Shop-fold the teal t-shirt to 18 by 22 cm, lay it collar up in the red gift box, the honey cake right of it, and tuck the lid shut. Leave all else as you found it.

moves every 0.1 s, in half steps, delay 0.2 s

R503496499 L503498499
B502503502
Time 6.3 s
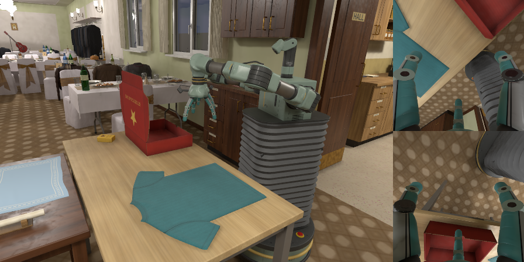C519 R510600658500600500527500404142t500418647i571541647m429541647e539560719 L503584544500600500473500596142t500582647i571459647m429459647e563532507

B507509506
B514518512
R500498490 B521528519
B527537524
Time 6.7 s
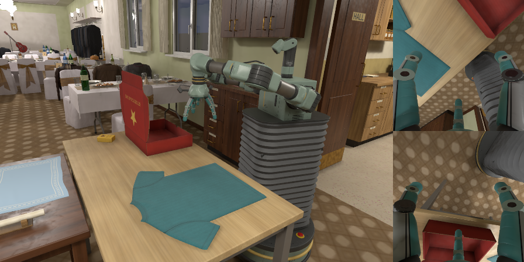C519 R508600653500600499528499404142t500418647i571541647m429541647e535560713 L503583539500600499472501596142t500582647i571459647m429459647e563532502

B532544529
B535550533
B538554535
B539555536
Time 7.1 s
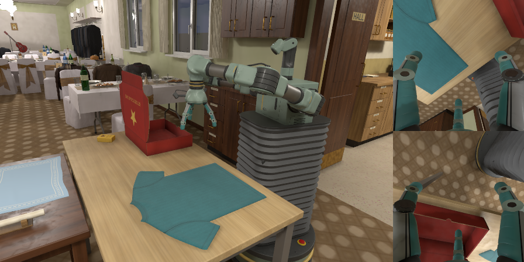C519 R497600620500600500536500407142t500418647i571541647m429541647e519560684 L501584507501600500464500593142t500582647i571459647m429459647e565532476

L504496501 B539555536
B538554536
B536551533
B533545530
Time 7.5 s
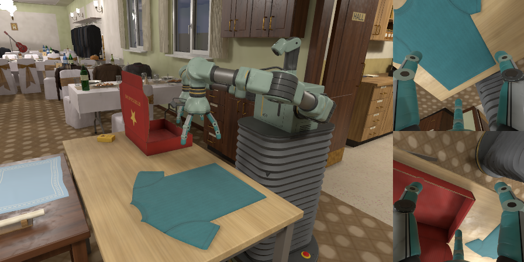C519 R487600580500600500546500411142t500418647i571541647m429541647e503560646 L503584468500600500454500589142t500582647i571459647m429459647e570532443

B528538526
B522530520
B516521514
B509511508
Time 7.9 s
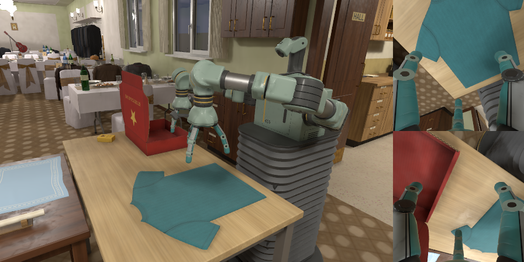C519 R483600549500600500552500415142t500418647i571541647m429541647e494560617 L508584438500600500448500585142t500582647i571459647m429459647e576532420

hold
hold
hold
hold
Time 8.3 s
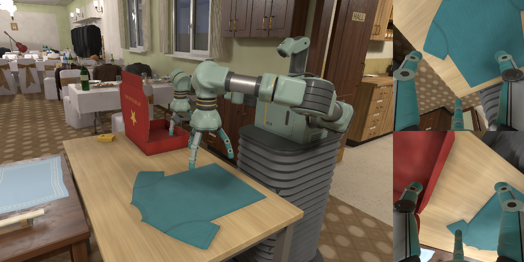C519 R483600545500600500554500416142t500418647i571541647m429541647e493560612 L509584434500600500446500584142t500582647i571459647m429459647e577532416

hold
hold
hold
hold
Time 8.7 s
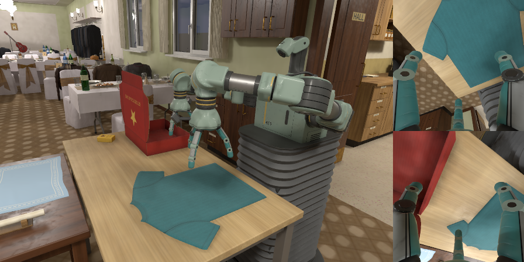C519 R482600544500600500554500416142t500418647i571541647m429541647e492560611 L509584434500600500446500584142t500582647i571459647m429459647e577532416

hold
hold
hold
hold
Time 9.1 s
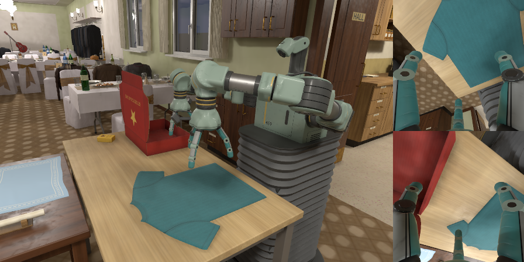C519 R482600545500600500554500416142t500418647i571541647m429541647e492560612 L509584434500600500447500584142t500582647i571459647m429459647e577532416

R507498493500490500500t500508500i493496500m507496500 L510500507t500492500i493504500m507504500
R511498488500482500500t500512500i490494500m510494500 L516502516500498500500t500488500i489506500m511506500
R514498483500474500500t500511500i490494500m510494500 L523504523t500489500i490506500m510506500
R514496480500472500500t500508499i491495499m509495499 L523506526t500491500i491505500m509505500
R513496477500470500500t500506500i491495500m509495500 L523506526500498500500t500494500i490506500m510506500
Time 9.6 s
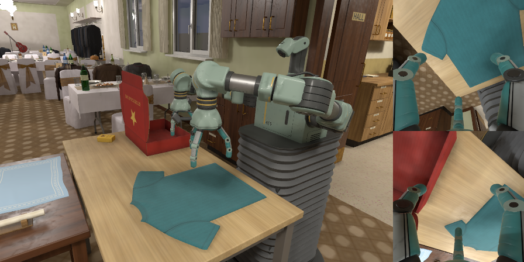C519 R483600543501600500560500420125t500429647i561535647m439535647e492560611 L510584436500600500446501584125t500571647i561465647m439465647e577532415

R511498476499470502500t500505500i491495500m509495500 L522508527500496500500t500495500i490506500m510506500
R511500476499468502500t500506500i490494500m510494500 L522508527t500495500i491505500m509505500
R510500478500468500500t500507500i490494500m510494500 L523508530t500493500i490506500m510506500
R511500476500466500500t500508500i490494500m510494500 L523508530502498501500t500492500i490506500m510506500
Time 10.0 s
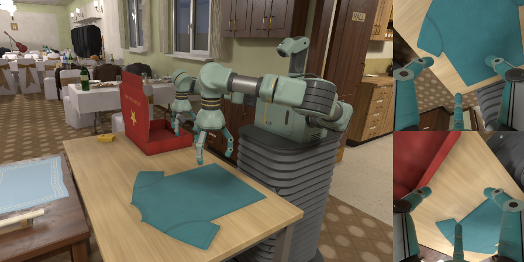C519 R485600540500600500572500431104t500437647i550529647m450529647e491559608 L513586440500600499445501583103t500563647i550471647m450471647e578533414

R511500476500466500500t500508500i490494500m510494500 L523510533502496501500t500492500i490506500m510506500
R510500475500464500500t500508500i490494500m510494500 L523510533t500492500i490506500m510506500
R508500474500464500500t500508500i490494500m510494500 L522512535500496500500t500491500i490506500m510506500
R508502471500462500500t500509500i489494500m511494500 L523512537t500492500i489506500m511506500
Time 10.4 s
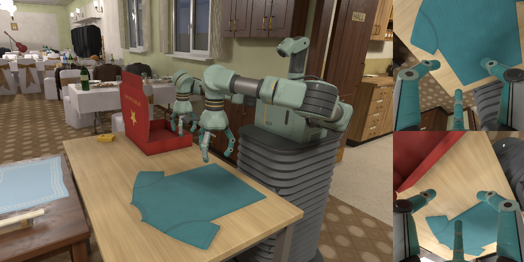C519 R486601536500600500584500446078t500447647i538522647m462522647e489559604 L517588446500600500443500582079t500554647i538478647m462478647e579535413

R508502471500462500500t500511500i489494500m511494500 L522514539500496500500t500489500i489506500m511506500
R508504471499460502500t500512500i490494500m510494500 L523514540t500488500i490506500m510506500
R506504470499458502500t500512500i495497500m505497500 L522514542500496500500t500488500i495503500m505503500
R505504472499456502500t500512500i496498500m504498500 L522516542500496500500t500487500i496502500m504502500
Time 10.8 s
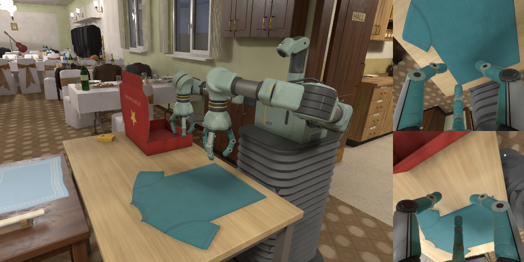C519 R487602532500600500594500465051t500459647i526515647m474515647e488558600 L520590452500600500442500581051t500541647i526485647m474485647e578536413

R503504471500456500500t500503499i498499499m502499499 L521516544500496500500t500497499i495503498m505503498
R502504470500456500500t500507498i489493496m511493496 L520518545501496498500t500489496i484509493m516509493
R502506470500454500500t500504500i499500500m501500500 L520518548502496501500t500497499i498501499m502501499
R500506468500454500500t500503501i502501501m498501501 L519520550502496501500t500488497i490506496m510506496
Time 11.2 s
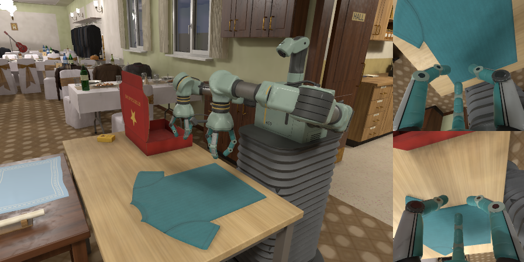C519 R487603527500600500599500489037t500469646i521512646m479512646e487557596 L523593459500600499440501580032t500530646i518489645m482489645e576538414

R499506470499452502500t500502501 L519520550502496501500t500501502i508495503m492495503
R499506470499452502500t500502500 L518522549500496500500t500501502
R496506471499452502500 L517522550500496500500
R493508471500452500500 L515522552500496500500
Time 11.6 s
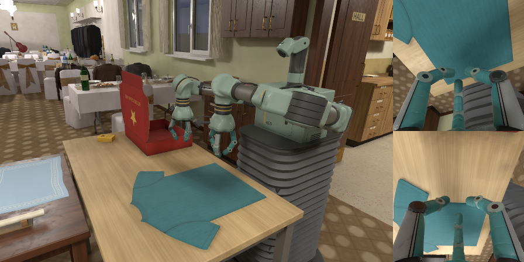C519 R487604522500600500599500516036t500473647i522513647m478513647e486556591 L525597467500600500438500579029t500525646i518489645m482489645e573541415

R488508468500450500500 L515522552500496500500i502499501m498499501
R485508465500450500500 L514522551500496500500
R483510461500450500500 L514522551500494500500
R478510458499450502500 L512524550
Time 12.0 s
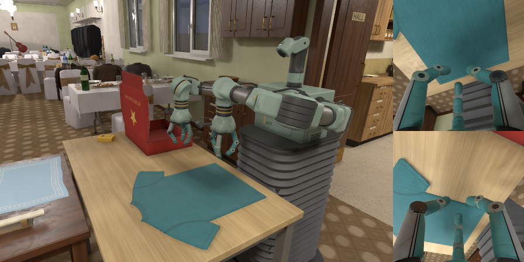C519 R485606517500600500591500542036t500474646i522513647m478513647e485555587 L527601475500600500436500577036t500526647i522487647m478487647e569543419

R473512457499452502500 L511524551500494500500e470534523
R469512457499452502500 L509524550e469530527
R468514459500454500500 L508524552502494501500
R467514460500454500500 L507526551
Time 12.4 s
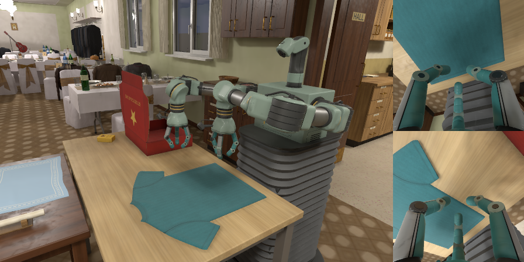C519 R480608510500600500576500565036t500474646i522513647m478513647e484555580 L528605483500600499434500575036t500526647i523487647m477487647e563548423

R466514462499456502500 L505526552502494501500
R466516465499456502500 L504526551
R465516466499458502500 L504526551500496500500
R466516472499458502500 L500524549500496500500
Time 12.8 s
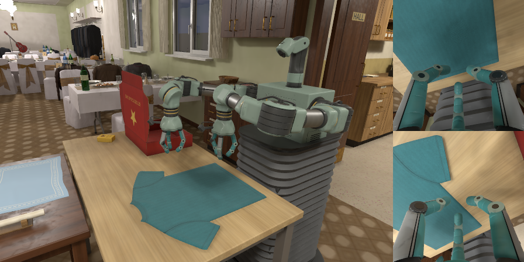C519 R474611504501600500557500582036t500474646i522513647m478513647e484554574 L529609492500600500432500573036t500526647i523487647m477487647e559551428

R467516475499460502500 L502526547500494500500
R467516477499464502500 L500524546
R469518478502466501500 L500524546500496500500
R468518480502468501500 L498524545500496500500
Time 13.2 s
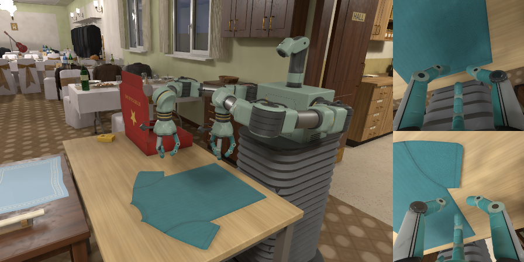C519 R468614500500600499537500593036t500474646i522513647m478513647e484555569 L529614500500600500430500571036t500526647i523487647m477487647e554555435

R469518481500468500500 L499524543500496500500
R470520484499470502500 L498522542500496500500
R470520484499470502500 L498522542502496501500
R469520486499472502500 L498522542502496501500
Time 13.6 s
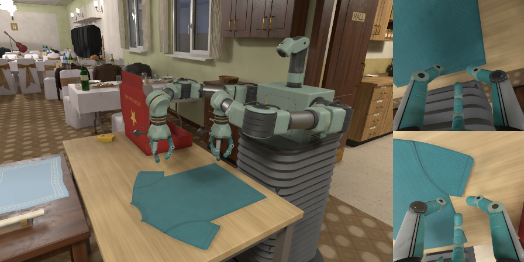C519 R463618497501600500520500598036t500474646i522513647m478513647e484556564 L528618507500600500428501570036t500526647i523487647m477487647e550558441

R467522487500472500500 L497522539
R469522488500472500500 L497522539500496500500
R471522490500474500500 L497520537
R478514492499482502500 L499514526
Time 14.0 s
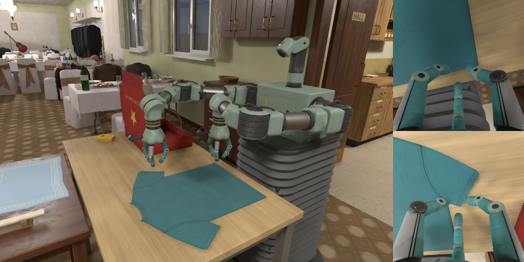C519 R457622494501600500504500600036t500474646i522513647m478513647e484558559 L527622513500600500427500568036t500526647i523487647m477487647e548561447

L500506514
hold
hold
hold
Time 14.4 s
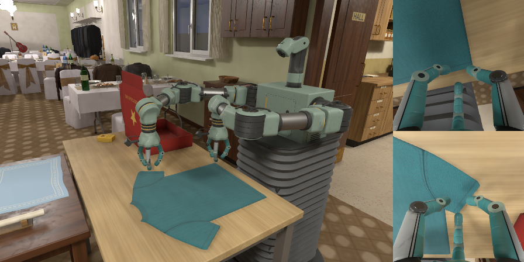C519 R454624493500600499496501600036t500474646i522513647m478513647e485559557 L526624517500600500426500568036t500526647i523487647m477487647e546562450

hold
R504496501
R506494502 L504496498
L506494499
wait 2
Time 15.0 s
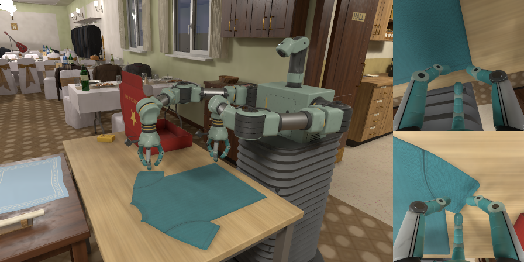C519 R455624493500600499496501600036t500474646i522513647m478513647e485559558 L526624517500600500427500568036t500526647i523487647m477487647e547562450

hold
R498504503 L499506502
R493512507 L495512507
R488518511 L493520510
R485522514 L492522512
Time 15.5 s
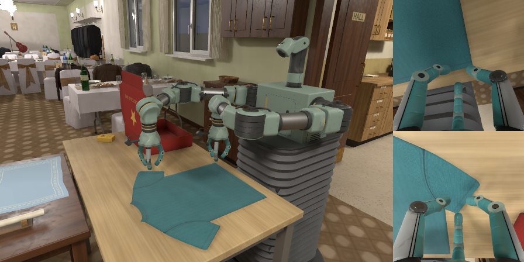C519 R454624494500600499496501600036t500474646i522513647m478513647e485559558 L526624517500600500426500568036t500526647i523487647m477487647e546563450

R485524514 L492524512
R487524513 L493526510
R492522509 L495524507e498528511
R495520507 L497522505
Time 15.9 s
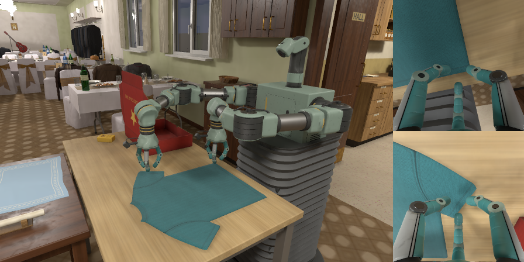C519 R451628496500600499496501600036t500474646i522513647m478513647e484562558 L525628519500600500427500568036t500526647i523487647m477487647e546565452

R499518504 L499518504
R501516503 L501516503
R501512503 L502512501
R502508501 L502510501
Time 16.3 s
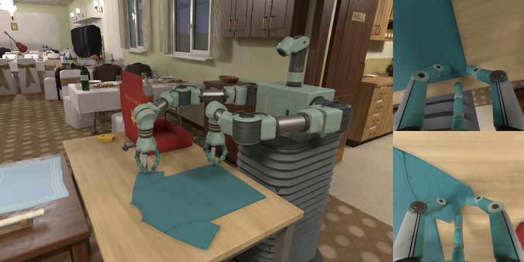C519 R450632497500600499496501600036t500474646i522513647m478513647e484563559 L524632520500600500427500568036t500526647i523487647m477487647e545569453

hold
hold
R503500499
hold
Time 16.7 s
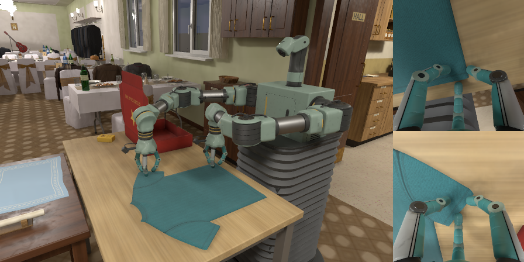C519 R450633497500600499496501600036t500474646i522513647m477513647e484564559 L524634520500600500426500568036t500526647i523487647m477487647e545570454

L503500499
hold
R504502501 Li500501500
R504504501 L503504499
Rt500503499i495497498m505497498 Lt500497499i497502499m503502499
R503506499t500510496i486492494m514492494 Lt500492497i491505496m509506496
Rt500517493i479488489m521488489 Lt500497499i497502500m504502499
Rt500516493i481489489m519489489 Lt500493497i492505497m509505496
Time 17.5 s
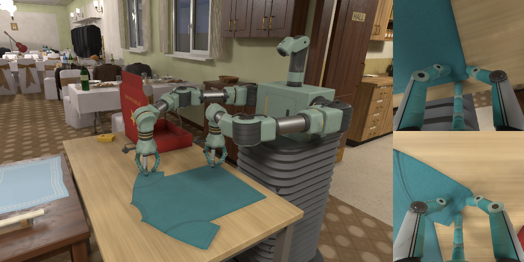C519 R450634497500600499496501600026t500477645i517510645m482510645e484565558 L524634520500600500426500568030t500523646i520489645m480489646e545570454

Rt500508497i492495496m509495496 Lt500491496i489506495m512507494
Rt500501501i498500501m502500501 Lt500493498i492505497m509505496
Rt500500502i499501502m501501502 Lt500491497i489506495m510506495
Rt500496502i504503503m496503503 Lt500495499i494503498m505503498
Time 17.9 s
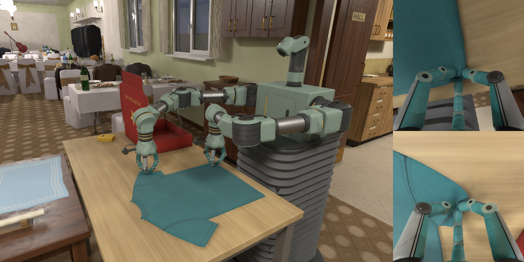C519 R450635497500600499496501600004t500487642i508504640m492504641e484565558 L524635520500600500427500568007t500514642i510495641m492495641e545570454

Rt500494503i506504504m494504504 Lt500493498i492504497m507504497
Rt500498502i501501502m499501502 Lt500496499i495503498m505503498
Rt500504499i494497498m506496498 Lt500492497i490505495m510505495
Rt500511495i486492492m515492492 Li491505496m509505496
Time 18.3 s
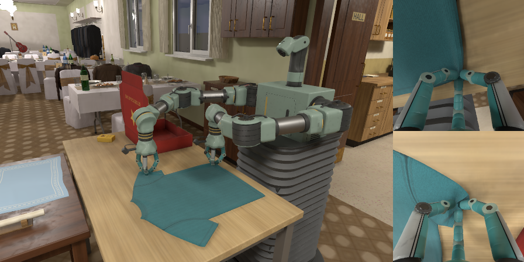C519 R450634497500600499496501600012t500484644i511506644m489507644e484565558 L524634520500600500427500568003t500511643i508496641m493496641e545570454

Rt500518490i478487484m522487484 Lt500486493i484509490m516509490
Rt500515492i481490486m520489486
Rt500519489i476487482m524487481 Lt500481488i478512482m522513482
Rt500520488i475487480m525487479 Li478512483m522513483
Ri475486480m525486479 Lt500479487i477513481m523513481
Rt500520487i475486479
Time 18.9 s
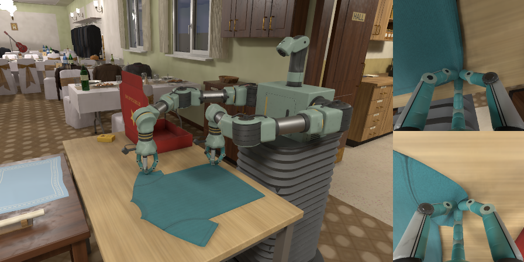C519 R450634497500600499496501600002t500489643i507504642m493504643e484565558 L524634520500600500427500568000t500510643i506496642m494496642e546570454

Li477514480m523514480
hold
Li476514480
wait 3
R506486499502500501500 L503496499502500501500
R507476497 L504490498505500503500
R507466493502500504500 L505486496507500505500
R510462490501500506500 L506484495507500505500t500479486
R511458488501500506500 L506484495507500505500
R512458486501500506500 L505482493507500505500
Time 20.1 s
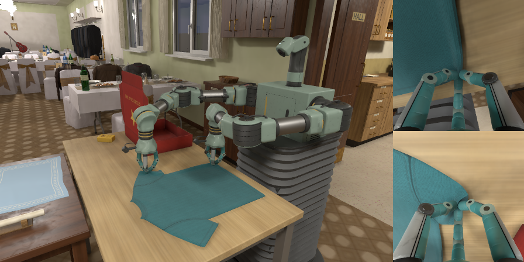C519 R450631497499600500496500600002t500489643i507504642m493504643e484562558 L524633520499600502427498568000t500510643i506496642m494496642e546570451

R513458485502500504500 L507482493508500506500
R515458481502500504500 L506482492508500506500
R519458476502500504500 L508482491508500506500
R521456473503500507500 L510482490508500506500
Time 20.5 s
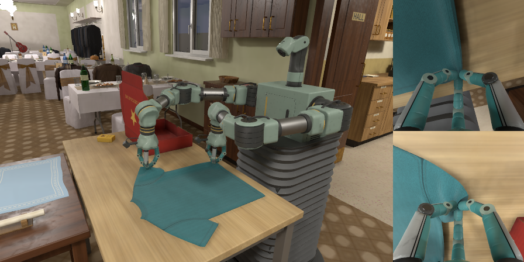C519 R452625494496600501496499600002t500489643i507504642m493504643e485558557 L524631519496600506427493568000t500510643i506496642m494496642e547570448

R523456470 L511482488508500506500
R524458468503500507500 L512482486508500506500
R527458465503500507500 L513482485510500507500
R530460460503500507500 L511482484510500507500
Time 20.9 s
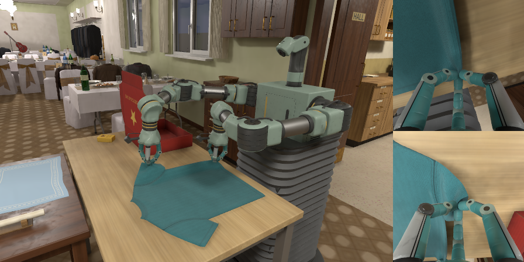C519 R454619490494600502496498600002t500489643i507504642m493504643e486554553 L525628518493599511427487567000t500510643i506496642m494496642e549571443

R531462455503500507500 L512484482511500505500
R532466454503500507500 L514484483511500505500
R525476467 L512490486
R516484480e509500480 L507492493505500503500
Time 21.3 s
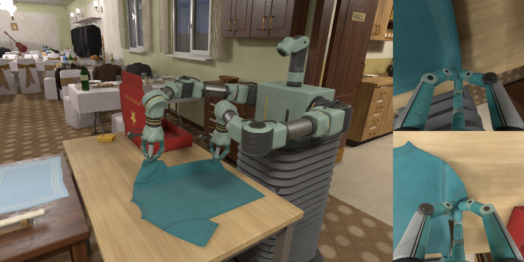C519 R459613484490599503496496600002t500489643i507504642m493504643e488550548 L527626515490598516428481566000t500510643i506496642m494496642e552572438

Re503510488
hold
hold
hold
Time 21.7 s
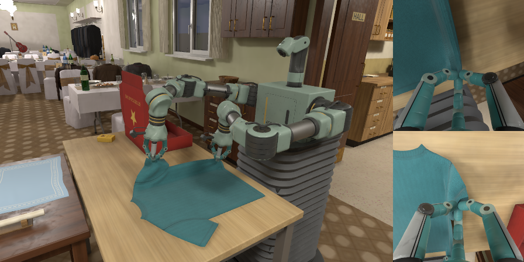C519 R461611480488599504496495600002t500489643i507504642m493504643e488550545 L528625514488597519428478566000t500510643i506496642m494496642e553573436

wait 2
R514490483501500503500 L507496493503500502500
R527484465501500506500 L512492486507500505500
R536482447503500507500 L516492480510500507500
R541484441503500507500 L519492476512500508500
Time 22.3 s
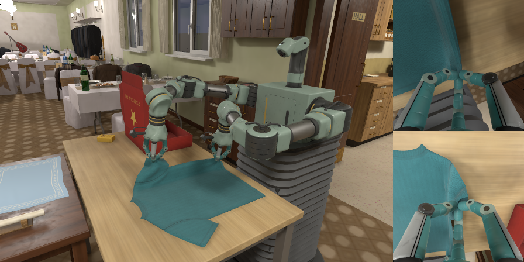C519 R461610479488599504496495600002t500489643i507504642m493504643e489549544 L528625514488597520428478566000t500510643i506496642m494496642e554573434

R542490439503500507500 L517494475513500509500
R542494442502500508500 L516496477512500508500
R541500443502500508500 L518498478512500508500
R541506443502500508500 L516500480512500508500
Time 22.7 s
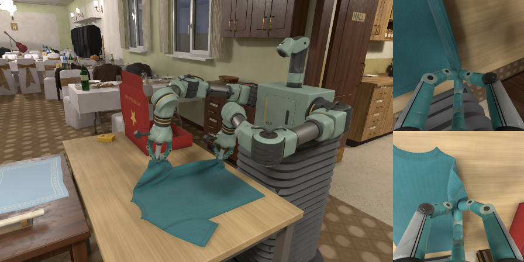C519 R467608470484599506496494600002t500489643i507504642m493503643e493548534 L530624510483595526429470564000t500510643i506496642m494496642e559576427

R537512446502500508500 L516502480512500508500
R536518447503500507500 L514504480513500506500
R534522451503500507500 L514504480511500505500
R533524455503500507500 L514506483511500505500
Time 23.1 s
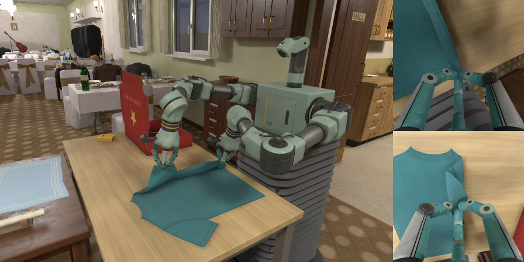C519 R473610461480598507497493600002t500489643i507504642m493503643e498548525 L532624507479592532430463562000t500510643i506496642m494496642e565580421

R530528460502500508500 L513508485510500507500
R527528465 L511508488510500507500
R523530470501500506500 L510510490510500507500
R521530473501500506500 L508510491510500507500
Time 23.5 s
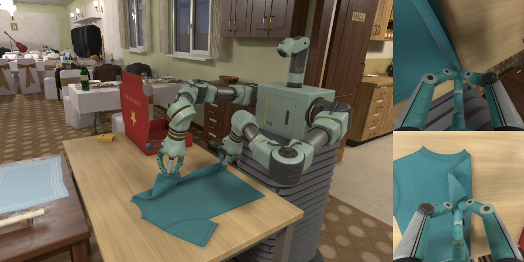C519 R478614453476597508497491600002t500489643i507504642m493503643e502551517 L534625504477590538432457559000t500510643i506496642m494496642e571585416

R519532476501500506500 L508510491508500506500
R518532478501498506500 L506510492508500506500
R514532483501498506500 L506510495507500505500
R513530485501500506500 L505510496507500505500
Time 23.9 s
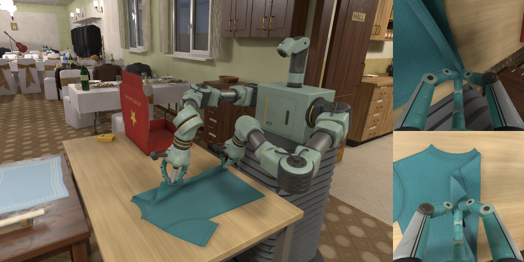C519 R481619448474596509497490599002t500489643i507504642m493503643e506555512 L535627502473587542433452557000t500510643i506496642m494496642e576589413

R511528488501500506500 L505508496507500505500
R510528490 L505508496507500505500
R509528494502500504500 L504508498507500505500
R508526496 L504508498507500505500
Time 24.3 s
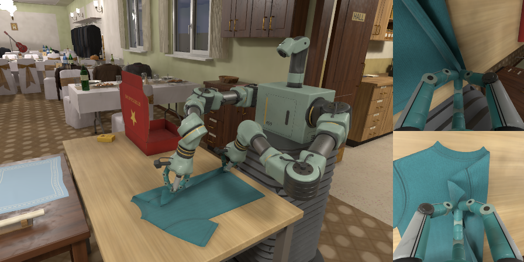C519 R483625445471595510497489599002t500489643i507504642m493503643e509559509 L536629501471584546435448555000t500510643i506496642m494496642e580592411

R507518497501500503500 L503506499
Lm524514479
hold
hold
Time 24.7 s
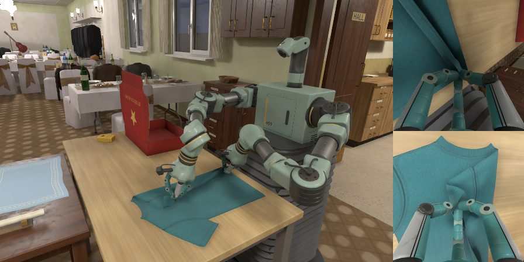C519 R484629444470595511497488599002t500489643i507504642m493503643e510561507 L536630500469582548436445553000t500510643i506496642m494496642e583595410

hold
hold
L501498503
R498498506 L498498506
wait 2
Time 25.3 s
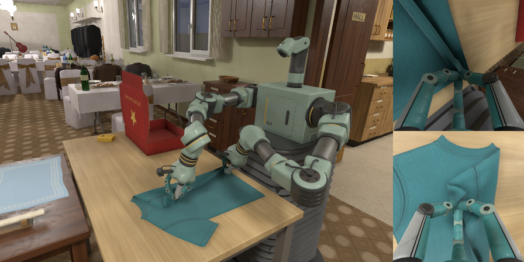C519 R484629444469595511497488599002t500489643i507504642m493503643e510561507 L536630500469582549436445553000t500510643i506496642m495496642e583595410

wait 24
Rt500516491i480489485m520489485 Lt500484490i481511486m519511485
Rt500504498i493497496m507497496 Lt500496498i495504497m505503497
Rt500494503i506504503m494504503 Lt500507502i508496503m492496503
Rt500492503i509506504m491506504 Lt500509503i511495504m489494504
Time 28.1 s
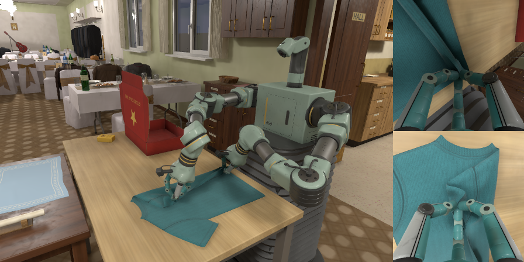C519 R483629444469595510497488599002t500489643i507504643m493504643e510561508 L536630501469582548436445553001t500510644i506496642m494496643e583595410

Rt500491503i510507504m490507504 Lt500510503i512494505m488494504
Ri507504502m493504502 Li507496503
Rt500496501i505503501m495503501 Lt500504501i504497501m495498501
Rt500498500i502501500m498501500 Lt500502500m498499500
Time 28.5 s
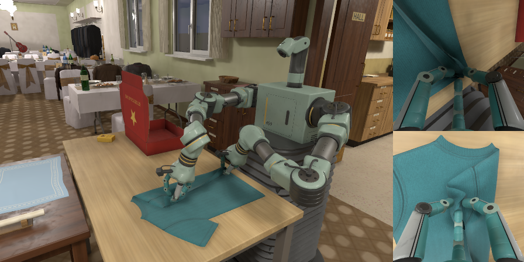C519 R483629444469595510497488599023t500480647i517510647m483510647e510561508 L536630501469582549436445553024t500520647i517490647m483490646e583595410

hold
Rt500498500i501501500m498501500 Lt500501500i502499500m498499500
R502496501t500497500i503501500m497502500 L503498499t500503500i503498500m497498500
R504496498t500498500i502501500m498501500 L504498498t500502500i502499500m498499500
R508496496t500497500i503501500m497501500 L506498495t500503500i503499500m498499500
R509498494i502501500 L508498491i502499500
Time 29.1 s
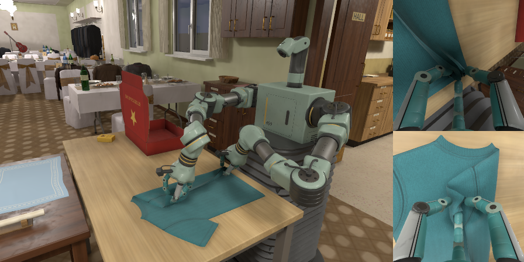C519 R483629444469595510497488599031t500476647i520512647m480512647e510561507 L536630501469582548436445553031t500524647i520488647m479488647e583595410

R511498491 L510496490
R511496488 L512496486
R513494485 L513494485
R514492483 L515494481
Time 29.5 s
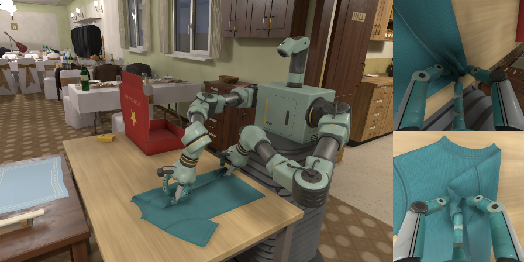C519 R485629443469595511497488599035t500474647i522513647m478513647e512562505 L537630499469582548436444553035t500526647i522487647m478487647e585595409

R516490480 L515490479
R518486478 L516488477
R518482478 L516482477
R518476478 L519478476
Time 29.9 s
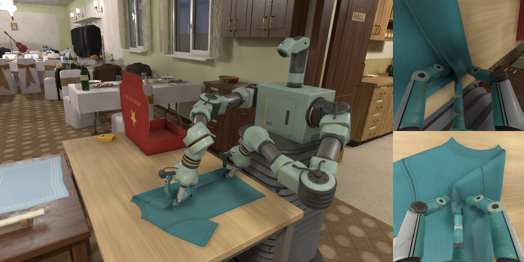C519 R487629439469595511497488599036t500474647i522513647m477513647e516562502 L539630496469582549436444553035t500526647i522487647m478487647e589594406

R518468478 L518470478
R518460478 L519462476
R519456479 L518456478
R517454482 L515454479
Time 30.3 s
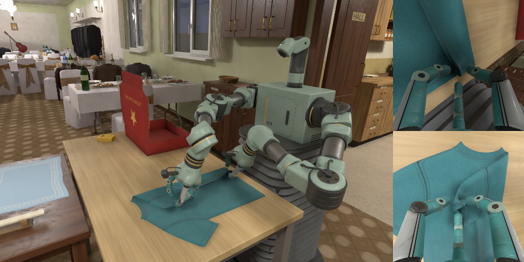C519 R489625435469595511497488599036t500474647i522513647m477513647e522561497 L542626491469582549436444553035t500526647i522487647m478487647e593591402

R512462489 L511464488
R508476496 L506478495
hold
hold
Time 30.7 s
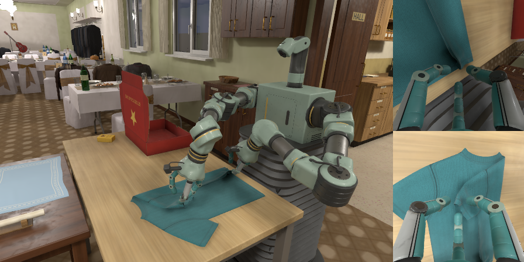C519 R491619431469595511497488599036t500474647i522513647m477513647e528559493 L544620488469582548436444553035t500526647i522487647m478487647e595586400

hold
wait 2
R504496508
R505498511
hold
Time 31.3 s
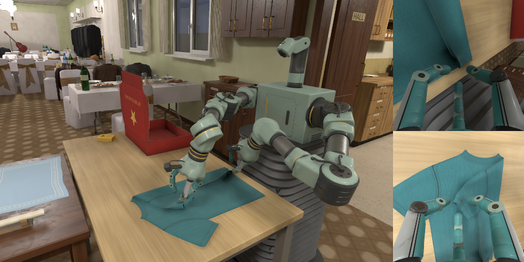C519 R492618431469595511497488599036t500474647i522513647m477513647e529559493 L544619488469582548436444553035t500526647i522487647m478487647e595586400

hold
hold
hold
R500492517498502499500 L510492485497498498500
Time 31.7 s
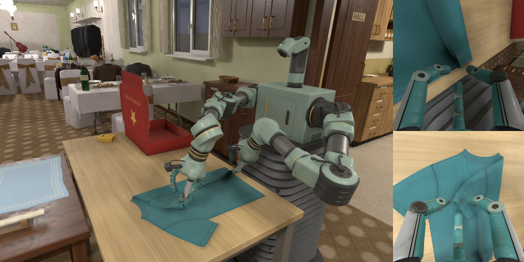C519 R492618431469595510497488599036t500474647i522513647m477513647e527558494 L544619488469582548436445553035t500526647i522487647m478487647e595586400

R498488530497502498500t500501500m501500500 L523488467495498497500
R497486544493504495500 L528484452493496493500
R499484548493504495500 L532482447493496493500
R500484549492506494500 L530482445491496492500
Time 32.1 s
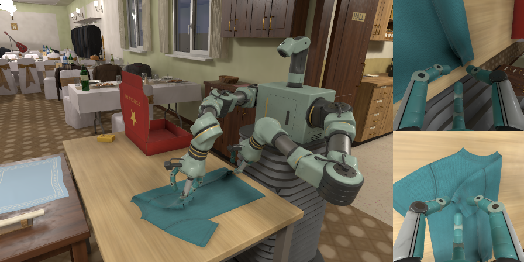C519 R491617434470595509498489599035t500475647i522513647m478513647e521555499 L547618483470583547434447553035t500526647i522487647m478487647e599584398

R503484548493504495500i499500500 L531482444490498493500t500499500i499500500
R503484548492504494500e445494552 L528484442490498493500
R507486551493504493500 L526484440491498492500
R508486552493506493500 L524484441490496490500
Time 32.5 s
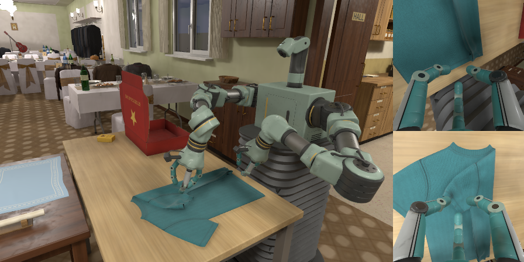C519 R492615441473596506500494600034t500475647i522513647m478513647e510552508 L552616474473587542431452555034t500525647i522487647m478487647e607579394

R511488551493506493500t500501500 L522484440490496490500t500499500i500501500m501500500
R514486551492506494500i500499500 L520484439490496490500
R518488549492506494500 L519486438490496490500
R522490549492506494500 L517488439490496490500
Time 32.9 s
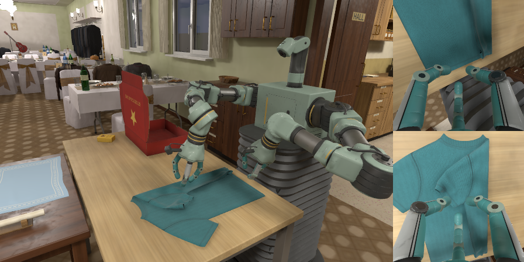C519 R493614449476597503503498600034t500476647i522513647m478513647e502551518 L555614463476590537428458555033t500524647i522488646m479487647e615574391

R526492547491506492500i499500500m501499500 L512490440488496489500i499500500
R532494546492506490500 L509492441488496489500m500501500
R538496543494508491500 L503494439487494491500
R547496544495510489500 L496496434487494491500
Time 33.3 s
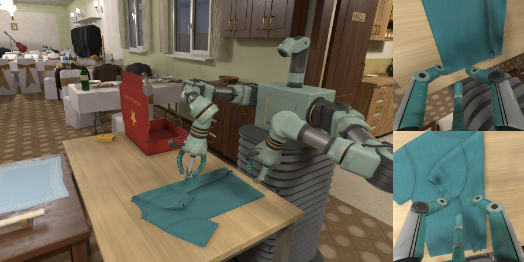C519 R497612456480598499507503600032t500476647i521512647m479512647e496551527 L558613453481593531425466556032t500524647i521488646m479488647e621569390

R556498548495510489500 L488498429487494491500
R565496554495512489500 L478498422485494490500
R570498558496512488500 L469498418485494490500
R574496558496512488500 L458496416485494490500
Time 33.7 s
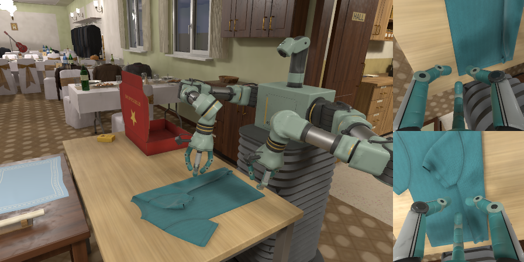C519 R505612463485599497512505599032t500476647i521512647m479512647e493552533 L556613441485596524421474556032t500524647i521488646m479488647e623566389

R576498559496512488500e484526530 L454496415485494490500
R575498557496510488500e487532523 L447496418485492490500
R572498554496512488500e488534521 L446496424485492490500
R566498548496512488500e490530518 L442496433487494491500
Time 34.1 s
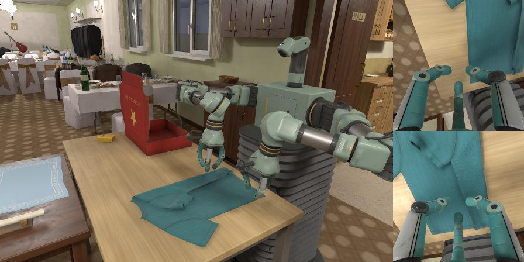C519 R517612472491599495519507598032t500476647i521512647m479512647e490555538 L549613427490598516418483554032t500524647i521488646m479488647e620563390

R558498542496512488500 L443498442487494491500
R551500535498510489500 L445498453488494492500
R546500524500510493500 L446498463489494495500
R546502515502510497500 L448502469
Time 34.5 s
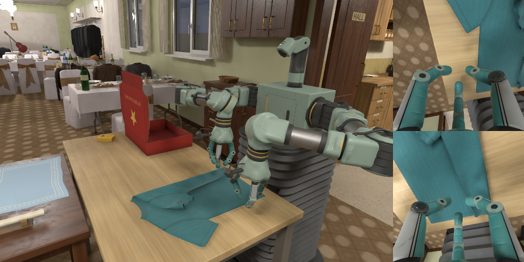C519 R527612479497600493526507596032t500476647i521512647m479512647e489560540 L540613416495599510415491552032t500524647i521488646m479488647e611559392

R547504506504510498500 L452504472494496498500
R548508497504510498500 L455508474
R550510491504510498500 L455510477496496499500
R550514483503510499500 L457512478496498499500
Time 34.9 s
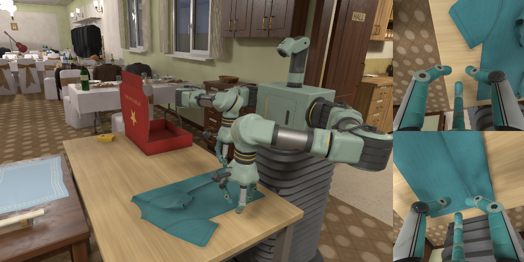C519 R535613480499600495532505595032t500476647i521512647m479512647e491561536 L532614411497600506414494551032t500524647i521488646m479488647e603558394

R551516479503510499500 L459514479495496497500
R551516475503508499500 L459514482
R551516472501508498500 L461516483
R550516466501508498500 L463516487496498499500
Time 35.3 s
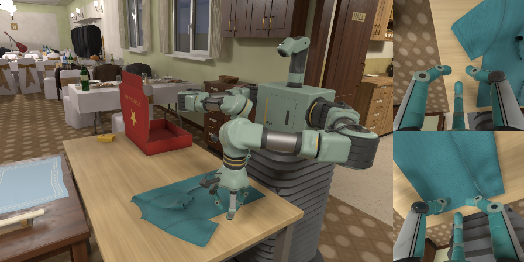C519 R543616477499600497537503593032t500476647i521512647m479512647e494564528 L525616407498600504413496549032t500524647i521488646m479488647e597559397

R547518464501508498500 L466518486496498499500
R546518461503508499500 L468518490496496499500
R543518462503508499500 L470518491
R542518461 L468518493497498498500
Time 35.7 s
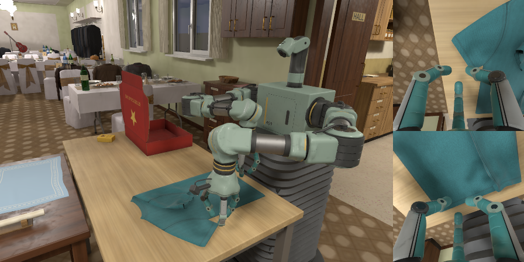C519 R550619471499600498541502591032t500476647i521512647m479512647e500566520 L519620404499600502412498548032t500524647i521488646m479488647e591560399

R538518458501506498500 L470516494497498498500
R538518456501506498500 L469516496
R534518458501508498500 L473516496496498499500
R526512469 L481512499
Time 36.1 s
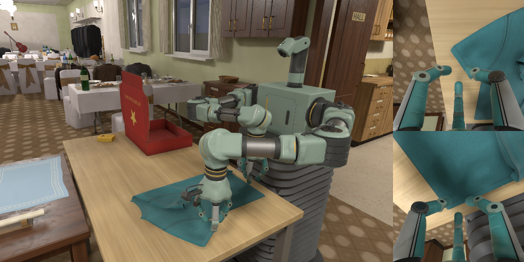C519 R557622464500600500544500590032t500476647i521512647m479512647e506568512 L514623402500600501412499547032t500524647i521488646m479488647e585561403

hold
hold
hold
hold
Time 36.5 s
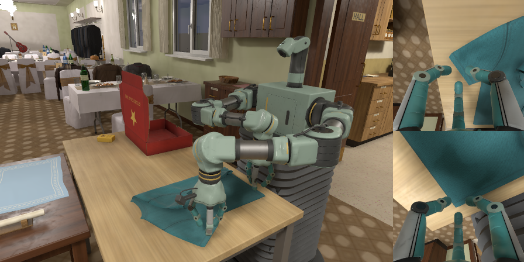C519 R560624460500600500546500589032t500476647i521512647m479512647e509570508 L512625402500600500411500546032t500524647i521488646m479488647e582562404

hold
hold
R498498499
hold
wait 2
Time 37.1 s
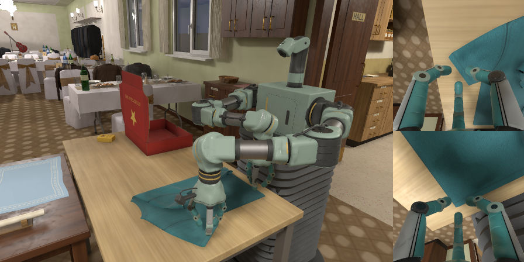C519 R560624460500600500546500589032t500476647i521512647m479512647e509570508 L512625402500600500411500546032t500524647i521488646m479488647e582562404

hold
R503504499 L499502502
R507512497 L499510502
R509518494 L497518501
R509522494 L498522499
R507522493 L498522499
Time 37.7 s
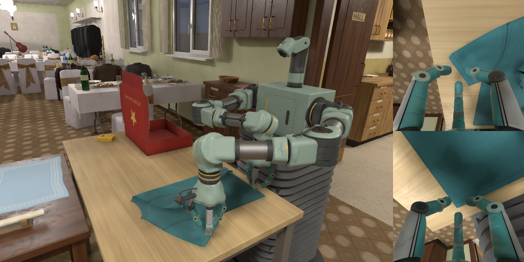C519 R560626459500600500546500589032t500476647i521512647m479512647e510571507 L511626402500600500411500546032t500524647i521488646m479488647e582563404

R508524496e508526496 L500522500
R507524497e507526497 L501522503
R504522501e506526499 L501520503
R502518501 L501518503
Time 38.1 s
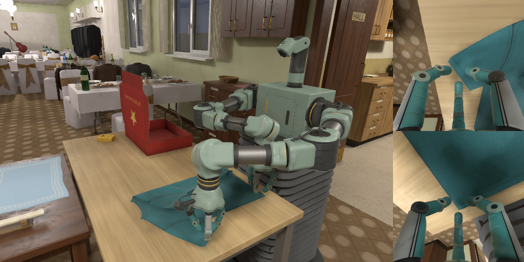C519 R561630458500600500546500589032t500476647i521512647m479512647e512574507 L511630401500600500411500546032t500524647i521488646m479488647e582566405

R501516503 L501514503
R501512503 L501512503
R501510503 L501510503
hold
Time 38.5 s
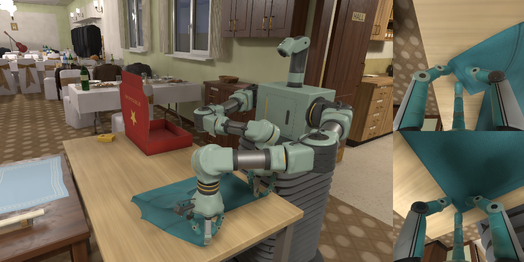C519 R562633457500600500546500589032t500476647i521512647m479512647e512577507 L511633401500600500411500546032t500524647i521488646m479488647e581567405

hold
hold
Rm500501500
Rm501500500 Lt500499500
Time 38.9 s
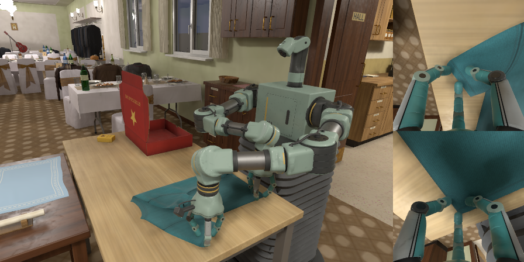C519 R562634458500600500546500589032t500476647i520512646m479512647e512577507 L511634401500600500411500546031t500524647i520488646m479488646e581568405

Rt500507497i492495497m509495496 Lt500493498i492505497m508505497
Rt500514494i484491492m517490491 Lt500486494i484510492m517509492
Rt500518492i479488488m522488487 Lt500482492i479512488m521512488
Rt500512495i486492492m514492492 Lt500489495i487507493m513507493
Rt500503500i495498499m505498499 Lt500498500i497501500m503501500
Rt500499502i499501502m501500502 Lt500501502i500499502m500499502
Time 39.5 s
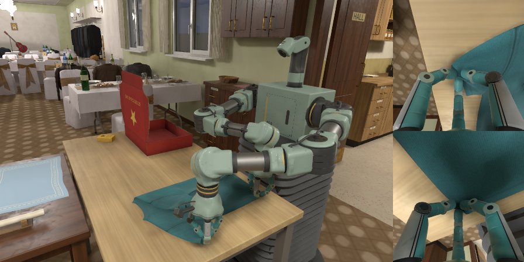C519 R562635457500600500546500589002t500489641i508503640m493503640e512577507 L511635401500600500411500546003t500511642i508496640m492496640e581568405

Rt500497502i501502502m499501502 Lt500502502i502498503m498498503
Rt500497502i502502502m498502502 Lt500502502i502498502
R498498503t500495502i504504502m496503502 L501498503t500504502i504497502m496497502
Rt500495503i506504504m494504504 L499498504t500505503i505497503m495497503
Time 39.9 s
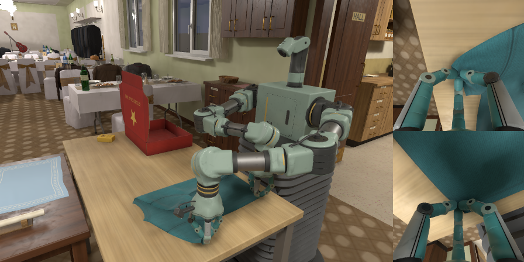C519 R562634457500600500546500589005t500487643i509504642m492504642e512577507 L511634401500600500411500546007t500512644i510494643m490494643e581568405

Rt500495503i506504504m494504504 Li505497503m495497503
R499500504t500496503m495503503 Lt500505502i505498503
Rt500496503i505503503m496502502 Lt500505502
Rt500501500i499499500m502499499 Lt500499500i499501500m502501499
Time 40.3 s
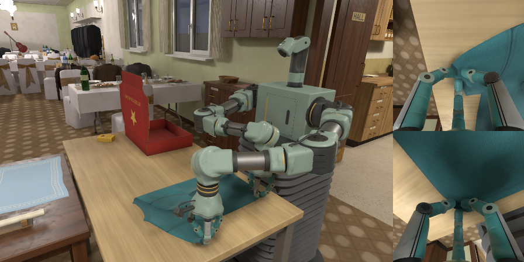C519 R562634458500600500546500589015t500484646i513507645m487508646e512577507 L511634401500600500411500546016t500516646i513492646m486492646e581568405

Rt500508496i490494495m511494494 L499502504t500492497i492505496m509506495
R498502503t500513494i484491491m518490490 Lt500486494i485509491m516510491
Rt500509496i488493493m513493493 Lt500487493i484509490m516509490
Rt500504499i494497497m507496497 Lt500492496i490505494m510506494
Rt500509496i488494493m512493493 Lt500488493i485508490m516509489
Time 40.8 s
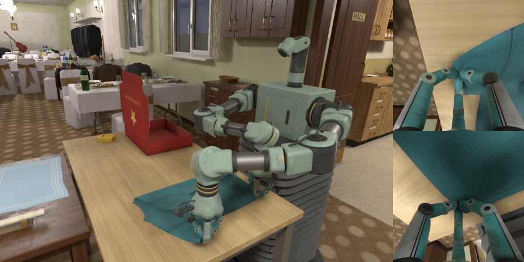C519 R561634458500600500546500589001t500490643i507503643m493504642e512577507 L510634402500600500411500546003t500510644i508496643m492496643e581568405

Ri487493492m513493492 L501498503t500486492i483509488m518510488
R499500504t500517490i479489484m521488484 Lt500481488i477513482m524514481
Rt500518489i477488482m523487482 Lt500479487i476514480m526514479
Ri478488483m522488483 L499498504i475514480
Rt500517490i479489484m521488484 Lt500479486i475514479
Rt500520487i475486479m525486479 Lm526515479
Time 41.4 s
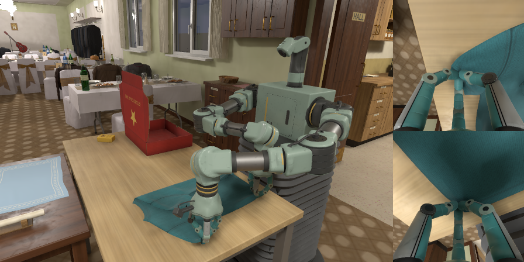C519 R561634458500600500546500589000t500491644i507503643m494503643e511577507 L510634402500600500411500546001t500509644i507496642m492496643e581568405

R499498504t500521486i474486478m526485478
Ri474485477m526485477 L498498503
hold
R499500504
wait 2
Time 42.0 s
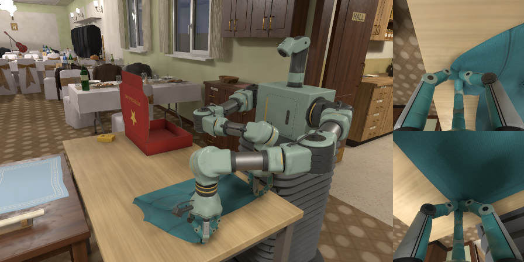C519 R561634458500600500546500589000t500491644i506503643m494503643e511577507 L510634402500600500411500546001t500509644i507496642m492496643e580568406

hold
R499494504498500499500 L499488504
R498490506497500498500 L500478507497500501500
R498486506494500498500 L498468511
R498482506492500497500 L497464512494500501500
R499482509491500496500 L495462514
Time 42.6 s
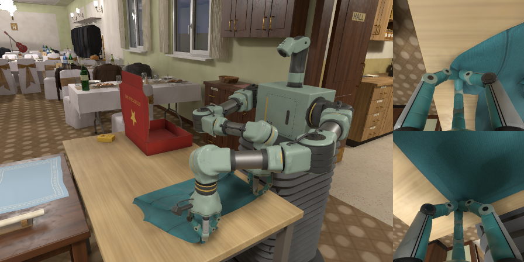C519 R561633459501600499546501589000t500491644i506503643m494503643e510577509 L509632402500600499412500547001t500509644i507496642m492496643e580566406

R496482509492500494500 L494460515494500501500
R495482511492500494500 L492460519
R495482511493500495500 L491460520496500499500
R497482512492500494500 L490458522494500501500
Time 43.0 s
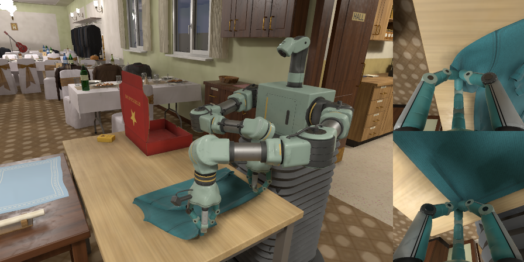C519 R560631460504600494546504588000t500491644i506503643m494503643e508578511 L508626404499600496412501547001t500509644i507496642m492496643e579563406

R495482514492500494500 L487458525494500501500
R494480515492500494500 L485458529494500501500
R493480514492500494500 L484460530494500501500
R494486513 L489472524496500499500
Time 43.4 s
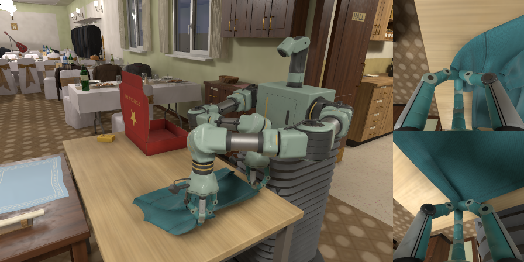C519 R559628461507599490547506588000t500491644i506503643m494503643e505578515 L506620408499600494411502546001t500509644i507496642m492496643e577558408

hold
hold
hold
hold
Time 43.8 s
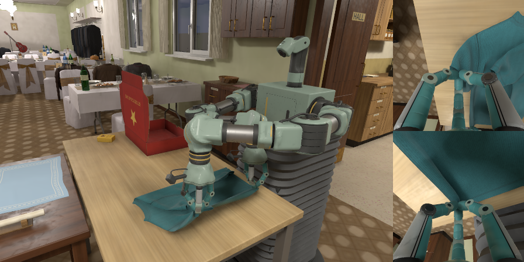C519 R559627462508599487547507588000t500491644i506503643m494503643e503578517 L504617410499600492411503546001t500509644i507496642m492496643e576556409

L502496504
hold
hold
hold
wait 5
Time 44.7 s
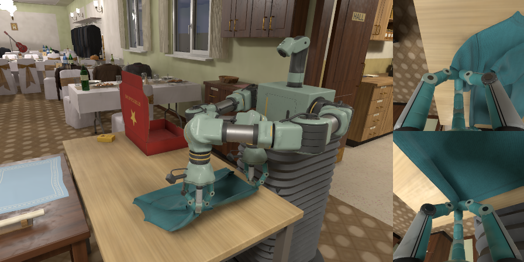C519 R559627462508599487547507588000t500491644i506503643m494503643e503578517 L504617410499600492411503546001t500509644i507496642m492496643e576556409

hold
hold
Rm527485477
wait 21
R497492508497500501500 L493486514497500501500
R494488513496500499500 L486474527494500501500
R489484519494500498500 L477466540
R489484524495500497500 L476466546492500502500
R487486525495500497500 L473468550492500502500
R489486524495500497500 L472474551492500502500
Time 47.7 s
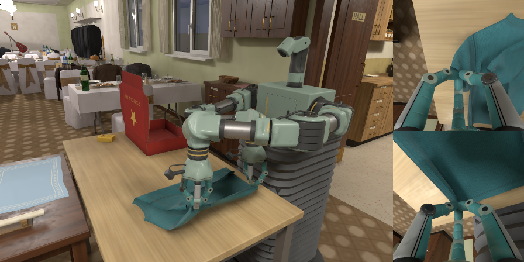C519 R557625464509598485547509588000t500491644i506502643m494503643e501578520 L502614414499599490411504546001t500509644i507496642m492496643e572553412

R487488525495500497500 L470478555493500500500
R487490525495500497500 L470482555493500500500
R486494527495500497500 L469488556492500502500
R486496527495500497500 L469494556492500502500
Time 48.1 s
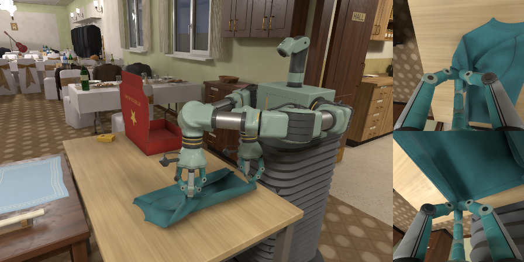C519 R555623467511598483547510588000t500491644i506502643m494503643e498579524 L497610422498599485411505546001t500509644i507496642m492496643e567550418

R485498526495500497500 L469500556492500502500
R487500525495500497500 L470506555492500502500
R487502523495500497500 L470510550492500502500
R489504524495500497500 L472516548e466522547
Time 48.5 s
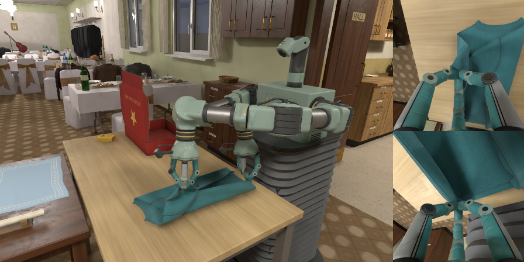C519 R553623471513597480547512587000t500491644i506502643m494503643e495580530 L492609430498598481411507546001t500509644i507496642m492496643e561550425

R488506521495500497500 L476520546494500501500e467526545
R491506520 L478522543494500501500
R490508518495500497500 L480524540492500502500
R493508517 L482526534492500502500
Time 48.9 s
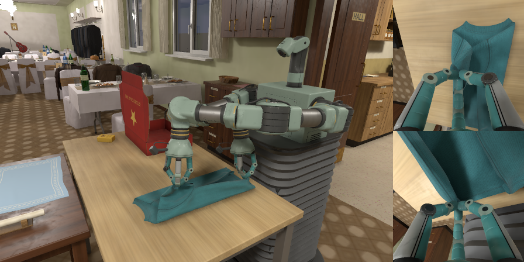C519 R551624475515596477547514587000t500491644i506502643m494503643e493583536 L487612438498597477411508546001t500509644i507496642m492496643e556553432

R494510515495500497500 L486528531
R494510513494500498500 L486528527494500501500
R495510511494500498500 L489528524494500501500
R496510509495500497500 L490530522494500501500
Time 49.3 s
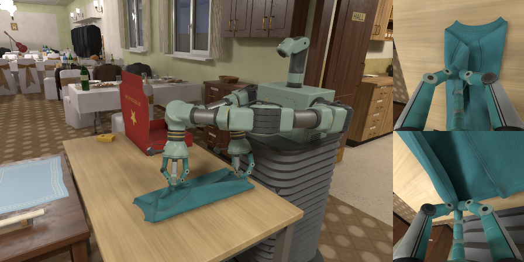C519 R549626477516595475548515587000t500491644i506502643m494503643e491585540 L484617443497596474411510545001t500509644i507496642m492496643e552556438

R496510509495500497500t500522485 L492530519494500501500
R497510508 L493528517494500501500
R498510506495500497500 L495526514
R499508504 L497526512496500502500
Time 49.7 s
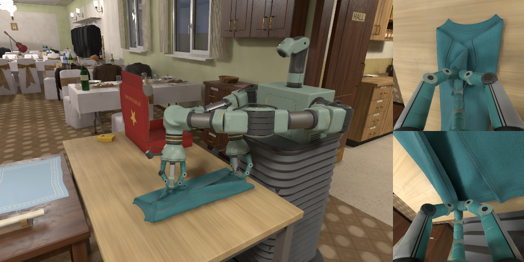C519 R548628479518594472548517586000t500491644i506502643m494504643e491588545 L481622446497596471411511545001t500509644i507496642m492496643e550559442

R499508504495500497500 L497526508496500502500
R499508504494500498500 L499524509494500501500
L499516504
hold
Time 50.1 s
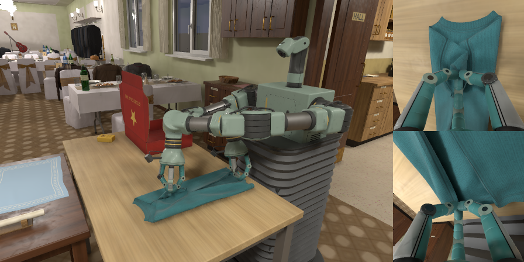C519 R548629479520593470548518586000t500491644i505502643m494504643e491591548 L480627448496595469411511545001t500509644i507496642m492496643e549562444

hold
hold
hold
hold
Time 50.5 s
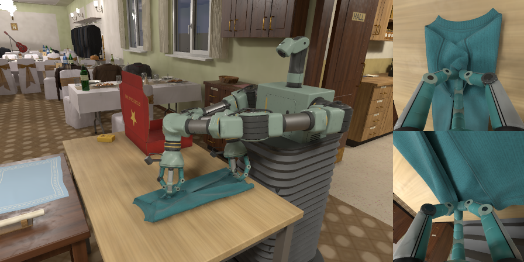C519 R547630480520593468548519585000t500491644i505502643m494504643e491592549 L480628448497594467411512544001t500509644i507496642m492496643e548563445

L504498501
R504498498 L506498499
hold
hold
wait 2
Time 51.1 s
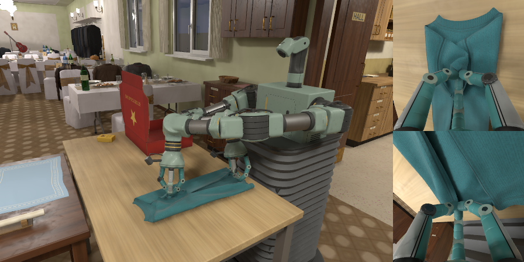C519 R548630479520593468548519585000t500491644i505502643m494504643e491592548 L480629448497594467411512544001t500509644i507496642m492496643e549563445

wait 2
L506490495
L508484491
L512480486
L512480486
L513482485
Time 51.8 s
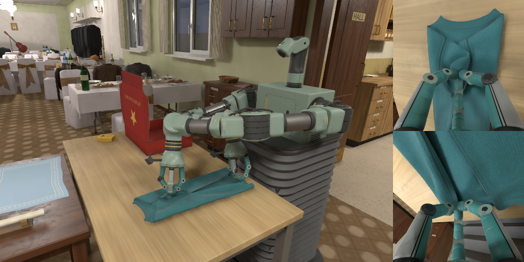C519 R548630479520593468548519585000t500491644i505502643m494504643e491592548 L481627447497594467411512544001t500509644i507496642m492496643e549562443

L513484485
L515486481
L516490480
L515492481
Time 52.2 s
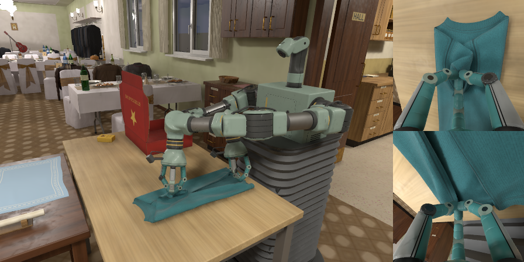C519 R548630479520593468548519585000t500491644i505502643m494504643e491592548 L482625445496594467411512544001t500509644i507496642m492496643e551560440

L513496485
L510498490
L507502497
L504508501
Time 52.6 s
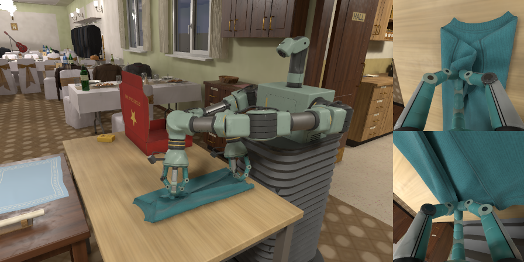C519 R548630479520593468548519585000t500491644i505502643m494504643e491592548 L484624442496594467411512544001t500509644i507496642m492496643e552559437

L502512504
L498516506
L497516508
hold
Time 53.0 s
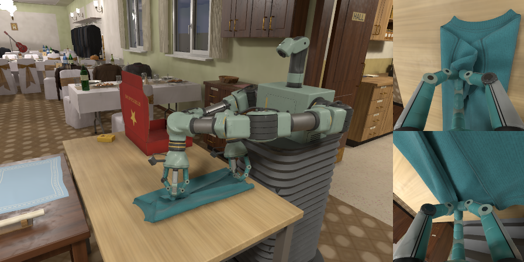C519 R548630479520593468548519585000t500491644i505502643m494504643e491592548 L484626442497594467411512544001t500509644i507496642m492496643e552560437

hold
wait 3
L500498507
L497498512
L492498519
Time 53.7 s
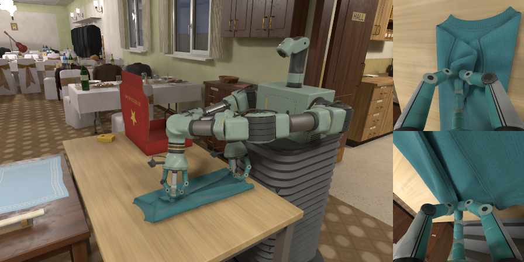C519 R548630479520593468548519585000t500491644i505502643m494504643e491592548 L484628443497594467411512544001t500509644i507496642m492496643e552561438

L490496522
L490496522
Rt500521486i475487479 L491498520
Rt500515491i482491486m519489485 L493498514t500486491i482510487m519510486
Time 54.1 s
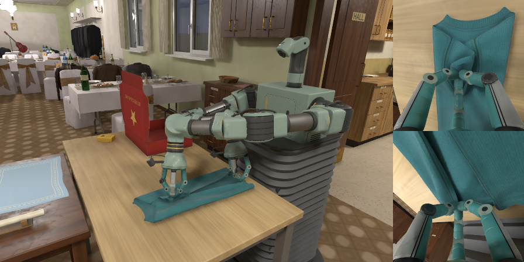C519 R548630479520593468548519585000t500491644i505502643m494504643e491592548 L482628446497594467411512544001t500509644i507496642m492496643e550562442

Rt500502498i497500498m504498497 L495498511t500499499i498501498m504502498
Rt500489502i511508503m490506502 Lt500511503i511494504m490494504
Rt500487503i513509504m487507503 Lt500513503i513492504m488492504
Rt500487503i514509504m487508503 Lt500513503i513492504m487492504
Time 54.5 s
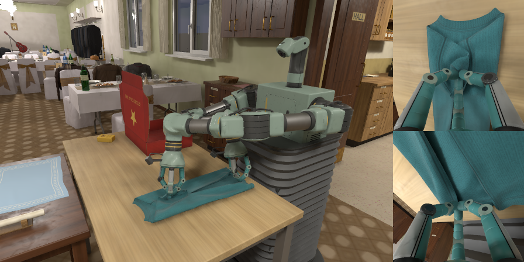C519 R548630479520593468548519585000t500490644i506502643m493504644e491592548 L480628448497594467411512544003t500511644i508496643m491496643e549562445

Rt500495501i507504502m494504502 Lt500505501i506496502m494496502
Ri502501501m498501501 Li501499500m499499500
Rt500498500i502501500m498501500 Lt500502500i502499500m498499500
R501498503t500498500 L503496502
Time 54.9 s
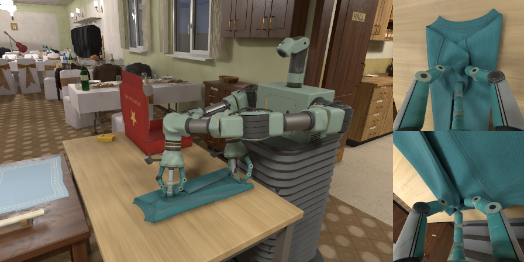C519 R548630479520593468548519585028t500478647i519511647m481511647e491592548 L480628448497594467411512544030t500523647i520489647m480488647e549562445

R498498506t500497500i503502500m497502500 L501496506i503498500
R498498511t500498500 L499496509t500501500
R497498512m498501500 L497498512
R495498514 L494496515
R491498516 L493496517
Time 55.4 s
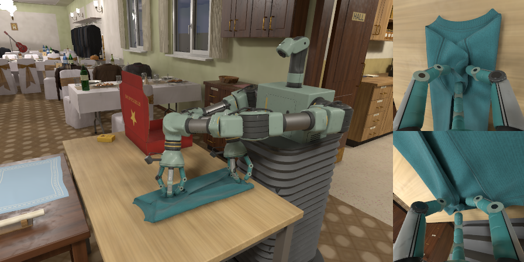C519 R547630480520593468548519585034t500475647i522513647m478513647e490592550 L480628449497594467411512544035t500525647i523487647m478487647e548562446

R489496519 L492494519
R490496522 L491492520
R489494524 L489490524
R487490525 L487486525
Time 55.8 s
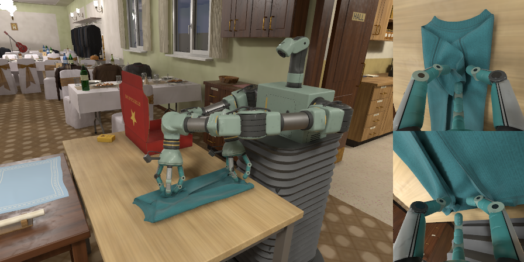C519 R545630483520593468548519585035t500474647i522513647m478513646e489591553 L478628452497594467411512544035t500526647i523487647m478487647e547562450

R485484526 L486480527
R485476526 L487474525
R485468526 L492466526
R487460525 L499460526
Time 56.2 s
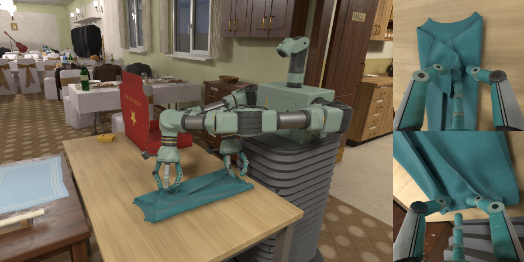C519 R543629487520593468548519585035t500474647i522513647m478513646e488590559 L475626456497594467411512544035t500526647i523487647m478487647e545561456

R489456524 L508454527
R491456520 L516454526
R493466514 L516466519
hold
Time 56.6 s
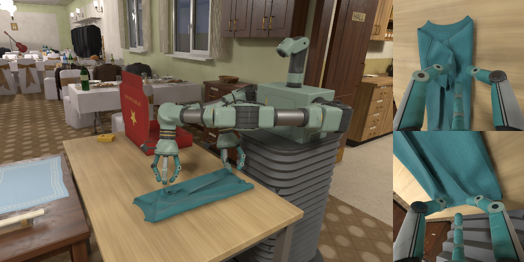C519 R540623491520593468548519585035t500474647i522513647m478513646e486586562 L475620460497594467411512544035t500526647i523487647m478487647e544557458

hold
hold
L503496499
hold
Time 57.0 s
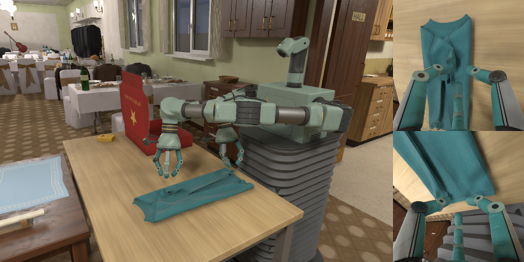C519 R539620493520593468548519585035t500474647i522513647m478513646e486584563 L476617462497594467411512544035t500526647i523487647m478487647e545555458

hold
hold
R503498502502498501500 L512496489504500501500t500501500
R501498506502496504500t500499500 L518498478509500501500m499499500
R500500507504494505500 L524498468512500501500e517510444
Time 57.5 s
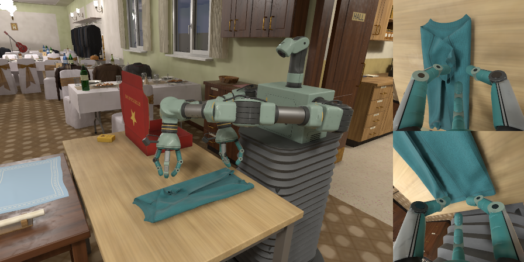C519 R539620493520593468548519585035t500474647i522513647m478513646e486584563 L476617462497594467411512544035t500526647i523487647m478487647e545555457

R499500509504494505500 L525498467513500499500t500501500i501500500
R499500512504494505500 L527498465513500499500
R498498513503494507500i501500500m499500500 L525498467514500500500i501499500m499500500
R498498513503494507500 L527498468514500500500
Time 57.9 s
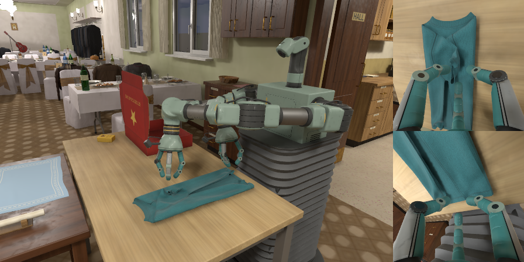C519 R539620494519594470545519587036t500474647i522513647m478513646e485582564 L479617458496596473411509545037t500527647i523487647m477487647e548556448

R498500513504492508500 L527500468514500500500t500501500
R498500513504492508500 L524500468516500499500
R498500513504492508500t500499500i501501500m499501500 L524502468516500499500
R497500515504492508500 L524508468516500499500
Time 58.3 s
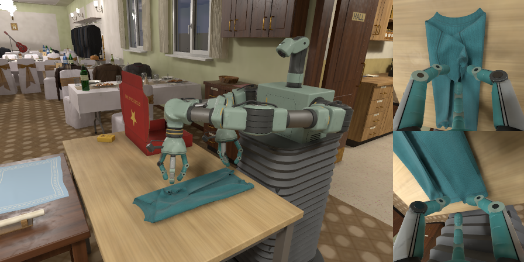C519 R538620496516595473541519589037t500473647i523513647m477513647e485580564 L483617453496598480411506546039t500527647i524486647m476487647e552557439

R497500515504492508500 L525514467514500500500
R496500517504492508500 L525522467514500500500
R496500517506492509500t500499500 L524530468514500500500
R496500517506490509500 L523534474514500500500
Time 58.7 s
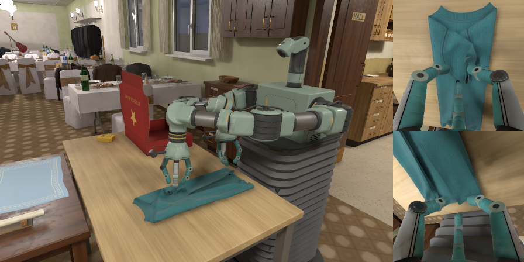C519 R537621499513596475536518591039t500473647i524514647m476514647e485578565 L486619448497599489411503546039t500528647i524486647m476487647e556559431

R497500515504490508500 L518532481513500499500
R497500515504492508500 L510526490510500500500
R497500515504492508500i501500500m499500500 L502520501
R498498513504492508500 L493514514
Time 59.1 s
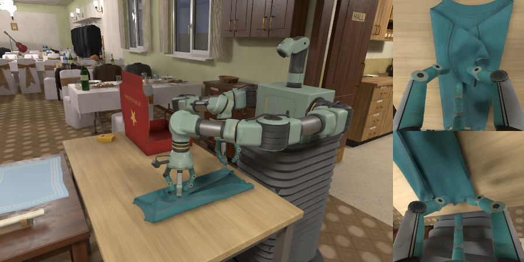C519 R536621501510597479531517594040t500472647i524514647m476514647e484576565 L489624444497600496411499546039t500528647i524486647m476487647e559564427

R498498513503492507500 L489512524
R499498512503494507500 L485510529
R499500512503494507500t500499500i500501500 L486508531
R499500512503494507500 L483506532
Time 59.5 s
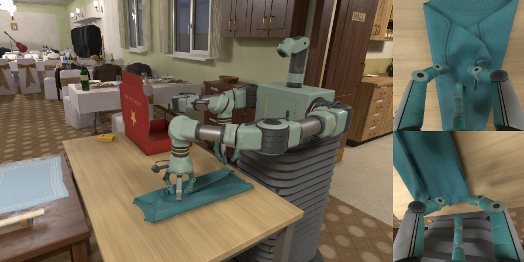C519 R535621504507598481526517595041t500472647i525514647m475514647e484574565 L487627446498600498411499546039t500528647i524486647m476487647e557565429

R499500509503494507500 L482504534
R500498507 L482504534
L483502532
L486502527
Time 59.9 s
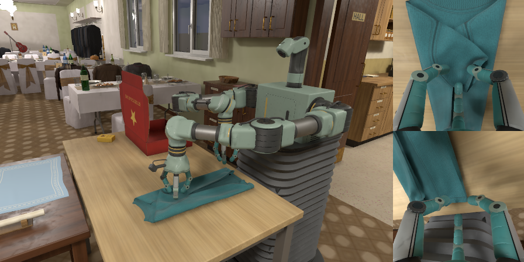C519 R534622505504598482522516596041t500471647i525515647m475514647e484572565 L484629451498600498411499546039t500528647i524486647m476487647e554566434

L490504522
R503498499 L495506514
L498508511
L501506506
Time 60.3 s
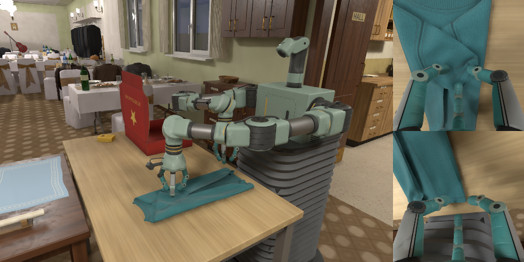C519 R534622506504598483522516596041t500471647i525515647m475514647e484572565 L481630455498600498411499546039t500528647i524486647m476487647e551567439

hold
L503496502499500502500
L504490501498500503500
L504482501
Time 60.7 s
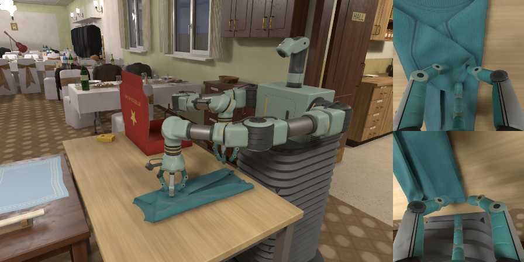C519 R534622506504598483522516596041t500471647i525515647m475514647e484572565 L481631456497600498411499546039t500528647i524486647m476487647e551568439

L504476501499500504500
L504470501
L506466502
L506462502499500502500
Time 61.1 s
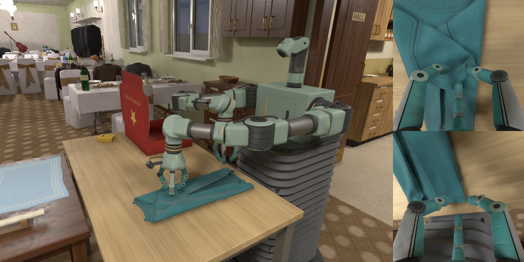C519 R534622506504598483522516596041t500471647i525515647m475514647e484572565 L481629457496600497411497546039t500528647i524486647m476487647e552566438

L506460502
L506470502499500502500
L504482501499500502500
hold
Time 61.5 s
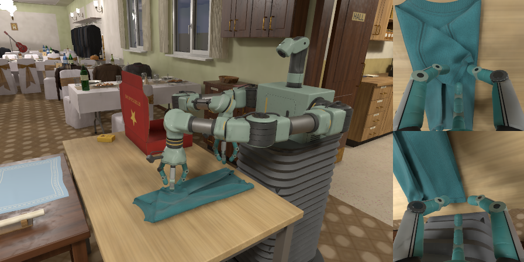C519 R534622506504598483522516596041t500471647i525515647m475514647e484572565 L481623457495600497411497546039t500528647i524486647m476487647e552562437

hold
hold
R503498499 L525492495500498500500
R503500499502500501500 L546486493e524502458
L564482488503496499500e536502440
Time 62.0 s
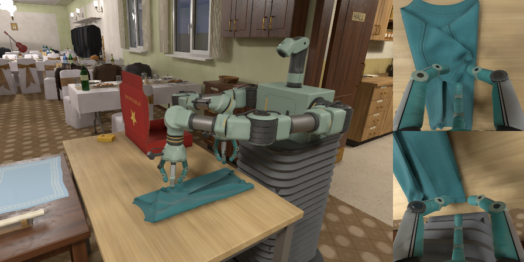C519 R534622506504598483522516596041t500471647i525515647m475514647e484572565 L481622457494600496411497546039t500528647i524486647m476487647e553562436

R504500498 L571482488503494499500m499499500e544504436
R504500498502500501500 L574482488503494499500
R504500498 L577484490503494499500
R503502499502500501500 L579484491503494499500
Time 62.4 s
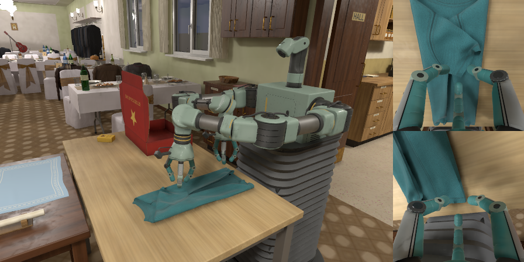C519 R534622506503599483522515596041t500471647i525515647m475514647e484572564 L491620455494600497410496544039t500528647i524486647m476486647e559562426

R503502499 L581486492503492499500
R503502499503500502500 L584486495504492498500
R504502498 L584488497504492498500t500501500i501500500
L587490501504492498500m500500499
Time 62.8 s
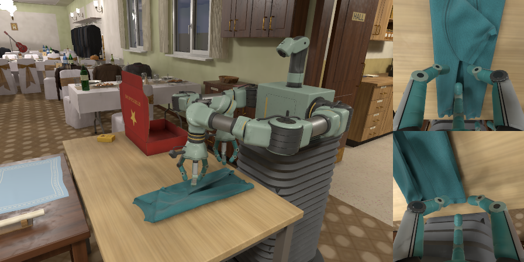C519 R534623505503599484522515597041t500471647i525515647m475514647e484572563 L503618454494600498409495541040t500528647i524486647m475486647e567561417

R504502498501500503500 L586492506504492498500
R503502499502500504500 L586494513504492498500
R503502499 L581496519503492499500
R503502499 L578498527504492501500
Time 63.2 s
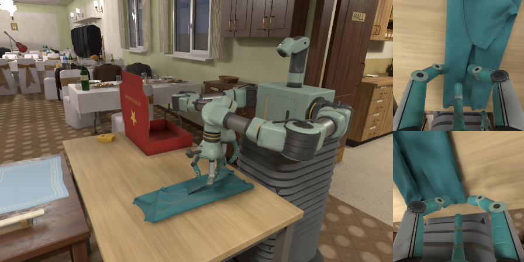C519 R535623505502599485521514597041t500471647i525515647m475514647e484572562 L516616454495600500407495536041t500529647i525486647m476486646e575562409

R503502499502502501500 L576500530503492502500
R503502499e499502497 L574504534502492501500e520526485
R503502499503500502500e501506491 L571508534502492501500
R503502499 L567510534502492501500
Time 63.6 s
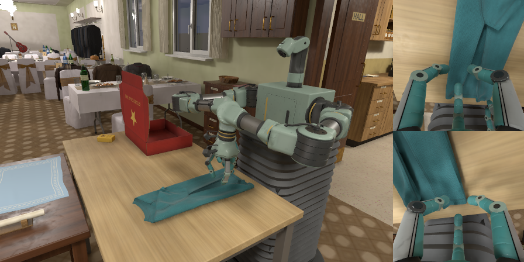C519 R535624505501599486522513597041t500471647i525515647m475514647e484572560 L529616458494600501406494532041t500529647i525486647m475486646e580564406

R503502499 L565512533502494501500
R503502499502500501500 L562516530501494503500
R503502499 L559518531501494503500
R503502499502500504500 L555520530501494503500
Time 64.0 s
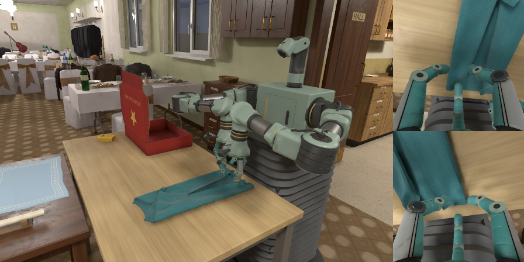C519 R535625505500599488521512597041t500471647i525515647m475514647e485573559 L539618464493600502404492528041t500529647i525486647m475486646e582568404

L550520530502494501500
R503500499 L548520528502494501500
R503500499 L547520527
R503500499502500501500 L543520525502496501500
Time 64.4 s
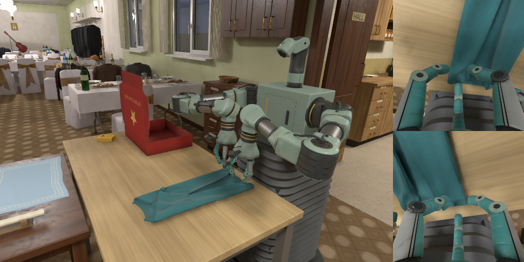C519 R535626504498599489521511597041t500471647i525515647m475514647e485572558 L548622468491600502404491525041t500529647i525486647m475486646e582572404

L539520524502496501500
R502500501 L529514518
hold
hold
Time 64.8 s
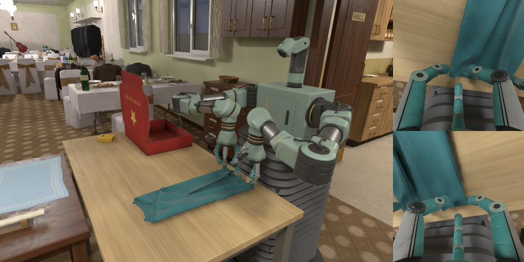C519 R535626504498599489521511597041t500471647i525515647m475514647e485572557 L554625472490599502403490522041t500529647i525486647m475486646e582576405

hold
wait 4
L499498502
hold
hold
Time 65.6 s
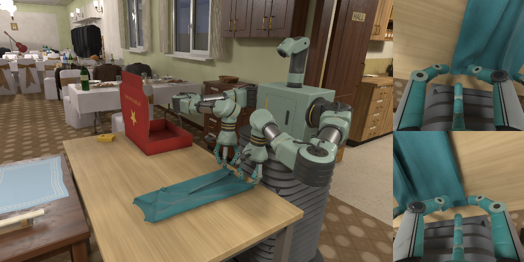C519 R535626504498599490521511597041t500471647i525515647m475514647e485572557 L556626473490599503403490522041t500529647i525486647m475486646e582577405

hold
R504504501 L503502502
R504508501 L502508504
R504514501 L502514504
R503518502 L502518504
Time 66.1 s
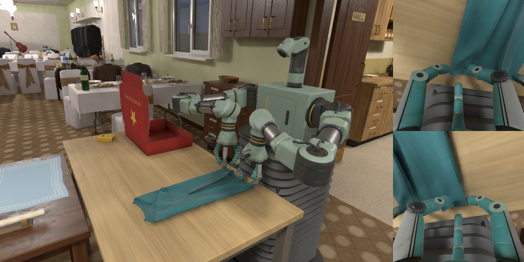C519 R535627504498599490521511597041t500471647i525515647m475514647e485573557 L556627473490599503403490522041t500529647i525486647m475486646e582577406

R503520502 L502520504
R503522502 L502520504
R503520502 L501520503
R502520501 L502518501
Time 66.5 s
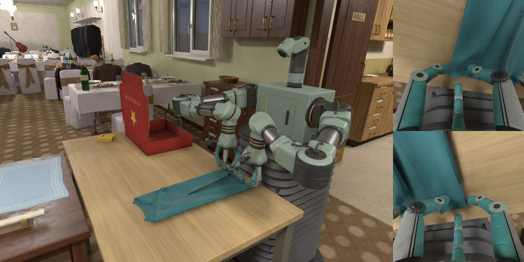C519 R536630504498599490521510597041t500471647i525515647m475514647e485575557 L555630474490599503403490522041t500529647i525486647m475486646e582579406

R502516501 L502516501
R502514501 L502514501
R502508501
Rt500501500i499499500m501500500 L502504501t500499500i499500500
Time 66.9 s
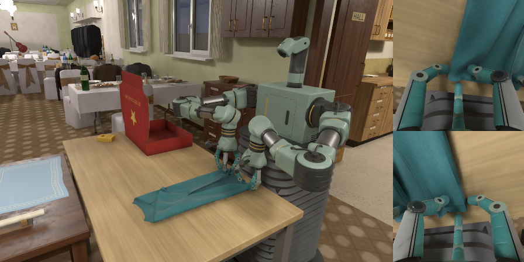C519 R536633505498599490521511597041t500471647i525515647m475514647e485577557 L555633474490599503403490522041t500529647i525486647m475486646e582581406

Rt500505499i494496498m506497498 Lt500495498i495503498m505503498
R501502498t500510497i487492495m513493495 L499502502t500490497i488506496m511506496
R502502497t500518493i477486489m522488489 Lt500482493i478512490m520512490
Rt500525487i470483480m529483481 L498500503t500476488i471516482m528516482
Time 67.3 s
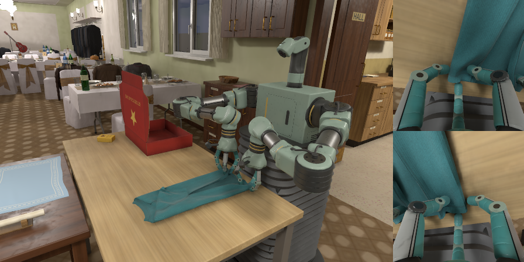C519 R536634504498599490521511597030t500475646i519511645m480511645e485578557 L555634474490599502403490522031t500524645i520488645m480488645e582582406

R504498498t500521489i476486483m524486484 Lt500478488i475515482m525514483
Rt500513494i483492490m516492491 L499498504t500485493i483509489m517510490
R502498497t500512495i485493492m514493493 Lt500487494i484508490m516508491
Rt500515492i482491488m518491489 L498498503t500485492i482509488m518510489
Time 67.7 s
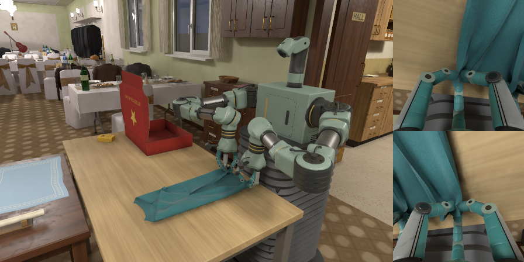C519 R536634504498599490521511597003t500488641i507503639m492503639e486578557 L555634474490599503403490522004t500512641i508497639m492496639e582582406

R502498497t500515492i482491488m518491489 Lt500483491i480510486m520511487
R502498497t500515492i482491488 L498498503t500482490i479511485m521511486
Lt500481489i478512484m522512484
R501500498t500518490i479489485m520490486 L498498503t500481488i477512482m523513483
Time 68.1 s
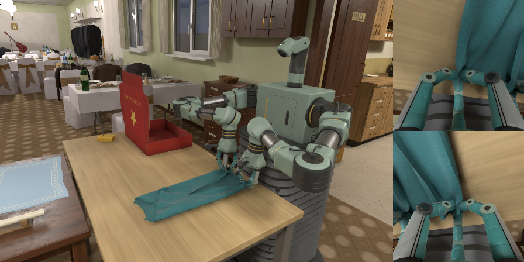C519 R536634503498599490521511597002t500488643i507503641m493503641e486578556 L554634474490599503403490522003t500511643i508497641m492496641e581582407

R501500498t500520488i476488482m523488483 Lt500480488
R502500497t500520487i476487481m523488482 L498500503
Rt500521487m524487481 Li476513481
R502498497i475487480 L498500503t500480487m524514482
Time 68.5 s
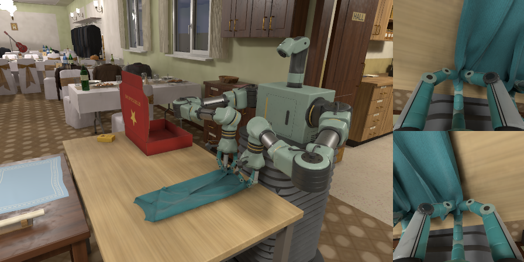C519 R536634503498599490521511597002t500488643i507503642m493503641e486578556 L554634475490599503403490522003t500511643i508496641m492495641e581582407

hold
R502500497 L498500503
R502500497 Lt500479487
R502500497 L499500502
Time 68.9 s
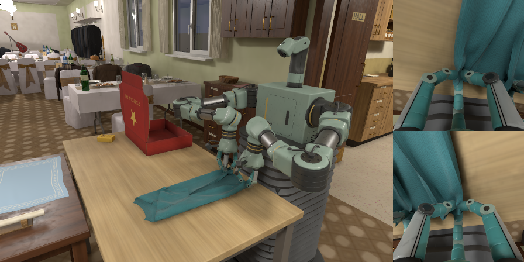C519 R536634502498599490521511597002t500489644i507503642m493503641e486578555 L554634475490599503403490522003t500511643i508497642m492496642e581582407

L499500502
Lm524514481
hold
hold
hold
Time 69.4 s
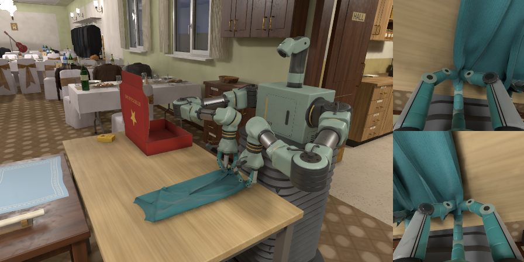C519 R536634502498599490521511597002t500489644i507503642m493503641e486578555 L553634475490599503403490522003t500511644i508497642m492495642e580582407

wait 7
R497486498 L497486498
R492470494 L493470495
R488458492 L488458492
R487452491 L487452491
R487452491 L485450490
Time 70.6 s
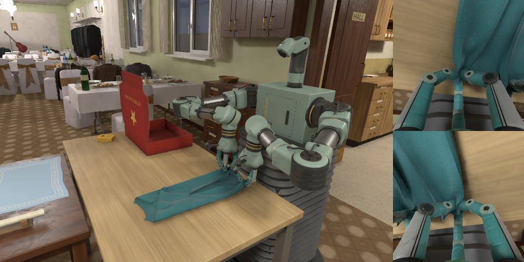C519 R535631501498599490521511597002t500489644i507503642m493503641e486576555 L552631474490599503403490522003t500511644i508497642m492496642e580579407

R485450490 L485450490
R481450489 L482450490e498474499
R479448488 L479450488e499472497
R477446487 L477448487
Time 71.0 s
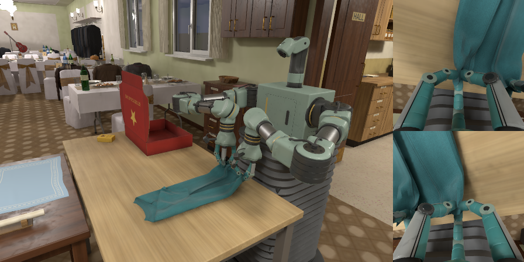C519 R532623499498599490521511597002t500489644i507503642m493503641e485570555 L549623473490599503403490522003t500511644i508497642m492496642e580574406

R477446484 L477446484
R474446482 L474444482
R470446480 L469444481
R468446480 L466446479
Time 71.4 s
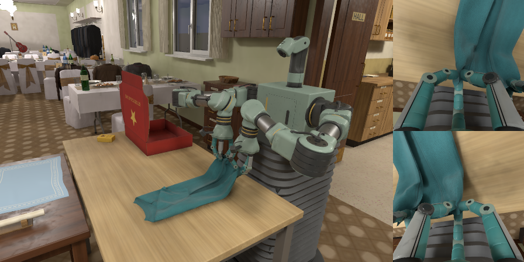C519 R528615497498599490521511597001t500489644i507503642m493503641e485563556 L545615470490599503403490522003t500511644i508497642m492496642e580568406

R464444478 L464446478
R461446476 L461446476499500502500
R458446473 L458446473
R454450471 L454450471
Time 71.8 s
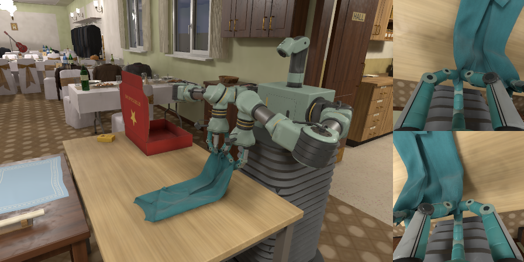C519 R522607493498599490521510597001t500489644i507503642m493503641e485557557 L539607466490599503403490522003t500511644i508497642m492496642e580561406

R451452469 L451452469
R448456467 L448456467
R446460465 L445458467
R444464464 L443462463
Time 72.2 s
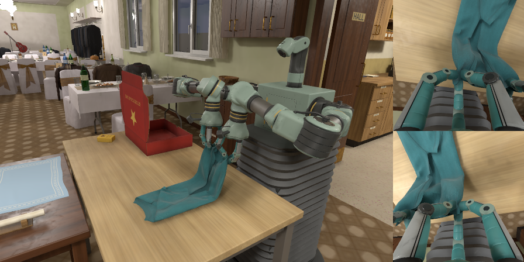C519 R514599488498599490521510597001t500489644i507503642m493503641e486551556 L531599461490599502403490522003t500511644i508497642m492496642e580555406

R443468463499502502500 L443468463499500502500
R438472463 L440474461
R437478461 L440480461
R437486461498500503500 L437486461498498503500
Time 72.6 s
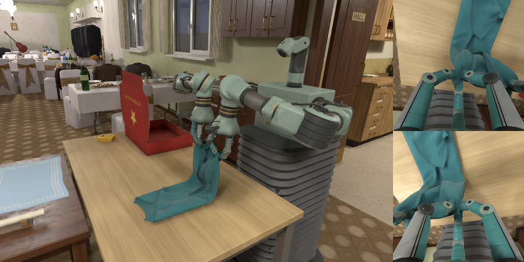C519 R505594482498599490522511597001t500489644i507503642m493503641e487546554 L522594455490599502403489522003t500511644i508497642m492496642e579550408

R441492462 L441492462
R458496473 L458496473
L479496485
hold
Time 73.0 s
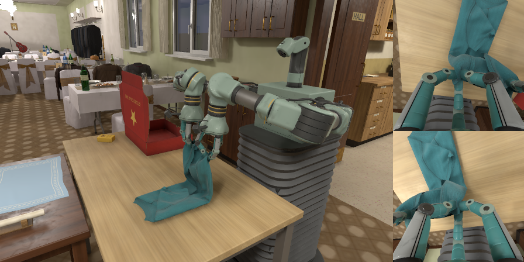C519 R495593476497599489522511597001t500489644i507503642m493503641e488545551 L512593449489599502403489521003t500511644i508497642m492496642e576548410

hold
hold
hold
hold
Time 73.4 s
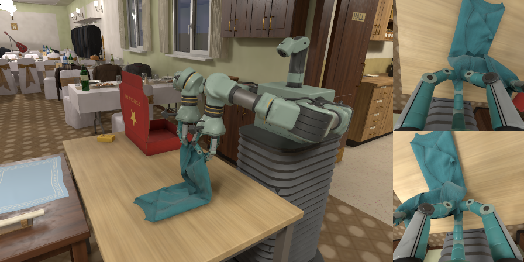C519 R494593475497599489521512597001t500488644i507503642m493503641e488545551 L511593448488599501403488521003t500511644i508497642m492496642e576548410

R482502490 L481502489
R463506477 L463506477
R448512467 L448512467e475514519
R443516463499500502500 L443516463499500502500
R446522465 L444522464
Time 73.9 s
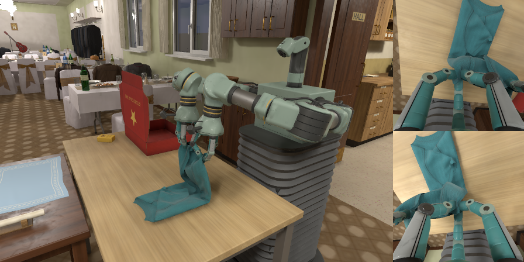C519 R490593473497599489522512597001t500488644i507503642m493503641e488545548 L507593446489599501403489521003t500511644i508497642m492496642e574548412

R448524469498500503500 L448526467498500503500
R453528470 L453530470
R454532471499500504500 L454532471498500503500
R458534473 L458534473
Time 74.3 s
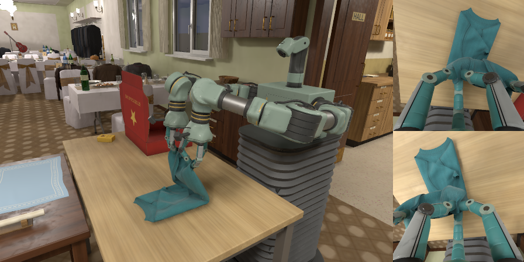C519 R481597467496599488521512597001t500488644i507503642m493503641e490547543 L498597440488599501403488521003t500511644i508497642m492496642e570551415

R459536474498500503500 L459536474498500503500
R463538477498500503500 L464538478
R466540479 L466538479498500503500
R471540482498500503500 L469538481498500503500
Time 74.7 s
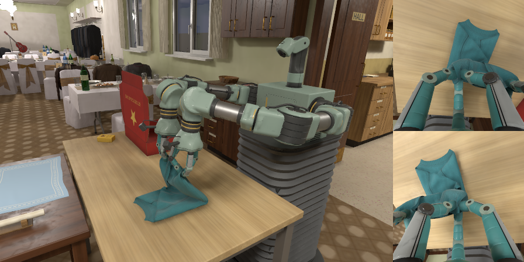C519 R474603462495599488521513597001t500488644i507503642m493503641e491551538 L491603435487599500403487521003t500511644i508497642m492496642e566554418

R472538484498500503500 L474540482
R476538486 L477538484498500503500
R477538487498500503500 L479538485
R482538488 L481538489498500503500
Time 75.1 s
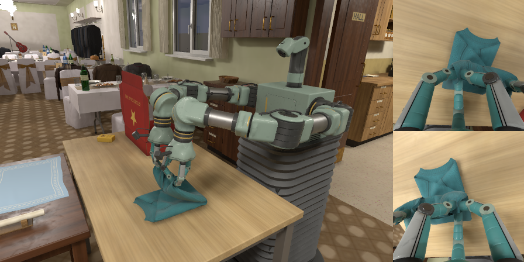C519 R469610459494599487521514597001t500488644i507503642m493503641e492555534 L486610432486599500403486522003t500511644i508497642m492496642e563558421

R484538489498500503500 L482538490
R484536491 L485536490498500503500
R487536491498500503500 L487536491
R488534492 L488534492499500504500
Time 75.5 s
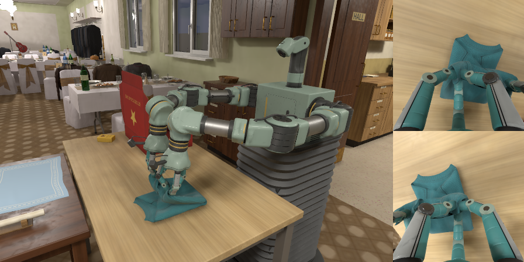C519 R465616457493599486521515597001t500488644i507503642m493503641e493560532 L482617430485599499404485522003t500511644i508497642m492496642e561562423

R490532493498500503500 L490534493
R493522495 L493524495
L497510498499500502500
R500502500
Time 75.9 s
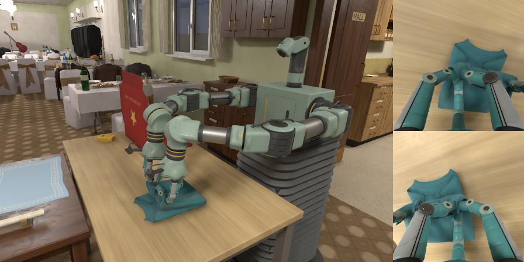C519 R463623455491599486521516597001t500488644i507503642m493503641e494563530 L480623428483599498404484522003t500511644i508497642m492496642e560566424

hold
hold
hold
hold
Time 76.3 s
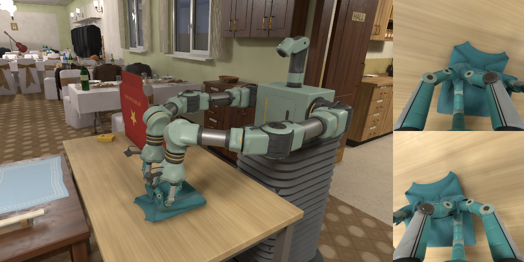C519 R462624455491598485521516596001t500488644i507503642m493503641e494564529 L479624428483598498404484522003t500511644i508497642m492496642e560566425

hold
R504496505
L506498502i475513480
hold
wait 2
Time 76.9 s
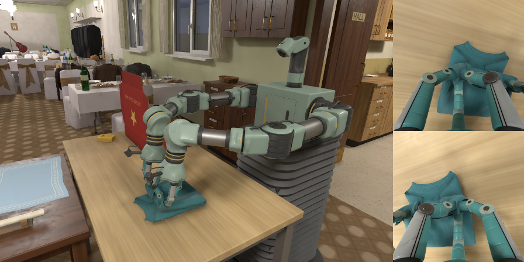C519 R462624455491598485521516596001t500488644i507503642m493503641e494564530 L479624428483598498404484522003t500511644i507497642m492496642e560566424

hold
Ri476487481m523487482 Li476513480
Rt500515492i483491488m516491489 Lt500485492i483509488m517510489
Rt500502499i498500499m502500500 Lt500498499i498500499m503501499
Rt500492502i509507504m491506504 L502496501t500508502i509494504m492495504
Rt500491503i511508505m488507505 Lt500510502i511493504m490494504
Rt500491503i512508505m488507505 Lt500509502i511493504m489494504
Rt500494501i508504502m492505502 Lt500506501m492496502
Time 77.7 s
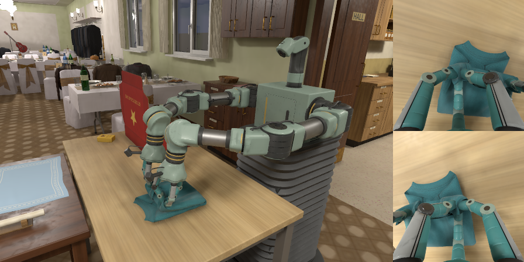C519 R462624455491598485521516596010t500485645i511506644m490506644e494564530 L479624428483598498404484522012t500515645i512494644m489493644e560566424

Ri504502500 Lm496498501
Li501499500
hold
Rt500497500i503502500m498501500 Lt500503500i503498500m497498500
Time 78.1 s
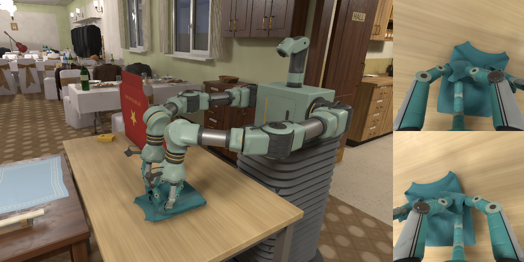C519 R462624455491598485521516596030t500477647i520511647m480512647e494564530 L479624428483598498404484522030t500523646i520489647m480488647e560566425

R502498501m498501500
R500498500499500502500t500496500i503502500m497502500 L500498500499500502500t500504500i503498500m497498500
R497498498498500503500 L497498498498500503500
R493496495497500505500 L493498495497500505500
R490496493495500507500 L490496493495500507500
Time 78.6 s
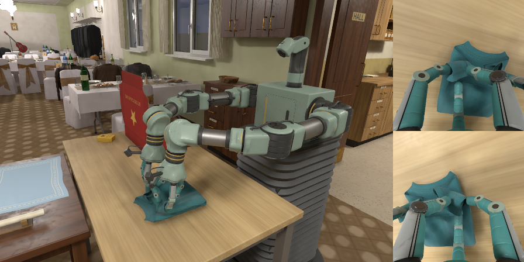C519 R462624455491598485521517596037t500473647i523513647m477513647e494564530 L479624428482598498404483522038t500527647i523487647m477487647e560566425

R487496491495500507500 L487496491495500507500i501500500
R482498490496500509500 L484498489494500508500
R479500488495502511500e510518482 L480500486493500510500e490506515
R476502486494502513500 L479502485492498512500e487516515
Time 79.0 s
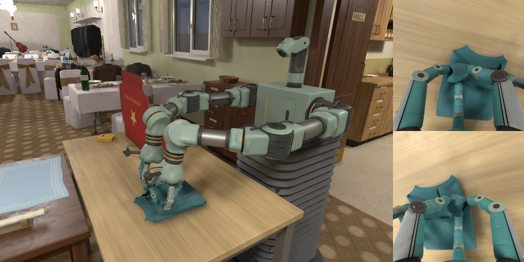C519 R460623453488598483520519596039t500472647i524514647m476514647e494564529 L477624426479598496404481522039t500528647i524486647m476486647e560566425

R477504484492500512500 L476502486494498513500
R476504486491500513500 L476504486493498514500
R477506487491500513500 L476506486493500514500
R479506488491500513500 L480506486491500513500
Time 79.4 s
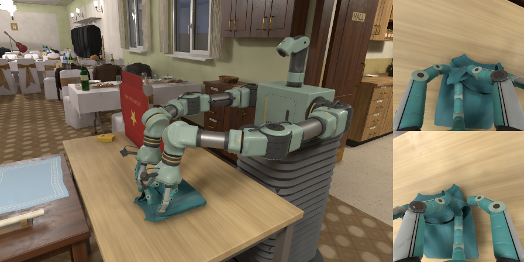C519 R455624451482596480519524595039t500472647i524514647m476514647e495567528 L472624424474596492406476523039t500528647i524486647m476486647e559568426

R481508489492500512500 L482508488492500512500
R485508490493500510500 L485508490493500510500
R488508492494502508500 L488510492495500507500
R493506495 L493506495497500505500
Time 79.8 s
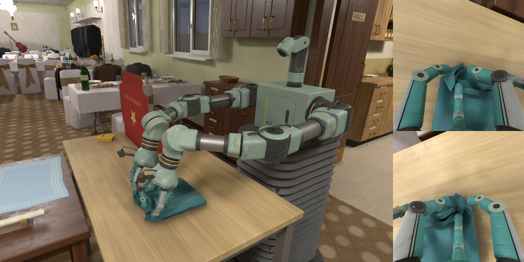C519 R451626448475594475517529594039t500472647i524514647m476514647e495569528 L468626421467594488407471524039t500528647i524486647m476486647e559571427

hold
hold
hold
hold
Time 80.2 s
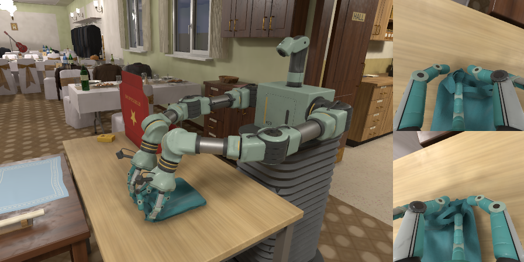C519 R450627447472592474517532593039t500472647i524514647m476514647e495570527 L467627420465592486408469524039t500528647i524486647m476486647e559572427

R503490502i501500500m499500500 L503490499m499500500
R501482503499500502500t500499500i501501500 L502482501501498503500t500501500i501499500m499499500
R499474502499502502500 L500474500
R501472503t500499500i501501500m499501500 L502472501501496503500t500501500m499499500
R502472501497504501500t500499500 L503472499t500501500
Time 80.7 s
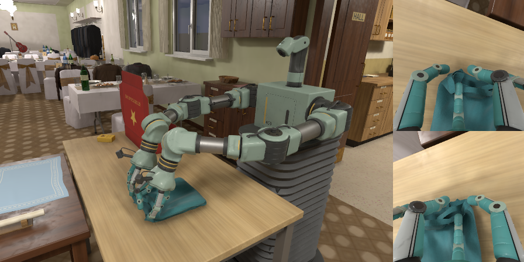C519 R449625447472592473517532593041t500472647i525514647m475514647e495569528 L466625420464592486408468524041t500529647i525486647m475486647e559571427

R502474501496502502500t500499500 L503474499498496503500t500501500
R501474503496504502500i501500500 L503474499m499500500
R502474504496504502500 L504474501499496504500
R505476506497508501500 L508476503502492504500
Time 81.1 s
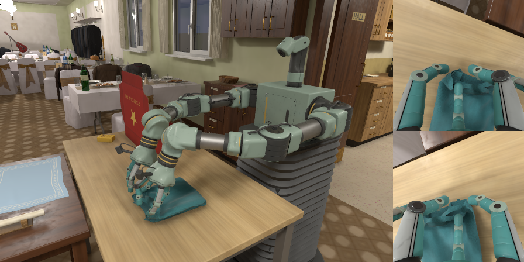C519 R449622447471592473519534592043t500471647i525515647m475515647e494567528 L466622419463592485408467522043t500530647i525485647m475485647e559569426

R512476508497512498500 L514476507505488503500
R523478516495518494500 L525478513508482503500
R533476525493522493500 L536476518508480503500
R546476536493524493500 L552476523511476502500
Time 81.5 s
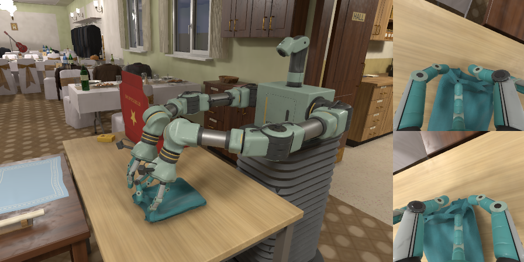C519 R450618448470591473524535590043t500470647i526515647m475515647e493565530 L468618420462591484408464516043t500530647i525485647m474485647e561567424

R555476540493524493500 L561476532511476502500
R563480546493524493500 L570480536511476502500
R568484546494524491500 L573484538511476502500
R566488545494524491500 L570488539511476502500
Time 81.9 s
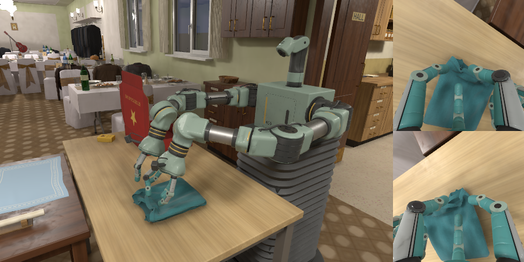C519 R458615453470591473538538585043t500470647i526515647m475515647e489563539 L476615424462591484407462502043t500530647i525485647m474485647e567566417

R563492543494524491500 L566492538511474502500
R560496539494524491500 L562496537511476502500
R557500537494524491500 L558500535511476502500
R554504535494524491500 L555502533509478501500
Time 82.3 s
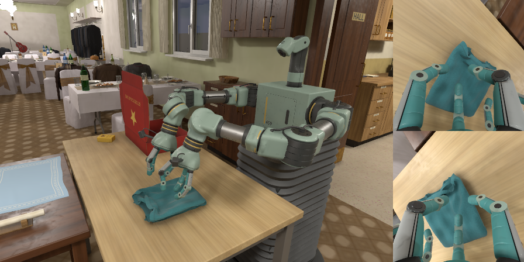C519 R468613460470592473550539577043t500470647i526515647m475515647e487563547 L487614430463591484409461487043t500530647i525485647m474485647e573566411

R553506532495522494500 L552506533509478501500
R552508531495522494500 L551508532509478501500e510522492
R553508529495520494500 L549510531509478501500
R550510527495520494500 L547512530509480501500
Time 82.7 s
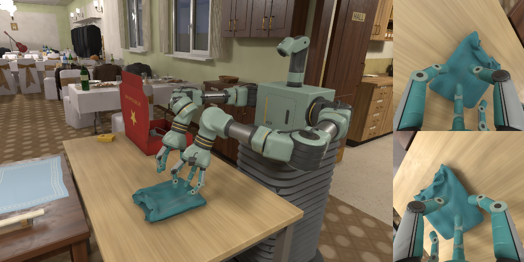C519 R476615466470592474561539569043t500470647i526515647m475515647e486564551 L495615436464592484412461474043t500530647i525485647m474485647e576568408

R547512527496520495500 L546512529507482500500
R543514525496518495500 L543512529507482500500e509508494
R543516525497516493500 L541514528506484502500e509502494
R541516521496516495500 L539516524506484502500e509502494
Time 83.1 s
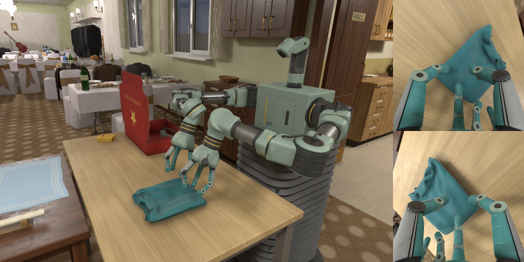C519 R484617470470592475570539560043t500470647i526515647m475515647e485566553 L502617440465592484416461462043t500530647i525485647m474485647e579571407

R541516521496516495500 L537518523506484502500
R540516520496516495500 L537518523506484502500
R535516519496514495500 L535518524504486501500
R527512514 L525512517503490499500
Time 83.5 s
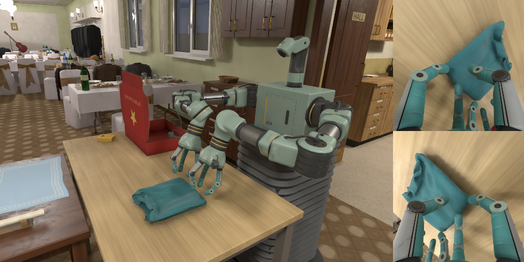C519 R490620473471592475576538553043t500470647i526515647m475515647e485569554 L508620444465592484420462453043t500530647i525485647m474485647e580571406

hold
R507500505500502500500 L507500505
hold
R502498501
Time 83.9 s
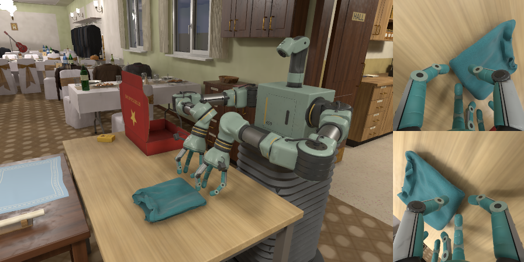C519 R493622475471593475579538549043t500470647i526515647m475515647e485570555 L511622446466593484422463449043t500530647i525485647m474485647e580573406

hold
hold
hold
R500498500
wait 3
R503504499 L499506502
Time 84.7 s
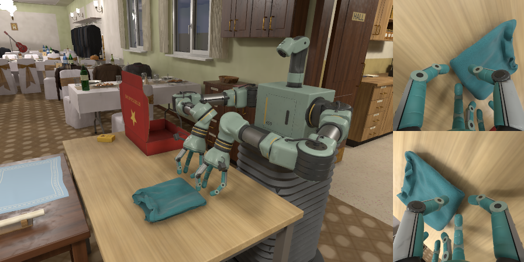C519 R493622475471593476579538549043t500470647i526515647m475515647e485570555 L511622446466593484422463449043t500530647i525485647m474485647e580573406

R504514498 L499514504e500506500
R504522498 L499522504e500506500
R505526496 L499524504e500504500
R504526498 L501526503e499508502
R504526498 L501526503
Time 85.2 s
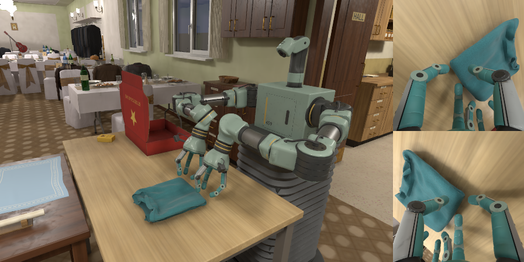C519 R493624474471593476579537549043t500470647i526515647m475515647e485573554 L511624446466593484422463449043t500530647i525485647m474485647e580573406

R503524499e501510498 L502526504
R503524499e502502494 L501522503
R503520499 L501520503
R503516499 L502516501
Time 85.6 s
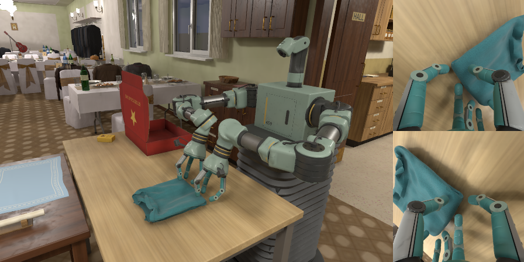C519 R494629474471593476579538549043t500470647i526515647m475515647e486574554 L511629447466593484422463449043t500530647i525485647m474485647e580575406

R502512501 L502512501
R502508501 L502508501
L502506501
R502502501t500501500i499499500m502499500 Li498501499m501500499
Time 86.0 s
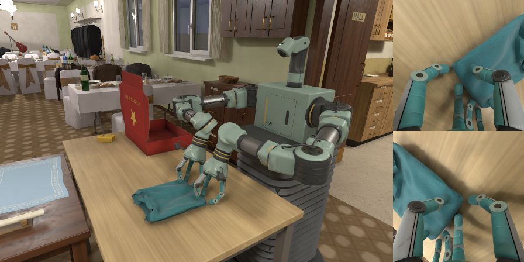C519 R494632474471593475579538549043t500470647i526515647m475515647e486575553 L511632447466593484422463450043t500530647i525485647m474485647e580577407

Rt500505499i494497498m506496498 Lt500496499i494503498m506503498
R500502500t500510497i488494496m512493495 L498500499t500491497i488506495m512507495
R498500499t500518493i478488490m522487489 Lt500483493i479512490m521512490
R498498499t500524488i471484482m529483482 L498498499t500476488i471517482m529517482
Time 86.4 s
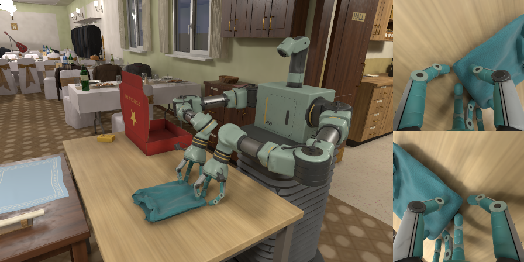C519 R494633474471593476579538549036t500473646i523513646m478513646e486575553 L511633447466593484422463450037t500528646i522487646m477487646e580577407

R498498499t500522489i475486483m525486483 L498498499t500478489i475515483m525514483
Rt500513494i485491491m514492491 Lt500485493i484509489m517510489
R498500499t500510496i491494495m510495495 L499500497t500487495i486508492m514508492
Rt500512495i488492493m512493493 L498500499t500485493i484509490m516510490
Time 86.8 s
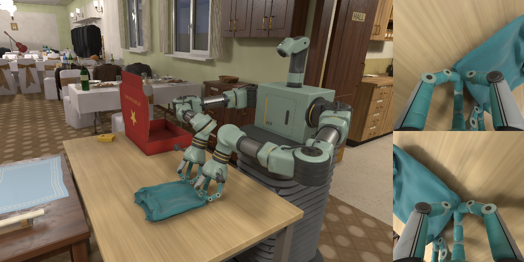C519 R493633473471593476579538549000t500488641i505504638m495503638e486576553 L510633447466593484422463450000t500512640i504498637m495497638e580577407

R498498499t500512495i489493494m511494494 Lt500485493i485508492m516509491
R498498499t500511496i490494495m510494496 L498498499t500485494i487507494m514507494
R497500498t500509497i492495497m508496498 L498498499t500489495i492504497m509504497
Rt500510496i491494496m509495496 L497500498t500496499i501499502m500500501
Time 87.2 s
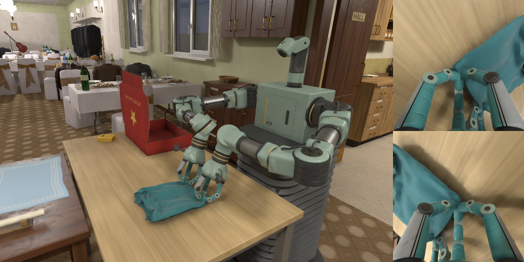C519 R493633473471593476579538549000t500488643i505504640m495503640e486576553 L510633446466593484422463450000t500512644i504498640m494497641e580578407

R497500498t500511495i490494495m510494495 Lt500502502i507496505m494497504
Rt500513493i488492492m512493492 L497500498m494496504
R497500501t500518489i481488486m519489486 L498500499t500496499i497502499m503502499
R497500501t500521487i478487482m522487482 L498502496t500487493i487508491m514508491
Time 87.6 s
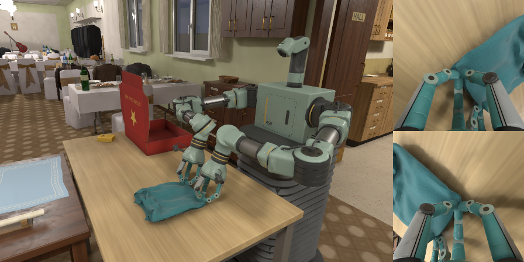C519 R492633473471593475579538549000t500489645i506504642m495503642e486576553 L509633446466593484422463450004t500513646i507496644m491495644e580578407

R496502499t500523485i476485479m524486479 Lt500478487i477513482m525514481
L497502498t500475484i474516477m526516477
R497502498t500523485 Lm526516477
L498500499t500476484
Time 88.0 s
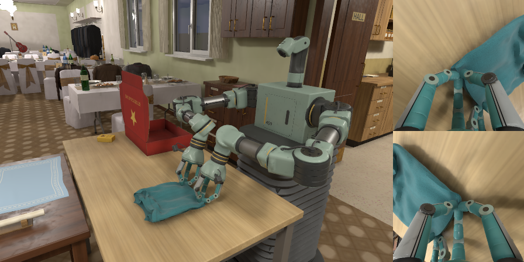C519 R492633472471592475579538549000t500489645i505504642m495503642e486576553 L509633446466593484422463450000t500510645i504496643m494496643e580578407

hold
hold
Ri475485479
hold
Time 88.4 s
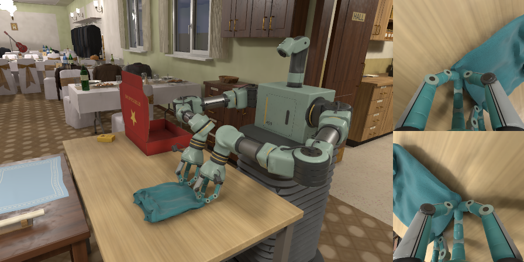C519 R491633472471592475578538549000t500489645i505504642m495503642e486576553 L508633445466593484422463450000t500510645i504496643m494496643e580578407

hold
R500496500 L501496498
R500490500501500498500 L499490497
R498484499 L499484497
R498480499 L498480499501500498500
R500476500 L500476500
R500474500501500498500 L500474500
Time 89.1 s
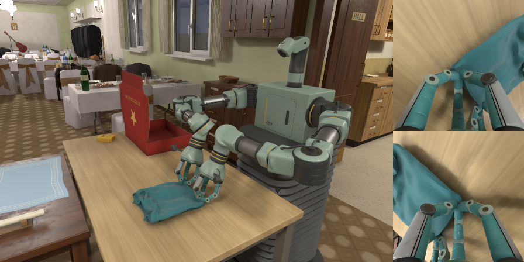C519 R491632472472593476579537549000t500489645i505504643m495503642e486575553 L508632445466593484422463449000t500510645i504496643m494496643e580577407

R500472500 L500472500501500498500
R498472499m524486479 L500472500
R500472500501500498500 L500472500501500498500
R500472500 L500474500
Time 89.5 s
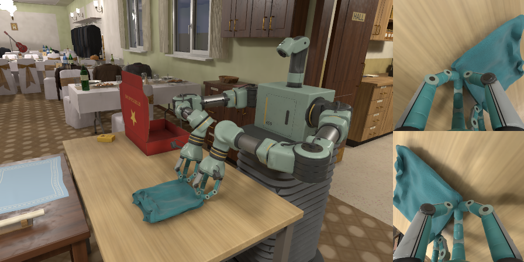C519 R491628471472593476579536550000t500489645i505504643m495503642e486572552 L508628445467593485422464449000t500510645i504496643m494496643e579574407

R500474500501500498500 L500474500501500498500
R500476500501500498500 L500474500
R500478500 L500476500501500498500
R500480500 L500480500
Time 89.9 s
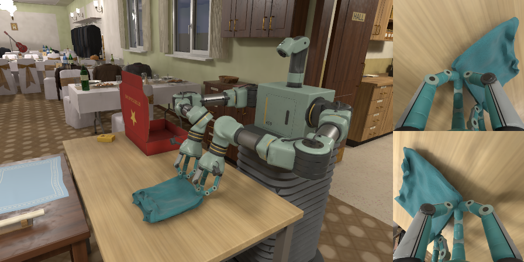C519 R490624471473594477579535550000t500489645i505504643m495503642e486570552 L507624445468594485421465449000t500510645i504496643m494496643e579571407

L500486500
R502490501
hold
hold
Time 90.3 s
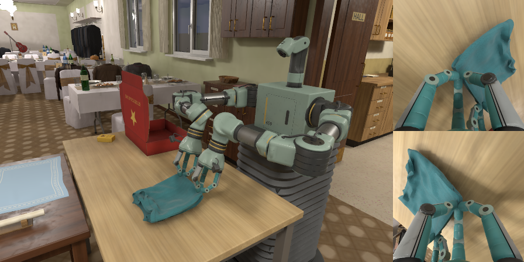C519 R490622471474594477580534550000t500489645i505504643m495503642e486568552 L507622444468594486421466449000t500510645i504496643m494496643e579570407

hold
R501488503501500498500 L502488501
R501478503 L502478501501500498500
R502470501 L502470501
R502468501501500498500 L503466502
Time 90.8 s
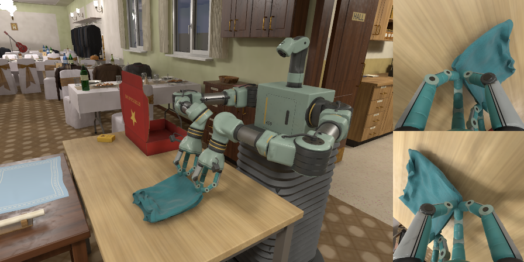C519 R490621471474594477580534550000t500489645i505504643m495503642e486567552 L507621444468594486421466449000t500510645i504496643m494496643e579569407

R502466501 L503466502501500498500
R502466501502500497500 L503464502502500497500
R503464502 L502464501
R503462502502500497500 L503462502502500497500
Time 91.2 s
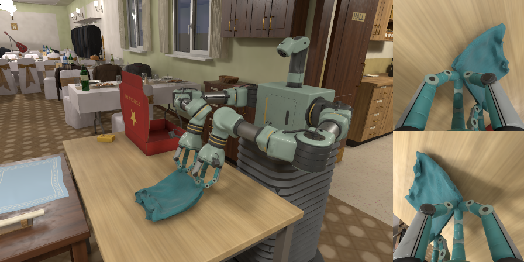C519 R490617471475594478580533550000t500489645i505504643m495503642e486564552 L507616445469594487421467449000t500510645i504496643m494496643e578565407

R505460503 L503462502
R503458502501500498500 L503460502501500498500
R505460503502500497500 L505460503502500497500
R505460503 L505458503
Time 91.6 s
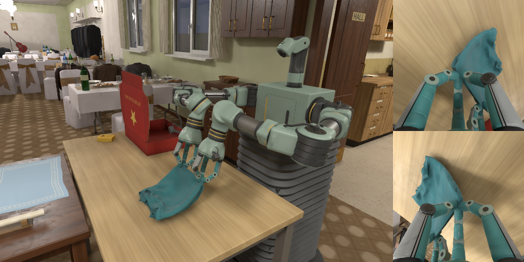C519 R490611471476595479580531551000t500490645i505504643m495503642e486560551 L507611445471595488420469448000t500510645i504496643m494496643e578562407

R507458505502500497500 L507458505502500497500
R508460506 L508460506
R510460507501500498500 L510460507
R514460507 L513460509501500498500
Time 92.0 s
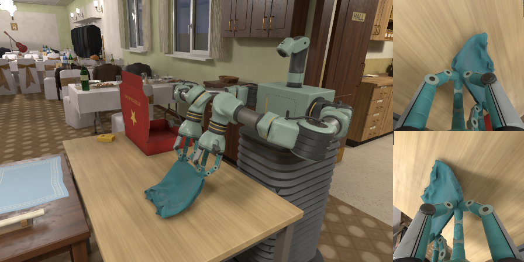C519 R491605472478595480581529551000t500490645i505504643m495503642e486555551 L508605445472595489420471448000t500510645i504496643m494496643e578557407

R518460510501500498500 L516460511
R521462512 L520462514501500498500
R523464516501500498500 L524466514
R525466517501500498500 L526466515
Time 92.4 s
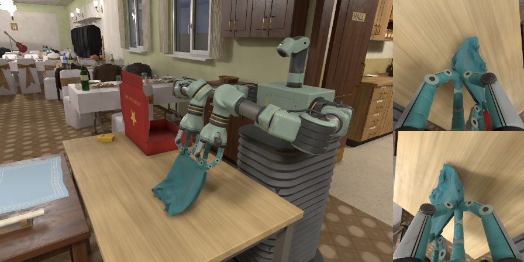C519 R493599473479596480581528551000t500490645i505504643m495503642e487551551 L510599446473596489420472448000t500510645i504496643m494496643e579553408

R525468517 L526468515501500498500
R526472518501500498500 L526470515
R526472515501500498500 L526472515
R526474515 L528474516
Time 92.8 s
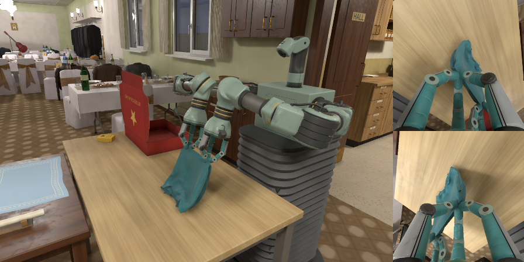C519 R497594475480596481581527551000t500490644i505504643m495503642e487548552 L514594449474596490419472448000t500510645i504496643m494496643e580550408

R526476515501500498500 L528476516501500498500
R525478517 L525478517
R525478517501500498500 L523478516
R523480516 L523480516
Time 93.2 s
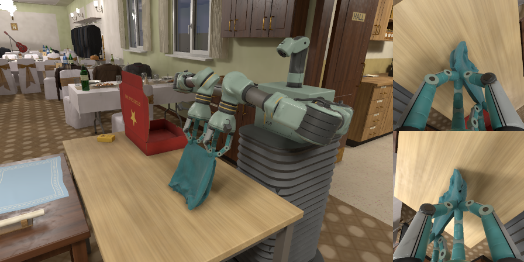C519 R501590478480596481582527551000t500490644i505504643m495503642e487545553 L518590451474596490419473448000t500510645i504496643m494496643e580547407

R518486512 L519486511
hold
hold
hold
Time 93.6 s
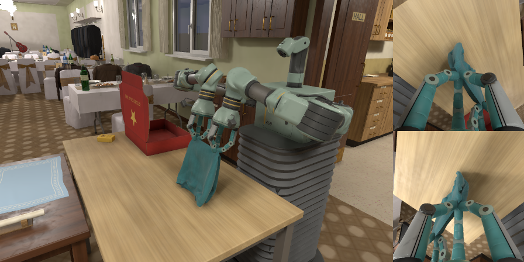C519 R504587480481596482582526552000t500490644i505504643m495503642e488543554 L521588453475596491419474447000t500510645i504496643m494496643e581545407

hold
R502496501 L502496501
R502488501e499498497 L502488501e496496502
R502476501e499486497 L502476501e496482502
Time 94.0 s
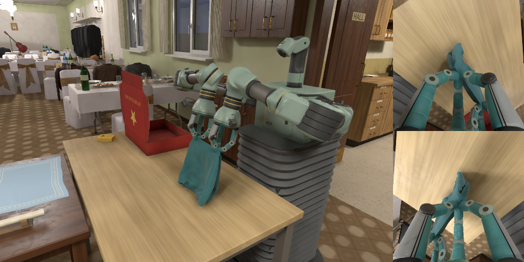C519 R504587480481596482582526552000t500490644i505504643m495503642e488543554 L521587453475596491419474447000t500510645i504496643m494496643e581545407

R502460501e499468497 L501458503e496466502
R502444501e501452498 L502444501e496450502
R502432501e501440498 L503432502e498440503
R503430502e501438498 L503432502e498438503
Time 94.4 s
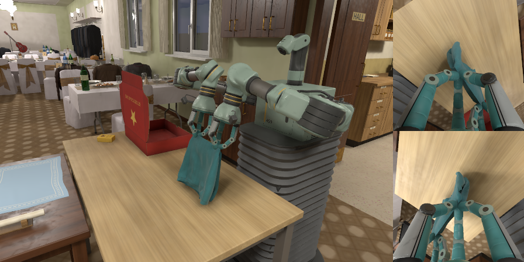C519 R504582480481596482582526552000t500490644i505504643m495503642e488539554 L521582453475596491419474448000t500510645i504496643m494496643e581541408

R503436502e501442498 L503436502i475516477e499442502
R502442501e499448497 L502442501e496448502
R502442501e499448497 L502442501e497448501
R502442501e499446497 L502442501e497446501
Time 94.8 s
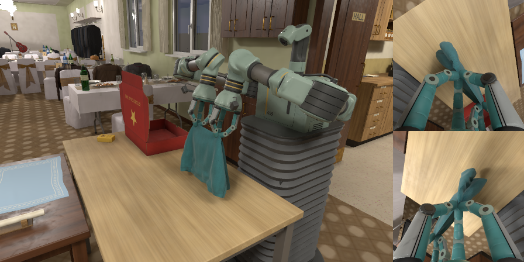C519 R504572480481596482582526551000t500490644i505504643m495503642e488529554 L521572453475596490419474448000t500510645i504496643m494496643e581531408

R502438501e501442498 L502438501e497442501
R503440502e498444499 L502440501e497444501
R502446501e498448499 L502446501e497448501
R502458501e497460498 L502458501e496458499
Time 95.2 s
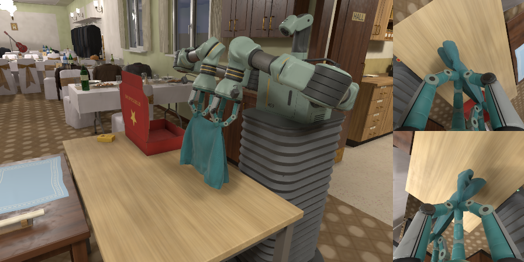C519 R504563480481596482582526552000t500490644i505504643m495503642e488520554 L521563453475596491419474448000t500510645i504496643m494496643e581521408

R502476501e497476501
Re498492499
hold
hold
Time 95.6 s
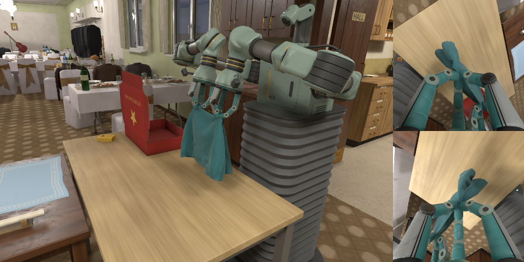C519 R504558480481596482582526552000t500490644i505504643m495503642e487514554 L521558453475596491419474447000t500510645i504496643m494496643e581516407

hold
hold
hold
hold
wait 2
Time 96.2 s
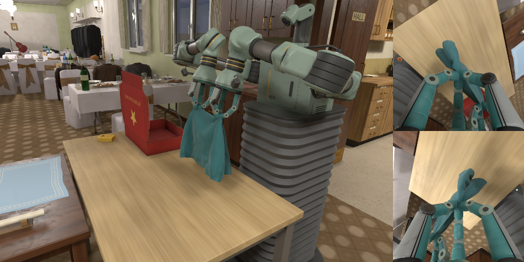C519 R504558480481596482582526552000t500490644i505504643m495503642e487514554 L521558453475596491419474447000t500510645i504496643m494496643e581516407

hold
L503496502
hold
hold
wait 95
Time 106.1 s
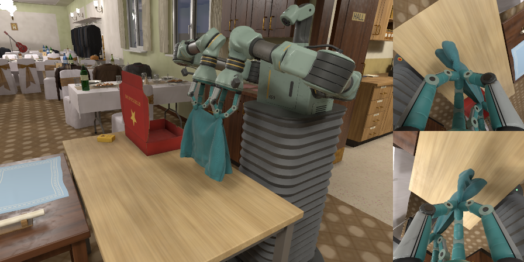C519 R504558480481596482582526552000t500490644i505504643m495503642e487514554 L521558453475596491419474448000t500510645i503496643m493497643e581516407

hold
hold
hold
hold
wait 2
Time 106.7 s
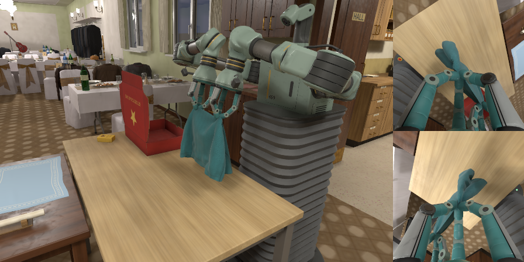C519 R504558480481596482582526552000t500490644i505504643m495503642e487514554 L521558453475596491419474448000t500510645i503496642m493497643e581516407

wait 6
R492496494499500502500 L492498494
R482498488498500503500 L482498488499500502500
R472498484497500505500 L474498482498500503500
R469500481497500505500 L469498478497500505500
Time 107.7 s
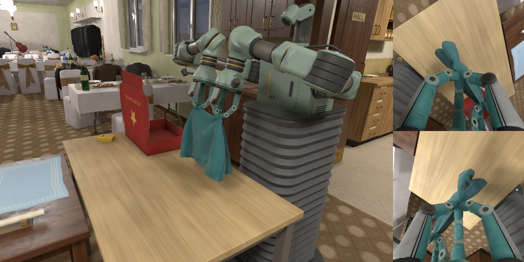C519 R503558480481596482582526551000t500490644i505504643m495503642e488514553 L520558453475596491419474448000t500510645i503496642m493498643e581516408

R468498480497500505500 L468500480495500507500
R468500480497500505500 L466500479495500507500
R466500479495500507500 L466500479495500507500
R464500478495500507500 L464500478495500507500
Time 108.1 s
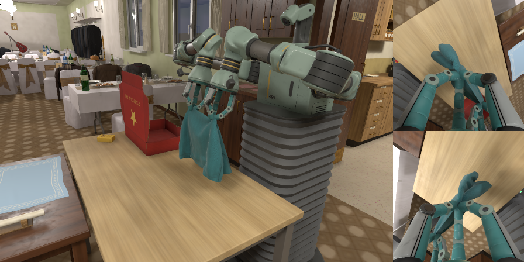C519 R498558476478596480581529551000t500490644i505504643m495503642e488514553 L515558449473596489420471448000t500510645i503496642m493498643e580516408

R463502477495500507500 L463502477495500507500
R461502476495500507500 L461502476495500507500
R459504474494500508500 L459504474495500507500
R458504473494502508500 L458504473495500507500
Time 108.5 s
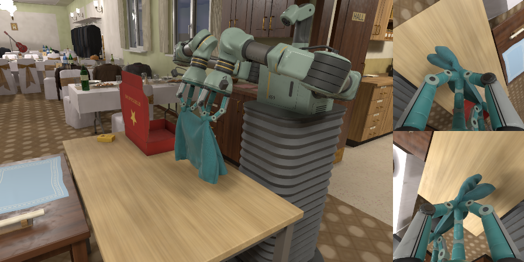C519 R492558472475594478580533550000t500490644i505504643m495503642e488515552 L509558445469594487421467449000t500510645i503496642m493498643e579517409

R458504473496500509500 L456506472494500508500
R456504472496500509500 L457506471494500508500
R454506471494500508500 L455506469494500508500
R453506470494500508500 L455506469494500508500
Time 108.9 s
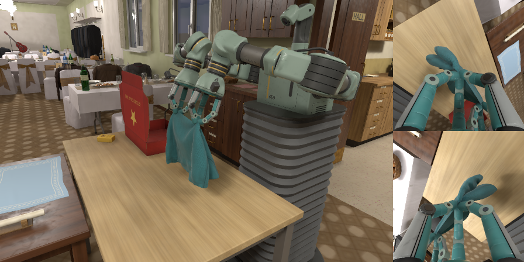C519 R484559468471593476579537549000t500490644i505504643m495503642e488516550 L501560441466593485422463450000t500510645i503496642m493498643e577518410

R453508470494500508500 L453506470496500509500
R452508472494500508500 L453508470496500509500i476516478
R452508472494500508500 L451508469493500510500
R452508472493502510500 L451510469493498510500
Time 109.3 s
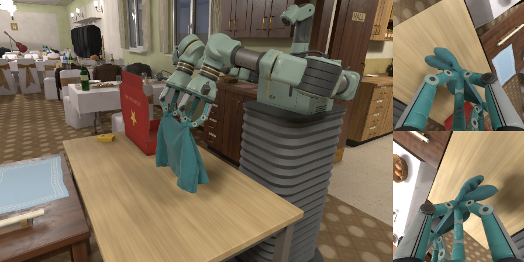C519 R476561462467591473577542548000t500490645i505504643m495503642e488519547 L493561436462591482424459451000t500510645i503496642m493498643e575520411

R453510470493502510500 L453510470493498510500
R453512470492500512500 L454512471492500512500
R454514471492500512500 L454514471492500512500
R455516474492500512500 L456516472492500512500
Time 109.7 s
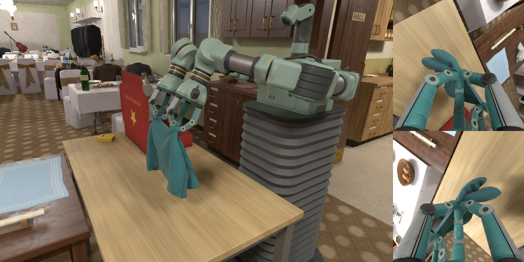C519 R468563457463588471575547546000t500490644i505504643m495503642e489521544 L485563430458588479426453452000t500510645i503496642m493498643e572523413

R458516473492500512500 L458516473494500513500
R459518474493500510500 L459516474495500511500
R461516476495500511500 L461518476495500511500
R463518477495500511500 L463516477493500510500
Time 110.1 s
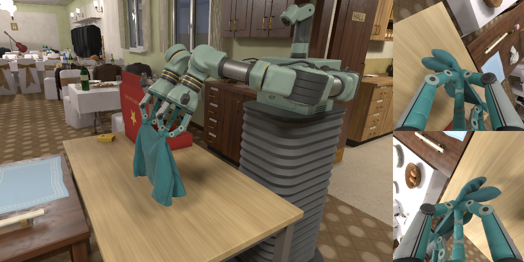C519 R460566452458585467572553544000t500490644i505504643m495503642e489525542 L477566425453585476429447454000t500510645i503496642m493499643e570527414

R464518478493500510500 L464520478493500510500
R466518479493500510500 L466518479493500510500
R469518481494502508500 L469518478494498508500
R469518481494502508500 L472518481494498508500e484516516
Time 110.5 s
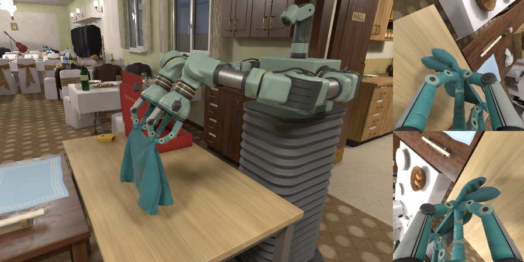C519 R454569448454581465569558543000t500490644i505504643m495503642e490529539 L471569421448581473432442455000t500510645i503496642m493499643e568530416

R471516482494500508500 L472516481494500508500e484512516
R472518484494500508500 L472516484494500508500e487516515
R474516485494500508500e509516477 L472516484496500509500e487516513
R476514486495500507500e510512478 L476516486497500508500e485524519
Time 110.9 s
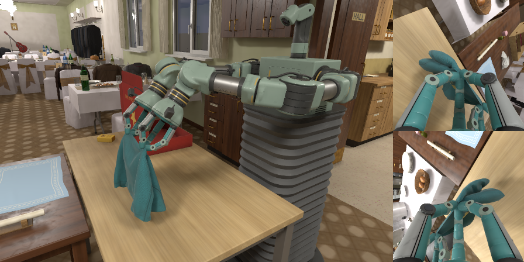C519 R448572445450578463567562541000t500490644i505504643m495503642e491533536 L465572418445578470435438457000t500510645i502496642m493499643e566532418

R482512490497500505500 L484512489
L493504495498500503500
hold
hold
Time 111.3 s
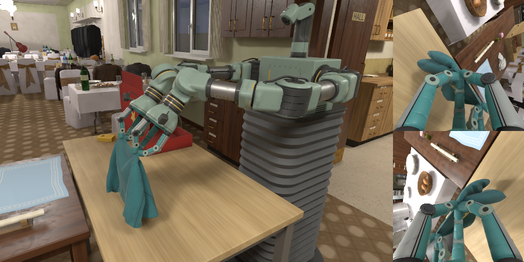C519 R444575442448576461565565539000t500490644i505504643m495503642e491534534 L461575415442576469437435458000t500510645i502496642m493499643e565535419

hold
hold
L502498501
hold
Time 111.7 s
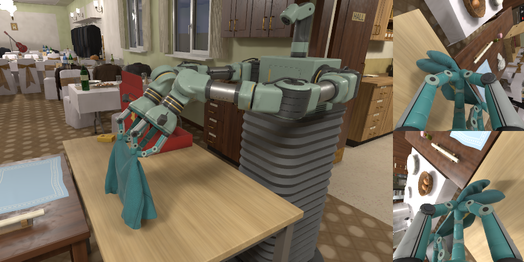C519 R444575442447575461565566539000t500490644i505504643m495503642e491534534 L461575415442575469437434458000t500510645i502496642m493499643e565535419

R503494502
hold
hold
R508506506 L507506505501500498500
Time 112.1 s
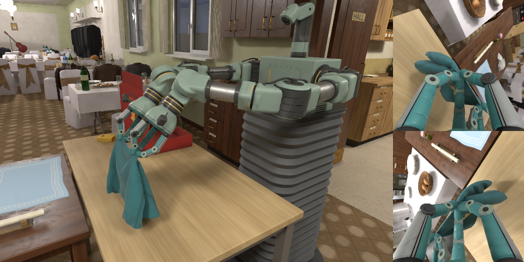C519 R444575442447575461565566539000t500490644i505504643m495503642e491534534 L461575415442575469437434458000t500510645i502496642m493499643e565535419

R512516508501500498500 L512514508
R515524510 L516524509502500497500
R515524510502500497500 L518526510
R516526511 L518526510
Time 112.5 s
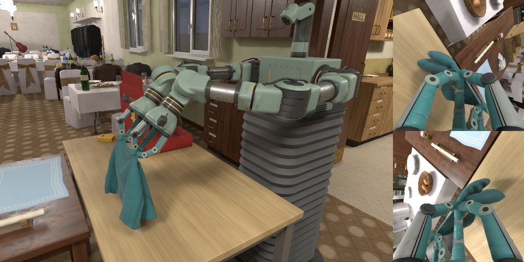C519 R445577442448576461565565539000t500490644i505504643m495503642e491535535 L462577416442576469437435458000t500510645i502496642m493499643e565536419

R518526512502500497500 L519524511501500498500
R520526514502500497500 L519524511502500497500
R520524514503500495500 L521524512503500495500
R523524513503500495500 L521526515503500495500
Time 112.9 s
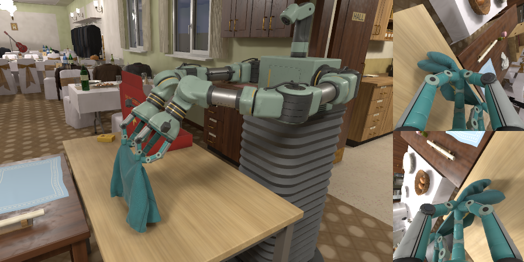C519 R447581444449577462566564540000t500490644i505504643m495503642e490537537 L464581417443577470436436457000t500510645i502496642m493499643e567538417

R523524516503500495500 L523524516503500495500
R526524518503500495500 L528524516502500494500
R528524519503500495500 L529524518502500494500
R530524520505500493500 L531524519505500493500
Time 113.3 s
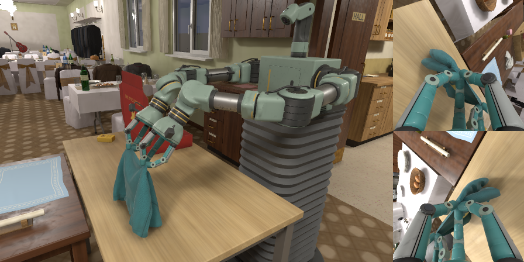C519 R450586446451579463567561541000t500490644i505504643m495503642e490539538 L467586419445579471434439456000t500510645i502496642m493499643e568540416

R531526519505500493500 L531524519505500493500
R532526520505500493500 L532526520505500493500
R532526520505500493500 L532528520505500493500
R534526521505500493500 L534528521505500493500
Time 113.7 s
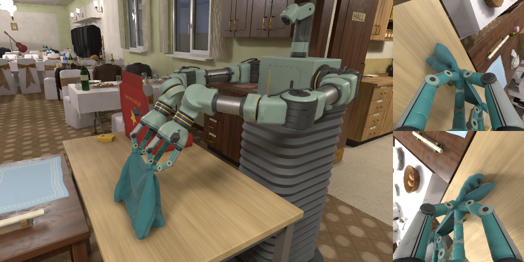C519 R455590449454581465569558543000t500490644i505504643m495503642e489540540 L472590422448581473432442455000t500510645i502496642m493499643e570542415

R533528523505500493500 L534526521505500493500
R535528524505500493500 L536528522505500493500
R536530522505500493500 L536528522503502492500
R537528523505500493500 L536530522503502492500
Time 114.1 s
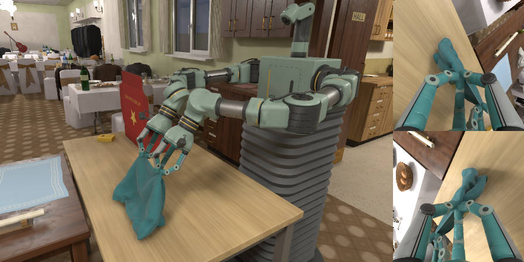C519 R460595452457584467571554544000t500490644i505504643m495503642e489542543 L477595425451584475430445453000t500510645i502496642m493499643e572544413

R537528523505500493500 L536528522505500493500
R536528525504500491500 L537530523505500493500
R536530525506500492500 L537530523505500493500
R537532523506500492500 L539530524506500492500
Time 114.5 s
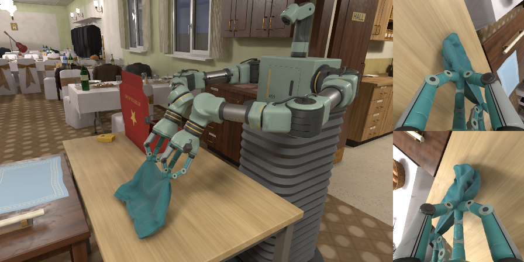C519 R465600456460586469573551545000t500490644i505504643m495503642e488544545 L482601429454586477428449453000t500510645i502496642m493499643e574546412

R539530524505498493500 L537530523506500492500
R537530523505500493500 L537530523506500492500
R537530523505500493500 L537530523503500492500
R536530522505500493500 L537530523503500492500
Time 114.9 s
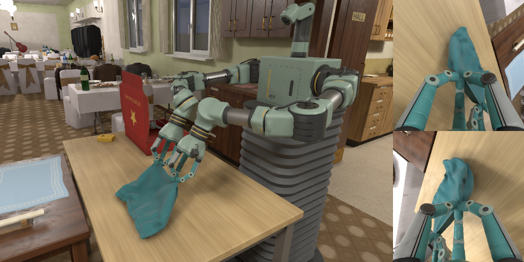C519 R471606459463589471575546547000t500490644i505504643m495503642e488547547 L488606432458588480426454451000t500510645i502496642m493499643e575549411

R536530522503500492500 L536530522505500493500
R535530524503500492500 L536530522505500493500
R536530522505500493500 L534530521505500493500
R534528521505500493500 L533528523
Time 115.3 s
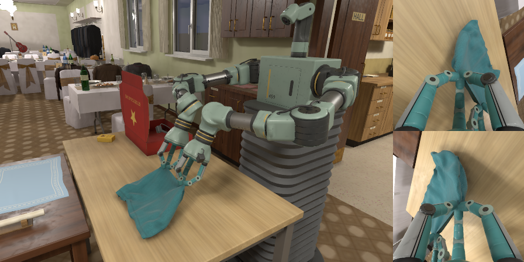C519 R477611463467590473577542548000t500490644i505504643m495503642e488550549 L494611436461590481424458450000t500510645i502496642m493500643e577551410

R534526521 L534528521503500495500m528512477
R531526522503500495500 L534526521503500495500
R531526522503500495500 L532524520505500493500
R531524522505500493500 L530524520
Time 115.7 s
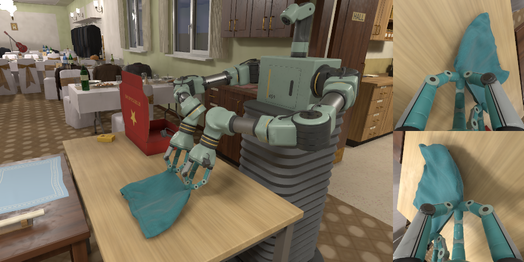C519 R482616466470592475578539549000t500490644i505504643m495503642e488553550 L499617439464592483423461450000t500510645i502496642m493500643e579554410

R531522519 L530522520503500495500
R531520519503500495500 L531522519503500495500
R529520518 L531520519
R529520518503498495500 L529520518502500494500
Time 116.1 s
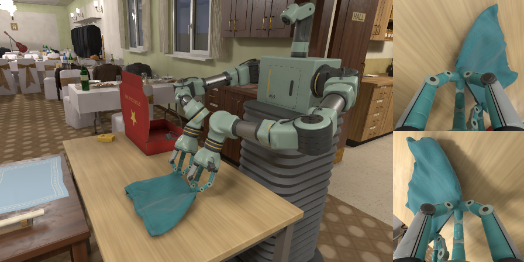C519 R487621469473593477579535549000t500490644i505504643m495503642e488555551 L504621442467593485422464449000t500510645i502496642m493500643e580557409

R528518519 L529518518
R526518518502500497500 L526516518502500497500
R526516518502500497500 L526516518502502497500
R528516516502500497500 L525516517502502497500
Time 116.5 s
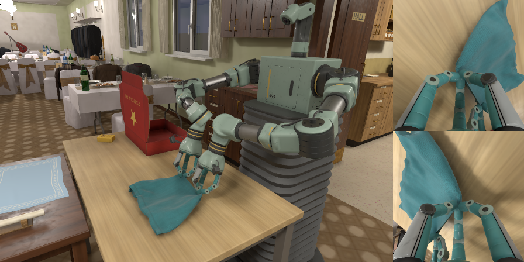C519 R491624472475594478580533550000t500490644i505504643m495503642e489557552 L509624445469594486421467448000t500510645i502496642m493500643e581559409

R526514515502500497500 L526516515502500497500
R526514515502500497500 L526514515502500497500t500478485
R523514516502500497500 L524514514502500497500
R518510512 L518508512
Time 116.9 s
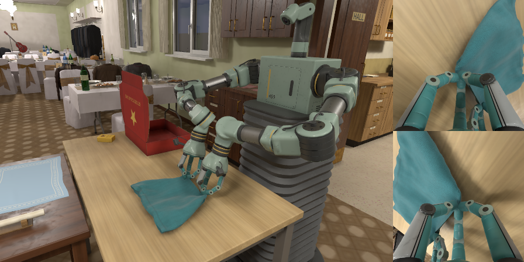C519 R495627475477595479580531551000t500490644i505504643m495503642e489559553 L512627448471595488420469448000t500506643i500496641m492503642e582561409

hold
Lt500503503i509501506m501491504
Lt500501503i508502506m502492504
Lt500499502m503493504
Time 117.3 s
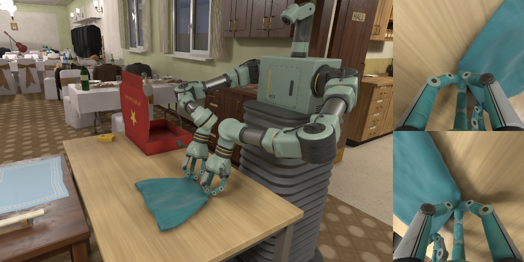C519 R498629476478595480581530551000t500490644i505504643m495503642e489560554 L515629449472595489420470448000t500507644i497496640m491504642e583562409

Lt500495500i500503502m505497501
Lt500494500i497503501m506501500
Lt500493499i496504500m507502499
Lt500496499i499502499m504500499
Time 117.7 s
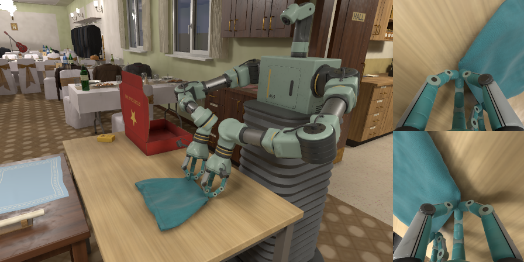C519 R498629476478595480581529551000t500490644i505504643m495503642e489560554 L515629449472595489420470448000t500508648i505496647m491497648e583562409

Rt500519488i480487483m520488484 Lt500508498i509497498m495496498
Rt500507496i493495495m507496496 Lt500513499i511496498m493495498
Rt500496501i507503503m493504503 Lt500510498
Rt500493502i510505504m489506504 Lm495497500
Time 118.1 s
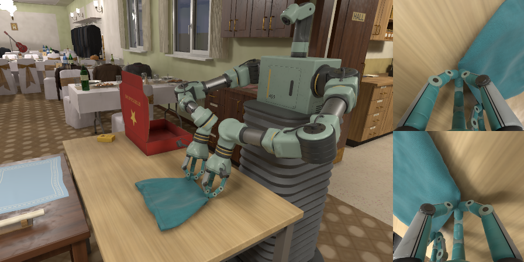C519 R498629476478595480581529551000t500489645i505504643m495503642e489560554 L515629449472595489420470448004t500511648i508495647m490495647e583562409

Rt500492502i512506504m487507505
Rt500495501i507504502m492504503
Rt500499500i502501501m498502501
Rt500499500i501501500m499501500 Lt500502500i502499500m498499500
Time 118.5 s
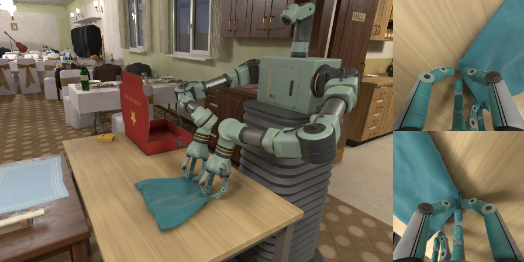C519 R498629476478595480581529551019t500482647i515509646m485509646e489560554 L515629449472595489420470448020t500518646i515491647m484492647e583562409

R503496502t500497500i503502500m497502500 L503496502t500504501i504498500m497498500
R505494503t500498500i501501500m499501500 L506494502t500501501i502499500m499499500
R507488505t500494500i506503500m495503500 L508488503t500506500i506497500m494496500
R508480506 L509482504m495497500
R508472506i504502500m496502500 L508472506
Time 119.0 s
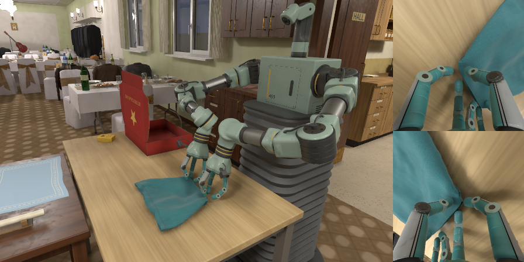C519 R498629477478595480581529551025t500479646i518510647m482511647e489560554 L515629449472595489420470448025t500521647i518490647m482490647e583561409

R505462503501498498500 L505464503501502498500
R501458503t500499500 L503458499
R497454501502496497500 L499456497501504496500
R494454501 L499454494
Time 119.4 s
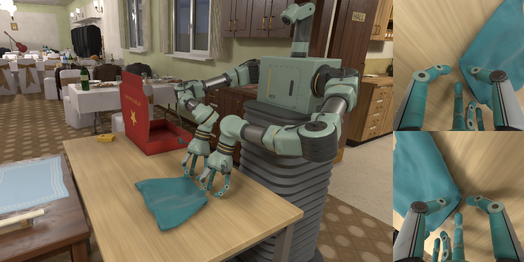C519 R499625477478596480581529551035t500475647i522513647m478513647e488557554 L516625450472596489419471449035t500526646i523488647m478487647e583558408

R493452500501496498500 L497454493499504497500
R491454499503494499500 L496454492499504497500
R488454499504494498500 L494454491501506496500
R487456498504494498500 L494454488501506496500
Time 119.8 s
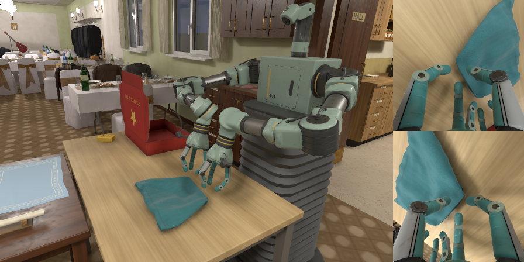C519 R498618477480596481580528553035t500474647i522513647m478513647e487552554 L516618449474596490418472450036t500526646i523487647m477487647e582553407

R484456499 L490456486499506497500
R478458500503494499500 L488456482499506497500
R470456498503494499500 L483456479499506497500
R463458497503494499500 L478456473499506497500
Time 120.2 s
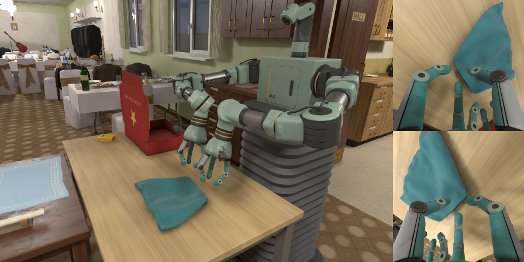C519 R496611477481597482579526556035t500474647i522513647m478513647e486547554 L514611447476596490416474453036t500526646i523487647m477487647e581548406

R456458497503494499500 L473456469499506497500
R450460495503494499500 L467458463499506497500
R445460496504492501500 L464458461498508496500
R441462494506492499500 L462460457498508496500
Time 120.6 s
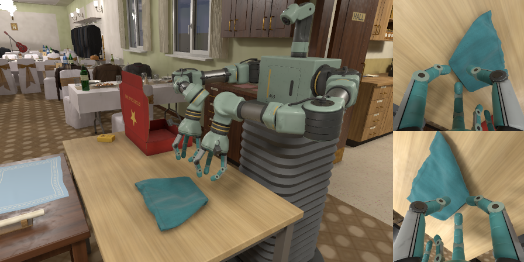C519 R489605476482597483577524559035t500474647i522513647m478513647e485542555 L510605442477597491414475456036t500526646i523487647m477487647e581543406

R439464494 L460462456498508496500
R440466493503494499500 L460466456499506497500
R440466493503494499500 L460468456499506497500
R442468492503492499500 L461470458499506497500
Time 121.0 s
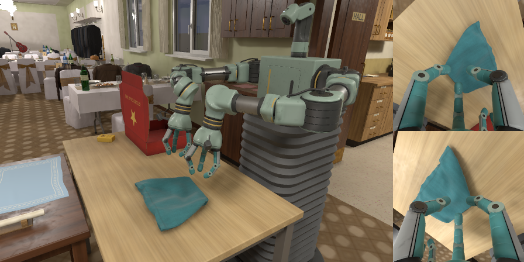C519 R480599475483597485574522563035t500474647i522513647m478513647e485537554 L504599435479597491411477460036t500526646i523487647m477487647e578538407

R444472493504492501500 L464470461498508496500
R448474494504494501500 L466474462498508496500
R451476493504494501500 L467476463498506496500
R453478494504494501500 L468478466498506496500
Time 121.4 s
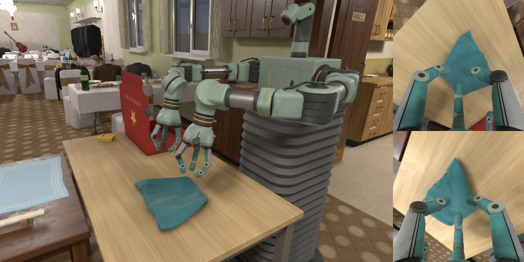C519 R470595474484598486572521567035t500474647i522513647m478513647e486533552 L498594428481598492409479463036t500526646i523487647m477487647e575534409

R454480493504494501500 L468480466
R457480492504494501500 L470482470497506498500
R458482493 L470484470
R461484493502496501500 L472484471497506498500
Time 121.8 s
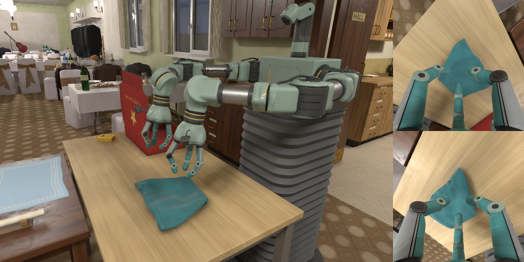C519 R462591472485598488569519569035t500474647i522513647m478513647e487531548 L492591422483598492408481466036t500526646i523487647m477487647e571532413

R461486493502496501500 L473486472499504497500
R461486493503494502500 L473488472499504497500
R463488494 L475490473499504497500
R472490495503496499500 L482492480
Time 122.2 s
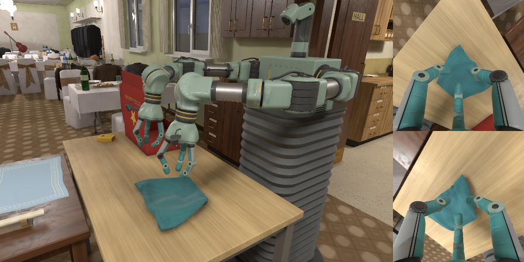C519 R455589471485598489568518571035t500474647i522513647m478513647e488529543 L487589417484598491406482469036t500526646i523487647m477487647e567530417

L492494487498502499500
hold
L503496499
R503496502
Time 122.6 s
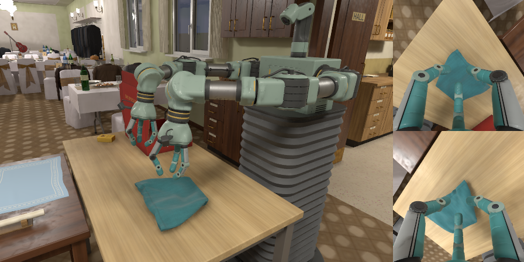C519 R450588470486599491566516573035t500474647i522513647m478513647e489529540 L484589414486599491406484471036t500526646i523487647m477487647e564530421

hold
R503498502e504508491 L503498502e493510510
R503508502e504516491 L503506502e493518510
R503522502e505530489 L503522502e493532510
R503540502e505546489 L503540502e493548510
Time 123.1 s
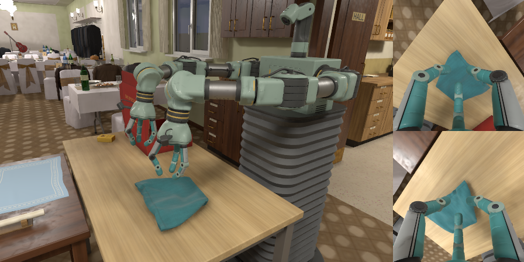C519 R450589470486599491566517573035t500474647i522513647m478513647e489529540 L483589414485599491406483471036t500526646i523487647m477487647e563530421

R503556502e504562491 L504556501e493560510
R503568502e504570491 L503568502e494570508
R503568502e504572491 L503568502e493570507
R503556502e504562491 L503556502e494562508
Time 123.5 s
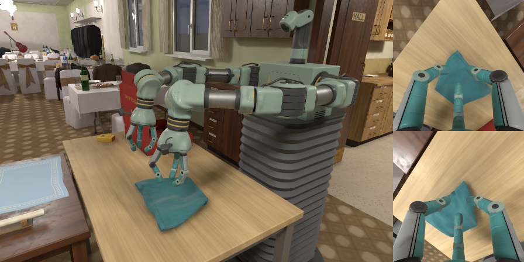C519 R450597470486599491566517573035t500474647i522513647m478513647e489537540 L484597414486599491406483471036t500526646i523487647m477487647e563538421

R503548502e504554491 L503546502e494556508
R503542502e505548489 L504542501e494552508
R503548502e504556491 L506550502e493554510
R504550501e504560491 L504552501e493560510
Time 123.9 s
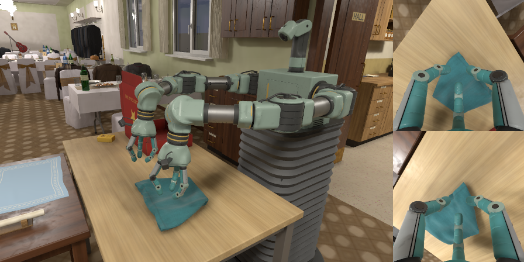C519 R450606470486599491566516573035t500474647i522513647m478513647e489546540 L483606414485599491406483471036t500526646i523487647m477487647e563547421

R504552501e504560491 L503552502e493558510
R503546502e504556491 L503546502e492554509
R503536502e504550491 L503538502e493550510
R503522502
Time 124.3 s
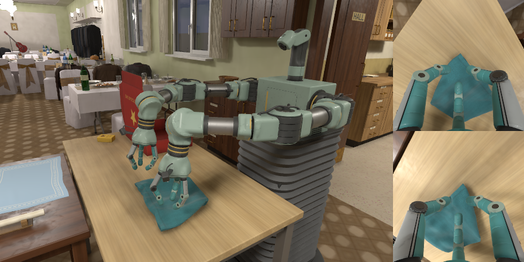C519 R450615470486599491566517573035t500474647i522513647m478513647e489555540 L484615414486599491406484471036t500526646i523487647m477487647e563556421

hold
hold
hold
hold
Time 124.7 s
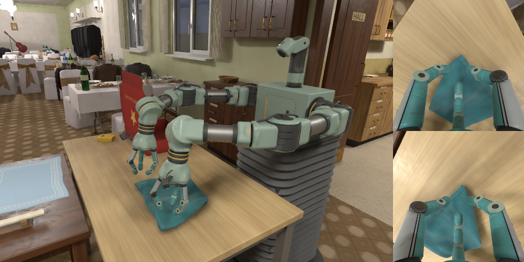C519 R450618470486599491566517573035t500474647i522513647m478513647e489558540 L484618414485599491406483471036t500526646i523487647m477487647e563560421

hold
R498510503498500499500t500502499i497499499m503498499 L499512497502500501500t500499500i498500499m502501499
R491522506497500498500t500508497i490494495m511494495 L495524494505500503500t500494498i492504497m509505497
R485534507495500494500t500503499i495497498m505497498 L490534490507500505500t500498500i498501500m502501500
R482540509496500492500t500509497i489493495m512493495 L486538488508502506500t500494498i493504497m508504497
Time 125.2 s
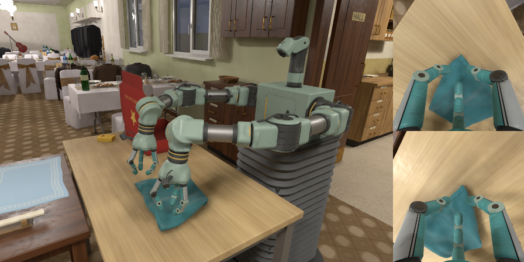C519 R450619470486599490566517573033t500475646i521512646m479512646e489560540 L483619413485599491406483471034t500525646i522488646m478488646e563561421

R483540508494498491500t500499501i501501501m499500501 L487540487510502507500t500502501i502499501m498499501
R484540509494498491500t500497502i505503503m494503503 L489538488510502510500t500501501i502499501m497498501
R490536508492498490500i508505504 L494536488510500510500
R493532507492500490500 L496532492510500510500
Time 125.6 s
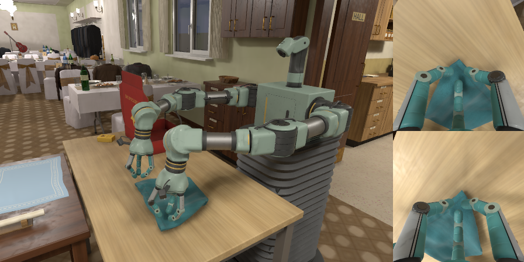C519 R447625471491599488567516573017t500481645i514508643m487507644e489564539 L481625411482598496406482471025t500522646i517490645m483490645e562566423

R497526505493500493500 L501528496508500506500
R499522504 L503522499
R503518502 L503518502
R503512502 L503512502
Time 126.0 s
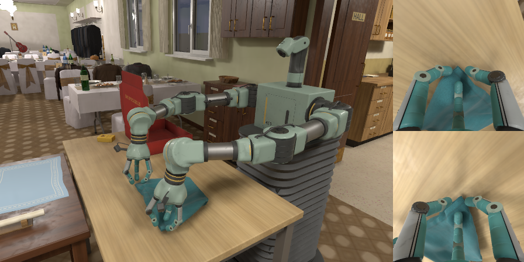C519 R445631471496599484567515573030t500477646i520512646m480511647e490568538 L479631410478598502407480470030t500523647i520489646m480488646e562570423

R503508502 L503508502
R503506502 L505504503
L505502503
hold
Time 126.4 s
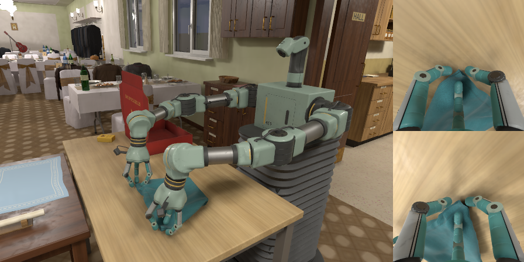C519 R445633471496598483567515572030t500477647i520512646m480511647e490570538 L479633410478598502407480470030t500523647i520489646m480488646e562571423

Rm500501500 Li501499501
hold
Rm501500500
Rt500505498i495497498m506497497 Lt500495498i495502498m506504497
R506502502t500511496i487493495m514492494 Lt500489495i487507494m514508493
Rt500516493i480489490m520489489 L504502505t500483492i480511489m520512489
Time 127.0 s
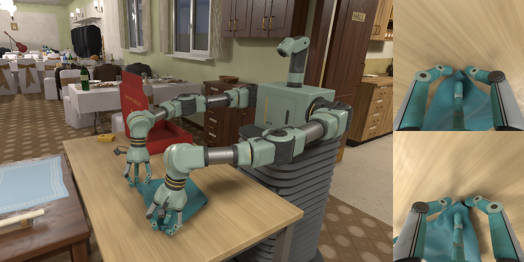C519 R445633471496598483567515572030t500477646i520511646m480511646e490570538 L479633410478598502407480470030t500523647i520489646m480488646e561571424

Rt500513494i484491491m516491491 L505498503t500487494i484509491
Rt500491504i510505505m490506505 Lt500498500i497502500m503502500
Rt500487506i513508507m486510507 Lt500504503i503497503m497497503
Rt500486506i515509507m485511508 Li504496504m496496504
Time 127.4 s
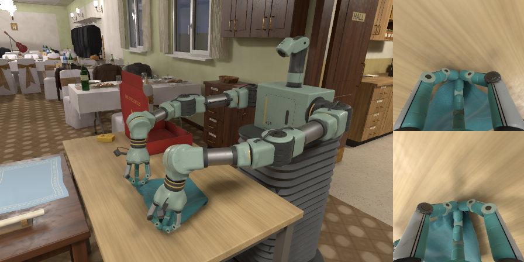C519 R445634471496599483567515572001t500490641i508504641m493503640e490570538 L479634410478598502407480470002t500510641i508497640m492497640e562571423

Rt500497501i503503502m496503502 Lt500504503i504497503
Rt500505498i496498499m506497498 Lt500503502i504498502m496498502
Rt500511496i489494496m512492495 Lt500504502i504498502m496498502
R506502502t500515493i482490490m519489490 L504498505i503498502m496498502
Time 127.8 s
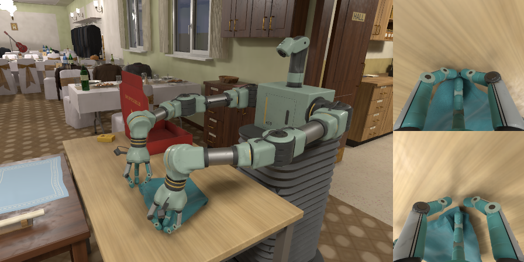C519 R445633471496598483567515572027t500477647i517510646m481511647e490570538 L479634410478598502407480470011t500515645i511493644m489493644e562571423

Rt500520489i475486482m525485482 Li503498502
Rt500515492i482490487m518490487 Lt500500501i503498502m498499502
R504498501t500491505i507505505m493506505 L505500503
Rt500494504i502502503m497505504 Li503498502
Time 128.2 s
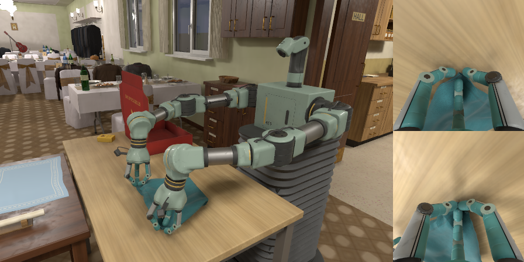C519 R445634471496598483567515572001t500490642i508503641m493501641e490570539 L479634410478598502407480470017t500518646i514493645m485492646e562571423

Rt500499501i497499500m502503501 Li503497502m499499501
Rt500502499i497498499m503500499
Rt500497501i504502502m496503502 Lt500499500i502498502
Rt500497502i506504503m494504503 Lt500495498i497501499m504502498
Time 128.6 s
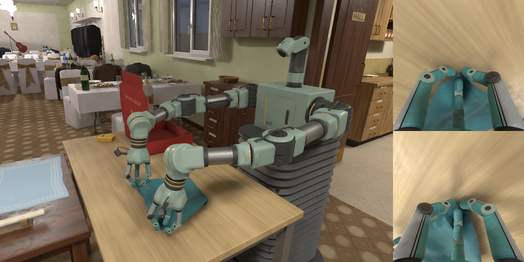C519 R445634471496598483567515572006t500486645i509505644m492504644e490570538 L479634410478598502407480470017t500518647i514493646m485492646e562571423

R505498503t500500502i504503503m496503503 L505502503t500490495i490505495m511506494
R506500502t500506497i493496496m507496496 Lt500483491i480511487m521512487
Rt500516492i481489488m520489488 L504500505t500479487i474515480m526515480
Rt500519489i476486483m524486483 Lt500484490i477512483m522512483
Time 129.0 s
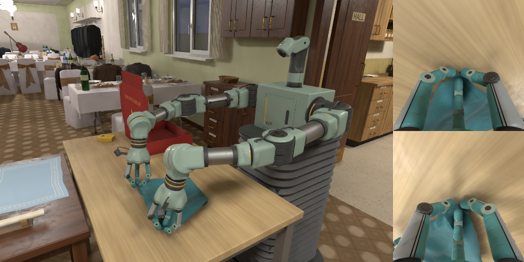C519 R446634471496598483567515572011t500485646i511506645m488506646e490570538 L479634410478598502407480470004t500510644i509495643m492495643e562572423

Rt500513493i480490487m519490487 Lt500486492i479511485m520510486
Rt500510494i482491489m516494490 Lt500487493i480511486m519509487
Rt500508496i485493491m513496493 Lt500488493i481510487m518508488
Rt500514491i477489484m520492486 Lt500483489i475514480m524511481
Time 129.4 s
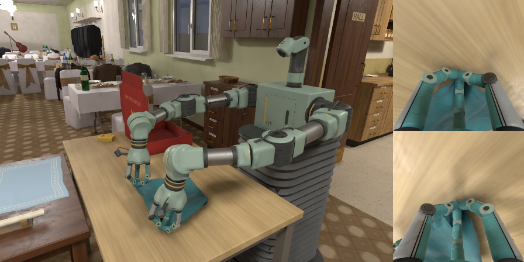C519 R446634471496598483567515572000t500491644i508503644m494500642e490570538 L479634411478598502407480470000t500507643i508496643m493499642e562572423

Rt500517489i475487481m523491483 Lt500482488i473515479m525512480
R506498502t500520487i472485477m526489479 L505498503i473515478m526512479
Rt500520486i471485476m526489478 Lt500481488
hold
R506498502t500520486 L507498505
Lt500481487
L505498503i472515477
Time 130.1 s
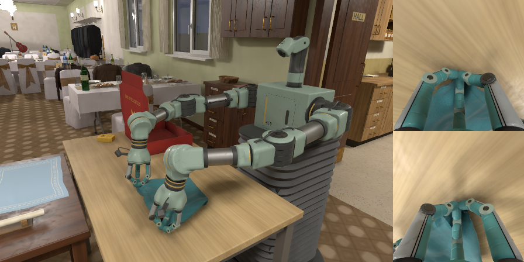C519 R446634471496598483567515572000t500491643i508503643m494500642e490570539 L479634411478598502407480470000t500506643i508496643m493499643e562572423

hold
R503498502
hold
hold
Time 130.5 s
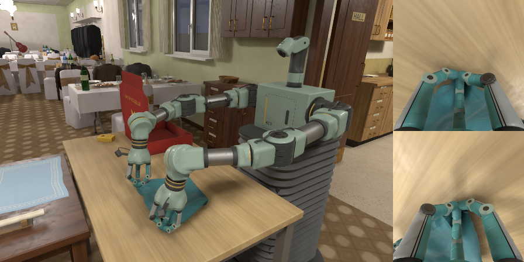C519 R446634471496598483567515572000t500491643i508503643m494499642e490570539 L479635411478598502407480470000t500506643i508496643m493499643e562572423

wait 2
L507498505
R506500502
L508498503
Rm526489479
hold
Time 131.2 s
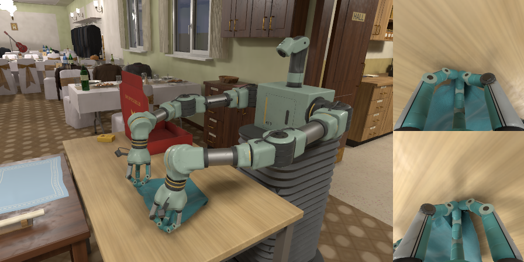C519 R446635471496598483567515572000t500491643i508503643m494499642e490570539 L479635411478598502407480470000t500506643i508496643m493499643e562572423

hold
R507492505 L507490505
R508484506501500498500 L508482506501500498500
R510474507 L511472505
R513468506501500498500 L512468508
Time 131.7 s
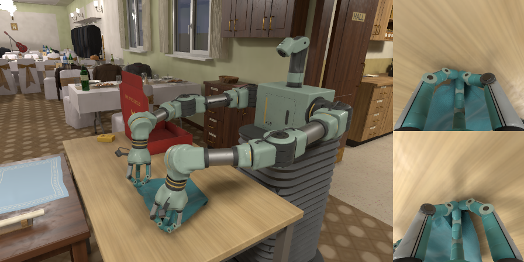C519 R447634471496598483567515572000t500491643i508503644m494499642e489570539 L480634412478598502407480470000t500506643i508496643m493499643e563571422

R514464507501500498500 L513464509502500497500
R514462507502500497500 L515462510m527512478
R512460508 L513460509502500497500
R512460508502500497500 L516460509502502497500
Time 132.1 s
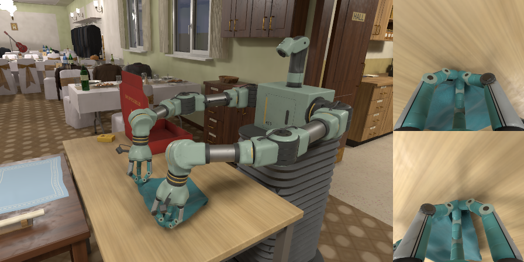C519 R448630472497599484567514573000t500491643i508503644m494499642e489567541 L481630412479598503407481470000t500506643i508495643m493499643e564568421

R513458509 L514460507502502497500
R513458509502500497500 L516460509502500497500i473516477
R513462509 L513462509502500497500
R513464506 L513464509502500497500
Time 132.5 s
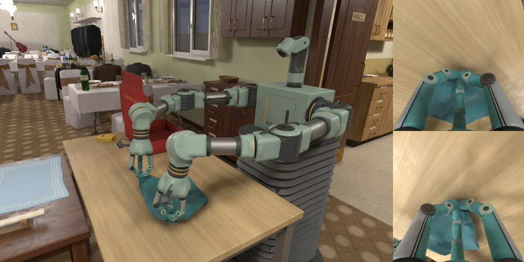C519 R449624473498599485568512573000t500491643i508503644m494499642e488563542 L483624413481598505406484470000t500506643i508495644m492500643e565565419

R513468506501498498500 L512468508
R510472507 L512472508502500497500t500481487
R508480506501500498500
Li473517476
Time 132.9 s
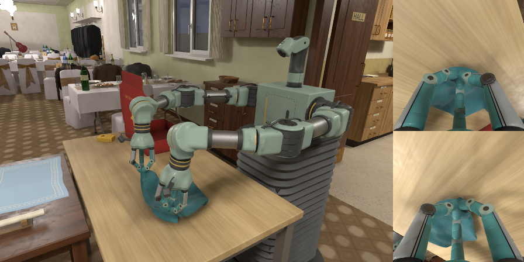C519 R451619474500599486567511573000t500491643i508503644m494499642e488560543 L484619414483598506406485470000t500506643i507495644m492500643e565561419

hold
hold
hold
hold
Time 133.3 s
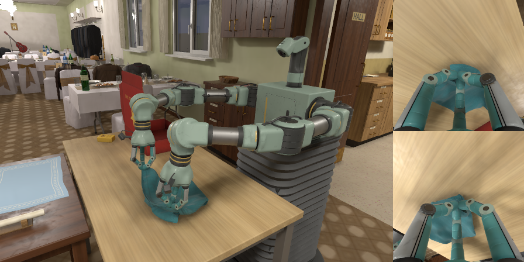C519 R451617474500599486568510573000t500491643i508503644m494499642e488559543 L485617415484598506406486469000t500506643i507494644m492500643e565561419

Li473518475
hold
R505494503500498500500 L506494502500502500500
R513482506500492500500 L515482506498508499500
R522468510501486503500 L523468509497514501500t500481487
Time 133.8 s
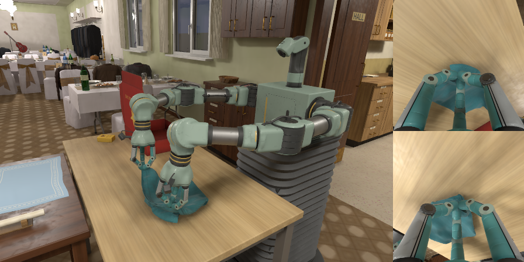C519 R452617474500599486568510573000t500491643i508503644m494499642e488559543 L485617415484598506406486470000t500506642i506494644m492500643e565560419

R530458513501482503500 L530458513496518499500
R533454515501478503500 L534454514496522499500
R538454516502476501500 L536454518497524498500
R538454519502476501500 L539454517497524498500
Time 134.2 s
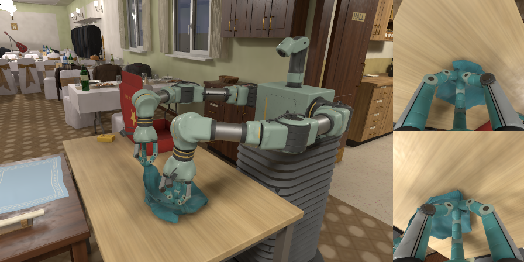C519 R455612475500599486561511579000t500491643i508503644m494499642e487555547 L488612416485599506403486478000t500506642i506493644m492500643e569557416

R541454518502474501500 L541454518495526497500
R544456521501474503500 L544454521495526497500
R547456523502472504500 L546456522495528497500
R549460524502470504500 L549458524497528498500
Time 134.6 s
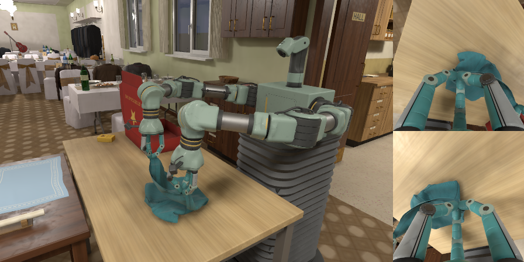C519 R461605478501599487549511587000t500491643i508503644m494499642e487550552 L494605419487599505401487493000t500505642i505493644m492501643e573552412

R551460525502468504500 L551460525497532498500
R554464527502468501500 L555464526497532498500
R556464529502466501500 L557466527497534498500
R559466531502466501500 L560466529497534498500m530510478
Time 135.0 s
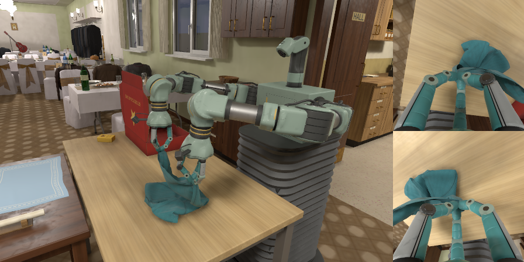C519 R469599482501599488533511594000t500491643i508503644m494499642e486546557 L502598423489599505401488510000t500505642i503494643m491502643e579547409

R559468531502466504500 L561468532498534499500i477518477
R562470530502466504500 L561470532498534499500
R562476530502466504500 L561474532498534499500
R562480530502466501500 L561480532497534498500m531509477
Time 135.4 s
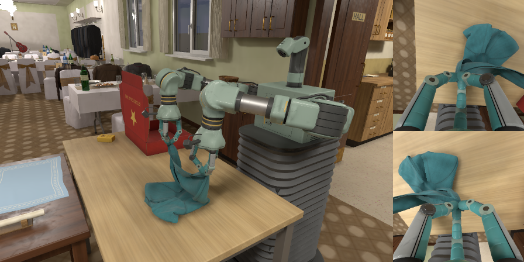C519 R478594487501599490515510598000t500491643i508504644m494499642e486542563 L511594427490599505405489528000t500505642i502494643m490503643e585543405

R559488531502466501500 L560488529497534498500e527498485
R557492530502468501500 L557494530498532499500
R556498529500470500500 L556500529499530497500
R554502527500472500500 L554504527501528498500
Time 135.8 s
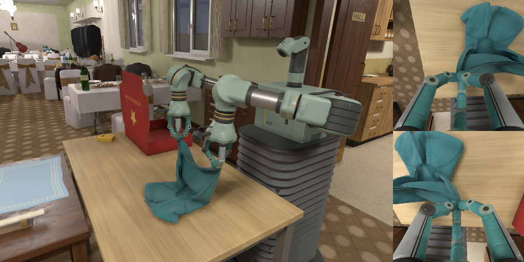C519 R487592492502600491496509599000t500491643i508504644m494499642e487540567 L521591432492600505412490546000t500505642i501494642m490503643e590542403

R551506528501472498500 L552506526501528498500
R550510527501474498500e496516509 L551508525500526500500
R549514524501476498500 L548512526500524500500
R546516524501478498500 L546514524500524500500
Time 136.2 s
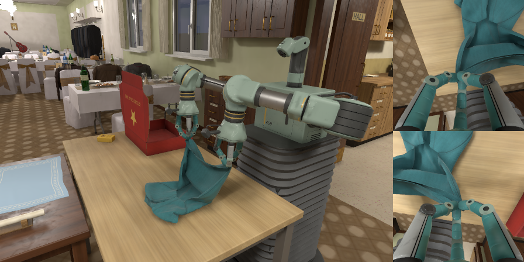C519 R496592496503600491480509598000t500491643i508504644m494499642e486540571 L529593436493600507420491559000t500505642i501494642m490504643e595542400

R543516522500478500500 L543516522501522498500
R540516520500478500500 L540516520499520497500
R529510515 L529510515499514497500
hold
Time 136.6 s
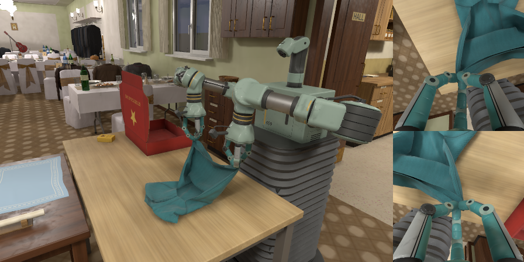C519 R502595499504600492468509594000t500491643i508504644m494499642e486543573 L536595440495600507428491569000t500504642i500494642m490504643e598544398

R507500505
Li480518479
hold
hold
hold
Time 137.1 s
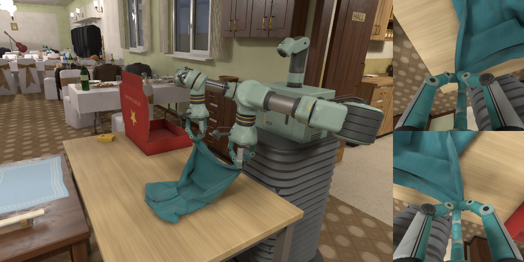C519 R504596500505600492465509593000t500491643i508504644m494499642e486543573 L538596441496600507430492571000t500504642i500494642m490504643e599544398

L502498501
R500496500 L500498500
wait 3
R503498502 L503498502
R510504507502496501500 L510504507500504500500
R521510512502494501500 L521510512499506502500
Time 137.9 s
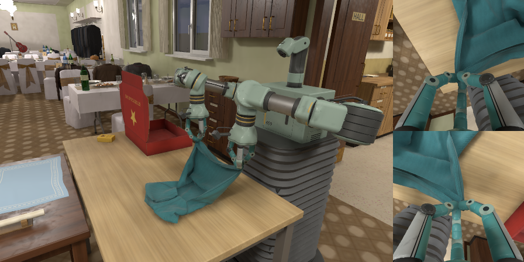C519 R504596500505600492465509593000t500491643i508504644m494499642e486543573 L538596441496600507430492571000t500504642i500494642m490504643e599544398

R528516516502492501500 L528516516499508502500
R531518519500490500500 L532518517499510502500
R531520519499490502500 L532520520500510500500
R534524518499488502500 L534522521500512500500
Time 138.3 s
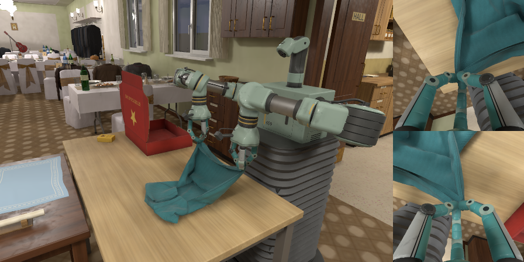C519 R507599502504600493462508592000t500491643i508504644m494499642e485544574 L541599443495600507433492574000t500504642i500494642m490504643e600546397

R535526519499488502500 L536524522500512500500
R537528520502488501500 L539528522500512500500
R539530522502488501500 L539530522498512499500
R539534522502486501500 L540534523497514501500
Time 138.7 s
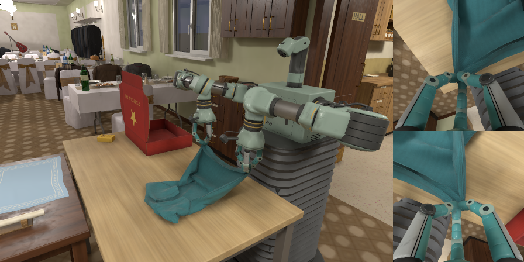C519 R513603505504600493456508589000t500491643i507504644m494499642e485547575 L546603446496600507438492578000t500504642i500493642m490504643e602548396

R540536523500486500500 L540534523497514501500
R539538524500486500500 L542538524500514500500
R539538524500486500500 L540538523500514500500
R537540523502486501500 L540540523498514499500
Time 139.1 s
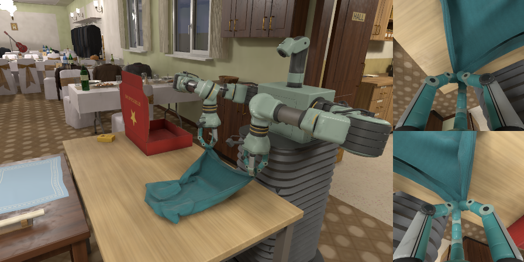C519 R519609509504600494449507586000t500491643i507504644m493499642e484550575 L552609449496600506444493582000t500504642i500493642m490504643e603551395

R536540522501486503500 L539540522498514499500
R535540519501488503500 L536540522497514501500
R534540518499488502500 L534540521499512502500
R532538517500488500500 L532540520500512500500
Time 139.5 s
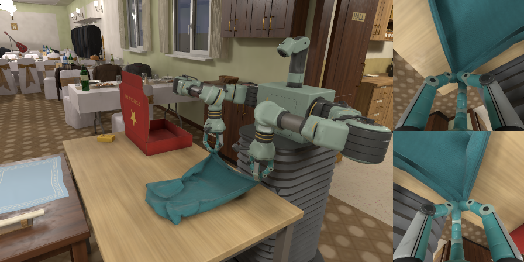C519 R524616512503600495443506582000t500491643i507504644m493499642e484554574 L558616453497600506451494587000t500504642i500493642m490504643e603555394

R529538518500488500500 L529538518500510500500
R526536515502490501500 L528536516498510499500
R524536514502490501500 L526534515497510501500
R523534513502490501500 L524534514498510499500
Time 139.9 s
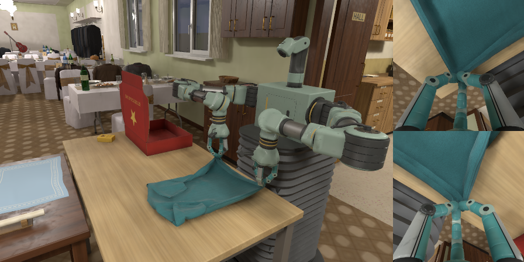C519 R529622515503600495437506578000t500491643i507504644m493499642e483559572 L563622455497600505456494590000t500504642i500493642m490504643e603560394

R521532512500490500500 L523532513500510500500
R521528512500492500500 L518530512500508500500
R513520509 L513520509
L508510506
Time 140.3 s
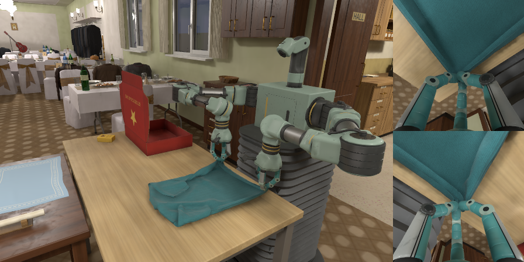C519 R532628517503600496433505574000t500491643i507504644m493499642e483562570 L567628457498600505461495592000t500504642i500493642m490504643e603563394

hold
R503498502
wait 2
R502498501
hold
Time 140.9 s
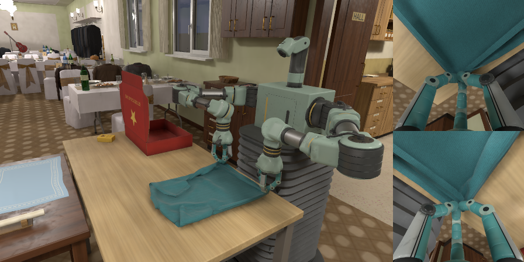C519 R533629517503600496433505574000t500491643i507505644m493498642e483563570 L567629458497600505462495592000t500504642i500493642m490504643e602564394

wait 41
Lt500482488
hold
hold
hold
hold
Li480519479
hold
hold
hold
hold
hold
hold
hold
hold
hold
hold
hold
hold
hold
hold
hold
hold
hold
hold
hold
hold
hold
hold
hold
hold
hold
hold
hold
hold
hold
R502496501499498502500
R504492498500494500500
R503488495498488499500
R506484492499482497500
R507482490498478499500
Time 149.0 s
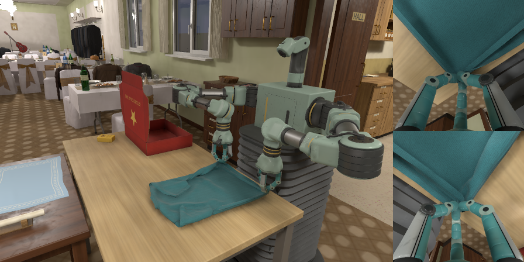C519 R533629517503600496431506572000t500491643i506505643m493498642e483563570 L567629458497600505462495592000t500504642i500493642m490504643e602564394

R508482488499478497500
R509482487499476497500
R509484487499476497500
R510486485497474498500
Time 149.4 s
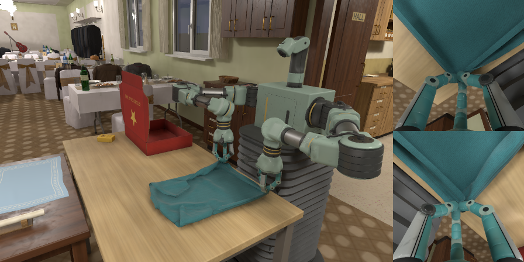C519 R534626515505600496423507563000t500491643i506505643m493498642e483561568 L567629458497600505462495592000t500504642i500493642m490504643e602564394

R511490484497474498500
R512492482495472497500
R514492480495470497500
R516492480495468497500
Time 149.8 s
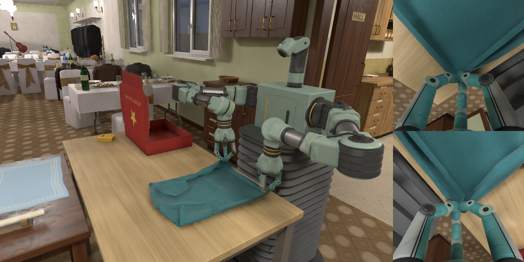C519 R536625512507600495414509551000t500491643i506505643m493498642e484559565 L567629458497600505462495592000t500504642i500493642m490504643e602564394

R518492478495468497500
R517494475495468497500
R517494475495468497500
R517496475495468497500
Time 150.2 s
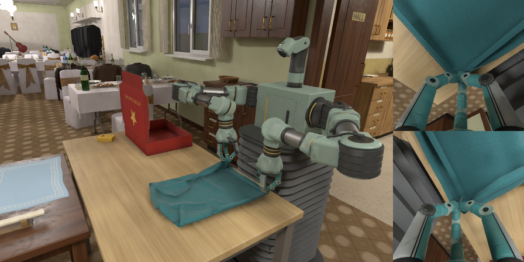C519 R538624508510599494407512535000t500491643i505505643m493498642e484558562 L567629458497600505462495592000t500504642i500493642m490504643e602564394

R519498476494468498500
R516500477491468499500
R516504480493470500500
R515506481493470500500
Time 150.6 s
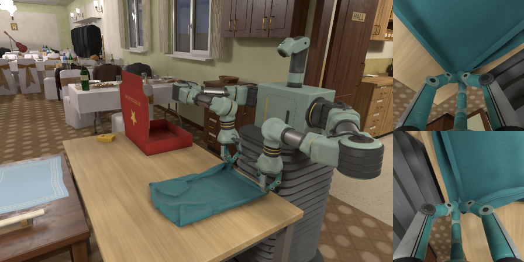C519 R541624504513599493402514517000t500491643i505506643m493498642e485558558 L567629458497600505462495592000t500504642i500493642m490504643e602564394

R515510481493472500500
R514512483493472500500
R512512482493474500500
R511514484494476498500
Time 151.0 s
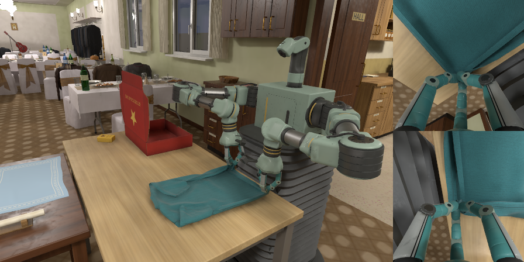C519 R543625501514599492401514500000t500491643i505506643m493498642e485559554 L567629458497600505462495592000t500504642i500493642m490504643e602564394

R510514485496478499500
R512514486496478499500
R511514488494478501500
R510514490496480499500
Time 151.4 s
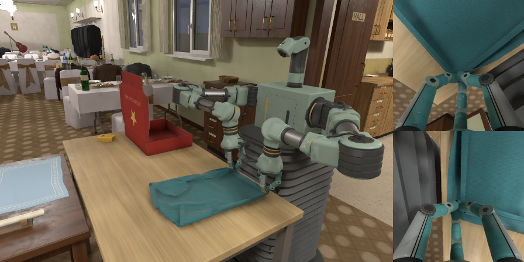C519 R545628498516598491402515487000t500491643i505506643m493498642e486560552 L567629458497600505462495592000t500504642i500493642m490504643e602564394

R507510493496486499500
hold
hold
hold
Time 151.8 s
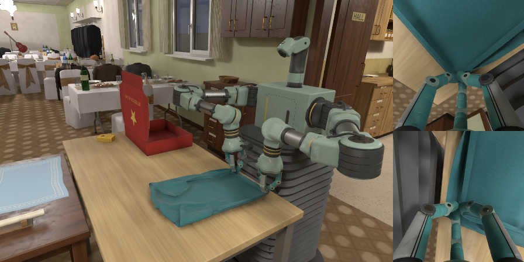C519 R546630496517598490404514478000t500491643i505506643m493497642e486562550 L567629458497600505462495592000t500504642i500493642m490504643e602564394

R503498499t500520487
R505498496t500514492i482487485m520495487
R506498495t500500499i499496497m504505499
R506498495t500492503i510502503m492508504
R506496495t500485503i516506503m485513505
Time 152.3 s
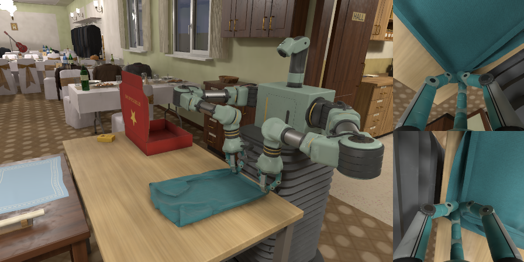C519 R546630496517598490404514478001t500491644i505506644m492498642e486562549 L567629458497600505462495592000t500504642i500493642m490504643e602564394

R506494495t500490503i513505503m488512505
R506490495t500490501i511506501m490510502
R506486495i505503500m495505500
R506478495m497502500
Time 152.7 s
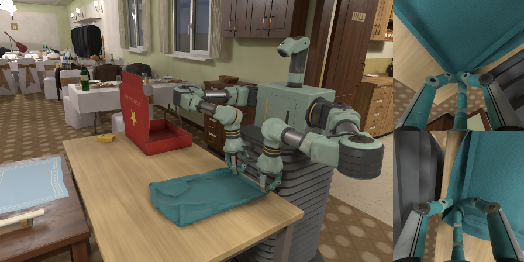C519 R547630494517598490404514478029t500478647i520511647m480511647e487562548 L567629458497600505462495592000t500504642i500493642m490504643e602564394

R503470495m499500500
R498464499502508501500
R491464503503516502500
R485464507504524501500
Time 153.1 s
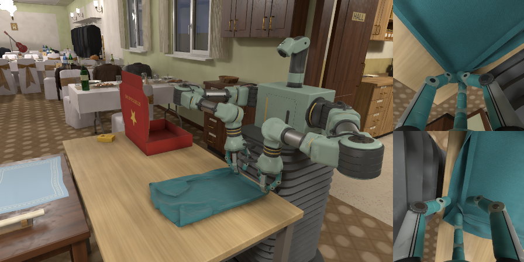C519 R547626493517598490403514478036t500474647i522513646m477513647e487559547 L567629458497600505462495592000t500504642i500493642m490504643e602564394

R481464506504526501500
R478464507504528501500
R478468507506528502500
R477470506505530503500
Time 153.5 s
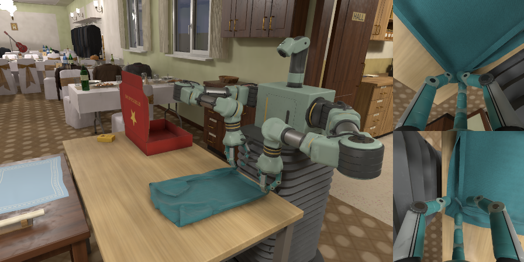C519 R545620494515598490401514492036t500474647i522513646m477513647e487555549 L567629458497600505462495592000t500504642i500493642m490504643e602564394

R475476505506530502500
R471480504506532502500
R468484505504532501500 L501498503500502500500
R462486503503534502500 L501492506500508500500
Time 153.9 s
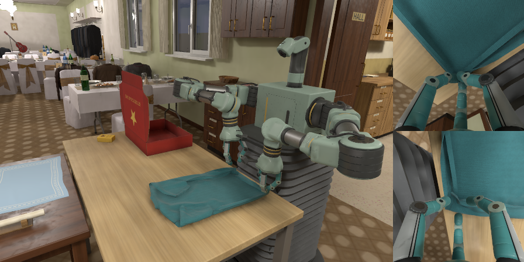C519 R540616495512599491401513509036t500474647i522513646m477513647e486552552 L567629458497600505462495592000t500504642i500493642m490504643e602564394

R459488503503536502500 L499488509500514500500
R453490502503538502500 L497482512502518501500
R451490500506538502500 L495482514502520501500
R445490499506540502500 L495482514503522499500
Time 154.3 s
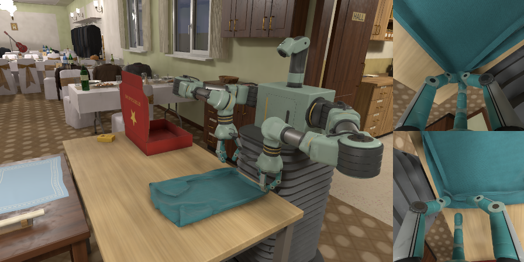C519 R534615495510599491405512529036t500474647i522513646m477513647e486551556 L567628459498600505467494594000t500504642i500493642m490504643e601563394

R443490498506540502500 L496482517503522499500
R440490495505542503500 L496484517503524499500
R439492494505542503500 L495486518503526499500
R441492491505542503500 L492488519504528501500
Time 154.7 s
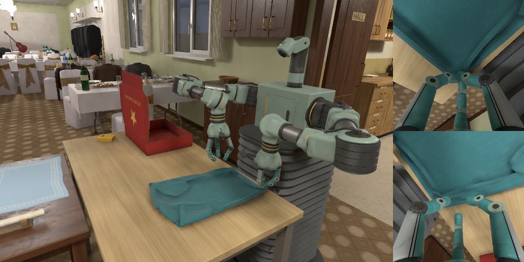C519 R524613494507599493414510550036t500474647i522513646m477513647e485550559 L566626461499600507479493598000t500504642i499493642m490504643e599561395

R443494488503544502500 L490490522504528501500
R445494484506544502500 L489492524505530503500
R448496481506544502500 L489492526505530503500
R453496477504542501500 L489494526505532503500
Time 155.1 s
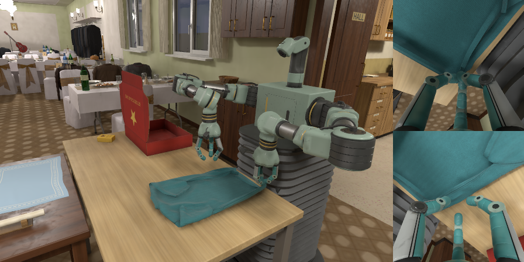C519 R515613492504600494428507569036t500474647i522513646m477513647e485549560 L565624464499600509495491599000t500504642i499493642m490504643e596560397

R457498475503542502500 L488494528505532503500
R459500474503540502500 L488494528505532503500
R459500474503540502500 L488496528507532505500
R461500476503540502500 L486498527505532506500
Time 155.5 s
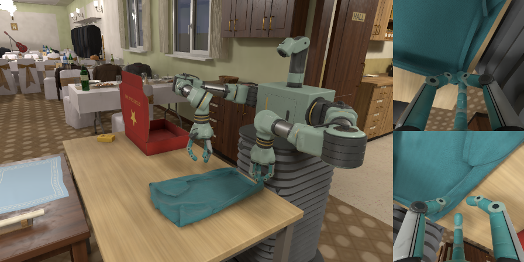C519 R507613488503600496446505584036t500474647i522513646m477513647e486549558 L562624468500599512513488598000t500504642i499493642m490504643e593559398

R461502476502538501500 L486500527505532506500
R463502477502536501500 L487504525503530507500
R464504478502534501500 L489506524504530505500
R466504479502534501500 L490510522503528507500
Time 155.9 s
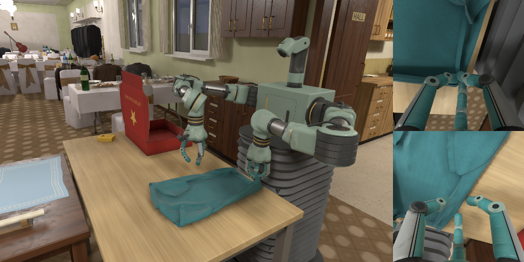C519 R500613484502600497466503594036t500474647i522513646m477513647e486550555 L560624473499599515530486594000t500503642i499493641m490505642e589560400

R468504480502532501500 L491512520504528505500
R469504481502532501500 L492512522503526507500
R471504482502530501500 L491512520504524505500
R472506484502530501500 L492512519501522506500i481519479
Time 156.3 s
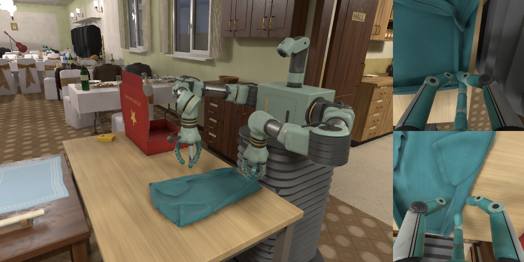C519 R494614480501600498484502599036t500474647i522513646m477513647e487551551 L558626476499599517545485588000t500503642i499493641m490505642e586561402

R474506482502528501500 L492514519502522504500
R474506482502528501500 L493516517502522504500
R474504485502524501500 L494514515502520504500
R481502489502518501500 L495510511
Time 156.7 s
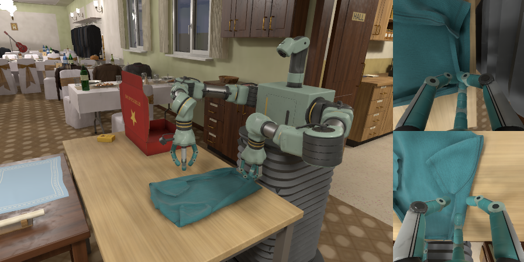C519 R490616477501600499500501600036t500474647i522513646m477513647e487552548 L557628479498598519556486581000t500503642i499493641m490505642e583562404

hold
hold
R502498501
hold
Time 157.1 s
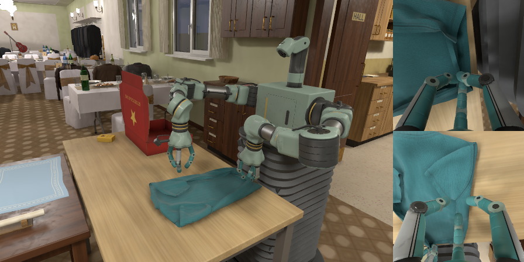C519 R487616476500600500508500600036t500474647i522513646m477513647e488553546 L556630480498598519561486578000t500503642i498493641m490505642e582563404

hold
L501498506
L502498511i481518480m530509478
L501498516t500489493i487514487m524506485
L500498517t500502500i502506499m509497497
L498498513t500515504i516497505m494489503
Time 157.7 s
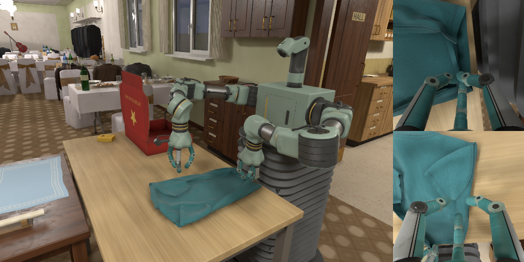C519 R487616476500600500508500600036t500474647i522513646m477513647e488553546 L556630481498598519561486578000t500503642i498493641m490505643e581563405

L497498512t500511504i516498505m495489504
L496496509t500515503i521493504m489486503
L496494509t500506501i509498502m495492502
L496490509t500509500i509496500m493493500
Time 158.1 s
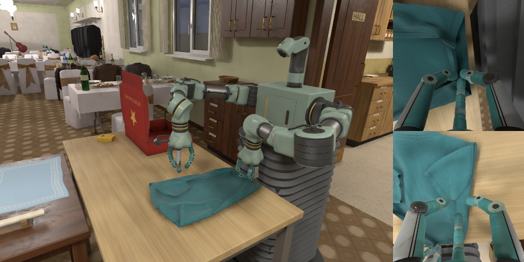C519 R487616476500600500508500600036t500474647i522513646m477513647e488553546 L555630483498598519561486578014t500515646i511492646m486496646e579564406

L496486509i504498500m496496500
L499478509
L498470506
L500464500498494499500
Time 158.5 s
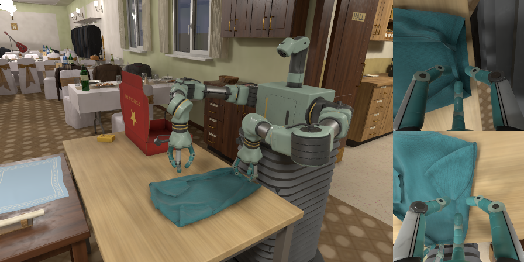C519 R487616476500600500508500600036t500474647i522513646m477513647e488553546 L554629484498598519561486578034t500525646i522488646m478488646e578562407

L497462493498484499500
L496462488497478498500
L495464482498474496500
L494464481498474496500
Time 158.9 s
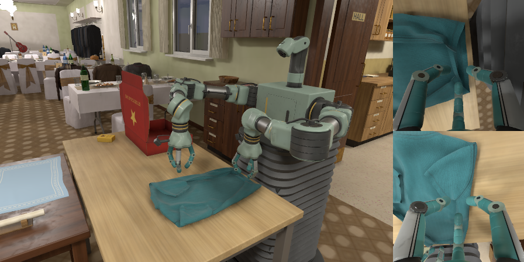C519 R487616476500600500508500600036t500474647i522513646m477513647e488553546 L554624484498598518557486581036t500526646i522487646m477487647e578559407

L492466480496472495500
L490472479495470497500
L487478477495470497500
L486484471495468497500
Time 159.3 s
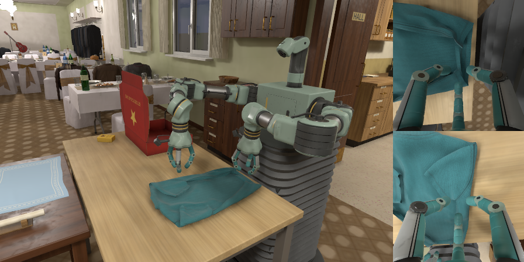C519 R487616476500600500508500600036t500474647i522513646m477513647e488553546 L552618481497599517544486589036t500526646i522487646m477487647e580555406

L484488467495466497500
L480492462495464497500
L475494456495464497500
L470496452497464498500
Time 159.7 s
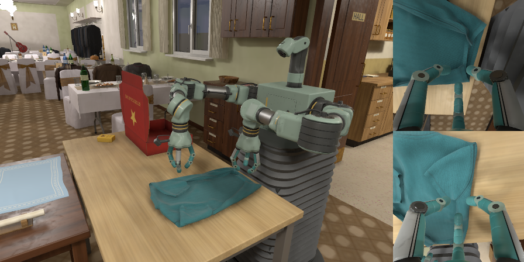C519 R487616476500600500508500600036t500474647i522513646m477513647e488553546 L550616476497599513527488596036t500526646i522487646m477487647e583553405

L466494447497462498500
L461494444495460497500
L456494441495458497500
L451496440495458497500
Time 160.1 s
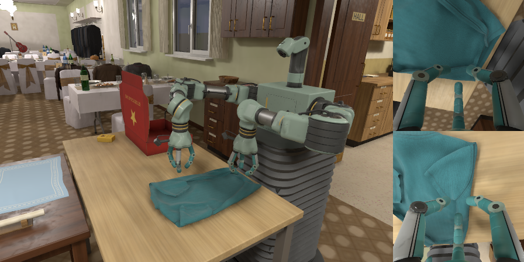C519 R487616476500600500508500600036t500474647i522513646m477513647e488553546 L545615468496599511506489599036t500526646i522487646m477487647e586553403

L449496440495458497500
L448496442495458497500
L446496448495458497500
L447498454495458497500
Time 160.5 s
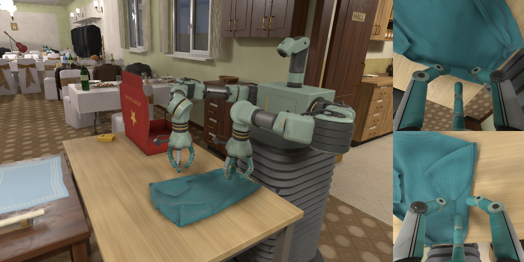C519 R487616476500600500508500600036t500474647i522513646m477513647e488553546 L537615458496600508483492598036t500526646i522487646m477487647e587552402

L445498460495458497500
L444500464497458498500
L445502467497458498500
L448506467497460498500
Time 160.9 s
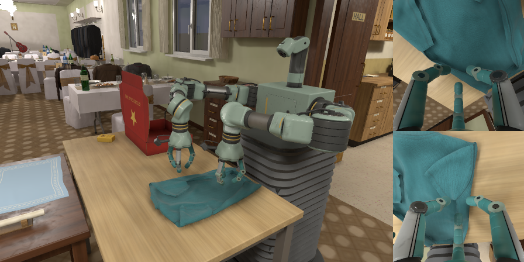C519 R487616476500600500508500600036t500474647i522513646m477513647e488553546 L528615450497600504460495592036t500526646i522487646m477487647e584552404

L448508469497462498500
L450510470498464499500
L450510473498464499500
L452512474498466499500
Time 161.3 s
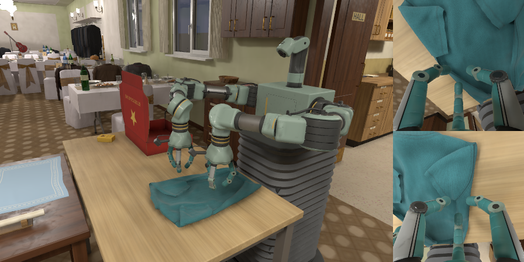C519 R487616476500600500508500600036t500474647i522513646m477513647e488553546 L519616444498600503441497580036t500526646i522487646m477487647e580553407

L454512476498468499500
L457514478498470499500
L458514481498470499500
L459514482498470499500
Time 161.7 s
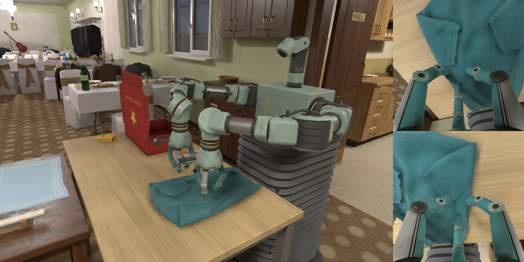C519 R487616476500600500508500600036t500474647i522513646m477513647e488553546 L511619440499600502427498568036t500526646i522487646m477487647e575555410

L459512482498472499500
L460512484497472501500
L463512487497476501500
L474508492497482501500
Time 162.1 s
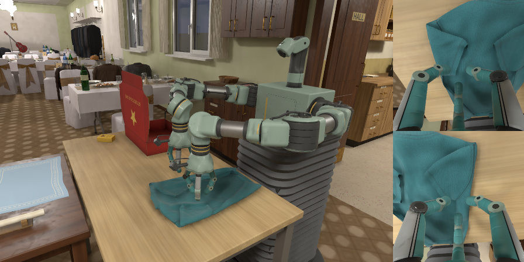C519 R487616476500600500508500600036t500474647i522513646m477513647e488553546 L504621436500600501416499555036t500526646i522487646m477487647e570557414

L486504495
hold
hold
L502496501500500500500
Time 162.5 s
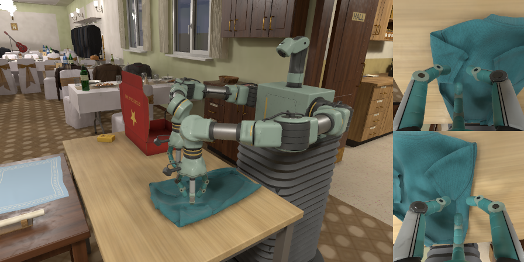C519 R487616476500600500508500600036t500474647i522513646m477513647e488553546 L499623435500600500411500547036t500526646i522487646m477487647e568558416

hold
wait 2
L505506503t500498499i498501499m503501499
L507514507t500493497i491505496m510505496
L508522510t500498500i497502499m504502499
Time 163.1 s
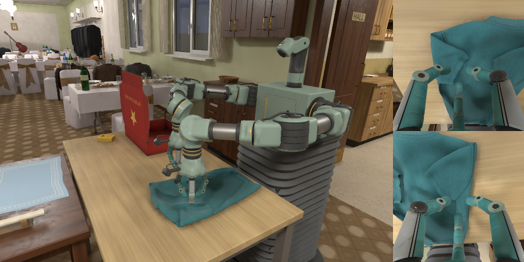C519 R487616476500600500508500600036t500474647i522513646m477513647e488553546 L499623435500600500411500546036t500526646i522487646m477487647e568558417

L506524512t500493498i491505496m509506496
L505526511t500504502i504498502m496498502
L506526509t500503501m495497502
L505524506t500504502
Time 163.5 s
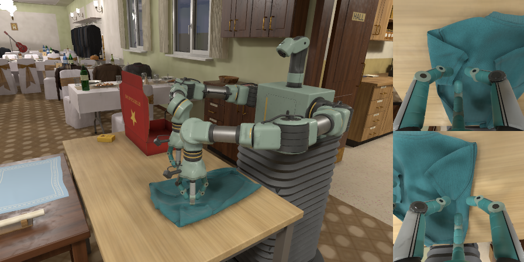C519 R487616476500600500508500600036t500474647i522513646m477513647e488553546 L500627436500600500411500546020t500520645i515491643m485492644e568560416

L505520503
L504518501
L502514501
L502508501
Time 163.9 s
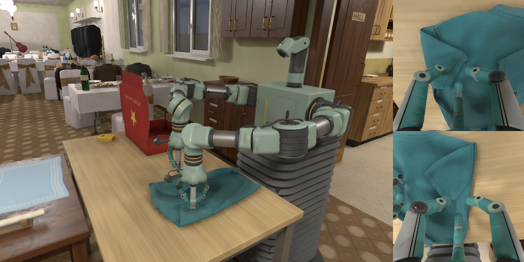C519 R487616476500600500508500600036t500474647i522513646m477513647e488553546 L500631437500600500411500546032t500524647i520488646m479488646e568563416

Lt500498500i499501501m501501501
L503498499t500493497i492504497m508505497
Lt500485494i482510491m518511491
L502498497t500477488i472516481m528516481
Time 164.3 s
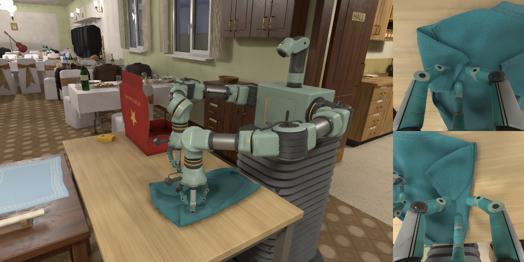C519 R487616476500600500508500600036t500474647i522513646m477513647e488553546 L500633437500600500411500546031t500523647i520489646m479488647e567564416

Lt500478488i475515481m526515481
L502498497t500485492i482510488m518510488
Lt500509506i509494508m491493508
L504498498t500506504i505496505m495496505
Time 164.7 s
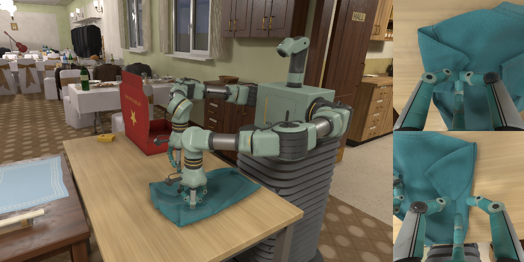C519 R487616476500600500508500600036t500474647i522513646m477513647e488553546 L500633436500600500411500546000t500508640i505498638m494498638e568564416

Lt500496499i494503498m507502498
L504498498t500500501i503498502m498498502
Lt500494499i495503498m505503498
L502498497t500487494i485508491m515508490
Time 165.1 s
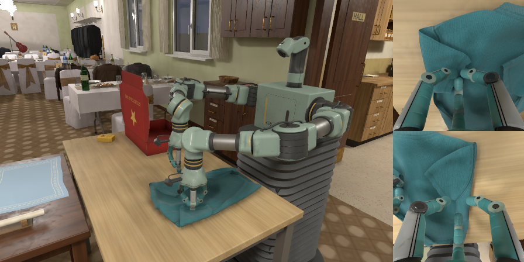C519 R487616476500600500508500600036t500474647i522513646m477513647e488553546 L500633436500600500411500546000t500510643i507497642m493497642e568564416

Lt500478486i475514479m525514479
Lt500479486i475514479m525514479
L501496498m525514479
hold
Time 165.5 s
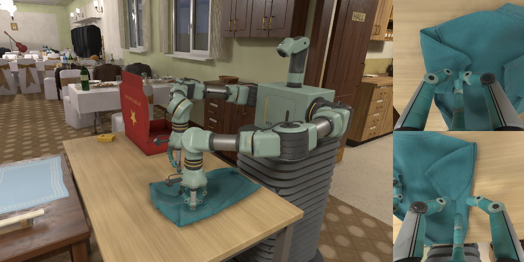C519 R487616476500600500508500600036t500474647i522513646m477513647e488553546 L500633435500600500411500546000t500507643i505498642m495497642e568564416

L502496497t500502504i503498505m497498505
Lm498498504
L503498499t500500502i501499503m499499503
Lt500495500i497501501m503502501
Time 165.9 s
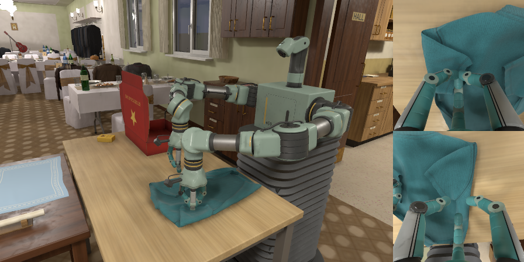C519 R487616476500600500508500600036t500474647i522513646m477513647e488553546 L500633435500600500411500546001t500509647i508496646m493496646e568564416

Li496502500
Lt500494500i495503500m505503500
Lt500493499i494504499m506504499
L503496499i493504499m506504499
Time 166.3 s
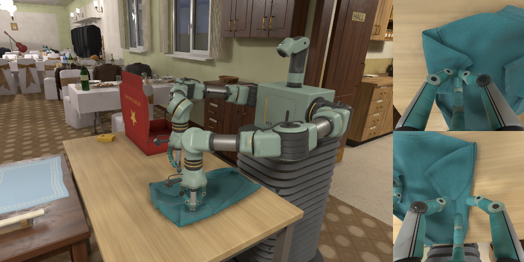C519 R487616476500600500508500600036t500474647i522513646m477513647e488553546 L500633435500600500411500546000t500507648i507496648m494496648e568564416

L505490496t500486492i484509489m516510489
L507486493t500474484i471517476m529517476
L507480490t500466475i463522462m538523462
L507476490i463522464
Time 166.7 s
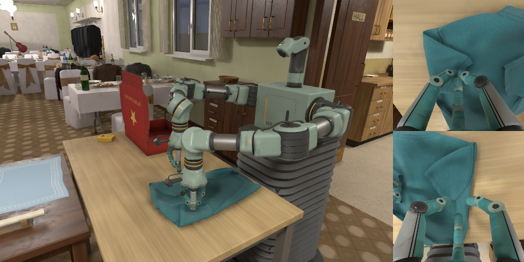C519 R487616476500600500508500600036t500474647i522513646m477513647e488553546 L501632434500600500411500546000t500505649i505496649m495496649e568563415

L508474488
L508474488
L506474487
L504480491t500500498i498502498m501502498
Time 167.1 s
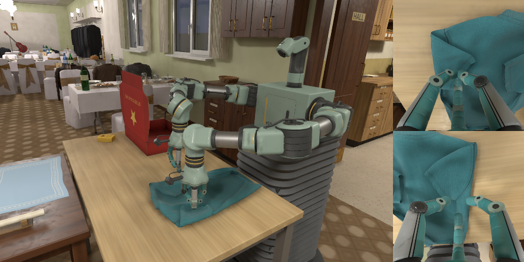C519 R487616476500600500508500600036t500474647i522513646m477513647e488553546 L502628432500600500411500546000t500504648i505496648m495496649e570561414

hold
Li498502498
Lt500486493i484510489m516510489
Lt500480488i476514482m524514482
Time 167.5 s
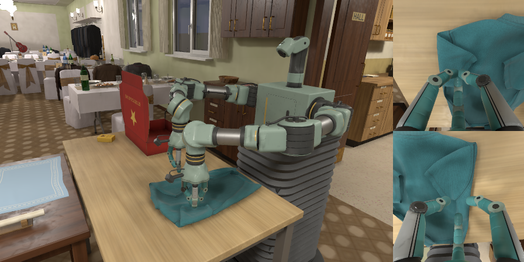C519 R487616476500600500508500600036t500474647i522513646m477513647e488553546 L502626431500600500411500546000t500506647i506496648m494496648e570559414

Lt500485492i482511488m518511488
Lt500492496i490506494m510506494
Lt500497498i495503497m505503497
Li496502497m504502497
Li495502497m505503497
Lt500495497i494503496m507504496
L502498504t500498498i496502497m504502497
L501498506t500508500i505497499m495497499
L500498510t500517499i515491499m484491499
L501498513t500521500i518489500m482489500
L500498514
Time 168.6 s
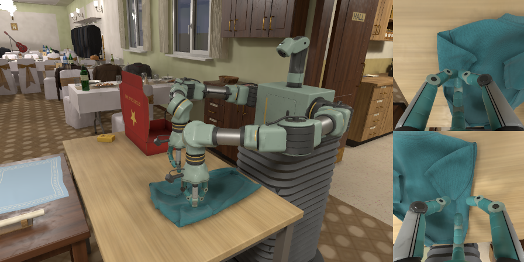C519 R487616476500600500508500600036t500474647i522513646m477513647e488553546 L502626431500600500411500546004t500511647i508495647m492495647e570559414

L500498514i508496500m492496500
L499498516m497499500
L499498516
L500498517t500499500
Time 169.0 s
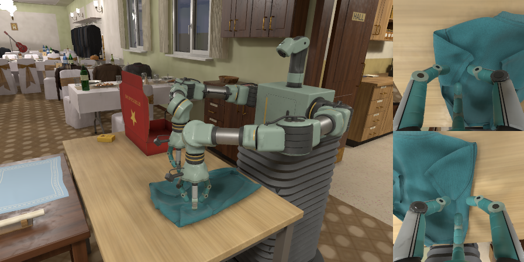C519 R487616476500600500508500600036t500474647i522513646m477513647e488553546 L501626433500600500411500546041t500529647i524485647m476485647e569560415

L499498516
L500496514
L501496513
L502500511
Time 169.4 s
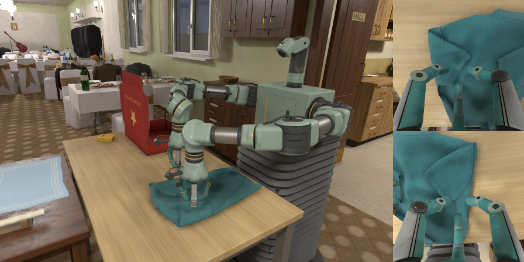C519 R487616476500600500508500600036t500474647i522513646m477513647e488553546 L501627436500600500411500546041t500528647i525485646m475485647e568560416

L500504510
L502512508
L502516508
L503520507
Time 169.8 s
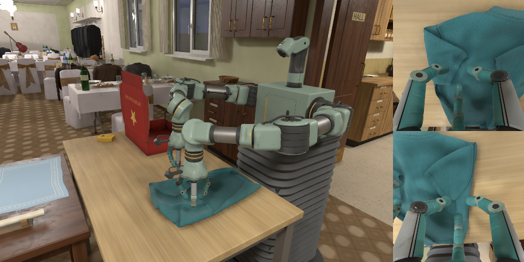C519 R487616476500600500508500600036t500474647i522513646m477513647e488553546 L501627437500600500411500546041t500528647i525485646m475485647e568560416

L501522506
L501522503
L502520501
L502516501
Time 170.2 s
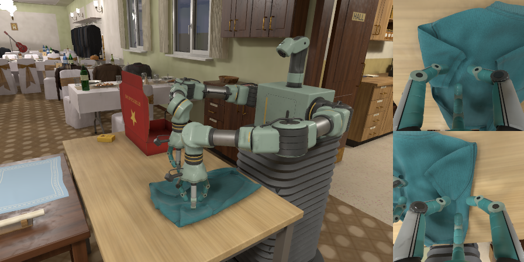C519 R487616476500600500508500600036t500474647i522513646m477513647e488553546 L501631438500600500411500546041t500528647i525485646m475485647e567563417

hold
Lt500497499i496502499m504503499
L503500499t500490496i488507495m513508494
Lt500481492i477513489m523514488
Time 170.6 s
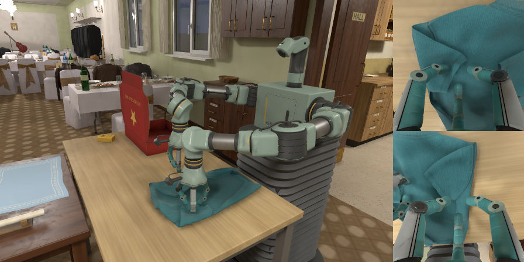C519 R487616476500600500508500600036t500474647i522513646m477513647e488553546 L500633438500600500411500546041t500528647i525485646m475485647e567564417

L504498498t500475487i470518480m530518479
Lt500479489i476514483m524514483
L504496498t500489496i485507492m515507492
Lm514505494
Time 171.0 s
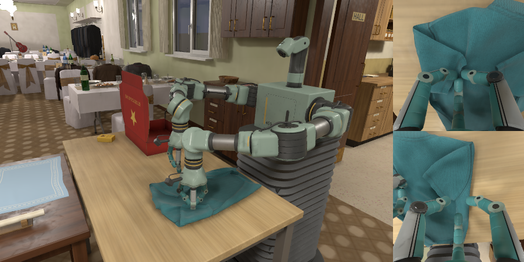C519 R487616476500600500508500600036t500474647i522513646m477513647e488553546 L500634438500600500411500546000t500509639i507498638m494499637e567564416

L502496497t500492497i487506494m513504494
Lt500491497i488506495m513504495
L502498497t500493499i493503499m509502498
Lt500494499i495502499m508501499
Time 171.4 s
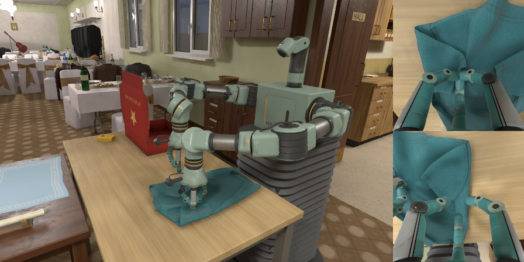C519 R487616476500600500508500600036t500474647i522513646m477513647e488553546 L501633437500600500411500546000t500508641i504498639m494500639e568564416

L502498497t500499499i501499501m502498501
Lt500503501i505497504m496496504
L502498497t500506502i507496504m494495504
Lt500501501i503499501m498498501
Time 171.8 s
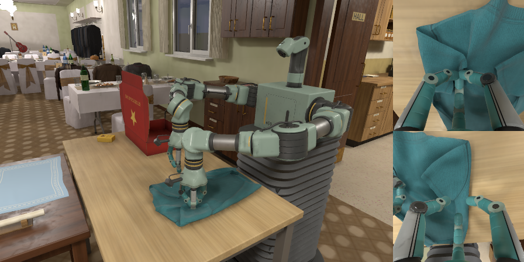C519 R487616476500600500508500600036t500474647i522513646m477513647e488553546 L501633437500600500411500546000t500509644i506496643m493498643e568564416

Lt500494498i494504496m508504496
L502498497t500485492i483510488m519510487
Lt500478486i474515479m526515478
L502498497t500478485i473516477m524513478
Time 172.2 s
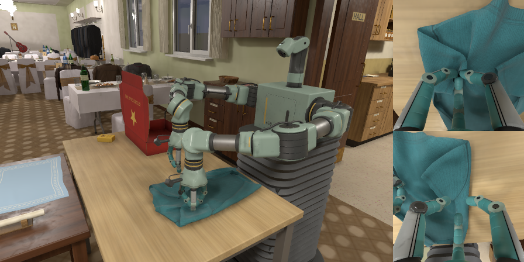C519 R487616476500600500508500600036t500474647i522513646m477513647e488553546 L501633436500600500411500546001t500509644i508496644m493497644e568564416

hold
Lt500478485m523513480
L503498499
hold
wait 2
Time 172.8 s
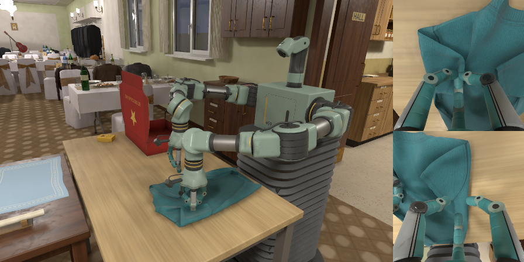C519 R487616476500600500508500600036t500474647i522513646m477513647e488553546 L501634436500600500411500546000t500508644i507496643m497499641e568564416

hold
L503492499
L503488499
L504482498
L504480498
L504476498
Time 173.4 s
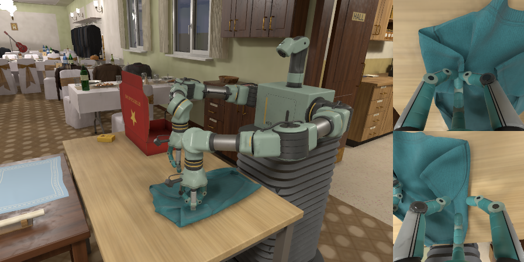C519 R487616476500600500508500600036t500474647i522513646m477513647e488553546 L501632435500600500411500546000t500508644i507496643m497499641e568563416

L504476498
L504476498
L504478498
L503478499
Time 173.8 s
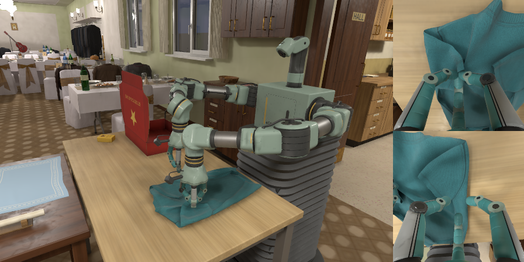C519 R487616476500600500508500600036t500474647i522513646m477513647e488553546 L501629435500600500411500546000t500508644i507496643m497499641e569561415

L503480499
hold
hold
hold
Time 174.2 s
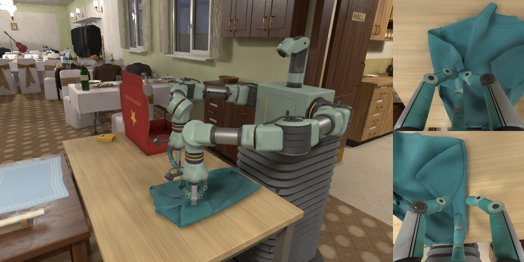C519 R487616476500600500508500600036t500474647i522513646m477513647e488553546 L501626434500600500411500546000t500508644i507496643m497499641e569559415

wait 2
Lt500483489i479512484m517509486
Lt500496497i493504496m503501498
Lt500506502i505497503m491495505
Lt500508502i508496503m489493505
Lt500508502i508496503
Lt500504501i504498501
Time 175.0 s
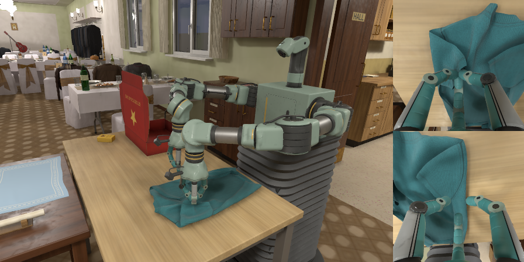C519 R487616476500600500508500600036t500474647i522513646m477513647e488553546 L501626434500600500411500546003t500511645i508495645m493496644e569559415

Lm498499501
hold
Lt500499500
hold
hold
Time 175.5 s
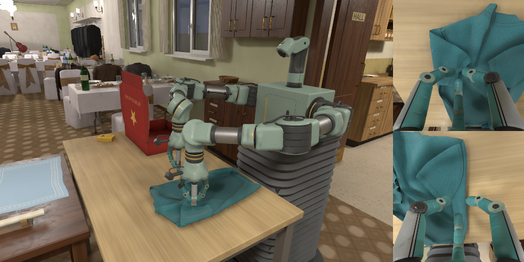C519 R487616476500600500508500600036t500474647i522513646m477513647e488553546 L501626435500600500411500546016t500516646i514492646m486492647e569559415

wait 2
L501498496t500507500i506497500m495497500
L498500492
L496502488
L496502485
L496502485
L496502488
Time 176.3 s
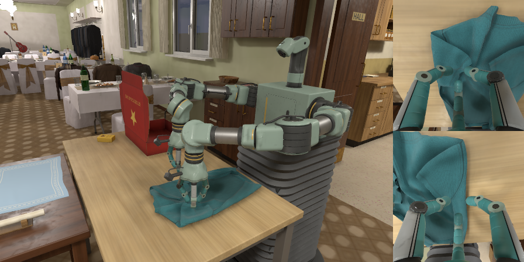C519 R487616476500600500508500600036t500474647i522513646m477513647e488553546 L501627433500600500411500546028t500522647i519489646m481489647e569560415

L498504492
L499506497
L501510498
L502512501
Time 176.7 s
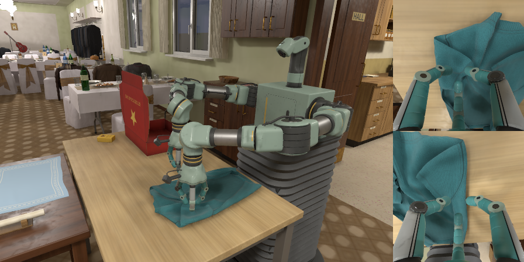C519 R487616476500600500508500600036t500474647i522513646m477513647e488553546 L500628431500600500411500546029t500523647i520489646m481489647e568560416

L503516499
L502518501
L502520501
L503518502
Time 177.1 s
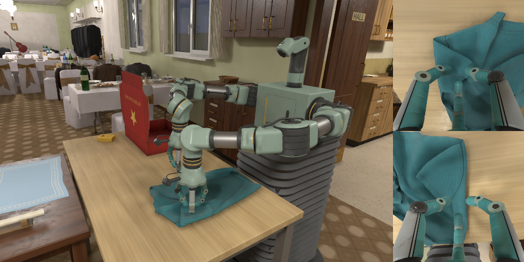C519 R487616476500600500508500600036t500474647i522513646m477513647e488553546 L500630431500600500411500547029t500523647i520489646m481489647e568562416

L503512502
hold
hold
Lm501500500
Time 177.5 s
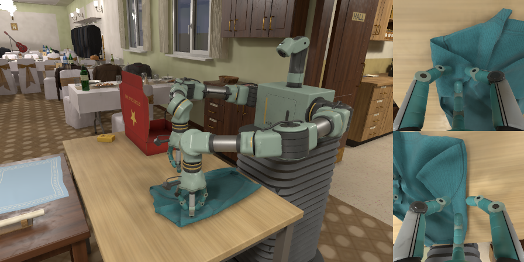C519 R487616476500600500508500600036t500474647i522513646m477513647e488553546 L500633431500600500411500546029t500523646i520489646m481489647e568563416

Lt500493498i492504497m509505496
Lt500487494i484509492m517510491
Lt500483492i479512488m521512487
Lt500486493i482510489m517510489
Lt500492497i488506494m512506494
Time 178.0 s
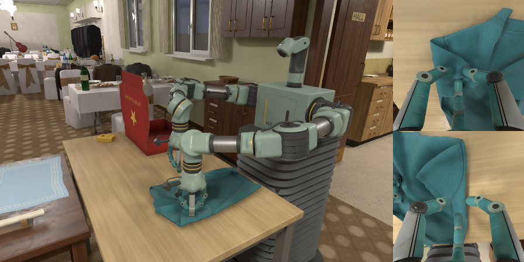C519 R487616476500600500508500600036t500474647i522513646m477513647e488553546 L500633431500600500411500546006t500514643i510494642m492495641e568564416

L502498501t500490496i486507492m514507492
Lt500486493i481510487m519510487
Lt500484490i478511484m521512484
Lt500483490m522512484
Li477512483m523512483
Lt500481488i476512481m524513481
Li475513480
Lm525514480
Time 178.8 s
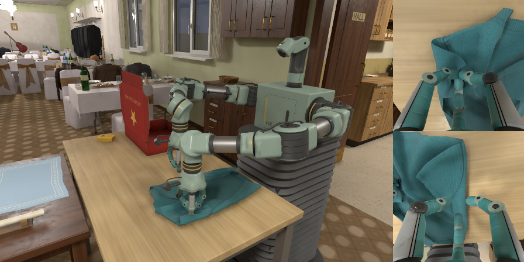C519 R487616476500600500508500600036t500474647i522513646m477513647e488553546 L500633431500600500411500546001t500510643i508497642m493497642e568564416

Lt500481488
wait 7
L504492498
L505488496
L506482495
L506478495
L506476495
L506474495
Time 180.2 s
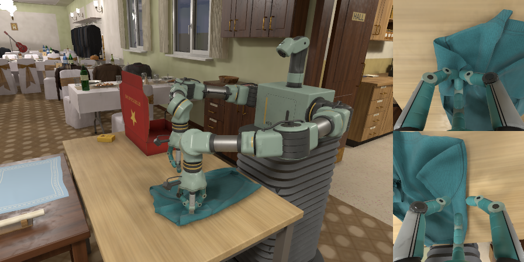C519 R487616476500600500508500600036t500474647i522513646m477513647e488553546 L500631430500600500411500546001t500510643i508497642m493497642e569562415

L506474495
L505474493
L505476493
L503480495
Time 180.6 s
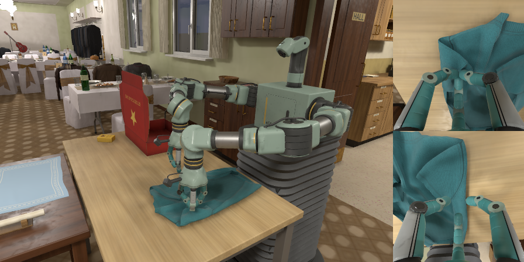C519 R487616476500600500508500600036t500474647i522513646m477513647e488553546 L501628429500600500411500546001t500510643i508497642m494497642e570560414

hold
L503492499t500480488
hold
hold
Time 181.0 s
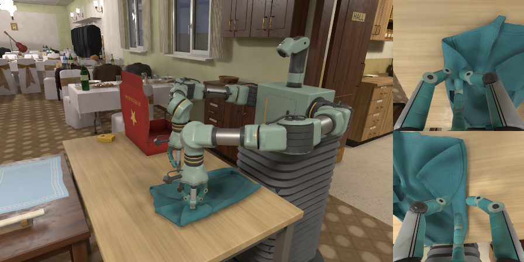C519 R487616476500600500508500600036t500474647i522513646m477513647e488553546 L501626428500600500411500546001t500509643i508497642m494497642e570559414

Lt500480487i474513479
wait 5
R502502494 L506492495
R500506486t500501500m501499500 L510486490
R501510477i499500500m501500500 L513480485
R502512472 L515480481
R502514470t500501500i499499500m501500500 L516480480
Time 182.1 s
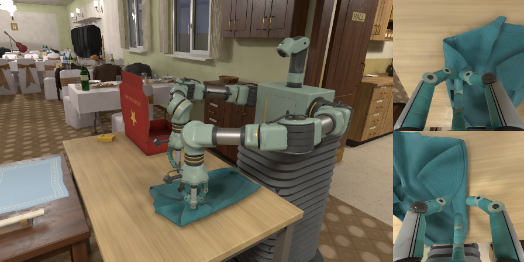C519 R487617475500600500508500600035t500474647i522513646m478513647e488553544 L501625427500600500411500546001t500509643i508497643m494496642e571558413

R501516467i501500500 L519484476
R501518464t500504498i496497498m505497498 L520488475
R499518463t500501500i499499500m501499500 L521492473
R501518464t500504499i495498499m505497498 L521496473
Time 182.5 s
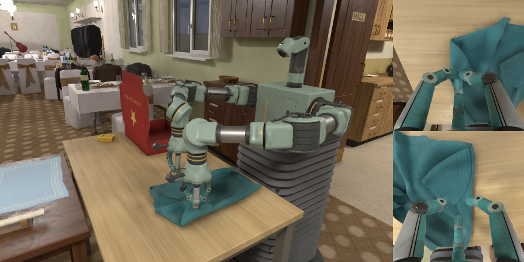C519 R487620469500600500508500600033t500475647i522512646m479512647e490555539 L504622423500600500411500546001t500509643i508497643m494496642e574556411

R501516464t500500501i500500501m499500501 L522498471
R501516467t500503499i496498499m505497499 L521500473
R502514470t500499501i501501501m499501501 L520500475
R499514473 L518500478
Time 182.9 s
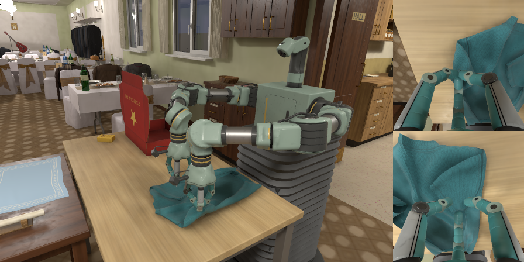C519 R487623463500600500508500600027t500478646i519511646m482511646e493557532 L507622419500600500411500546001t500509643i508497643m494496642e577556408

R500512476i502501501m497502501 L515502481
R502512480 L511500488
R502514482 L507500493
R503518488
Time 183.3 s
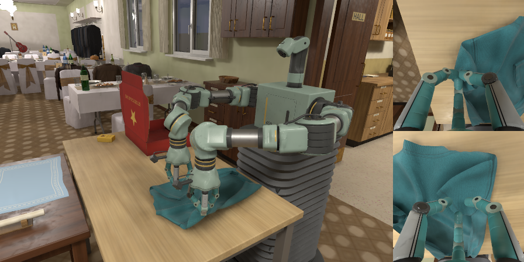C519 R486626458500600500508500600028t500478647i519511646m481511646e495559528 L509622415500600500411500547001t500509643i508497643m494496642e580556406

R501522491
R502524494
R501524498
R502522501
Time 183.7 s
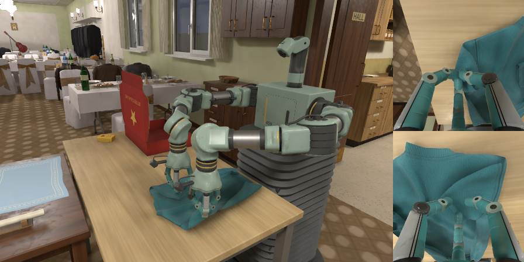C519 R487629456500600500508500600029t500478647i519511646m481511647e496562525 L510623414500600500411500546001t500509643i508497643m494496642e580556406

R503518502
R502512504
hold
hold
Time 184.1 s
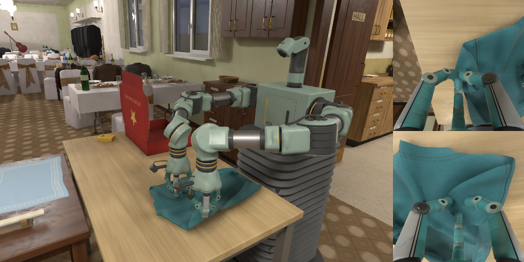C519 R487633455500600500508500600029t500478647i519511646m481511647e496564525 L510623414500600500411500546001t500509643i508497643m494496642e580556406

hold
Rt500504499i497498499m504498499 Lm525515479
Rt500509496i490494495m510494495
Rt500514494i483490492m517490492
hold
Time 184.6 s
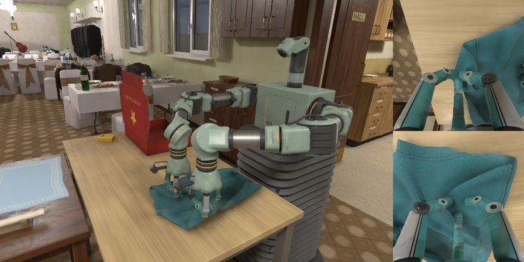C519 R487633455500600500508500600025t500479646i518511646m482511646e496564525 L510623414500600500411500546001t500509643i508497643m494496642e580556406

Rt500513494i484491491m515491491
R502496501t500508497i489495494m511494494
Rt500511495i487493492m514492491
Rt500510495m514493492
Rt500509496i489494493m512494493
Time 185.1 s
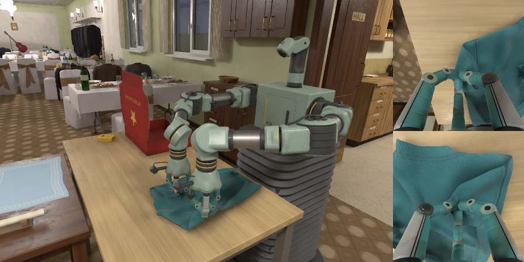C519 R487633455500600500508500600003t500490643i508504642m492504642e496564525 L510623414500600500411500546001t500509643i508497643m494496642e580556406

Rt500510495i487493492m514492492
Rt500514492i483491488m518490487
Rt500517490i479488484m522487484
R502498504t500520488i476487481m525486481
Rt500520487i476487480m525486480
Rt500520487m526485479
Ri476486480
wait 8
R501498503
hold
hold
R501494506
R500488507
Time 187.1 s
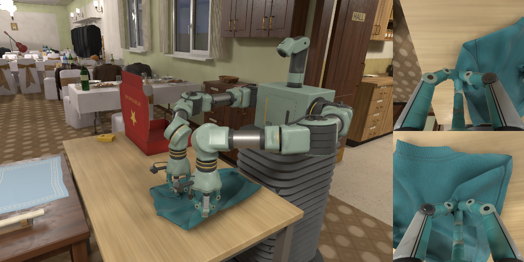C519 R486633455500600500508500600002t500491643i507503642m492504643e496564525 L510623414500600500411500546001t500509643i508497643m494496642e580556406

R496480509
R496476509
R496474509
R498474511
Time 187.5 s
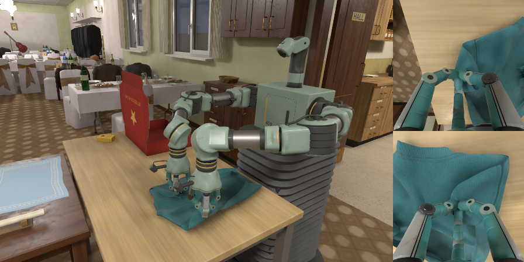C519 R486631456500600500508500600002t500491643i507503642m492504643e496563526 L510623414500600500411500546001t500509643i508497643m494496642e580556406

R498474511i475487479
R496474509
R496474509
R496478509
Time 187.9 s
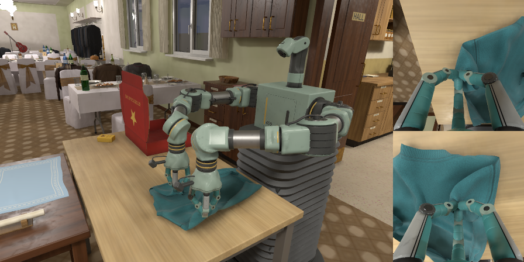C519 R485628457500600500508500600002t500491643i507503642m492504643e495560527 L510623414500600500411500546001t500509643i508497643m494496642e580556406

hold
hold
R501494503
hold
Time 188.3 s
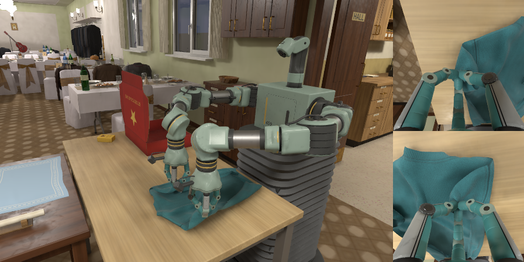C519 R485625458500600500508500600002t500491643i507503642m492504643e495559528 L510623414500600500411500546001t500509643i508497643m494496642e580556406

Rt500520487
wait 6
R499492509 L502496501
R494486513 L501498498
R489480519 L502498497
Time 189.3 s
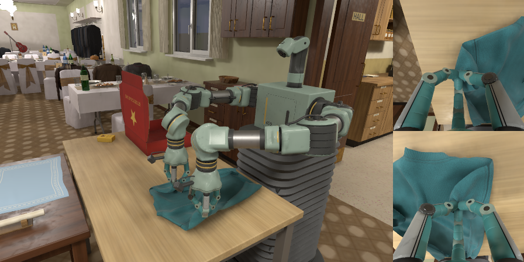C519 R484625458500600500508500600001t500491643i507503642m492504643e495558528 L510623414500600500411500546001t500509643i508497643m494496642e580556406

R488478521 L502498497
R488478521 L502498497
R485478521 L502498497
R484480523 L503498495
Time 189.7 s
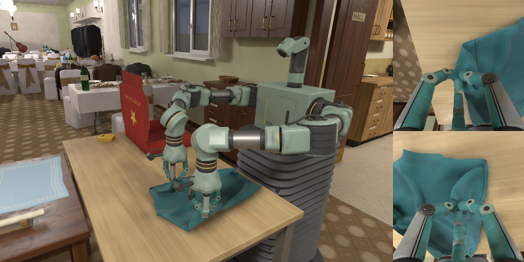C519 R483622460500600500508500600001t500491643i507503642m492504643e494556531 L510623413500600500411500546001t500509643i508497643m494496642e580556406

R483482525 L503500495
R485484526 L503500495
R482484526 L503500495
R481488528 L502500494
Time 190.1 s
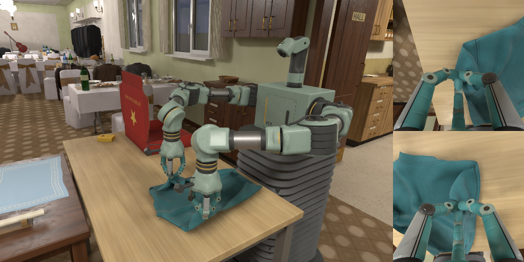C519 R480620464500600500508500600001t500491643i507503642m492504643e492555534 L510623412500600500411500546001t500509643i508497643m494496642e580556406

R480492530 L502500494
R478496531 L503500492
R477498533 L505500493
R477500533 L505500493
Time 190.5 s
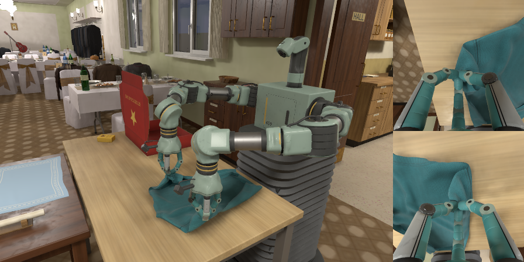C519 R477618468500600500508500600001t500491643i507503642m492504643e491554538 L510623411500600500411500546001t500509643i508497643m494496642e581557406

R476502535 L505500493
R476502535 L505502493
R475504536 L503502492
R475506536 L503502492
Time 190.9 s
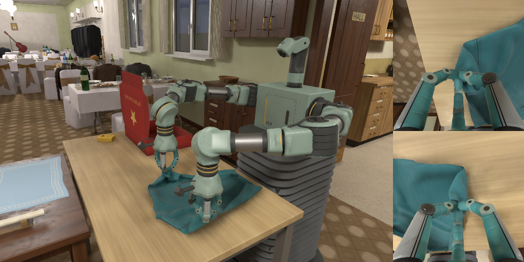C519 R473619473500600500508500600001t500491643i507503642m492504643e489554542 L510624409500600500411500546001t500509643i508497643m494496642e581557405

R476506535 L505502493
R476506532 L506502492
R477506530 L506502492
R478508529 L506502492
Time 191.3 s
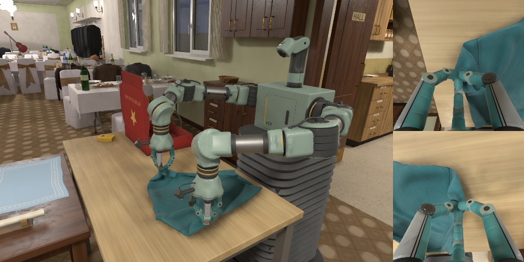C519 R468620478500600500508500600001t500491643i507503642m492504643e487554547 L511625408500600500411500546001t500509643i508497643m494496642e581557405

R481510528 L505502493
R482512526 L503502495
R481512524 L503502495
R482512522 L503502495
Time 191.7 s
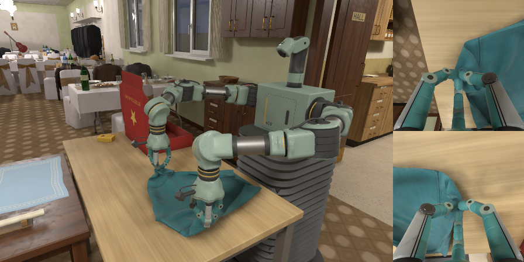C519 R464622482500600500508500600001t500491643i507503642m492504643e486555550 L511626406500600500411500546001t500509643i508497643m494496642e582558405

R484512520 L506502495
R484512520 L506500495
R485514519 L505500496
R485514519 L505500496
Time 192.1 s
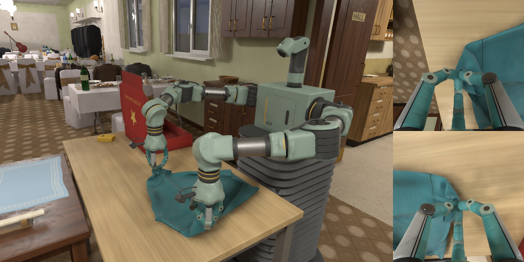C519 R461624486500600500508500600001t500491643i507503642m492504643e486557552 L512626405500600500411500546001t500509643i508497643m494496642e582558404

R488514518 L504502498
L504500498
hold
hold
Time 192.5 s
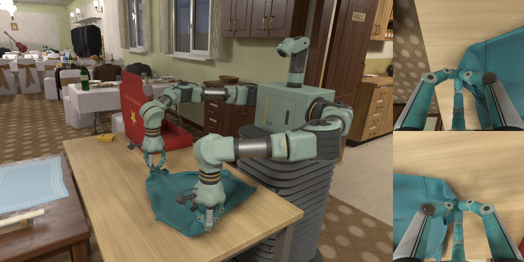C519 R459627488500600500508500600001t500491643i507503642m492504643e485558554 L512627404500600500411500546001t500509643i508497643m494496642e583559404

hold
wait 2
R503490495 L500500500
R505482489 L498502499
R505474482 L497504498
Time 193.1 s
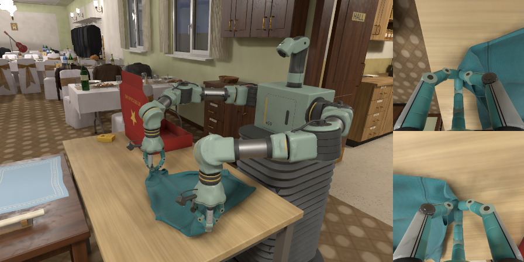C519 R458627489500600500508500600001t500491643i507503642m492504643e485558554 L512627404500600500411500546001t500509643i508497643m494496642e583559404

R506472480 L497506498
R508472478 L495508497
R510474478 L495508497
R513474477 L494508498
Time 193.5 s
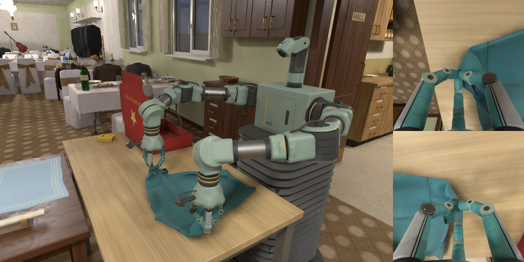C519 R459623485500600500508500600001t500491643i507503642m492504643e486556551 L511628404500600500411500546001t500509643i508497643m494496642e582560405

R514474476 L495506497
R515474474499500502500 L495506497
R516472472 L497504498
R519472472 L497502501
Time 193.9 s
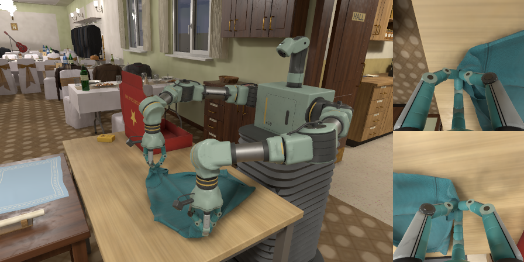C519 R461619481500600500508500600001t500491643i507503642m492504643e487554547 L510630403500600500411500546001t500509643i508497643m494496642e580561406

R520470470499500502500
R523470467498500503500
R524472465 L502498501
R525474464
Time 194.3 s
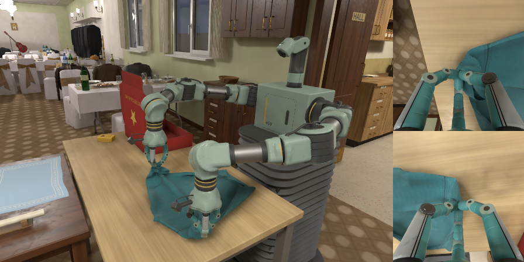C519 R463615476499600499508501600001t500491643i507503642m492504643e489552543 L509631403500600500411500546001t500509643i508497643m494496642e580561406

R526478462499500502500
R526482462498500503500
R526488459
R526494459498500503500
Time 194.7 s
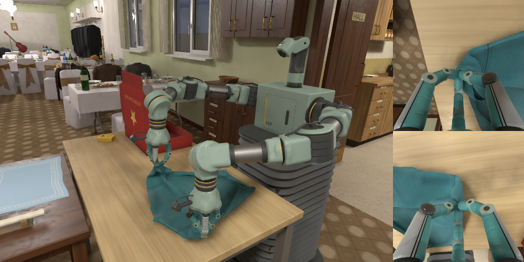C519 R467612470498600499508501600001t500491643i507503642m492504643e491550538 L509631402500600500411500546001t500509643i508497643m494496642e579561406

R528500456498500503500
R529504457498500503500
R529506457498500503500e519520455
R529508457498500503500
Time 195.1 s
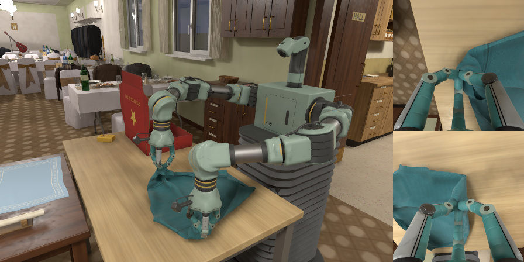C519 R471612463496600498508503600001t500491643i507503642m492504643e494550532 L509631402500600500411500546001t500509643i508497643m494496642e579561406

R529510457498500503500
R528512459498500503500
R527512460498500503500
R528512463496500502500
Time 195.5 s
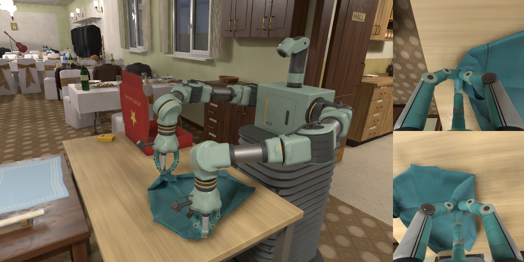C519 R475614455494600497508504600001t500491643i507503642m492504643e497552526 L509631402500600500411500546001t500509643i508497643m494496642e579561406

R524512465495500504500
R523516470
R522518471496500502500
R521520473494500501500
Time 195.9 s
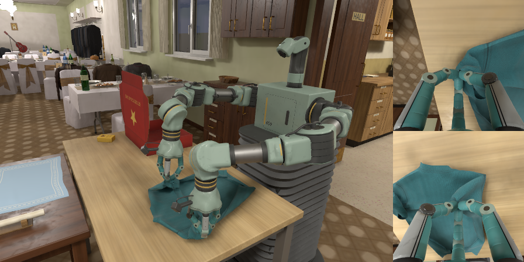C519 R479616449493600495507506600001t500491643i507503642m492504643e499554521 L509631402500600500411500546001t500509643i508497643m494496642e579561406

R518520474494500501500
R519522476494500501500
R518522478494500501500
R515524481
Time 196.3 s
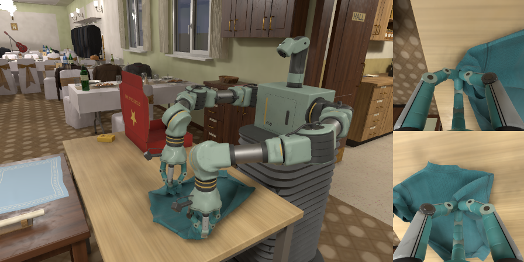C519 R482620444492599493507508599001t500491643i507503642m492504643e501557518 L509631402500600500411500546001t500509643i508497643m494496642e580561406

R515524481496500502500
R514524483496500502500
R514526483
R513526485494500501500t500520487
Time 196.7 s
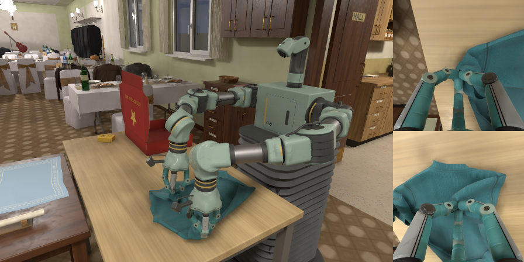C519 R485624440491599490507510599001t500491643i507503642m492504643e503560516 L509631402500600500411500546001t500509643i508497643m494496642e579561406

R513524487
R510516492
hold
hold
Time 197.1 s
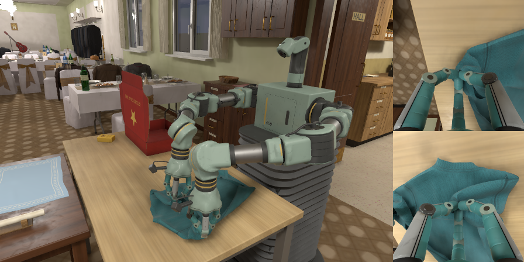C519 R486628437491599488507512599001t500491643i507503642m492504643e504563514 L509631402500600500411500546001t500509643i508497643m494496642e579561406

hold
hold
hold
hold
L502496504
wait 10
R503498502t500517489i478488483m523487482
Rt500505497i491496495m510494494
R504498501t500492502i506505502m495503502
Rt500489504i510507504m490506504
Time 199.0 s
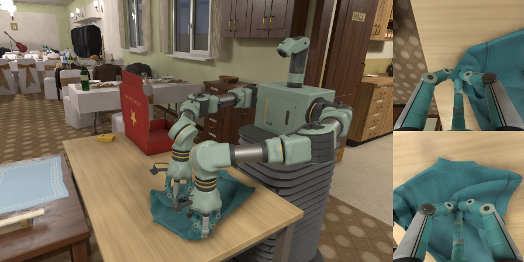C519 R486629437491599488507512599002t500491643i508503642m492504643e504564514 L509631402500600500411500546001t500509643i508497643m494496642e580561406

R503494499t500484504i515510504m485509504
R502490501t500490502i511506503m489507503
R502480501t500496500i505503501m495503501
R502470504
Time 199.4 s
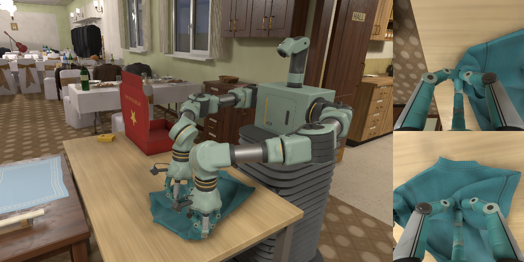C519 R487629437491599488507512599027t500477647i519511646m481511647e505564513 L509631402500600500411500546001t500509643i508497643m494496642e580561406

R499460509
R494454515501500498500
R491452520
R489452524 L501494506
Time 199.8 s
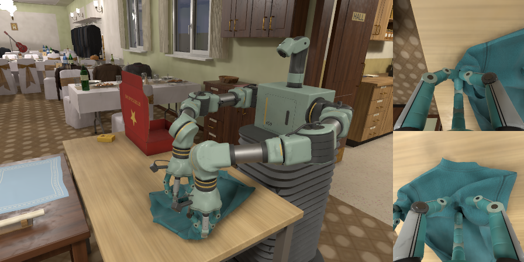C519 R487625437491599488507512599033t500476647i521512647m479512647e504560514 L509631402500600500411500546001t500509643i508497643m494496642e580561406

R488460528501500498500 L498486506
R484466530t500499500i501500500m499500500 L495476511
R480476537501502496500 L491468513
R474480541 L490466515
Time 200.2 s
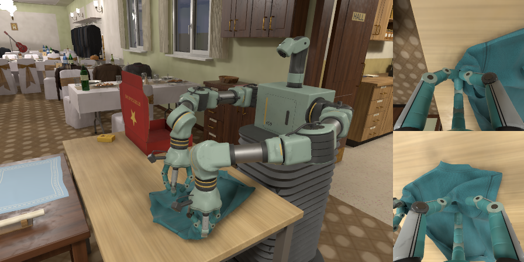C519 R485618440492599489507512599033t500476647i521512647m479512647e502556517 L509630403500600500411500546001t500509643i508497643m494496642e579560406

R468482546 L489466516
R462484549499502497500 L488466518
R455486554499504497500 L486466520
R452488556501504496500t500499500i500501500m500501500 L487466523
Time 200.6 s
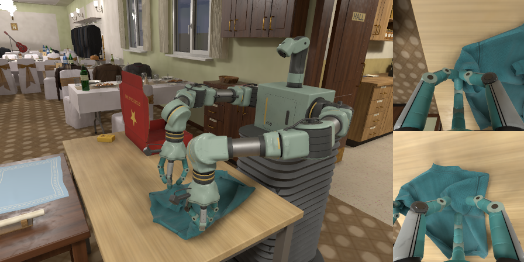C519 R480615446493599489508511599034t500475647i522512647m478512647e498554523 L507625405500600500411500546001t500509643i508497643m494496642e577557408

R449490560501504496500 L485466526499500502500
R446492560 L484464530
R449492560499504497500 L482464534498500503500
R452494556499504497500 L480464537
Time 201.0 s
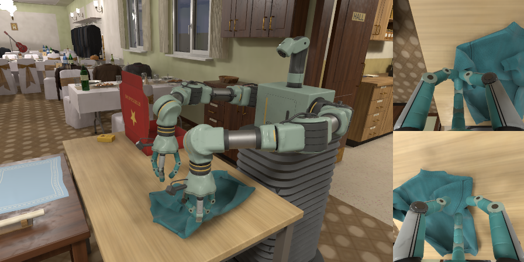C519 R472613455495599489511511599035t500474647i522513647m478513647e494553530 L504620408500600500411500546001t500509643i508497643m494496642e575554410

R454496553499506497500 L478466539
R456498550499508497500 L476468542499500502500
R459498545498508499500 L475474543498500503500
R462500544498508499500 L474480545
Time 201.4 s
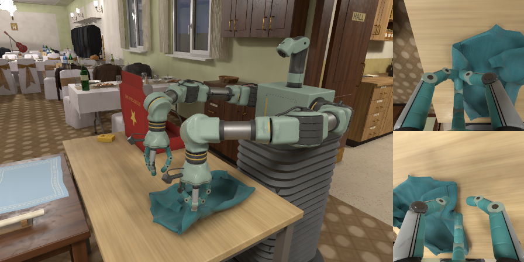C519 R464613463497599489513511598035t500474647i522513647m478513647e491553537 L501615413499600499411499546001t500509643i508497643m494496642e572551413

R466500539498508499500 L473488547498500503500
R467502538498508499500 L473494547498500503500
R469502535498508499500 L472498548499500504500
R470504533 L472502548499500504500
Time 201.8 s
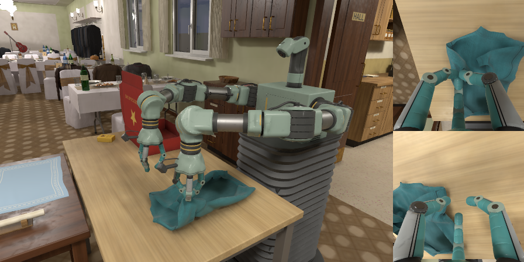C519 R457613470497599488518512598035t500474647i522513647m478513647e489553541 L496612420497600498411499546001t500509643i508497643m494496642e568550417

R481502524500504500500 L472506551497500505500
L473508550
L473510550497500505500
L474510545e469522535
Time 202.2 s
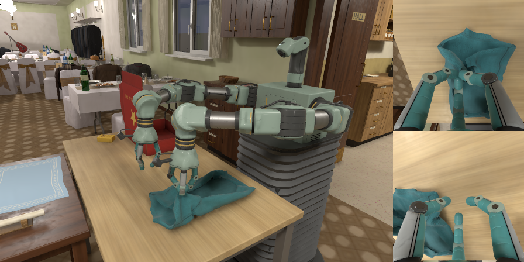C519 R453614474497599488521512597035t500474647i522513647m478513647e488554544 L491613428495600497412497547001t500509643i508497643m494496642e564551422

L476512542499500504500
L478512539499500504500
L481514535500500507500
L482518534500500507500
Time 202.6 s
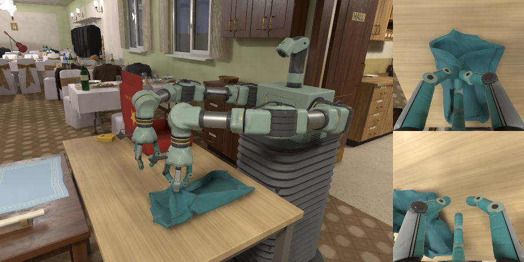C519 R452614475497599488521512597035t500474647i522513647m478513647e488554544 L486615435493600496412496547001t500509643i508497643m494496642e560553426

L485520533500500507500
L484522530500500507500
L485524529
L486526527501500506500
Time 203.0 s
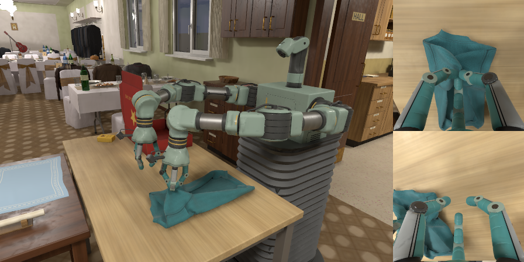C519 R452614475497599488521512597035t500474647i522513647m478513647e488554544 L483618441490599495412493546001t500509643i508497643m494497642e558556428

L489526524501500506500
L490526522501500506500
L491528520501500506500
L491526520501500506500
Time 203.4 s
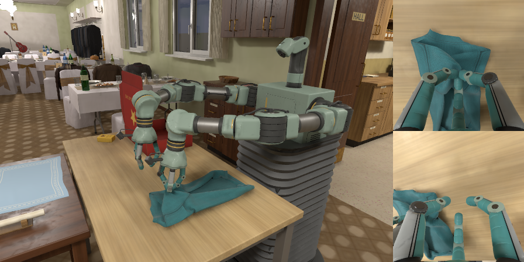C519 R452614475497599488521512597035t500474647i522513647m478513647e488554544 L480623445487599496412490546001t500509643i508497643m494497642e556560430

L495518514
L499508509
hold
hold
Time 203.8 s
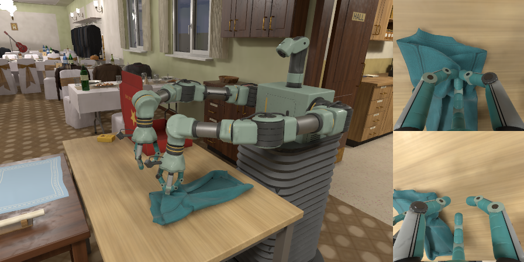C519 R452614475497599488521512597035t500474647i522513647m478513647e488554544 L478627448484599496412488546001t500509643i508497643m494496642e556562431

hold
hold
hold
L504498498
R504496501 L505498496
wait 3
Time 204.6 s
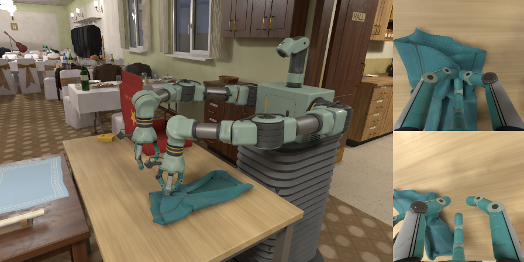C519 R452614475497599488521512597035t500474647i522513647m478513647e488554544 L478627447484599496412488546001t500509643i508497643m494496642e556563431

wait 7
R516496509500502500500t500498500i502501500m498501500 L502498504
R529494515501506498500t500497500i503502500m497502500 L501500506
R539490522501508498500t500497500i503502500e491502530 L499500509
R543490525501508498500t500497500i503501500m497501500e490502529 L499502509
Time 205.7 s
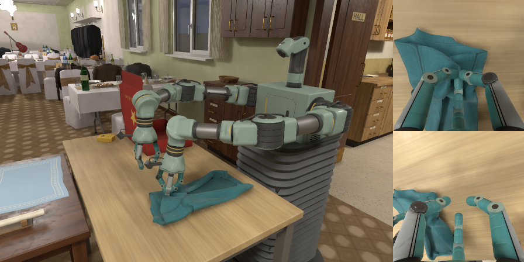C519 R453614475497599488522512597037t500473647i523513647m477514647e488554546 L478627447484599496412488546001t500509643i508497643m494496642e556563431

R545490526501508498500t500497500i503501500m497501500e490504529 L499502509
R546492524502508497500t500497500i503501500m497501500 L498504506
R548492526504510498500t500497500i503502500m497502500 L499506504
R550492527504510498500t500497500i503502500m497502500 L501506503
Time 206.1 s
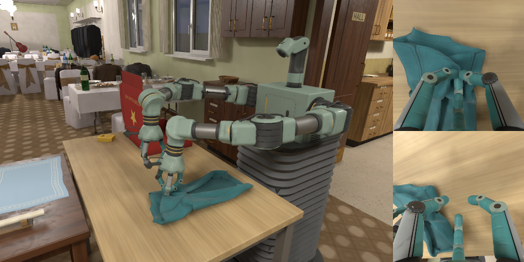C519 R460613479498599489526511596045t500469647i526515647m474515647e486554552 L477628449484599496412488546001t500509643i508497643m494496642e555563432

R552492526504510498500t500496500i504502500m496502500 L502508504
R554492527502512497500 L503508502
R557494527502512497500t500495500i504502500m496502500 L503508502
R558494528502512497500t500497500 L503510499
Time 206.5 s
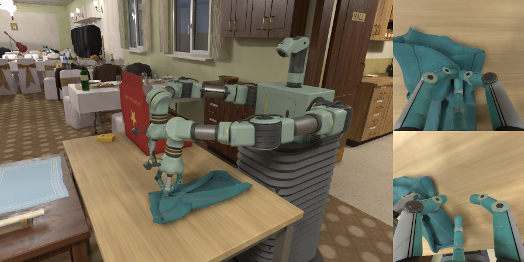C519 R467612483498600491532509594053t500465647i530517647m470517647e485553558 L477629449484599496412488546001t500509643i508497643m494496642e554564433

R560494529504512498500t500495500i505503500m495503500 L503510499
R561494527504512498500t500497500i503502500m497502500 L503510499
R561496527504514498500t500496500i504502500m496502500 L504508501
R562498526502514497500 L504506501
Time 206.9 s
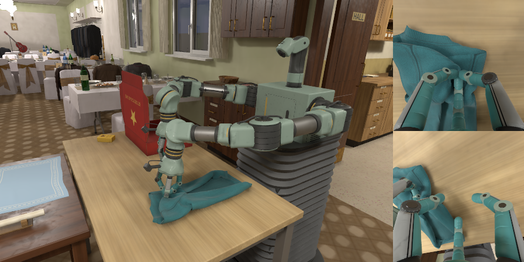C519 R476611488499600492538507592063t500460647i534520647m466520647e485552563 L477631449484599496412488546001t500509643i508497643m494496642e554565433

R563500524502514497500 L504504501
R567500519502514497500
R567500515502514497500
R568502510502516497500 L503498499
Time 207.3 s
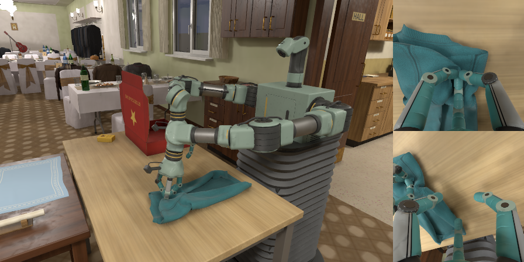C519 R486611492500600494546506589069t500457647i537521647m463521647e484553566 L477633449484599496412488546001t500509643i508497643m494496642e554566433

R568502508502514497500
R568504503504514498500
R568504500503514499500
R567506498501514498500
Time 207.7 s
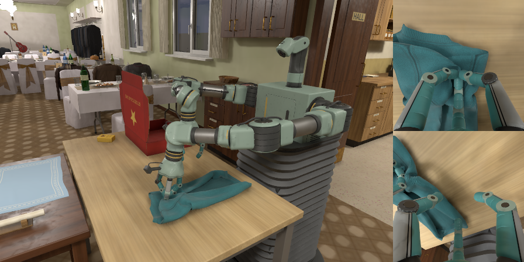C519 R496612494501600495553504585069t500457647i537521647m463521647e484554566 L477633449484599496412488546001t500509643i508497643m494496642e554566433

R564506495501512498500
R562506494501512498500
R558506494501510498500
R556506492501510498500
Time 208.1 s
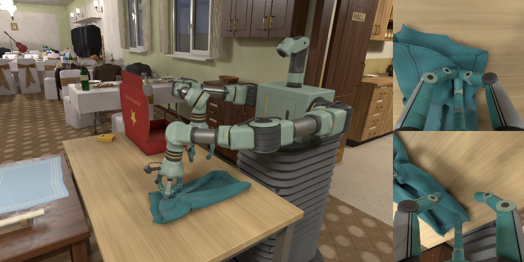C519 R507613493501600496559503581069t500457647i537521647m463521647e484556562 L477633449484599496412488546001t500509643i508497643m494496642e554566433

R554508491501510498500
R553508490501510498500
R551508489501510498500
R546506490501510498500
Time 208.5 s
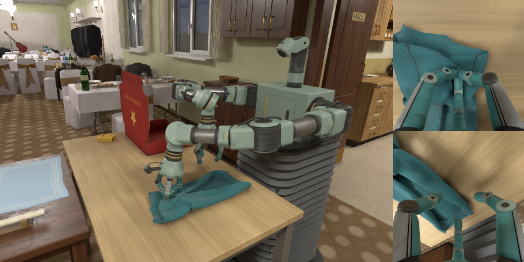C519 R515615492501600496564502577069t500457647i537521647m463521647e485558557 L477633449484599496412488546001t500509643i508497643m494496642e554566433

R533504494
hold
R510498500
hold
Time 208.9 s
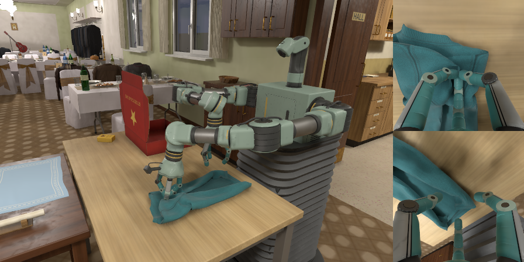C519 R522616491502600497567501574069t500457647i537521647m463521647e485559553 L477633449484599496412488546001t500509643i508497643m494496642e554566433

hold
hold
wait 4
R504498483502504501500t500497500i502502500m498502500
R507500468501508503500t500496500i503502500m497502500 L503500499
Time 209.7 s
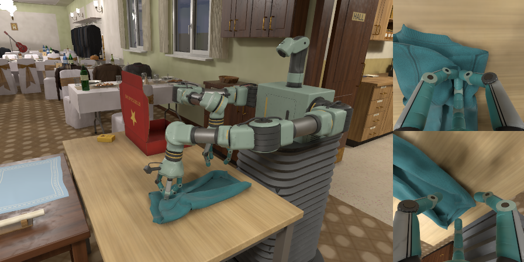C519 R522616491502600497568501574069t500457647i537521647m463521647e485559553 L477633449484599496412488546001t500509643i508497643m494496642e554566433

R512500455501512503500t500493500i506504500m494504500
R512502450501516503500t500497500i503502500m497502500 L503502499
R512504450501518503500t500492500i508505500m492504500
R514506451501518503500t500497500i503502500m497502500 L503502502
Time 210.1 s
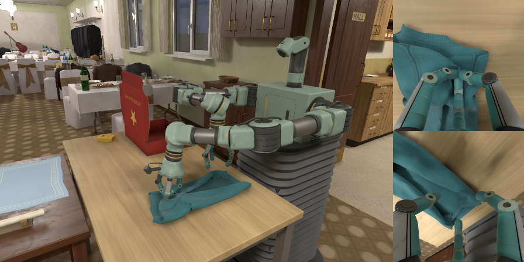C519 R523616485501600497571501570080t500451647i542524647m458524647e487559546 L477633449484599496412488546001t500509643i508497643m494496642e554566433

R512508455501518503500t500489500i510506500m490506500
R511512456501520503500t500496500i504502500m496502500
R509514465499522504500t500489499i510505499m490506499
R508518474499522504500t500496499i504502499m496502499
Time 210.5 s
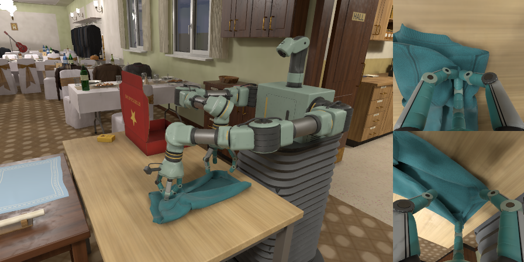C519 R525618477499600498578502562098t500443647i549529647m451529648e490560539 L477633449484599496412488546001t500509643i508497643m494496642e554567433

R505526486t500493500i506504500m494504500
R503534492t500498500i502501500m498501500
R501542496t500498500i502501500m498501500
R501544498500502500500t500501500i499500500m501499500
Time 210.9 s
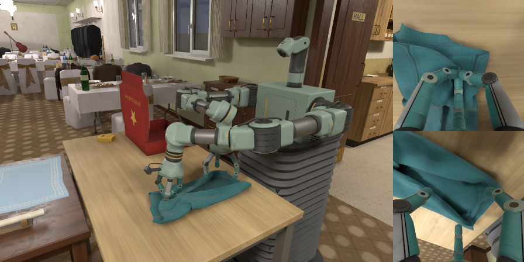C519 R526622474497600498584503554112t500436646i555532647m445532647e491563535 L477634449484599496412488546001t500509643i508497643m494496642e554567433

R502542501
R502534501t500503501i498499500m502499500
R502526501t500507501i494496501m506497501
R503520502t500503500i498498500m502499500
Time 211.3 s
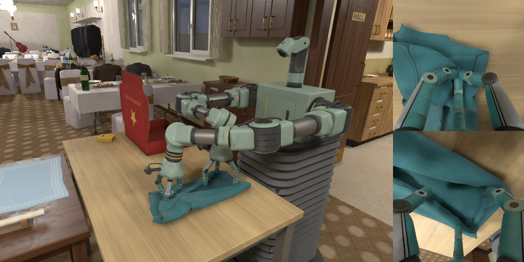C519 R526629474497600498584503554110t500437647i555532647m446531647e491568535 L477634449484599496412488546001t500509643i508497643m494496642e554567433

R503516502t500505500i492496500m507496500
R505512503t500514499i480489498m520489498
R503508502t500501500i496498500m503498500
Rt500494500i507504500m495503500
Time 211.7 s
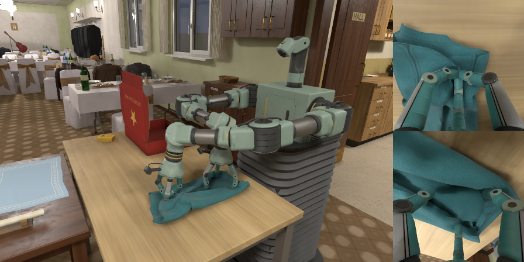C519 R526632474498600498584503554091t500446647i545526647m453527647e491570535 L477633449484599496412488546001t500509643i508497643m494496642e554567433

R505504503m488507500
R508504506m488507500
R514504507m490506499 L503498499
R516502509
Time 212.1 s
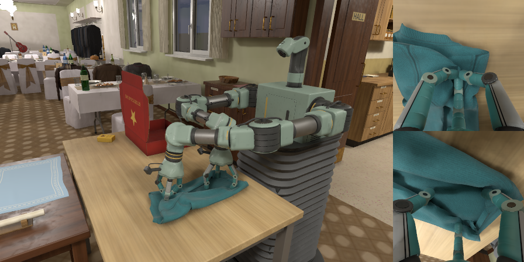C519 R526633474498600498584503554101t500440647i551529647m450528647e491570535 L477634449484599496412488546001t500509643i508497643m494496642e554567433

R518502510
R519502511m497504500
R521502512
R521502512m499503501
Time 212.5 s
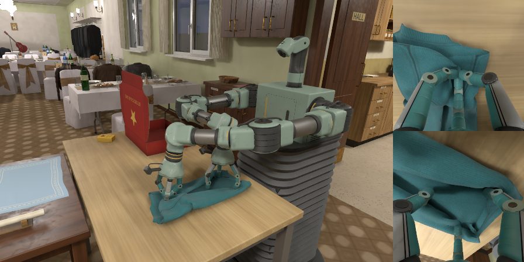C519 R528633475498600497585503553106t500440647i551530647m444530646e491571535 L477634449484599496412488546001t500509643i508497643m494496642e554567433

R522502510m500503501
R520502509i502500500m501503501
R519502511i502501499m502503500
R518504510m502504500
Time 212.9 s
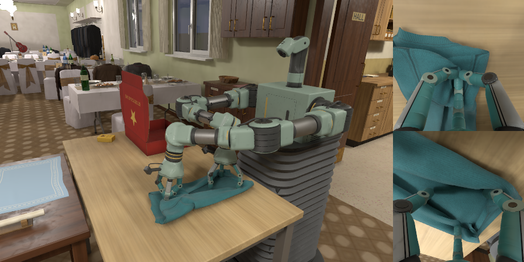C519 R531633476498600497585503553105t500440647i551530647m445530647e492571535 L477633449484599496412488546001t500509643i508497643m494496642e554567433

Rm502504500
Rm502505501
Rm502505500
hold
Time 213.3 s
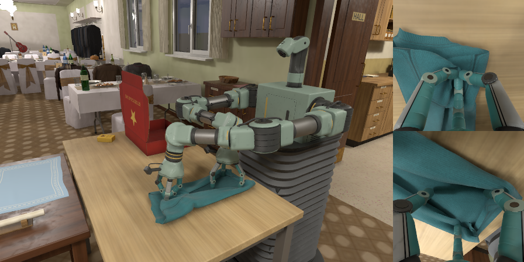C519 R533633477498600497585503553105t500440647i553530646m447529646e492572534 L477633449484599496412488546001t500509643i508497643m494496642e554567433

Ri499500500m502506500
Ri499500501
Rm502506501
Rm502506501
hold
Rm503507500
Ri499500500
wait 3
R507502505503500502500
R508502506503502502500m501505501
R512502508503506502500
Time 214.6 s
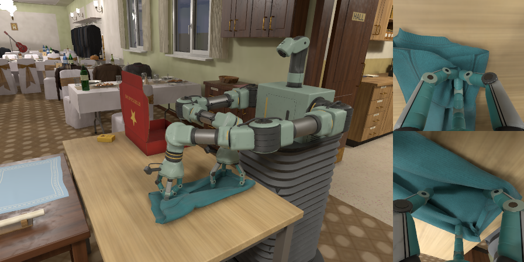C519 R533633477498600497585503553104t500440647i552530647m448531646e492572534 L477633449484599496412488546001t500509643i508497643m494496642e554567433

R514502507501508503500m501504501
R516502509502508501500
R516502509502508501500m500505500
R514502507502508501500
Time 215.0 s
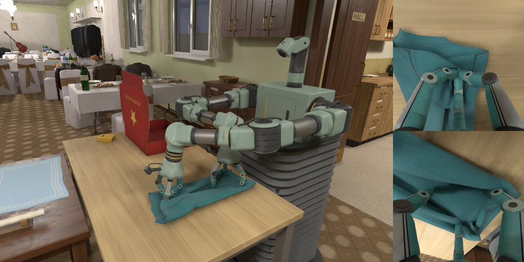C519 R534632478498600497587503549102t500440647i552530647m450530647e492572534 L477633449484599496412488546001t500509643i508497643m494496642e554567433

R513502506502508501500m498506500
R511502505m498506500
Ri501500500m497506499
Ri501501500
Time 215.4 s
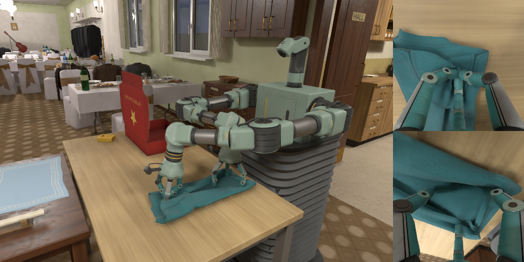C519 R535632479498600497589503545102t500440647i551530647m450530647e492573534 L477633449484599496412488546001t500509643i508497643m494496642e554567433

Rm496506499
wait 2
Ri501501499
Rm496505499
R504498501i500501499m497504499 Lt500482488i475513480m524514481
R506490502t500501500i500501500m497504500 L502498501t500490494i484508490m515508490
R504478501m498503500 L502496501t500505501i501498500m497498501
R503470502 Lt500512503i510493503m489493504
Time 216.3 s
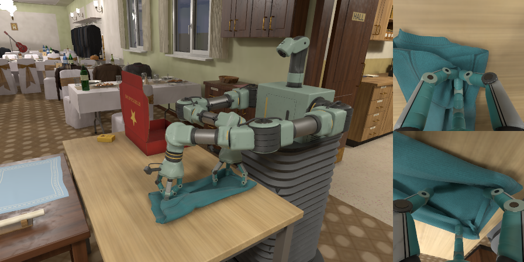C519 R536632479498600498590503544104t500440647i552530646m448531646e492573533 L477633449484599496412488546001t500509643i508497643m494496642e554567433

R502466501t500501500i497498501m502498501 L502494501t500514504i512491504m486491505
R502464501t500506500i490494501m509492501 L503494502t500513503i514491504m483490505
R502466501t500500499i499499500m500497500 L503490502t500507501i511493502m483490503
R502466501t500506500i493496500m507495500 L506482502i509494502m484491503
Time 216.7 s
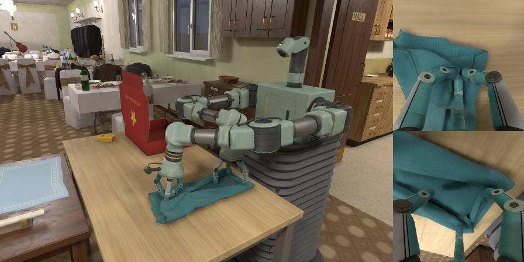C519 R536628479497600498589503545103t500441647i551530647m447532647e492569533 L477633449484599496412488546021t500521646i516491646m487492645e554566433

R501470503500496500500t500498500i502501500m500499500e498486503 L504474501i508495501m486492502
R501474503500490500500t500501500i495497500m505497500e497486505 L506466502m490495502
R501478506501480498500t500509500i485491498m514492499e495488507 L506462502t500501500i502500500m494497501
R502480508501470498500t500504500i500499500m502499500e493486510 L509462501i498502500m503502500
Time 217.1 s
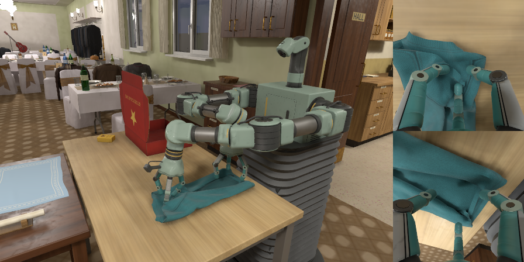C519 R536623479497600498589503546093t500444647i546527647m452527647e492566533 L477630449484599496412488546044t500526647i526484647m471483647e554564433

R503480514499462497500t500509500i491495499m510494499e493488514 L509462501t500502500i497502499m506504499
R502480521499458497500t500501500i505503500m497502500 L510464500500498500500m507504499
R504484527499458497500i499500500m501500500 L520464499501496498500t500502500i499500499m503502499
R503484531499458497500t500502500i502501500 L538464494502494497500
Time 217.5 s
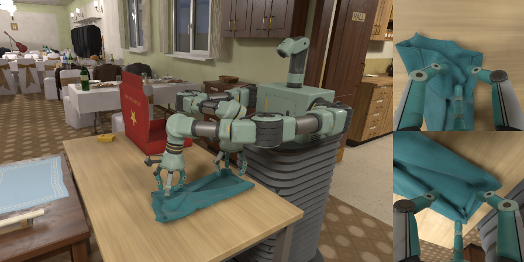C519 R536620480499600498580502560075t500452647i538522646m461522646e491564535 L478625449484599496412488546043t500528647i526485647m472484647e555560432

R504486537501458496500t500505500i498499500m503498500 L562462491503492495500t500502500i501499500m499499500
R506486541501458496500 L589462491505492493500
R507488543501460496500t500505500i496498500m504497500 L612462489506490492500t500502500i502499500m498499500e565482423
R507488543499462497500t500502500 L632464491506490492500
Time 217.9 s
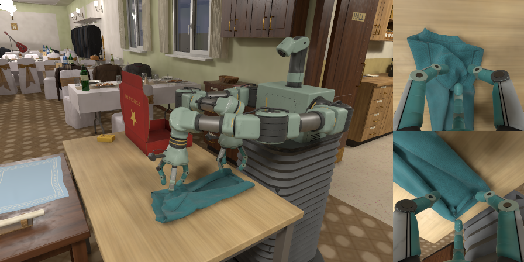C519 R536618486501600498564501577074t500455647i539522646m461523647e489561540 L484619448486599497411488543043t500530647i525485646m474485647e560556425

R505490545501464498500t500510498i488493498m512493498 L640470497506488492500t500502500i503499500m498499500
R505492545501466498500t500505500i496497500m504498500 L639476506506488492500t500502500
R505494545501468498500t500508498i492495498m509495498 L631482517507488490500
R505494545499468497500t500500501i500500501m500500501 L619490528507490490500
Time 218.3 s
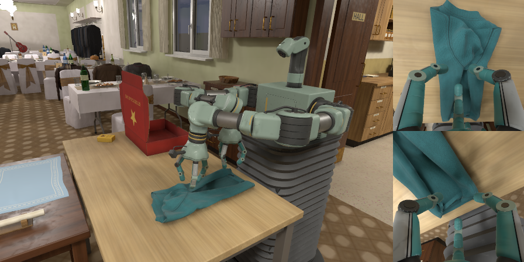C519 R537617492503600498546500589057t500462646i531518646m469518646e487560545 L504614447489599499408490538048t500532647i528484647m472484647e573553412

R504496544501470496500t500502500i497499500m503498500 L606494536506490492500
R504496544501472496500t500510498i488493497m512493496 L598498541504492491500
R503498538501476498500t500501500i499499500m502499500 L593500542503492492500
R504498527t500500501i502501501m497502501 L590502542503494492500
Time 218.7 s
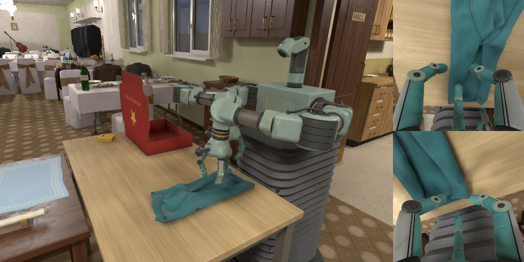C519 R538616499505600499530499595050t500465646i528517646m472516646e486559551 L523612452493600502405493532050t500533647i529484647m472484647e582553405

R503498514500492500500 L586502544503494492500
L581502544505494493500
L578504542503494492500
L575506539502494494500
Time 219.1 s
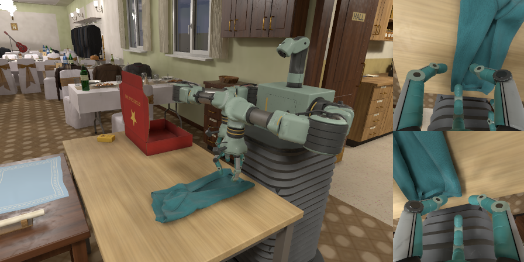C519 R538616503506600500521499598048t500467647i528516646m472516646e485558553 L537613458497600503404496528050t500533647i529484647m472484647e585554403

L572506540502494494500
L568508539503494495500
L566508538503494495500
L562510537503496495500
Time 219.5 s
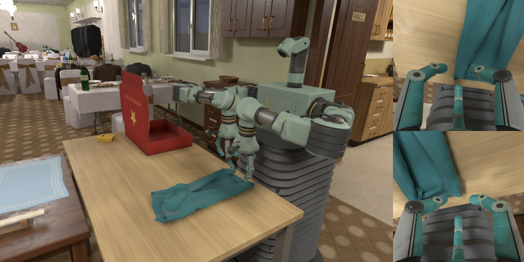C519 R538616503506600500521499598049t500467647i528516646m471516646e485558553 L549614465500600504403499525050t500533647i529484647m472484647e585557403

L555508533501496496500
L537506523
hold
hold
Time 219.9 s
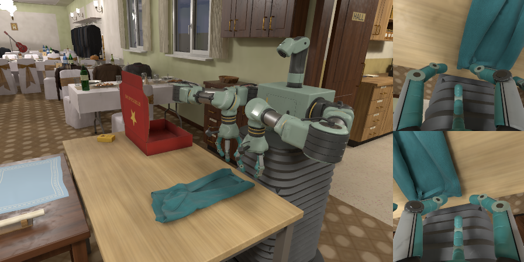C519 R538616503506600500521499598049t500467647i528516646m471516646e485558553 L559616470502600505402501522050t500533647i529484647m472484647e584559403

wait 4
L501498503
L499498504
hold
hold
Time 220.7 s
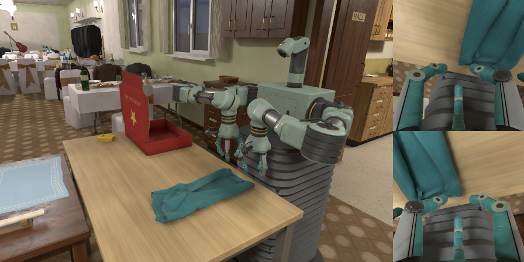C519 R538616503506600500521499598049t500467647i528516646m471516646e485558553 L560616471503600505402501522050t500533647i529484647m472484647e584560403

hold
R499506502497494501500m501500500 L497506501501506503500t500499500i499500500
R497512501494490501500m500500501 L496514499502510504500m502501500
R494520501493484500500t500504499i496498499m504497499 L491520499503516507500i499501500m501500500
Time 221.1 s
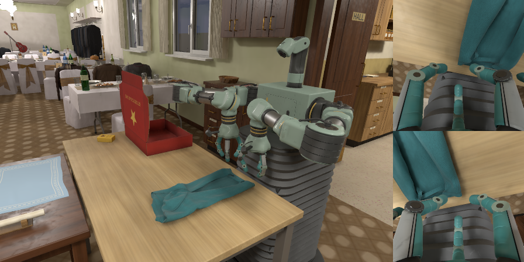C519 R538616503506600500521499598049t500467647i528516646m471517646e485559553 L559616472502600505403501522050t500533647i529483647m472484647e583560404

R493524500492482502500t500502500i499499500m502499500 L491524499503518509500t500499500m501501500
R493526500492480502500t500506499i494496499m507496498 L491526499503522509500t500499500i499501500
R494530501491478503500t500500501i500500501m500500501 L493530500503522509500m501501500
R496532502491478503500t500503499i496498499m504498499 L494532501503522509500t500495499i495503499m506503499
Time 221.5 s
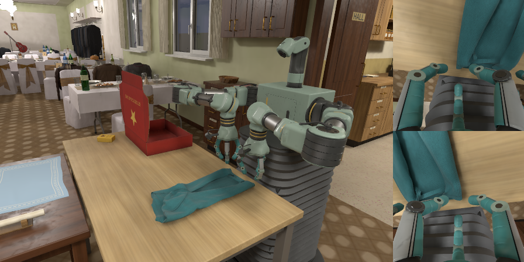C519 R536620503506600496512503599043t500471646i526515646m474515646e485561556 L558620471499600507405497531047t500531647i528484646m473484647e585562403

R499536502492480502500t500498501i502501501m498501501 L497536501502520508500t500499500i499501500m501500500
R499538502493486500500t500499500 L499538502
R500538500 L500538500499506504500
R501536503t500499500 L502534501501502503500
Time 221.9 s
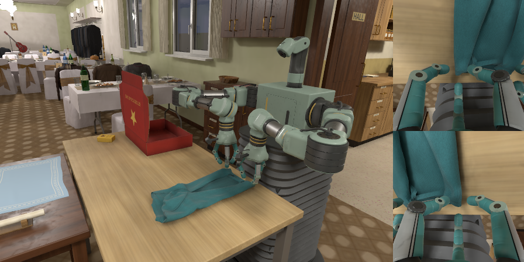C519 R536626503506600492500508600041t500471647i525514646m475514646e484565558 L557626471496600509409492542042t500529647i525486646m475485647e586566402

R502530501 L502530501
R502524501 L502524501
R502518501 L502518501
R502512501 L502514501
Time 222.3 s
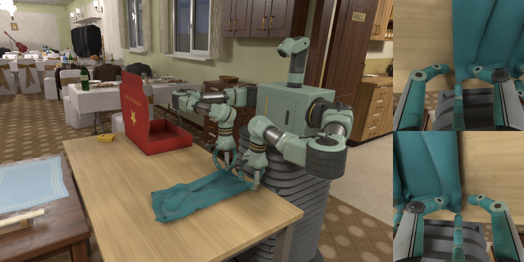C519 R536632503506599491499509600043t500470647i526515647m474515647e484569559 L557632471495599509410491543043t500530647i526486646m474485647e586570402

R502508501 L502510501
hold
R502504501
Ri500501500 Li500499501
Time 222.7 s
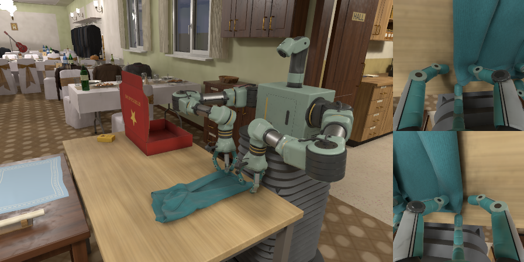C519 R536633503506599491499509600043t500470647i526514646m474515647e484570559 L557633471494599509410491543043t500530647i526486646m474485647e587571402

Rt500504499i495498499m505497498 Lt500496499i496501500m505503499
R503502499500500500500t500512496i486492495m515492494 Lt500488496i486507495m515509494
Rt500519492i477487489m523487488 L501502503t500480492i477513489m524514488
Rt500518493i479488489m521488489 Lt500482492i479512489m521512488
Rt500508498i491495497m508495497 Lt500492498i492505497m508505497
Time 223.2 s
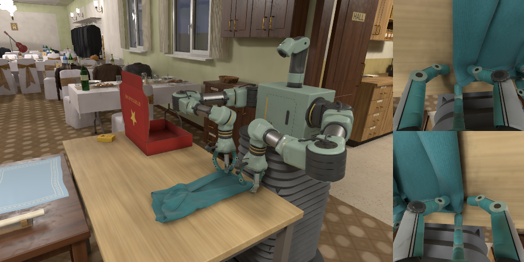C519 R535634503506599491499509600026t500477644i518510644m483510643e484570559 L556634471494599509410491543027t500523645i518489644m483490644e587571402

Rt500501501i498500501m502500502 L502498501t500498501i499500501m502501501
R503498499t500498502i502502503m498502503 Lt500501502i502499503m499499503
Rt500494503i508505504m492505504 Lt500506503i507496504m493495504
Rt500490504i512507505m488507505 Lt500509503i511494505m489493505
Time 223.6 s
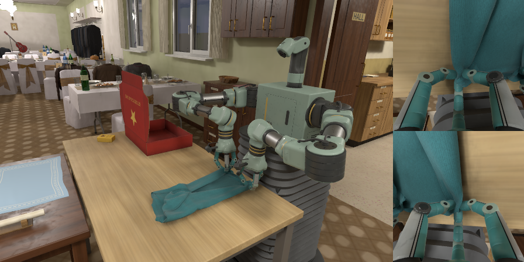C519 R536634503506599491499509600008t500485643i509505641m491505641e484570559 L556634471494599509410491543010t500516643i511494642m490494642e586571402

Rt500491503i511506504 Lt500509503i510494504m489494504
Rt500492503m493504503 Lt500508502
Rt500497502i501501501m499501501 L501500503t500504501i502499501m499500500
Rt500504499i495497499m506497498 Lt500496499i495503498m508505497
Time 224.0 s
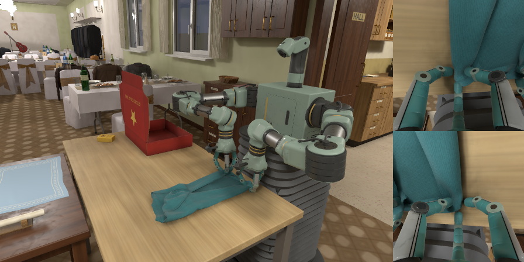C519 R536634503506599491499509600030t500477646i520511646m480512646e484570558 L556634471494599509410491543030t500524646i519489645m479488646e587571402

Rt500511496i487493495m514492494 L499500502t500487495i485508493m517510492
Rt500515493i481489490m520489489 Lt500480491i476514486m525514485
R502500501t500496502i504502502m496502502 Lt500483492
Rt500492504i508504505m492505505 Lt500489495i487507492m513507492
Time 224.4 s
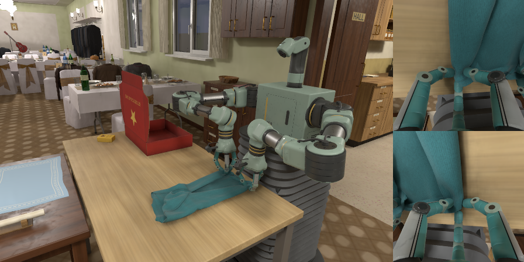C519 R536634503506599491499509600008t500486643i509506642m491505641e484570558 L556634471494599509410491543007t500515642i509495641m491495641e586571402

R503498499t500497502i503502503m497502503 Lt500490496i489506494m512506494
Rt500505499i492496497m507496497 L501498503t500492497i490505495m511505495
Rt500507497i489494494m511494494 Lt500493498i491505496m510505496
Rt500504499i493496497m506496497 Lt500495498i494503497m507503497
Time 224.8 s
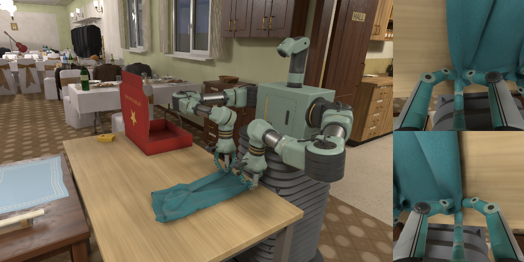C519 R536634502506599491499509600015t500483645i513507645m487507644e484570558 L556634472494599509410491543006t500514643i508495642m491496642e586571402

Rt500501500i499499500m501500500 Lt500497499i497502499m504502499
R502500501t500504499i496498499m504498499 Lt500492497i491505495m510505495
Rt500508497i492495496m509495496 L501500503
R501500498t500515493i483490489m517490489 Lt500485492i482510488m518510488
Rt500520489i478487483m523487483 L499500502t500479487i476514480m525514480
Rt500522487i475486480m525486480 Lt500479487i475514480m526514480
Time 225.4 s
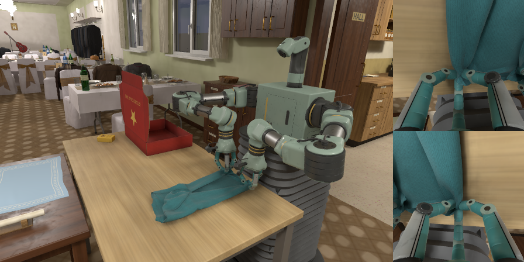C519 R536634502506599491499509600005t500487644i508504643m492504643e485570558 L556634472494599509410491543006t500513644i509495643m491495643e586571402

R501500498t500522486i475486479m526486479 L499500504t500479487
Rm526485479 Lt500479487m525514480
Ri474486479
R503500499 L501500503
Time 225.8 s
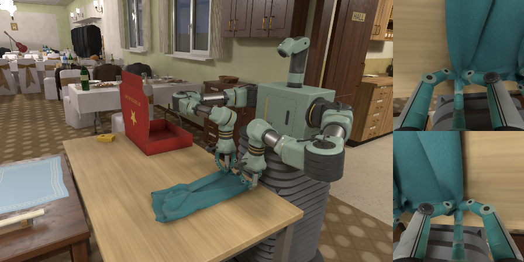C519 R536634502506599491499509600003t500488644i507504642m492504643e485570558 L556634472494599509410491543004t500512644i508495642m492496642e586571402

L499500502
R501500498
R501500498
L501500503
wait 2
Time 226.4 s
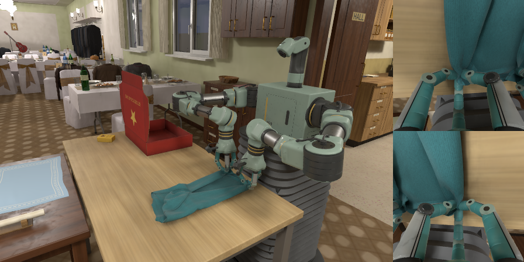C519 R536634501506599491499509600003t500488644i507504643m492504643e485570557 L555634472494599509410491542004t500512644i508495642m492496642e585571402

R497488498 L498488499
R493474495 L493476495
R487464494 L488464492
R487458494501500498500 L488460489
R486456493 L488456489501500498500i476514480
R484456491t500522486m526485478 L486456488
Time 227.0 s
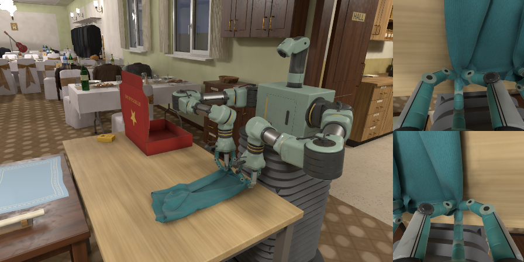C519 R534630501506599491499509600003t500488644i507504643m492504643e484567558 L554630471495599509410491543004t500512644i508495642m492496642e586568402

R481454489 L483454486
R478456490 L482454483
R475454487501500498500 L479454481501500498500
R473454486 L478454480
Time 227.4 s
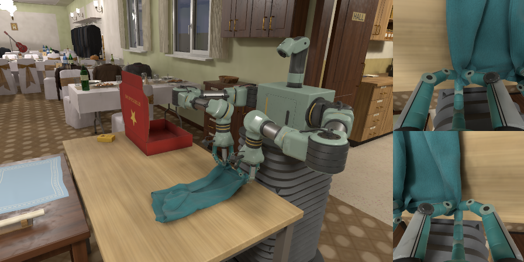C519 R532624499507599492499508600003t500488644i507504643m492504643e484562559 L551624469495599509410492543004t500512644i508495642m492496642e587563401

R471452482 L473452479
R469452481 L470452477
R466452479503500499500 L467452475
R463452477 L465454473499500497500
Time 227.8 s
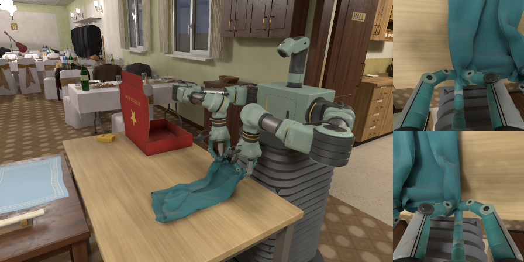C519 R527616496507599492499508600003t500488644i507504643m492504643e484557560 L547616465496599510410492543004t500512644i508495642m492496642e588558401

R458454473 L462454471
R456456472501500498500 L457456471
R453460470 L452460467
R451464466 L451464466501500498500
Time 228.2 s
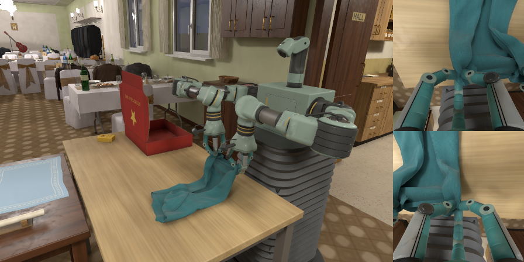C519 R520609492508599493499507600003t500488644i507504643m492504643e485551559 L541609461497599510410493543004t500512644i508495642m492496642e588553402

R447468464 L448468462
R446470463501500498500 L447470461
R443476463 L444474461
R441480462 L442480460500500500500
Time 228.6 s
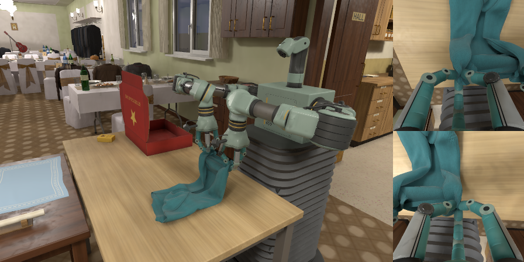C519 R512604487509599494499506600003t500488644i507504643m492504643e486547557 L533604455498599511410494543004t500512644i508495642m492496642e587549403

R441488462 L441488459499500497500
R441494462500500500500 L441494459
R442500460 L442500460
R443504463503500499500 L444504461500500500500t500479487
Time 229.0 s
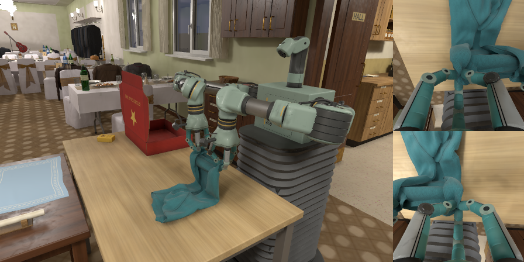C519 R503601480510599495499506600003t500488644i507504643m492504643e487545553 L523601448500599511410495543004t500512644i508495642m492496642e583546406

R446510463 L446510463500500500500
R447514464 L447514464501500498500
R451520466500500500500 L450520463
R451524469500500500500 L452524467
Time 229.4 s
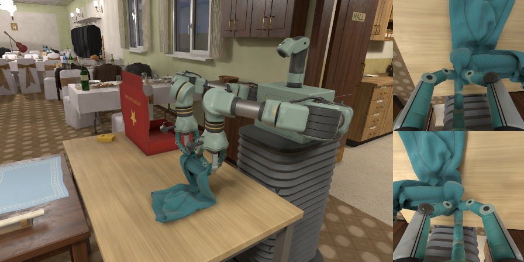C519 R493602474511599496499504600003t500488644i507504643m492504643e489546546 L514602442501599511410496543004t500512644i508495642m492496642e579547409

R454528471501500498500 L455526469
R459530472 L459530472500500500500
R462530474 L462530474
R467532477500500500500 L467532475
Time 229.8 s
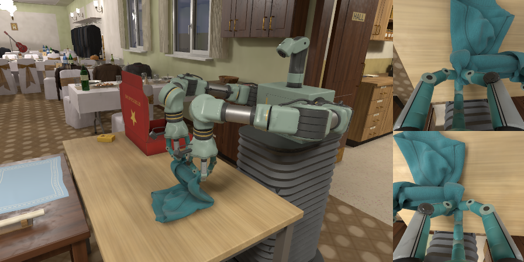C519 R485607468512599497499503600003t500488644i507504643m492504643e491548539 L506607436502599512410496543004t500512644i508495642m492496642e573549413

R468532480 L469532478498500499500
R471534482500500500500 L472534481
R474534485 L475534483
R477534487 L477534484500500500500
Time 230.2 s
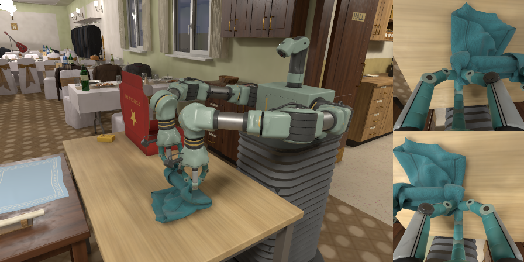C519 R479612464512599497499503600003t500488644i507504643m492504643e493552533 L500612432502599512410497543004t500512644i508495642m492496642e569552416

R480532486500500500500 L480532486
R484532489 L482532488501500498500
R485532490 L485530487
R487530491502500501500 L487532491
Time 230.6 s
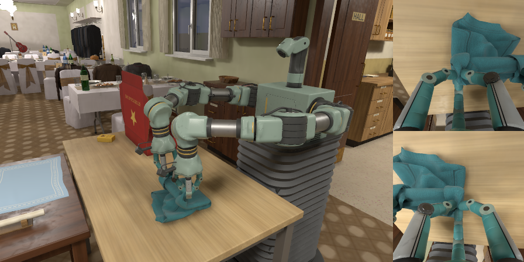C519 R475618462513599497499503600003t500488644i507504643m492504643e495556528 L496618429503599513410497543004t500512644i508495642m492496642e565556420

R487530494 L488532492
R490528493 L490528493
R494520498500500500500 L496520495
hold
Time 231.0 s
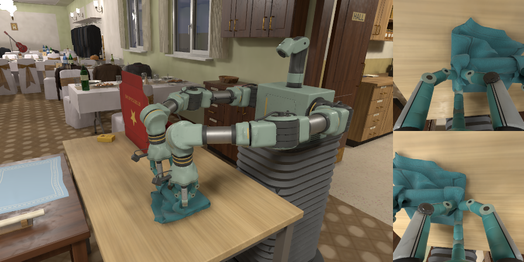C519 R472623460513599498499502600003t500488644i507504643m492504643e497560524 L493624427504599513410498543004t500512644i508495642m492496642e562560423

L502502501
R503498502500500500500
hold
hold
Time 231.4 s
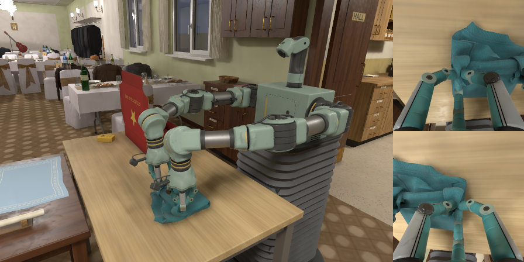C519 R472626459513599498499502600003t500488644i507504643m492504643e498561523 L493626427504599513410498543004t500512644i508495642m492496642e561561423

hold
hold
R504496505
L505496503
R504496505
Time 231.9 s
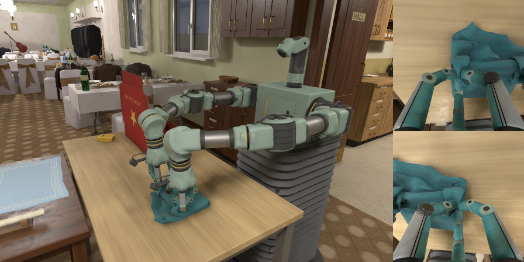C519 R472626459513599498499502600003t500488644i507504643m492504643e498561522 L492626427504599513410498543004t500512644i508495642m492496642e561561423

hold
hold
R512486511 L513486506
R520472514 L521472512
R528462519 L528462516501500498500
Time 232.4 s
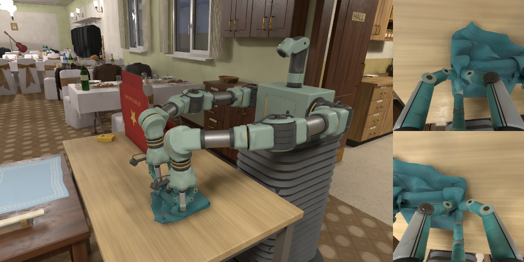C519 R472625459513599498499502600003t500488644i507504643m492504643e498561523 L493626427504599513410498543004t500512644i508495642m492496642e562561423

R533458523 L532458520
R536456525 L536456522
R538456526 L539454524
R542456527 L542456527
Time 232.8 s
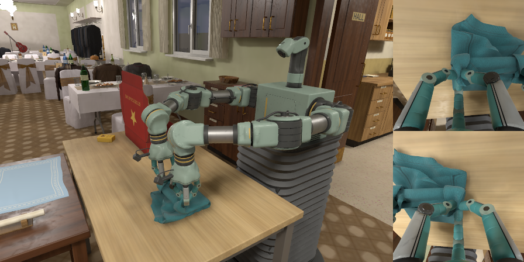C519 R476620462513599498499502600003t500488644i507504643m492504643e494556530 L496620429504599513410498543004t500512644i508495642m492496642e566556419

R545454531 L547456530
R551454532 L551456532
R556454536 L556456536e533482474
R559458538 L560456536e533486474
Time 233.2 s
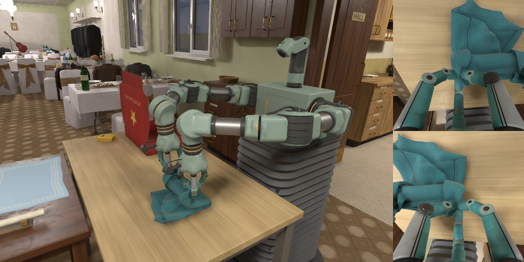C519 R482613466513599498499502600003t500488644i507504643m492504643e491551537 L503614433504599513410498543004t500512644i508495642m492496642e571552414

R560462539 L562460537
R560470539 L562468537
R559478541501500498500 L559476538
R557486537 L557486537
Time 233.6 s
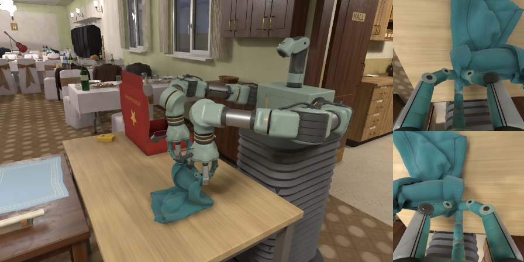C519 R491607471513599498499502600003t500488644i507504643m492504643e489547544 L512607439504599513410498543004t500512644i508495642m492496642e578549409

R556492536e491508528 L556494536
R552498533 L552500533
R549502531 L549502531
R546504529 L546504529
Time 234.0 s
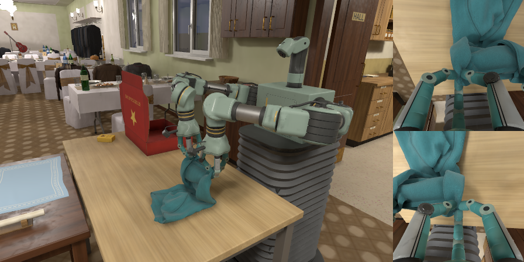C519 R500605477513599498499502600003t500488644i507504643m492504643e488547549 L521605445504599513410498543004t500512644i508495642m492496642e582549406

R541504528 L542504527
R530502520 L531504519
R518500512
L507498505
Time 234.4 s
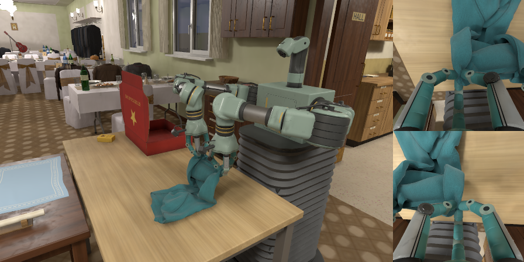C519 R507606482513599498499502600003t500488644i507504643m492504643e487548552 L528606449504599513410498543004t500512644i508495642m492496642e585550404

hold
hold
hold
hold
R502498501 L503498502
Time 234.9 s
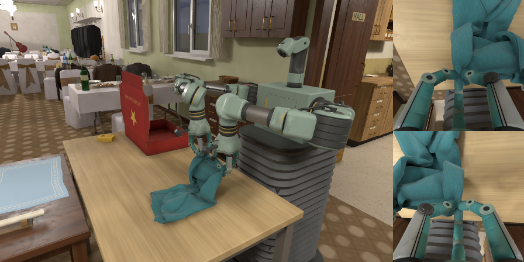C519 R508606483513599498499502600003t500488644i507504643m492504643e487549553 L529606450504599513410498543004t500512644i508495642m492496642e585550403

R500498500
hold
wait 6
R492490497 L492490494
R482482490 L482482490
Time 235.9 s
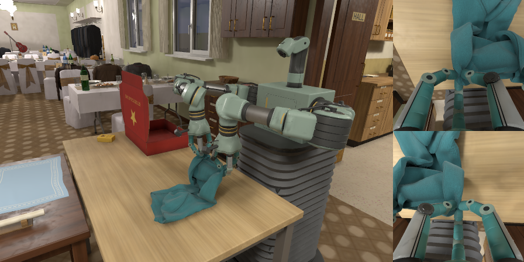C519 R508606482513599498499502600003t500488644i507504643m492504643e487549552 L529606450504599513410498543004t500512644i508495642m492496642e586550403

R474478485 L472476484
R469478481 L469476481
R468482480 L467480477
R464484478 L466486479
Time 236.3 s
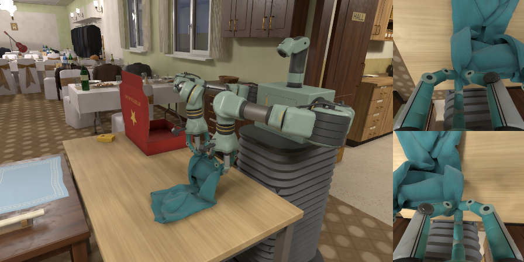C519 R504604480514599499499502600003t500488644i507504643m492504643e487547551 L525604448504599514410498543004t500512644i508495642m492496642e584548405

R461492476 L463492477
R459500474500500500500 L459500474
R456510472 L454508471
R453516473501500498500 L453518470500500500500
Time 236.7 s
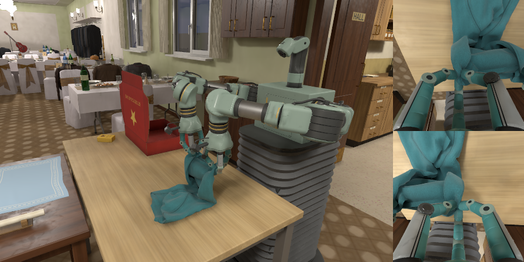C519 R498602476514599499499502600003t500488644i507504643m492504643e489545548 L519602444505599514410498543004t500512644i508495642m492496642e581547407

R452522472 L453524470
R453528473501500498500 L454528471501500498500
R458532473 L458530473
R461534476 L461534476499500497500
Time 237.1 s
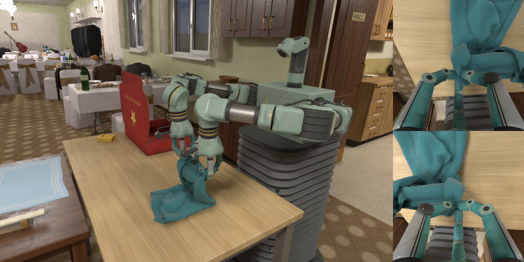C519 R490606471515599499499501600003t500488644i507504643m492504643e490547542 L511606439505599514410499543004t500512644i508495642m492496642e576548410

R464538478501500498500 L464538478
R468540480 L468540480
R471540482 L471540482500500500500
R476540486 L476538486
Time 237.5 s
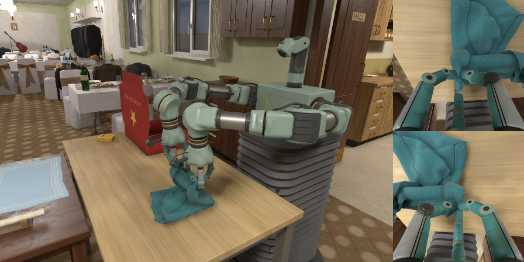C519 R484612467516599500499500600003t500488644i507504643m492504643e492551536 L505612435507599514410500543004t500512644i508495642m492496642e571552414

R479538488 L480538486
R482536490 L484538489500500500500
R486536493 L485536490
R488532492 L488532492
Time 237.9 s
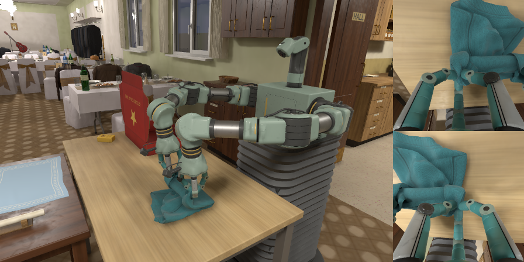C519 R480619465516599500499500600003t500488644i507504643m492504643e493556532 L501619432507599515410500543004t500512644i508495642m492496642e568556417

R493522495 L493522495
L498510499
hold
R502498504
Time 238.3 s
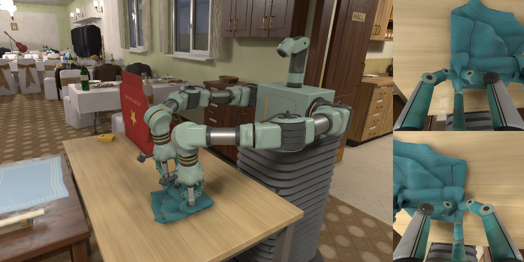C519 R478623463516599500499500600003t500488644i507504643m492504643e494559529 L499624431507599515410500543004t500512644i508495642m492496642e566559418

hold
hold
R502498501t500520488i477487482m524486481 L502498501t500481489i478513483m523513483
Rt500509495i489494493m511494493 L500498500t500492496i490506494m511506494
R500498500t500494501i507505502m493504502 L500498500t500506501i507496502m494496502
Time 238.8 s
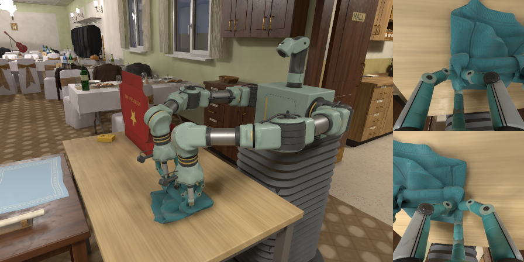C519 R478624463516599500499500600003t500488644i507504643m492504643e494559529 L499624431507599515410500543004t500512644i508495642m492496642e566559418

R497498501t500492503i511507504m490506504 L498498499t500509503i511494504m490493504
R496498499t500482503i520512504m481511504 L498498499t500517503i519489504m482489504
R497498498t500492502i510506503m490505503 L497498498t500510502i511494503m489493503
R496498495499500502500t500491500i509505501m491505500 L494498498499500502500t500509500i509495501m491495501
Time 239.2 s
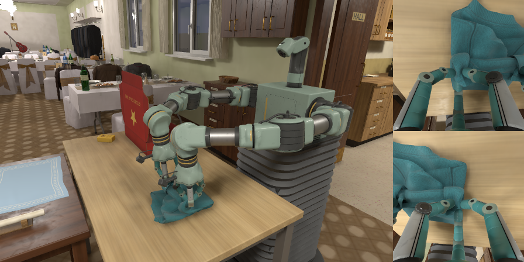C519 R477624463516599500499500600024t500479647i517510646m483510646e494559529 L498624430507599515410500543026t500522646i518490646m482490646e565559419

R495498494497500505500t500498500i502501500m498501500 L489498498498500506500t500502500i502499500m497499500
R494498491493500507500t500496500i504502500m496503500 L487498498496500509500t500503500i503498500m497499500
R492498490492500509500m497502500 L487498498495500511500t500502500i502499500m498499500
R490498490492500509500t500497500i503502500 L485498497495500511500
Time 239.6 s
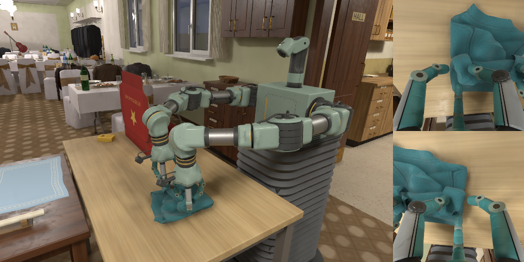C519 R476624461514599499499502600041t500471647i525514647m475514647e495559528 L497624430505599514410498543043t500530647i525485647m474486647e565559419

R488500489493502510500t500497500i503501500m498501500 L485500497495500511500t500502500i502499500m498498500
R486500488492502512500i502501500m498501500 L483500493495498511500
R485500487492502512500 L481500492494498513500
R483500486490500510500 L480498491494498513500
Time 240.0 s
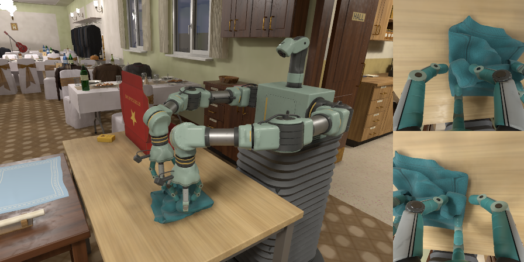C519 R473624459509599494499506600048t500467647i528516647m473516647e494559528 L494624429499599511410494543048t500532647i528484647m472484647e565560419

R481500485490500510500 L478498490493500514500
R480500484491500513500 L476500489491500513500
R477500484490500515500 L473500486490500515500
R474498482491500516500 L471500485490500515500
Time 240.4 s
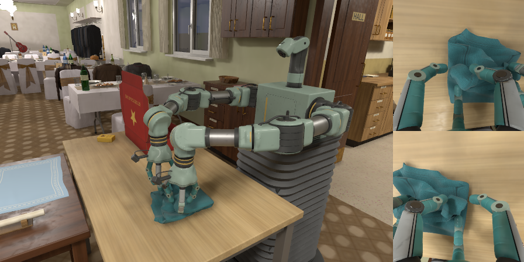C519 R470624456503599489499511599049t500467647i528516647m472516647e494560529 L489625427492599507410489543049t500533647i528484647m472483647e565560419

R472498481490502515500 L471498482490500515500
R470498480490502515500 L471498482491498516500
R469498481490502515500 L469498481491498516500
R468498480490500515500 L468498480491498516500
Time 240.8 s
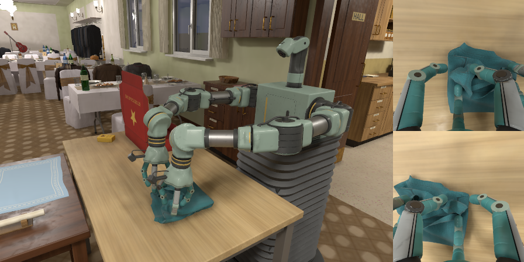C519 R465625453495599484499516599049t500467647i528516647m472516647e495561528 L484625424484599502411485543049t500533647i528484647m472483647e565561419

R468496480491500516500 L468496480490500515500
R469496481491500516500 L469496481491500513500
R472494484491502513500 L472494484491500513500
R479494488492502512500 L479494485492498512500
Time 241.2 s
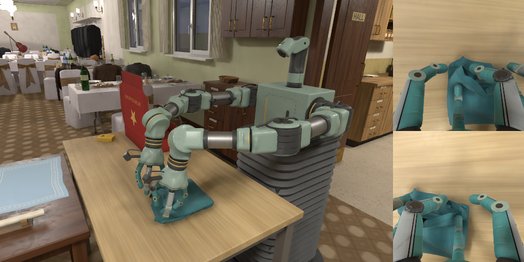C519 R459625449487597480497520598049t500467647i528516647m472516647e496562526 L478625420476597497412479544049t500533647i528484647m472483647e564562420

R484490491493502510500 L484490489492498512500
R490484493493500510500 L489484495493500510500
R493476495 L493476495494500508500
R496468499495500507500 L495468497
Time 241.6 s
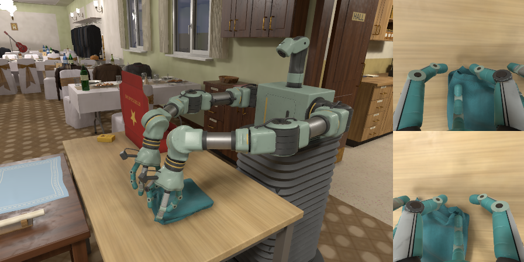C519 R455624447481595476497524597049t500467647i528516647m472516647e496562526 L475624418470595493413476544049t500533647i528484647m472483647e563563421

R497462501497500505500 L497462498498500506500
R499458502497500505500 L498460499
R500458500 L500458500497500505500
R502470501498500503500 L502468501
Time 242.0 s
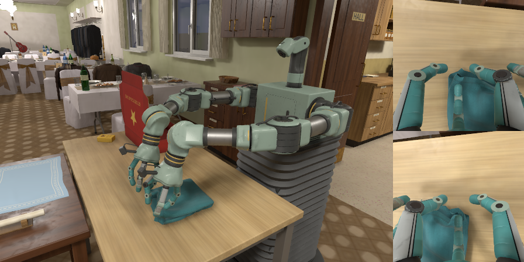C519 R454619446478594474496526596049t500467647i528516647m472516647e495559527 L473619417467594491414474544049t500533647i528484647m472483647e564560420

hold
hold
hold
hold
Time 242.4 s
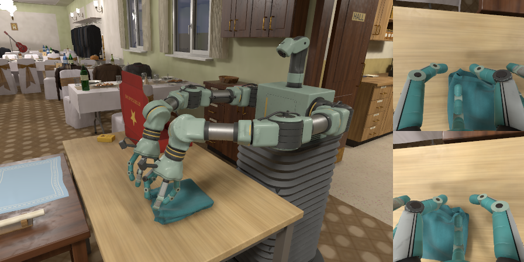C519 R454615446477593473496527596049t500467647i528516647m472516647e495557528 L473615417466593490415473545049t500533647i528484647m472483647e564558420

R509494504499510497500t500498500i502501500m498501500 L516490494503496499500t500501500i501499500m499500500
R515492506500518493500t500497500i503502500m497502500 L532484485504494498500t500502500i502499500
R520490506501526491500t500496500i503502500m497502500 L544478479505492496500
R523490506500528490500 L547476477505490496500m499499500
R523492506500530490500t500497500i503502500m497502500 L549476475505490496500t500501500
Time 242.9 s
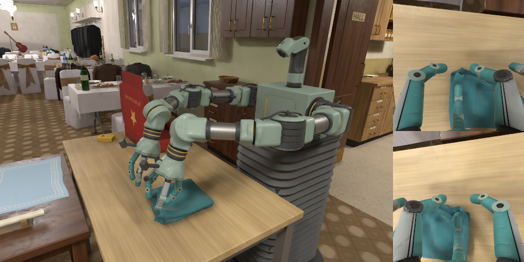C519 R455615446477594475504527596055t500464647i531518647m469518647e495557527 L476614415467594491413474542052t500534647i529483647m471483647e567557417

R523492506500530490500 L550476474505488496500t500501500i501499500m498499500
R523492506500530490500t500496500i504502500m496502500 L550476476505490496500t500501500
R524492507500532490500 L551476475506488495500t500502500i502499500
R524492507498532489500t500495500i504502500m496502500 L553476476506488495500e531496475
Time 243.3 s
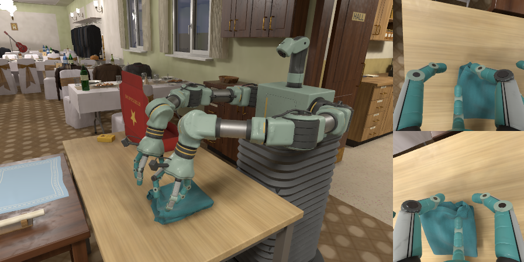C519 R459614447479595478521526594062t500461647i534519647m466520647e496555526 L484610411469595491410474536054t500535647i530482647m469482647e573554412

R524492507499534487500t500497500 L554476479506488495500t500502500m498499500
R524494507499534487500t500495500i505503500m495503500 L554478481506488495500m498499499
R525494505499536487500t500497500i503502500m497502500 L555480484506486495500i501499499
R525494505499538487500t500495500i505503500m495503500 L553482486508486496500t500501500
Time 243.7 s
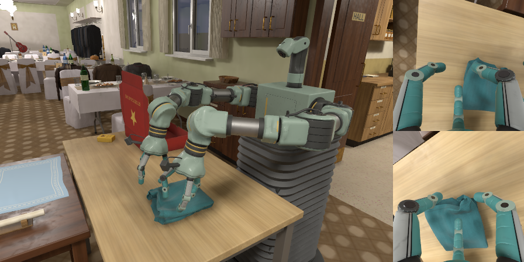C519 R462613447481596481540525588071t500456647i538521647m462522647e496554526 L492607407472596493407476529058t500537647i532482647m468482647e580552407

R525494505499540487500m497502500 L554486489506486495500t500501500i502499500m499499500
R525496505500540486500t500494500i505503500m495503500 L553488490505486496500
R527496504499542484500t500497500 L553488493505486496500t500501500m499499500
R528498502499544487500t500495500i505503500m495503500 L552488495504486498500
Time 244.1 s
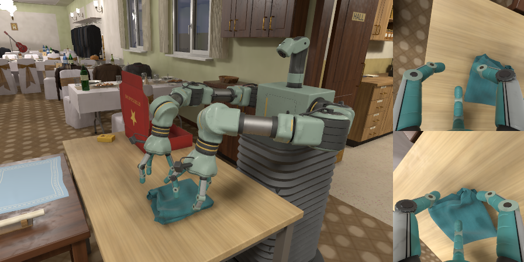C519 R466612448484598485560522577082t500451647i542524647m458524647e497554525 L501605404475597494405477521060t500538647i533481647m467481647e586551403

R529498503499546487500 L554488496504486498500t500502500i501499500m499499500
R530500502500548490500t500495500i504503500m496502500e509512484 L554490496502486497500t500501500
R533500501501548491500t500496499i504502499m496502499 L553490497502486497500t500501500i501499500m499500500
R536502498500550493500t500495499i504502499m496502499 L552490499502488497500m499500500
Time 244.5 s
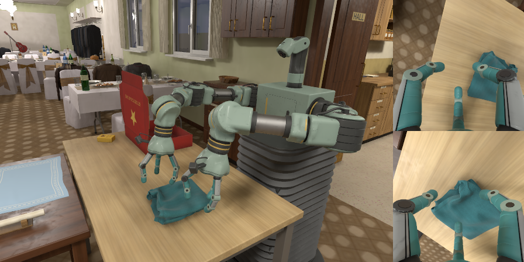C519 R470612448488599488578517560092t500446647i547527647m453527647e498554523 L509603403477597494403478513063t500540647i534480647m466480647e594550399

R536502498500552493500t500496500i504502500m496502500 L552492499504488498500t500501500i501500500
R537504496500552493500t500496500i504502500m496502500 L549492502504488498500m499499500
R537506496501552491500i502501500 L547492503504488498500t500501500i501499500m499499500
R535506495501552491500t500496500i503502500m497502500 L543492505502488497500t500501500
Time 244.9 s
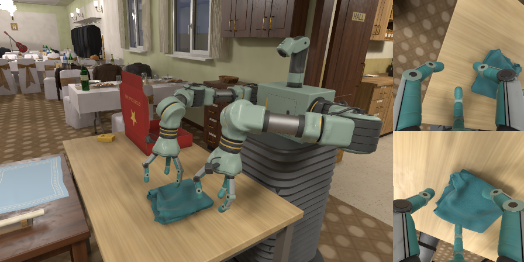C519 R476613447489599491593513535103t500440647i552530647m448530647e499555521 L518603402478597494402479505064t500540647i535480647m465480647e601549396

R532508495501552491500t500497500 L540492506502488497500t500501500i501499500m499499500
R532510495500552493500t500496500i504503500m496502500 L539494507502488497500
R529510496500550493500t500498500i503502500m498502500 L536494508502488497500t500501500i501500500m499500500
R527512496502550494500t500496500i504502500m496502500 L535496509504490498500i501500500m499500500
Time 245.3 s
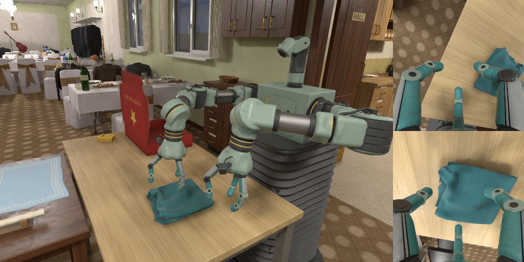C519 R481615446492600495599508507110t500436647i555532647m445531647e501556519 L524602403480598494402480498066t500541647i536479647m464479646e606549394

R521510498503550492500 L531496512503490499500
R516512499501548491500t500496500i504502500m496502500 L528496512503492499500
R512512501500546493500t500497500 L527496514501492498500t500501500i501499500m499499500
R506514502499538494500 L526494515501492498500
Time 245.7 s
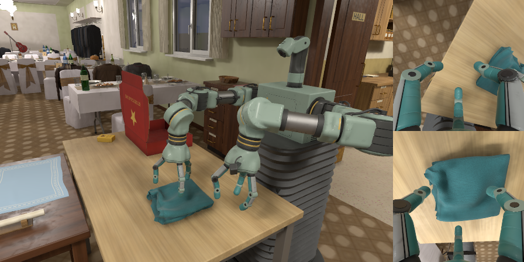C519 R485617445495600498598504479119t500432647i559534647m442533647e503558516 L529602404481598495402481492067t500542647i536479647m464479646e610549393

R503518502499528497500 L523496516501492498500
R502522504501520498500 L516496511501494498500
R502526504500514500500
R502526504500512500500
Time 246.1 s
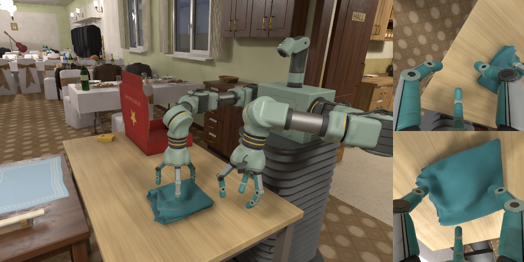C519 R486620445497600498592502461123t500430647i560535647m440534647e503560515 L533602406482598495402481488069t500543647i537478647m463478646e612549393

R502528504498510499500
R502524504498508499500
R501522506500506500500
R502518504
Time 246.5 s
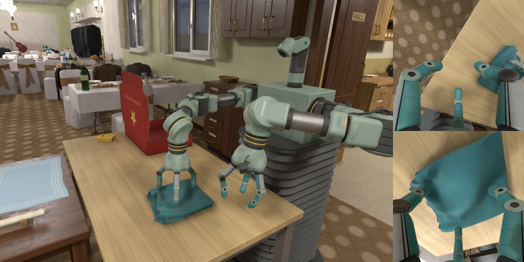C519 R486625445498600498590501456123t500430647i560535647m440534647e503564515 L533602406482598495402482488069t500543647i537478647m463478646e612549393

R501518503
R501516503
R501514503
R502512504
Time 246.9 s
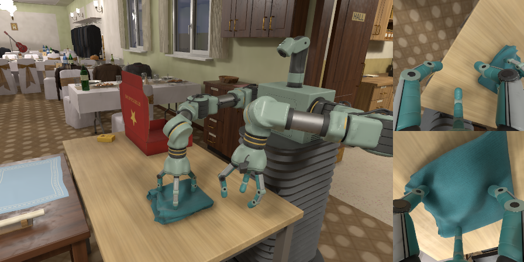C519 R486628445497600499589502454123t500430647i560535647m440534647e504566514 L533602406482598495402482488069t500543647i537478647m463478646e612549393

R502512504
hold
hold
hold
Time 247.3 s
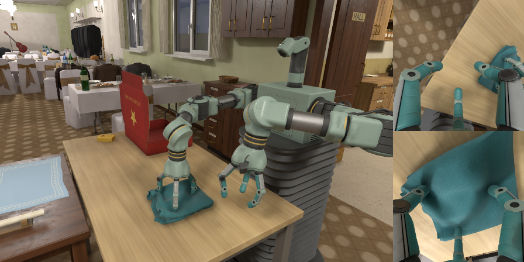C519 R486631445497600499589502454123t500430647i560535647m440534647e504567514 L533601406482598495402482488069t500543647i537478647m463478646e612549393

hold
hold
hold
R501498506i500500499m499501500
L499496504
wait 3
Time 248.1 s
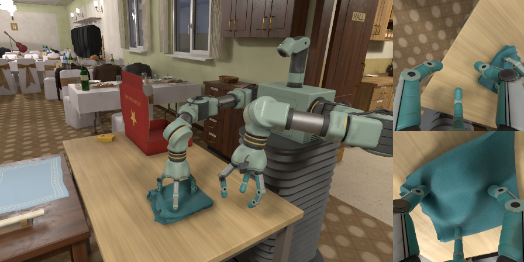C519 R486631445497600499589502454123t500430647i560535646m439535647e504567515 L533602406482598495402482488069t500543647i537478647m463478646e612549393

hold
R502502504m500500499
R504504505
R506504509500490500500i501501501
R509502511500482500500m500499500
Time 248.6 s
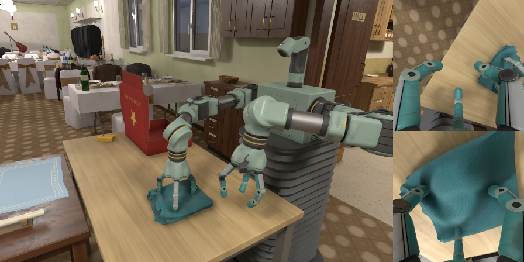C519 R486631445497600499589502454123t500430647i560535646m439535646e504568515 L533601406482598495402482488069t500543647i537478647m463478646e612549393

R513500513500474500500
R514498515500470500500m502500501
R514498515500468500500
R516498516500466500500i500499500
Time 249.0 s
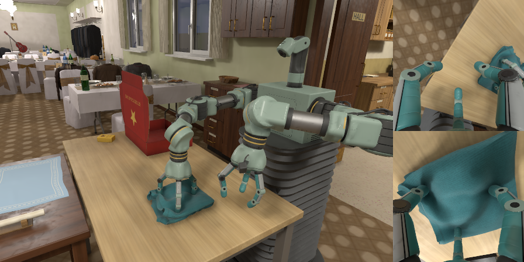C519 R487632446497600498594502465125t500430647i561536647m438534646e502567517 L533601406482598495402482488069t500543647i537478647m463478646e612549393

R516500516500466500500
R516500516500466500500t500501500m502500501
R517500514500466500500
R517498514500464500500m503500501
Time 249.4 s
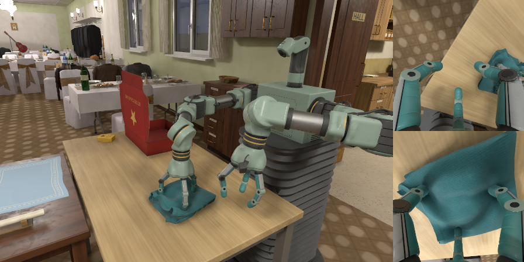C519 R489632448498600498599502483124t500430647i561535647m439535646e500567520 L533601406482598495402482488069t500543647i537478647m463478646e612549393

R518498517500462500500i500499499
R518498517500462500500m503501500e493506514
R518498517500460500500
R518500517500460500500
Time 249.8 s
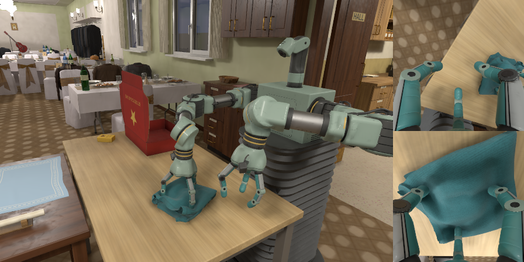C519 R492632450498600497600502503122t500431647i560534646m440534647e498567522 L533601406482598495402482488069t500543647i537478647m463478646e612549393

R519500518500458500500i500501500
R519500518500458500500m501501500
R521498519500456500500
R519498518502458501500t500499500i500500501
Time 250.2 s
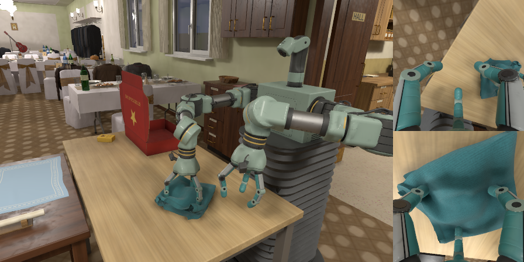C519 R495632452499600496597502526122t500431647i560535646m441535647e496567525 L533601406482598495402482488069t500543647i537478647m463478646e612549393

R514498515502468501500m501501500
R509498508
Rm500501500
hold
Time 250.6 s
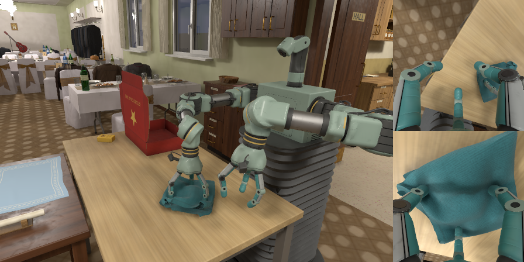C519 R497632454499600497590502544123t500430647i560535647m440535646e495566527 L533601406482598495402482488069t500543647i537478647m463478646e612549393

hold
R507500507500486500500
R514500512500470500500t500501500
R519500518500458500500m500500501
R521500519500452500500
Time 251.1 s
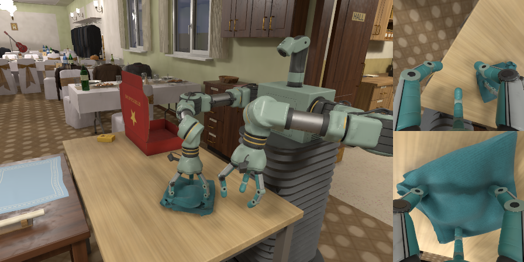C519 R498632454500600497588502547123t500430647i560535647m440535646e495565527 L533601406482598495402482488069t500543647i537478647m463478646e612549393

R521500522500450500500
R522500520500448500500i500500499m502501500
R522500520500448500500
R522500520500448500500
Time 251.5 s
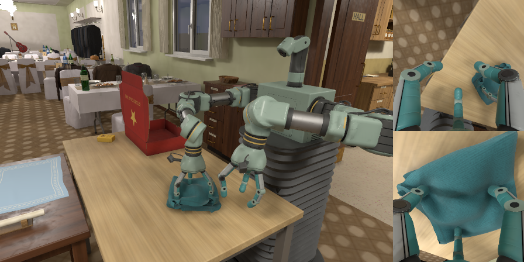C519 R501632457501600496573502568123t500430647i560535647m439534647e494564529 L533601406482598495402482488069t500543647i537478647m463478646e612549393

R521500522500448500500
R523500523502448501500
R524500521502448501500
R522498520500448500500
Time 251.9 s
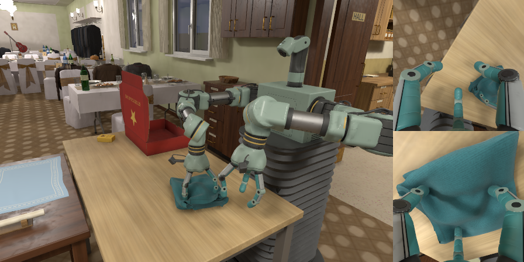C519 R504632460502600497551502586123t500431647i560535646m440534647e493563531 L533601406482598495402482488069t500543647i537478647m463478646e612549393

R522500520500448500500
R522500520500448500500
R522500520500448500500
R522498520499450502500i500500501
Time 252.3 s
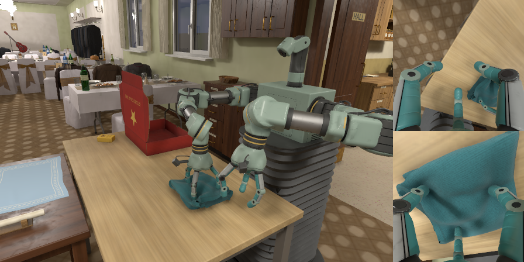C519 R508632463503600498524502597123t500431647i560535646m440535647e492561533 L533601406482598495402482488069t500543647i537478647m463478646e612549393

R521498519499450502500t500499500
R521498519499452502500m500502500
R521500519500452500500
R521500519500454500500
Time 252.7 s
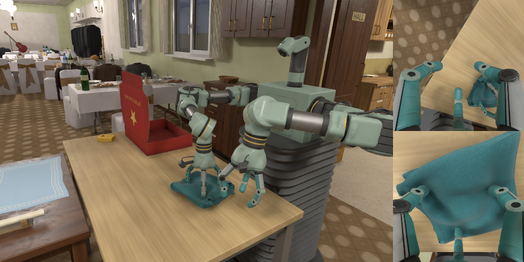C519 R511632465503600498496502600123t500430647i561535647m440535647e492560534 L533601406482598495402482488069t500543647i537478647m463478646e612549393

R519500518500454500500
R519500518500456500500
R519500518500456500500
R519498518499458502500
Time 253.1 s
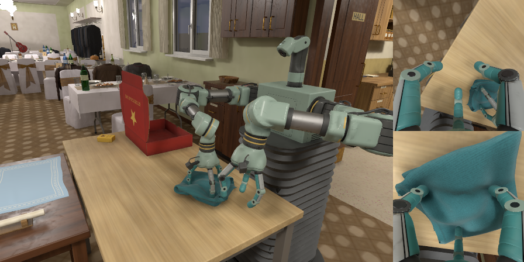C519 R514632468504600499471502596124t500430647i561535647m440535647e492558534 L533601406482598495402482488069t500543647i537478647m463478646e612549393

R518498517499458502500t500500501
R519498515499460502500
R517500514500462500500t500501500
R517500514498462499500m499501500
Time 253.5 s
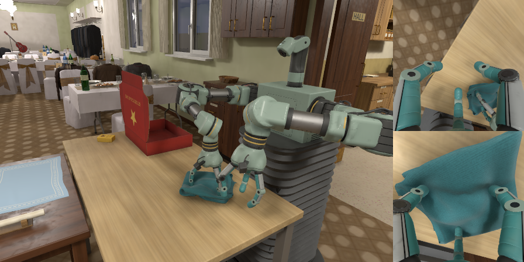C519 R517632470503600500449501586123t500430647i561535647m440535647e492556535 L533601406482598495402482488069t500543647i537478647m463478646e612549393

R517500514498464499500e500504500
R516500516500464500500e500504500
R514500515500466500500
R514498515500466500500i499499500
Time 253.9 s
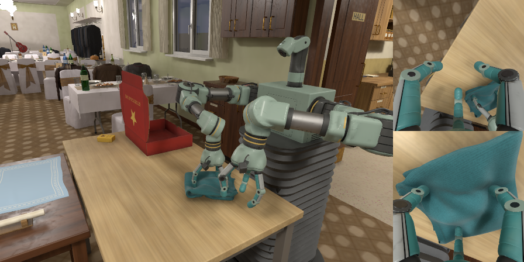C519 R520632472504600501433502574123t500431647i560535647m440535647e491556535 L533601406482598495402482488069t500543647i537478647m463478646e612549393

R515498513499466502500t500499500
R515498513497466501500
R514500512497468501500i500499499
R514500515498470499500
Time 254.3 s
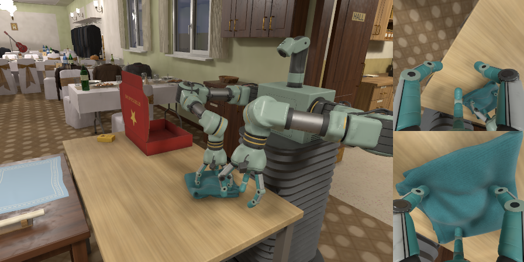C519 R522632474503600502420501560123t500431647i560535647m440535647e492555535 L533601406482598495402482488069t500543647i537478647m463478646e612549393

R516500516500478500500
R520498516i501500500
R525498517m500500499
R528498519
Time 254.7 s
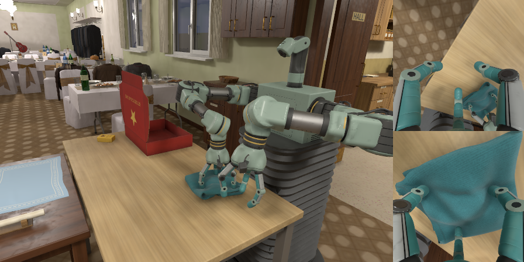C519 R525632476503600502412502547123t500430647i560534646m440535647e492554535 L533601406482598495402482488069t500543647i537478647m463478646e612549393

R528500519t500499499
R526500518
R520500514m498499500
hold
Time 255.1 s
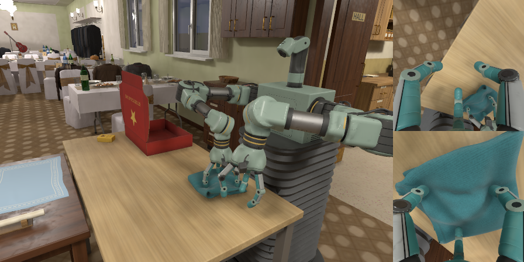C519 R529632479503600502411501546123t500430646i561535646m440536646e492554535 L533601406482598495402482488069t500543647i537478647m463478646e612549393

Ri499500501m498499501
hold
Rt500500501
hold
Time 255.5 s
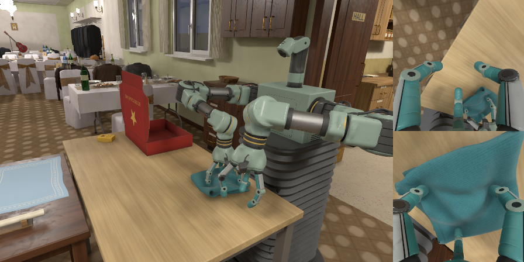C519 R530632480503600502411501546124t500430646i560535647m439535647e492554535 L533601406482598495402482488069t500543647i537478647m463478646e612549393

R502498504
R505498506498494499500m500499500
R509498508498492499500
R510500510498488499500
R509500508500490500500
hold
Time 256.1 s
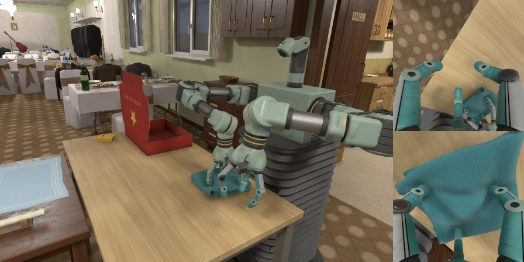C519 R531632480503600502410502543123t500430647i560535647m440535647e492554535 L533601406482598495402482488069t500543647i537478647m463478646e612549393

Rt500500499
Rm500501500
hold
hold
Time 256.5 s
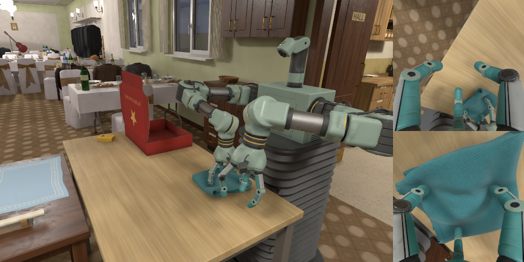C519 R532632481503600503408502540123t500430646i560535647m440534647e492554535 L533601406482598495402482488069t500543647i537478647m463478646e612549393

B496500500
B483500500
Rt500500501 B468500500
Rm499500500 B457500499
R513496509i499499500m498499500 B454500499
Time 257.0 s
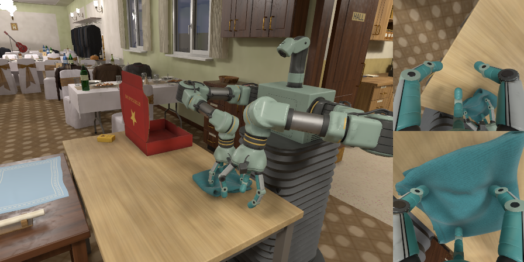C519 R534632482503600503408502540124t500430646i561536647m440536647e497553538 L535603407483598496402483488069t500543647i537478647m463478646e618549396

Ri499499500 B461500500
Rm499499500 B476500500
Rm499499500
L486508493
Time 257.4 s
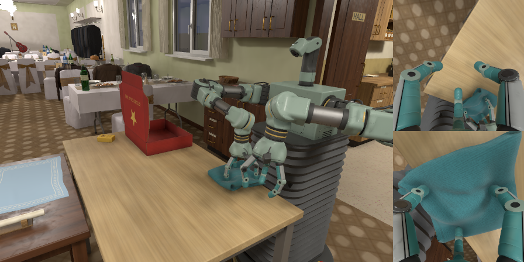C519 R552631494502600502408501540123t500430647i560535647m439535647e511554547 L553600419481598495403481488069t500543647i537478647m463478646e630549405

Rm500499500
hold
Ri501501500m503500501
Ri501501500
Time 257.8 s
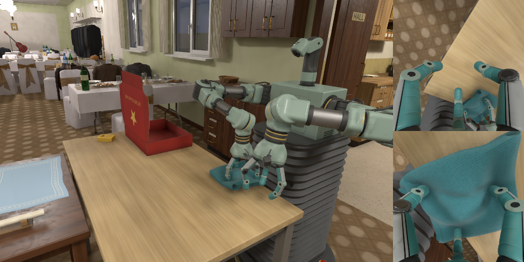C519 R550632492503600503408502540124t500430647i559534647m437534646e510554547 L550602417483598495402483488069t500543647i537478647m463478646e630549404

Rt500500499m502500500
Rm502500500
hold
hold
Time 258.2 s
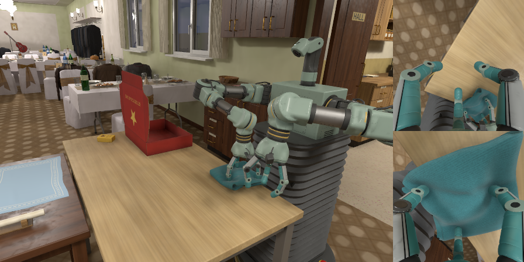C519 R551632493503600503408502540123t500430647i560535647m439535647e511554547 L552601418482598495402482488069t500543647i537478647m463478646e631549405

Rt500500501
hold
hold
R501494503i500499500
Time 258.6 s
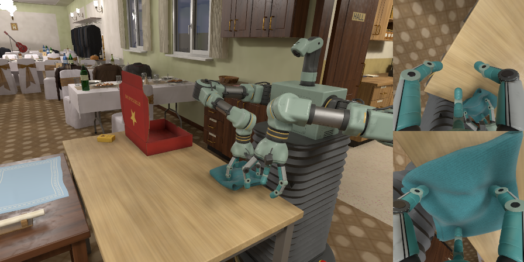C519 R551632493503600503408502540124t500430646i560535647m440535646e511554547 L552601418482598495402482488069t500543647i537478647m463478646e631549405

R501488503
R501482503
R501478503
R501476503
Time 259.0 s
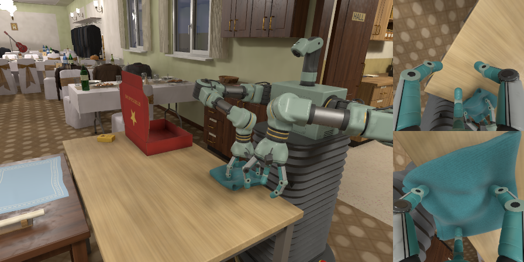C519 R551631493503600503408502540123t500430647i560534647m440535647e511553547 L552601418482598495402482488069t500543647i537478647m463478646e631549404

R501476503m499500500
R501482503i500501500m499500500
R501488503
hold
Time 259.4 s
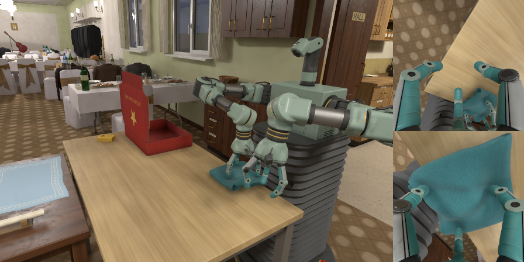C519 R551627493503600502408502540123t500430647i560534647m440535647e511551548 L552601418482598495402482488069t500543647i537478647m463478646e631549405

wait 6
R500498500
hold
hold
hold
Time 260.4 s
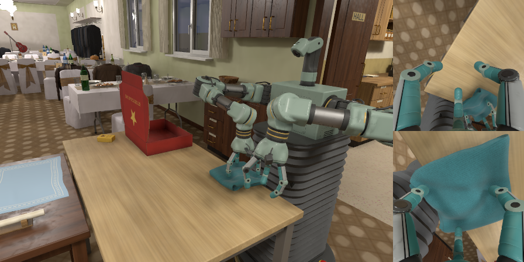C519 R551627493503600502408502540124t500430647i560535647m440535647e511550548 L552601418482598495402482488069t500543647i537478647m463478646e631549405

R498486506500506500500t500501500i499499500m501500500 L501498503500498500500t500501500i501500500m499500500
R495474511499512502500t500506500i492495501m508496501 L499498502500496500500t500502500
R491464513499518502500t500503500i497498500m503499500
R490460515498522503500t500508501i490494502m511494502 L499496502500494500500i502499500m498499500
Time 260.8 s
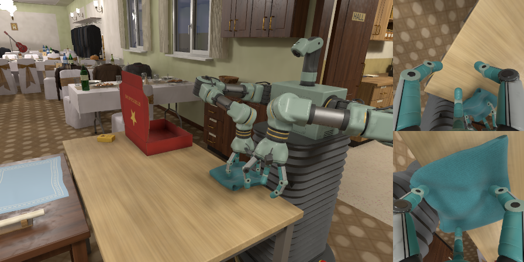C519 R550626493503600502409502542120t500432647i559534647m441534647e511549548 L552602418483598495402482487070t500543647i537478647m463478646e630549405

R487460515498522503500t500500499i500500499m500500499 L499496502502494501500
R485460519498524503500t500503500i494496500m506496500 L497496501502494501500t500501500i502499500
R482464519498526503500t500513500i482489499m518489499 L497496501502494501500
R480468522498530503500t500502500i500500499m500500499 L497498501500492500500t500502500i502499500m498499500
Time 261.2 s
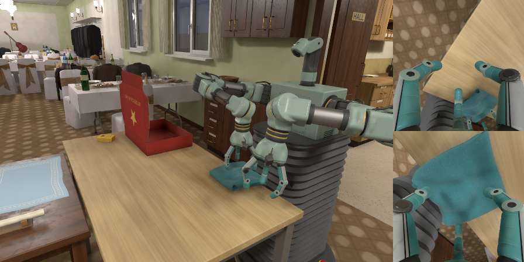C519 R548619495501600501415501553108t500436647i553530647m447531647e510546552 L551601418482598495403482484073t500544647i539478647m461478646e630549405

R476470525498536503500t500499499i505503499m495503499 L497498501500492500500i501499500
R472470527499542502500t500496499i509506499m491505499 L497498501500492500500t500502500i502499500m498499500
R470472530497546501500 L497496501502492501500
R466472532497548501500t500502500i500501500 L497496501502492501500t500502500i502499500m498499500
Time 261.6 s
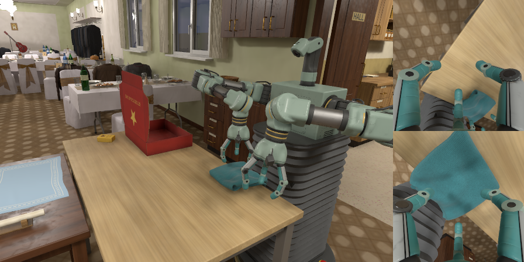C519 R544615499500600500427500568103t500439647i551529647m449530647e509543558 L551602417482598495404482480077t500546647i540477647m460477646e630549405

R461472536496550502500i499499500 L497496501502492501500
R458474537496550502500t500503500m501499500 L497498501502492501500t500502500i502499500m498499500
R454476539496550502500t500501500i499499500m502499500 L497498501500492500500
R453478540496550502500t500499500m501499500 L497498498500490500500t500502500i502499500m498499500
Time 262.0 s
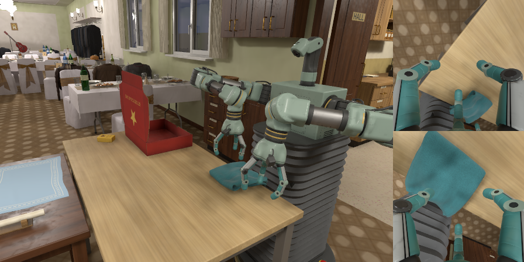C519 R538611503499600498448501585102t500441646i551530646m448530646e507542566 L550601417482598495405481475080t500548647i542476647m458476646e629549405

R450478541496550502500t500505500i492495500m508495500 L497496498501492498500
R449480543496548502500t500502500i497498500m502499500 L498496499503492499500t500502500
R450482541496546502500t500506500i493496500m508496500 L497498501502492501500m499499500
R450486541499544502500t500509500i489494500m511494500 L497498501502492501500t500502500i502499500m499499500
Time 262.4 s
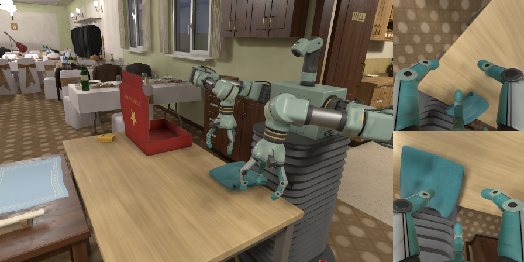C519 R530607510497600496473503596092t500445646i547527646m453527646e505541577 L549601416483598495406482471084t500550647i543475647m457475646e629549405

R450488541499542502500t500499500i499500500m501499500 L497498501502492501500m499499500
R451490539499540502500t500498500i504502500m496502500 Lm498499500
R452492538496538502500 L499496502500494500500t500501500
R453492536496536502500i503501500m497502500 L498496499500494500500t500501500i501499500
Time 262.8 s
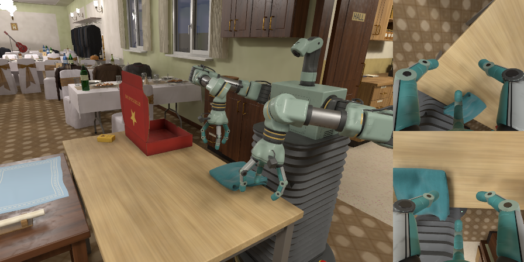C519 R522606516496600496497504600086t500447647i543525647m457525647e505541586 L549602416482598495408482466087t500552647i545474647m456474646e628550405

R455494537497534501500t500501500 L498496499500494500500t500501500
R457496534499530502500 L498496499500494500500
R470498526499522502500
L502498501
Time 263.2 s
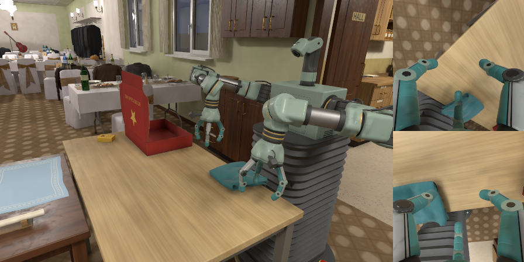C519 R514605521494600495517506598090t500447647i546526647m454526646e505542594 L548601416483598495409482463089t500552647i545474647m455474646e628550405

R495496507
hold
hold
R502498501
hold
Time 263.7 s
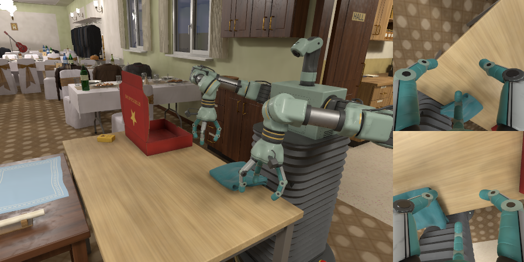C519 R512605523493600495522506597090t500447647i546526647m454526646e505542596 L548601415483598495409482463089t500553647i546474647m455474646e628550405

hold
R503498499
R503498499
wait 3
B497500500
B489500500
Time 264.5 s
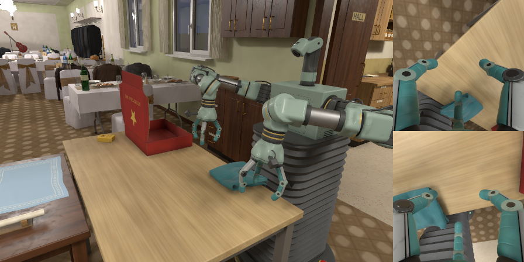C519 R512605523493600495522506597090t500447647i546526647m454526646e505542595 L548601415483598495409482463089t500553647i546474647m455474646e628550405

B478499500
B466499500
B455499500
B445499500
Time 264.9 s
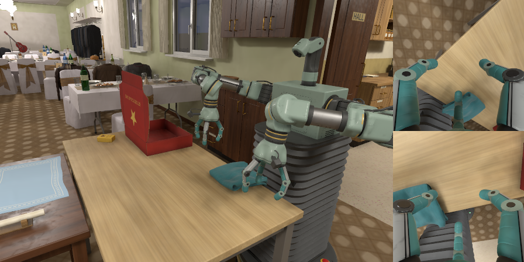C519 R518605527494600495521506597090t500447647i546526647m454526646e512542600 L554602420483598495409482462089t500553647i546474647m455474646e635550410

B439499501
B434499501
B432498501
B432498500
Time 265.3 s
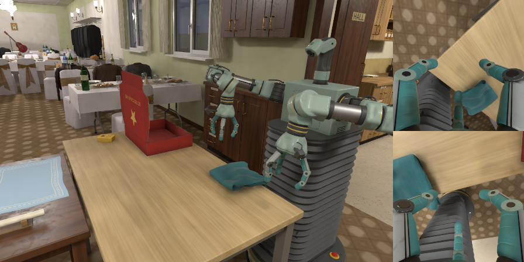C519 R540605541493600495521506597090t500447647i546526647m454526646e533542613 L576601434483598495409482462089t500553647i546474647m455474646e656550423

B435498500
L499498502 B439499500
B446499501
B455499500
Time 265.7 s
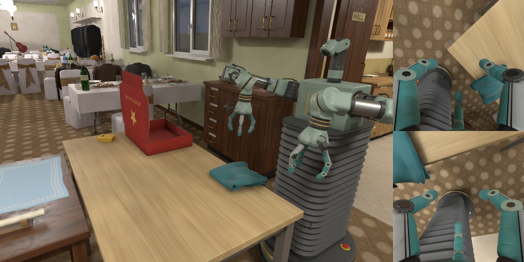C519 R562605556493600495521506597090t500447647i546526647m454526646e555542628 L599601449483598495409482462089t500553647i546474647m455474646e678550439

B465499500
B477499500
B489500500
hold
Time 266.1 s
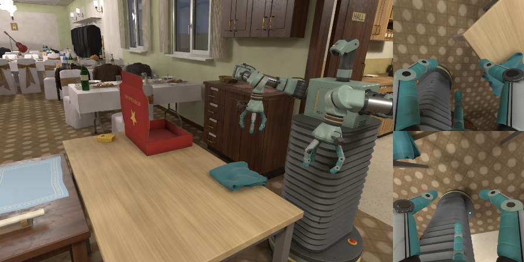C519 R575605565493600495521506598090t500447647i546526647m454526646e568543637 L612601458483598495409482462089t500553647i546474647m455474646e691550447

hold
hold
hold
hold
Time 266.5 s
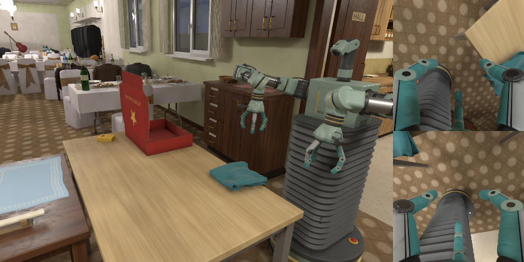C519 R575605564494600495521506598090t500447647i546526647m454526646e569543637 L612602457483598495409482462089t500553647i546474647m455474646e691550447

hold
hold
hold
L502498501
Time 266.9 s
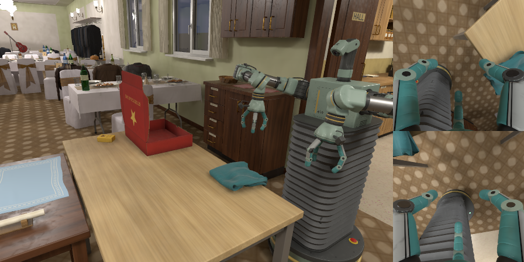C519 R576605565493600495521506598090t500447647i546526647m454526646e569542637 L612601458483598495409482462089t500553647i546474647m455474646e692550447

R504498501
R507500497497498498500
R508504491495498497500
R510508485492498494500e498508496
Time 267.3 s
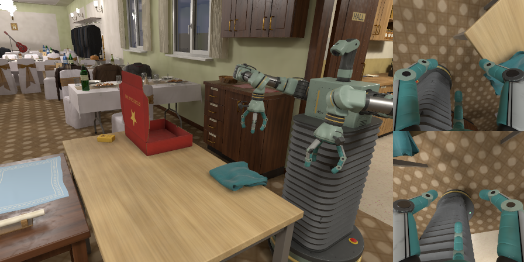C519 R576605565493600495521506598090t500447647i546526647m454526646e569543637 L612601458483598495409482462089t500553647i546474647m455474646e692550447

R515512479488496492500e498508496
R518516474485496490500e497512493
R523518467482496488500e495520497
R527518460480496484500e493526495
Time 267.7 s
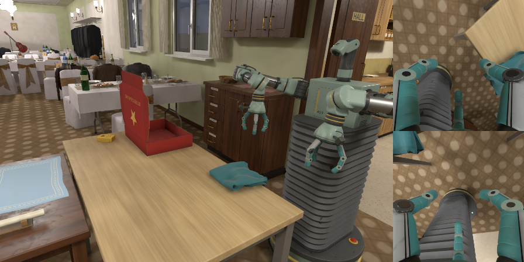C519 R578607561498599489520511597090t500447647i546526647m454526646e569544637 L612601458483598495409482462089t500553647i546474647m455474646e692550447

R532518457476496481500e495526494
R537518450473496479500e495526494
R540518445470498477500e494530498
R544516440467500475500e495532494
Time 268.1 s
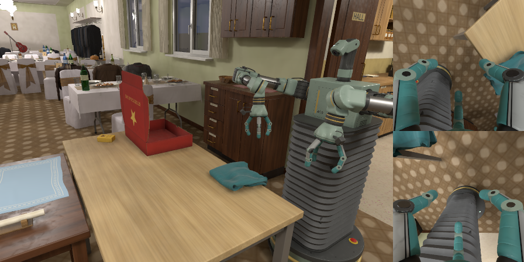C519 R583610554507597478519520596090t500447647i546526647m454526646e568547636 L612601458483598495409482462089t500553647i546474647m455474646e692550447

R546512437464502471500e494536498
R548506434461504468500e494542498
R548500431459508464500e495540497
R546494430457510463500e496542499
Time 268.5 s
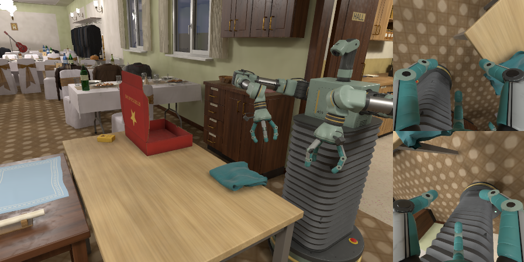C519 R590613543522589460523535591090t500447647i546526647m454526646e567552636 L612601458483598495409482462089t500553647i546474647m455474646e692550447

R541488429456514462500e496548499
R536480430455518459500e497550501 Le494500501
R526472430453524458500e498550503
R516470434453528456500e499552502
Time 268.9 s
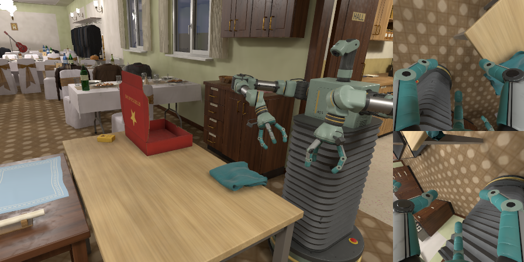C519 R597611531535571439538548579090t500447647i546526647m454526646e566559635 L612601458483598495409482462089t500553647i546474647m455474646e692549447

R504466437453532456500e500550500
R492462441455534457500e501552503
R479462449455538457500e503556499
R466462457456542458500
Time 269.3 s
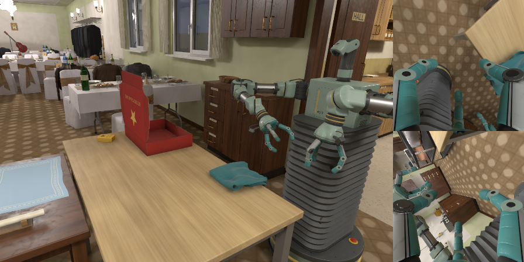C519 R599605519538544419562553558090t500447647i546526647m454527646e566566636 L612601458483598495409482462089t500553647i546474647m455474646e692550447

R456468465458544459500
R452478474460544463500e507566500
R453492480463544470500e508572498
R456508489465546476500e511576495
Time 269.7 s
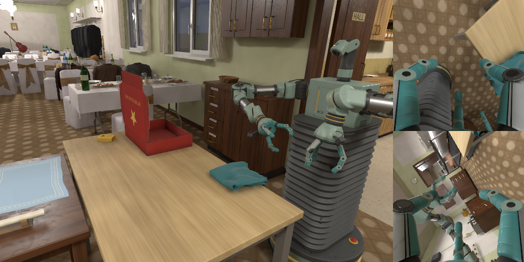C519 R592600512524516404584546529090t500447647i546526647m454527646e567573636 L612601458483598495409482462089t500553647i546474647m455474646e692550447

R455524498471550482500e513574492
R453536509477552487500e516576494
R450548517485554490500e516570494
R449558525493554493500
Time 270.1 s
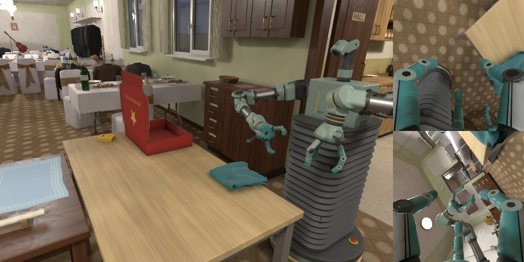C519 R584602511499498400593538498090t500447647i546526647m454527646e568585636 L612601458483598495409482462089t500553647i546474647m455474646e692550447

R451564532499552494500
R454570539503552495500
R461574543508550498500e521556498
R467576548513546499500e521552498
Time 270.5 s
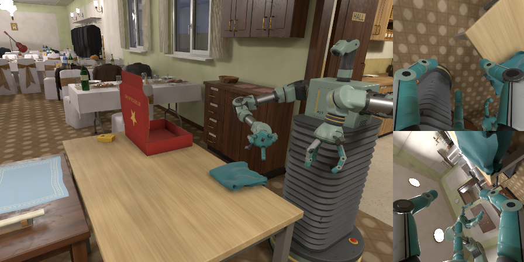C519 R574612515470496405589534471090t500447647i546526647m454527646e571595636 L612601458483598495409482462089t500553647i546474647m455474646e692550447

R472574551517544500500e520546499
R478572553517540500500e520544499
R484568552519536501500e520540499
R489564551520532502500e517536500
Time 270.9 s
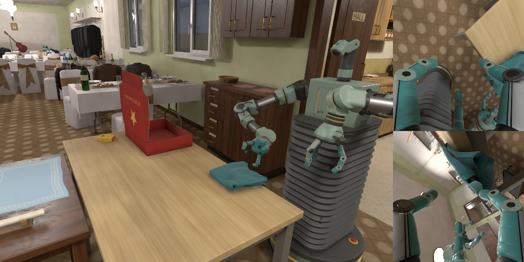C519 R569625523448503415580537452090t500447647i546526647m454527646e575603636 L612601458483598495409482462089t500553647i546474647m455474646e692550447

R494556547520528502500e517532500
R497550544519524501500e516528499
R498540538518520502500e513524499
R499534533515516503500e510518500
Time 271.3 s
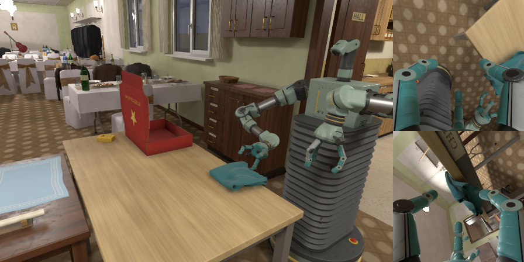C519 R567635531434512425571543444090t500447647i546526647m454527646e578608637 L612601458483598495409482462089t500553647i546474647m455474646e692550447

R501526527513514502500
R501520523509510501500
R503512514506506502500
R502506508
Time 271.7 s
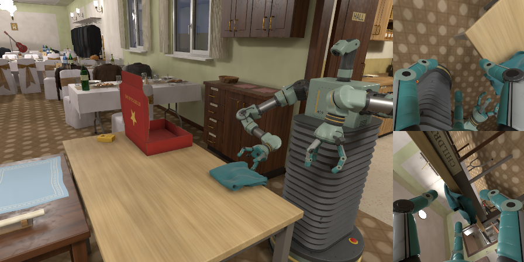C519 R566640536428516432566548442090t500447647i546526647m454527646e579611637 L612601458483598495409482462089t500553647i546474647m455474646e692550447

hold
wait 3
L499498504
L497502508501504503500
L491508513502506504500
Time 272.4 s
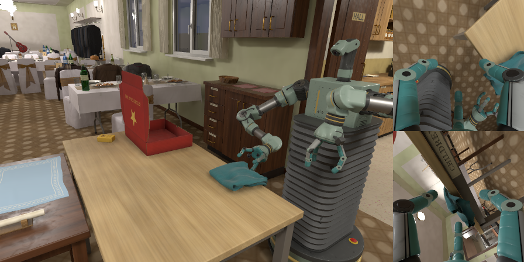C519 R566642537428517433565549442090t500447647i546526647m454527646e580612637 L612601458483598495409482462089t500553647i546474647m455474646e692550447

L486512520505510506500
L482516526507514507500e493514500
L479522534510516510500e490516500
L473526542511520512500e490518500
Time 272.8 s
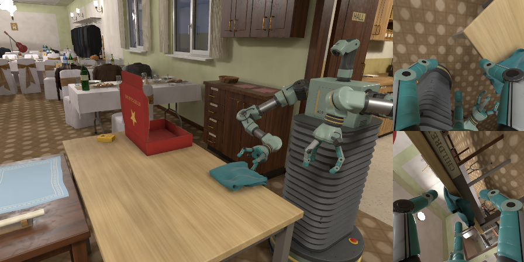C519 R566642537428517433565549442090t500447647i546526647m454527646e580612637 L611603460481598497408481465089t500553647i546474647m455474646e691552447

L470530550514522515500e490520500
L466532559516524519500e490524500
L464534567520524521500e490528500
L462532576523524523500e487534501
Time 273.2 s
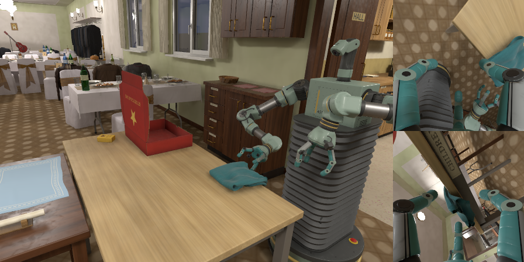C519 R566641537428517433565549442090t500447647i546526647m454527646e580612637 L606608466474596506406477474089t500553647i546473647m455474646e690554447

L461530582526524525500e490536500
L460528589528524529500e490542500
L462526595532522532500e489544502
L463520600535520534500e489546502
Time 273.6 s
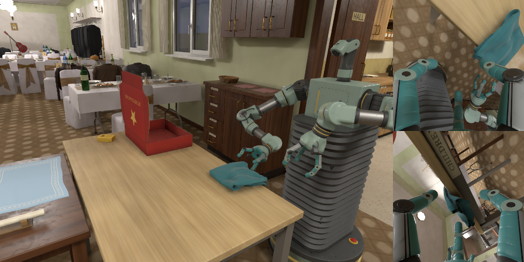C519 R566642537428517433565549442090t500447647i546526647m454527646e580612637 L599613479464591522407467484089t500553647i546473647m455474646e688559447

L463514603537516535500e488546504
L464508602540512537500e487548505
L464500599543506537500e492550504
L465492593544502538500e494556505
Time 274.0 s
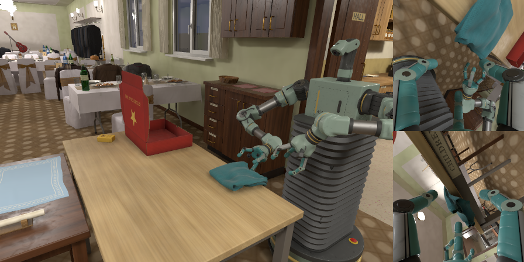C519 R566642537428517433565549442090t500447647i546526647m454527646e580612637 L592616495453577542412454486089t500553647i546473647m455474646e687566448

L467486587544496538500e493558507
L470482576544492538500e494558508
L472480566546486536500e496560509
L473478550547480534500e498560511
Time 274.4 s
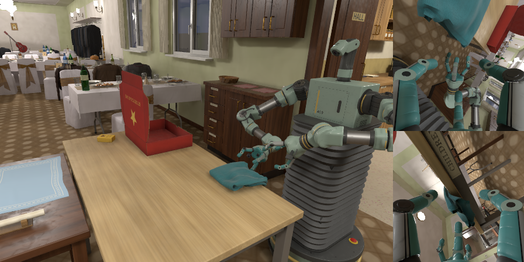C519 R566642537428517433565549442090t500447647i546526647m454527646e580612637 L586615511440554559423441474089t500553647i546473647m455474646e686574448

L473480535545474533500
L476482520543468529500
L479488505541462526500e503562514
L483494493536458522500e505558513
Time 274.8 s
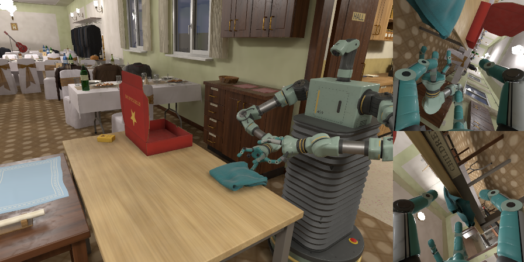C519 R566641537428517433565549442090t500447647i546526647m454527646e580612637 L581611519426526562439438452089t500553647i546473647m455474646e686583450

L488502482534456518500
L492512473530452513500
L499522463526450508500
L503532456521450505500
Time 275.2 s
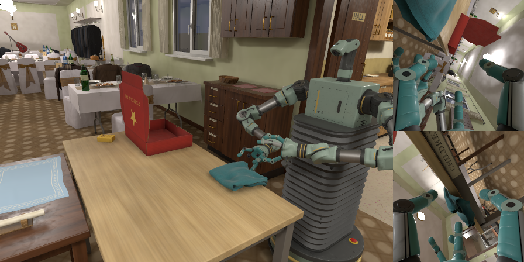C519 R566641537428517433565549442090t500447647i546526647m454527646e580612637 L577610517411505546459444428089t500553647i546473647m455474646e687592452

L511540452518450502500e509552518
L517546451513450499500e509550518
L524552451511452495500e508544517
L529554454508454491500e509544518
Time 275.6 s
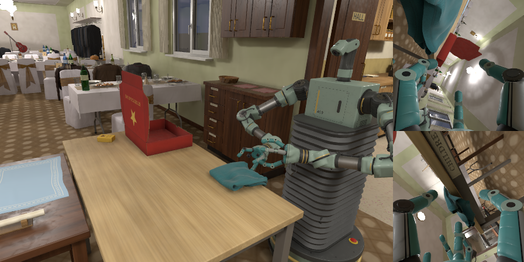C519 R566641537428517433565549442090t500447647i546526647m454527646e580612637 L577616509402498520483453413089t500553647i546473647m455474646e689600455

L535556456505456489500e510540517
L537556460503460488500e510536517
L539554464499462487500e509534516
L541552468497466486500e509530516
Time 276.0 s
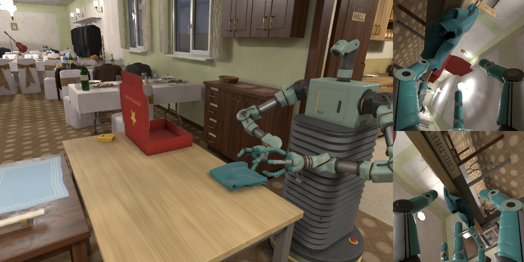C519 R566641537428517433565549442090t500447647i546526647m454527646e580612637 L582625501400502495503457410089t500553647i546473647m455474646e691607457

L541546472497470486500e507528515
L540542477496472485500e508524513
L538538480496476488500e506522512
L535532485496480488500e505520511
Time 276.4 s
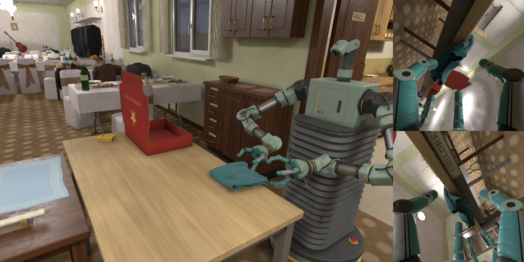C519 R566641537428517433565549442090t500447647i546526647m454527646e580612637 L588634495403510477517456412089t500553647i546473647m455474646e693611459

L530526489495484489500e504516508
L523520491497488491500e504514508
L519514494497490493500e501508506
L512508496
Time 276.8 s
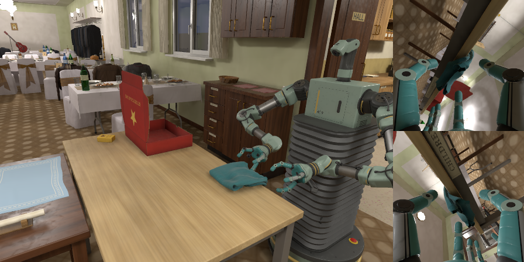C519 R566642537428517433565549442090t500447647i546526647m454527646e580612637 L594639492407516466523452415089t500553647i546473647m455474646e694614461

L508504498498496499500
hold
hold
hold
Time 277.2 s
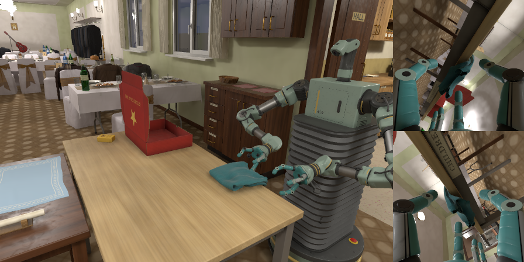C519 R566641537428517433565549442090t500447647i546526647m454527646e580612637 L596641491409517463525451417089t500553647i546473647m455474646e694615461

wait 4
L503498499
hold
hold
hold
R498492492t500499500i501501500m499500500 L491490499
R497486483t500498500m498501500 L482484498
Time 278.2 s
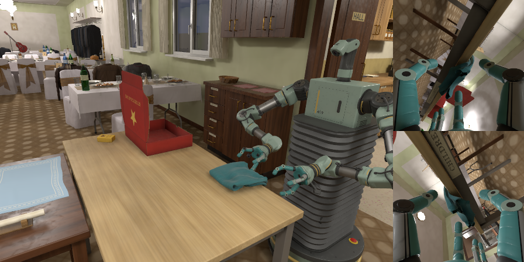C519 R566642537428517433565549442090t500447647i546526647m454527646e580612637 L596641491409517462525451417089t500553647i546473647m455474646e694615461

R494482474 L473478496
R493480468t500497500i502502500m498502500 L469478496
R489480466t500498500 L466476493
R485480465t500497500i503502500m498501500 L464476492
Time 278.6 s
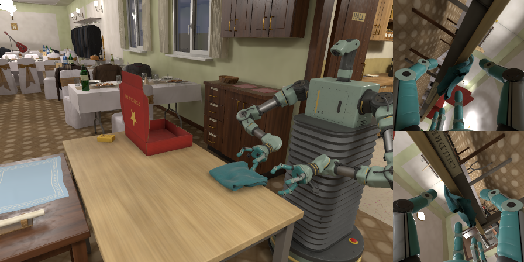C519 R565640534428517433565549442093t500445647i547527647m453527647e579612634 L592639490409517462525451417089t500553647i546473647m455474646e692614461

R482482463m498501500 L461478490
R479484464m498501500 L459480489
R475486466e489482466 L457484488
R472490466e488480468 L457486485
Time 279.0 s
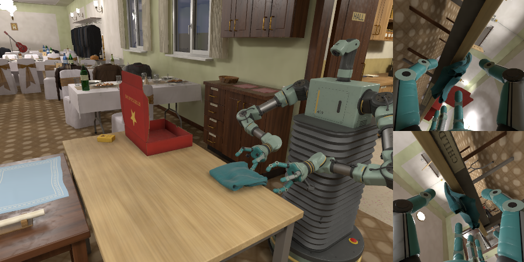C519 R562637528428517433565549442098t500442647i550529647m451529647e578610629 L586636488409517462525451417089t500553647i546473647m455474646e687612461

R471492468 L458490483
R470494470 L460492484
R472494474 L462494484e470480501
R473494476 L465494483
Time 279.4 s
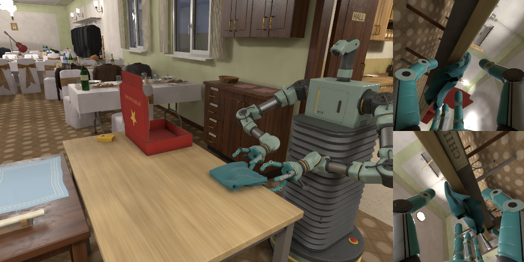C519 R557636522428517433565549442099t500442647i550529647m450529647e576607625 L579635486409517462525451417089t500553647i546473647m455474646e683609462

R473496479 L468494483
R474496482 L471494485
R482496488 L480496491
hold
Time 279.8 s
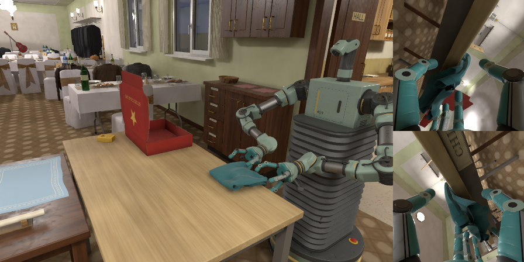C519 R553636518428517433565549442099t500442647i550529647m450529647e576606622 L573634483409517462525451417089t500553647i546473647m455474646e679607462

hold
hold
R502498501
hold
R502496501t500501500i499499500m501499500 L502496501t500497500i497502500m504502500
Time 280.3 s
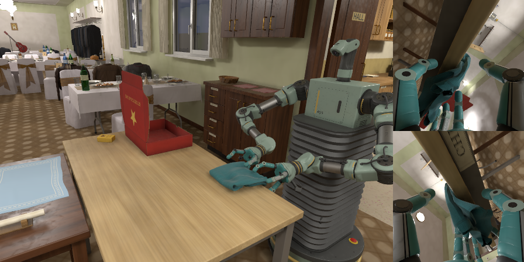C519 R551636517428517433565549442099t500442647i550529647m450529647e575605621 L571634482409517462525451417089t500553647i546473647m455474646e678606462

R503492499 L502492501t500494500i492505500m509505500
R503486499t500503500i497498500m503498500 L503488502t500497500i496503500m504503500
R503484499t500511500i487492500m513492500 L502484501i501500500m499500500
R503482499t500501500i498499500m502499500 L502482501t500499500i501499500m498499500
R501482498t500510500i487492499m513492499 L502482501t500499500
R502480497t500501500i501501500m499501500 L501482503t500497500i496502500m504502500
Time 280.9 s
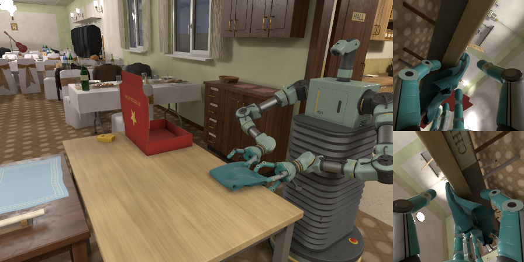C519 R551634517428517433565550442084t500449647i543525647m457525647e575605621 L571633482409517462525451417080t500549647i542476647m459477646e678606462

R502480497 L501480503t500488498i485509497m516509497
R505480496t500501500i499499500m501499500 L499480504t500495500i496503500m504502500
R505478496i499500500m501500500e494486491 L501478506t500495499i494503499m506503499
R505478496t500505500i496498500m504498500 L501480503t500489498i488507497m512507497
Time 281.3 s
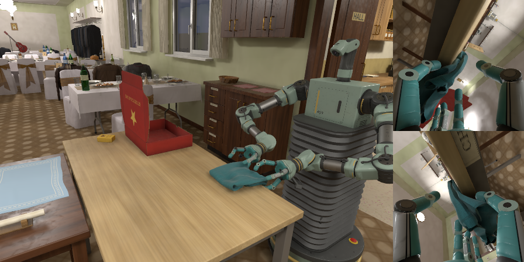C519 R552632517428517433565549442080t500451647i541524647m458524647e575604621 L571630483409517462525451417063t500541646i534480646m467481645e678605461

R505478496t500504499i495497499m505497499 L501480503t500498500i496502500m503502500
R505480496t500512498i485491497m515491497 L499480502t500492499i489506498m510506498
R504482498t500502500i498498500m502498500 L496482502t500503502i506497503m494496503
R502484497t500510499i489494498m511494498 L496486499t500501501i504498502m495497502
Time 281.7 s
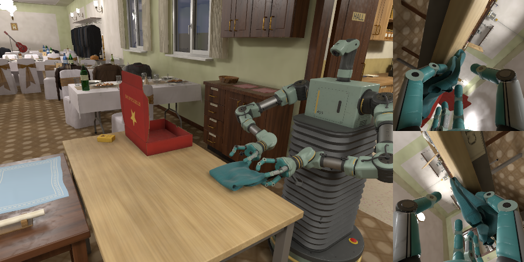C519 R552629516428517433565549442069t500456646i537521646m463521646e574602620 L571628483409517462525451417049t500535645i527484645m473485644e678603461

R502486497t500500501i503502501m497502501 L492490497
R502488497t500501500i499499500m501499500 L493494495t500500501m499499500
Rt500499501i503502502m496502502 L492496494
R501492498t500502500i498499500m502499500 L492496494t500498499i496502499m503502499
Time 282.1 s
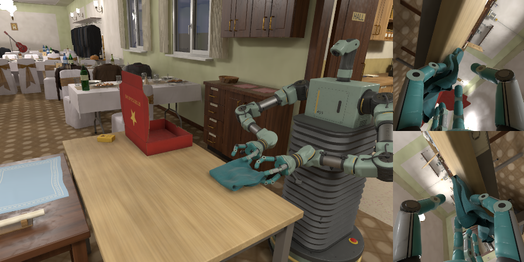C519 R552627515428517433565549442054t500464646i530517645m470517645e573601619 L570626483409517462525451417055t500536646i530483647m469482646e677603461

Rt500508499i490494498m510494498 L491498496t500499500i499500500m501501501
Rt500503499i496498499m504498499 L492498497m500500501
R502494501t500499501i502501501m498502501
Li501500500
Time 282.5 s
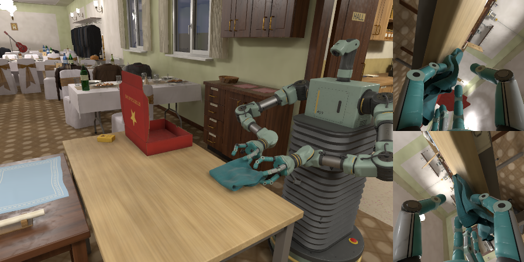C519 R552626515428517433565549442046t500467646i526515645m474515645e573601619 L568626482409517462525451417052t500534647i529483646m471483646e676602461

Rt500498501
hold
R502498501m499500500
Rt500501500i499500500m500499500 Lt500499500m501501500
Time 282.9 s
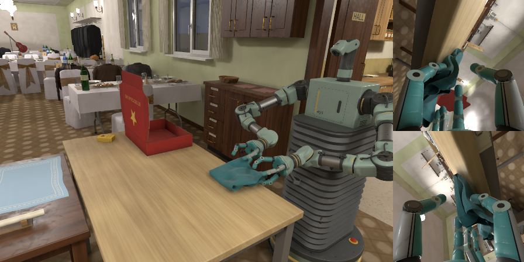C519 R552626515428517433565549442054t500465647i530517647m470518647e573601619 L568626481409517462525451417052t500534647i529483647m470483647e676602461

Rt500506498i492496498m507495498 Lt500494498i493504498m508504497
R502500501t500504500i497498500m503498500 L503498499t500487496i485509495m516509494
Rt500504500i497498500m504498500 L503500499t500479492i475514489m525514488
R503502502t500506499i492495498m508496498 Lt500480492i476514488m524514488
Rt500502500i498499500m502499500 L503502502t500506503i507496504m492496505
R503502502t500504499i496497499m504498499 Lt500503503i501499503m498499504
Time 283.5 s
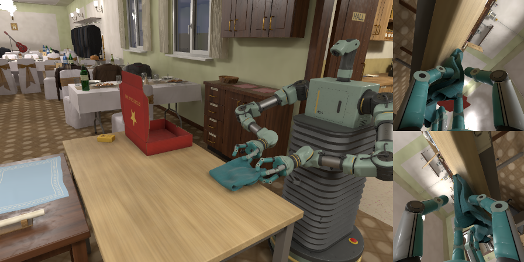C519 R552626515428517433565549442041t500471646i525515646m475514646e573601619 L568626481409517462525451417010t500515640i511495639m490495639e676602461

Rt500512496i487492494m513492494 Lt500492498i488505495m511505496
R502502501t500503501i498498501m502499501 L502500501t500478489i474515482m526515482
Rt500501502i500500502m500500502 L502500501t500479489i475514482m525514482
R503502502t500499503i502501504m498502504 Lm524512483
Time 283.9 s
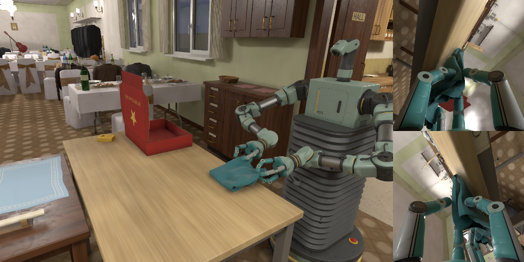C519 R553627515428517433565549442021t500480644i516509643m484509643e574601619 L568627481409517462525451417006t500512641i510496641m490496641e676603461

Rt500503500i498499501m502499501 L503500502t500484492i477511484
R503500502t500508500i496498500m506496500 L503500502t500484491i476511483
Rt500505500i495497500m504497500 Lm524512482
Rt500505500i495497500m504498500 Lt500483490i475512482m525513481
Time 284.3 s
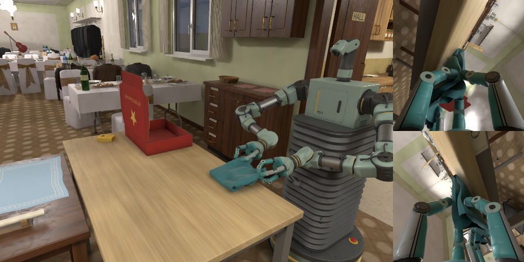C519 R553627515428517433565549442023t500481646i517510647m483510646e574602619 L568627481409517462525451417005t500511642i509497641m490496642e676603461

Rt500504500i495497500m504498500
Rt500507497i491495495m509495496
Rt500518490i478487485m522487486 Li475512481m526513481
Rt500526484i468482474m531482475 Lt500482489m526513480
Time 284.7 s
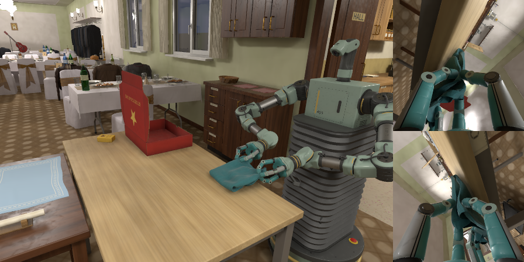C519 R553627515428517433565549442013t500486647i513508647m487507647e574602619 L568627481409517462525451417005t500511642i509497642m490496642e676603461

Rt500526483i468482473m531483474
Rt500524484
Li474513480
Rm528484476
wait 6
R499486502501500498500 L502486501501500498500
R496474499502500497500 L502476501501500496500e493476493
R492464497503502495500 L503464499502500494500
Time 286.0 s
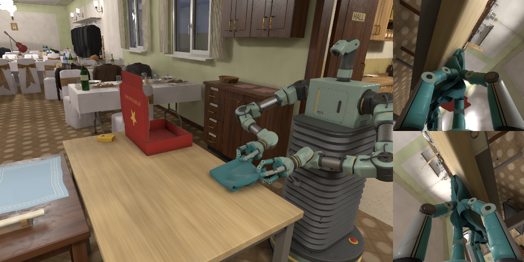C519 R553627515428517433565549442006t500490645i512506645m491504644e574602619 L568627481409517462525451417005t500511642i509497642m490496642e676603461

R491460496506500495500 L503460499502500494500
R493460495506500495500 L504460501503500492500
R493460495506500495500 L503458502503500492500
R495458497505500493500 L503458502503500492500
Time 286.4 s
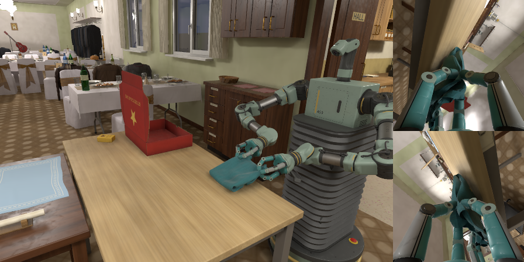C519 R551623514428521434566549443006t500490644i512506645m491504644e572597619 L569623481410520463524451416005t500511642i509497642m490496642e676598459

R494456498505500493500e486460495 L503456502503500492500
R494454498505500493500 L503454502503500492500
R497452498506500495500 L505452503503500492500
R497450498506500495500 L505450503503500492500
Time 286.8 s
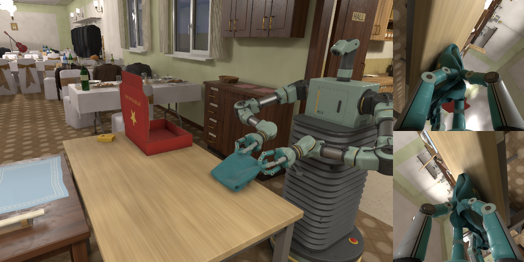C519 R550617514429525435568548445006t500490644i512506645m491504644e570592618 L569617481411525463521451415005t500511642i509497642m490496642e675593458

R498448499507500493500 L505448503504500491500
R500446500508500491500 L505446503505500489500e490450490
R502444501508500491500 L505442503506500487500
R503442502510500490500 L505442503505500486500
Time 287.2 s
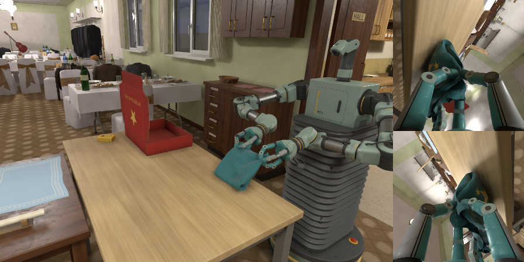C519 R549609513430530436570548446006t500490644i512506645m491504644e568585618 L569609482412530464519452414005t500511642i509497642m490496642e674587456

R505440503510500490500 L505440503505500486500
R505438503511500488500 L507438505505500486500
R507438505511500488500 L507438505507500486500
R508438506511500488500e495434494 L507438505506500485500
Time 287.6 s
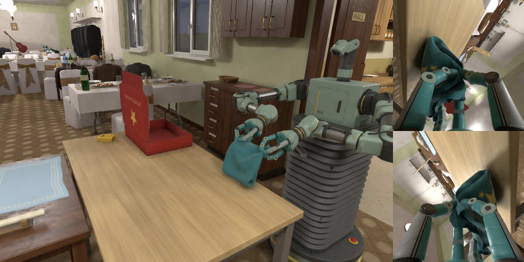C519 R550601513432537437572546449005t500490644i512506645m491504644e567577617 L570600482414537464516453413005t500511642i509497642m490496642e672578455

R509438504511500488500 L508440506506500485500
R511440505511500488500 L508440506506500485500
R511442505511500488500t500523485 L510442507507500486500
R512446508510500490500 L512446508506500487500
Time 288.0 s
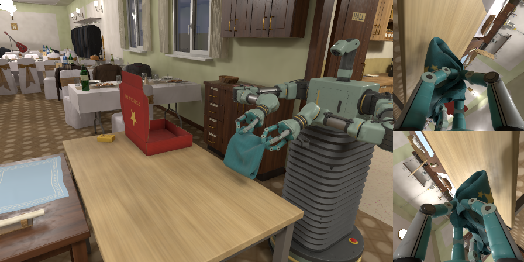C519 R550591514434545440575544451005t500490644i512506645m492504644e566566616 L571591482418545466512455411005t500511642i509497642m490496642e670569455

R512448508508500491500 L513450509505500489500
R510462507507500493500 L510464507503500492500
L507478505502500494500
hold
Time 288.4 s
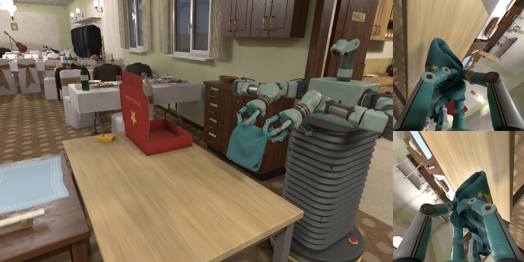C519 R552583515437552442578542454005t500490644i512506645m492504644e566558615 L572583483421552468509458410005t500511642i509497643m490496642e670561455

hold
hold
hold
hold
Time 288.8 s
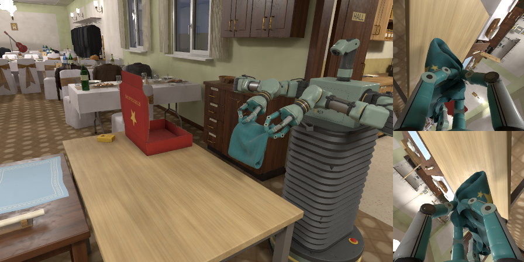C519 R553582515438554443579542454005t500490644i512506645m492504644e567557615 L573582484422554468508458410005t500511642i509497643m490496642e670560455

hold
hold
hold
hold
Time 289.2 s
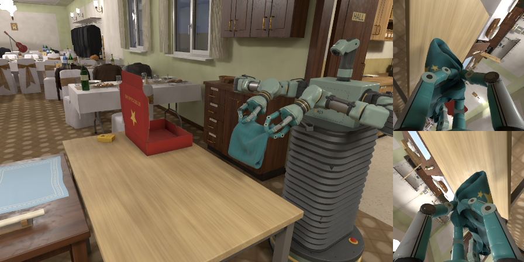C519 R553582515438554443578542454005t500490644i512506645m492504644e567557615 L573582484422554468508458410005t500511642i509497643m490496642e670560455

hold
R510490507501500498500 L508488506501500498500
R516480511504500498500 L515480510501500496500
R523470516505500496500 L523470516502500494500
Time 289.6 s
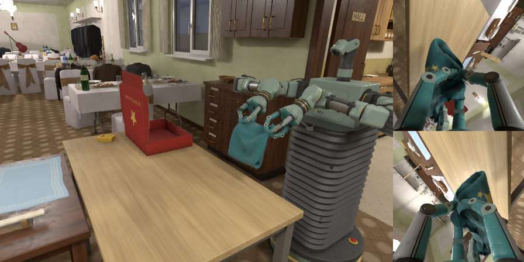C519 R553582515438554443579542454005t500490644i512506645m492504644e567557615 L573582484422554468508458410005t500511642i509497643m490496642e670559455

R528466516506500495500 L528466516503500492500
R531464519507500493500 L531462519504500491500
R532460520508500491500 L532460520505500489500
R532458520508500491500 L533458523505500489500
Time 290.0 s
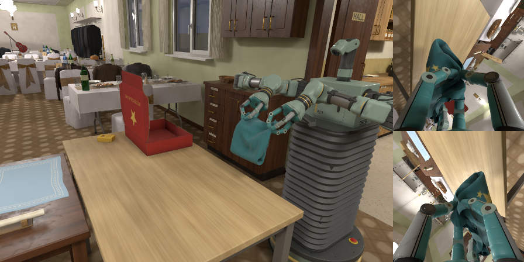C519 R556577518440557445580541456005t500490644i512506646m492504644e567551616 L577577486424558469506459409005t500511642i509497643m490496642e670554456

R534458521508500491500 L533458523503500488500
R532458520508500491500 L531458522502500489500
R531460519508500491500 L531462519502500489500
R528464516506500492500 L529466518504500491500
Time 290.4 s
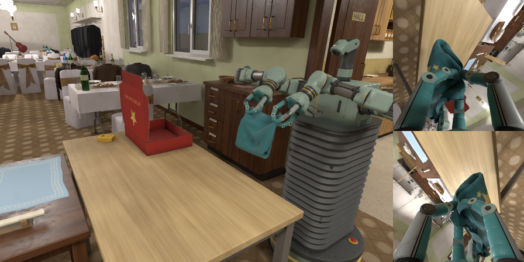C519 R561571521442563448582539457005t500491644i512506646m492504644e569543616 L582571489428563470504461408005t500511642i509497643m490496642e671546456

R526470515505500493500 L526470515504500491500
R518478512503500495500 L516478511
L510486507
R505494503
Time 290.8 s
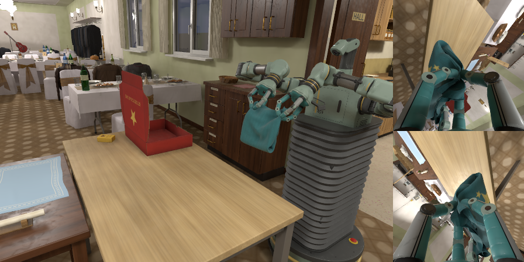C519 R565567523445566449583537459005t500491644i512506646m492504644e570537617 L586567492431567472502463407005t500511642i509497643m490496642e672540457

hold
hold
B500499500
B501495500
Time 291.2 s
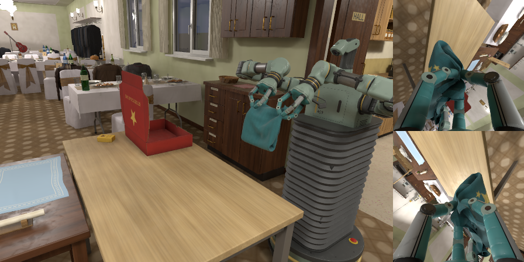C519 R566566524445567450583537459005t500491644i512506646m492504644e570536617 L586566492432567472502463407005t500511642i509497643m490496642e672539458

B503487500
B506479500
B508472500
B510465500
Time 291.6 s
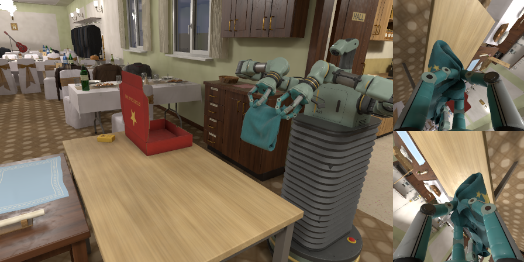C519 R563566526445567450583537459005t500491644i512506646m492504644e567536620 L583566495431567472502463407005t500511642i509497643m490496642e669539461

B511458500
B513451500
B514446499
B515441499
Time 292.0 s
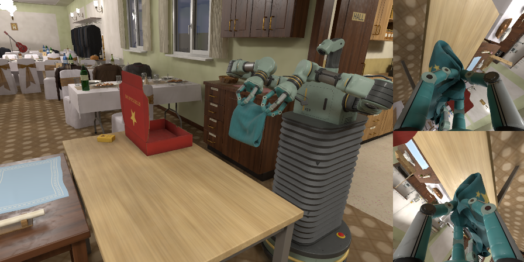C519 R549566538445567450583537459005t500491644i512506646m492504644e554537632 L570566507431567472502463407005t500511642i509497643m490496642e656539473

B517437499
B518434500
B518431500
B519429500
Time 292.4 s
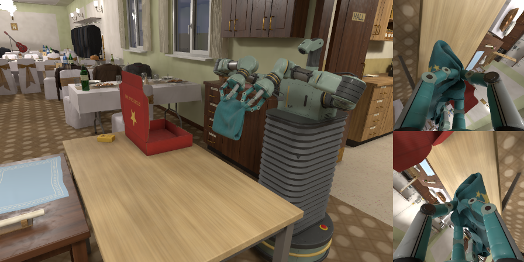C519 R530566557445567450583537459005t500491644i512506646m492504644e534536651 L550566526431567472502463407005t500511642i509497643m490496642e636539491

B519428499
B519428499
B519429499
B519431500
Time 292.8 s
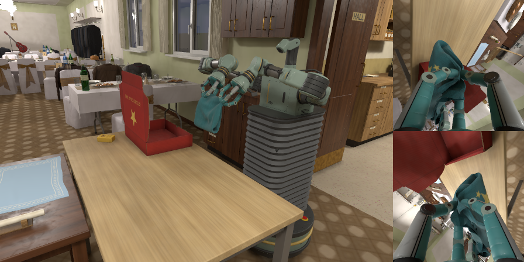C519 R507566579445567450583537458005t500491644i512506646m492504644e512536672 L527566547431567472502463407005t500511642i509497643m490496642e613539512

B518433500
B517436500
B516440499
B514445499
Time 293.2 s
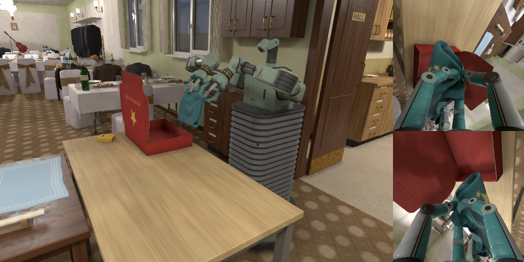C519 R485566599445567450583537458005t500491644i512506646m492504644e490536692 L505566567432567472502463407005t500511642i509497643m490496642e592539532

B513451500
B511457500
B510463500
B508470500
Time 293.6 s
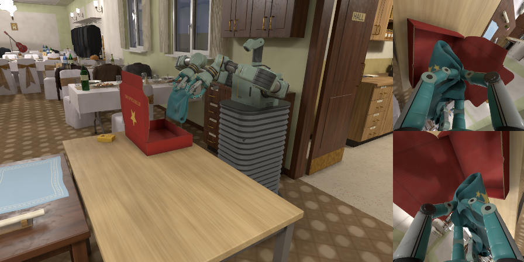C519 R469566614445567450583537458005t500491644i512506646m492504644e474536707 L489566582432567472501463407005t500511642i509497643m490496642e576539547

B506478500
B504486500
B502493500
hold
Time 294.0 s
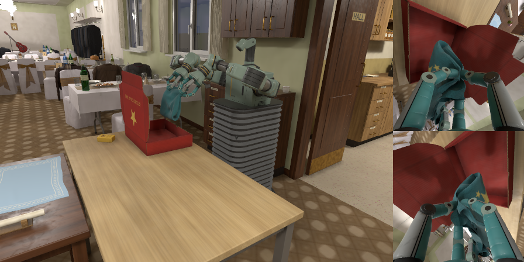C519 R461566621445567450583537458005t500491644i512506646m492504644e467536714 L481566590432567472501463407005t500511642i509497643m490496642e568539554

hold
hold
hold
hold
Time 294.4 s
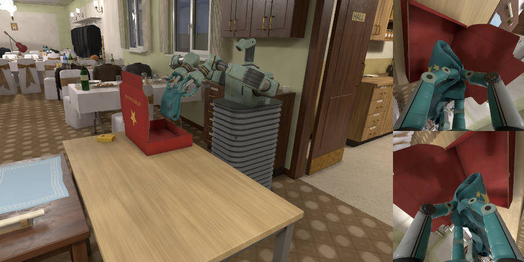C519 R462566621445567450583537458005t500491644i512506646m492504644e466536714 L481566589431567472502463407005t500511642i509497643m490496642e568539554

R502502501503500495500 L502502501501500496500
R503506499507500493500 L504506498504500491500
R503510495510500490500 L503510495505500486500
R502514497511500488500 L503514495506500485500
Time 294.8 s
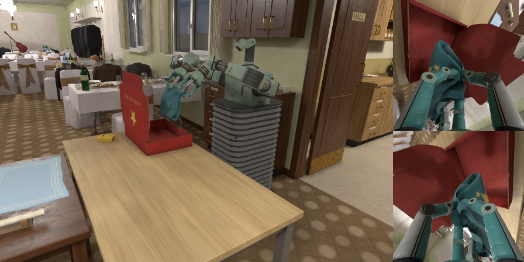C519 R461567621446569451584536459005t500491644i512506646m492504644e466536714 L481567589433569472501463407005t500511642i509497643m490496642e567539555

R501516496512500486500 L502516497507500483500
R501518496513498485500 L501516496508500481500t500482489
R501518496515498486500 L501518496508498481500
R499520497516498484500 L501520496509500480500
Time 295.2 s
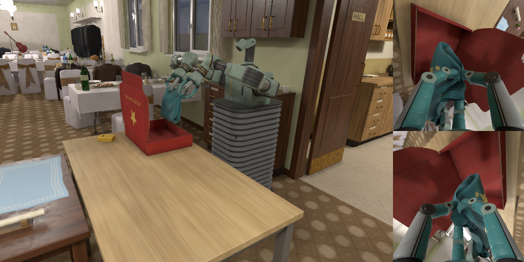C519 R461570620452575456586532461005t500491644i512506646m492504644e467536712 L481570588439576475498467406005t500511642i509497643m490496642e567539555

R498522496516500484500m528484476 L501522496509500480500
R498524496515500481500 L498524496509500477500
R498526496518500481500 L498526496509500477500
R496528495518500481500 L496528495510500475500
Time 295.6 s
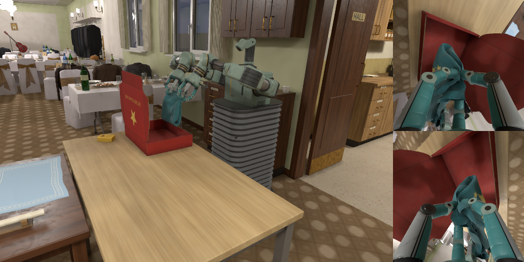C519 R461574619459583462589528464005t500491644i512506646m492504644e467536709 L481574587449583479494472404005t500511642i509497643m490496642e565539556

R495528497518500481500 L495528497510500475500
R495528497518500481500 L495528497510500475500t500482489
R495528497518500481500 L494528498510500475500
R495528497518500481500 L495528497510500475500
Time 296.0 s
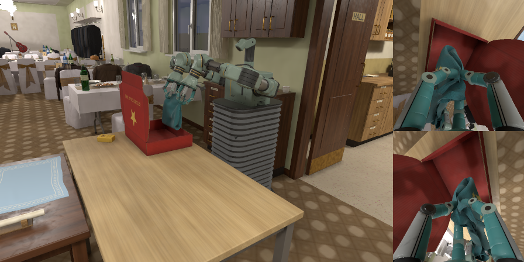C519 R460579619469590471592521467005t500491644i512506646m492504644e468537704 L481579587461591484491479403005t500511642i509497643m490496642e561539558

R493530495518500481500 L492528497510500475500
R493530495516500480500 L493528495509500477500
R493530495515500481500 L491530496509500477500
R491530496515500481500 L492532494509498480500
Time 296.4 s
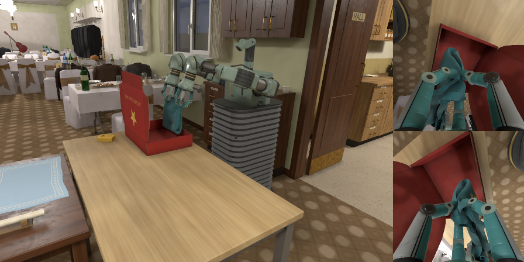C519 R459584618479596480594514468005t500491644i512506646m492504644e468539699 L480584586474596489488486402005t500511642i509497643m490496642e557540561

R492532494516500484500 L492532494509500480500
R492534494515500486500 L493532495508500481500t500482489m527514480
R492536494513500487500 L492536494507500483500
R487540494512500486500 L487538494506500485500
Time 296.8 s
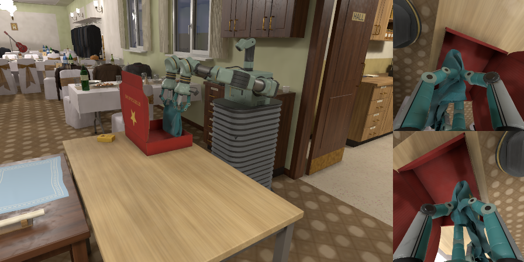C519 R458590617488599489595508469005t500491644i512506646m492504644e469542694 L478590585485599494487492401005t500511642i510497643m490496642e552543564

R486542493512500486500 L484544491506500485500i473513478m527514479
R486542493511500488500 L484542491506500485500
R490532493 L490530493t500481488
L497516498
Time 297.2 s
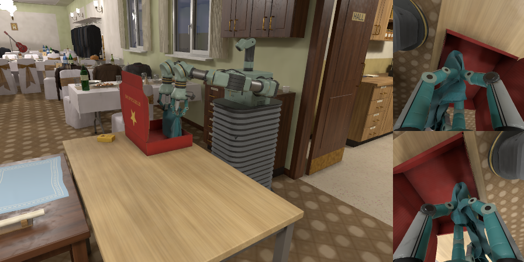C519 R456597616496600496595502470005t500491644i512506646m492504644e471546688 L476597584495600498487497401004t500511642i510497643m491496643e547547567

hold
hold
hold
hold
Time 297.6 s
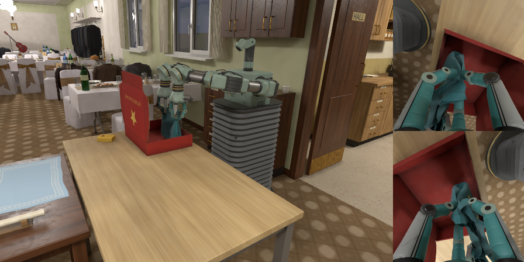C519 R455600615497600497595502470005t500491644i512506646m492504644e471548686 L475600583497600498487498401004t500510642i510497643m491496643e546548568

R507490505501500498500 L505490503501500498500
R512484508502500497500 L510484507501500496500
R515480510 L515480510
R516482511503500495500 L516480511501500496500
R516486511505500496500 L519486511503500495500
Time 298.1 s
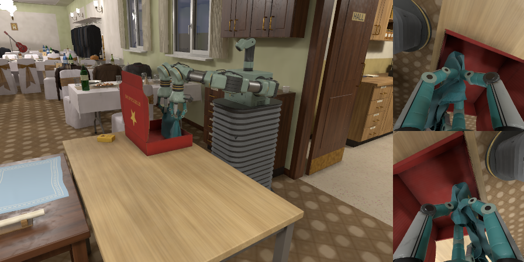C519 R456598616498600498595501470005t500491644i512506646m492504644e471546686 L476598584498600499487499401004t500510642i510497643m491496643e546547569

R516490511506500495500 L518492510502500494500
R516498511506498495500 L518500510503500492500
R516504511505500493500 L516504511503500492500
R513510509505500493500 L513508509503500492500
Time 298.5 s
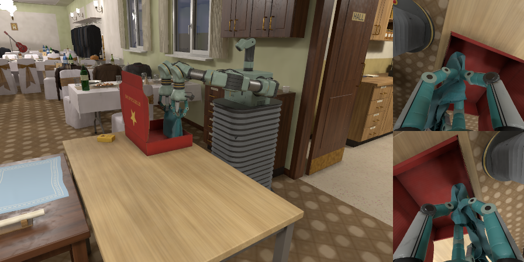C519 R458597617501600500595499470005t500491644i512506646m492504644e471545686 L479597585501600500487500401004t500510642i510497643m491496643e547545568

R507514507503500495500 L508514506503500492500
R502520501 L502520501
R497524498 L497524498
R492528494 L492526494500500500500
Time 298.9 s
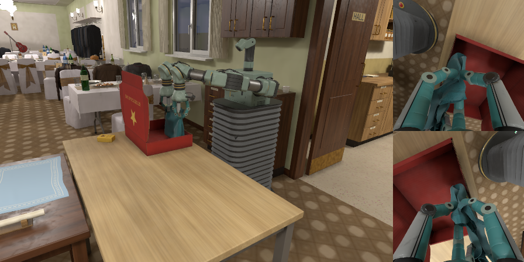C519 R460599619504600503595497470005t500491644i512506646m493504644e471546686 L480599586505600501487502401004t500510642i510497643m491496643e546546569

R487528494 L488528492501500503500
R484528491499500502500 L485528490499500504500
R482528490498500503500 L482530490
R479532488497500505500 L479530488497500505500
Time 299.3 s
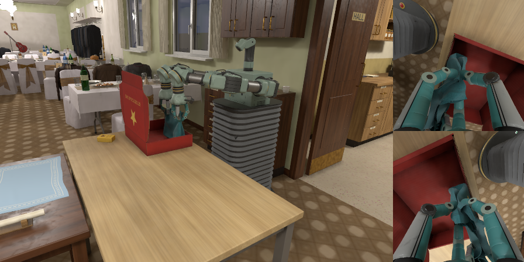C519 R458603617504600503595497470005t500491644i512506646m493504644e471550685 L479603585505600502487502401004t500510642i510497643m491496643e545550569

R477532487497500505500 L477532487497500505500
R476532486495500507500 L477532484497500508500
R477534484494500508500 L475534483496500509500
R476534486493500507500 L475534483496500509500
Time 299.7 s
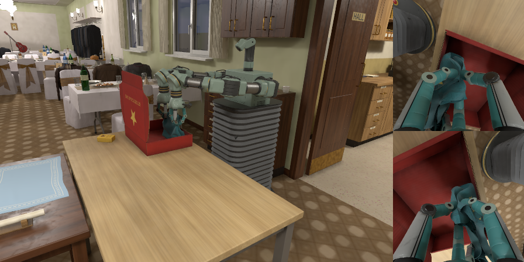C519 R454609615502600501595498470005t500491644i512506646m493504644e472554682 L475609583503600501487501401004t500510642i510497643m491496643e543555570

R476534486493500507500 L477534484496500509500
R475532487493500507500 L479532485496500509500
R477530487493500507500 L479530485496500509500
R477528487494500508500 L479528485496500509500
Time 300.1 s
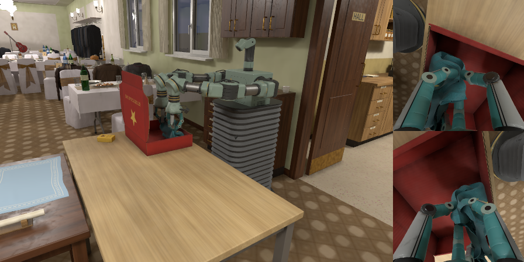C519 R450615612499600498595501470005t500491644i512506646m493504644e472559681 L470615580498600499487499401004t500510642i510497643m490496643e542559571

R479526488495500507500 L480526486497500508500
R481524489495500507500 L482524488497500508500
R482522490495500507500 L484522489495500507500
R484522489494500505500 L482522490495500507500
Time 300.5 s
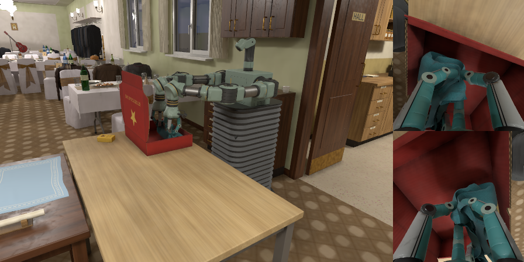C519 R446620610495600495595503470005t500491644i512506646m493504644e473563680 L466620578493600497487496401004t500510642i510497643m490496643e541563572

R484520491494500505500 L484520491495500507500
R489514495 L490514493
hold
L500500500
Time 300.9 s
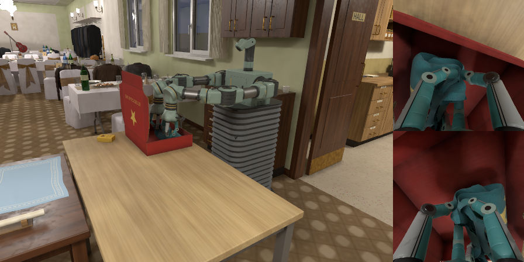C519 R443624608492599492595505470005t500491644i512506646m492504644e473565679 L463624576490599495487494401004t500510642i510497643m490496643e540566573

hold
hold
hold
hold
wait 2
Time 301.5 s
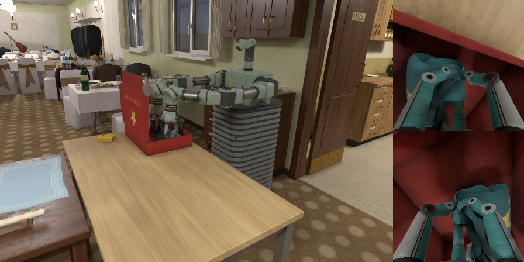C519 R442624607492599491595505470005t500491644i512506646m492504644e473566679 L463624575489599495487493401004t500510642i510497643m490496643e540566573

hold
R498498499 L498498499
R495500497499500502500 L495500497501500503500
R492502494498500503500 L490502493499500504500
R488504492497500505500 L488502492498500506500
R487504491497500505500 L487502491
R486504493497500505500 L487502491497500505500
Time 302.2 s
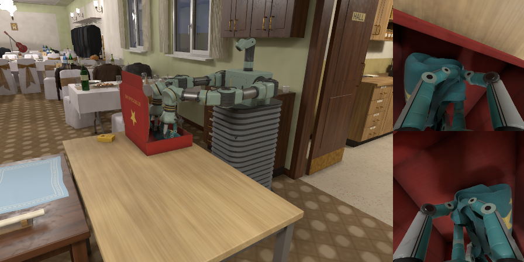C519 R441625606491599491595506469005t500491644i512506646m492504644e474566677 L461625574488599495488493401004t500510642i510497643m490496643e539567574

R487502494497500505500 L488502492497500505500
R489502495m527485477 L490502493t500482489i473513479
R492500497497500505500t500515491i474486482m520489485 L493500495498500506500t500487493i480510486m520510487
R495498497495500504500t500501498i490495494m505497497 L495498497t500501500i496500498m504501498
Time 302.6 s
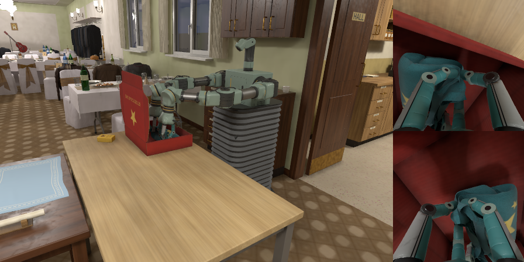C519 R438626605488599489595508469005t500491644i512506646m492504644e475567676 L458626572485599493488491401004t500511642i509497643m490496643e538568575

R497494498494500505500t500485502i507505500m488507502 L497496498498500506500t500513504i511492503m490492503
R496492499494500505500t500491503i503503501m492506503 L497494498497500508500t500512504i510492503m490493503
R494492498493500507500t500483503i511508501m484511503 L495492497496500509500t500520503i517488502m483488503
R494492498494500508500t500494501i506504501m491506502 L495492497496500509500t500506501i507495501m493495502
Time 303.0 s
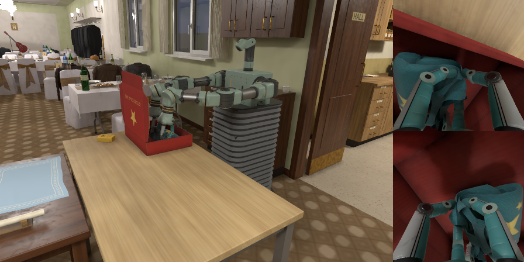C519 R437626604486598486595509469020t500481646i516509646m485508645e474567677 L457626572482598493488490401022t500520646i516491645m484491645e539568575

R493492495494500508500t500490500i510506500m490506500 L492492497496500509500t500507500i508496501m492495501
R493492493494502508500t500499500i502501500m499501500 L491492496496498509500
R490492490492502509500t500494500i506503500m495503500 L486492495496498509500t500504500i504498500m496498500
R490492490492504509500t500497500i503501500m498501500 L485492494495496511500t500503500
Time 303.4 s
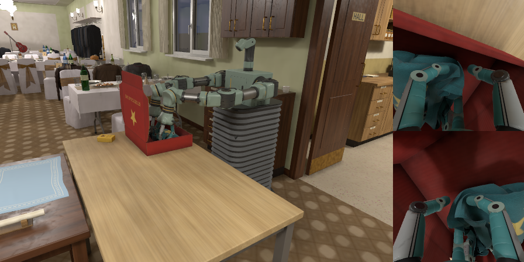C519 R435625603482597483594512468042t500471647i525514647m475515647e474567678 L455625571477597490489487401045t500530647i526485647m474484647e540568574

R488492489492504509500t500494500i505503500m495503500 L485492494495496511500t500503500i503498500m497499500
R488492489492504509500t500498500i502501500m498501500 L485494494495496511500t500503500i503498500m497499500
R486494488490504510500t500495500i504503500m496502500 L484494491495496511500t500504500i503498500m497498500
R485494487490504510500t500497500i502502500 L482494490494496513500i503498500m497498500
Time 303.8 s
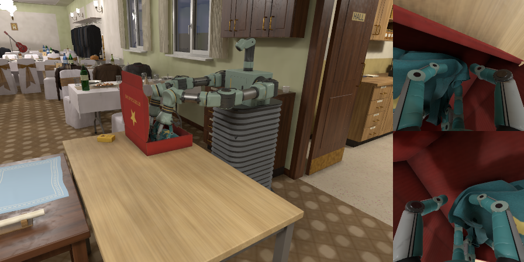C519 R432624600477595479593515466051t500466647i529517647m471517647e473567678 L452624569472595487491484402052t500534647i530483647m470483647e540568574

R482494488490504510500t500496500i504502500m496502500 L481494489494496513500t500503500i503498500
R479494488492504512500 L479494488495496514500t500502500m497499500
R479496485492504512500t500498499 L477494487494496513500t500502500
R474496485492504512500t500498499i502501499m498501499 L474494485494496513500t500502500i501499500m498499500
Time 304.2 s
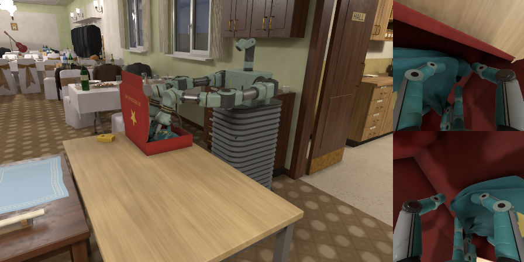C519 R429624598471592475591519463059t500462647i532519647m467519647e473568678 L448624567466593484495481402060t500538647i533481647m467481647e540569574

R472496484493504510500 L472496484494496513500
R474496485492504509500t500498500 L474496485494496513500i502499500
R479496488492504509500i501501500m499501500 L479496485495496511500t500501500
R485496490492502509500 L485494490495496511500i501500500
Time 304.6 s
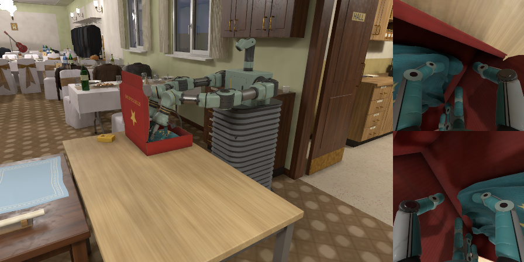C519 R424623595465590472589522460063t500460646i534520646m466520646e475569675 L444624564460590480498478403063t500540647i534480647m466481647e538570576

R492492494493502510500 L492490494496498509500
R498486499 L498486499495498507500
R503478502497502505500 L502478501497500505500
R504470505497500505500e495486504 L505470503497500505500
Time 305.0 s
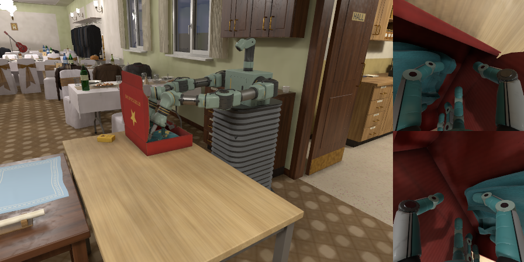C519 R422623593461587469587524458064t500460646i535520646m465520646e475569675 L441623563456587477501475403064t500540647i535480647m466481647e538570576

R505464506e495478507 L507464505
R507458507498500503500 L508458506499500504500
R510454507 L510456507
R513458506497500501500 L512458508499500502500
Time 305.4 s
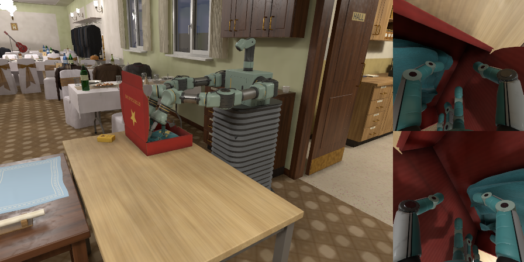C519 R422618593459586468587526458064t500460646i535520646m465520646e474566678 L441618563454586476502474404064t500540647i535480647m466480647e539568574

R510468507499500502500 L511468505499500502500
hold
hold
hold
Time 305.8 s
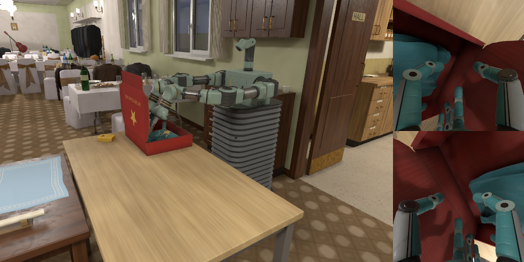C519 R423613594458585468587526457064t500460646i535520646m465520646e473563680 L442613563453585476502473404064t500540647i535480647m466480647e541566572

R503496502
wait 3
R505496503
L505496503
hold
hold
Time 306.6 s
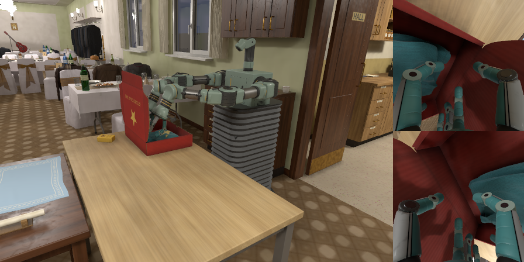C519 R423613594458585468587526457064t500460646i535520646m465520646e472563680 L443613564453585476502474404064t500540647i535480647m466480647e541565572

hold
hold
R505484513502500497500t500498500i502501500m498501500 L513484502502500497500t500502500i502499500m498498500e497488501
R510470524505500493500t500496500i504502500m496502500 L524472500503500492500t500503500i503498500m496498500
R516456533507500490500 L536458501505500489500t500504500i504498500m496497500
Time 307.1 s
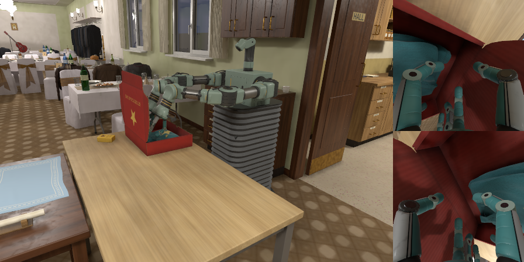C519 R423613594459585468587526457065t500459646i535520646m465520646e472562680 L443612564454585476502474404065t500541647i535480647m465480647e541565572

R521452536508500488500t500496500i504502500m496502500 L542452502506500487500
R524452539509500487500t500496500i504502500m496502500 L544450506507500486500t500505500i504497500m496498500
R528450536510500485500t500496500m496502500 L545448512509500484500i503498500
R535450534513500485500t500495500i505503500m495503500 L545450516510500482500t500506500i505497500m495497500
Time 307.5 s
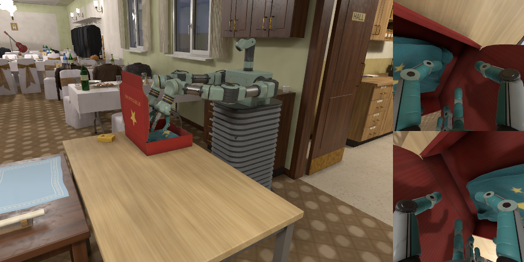C519 R426606600464589471588523458075t500454646i539523646m461523646e471558683 L449606564459589479501477403074t500545647i539478647m461477647e543560569

R539450532515500481500i503502500 L546450522510500478500t500503500i503498500
R543452529516500480500t500495500i505503500m495503500 L543452525511500476500t500505500i505497500m495497500
R542454527515500479500m497502500 L542454527511500476500
R541460526514500480500t500495500i505503500m496503500 L540460527512500479500t500506500i505497500m495497500
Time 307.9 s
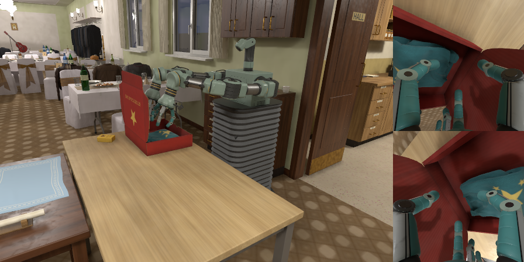C519 R432598605472594478590517460085t500449646i544525646m456525646e471552684 L456598567469594484498482402084t500550647i543475647m457475647e544553569

R537466523514500483500m497502500 L536466525511500481500t500504500
R536472522513500485500t500495500i504502500m496502500 L535472524510500482500t500505500i504498500m496498500
R532476520512500486500t500497500 L532476520507500483500
R523482516508500488500i502501500m498501500 L524482514i502499500
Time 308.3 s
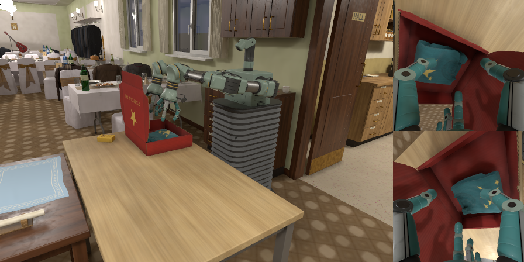C519 R438593609482597486591511461095t500444646i548528646m452528646e473547683 L462593571480597490497489401095t500556647i548472647m452472647e544548571

R513490509505500493500 L513488509503500492500
R505494506
hold
L503498502
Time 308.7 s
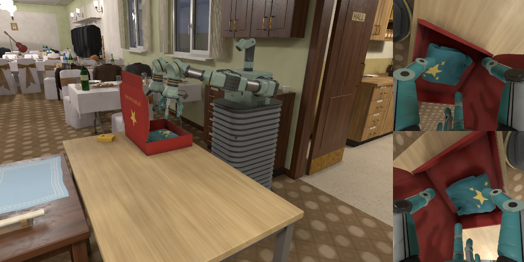C519 R440591610487599489592508461099t500442646i550529646m450529646e473545682 L465591572485599492496491400099t500558647i550471647m451472647e543546572

hold
B503500500
B512500500
B524500500
B531500500
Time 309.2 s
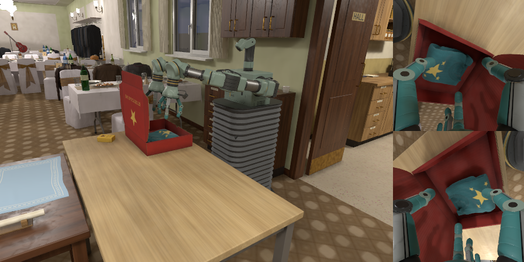C519 R440591610487598489592508461099t500442646i550529646m450529646e472545681 L465591572485599492496491400099t500558647i550471647m451472647e541546571

B532500499
B525500499
B514500500
hold
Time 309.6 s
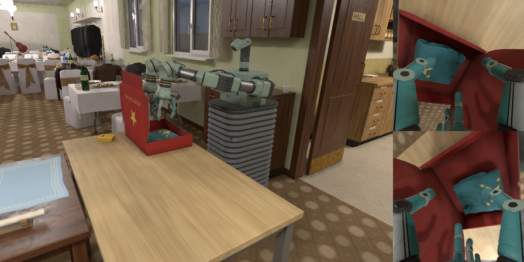C519 R428592603487599489592508461099t500442646i550529646m450529646e462545675 L452592565486599492496492400099t500558647i550471647m451472647e531547565

hold
hold
hold
hold
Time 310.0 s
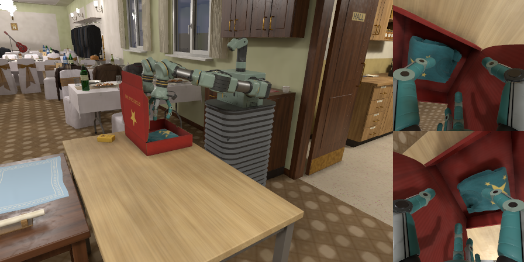C519 R429590603486598489592508461099t500442646i550529646m450529646e461545675 L453590565485598492496491400099t500558647i550471647m451472647e531546564

hold
hold
R507494505
hold
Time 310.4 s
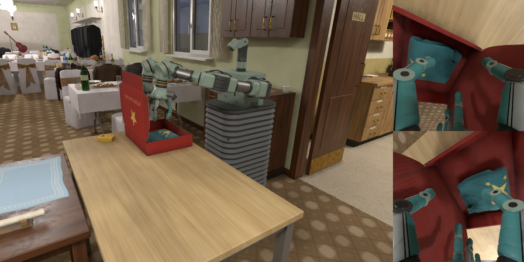C519 R427592602487599489592508461099t500442646i550529646m450529646e461545674 L451592564486599492496491400099t500558647i550471647m451472647e530546564

hold
hold
R502510497501502498500t500504500i497499500m502499500 L503510507501498498500t500496500i498501500m501500500
R506522492499502497500t500506500i494497500m506497500 L504522515503498499500t500495500i496502500m503502500
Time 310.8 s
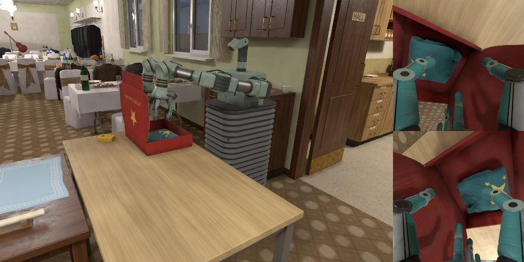C519 R428591603487599489592508461099t500442646i550529646m450529646e461545674 L452591565485599492496491400099t500558647i550471647m451472647e530546564

R508532488501504496500t500515500i482490499m518489499 L507532522504496498500t500485499i483510499m516509499
R507538486501504496500t500505500i495497500m505497500 L507538522504496498500t500494500i495503500m504503500
R507542483499506494500t500504500i496497500m504498500 L507542522505496496500t500494500i496502500m504502500
R507544483499506494500t500504500i494496500m506497500 L505544521505496496500t500497500i495503499m505503499
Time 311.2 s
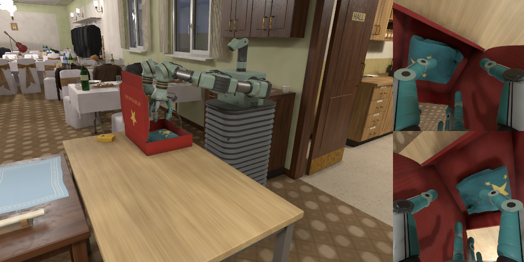C519 R428595601488599490591507460077t500452647i540523646m460523646e461548672 L452595567486599493497493400079t500548647i541476647m459476647e530549564

R507548486500506493500t500515498i481489496m520489496 L505546521507496497500t500487498i482511496m519511496
R507548486500506493500t500506500i495497500m505497500 L505548521507494497500t500494500i494503500m505503500
R507552490500506493500t500504501i497498501m503498501 L505552518507494497500t500494501i497502501m504502501
R506554492500506493500t500503501i499500502m501499502 L504554515507494497500t500494501i498501502m502501502
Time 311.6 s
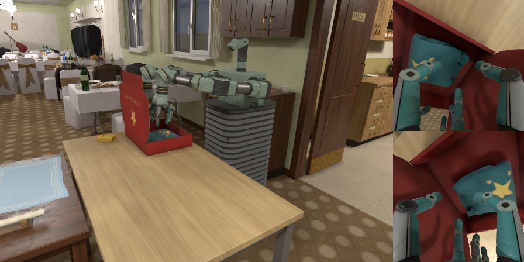C519 R429603598492599490590503457054t500462646i529517645m471517645e463553668 L453602570488599496500496400058t500540646i531483645m469482645e530553563

R505556496501506496500 L504558512505496496500t500495500m504502500
R503558499501504496500t500506500i496498500m504497500 L503558507504496498500t500494500i496502500m505503500
R503558502t500505500i496497500m504498500 L502558504t500495500i495503500m505503500
R503558502t500505500i496497500m505498500 L503556502t500495500i495503500m505503500
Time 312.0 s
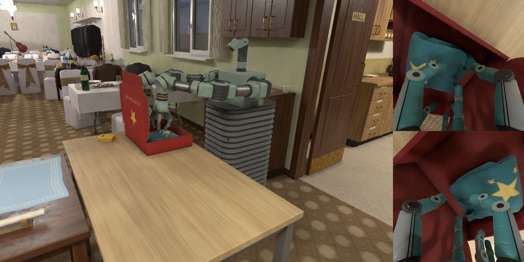C519 R429612596495599491589500454049t500465647i528516647m473516647e464559665 L453612572490600499503499400050t500534647i528484647m471483647e529559563

R503554502t500505500i496498500m504498500 L503554502t500495500m505503500
R503550502t500505500i496498500m503498500 L503550502t500495499i494503498m507504498
R505542503t500503499i497498499m503498499 L502544501t500486495i483510492m517510492
R505536503t500511496i486492494m514492494 L503536502t500496499i495503499m505503499
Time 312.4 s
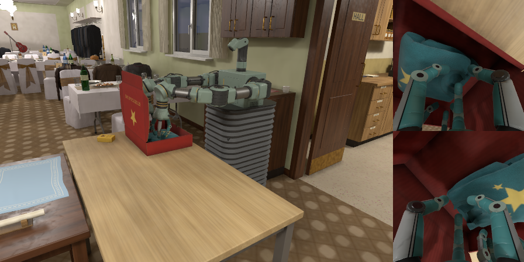C519 R429621596496600491589499453038t500472647i523513647m477513647e464564665 L453621572491600500504500400038t500527647i523487647m477487647e529565563

R504530505t500504499i495497498m505497498 L503530502t500490496i489507495m511507495
R502526504t500509497i490494495m510494495 L503524502t500506503i508495504m492495504
R502520504t500496502i507504503m493504503 L502520501
R503516502 L502516501t500507503
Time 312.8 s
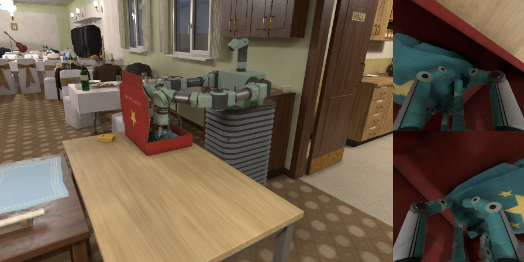C519 R429628596496600491589499454020t500479645i515508643m486508643e464568665 L453628572490600500504500400014t500517643i512493642m488493643e529569563

Ri508505504
Ri505503502 L503504502i502499501
hold
R505500503
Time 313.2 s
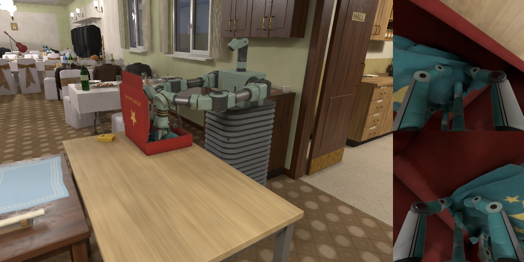C519 R429631596496599491588499453029t500476646i518511645m480512646e464569665 L453631572490600500504500400031t500524646i520488646m480488646e529570563

Rt500507498i493496498m509495497 Lt500493498i493504497m508505497
Rt500514494i484491492m518490491 Lt500487495i485509493m516510492
Rt500519491i478487487m524486486 Lt500483492i480512489m521512488
Rt500516492i481489488m519489488 Lt500485493i482510490m518510489
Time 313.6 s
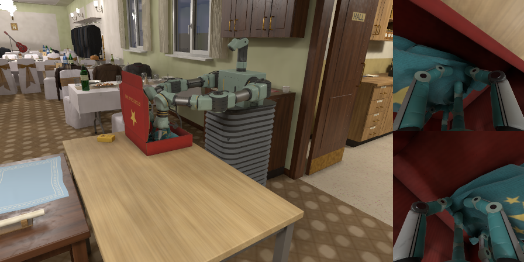C519 R429631596496600491589499453016t500482644i513508643m487508643e464569665 L453631572490600500504500400017t500518645i514492644m486492644e529571563

Rt500509497i488493494m512494494 Lt500491497i490506495m510506495
Rt500510496i487493493m513493493 Lt500492497i489506494m511506495
Rt500513493i484491489m517491489 Lt500489495i486507492m514507492
Rt500516491i480489486m520489486 Lt500487493i484509489m516509489
Rt500517491 Lm516509489
Rt500518490i478488484m522489484 Lt500484491i481511486m519511486
Rt500520488i477487481m524487481 Lt500481488i478512482m522513482
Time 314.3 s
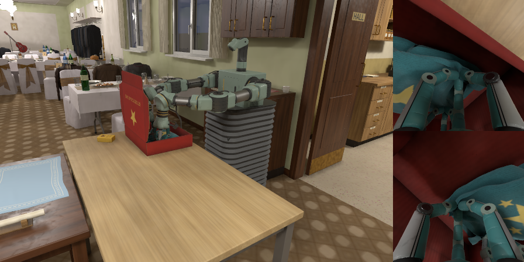C519 R429631596496599491589499453002t500489643i507504642m492503642e464569665 L453631572490600500504500400001t500510643i506497642m493496641e529571563

Rt500520487i476487480 Lt500480488i477513481m523513482
R502498504t500521487i476486480m525487480
Li477513481m523513481
Lt500480487
Li476514480m524514480
Ri475486480m525486480
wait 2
R503492502499502502500 L500490500499500502500
R502484504498502503500m525486479 L498484499498500503500
R501478503497500505500e496484509 L497476498497500505500
R501474503495500507500 L498472496495500507500t500479487e498486499
R499470502495500507500 L498470496495500507500e501486498
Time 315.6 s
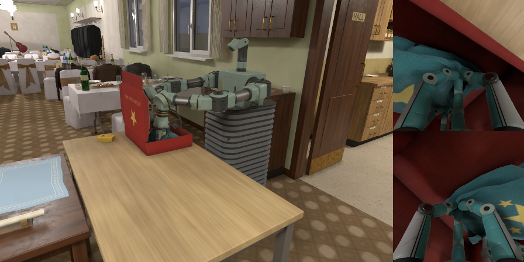C519 R429630596495599490588500453002t500489644i507504642m493503642e463568666 L453630572490599499504499400000t500510643i506497642m494496642e529570563

R499466502494500508500 L498468496495500507500e501480498
R499468502494500508500 L497470498495500507500m524514480
R499470502495500507500 L497470498495500507500t500479486
R498470503495500507500 L497470498497500508500
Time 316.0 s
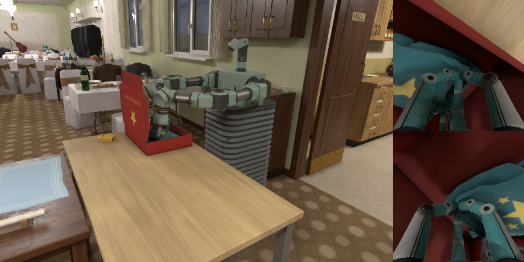C519 R429626596491599488588502453002t500489644i507504642m493503642e461565669 L452626571486599497504497400000t500510644i506496642m494496642e530567562

R501474503497500505500 L499474497497500508500
hold
hold
L502494501
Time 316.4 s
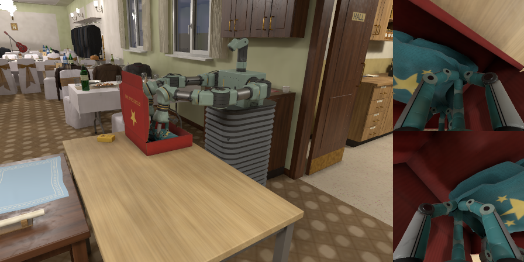C519 R428622596488598486588504453002t500489644i507504642m493503642e460562671 L451621570482598495504495400000t500510644i506496642m494496642e532565560

hold
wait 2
R500492500497500505500 L498494499498500503500
R497490498494500508500 L493490495495500507500
R493488495492500512500 L488488492493498510500
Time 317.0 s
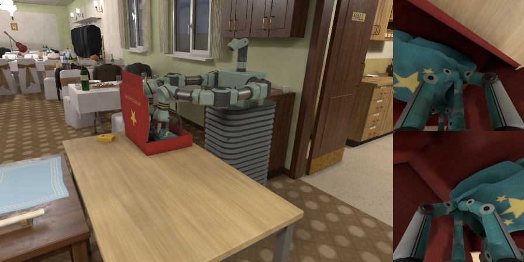C519 R428621596487598485588504453002t500489644i507504642m493503642e460562671 L451621570481598494504495400000t500510644i506496642m494496642e532564560

R492488494492502512500 L487488491491498513500
R490490493491502513500 L484490489490500515500
R488492492491502516500 L482492488490500515500
R487494494490500518500 L480494486490500518500
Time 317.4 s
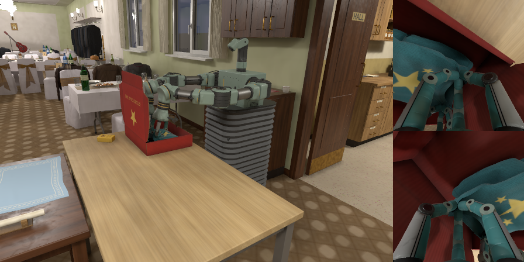C519 R426620595482597482588507452002t500489644i507504642m493503642e459562673 L449619569476597491505491400000t500510644i506497642m494496642e532564559

R487496494488500518500 L479496485490500518500
R487498494488500518500 L479498485489500516500
R488502492489500516500 L477500487489500516500
R488504492490500515500 L479504488489498516500
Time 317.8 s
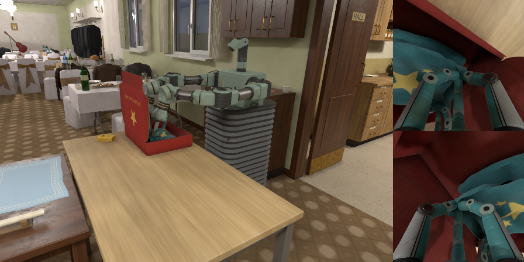C519 R424619593473593476586513451002t500489644i507503642m493503642e458562676 L445619566468593485506487401000t500510644i506497642m494496642e533566559

R490506493490500515500 L481506489491500516500
R490506493491500513500 L484508489493500514500
R493508495492500512500 L485508490492500512500
R495504497494500508500 L490506493494500508500
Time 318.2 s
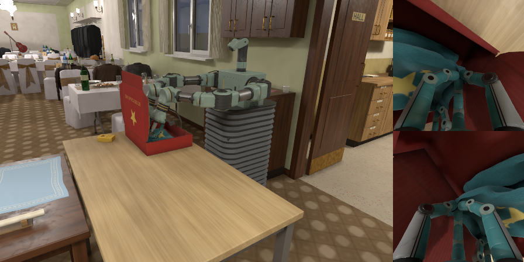C519 R421620591465589471585517450002t500489644i507503642m493503642e457564678 L441620564460589480507482402000t500510644i506496642m494496642e534568558

hold
hold
L502496501499500502500
hold
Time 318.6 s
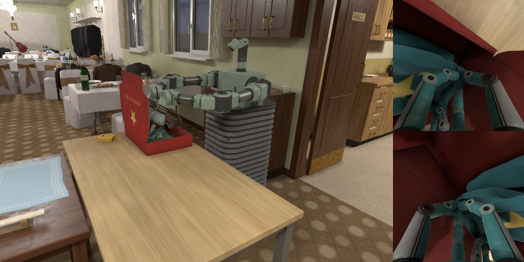C519 R420621590461587468584520450002t500489644i507503642m493503642e457565679 L439621562456587478508479403000t500510644i506496642m494496642e534569558

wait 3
R501498503
L502498501
hold
R501498503
L502496501
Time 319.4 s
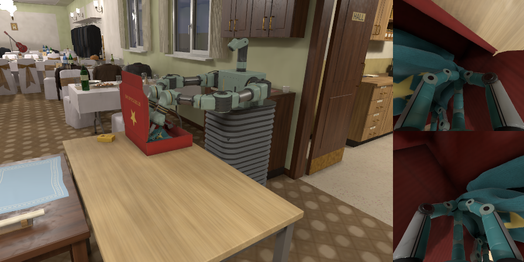C519 R420621590461586468584520450002t500489644i507503642m493503642e456565679 L439621562456587477508479403000t500510644i506496642m494496642e534569558

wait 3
R503502502 L503502502
R505508503 L503508502
R505516503 L505516503
R507520505 L503520502
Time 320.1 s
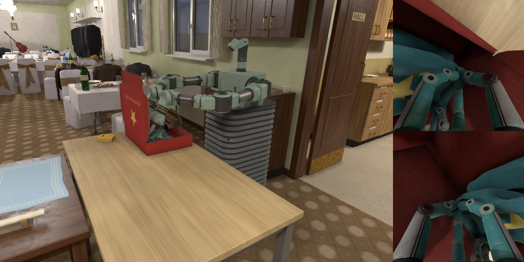C519 R420622591461586468584520450002t500489644i507503642m493503642e456566679 L439622562456587477508479403000t500510644i506496642m494496642e534570558

R507520505 L505520503
R507518505m525487480 L503518502
Rt500515491i482490487m519490487 L505510503t500485491i483510487m517510487
R505504503t500501499i498499499m503499499 Lt500499499i499501499m502501499
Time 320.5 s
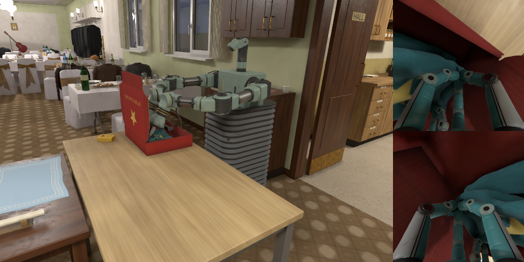C519 R420625591461586468584520450002t500489644i507503642m493503642e456568679 L439625562456587478508479403000t500510644i506496642m494496642e534572558

R505498503t500491503i510506504m491506504 L505498503t500510502i511494504m489494504
R505496503t500490503i511507504m489507504 L505496503t500510503i512493505m488493505
R505492503t500486503i516510504m484510504 L505494503t500515503i516491504m484491504
R505490503t500495501i507505502m493505502 L505490503t500506501i508496502m492496502
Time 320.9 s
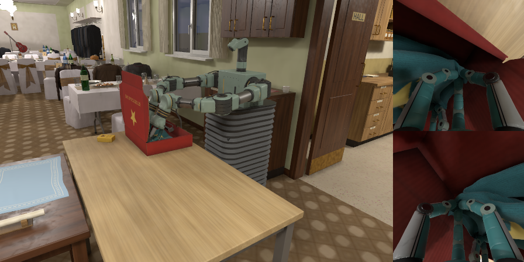C519 R421626591461586468584520450016t500482646i513507645m487507645e456568680 L439626562456587477508479403015t500517645i513493645m487492645e534572558

R505480503t500496500i505503500m495503500 L505482503t500505500i505497500m495497500
R505470503501500498500t500498499i502501499 L505476503501500498500t500503500i503498500m497498500
R507462505t500497500i503502500m498501500 L506470502
R507460505502500497500t500497500i503502500m497502500 L506466502t500503500i503498500m497498500
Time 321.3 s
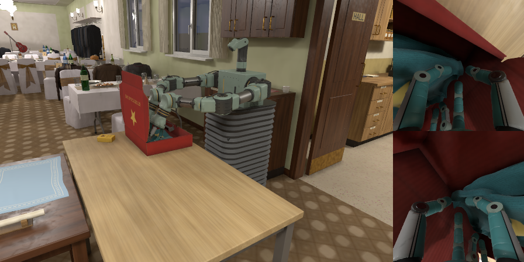C519 R421624592461586468584520450034t500475647i522512646m478512647e456567680 L440624563456587478508479403034t500525647i522488647m478487646e534571558

R508460506t500497500i503502500 L508464503501500498500
R508458506502500497500t500497500i503502500m497502500 L508462503501500498500t500503500i503498500m498499500
R510460507t500497500m497502500 L511462502502500497500t500502500i502499500m498499500
R513462506504496498500t500496500i503502500m496502500 L513462502502500497500t500503500i503498500m497498500
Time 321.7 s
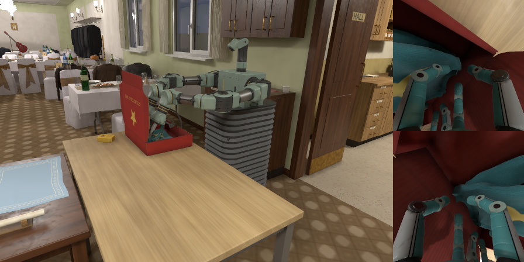C519 R422618592462587469585519450041t500471647i525515646m475514647e456563680 L440619563457587478508480402041t500529647i525486647m475486647e535568557

R514464507509488497500t500494500i505503500m495503500 L516460501503500495500i502499500
R520466506513480495500t500497500i503502500m497502500 L519460501505500493500t500503500i503498500m497498500
R524466507516472494500t500492500i507504500m493504500 L525458495507500490500
R532466507518468495500t500497500i503502500m497502500 L533456491510500490500t500504500i503498500m497498500
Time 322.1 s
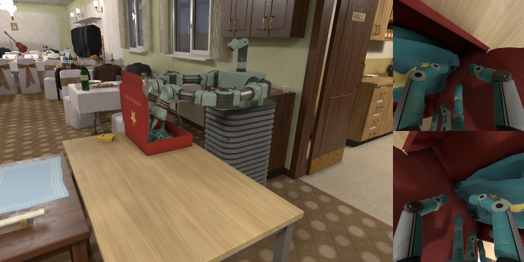C519 R424613593465589471587519455052t500466647i529517647m471517647e456559680 L443613563459589480508481402047t500532647i527484647m472484647e535564557

R537466506521466495500t500490500i509505500m491505500 L543454483511500488500
R543468505521464495500t500497500i503502500m497502500 L552454480511502488500t500504500i503498500m497498500
R545470505521464495500t500490500i509505500m491505500 L561454474509502487500t500503500i503499500m497499500
R548474504521464495500t500497500i503502500m497502500 L567454473509502487500t500503500i503498500m497498500
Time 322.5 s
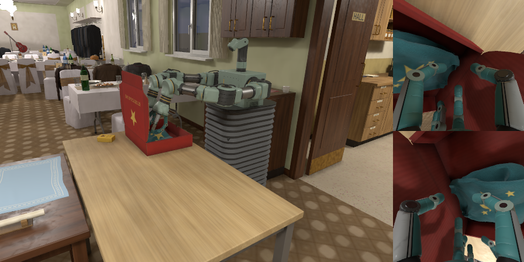C519 R429608594473593475594520474068t500458647i536521647m464521647e457556678 L448607561464592484507486401055t500536647i530482647m469482647e538560554

R548478504521464495500t500490500i510505500m491505500 L569456470509500487500t500503500i503498500m497499500
R545482502521464495500t500497500i503502500m497502500 L569458470512500486500t500503500i503498500m497498500
R540486501519464494500t500490500i509505500m491505500 L568462472511500488500t500503500i503498500m497498500
R537492499516464494500t500497500i503502500m496502500 L565466472511502488500t500503500i503498500m497498500
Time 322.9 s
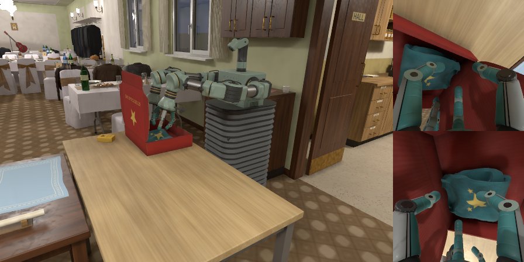C519 R437605594480596481598519496084t500450647i543525647m457525647e459553675 L459600556471595490505491401063t500540647i534480647m466480647e545555549

R536498498516464494500t500489500i510505500m490505500 L560470476508502488500t500503500i503499500m497499500
R531502497513466495500t500496500i504502500m496502500 L554474479510502490500t500503500i503499500m497498500
R529504496513466495500t500491500i508505500m492505500 L547478484508500491500
R527506496511468495500t500497499i503502499m497502499 L545480485509500494500t500503500i503498500m497498500
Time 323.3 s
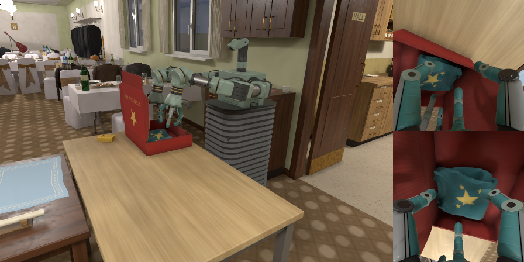C519 R443604594486598487597516517101t500441647i551529647m449529647e461553671 L469596552477597495504496400070t500543647i537479647m463479647e552551545

R524506497511468495500t500494499i506504499m494504499 L540482488508500496500m498499500
R524508497509470497500t500498500i502501500m498501500 L538484487508502496500t500503500m498499500
R522510496509472497500t500495500i505503500m495503500 L534486489
R522512496509474497500t500499500i501501500m499501500 L531486490505502496500t500502500i502499500m498499500
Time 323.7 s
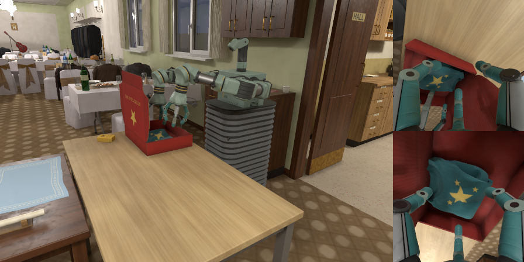C519 R447606593491599491593512535113t500435646i556532646m444532647e463554668 L476593549479598500504501400075t500546647i540477647m461477647e557550543

R521514495509474497500t500496500i504502500m496502500 L530488492507500497500
R518514495508476496500 L527490492
R512510496506482499500t500497500 L519492496504500498500
R507504500503490499500 L512494501
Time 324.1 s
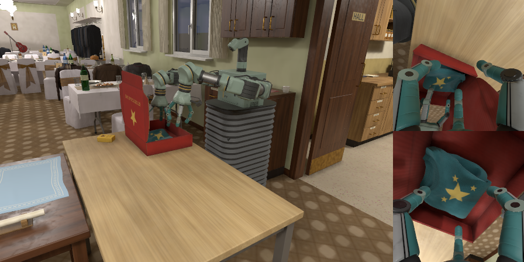C519 R450608592494600495587508549121t500431647i559534647m440534647e465556664 L481592547481598503503504400079t500548647i541476647m459476647e561549541

R503498502
hold
hold
hold
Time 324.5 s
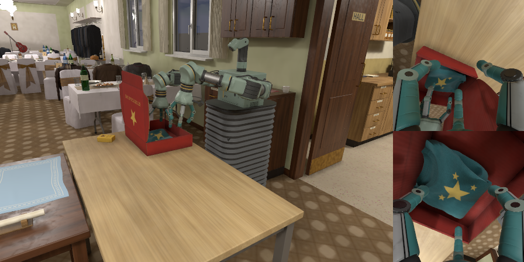C519 R451609591494600497584507553123t500430647i560535647m440535647e465556663 L482591547482598504503505400079t500548647i541476647m459476647e562549540

R501506503
R499516502t500499500
R500526500
R498532499499500502500i501501500
R500536500
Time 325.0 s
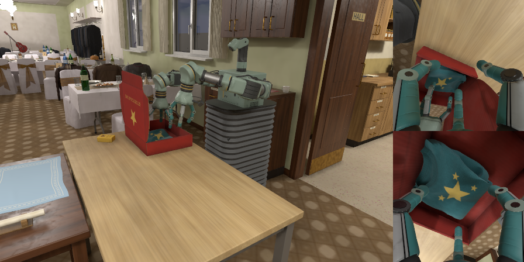C519 R450611591494600497585507553124t500430647i560535647m439535647e466558663 L482591547482598504503505400079t500548647i541476647m459476647e562549540

R500538500
R501540503499500502500
R501542503t500502500i499499500
R502542504t500506501i494496501m505497501e502526501
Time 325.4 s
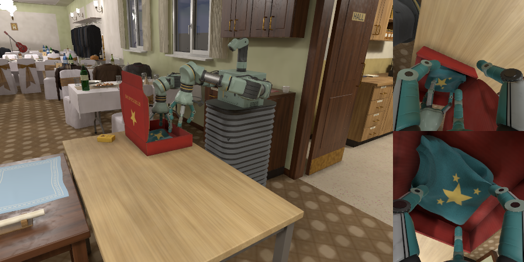C519 R450618590494600496584507553125t500429647i561536647m439535647e465562663 L482591547482598504503505400079t500548647i541476647m459476647e562549540

R502542504t500502500i498499500m502499500
R502540504t500506501i492496501m508496501
R504536505t500500499i500500499m500500499
R504534505t500504501i493496501m506496501
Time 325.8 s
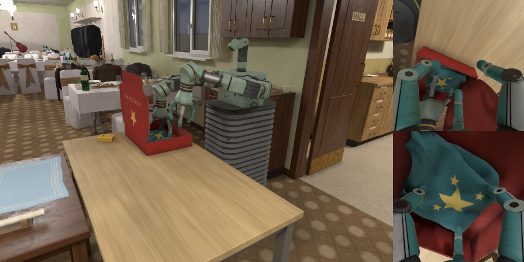C519 R450625591493600496585508553116t500433647i557533647m443533647e465566663 L482591547482598504503505400079t500548647i541476647m459476647e562549540

R505530506t500498499i503501499m497502499
R507520507t500498500i503502500
R509510508i505503499m496503499
R512504508m497503499
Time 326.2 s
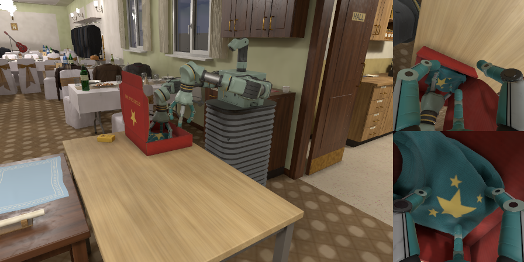C519 R451630591493600496584508553114t500434647i557532647m444532647e465569663 L482591547482598504503505400079t500548647i541476647m459476647e562549540

R515504510
R516504511t500501500
R518502512i500501500
R518502512i499501500
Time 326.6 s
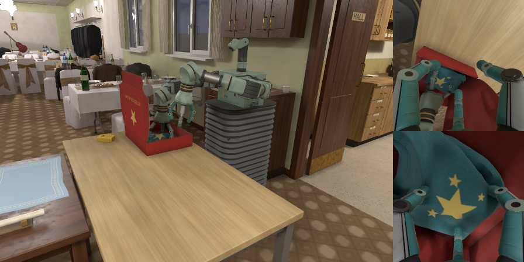C519 R452630592493600496585508553118t500433647i559533646m442533646e464569665 L482591547482598504503505400079t500548647i541476647m459476647e562549540

R518502512
R518502512499500502500i498501500m500502500
R517502514
R515502513m501503501
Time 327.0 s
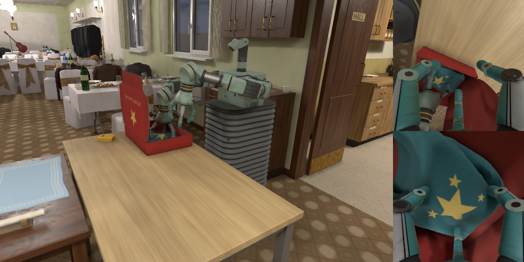C519 R455630593493600496585508553118t500434647i559533646m441533646e463569666 L482591547482598504503505400079t500548647i541476647m459476647e562549540

R514502512
Ri499501501
Rm502503500
hold
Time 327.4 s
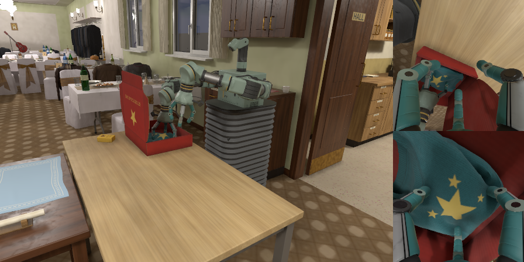C519 R457630594493600495585509553117t500434647i558533646m441533647e462569668 L482591547482598504503505400079t500548647i541476647m459476647e562549540

Ri499502500m502503500
hold
hold
Rm502502500
hold
Rm503502500
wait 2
R502492504
R502482504500502500500i500502500
R502470504m502502500
R502460504500504500500
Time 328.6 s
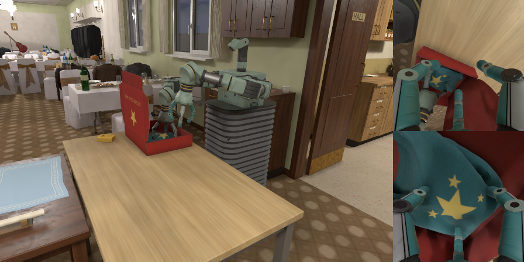C519 R457630594493600495585508553116t500434647i557533647m443534646e462569668 L482591547482598504503505400079t500548647i541476647m459476647e562549540

R499452504
R499448504500506500500t500499500i501500500m498499500
R497444505498510499500i501499500
R495440507498516499500t500498500i502499500m497499500
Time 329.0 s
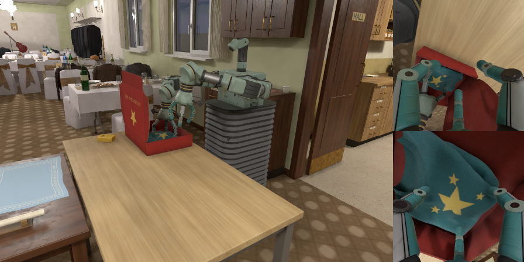C519 R457624595493600496586508551116t500434647i557535647m444535646e462564668 L482591547482598504503505400079t500548647i541476647m459476647e562549540

R492436512497522498500t500499500
R489432516496528495500t500499500i502501500m498500500
R482430522496532495500t500499500i501501500
R479430527495532494500i501501500
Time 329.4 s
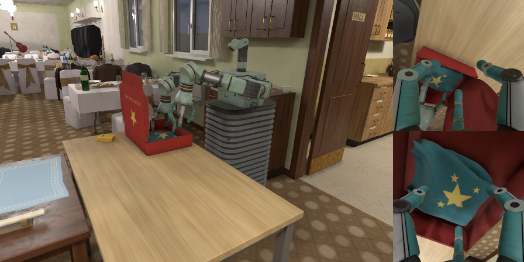C519 R456615595494600495590508543119t500432647i559534647m442534647e461557670 L482591547482598504503505400079t500548647i541476647m459476647e562549540

R475430529496532495500t500499500
R473432532496530495500t500499500m499501500
R473436532496528495500i501500500
R473440532496526495500t500499500m499501500
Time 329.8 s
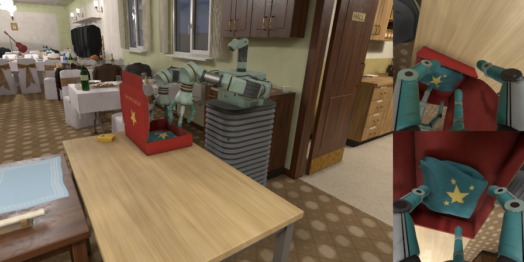C519 R452604599495600494596506526121t500431647i559534647m441534647e460550674 L482591547482598504503505400079t500548647i541476647m459476647e562549540

R475444533498524496500
R477448530498520496500m499500500
R484462523498514499500
R491478513498508499500
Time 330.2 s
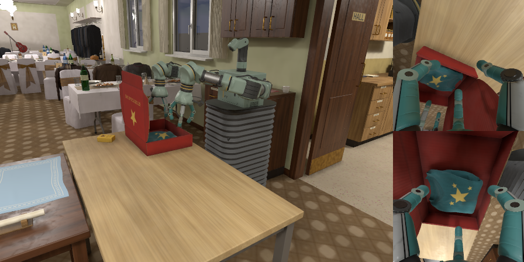C519 R448595604497600492599504512123t500430647i560534647m440535647e459544679 L482591547482598504503505400079t500548647i541476647m459476647e562549540

hold
hold
hold
hold
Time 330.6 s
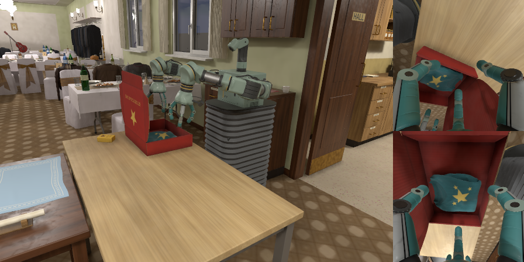C519 R446591606497600492600503507123t500430647i560534647m440535647e459542680 L482591547482598504503505400079t500548647i541476647m459476647e562549540

R496498524500508500500t500501500m501500500
R488498545501516498500i499500500
R483498564501522498500t500505500i494497501m506497501
R482498572499526497500t500502500i498499500m502499500e481488562
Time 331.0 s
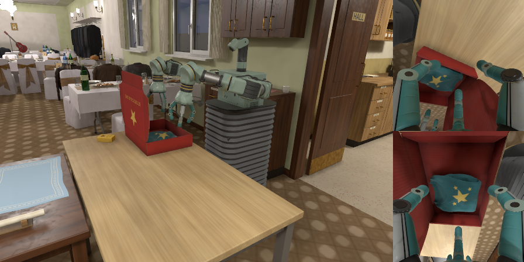C519 R445591608497600492600503503123t500430647i560534647m440535647e458542682 L482591547482598504503505400079t500548647i541476647m459476647e562549540

R482498575499528497500t500506501i492496501m508495501
R480496578499530497500t500501500i501500500m499500500
R481496581502530497500t500504500i494497500m506496500
R480498586502532497500t500499499i502501499m498501499
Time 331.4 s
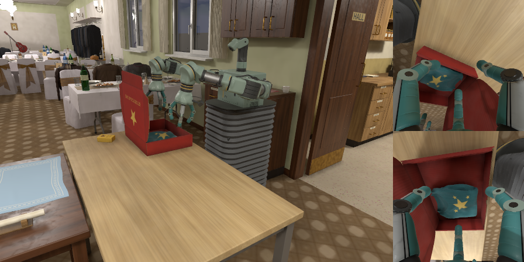C519 R442591619497600492599502488111t500435647i554532648m446531647e455540694 L482591547482598504503505400079t500548647i541476647m459476647e562549540

R481498591502534497500t500502500i496498500m504498500
R480498596501536496500t500499500i501501500m499501500
R483498600501538496500i502501500m498501500
R483498602501538496500t500501500i501500500m499500500
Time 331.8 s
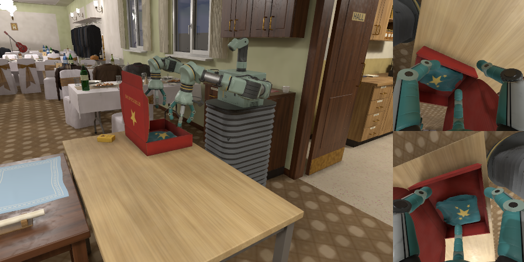C519 R439591633498600493595500470108t500436647i553531647m447531647e453538707 L482591547482598504503505400079t500548647i541476647m459476647e562549540

R484496605502540497500i501500499m499500499
R485498606502540497500t500503500i499499500m501499500
R487498607502542497500t500506500i494497500m506497500
R489502609502542497500t500502500i498499500m502499500
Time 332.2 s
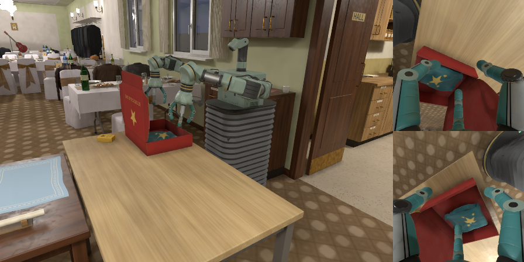C519 R435591650498600494587499450109t500437647i554531647m446531647e453537722 L482591547482598504503505400079t500548647i541476647m459476647e562549540

R490504607502542497500t500506500i491495500m509495500
R491508605504540498500t500500499i500500499m500501500
R493510602504538498500t500503500i494497500m506497500
R495514599504538498500t500499500i502502500m498501500
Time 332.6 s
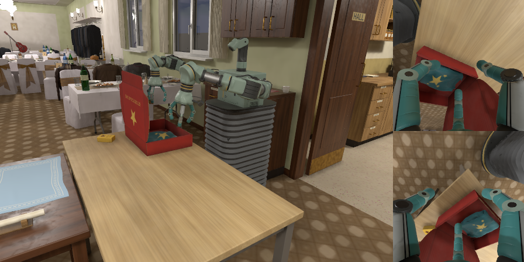C519 R433592667499600496572498431096t500443647i548528647m452528647e456538737 L482591547482598504503505400079t500548647i541476647m459476647e562549540

R498514595504536498500i502501500m498501500
R498516591504536498500t500501500i502501500m498501500
R500516585503534499500t500501500
R502516582503532499500
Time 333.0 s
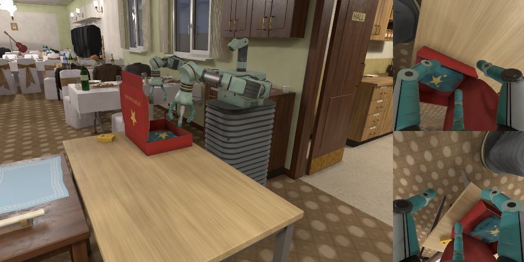C519 R432595683499600498557498418098t500442647i549529647m451528647e459540750 L482591547482598504503505400079t500548647i541476647m459476647e562549540

R504514576501530498500
R505516574501528498500
R506514569501526498500t500505500i494497500m506497500 L503498499
R505514564503524499500t500501500i499499500m501499500
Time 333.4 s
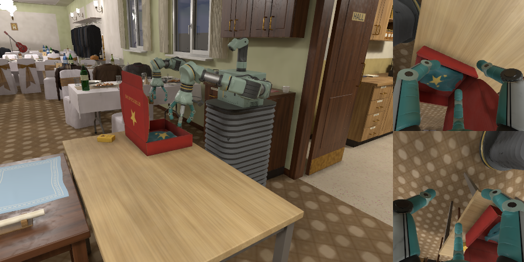C519 R432598695500600498541499409098t500443647i549529647m451528647e463543760 L482591547482598504503505400079t500548647i541476647m459476647e562549540

R505510545503518499500t500506500i493496500m507496500
R503504524t500499500i502501500m498501500
hold
Rt500497500
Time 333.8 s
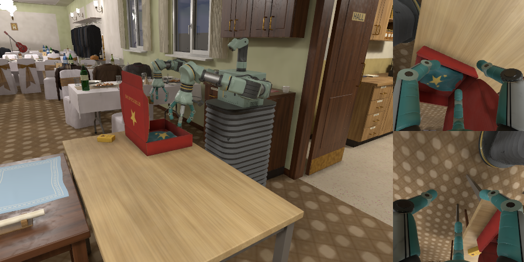C519 R433600704500600499531499405088t500447647i545526647m455526647e467546766 L482591547482598504503505400079t500548647i541476647m459476647e562549540

hold
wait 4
R504496498
hold
hold
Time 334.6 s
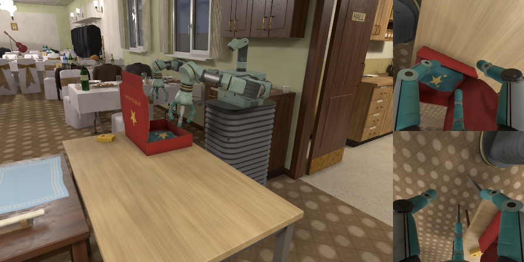C519 R432600704500600500531500405095t500445647i548528647m452528647e467546766 L482591547482598504503505400079t500548647i541476647m459476647e562549540

hold
hold
B500499501
B499494506
B499488512
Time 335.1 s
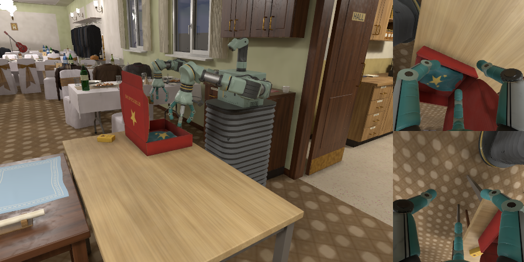C519 R433600704500600500531500405095t500445647i548528647m452528647e466545766 L482591547482598504503505400079t500548647i541476647m459476647e562549541

B498481519
B497475526
B497468532
B497462538
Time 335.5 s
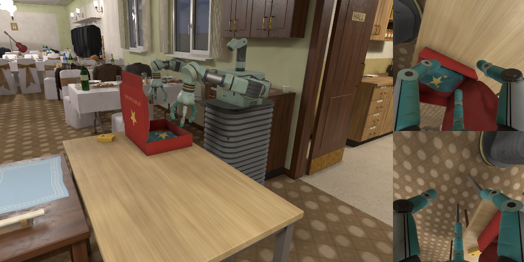C519 R428600702500600500536500407095t500445647i548528647m452528647e459545767 L486591548482598503508505400079t500548647i541476647m459476647e566549546

B497457544
B496452550
B496447554
B496443558
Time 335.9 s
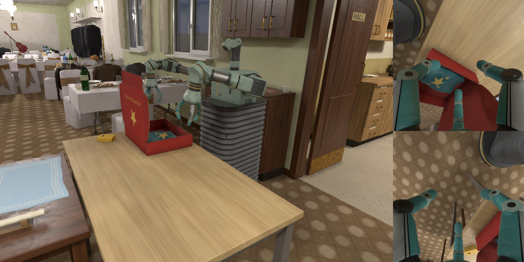C519 R417600699500600500547500412095t500445647i548528647m452528647e440545766 L494591553481598501521505402079t500548647i541476647m459476647e573549561

B496439562
B496435566
B496432569
B496430571
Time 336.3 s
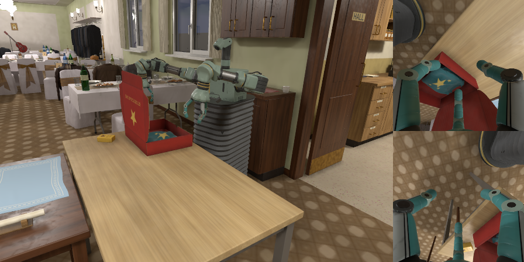C519 R403600692500600500562500421095t500445647i548528647m452528647e413545762 L504591562481598497538505408079t500548647i541476647m459476647e581549584

B496428573
B496427574
B496427575
B496427574
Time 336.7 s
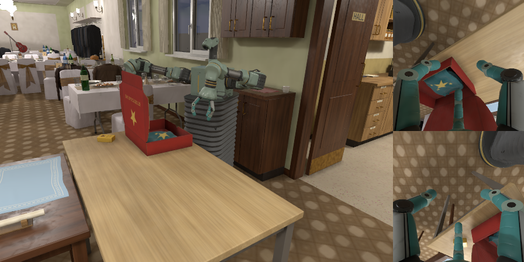C519 R388600680500600500577500436095t500445647i548528647m452528647e383545751 L514591575482598494556505418079t500548647i541476647m459476647e584549612

B496428574
B496429572
B496431570
B496434567
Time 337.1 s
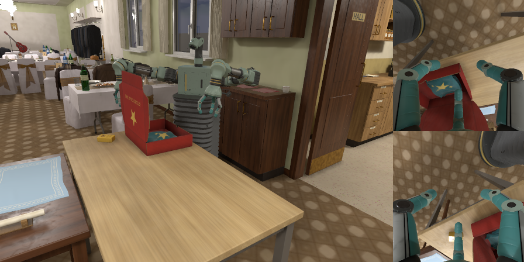C519 R375600666500600500589500454095t500445647i548528647m452528647e355545733 L520591590484598490573505432079t500548647i541476647m459476647e582549641

B496437565
B496441561
B496445556
B496449551
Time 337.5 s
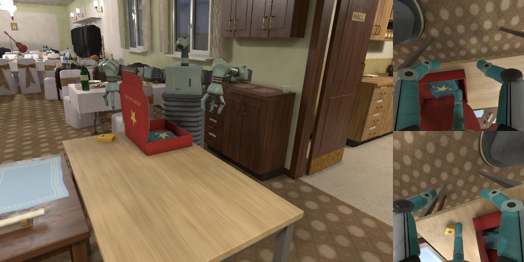C519 R367600650500600500596500472095t500445647i548528647m452528647e335545713 L524591603486598487584505447079t500548647i541476647m459476647e574549666

B496454547
B497460542
B497466535
B497472529
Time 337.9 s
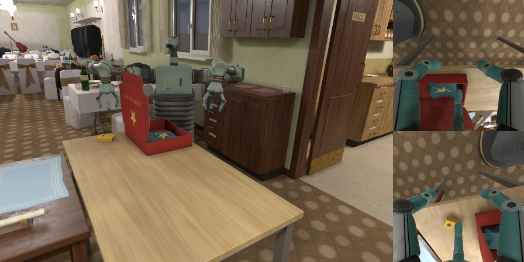C519 R362600638500600500599500486095t500445647i548528647m452528647e322545696 L525591614488598485591505459079t500548647i541476647m459476647e566549682

B498478523
B499484516
B499491509
hold
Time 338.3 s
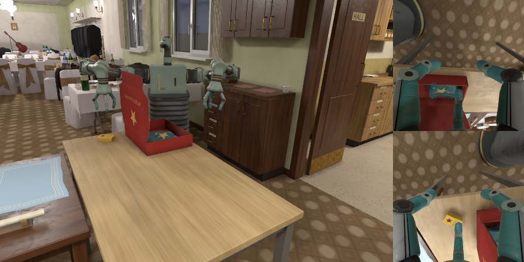C519 R361600632500600500600500493095t500445647i548528647m452528647e317545687 L525591619489598485594505465079t500548647i541476647m459476647e561549690

hold
hold
hold
hold
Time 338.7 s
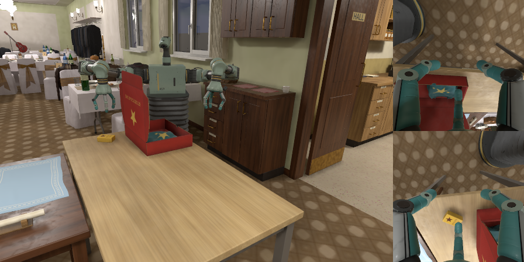C519 R362600632500600500600500493095t500445647i548528647m452528647e316545686 L525591620489598485594505466079t500548647i541476647m459476647e561549691

hold
hold
hold
R505500486
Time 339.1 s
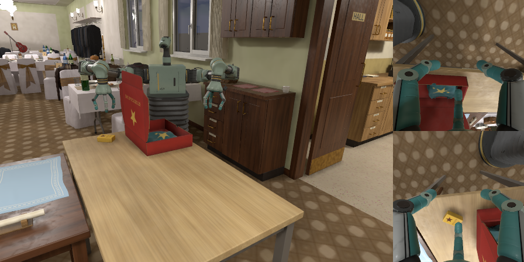C519 R361600632500600500600500493095t500445647i548528647m452528647e316545686 L525591619490598485594505466079t500548647i541476647m459476647e561549691

R506504470502500501500
R507508454503500499500
R509510448
R511512442503502499500
R512516440503502499500
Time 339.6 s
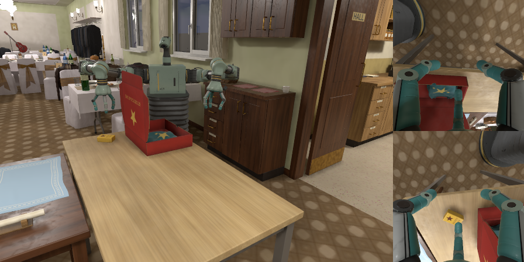C519 R362601627500600501600500493095t500445647i548528647m452528647e320545682 L525591619490598485594505466079t500548647i541476647m459476647e561549691

R513520436504502501500
R514524434
R516528431504500501500
R518530432
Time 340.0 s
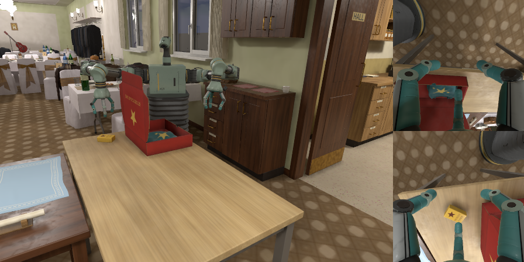C519 R364604616500600504600500492095t500445647i548528647m452528647e327545673 L525591619490598485594505466079t500548647i541476647m459476647e561549691

R518534435503500499500
R517536436503500499500
R516538441503500499500
R516538445503500499500
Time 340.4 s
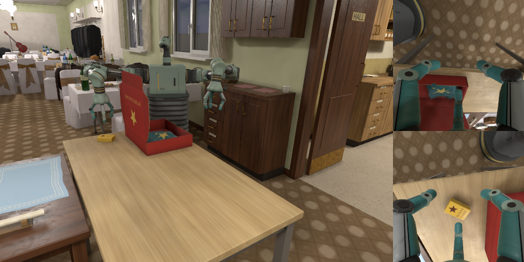C519 R366610605501600506600500492095t500445647i548528647m452528647e336548664 L525591619489598485594505466079t500548647i541476647m459476647e561549691

R516538453503500499500
R515538457504502501500
R514538461
R514534466502500501500
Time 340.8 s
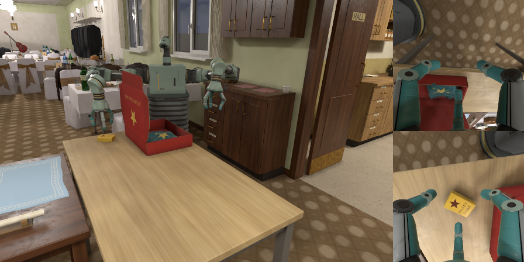C519 R369616596501600509600500492095t500445647i548528647m452528647e346553657 L525591619489598485594505466079t500548647i541476647m459476647e561549691

R510524478
hold
R501502498500500500500
hold
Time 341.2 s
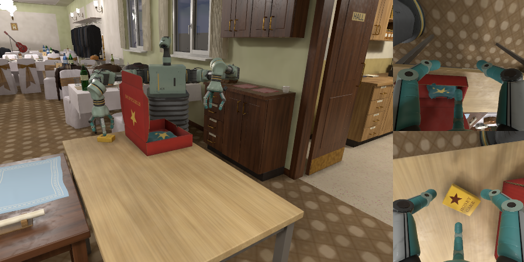C519 R371622590501599511600500492095t500445647i548528647m452528647e353557653 L525591619489598485594505466079t500548647i541476647m459476647e561549691

hold
hold
hold
R499502504i499500500m501500500
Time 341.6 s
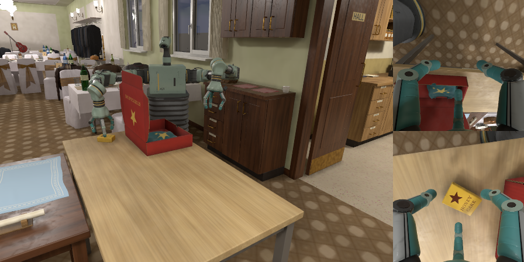C519 R371622590501599511600500492095t500445647i548528647m452528647e353557653 L525591619489598485594505466079t500548647i541476647m459476647e561549691

R501510506t500501500i500500499m500500499
R500516507t500505500i495497500m505497500
R501520506t500502500i499499500m501499500
R501524506t500503500i495497500m504497500
R500526507t500499500i501500500m499500500
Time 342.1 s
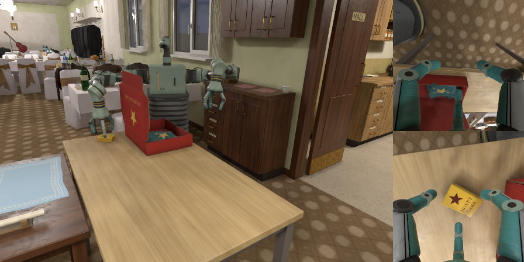C519 R371624590501599511600500492090t500447647i546527646m454527647e353558653 L525591619489598485594505466079t500548647i541476647m459476647e561549691

R500526507i501500500m500501500
R500524507t500500499i501500500m500501500
R501522506t500501500
R501520506e511508495 Le495504494
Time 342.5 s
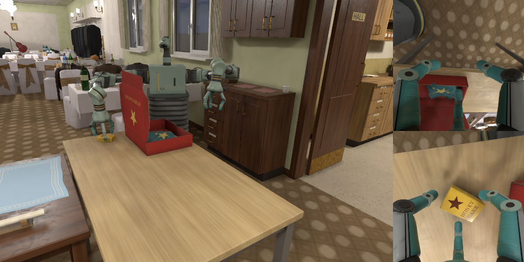C519 R371629591501599511600500492089t500447647i545526647m455526647e352561653 L525591619489598485594505466079t500548647i541476647m459476647e561549691

Re512506494
hold
hold
Rt500504500i496498500m503498500
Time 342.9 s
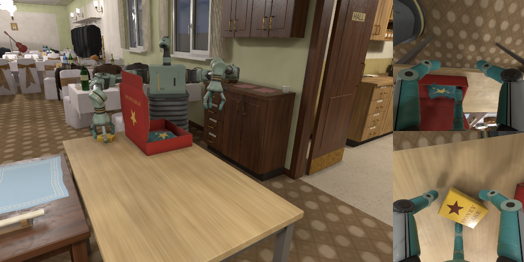C519 R371632591501599511600500492088t500448647i545526647m455526647e352561653 L525591619489598485594505466079t500548647i541476647m459476647e561549691

Rt500503500
Rt500507499i491495499m508495499
Rt500501500i499499500m501499500
Rt500505500i494497500m506496500
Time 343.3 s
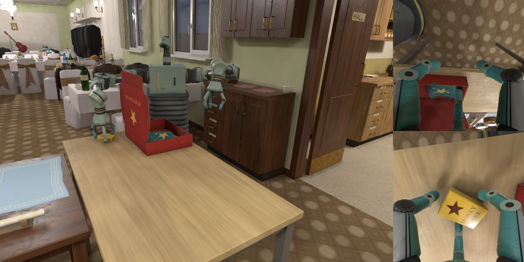C519 R371632591501599511600500492082t500451647i542524646m457525647e352562653 L525591619489598485594505466079t500548647i541476647m459476647e561549691

Ri497499500m503498500
Rt500502500
Rt500506499i492496499m508496499
Rt500502500i498499500m502499500
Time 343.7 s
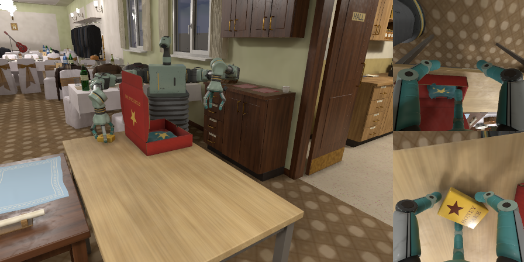C519 R371632591501599511600500492070t500456647i537521646m463522646e352562653 L525591619489598485594505466079t500548647i541476647m459476647e561549691

Rt500505499i494496499m506496499
Rt500507499i491495498m509495498
Rt500508499i490494498m511494498
Rt500509499i489494498m512494498
hold
Ri489494497
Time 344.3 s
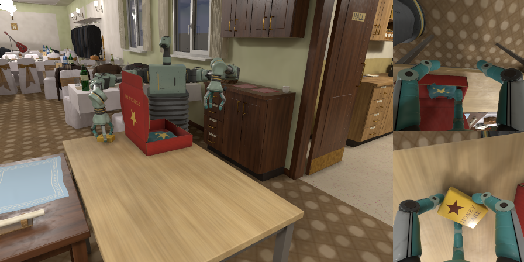C519 R371632591501599511600500492060t500462646i533518646m467519646e352562653 L525591619489598485594505466079t500548647i541476647m459476647e561549691

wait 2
R502488504 L500498507t500501500m499500500
R501480506 L499498512t500502500i502499500m498499500
R499470504 L499498516
R499466504 L496496519t500502500i502499500m498499500
R499464504 L496496519
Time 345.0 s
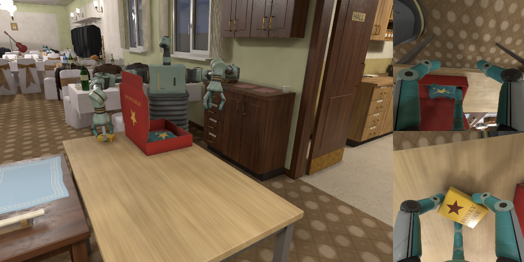C519 R371631591501599511600500492060t500462646i533518646m466519647e352560653 L525591620489598485594505466081t500549647i542476647m458476647e562549692

R499462504i488496498m512495497 L495496521t500502500i502499500m498499500
R500458507 L497498522
R498456511 L497498525t500502500i502499500m498499500
R494452520 L497498525
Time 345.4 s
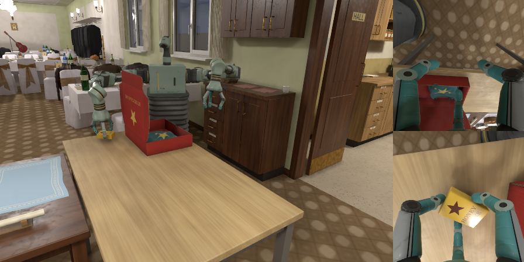C519 R371625591501599511600500492058t500463646i533518646m467518647e351558654 L524591623490598484594505466085t500551647i544475647m456475647e563549694

R490448532 L497498525t500502500i502499500m498499500
R485446550 L495498525
R481446562 L496498527t500502500i502499500m498499500
R479450573i488496497m513496497 L496498527t500502500i502499500
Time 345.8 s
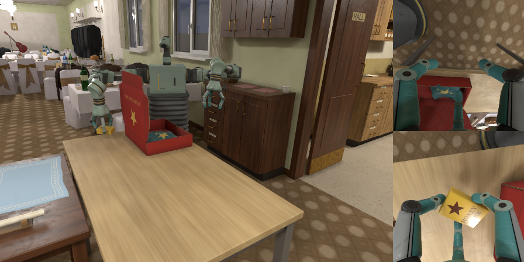C519 R370618594501599510600500492058t500464646i533518647m467518647e346553657 L524591626490598484594505466089t500553647i545474647m455474647e565549696

R480454576e442466550 L496496527t500502500i502499500m498499500
R482460580 L495498525t500502500
R482464580 L496498524t500502500i502499500m498499500
R484470579 L497496522
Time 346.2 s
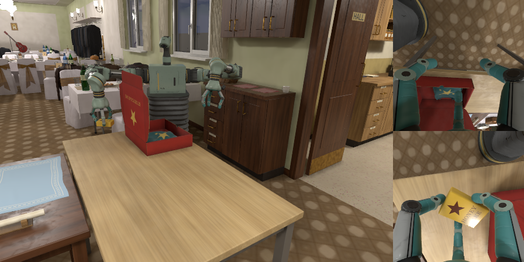C519 R366611605501600510600500492058t500464646i533518646m467518647e335547665 L523591630489598484594505466093t500555647i547473647m453473647e567549698

R484474579i487497497 L497496522t500502500i502499500m498499500
R487478579 L498498520t500501500
R490480578 L498498520t500502500i502499500m498499500
R490482578 L499498519t500501500
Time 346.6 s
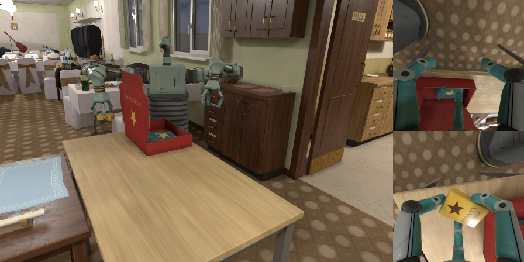C519 R363606618501599510600500492058t500464646i533518646m467519647e326545674 L522591634490598484594505466097t500557647i549472647m451472647e568549700

R489486573 L498498518
R493490553
hold
hold
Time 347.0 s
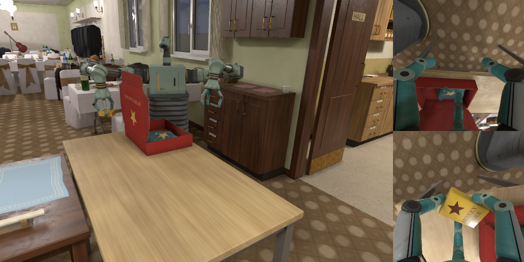C519 R361604630501599510600500492058t500464646i532519646m467519647e319546682 L522591636489598484594505466099t500558647i550471647m450471647e569548701

Rt500504499m513497497
hold
hold
Ri487497497
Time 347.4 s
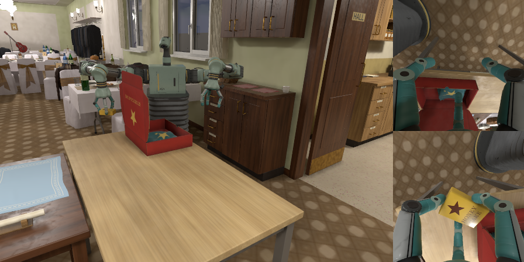C519 R361604632501599511600500492058t500464646i532519646m467519647e319546683 L522591637489598485594505466100t500558647i550471647m450471647e569548701

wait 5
R501496503
Ri487498497
Rm513497497
hold
Rt500503499 B500502498
B501506493
Rm514498497 B503513485
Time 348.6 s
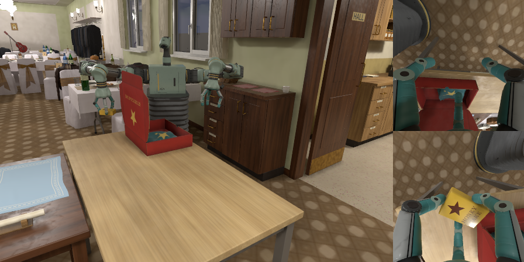C519 R361604632501599511600500492058t500464646i532519646m467519647e319546683 L522591637489598485594505466100t500558647i550471647m450471647e570548701

L505498503 B505521476
B507528468
B509535460
B511541453
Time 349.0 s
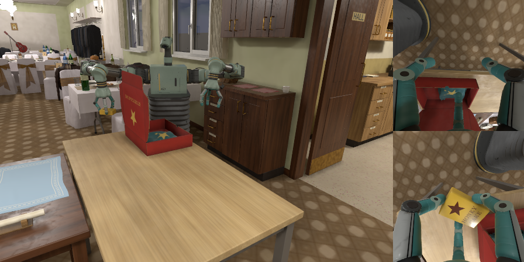C519 R361604636502599511599500487058t500464646i532519646m467519647e323545690 L522591632489598485592504461100t500558647i550471647m450471647e574549693

B512547446
B514552439
B516557433
B517561429
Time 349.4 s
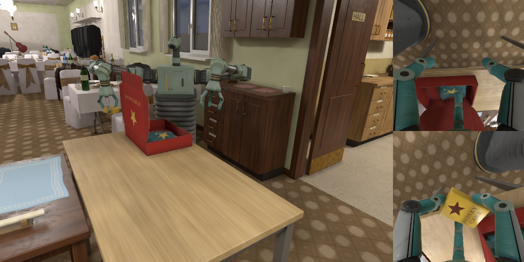C519 R363604647503599510596500473058t500464646i532519646m467520647e334546707 L522591620487598487585505448100t500558647i550471647m450471647e582548671

B518565425
B520568422
B521570419
B521571417
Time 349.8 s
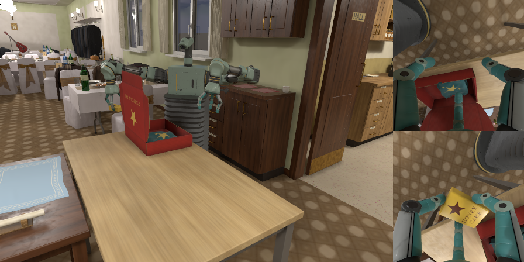C519 R369604662505599509588500453058t500464646i532519646m467520647e353546728 L519591603484598490573505431100t500558647i550471647m450471647e588548639

B521572416
Rt500502500 B521572416
B521571417
B520570419
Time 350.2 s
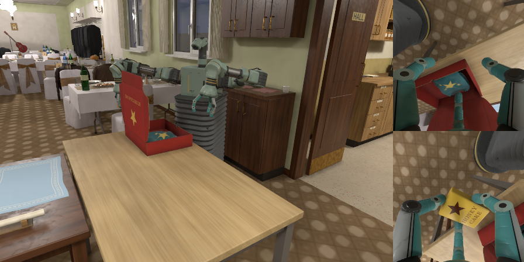C519 R380604678507599508575500433058t500464646i532519646m467520647e380546745 L511591584482598494554505416100t500558647i550471647m450471647e586548602

B519568421
B519564424
B518561429
B516557434
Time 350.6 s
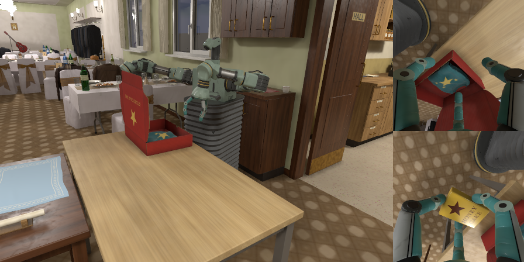C519 R393604690509599506557500418059t500464646i532519646m467520647e409546756 L499591569481598499533505406100t500558647i550471647m450471647e577548569

B514552440
B512546446
B510541453
B509535460
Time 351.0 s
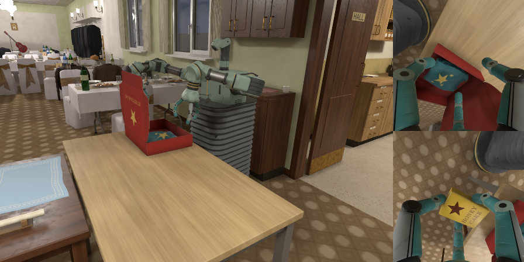C519 R405604697510599504541500409059t500464646i532519646m467520647e432546759 L486591558481598502515505401100t500558647i550471647m450471647e564548545

B507528467
B505521476
B503514484
hold
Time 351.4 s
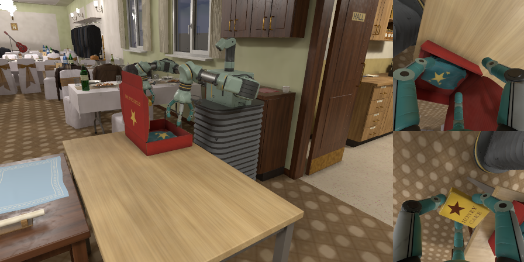C519 R413604700510599503530500405059t500464646i532519646m467520647e445546759 L478591553482598504504505400100t500558647i550471647m450471647e555548533

hold
hold
hold
hold
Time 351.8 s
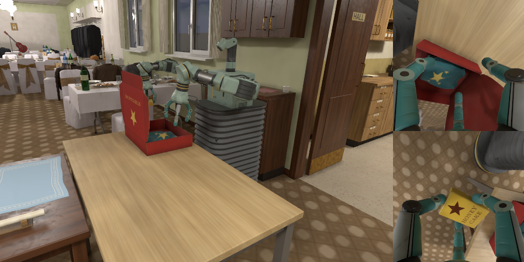C519 R415604701510599503528500404059t500464646i532519646m467520647e447546759 L477591553482598504502505400100t500558647i550471647m450471647e554548532

hold
R507492483500492500500
R512490469500482500500
R515486457500474500500
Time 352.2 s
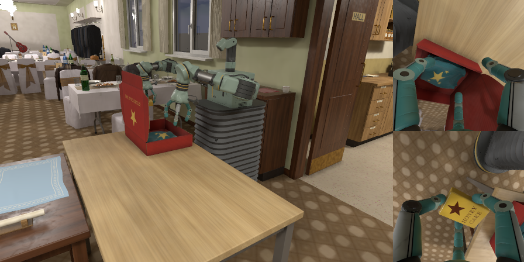C519 R415604701510599503528500404059t500464646i532519646m467520647e447546759 L477591553482598504502505400100t500558647i550471647m450471647e554548532

R515486450500472500500
R516486448500472500500
R516486445500470500500
R517486444499468502500
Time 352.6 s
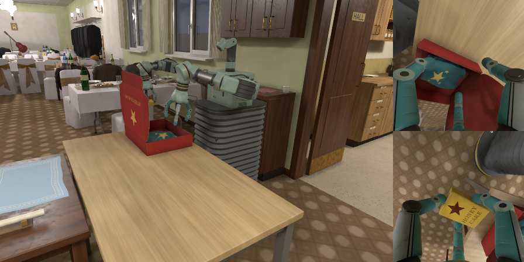C519 R416602694510599505541500409059t500464646i532519646m467520647e444544753 L477591553482598504502505400100t500558647i550471647m450471647e554548532

R517488444499468502500
R516488441500466500500
R516490438500466500500
R518490435500464500500
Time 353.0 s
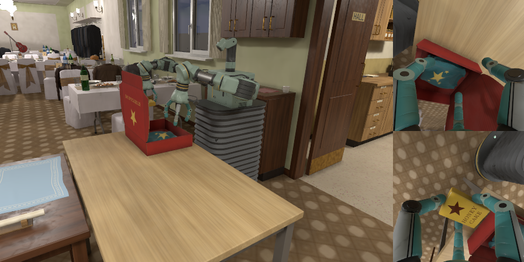C519 R419601685509599506556500417059t500464646i532519646m467520647e441542746 L477591553482598504502505400100t500558647i550471647m450471647e554548532

R518490432500462500500
R518490432500460500500
R517492429500458500500
R517494429497456501500
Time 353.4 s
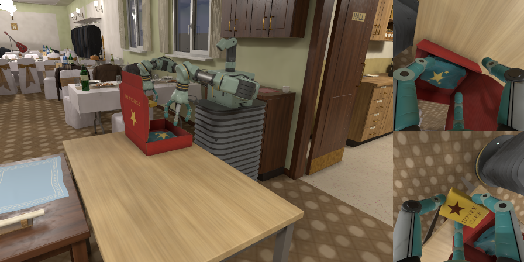C519 R421600675507599508572500430059t500464646i532519646m467520647e438540736 L477591553482598504502505400100t500558647i550471647m450471647e554548532

R517494426497456501500
R517494426497456501500
R517494426500456500500
R517496426500454500500
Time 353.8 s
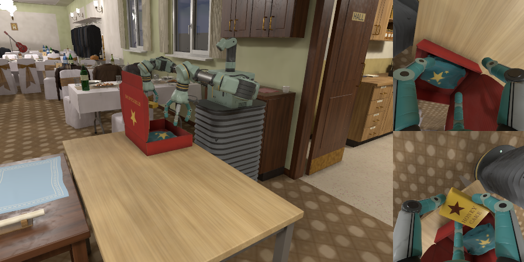C519 R423599663505599509586500450059t500464646i532519646m467520647e435540726 L477591553482598504502505400100t500558647i550471647m450471647e554548532

R514496427500454500500
R514498427499454502500
R513498429499456502500
R513502431499456502500
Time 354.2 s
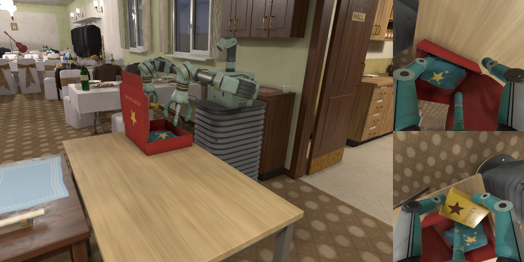C519 R425599651503599510596500473059t500464646i532519646m467520647e434541714 L477591553482598504502505400100t500558647i550471647m450471647e554548532

R512504433500458500500
R511506435500458500500
R510508439500460500500
R509508441499462502500
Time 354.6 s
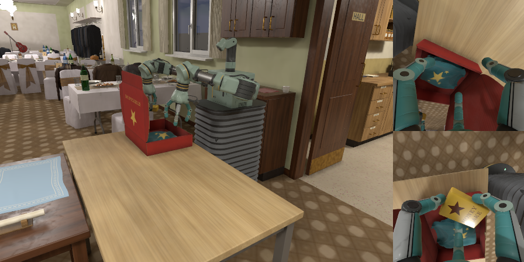C519 R427599640500599511600500497059t500464646i532519646m467520647e434543702 L477591553482598504502505400100t500558647i550471647m450471647e554548532

R507510444499462502500
R507510447497464501500
R505510450500466500500
R506510453500468500500
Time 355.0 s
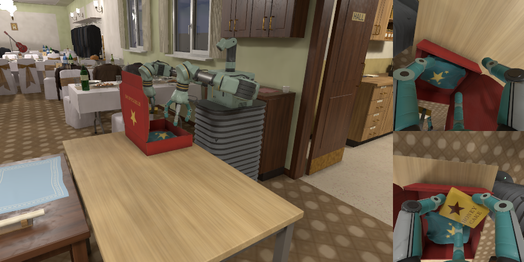C519 R428601630498599510598500519059t500464646i532519646m467520647e434547693 L477591553482598504502505400100t500558647i550471647m450471647e554548532

R506510453500468500500
R506512456500470500500
R504512459499470502500
R504512462499472502500
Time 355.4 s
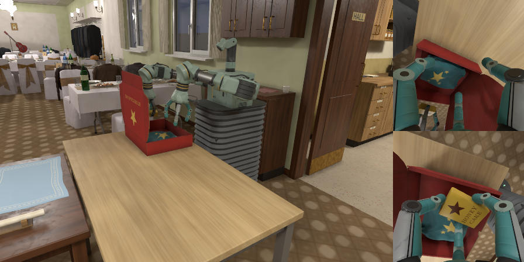C519 R429603622496599510593500537059t500464646i532519646m467520647e436550685 L477591553482598504502505400100t500558647i550471647m450471647e554548532

R503512463497474501500
R504506473498480499500
R502504487
hold
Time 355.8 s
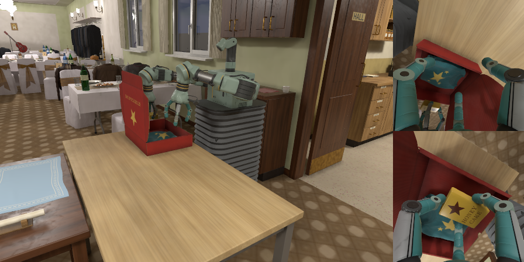C519 R429606615494599509586500551059t500464646i532519646m467520647e437554679 L477591553482598504502505400100t500558647i550471647m450471647e554548532

hold
hold
hold
hold
R501498506
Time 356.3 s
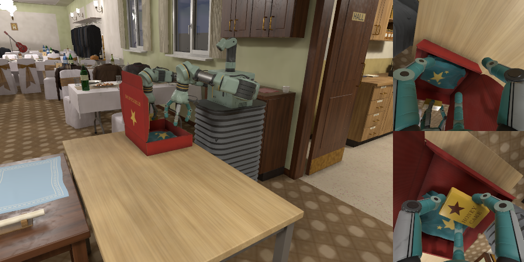C519 R429606613495599508584500554059t500464646i532519646m467520647e437554679 L477591553482598504502505400100t500558647i550471647m450471647e554548532

R500498507
hold
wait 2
R501496503
hold
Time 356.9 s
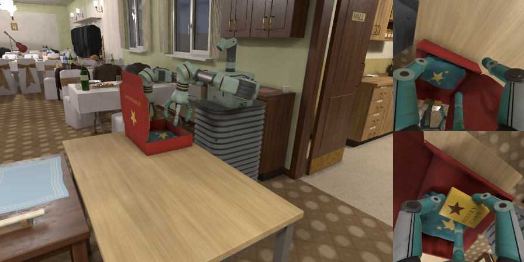C519 R429606614495599508584500554059t500464646i532519646m467520647e437554679 L477591553482598504502505400100t500558647i550471647m450471647e554548532

R501498503
R501510503
R501522503
R502534501
R500538500
R500542500
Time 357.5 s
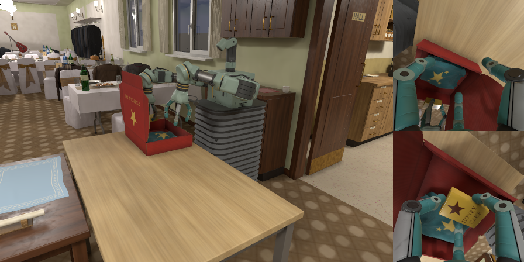C519 R429609614495599509584500554059t500464646i532519646m467520647e437557679 L477591553482598504502505400100t500558647i550471647m450471647e554548532

R499544502
R499544502
R499544502
R501542503
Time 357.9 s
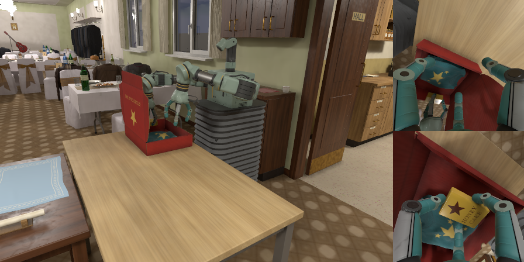C519 R429617614495599509584500554059t500464646i532519646m467520647e437562679 L477591553482598504502505400100t500558647i550471647m450471647e554548532

R501540503
R501536503
R501532503
R502528501
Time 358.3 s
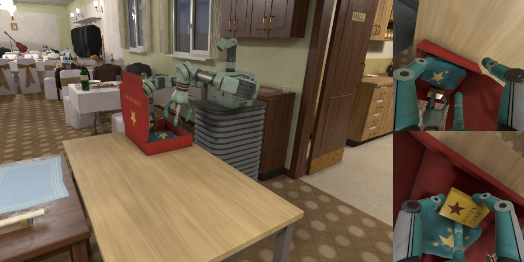C519 R428624613495599509584500554059t500464646i532519646m467520647e437567679 L477591553482598504502505400100t500558647i550471647m450471647e554548532

R502524501
R502520504
R502516504t500508498i487492497m513492497
R502514504
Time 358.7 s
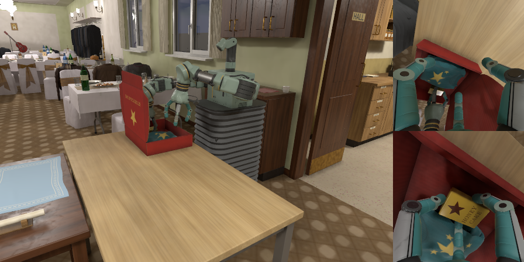C519 R428629613495599509584500554059t500464646i532519646m467520647e437571679 L477591553482598504502505400100t500558647i550471647m450471647e554548532

R501512503t500508498
Ri487493496m514493496
hold
Rt500509498
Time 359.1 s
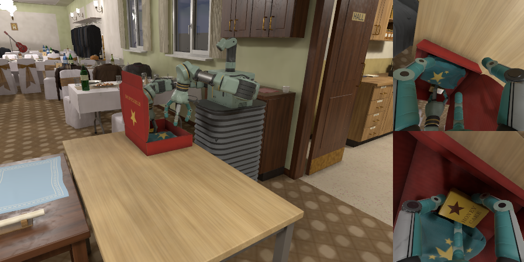C519 R428631613495600508584500554058t500464646i533518647m467518647e437572679 L477591553482598504502505400100t500558647i550471647m450471647e554548532

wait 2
Rt500508498i488494497m512494497
Rt500503499i493497498m507497498
Rt500499500i499501500m501500500
Rt500497500i501502500m499501500
Rt500493500i504504500m496503500
R503498502m496503500
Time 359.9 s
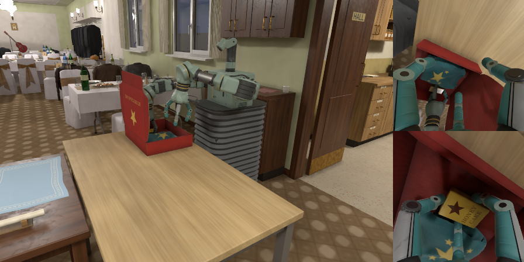C519 R428631613495600508584500554061t500462646i534519647m466519647e437572679 L477591553482598504502505400100t500558647i550471647m450471647e554548532

Rt500493500i506505499m494505500
R504498501t500496500i504502500m495504500
R503492499t500498500i502501500m498502500
R503486499
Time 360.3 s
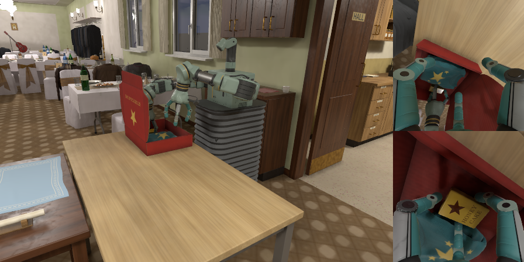C519 R429631613495599508584500554075t500455646i539523646m461523646e437573679 L477591553482598504502505400100t500558647i550471647m450471647e554548532

R502476501m500499500
R502472501
R502466501
R502462501
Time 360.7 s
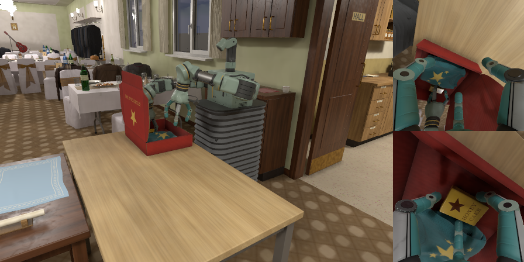C519 R429629613495599508584500554076t500454646i540523647m460523646e437571679 L477591553482598504502505400100t500558647i550471647m450471647e554548532

R502458501
R501454503
R501450503
R501446503
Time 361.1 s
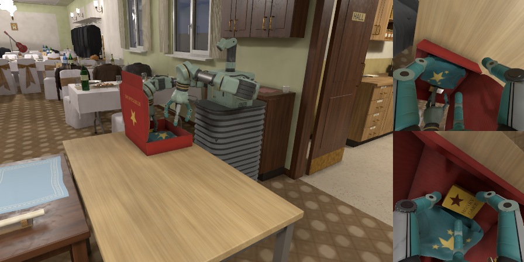C519 R429623613495599508584500554076t500454646i540523647m460523646e437566678 L477591553482598504502505400100t500558647i550471647m450471647e554548532

R502442504499506502500t500495500i504502500m497502500
R504438505493518503500
R506436509489528502500t500492500i507504500m494504500
R508434513486532503500t500495500m495503500
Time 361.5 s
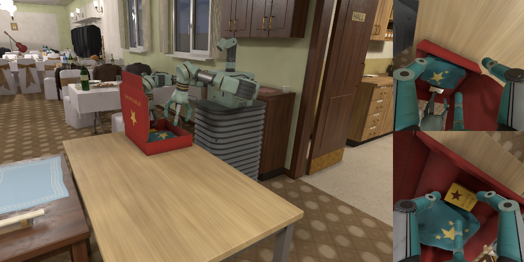C519 R429614613494600508586501551081t500451646i542524647m458524646e437560679 L477591553482598504502505400100t500558647i550471647m450471647e554548532

R509434516486532503500t500494500i506503500m494504500
R510434517486532503500t500496500i504502500m495503500
R512436518488530504500t500494500i505503500m494503500
R513438516489528502500
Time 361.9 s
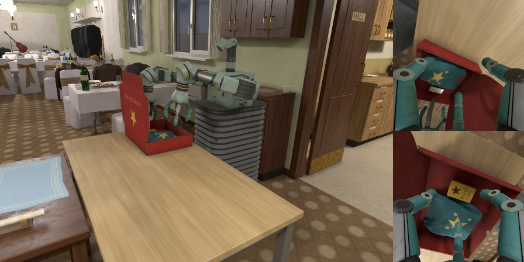C519 R430604614493600501594506535095t500444646i548528647m452528647e436552684 L477591553482598504502505400100t500558647i550471647m450471647e554548532

R512442518489526502500t500494500i505503500m495503500
R512444518490524500500
R509456516492520502500
R508470510
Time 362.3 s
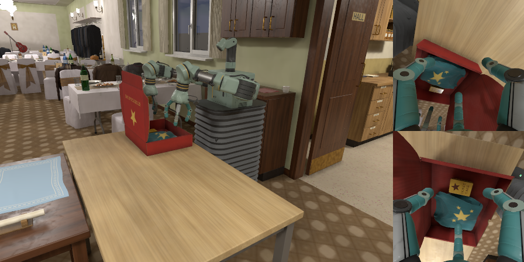C519 R432595617492600496598509520108t500438647i553531647m446531647e436545689 L477591553482598504502505400100t500558647i550471647m450471647e554548532

hold
hold
hold
L498484511497490508500t500499500i499500500m501500500
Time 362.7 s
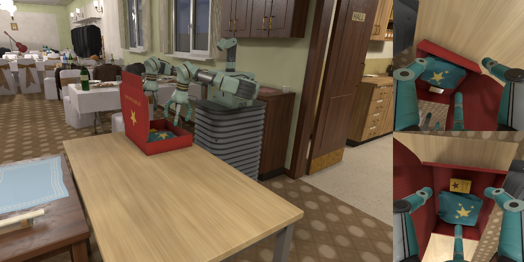C519 R432591618491599494598510514109t500437646i554531647m446531647e436542691 L477591553482598504502505400100t500558647i550471647m450471647e554548532

L493470517494482515500i500500499
L490458522492474522500t500495500i495503500m505503500
L487454523491470523500t500499500i499501500m501501500
L484454520491470523500t500495500i493504500m507504500
L481454521490470525500t500502500i499500500m501500500
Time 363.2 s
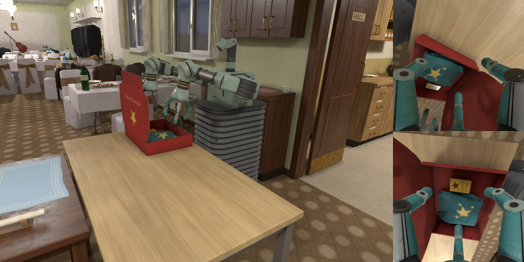C519 R432591618491599494598510514109t500437646i554531647m446531647e436542691 L476587554474597499511502401094t500555647i548472646m452472647e556546532

L478454521490470525500t500498500i495503500m504503500
L477454523490470525500t500501500i502499500m498499500
L475456522491470523500
L475456522493470524500t500499500i502499500m498499500
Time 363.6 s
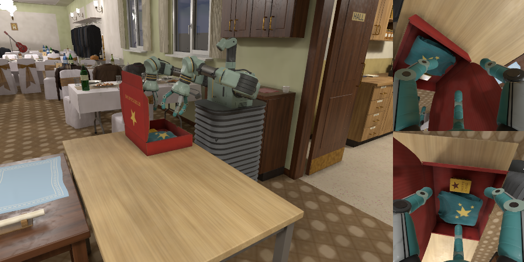C519 R432591618491599494598510514109t500437646i554531647m446531647e436542691 L472580557462592489528500404088t500554647i544474647m455474647e555541533

L474456521493470524500t500499500
L474456521492470526500i499501500m501500500
L472456520490470525500i499500500
L472456520492470526500
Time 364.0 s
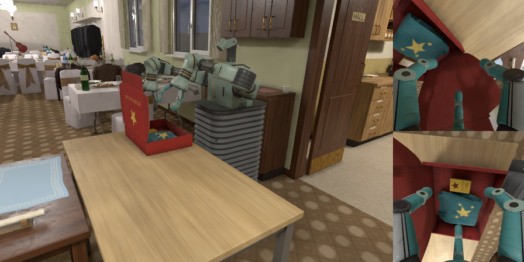C519 R432591618491599494598510514109t500437646i554531647m446531647e436542691 L467573560453586478544501410091t500554647i546473647m454473647e552536536

L469454520497474529500t500499500
L466452521499478533500i499501500m501501500
L460450519501482537500t500496500i494504500m506503500
L456448521503482538500t500500499i500501500m500501500
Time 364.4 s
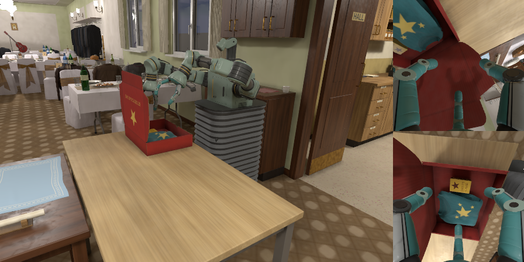C519 R432591618491599494598510514109t500437646i554531647m446531647e436542691 L462566562445577467557505418090t500553647i546473647m454473647e548531539

L453446519502484540500t500499500i501500500m499500500
L450448519502482540500i502499500m498499500
L448450515502482540500
L449454514503482538500t500499500i498501500m502501500
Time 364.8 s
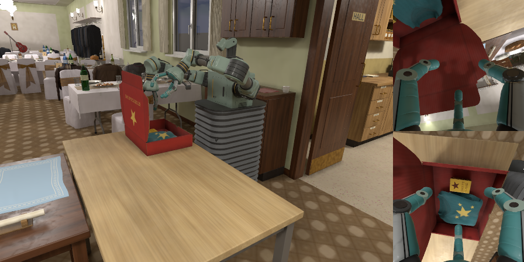C519 R432591618491599494598510514109t500437646i554531647m446531647e436542691 L454558565434565461563519424086t500552646i544475647m456475647e544529541

L450460509503484538500i499500500m501500500
L452466506503484538500
L454474500501486534500
L455480495501488530500
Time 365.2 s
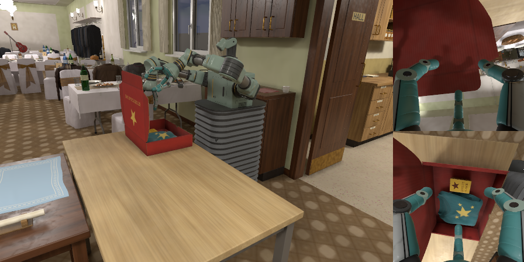C519 R432591618491599494598510514109t500437646i554531647m446531647e436542691 L446551566426550455564533431085t500551647i544475647m456475647e539529544

L456486489500492522500
L454488485501494516500
L457492485500496510500
L462494484500498507500
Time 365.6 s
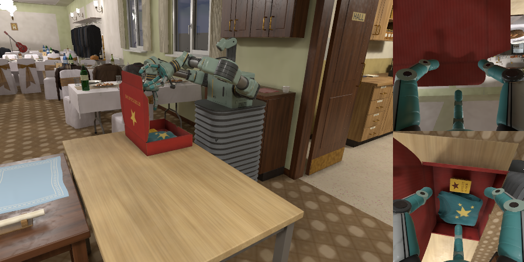C519 R432591618491599494598510514109t500437646i554531647m446531647e436542691 L438548565422539451563544435085t500551647i543475647m456475647e533532546

L472496488
L481500492499500504500
L489506495
L495510497501500503500
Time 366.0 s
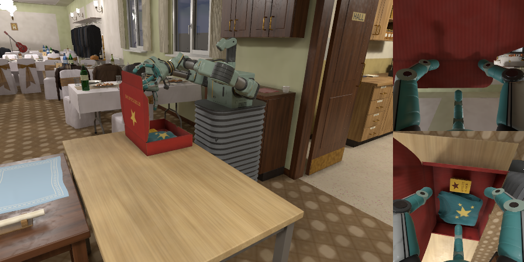C519 R432591618491599494598510514109t500437646i554531647m446531647e436542691 L431547563421536450562546436085t500551647i543475647m456475647e531534547

L498516499
L500516500
L502518501
L502516501
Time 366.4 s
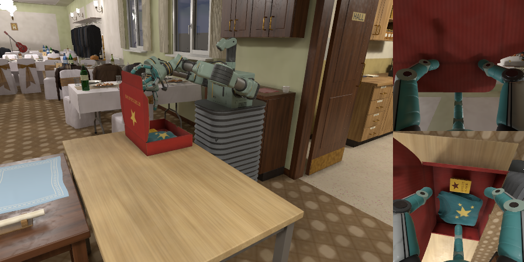C519 R432591618491599494598510514109t500437646i554531647m446531647e436542691 L430549562421535450561547436085t500551647i543475647m456475647e530536546

L502512501
hold
hold
hold
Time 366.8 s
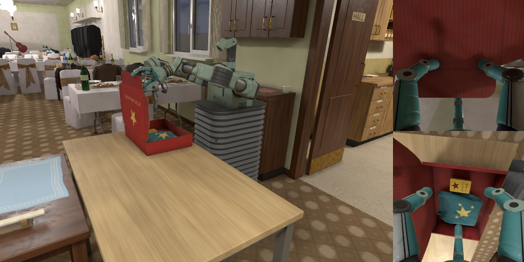C519 R432591618491599494598510514109t500437646i554531647m446531647e436542691 L430552562421535450561547436085t500551647i543475647m456475647e530538546

L503498502
hold
L503500502
L502504501499500502500
L502506501497500505500
L502506501492500512500
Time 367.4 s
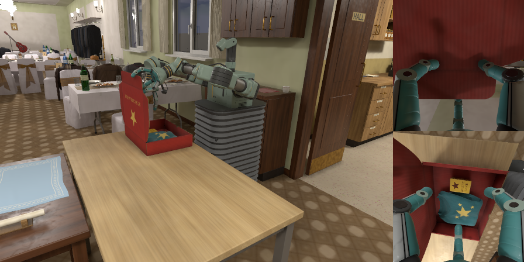C519 R432591618491599494598510514109t500437646i554531647m446531647e436542691 L430552562421535450561547436085t500551647i543475647m456474647e530538546

L505506503489500516500i501500500
L507504505487500523500m501501500
L508506506485500526500
L508506506482498529500
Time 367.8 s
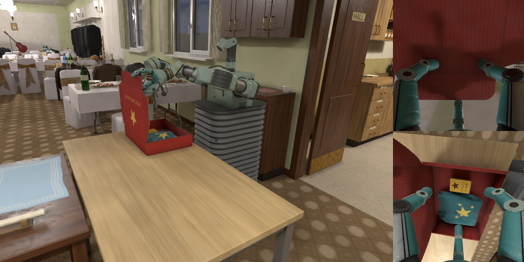C519 R432591618491599494598510514109t500437646i554531647m446531647e436542691 L430553562418526449557548434086t500551647i543475646m454473647e530541545

L508508506480498530500m503502499
L508508506480498530500m504503499
L508510506478498531500i502500501
L507512505480500532500m505504499
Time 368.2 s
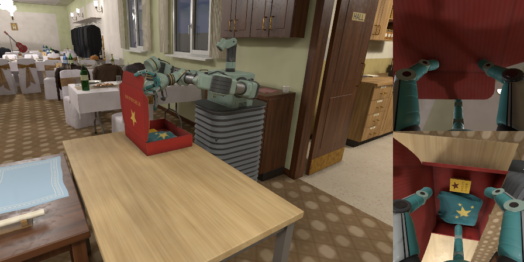C519 R432591618491599494598510514109t500437646i554531647m446531647e436542691 L431554563416509447550550429087t500551646i543474646m453473647e529548543

L507514505480500532500m506504499e492552497
L506518502480500532500e494550498
L505520503481498531500i503500501m507504499e488548504
L505522503482500529500t500501500m507505499
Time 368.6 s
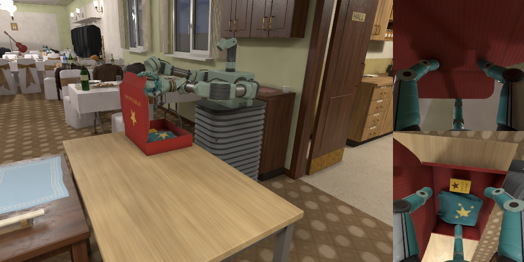C519 R432591618491599494598510514109t500437646i554531647m446531647e436542691 L433555563416490447542550424086t500550646i543474646m454473646e529555542

L505522503485500526500i504501501
L503524502484500523500i505501501m508505500
L503524502485498521500t500502501m508506500
L503524502488498518500i505502501
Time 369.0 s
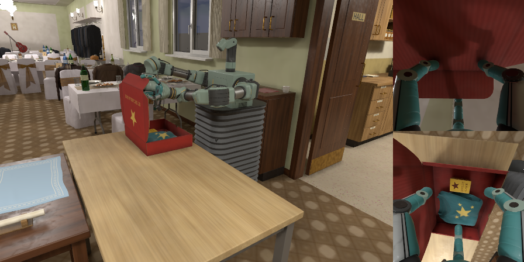C519 R432591618491599494598510514109t500437646i554531647m446531647e436542691 L433557564419473449535549420086t500550646i542474647m454473646e528561543

L503524502490500515500i505502500m509506499
L502522501491500513500i505502500m510506499
L502522501492500512500t500497499i497503499m507504499
L502522501493500510500t500491499i488507498m512507499
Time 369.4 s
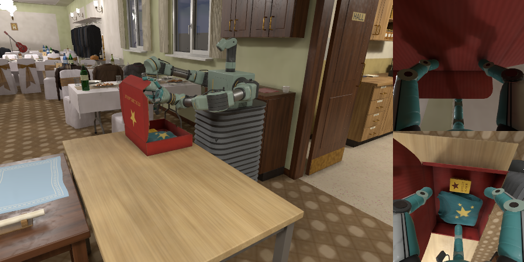C519 R432591618491599494598510514109t500437646i554531647m446531647e436542691 L434559564422463450531547417088t500552647i545475647m454473647e527566543

L502518501494500508500t500485497i480511496m520511497
Lt500503500i503497500m504502500
hold
L500506500m499500501
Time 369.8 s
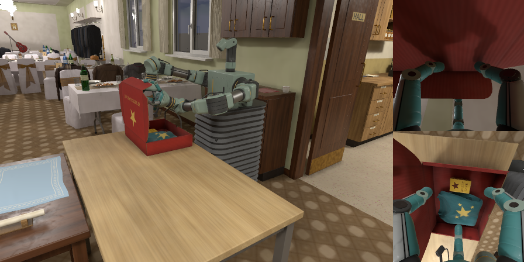C519 R432591618491599494598510514109t500437646i554531647m446531647e436542691 L434561564424457452528545416068t500541645i532482645m458475646e526570544

hold
Li502499500m506504500
L502502501m508505500
L502504501
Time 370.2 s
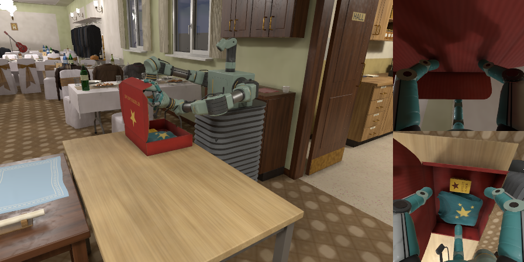C519 R432591618491599494598510514109t500437646i554531647m446531647e436542691 L434562564424457452528545415089t500551646i544475646m451472647e526570544

L502508501499500502500m509506500
L502514501498500503500m510506500
L500518500m511507500
L500520500498500503500m512507500
L500522500m513508499e494508505
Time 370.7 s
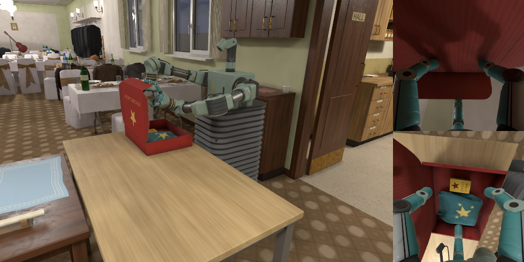C519 R432591618491599494598510514109t500437646i554531647m446531647e436542691 L434563565424456452527545415089t500551646i544475647m452472647e526571544

L500524500e494508505
L500524500501500498500m512507499e498512503
L500524500502500497500e498514503
L500524500505500493500m511507499e498512503
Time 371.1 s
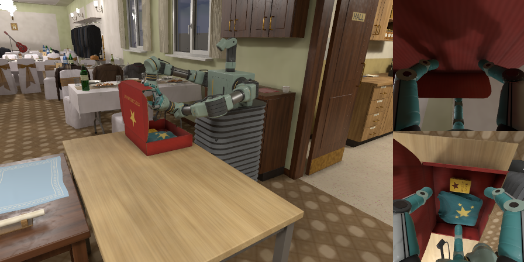C519 R432591618491599494598510514109t500437646i554531647m446531647e436542691 L434566564425454452527545415086t500551646i544475647m455474646e526573544

L500524500506500492500
L500524500507500490500
L498522499506500487500m512507499
L498522499506500487500
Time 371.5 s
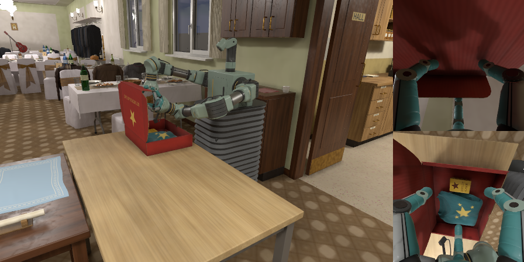C519 R432591618491599494598510514109t500437646i554531647m446531647e436542691 L434569564423458451528546416086t500551646i544475647m455474646e526574544

L499520497506500487500
L501518498507500490500
L500514500506500492500
L500510500
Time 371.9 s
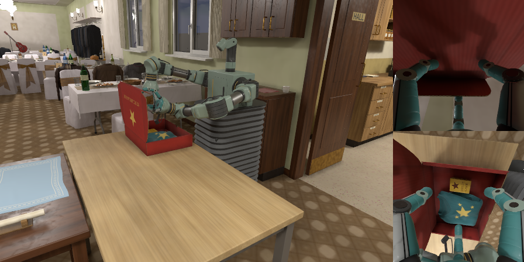C519 R432591618491599494598510514109t500437646i554531647m446531647e436542691 L434572564421464450531547417085t500551646i544475647m456474647e526574544

hold
hold
hold
L502496501
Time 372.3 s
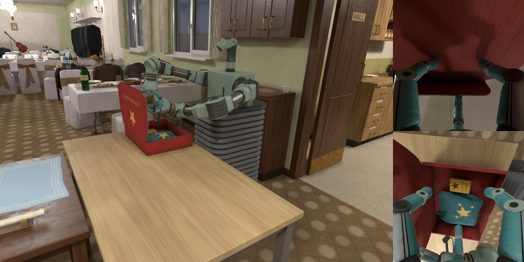C519 R432591618491599494598510514109t500437646i554531647m446531647e436542691 L434572564420466450532547418085t500551646i544475646m456475647e527574544

L503488502
L507480505
L508474506e498480499
L513468506
L514466507m507504499
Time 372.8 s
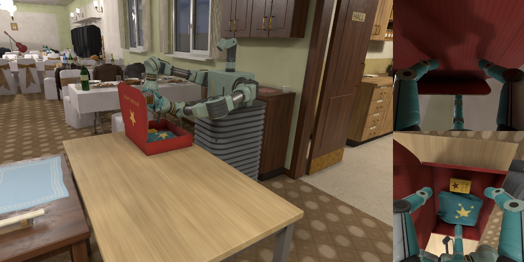C519 R432591618491599494598510514109t500437646i554531647m446531647e436542691 L434570564420467450532548418083t500551646i544475647m459476647e527573543

L518466510502498497500
L518472512503498495500m504502499
L521476515505500493500m502502500
L521482515503500492500m501501500
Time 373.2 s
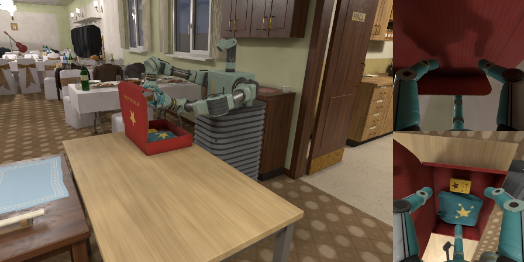C519 R432591618491599494598510514109t500437646i554531647m446531647e436542691 L436565565420468449533548418081t500551646i544475647m462477646e527570543

L516486511m499500500
L510492507m499500500
Lm499499500
Lm499499500
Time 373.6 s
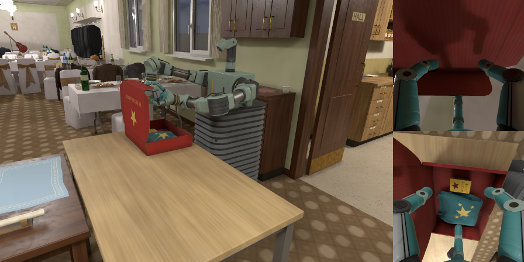C519 R432591618491599494598510514109t500437646i554531647m446531647e436542691 L439563567419472449535548419082t500551646i544475647m460477646e528569542

Lm499499500
Lm499500500
Lm499500500
L504488501503500495500
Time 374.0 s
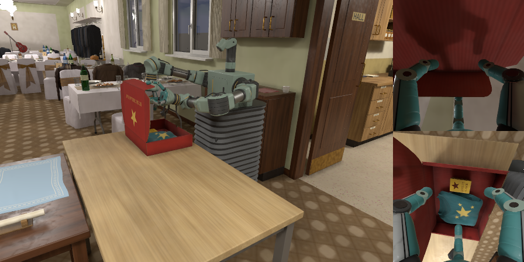C519 R432591618491599494598510514109t500437646i554531647m446531647e436542691 L439563567419472449535548419084t500551646i544475647m457475647e528569542

L504476501505500489500
L507464500507500483500m501500500
L510460500506500480500t500501500i501499500m499499500e508452496
L517458500506498477500e513446492
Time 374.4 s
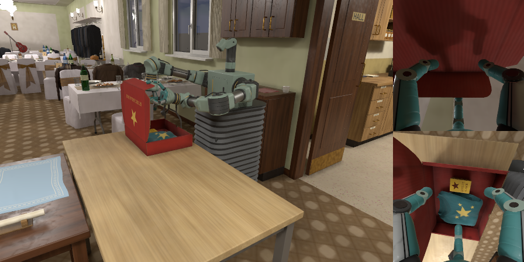C519 R432591618491599494598510514109t500437646i554531647m446531647e436542691 L439561567418476448536548420085t500551646i544475646m456475647e529567542

L527458499505498475500t500502500i502499500m498499500
L536466501503498471500t500502500i502499500m498499500
L542474499504500469500t500502500i502499500m498499500
L546482497502500470500t500502500i502499500m498499500
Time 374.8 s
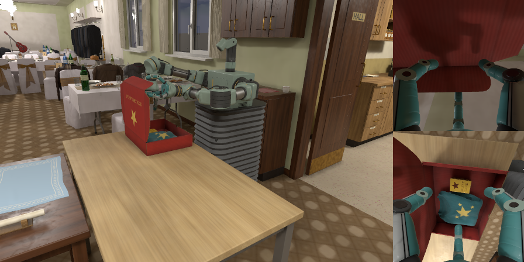C519 R432592618491599494598510514109t500437646i554531647m446531647e436543691 L442556567416488447543545422088t500552646i545474647m455474647e531558540

L548490494502500472500t500502500i502499500m498499500
L548494494500500476500t500502500i502499500m498499500
L546496493500500478500
L535496495500500483500
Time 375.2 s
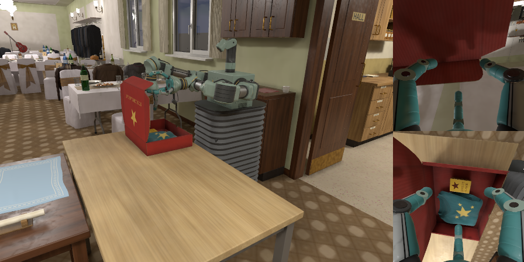C519 R432591618491599494598510514109t500437646i554531647m446531647e436542691 L449554566415503447550539423093t500555647i547473647m453473647e537552538

hold
hold
hold
hold
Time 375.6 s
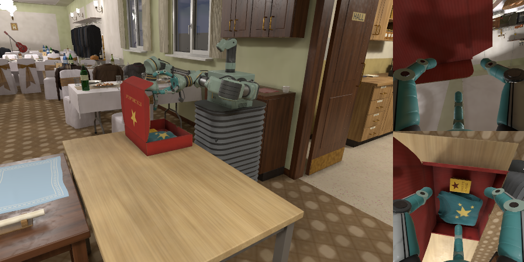C519 R432591618491599494598510514109t500437646i554531647m446531647e436542691 L454554565416510447553534422094t500555647i548472647m452472647e540550537

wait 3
L504498505
hold
L502498504
hold
hold
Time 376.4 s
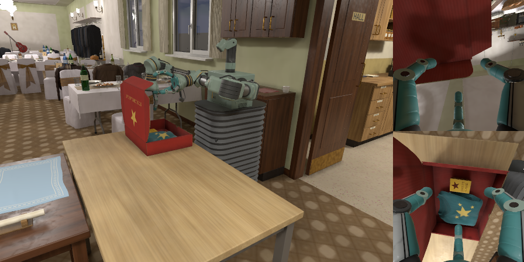C519 R432591618491599494598510514109t500437646i554531647m446531647e436542691 L454554565416511447553534422094t500555647i548472647m452472647e540550537

R492488512487506501500t500501500i499500500m501499500 L508506496498504496500
R484480520477510501500t500503500i500500499m501500500 L515514489497510491500t500499500i500501500m501500500
R476474527469516503500t500507500i495497500m505497500 L521520480495516487500
R475472529466516503500t500503500i498498500m503498500 L522522479494518484500t500498500i498501500m501501500
R474474528463518504500t500507501i489494501m511494501 L520522478494518484500t500499500i499500500
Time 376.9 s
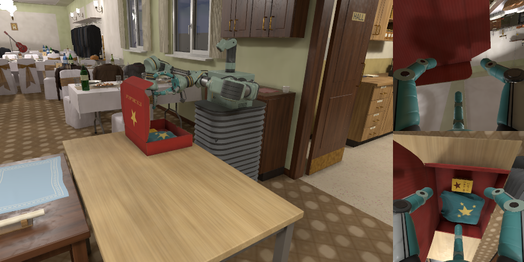C519 R430589619490598486599512509105t500440646i553531646m447531647e435544697 L455556563414513450551531420094t500555646i548473647m453472647e545550535

R472474527463518504500t500499500i499499500m501499500 L520524478494518484500i499500500m501501500
R470476526463518504500t500502500i493496500m506496500 L519524476494518484500
R470478526464516502500t500507500i489494499m511494499 L518524478494518484500i499501500
R471478524464516502500t500499500i500500499m500500499 L518524478494518484500t500496500i494503500m506503500
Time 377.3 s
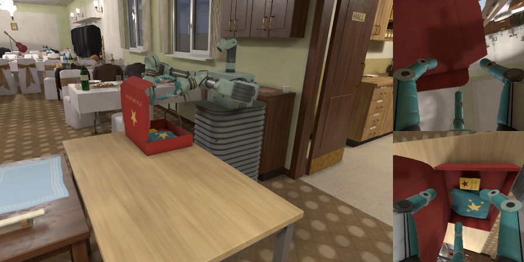C519 R425585623485593468599514496094t500443647i547527647m453527647e433548710 L458560560411520458545524414092t500554647i547473647m453473647e556552531

R473480522463516504500t500499500i504502500m496503500 L516524480496518485500t500499500i499501500m501500500
R471482521463518504500i507504500m493504500 L516524480496520485500
R469484520463518504500t500501500i503502500m498502500 L514522480494520484500m498499500
R469484520464518502500 L511524476493522485500m499500500
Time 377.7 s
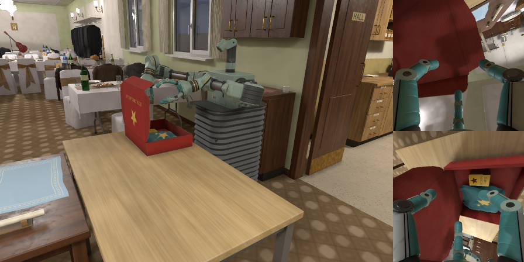C519 R420582626480585451598514484092t500444647i546527647m453527647e432554721 L460565556409526467538518409087t500552647i545474647m455474647e565554529

R468484522464516502500i499500500 L509524477493522485500t500499500i498501500m501501500
R466484521464516502500t500504500i494496500m506496500 L506526473493524485500i499500500m501500500
R464486521463516504500t500503500i498499500m501499500 L503526471492524487500m501500500
R463486518463518504500t500506500i492495500m508495500 L497524469492524487500t500499500
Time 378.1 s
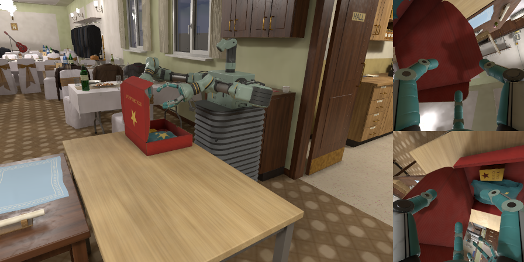C519 R415580629474574438596511473090t500446647i546527646m454527647e433561731 L462570552409533477528511405087t500552647i545475647m455474647e574555528

R464488517463518504500t500501500i501500500m499500500 L494524469492524487500i499501500m501501500
R465490512465516505500 L490522469492524487500t500499500i499500500
R467492506466516503500t500499500i502501500m498501500 L488518472492524487500i499501500
R468494500469514503500i501501500 L484516474492522487500t500499500e496480502
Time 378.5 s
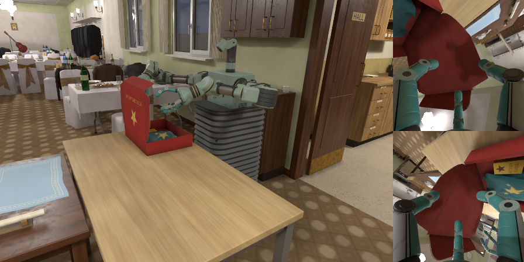C519 R408578631466559427592506462083t500450647i543524647m457525647e435568739 L461574548409539487516505401086t500551647i544475647m456474647e579556527

R471496492472512502500 L480510479494520488500e486480503
R469500486482506502500 L473506479496516492500e476480503
R465502481490500500500 L466504479498512496500e470492501
R465502476497494501500 L463502480499510497500
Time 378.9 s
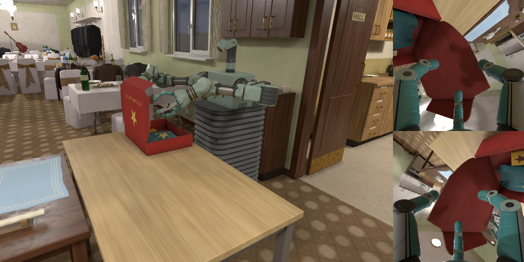C519 R403577630460547421589501455085t500449647i544525646m456525647e436574741 L457577544411545496504501400085t500551647i544475647m456475647e578553528

R469504474500492500500 L462502481499508497500
R477502477 L467502487499506497500
R485500480501496498500 L475500495
R494498484 L483498503500502500500
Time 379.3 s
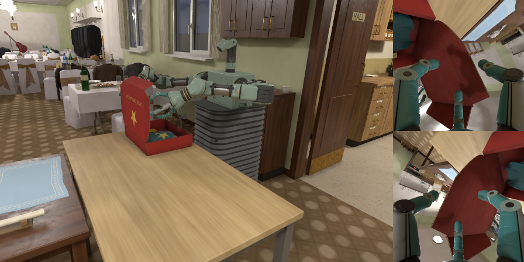C519 R397578626463546420591500458085t500449647i544525646m456525647e435575737 L451578540412547501499500400085t500551647i544475647m456475647e573552528

R500498486 L487496508
R507498483 L488496514
R510498482 L489498516
R511498484 L490498518
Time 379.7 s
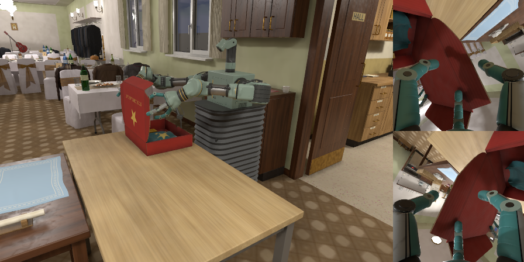C519 R396578623464547420591500459085t500449647i544525646m456525647e434575734 L448578541412547502498501400085t500551647i544475647m456475647e570552528

R510496485 L490498518
R510496490
hold
L500498507
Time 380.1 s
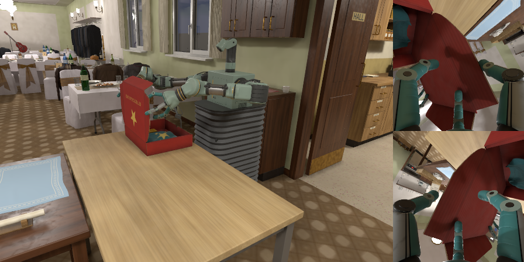C519 R398578620464547420591500459085t500449647i544525646m456525647e434575732 L446578543412547502499500400085t500551647i544475647m456475647e568552528

hold
hold
Lt500498500
R503498499
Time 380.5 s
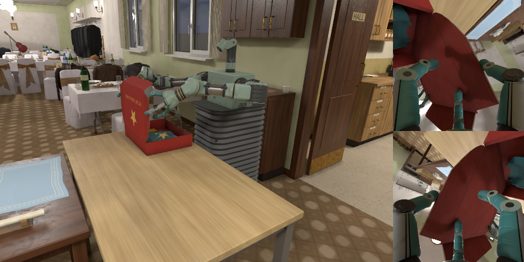C519 R398578620464547420591500459085t500449647i544525646m456525647e434575731 L446578544412547502499500400085t500551647i544475647m456475647e568552528

R506498495 L498496506500498500500
R508498491500506500500 L498498511500496500500
R511498491500512500500 L498498513500488500500
R513498492502518501500t500502500 L500498514500482500500t500497500
R515498496500524500500m499500500 L503498517500476500500
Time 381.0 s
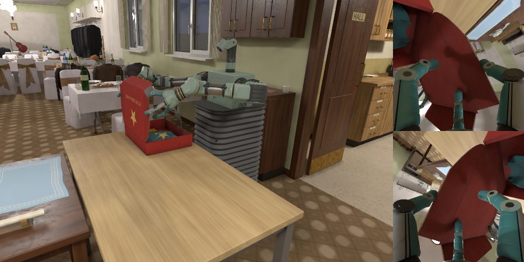C519 R399578619462547421590500456086t500448647i544525646m457525647e434575730 L446578544412547499501500400086t500552646i544475647m456475647e567552529

R517498497500530500500i497498500m503498500 L505498518500470500500t500495500
R519498496500534500500t500507499i491495499m508495499 L504498519500468500500
R521498495500536500500t500512499i486492498m513491498 L502498521500464500500t500496500i497502500m503502500
R522498493500536500500t500511499i489494499 L501498523500464500500t500493500i492504500m507505500
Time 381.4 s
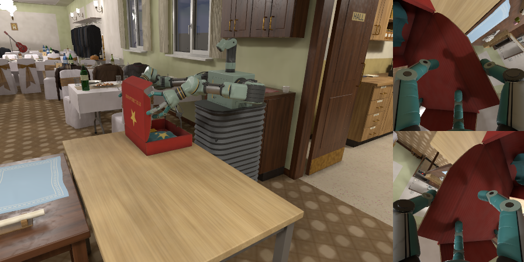C519 R400578618450547427583500444082t500447647i541524646m460525646e433575727 L447578546413547486516500401086t500553647i544475647m457474646e564552529

R523498491500536500500t500507500i498499500m502497500 L500498524500462500500t500489500i488507499m511508499
R525498488500534500500t500504500i504502501m495501501 L500498524500464500500t500490499i492504499m507506499
R526498486500532500500t500503500i507504501m493503502 L499498526502468501500t500493500i499501500m501502500e439478521
R525496485499530502500t500503500i506503501m492505502 L500496529502472501500t500497500i510494501m490495501
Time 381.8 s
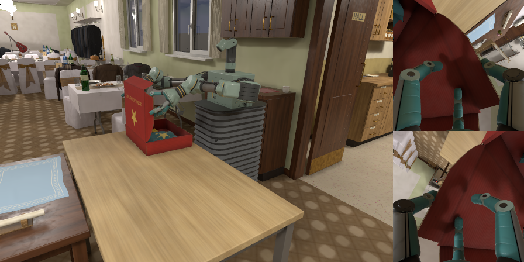C519 R402578618437547439570500428068t500448647i533519646m469518644e432573720 L447578548417547469535500406071t500553647i534481646m466480646e557550531

R525496485499526502500t500503500i505503501m492505502 L498496530500474500500
R525498485500522500500i504502500m493504501 L498498528500476500500
R523498484500520500500t500504500m494503501 L498498528500480500500t500494500m496497500
R522498486500516500500t500504500i502501500 L497498525499484502500t500493500m498499500
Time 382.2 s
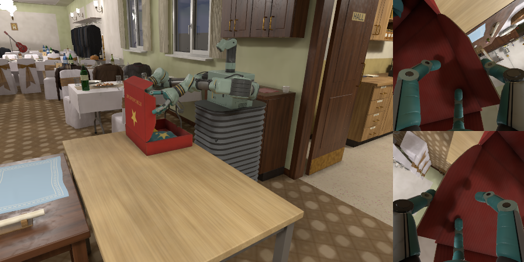C519 R405578617428547449558500419080t500444647i540523647m463522646e431572712 L447578551423547457549500413086t500555647i543475647m458476647e548547534

R522496486500512500500 L497498525500488500500t500492500
R519496486500510500500t500505500 L497498522500490500500t500491500
R519498486t500507500i503502500m497502500 L497498522t500491500
R518498488500506500500t500508500 L496498519500494500500
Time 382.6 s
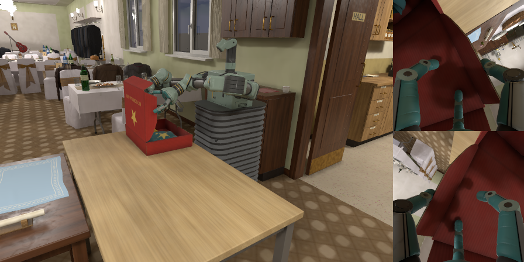C519 R407578615424547454552500414085t500443646i541524647m459524647e431571706 L446578554426547451555500417086t500553647i544475647m456475647e543544537

R515498489t500509500i502501500 L496498517t500493500
Rt500509500 Lt500494499
Rt500509500m499500500 L499498509502498501500
Rt500508500
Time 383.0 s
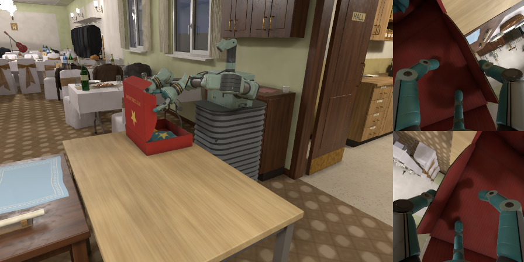C519 R409578614423547457549500413086t500447646i544525647m457525647e432570702 L446578556428547449558500418083t500549647i544475647m456475647e540543539

Rt500507500 Lt500497500
hold
Lt500498500
R507498497
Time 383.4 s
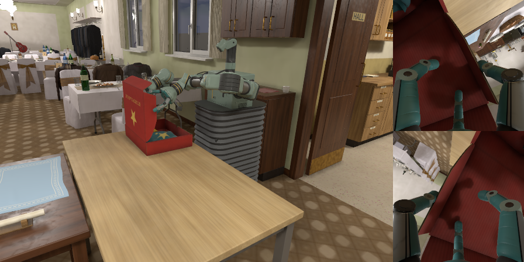C519 R409578613423547457549500413084t500451647i544525647m457525647e432570702 L446578557428547449558500419083t500549646i544475647m456475647e539543539

R509498494t500504500 L500498507t500498500
R514498490 L498498513
R517498485 L495498518t500498500
R517498482t500503500 L492498522
R518498478 L490498522
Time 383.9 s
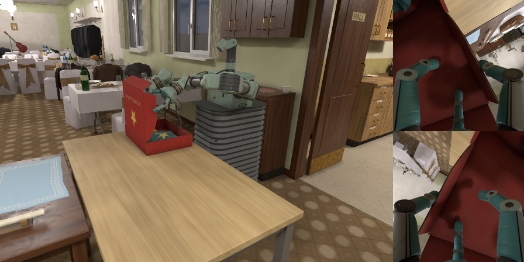C519 R410578613423547457549500413084t500451647i544525647m457525647e432570700 L445578557428547449558500419084t500550647i544475647m456475647e538543540

R516498477 L487498525
R514498476 L484498523
R513498475 L482498522
R511498476 L482498519t500495500
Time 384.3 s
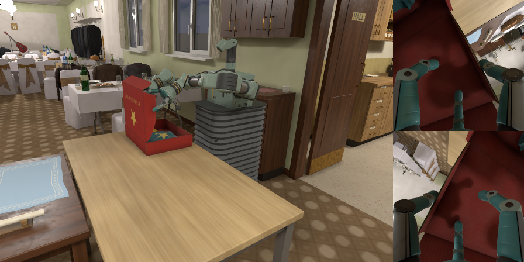C519 R412578609423547457549500413085t500449647i544525647m457525647e432570697 L444578561428547449558500419085t500552647i544475647m456475647e535542542

R509500477 L483498518
R506500480 L485498514
R505498482t500505499 L487498513t500494500
hold
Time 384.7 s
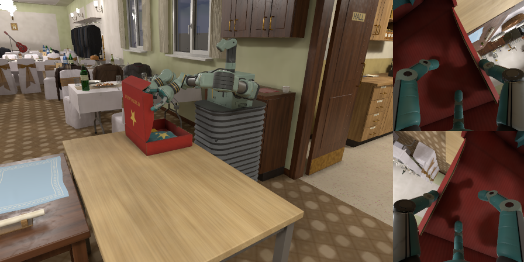C519 R413578606423547457549501413085t500449647i544525647m457525647e433569693 L441578563428547449558500419086t500552647i544475647m456475647e531542544

hold
hold
Lt500494499
hold
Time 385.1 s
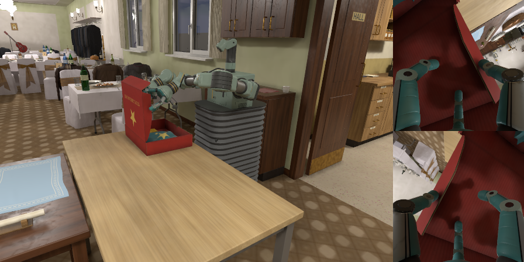C519 R413578604423547457549501413085t500449646i544525647m457525647e433569692 L439578564428547449558500419085t500551647i544475647m456475647e530542544

hold
hold
R503500507 L507498500
R501500516 L515498496t500494500
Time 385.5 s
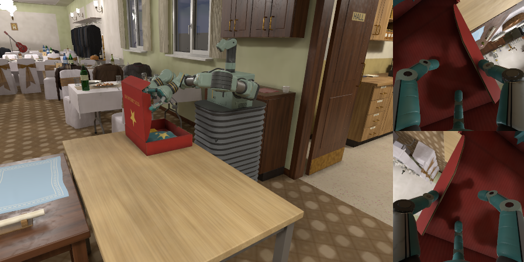C519 R413578604423547457549501413085t500449646i544525647m457525647e433569692 L439578564428547449558500419085t500551646i544475647m456475647e530542544

R499500523 L521498490
R498498528 L523498487t500495500
R495498528t500504500 L523498484
R495498528t500503500 L521498483t500498500
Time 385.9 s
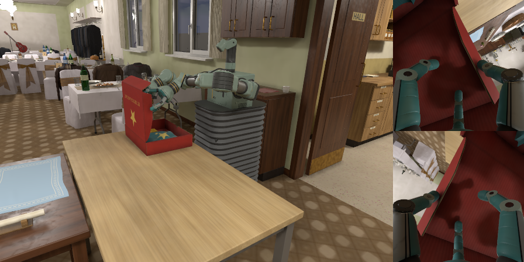C519 R413578607423547457549500413084t500451646i544525647m457525647e433570695 L442578562428547449558500419083t500548647i544475647m456475647e533542543

R491498530500498500500 L522498481500502500500t500499500
R490498532500496500500t500500501i501501500m499501500 L522496479500506500500t500501500i501499500m499499500
R486496534500492500500t500499501 L524496473500508500500
R485496536500490500500t500498501i502501500m498501500 L525496471500512500500t500503500i502499500m498499500
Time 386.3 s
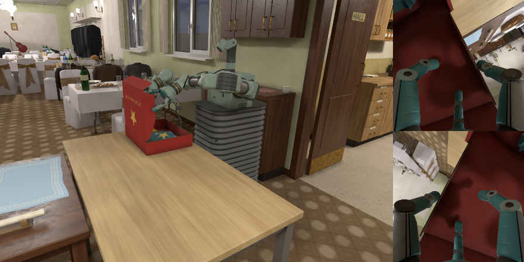C519 R411579611423547456550500413083t500452646i544525647m456525647e432570700 L445579559427547450557500418083t500548647i544475647m456475647e537543540

R482494536500488500500t500498500 L526494469500512500500
R484494538499488497500t500496500i503502500m497501500 L528494470500512500500t500504500i503499500m497498500
R491488538496490488500t500496499 L530490474511508498500t500504500
R499484540493496478500t500495500i503502500m497502500 L535486481522504496500t500504500i503498500m497498500
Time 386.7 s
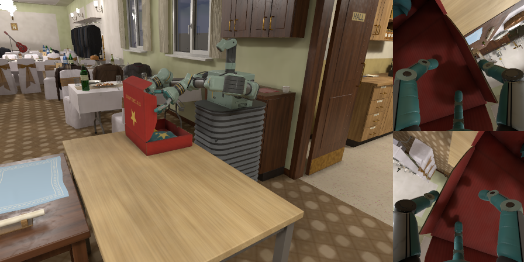C519 R409578617426547451555500417088t500449647i546526647m455526647e431571709 L448578554424547454552500414088t500551647i545474647m454474647e546545535

R511478544490500469500i503501500m497502500 L544478489532500495500t500504500i503498500
R520472548491504464500t500496500i503502500m497502500 L553472497539498493500t500504500i503498500m497498500
R528468548491504460500t500497500i503502500m497502500 L555466504542496492500t500504500i503498500m497498500
R529462546489504459500t500496500i504502500m496502500 L553462507542496492500t500504500i503498500m497498500
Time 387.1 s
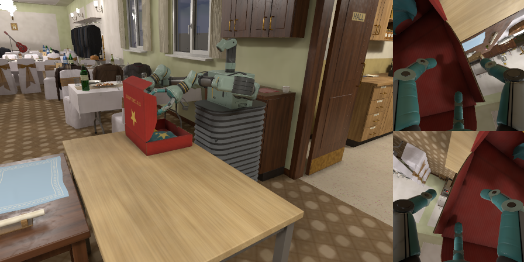C519 R409576623434555448556489418096t500444647i549528647m451528647e431568717 L455576552425555463551512415096t500556647i549472647m451472647e556545532

R524460539489504459500 L543458508540496491500i503498500m497499500
R520454528489504459500t500497500i503502500m497502500 L533456508540496491500t500503500i503498500m497498500
R516450523491504460500t500497500 L526452508538496490500
R515446517493504461500t500496500i503502500m497502500 L523448506537496492500t500503500i503499500m497498500
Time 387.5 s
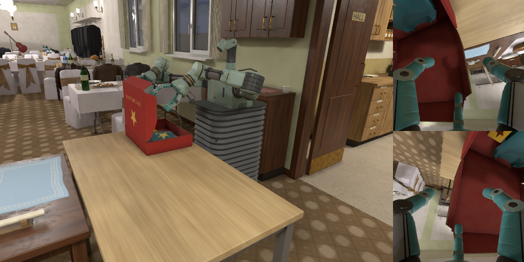C519 R414570630447565446549472417105t500440647i552530647m448530647e432561724 L462570553429565475554528421104t500561647i552470647m448470647e564541532

R511444515493504464500 L519444504536496493500t500503500i503499500
R509444511492504465500t500497500i503502500m497502500 L515442503536496493500t500503500i503498500m497499500
R504444508491502467500 L509444501535498492500t500503500m497499500
R499448504491502467500t500497500i503501500m497502500 L503446499533498491500t500503500i503498500m497498500
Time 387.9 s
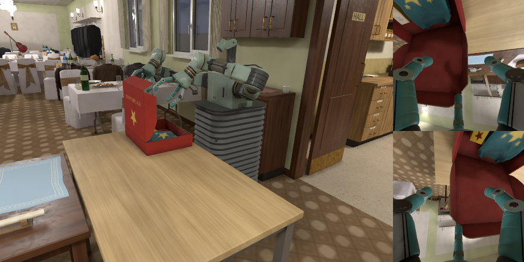C519 R416562632460573444540459418112t500436647i555532647m445532647e433554725 L465562554432572488557542429111t500564647i555468647m445468647e567537532

R490450500493502468500i502501500 L495450494532498493500
R483452496494502469500t500497499i503501499m497501499 L488452489531498494500t500503500i503499500m498498500
R476454489493502471500 L480454484529498493500t500502500m498499500
R472456484492502473500t500498500i502501500m498501500 L475454480528498495500t500502500i502499500m497499500
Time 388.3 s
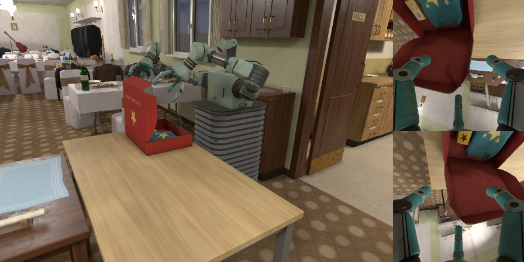C519 R415555632473577442530449419118t500433647i558533647m442534647e433549724 L465555553436576500560551439118t500567647i558467647m442466647e566534533

R468458483494502474500 L470456477526498494500m498499500e460482516
R464458482494502474500t500498500i502501500m498501500 L467458477525498495500t500502500i502498500m498499500e454482517
R461458478494502477500i501501500 L464460475525498495500e448482520
R461462478494502477500 L464462478522500496500
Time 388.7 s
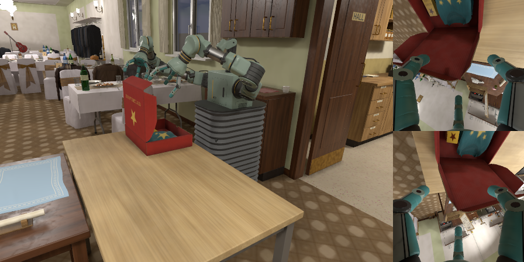C519 R410548629485578439521443421123t500431647i560534647m440535647e434545719 L460548550438578512563558448123t500569647i560466647m440465647e561531536

R474472485 L474472482517500497500
R486484493
hold
hold
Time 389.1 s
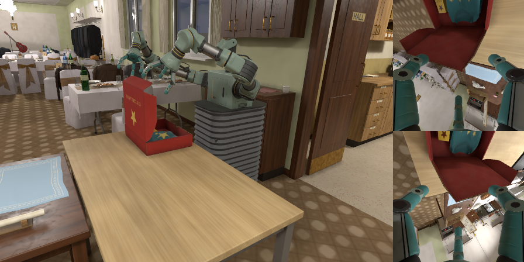C519 R405544626493578438515439422124t500430647i561535647m439535647e434541712 L455544547440578520564561454125t500570647i561464647m439465647e554529538

R503496502
hold
hold
hold
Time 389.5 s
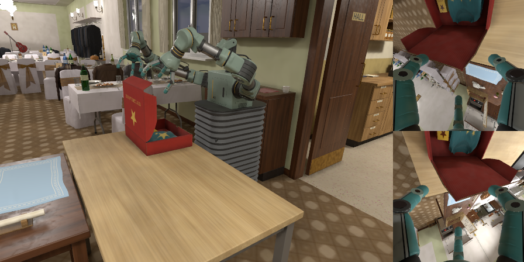C519 R405543626492578438514439422124t500430647i561535647m439535647e434541712 L455543547440577520564562454125t500571647i561464647m439465647e554529538

R503498499 L501498498
hold
hold
L502498501
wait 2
R492498494496502495500t500499500 L492500497504496501500
R484500489495504489500i501501500m499501500 L481502492512494501500t500501500m499499500
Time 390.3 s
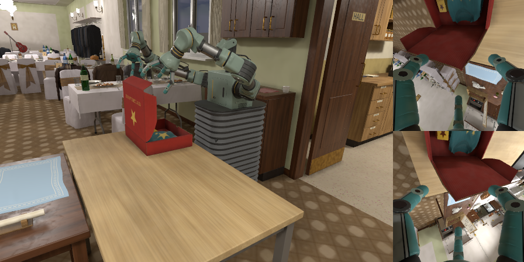C519 R405543626492578438514439422124t500430647i561535647m439535647e434541712 L455543546440577520564562454125t500571647i561464647m439465647e554529538

R476504481493506485500 L474504489516492501500
R476508479491508484500 L469508488516494501500i501500500
R476510479491508484500 L471510490516494501500
R479512478490508486500 L472510491516492501500
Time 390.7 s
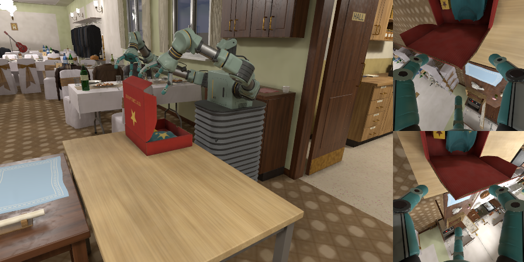C519 R401544623496576435508436424127t500429646i562536647m438536647e434542708 L451544545439576523565565461126t500572647i561464647m438464647e551530539

R481512478490508486500 L473512494516492501500
R483516479492508487500 L471514492516492501500
R483520476492506487500 L469520496516494501500
R484526474494506488500 L468526497516494501500
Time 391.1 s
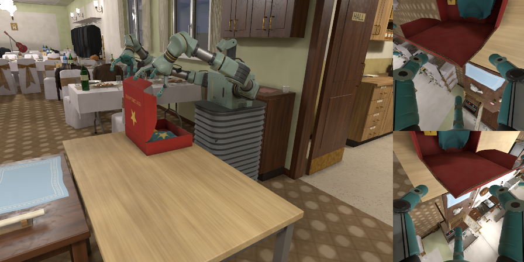C519 R398546619499573432499432427127t500429646i562536647m438536647e434544705 L446546543438573528567568470127t500572647i562464647m438464647e546533539

R485528473494506488500 L468528500513494502500
R490528476495506489500t500502500i499499500m501499500 L473530501512494501500t500498500i499501500m501501500
R495524482497504491500t500501500 L482522505510496500500t500494501i495503501m505503501
R503516488497500493500t500504500i497498500m503498500 L492516509508500498500t500496500i499500500m502501500
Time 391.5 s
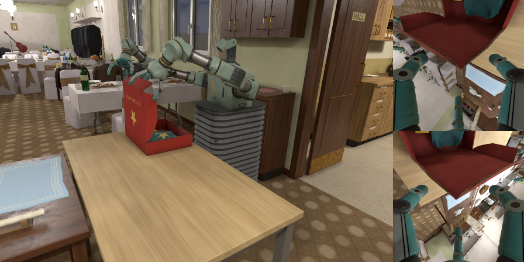C519 R395551614502571429492430429126t500429646i562536647m438536647e433547701 L441551543436570531567571478126t500571647i562465647m438464647e542536540

R511510495499498494500t500508501i490494502m510495502 L499508512505502496500t500499500i499500500m501501500
R514504500501496496500t500502500i498499500m502499500 L505506513502504497500t500490501i487507501m514508501
Rt500508501i488493501m512493501 Lt500500499i500500499m501500499
Rt500498500i503502499m497502499 Lt500493501i491505501m510506501
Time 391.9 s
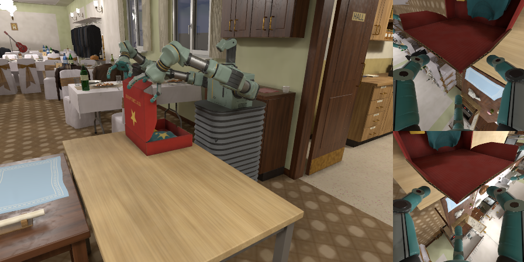C519 R396554612505570429490430430113t500435647i555532648m444532648e433549700 L439554544437570534568571480115t500566647i557467648m443467648e541538540

Lt500505499i505497499m493496499
R503498502 Li504498499
Lt500505499
hold
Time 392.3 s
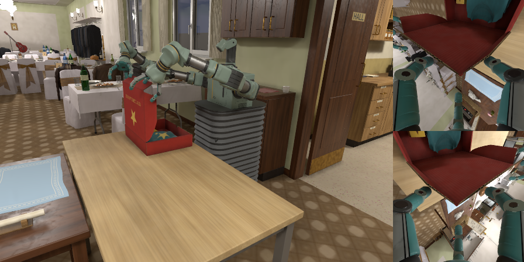C519 R396554613506570429490430429117t500434647i557533647m443533647e433548700 L440554545438570535568570479113t500565647i556468648m444468648e541538540

hold
hold
R505498503 L504496505
hold
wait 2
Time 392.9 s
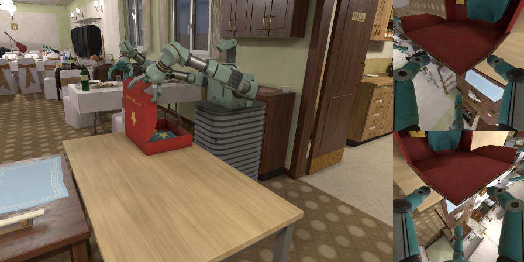C519 R397554613506570429490430429118t500433647i558534647m442534647e433549700 L440554545438570535568570480118t500567647i558467647m441466647e541538540

hold
R506498502t500501500i499499500m501499500 L505498503t500499500i499500500m501501500
R508500503501498498500t500502500i498499500m502498500 L505500506501502498500t500498500i498501500m502502500
R511500502t500506500i494497501m505497501 L507500507t500493501i494503501m505503501
R511500502t500503500i497498500m503499500 L506502509501504498500t500497500i498501500m502501500
R512502501503498499500t500505500i492495501m508496501 L506502509t500495501i494504501m507503501
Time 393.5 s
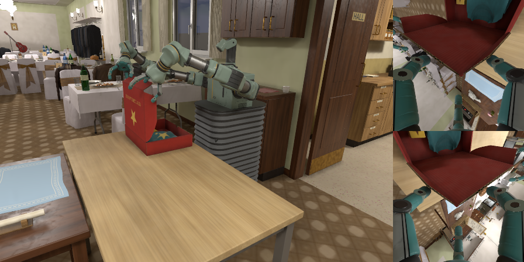C519 R397554613506571430490430429115t500435647i557533647m443533647e433549700 L440554545438570535568570479116t500566647i557467647m443467647e541538540

R513502502503496499500t500513500i482489500m518489500 L508502510501504498500t500487500i483510500m518510500
R513502502t500524499i470483497m530482497 L509502511499504497500t500476499i469518497m531518497
R515502503501494498500t500531496i464478491m536479491 L509502511499504497500t500467495i461523490m538523490
R515504503501494498500t500519497i479487494m521488494 L508504513499504497500t500476495i474516491m526515491
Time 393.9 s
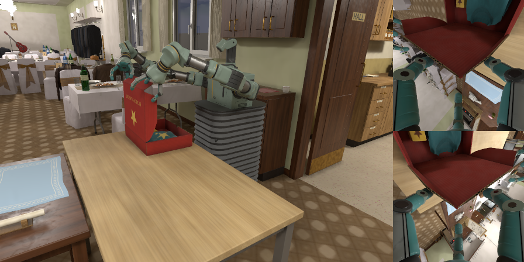C519 R399555613508572431491431428089t500445647i544526647m456525648e433549700 L441555546440571537569570478090t500556647i545474648m455474648e541538539

R518504502503494499500t500505499i496497499m504498499 L509504516499506497500t500491497i491506496m509505496
R518504502503494499500t500493501i510506503m490506503 L508504517501506496500t500505501i508495503m492495503
R520506502504494498500t500496502i511507504m489507504 L509504518501506496500t500505503i512493506m488493506
R519508504504492498500t500489502i518511504m482510504 L509506518501508496500t500513503i521488505m479488505
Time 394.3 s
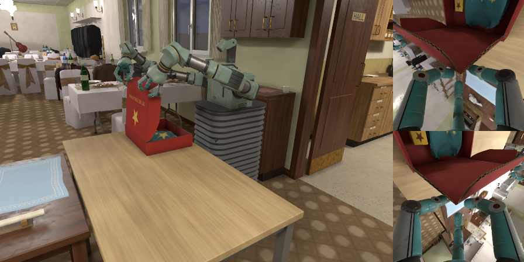C519 R401556613510572432493432427037t500466645i520511642m480512642e433549701 L442556548442572538569568476029t500531643i516491640m484491640e541538539

R521508505506492499500t500497501i510506502m491505502 L512508518498508496500t500505502i512493503m488493503
R523508506504492501500t500488500i513507501m487507501 L514508519498508496500t500512501i514492501m486492501
R523508506504492501500t500495500i504502500m496502500 L515508520497508498500t500505501i505497501m496497501
R524508507504492501500t500492500i504502500m495503500 L517508521498508496500t500509500i506496500m494497500
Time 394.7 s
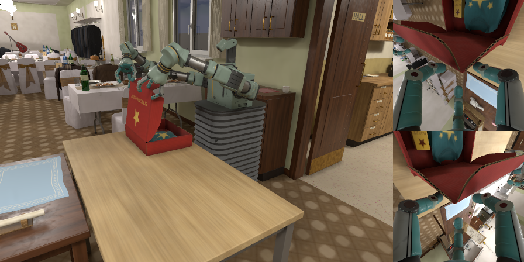C519 R403557614513574434495434425068t500457647i536521647m464521647e433550701 L444557550446574540570566473064t500542647i534480646m466480646e541539539

R524508507504492501500t500498500i499500500m500501500 L517510521496508495500t500504500i501499500m499499500
R524508507505492503500t500499500i499500500m501500500 L515510520495508497500
R523510509505492503500t500503500i498499500m502499500 L516508519495508497500t500497500i498501500m502501500
R523508509t500505500 L515508517t500496500
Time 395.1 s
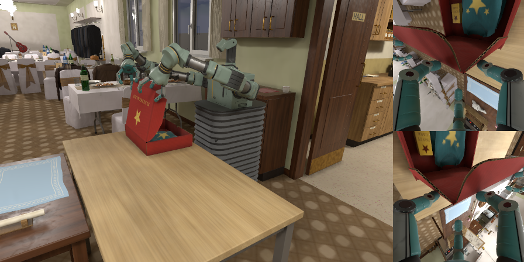C519 R407559614516576437499436423079t500450647i540523647m460523647e433550702 L446559553449576541570564469078t500550647i540477647m460477647e542539539

R522510508503494502500i500499500m503498500 L515508517497506498500t500495500i498502500m503502500
R521512505503494502500t500505500i500499500 L515510517497504498500i500501500
R522512503505494503500t500505500m503498500 L515510517497506498500t500495500m503502500
R520512502i500499500 L512512518497504498500
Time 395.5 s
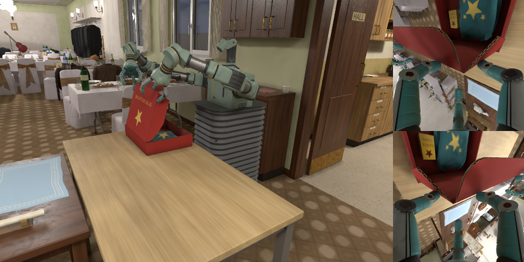C519 R410560616517577439503438422076t500451647i540524646m462522647e432551703 L449560555452577541570562464076t500549647i539477646m462478647e543539538

R518512502503496502500t500506499i493495499m507496498 L510512517497504498500t500494499i493505499m507504499
R514510500503498502500i492494499 Li492506499
hold
L498506506498500499500t500494499
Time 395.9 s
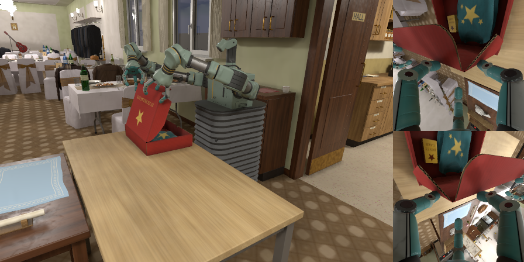C519 R413561617518579441506439421073t500452647i541524646m467519646e432552704 L451561558454578541569561461072t500548647i540476646m467481646e545539538

hold
hold
R501504498499502502500 L499504502499498502500
R500504500497500501500i492495500 L500502500499500504500i493505500
R499502502494500501500t500505500i494496500m498501501 L501502498t500495500i495504500m498499500
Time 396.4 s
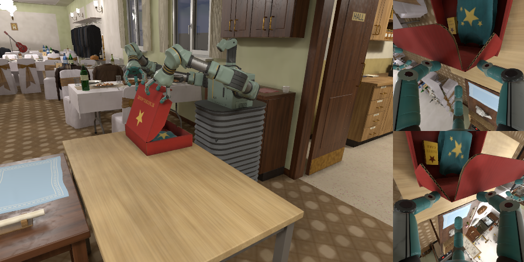C519 R414562617518579441507440421070t500452646i540524646m470518645e432551704 L451562558454579542569561460070t500548646i539477646m470483646e545540538

R499502502494500501500t500501500i499498500m492504501 L501500498501500506500t500499501i500501501m492496501
R499502504493500503500t500497500i503500500m488507501 L504500498501500506500t500502500i504500500m488493501
R500500507493498503500t500498500m490506501 L505500496500502507500t500501500
R499500509493498503500t500493501i507502501m490506501 L508498496502502508500t500507500i508498500m490494500
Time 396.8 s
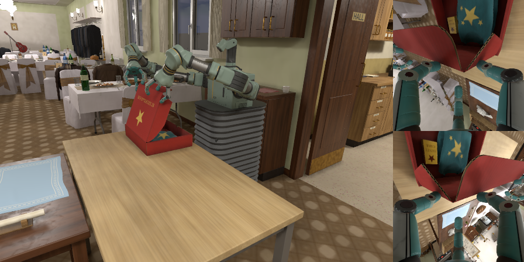C519 R413562618518578440508438422073t500453646i540525646m466520646e432553706 L452562558453577542567563461073t500548647i539475646m466480646e546541537

R502498511492496502500t500497501i505500501m495503501 L511498495502502508500t500504500i506499500m495497500
R504498515492496502500t500495500i508502500m494503500 L516498499503504509500t500506500i509497500m494497500
R508498517489496502500t500496500i508502500m496502500 L519498501503506509500i507498500m496498500
R513500523489494502500i508501500 L525500503503506509500t500503500i503498500m496498500
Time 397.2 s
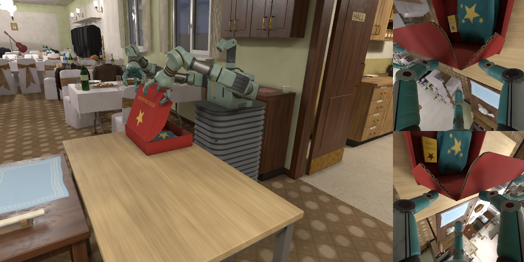C519 R413562618518575437509435425088t500448647i545527647m455526647e432555708 L452562557450575543564566460089t500553647i546474646m455474647e549543535

R519506525487494501500t500497500i506500500m497502500 L532504507505506511500t500502500m497498500
R526508530488492499500 L536508510504508512500
R527510531487492501500 L540510513504508512500t500502500
R529510532489492502500i500498500 L540512513502508511500t500501500
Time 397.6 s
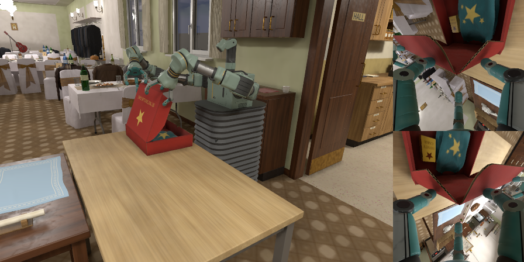C519 R415563622520571433512430429100t500443647i553530647m451528647e431560714 L456563557447571547559570460097t500556647i550471646m451472647e554546532

R528512529489492505500 L539512514502508511500
R527514528489490505500i498498500 L537514513500510510500
R526516525489490505500t500499500 L535514512500510510500t500501500
R526516525492490504500i498498500 L534514514500510510500
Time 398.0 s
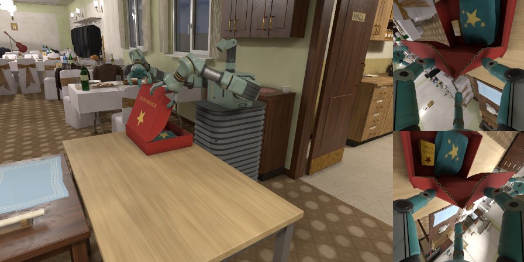C519 R419564626522567429516426435101t500443647i553530647m450529647e432565721 L462564559445567550553574458099t500557647i550470646m451471647e561551530

R525516524492492504500i498497500 L531516514500508510500i501501500
R526516523492492504500 L531516514500508510500
R524516521492492504500i498497500 L530516513499506509500
R524516519492492504500 L527516514499506509500
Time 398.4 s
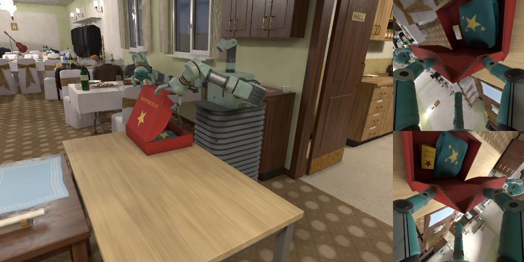C519 R423567630524564427521423439100t500442647i551530646m450529647e432570727 L467567561444564553546577456099t500558647i550471646m451471647e567555528

R522516518493494503500i498497500 L524514514500506507500
R517510514496496502500 L519510511
Le506504499
hold
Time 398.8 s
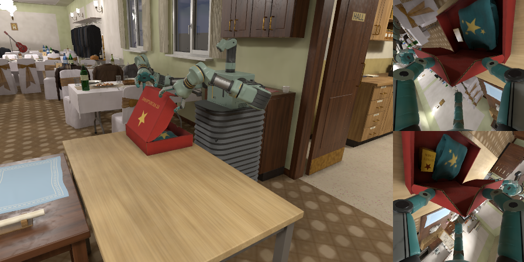C519 R426570633525562425524421443099t500442647i550529646m450529647e434574731 L471570563443561554541579454099t500558647i550471646m451471647e572558527

Rt500499499
hold
R502500501
Ri500497500
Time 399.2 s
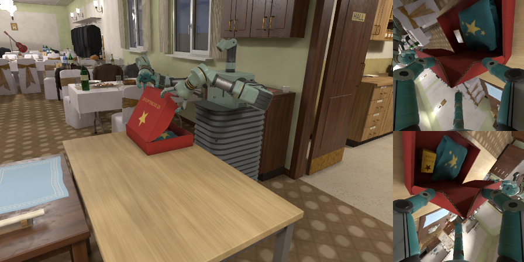C519 R427570633526561425525421444099t500442646i550529646m450529647e434574731 L472570563443561555540579454099t500558647i551471646m451471647e572558527

hold
R504500498 L499498504
R506498495t500500501 L497498508
R508498491 L494498513
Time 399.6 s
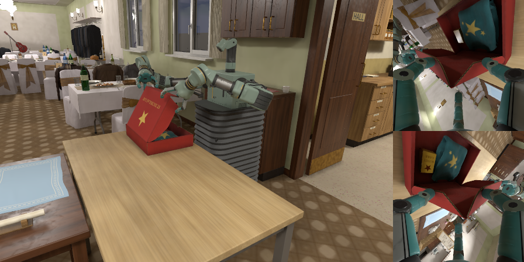C519 R427570633526561425525421444099t500442646i550529646m450529647e434574731 L472570563443561555540579454099t500558647i551471646m451471647e572558527

R510498490i501498501 L494498515
R512498486 L493498517
R513498485 L493498517t500499500
R514498483 L492498519
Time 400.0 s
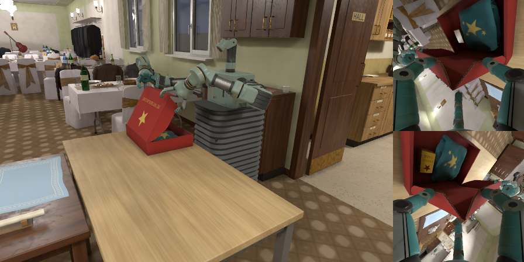C519 R428570632525562426525421443100t500441647i550528647m450529647e433574730 L471570565443561555541579454100t500559646i551471646m451471647e571557527

R517498482t500501500i500499500 L491498520
R515498481 L490498522t500498500
R516500480 L487498523
R514500480t500503501 L488496521t500496501
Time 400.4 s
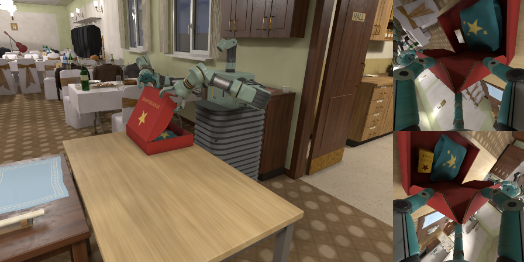C519 R430570630525562426525422443100t500440646i551528647m450529647e433573729 L470570567443562554541579453101t500560646i551471646m451471647e569557528

R511498484497500501500i499500500 L489496516501500503500
R509496484 L490496515
R509496484t500502500 L491496513
R507496486t500501500 L492496512
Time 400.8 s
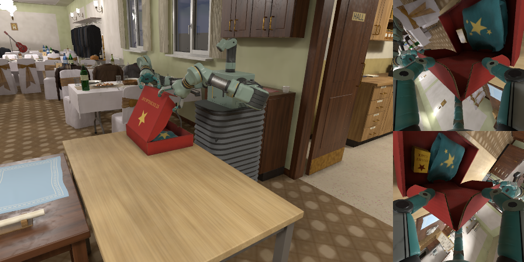C519 R431570627526562425525421444099t500442647i550528647m450529647e433574727 L468570570443561555540579454099t500558647i551471646m451471647e567557528

R506498487i499500500 L493496510
R507498490i499500500
L498498506t500499500
hold
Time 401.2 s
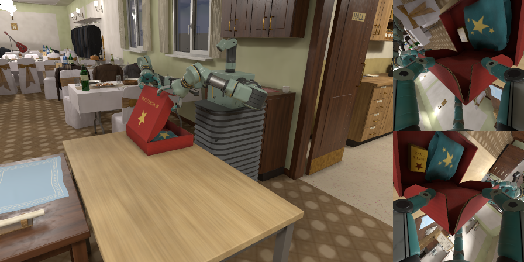C519 R432570625526561425525421444099t500443647i551529646m450529647e432574725 L466570571443561555540579454099t500557647i551471646m451471647e566557528

hold
hold
R502498497504498498500 L498498503501504496500i499500500
R502500494509494497500i497499501m501499500 L495500504500506490500i498500500m501501500
R500500493515492496500m501500500 L493500503499510484500i499500500m500500499
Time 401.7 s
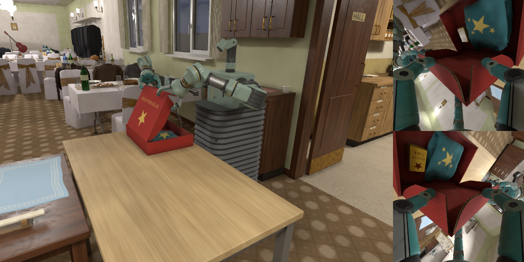C519 R432570625526561425526421444099t500443647i551529646m450529647e432573725 L466570572443561555540579454099t500557647i551471646m451471647e566557528

R500502490518490495500i498499501 L492502504498510482500i499500500m501500500
R500502490519490494500t500506500i491495500m508496500 L493502503496512481500t500494500i492505500m507504500
R501502491519488494500 L494502505496512481500m508504500
R501502491519488494500t500506500m506496500 L494502505498512479500t500494500i492505500m507504500
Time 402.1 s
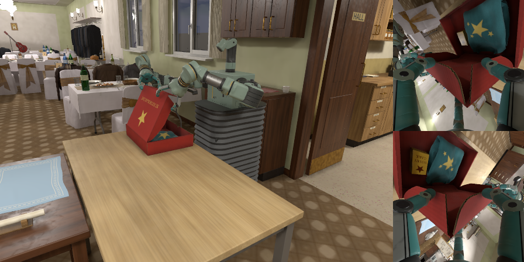C519 R432570624531566432526425439098t500443647i551529647m451529647e431569720 L465570572451566557544575451097t500557647i550471646m451472646e560554530

R502502494521488495500t500506500i492496500m505497500 L494502505498512479500t500493500i494503500m506503500
R502502494523486494500t500506499m504497499 L494504505497514476500t500493500i495503500m505503500
R502504494523486494500t500504500i495497500m502498500 L497504505495514475500t500495500m503502500
R502504494525486493500t500499500i500499500m499501500 L497506505496514473500t500500499i500501500m499500500
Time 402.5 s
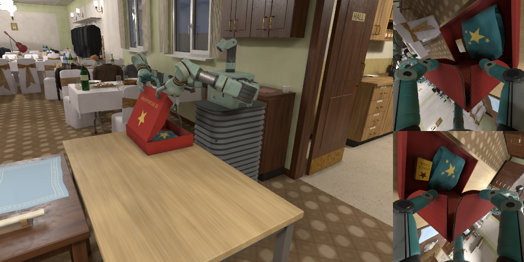C519 R432572623537572442528432433084t500448647i545526647m459524647e431564713 L464571572463572558549569446082t500552647i542475647m460476647e552550532

R502506497525486493500t500501501i499499500m500500501 L498506506494514474500t500500499m500501500e433498527
R501506498522488496500t500501500i500501500m500501500 L498508506493512478500t500501500i501499500m499500500
R503508499519492501500i499500500m501499500 L499510504491508482500m501501500
R504510501515496506500 L502512504489506488500m501500500
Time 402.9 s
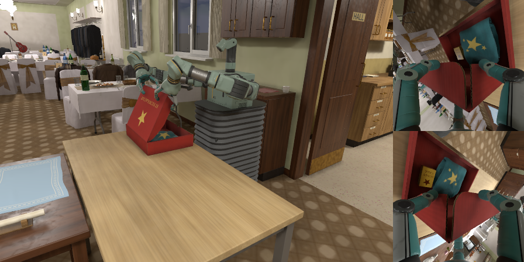C519 R432573623545578456531440426085t500447647i545525647m459524647e431558706 L464572573478578559553560441084t500553646i542476647m458476646e544548536

R508512503514498507500i497499500m502498500 L505514506488504489500t500498500i498500500m502501500
R509514504513498509500t500507499i491496499m507495499 L507516507488502492500t500497500m502502500
R509514504512498508500m507494499 L507516507488502492500t500496500i495502500m504504500
R509514504512498508500 L507516507487502494500t500493500i491504500m507506500
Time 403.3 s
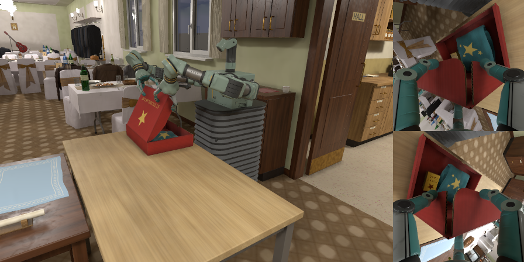C519 R433574623544582464534447422087t500447647i547526647m459525647e432555703 L465574573485582555555553436086t500554647i544475647m458474646e541547537

R508516506509498508500t500505500 L507516507489502495500
R508516506509498508500i494499500m503493500 L510516507488500497500i494503499
R510518507506500509500t500503500i496500500m502495500 L510518507489500498500t500496500i496502499m503504500
R508518506506500509500t500501500i499500500m500499500 L510518507489500498500t500499500i499500500m500501500
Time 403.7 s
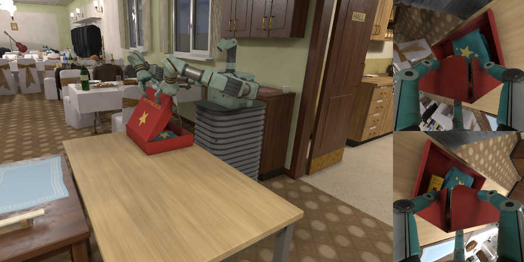C519 R434577624540586468538453420080t500450646i543523646m463525646e432554703 L466577574488586550556547432080t500552647i541477647m461475646e540546538

R510518507506502509500t500498500i501500500m499501500 L510518507489500498500t500501500i501499500m498500500
R508518506506500509500 L510518507489498498500
R510516507504500508500i499500500 L510518507491498499500
R510514507504500508500 L510516507491500499500
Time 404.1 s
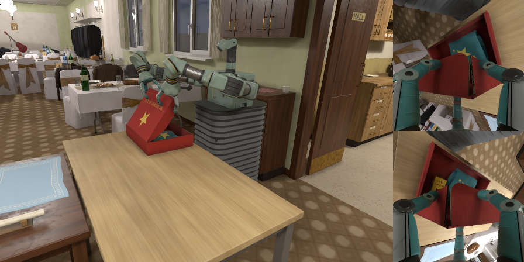C519 R435579625536589471540457419083t500448646i546524646m462525645e432555704 L467579575489589545557543430083t500553647i543477647m461474646e541546537

R510512507i497501500m500497501 L510514507493500500500t500496500i495501500m503505501
R508508506504500505500t500506500i491498500m505493500 Lt500493499i490503499m507507500
Rt500508500i490497500m506492500 L505506503
hold
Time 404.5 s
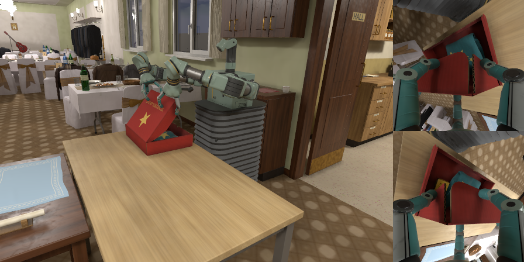C519 R437582626532591473542461418085t500446646i547524646m462526646e432555705 L469582576489590541557540428084t500554647i544477647m461474646e542547536

Ri493497500m506493500 Lt500495500
R502500501 Li494502499
L502500501499500497500
Rt500504499i495498499m505494499 Lt500497500i497500500m504505500
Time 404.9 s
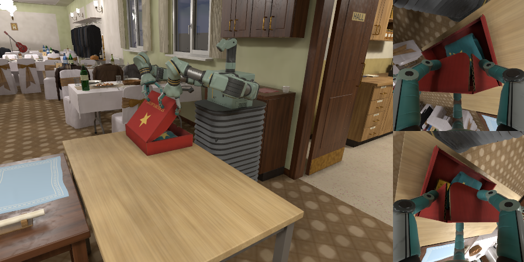C519 R437582626531591473542462418080t500449647i543523647m463525646e432555705 L469582576488591540557540428079t500551646i540478646m462475646e543547536

Rt500503500i497500500m503495500 Lt500498500i498499500m502505500
Rt500501500i498500500m501495500 Lt500499500i499499500m501504500
R503502502i499500500m501498500 L504502501498500499500i499500500m501502500
R505506503501500503500t500501500i499500500m500500501 L506506502496500499500t500499500i499500500m501500500
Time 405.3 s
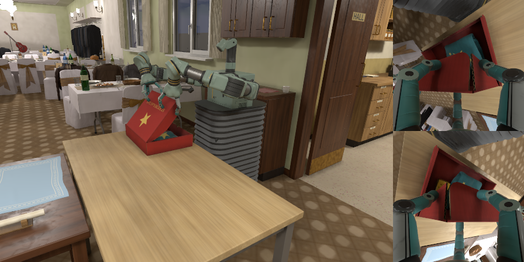C519 R437582626531591473542462418080t500449647i544523647m463525646e432555705 L469582576489591540557539428080t500552647i541478646m462475646e542547536

R508510506501500506500t500501500i499500500m500501500 L509510504494500501500t500499500i499500500m499500500
R510512507503500507500t500501500 L511514505492500502500t500499500m500501500
R512514508502498508500t500505499i492498499m504493499 L513516506492502502500t500495500i493502500m504507500
R512516508502498508500t500507499i490497499m506491499 L513516506492502502500t500492499i490504499m507509499
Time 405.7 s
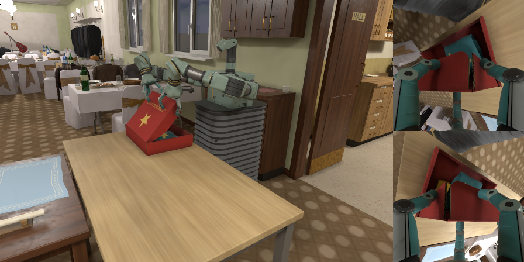C519 R437583627530592474543462418083t500448647i546524647m463526646e432556706 L470583576488592538557538427083t500553647i543477646m461473646e543547536

R512518508502498508500 L513518506492502502500
R512520508503498509500 L513520506489502502500t500494500
R513522509503498509500t500506500i493498500e499518502 L513522509489502502500i493503499m506508500
R514524507504498512500e499518502 L513524509489502502500
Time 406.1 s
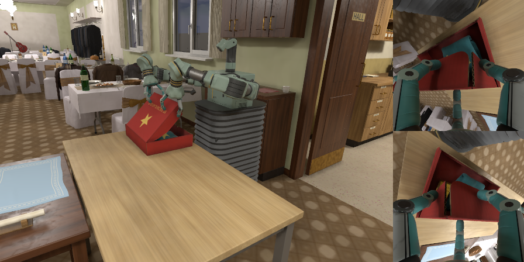C519 R439586628526593474545465418080t500449646i543523647m464525646e431557708 L472586577487593534555535424079t500551646i540478646m462474646e545548535

R513524506504498512500t500503500i497499500m502496500e499518502 L512524508489502502500t500498500i497501500m502504500
R511524505504498512500t500499500i500500499m499500500e499512497 L512526508487502501500t500500499i500499500m499500500
R513524506504498512500e499512497 L512526508487502501500t500501500i501499500m499499500
R514526507502498511500i499500500 L513526509488502504500m499499500
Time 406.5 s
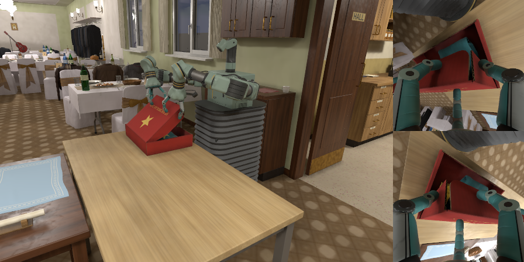C519 R441590629520595475548469418079t500450646i543522647m464524646e431560709 L474590578485595529553532422078t500551647i541479647m463475646e546549535

R514524507499498512500 L512524511488502506500i498500500
R514524507497498512500t500506500i492499500m504494500 L512524511490502508500t500495500i493501500m503506501
R513522506497498512500t500507500i489497499m506493500 L510522510492500509500t500492500i489503499m506508500
R513522506497500512500 L510522507492500509500
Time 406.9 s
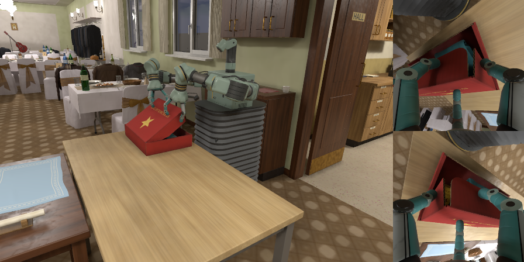C519 R443594630513596476551472419084t500447646i547523647m462525645e431562710 L475594579483596522552528419084t500554647i544478647m461473646e547551534

R511522505498500511500m507494500 L510522507493500507500i491502499m507507499
R511522505498500511500i492498500 L508522506491500506500
R508518506 L508518506m507506499
hold
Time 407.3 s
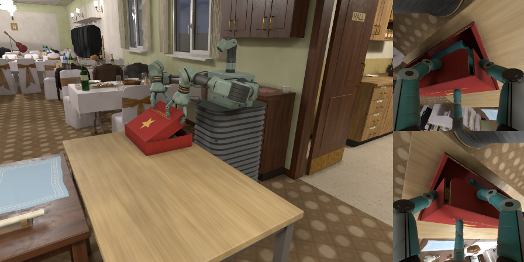C519 R444598631507596473554474420081t500448647i544522646m462524646e431565712 L477598580478596518550527418080t500552647i541479647m462475646e549553533

hold
Lt500495499i494501499
Lt500497499i496500499m504504500
Ri493499499m506495499 Lt500498500i497499500m503503501
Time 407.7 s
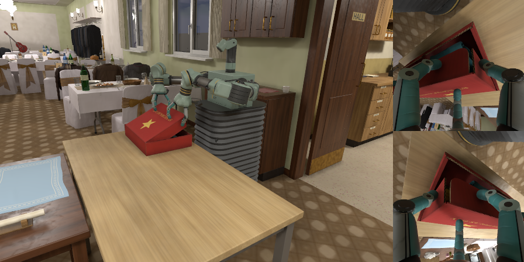C519 R445599631505596472554474420081t500448647i544522647m463524646e431566713 L478600580476596516549526417079t500551647i541479647m462475646e549554533

Rt500504500i495499500m505496500 L501500503500500500500t500499500i498499500m502502500
R502504501501500503500 L501502503499500502500t500499500m501502500
R503508502499500504500i494499499m507495499 L502508504498500503500t500497500i497500500m503503500
R506512502498500506500t500505499i492498499 L504512505495500504500t500493499i492502499m507505499
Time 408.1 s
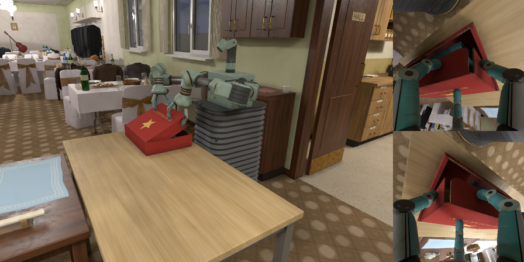C519 R445600631504596472555474420081t500448647i544522647m463524646e431566713 L478600580476596516549526417081t500553647i542478647m462475646e549554532

R508514503495500507500 L505514506495500507500
R509516504494500508500 L507516507494500508500
R509518504494500508500 L509518508494500508500m507505499
R509520504496500509500m508495499 L507520507493500510500t500495500
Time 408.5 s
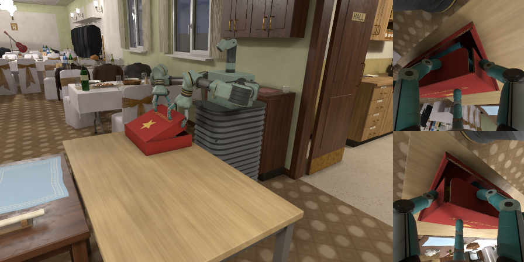C519 R445602632500595470556474421080t500448646i544522647m463524646e431569714 L478602581472595514548526416079t500551646i541479646m462475646e551556532

R509520504496500509500 L507520507492500509500m508504499
R509520504496500509500 L508520506494500508500
R509518504494500508500 L507518505495500507500i494502500m508503499
R507518505495500507500i494499499m508496499 L507516505495500507500
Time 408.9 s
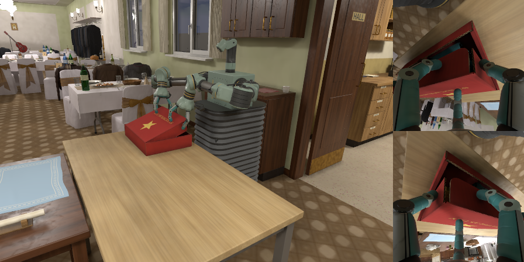C519 R446605632495594467557475422080t500448646i543522647m463524646e431572716 L479605582467594510547525415079t500552646i541479646m462476646e552558531

R505514503497500505500 L505514506495500507500
R505510503499500504500
L502504504
L501500503498500499500m508503499
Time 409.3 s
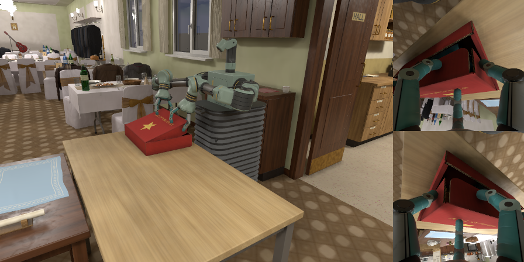C519 R447608633492593464558475422080t500448646i543522646m463524646e432575717 L480608582463593508546526415079t500551646i541479647m462475646e553561531

hold
Rm508497499
hold
R503502499 L501500503
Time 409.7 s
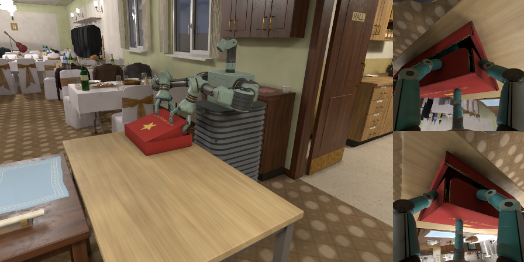C519 R447608633491593464558475422080t500448646i543522646m463524646e432575717 L480608582463593507546525415079t500551646i541479647m462475646e553561531

R503506499499500502500 L503506502499500502500
R504510501 L503510502498500503500
R503512502498500503500 L503512502497500505500
R503512502499500504500 L502512504495500504500
R504512501498500506500 L502512504495500504500
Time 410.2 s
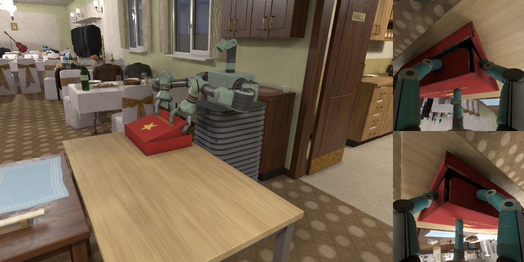C519 R447609633490592463558475423080t500448646i543522646m463524646e432576718 L480610582462592507546525415079t500552646i541480647m463475646e554562530

R504512501498500506500 L502510504495500504500
R506510502 L503510502
R505508503503500502500t500503500i497499500m504498500e501510491 L505508503497500498500t500497500i497501500m504501500
R505506503511500498500t500501500i500501500m501500500 L505506503498500489500t500499500i499500500m500499500
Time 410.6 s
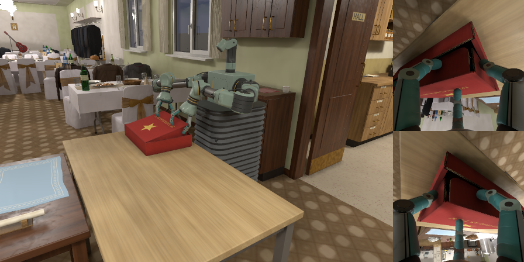C519 R448611633487591461559476423080t500448646i543522646m463524646e432578718 L480612582459591504545524414079t500552646i541480647m463475646e554563530

R507504505519500494500t500499500i501501500m499500500 L507502505498500479500t500501500i501499500m499499500
R505502506524500490500 L508500503498500474500t500501500
R505500506527500489500t500499500i499500500m500501500 L508500503498500472500t500502500i500499500m499499500
R503502507528500490500 L509500501498500472500t500501500
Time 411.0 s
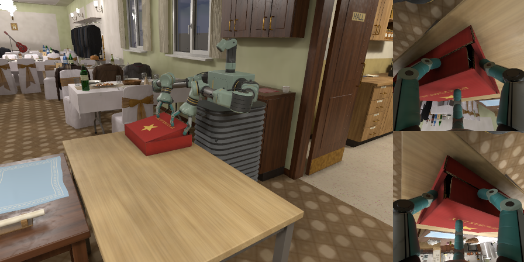C519 R448613634489594468558480421083t500448646i545523646m461524646e432576715 L481613583466594504547520414082t500553647i543479647m461474646e551561531

R504500505527500489500t500501500i501500500 L506500502498500472500i503497500m495499500
R502502504526500491500t500501500m501500500 L503502502496500473500t500498500m495499500
R503502502523500491500t500499500i502501500 L502502504498502474500t500499500
R503504502523500491500t500499500 L501502503497502476500m497499501
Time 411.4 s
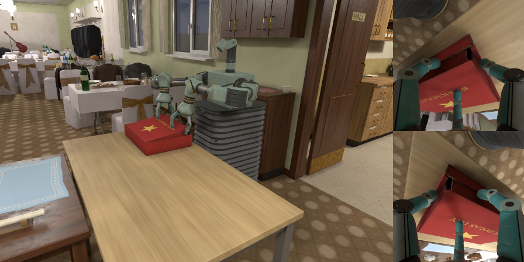C519 R449613635494598482558489419085t500448646i545523646m459526646e431570710 L482613583481598503549512414087t500554647i545477647m458473646e545557534

R503504499520500492500m501499500 L501502503499500477500i501498500
R503504499520500492500m502499500 L501502503498500479500
R500502500519500494500 L499502502498500482500m499500500
R500502500516500494500 L499502502497500483500
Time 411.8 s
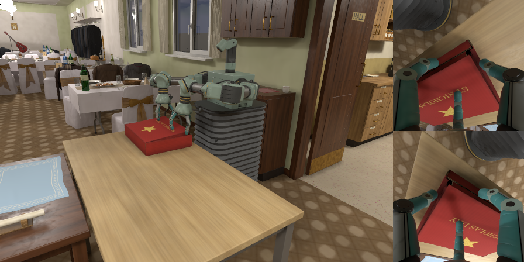C519 R449614635499600494557496418087t500447646i547523646m458527646e431567705 L483614583494600502550504413089t500553647i546475647m455472647e540554536

R500502500515500496500 L499502502499500484500m500501500
R501502498513500495500 L499502502497500486500
R502502497513500495500m502498500 L497502501499500487500
R499502497512500496500 L497502501499500487500
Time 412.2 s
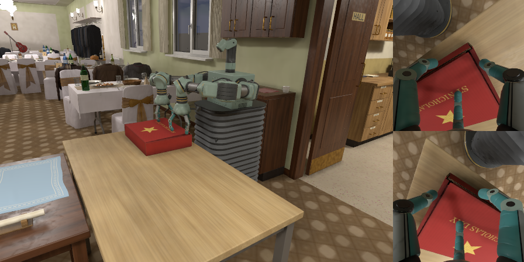C519 R449615635502600503557501418086t500447646i547523646m459527646e432564701 L482615583503600501550499413090t500553647i546474647m454472646e536552539

R499502497509500497500 L497502501500500490500
hold
R502500501504500498500
R502498501
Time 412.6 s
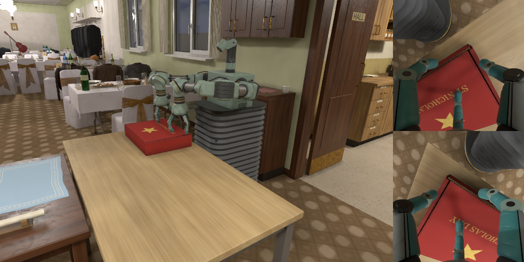C519 R449615634504600508557505418085t500447646i547523646m460526646e432563698 L482615583509600500550496413089t500553647i546474647m455473646e533551540

Rm500500501
hold
Rm499500501
Rm499500500
R502496501t500498500i501501500m498501500 L502496501t500502500i501499500m498500500
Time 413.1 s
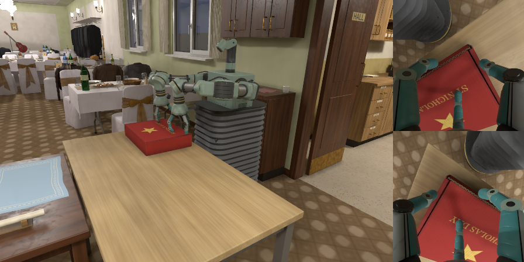C519 R449615634504599509557505418085t500447646i547523646m460525646e432562697 L482615583509600500550496413089t500553647i546474647m455473646e533551541

R501490503m497501500 L502490501e496500502
R501482503t500497500i503503500m491504500 L503482499t500503500i502498500m496499500e496500502
R501476503i502503500m492503500 L503474499
R501472503t500498500i502504500m493502500 L504472501t500502500i503498500
R501474503 L503472499
R501478503 L503478499t500501500
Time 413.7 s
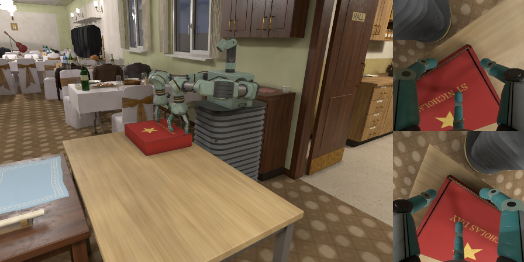C519 R449613635505599509557505418095t500444646i549526646m453529646e432560698 L482613582509600500550495413095t500556647i548473647m452472646e533550540

hold
hold
hold
hold
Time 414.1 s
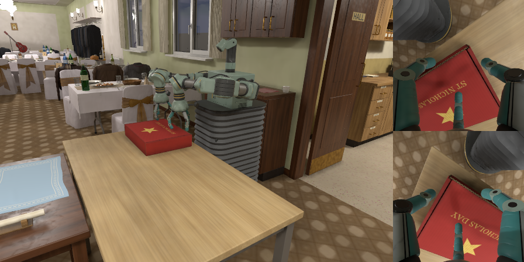C519 R449610635505599509557505418098t500443646i549528646m451529646e432558698 L482610582509600500550496413097t500557647i550472647m451472646e534548541

hold
hold
R500496500
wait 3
R501484506t500497500i502502500m498501500 L506484499t500503500i502499499m497498500
R499470509i503502500m497501500e501490503 L508468496t500504500i503498499m496498500
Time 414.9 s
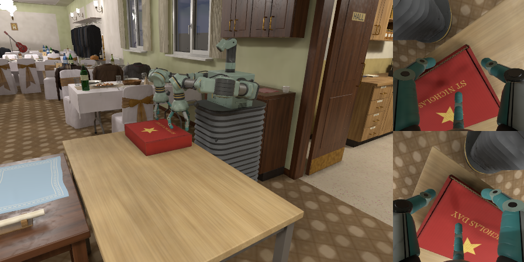C519 R448610635505599509557505418098t500443646i549528646m451529646e432558698 L482610582509600500550495413097t500557647i550472647m451472646e534548541

R498456513t500495500i504503500m496502500 L510456492t500505500i504497500m495497500
R498450518t500497500i502501500 L513450492t500503500i502498500m497498500
R496448519t500494500i505503500m495503500 L515448489t500505500i505497500m495497500
R494446523t500498500i502501500m498501500 L519446486t500502500i502499500m498499500
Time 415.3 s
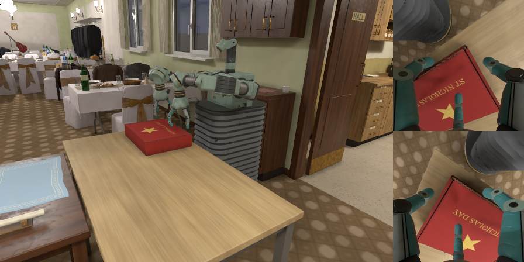C519 R448604636504599509557505418106t500439646i553531647m447530646e432554699 L483605581509600500550496413107t500561647i553469647m447469647e536544540

R495446525t500493500i507504500m494504500 L521444483t500507500i506497500m494497500
R494444530t500498500i502501500m498501500 L524442483t500502500i502499500m498499500
R493442534t500493500i507504500m493504500 L526444479t500507500i507496500m494496500
R494442537t500498500i502501500m498501500 L529444479t500502500i502499500m498499500
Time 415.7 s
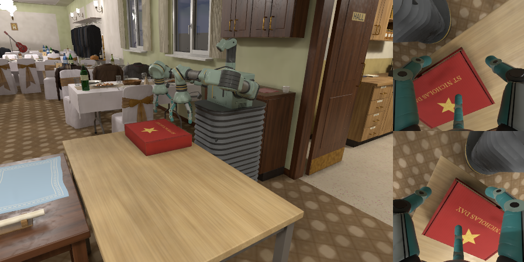C519 R447596640504599509557505418118t500433646i558534647m442533647e433547703 L486596579509600500550496413117t500567647i558467647m442467647e540538540

R493444542t500493500i506503500m494504500 L533446477t500507500i506497500m494496500
R492446543t500498500i502501500m498501500 L537446474t500502500i502499500m498499500
R492450548t500494500i506503500m494503500 L541450472t500506500i506497500m494497500
R492452550t500498500i502501500m498501500 L541452472t500502500i502499500m498499500
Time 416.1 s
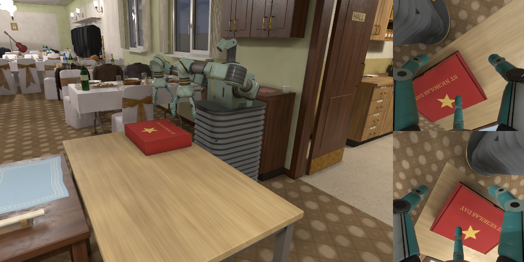C519 R445587646505599509557505418129t500427647i563536647m437536647e434540709 L491588575509600500550496413129t500573647i563464647m437464647e547533539

R494456552t500495500i505503500m495503500 L543456473t500505500i505497500m495497500
R494460552t500498500i502501500m498501500e514468546 L543460473i502499500m498499500
R493464549t500496500i504502500m496502500e519462547 L543464473t500504500i504498500m496498500
R494468547i502501500e524452546 L540468474t500503500
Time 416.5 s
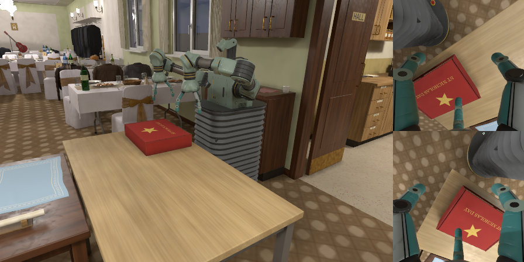C519 R444580654504599509558505418140t500422646i568539647m432539647e436535717 L498580570509600500550496413140t500578647i568461647m432461647e555529538

R494470544t500496500i503502500m497502500e527448545 L539470476t500503500i503498500m497498500e540482498
R495474543t500498500e529450542 L536474476e539474503
R497482532e521464529 L526482484e530474506
R499490519 Le514486505
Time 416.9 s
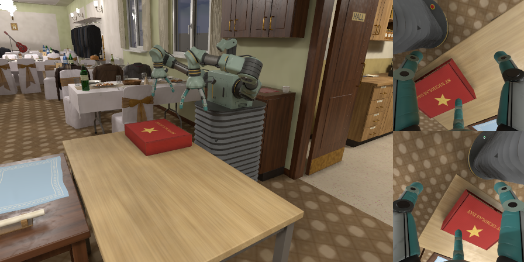C519 R442576661504599509557505418142t500418646i571541647m429541646e441527725 L504576566509600500550496413142t500582647i571459647m429459646e562526537

hold
hold
hold
L503496502
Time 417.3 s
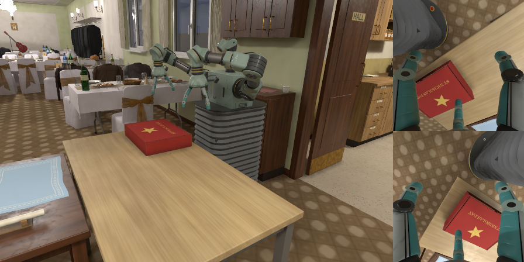C519 R442575663505599509557505418142t500418646i572541647m429541647e442525728 L505575564509600500550495413142t500582647i572459647m428459647e565525538

hold
hold
hold
hold
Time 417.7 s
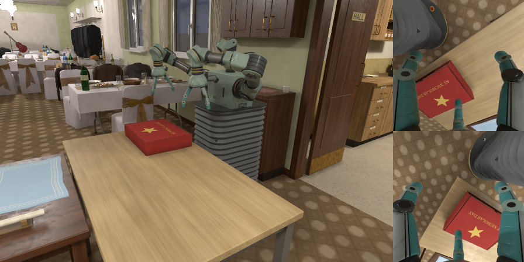C519 R442575663505599509557505418142t500418646i572541647m429541647e442525728 L506575565509600500550495413142t500582647i572459647m428459647e565524538

hold
hold
hold
hold
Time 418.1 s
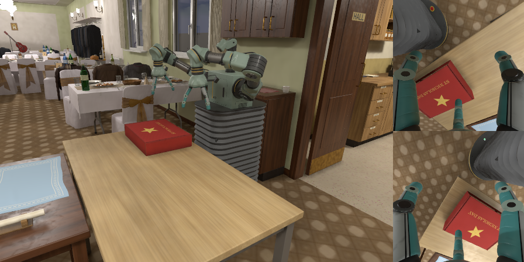C519 R442575663505599509557505418142t500418646i572541647m429541647e442525728 L506575564509600500550495413142t500582647i572459647m428459647e565524538

hold
hold
hold
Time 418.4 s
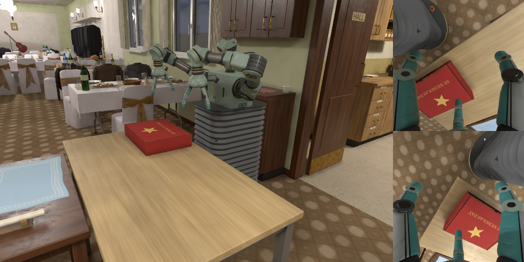C519 R442575663505599509557505418142t500418646i572541647m429541647e442525728 L506575564509600500550495413142t500582647i572459647m428459647e565524538

hold
hold
hold
hold
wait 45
done
